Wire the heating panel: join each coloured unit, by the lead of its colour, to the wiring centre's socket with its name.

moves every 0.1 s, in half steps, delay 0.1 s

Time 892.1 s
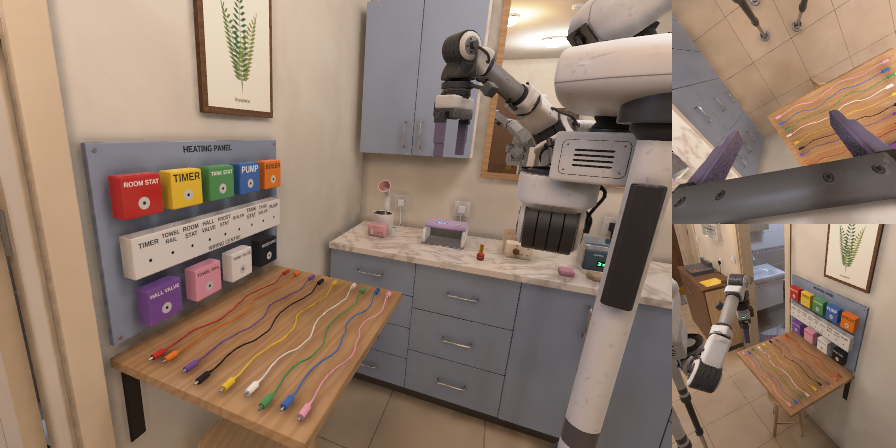C515 R567509464500600500435500424110e641495487

hold
B501502502
B503508508
B506516516
B509525524
B512532531
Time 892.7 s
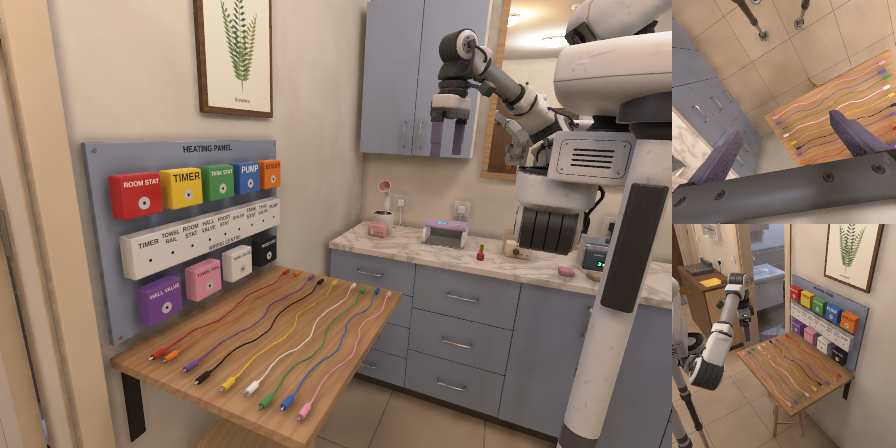C515 R563509461500600500436500423110e636495486

B514537536
B515540540
B516542541
B516542541
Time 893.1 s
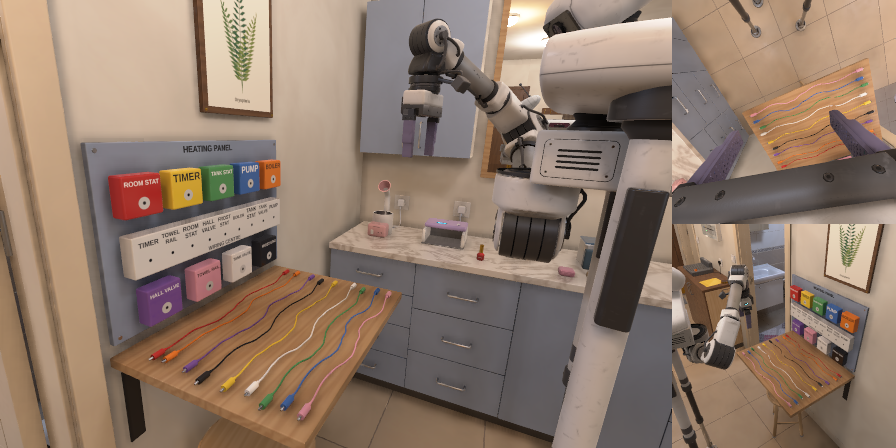C515 R542509445500600500444500417110e613495476

B515540539
B513536536
B511531531
B509524524
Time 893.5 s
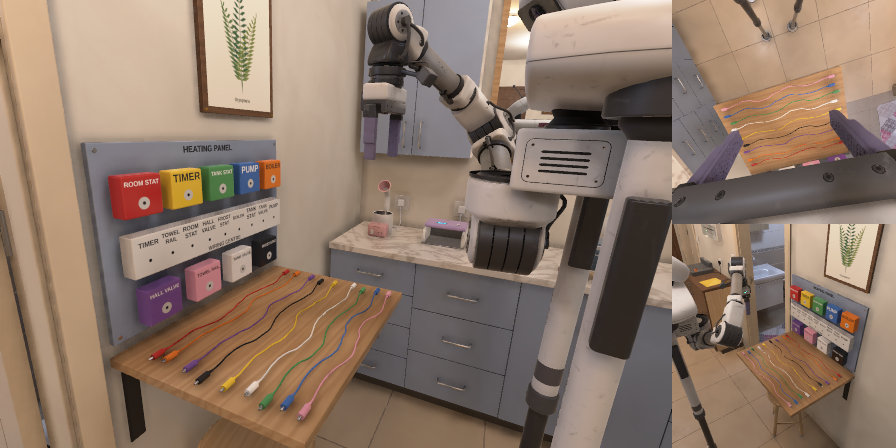C515 R520509424500600500454501411110e587495463

B506516516
B503507508
hold
hold
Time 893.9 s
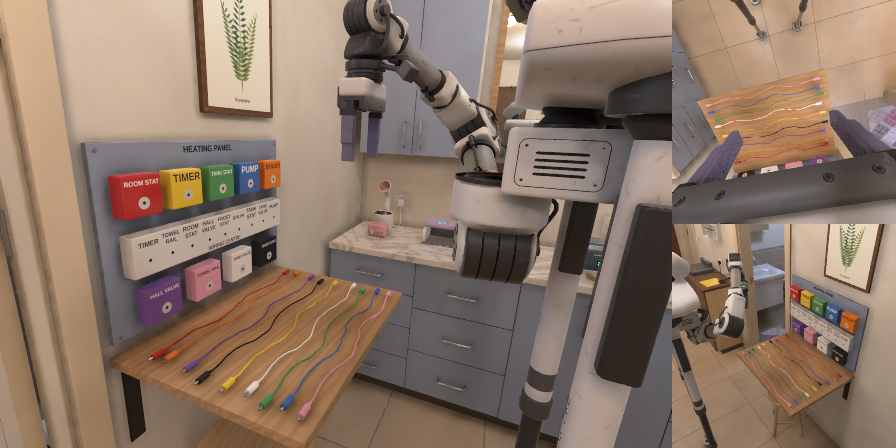C515 R510509413500600501458501409110e576495456

hold
hold
hold
hold
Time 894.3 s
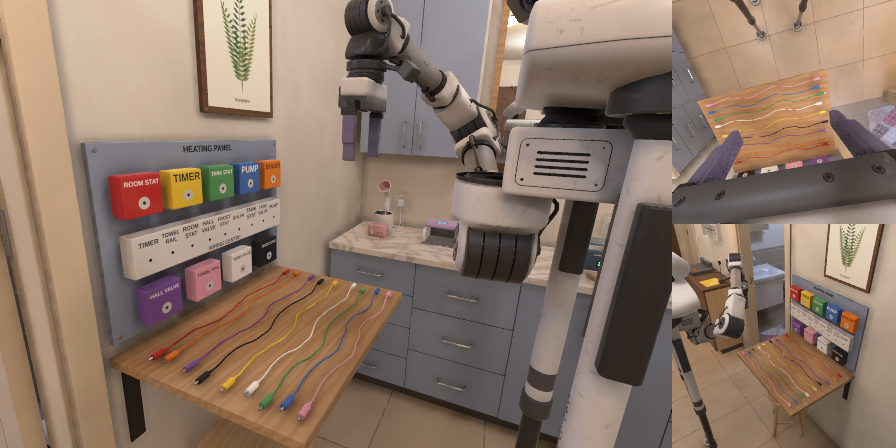C515 R511509413500600500458500409110e576495456

hold
R499500497
R498502492496502500500
R497506485490504501500
R496508475483506502500
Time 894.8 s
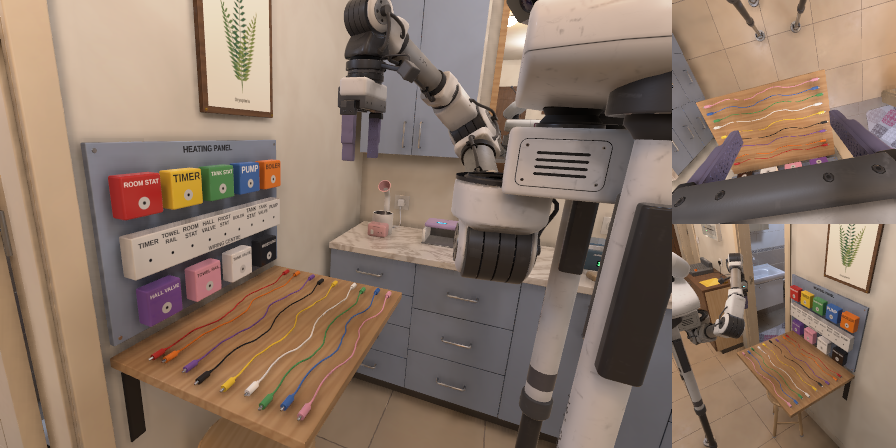C515 R511509412500600499457499410110e576495456

R494510464476508502500e508508502
R493508452469512501500e511508502
R492506442463516499500e510510503
R491502432457520498500e509514505
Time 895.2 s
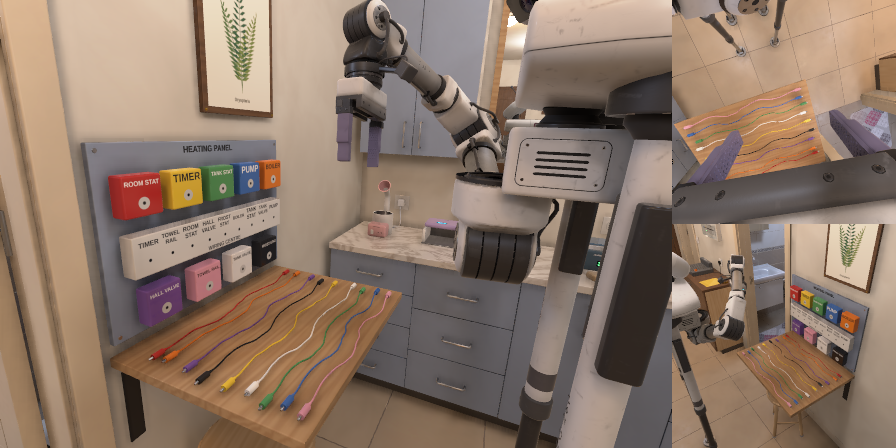C515 R509511404498598481451483414110e577496457

R489494424450524494500e509518508
R490484418442530492500e513520505
R487470416436534486500e517524507
R486456417431538480500e517526507
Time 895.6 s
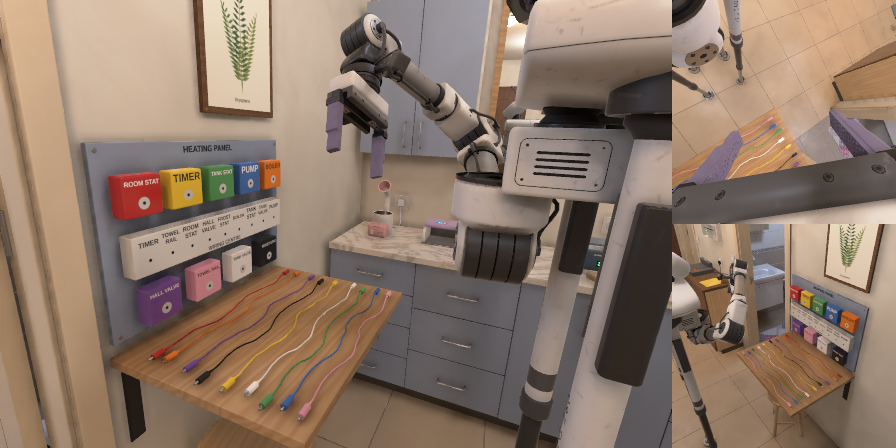C515 R507509389496586449436458435110e579499458

R479440421425540474500e516528509
R473424431420544467500e518530508
R466410447415546459500e519530507
R456398467411548450500e521534508
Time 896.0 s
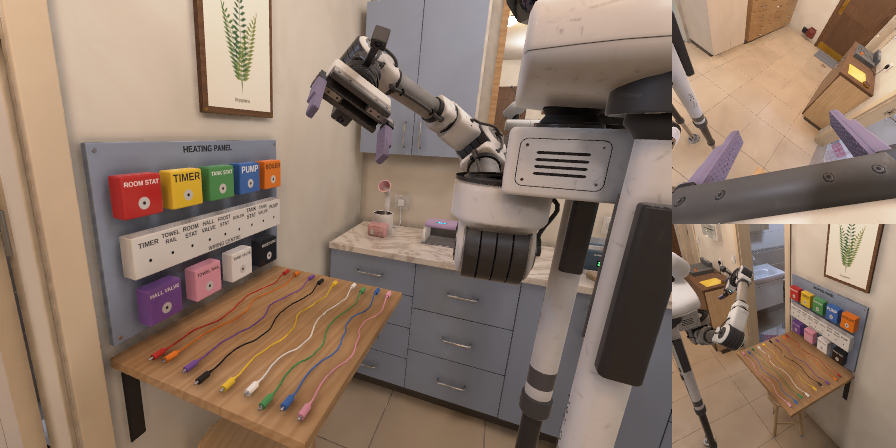C515 R503497374489551414415451482110e582504459

R444394493407548441500e519534507
R433398519402546433500e522538506
R420408548399544427500e522538506
R411424576398542421500e523538504
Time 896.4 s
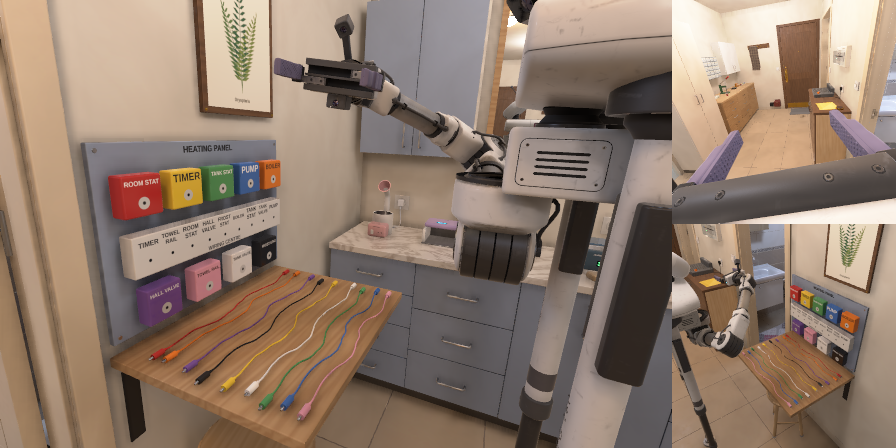C515 R491476373468499405405495532110e586510460

R404450599397540419500e521538503
R401482618395538415500
R400516631396536413500
R405548637399534415500
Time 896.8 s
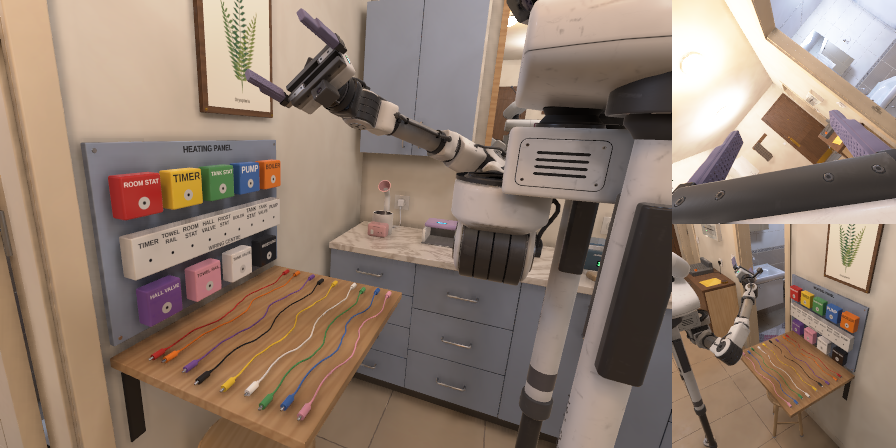C515 R472468394434466433434569530110e590517461

R412572638402534419500
R423592635405534425500e498538508
R434608628409536430500e492534509
R451620619413538435500e493530508
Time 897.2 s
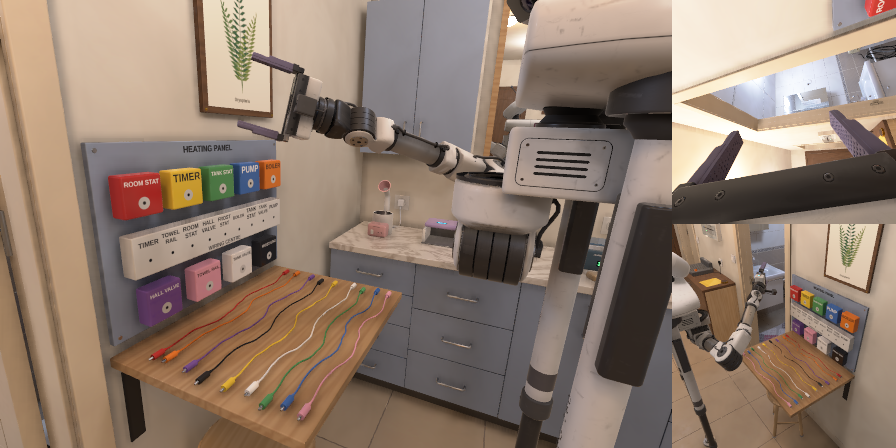C515 R455482421407478472483596479110e592523462

R467630608416538437500e490524506
R484634595419538441500e492522505
R500634579424538444500e492522505
R514632564431540448500e491518504
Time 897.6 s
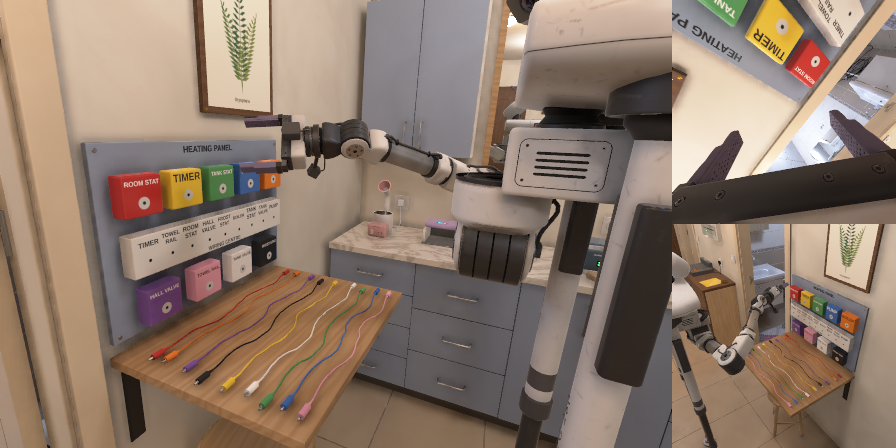C515 R450508442401512501508570429110e590529463

R523628551439540450500e491514504
R530618541446538454500e495514504
R536606530453536458500e494510503
R539594521458532461500e494512503
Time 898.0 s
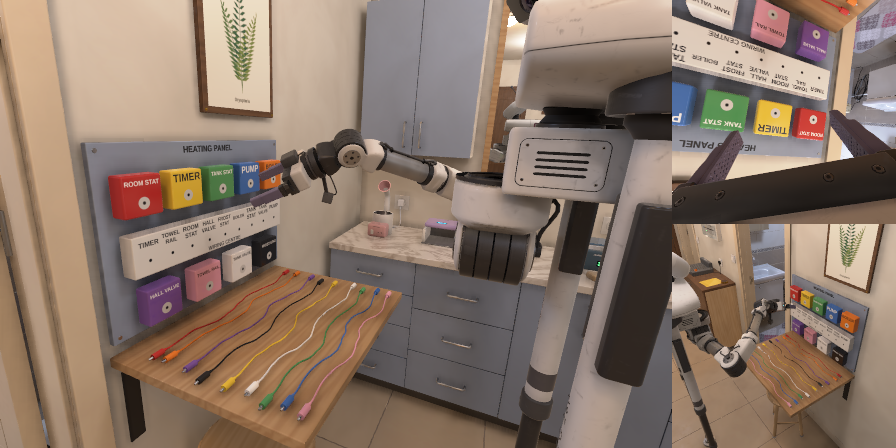C515 R454533451412546513502531405110e589533464

R540582514465530465500e494512503
R539572509469526470500e495510501
R536558505476524474500e499506502
R530546504480520479500e497502501
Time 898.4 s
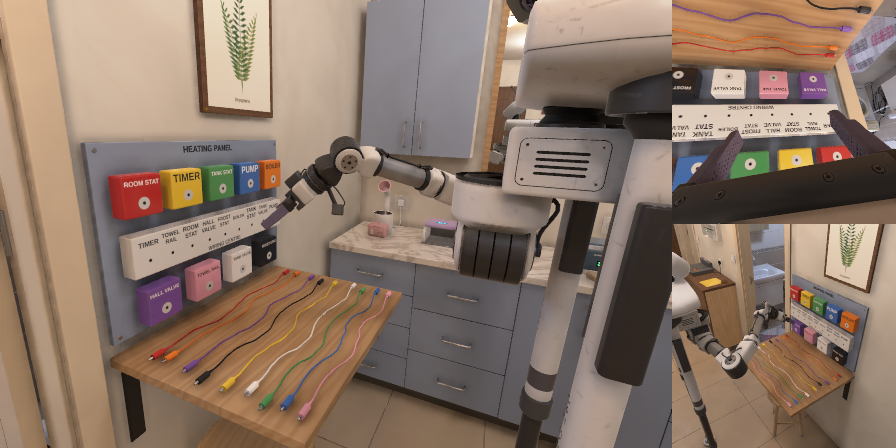C515 R462549454428568515487507401110e588536464

R522534502487514483500e496504502
R516524500491510488500
R510512499
R504504500
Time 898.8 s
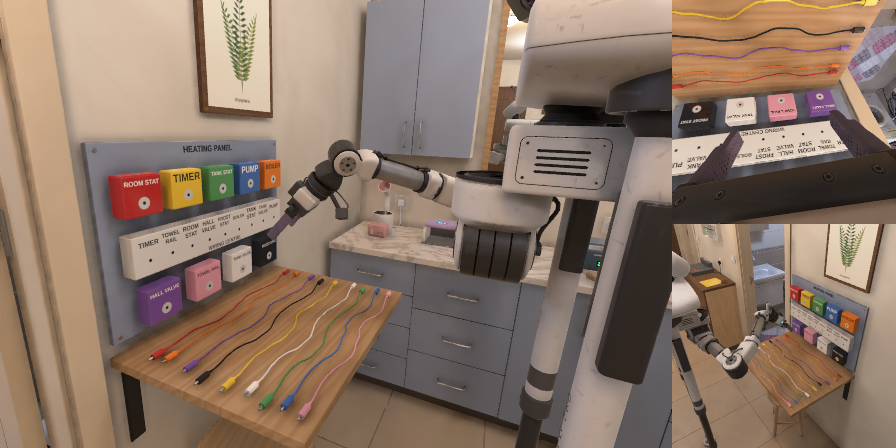C515 R467556454437576515478500403110e588537464

hold
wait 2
R500500500498500499460
R500500500498500499460
R500500500500500500460
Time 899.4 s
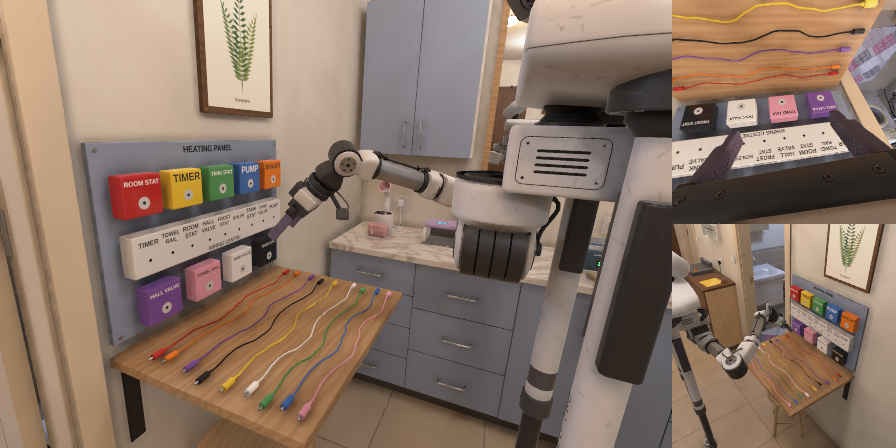C515 R467556454437577514478500403110e588537464

hold
R500500500500500500460
R500500500500500500460
R500500500500500500460
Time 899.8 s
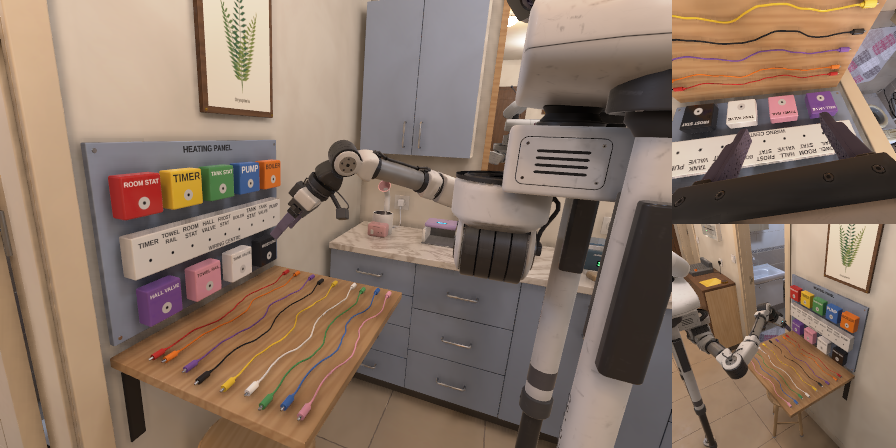C515 R467556454437577514478500403080e588537464

R500500500500500500466
hold
hold
R498502499
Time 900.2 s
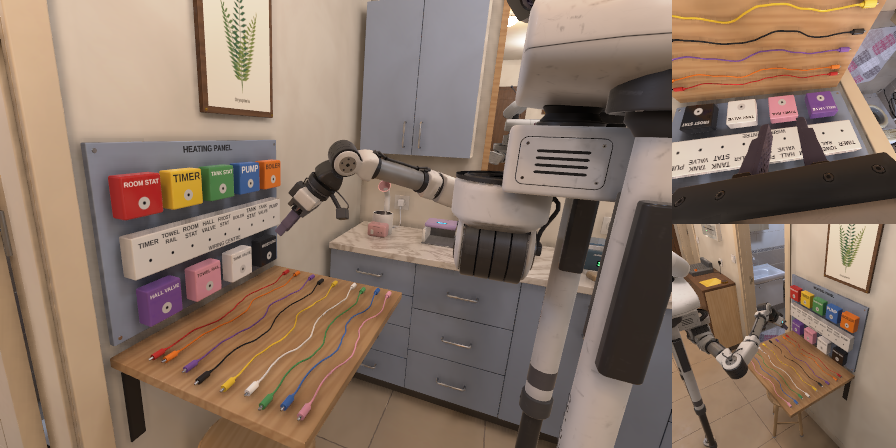C515 R467556454437577514478500403031e588537464

R491508492
R480520486500498500500
R466540475502492501500
R456560465503484499500
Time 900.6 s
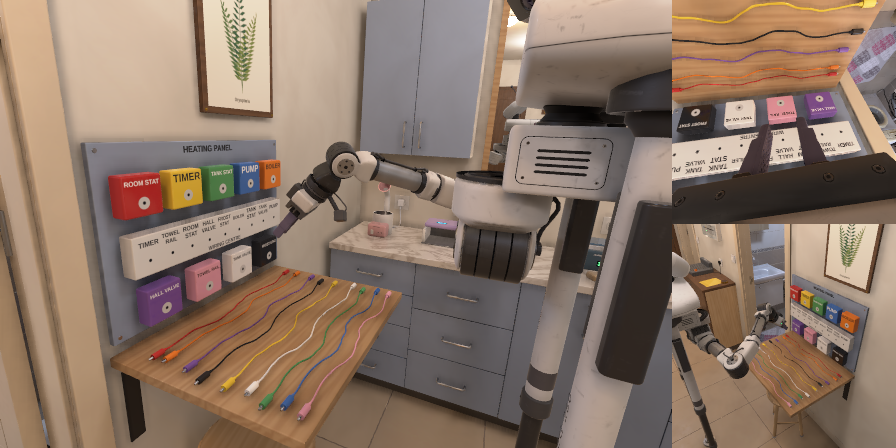C515 R465558453437577514478500402031e586537465

R448578451503472499500e457536510
R447588441505464499500
R450594436504460500500
R453596433504460500500
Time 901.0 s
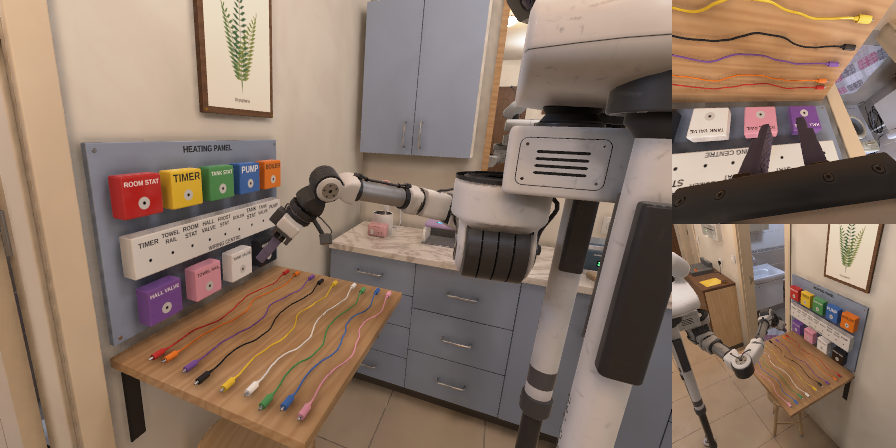C515 R455572444436577505495502400031e577544467

R456596432504458500500e450548498
R453594433504458500500e445540498
R443590436504458500500e437538497
R430582442504460500500e418534494
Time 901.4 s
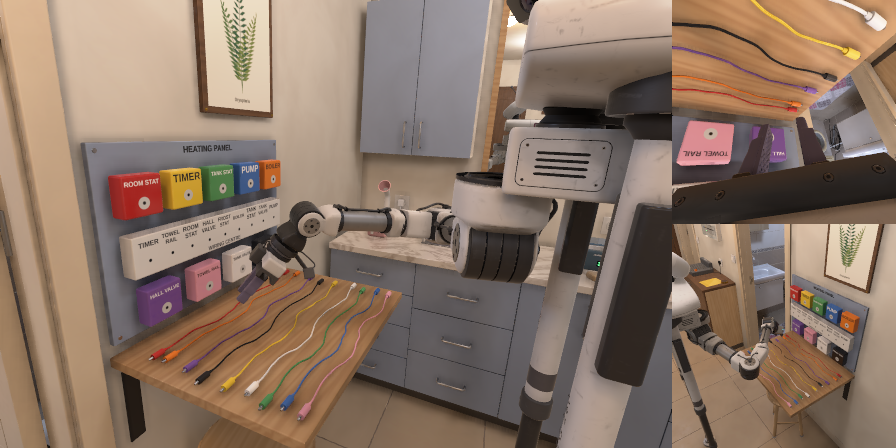C515 R445591431437577489524506403031e567554467

R412568455505460503500e404526490
R398552468505460503500e393516485
R386534484503460502500e385510479
R383520494503462502500e383506470
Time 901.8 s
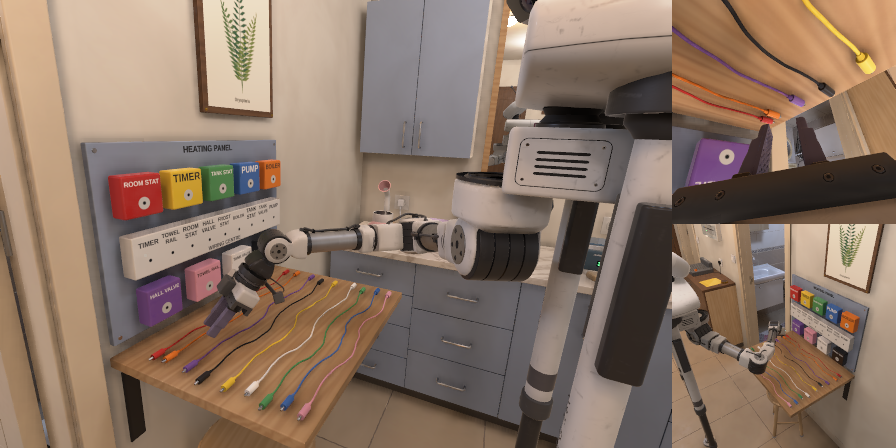C515 R428606422441576474550509414031e548560465

R392512502502472504500e396506467
R411514501501484503500e417506467
R442518503500494500500e447508476
R470518503
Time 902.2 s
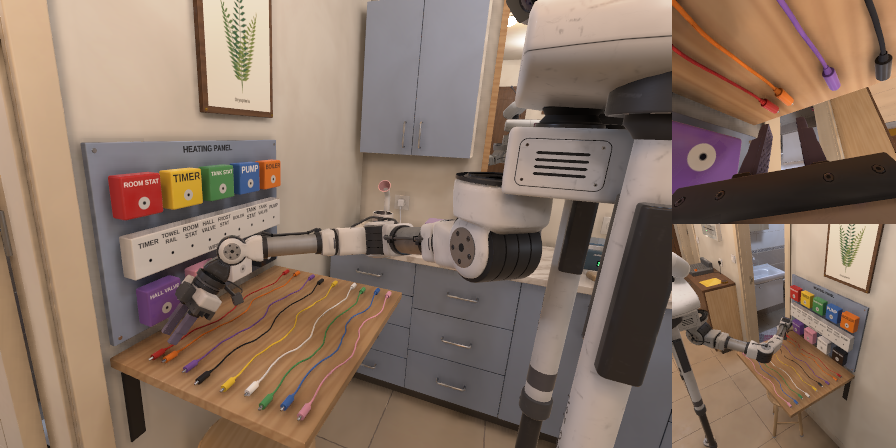C515 R407610421446576464566511426031e527561459

R491510504
hold
hold
hold
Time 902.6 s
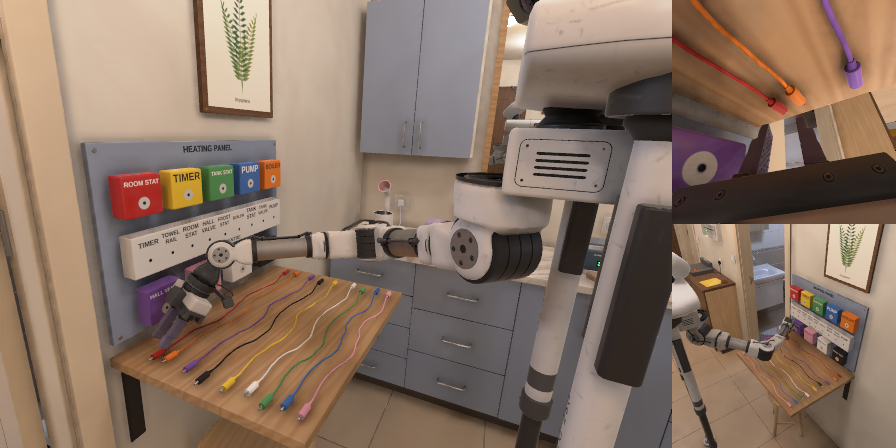C515 R403613422447576464567511426031e523563457

R500502500502500501495
R496506502502502501500
R491512507499506502500
R488524509499508502500
R489534507502510501500
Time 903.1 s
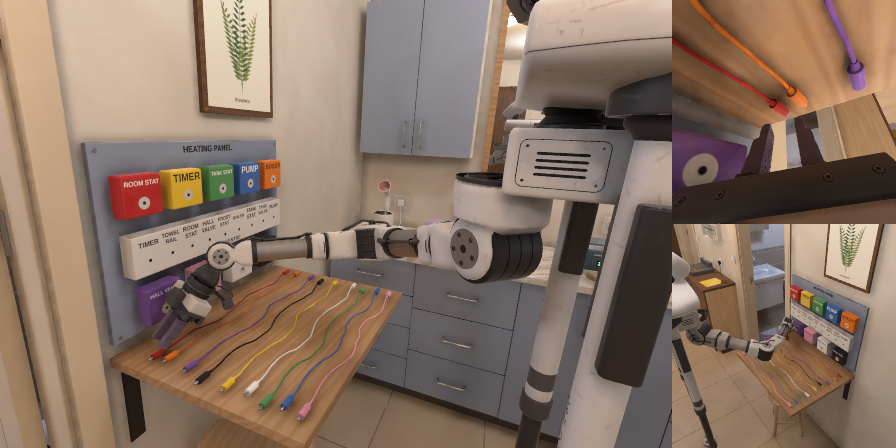C515 R403614422446576465565512425026e523563457

R494532503
R496524502
R499514502
hold
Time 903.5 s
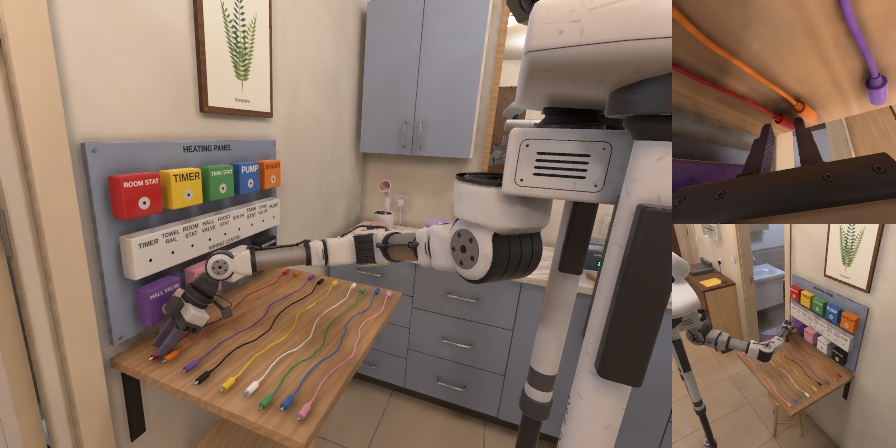C515 R401620423444576468562513423026e522566456

hold
hold
R502500501500500500474
hold
hold
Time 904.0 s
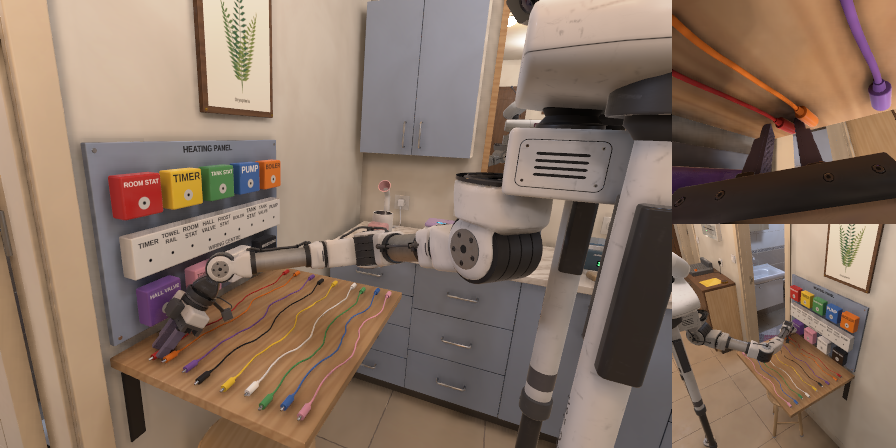C515 R401620423444576468562513423026e522567455

hold
hold
hold
R501494498
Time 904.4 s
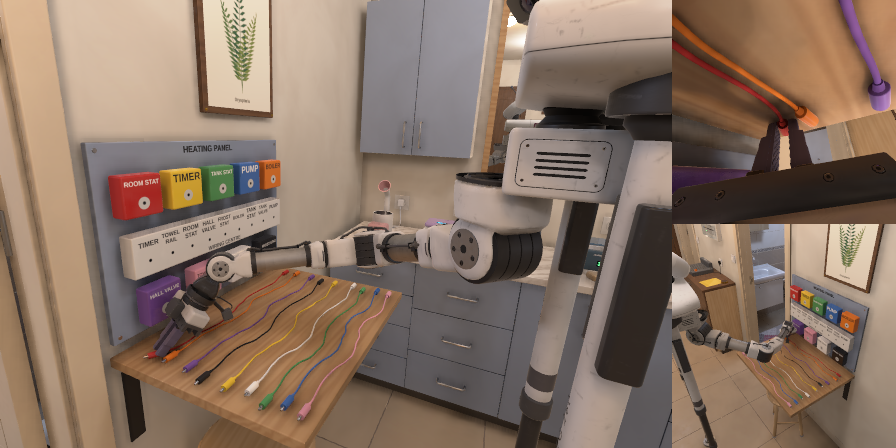C515 R401620423444576468562513423012e522567456

R501480498
R509454496500504500500e512472514
R526430492498510499500e525458524
R543410486497524501500e542446534
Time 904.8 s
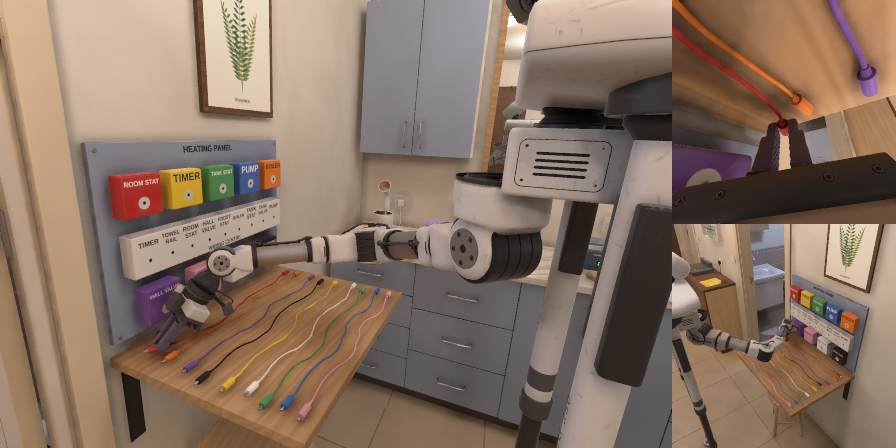C515 R402614423443576469561513421012e523564457

R560402482496538500500
R561392483495550497500
R550382490493556496500
R525374501492558498500e499428509
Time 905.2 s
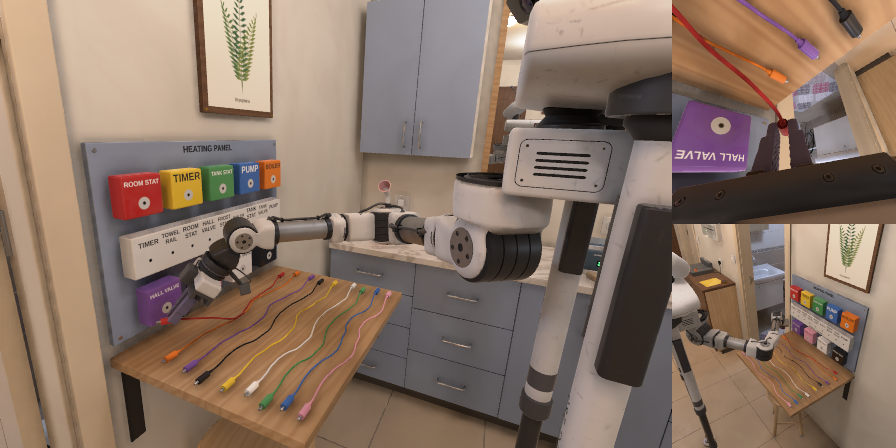C515 R414594419438576483537510408012e533553463

R498372515493558500500e481426501
R482368522493558500500
R481366521493558500500e458416485
R490368517495558501500e457414479
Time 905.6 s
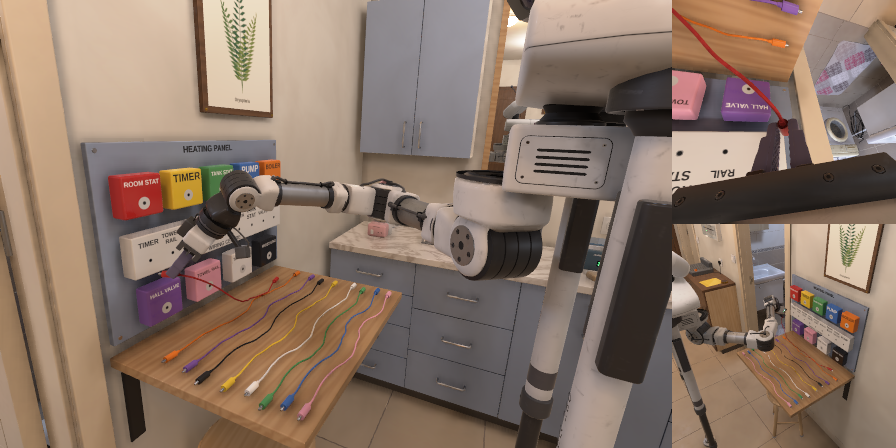C515 R414568422436576504498504400012e530539464

R498366511495556501500e460410474
R494378510495548501500e462420470
R476400516496534502500e463438469
R465436521499518502500e467462474
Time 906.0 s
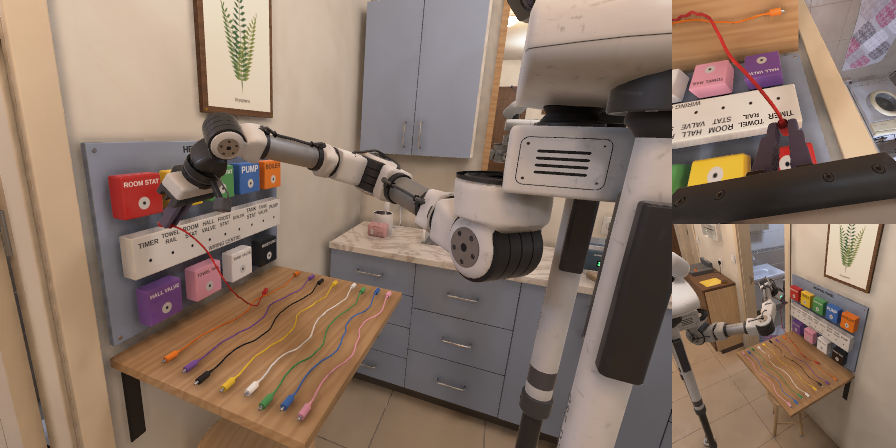C515 R413543425440577524463500407012e522522459

R463472520e478482482
R471494513
R485502505
R496502502500500500500
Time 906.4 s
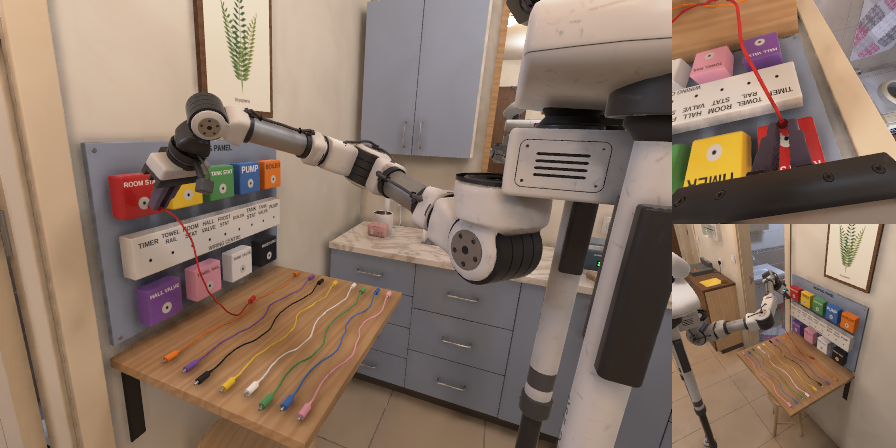C515 R406537428441576526459500409012e516517455

hold
hold
hold
hold
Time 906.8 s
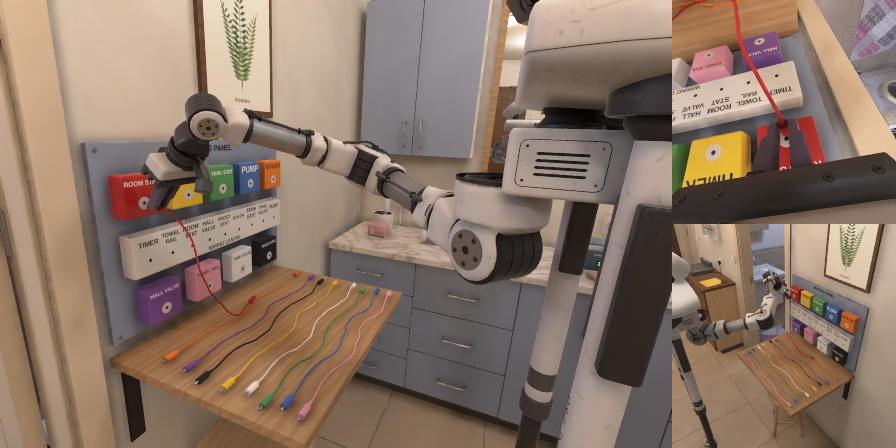C515 R406538428441577526459500409012e516517455

R491498507
R485496514
R483496513
R486498508
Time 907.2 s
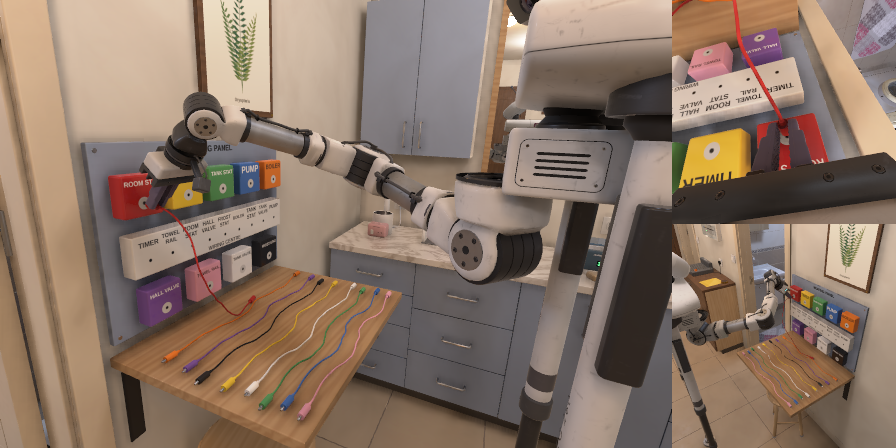C515 R404537430441577526459500409012e515517454

R484498507
R482500508
R481502509
R477502512
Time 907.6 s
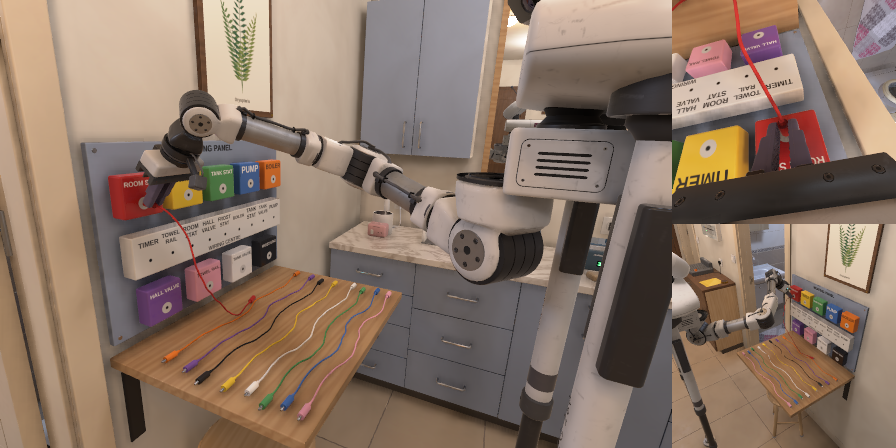C515 R403537431442577526459500409012e514517453

hold
hold
hold
R481504509
hold
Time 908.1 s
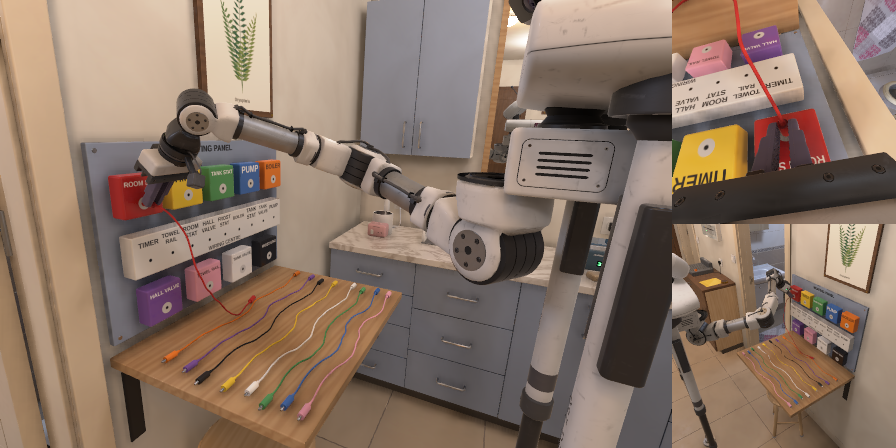C515 R402536431443578526459500409012e512517452

R478504510
R477504512
hold
hold
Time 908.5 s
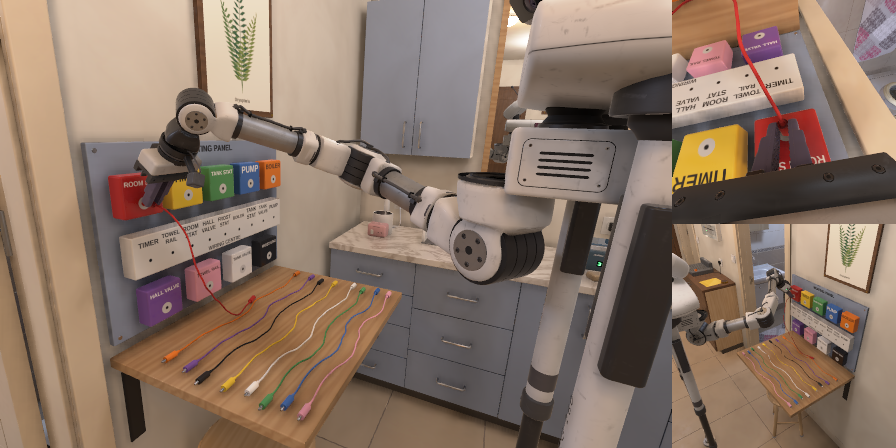C515 R402536431444579525459500409012e512517452

R487504506
R496504502
R500504500
R500504500
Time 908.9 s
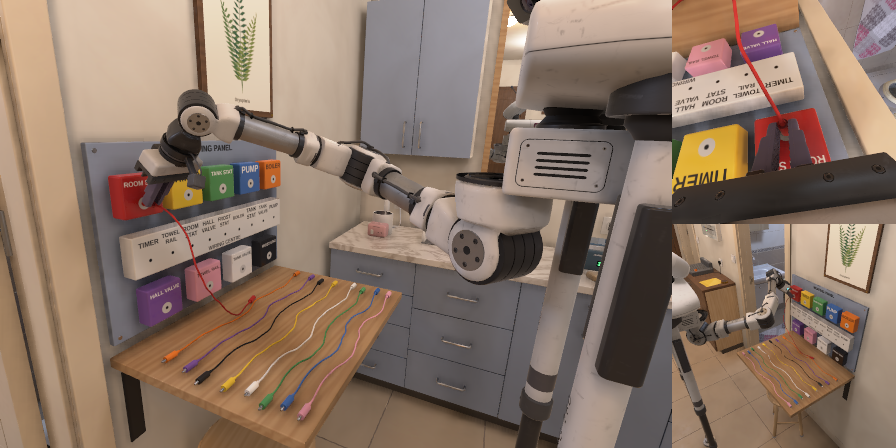C515 R402536431442577526459500409012e513517453

hold
R500502500
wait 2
R500502500500500500515
hold
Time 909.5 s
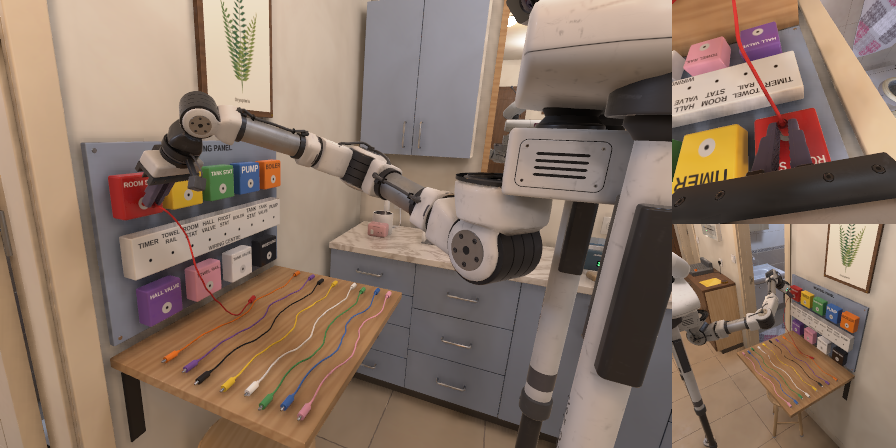C515 R402537431441576526459500409012e514518453

hold
hold
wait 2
R506498497e506490501
R518492492
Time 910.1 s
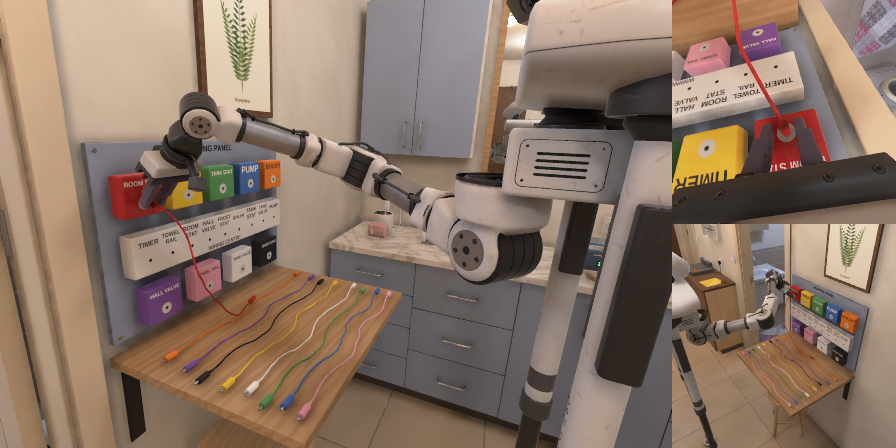C515 R402537431441576526459500409027e514518453

R540484484
R563478472
R581490473500506500500e543488521
R591516487500516500500e550496525
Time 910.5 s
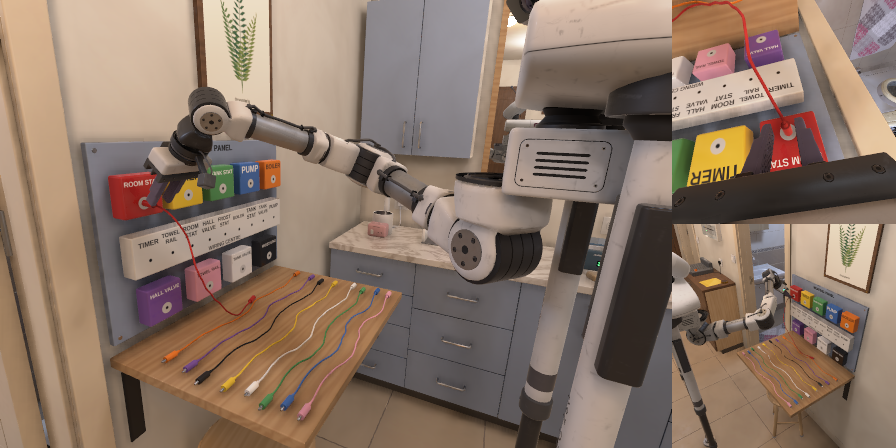C515 R409534428441576526459500409027e518516455

R584550515500528500500e550506525
R566580546498540499500e540522523
R548598568498546499500e528530519
R540602574500546500500e521532515
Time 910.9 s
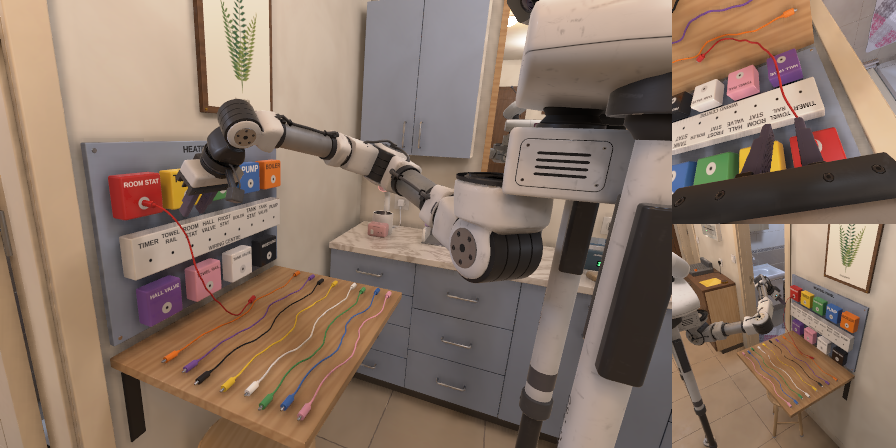C515 R426542430446576536444500417027e528517460

R536602577501546498500
R533600578501546498500
R528598579500548500500e502544508
R528598579500548500500e503542506
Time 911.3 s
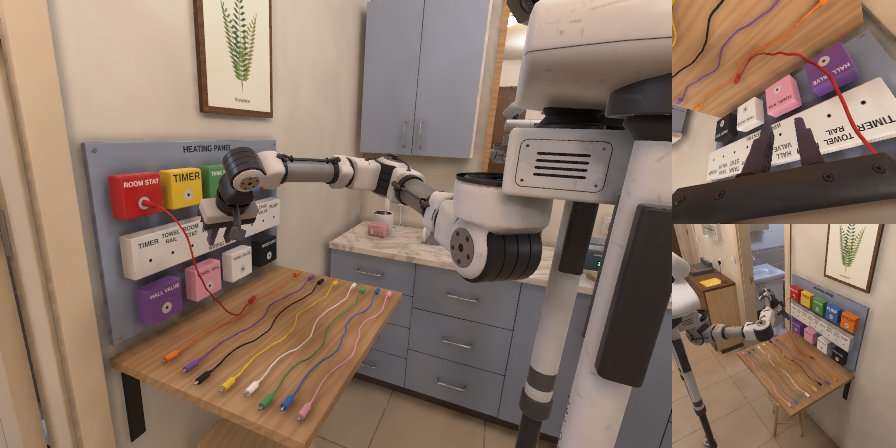C515 R433563445461577551420500440027e531524463

R528598579500546500500e498546503
R527600581500546500500e495554501
R524598581500546500500e493552500
R524598581500546500500e490552497
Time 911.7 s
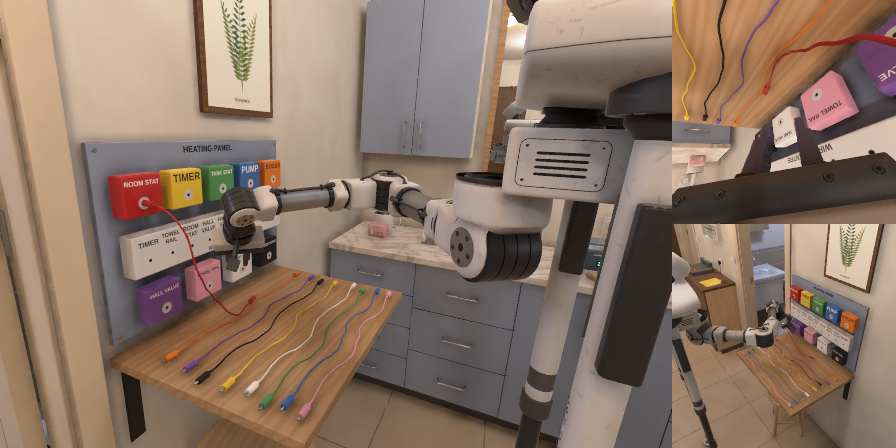C515 R439583461480577561405499469027e531534464

R520594584502544501500e485550494
R515594585502544501500e483554490
R501580584500536500500e471546485
R482558578500524500500e466532482
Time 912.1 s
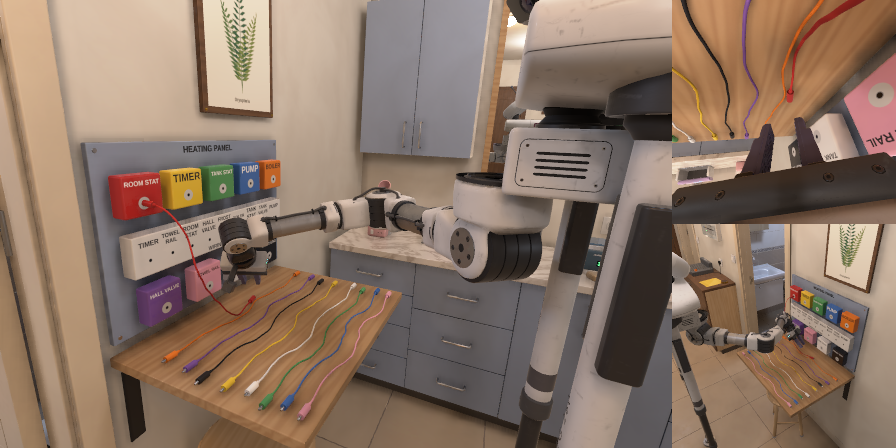C515 R443602478500577564400500501027e529545463

R473536561500512500500e468522483
R478528533500504500500e473516487
R487520513e488510493
R495512504e497504498
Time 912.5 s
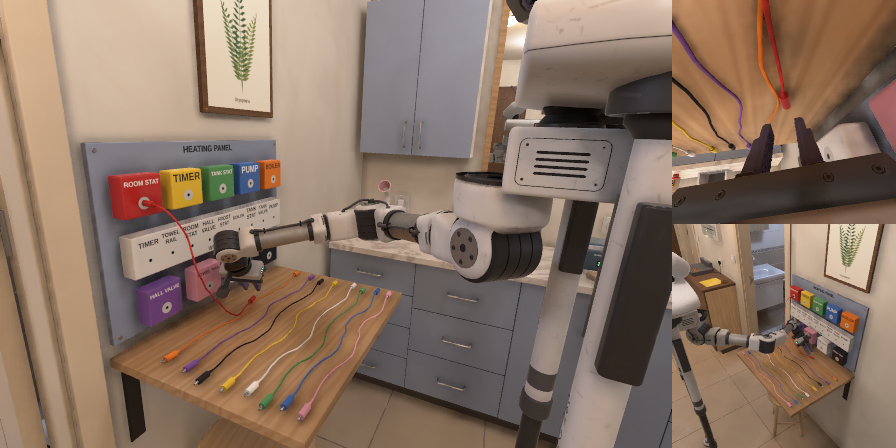C515 R440612490509577563401500513027e522550460

hold
hold
hold
R498508499
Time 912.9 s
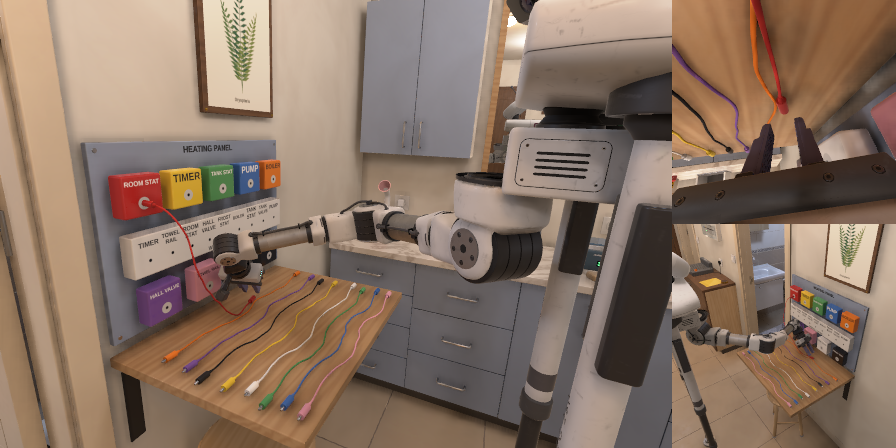C515 R439614491508577564401500513027e522551459

R498518499500502500500
R497528498
R497530498502504501500
R497528498
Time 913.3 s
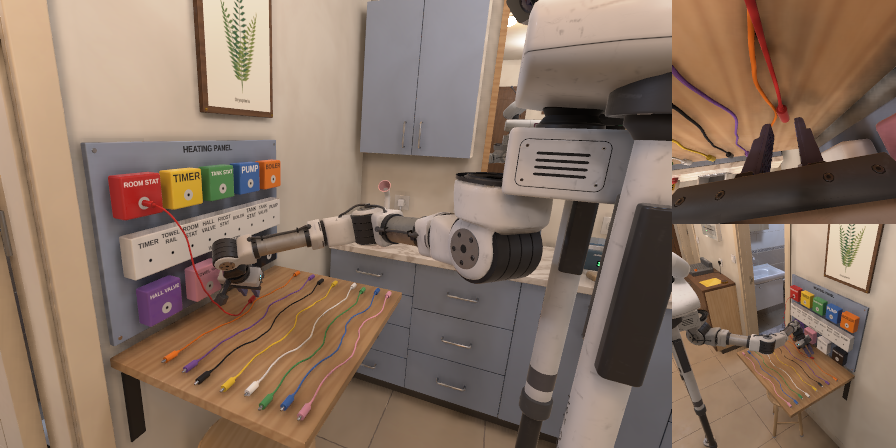C515 R439618491509577563401500514027e521553459

R498526499
hold
R500506500
hold
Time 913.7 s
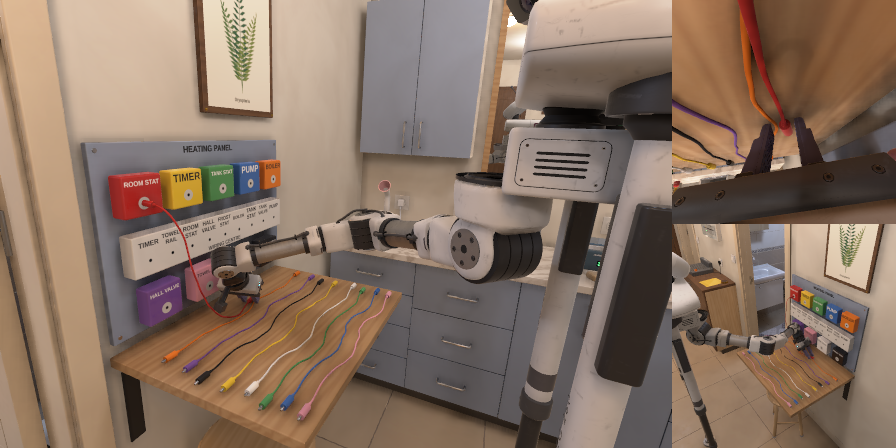C515 R438622491509576564401500515027e520556457

hold
hold
R500500500500500500473
hold
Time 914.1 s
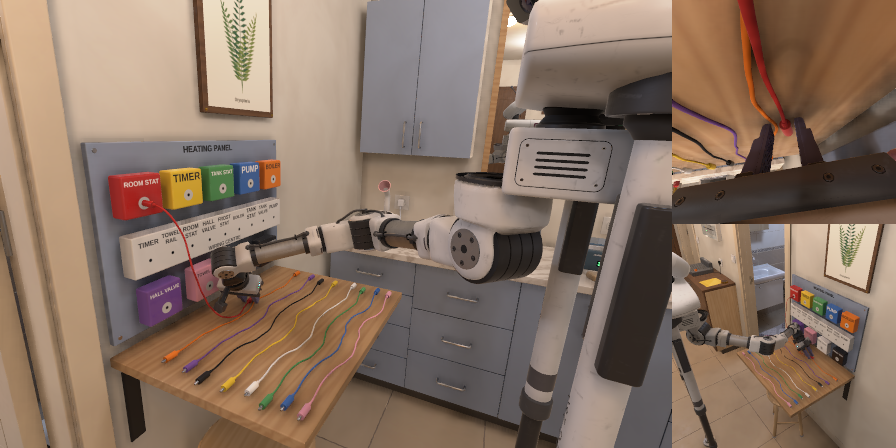C515 R438622491509576564401500515027e520556457

hold
hold
hold
hold
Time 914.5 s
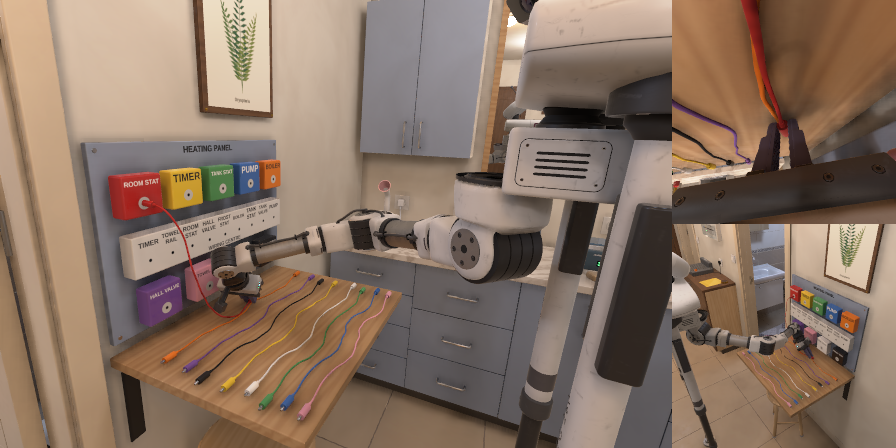C515 R438622491509576564401500515012e520556457

R500492500
R503480499
R508462491500496500500e512474512
R511444477500488500500e526460520
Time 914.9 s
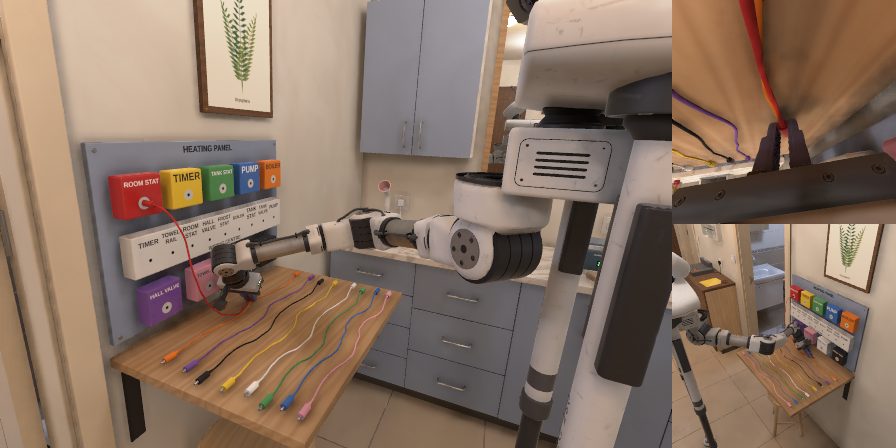C515 R439619490509576564401500515011e520555458

R516434461500474500500
R518438446498460499500
R515444439498450499500
R502444438498446499500
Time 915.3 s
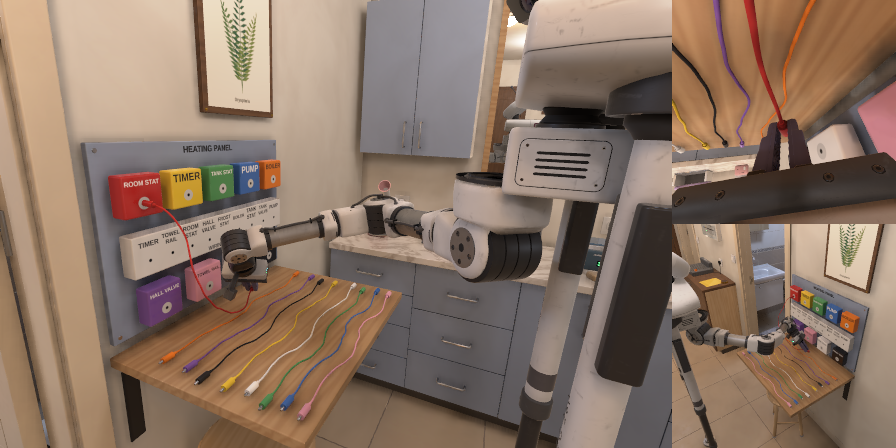C515 R442607482496576564400500494011e529547463

R487440444498446499500e542456515
R474438450498446499500e529452510
R465438456500446500500
R458438461500446500500
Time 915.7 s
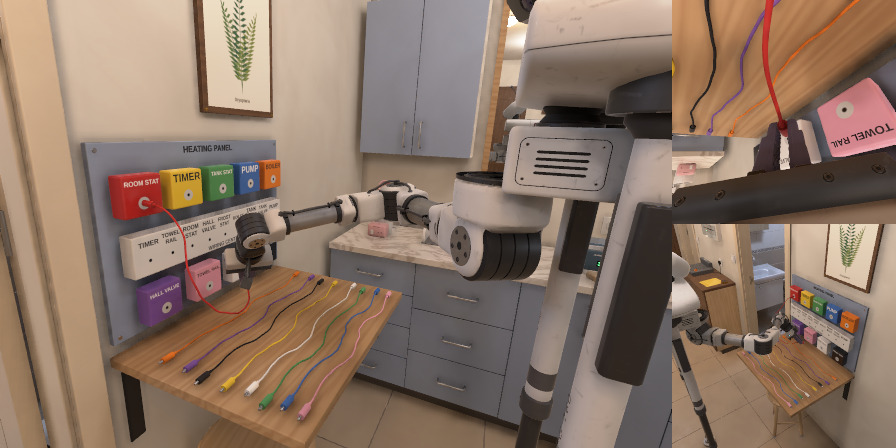C515 R439595471472577558410500457011e538539466

R457438463500446500500
R459436460498446499500e515466502
R467436457498446499500e518466501
R476436451498446499500e522468502
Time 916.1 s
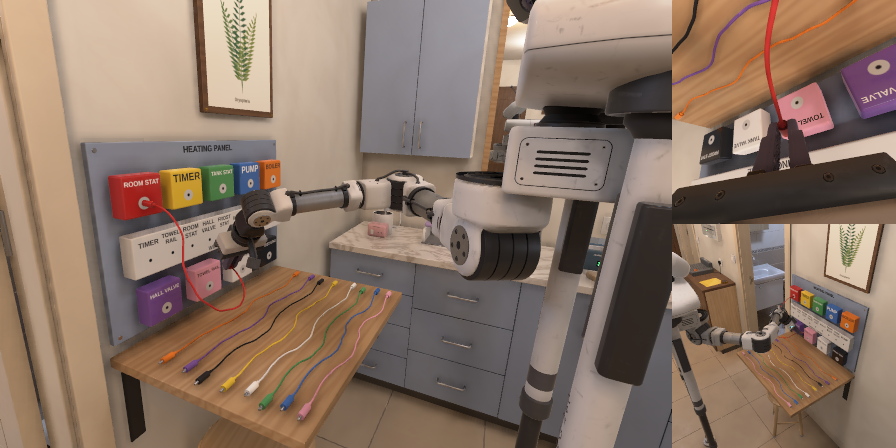C515 R430582463453577544432500427011e542532467

R471444455500452500500e512478500
R456452467500464500500e484484495
R448470486500478500500e467492492
R456488500e467498492
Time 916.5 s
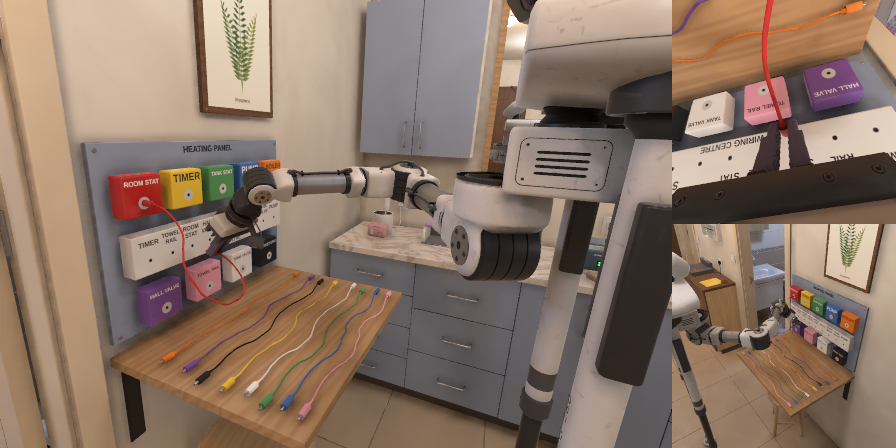C515 R423571455442577528457500410011e543527467

R472498509e480500495
hold
hold
hold
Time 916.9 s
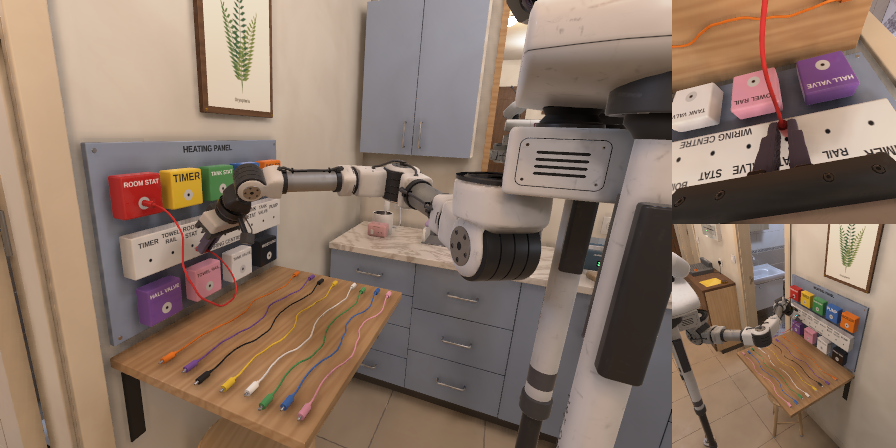C515 R418570456442577527459500409011e538527466

hold
hold
R502502501
hold
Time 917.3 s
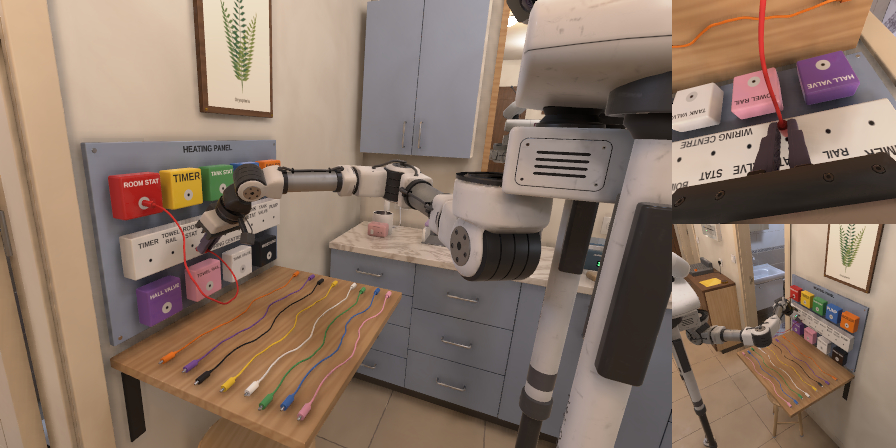C515 R418570456442577527459500409011e538527466

hold
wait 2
R492494505
R486490508
R485492510
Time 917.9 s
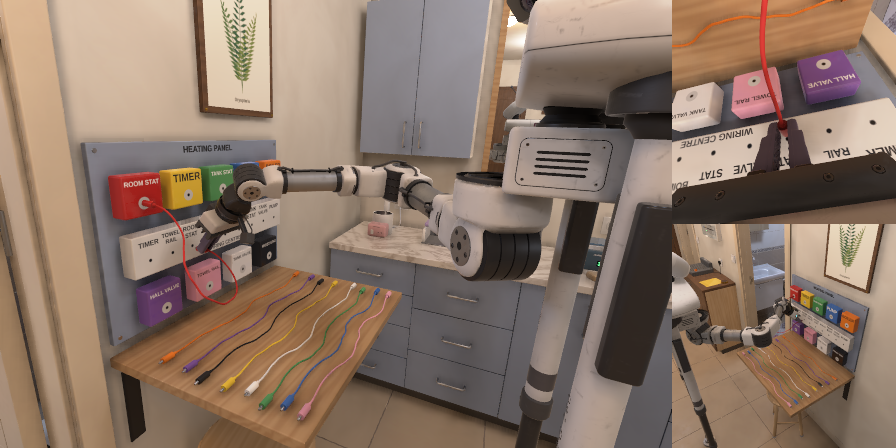C515 R418570457442577527458500409011e538527466

R487496506
R487498506
R485500505
R484500507
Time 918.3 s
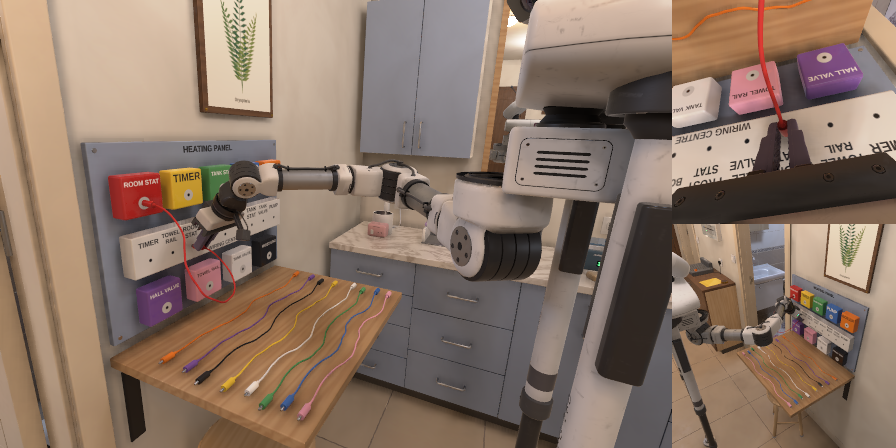C515 R415569458442577527459500409011e536527465

R482500508
R478500510
R475500511
hold
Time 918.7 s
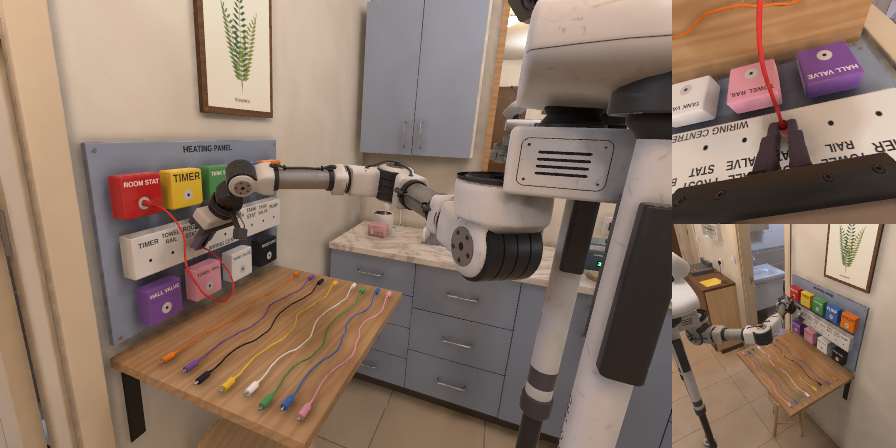C515 R414569459443578526458500409011e534527464

hold
R490498506
R496498502
R500498500
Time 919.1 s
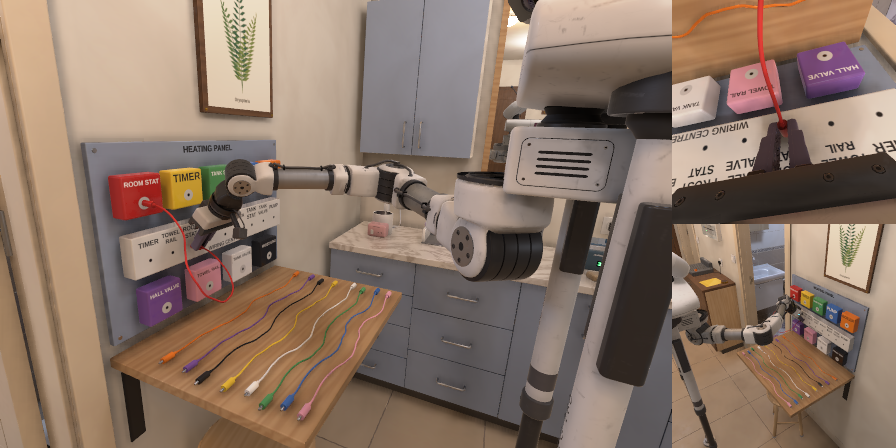C515 R414569459443578526459500409011e534527464

R500498500e506496501
R501498498
hold
hold
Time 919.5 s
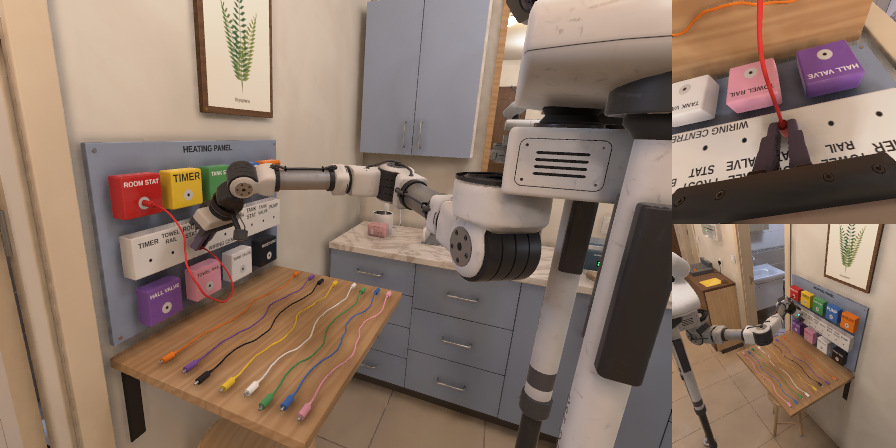C515 R414569459442577527459500409011e535527465

R500498500500500500516
hold
hold
hold
hold
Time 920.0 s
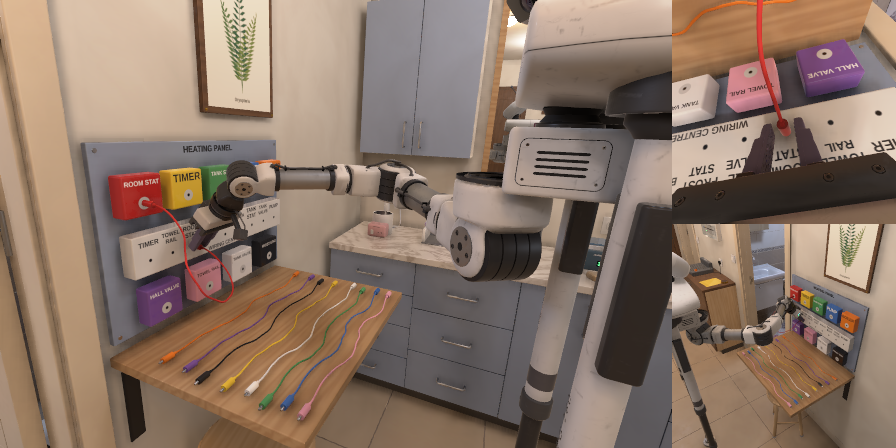C515 R414569459442577527459500409027e535527465

hold
R508498495
R519492491
R543484481
R570478472e558480511
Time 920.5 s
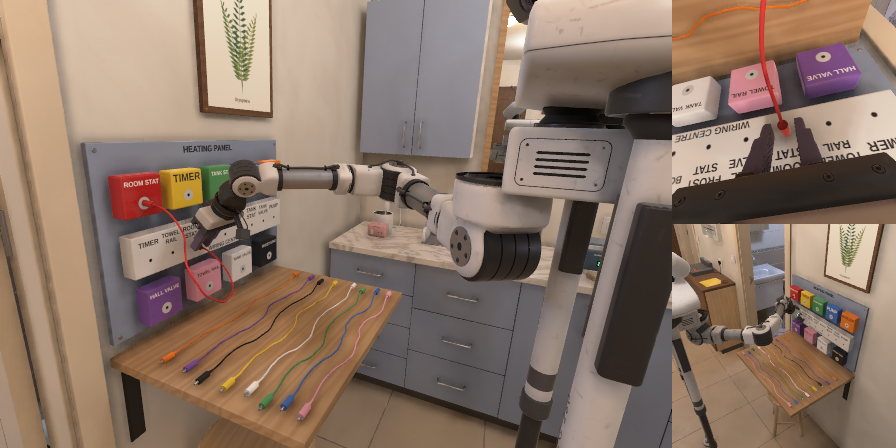C515 R416568457442577527458500409027e536527465

R597482465500504500500e576480512
R616492464500510500500e591482512
R616514492500520500500e590494509
R601538541500536500500e571506505
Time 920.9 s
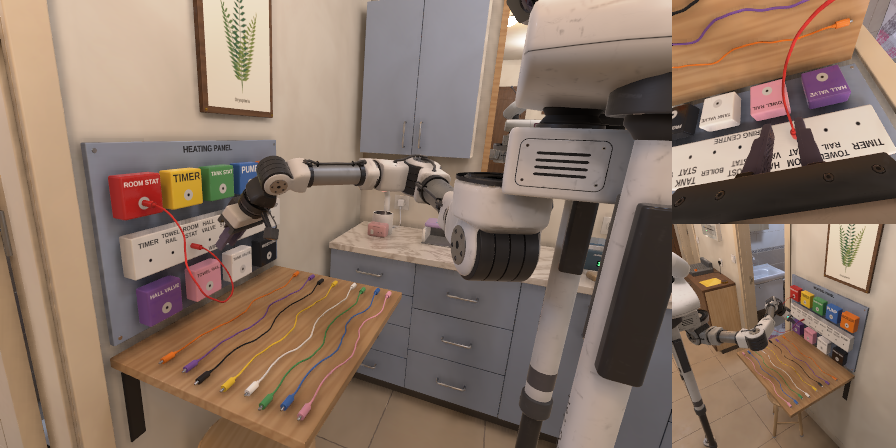C515 R436565450443576529455500411027e550523467

R580556584498550499500e551520504
R564562605498556499500e535524504
R551562614500558500500e517526503
R543562616502558501500e501530503
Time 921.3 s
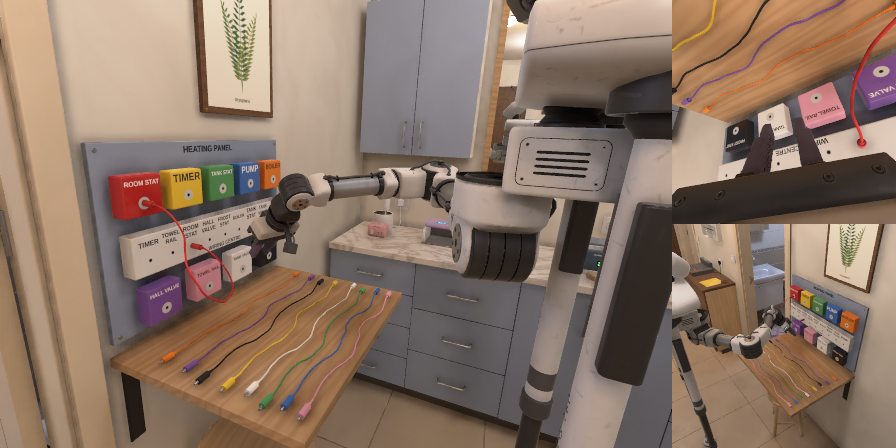C515 R452576467456577546428500431027e562526468

R539560618502558501500e494532503
R537560619500558500500e485528503
R534560620501558498500e476530502
R531560620503558499500e467538501
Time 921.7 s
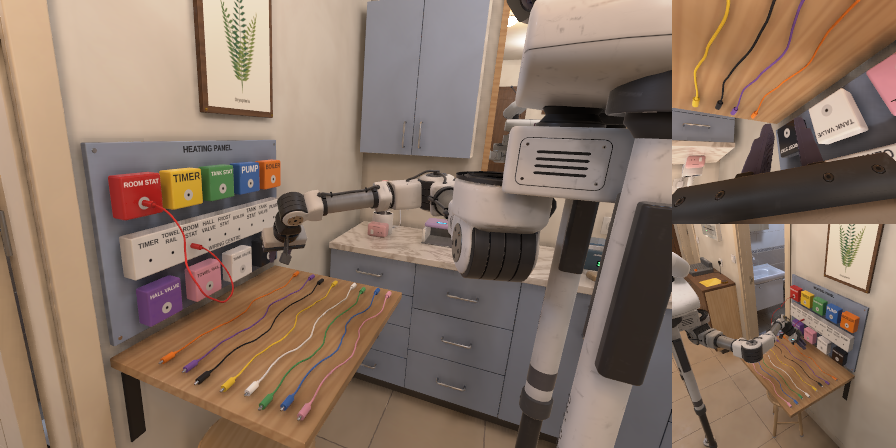C515 R460588490477577560406499465027e562532469

R530558619502558501500e458538501
R530558619502558501500e451538497
R526556622500556500500e441540493
R521554622500554500500e423540489
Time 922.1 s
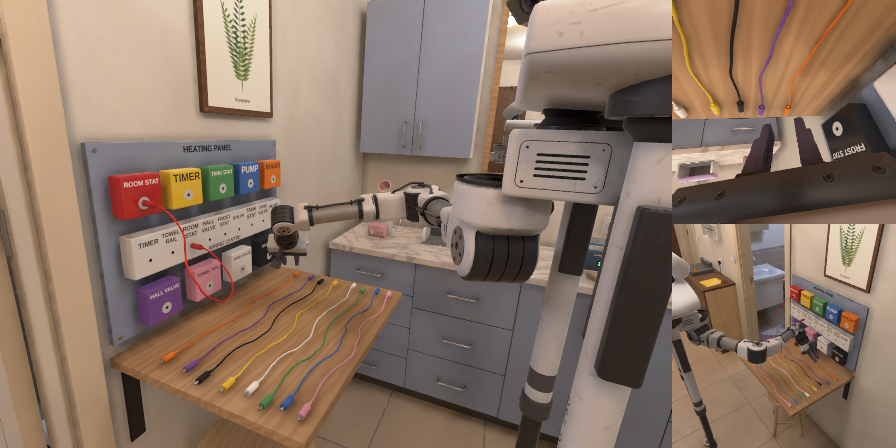C515 R467601515503576564400500505027e554540469

R510546617500546500500e415536483
R493534607502534501500e405530476
R485526581502518501500
R484526546
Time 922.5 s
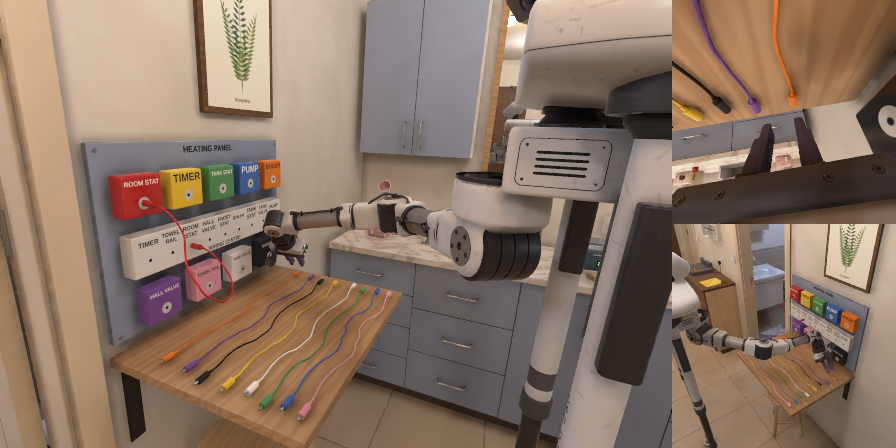C515 R468610538522577560406500534027e538547465

R489522519500500500500
R491510507
hold
hold
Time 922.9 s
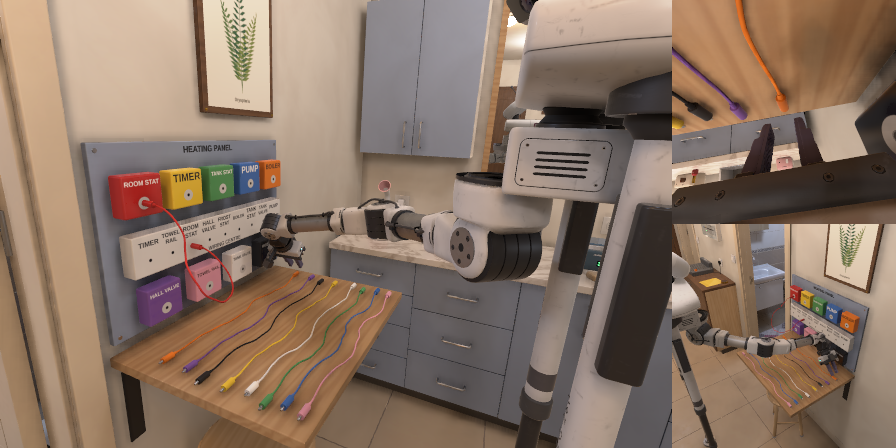C515 R467613542523577560407500536027e530550463

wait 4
R498500499
hold
hold
hold
R500510500
R498522499
R498532499
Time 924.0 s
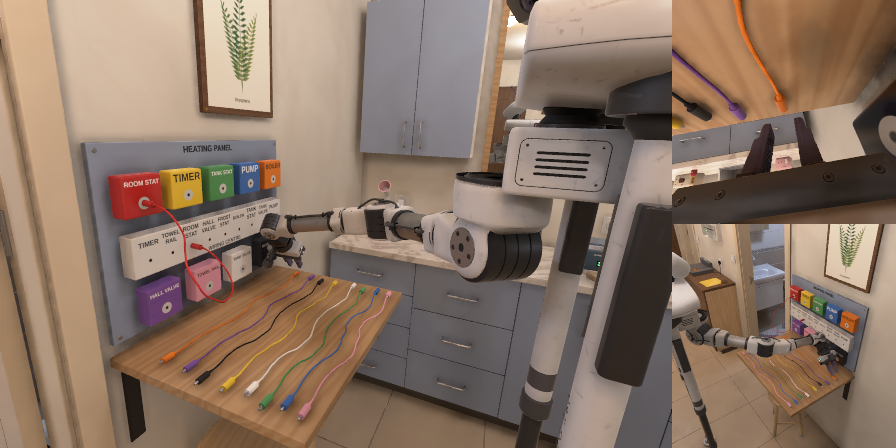C515 R466613542523577560406500535027e529550463

R498536499
R497532501
R497528501501502498500
R498516499
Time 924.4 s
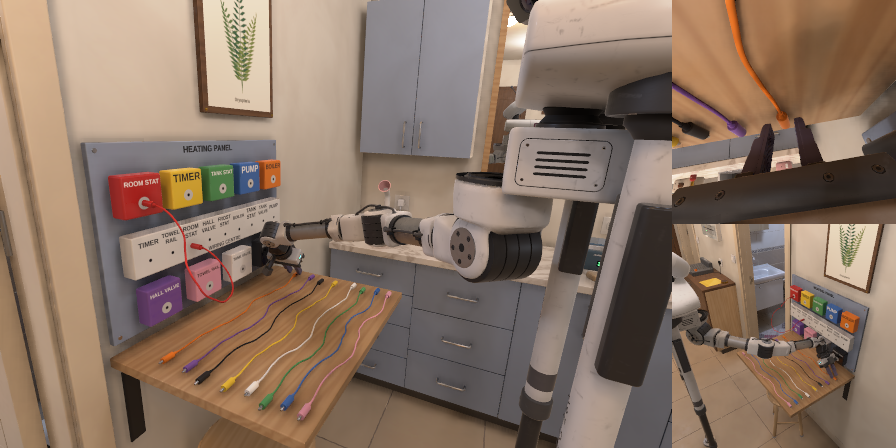C515 R466620542523577560406500535027e527554461

hold
hold
hold
hold
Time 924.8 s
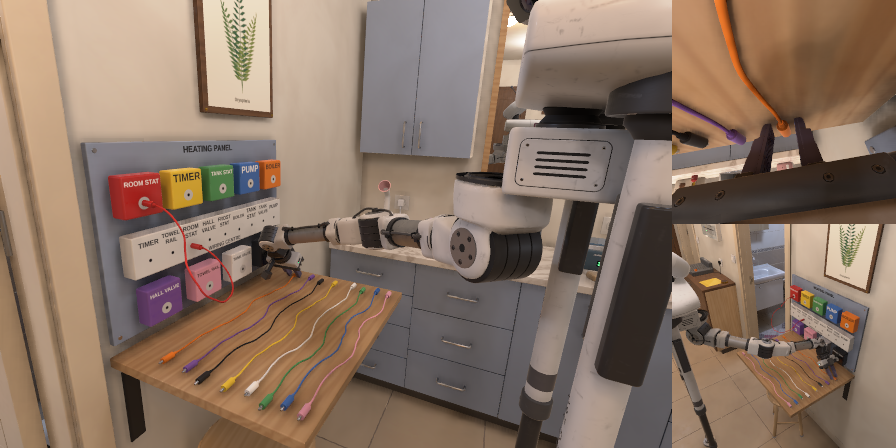C515 R466622541524576560407501536027e526555460

R500500500500500500473
hold
hold
hold
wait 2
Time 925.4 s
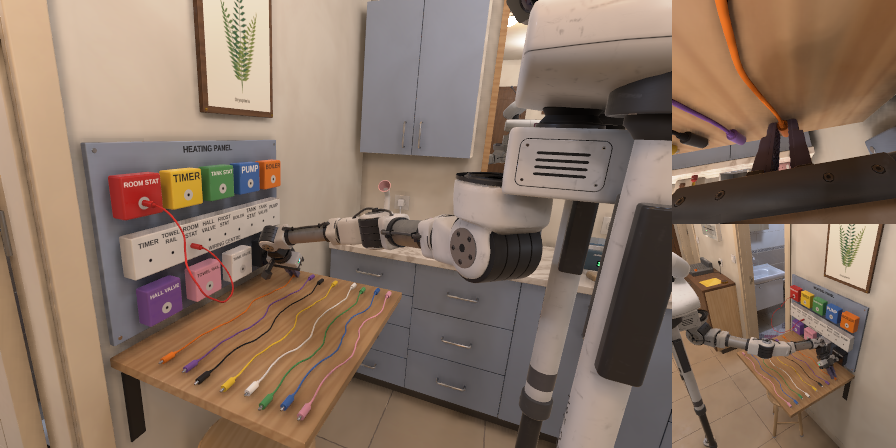C515 R466622541524576560407501536012e526555460

R500492500
R503480499
R516466493499496502500e543472521
R540456479499490502500
R561450467500476500500
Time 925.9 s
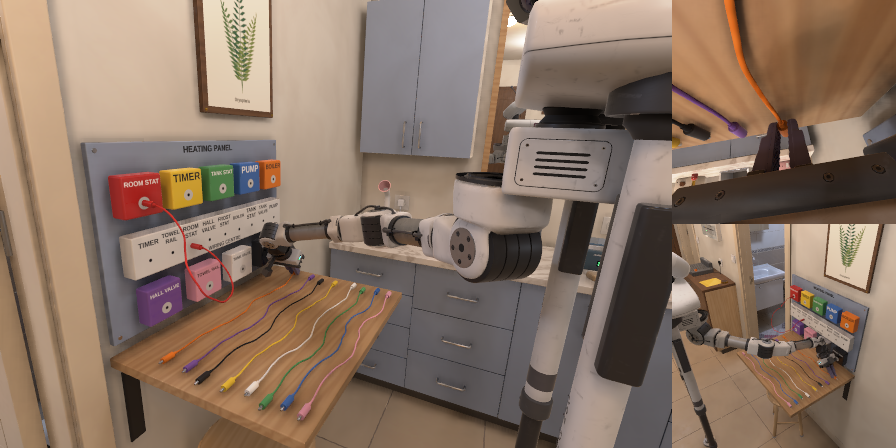C515 R466619541523576560406500535011e529553462

R568448459500460500500
R551436465498448499500e646450521
R519416479498444499500e606440509
R487402495498444499500e571438502
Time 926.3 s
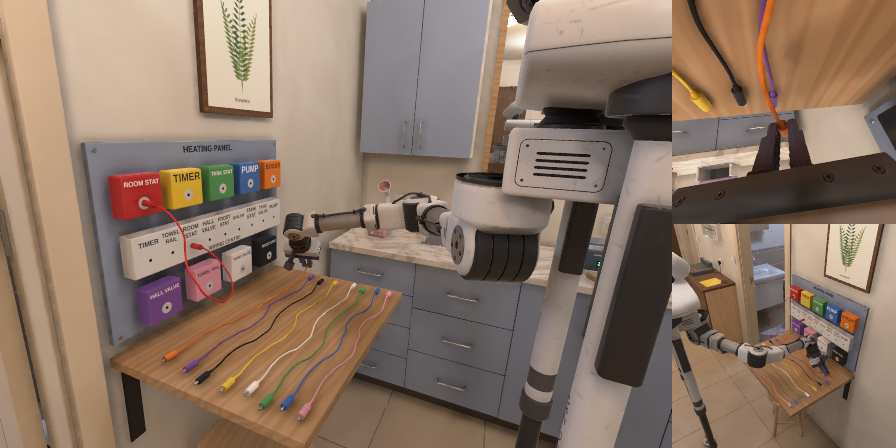C515 R478608534507576564401499511011e557545468

R470396503498442499500
R465400508498442499500
R463398511499442502500e531456495
R462398510499444502500e519458495
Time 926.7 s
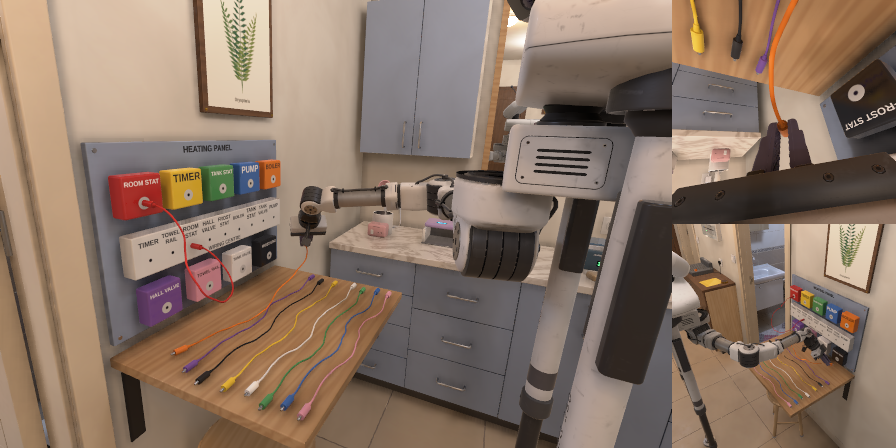C515 R474587533482577562404500472011e569534468

R464398509500442500500e512466495
R466398506498442499500e502474497
R471398506498442499500e498482496
R477394500500442500500e486486501
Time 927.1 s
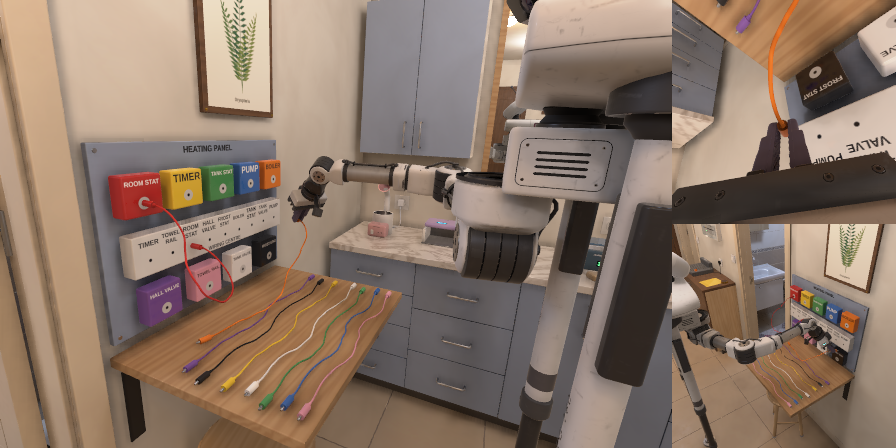C515 R467567535459577550422500437011e571527467

R486392496500442500500e485484498
R483398497500452500500e462478501
R469412505500466500500e440476499
R455442509500480500500e429478498
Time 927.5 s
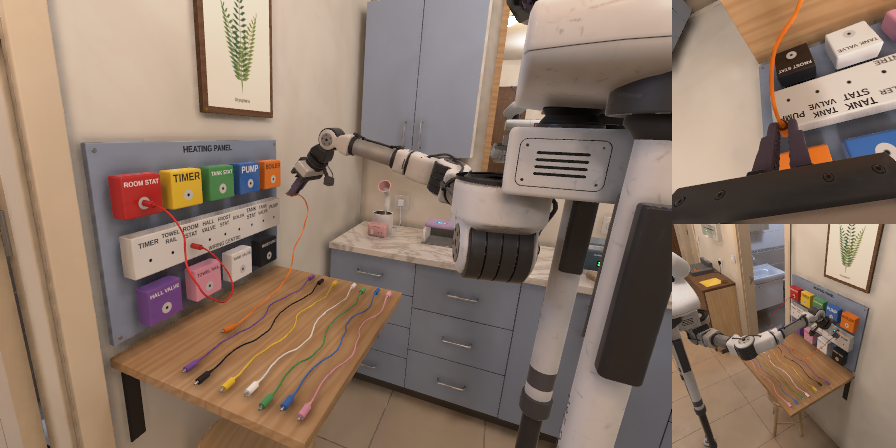C515 R463545535444577531451499413011e567523467

R458474512
R472496512
hold
R498502503
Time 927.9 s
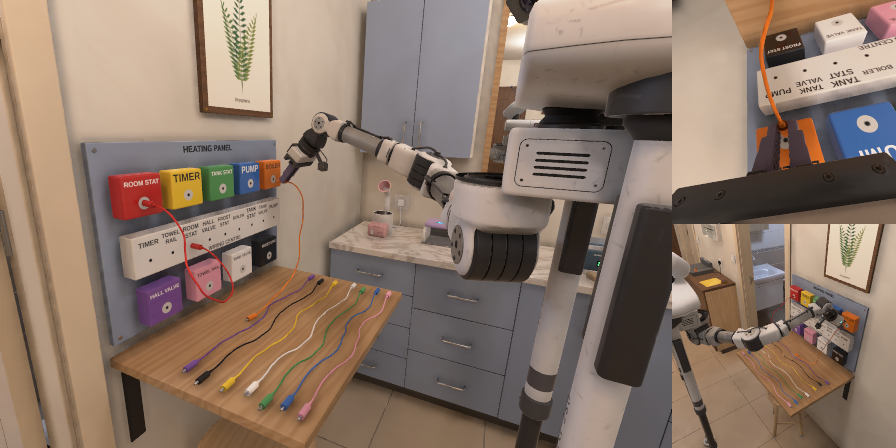C515 R455538537441577526459499409011e555520467

hold
hold
hold
hold
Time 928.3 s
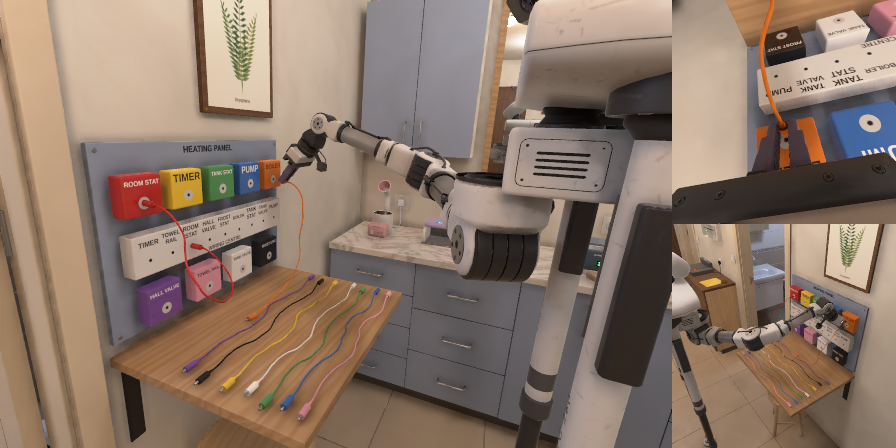C515 R455538538441576526459500409011e555520467

hold
hold
hold
hold
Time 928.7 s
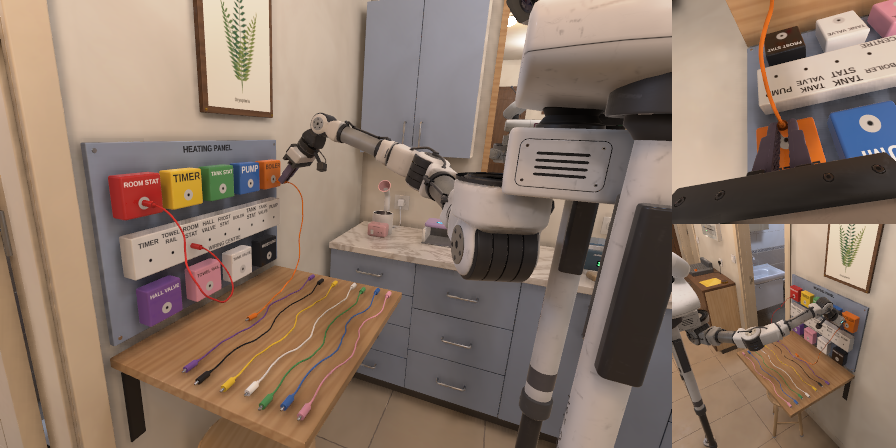C515 R455538538441577526459500409011e555520467

hold
hold
R494494506
R488490512
R487492511
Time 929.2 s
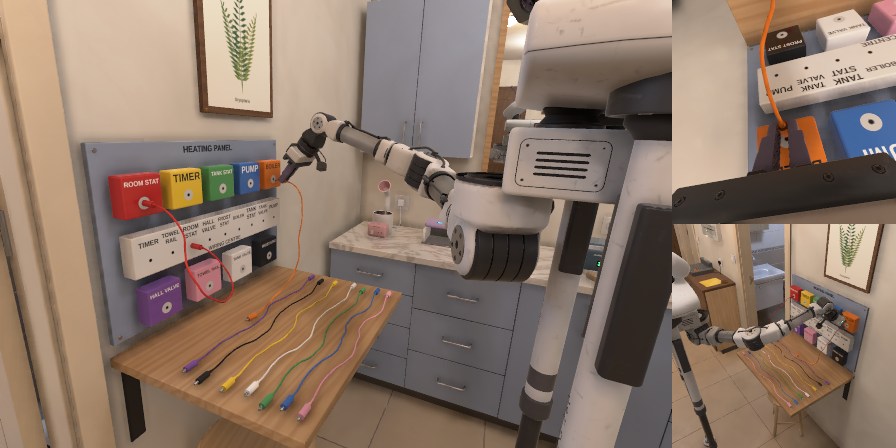C515 R455537539441576526459499409011e554520467

R488498509
R487500506
R485498505
R483500506
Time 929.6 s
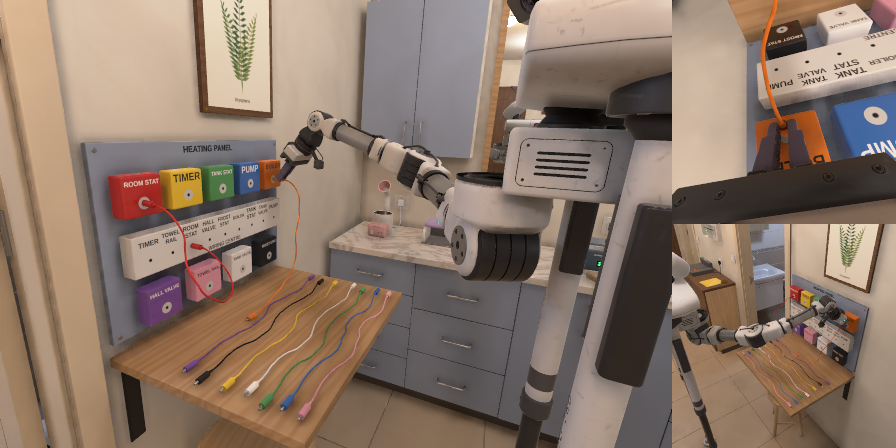C515 R453537540441577526459499409011e549519466

R480500507
R476500509
R473500510
hold
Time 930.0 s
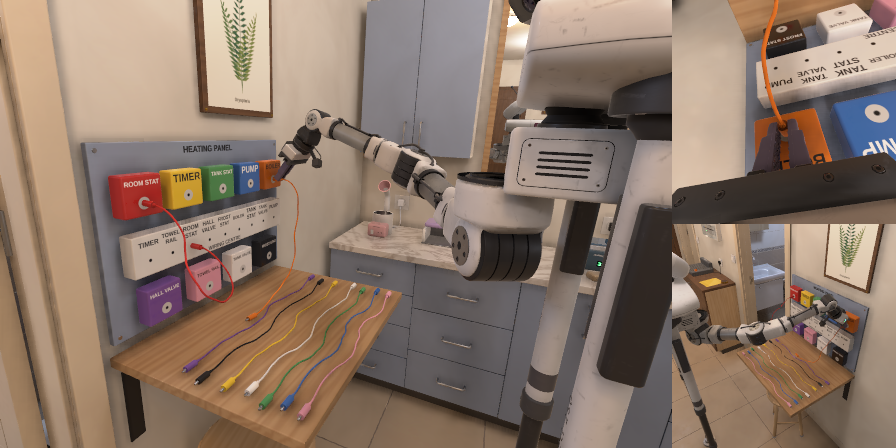C515 R451537541443578525459499409011e545519466

hold
R488500505
R495500501
R498500499
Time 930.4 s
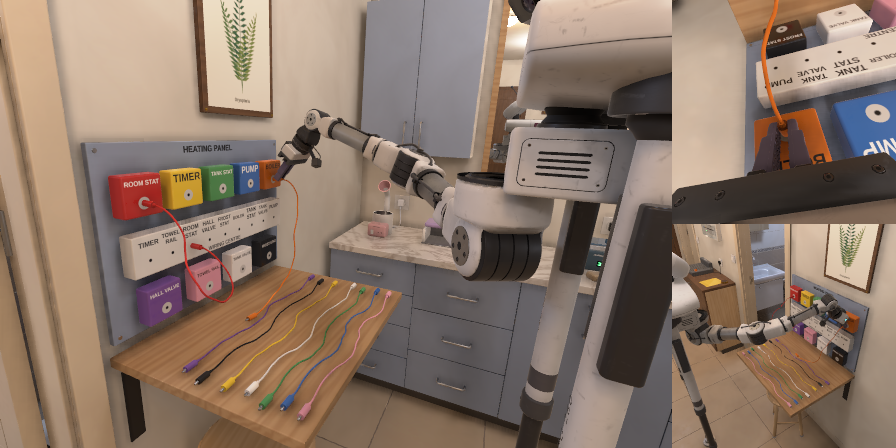C515 R451537541443578525459499409011e544519465

R498500499
R498500499
hold
hold
R498500499500500500516
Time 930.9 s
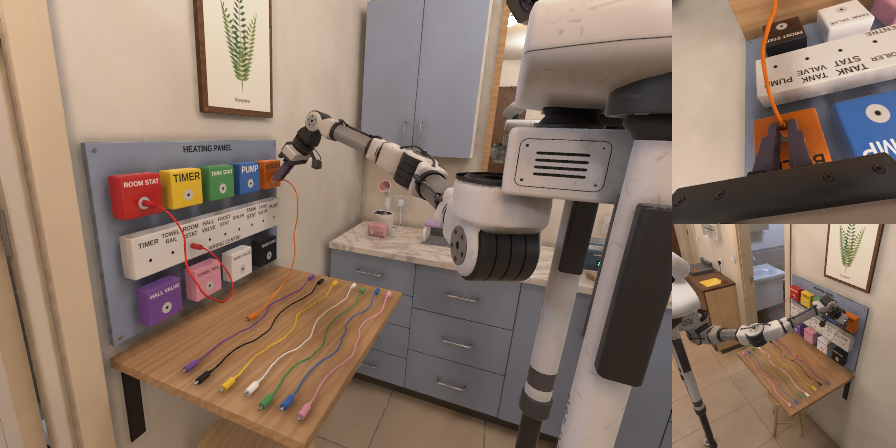C515 R451537541441577526459500409011e547519466

hold
hold
hold
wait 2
R508498498
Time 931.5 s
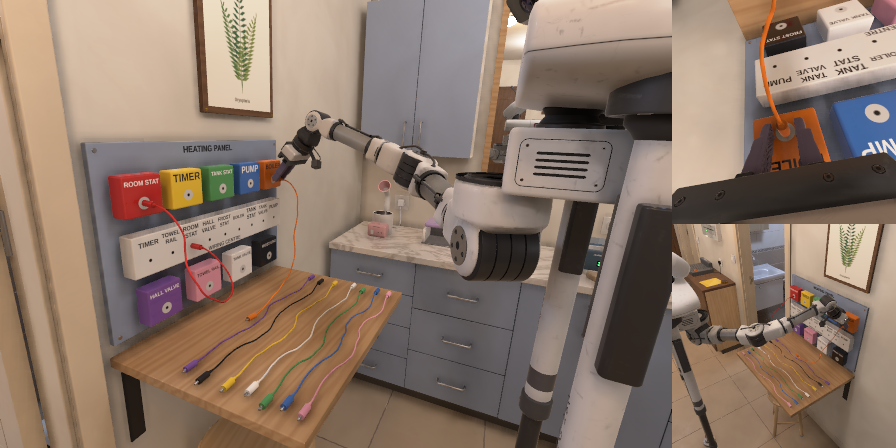C515 R451537541441577526459500409027e547519466

R517492494
R539486486e554490504
R559482474e581490504
R579492461500496500500e605500504
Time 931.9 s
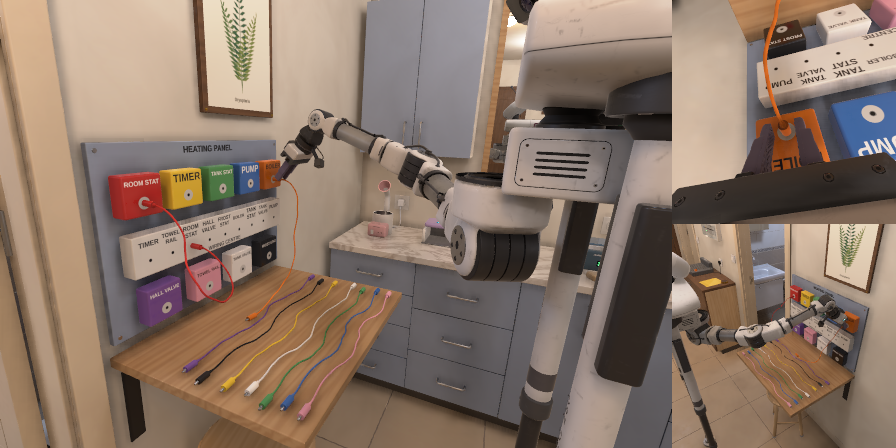C515 R454535539441577526459500409027e552519466

R585516446499486502500e618522500
R565548434497472501500
R528574421498458499500
R492590414498450499500
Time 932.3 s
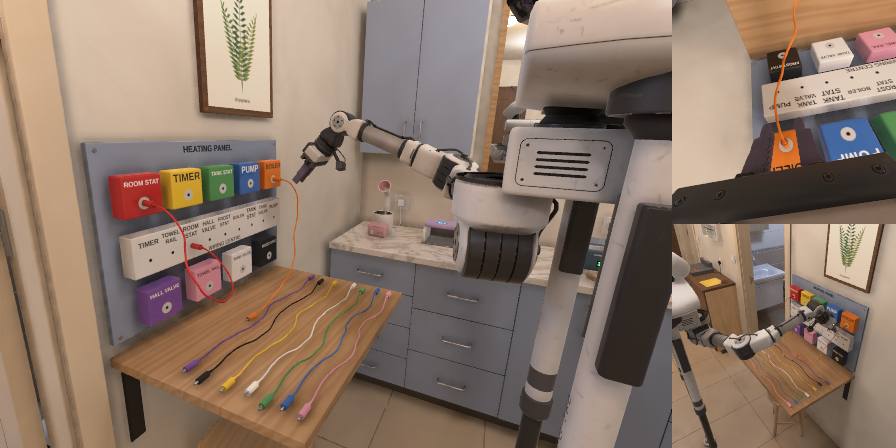C515 R470537529439576521467500406027e574522466

R474596415498446499500e504572505
R467596418498444499500e487566506
R463594418498444499500e474560505
R462592419498446499500e468562502
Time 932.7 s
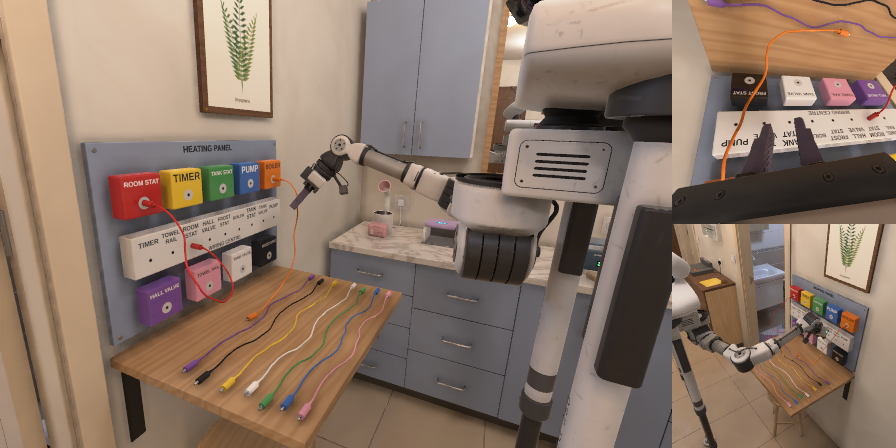C515 R466556512436577499502500400027e576536467

R462594419500446500500e460562502
R462594419500446500500e453556500
R463594420498446499500e451552497
R465592421498446499500e445548495
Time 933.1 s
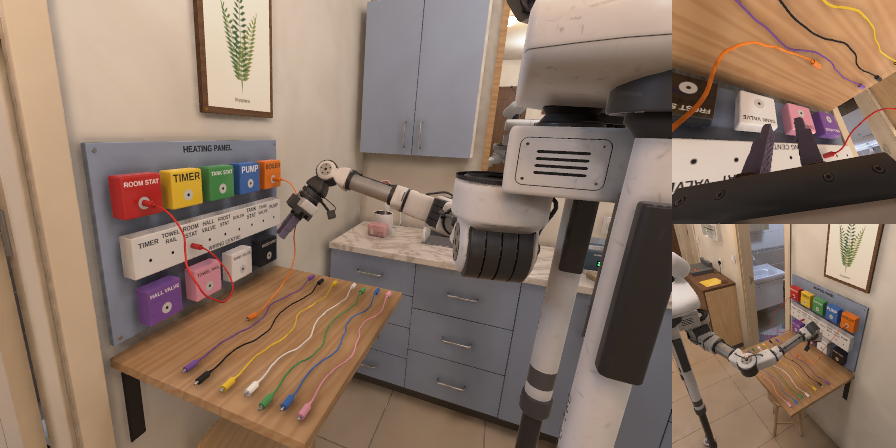C515 R458575496441577475539500408027e569548468

R466592420500446500500e441544493
R468592421500446500500e439542490
R469592419500448500500e435540488
R472588425500458500500e444540485
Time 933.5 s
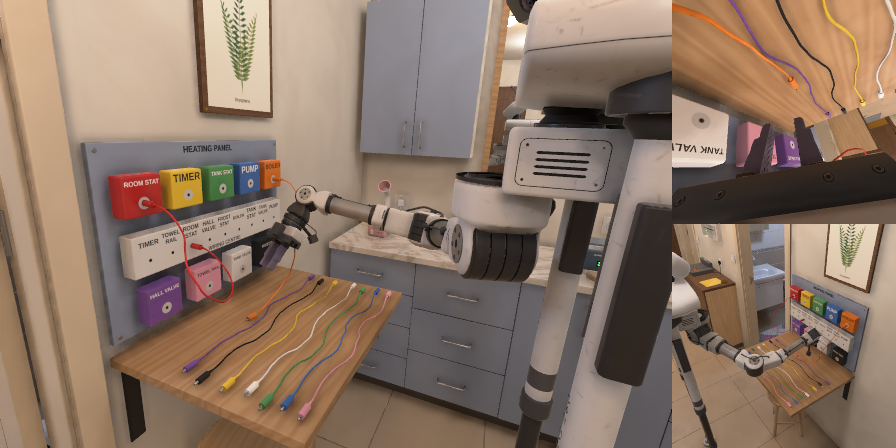C515 R451593480454577455570500429027e557558466

R477582436500472500500e460538486
R485566454500484500500e477530489
R492548474e489522491
R496528491e496512495
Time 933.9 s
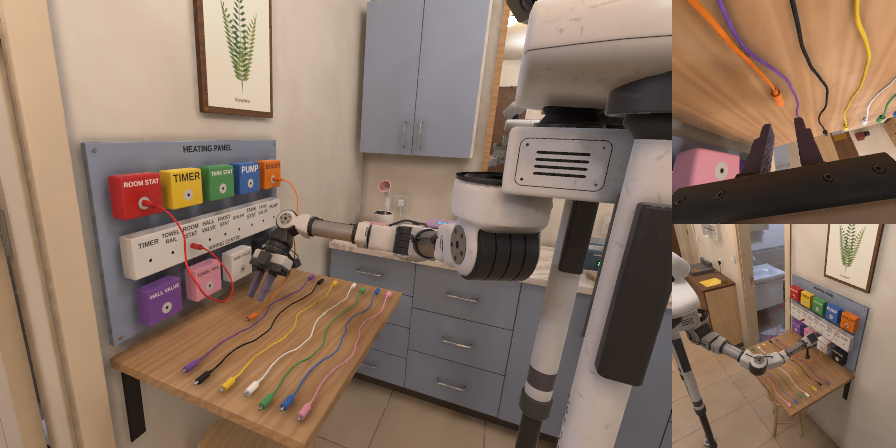C515 R446610467466577446584500446027e548565464

R498512499
hold
hold
R495506501
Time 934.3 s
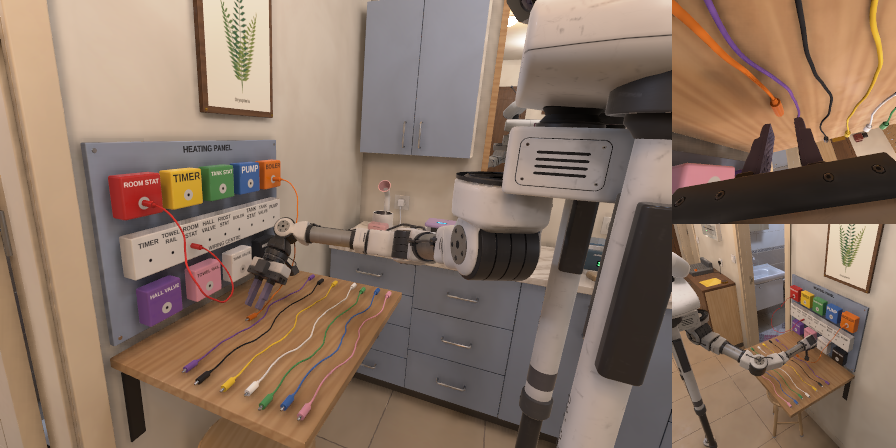C515 R445613466466577445585500447027e548567463

R492516502500502500500
R489528503
R491536504
R494532503
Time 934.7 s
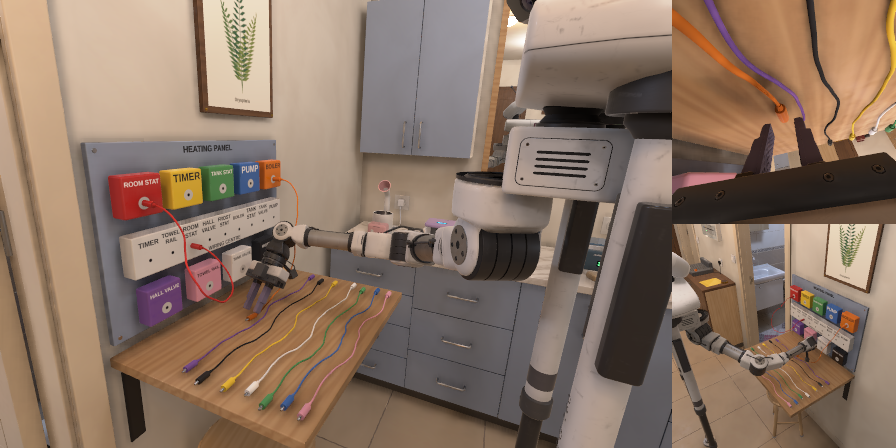C515 R443617466465576446584500446027e546568462

R499524502
R500512500
hold
R500504500
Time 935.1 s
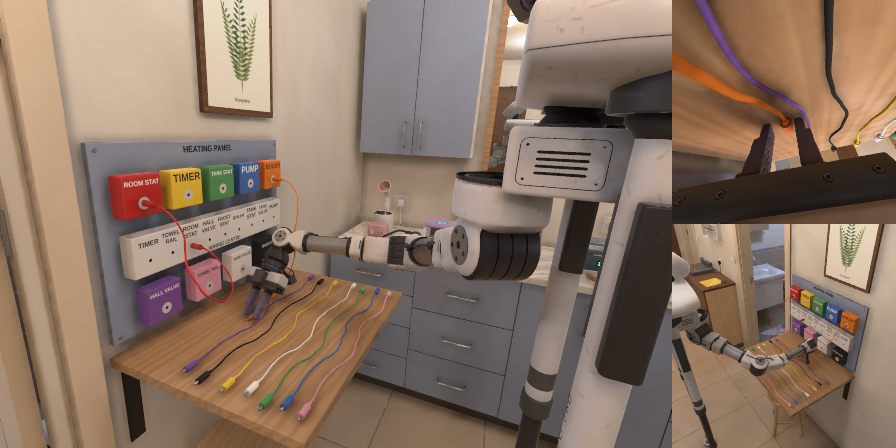C515 R443621467465576446584500446027e545570461

hold
hold
R500504500500500500473
hold
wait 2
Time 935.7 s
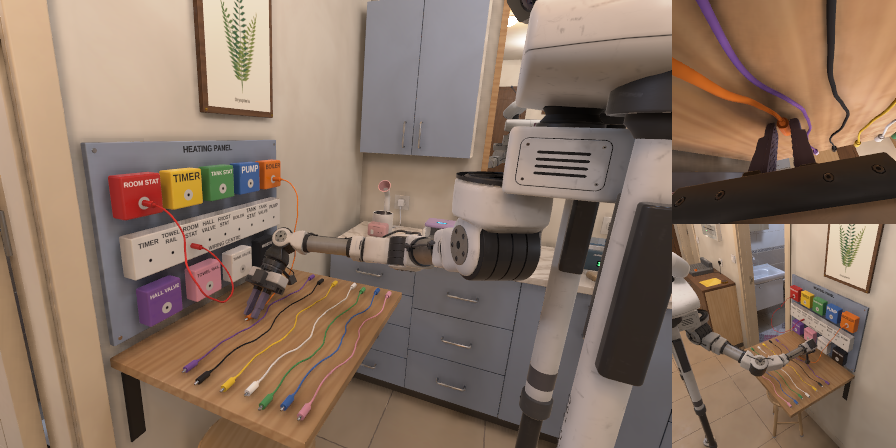C515 R443621467465576446584501446013e545570461

hold
hold
R503496499
R504482498
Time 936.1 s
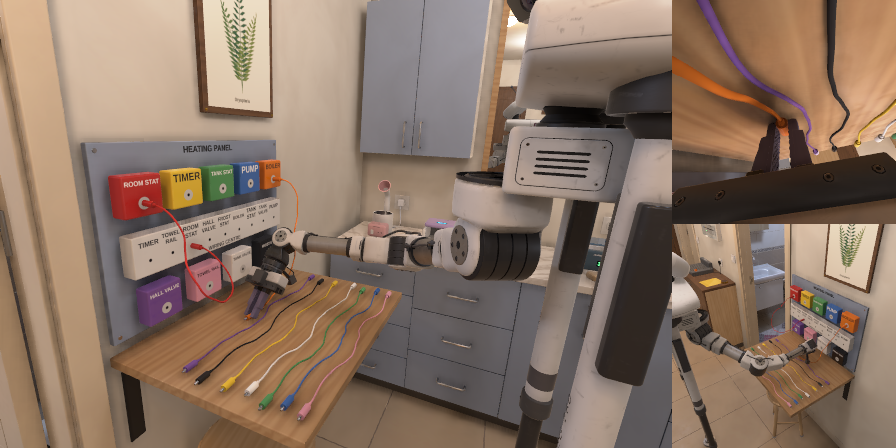C515 R443621467465576446584501446012e545570461

R502460504501508498500e516478512
R504438514500520500500e532472517
R503430527500534500500
R499436537500546500500
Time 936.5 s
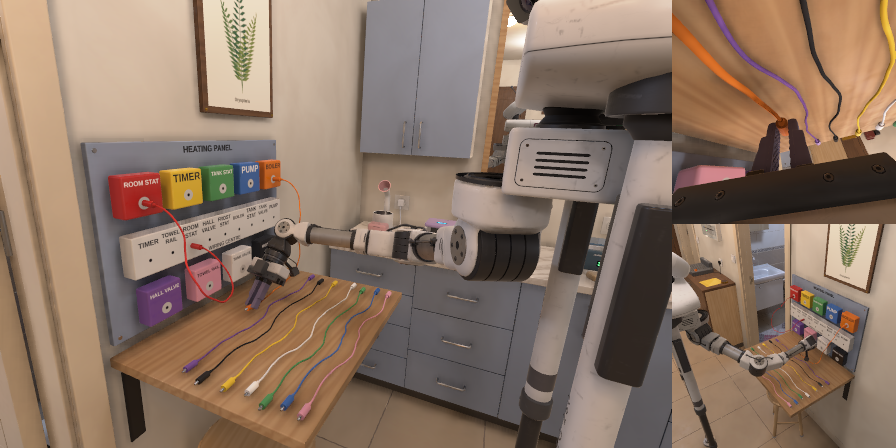C515 R444612468461577449579500439012e548567463

R496442542500554500500
R496444542500558500500e552476510
R497444540500558500500e550470509
R498442538502558501500e543464509
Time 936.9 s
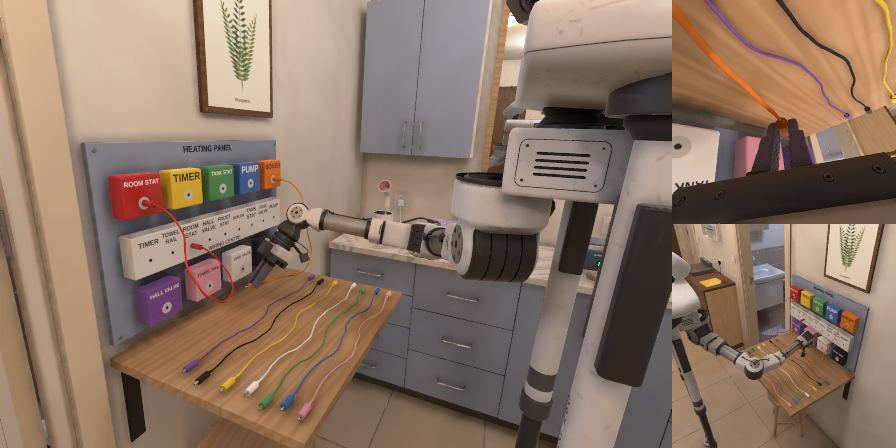C515 R443600476445577467551500414012e558563465

R498440538502556501500e537462508
R499440537502556501500e533456508
R500440535499558502500e525450508
R502438532499558502500
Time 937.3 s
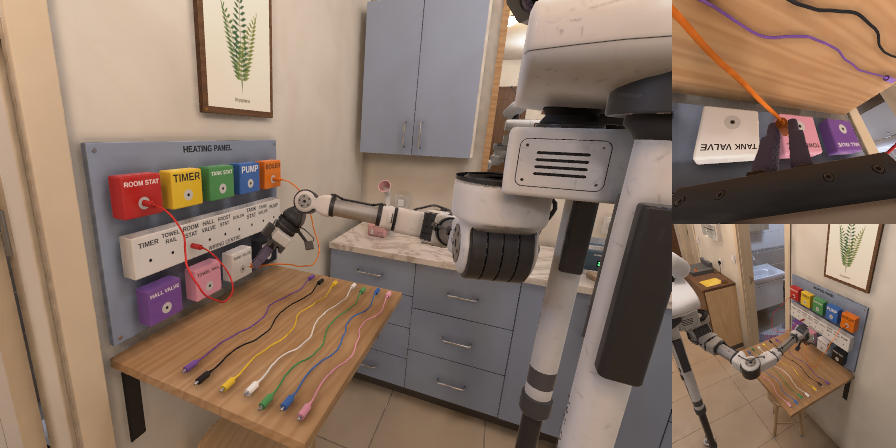C515 R443588484437577491514500401012e566555467

R507438532500558500500
R508438530500558500500
R497442533500552500500
R477450540500544500500e462448505
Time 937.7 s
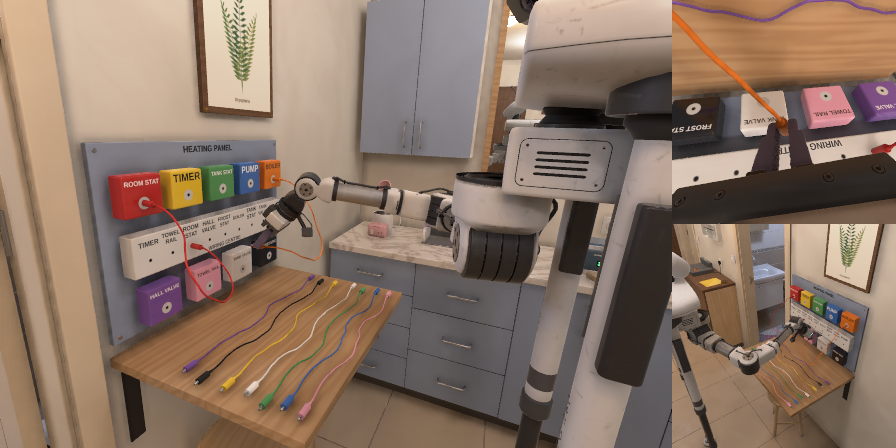C515 R445576490438577516475500403012e569544468

R462466538500530500500
R461486526
R473498514
R487500506
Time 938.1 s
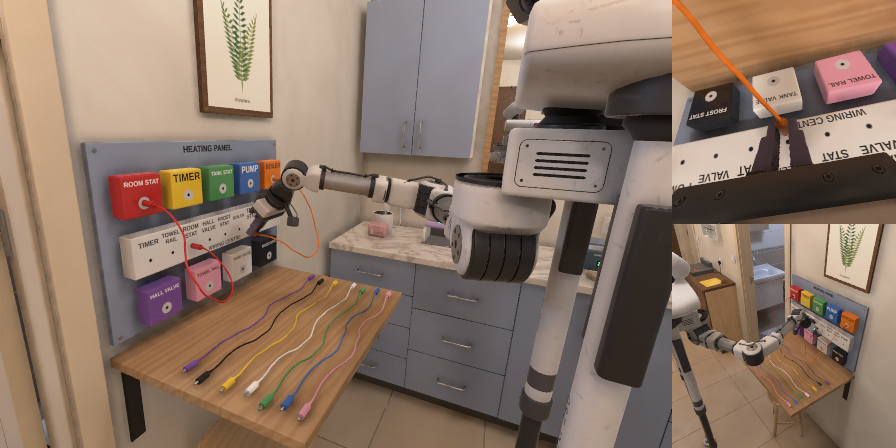C515 R438571496442577526459500409012e561537469

hold
hold
hold
hold
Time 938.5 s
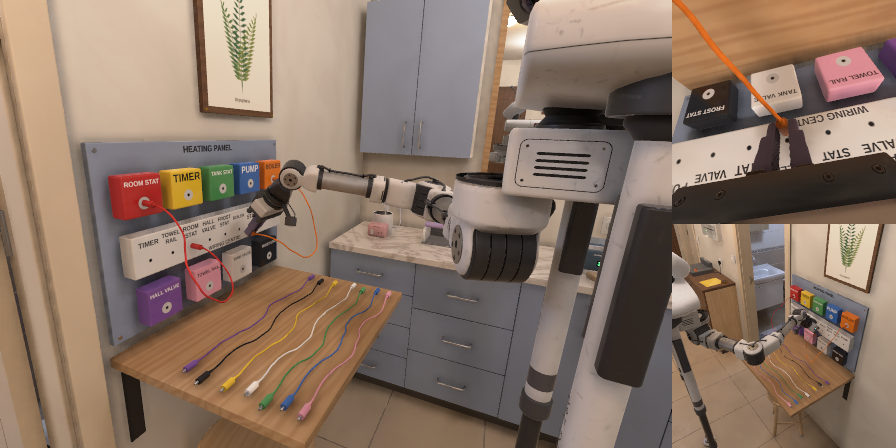C515 R437570497442577526459500409012e559537469

hold
hold
hold
hold
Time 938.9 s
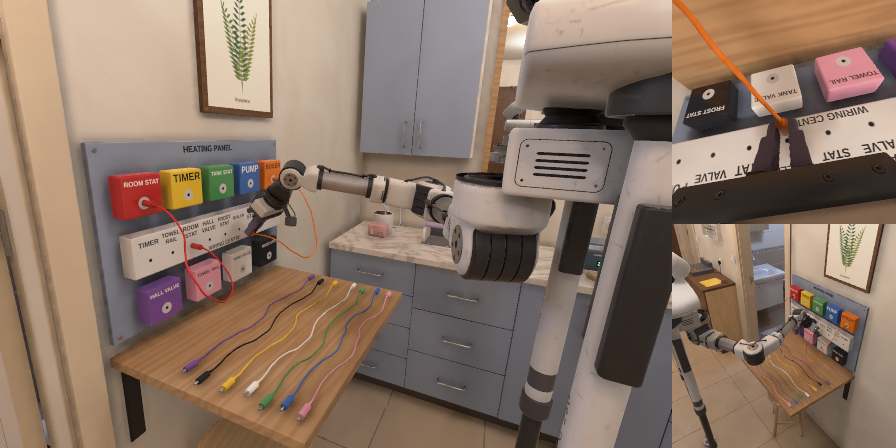C515 R437570497442577526459500409012e559537469

R492498505
R486496508
R482494510
R482494510
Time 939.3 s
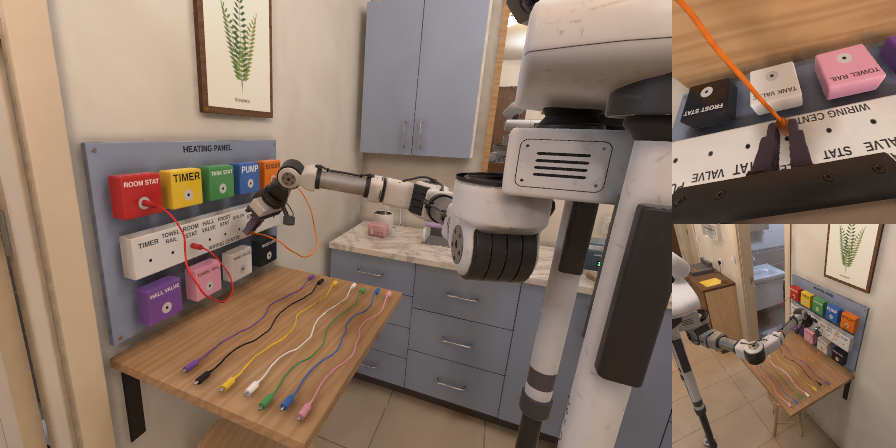C515 R435570498442577526459500409012e558537469

R485496510
R487498506
R487500506
R485500505
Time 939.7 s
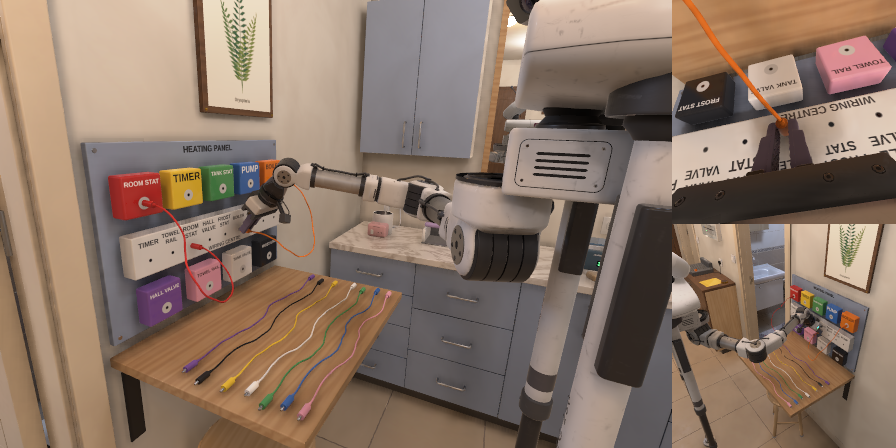C515 R433569500442577526459500409012e554537469

R484500507
R482500508
R481500509
R481500509e485496498
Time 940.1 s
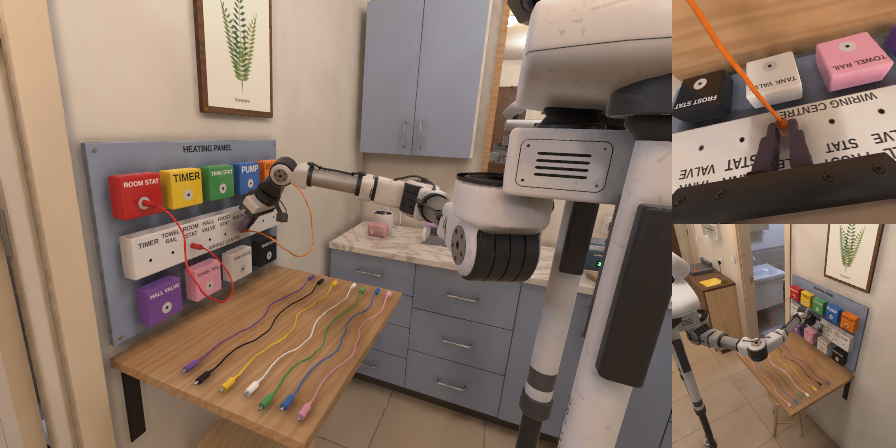C515 R431569500442578526459499409012e552537468

R479500508e487494502
hold
hold
hold
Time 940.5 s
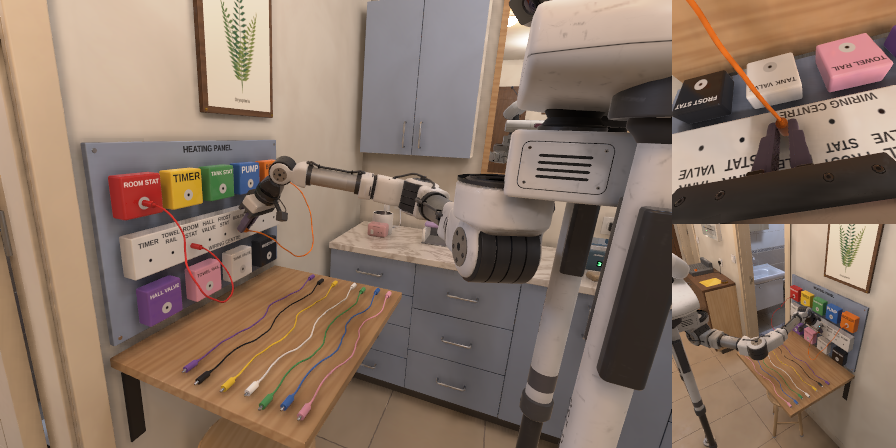C515 R431569500443578525459499409012e551536468

R491502504
R500502500
R504502498
R504500498
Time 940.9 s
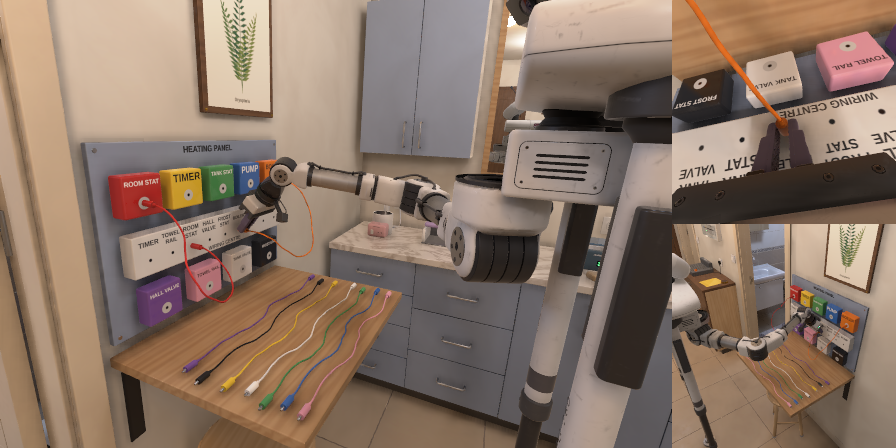C515 R431569500442577526459500409012e552536468

R504500498
hold
hold
R500500500500500500500
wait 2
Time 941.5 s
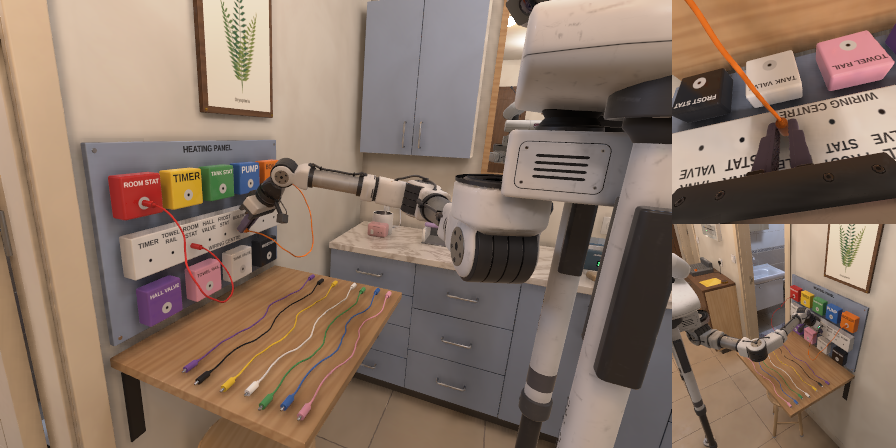C515 R431569500441576526459500409012e553537468

hold
R503500499500500500515
hold
hold
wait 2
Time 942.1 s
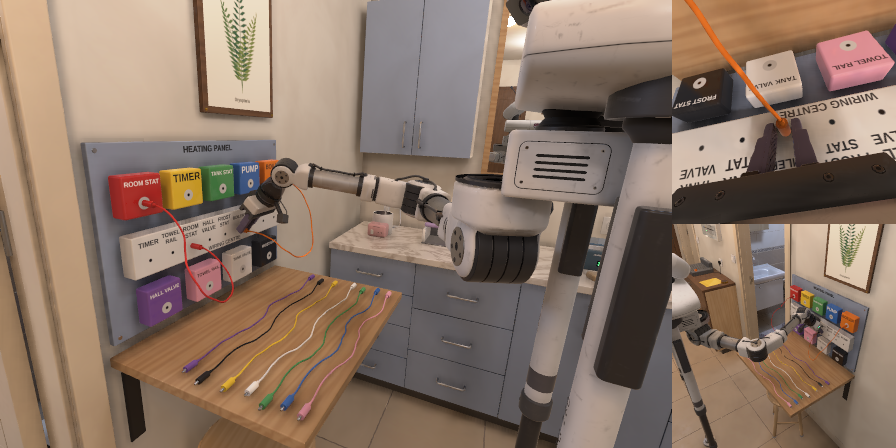C515 R431569500441576526459500409026e553537468

hold
R504498498
R518492492
R540486484
R565480473e562488502
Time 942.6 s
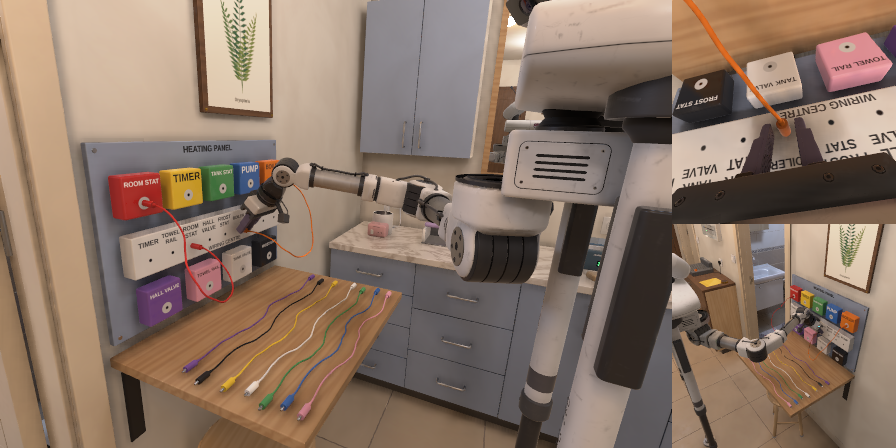C515 R433569500441576526459500409027e554537469

R587480463e584488499
R608486454498496499500e609498492
R612498443498488499500e613508485
R602516425498474499500e610524479
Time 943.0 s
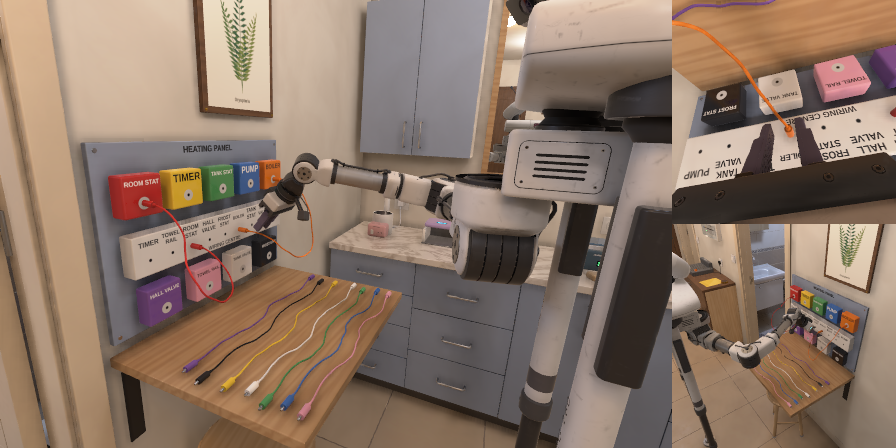C515 R449565492441576526459500409027e571535468

R579530405498464499500e590532477
R553544390498454499500
R532552382498450499500
R516558377498448499500
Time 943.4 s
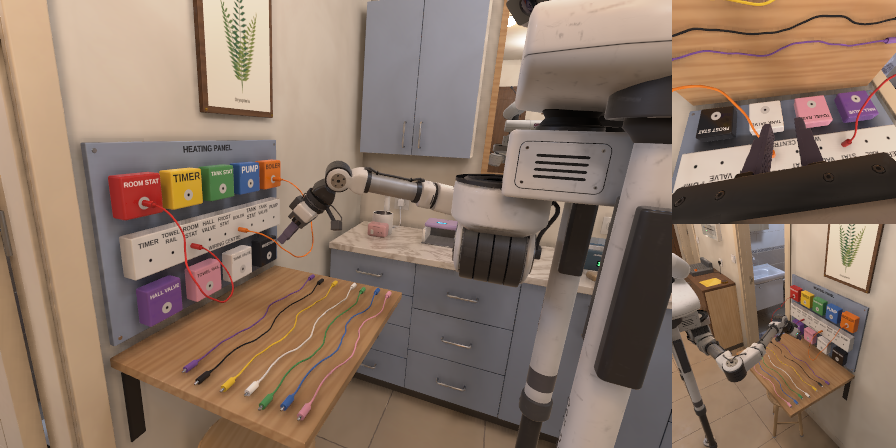C515 R465570475437577513480500402027e590542463

R508560377498450499500e504542493
R500562377498450499500e492536498
R495562379498450499500e478538501
R491562381500448500500e466542503
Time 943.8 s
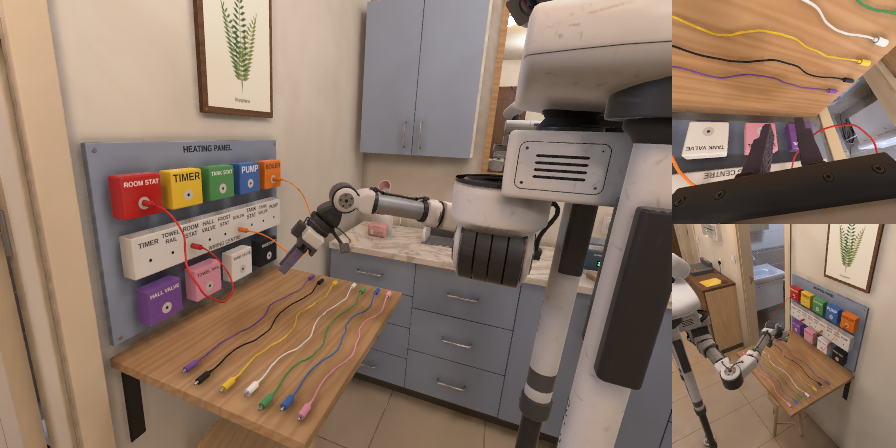C515 R467582450437577491515500401027e593551462

R487560381500448500500e456538507
R483560383500450500500e444536509
R477562385498452499500e429536510
R468564388498450499500e413536509
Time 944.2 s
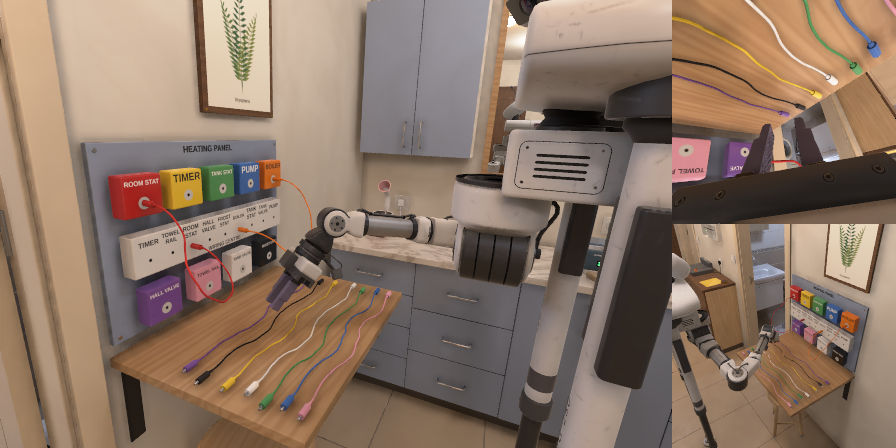C515 R464594426444577469548500412027e584559463

R450562399500450500500e391530508
R428556418500452500500
R408544451500454500500
R392526494500456500500
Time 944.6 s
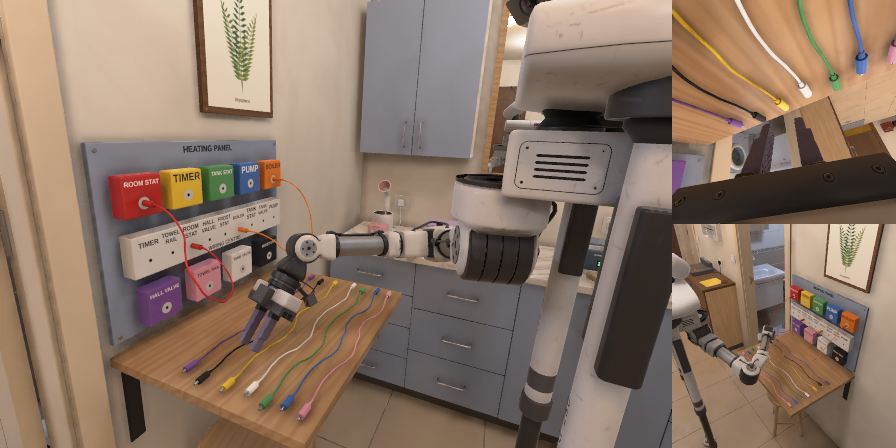C515 R454606406458577452575500434027e563565465

R388512529500464500500
R397506541500474500500e388490478
R418510537500486500500
R447514527
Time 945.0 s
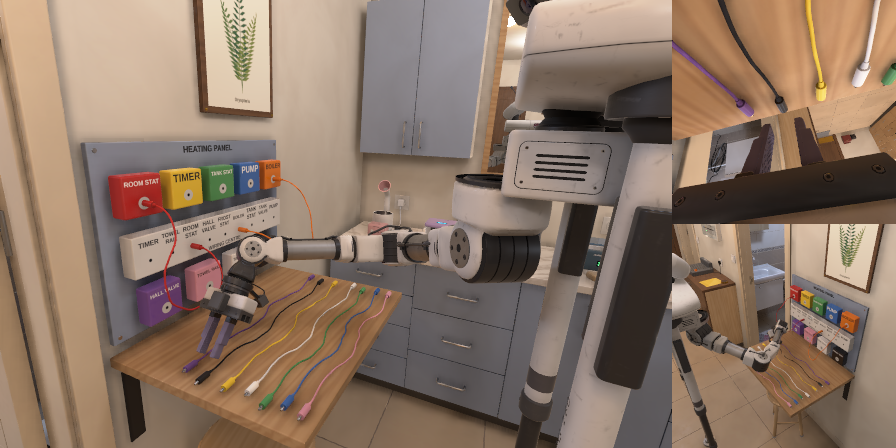C515 R433610409472577442590499456027e537567461

R474518513502500501500
R491512507
hold
hold
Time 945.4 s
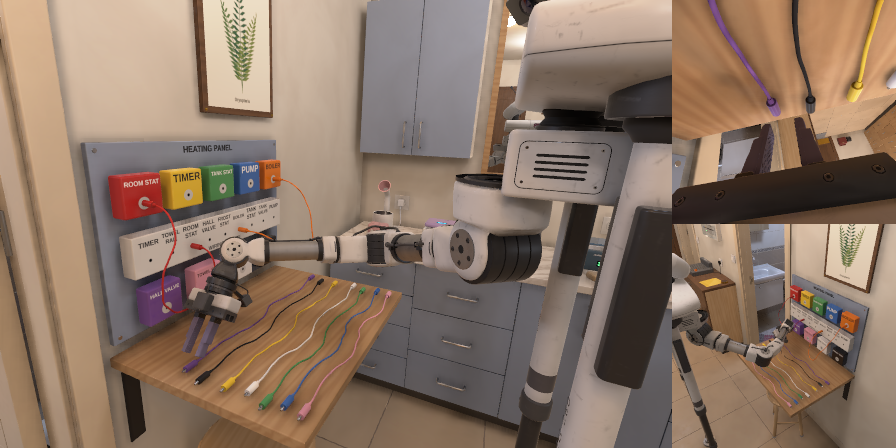C515 R425613412473577442591500458027e530567459

hold
R496506502
R492514505
R491526507497500501500
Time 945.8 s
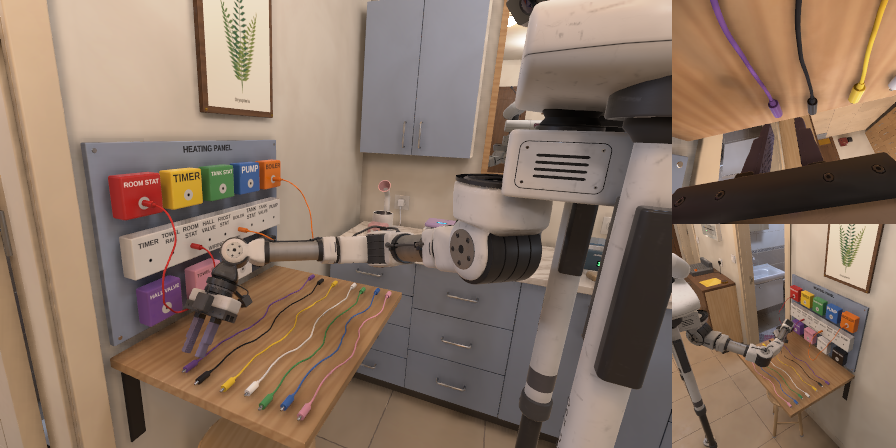C515 R425614413473577442591500458027e530567459

R494534506
R495532504
R499524502
R500512500
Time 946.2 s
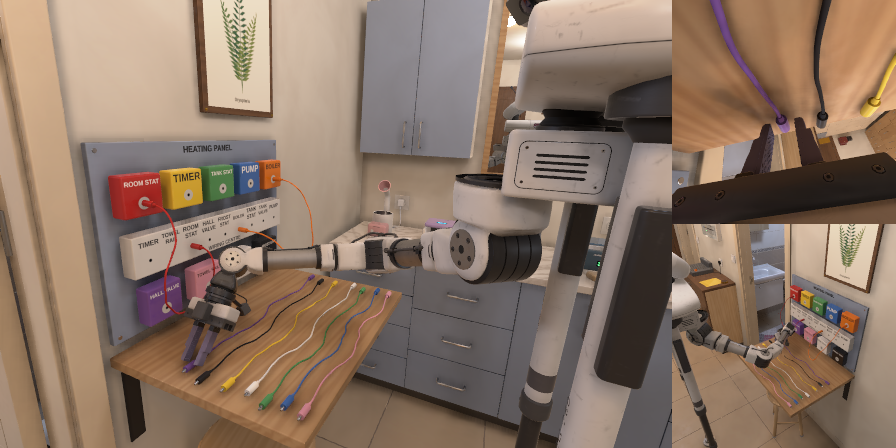C515 R424620414473576441591500458027e529571457

hold
hold
R500500500500500500473
hold
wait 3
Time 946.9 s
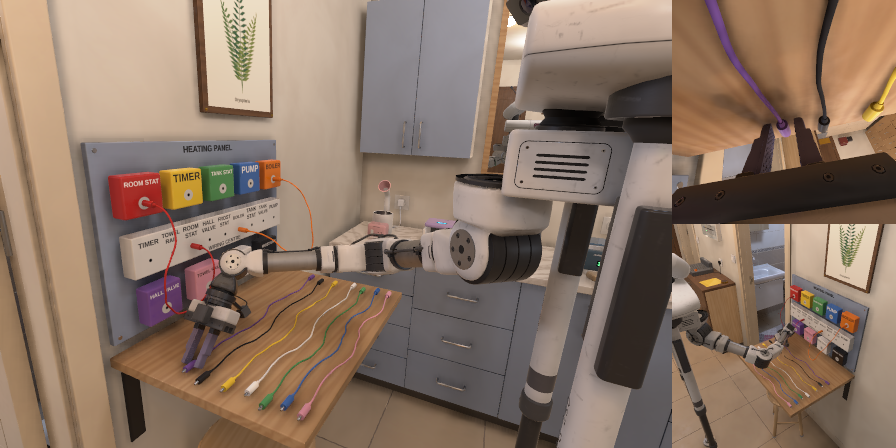C515 R424621414473576442591500458019e529572457

hold
R500496500
R503484499e500486507
R506470497500504500500
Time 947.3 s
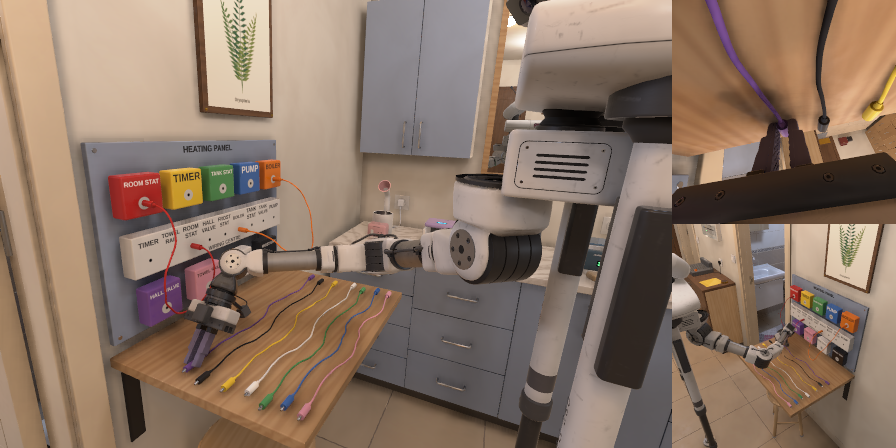C515 R424621414473576441591500457012e529572457

R528462491502514501500
R550462483502528501500
R563474479500544500500e594488530
R566486479500554500500
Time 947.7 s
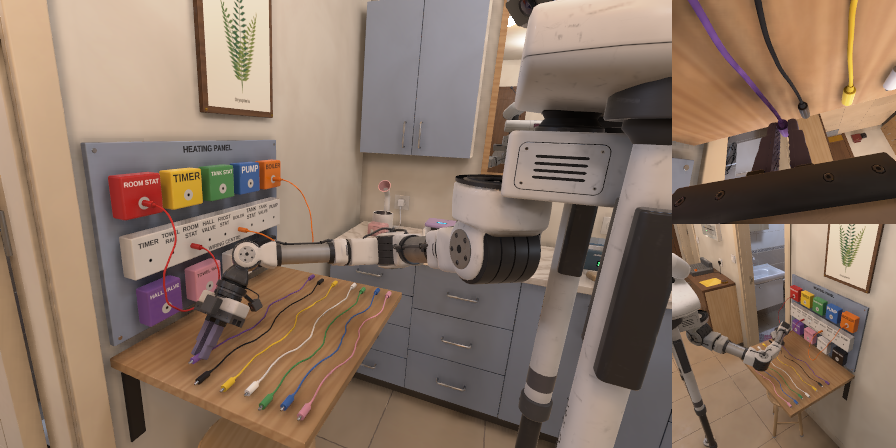C515 R431613411465577447584501446012e537569460

R566494479500558500500
R566496479498558499500
R566492483498558499500
R561484492500558500500
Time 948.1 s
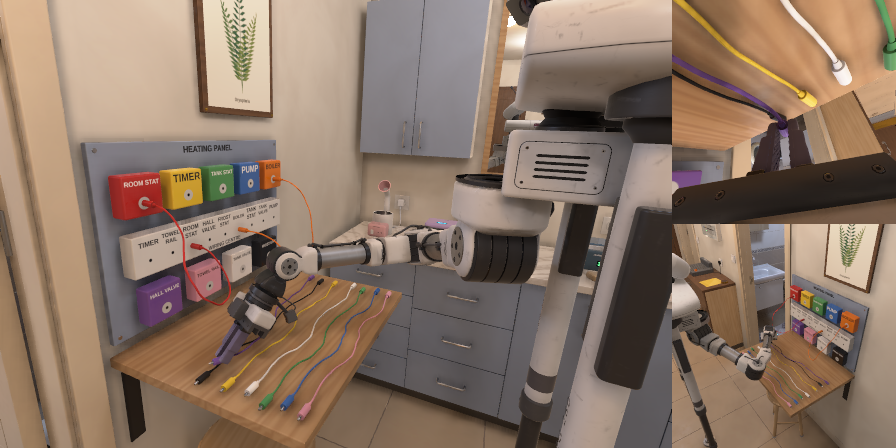C515 R444612407447577464556500417012e555567464

R541470513500560500500
R518460532500560500500
R492460544500560500500
R473464547500560500500
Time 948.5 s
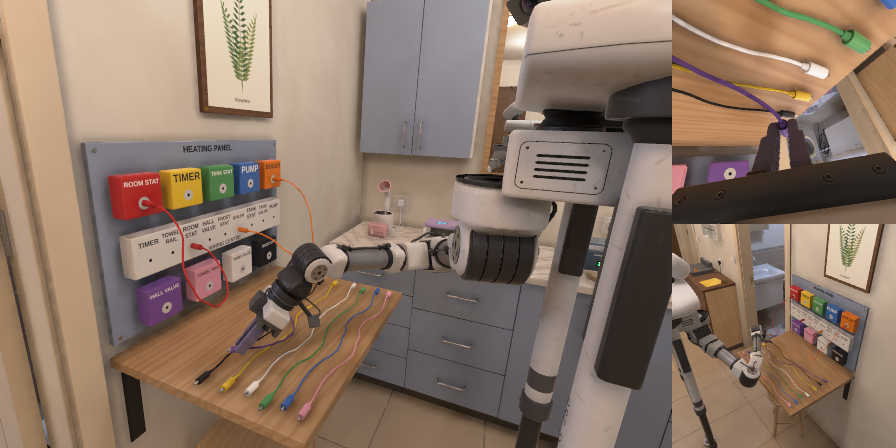C515 R451606410437577488519500402012e565571462

R458472545500560500500e433510495
R450480542502558501500
R436488541502558501500
R421496544500552500500
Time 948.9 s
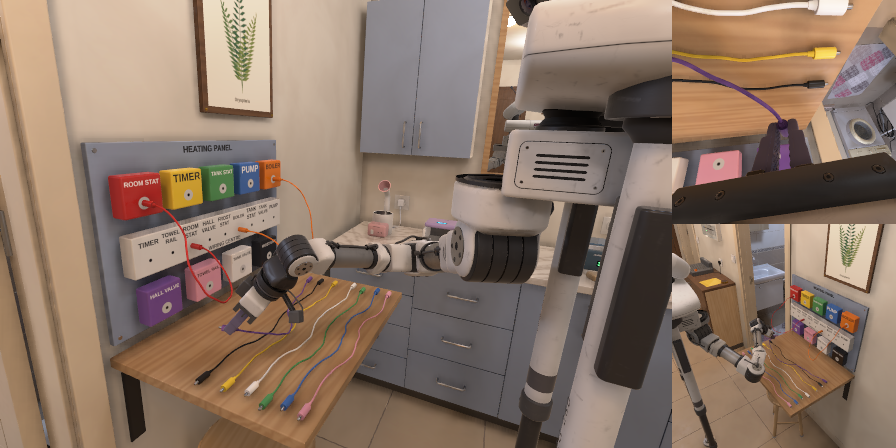C515 R443601419437577514478500402012e554574461

R400502548500534500500e403492483
R387508550502514501500e419484485
R388508548e429478486
R400510543e440486483
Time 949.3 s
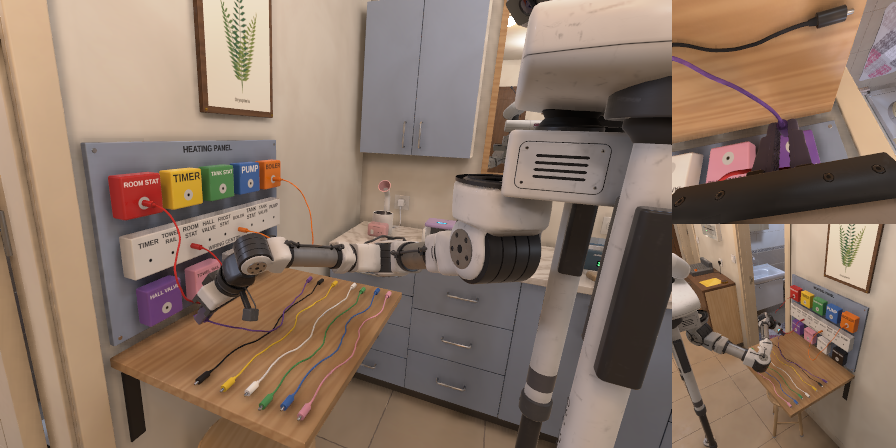C515 R423601429442577526459500409012e535573458

R425506533e456486488
R452504523
R478502510
R492502502500500500500
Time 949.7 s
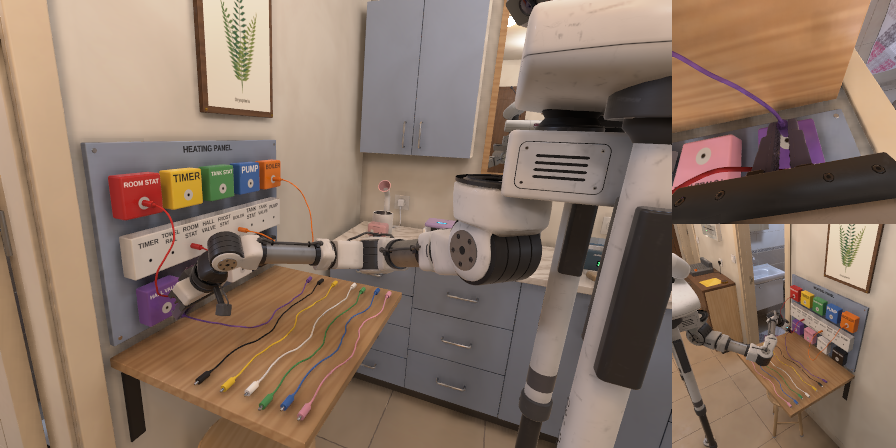C515 R409603435442577526459500409012e525571455

hold
R500500500
hold
R497496505
R488494512
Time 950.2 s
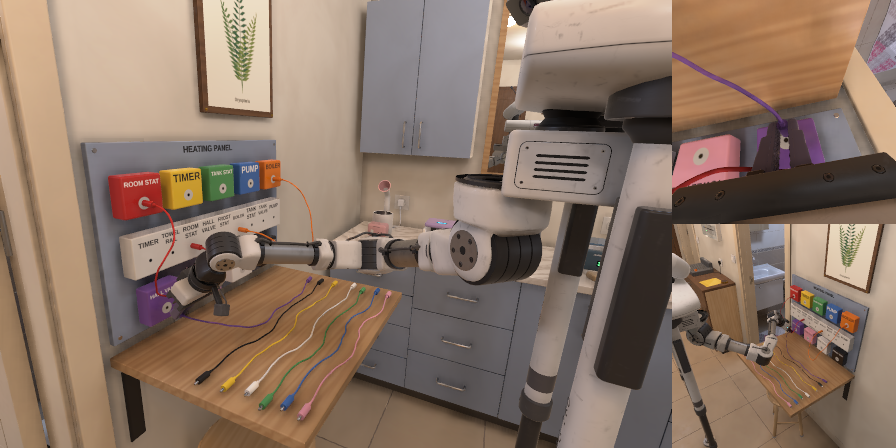C515 R409603435442577527459500409012e524571455

R485492514
R484496511
R487498506
R488500505
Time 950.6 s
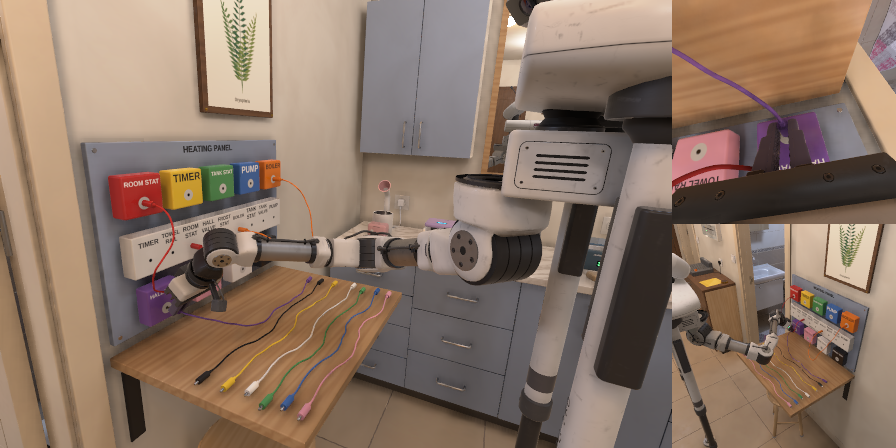C515 R406602438442577527459500409012e523570455

R487500506
R483500509
R481500509
R478500510
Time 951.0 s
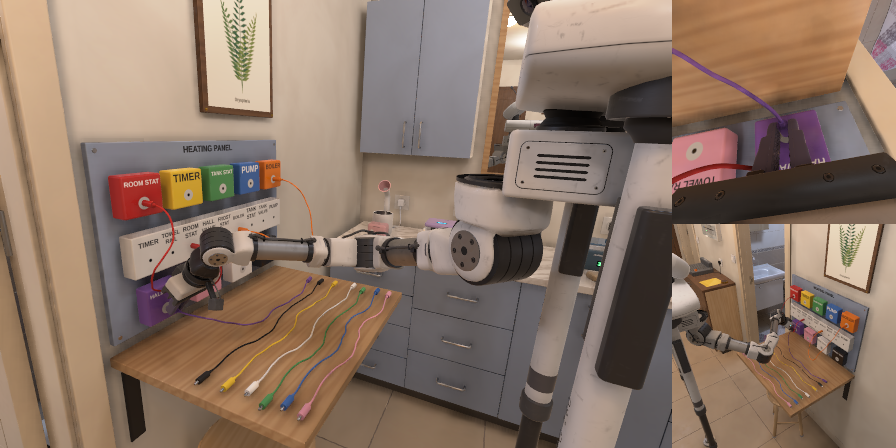C515 R405602438443578526459500409012e521569454

R481500509
hold
hold
R491500504
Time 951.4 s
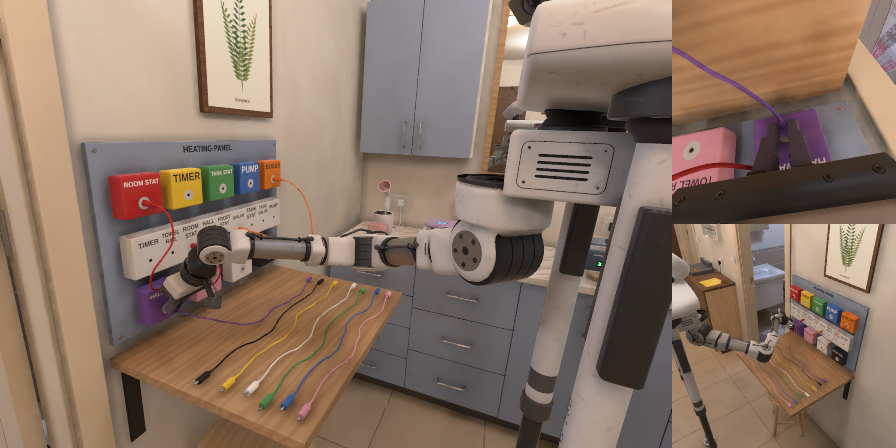C515 R404602439444578526459500409012e520569454

R499500502e509500505
R503500499
R504498498
hold
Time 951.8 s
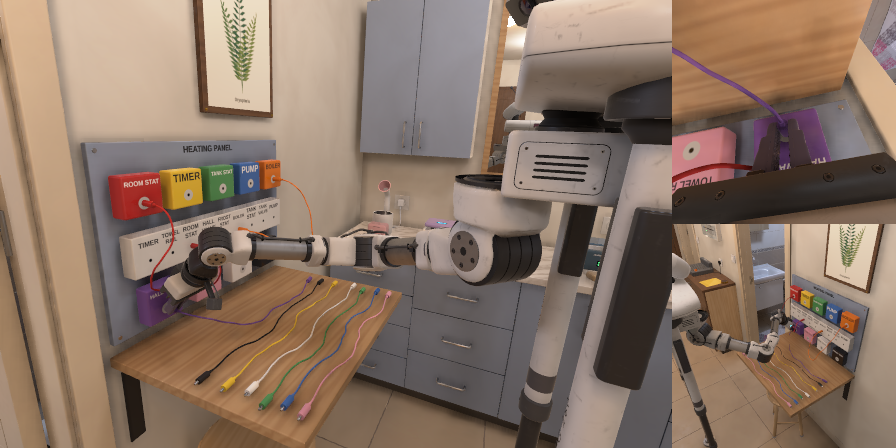C515 R404602439442577526459500409012e521569454

hold
R504500498500500500515
hold
hold
R503498499
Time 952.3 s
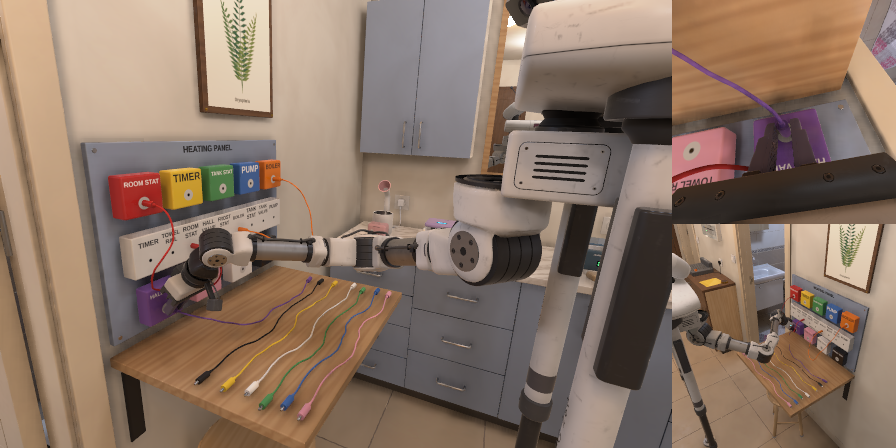C515 R404602438442577527459500409025e521569454

R503498499
R512494495
R528488488
R554482479
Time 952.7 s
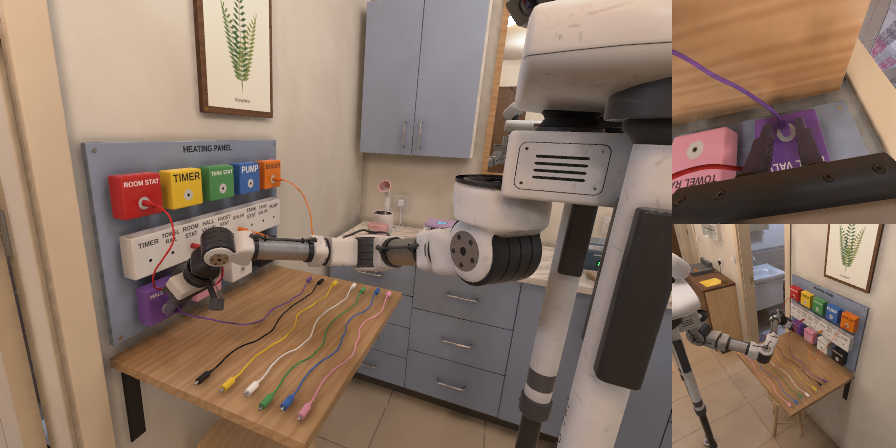C515 R406601438442577527459500409027e522569455

R579480465e549506519
R603484456e562508520
R615486450e568512519
R621490448e569518513
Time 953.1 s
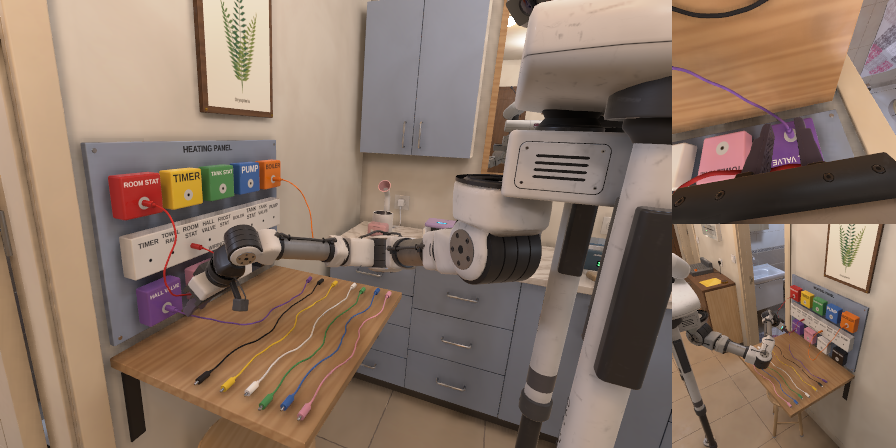C515 R423597430441577527459500409027e531570458

R623494449498504499500e567520509
R627496461498512499500e566520506
R629498481500520500500e570520504
R624504517500530500500e581518501
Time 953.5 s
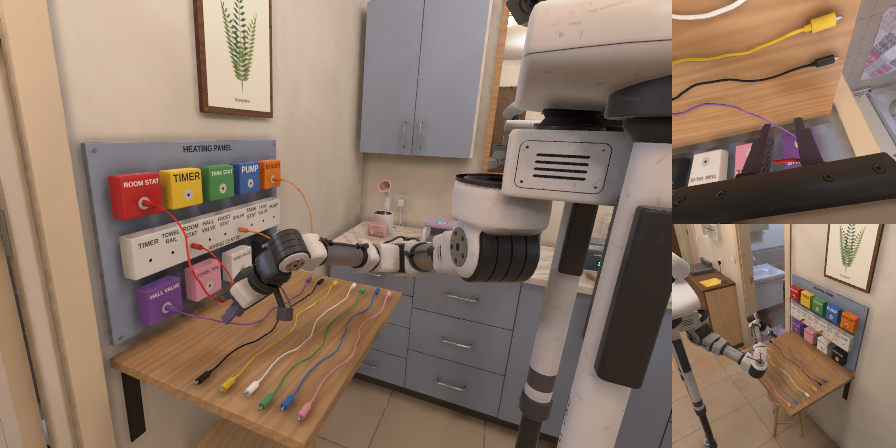C515 R448596421443577529454500411027e545574460

R617508550501538498500e592514501
R603514581499542497500e602510497
R587516600499544497500e602508493
R572516614500544500500e596504487
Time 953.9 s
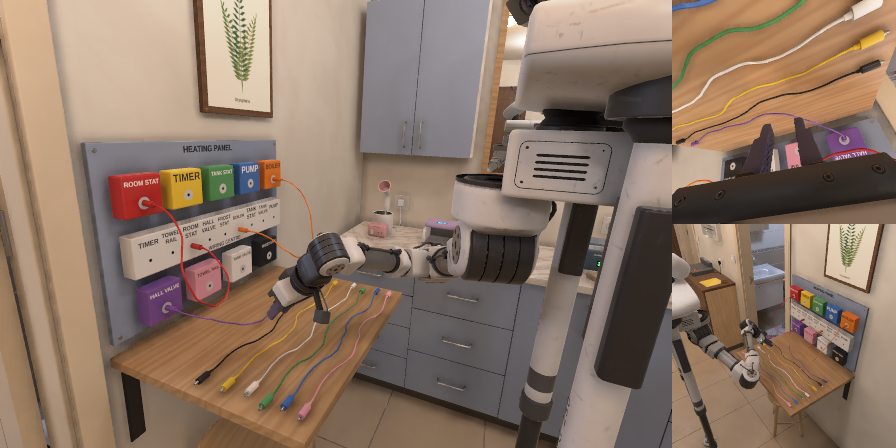C515 R470598432452577543434500425027e563577460

R560516619500542500500e585502485
R553518624500542500500e569500485
R547518625501542498500e551500488
R542516627501542498500e536500491
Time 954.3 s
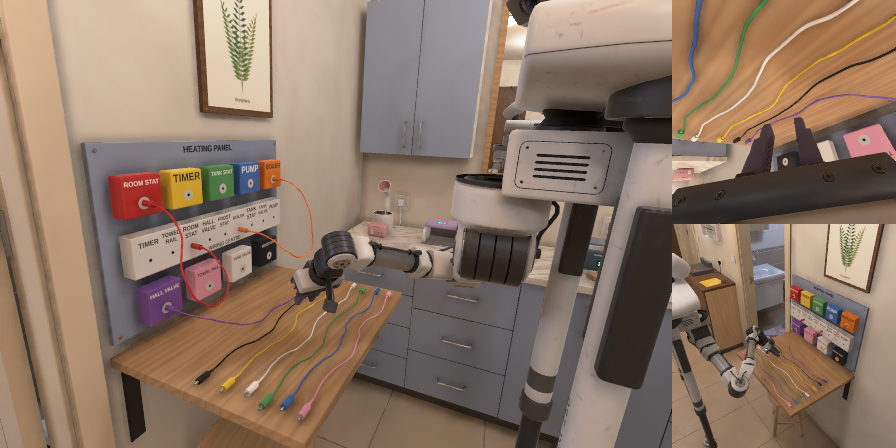C515 R482601456466577554415499448027e581578457

R538516629500542500500e523500493
R533516629500542500500e511498497
R532516628502542501500e500498500
R527516627503542499500e487496506
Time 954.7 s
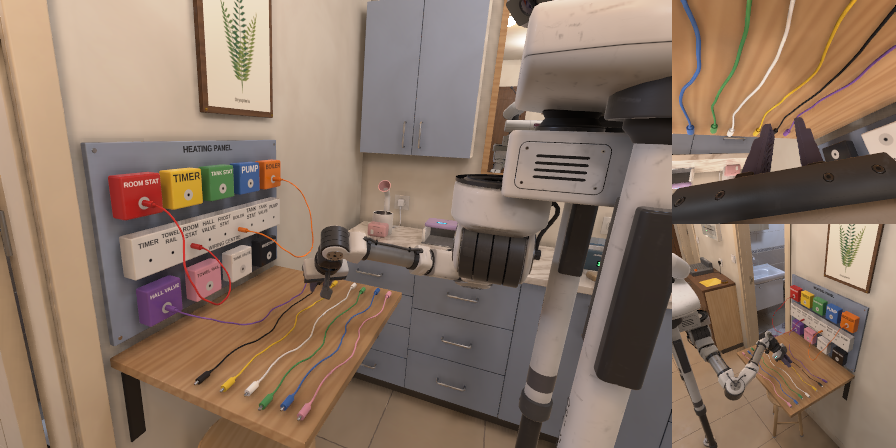C515 R490604481484577562403500475027e587578455

R524516628503540499500e476496509
R516514630500540500500e463492515
R507514630502540501500e447488520
R484512623502538501500e420482525
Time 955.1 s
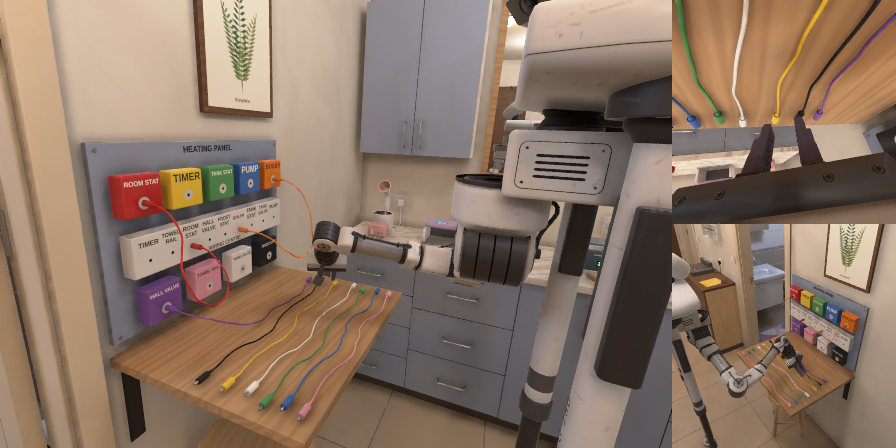C515 R495608508502577564400500504027e582577457

R457510609503532499500e399476526
R429506581502522501500e387474522
R418506552502514501500e392478513
R435514527e424488504
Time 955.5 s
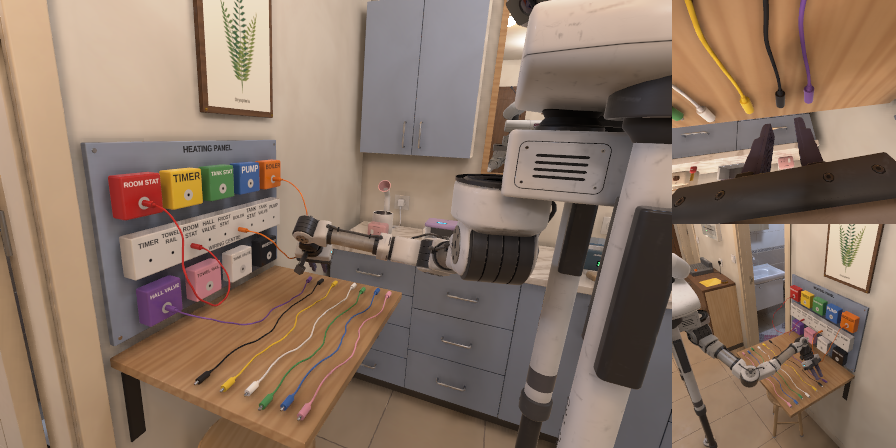C515 R486610528515577562403500524027e564573462

R462520513
R484514504
hold
hold
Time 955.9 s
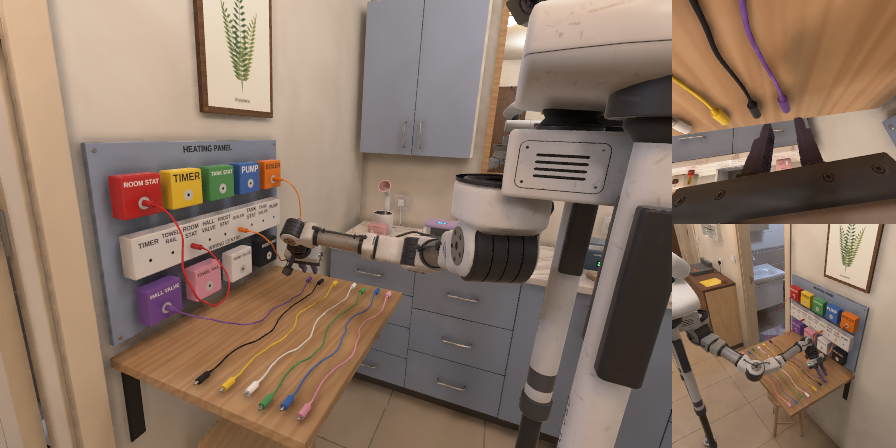C515 R480613531516577562403500526027e554572462

R498500499
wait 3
R498500499
hold
R498500499
hold
hold
R500510500
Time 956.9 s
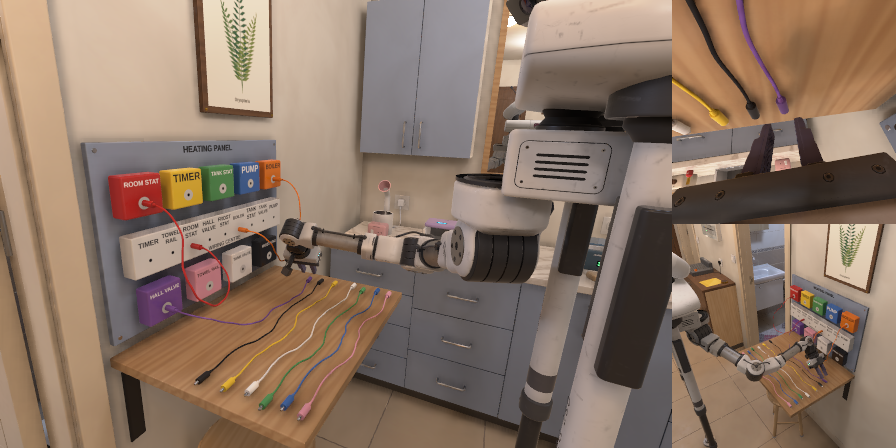C515 R479613530516577562403500525027e554572462

R499520502
R498530503
R496534502501502498500
R497534501
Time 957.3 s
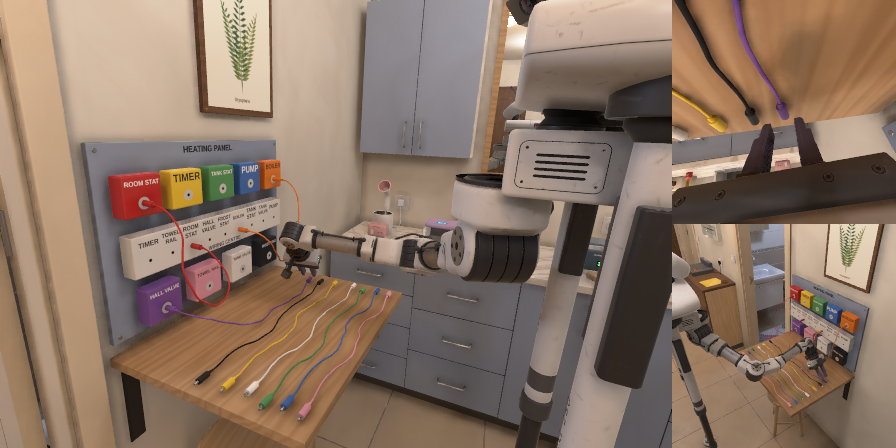C515 R479616531516577562403500525027e553573462

R499526502
R501514503
R500506500
hold
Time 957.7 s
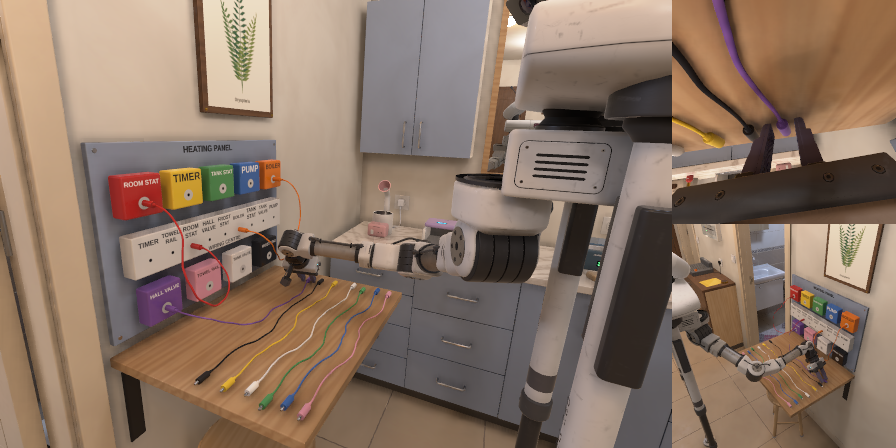C515 R479622531517576562404500526027e552575460

hold
R498502499498500499473
hold
hold
hold
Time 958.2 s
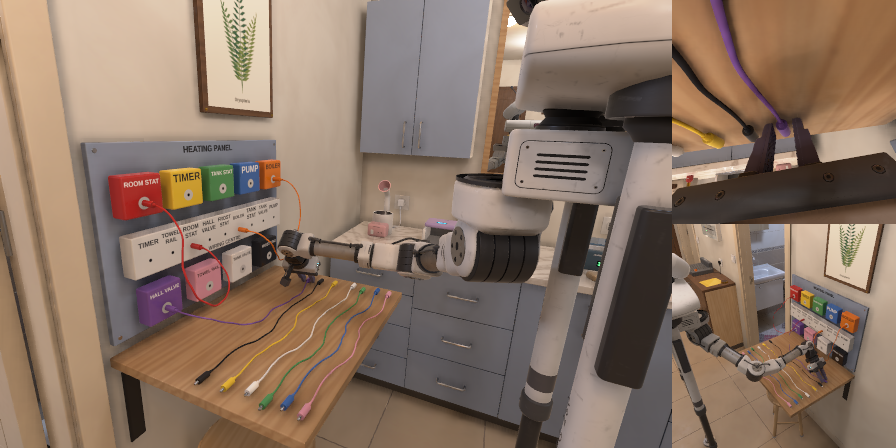C515 R478622531517576562404501526015e551575460

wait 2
R503494499
R505480499
R516464489499496502500e530488508
R540456468499492502500e566494506
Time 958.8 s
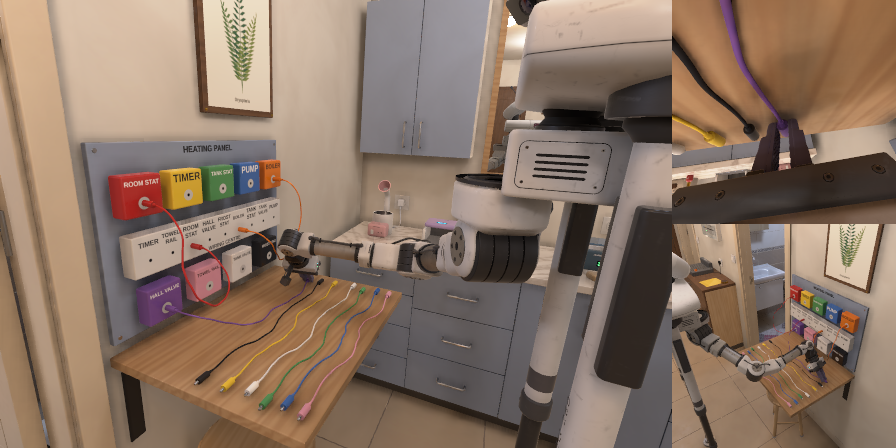C515 R479620531517577562404501526012e552575461

R564462447500480500500e606508497
R583476430500466500500e638520482
R578484414498454499500e648520469
R560478398498448499500e635510463
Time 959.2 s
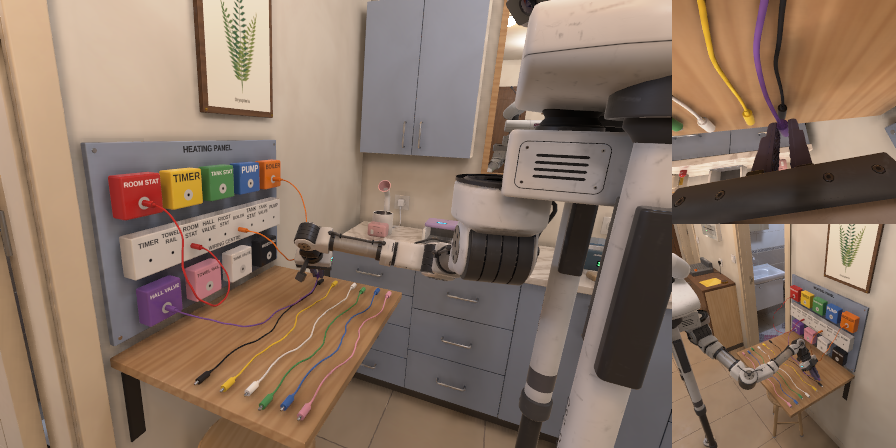C515 R490613521508576564401500513012e571576460

R515468393498446499500e594496474
R466454401498444499500e546484492
R428448414498442499500e500474512
R405444428498442499500e477468524
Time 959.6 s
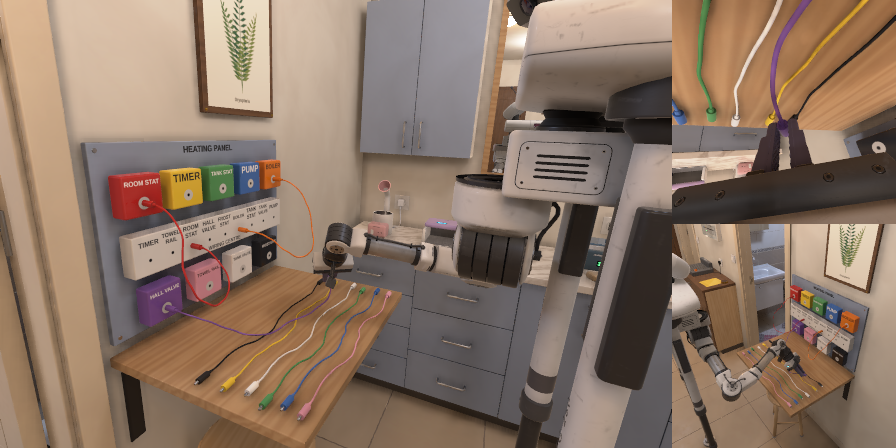C515 R494607501485577563403500476012e591576455

R396444436498442499500e459464530
R391444441499442502500e452462530
R393444442499442502500
R394442444499442502500
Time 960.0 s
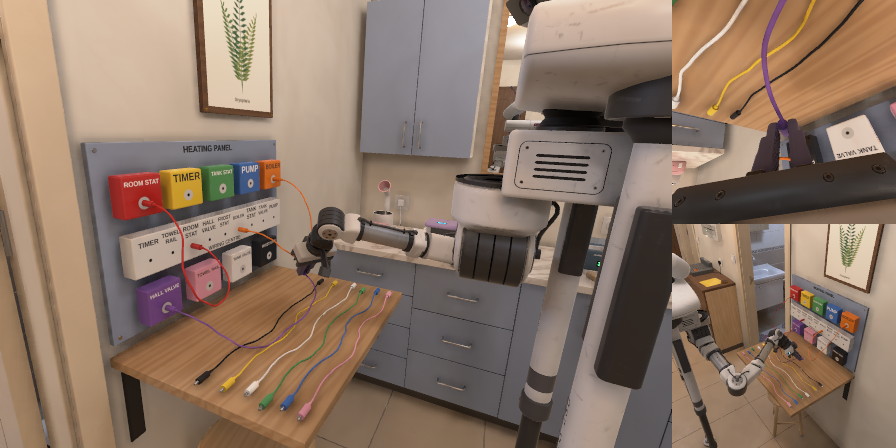C515 R474595488462577551420501440012e584569460

R394440444500444500500
R396438444500448500500e429454523
R399434443500460500500e421450521
R400432446499476502500e408448515
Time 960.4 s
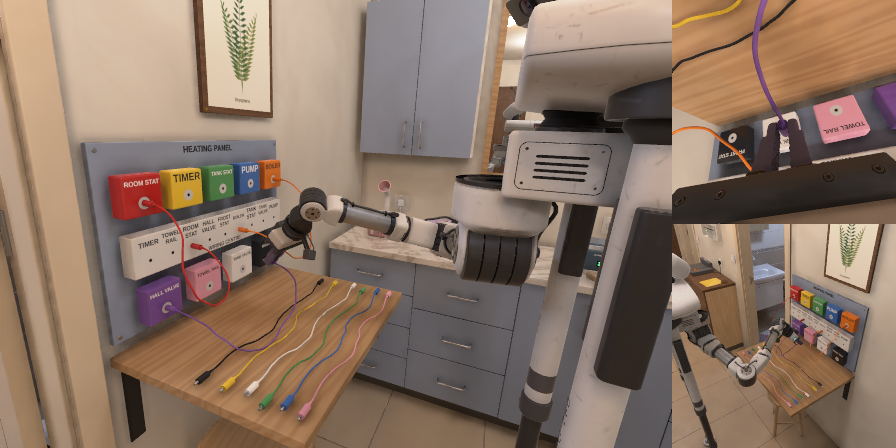C515 R452583476446577533449501414012e571561465

R401440456499488502500
R403456475
R420474495
R443490506
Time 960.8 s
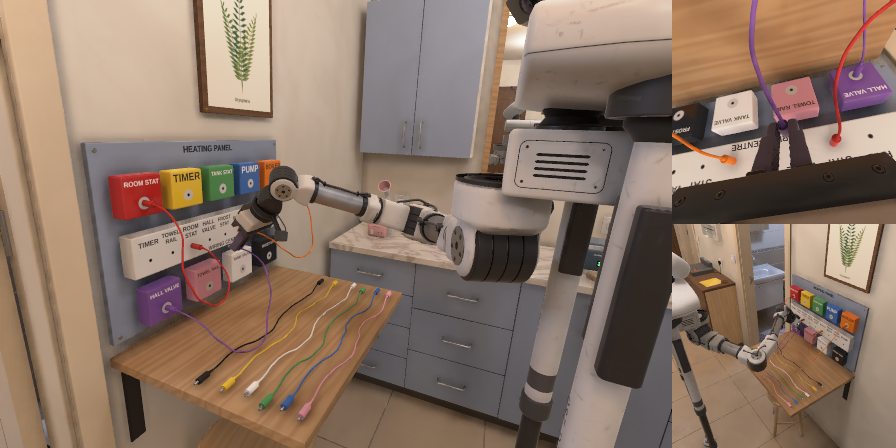C515 R432571468442577526459500409012e551552467

R468498511
hold
hold
hold
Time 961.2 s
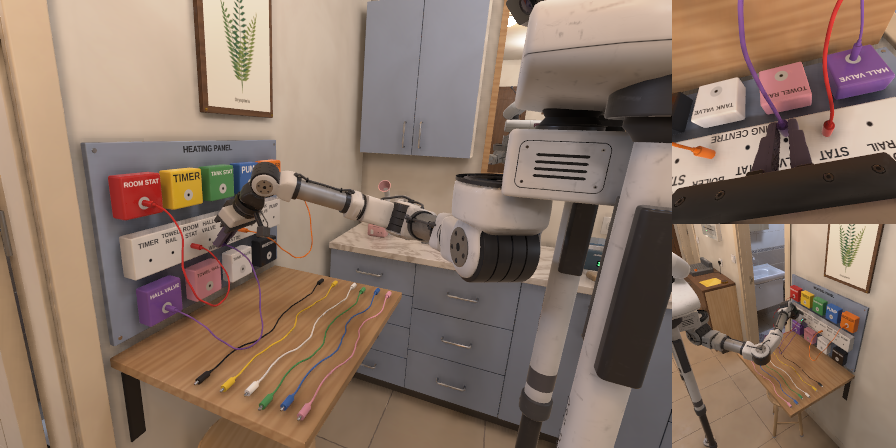C515 R424570469442577526459500409012e544550466

hold
hold
hold
R490496508
R485492514e487488499
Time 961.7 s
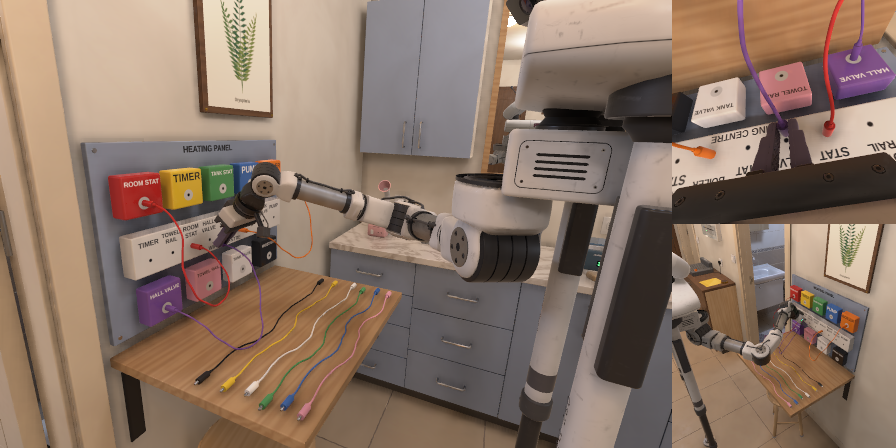C515 R424570469442577526459500409012e544551466

R483494513e487486499
R488498509
R487498506
R486498508
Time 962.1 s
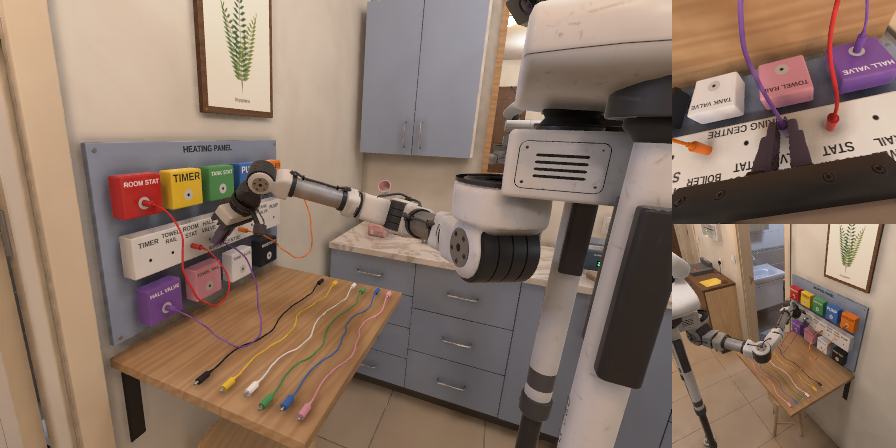C515 R422570472442577526459500409012e541549466

R481500509
R481502509
R478502510
R474502513502500504500
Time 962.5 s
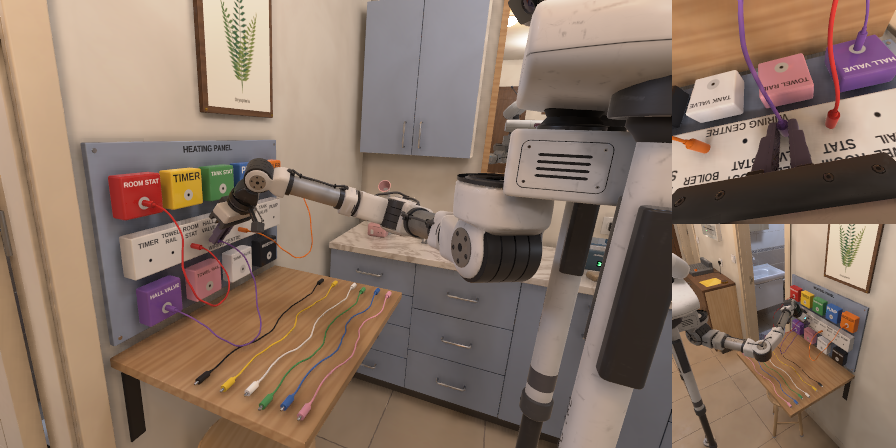C515 R421569472443578525459500409012e539548466

R479502508
hold
hold
R490502506
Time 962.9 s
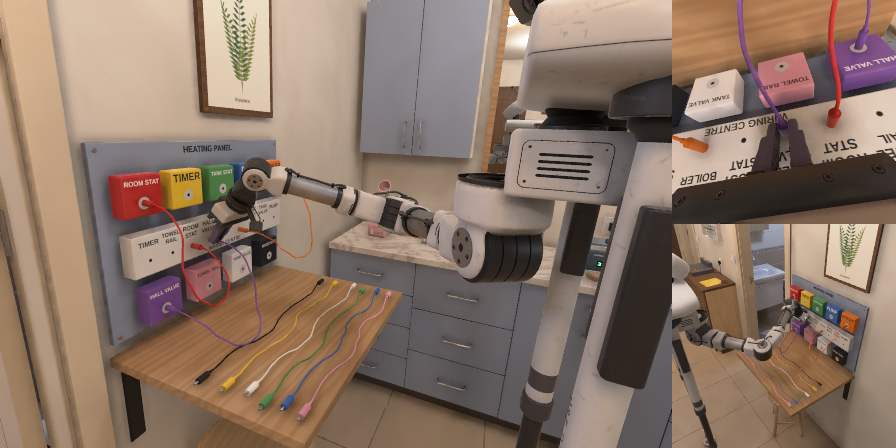C515 R420569473444579525459500409012e538548466

R499502502
R503502499
R504500498
R504500498
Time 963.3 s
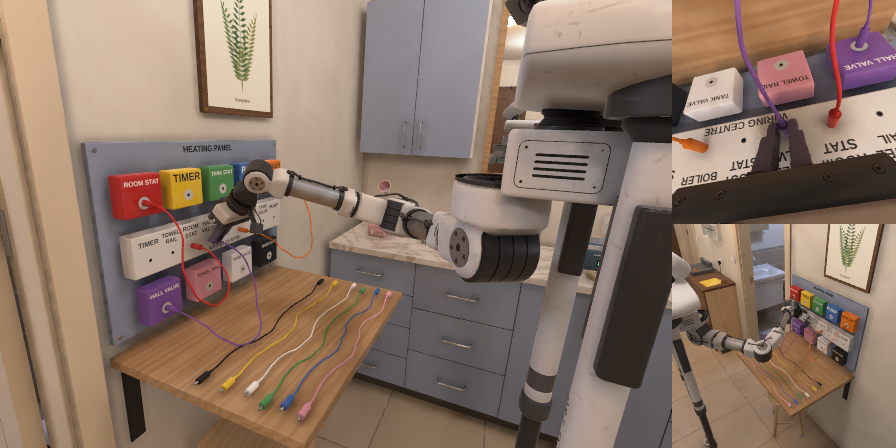C515 R420569473442577526459500409012e540549466

hold
hold
R500500500500500500500
hold
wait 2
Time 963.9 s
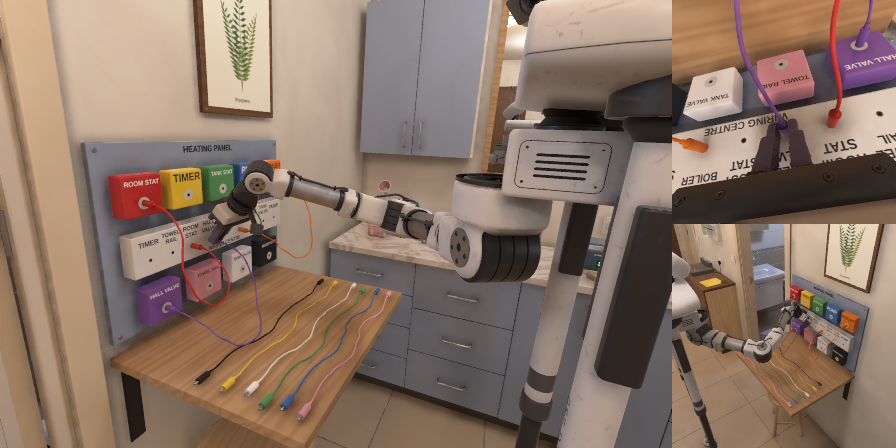C515 R420569473441576526459500409012e540549466

R503500499500500500515
hold
hold
hold
R504498498
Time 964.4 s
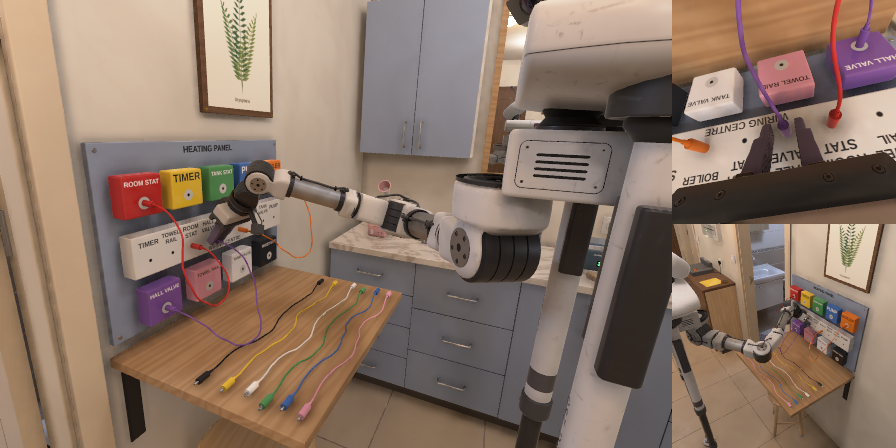C515 R420569473441576527459500409027e540549466

R516494493499500497500
R534486485
R559480474
R580480466e566500511
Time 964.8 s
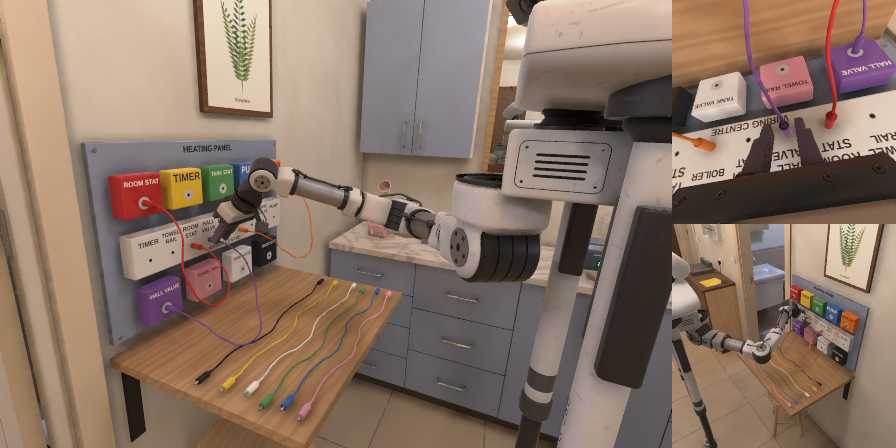C515 R425568470442577526459500409027e542549466

R600486459500504500500e584504510
R613500466500512500500e588508505
R618520493500528500500e589524499
R613538525498540499500e585528494
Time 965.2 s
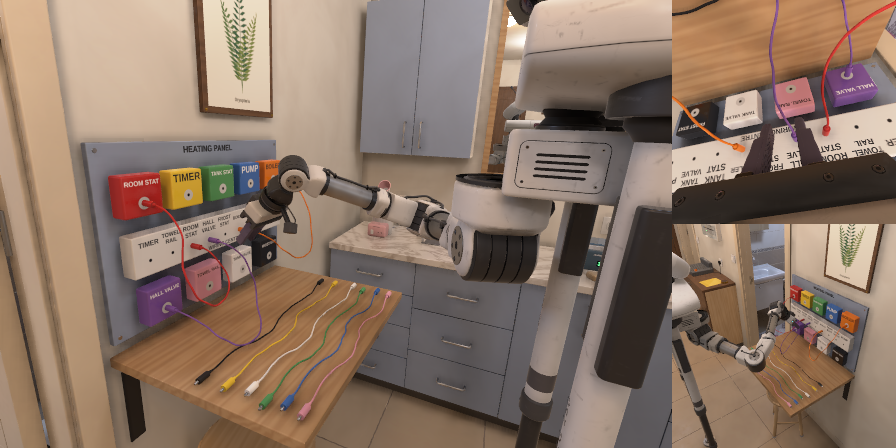C515 R445566463443577530454501411027e557550468

R606550548498550499500e580528491
R598556562500554500500e570528488
R593558571500556500500e556534484
R588560575500556500500e551532484
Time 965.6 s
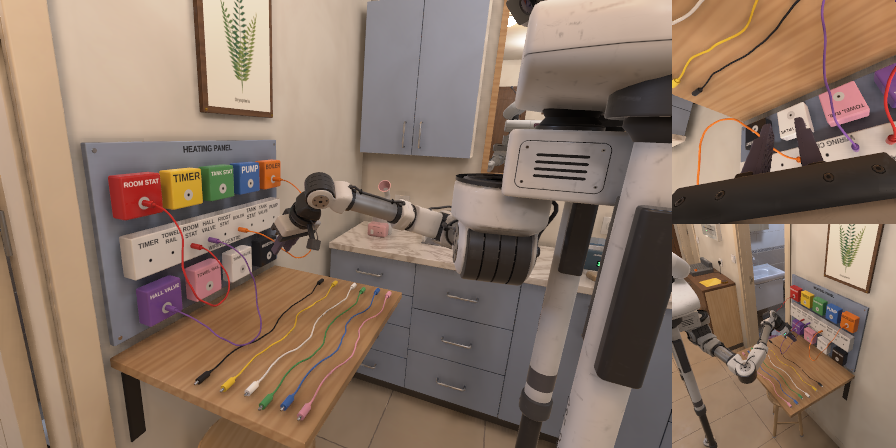C515 R466576473456577547427500432027e573556466

R584560577500556500500e542530483
R583560579501554498500e535528484
R581560580501554498500e528530484
R578560581501554498500e520528486
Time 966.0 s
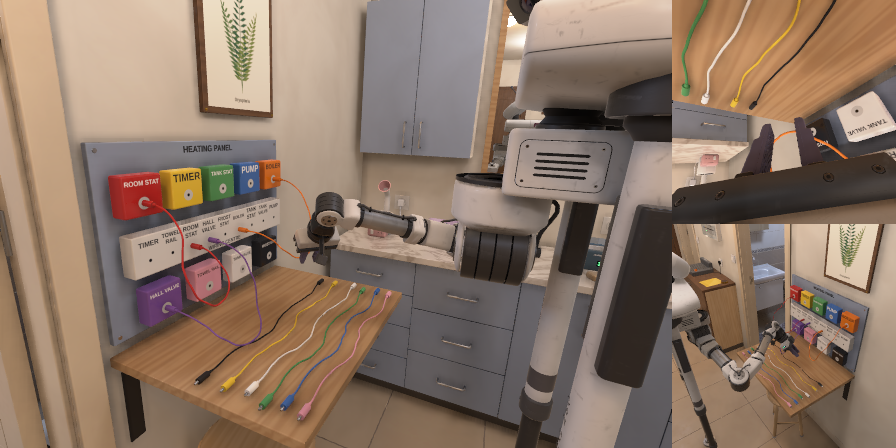C515 R483588488477577560407500464027e583562462

R574560583500556500500e512526488
R571560588500556500500e503526490
R565562591500554500500e492524493
R545558594501552498500e467520501
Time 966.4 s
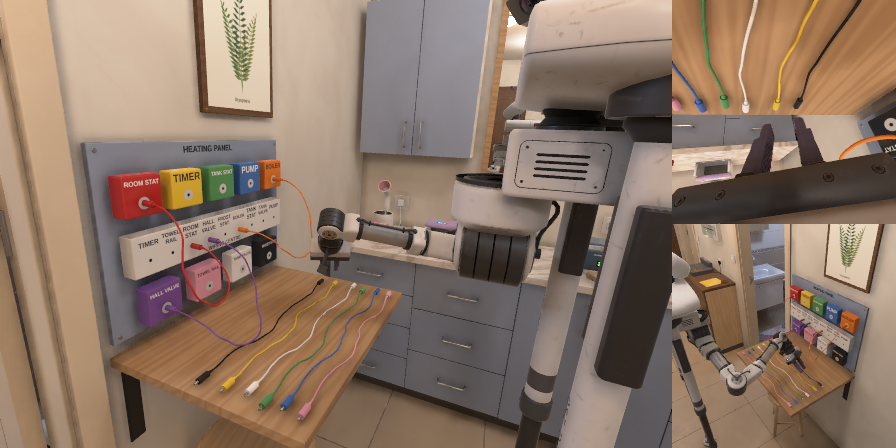C515 R498600506501577564400500502027e586568460

R506550592501550498500e427512513
R467536580503544499500e398502519
R435522559502530501500e389492518
R429514537502516501500
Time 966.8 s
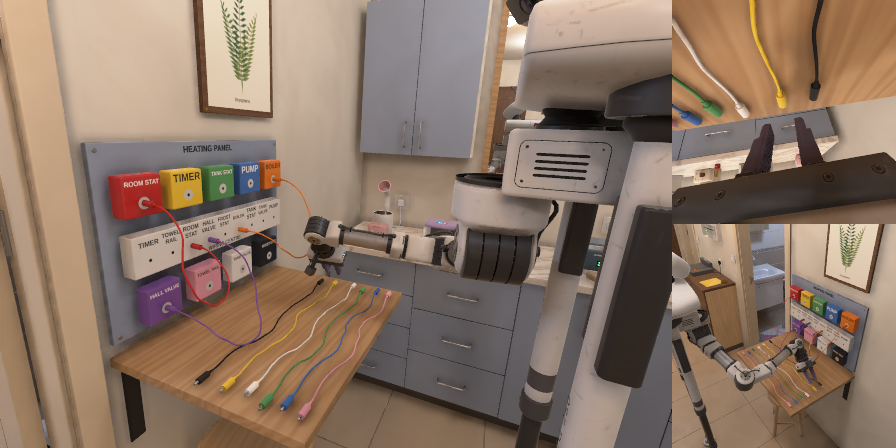C515 R498610523523577560406501535027e574571462

R448514521
R472518509
hold
hold
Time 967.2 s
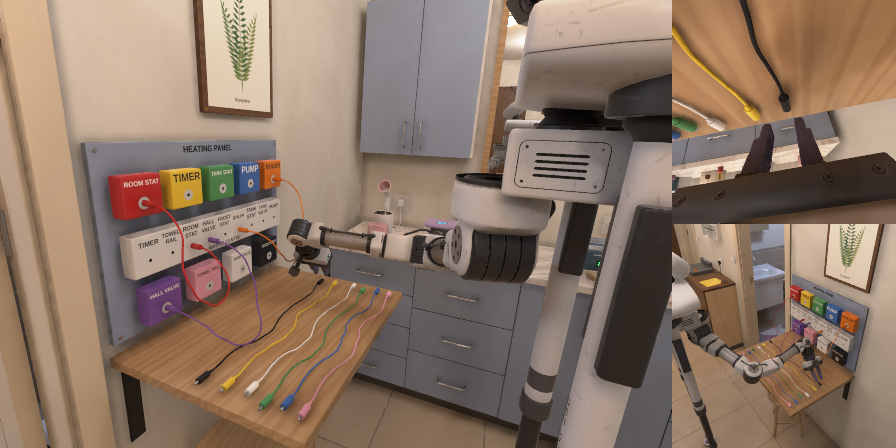C515 R490613527525577559408500539027e560570463

hold
hold
R497508501
R495518504500502500500
R494530503
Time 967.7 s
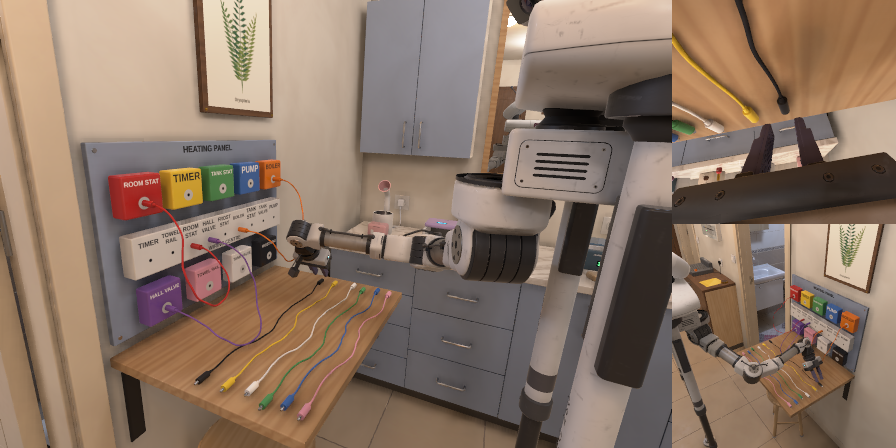C515 R489614527525577559408500539027e560570463

R494536503500502500500
R497534501
R500524500
R500514500
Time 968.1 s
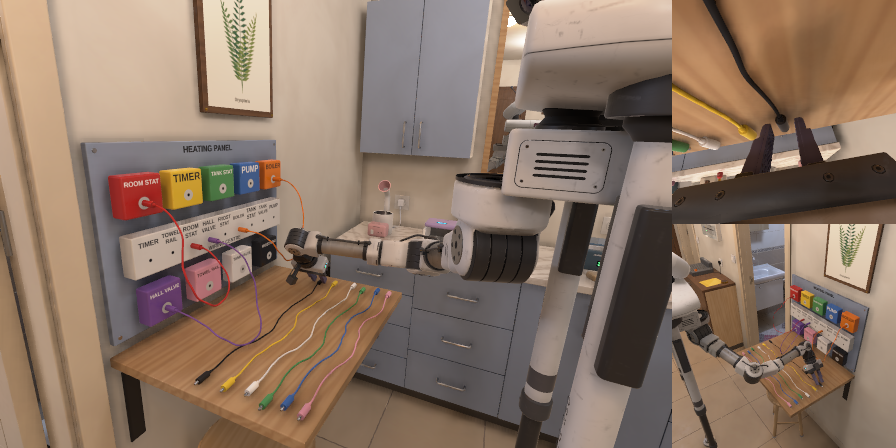C515 R488621528526577559408500540027e557573462

hold
hold
hold
R500500500500500500473
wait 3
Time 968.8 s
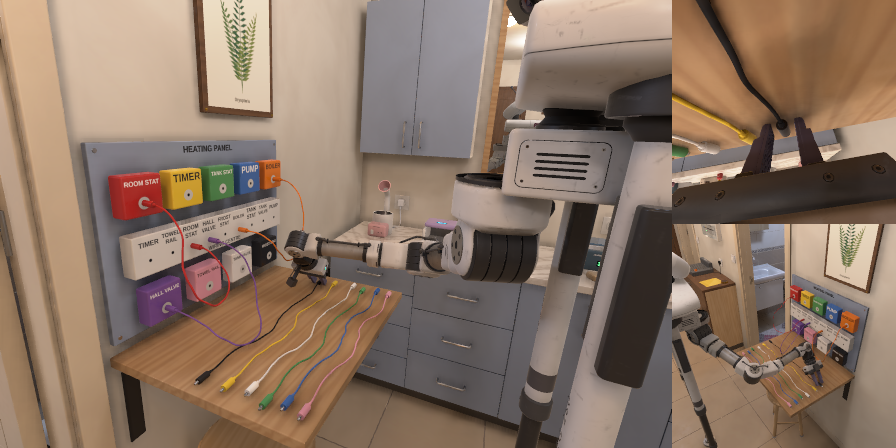C515 R488622528526577559408500540027e557574461

hold
hold
R500492500e501490505
R503480499
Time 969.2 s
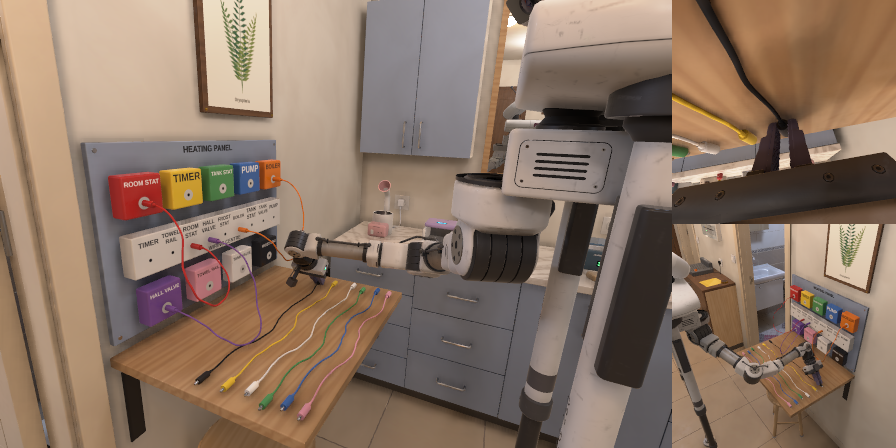C515 R488622528526577559408500540012e557574461

R520466493500496500500
R547460483500490500500
R573464475500476500500e608496494
R589478471498460499500e644498480
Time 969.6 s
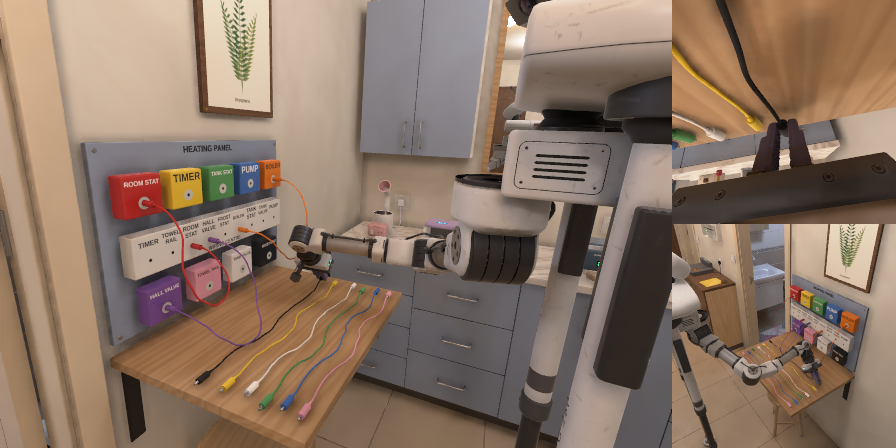C515 R492616526524577560407500537012e563572462

R596488466498448499500e661498463
R595490461498444499500e664496446
R570474455498444499500e642484444
R534454450498444499500e604470457
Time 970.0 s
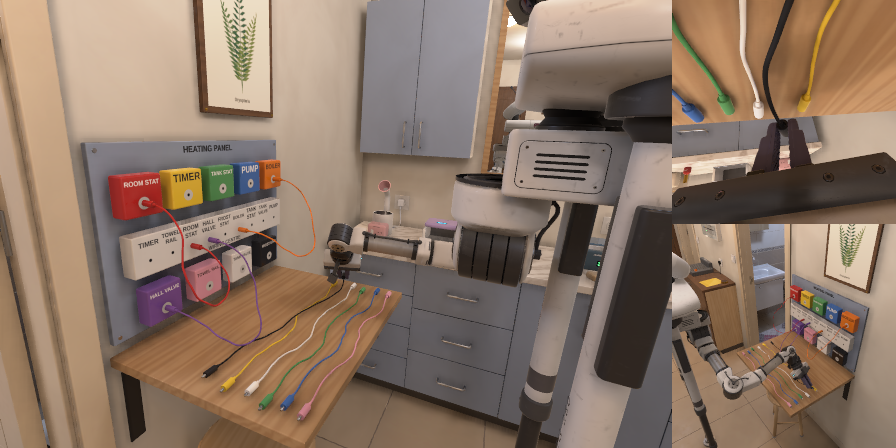C515 R510612519504576564400500506012e594572455

R487442460498444499500e561462480
R446444477498442499500e519458504
R418460498498442499500e487462522
R405476511499442502500e468466530
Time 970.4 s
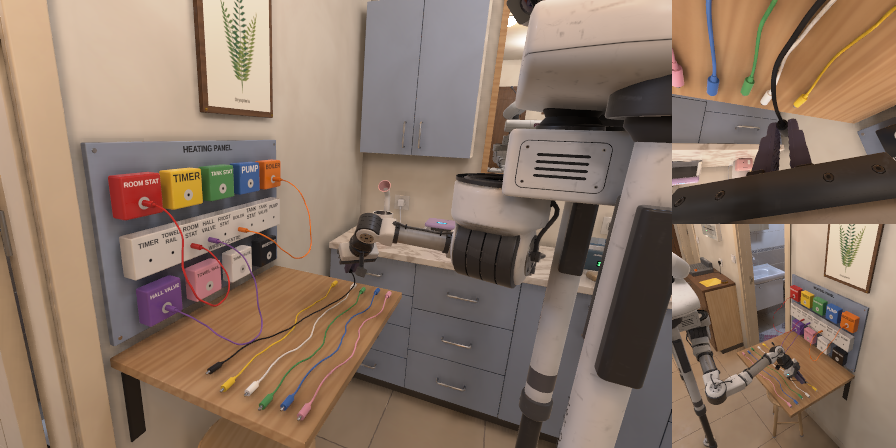C515 R510602511480577561405501467012e608565450

R403490522499444502500
R404498529499442502500
R402506533500442500500
R403508535500442500500
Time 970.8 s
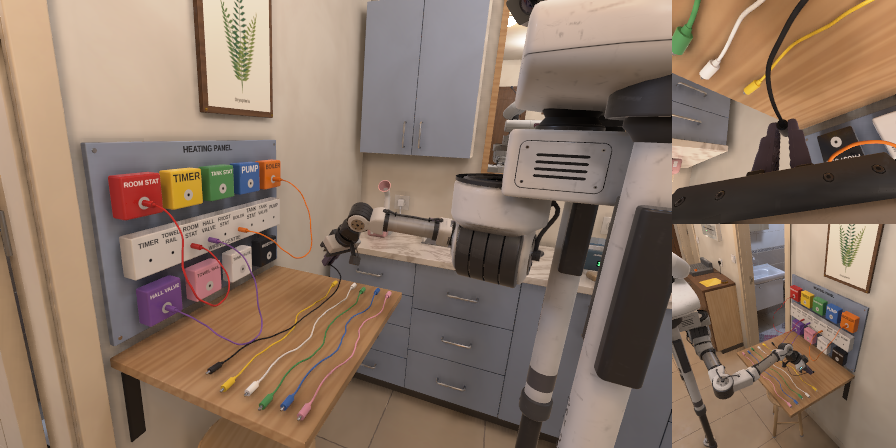C515 R491599515458577548426500433012e600559456

R399510538500448500500e414488535
R391512543499458502500e396492534
R389512544501472503500e385496530
R395512540e385498523
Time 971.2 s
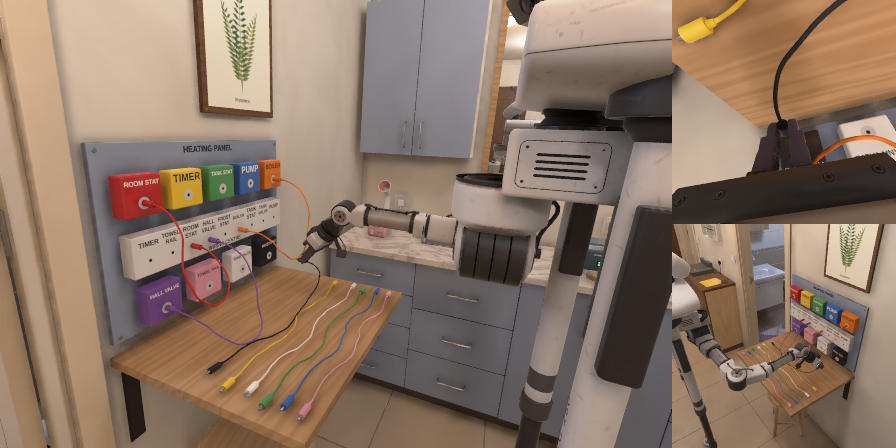C515 R471600523443577530454500411012e583557464

R415510534
R442508524
R469504514
R487502506
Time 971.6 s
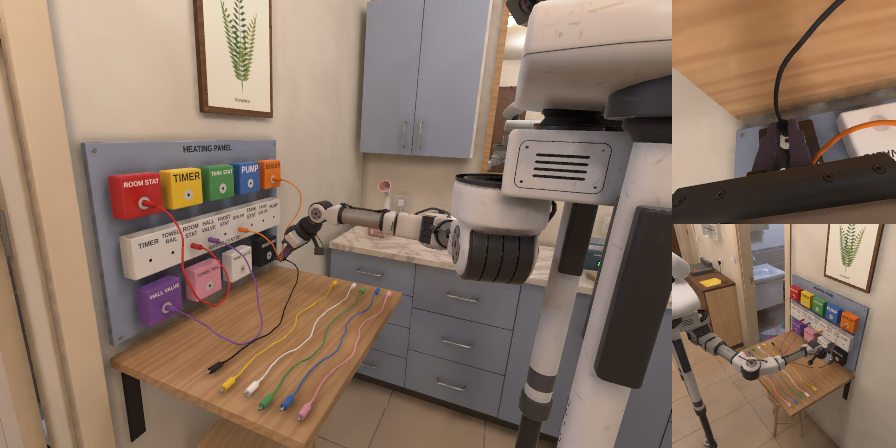C515 R454602530441576526459500409012e564557467

hold
hold
hold
R493498508
R487494513
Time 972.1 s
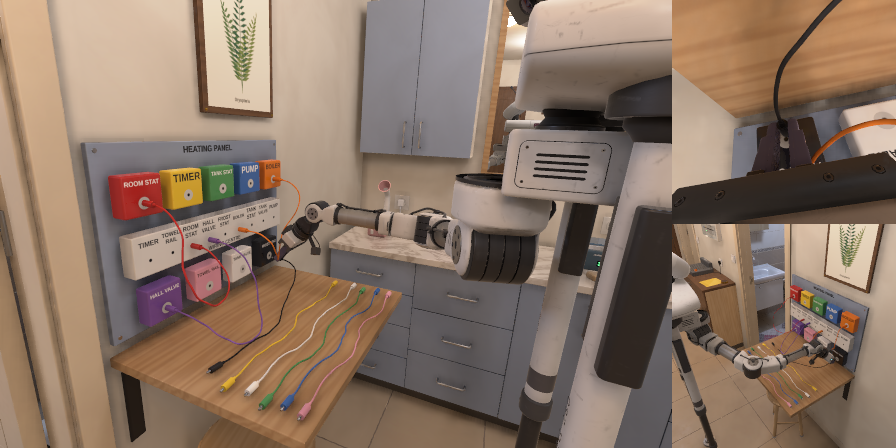C515 R452602531441576527459500409012e562557467

R484494511
R488498509
R487500506
R487500506
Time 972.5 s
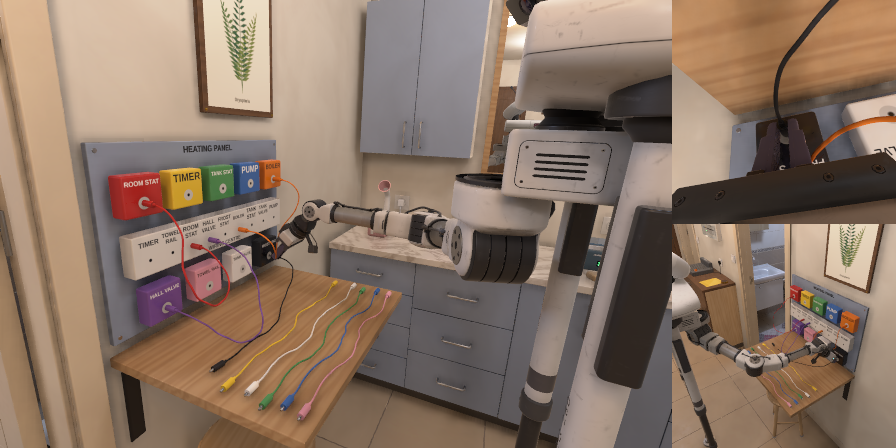C515 R450602533441576527459500409012e558556467

R484500507
R483500506
R482500508
R481500509502500501500
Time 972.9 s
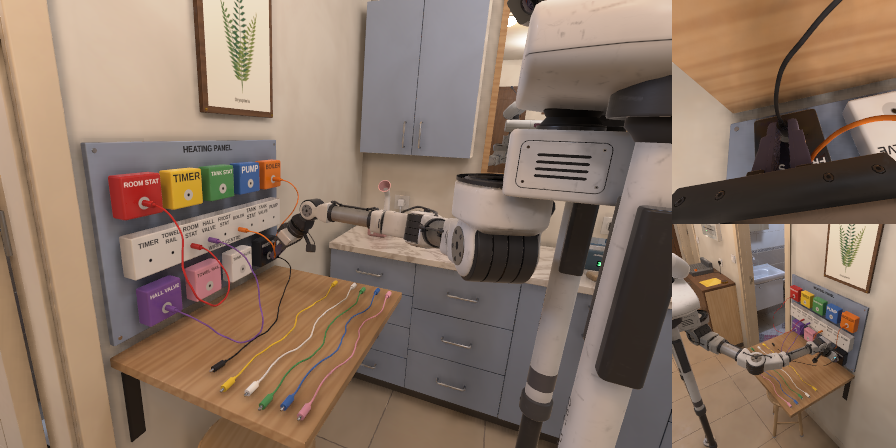C515 R448602534442577526459500409012e555556467

R482500508
hold
hold
R491500504
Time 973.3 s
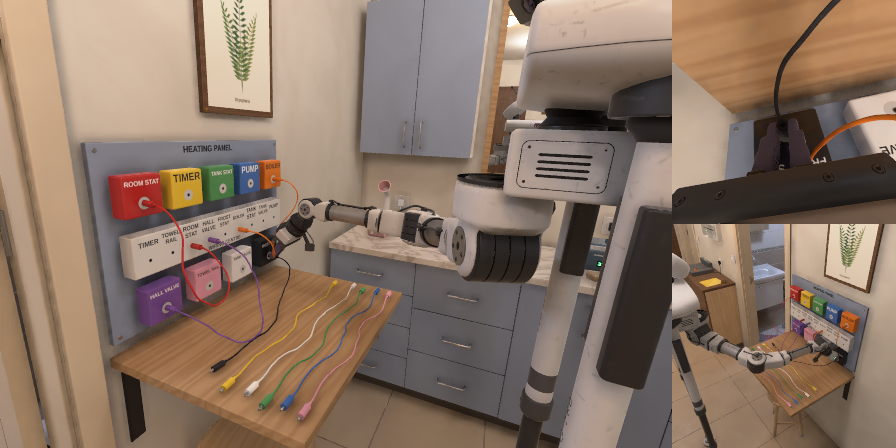C515 R448602534443578526459500409012e553556467

R500500500
R503500499
R504500498e511496502
hold
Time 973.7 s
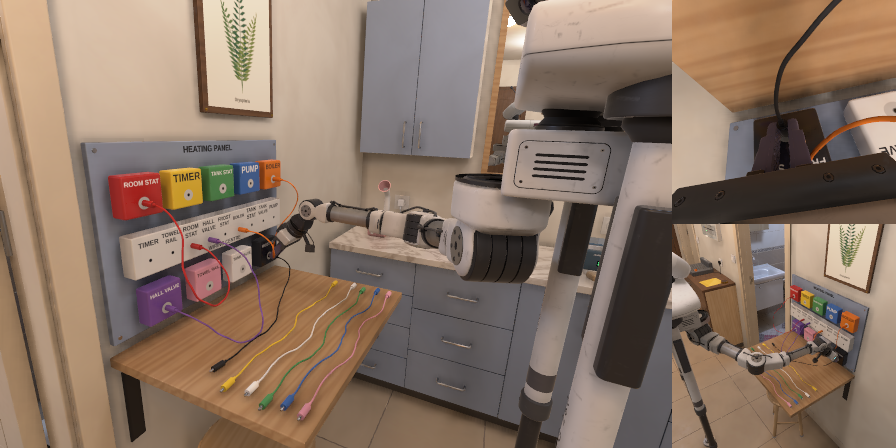C515 R448602534442577527459500409012e555556467

hold
hold
R500500500500500500500
hold
hold
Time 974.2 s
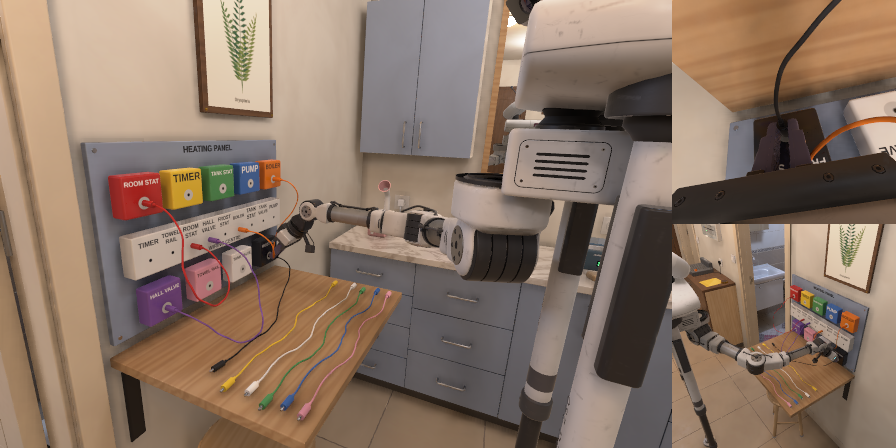C515 R448602534441576527459500409012e556556467

hold
R502500501500500500515
hold
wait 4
R499498497
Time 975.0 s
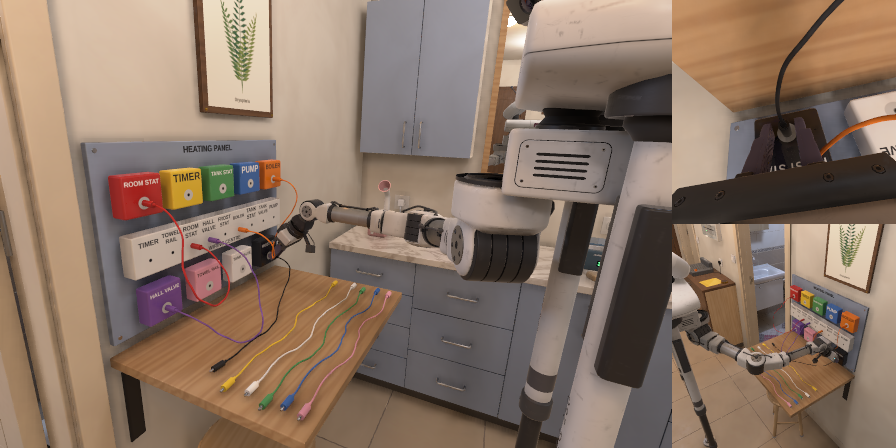C515 R448602534441576527459500409027e556556467

R511494493
R526488487498500499500
R555484477
R580480466e594494497
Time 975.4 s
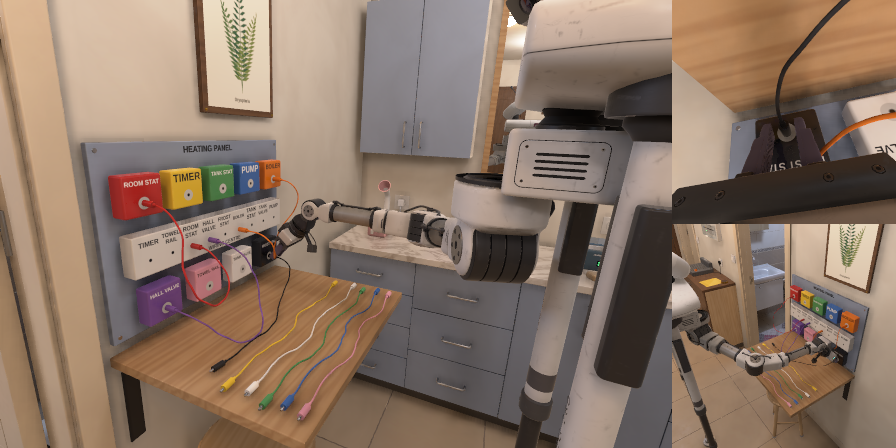C515 R450601533441576527458500409027e559556467

R605482455e621498488
R618484449e633500476
R626490444500496500500e632510464
R627494442498492499500e630510453
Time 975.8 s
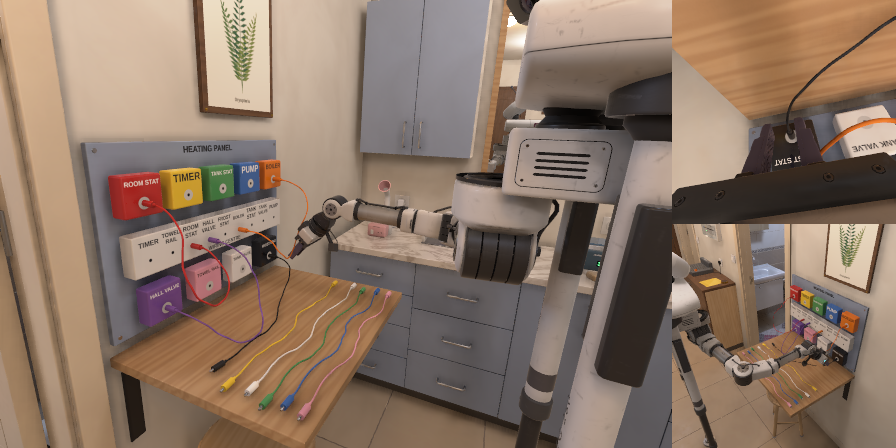C515 R469597525441576527458500409027e581555464

R616498429498482499500e618514446
R599502410498472499500e603516443
R569508387498462499500e584520445
R538512372497456501500e560522454
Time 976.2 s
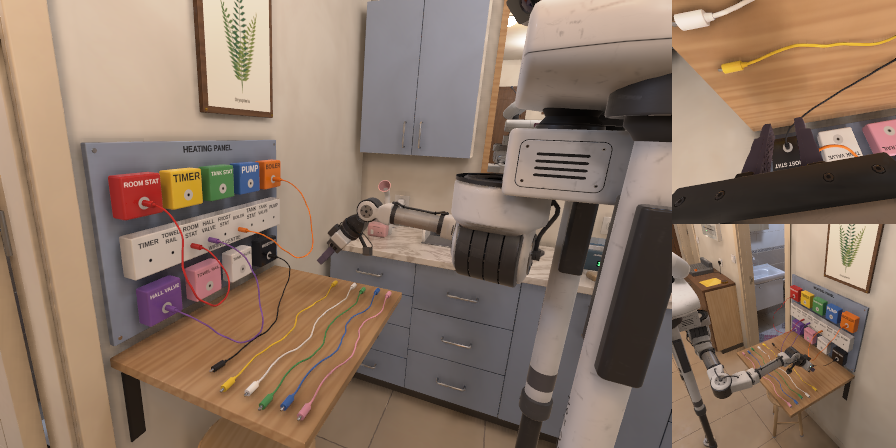C515 R492596510439576521468501405027e605558454

R506516364497454501500e534520469
R483516363498454499500
R466516364498452499500
R458518366498452499500e481514509
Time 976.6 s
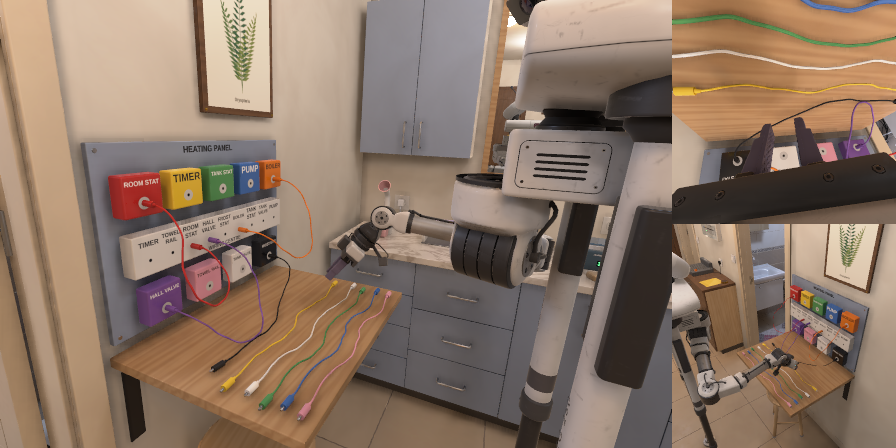C515 R495598484436576503497501400027e614562447

R449518370498454499500e465512521
R445518373498454499500e453512528
R441520375498454499500e439514533
R437518379498454499500e427512538
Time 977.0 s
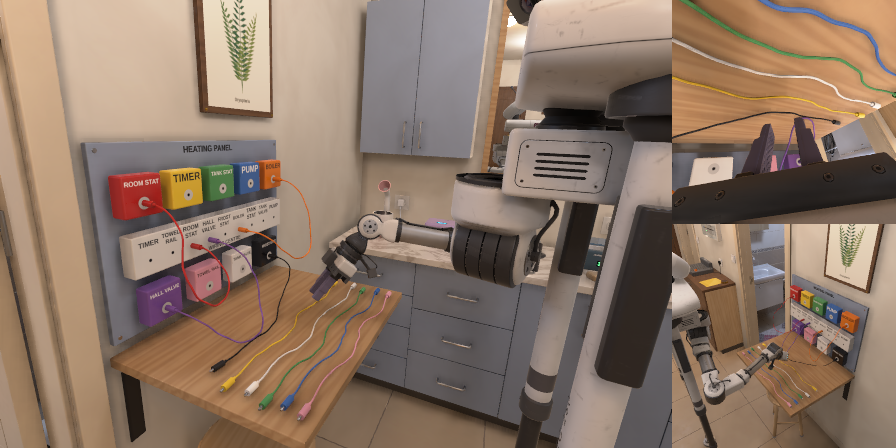C515 R485602458439577482529500404027e608565450

R434518380500454500500e414512540
R434518380500454500500e403514538
R430516382500456500500e389514535
R426516385498456499500e378512530
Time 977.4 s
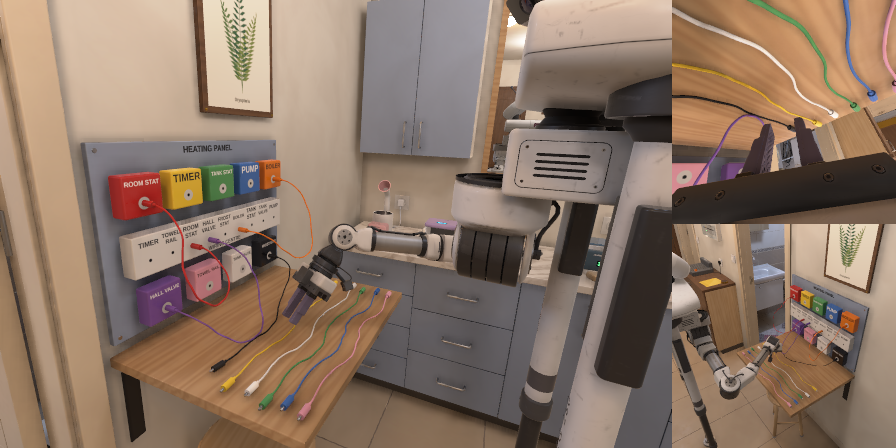C515 R472606434448577463558500419027e591567458

R418516394500458500500e364510522
R409516407500460500500e353508513
R403514448499470502500e365502504
R405512493499482502500
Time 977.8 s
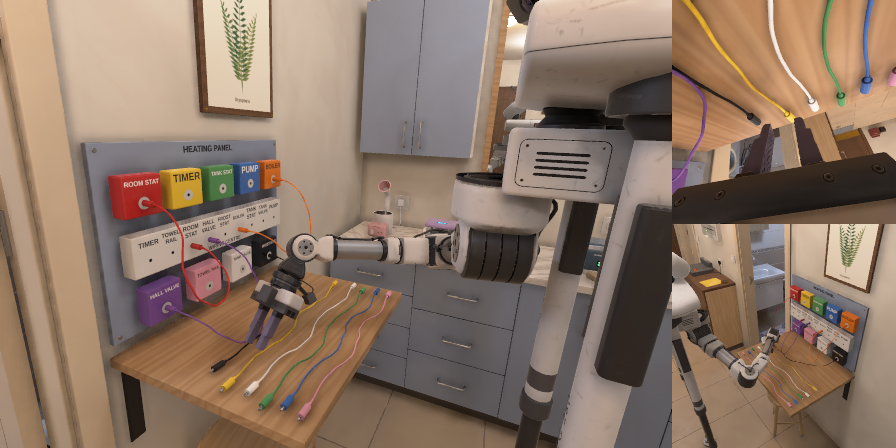C515 R455609412462577450579500439027e564569463

R431514519500492500500
R459520518
R485518510
R495510504
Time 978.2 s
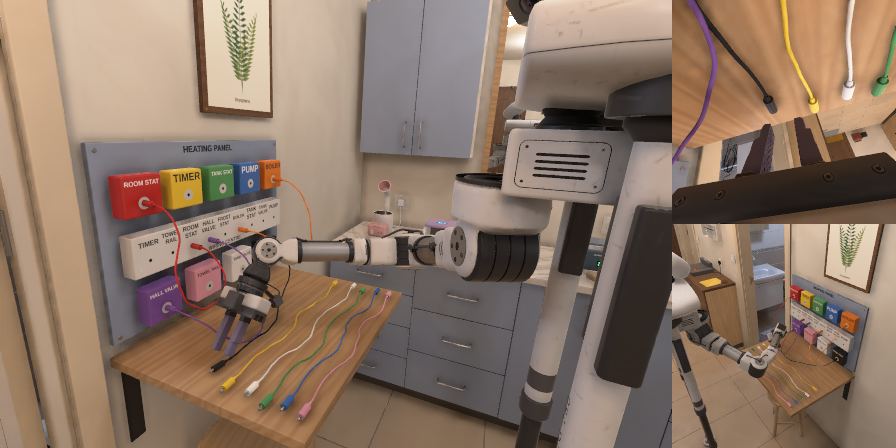C515 R440612412467577446585499447027e548570462

hold
hold
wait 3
R501500503
hold
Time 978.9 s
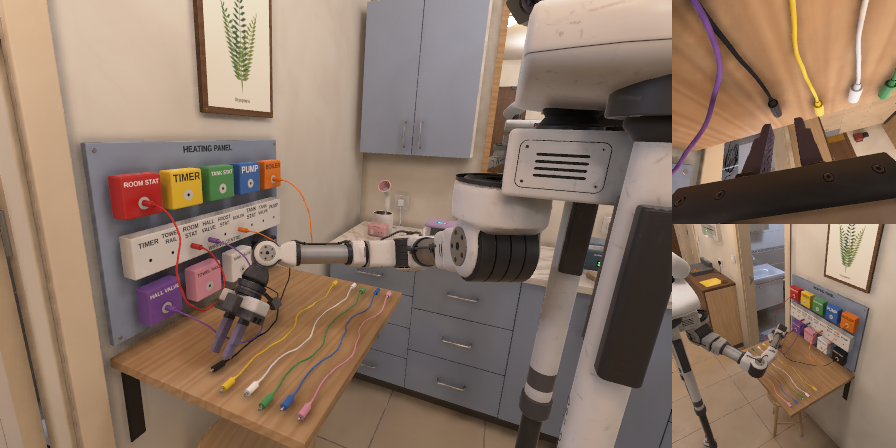C515 R440613413466577446584499446027e548571462

hold
hold
R497506501499500502500
R495514501
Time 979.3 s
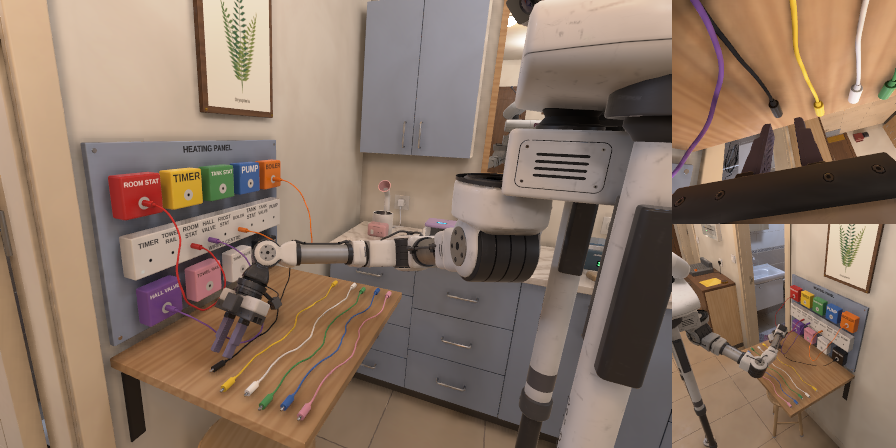C515 R440613413466577446584500446027e548571462

R492526505
R492534505500502500500
R496532502
R499524502
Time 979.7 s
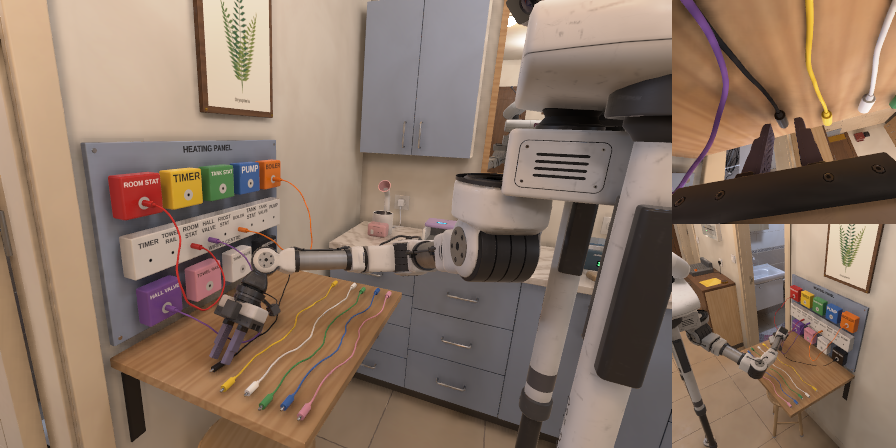C515 R438619414465577446584500446027e547573461

hold
hold
hold
hold
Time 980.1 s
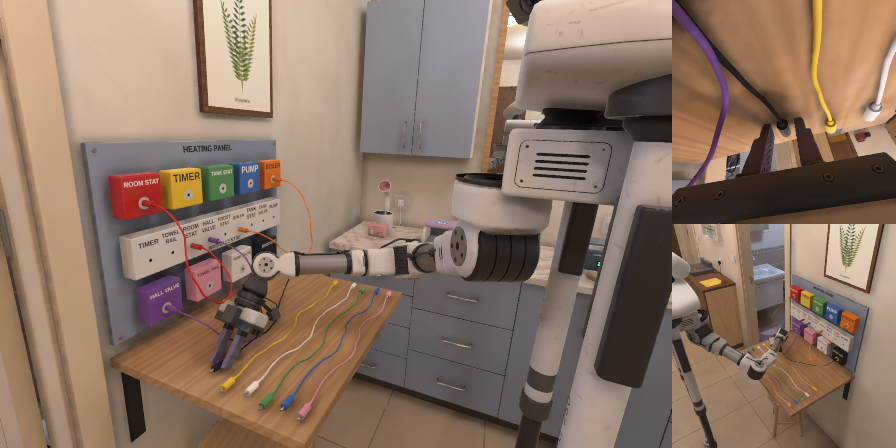C515 R438621414465577446584500446027e547575460

hold
hold
hold
R500500500499500502473
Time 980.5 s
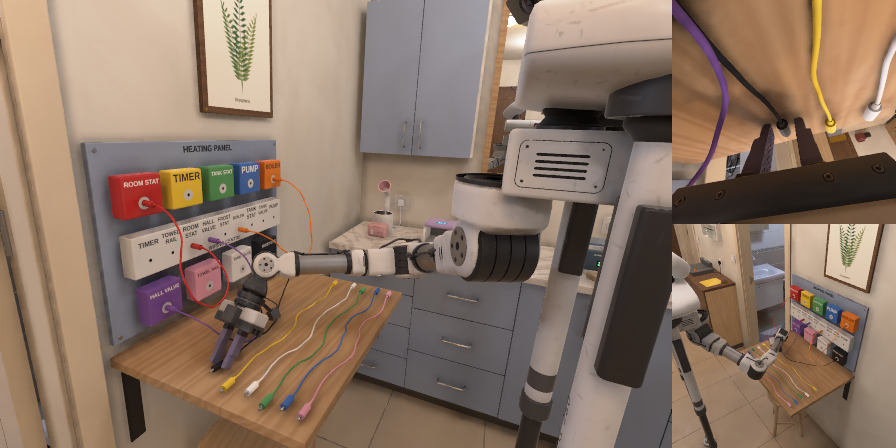C515 R438621414465577446584500446027e547575460

hold
R500500500500500500500
hold
hold
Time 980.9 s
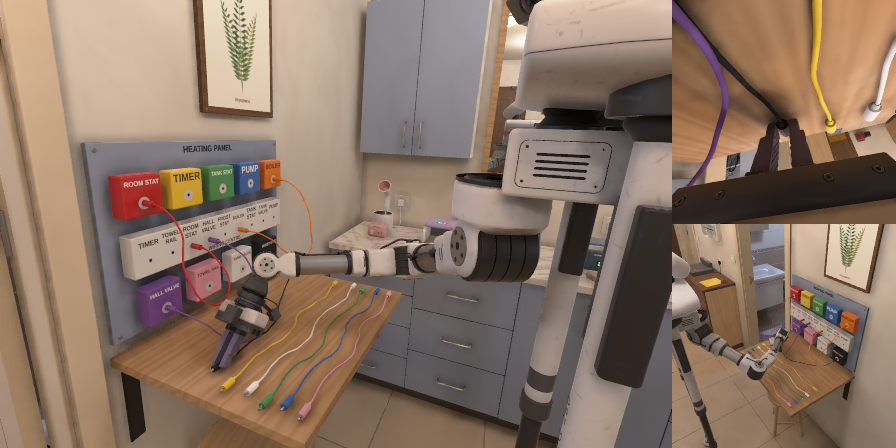C515 R438621414465576446584500446013e548575460

hold
R501498498e501492503
R503486499e501486505
R510472499
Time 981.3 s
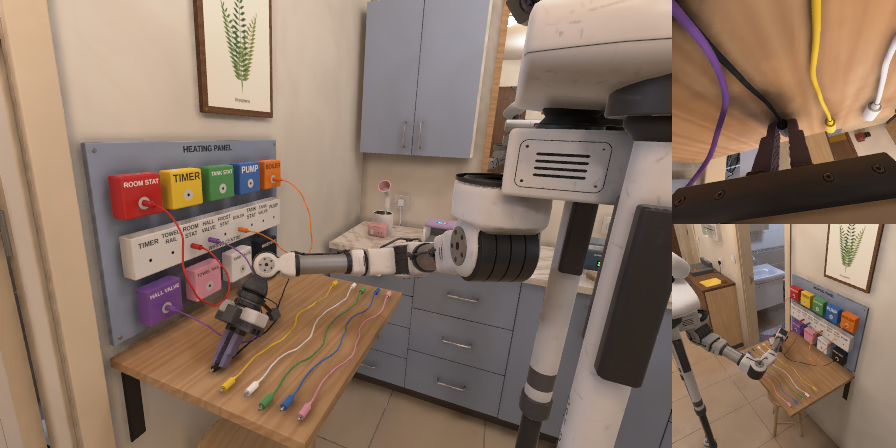C515 R439620414465577446584500446012e548575460

R535466500500506500500
R562466504500514500500
R586470527500528500500e613490509
R591468551500540500500e633486502
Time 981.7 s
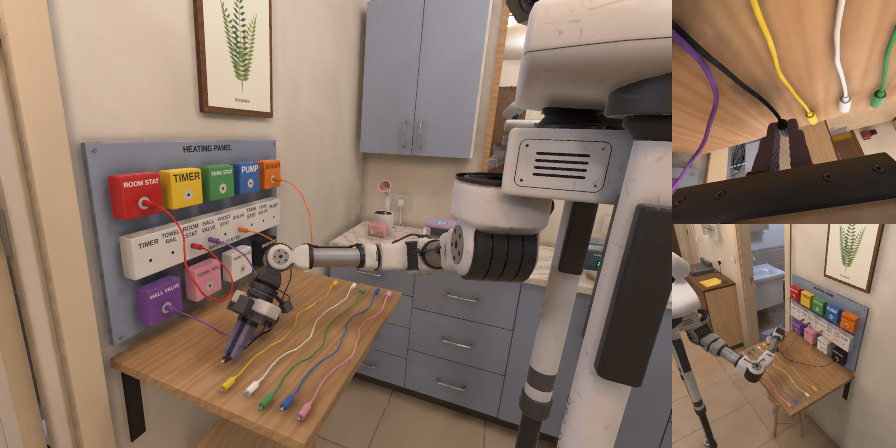C515 R447614415461577449580501440012e555572462

R575454577500550500500e628478496
R554438590500554500500e606470493
R536428600500556500500e585462494
R526424601500556500500e565458496
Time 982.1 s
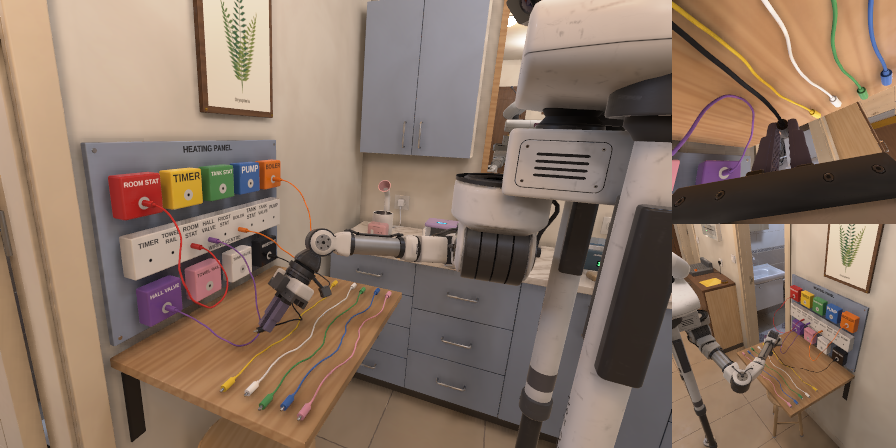C515 R462604430446576465555501416012e580568461

R514422603500556500500e544456500
R501422605500558500500e520456505
R480424604500558500500e492452514
R462428600502558501500e469448521
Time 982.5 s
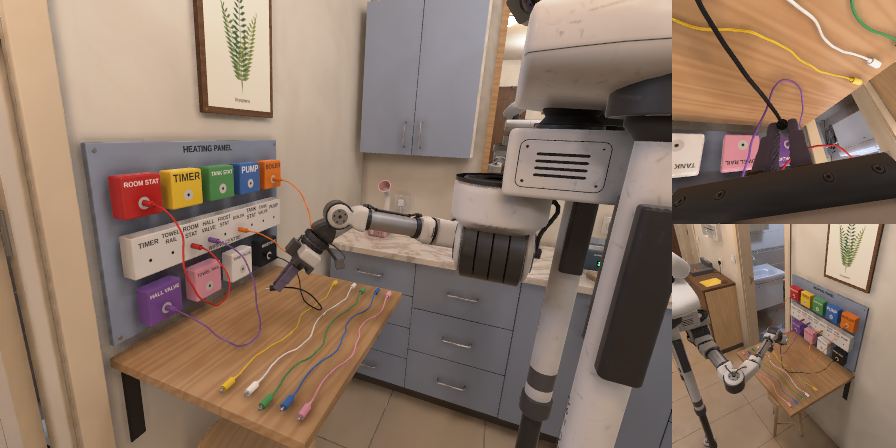C515 R464588451437577488518500402012e590560461

R439434592502556501500e440444527
R423442584502556501500e414446528
R409450579502554501500e397450525
R404456573502548501500e389452518
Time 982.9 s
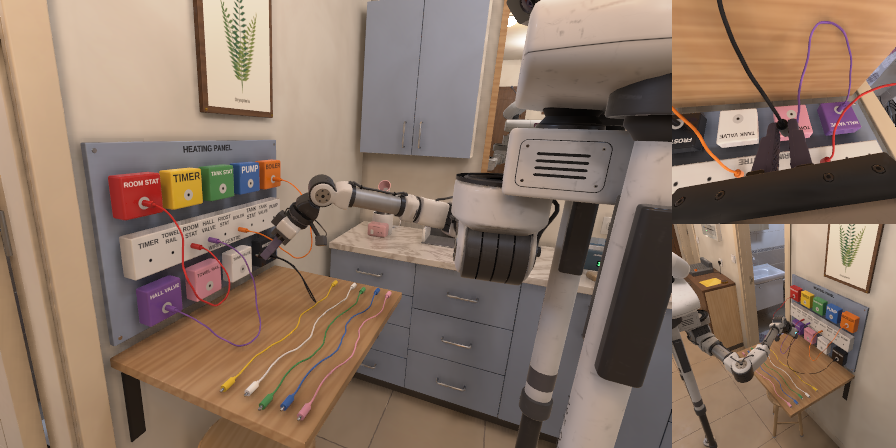C515 R452576469437577513480500402012e579549466

R407468564502534501500
R418480552502520501500
R439494533
R458500520
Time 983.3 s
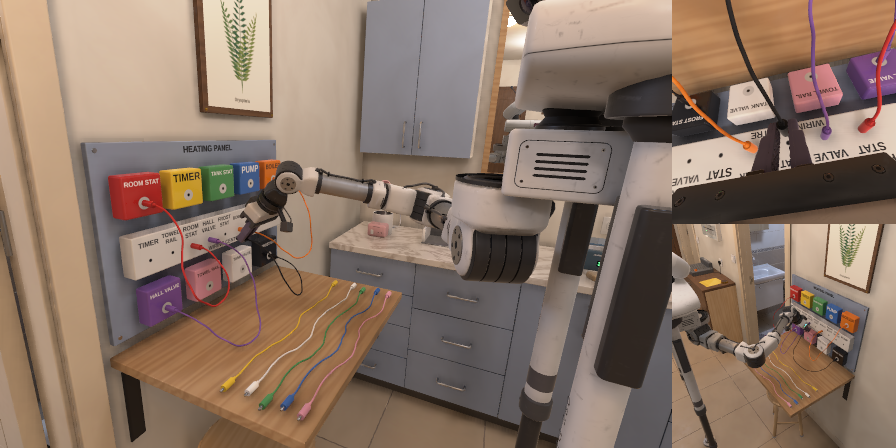C515 R434570482441576526459500409012e559542469

R480504507
R495502501500500500500
R500502500
hold
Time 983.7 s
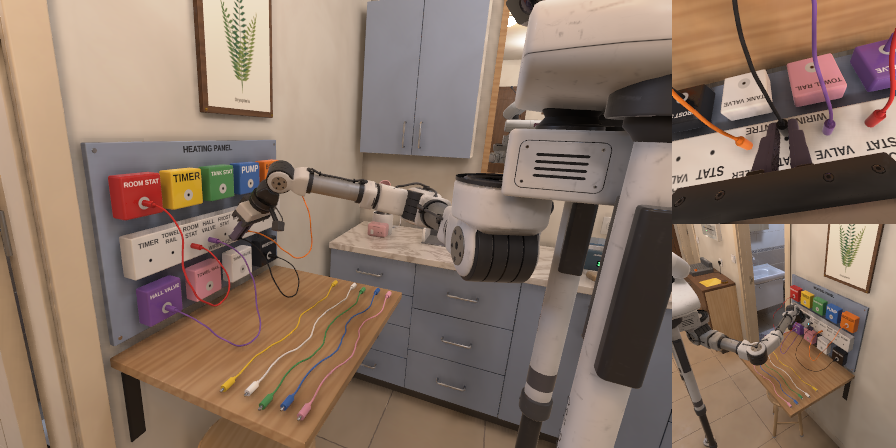C515 R431570483441576527459500409012e553542468

hold
hold
hold
hold
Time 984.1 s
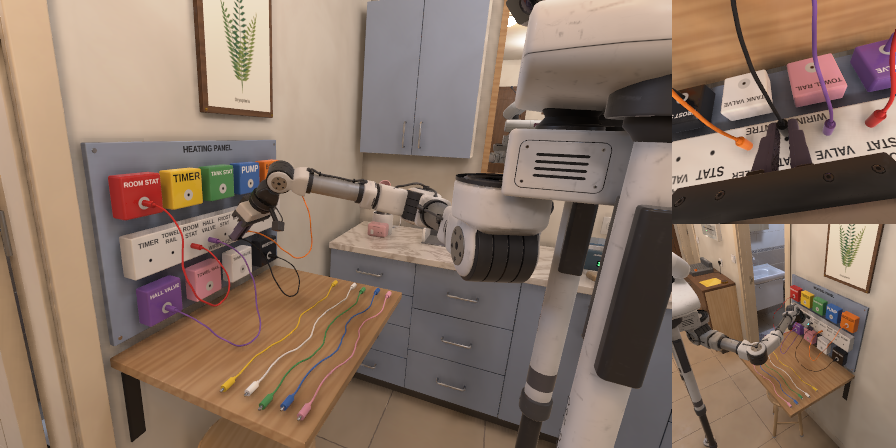C515 R431570483441576527459500409012e553542468

hold
R493498508
R486496512
R484496511e482490499
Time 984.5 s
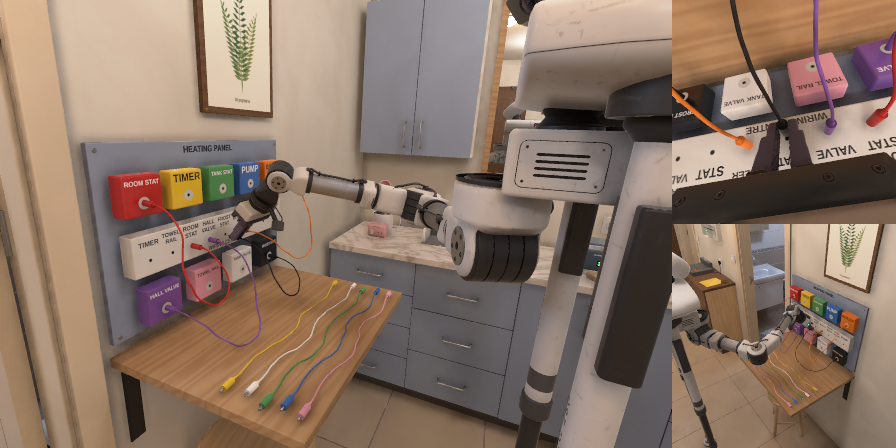C515 R430570484441576527459500409012e553542468

R486498508
R487498506
R487500506
R484498507
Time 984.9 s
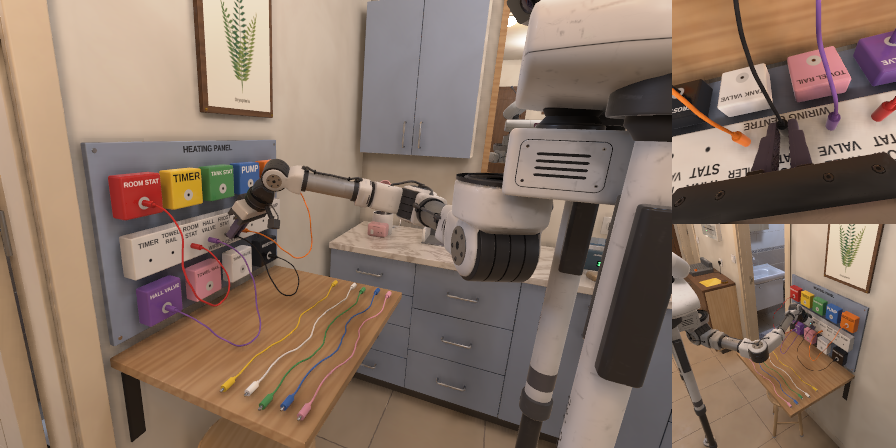C515 R427569486441577526459500409012e550541468

R482500508
R479502508
R478502510
R482500508
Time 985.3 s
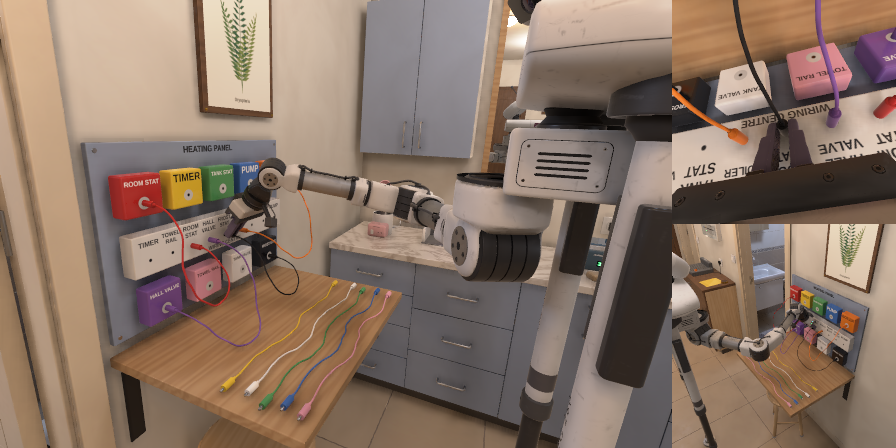C515 R426569486442577526459500409012e547540468

hold
hold
R492500505
R500500500
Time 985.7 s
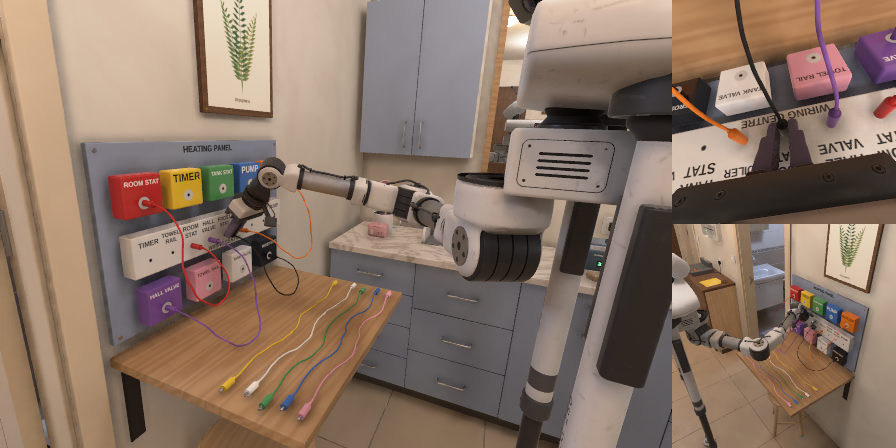C515 R426569486443578526459500409012e547540468

R503500499
R504500498
R504500498
hold
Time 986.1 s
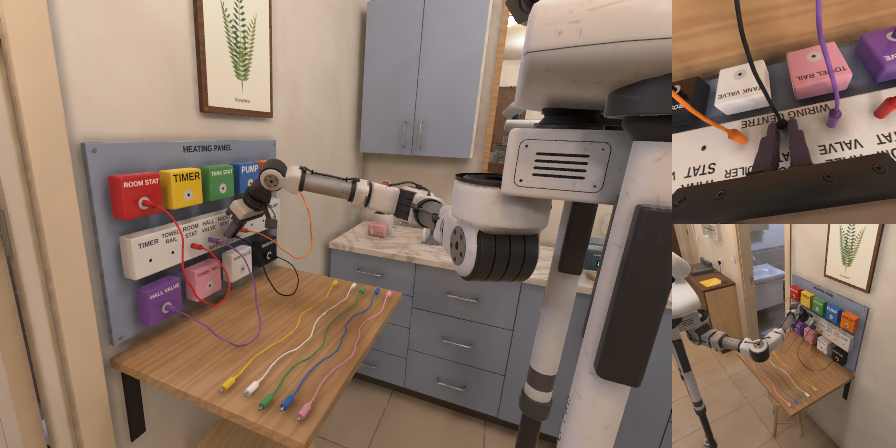C515 R426569486441576527459500409012e548541468

hold
R500500500500500500500
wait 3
R503500499500500500515
hold
hold
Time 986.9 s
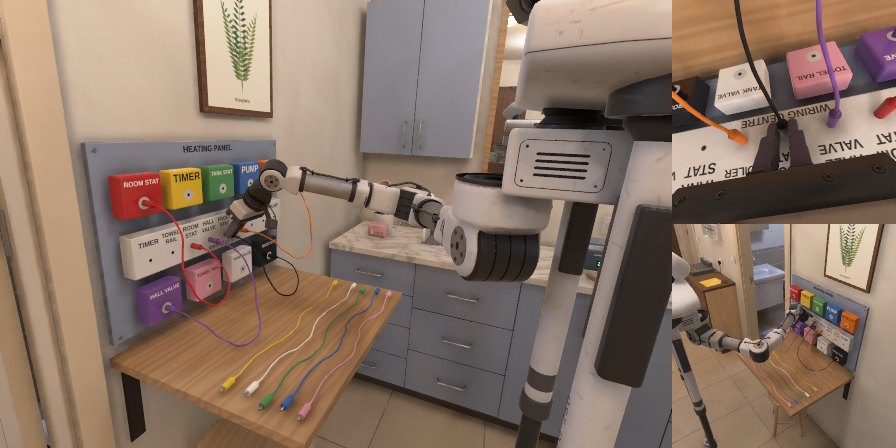C515 R426569486441576527459500409012e549541468

hold
R500498500
hold
R504498498
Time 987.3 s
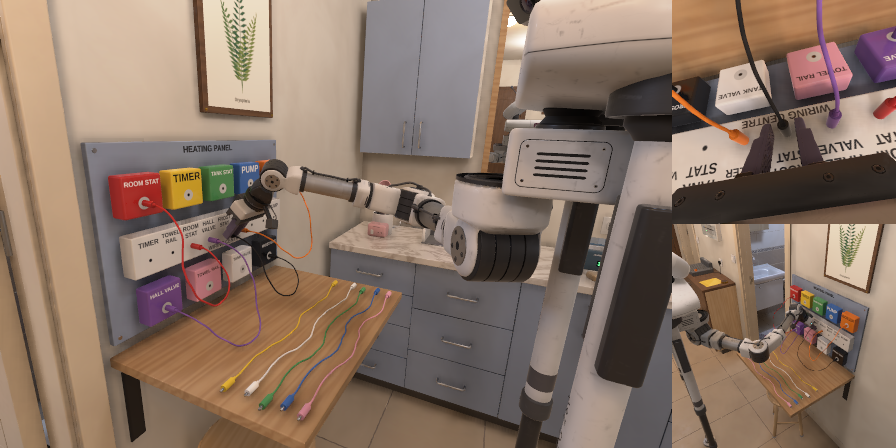C515 R426569486441576527459500409027e549541468

R518494492
R537488485
R562480474499498497500e555494505
R582480463498490499500e581494504
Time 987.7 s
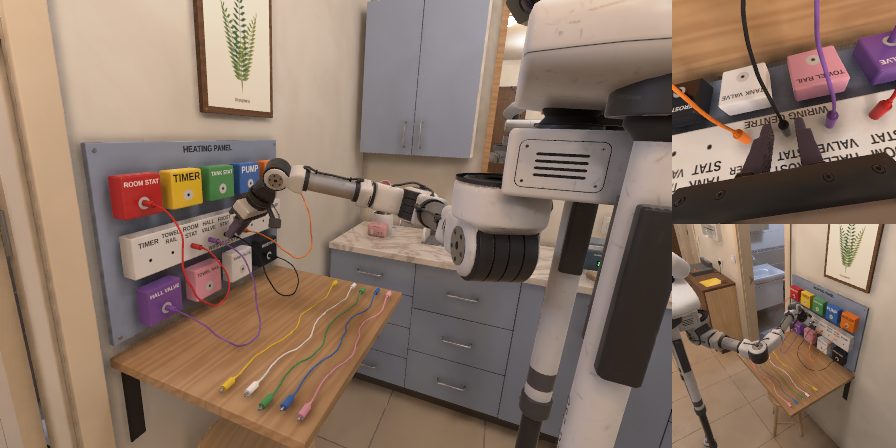C515 R430568485441576527459500409027e552541468

R603484456500476500500e608508498
R610498447498462499500e614524491
R602514433498450499500e610538483
R581534418498444499500e588548480
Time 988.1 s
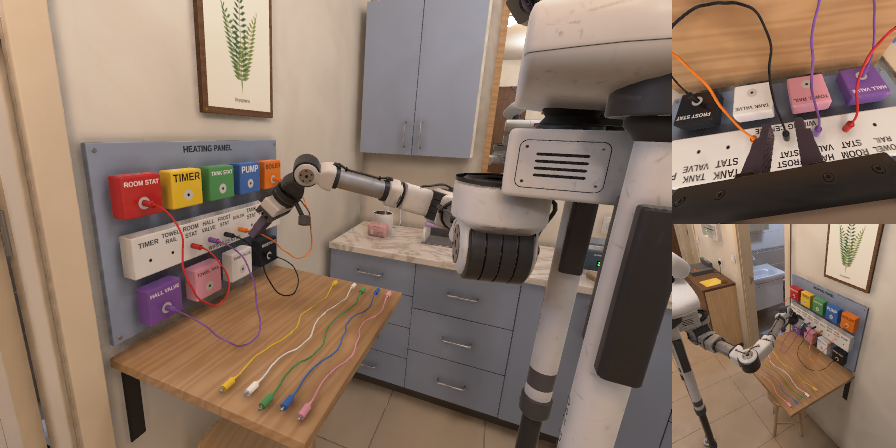C515 R448565476438576518472501404027e571543468

R556550405498442499500
R535562397498442499500
R521570394498442499500
R511572395498442499500
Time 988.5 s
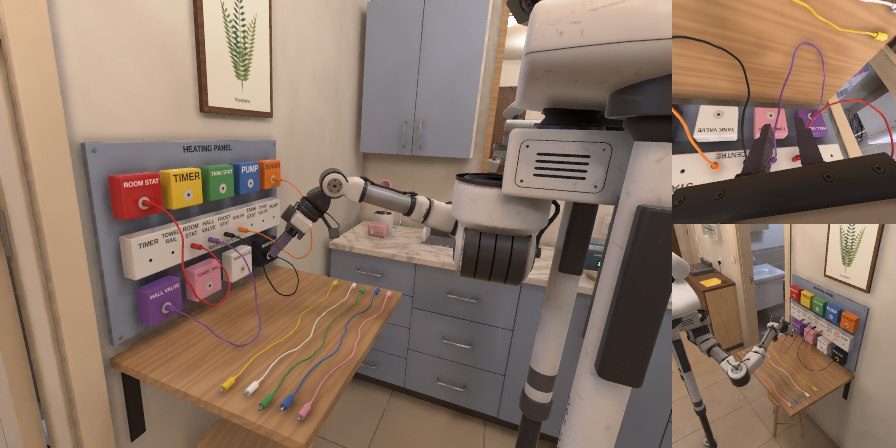C515 R461574458436576494510501401027e585553464

R504572395498442499500e481544493
R499572395498442499500
R495572397499442497500
R494574399501442498500
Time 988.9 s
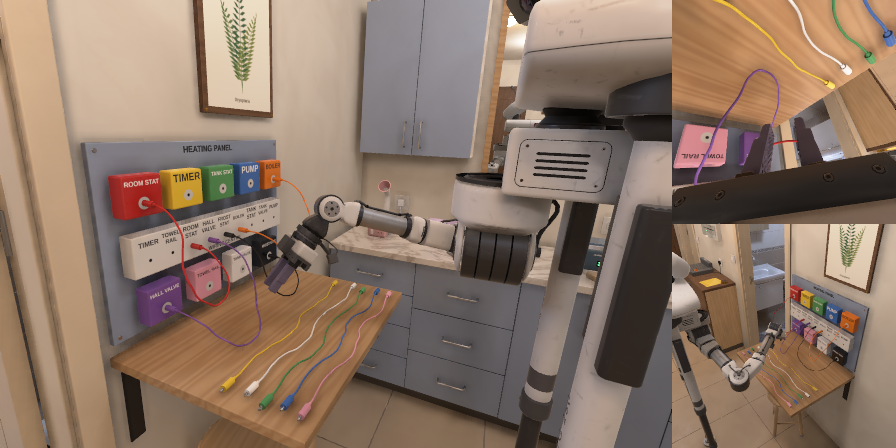C515 R462588437443576469548500413027e582563462

R491572397500444500500e443534499
R489572396500444500500e431530499
R485568396498446499500e419528496
R475558404500452500500e411524494
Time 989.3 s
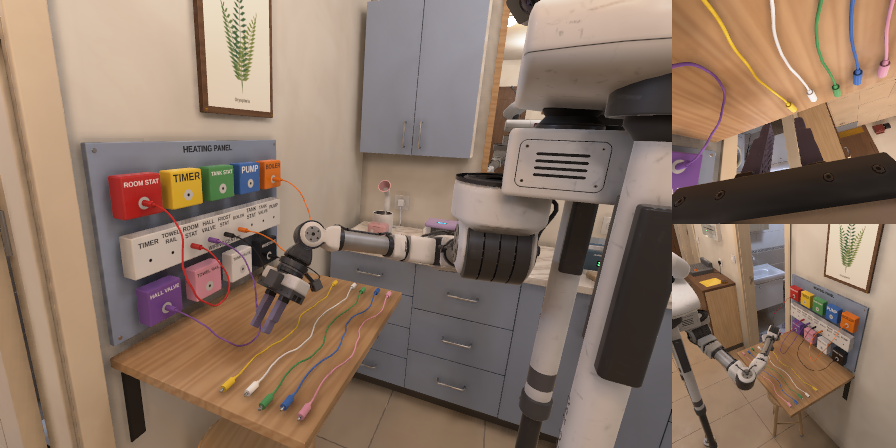C515 R460603416460577450578501438027e570571462

R457536424500466500500
R452518448500480500500
R462514473
R479516492500498500500
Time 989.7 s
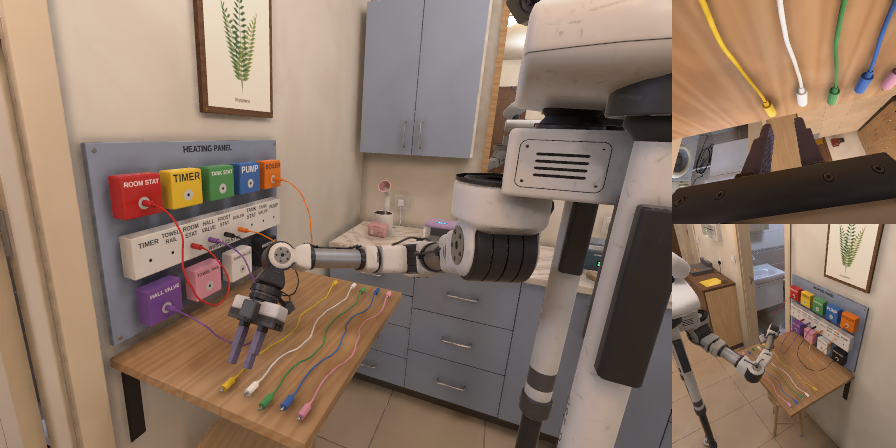C515 R452611400475577441592500460027e552575461

hold
hold
hold
R498506503
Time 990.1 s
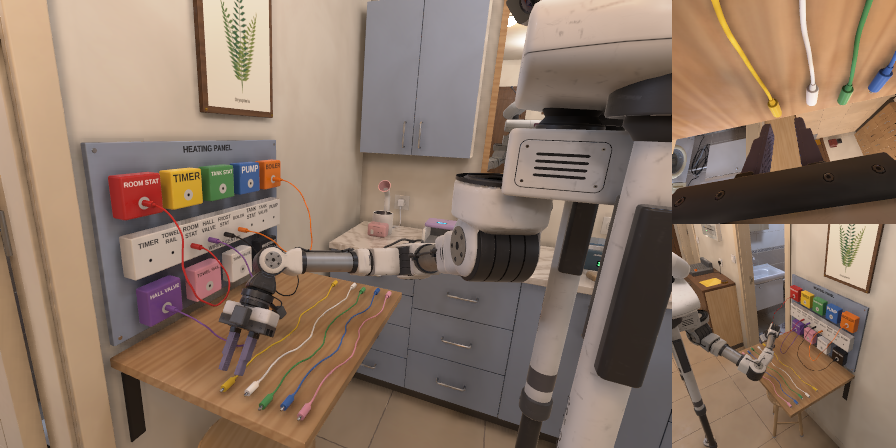C515 R449613399475577441592500461027e549575460

R494514506500502500500
R491526507
R491534507500502500500
R495532504
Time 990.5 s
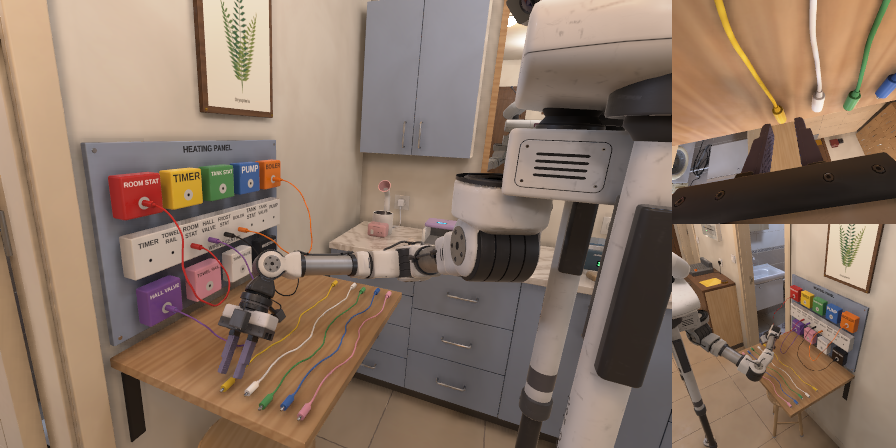C515 R448617400475577441592500461027e549577459

R499524502e501504498
hold
hold
R500500500
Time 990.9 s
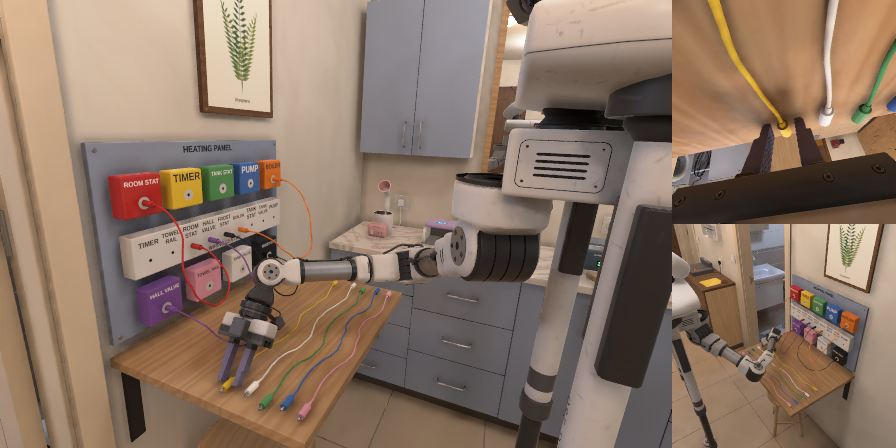C515 R448621401474577441592500460027e549578459

hold
hold
R500500500500500500473
hold
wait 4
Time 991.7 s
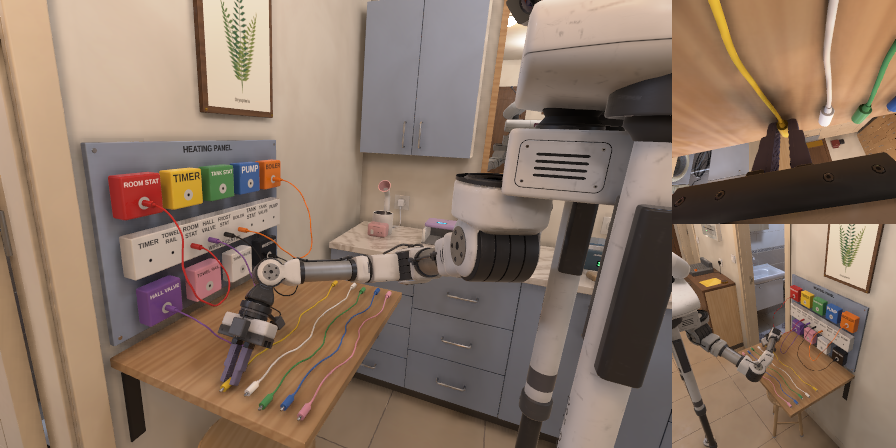C515 R448621401474577441592500460012e549578459

R500492500
R503480499
R516468496500502500500
R538462487500508500500
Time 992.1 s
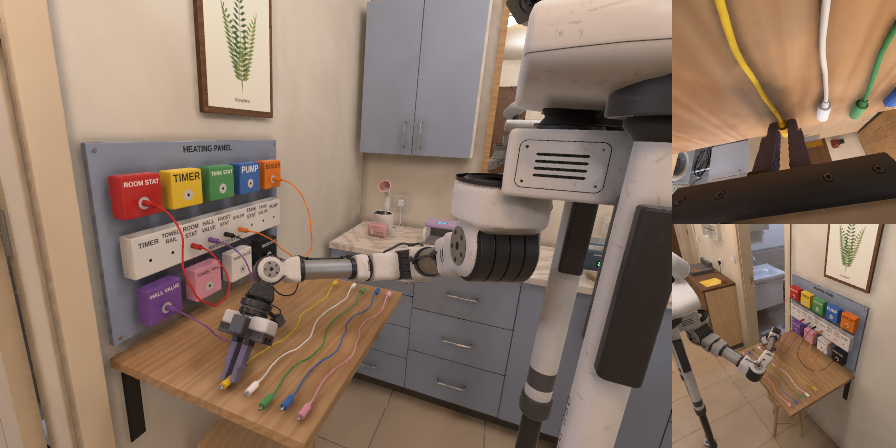C515 R448618400474577441592500460011e549578459

R554444483500518500500
R557418482500532500500e571472517
R552394487500544500500e568458519
R546384490500552500500e557452517
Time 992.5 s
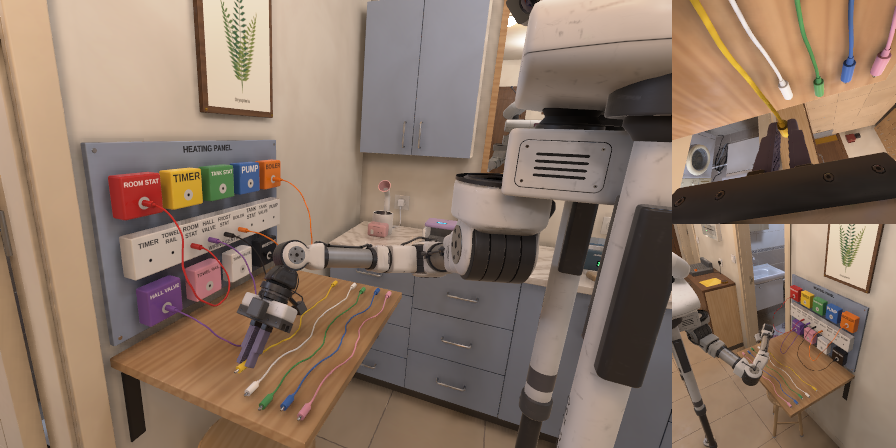C515 R458605397465577447584501446011e559574461

R536382494500556500500e539450516
R528380496500556500500e517440519
R505384503499556502500e486432520
R474392517499556502500e456424520
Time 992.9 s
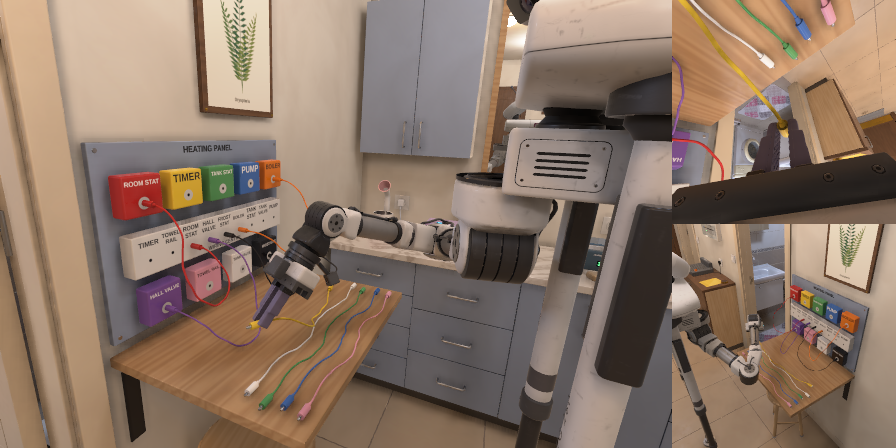C515 R466581396448577464558501418012e568564465

R436414530497556501500e426424515
R409444540498556499500e407436508
R393474544500556500500e401450499
R387494547501558503500e396462488
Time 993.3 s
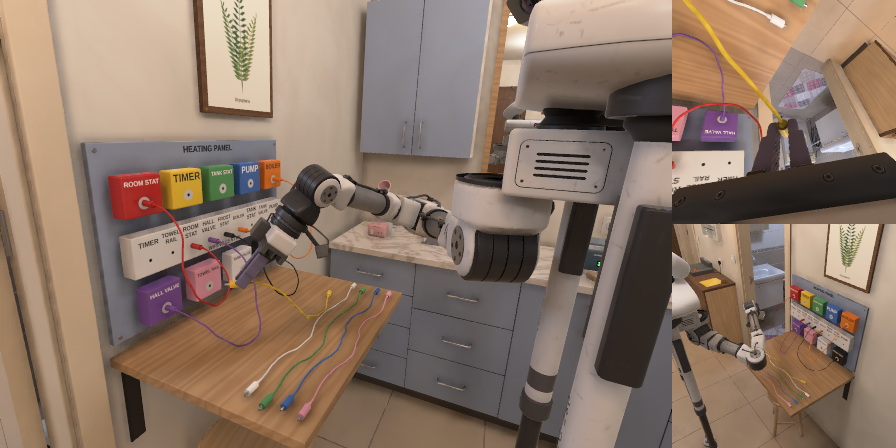C515 R453566402438577485523500403012e555549468

R384506548501558503500e396466480
R386512549502558501500e396476476
R386516551502554501500e396482467
R386516556502552501500e403486464
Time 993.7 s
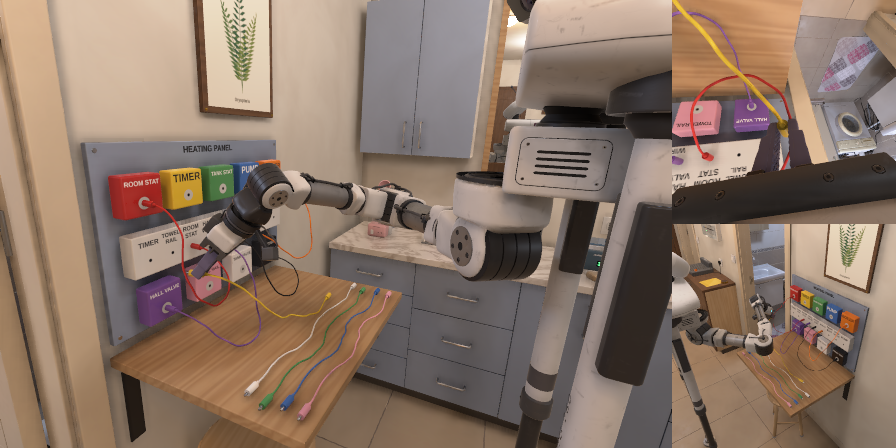C515 R430567412437577511483500401012e534542465

R396514559502542501500e420488467
R412516559500526500500e445500472
R433510555500512500500e471500485
R459506543e486502492
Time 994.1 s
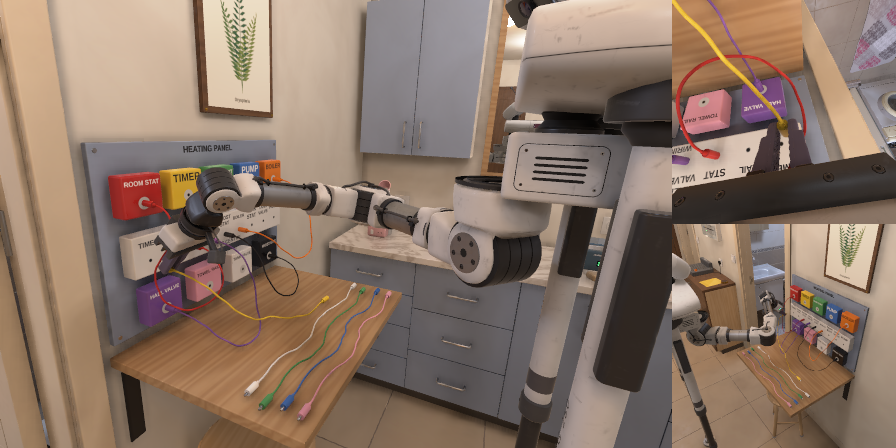C515 R410569424442577525460500408012e518540459

R481510528e497506498
R492502514e502500501
Re500504500
hold
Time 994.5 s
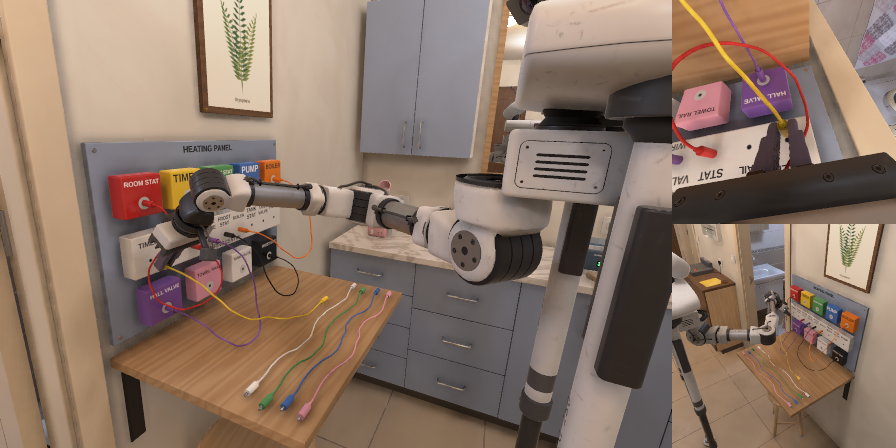C515 R406570429442577526459500409012e517540458

hold
hold
hold
hold
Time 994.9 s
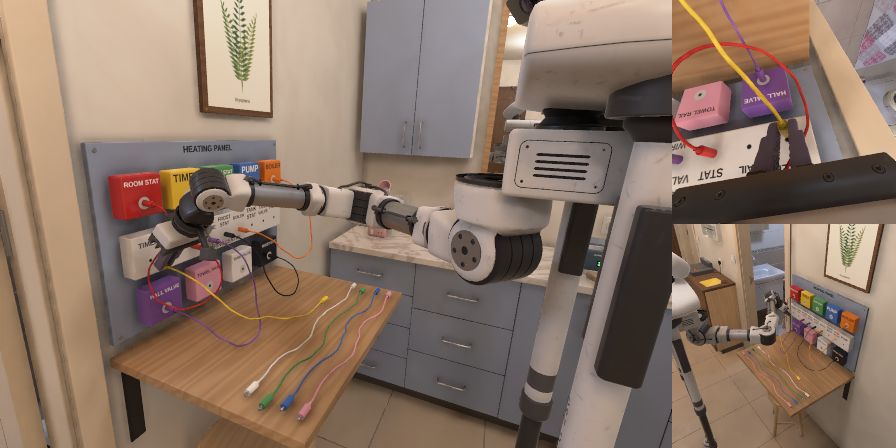C515 R406570429442577526459500409012e516540458

hold
R498500499
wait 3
R493498508
R486496512
R483496513
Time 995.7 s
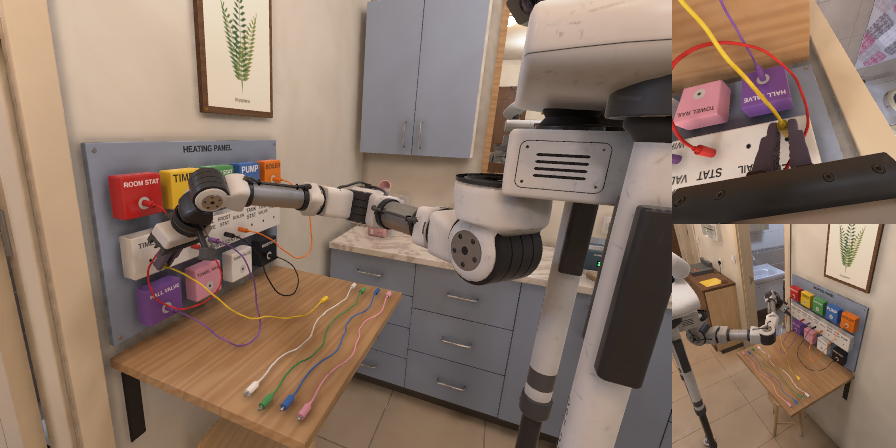C515 R405570429442577526459500409012e516540458

R486498508
R487498506
R487498506
R483500509
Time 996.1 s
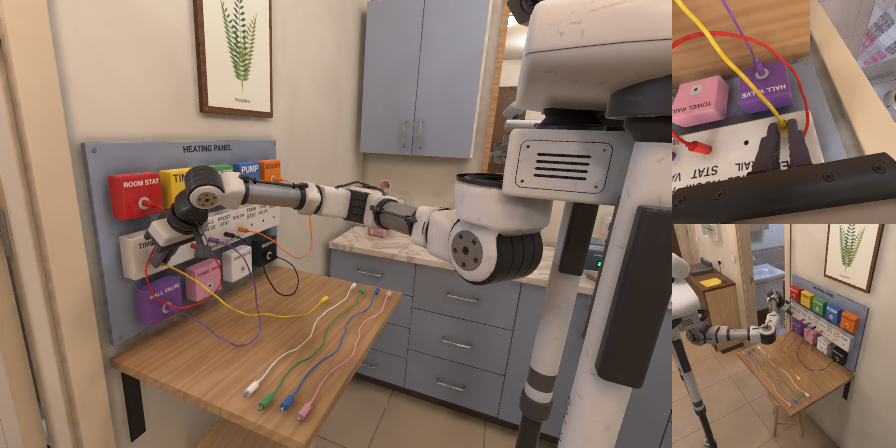C515 R403570431442577526459500409012e515540457

R482502508
R479502508
R481502509
R481502509
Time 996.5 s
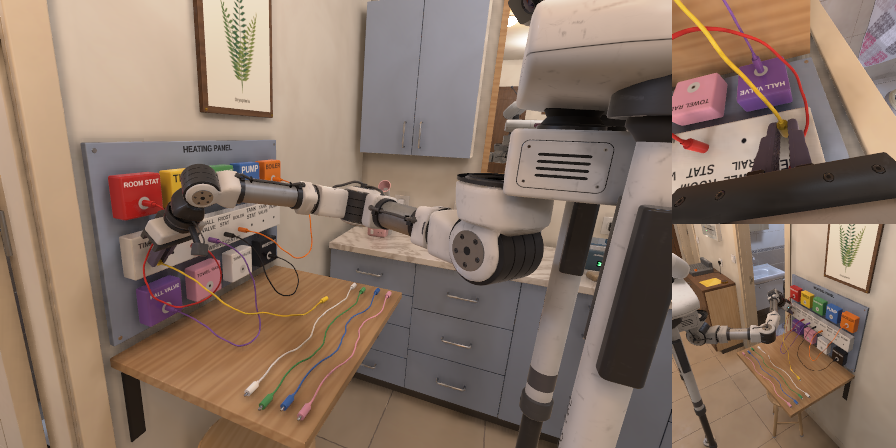C515 R401570432443578526459500409012e513540456

hold
hold
R491502504
R499502502e509500505
R503502499e510498506
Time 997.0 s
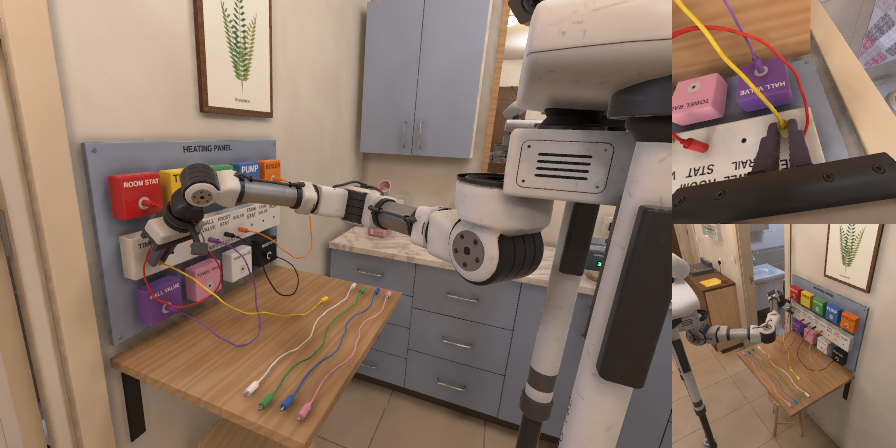C515 R401570432443578526459500409012e513540456

R504502498
R504502498
hold
hold
R500500500500500500500
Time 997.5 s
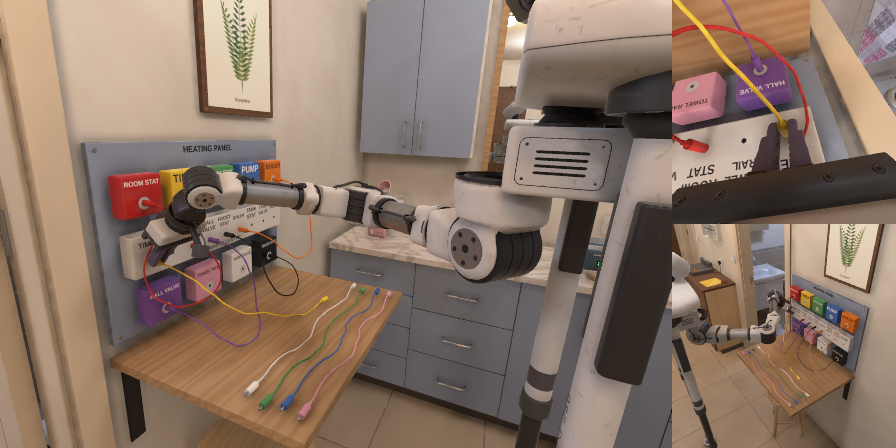C515 R401570432441576526459500409012e514540456

hold
hold
hold
R501500498500500500515
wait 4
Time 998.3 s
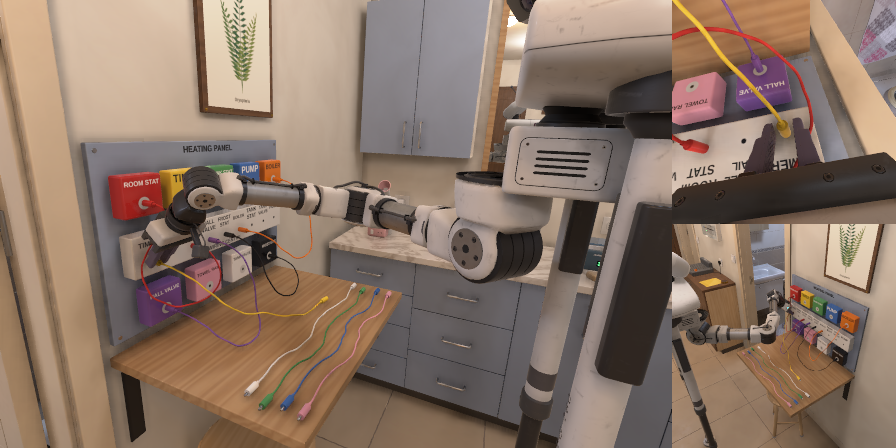C515 R401570431441576526459500409027e514540456

hold
R505498499
R517492494
R537488485
R565482473e531488518
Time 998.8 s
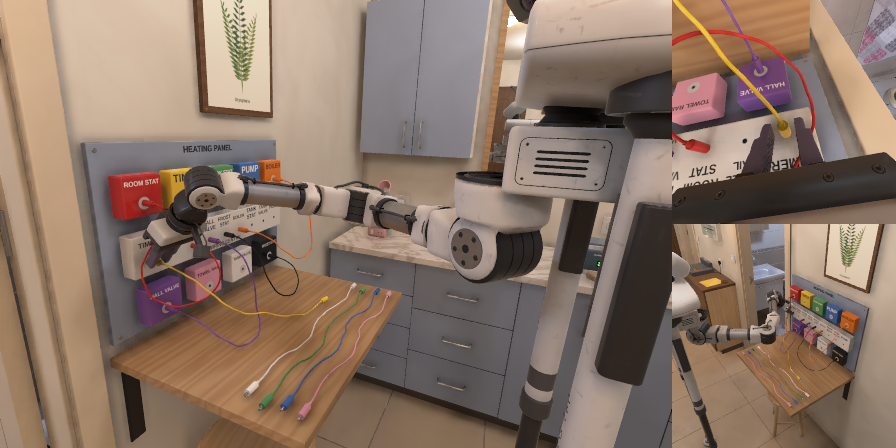C515 R403569431441576526459500409027e515540457

R588480461499500497500
R608482454
R618486449500502500500e549494524
R622490446500508500500e544492519
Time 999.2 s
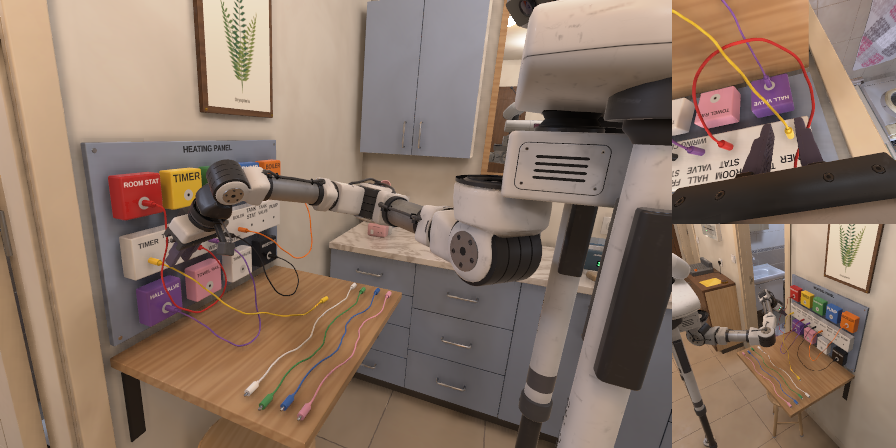C515 R419565424442577526459500409027e523539461

R624494450498518499500e531490514
R627504461498532499500e518478506
R627514482500542500500e521438503
R621526515501550498500e537404503
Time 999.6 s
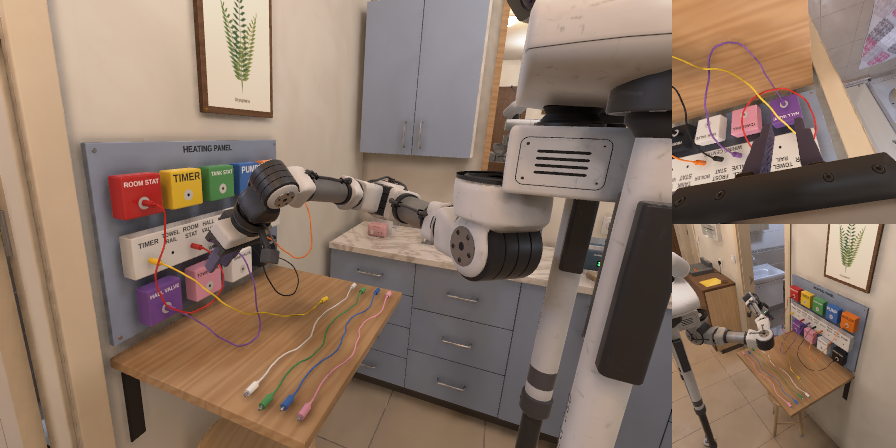C515 R443564414444577533449500414027e530536464

R610540550501554498500e558392504
R589552582498556499500e566420502
R567560600498556499500e560470508
R549562610498556499500e549512511
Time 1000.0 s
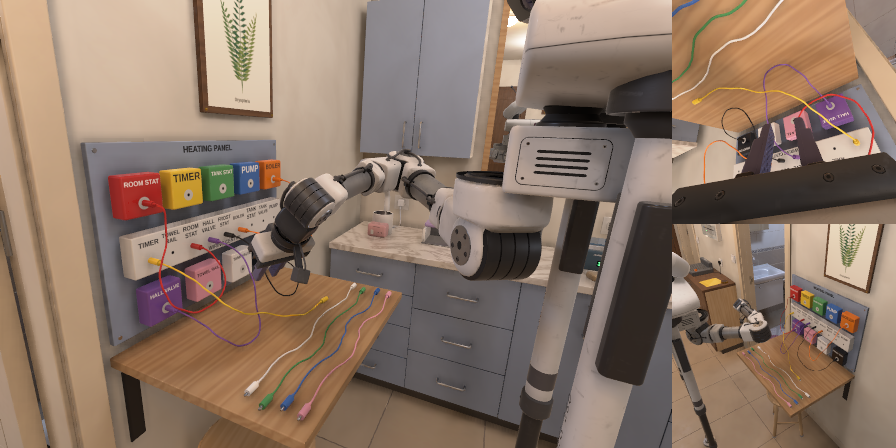C515 R465572421459576550422500437027e541518465

R537562615501556498500e537506508
R529560617501554498500e528492503
R526558617500554500500e524500503
R527560616500554500500e521524508
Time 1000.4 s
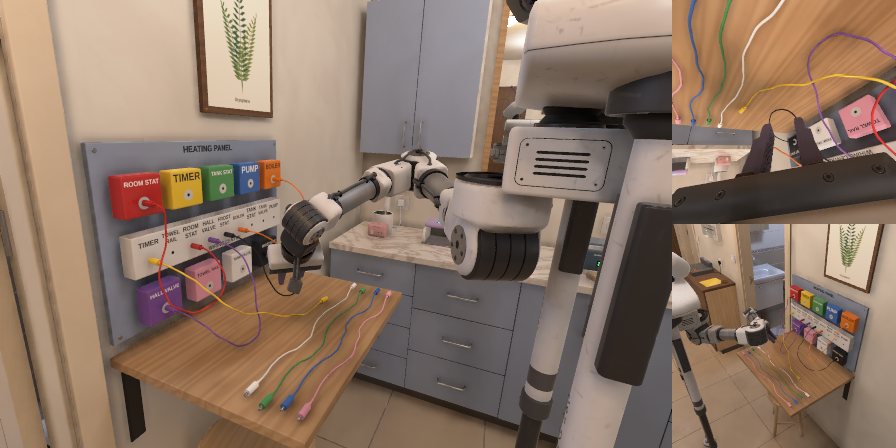C515 R474584444482577561404500472027e549518466

R532560616500554500500e520538509
R533558614502554501500e514544508
R537558615502552501500e515540506
R542558613500550500500e518542506
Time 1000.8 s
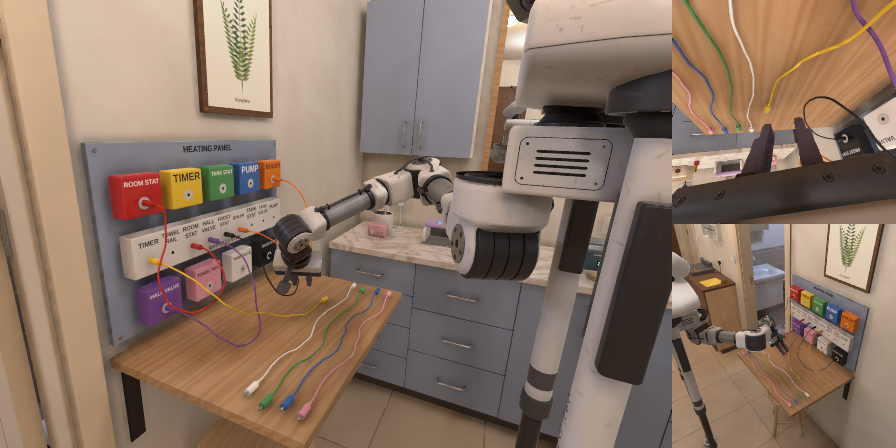C515 R480596467506577563400500509027e553525468

R549554606500544500500e523536504
R551548590500530500500e528528503
R546544569502516501500
R530536541502506501500
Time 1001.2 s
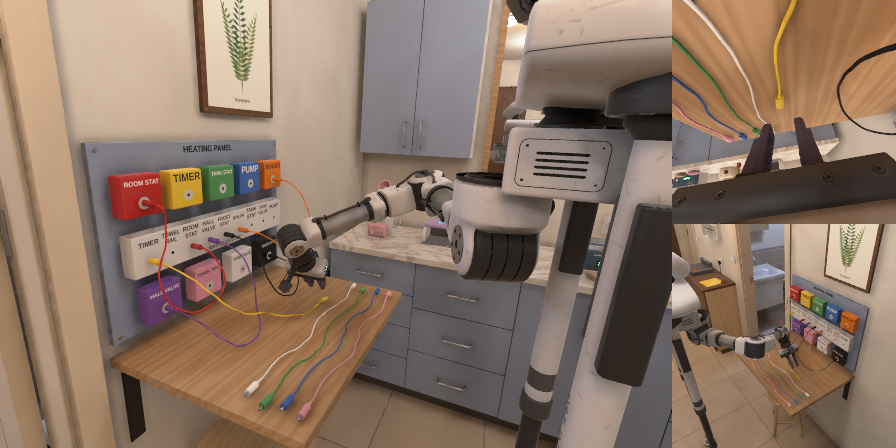C515 R490608488525577559408501539027e558532469

R513530517500502500500
R501516505
hold
hold
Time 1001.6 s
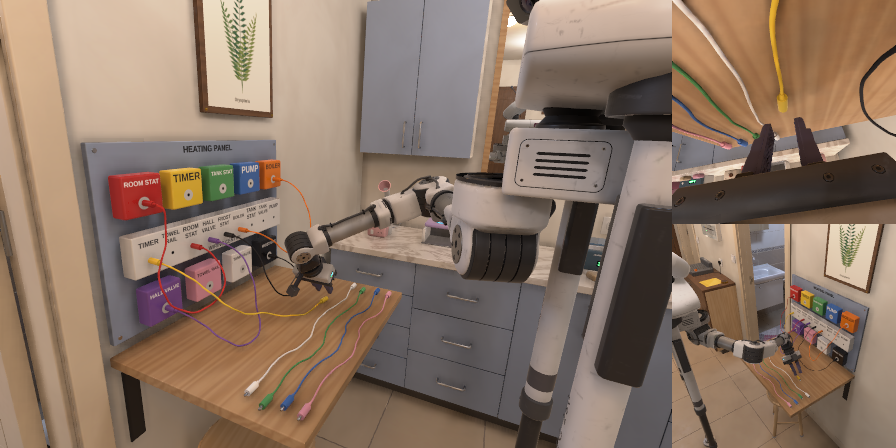C515 R494614494527577558409500542027e561535469

hold
hold
R497506498
R495516497
R493530496
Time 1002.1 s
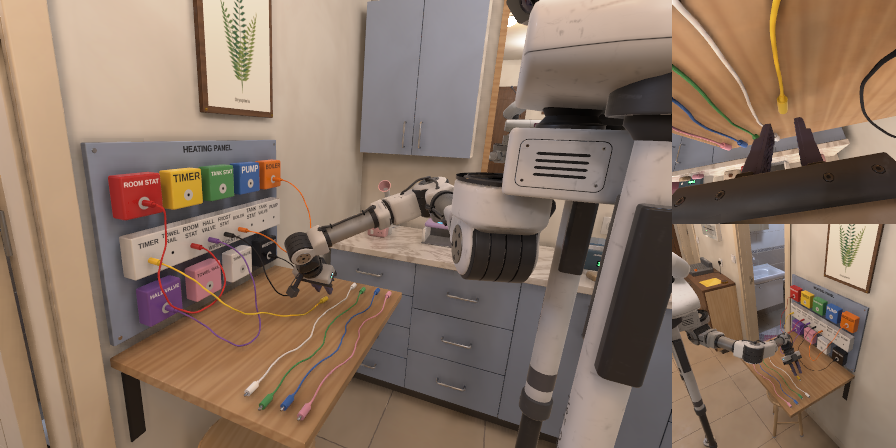C515 R493614494527577558409500542027e561535469

R494538499e484518500
R496534500
R500524500
R501512498
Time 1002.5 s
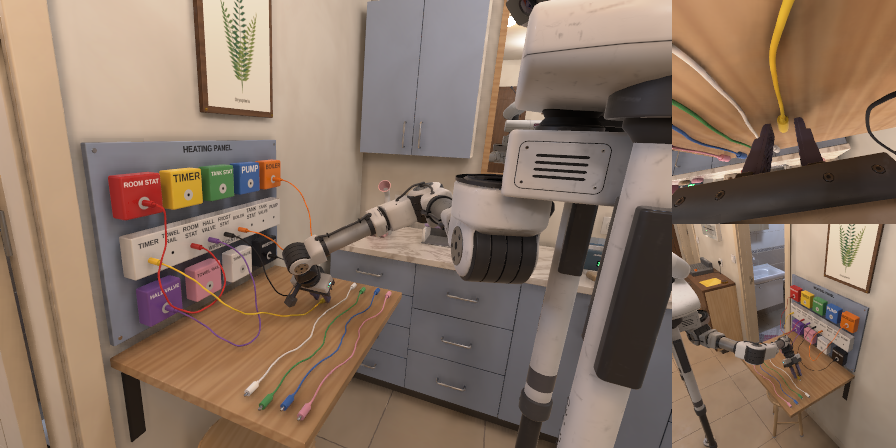C515 R492621493527577558409500542027e558539469

hold
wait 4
R499498502
hold
hold
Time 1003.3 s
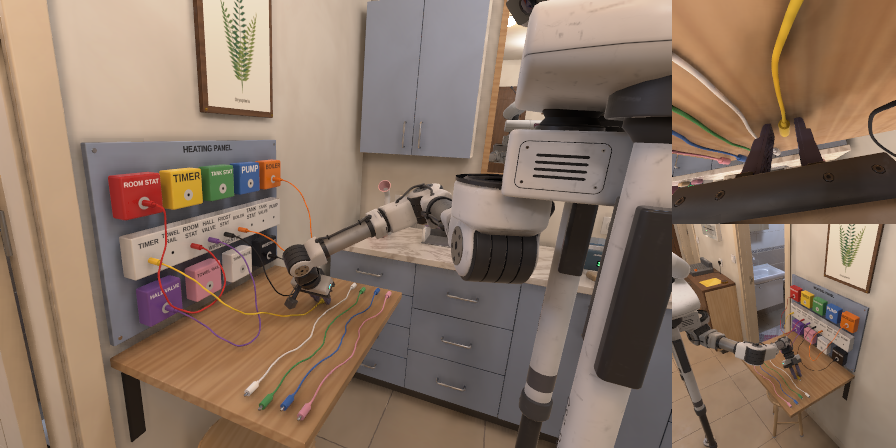C515 R492622493527577558409500542027e558540469

hold
R500500500500500500473
hold
hold
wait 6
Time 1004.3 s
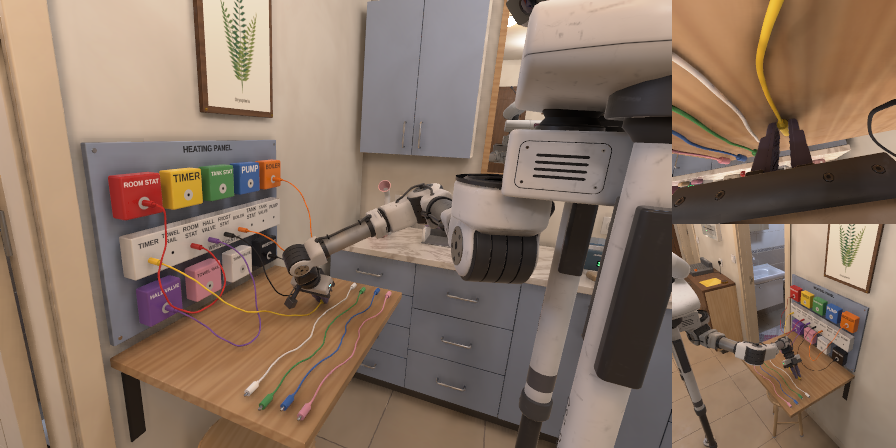C515 R492622493527577558409500542013e558540469

hold
R501492498
R501480498
R497460494500498500500
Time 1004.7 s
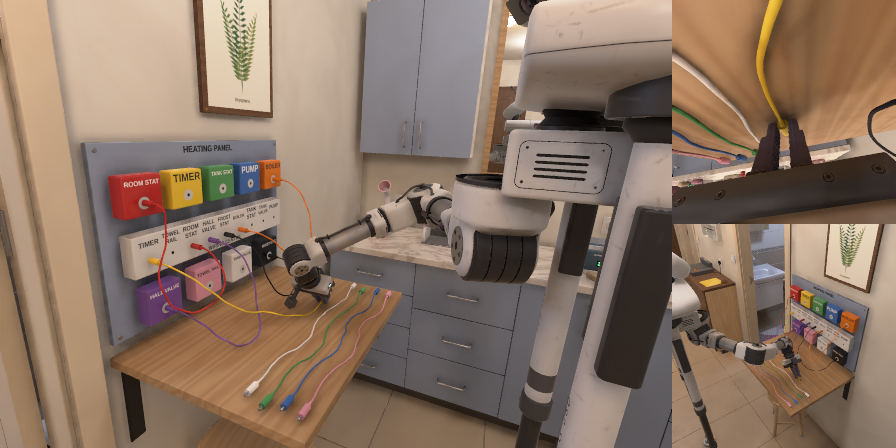C515 R492621493527577558409500542012e558540469

R484438484500494500500e498462499
R464420470501482498500e489450498
R445414456501466498500e486442496
R432414451500454500500e487444495
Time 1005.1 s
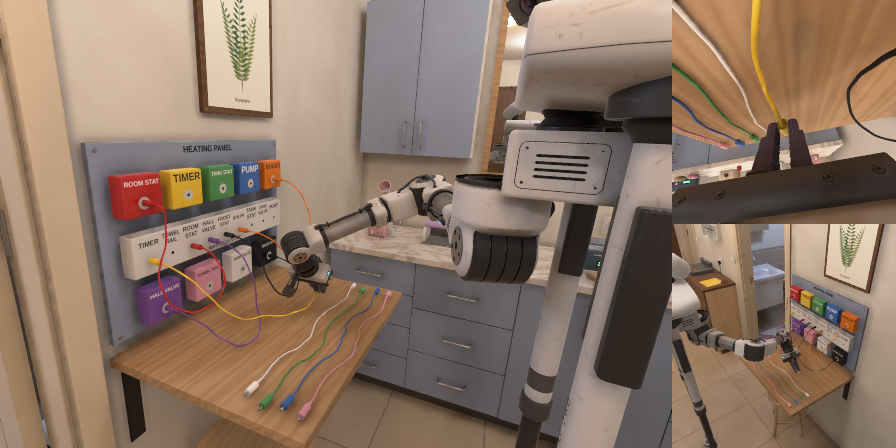C515 R489610490524577560407500537012e558533469

R425418449500448500500e488446493
R423418453500446500500e495446492
R422420454500446500500e498450492
R423420457500446500500e501454491
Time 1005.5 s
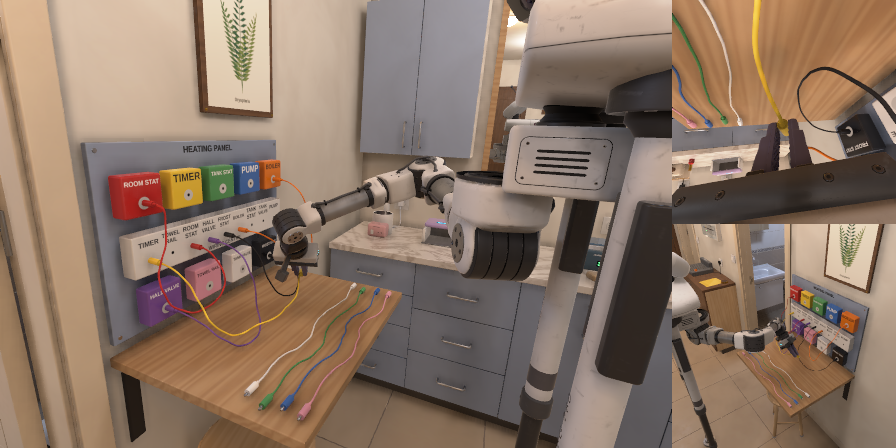C515 R475593480502576565400500503012e555522467

R422420459498444499500e499458490
R422420459498444499500e501462491
R422418459500446500500e501466491
R424418460499446502500e501470491
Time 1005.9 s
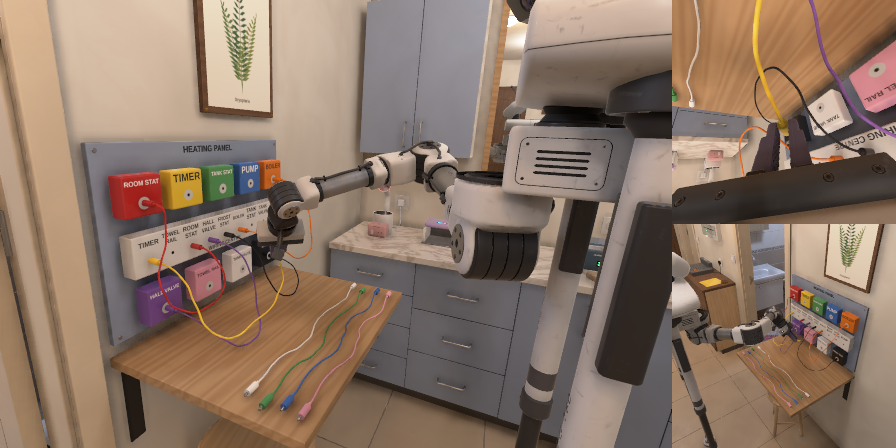C515 R459577472478577560406501465012e555513465

R425416458499444502500e502476492
R426416456500444500500e496486495
R429414456500444500500e486516504
R430412454500446500500e478522506
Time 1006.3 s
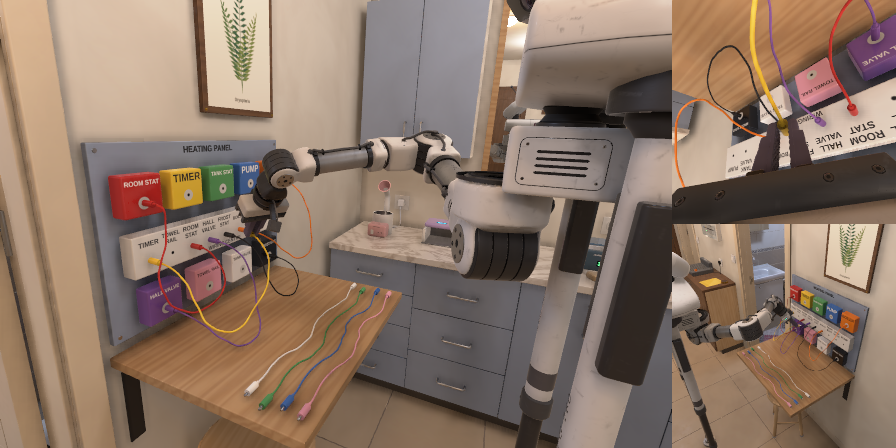C515 R444560463456576547427500432012e554508464

R431412455500450500500e468508500
R429422463500460500500e454492491
R424440479500474500500e441490486
R430466496500486500500e443496487
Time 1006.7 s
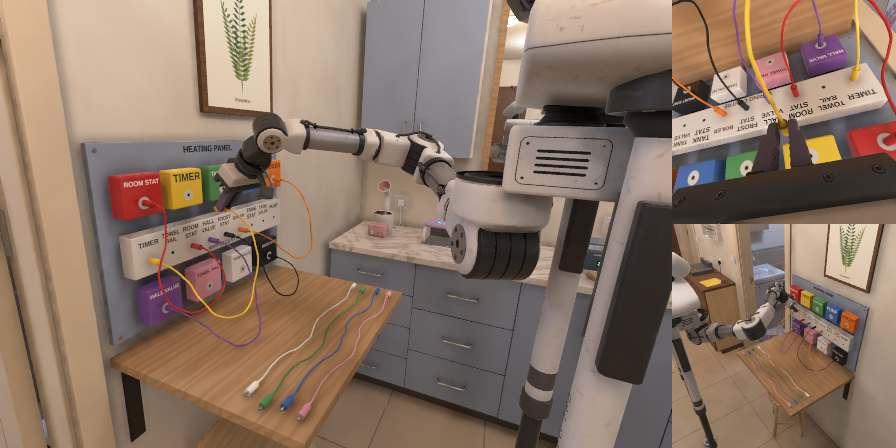C515 R430542455443576530453500411012e548510464

R447486508e457500491
R471498511e477502496
R489502507
hold
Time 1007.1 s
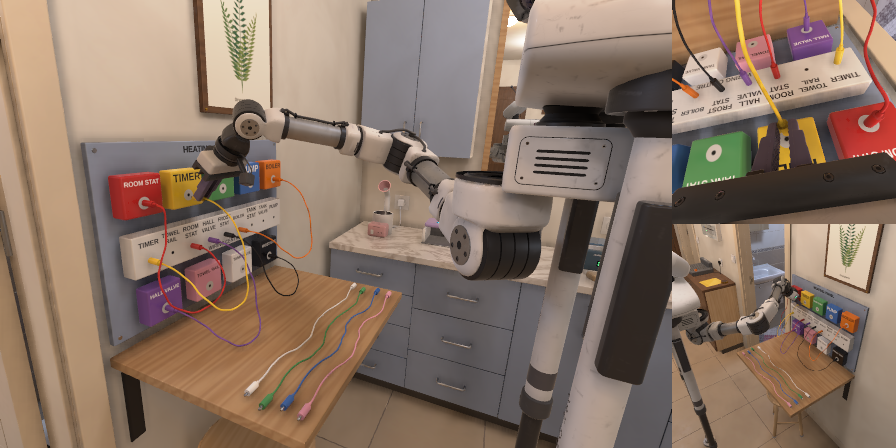C515 R419538456441577526459500409012e538509462

R500500500
hold
hold
hold
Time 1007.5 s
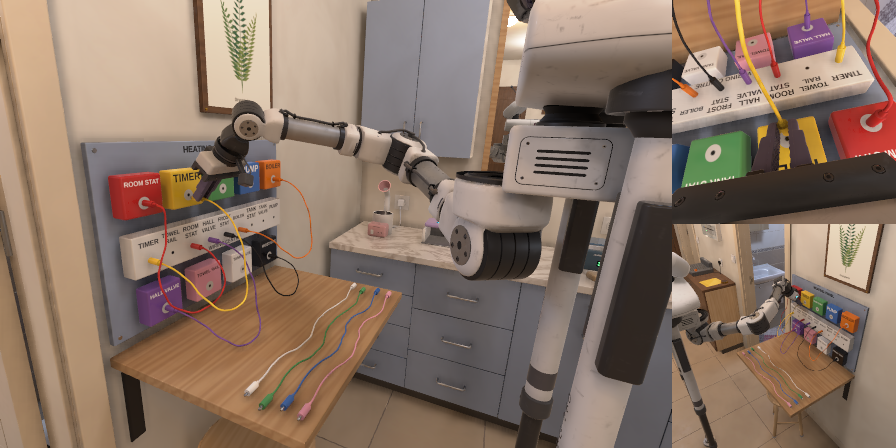C515 R418538456441576527459500409012e538509462

hold
hold
hold
hold
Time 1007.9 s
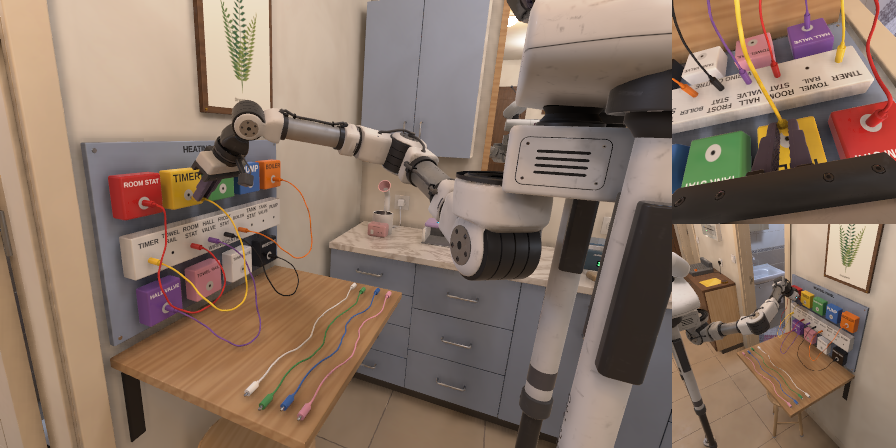C515 R418538456441576527459500409012e538509462

R492496505504500509500
R487492511507500516500
R486494512505500512500
R488498509501500505500
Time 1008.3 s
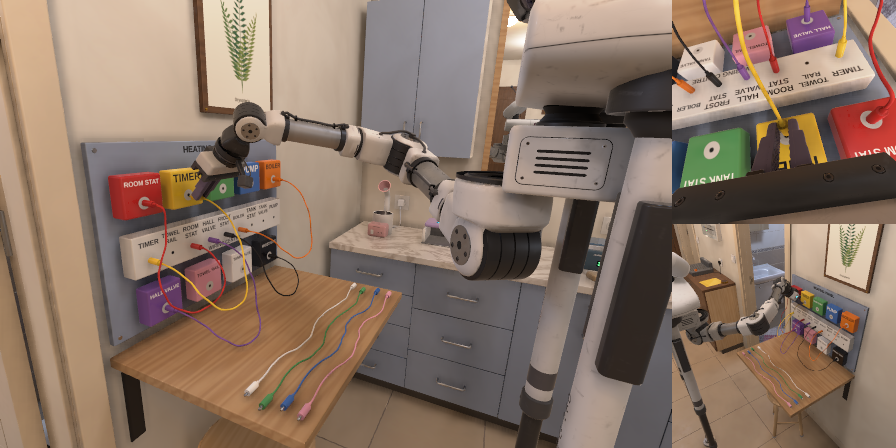C515 R417537457437573528459500409012e539510462

R488500505
R484500507
R479500508
R475500511
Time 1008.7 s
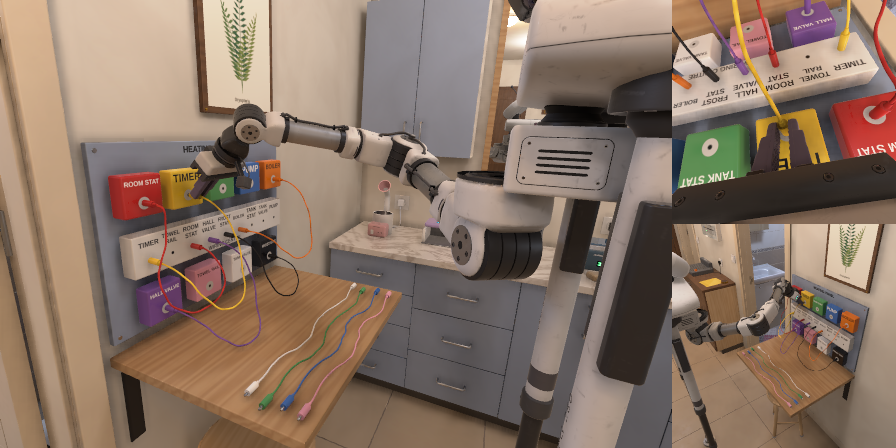C515 R416537458437572529459500409012e538511462

R476500509
R472500512
R476500509e490498497
hold
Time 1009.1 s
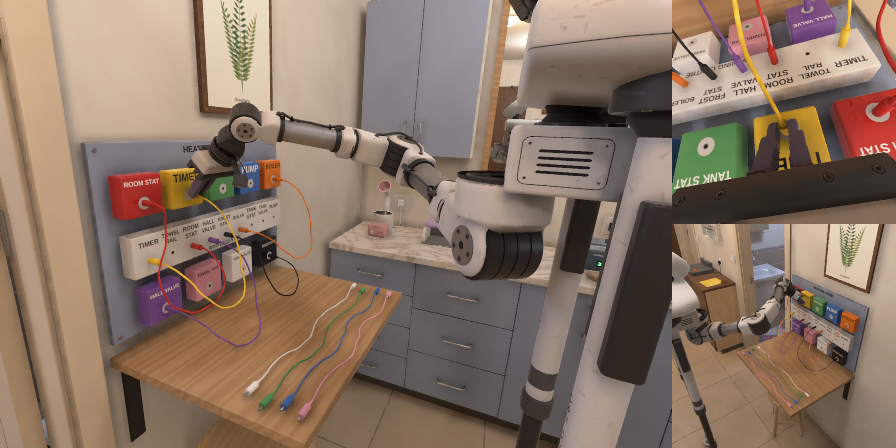C515 R414537459437573528459500409012e536511462

hold
R488502505
R497502501
R501502498
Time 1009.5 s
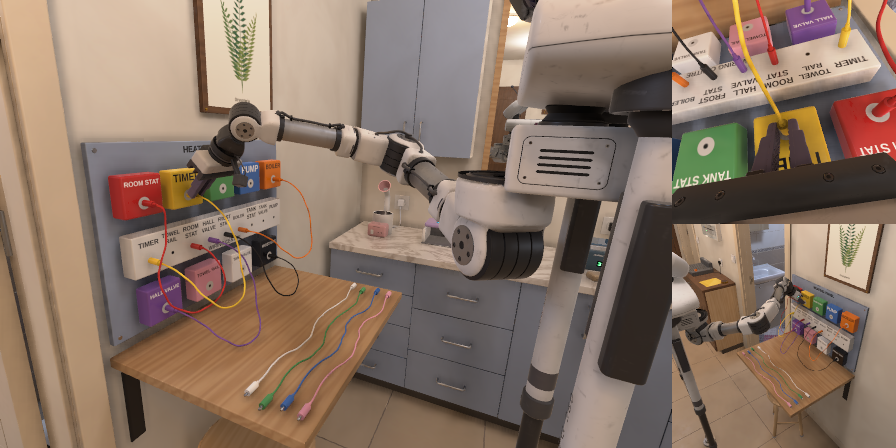C515 R414537459437573528459500409012e536510461

R504502498
hold
hold
hold
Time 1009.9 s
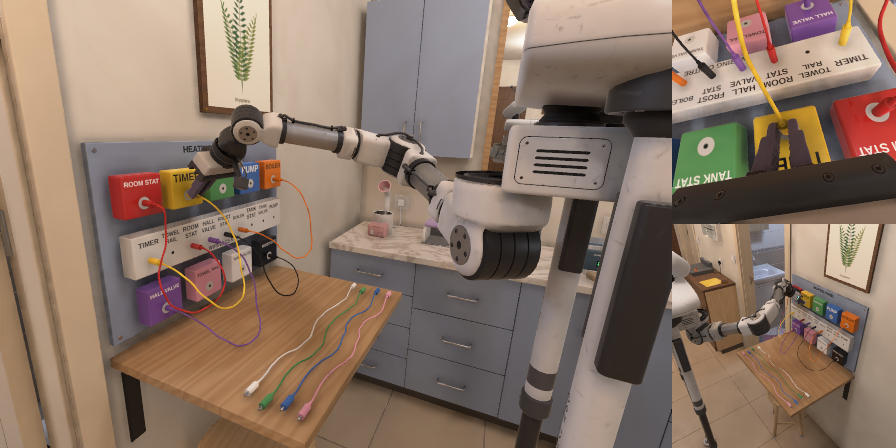C515 R414537459435570529459500409012e538511462

R500500500500500500500
hold
hold
hold
R503500499500500500515
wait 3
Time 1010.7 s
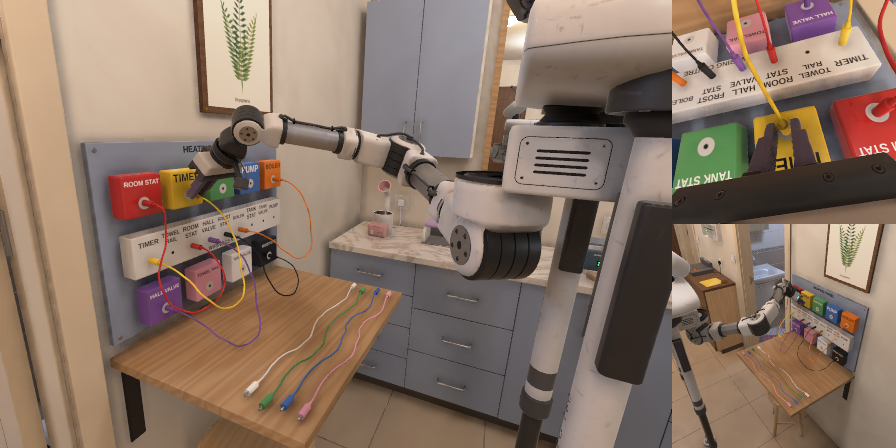C515 R414537458435570529459500409025e538511462

R500498500
R509496496
R523490488
R550482478
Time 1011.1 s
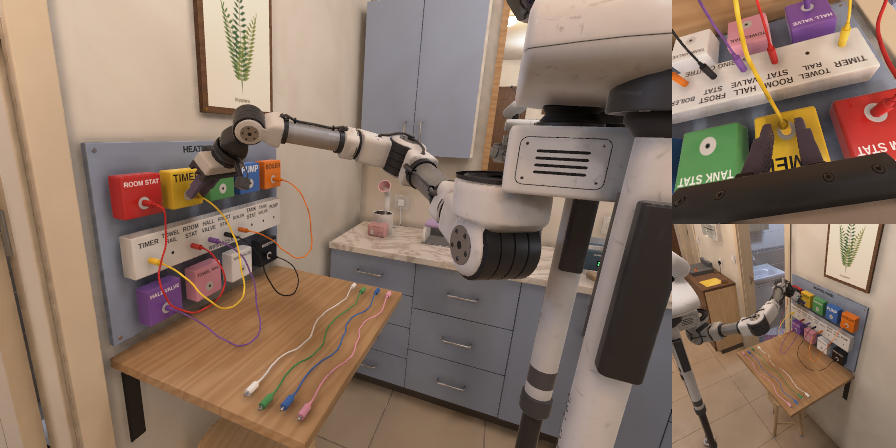C515 R416536458435570529459500409027e539511462

R574478469e560480505
R598484463498506499500e577474503
R614496460499514497500e583474500
R616522485499526497500e585484501
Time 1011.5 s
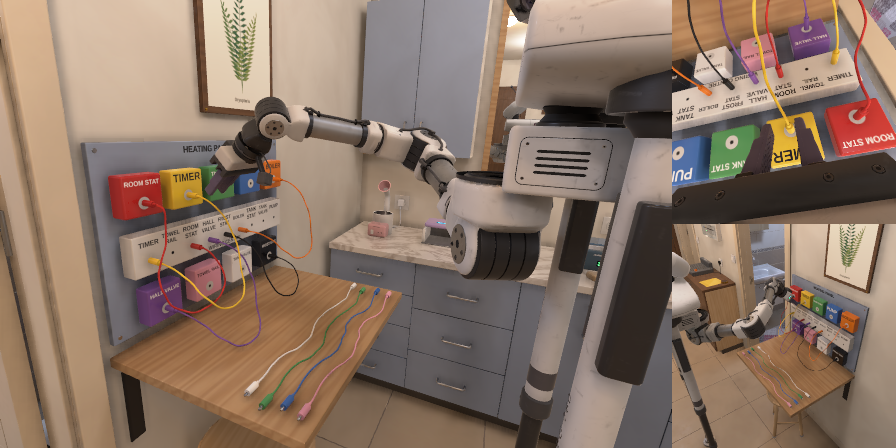C515 R431533451436570531457500410027e550508463

R609550520499536497500e576496501
R598570551497544498500e566506502
R589578566497548498500e553512501
R580580573498548496500e540518503
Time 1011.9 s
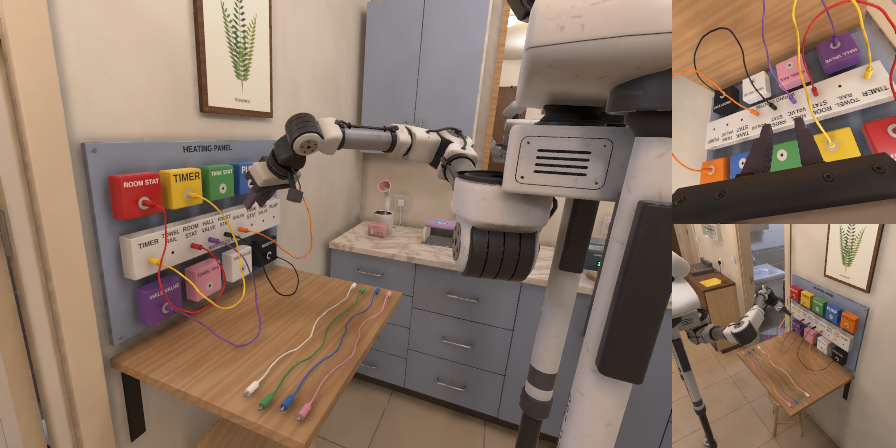C515 R453543456447572545435499424027e565506463

R575580577499548497500e531520502
R572582579499548497500e526522504
R569582580498548499500e519524504
R566582581497548498500e515530506
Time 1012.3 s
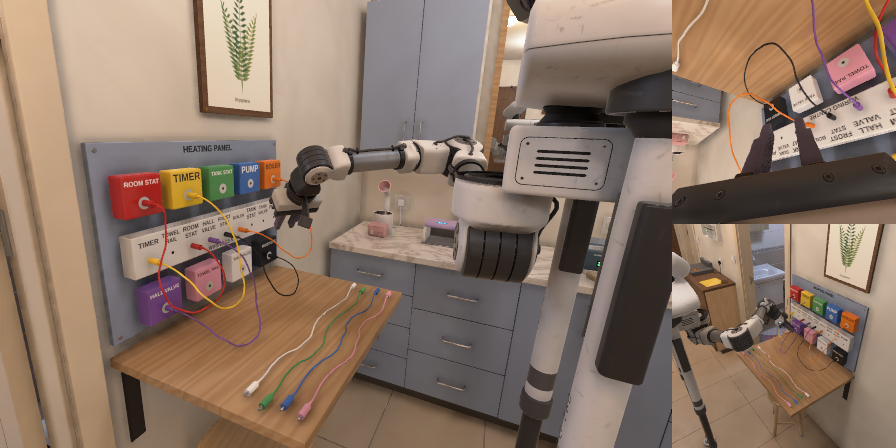C515 R468559471465573559414500449027e573510464

R566580581498548499500e512534507
R568582582498548499500e512536507
R569580580498548499500e512536507
R572580579498548499500e508544507
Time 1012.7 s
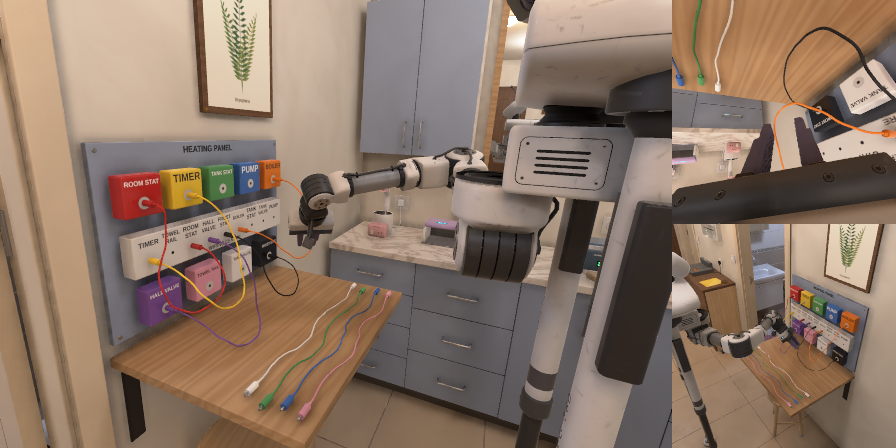C515 R481576487487574565402500481027e576517465

R571580577498548499500e508546507
R573578578498548499500e506546506
R575576577497546501500e510546503
R582574574497544501500e513544501
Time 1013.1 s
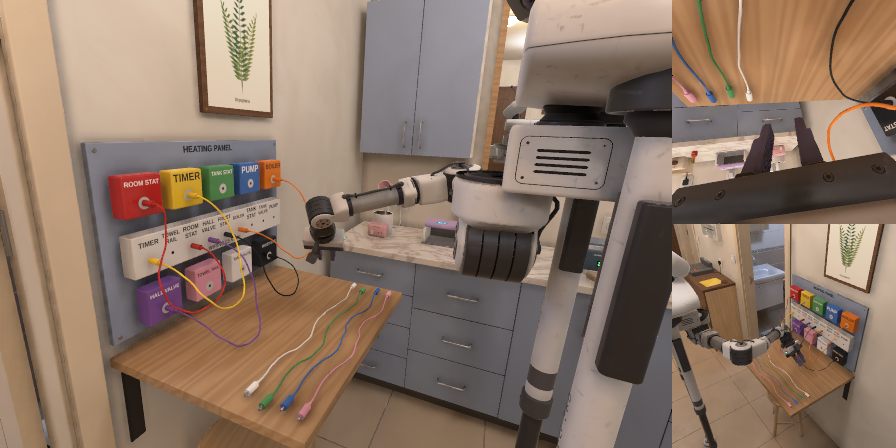C515 R496592503509576565401500514027e578526466

R584572570497540501500e517544498
R577568562500530500500e525538496
R566562553500520500500e528534496
R546550536e518522497
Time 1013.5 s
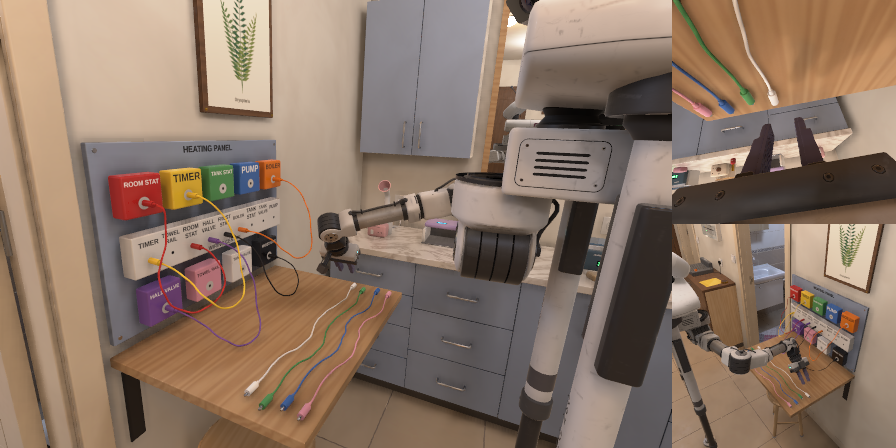C515 R512606516525577559408500538027e581535466

R526542520
R509522508500500500500
hold
hold
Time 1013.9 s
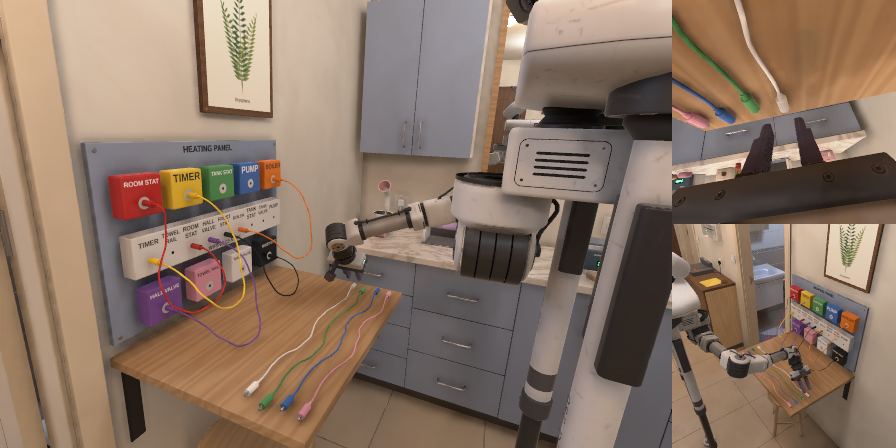C515 R517613520526577558409500541027e584539465

hold
R497508498
R495516497
R492530498
R494536499
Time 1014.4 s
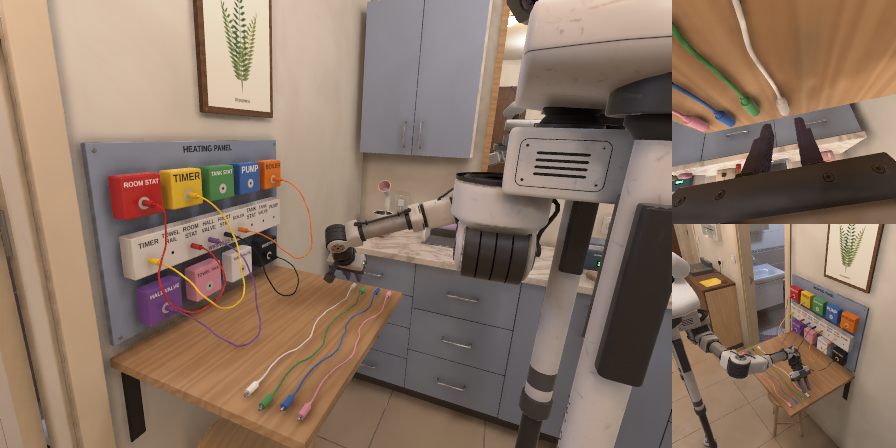C515 R517615520526577558409500541027e583540466

R497536498
R498524499
R498512499
hold
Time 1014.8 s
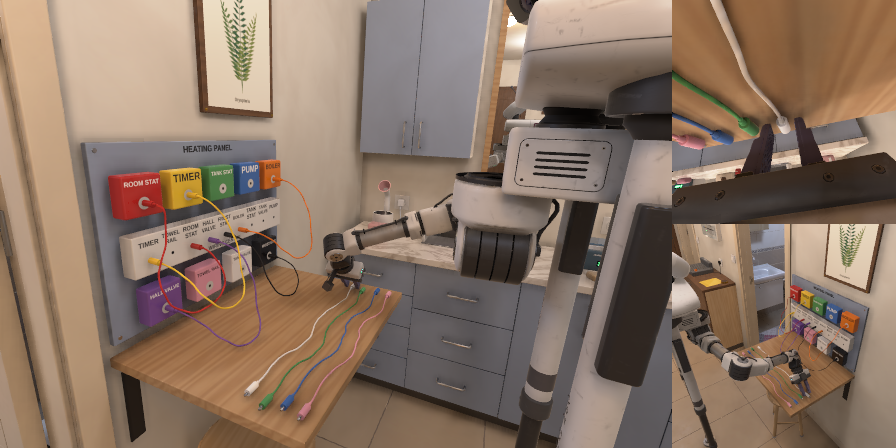C515 R516621520526577558409500541027e582544466

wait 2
R502500501500500500473
hold
R500500500
hold
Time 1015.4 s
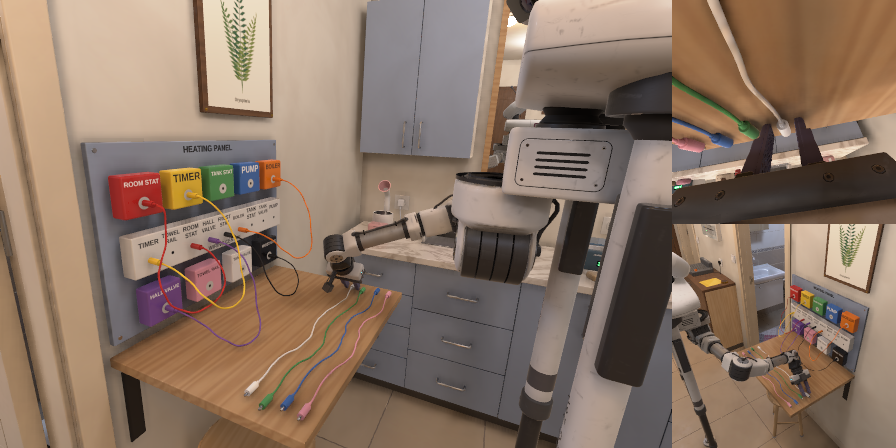C515 R516622520526577558409500541022e582545466

hold
hold
R500492500
R503478499e504478500
R495450497500494500500
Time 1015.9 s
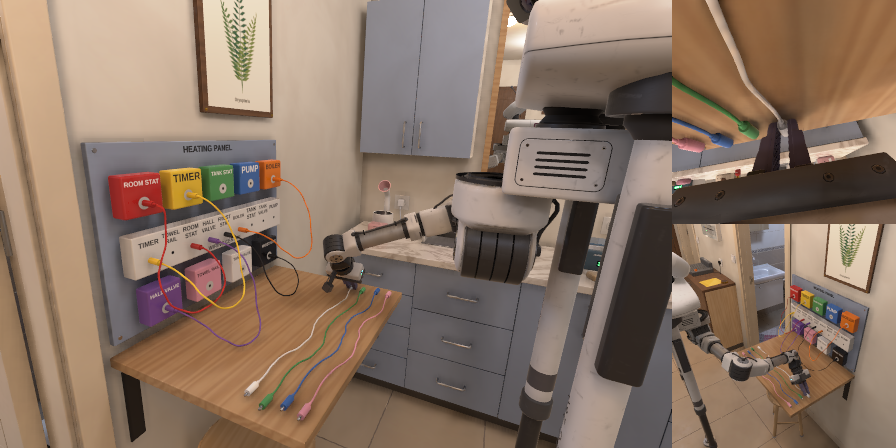C515 R516621519526577558409500541011e582545466

R482422492500484500500
R463406488500470500500e519442495
R453406486500456500500e518436492
R448408481500446500500e529434487
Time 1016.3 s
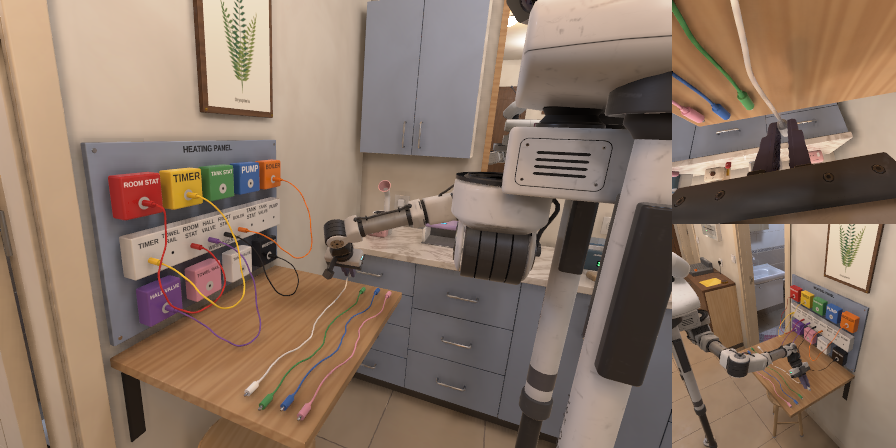C515 R512608518520577561405500531011e585536465

R451408476500440500500e542440480
R459406471500440500500e549442476
R465406468498440499500e552444470
R465408468498440499500e549448468
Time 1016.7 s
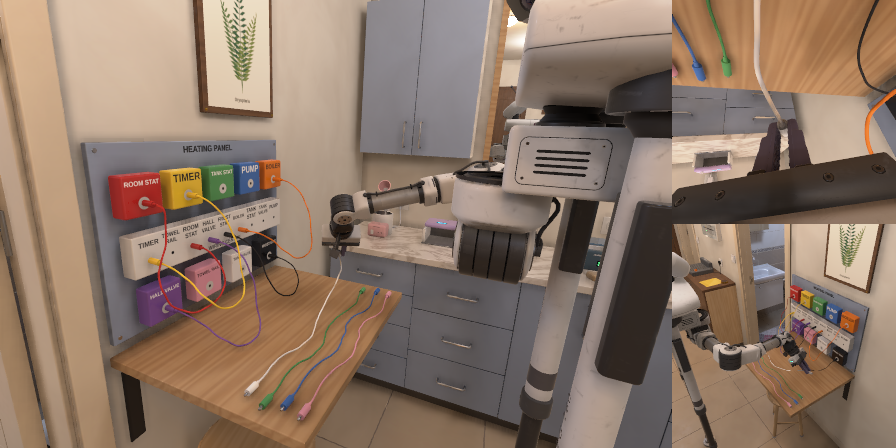C515 R503589513495576564400500492011e592523462

R458410473497440501500e540458472
R440424483499440502500e515472486
R420444502500440500500e486490504
R404470518500440500500e463512520
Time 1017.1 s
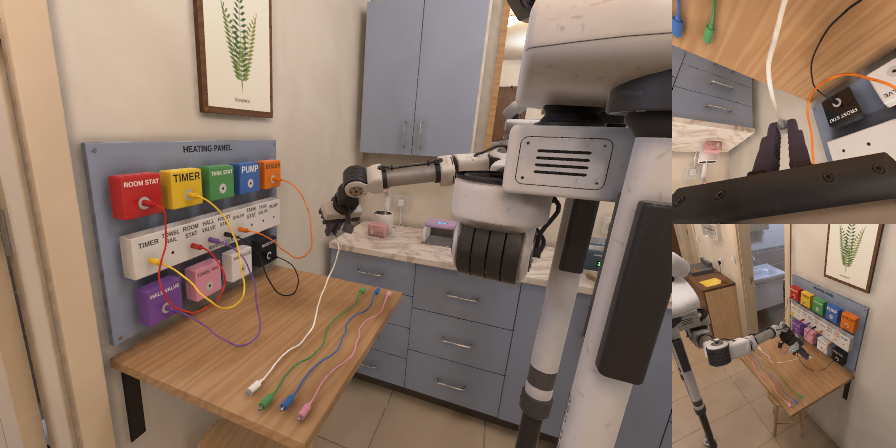C515 R494571508469577556412500452011e599514457

R401490530498440499500e448532530
R397504537500440500500e435548536
R394510542500442500500e418556537
R390514545500454500500e401552534
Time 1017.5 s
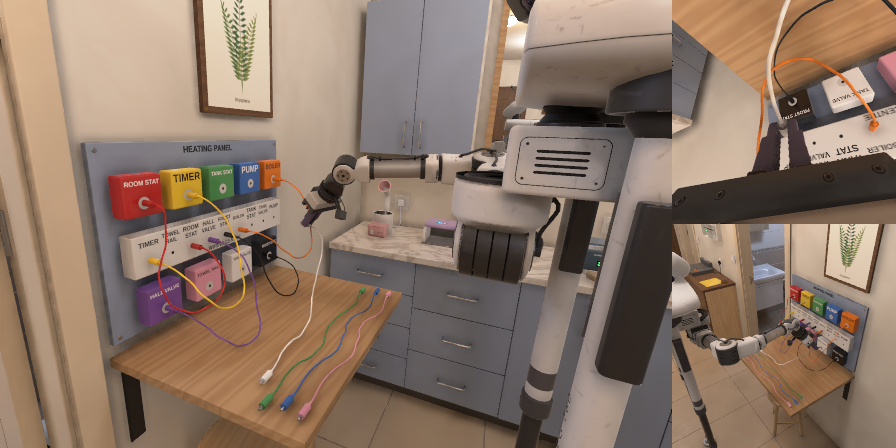C515 R474567513449577539439500420011e589519462

R395514545500472500500e394540526
R411512536e408524515
R438508526e430514508
R466504515503500499500e461504503
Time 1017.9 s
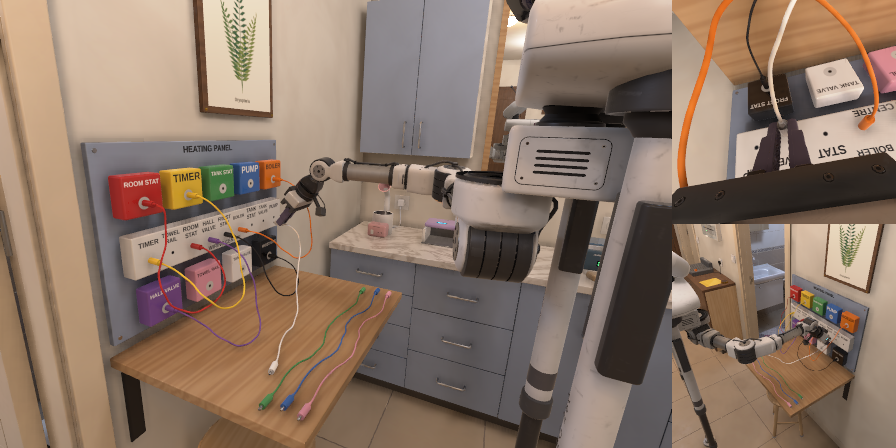C515 R454569522441577526459499409011e569527468

R487502506
R497502501500500500500
hold
hold
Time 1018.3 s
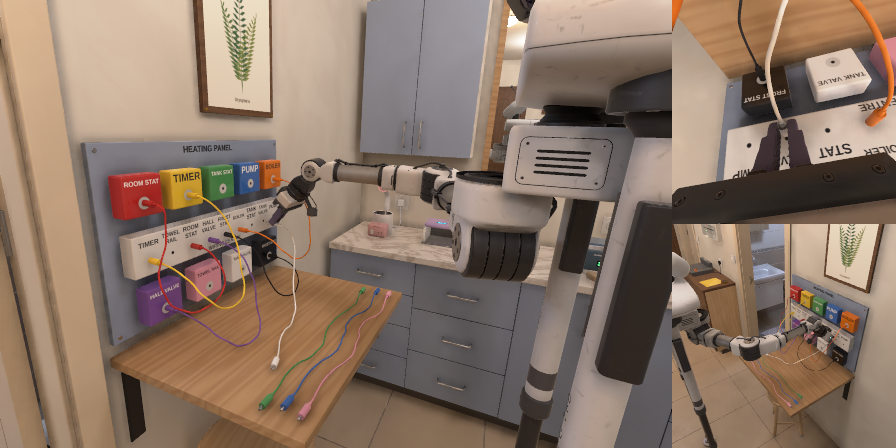C515 R449570524441576526459500409011e564528468

hold
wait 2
R494498506
R487494511
R484494511
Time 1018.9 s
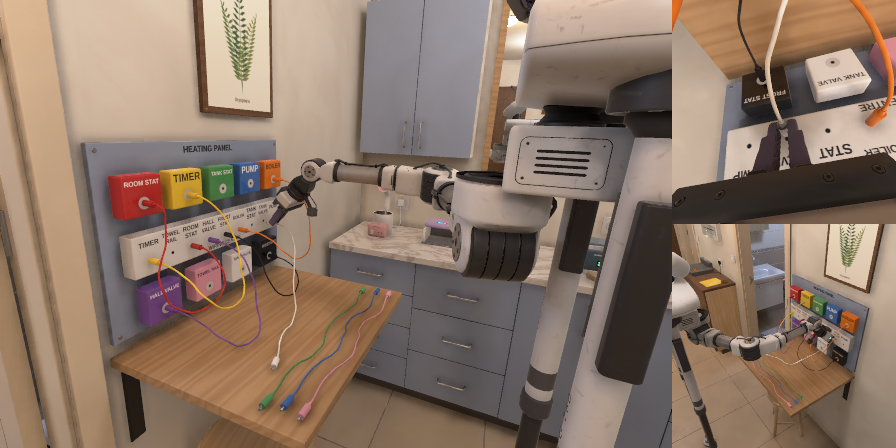C515 R449570525441577526459500409011e563528468

R484498507
R487500506
R487500506
R482500508
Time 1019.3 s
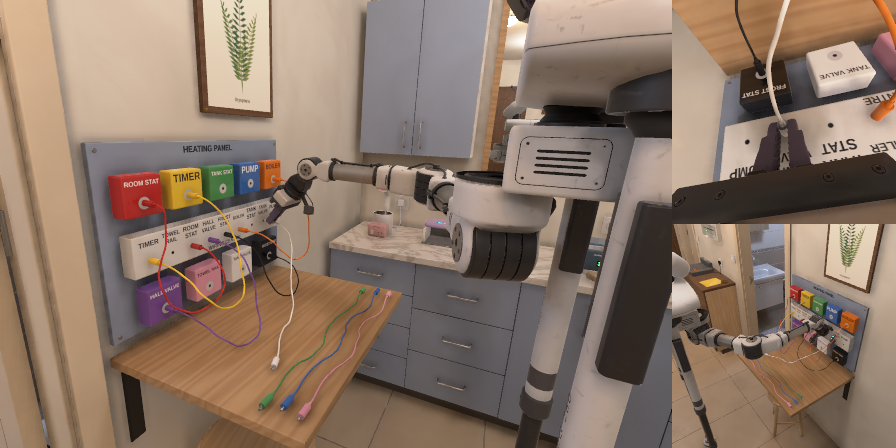C515 R447569526442577526459500409011e560529468

R478500510
R478500510
R475500511
R478502510
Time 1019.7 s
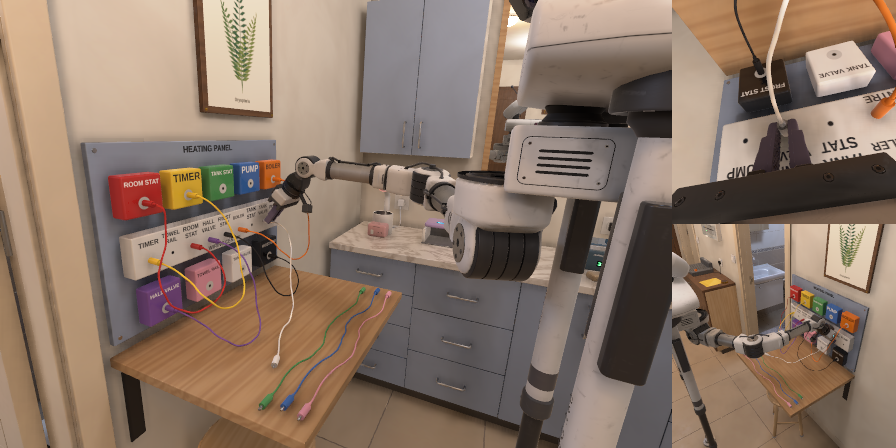C515 R445569527443578525459499409011e557529468

hold
hold
R490500506
R499500502
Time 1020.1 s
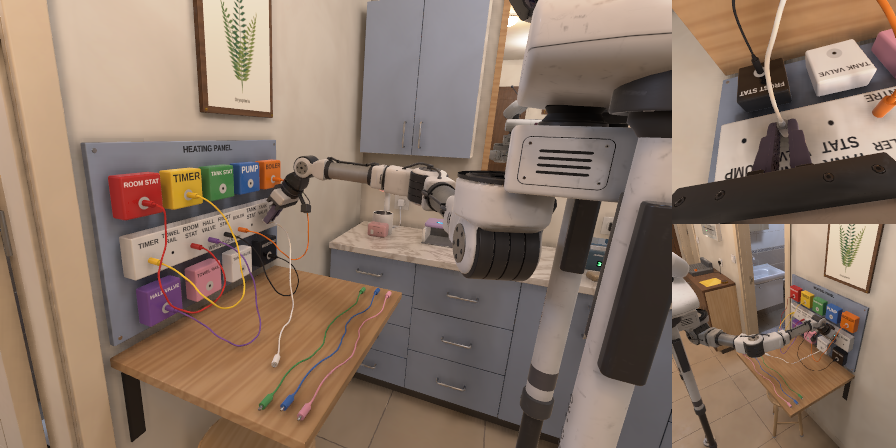C515 R445569527443578525459499409012e556529468

R502500501
R503500499
hold
hold
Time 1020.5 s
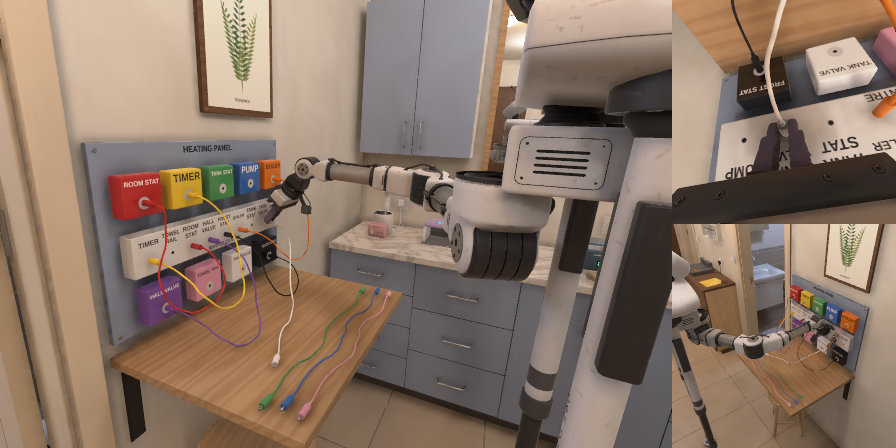C515 R445569527441577526459500409012e558529468

R503500499500500500515
hold
hold
hold
hold
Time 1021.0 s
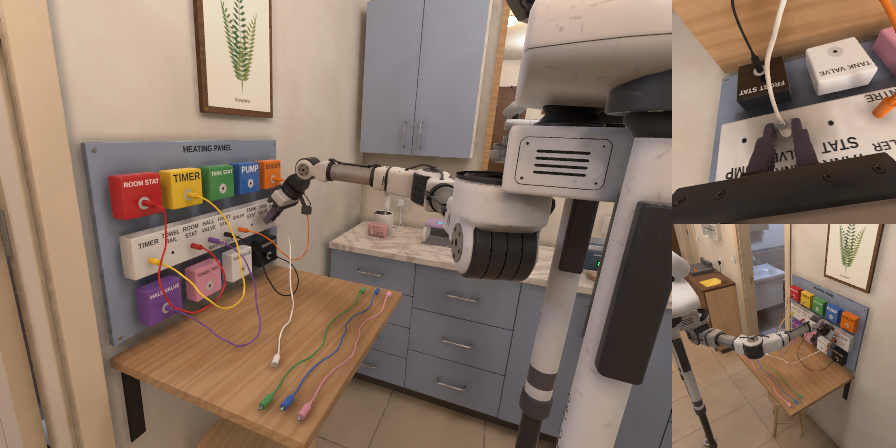C515 R445569527441576526459500409027e558529468

hold
R503498499
R513494494e517488498
R528488488
R556482475
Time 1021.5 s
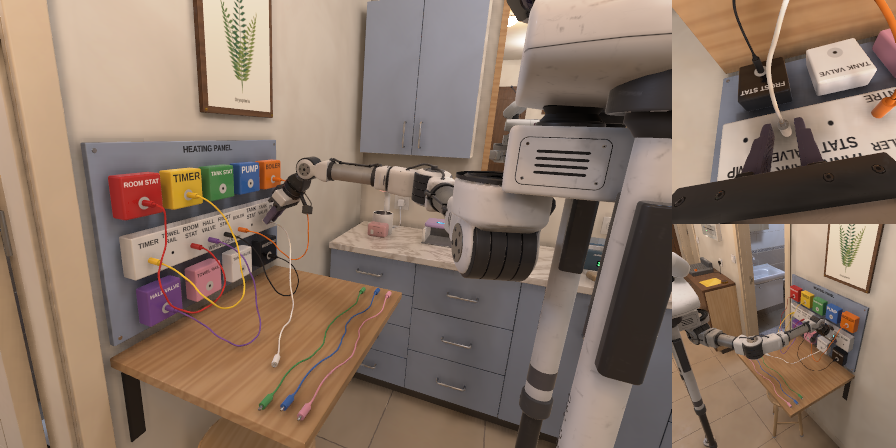C515 R446569527441576526459500409027e559529468

R583478465e593482492
R607480456500494500500e620484482
R618486449500486500500e626496475
R623492445498470499500e626518467
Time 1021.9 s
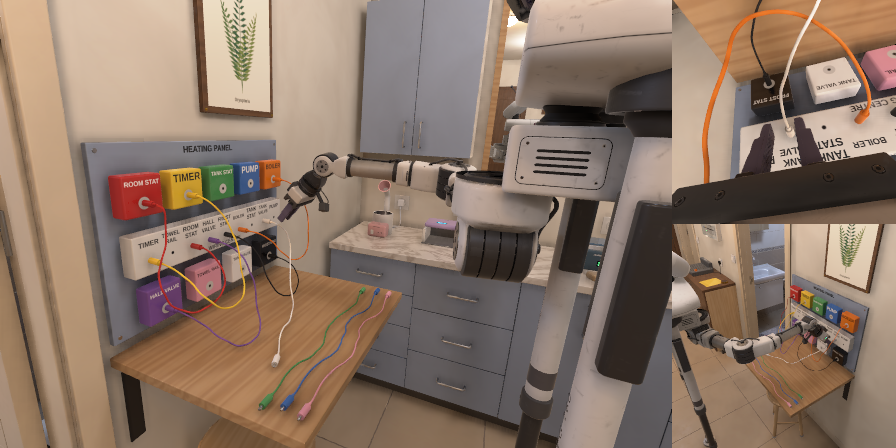C515 R461565520441576526460500409027e577525466

R620496443498456499500e614542465
R612504436498444499500e595554465
R599512426497440501500e578560469
R577526413497438501500e559560470
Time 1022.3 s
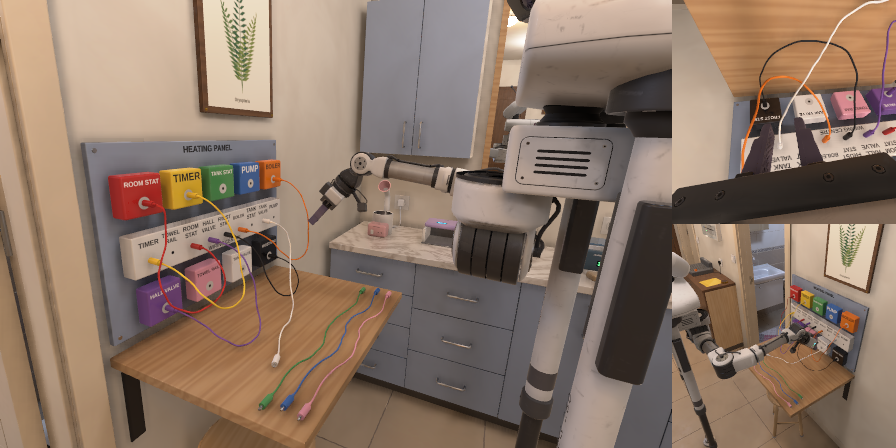C515 R485564508436577511485501401027e600531459

R554540400498438499500e539560477
R528552393498438499500e517556487
R507558390498438499500e500552496
R488566391498440499500e483548506
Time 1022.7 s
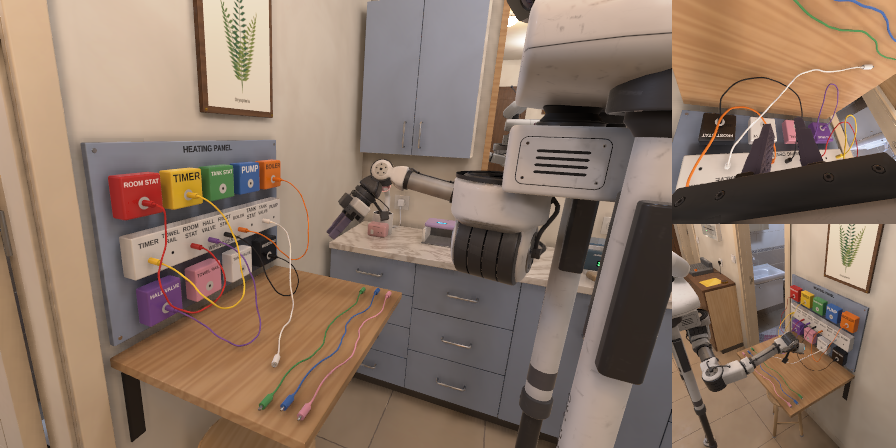C515 R496570489438577484526501403027e609543454

R474564394498440499500e466544515
R465566398498440499500e450538522
R461566401498440499500e439536525
R460566402500440500500e429536526
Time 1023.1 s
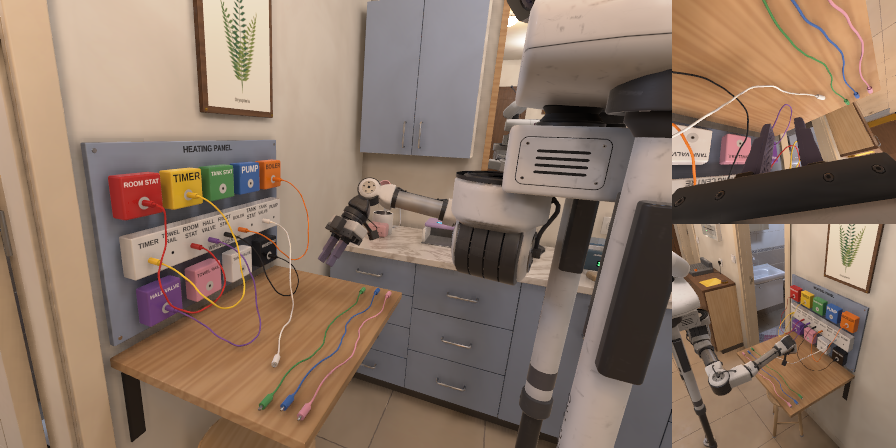C515 R492584468450577460563500422027e603552457

R458564401500440500500e422530526
R458562401500442500500e416526525
R457560400498442499500e408524522
R456556397500444500500e399526517
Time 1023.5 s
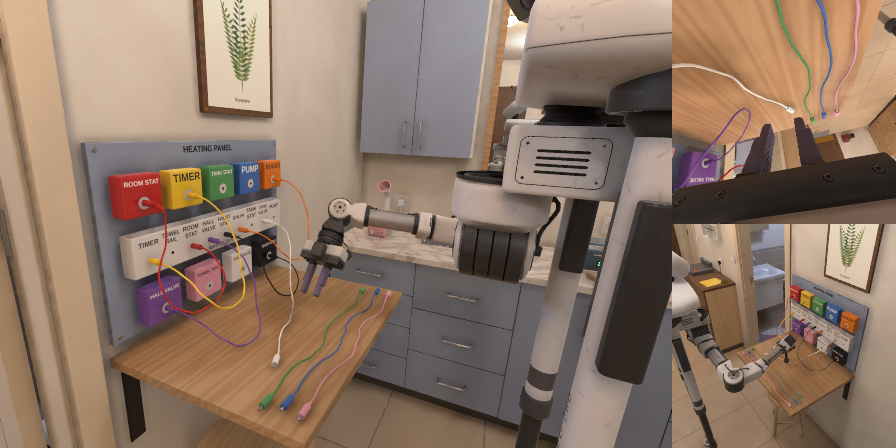C515 R483597448470577443589500454027e588558462

R452552395500448500500e395524513
R454546401500460500500e408522506
R458538413500474500500e426520500
R472532442e455518497
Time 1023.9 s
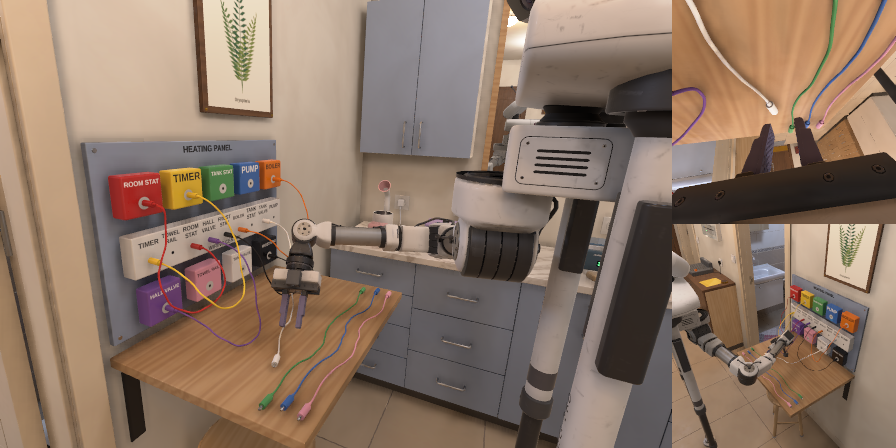C515 R474607428493577436599500488027e568563465

R486530469
R496520491500500500500
hold
hold
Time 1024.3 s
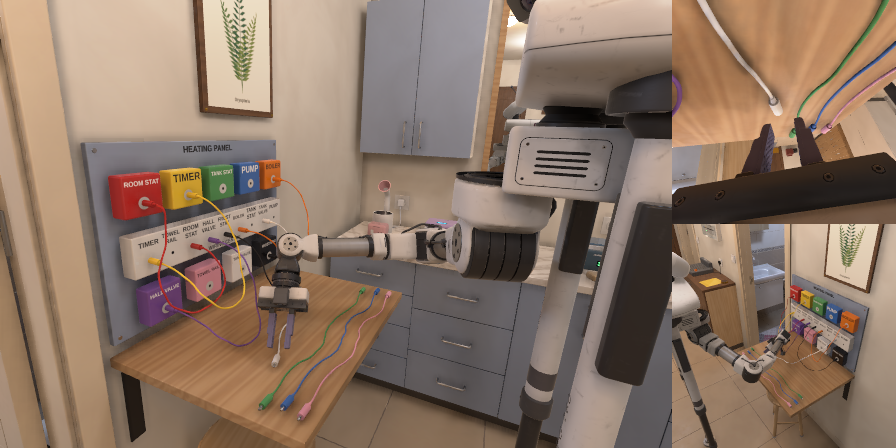C515 R470613419496577436600500494027e561566464

hold
R496506502
R494516506500502500500
R494526506
R494534506500502500500
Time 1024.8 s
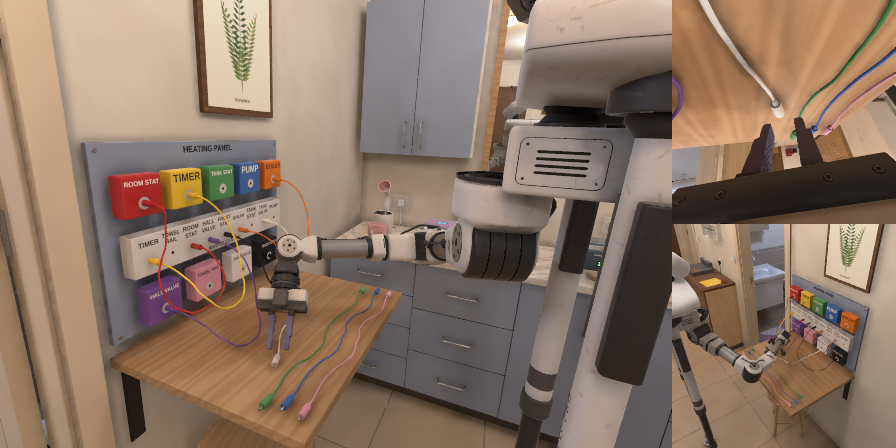C515 R469615420496577436600500493027e561567464

R495530504
R499522502
R500512500
hold
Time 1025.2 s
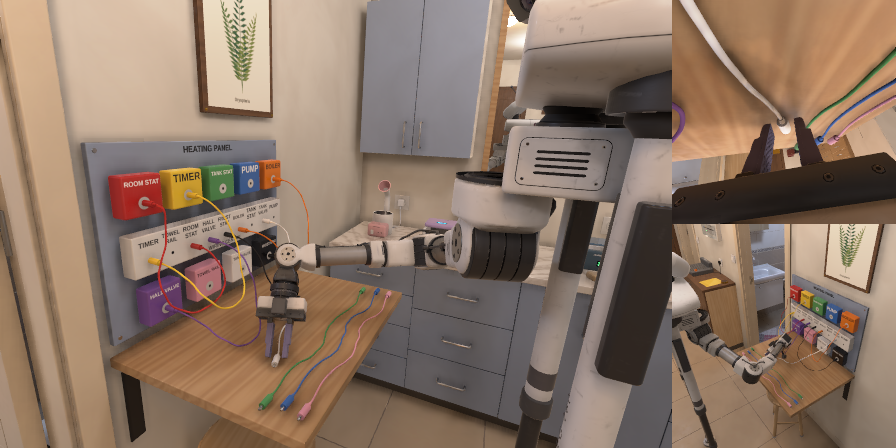C515 R468620421495576436600500493027e560570463

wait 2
R500498500500500500473
hold
R500500500
hold
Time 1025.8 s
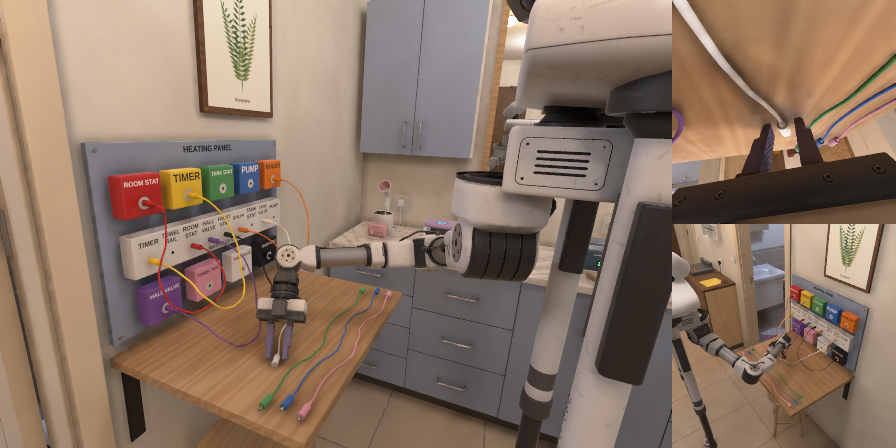C515 R468621421495577436600500493027e561570463

hold
hold
hold
hold
R500492500
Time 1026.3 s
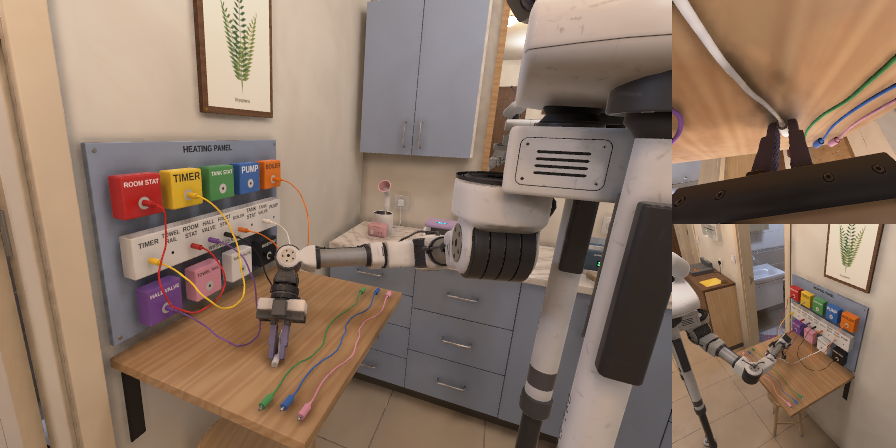C515 R468621421495576436600500493012e560570463

R503476499e501484505
R507464516500506500500e517476507
R516458544500514500500e535476507
R531458569500528500500e571482502
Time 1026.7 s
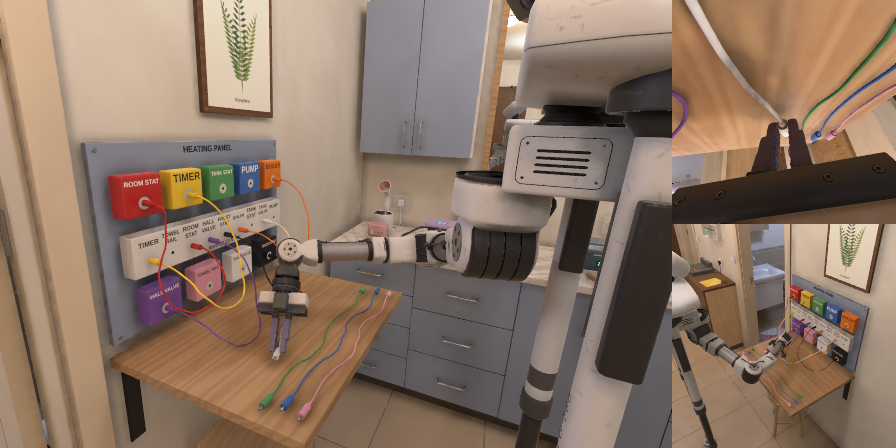C515 R469616423493577436599500490012e562568463

R547460581500544500500e604486494
R559462581500554500500e624486482
R563462579500558500500e627486473
R560462575500560500500e620484466
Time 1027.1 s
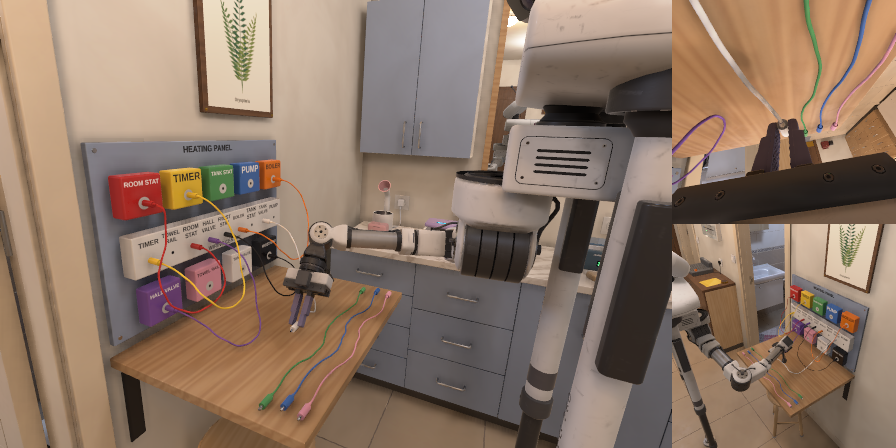C515 R479608438474577441592500460012e580564462

R558462576500560500500e608484462
R547462581500560500500e590482462
R532466588500558500500e567482470
R507474595500558500500e538482483
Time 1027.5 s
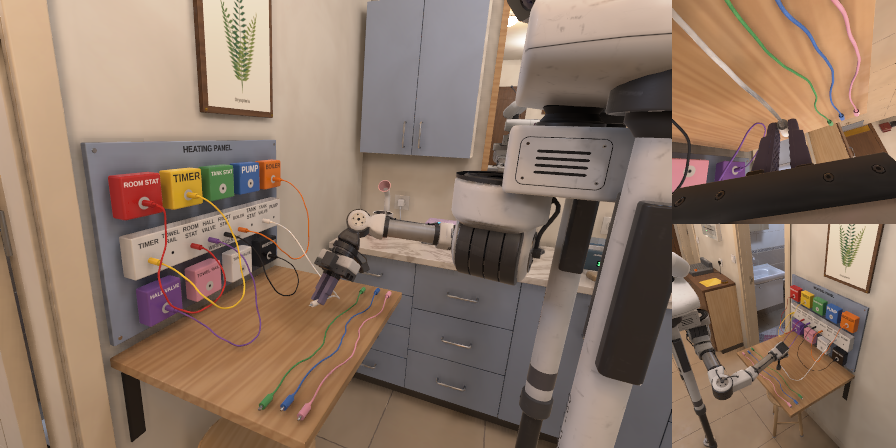C515 R490600454452577457567500426012e602561455

R482482594500560500500e514484496
R458490591502560501500e489484510
R440498583503560499500e473478521
R429504574503560499500e460478528
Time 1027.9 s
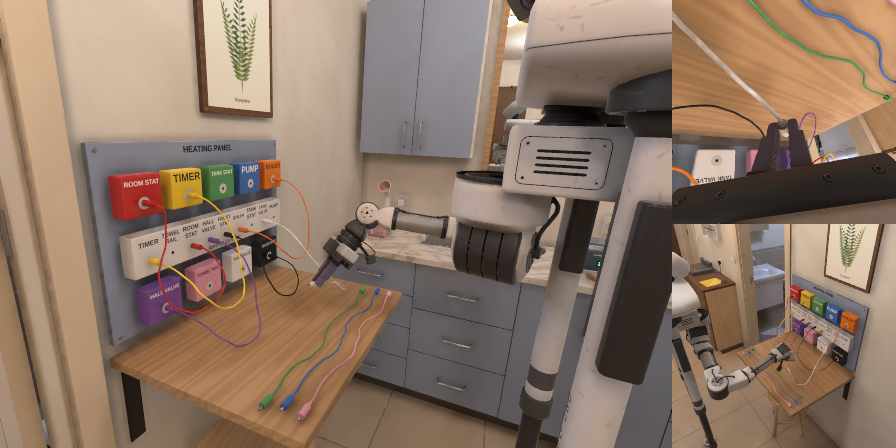C515 R486597473439576479532500405012e606558453

R421508567502560501500e448476532
R417510562502560501500
R413512560502562501500
R406512561503558499500
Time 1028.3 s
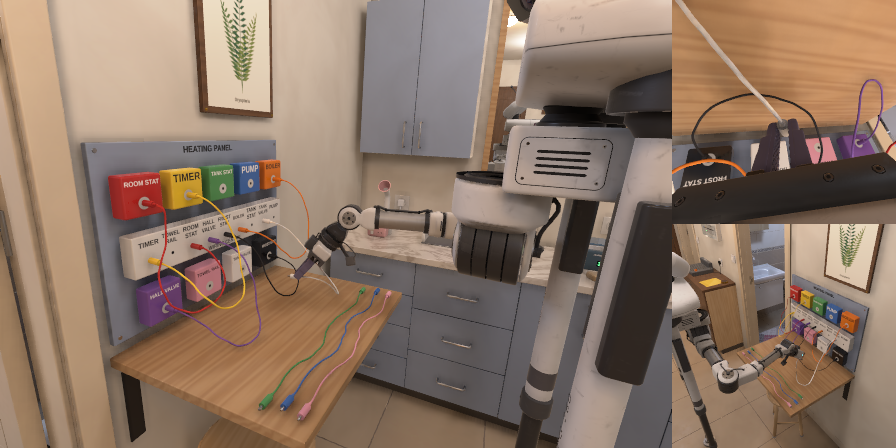C515 R471598487436577505491499400012e597553459

R395514561503552499500e387498534
R388514552502538501500e377502527
R388514536502522501500e380504518
R405510519e404502509
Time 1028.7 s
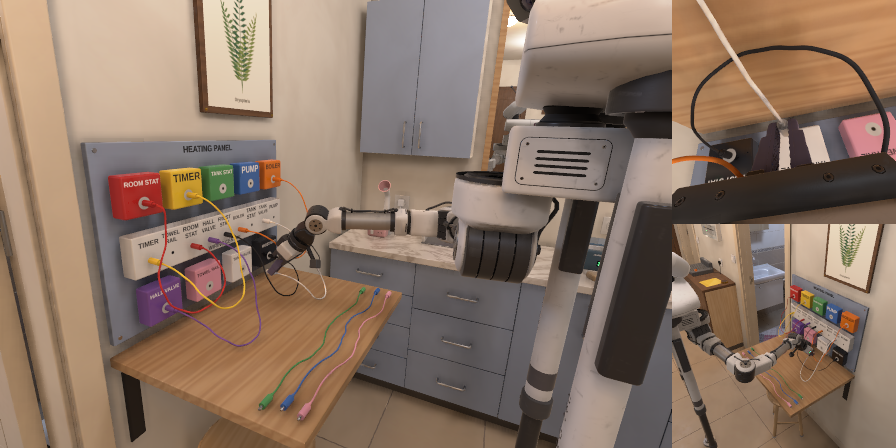C515 R450601498441577525460499408012e576552466

R432506502e431504503
R461504496e461506500
Re484502500
R497502498
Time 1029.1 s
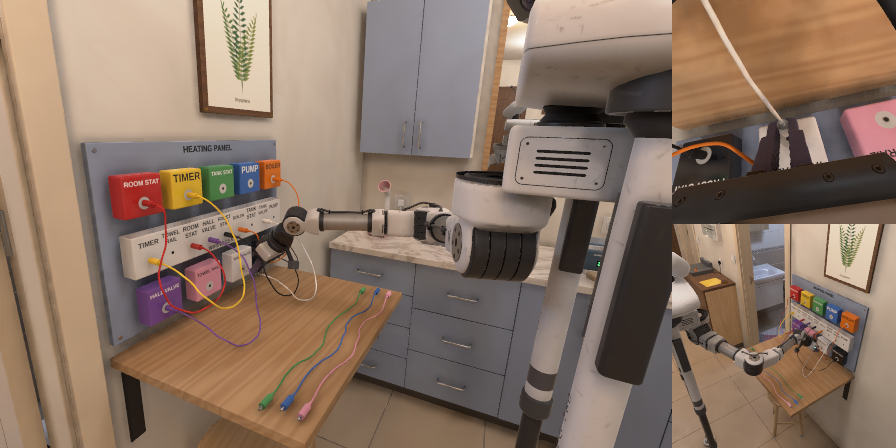C515 R438602499441577526458500409012e561553467

hold
hold
hold
hold
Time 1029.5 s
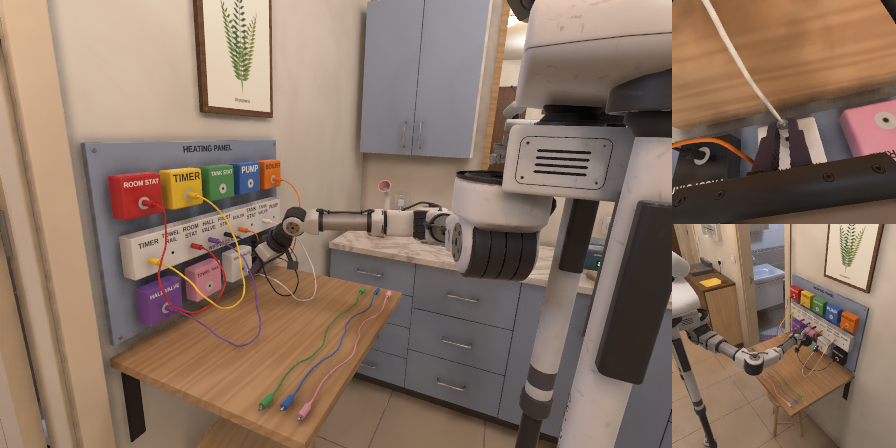C515 R438602499441577526459500409012e560553467

hold
hold
hold
hold
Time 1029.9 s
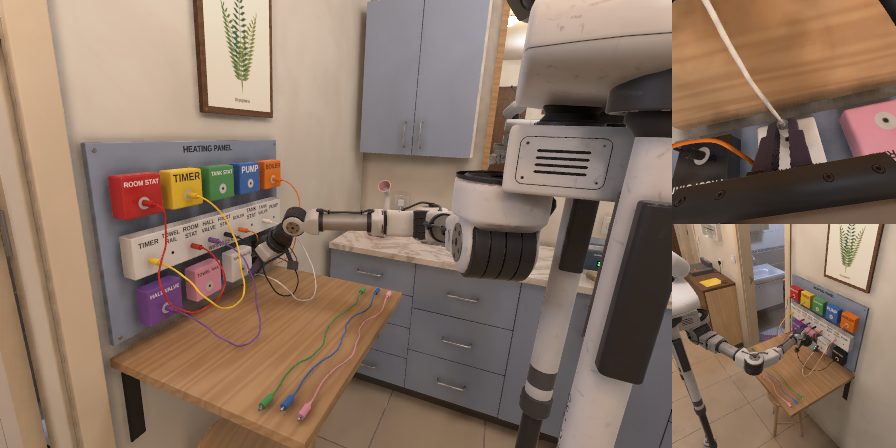C515 R438602499441577526459500409012e560553467

hold
hold
R491496507
R484492511
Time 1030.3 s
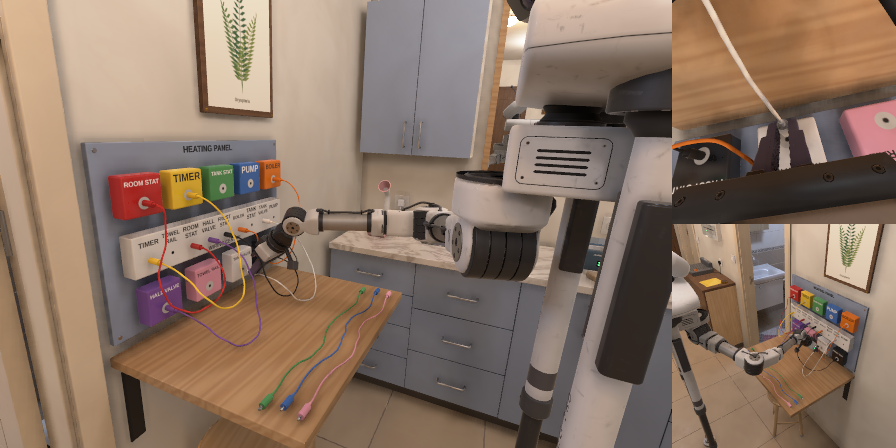C515 R438602499441577526459500409012e560553467

R481494512
R486498508
R487500506
R485498505
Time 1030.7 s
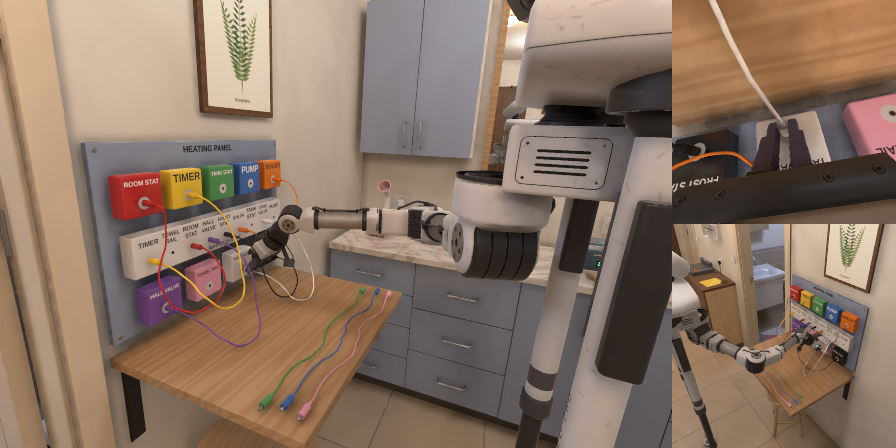C515 R435602501442577526459500409012e557552467

R482500508
R481500509
R478500510
R478500510
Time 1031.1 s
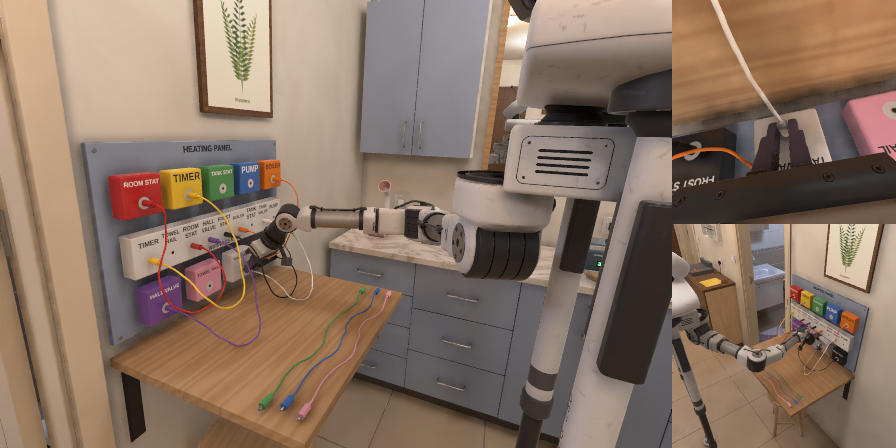C515 R433601502442577526459500409012e555552467

hold
hold
hold
R490500506
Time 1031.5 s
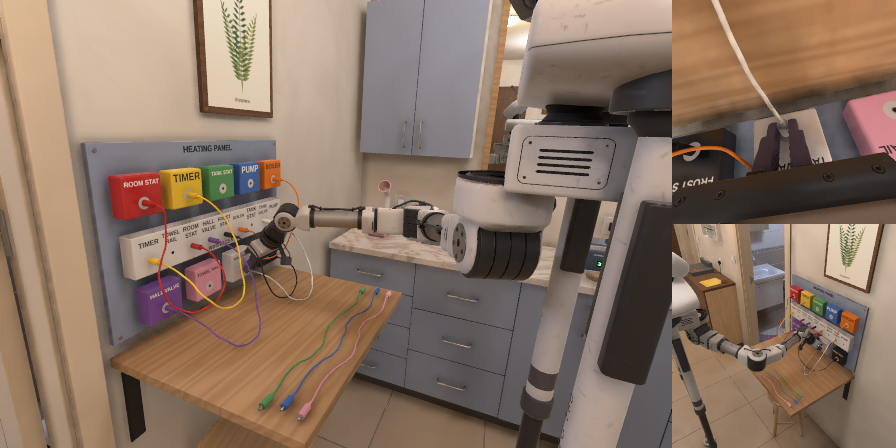C515 R433602502443578525459499409012e554552467

R499500502
R503500499
R503498499
R503498499
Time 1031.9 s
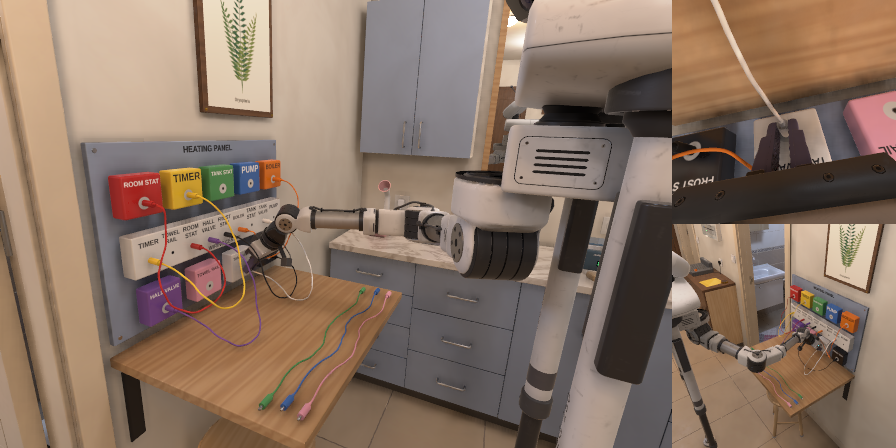C515 R433602502442577526459500409012e555553467

hold
hold
R503498499500500500515
hold
hold
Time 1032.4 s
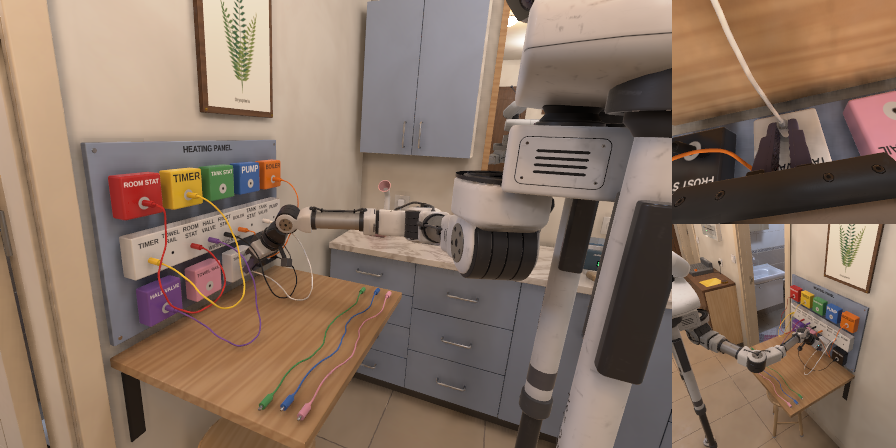C515 R433602502441577526459500409012e555553467

hold
hold
hold
R506498497e506494501
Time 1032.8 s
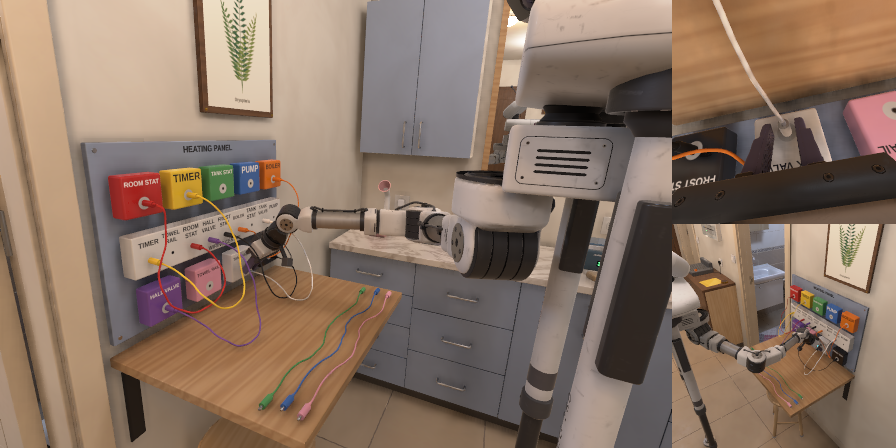C515 R434601502441577526459500409027e556553467

R519492491e521488503
R543484481
R568480471
R595480461500502500500e598494495
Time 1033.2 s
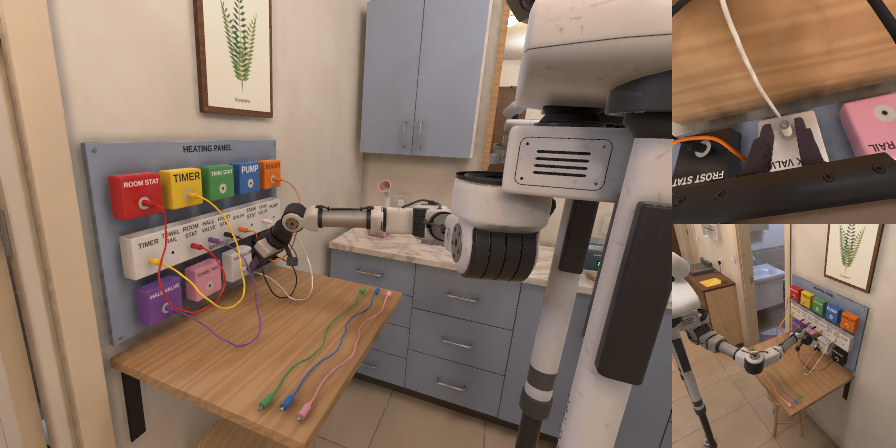C515 R439599499442577527459500409027e560551468

R612484452500504500500e612494487
R618490449500516500500e614500479
R615492450500534500500e599510474
R609496453500550500500e577512476
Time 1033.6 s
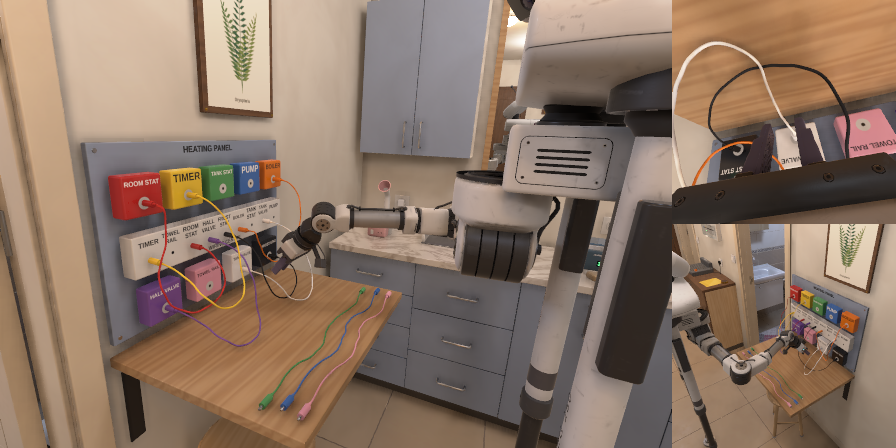C515 R461596490443576531452500412027e581551465

R602496458500556500500
R600500464500558500500
R601502471500560500500e536520482
R602506484500562500500e531518483
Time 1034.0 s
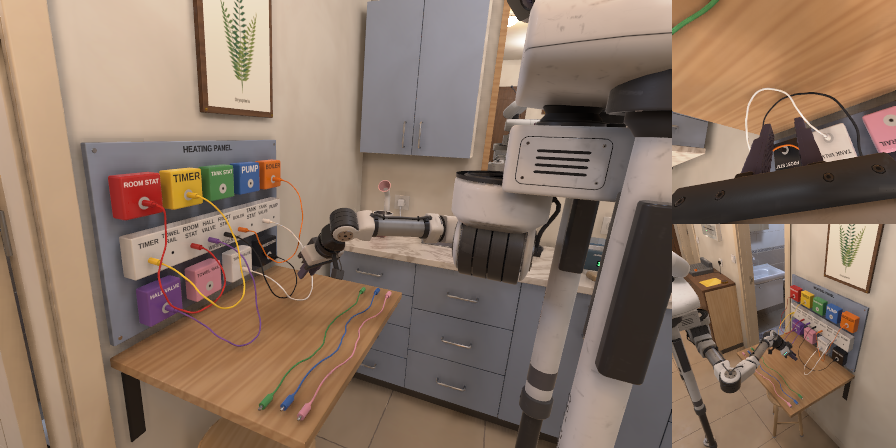C515 R482596481459576550423500436027e594554460

R603512498500560500500e530520481
R598520518500560500500e525520482
R587528542500560500500
R572536563499560497500
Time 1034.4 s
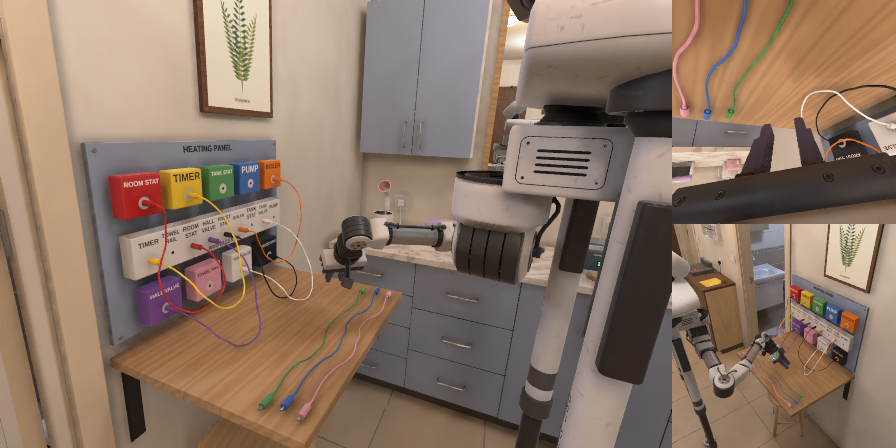C515 R502598482482576562404499473027e601558456

R555540576499560497500
R544538584501560498500e466524510
R541536589502560501500e461520512
R546530587502552501500e473516507
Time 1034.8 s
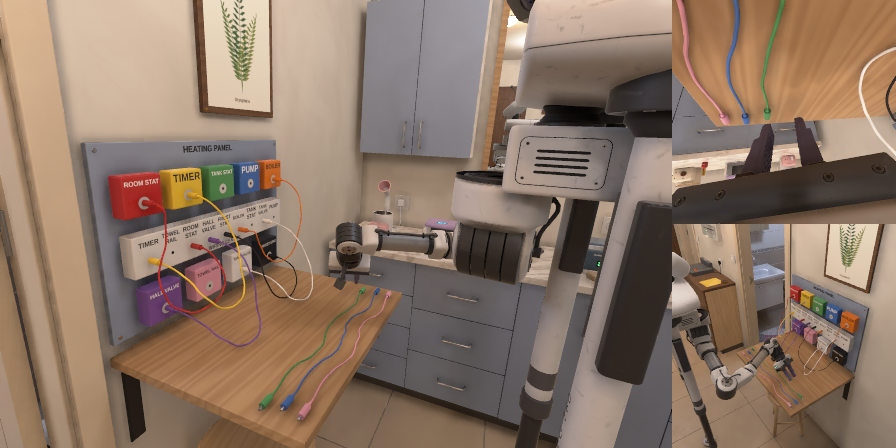C515 R513606497509577564401500514027e598564456

R556522582500542500500e490508501
R552516561501528498500
R535520535
R516522512
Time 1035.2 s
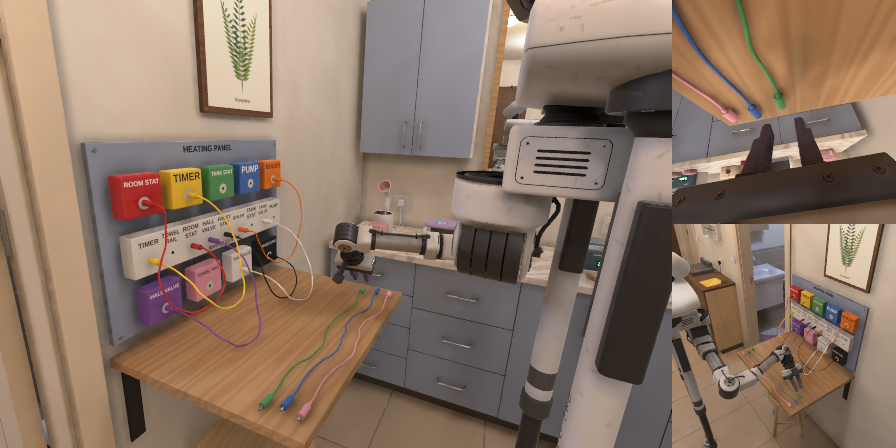C515 R523611512526577559408500540027e595566456

R505514503500500500500
hold
hold
hold
R497508501
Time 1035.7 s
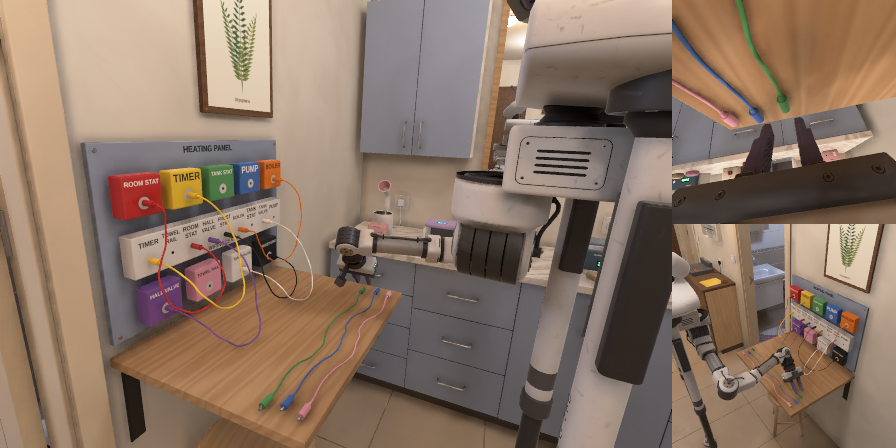C515 R524613512526576559408500540027e596567456

R497520501
R496530500
R496534500
R496532500
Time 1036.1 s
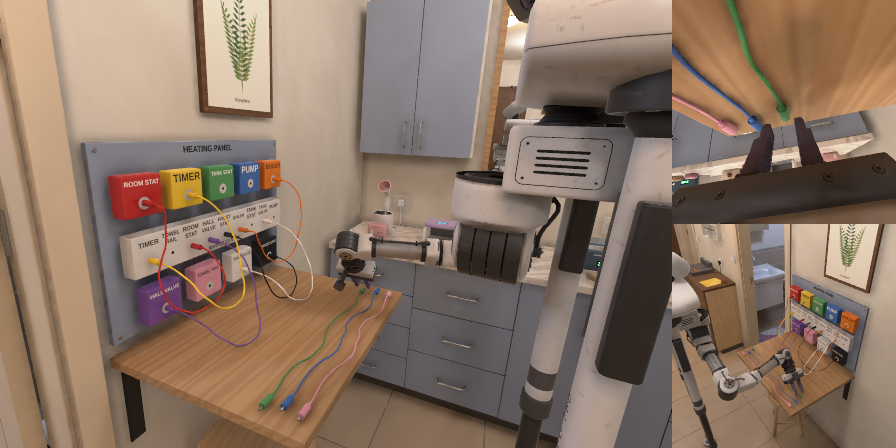C515 R524617513526576559408500540027e595569455

R496526500
R497514501
hold
hold
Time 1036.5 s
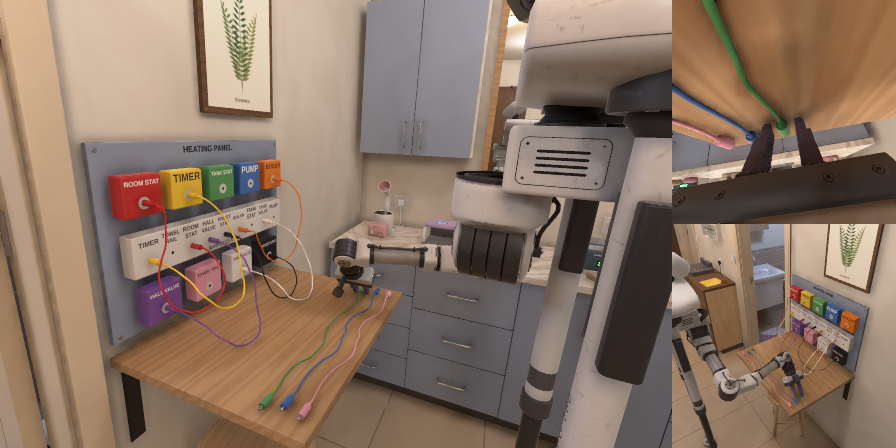C515 R523622513526576559408500540027e594572455

R500502500499500502473
hold
hold
hold
hold
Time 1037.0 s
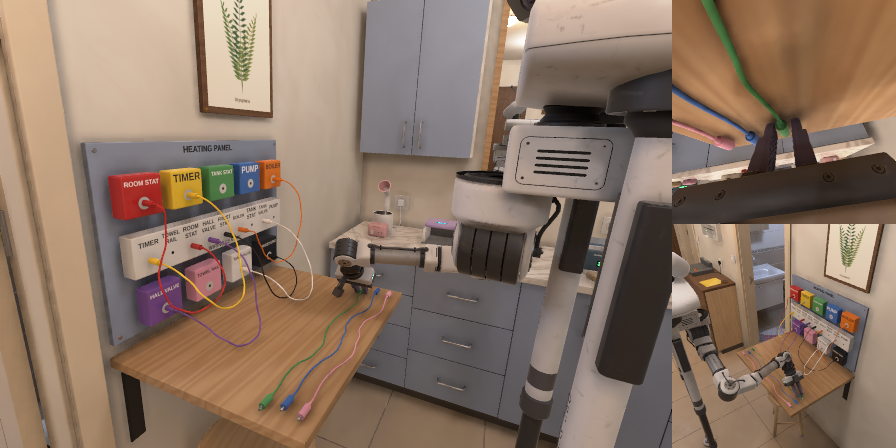C515 R523622513525577559408499540013e594572454

hold
R502498501e501492503
R503488499e502488504
R501472498e503482506
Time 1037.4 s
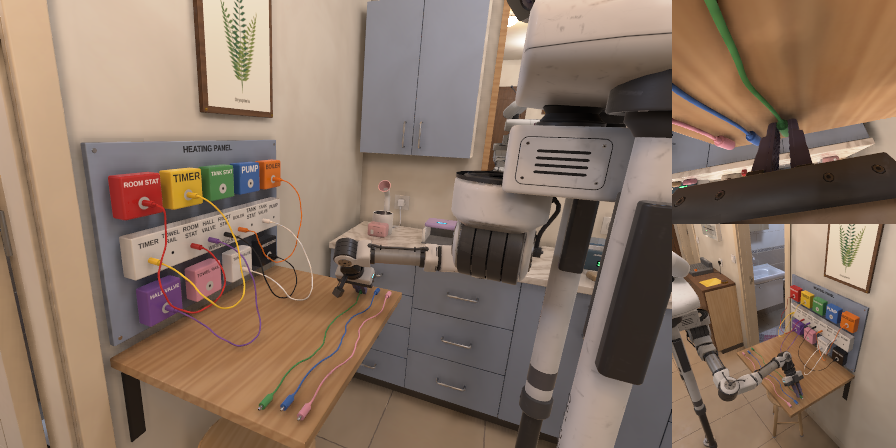C515 R523622513526577559408500540012e595571454

R487448495500496500500
R468430488500488500500
R444420476500472500500
R432420469500458500500e494456518
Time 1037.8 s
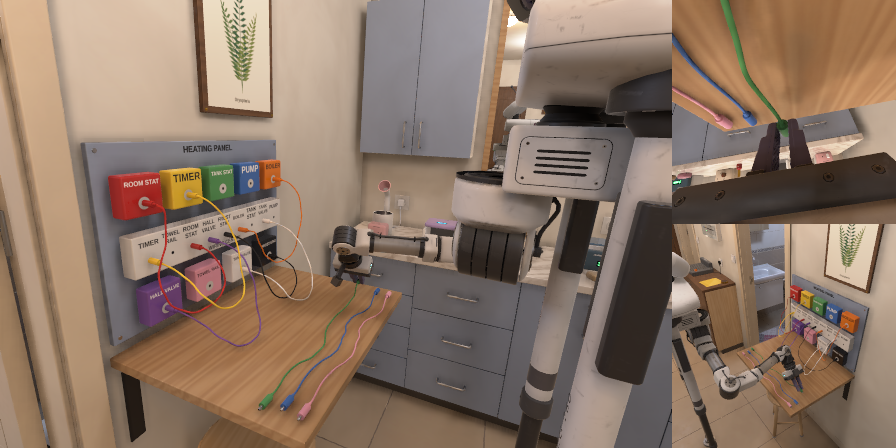C515 R519611511522577560406500535012e594567456

R432416462500450500500e508448514
R442412457500446500500
R453408454499444502500
R456408453499444502500e524456498
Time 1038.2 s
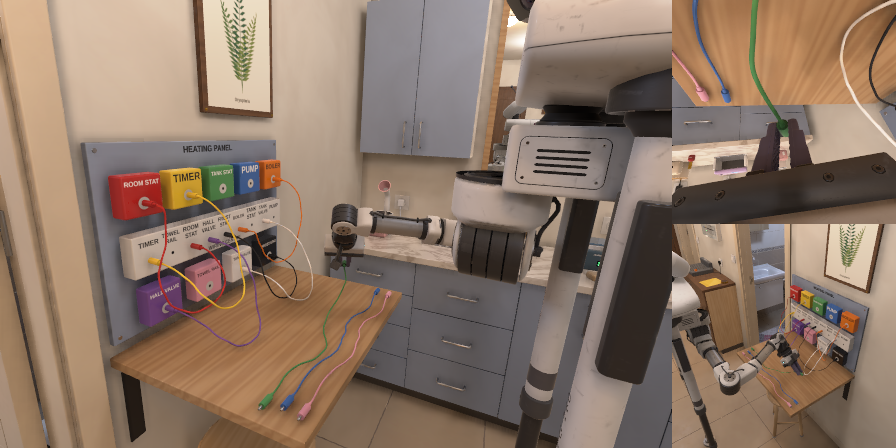C515 R506593503500577564400500500012e595558459

R454410456500446500500e518452501
R447412460500446500500e507454504
R431420471498446499500e494464510
R416432485497444501500e477470515
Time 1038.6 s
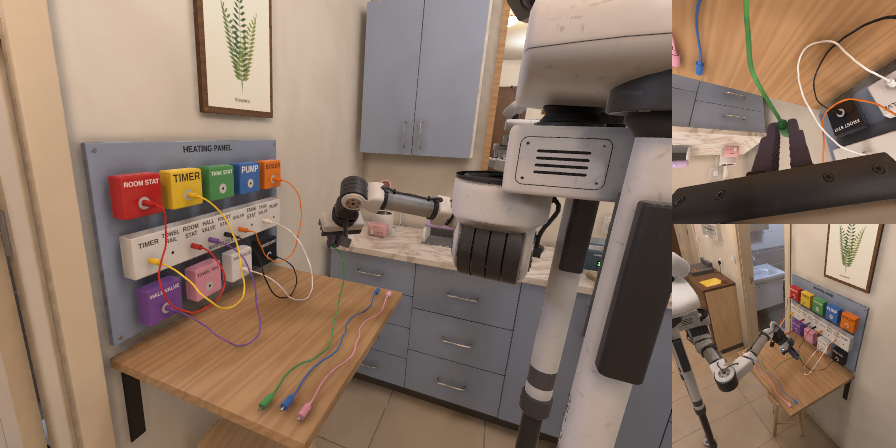C515 R496575494476577560407500463012e598549459

R402456505497444501500e461480519
R396476520500446500500e448494521
R393494532500446500500e444504520
R394506542500446500500e438508519
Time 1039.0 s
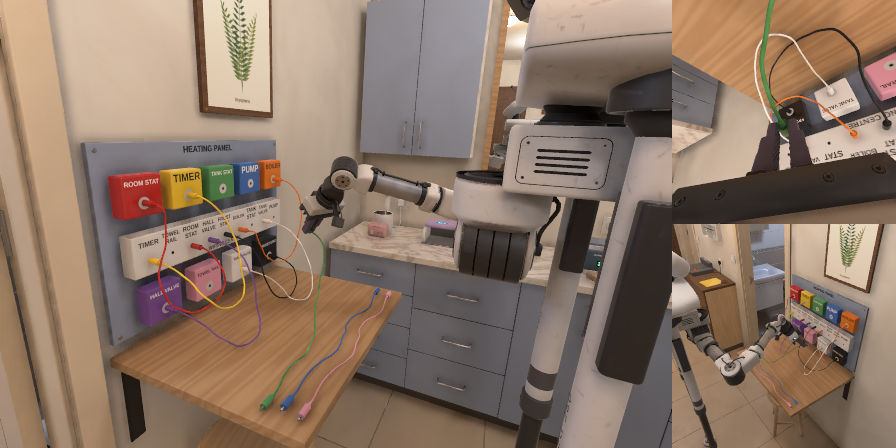C515 R477567496456577546428500431012e591544463

R393512548499448502500e424510518
R391516547499454502500e411510517
R397516544500470500500e409502513
R412514539502486501500e413500509
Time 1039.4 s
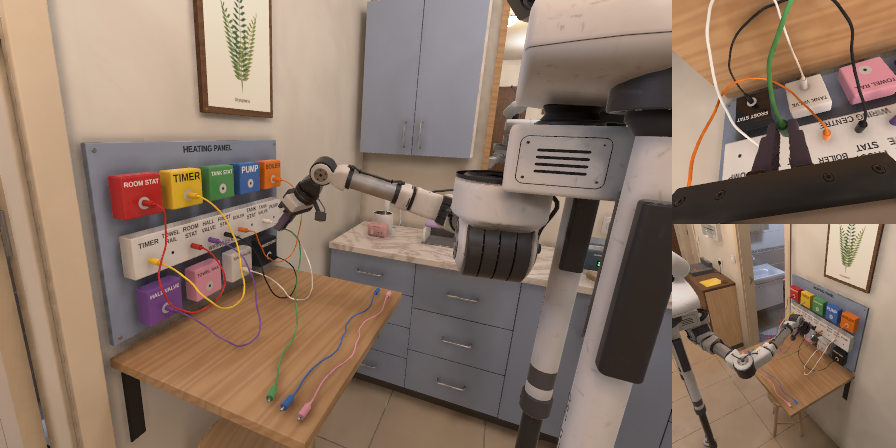C515 R455568505442577527456499410012e576545467

R436508530e434494505
R460508521e457496502
R482506510e478498501
Re493500500
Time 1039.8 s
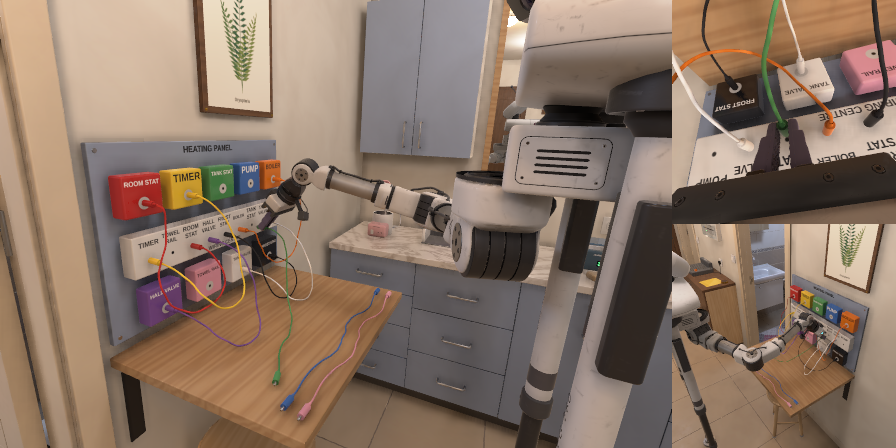C515 R443570511441577526459499409012e562545468

hold
hold
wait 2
R499502502
hold
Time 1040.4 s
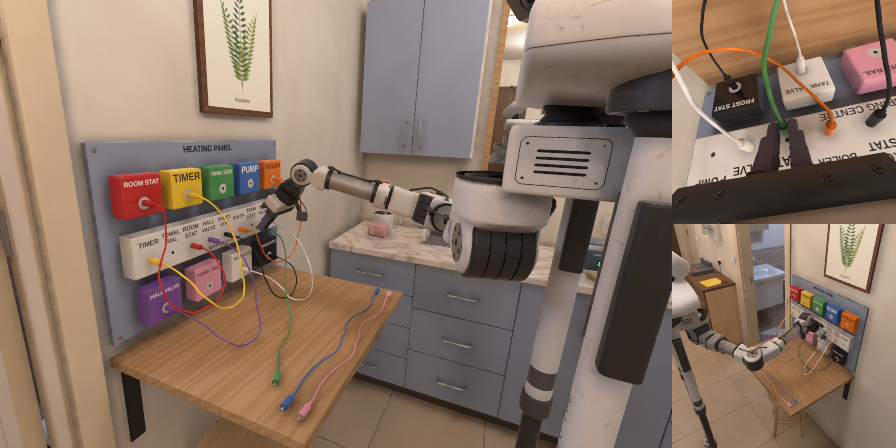C515 R443570511441577526458499409012e561545468

hold
hold
R494494506
R487490511
R485492510
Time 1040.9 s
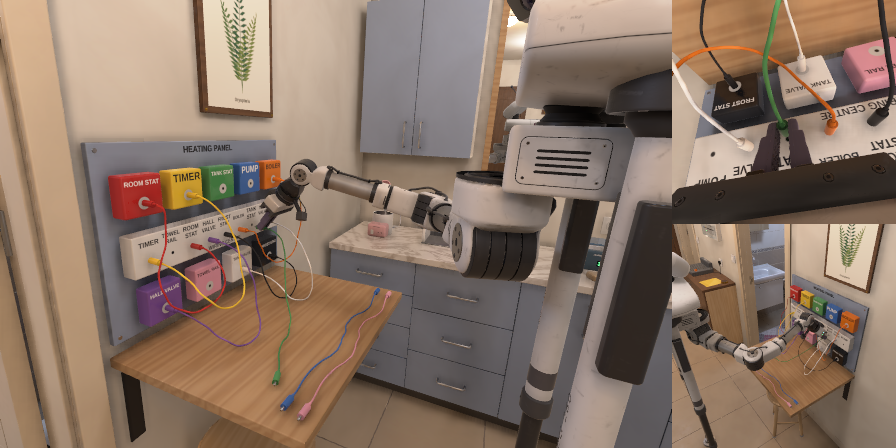C515 R443570512441577526458499409012e560545468

R487498506
R487500506
R485500505
R485500505
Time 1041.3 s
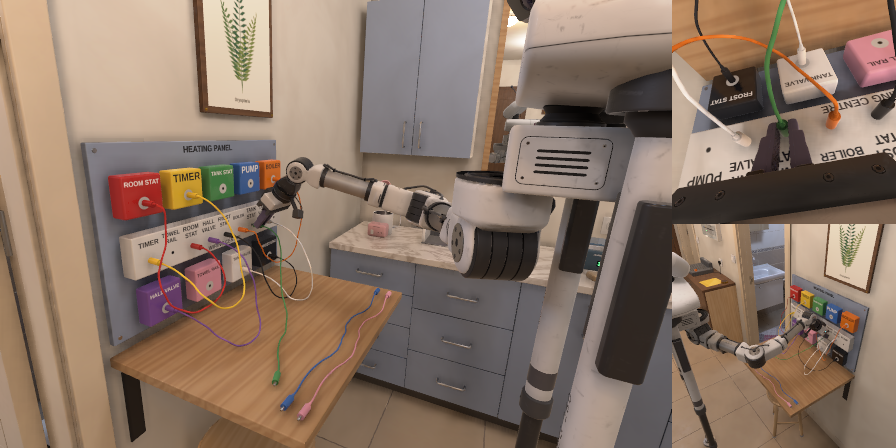C515 R440569513442577526458499409012e557544468

R483500509
R481500509502500501500
R478500510
R481500509
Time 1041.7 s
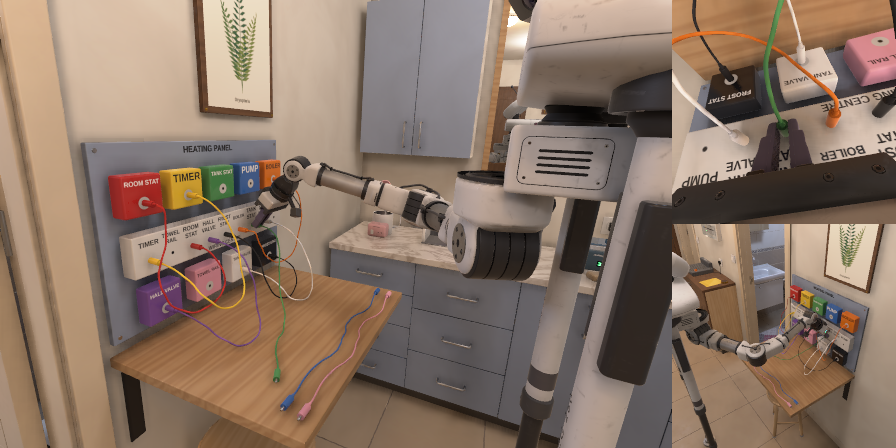C515 R438569514443578525459499409012e554543468

hold
hold
R492500505
R500500500
R503500499
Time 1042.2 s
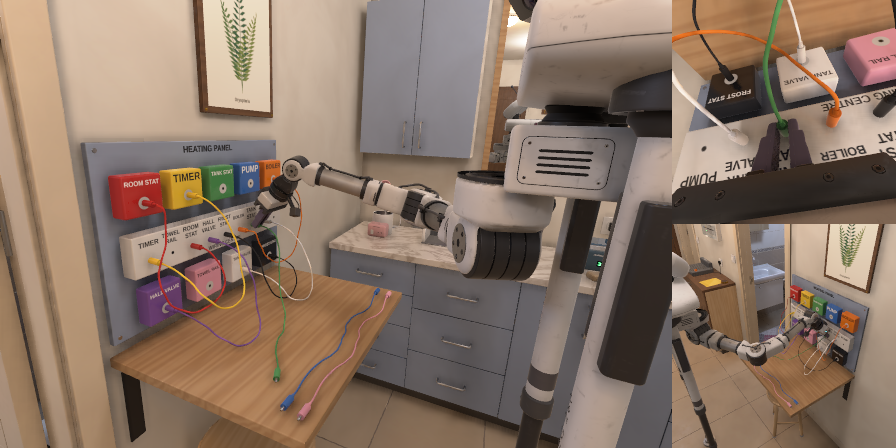C515 R438569514443578525459499409012e554543468

R504500498
hold
hold
R504500498498500499515
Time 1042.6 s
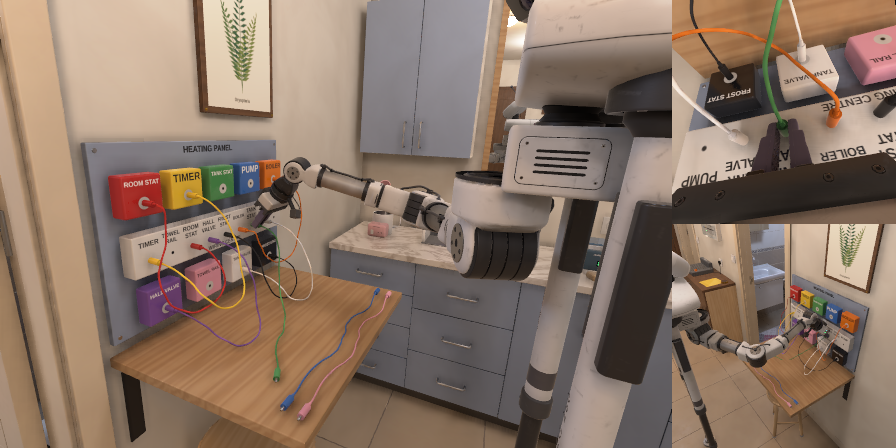C515 R438569514442577526458500409012e555544468

hold
hold
hold
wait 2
R503498499
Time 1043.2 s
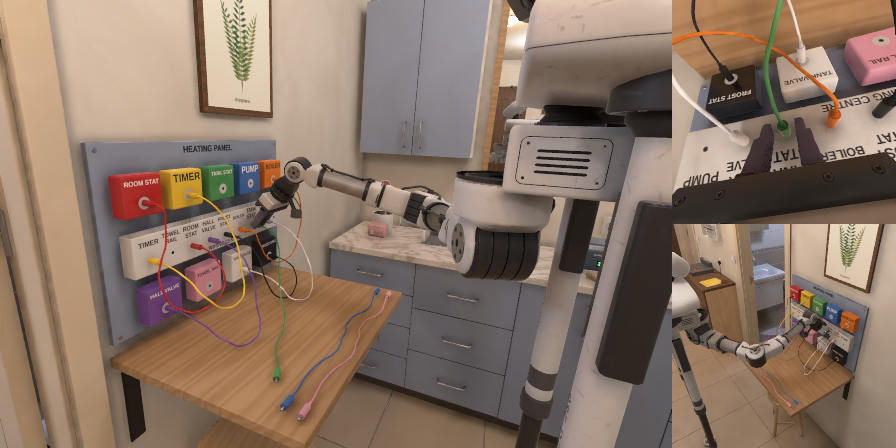C515 R439569513442577526458499409027e555544468

R512494495
R528488488
R554484476500498500500e560496501
R579482465500492500500e585502497
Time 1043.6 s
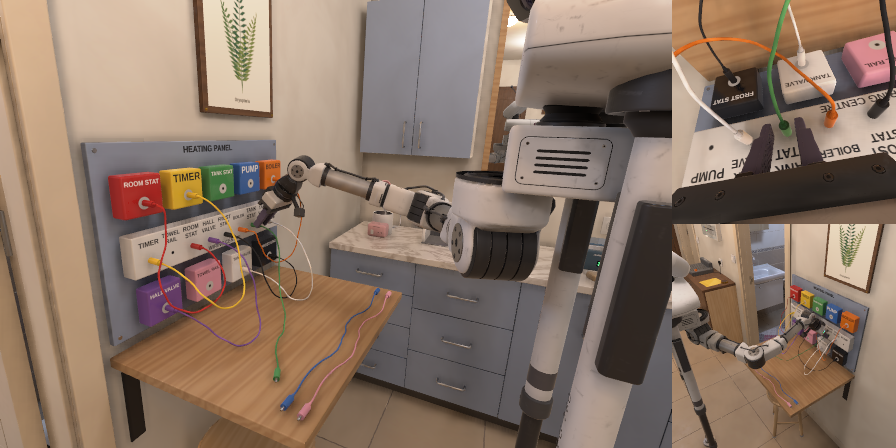C515 R443568512442577526458499409027e558544468

R601484455500480500500e606514490
R612490448498466499500e612524483
R614496444498454499500e607534475
R610500444497444501500e593536471
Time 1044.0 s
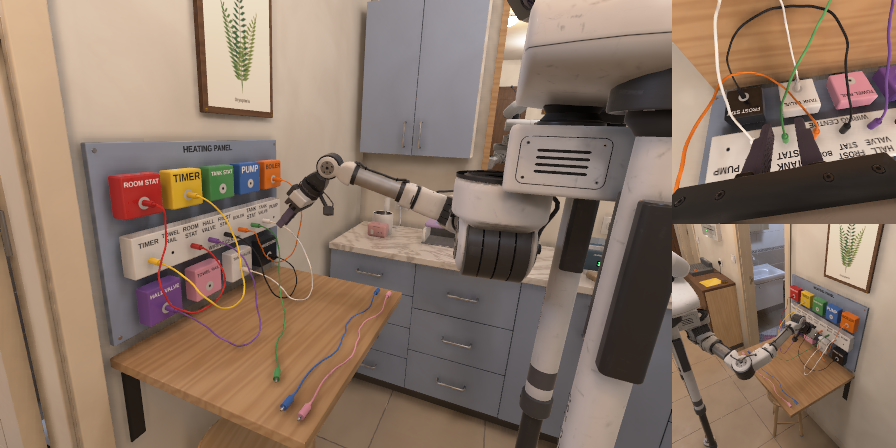C515 R463565502438577517473500404027e577546467

R602504437497440501500
R594514430498440499500
R576524417498440499500
R557536406498440499500e533542475
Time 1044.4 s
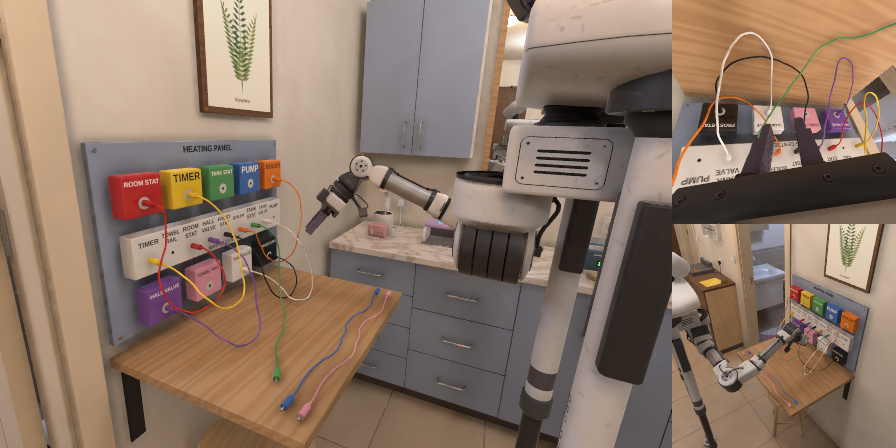C515 R482566489436577492512500401027e594554460

R532548398498440499500e515540483
R512554396498440499500e497542489
R492560395498440499500e475540499
R478560399498440499500e459534506
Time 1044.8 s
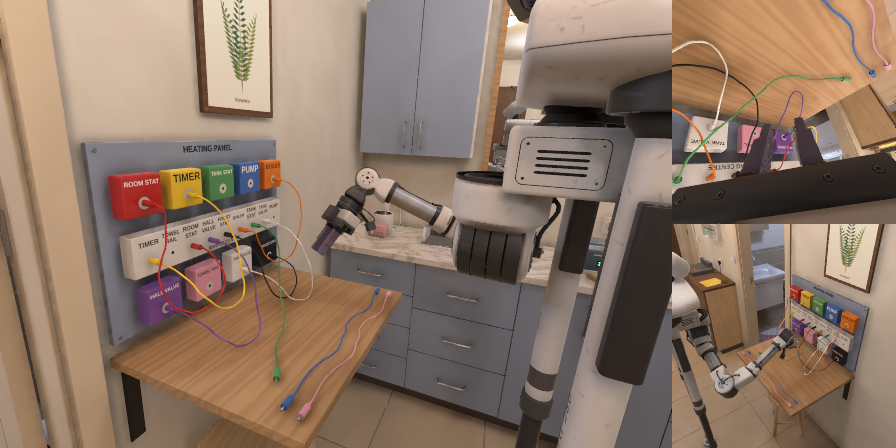C515 R488576469445577468551500414027e598563456

R469562403498442499500e447528511
R465562405498442499500e437526512
R465562405500442500500e432524513
R466562404500442500500e426524512
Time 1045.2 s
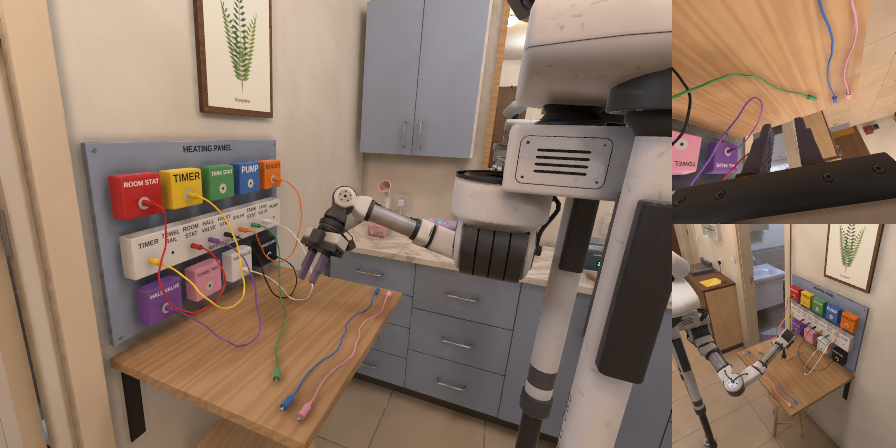C515 R481588449463577448581499441027e588569458

R469558403500444500500e425522509
R473556400500444500500e423518505
R483556395500444500500e426520500
R492554391500448500500e432520497
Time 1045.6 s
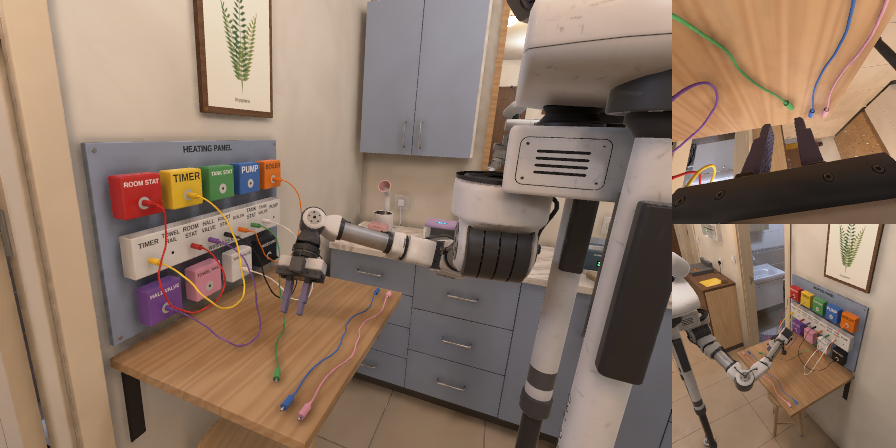C515 R475600430486577438597500477027e573573460

R501548396498462499500e451526492
R506544411500476500500e472528488
R507538441e489524487
R504532470e499518490
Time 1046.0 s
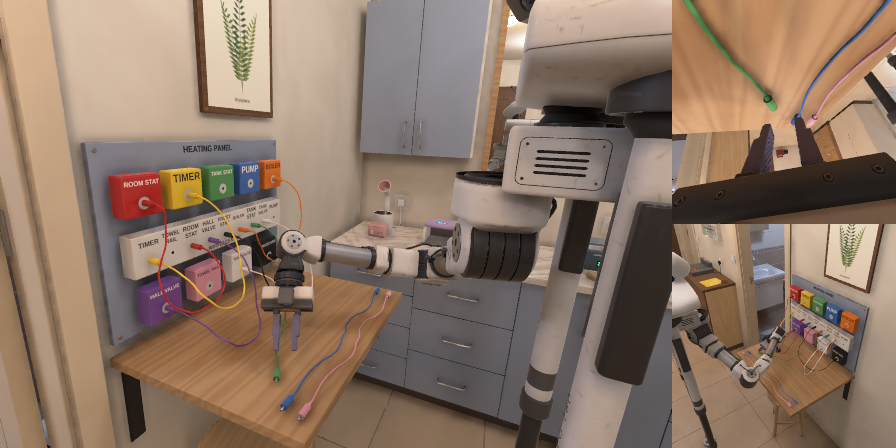C515 R475610410501577436600500502027e562578459

R501518491
hold
R500500500500500500500
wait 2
R494506503
R485512505
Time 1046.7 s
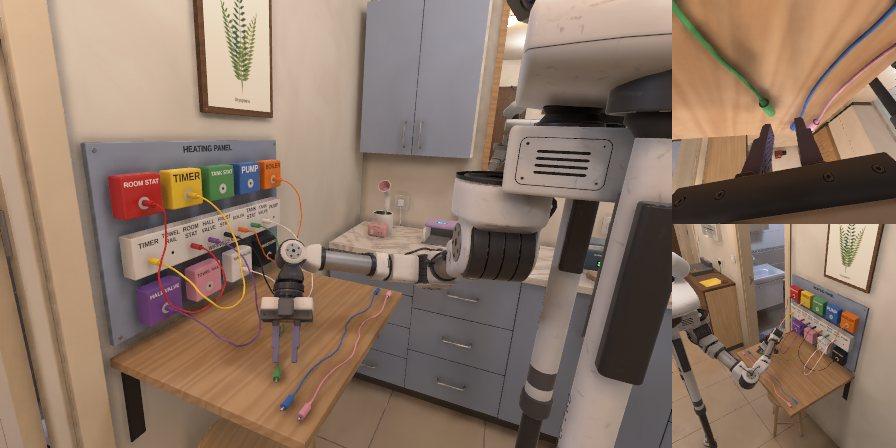C515 R475613407501577436600500502027e562581458

R478524506
R479534504
R487534502
R495526501
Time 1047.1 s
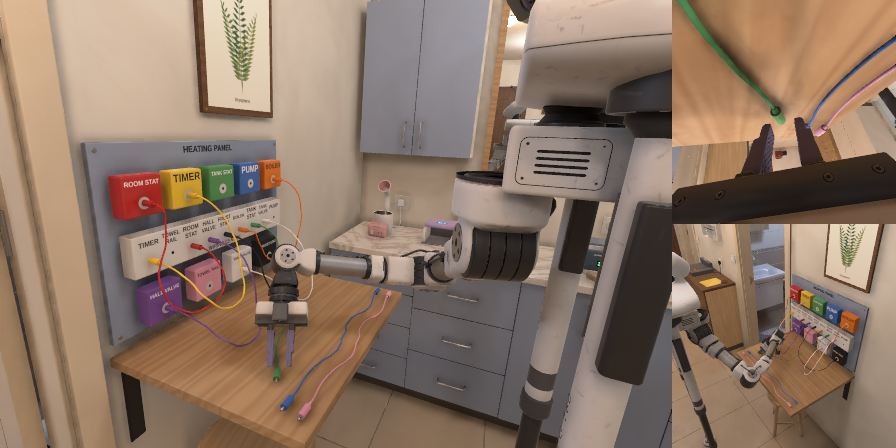C515 R471618408501577436600499502027e559582457

R499514502
hold
hold
hold
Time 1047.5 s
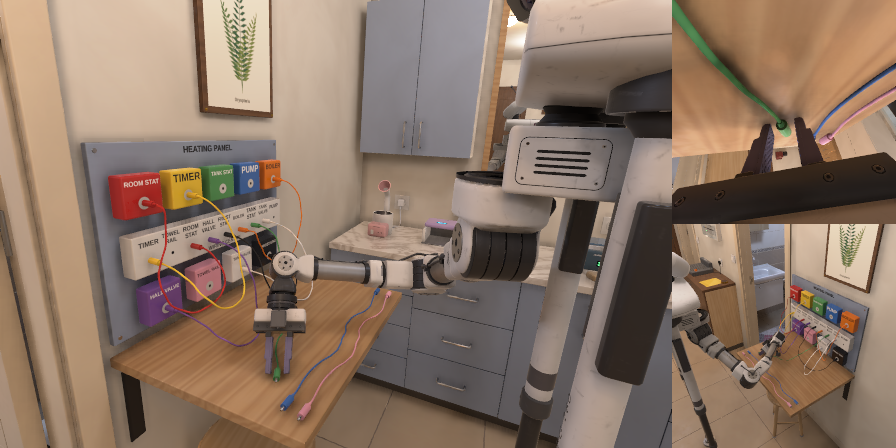C515 R471621409501577436600500501027e559584456

R500500500500500500473
hold
hold
hold
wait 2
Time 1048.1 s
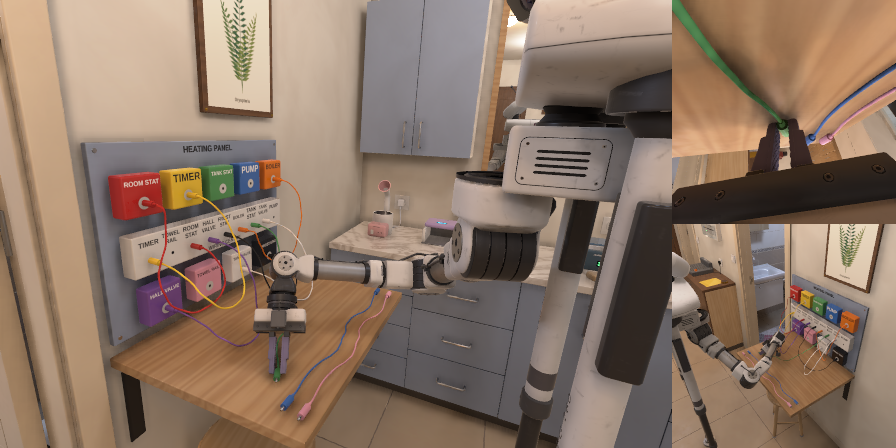C515 R471621409501577436600500501012e559584456

R500492500
R501476498
R500452507500504500500e505478512
R497426524500512500500e510466518
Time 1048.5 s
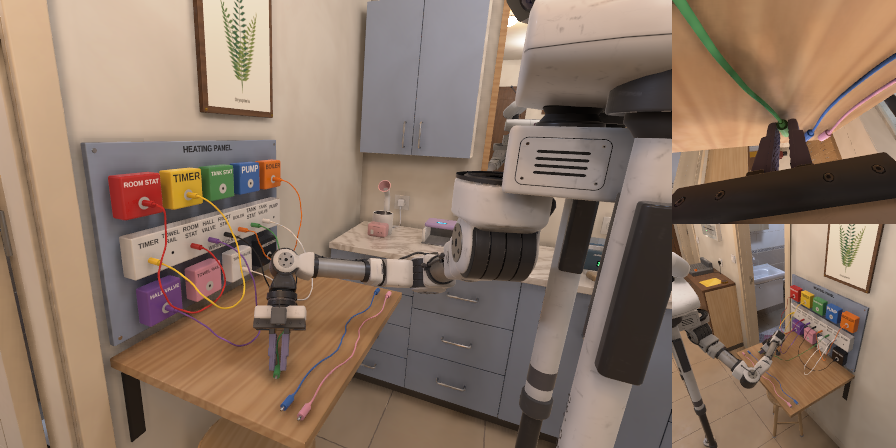C515 R471618409501577436600500501012e559583456

R494406543499526502500e526462520
R491402555499542502500e539466516
R488406560498556499500e550470513
R487410562498560499500e549470511
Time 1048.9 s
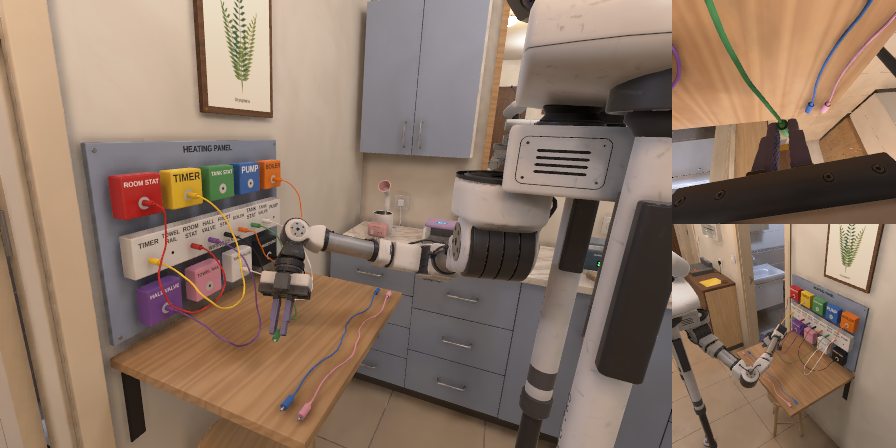C515 R470600418487577437598500480012e563576460

R484414563500560500500e545468510
R481416563502560501500e541464510
R480418562502560501500e533460510
R479420564499560502500e529456510
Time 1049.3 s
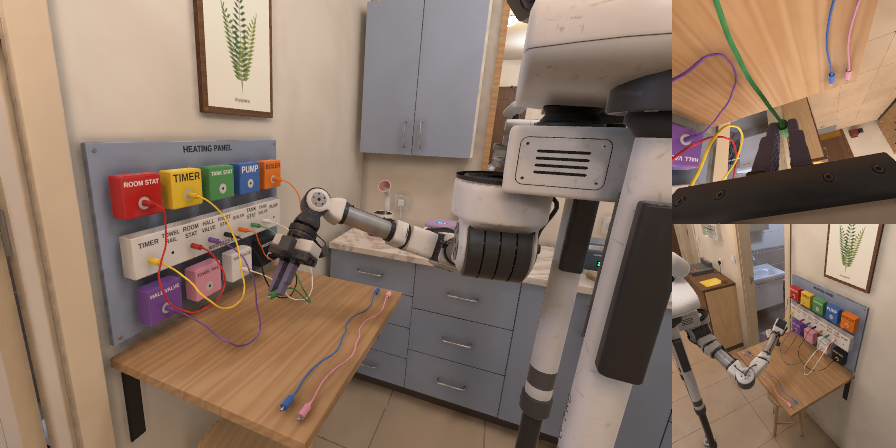C515 R467582430462577448581500441012e572569462

R478422566499558502500
R475422566500560500500
R472422567502560501500
R469424568502560501500e504434514
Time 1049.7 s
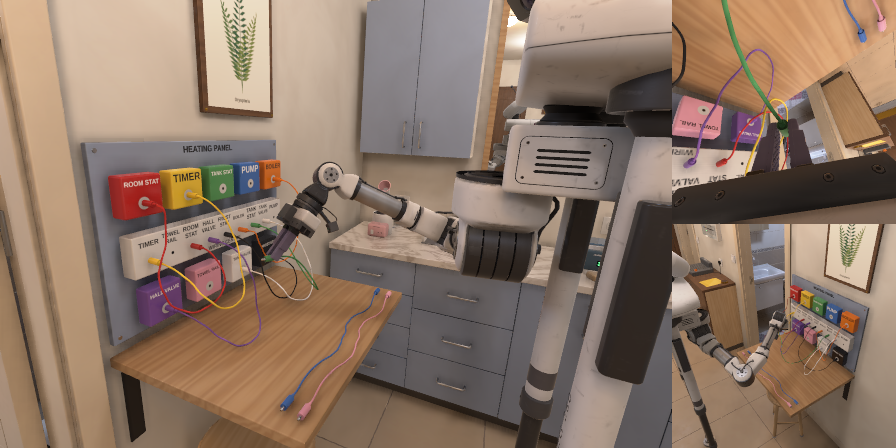C515 R462566443445577467550499414012e577560464

R465428568502560501500e492428514
R461430570500560500500e483426513
R457434570502560501500e475426511
R452438574502560501500e464428509
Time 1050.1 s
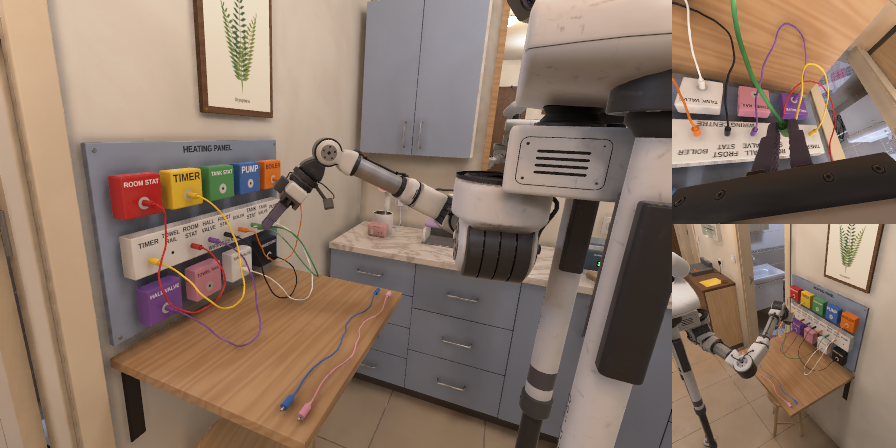C515 R456552458436577493511500401012e575546467

R445444574502560501500e450424506
R438448577502560501500e436426502
R429456577502552501500e427440499
R423466571502536501500e417456495
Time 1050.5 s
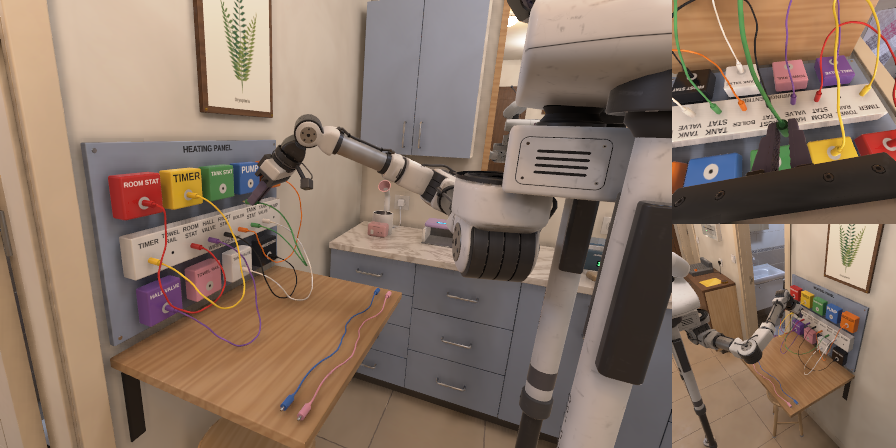C515 R444541473438576519471500404012e565531468

R430482556500520500500e425472493
R446496536e446486494
R467502517
R484502507
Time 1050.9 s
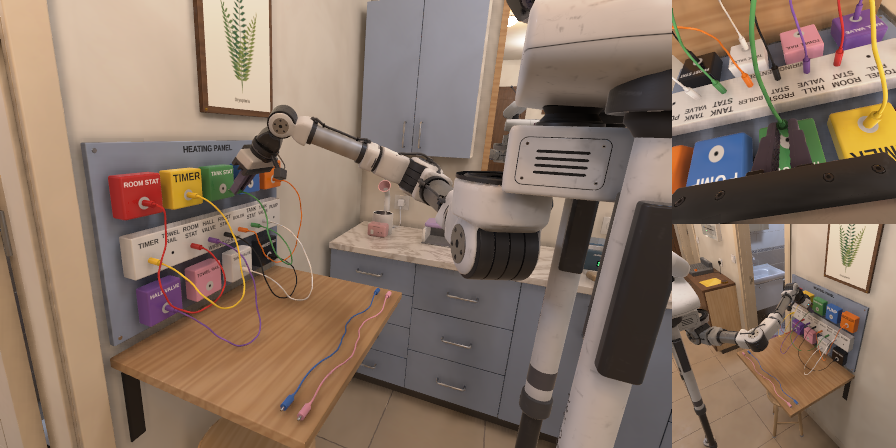C515 R432537483441577526459500409012e551524467

R496502502
hold
hold
hold
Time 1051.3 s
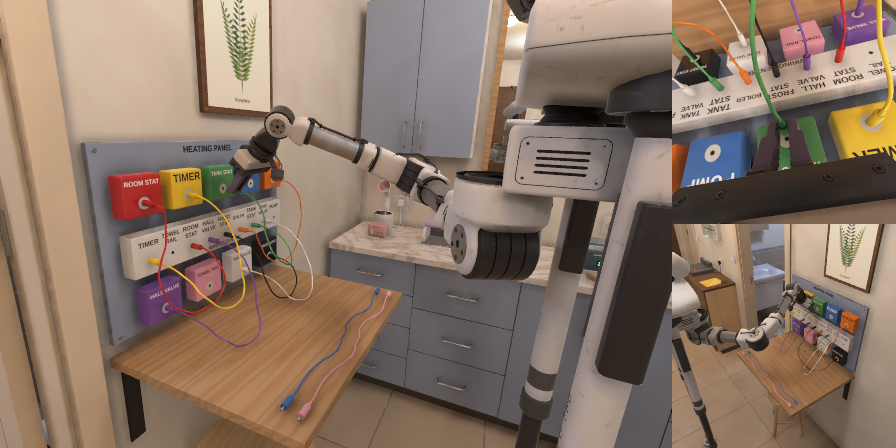C515 R431538483441576527459500409012e549524467

hold
R494498506
R487496511
R484496511
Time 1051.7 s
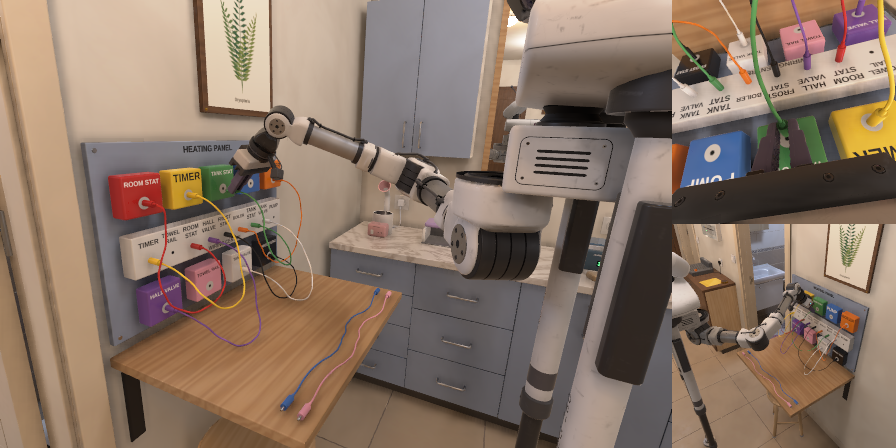C515 R430537484441577526459500409012e549524467

R486498508
R489498507
R488498505
R484500507
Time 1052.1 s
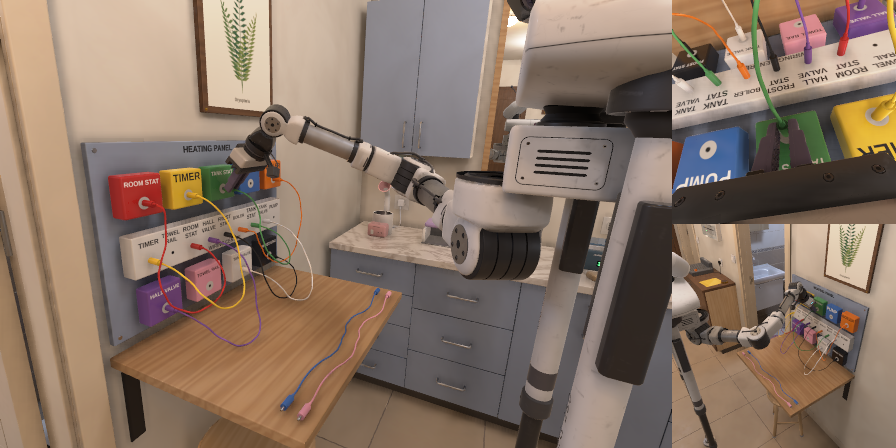C515 R428537486442577526459500409012e546524467

R482502508
R479502508
R479502508
R482502508
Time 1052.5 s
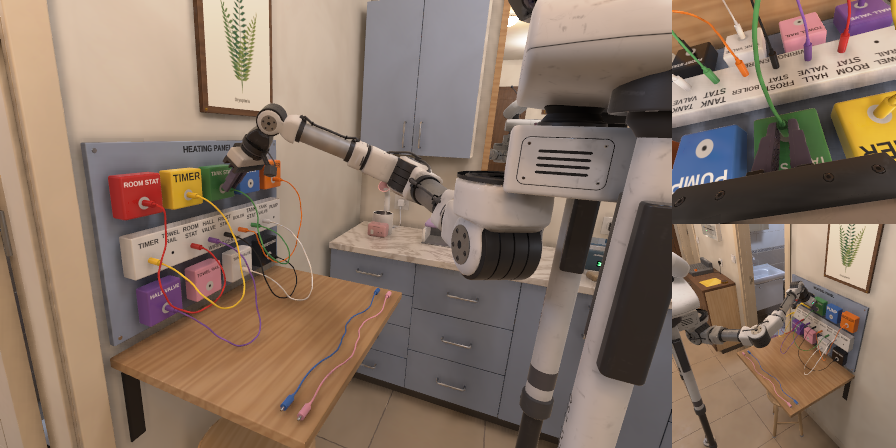C515 R426537486443578526459500409012e543523466

hold
hold
R491502504
R500502500
R503502499e517500503
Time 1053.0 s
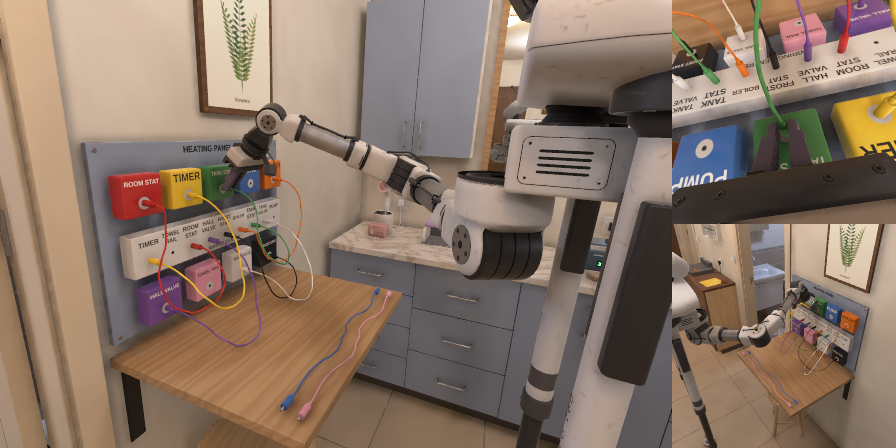C515 R426537486443578526459500409012e543523466

R504500498
hold
hold
R504500498500500500500
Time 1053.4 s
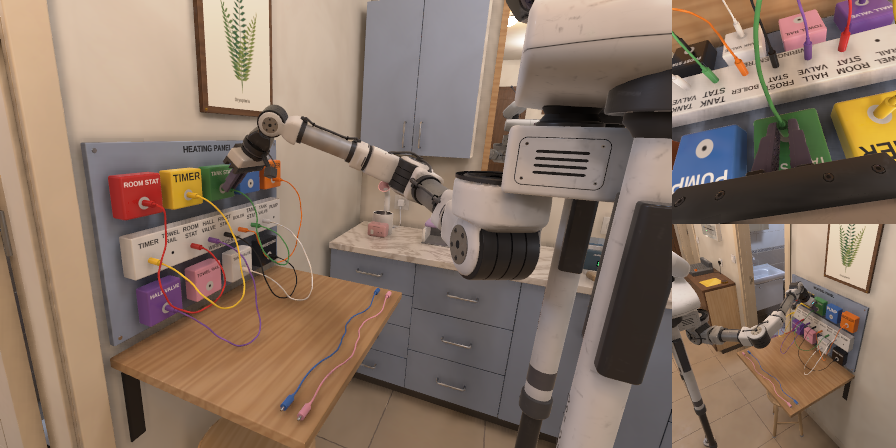C515 R426537486441576527459500409012e545523466

R500500500
hold
hold
hold
R503500499500500500515
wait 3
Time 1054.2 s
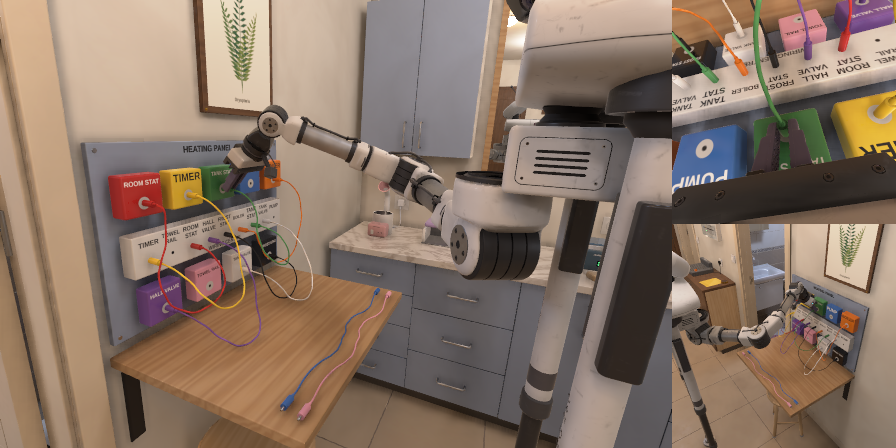C515 R426537486441576527459500409012e545523466

hold
R500498500
R504498498
R517492491
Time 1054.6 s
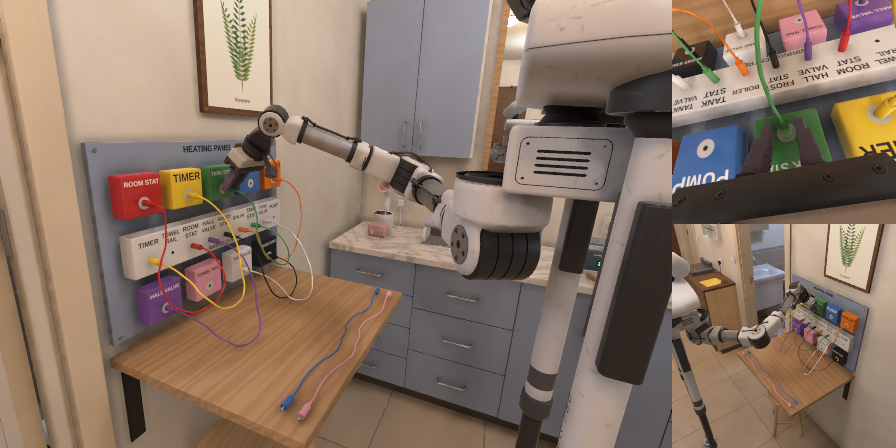C515 R426537486441576527459500409027e545523466

R538486483
R565480473e561492506
R589482464500504500500e580492505
R608490459500512500500e596494503
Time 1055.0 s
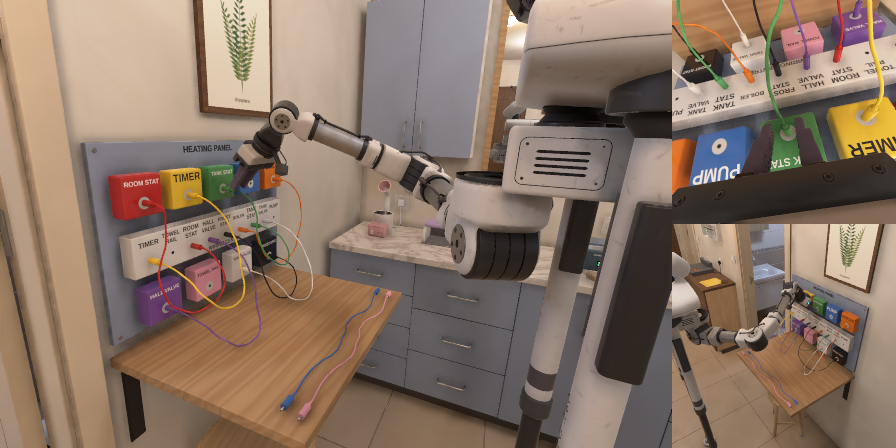C515 R436534482441576527459500409027e551523467

R618508465498522499500e600500499
R619538487498536499500e601506494
R615564510498546499500
R607580528500552500500
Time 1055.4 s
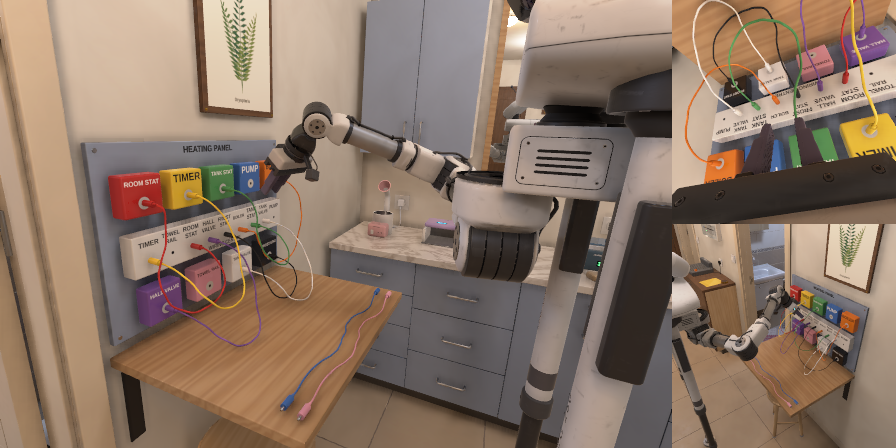C515 R459538476447576537443500418027e571522467

R600586535500554500500
R594590541501554498500e557526490
R590592544499552497500e548524489
R588592547498552499500e541532489
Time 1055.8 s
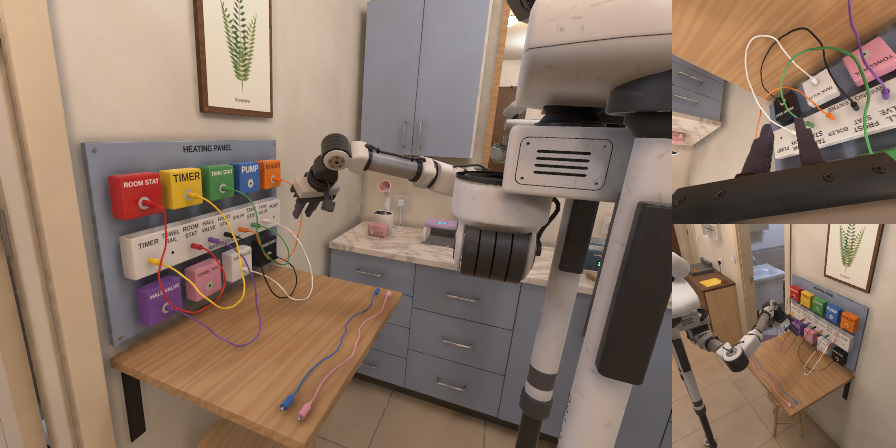C515 R478555483464576554417500444027e585528465

R587592549500552500500e538538490
R586592551500552500500e531538490
R585592548501552498500
R585590548501554498500
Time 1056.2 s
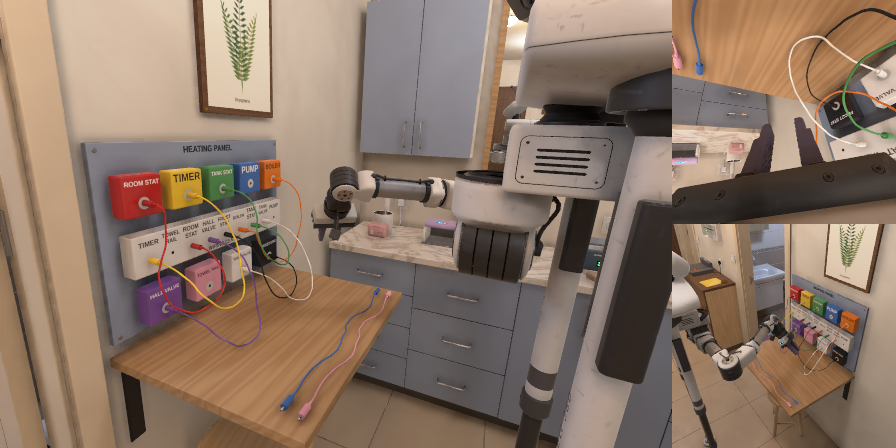C515 R496574493485576563403500478027e593535462

R588590547500552500500e518542490
R591588547500552500500e519544488
R594586546500552500500e524542486
R595584544500550500500e524544484
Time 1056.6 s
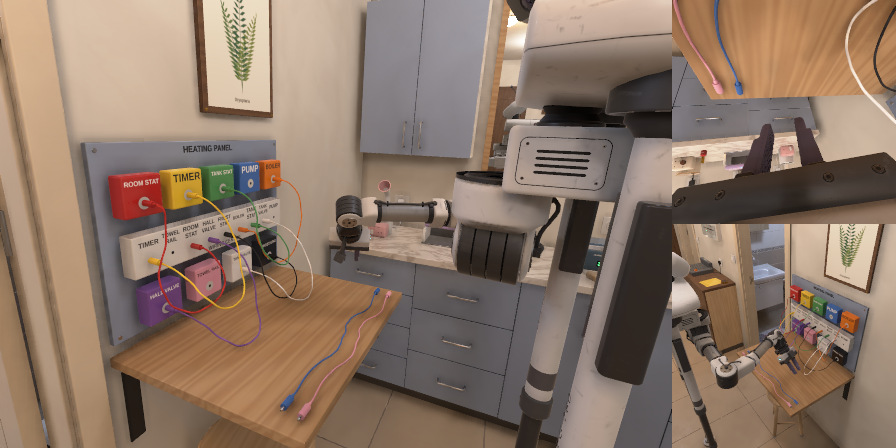C515 R514592502509577564401500514027e598544460

R595580540500542500500e528540480
R586572535501530498500e535534476
R569562524501516498500e532528477
R540548514500506500500e521518484
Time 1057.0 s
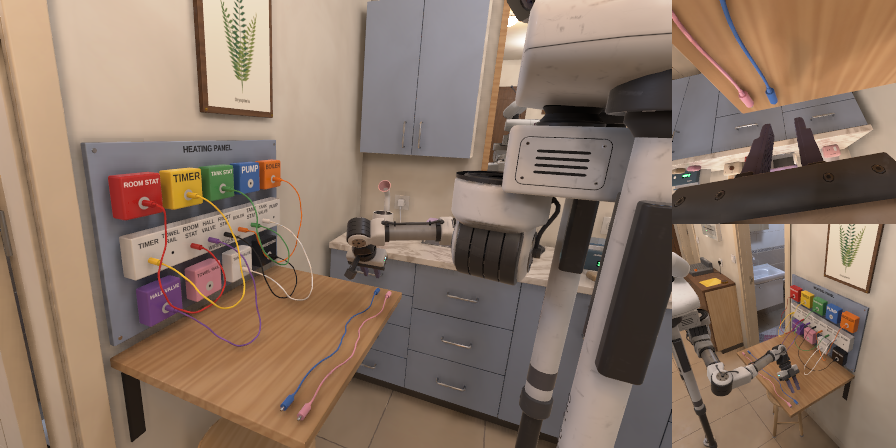C515 R532608510526576559408500540027e603552456

R519534507
hold
hold
hold
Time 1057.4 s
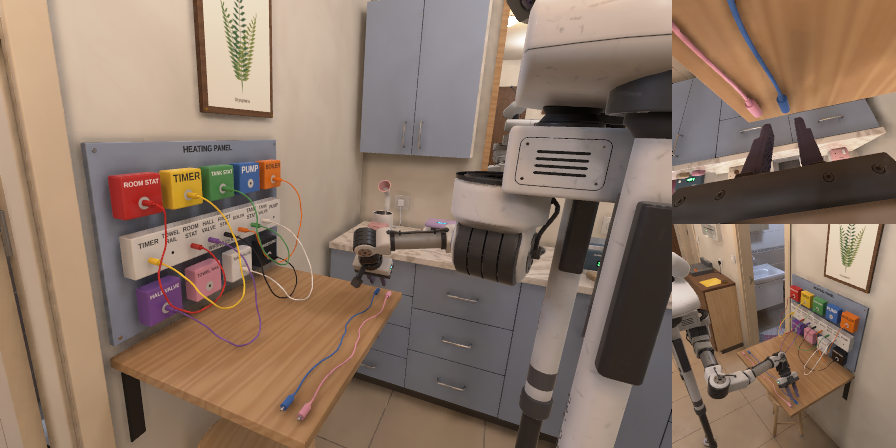C515 R536613511526577559409500541027e606555454

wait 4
R497508501
R496520500500502500500
R496530500
R496534500
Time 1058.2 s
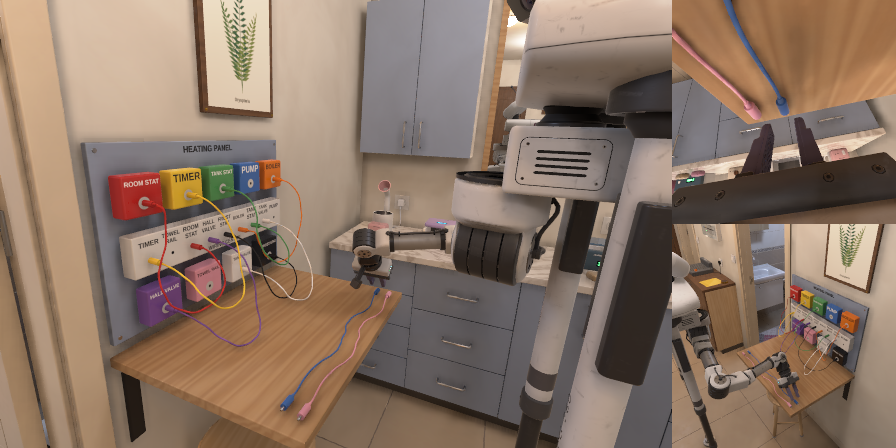C515 R536615511527577559409500541027e606556454

R496530500
R496526500
R497516501
hold
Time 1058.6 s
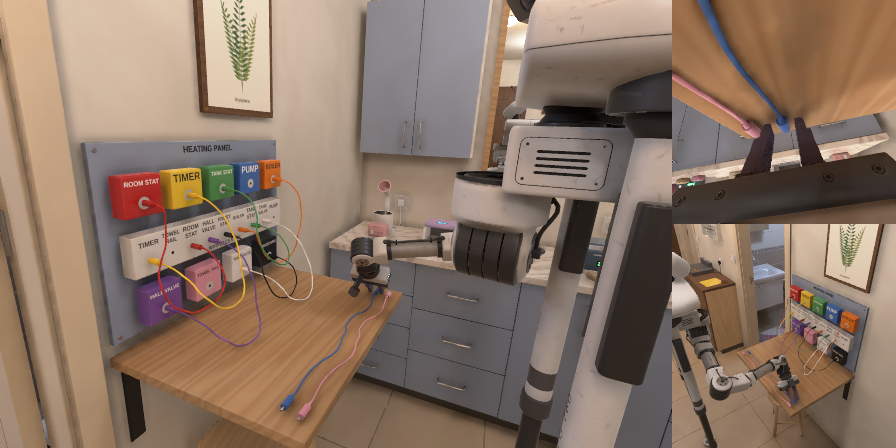C515 R535621511527577558409500542027e604560454

hold
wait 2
R500500500498500499473
hold
hold
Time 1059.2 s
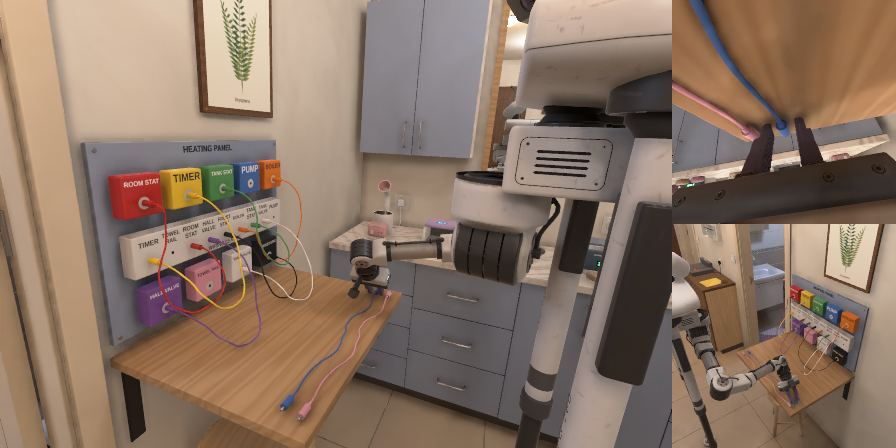C515 R535622511527577558409500542027e604560454

hold
hold
hold
hold
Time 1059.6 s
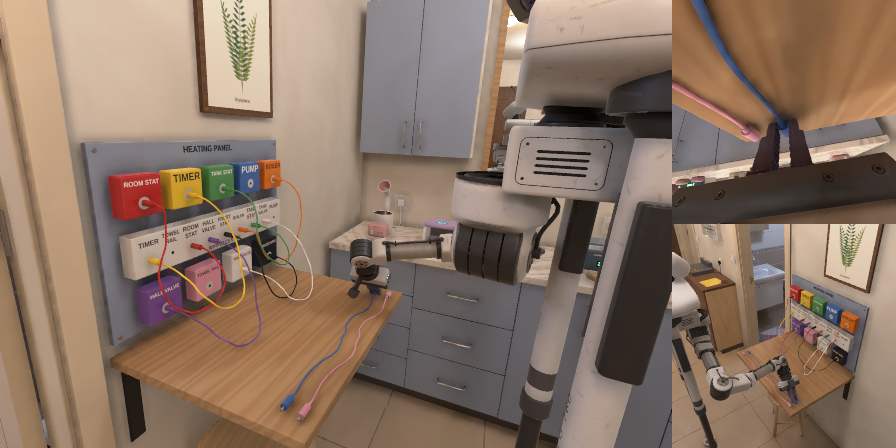C515 R535622511527577558409501542012e604560454

hold
R502494501
R503480499e506484501
R495458501500498500500e503472506
R480434507500494500500e496466511
R464414509500482500500e497454512
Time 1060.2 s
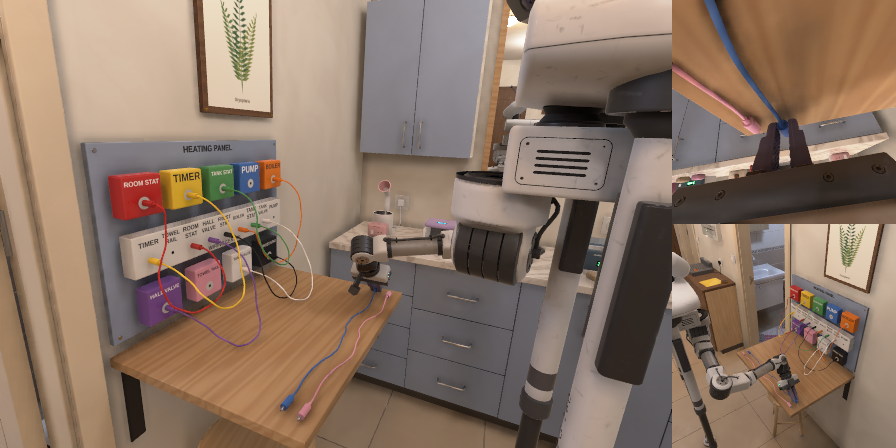C515 R535618512527577558409500541012e604558454

R457398510500468500500e508444507
R464388502500456500500e529434494
R481380493499448502500e551428477
R489376487499444502500e562430465
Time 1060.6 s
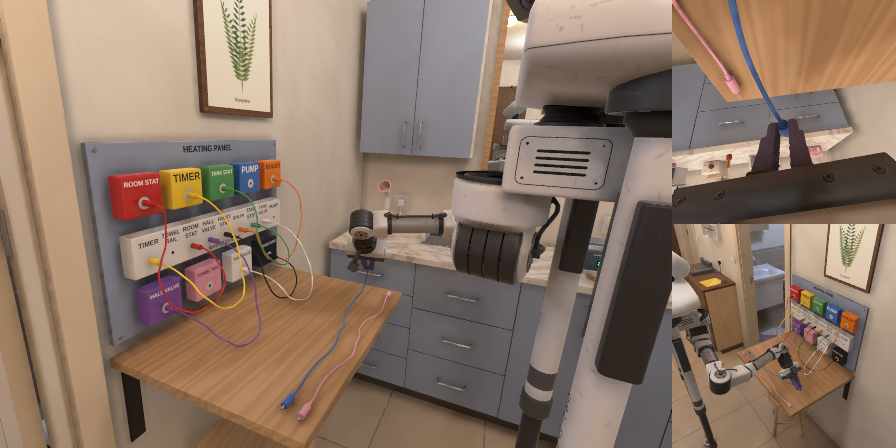C515 R527598513515577562403501523012e606547456

R488376488500444500500
R465390500500444500500
R435412520498444499500e494460503
R408440539498444499500e461474526
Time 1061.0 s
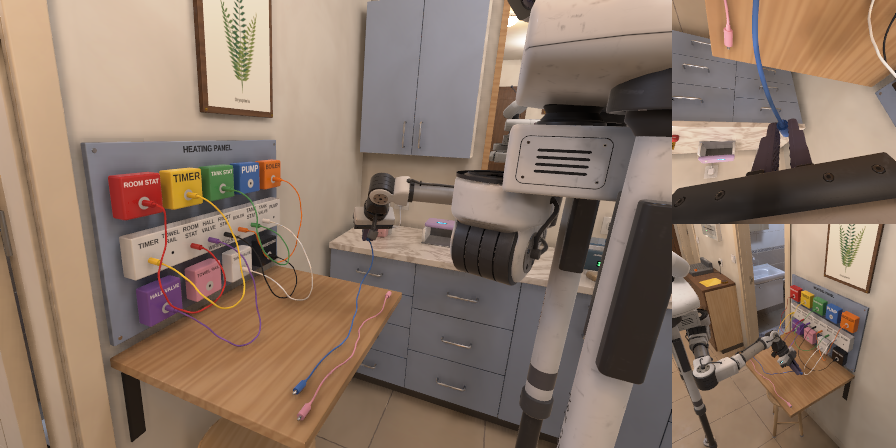C515 R524574511490577563401500484012e616535449

R392468550500444500500e443494538
R387490554500444500500e433512542
R386504556500444500500e424518543
R385512558500444500500e415524543
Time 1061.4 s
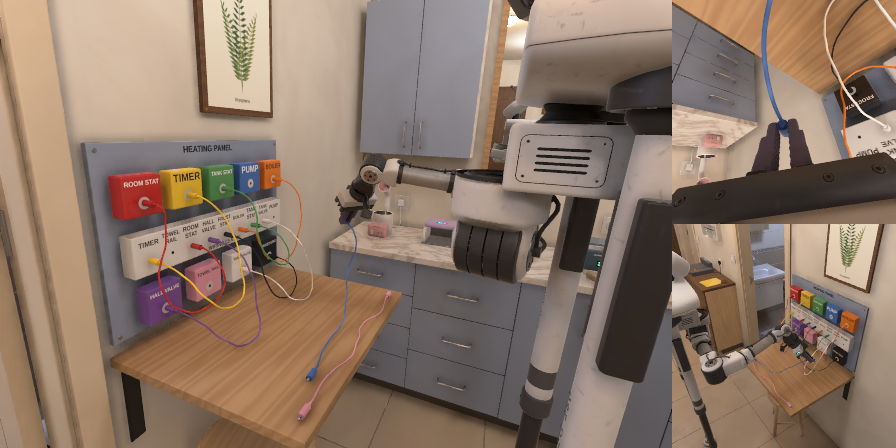C515 R504565520467577554415501447012e606532456

R383516557499444502500
R383516552499446502500e393526539
R383518549500450500500
R386514540502460501500
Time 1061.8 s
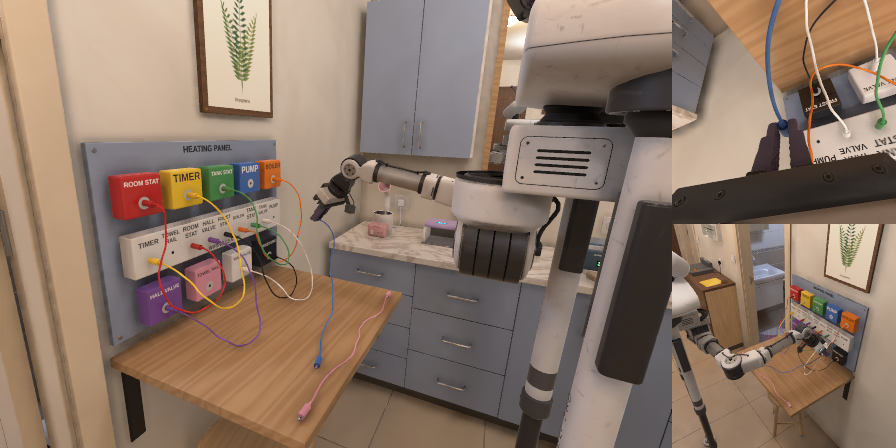C515 R481567532448577537441500419012e587537465

R396514527502474501500e385510518
R416514513e411498510
R442510503501498498500
R466508499
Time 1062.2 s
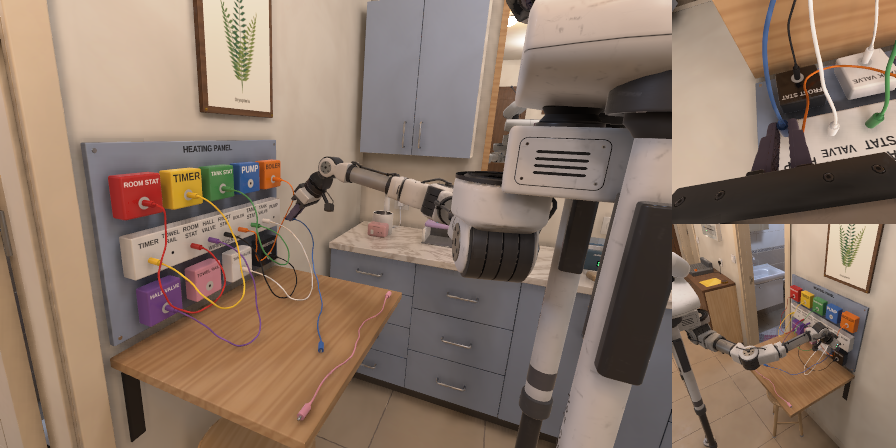C515 R460569538441576527459500409012e565539469

R487504499
R497502501500500500500
hold
hold
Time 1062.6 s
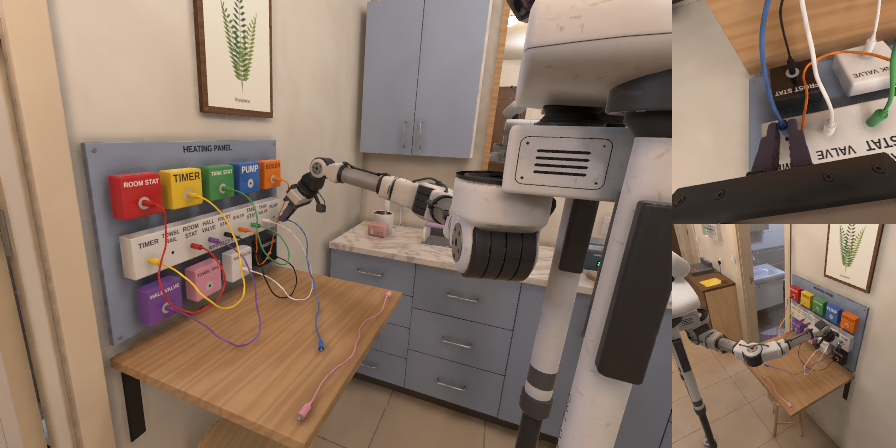C515 R456570538442577527459500409012e560538469

hold
hold
R501502498
hold
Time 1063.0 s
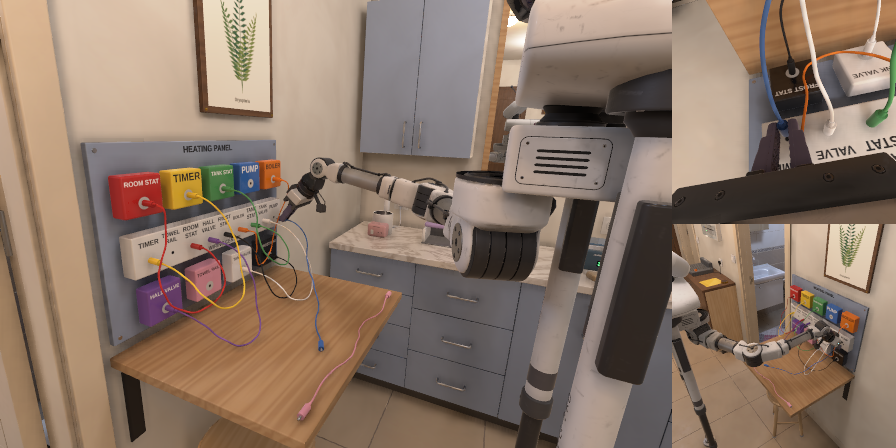C515 R456570538442577527459500409012e560539469

hold
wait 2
R493496508
R486492512
R484492511
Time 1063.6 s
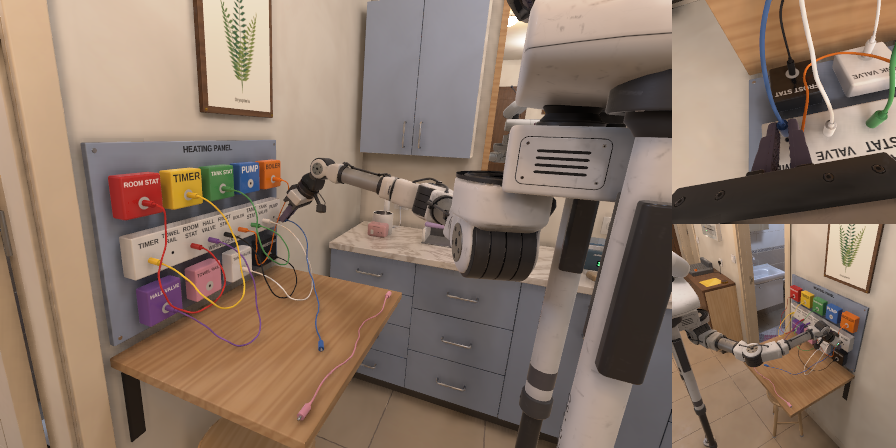C515 R456570539442577527459500409012e560539469

R487496506
R488498505
R485500505
R484500507
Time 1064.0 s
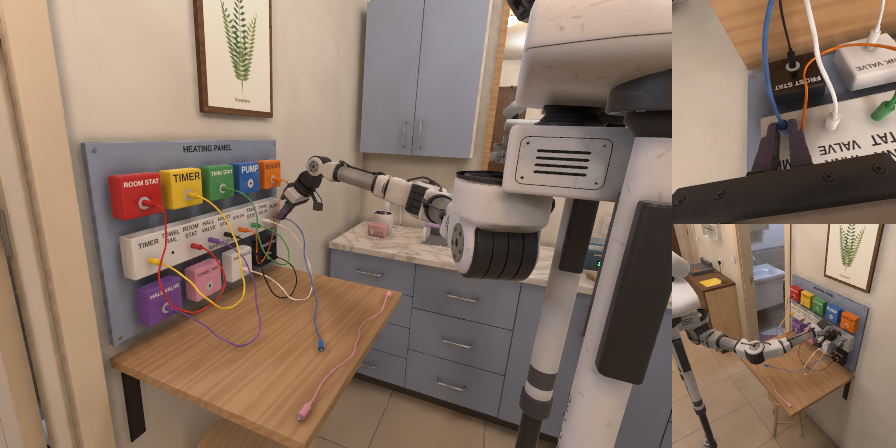C515 R453569540442577527459500409012e556538469

R483500509
R481500509
R480500511
R483500509
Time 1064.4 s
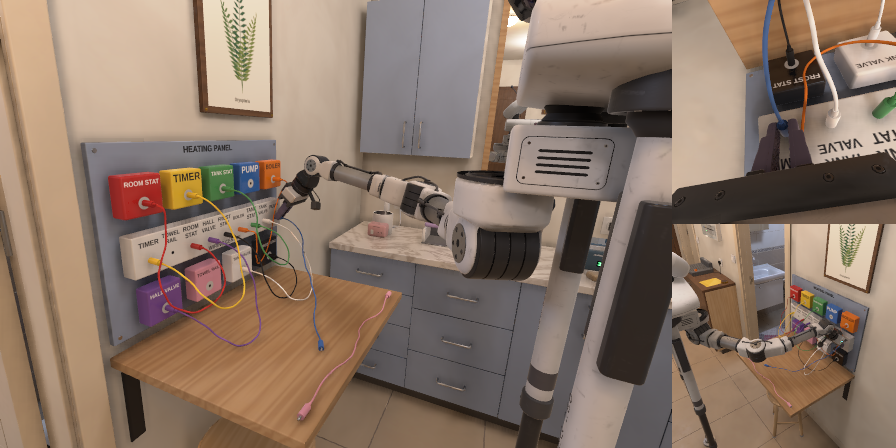C515 R451569541442577526459500409012e552538468

hold
hold
hold
R491500504
R499500502
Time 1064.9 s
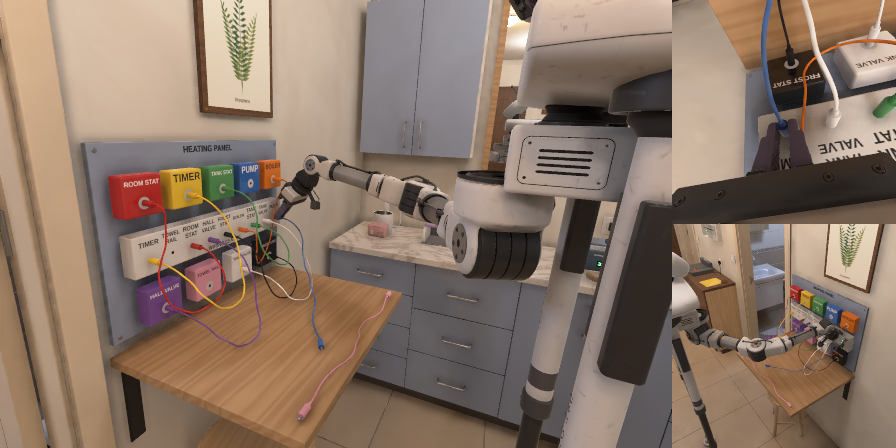C515 R451569541443578525459500409012e551538468

R503500499
R503500499
R503498499
hold
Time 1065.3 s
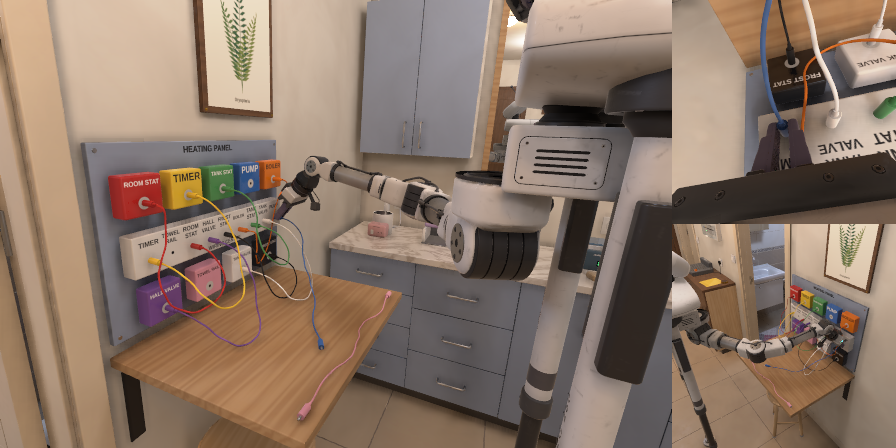C515 R451569541442577527459500409012e554538469

hold
R503498499500500500515
hold
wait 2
R503500499
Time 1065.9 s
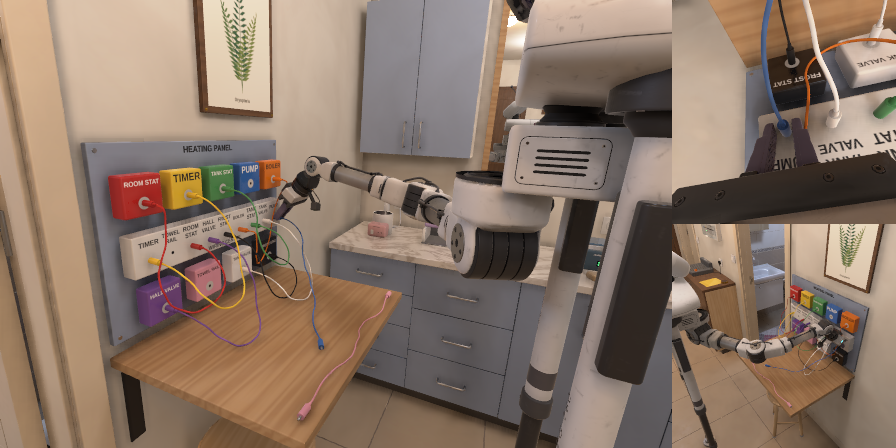C515 R451569541442577527459500409027e554538469

hold
R506498497
R518492492e524492503
R540484484e549490503
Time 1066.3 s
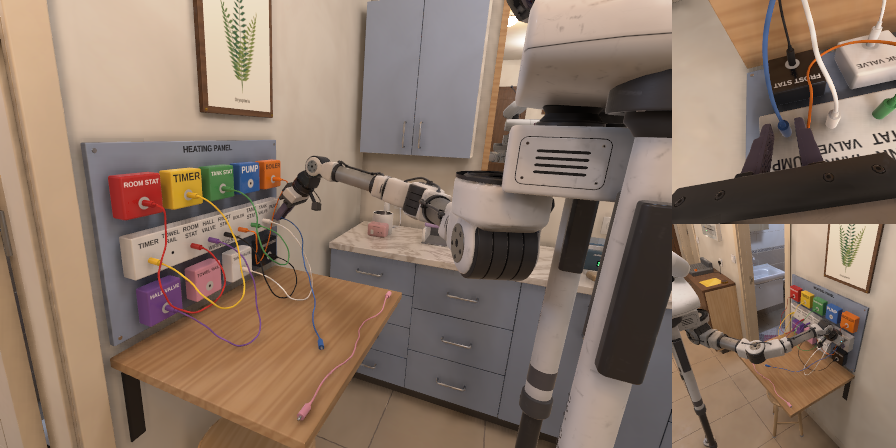C515 R452569540442577527459500409027e555538469

R565482473e581494501
R590480462500498500500e608498494
R609484453498496499500e624502487
R618488449498486499500e623514477
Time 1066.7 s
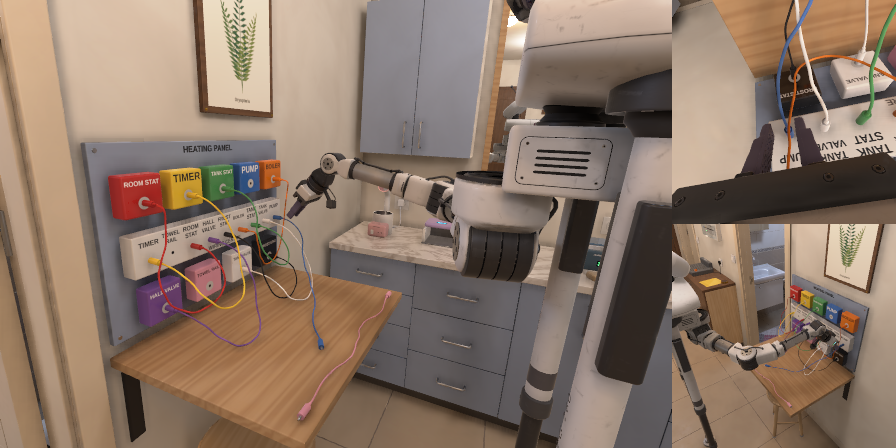C515 R466565534442577527459501409027e569537468

R621492448498470499500e612526471
R618494449497456501500e598532467
R611496449497448501500e576534470
R602502444497444501500e561536471
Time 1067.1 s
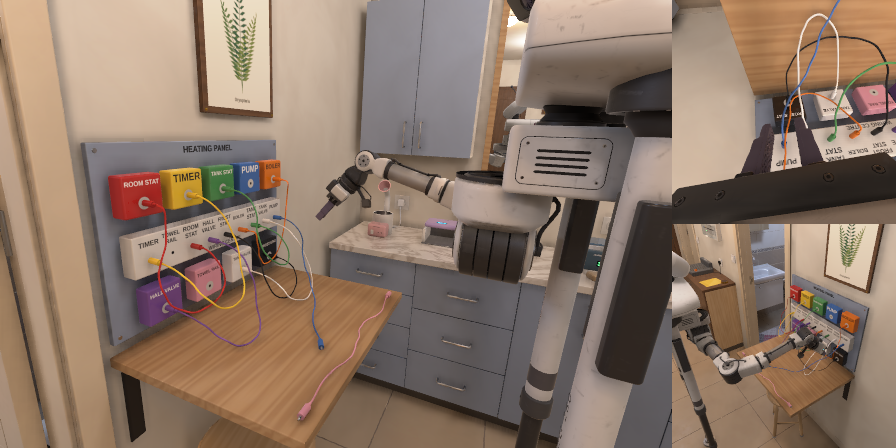C515 R490563524437577514479501402027e592541463

R595508437498440499500e551530472
R585520427498440499500e543532474
R568530417498440499500e536536475
R543544407497440501500e520542482
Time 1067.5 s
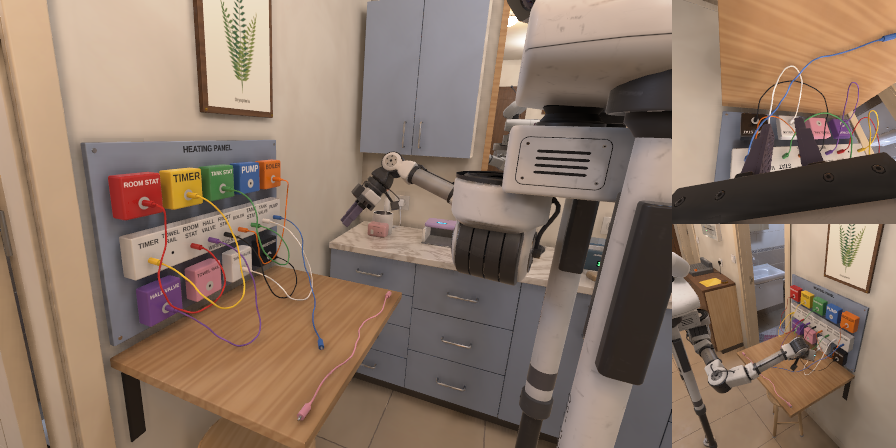C515 R508566510437577489518501402027e604548457

R520554403497440501500e507540488
R497560403498440499500e490540497
R479562406498442499500e476536505
R465564410498442499500e462534513
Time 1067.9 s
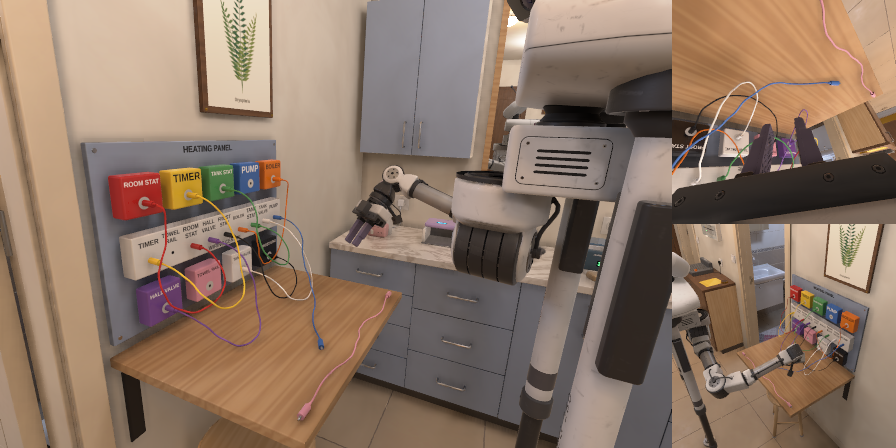C515 R511576491447577465556501417027e606556454

R458564413498442499500e453530517
R456564414500442500500e448528518
R456564414500442500500e443526518
R458562413498444499500e440528516
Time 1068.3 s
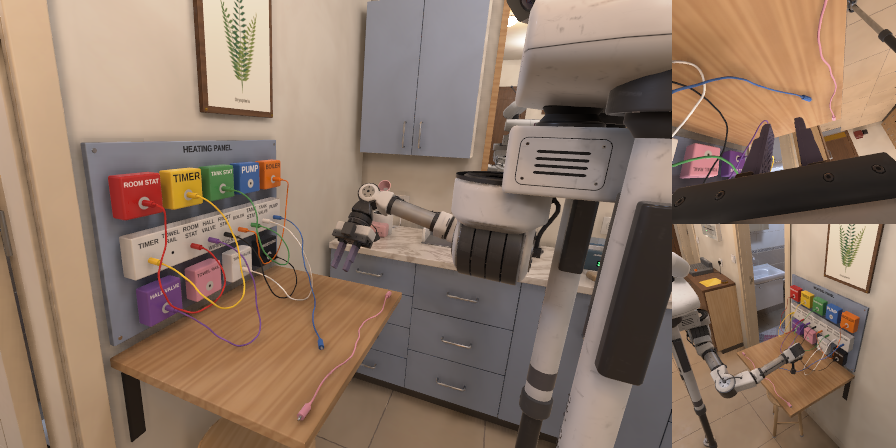C515 R502590473465577447584501445027e598562457

R461560412498444499500e435526515
R467560406500444500500e440524511
R474558399500446500500e447520508
R487552400500456500500e467500509
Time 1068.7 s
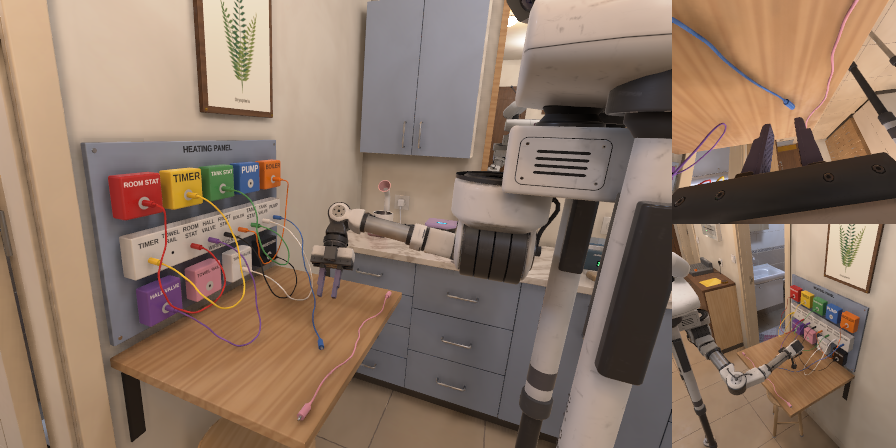C515 R494602455488577437598500482027e585567460

R500544405500470500500e488496505
R510536427500484500500e504506498
R508532456e505518491
R503524483e504514493
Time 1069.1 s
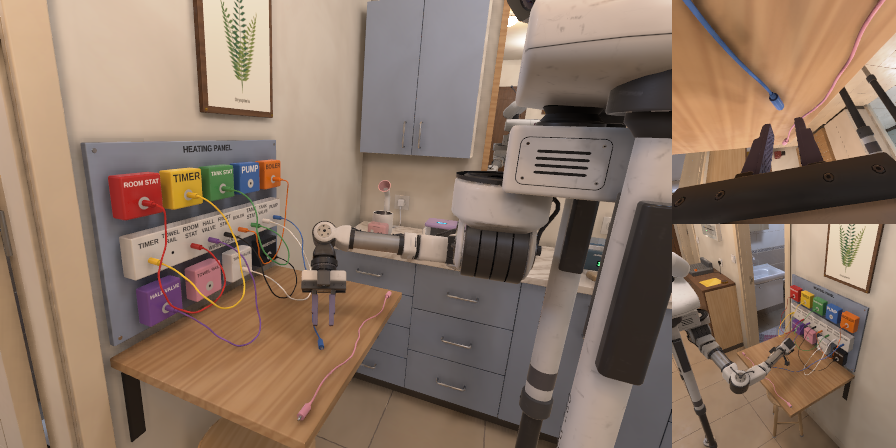C515 R494611438501577436600500501027e581568460

R500512496500500500500
R500504500
hold
hold
R496506502
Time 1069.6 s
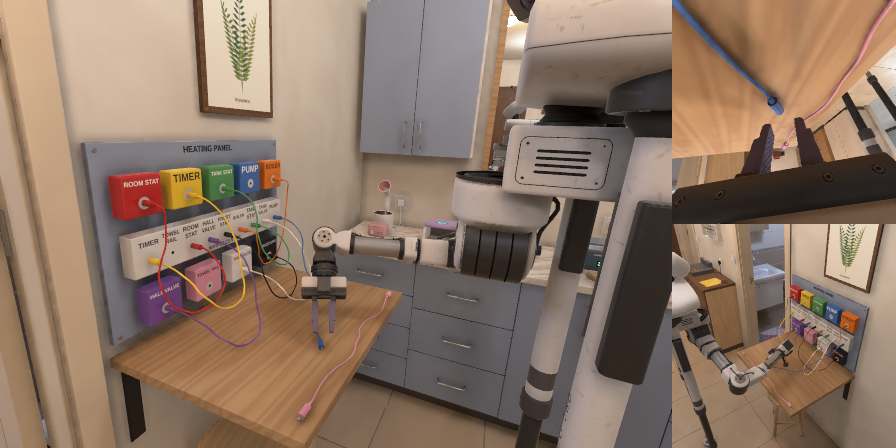C515 R494613436501577436600500501027e582570460

R495516504
R492528505
R494536503
R496534502
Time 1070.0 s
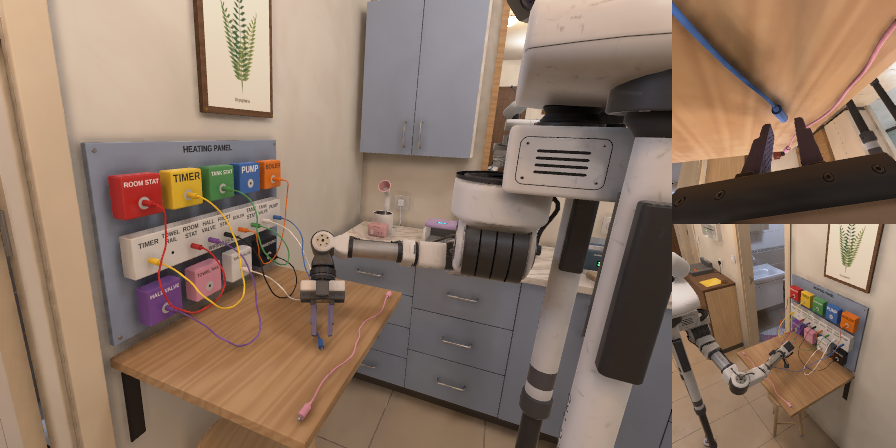C515 R493617437501577436600500501027e581572459

R499524502
hold
R500504500
hold
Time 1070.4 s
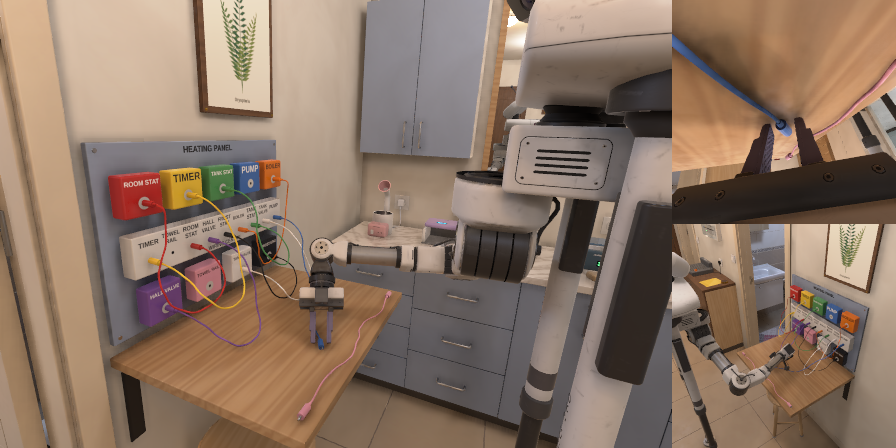C515 R493621437501577436600500501027e580574458

hold
hold
R500500500498500499473
hold
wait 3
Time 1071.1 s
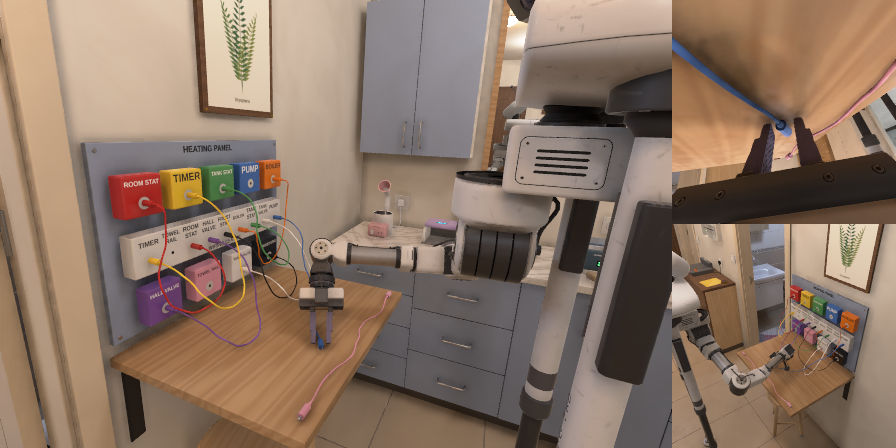C515 R493621437501576435600500501019e580574458

hold
R500492500
R500478500
R497454510502504501500e506476510
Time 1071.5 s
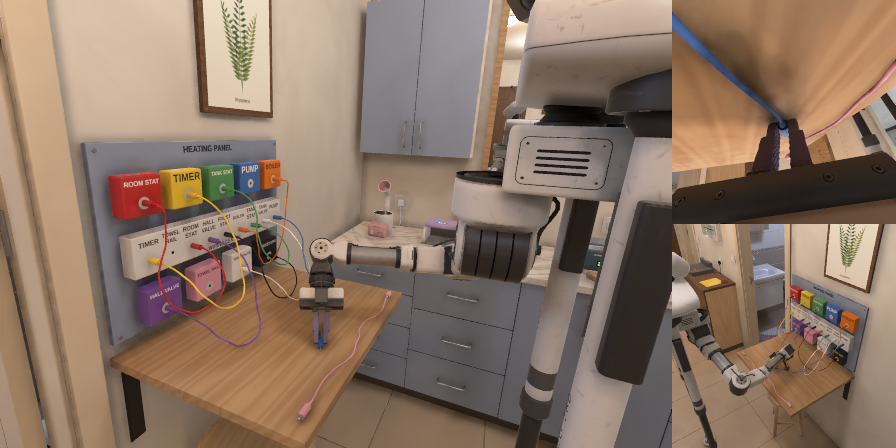C515 R493621437501576435600500501012e580574458

R489430531500512500500e503462515
R479416552500526500500e505460515
R467418569499544502500e510464511
R464426574499556502500
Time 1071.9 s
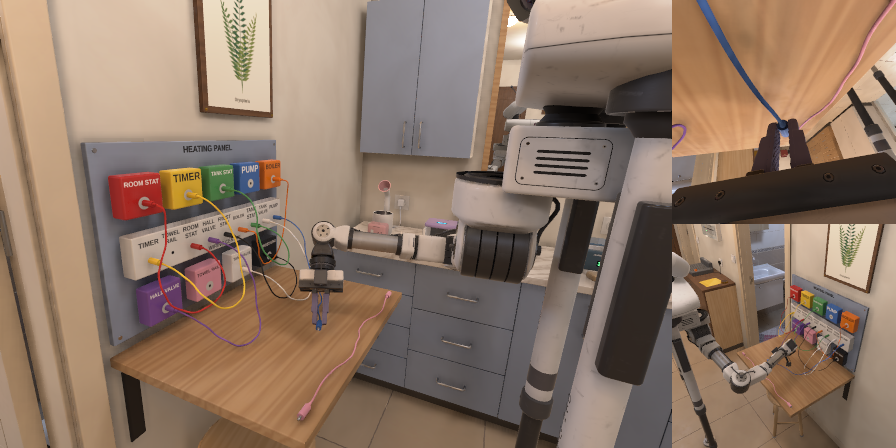C515 R491608443496577436600500493012e580568461

R464430574500560500500
R465430572500560500500
R466428570500560500500e521466503
R468428570502560501500e523458504
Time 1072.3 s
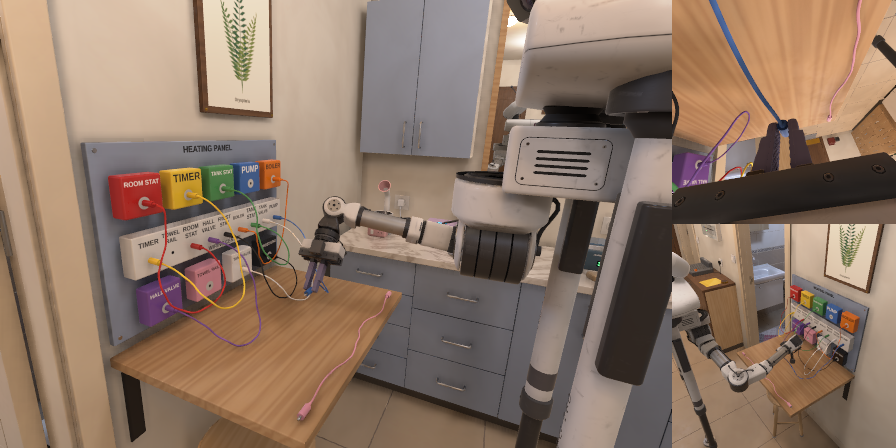C515 R484594458471577442589500455012e584562462

R469426568502560501500e521460503
R469426565502558501500e517462503
R467424564500560500500e510452506
R464424565500560500500e508444507
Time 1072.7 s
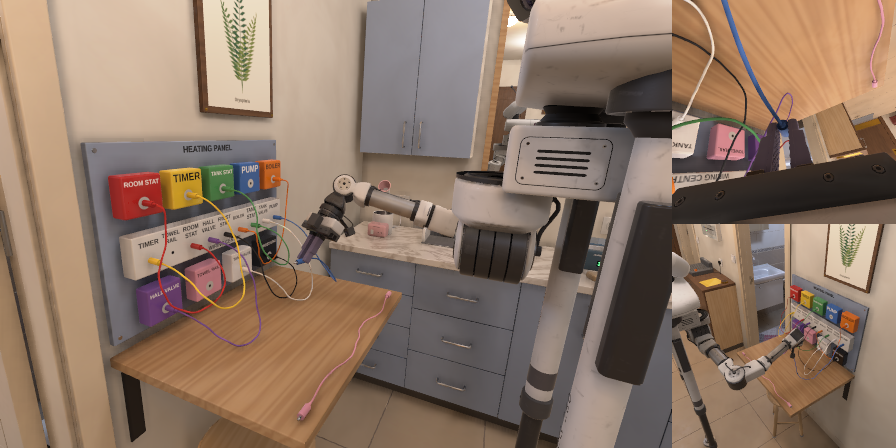C515 R478579472450577459563500423012e588554463

R462424564502560501500
R461426563502560501500
R457426561502560501500
R456426560501560503500e477426507
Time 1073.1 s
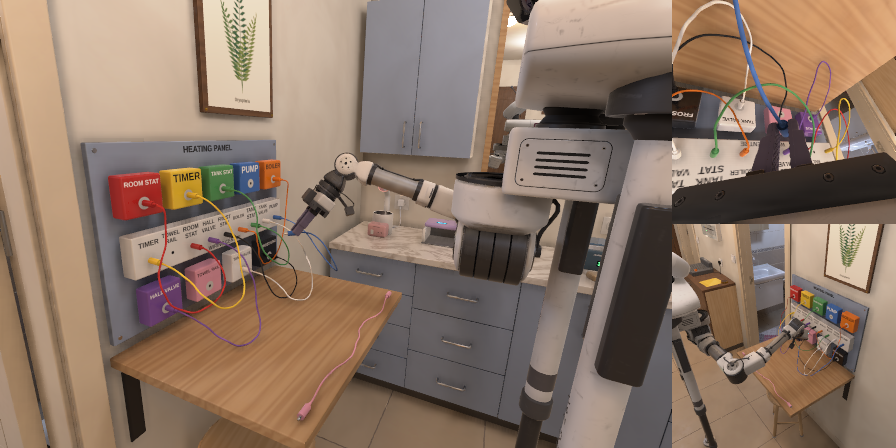C515 R470563485438577483526500404012e588543464

R454428559502560501500e472414504
R448428560502560501500
R440428562502560501500
R433432563502550501500e423426501
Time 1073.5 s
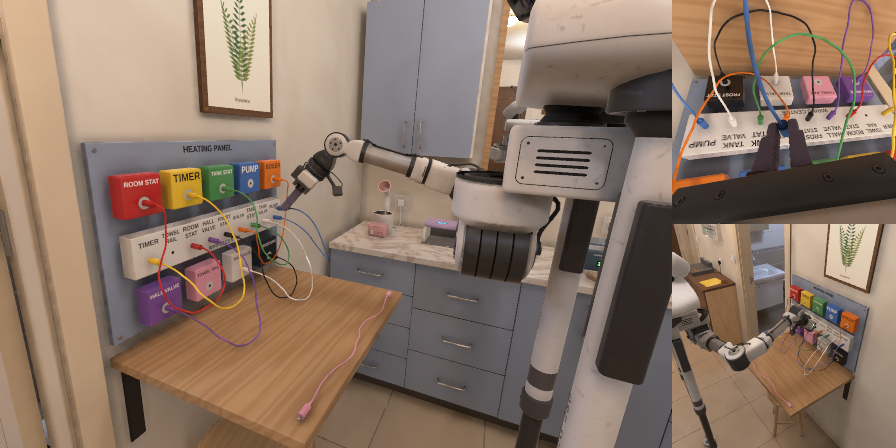C515 R461549497436576509485500401012e581527465

R428446560500536500500e409444500
R432464548500520500500e414468500
R446486533e434488501
R467500517
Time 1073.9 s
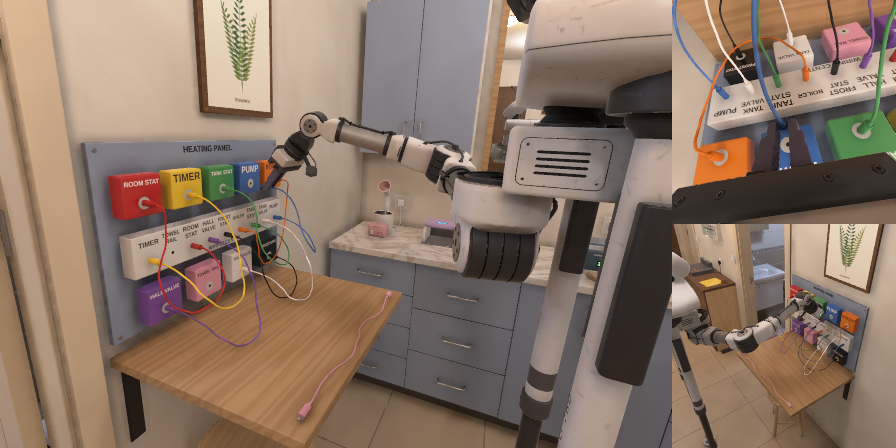C515 R447537508441576526460500408012e564515466

hold
R497502501
hold
R500502500500500500500
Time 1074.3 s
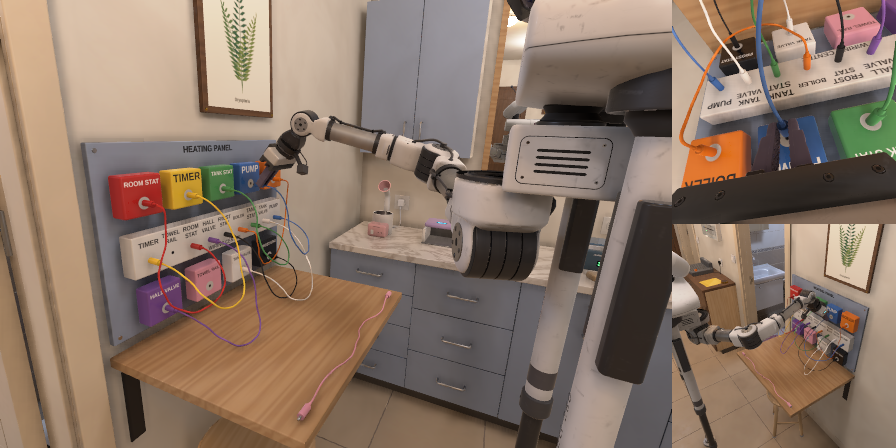C515 R443537511441576526459500409012e560515466

hold
hold
R492498505
R485496510
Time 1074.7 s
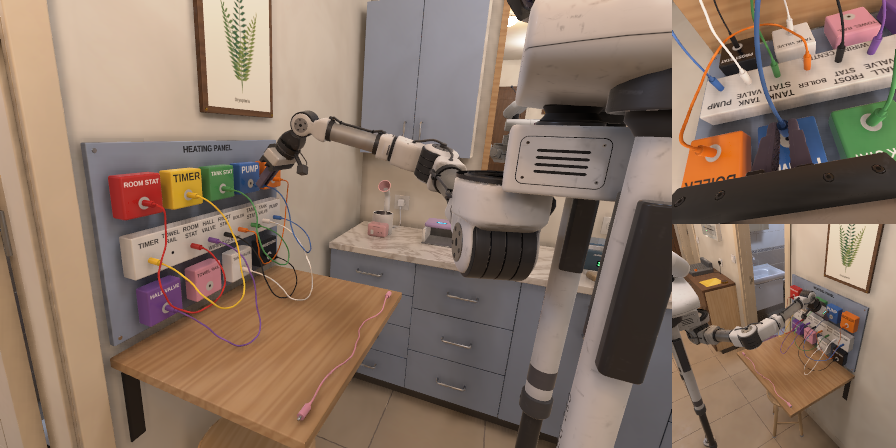C515 R443537511441576526459500409012e560515466

R483498509
R489500507
R489500507
R484500507
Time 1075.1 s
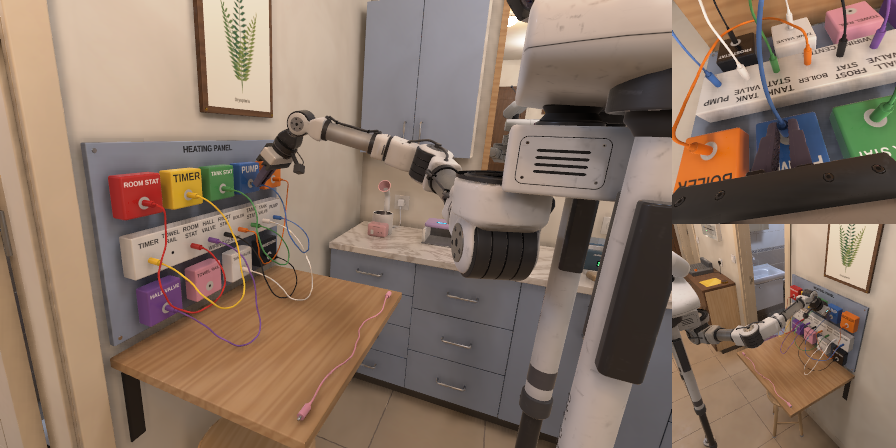C515 R441537512441576526459500409012e556515466

R482500508
R481502509
R478502510
R475502511
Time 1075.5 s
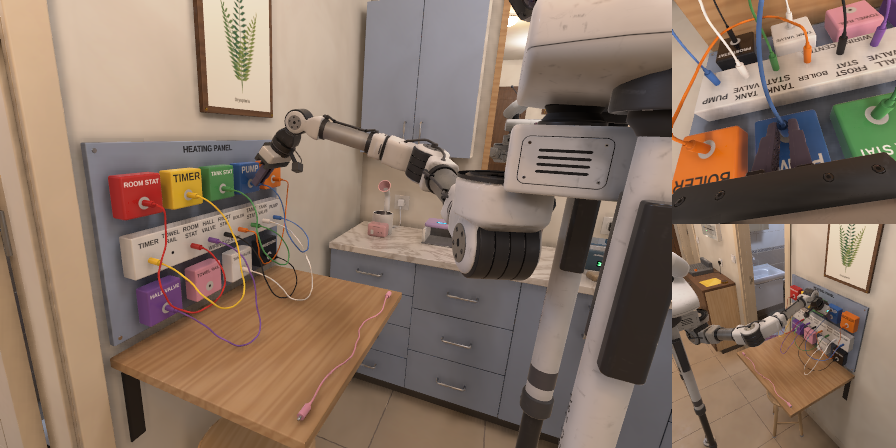C515 R439537513442577526459500409012e553515466

hold
hold
R490502506
R497502501
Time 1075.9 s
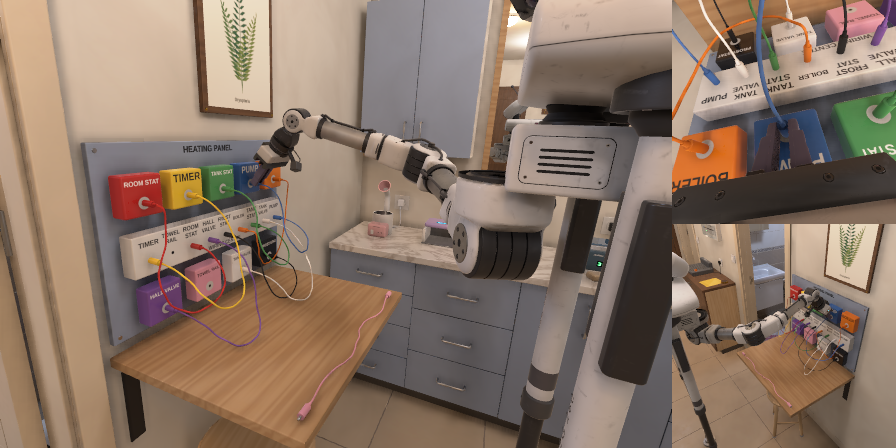C515 R439537513443578525459500409012e552515466

R500502500
R503502499
hold
hold
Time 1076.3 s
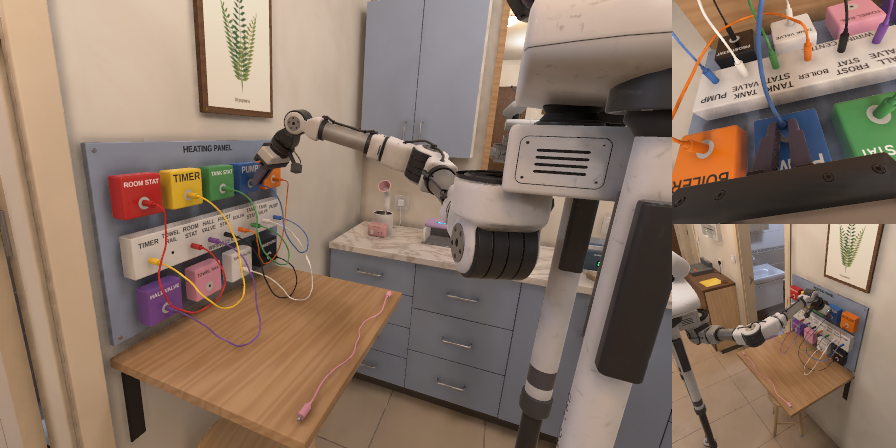C515 R439537513441576526459500409012e554516466

R501500498500500500515
hold
hold
hold
hold
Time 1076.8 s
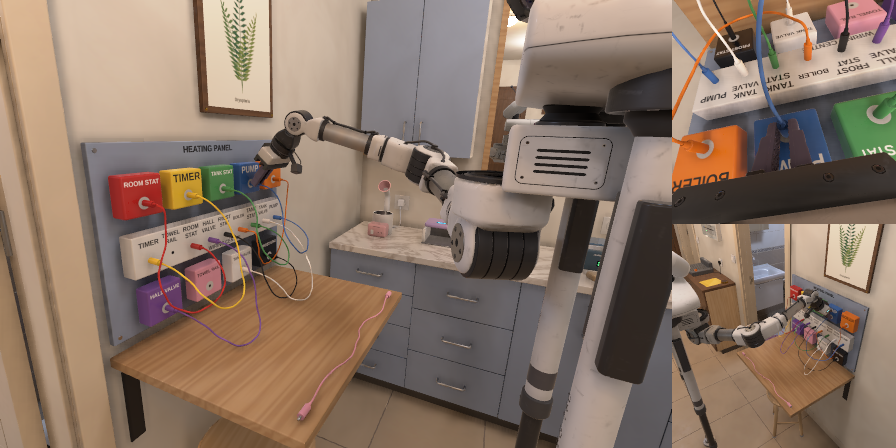C515 R439537513441576527459500409016e554516466

hold
R503500499
R512494495e513490498
R527488490e529488498
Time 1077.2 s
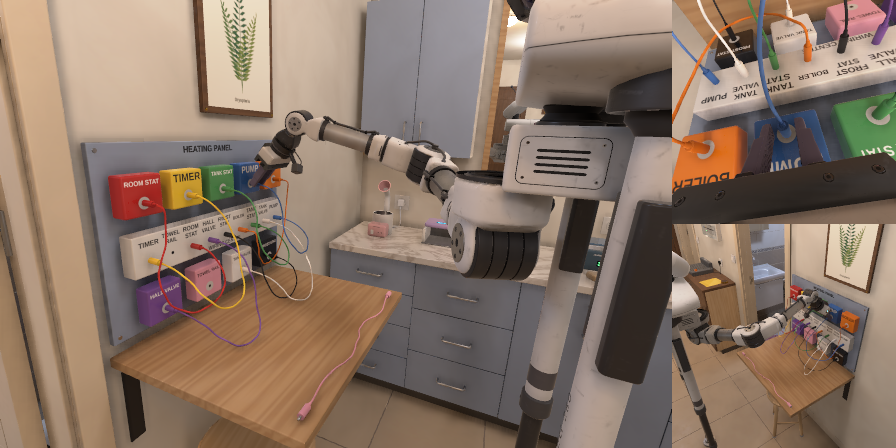C515 R439537513441576526459500409027e554516466

R553480478e558484497
R576478466e585486494
R599486454500494500500e607496491
R607500445498486499500e617512487
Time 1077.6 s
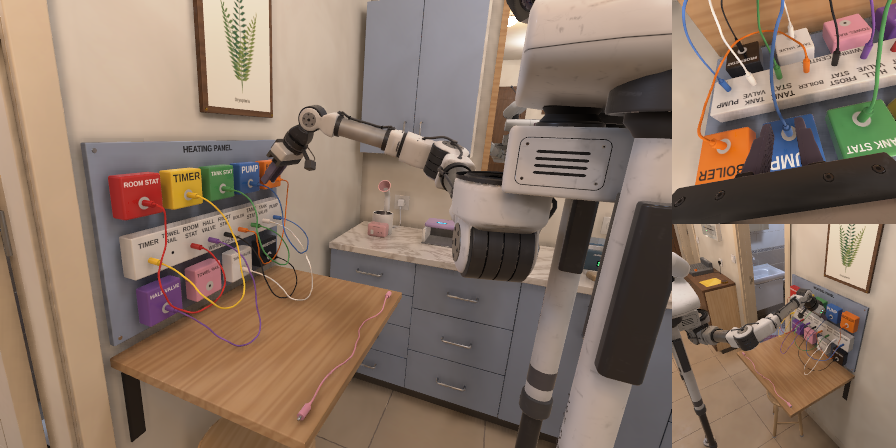C515 R451533508441576527459500409027e565513465

R595524426498476499500e610530486
R573546408498466499500
R550564395498460499500
R538570392498456499500e555568493
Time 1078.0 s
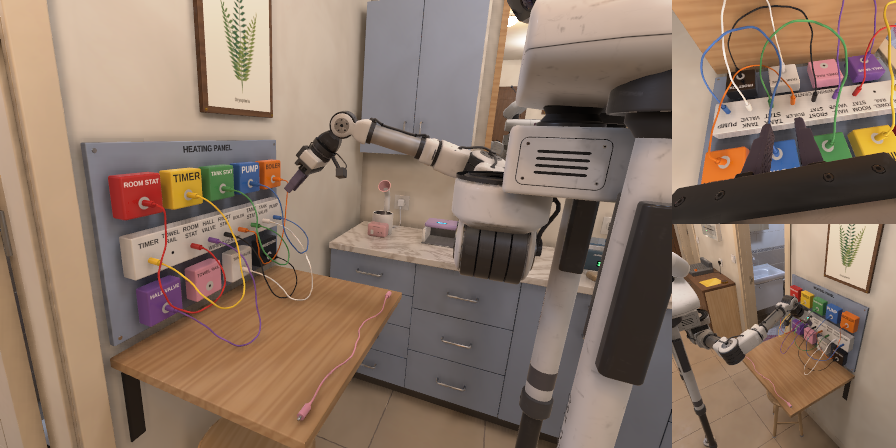C515 R468539492437576516476500403027e587518463

R528574389498454499500e542562492
R524574389498454499500
R519578388498454499500
R517576392498454499500
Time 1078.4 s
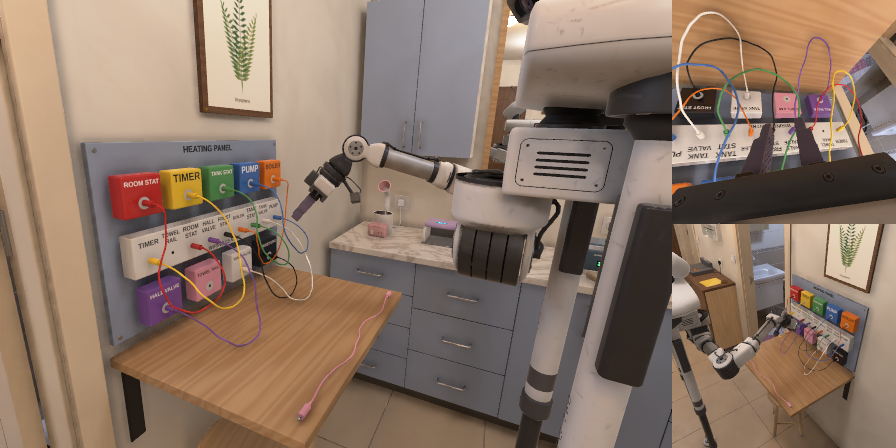C515 R474553470435576496506500400027e596531461

R516576391498456499500e510556494
R516576391498456499500
R516576391500456500500
R515576393500456500500e493556496
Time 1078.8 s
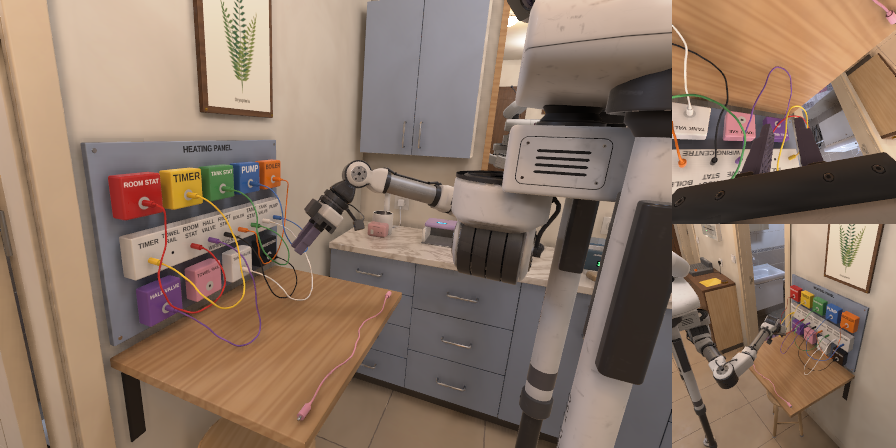C515 R476568448440576477536500407027e599544460

R515574393499456497500e487548499
R517574392499456497500e481540501
R518572390498456499500e481540501
R520572391500456500500
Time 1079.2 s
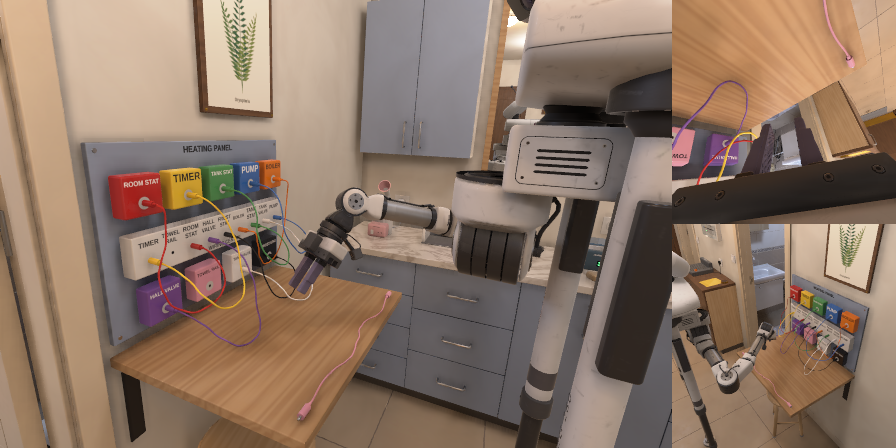C515 R479584426450577460562500422027e597554459

R523570390500456500500
R524570391500456500500
R527568391500460500500
R529564392501466498500e463530504
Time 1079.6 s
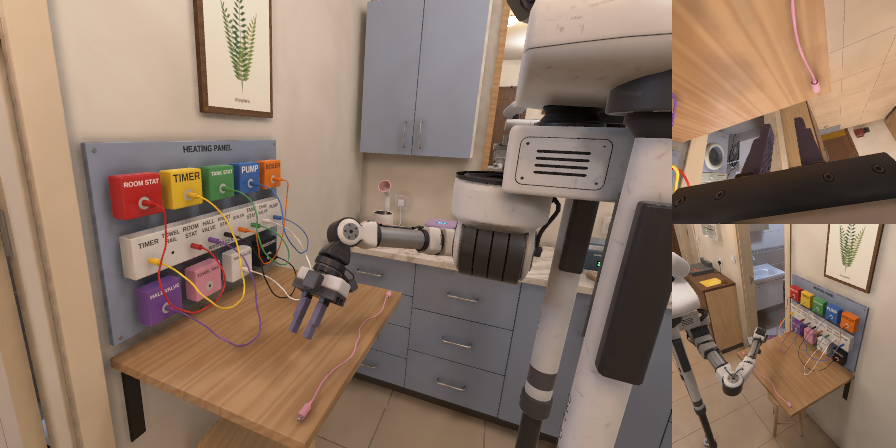C515 R483598404464576447583500444027e591563459

R529560403501476498500e468524502
R524556419500484500500e476524497
R515546446
R509534473
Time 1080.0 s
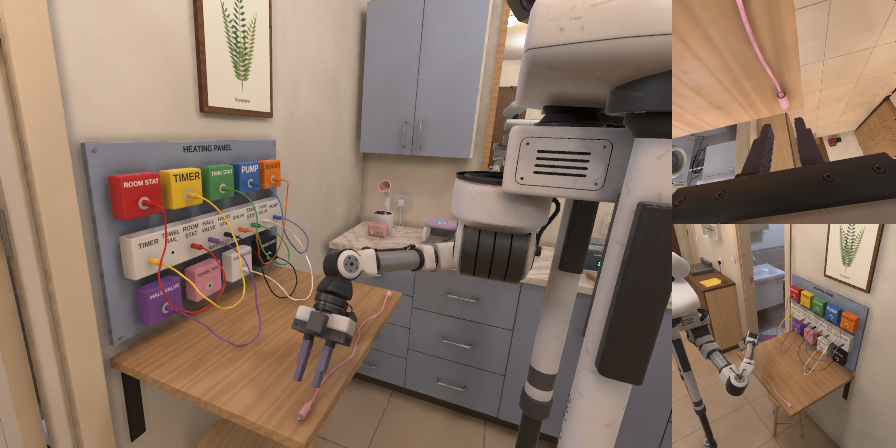C515 R488610385473577442591500458027e585569459

R502520492
hold
hold
hold
hold
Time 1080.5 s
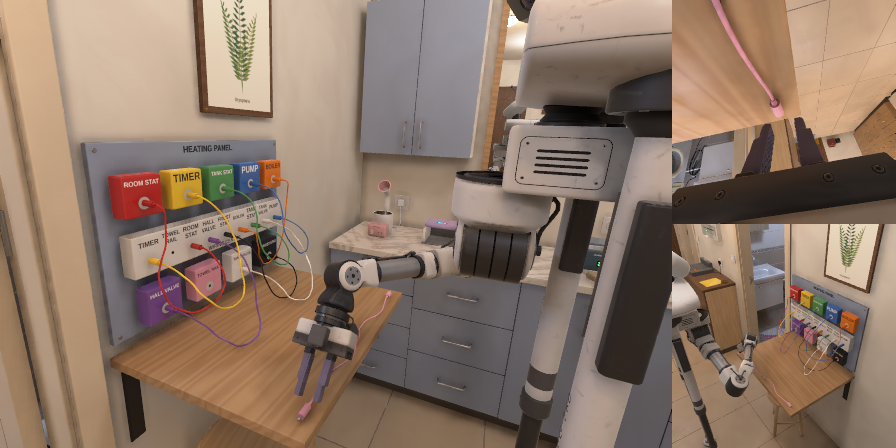C515 R488613383473577442591500458027e585572458

R499506502
R496514502
R495526504499500497500
R495534504
R496532502
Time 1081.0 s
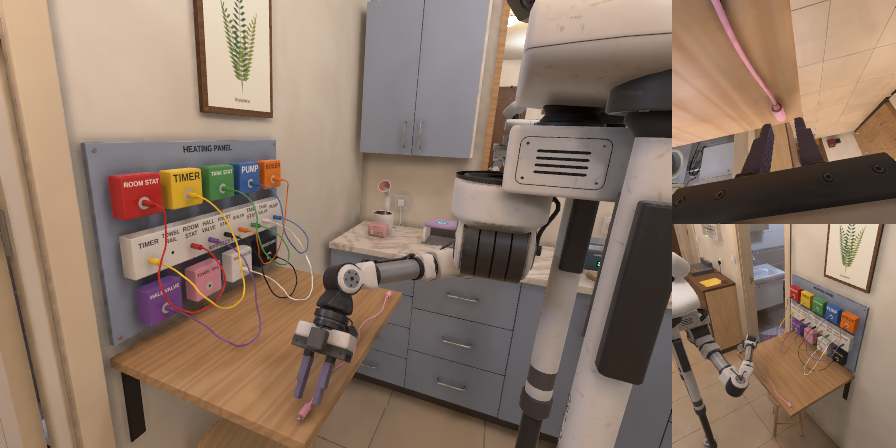C515 R488616383473577442591500458027e584572458

R497522501
R500512500
hold
hold
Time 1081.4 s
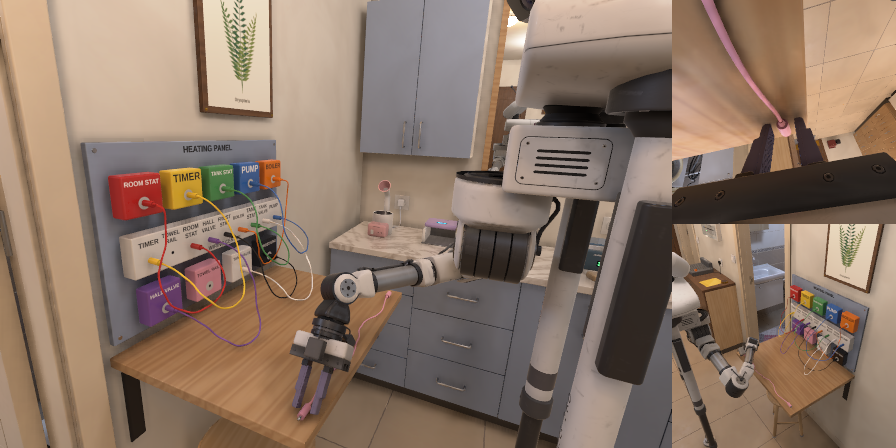C515 R487621384473577442591499458027e584574457

R500500500500500500473
hold
hold
hold
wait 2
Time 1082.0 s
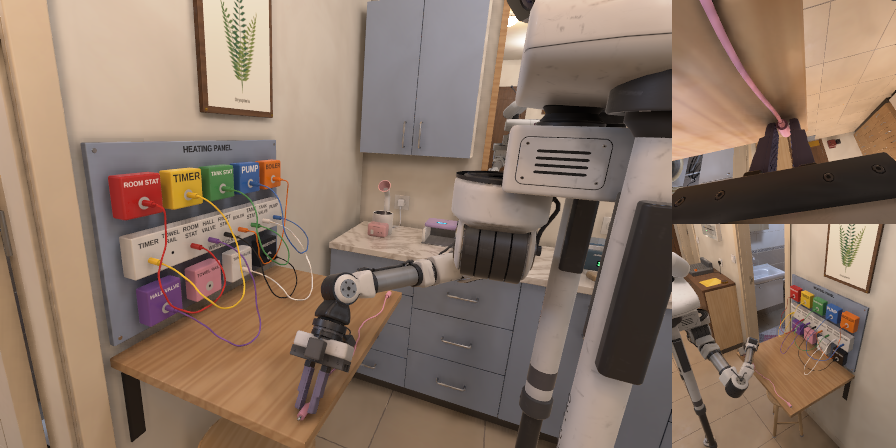C515 R487621384473577442591499458013e584574457

R502498501
R503486499
R499470502
R487448513500506500500
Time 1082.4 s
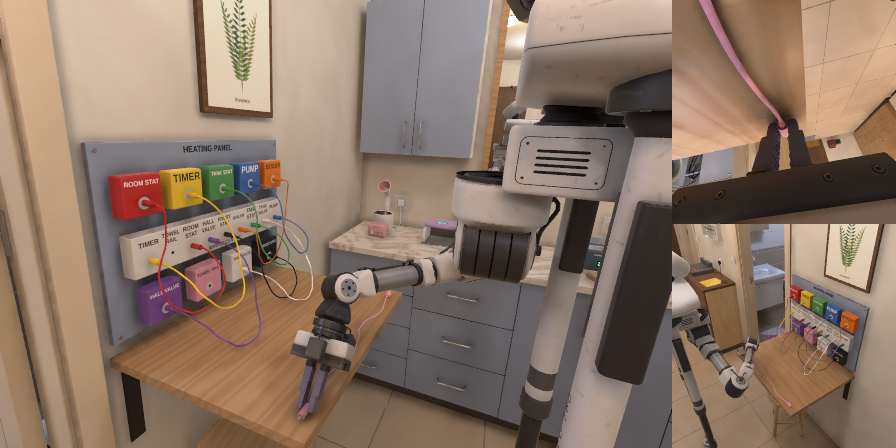C515 R488620384473577442591499458012e584574457

R471432529500514500500
R453426549500528500500
R437428563500542500500
R434426568501552503500
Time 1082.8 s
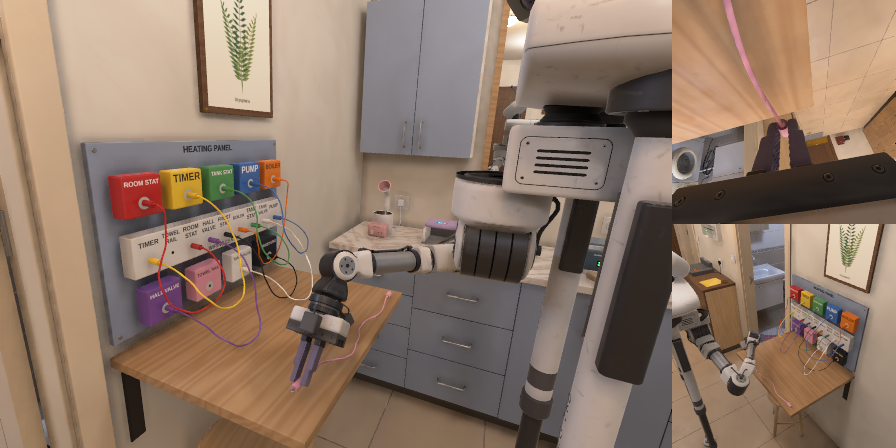C515 R483608389468577445586499449012e583570460

R440420567501556503500e495466513
R448414565501558503500e493456517
R454412563500558500500
R456410560500556500500
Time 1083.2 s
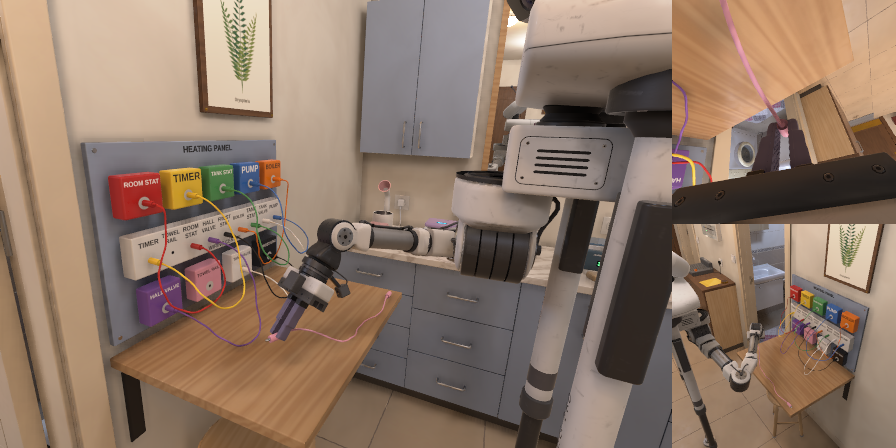C515 R471592403450577460562500421012e581563462

R454410559501556503500
R444418560501556503500
R433430563502558501500e433436519
R417450562500558500500e416438516
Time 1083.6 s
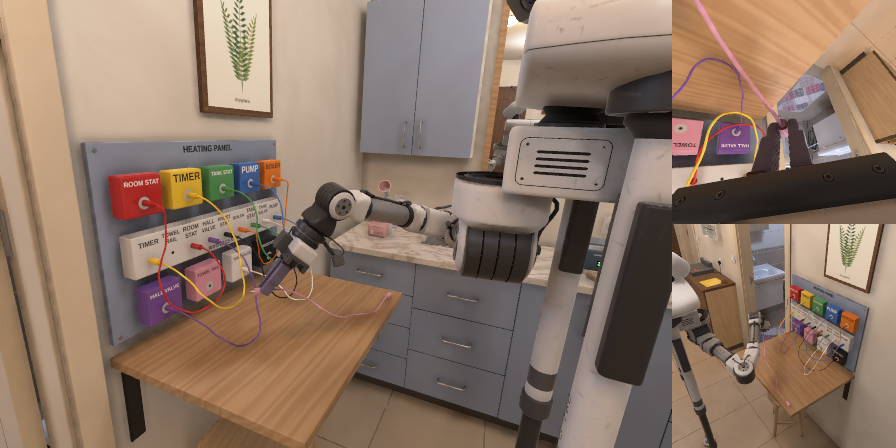C515 R462574415438577483527500404012e575553466

R407468559502558501500e402446509
R399488554501556503500e393462500
R393502551502556501500e385472495
R389510551502550501500
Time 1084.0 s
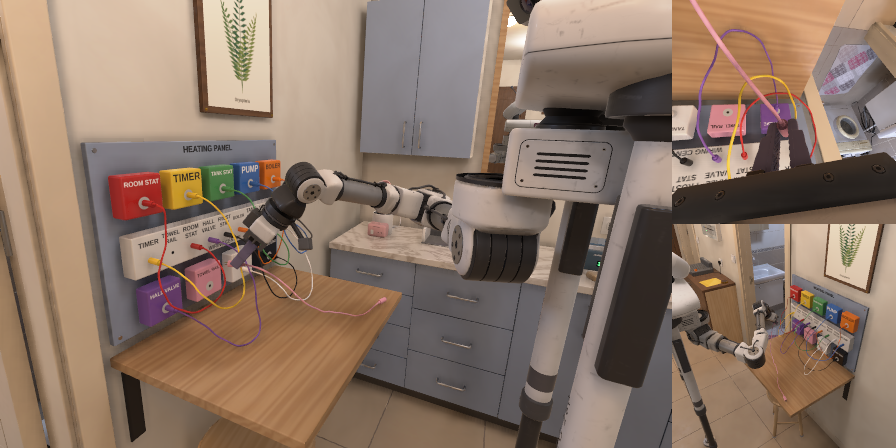C515 R444567427437577508488500401012e556542469

R389516551502542501500e388488481
R395510548502526501500e411488478
R411512541500512500500e435498480
R435510531e456504488
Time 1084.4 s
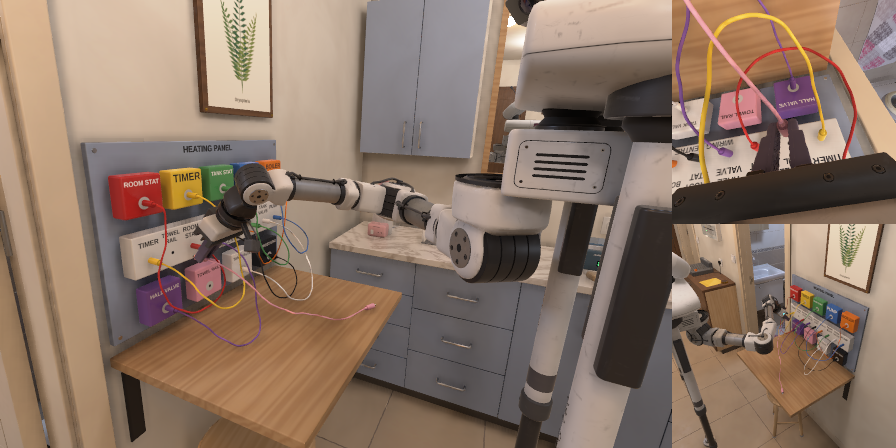C515 R422569438441577526460500408012e534538465

R457510521
R481508509
R494504503
hold
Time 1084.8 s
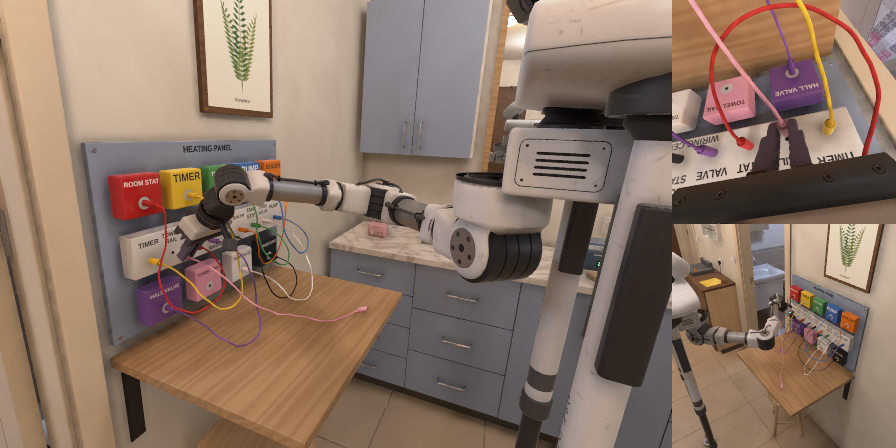C515 R412570442442577526459500409012e527539463

hold
hold
R491500507
R483498513
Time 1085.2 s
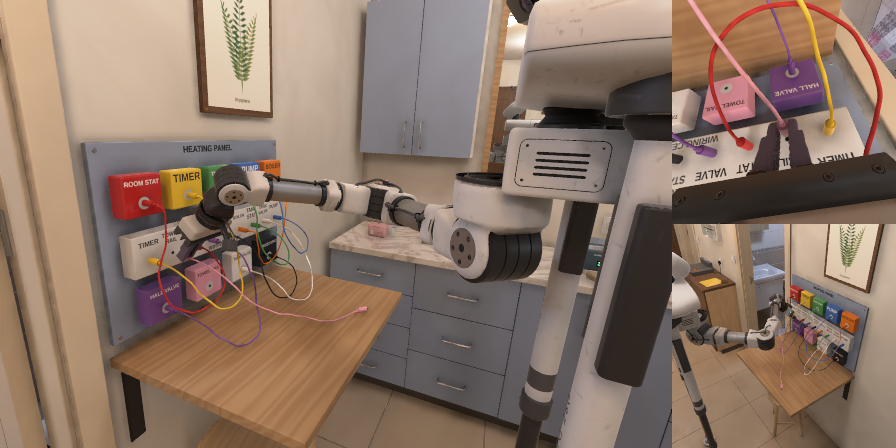C515 R412570442441577526459500409012e527539463

R481498512
R486498508
R487498506
R487498506
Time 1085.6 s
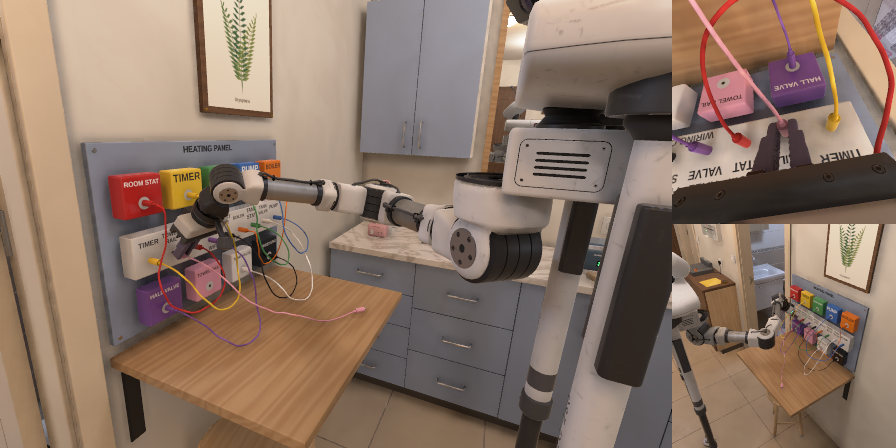C515 R409570444442577526459500409012e526539462

R482500508
R481502509
R478502510
R475502511502500504500
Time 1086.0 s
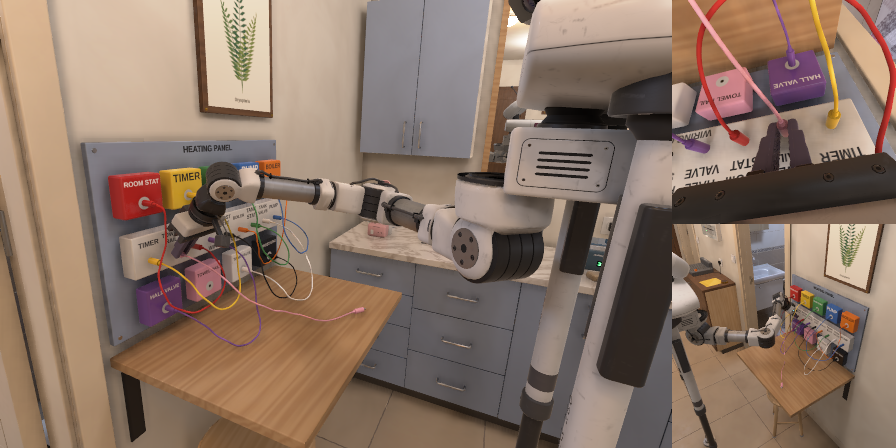C515 R408569445443578526459500409012e524539461

hold
hold
R490502506e502494501
R499502502
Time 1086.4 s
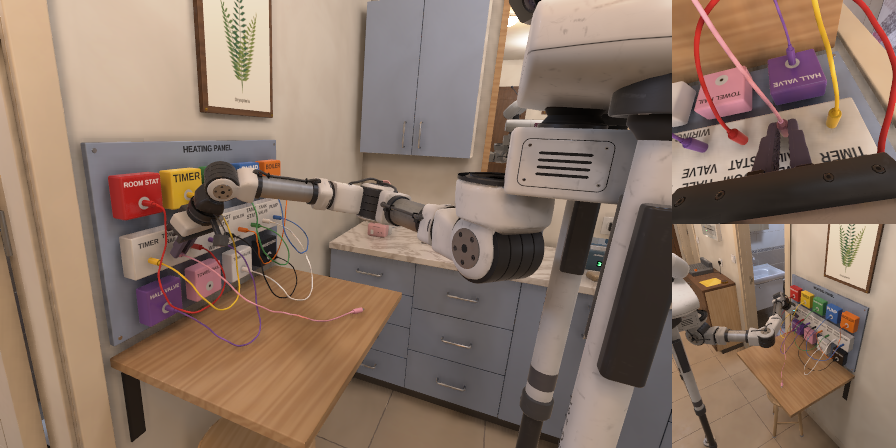C515 R407569445443578526459500409012e523539461

R502502501
R503502499
hold
hold
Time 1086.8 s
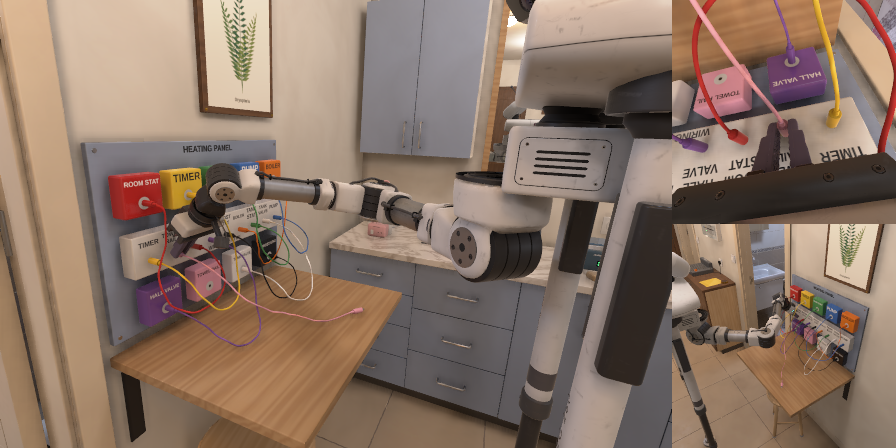C515 R407569445441576526459500409012e524538462

R503502499500500500528
hold
hold
hold
hold
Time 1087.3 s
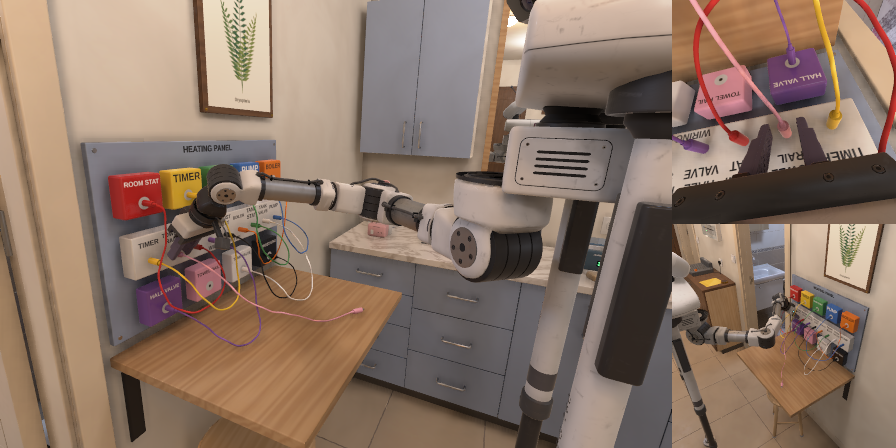C515 R408570445441576527459500409039e525539462

hold
R501498498
R513494494
R528488488
R554482479
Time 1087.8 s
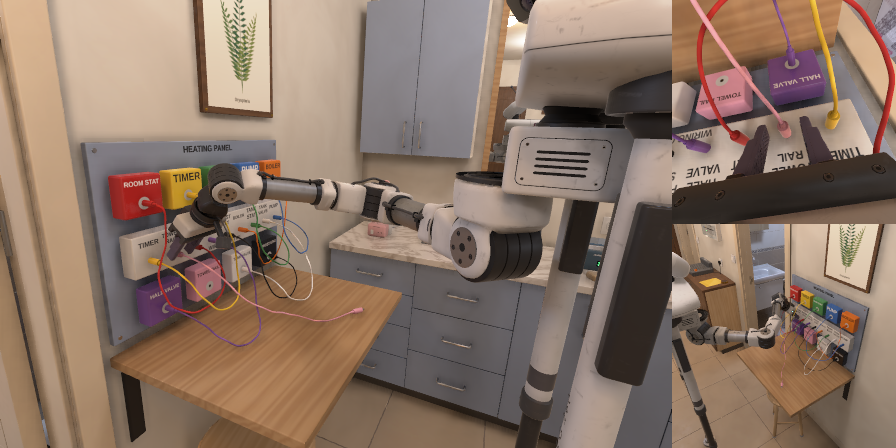C515 R409569444441576527459500409040e525538462

R579478465e549490519
R603480456e562490520
R615484450498504499500e568490522
R624490447498514499500e560492517
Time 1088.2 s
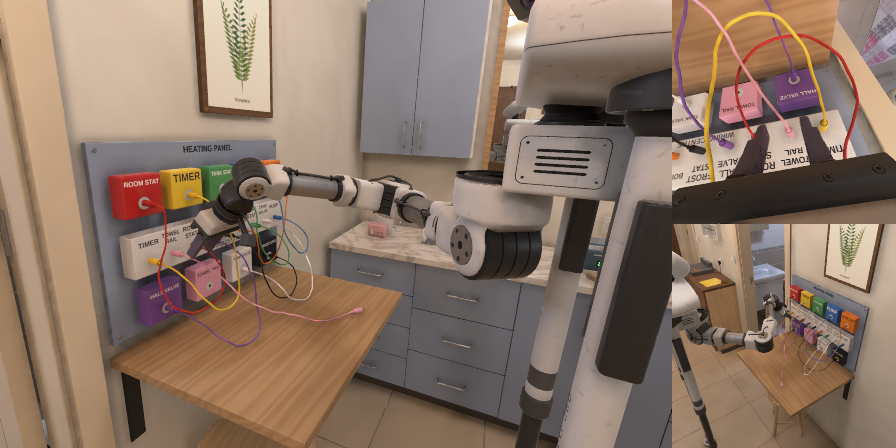C515 R426565437441576527459500409040e534537465

R624494450498524499500e546486509
R628506464500538500500e534488506
R630520484501548498500e527492505
R624530510500554500500e541466505
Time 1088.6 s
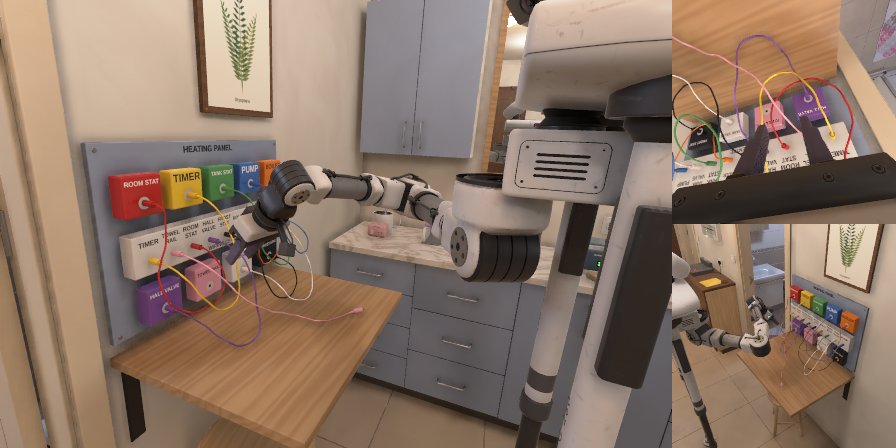C515 R451565428447576537442500418040e545535467

R617548534500556500500e555436502
R605558557500556500500e564428498
R597566571499556497500e559446495
R584570582499556497500e551486500
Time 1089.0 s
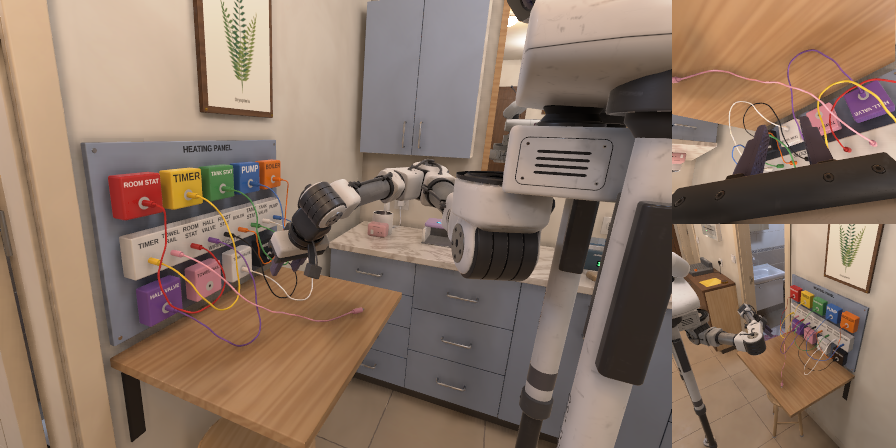C515 R474575435464576554416499446040e555526468

R576570589500556500500e548508501
R570572590500554500500e540500498
R572570591500554500500e543500498
R573568589500554500500e540518498
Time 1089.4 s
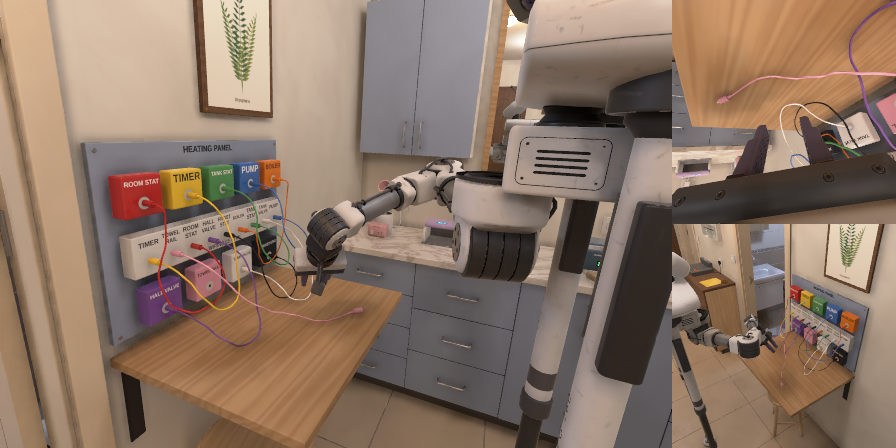C515 R489589453488577563402500481040e566524468

R579568586500554500500e549538499
R583564584500552500500e553536496
R586560578500550500500e557532494
R582552569500538500500e557526490
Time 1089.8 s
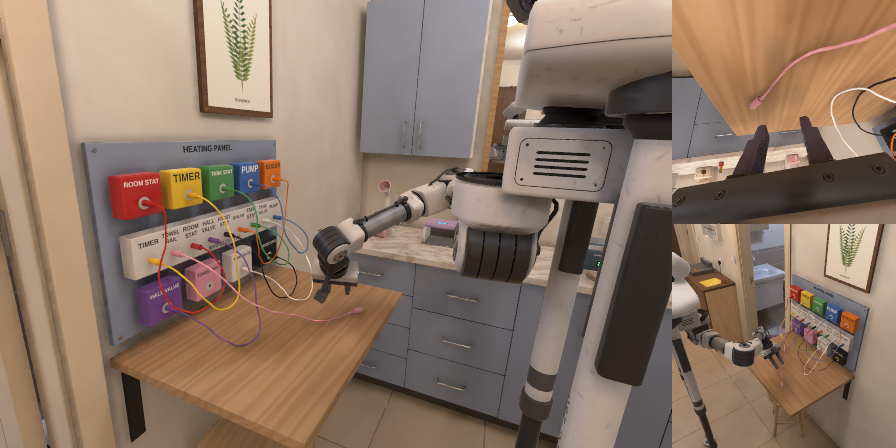C515 R505603470512577563402500519040e575529467

R574546555500524500500e556518487
R551540535
R527532518
R508520507
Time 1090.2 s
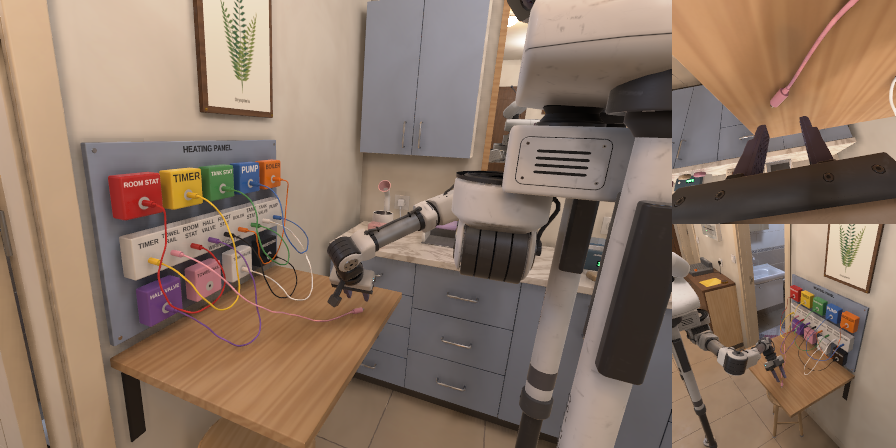C515 R518612480521577560406499533040e586533465

hold
hold
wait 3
R498498499
hold
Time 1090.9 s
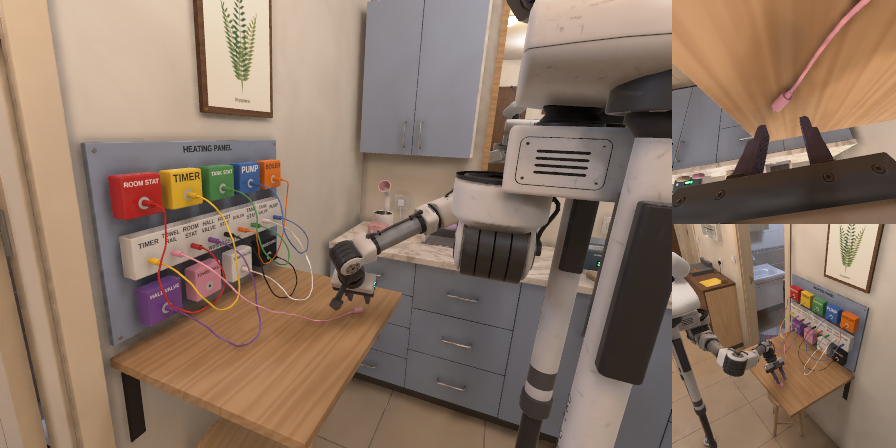C515 R519614480521577560406499533040e587534464

hold
hold
R498508499
R497518498501502498500
R495530497
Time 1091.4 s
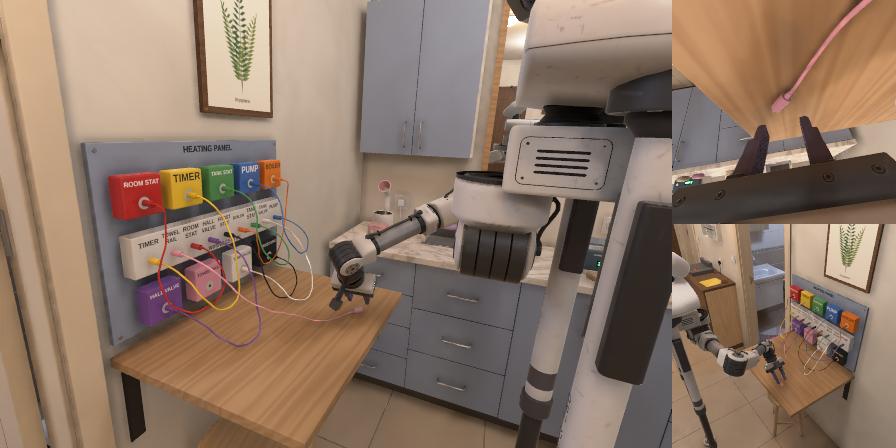C515 R518614480521577560406500533040e587535465

R495536497e484520504
R497534498e486514504
R498524499e492512502
hold
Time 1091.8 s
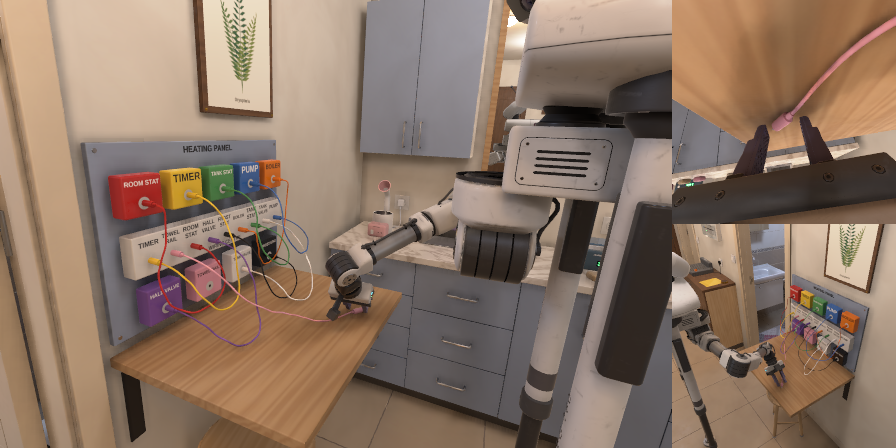C515 R517621480522576561406500534040e584538466

R501506498
R500500500
hold
hold
R500500500500500500460
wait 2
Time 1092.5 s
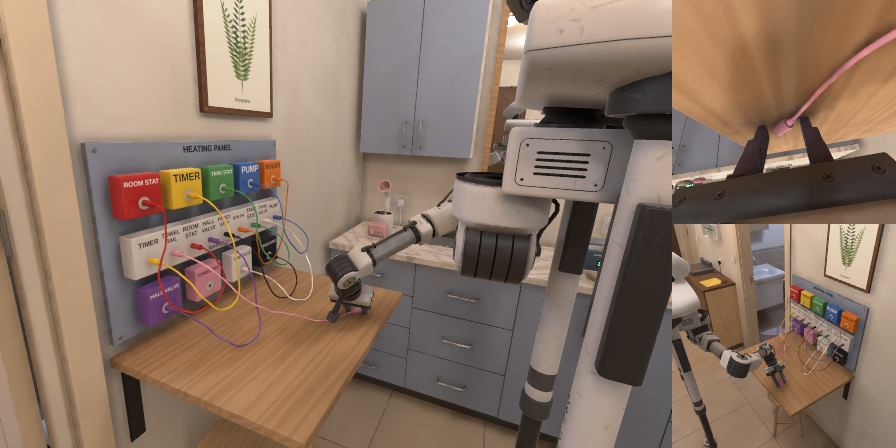C515 R517622479522577561406500534040e583540466

hold
hold
hold
hold
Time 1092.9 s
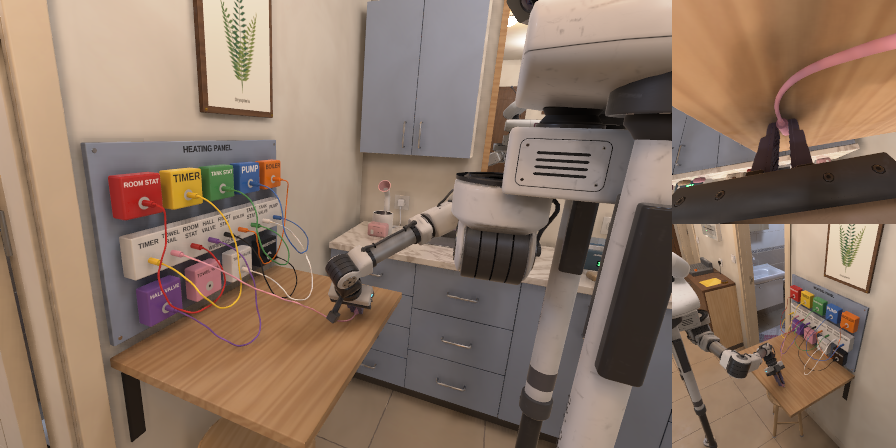C515 R517622479522576561406500534013e583540466

hold
R500494500
R503480499
R491464492500496500500
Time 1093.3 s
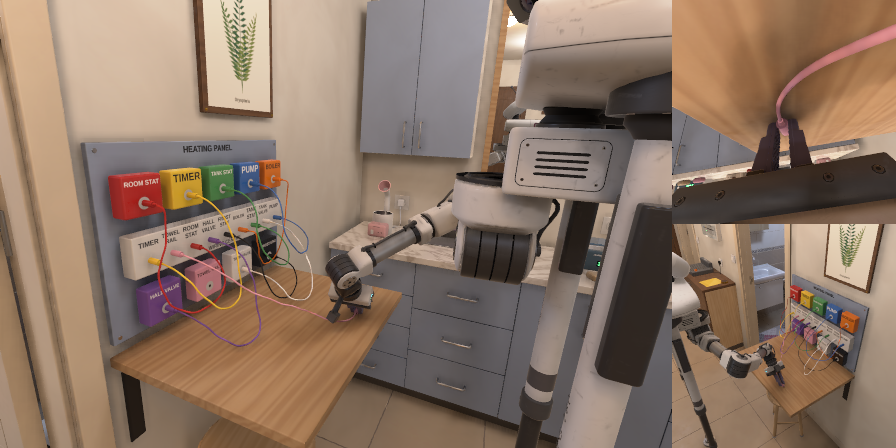C515 R517622479522577561406500534012e583539466

R468450479500492500500
R442450461501480498500e459476511
R419460445501464498500e444476513
R414466433500450500500e444472509
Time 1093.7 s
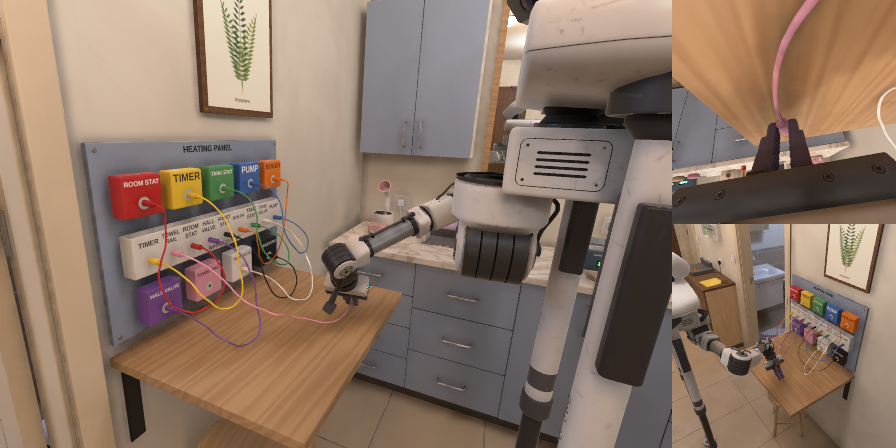C515 R512613475518577562404500527012e581536466

R421462421498444499500e455470506
R433454417498444499500e466464503
R440450413500444500500e469462501
R431454424499444502500e469464498
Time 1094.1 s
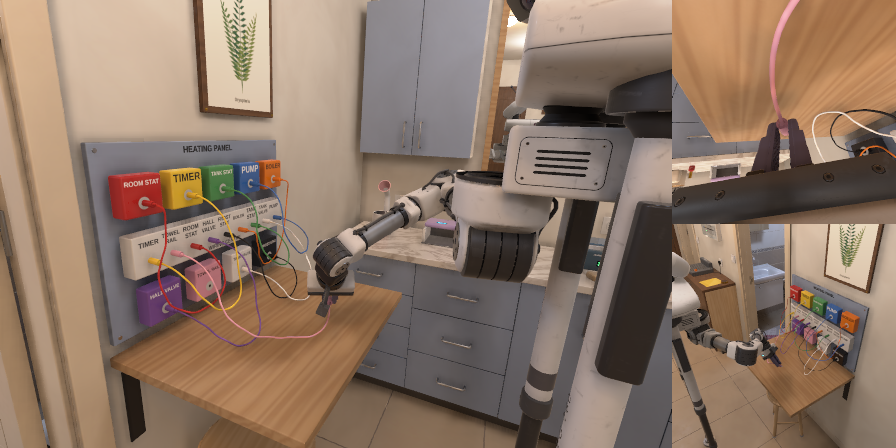C515 R496605461495577564400501491012e570530468

R414464440500444500500e465472500
R397478465498444499500e462480498
R388492485498444499500e470486499
R385500502498444499500e479490499
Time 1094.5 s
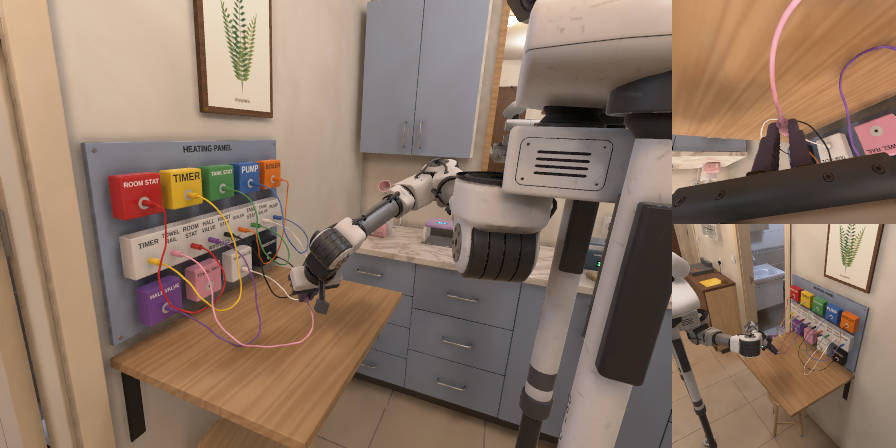C515 R479597448471577557411501454012e563524468

R385508514499444502500e482498499
R385510523499444502500e478498498
R386516528500444500500e477498500
R385516534500452500500e462502498
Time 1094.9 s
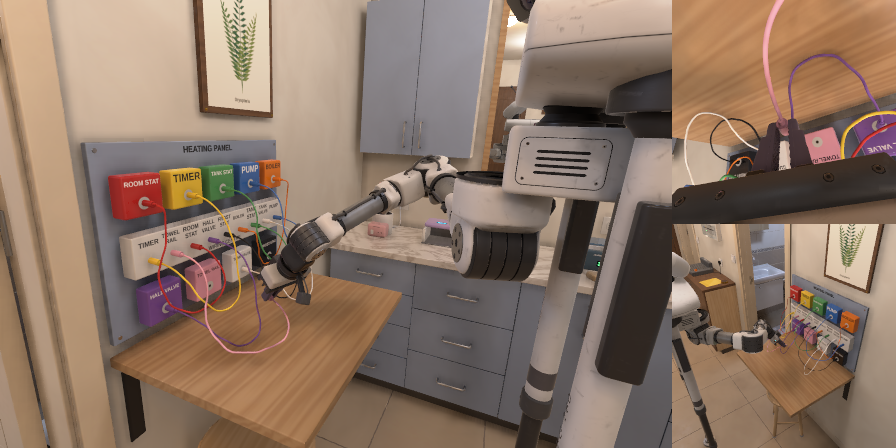C515 R456598450451577542436501424012e558522467

R381516541500464500500e442506496
R390514549500478500500e434508494
R408514557500490500500e441512493
R435510555e453514493
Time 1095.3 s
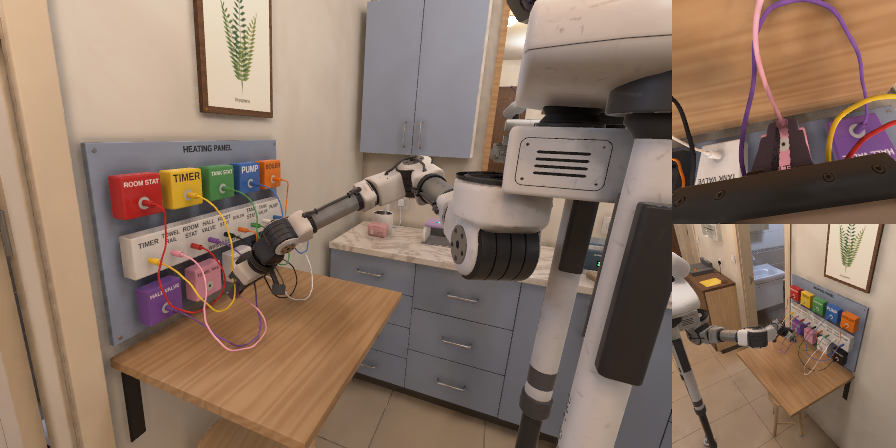C515 R433601458442577527458501409012e547523467

R461508547e474512496
R482504531e489506498
R494502518e500502500
hold
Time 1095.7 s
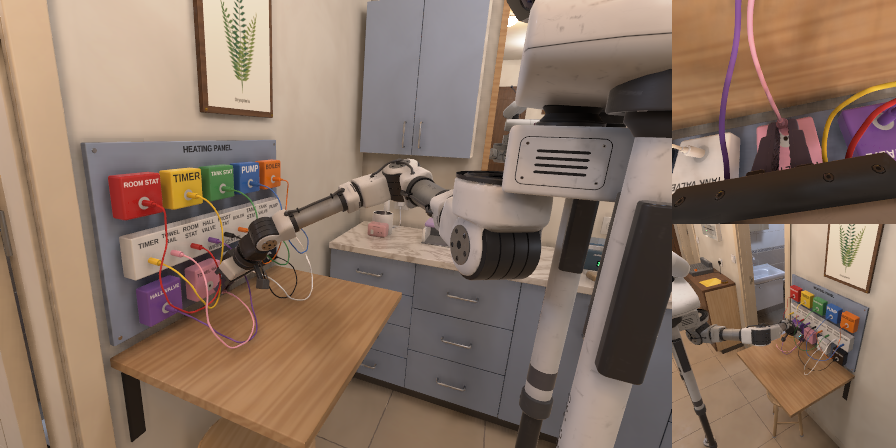C515 R423602467442577527459501409012e540525466

hold
hold
hold
hold
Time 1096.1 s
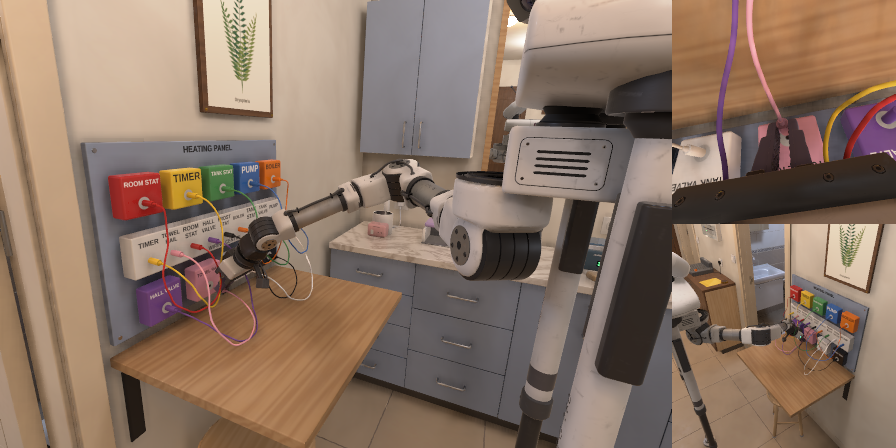C515 R423602468442577527459501409012e540525466

hold
R501502498
hold
hold
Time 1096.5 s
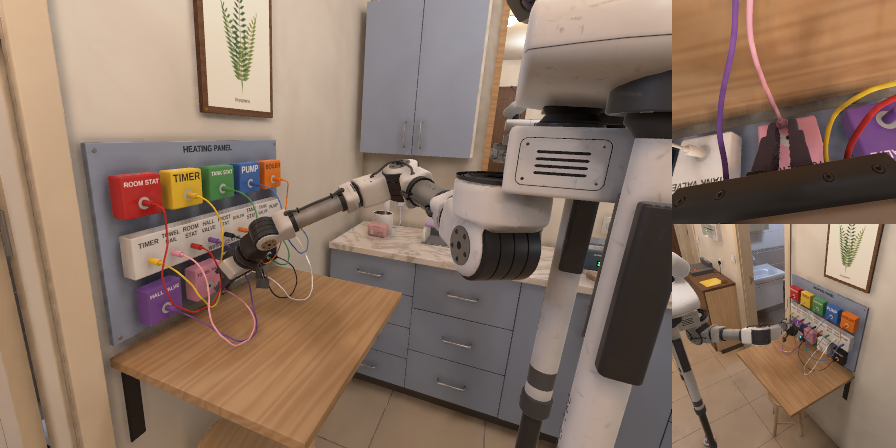C515 R423602467442577527459501409012e540525466

hold
hold
hold
hold
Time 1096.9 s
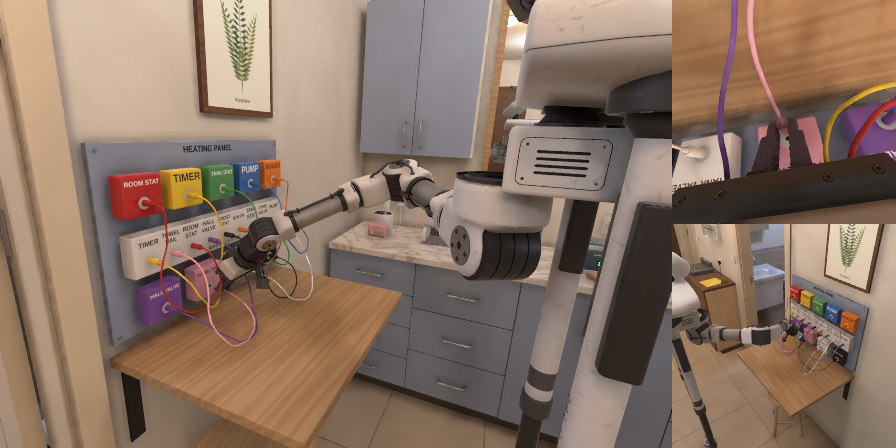C515 R423603467442577527459501409012e540525466

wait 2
R491496507
R482492510
R481494509
R486498508
R490500506
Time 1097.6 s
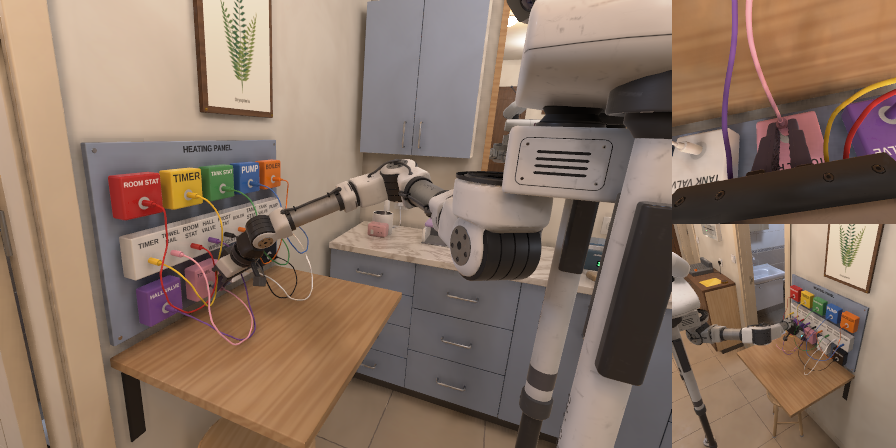C515 R421602469442577527459501409012e538525465

R487498506
R485498505
R483500509e484498495
R481500509
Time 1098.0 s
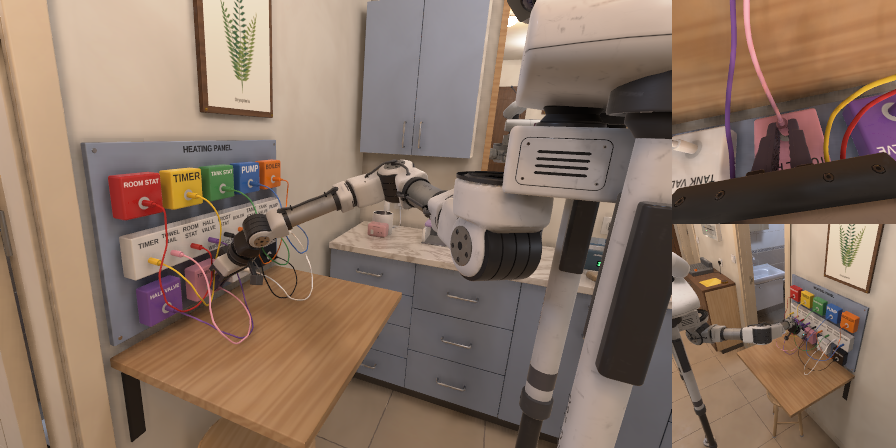C515 R419602470442577526459501409012e536526465

R481500509
R484498507
R484498507501500503500
hold
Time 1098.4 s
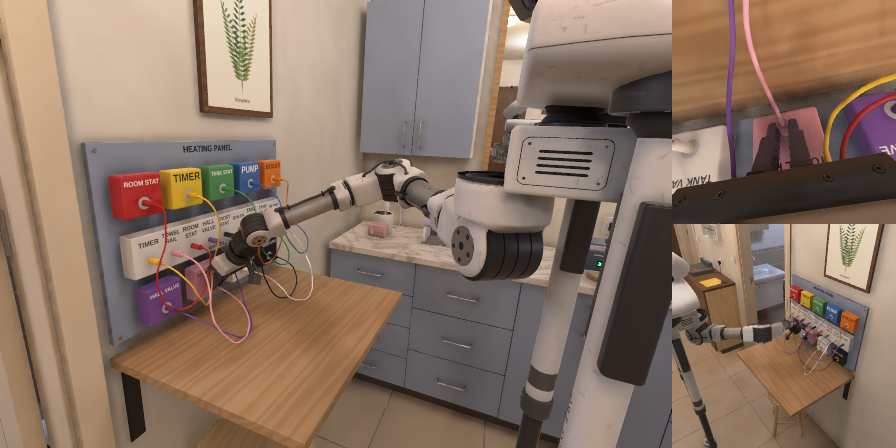C515 R418602470443578526459501409012e535525464

hold
hold
R483498509
R481498509
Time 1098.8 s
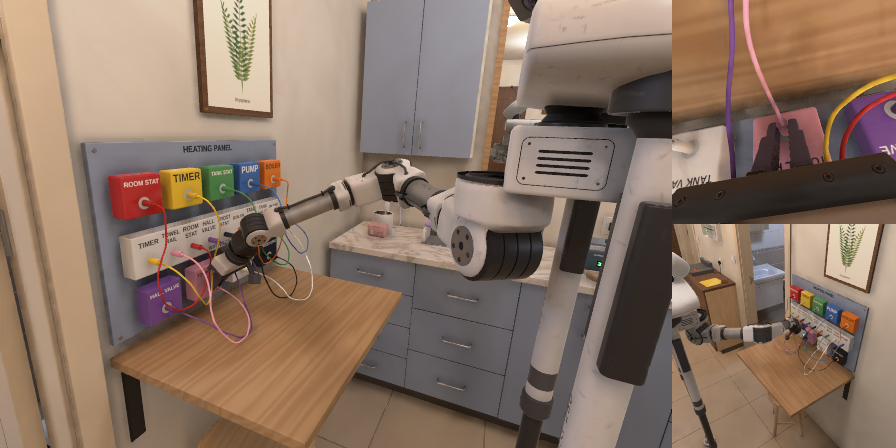C515 R418602470443578526459501409012e535525464

R478498510
hold
hold
hold
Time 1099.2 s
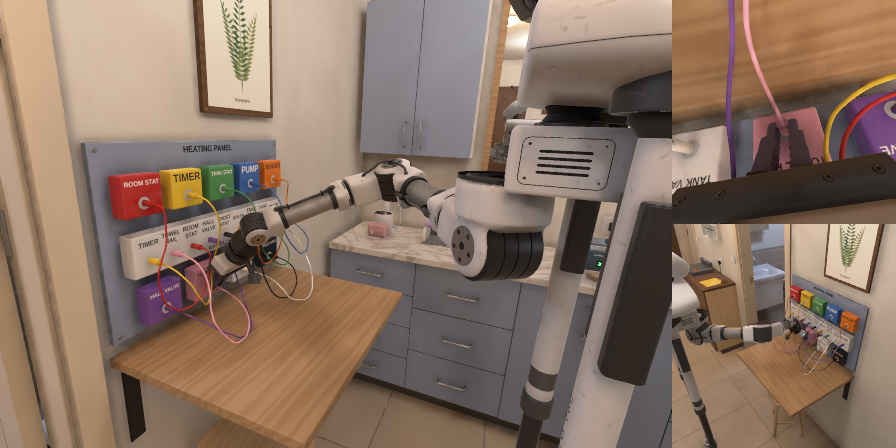C515 R418602470443578526459501409012e534525464

hold
R487498506
R496498502
R500498500
R503498499
hold
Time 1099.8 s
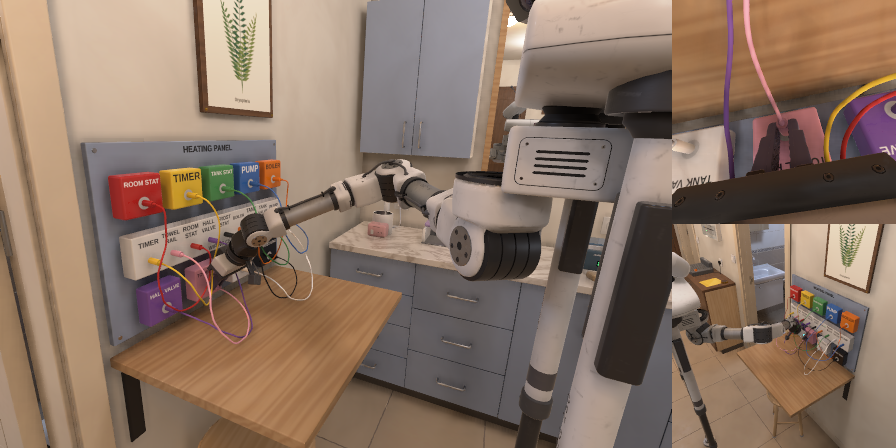C515 R418602470442577526459501409012e536525465

hold
R503498499500500500523
hold
hold
hold
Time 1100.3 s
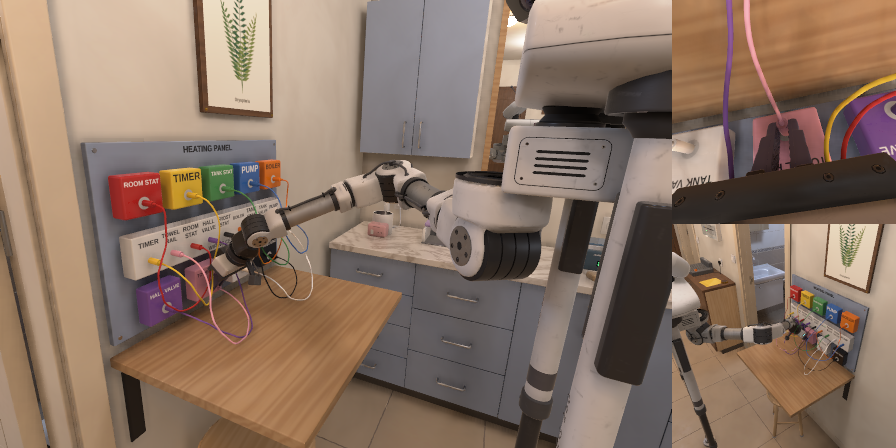C515 R418602470442577526459501409018e536526465

hold
hold
R503500499
R509496496
R519490491
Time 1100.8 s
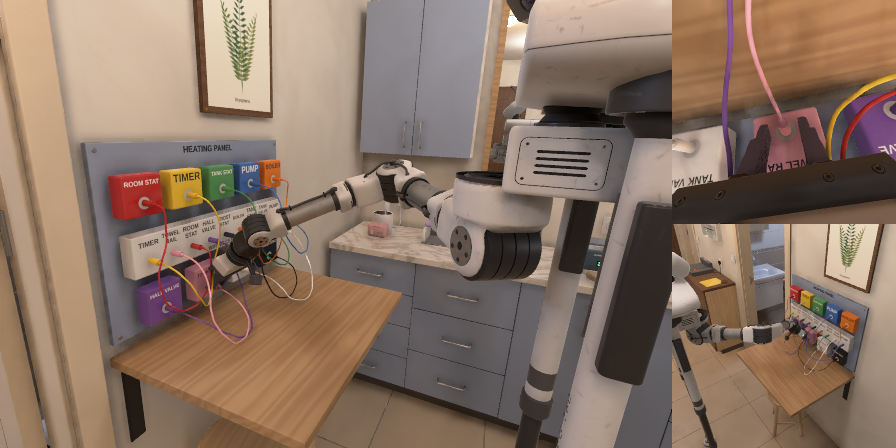C515 R419602470442577527459501409035e536526465

R537482485e532478505
R555478477e545472506
R571476470e563468507
R582480463e569474506
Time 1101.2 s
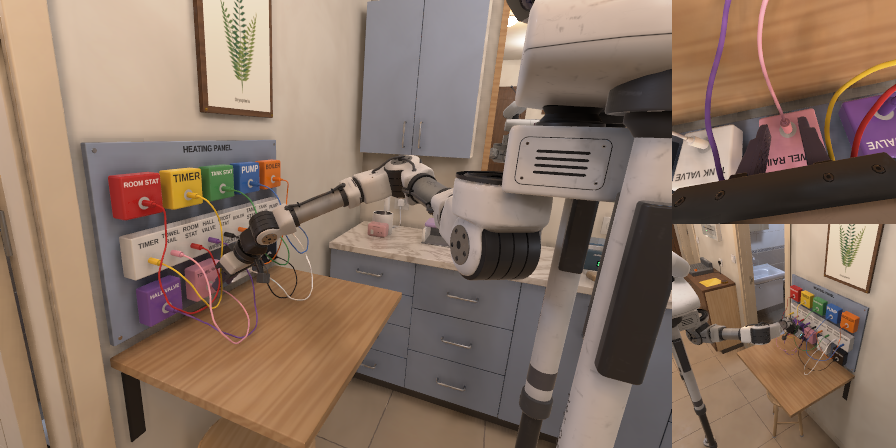C515 R425599467442577527459501409035e542522466

R591484460e577474503
R596488459e581478501
R597488457e583480498
R597486457e583480493
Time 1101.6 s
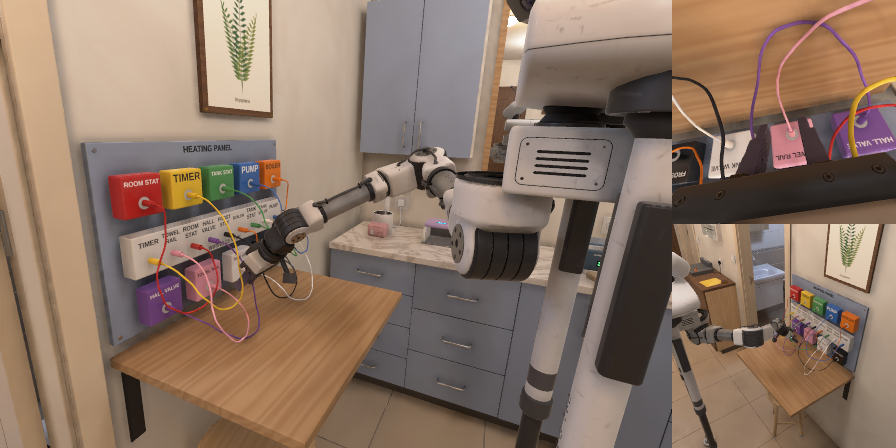C515 R443595459442577527459501409035e557517466

R597486457e583480489
R596488459e581480485
R588488461e577482483
R578490467e571484482
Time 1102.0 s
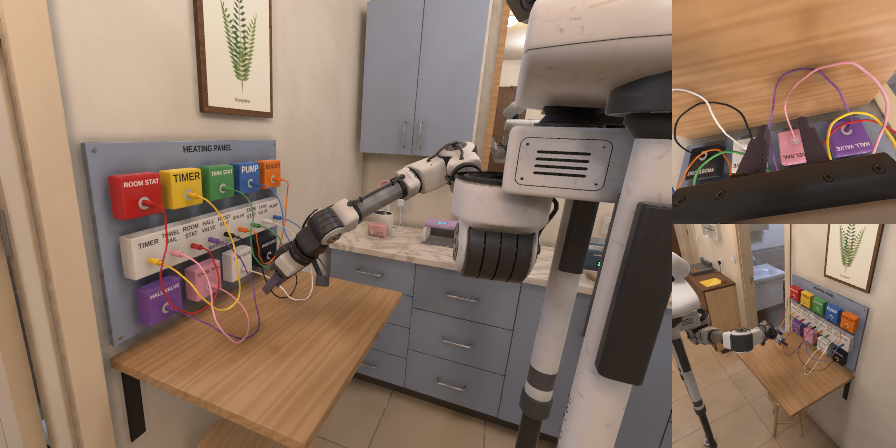C515 R463592450442577527459501409035e574513464

R556494475e553490485
R535496484e534492490
R516498493e513496494
Re504498498
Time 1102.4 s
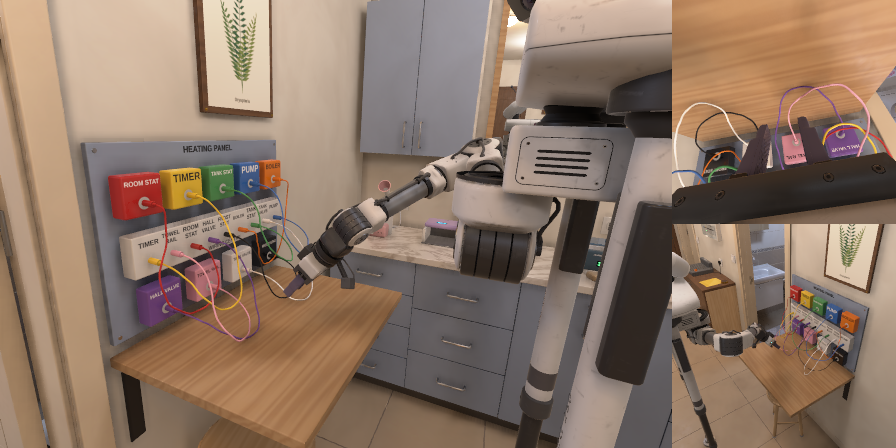C515 R475590444442577527459501409035e585511461

hold
R500500500499500502500
hold
hold
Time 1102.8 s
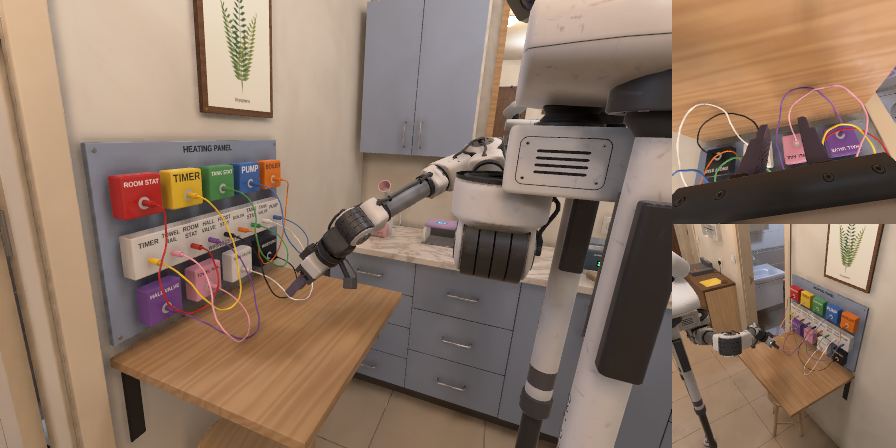C515 R475590444442577527459501409035e586511461

hold
hold
hold
hold
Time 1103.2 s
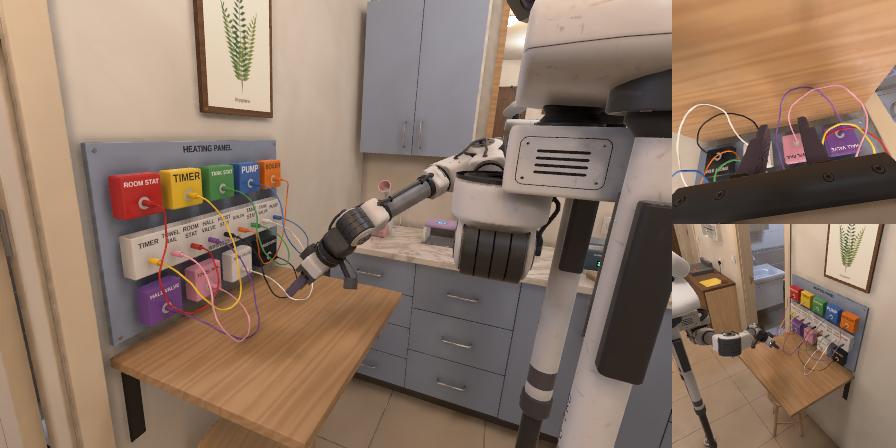C515 R475590444441577526459500409035e587511461

hold
hold
hold
hold
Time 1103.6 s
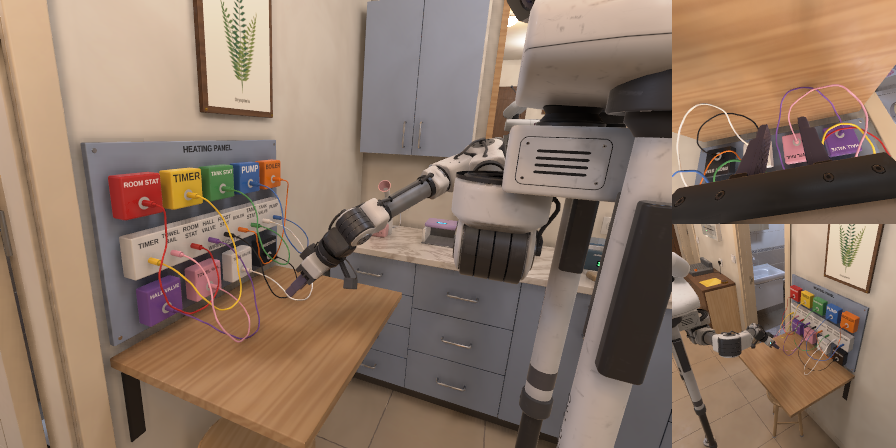C515 R475590444441577526459500409035e587511461

hold
hold
hold
hold
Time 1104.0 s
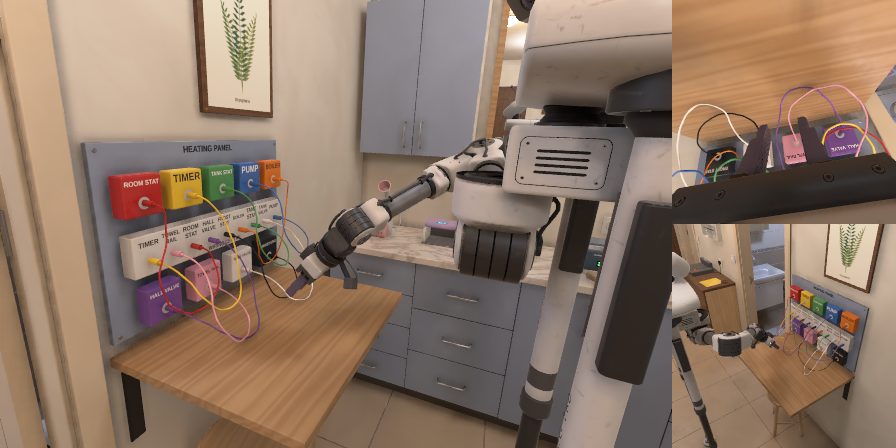C515 R475590444441577526459500409035e587511461

hold
hold
hold
hold
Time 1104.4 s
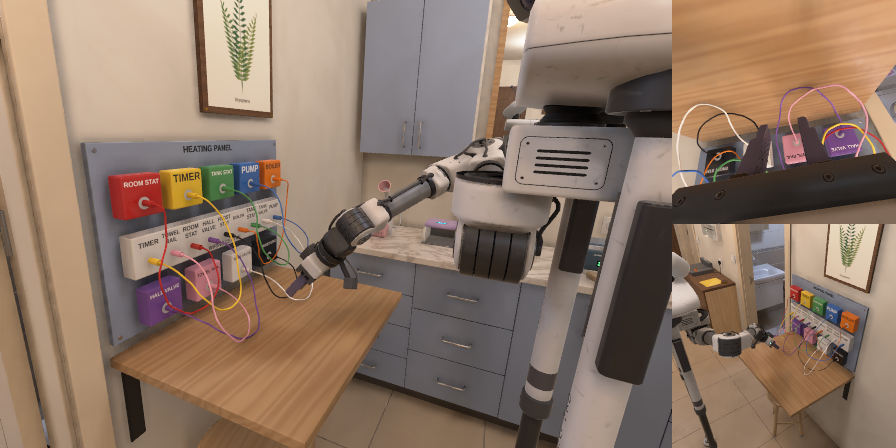C515 R475590444441577526459500409035e587511461

hold
hold
hold
hold
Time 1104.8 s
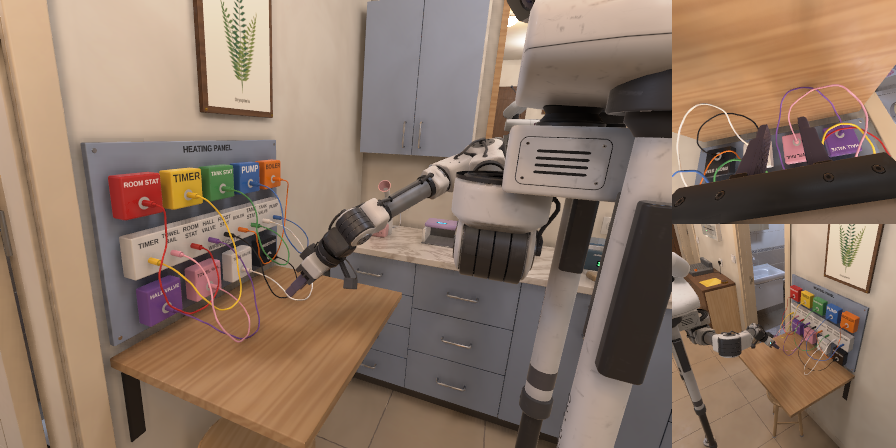C515 R475590444441577526459500409035e587511461

done
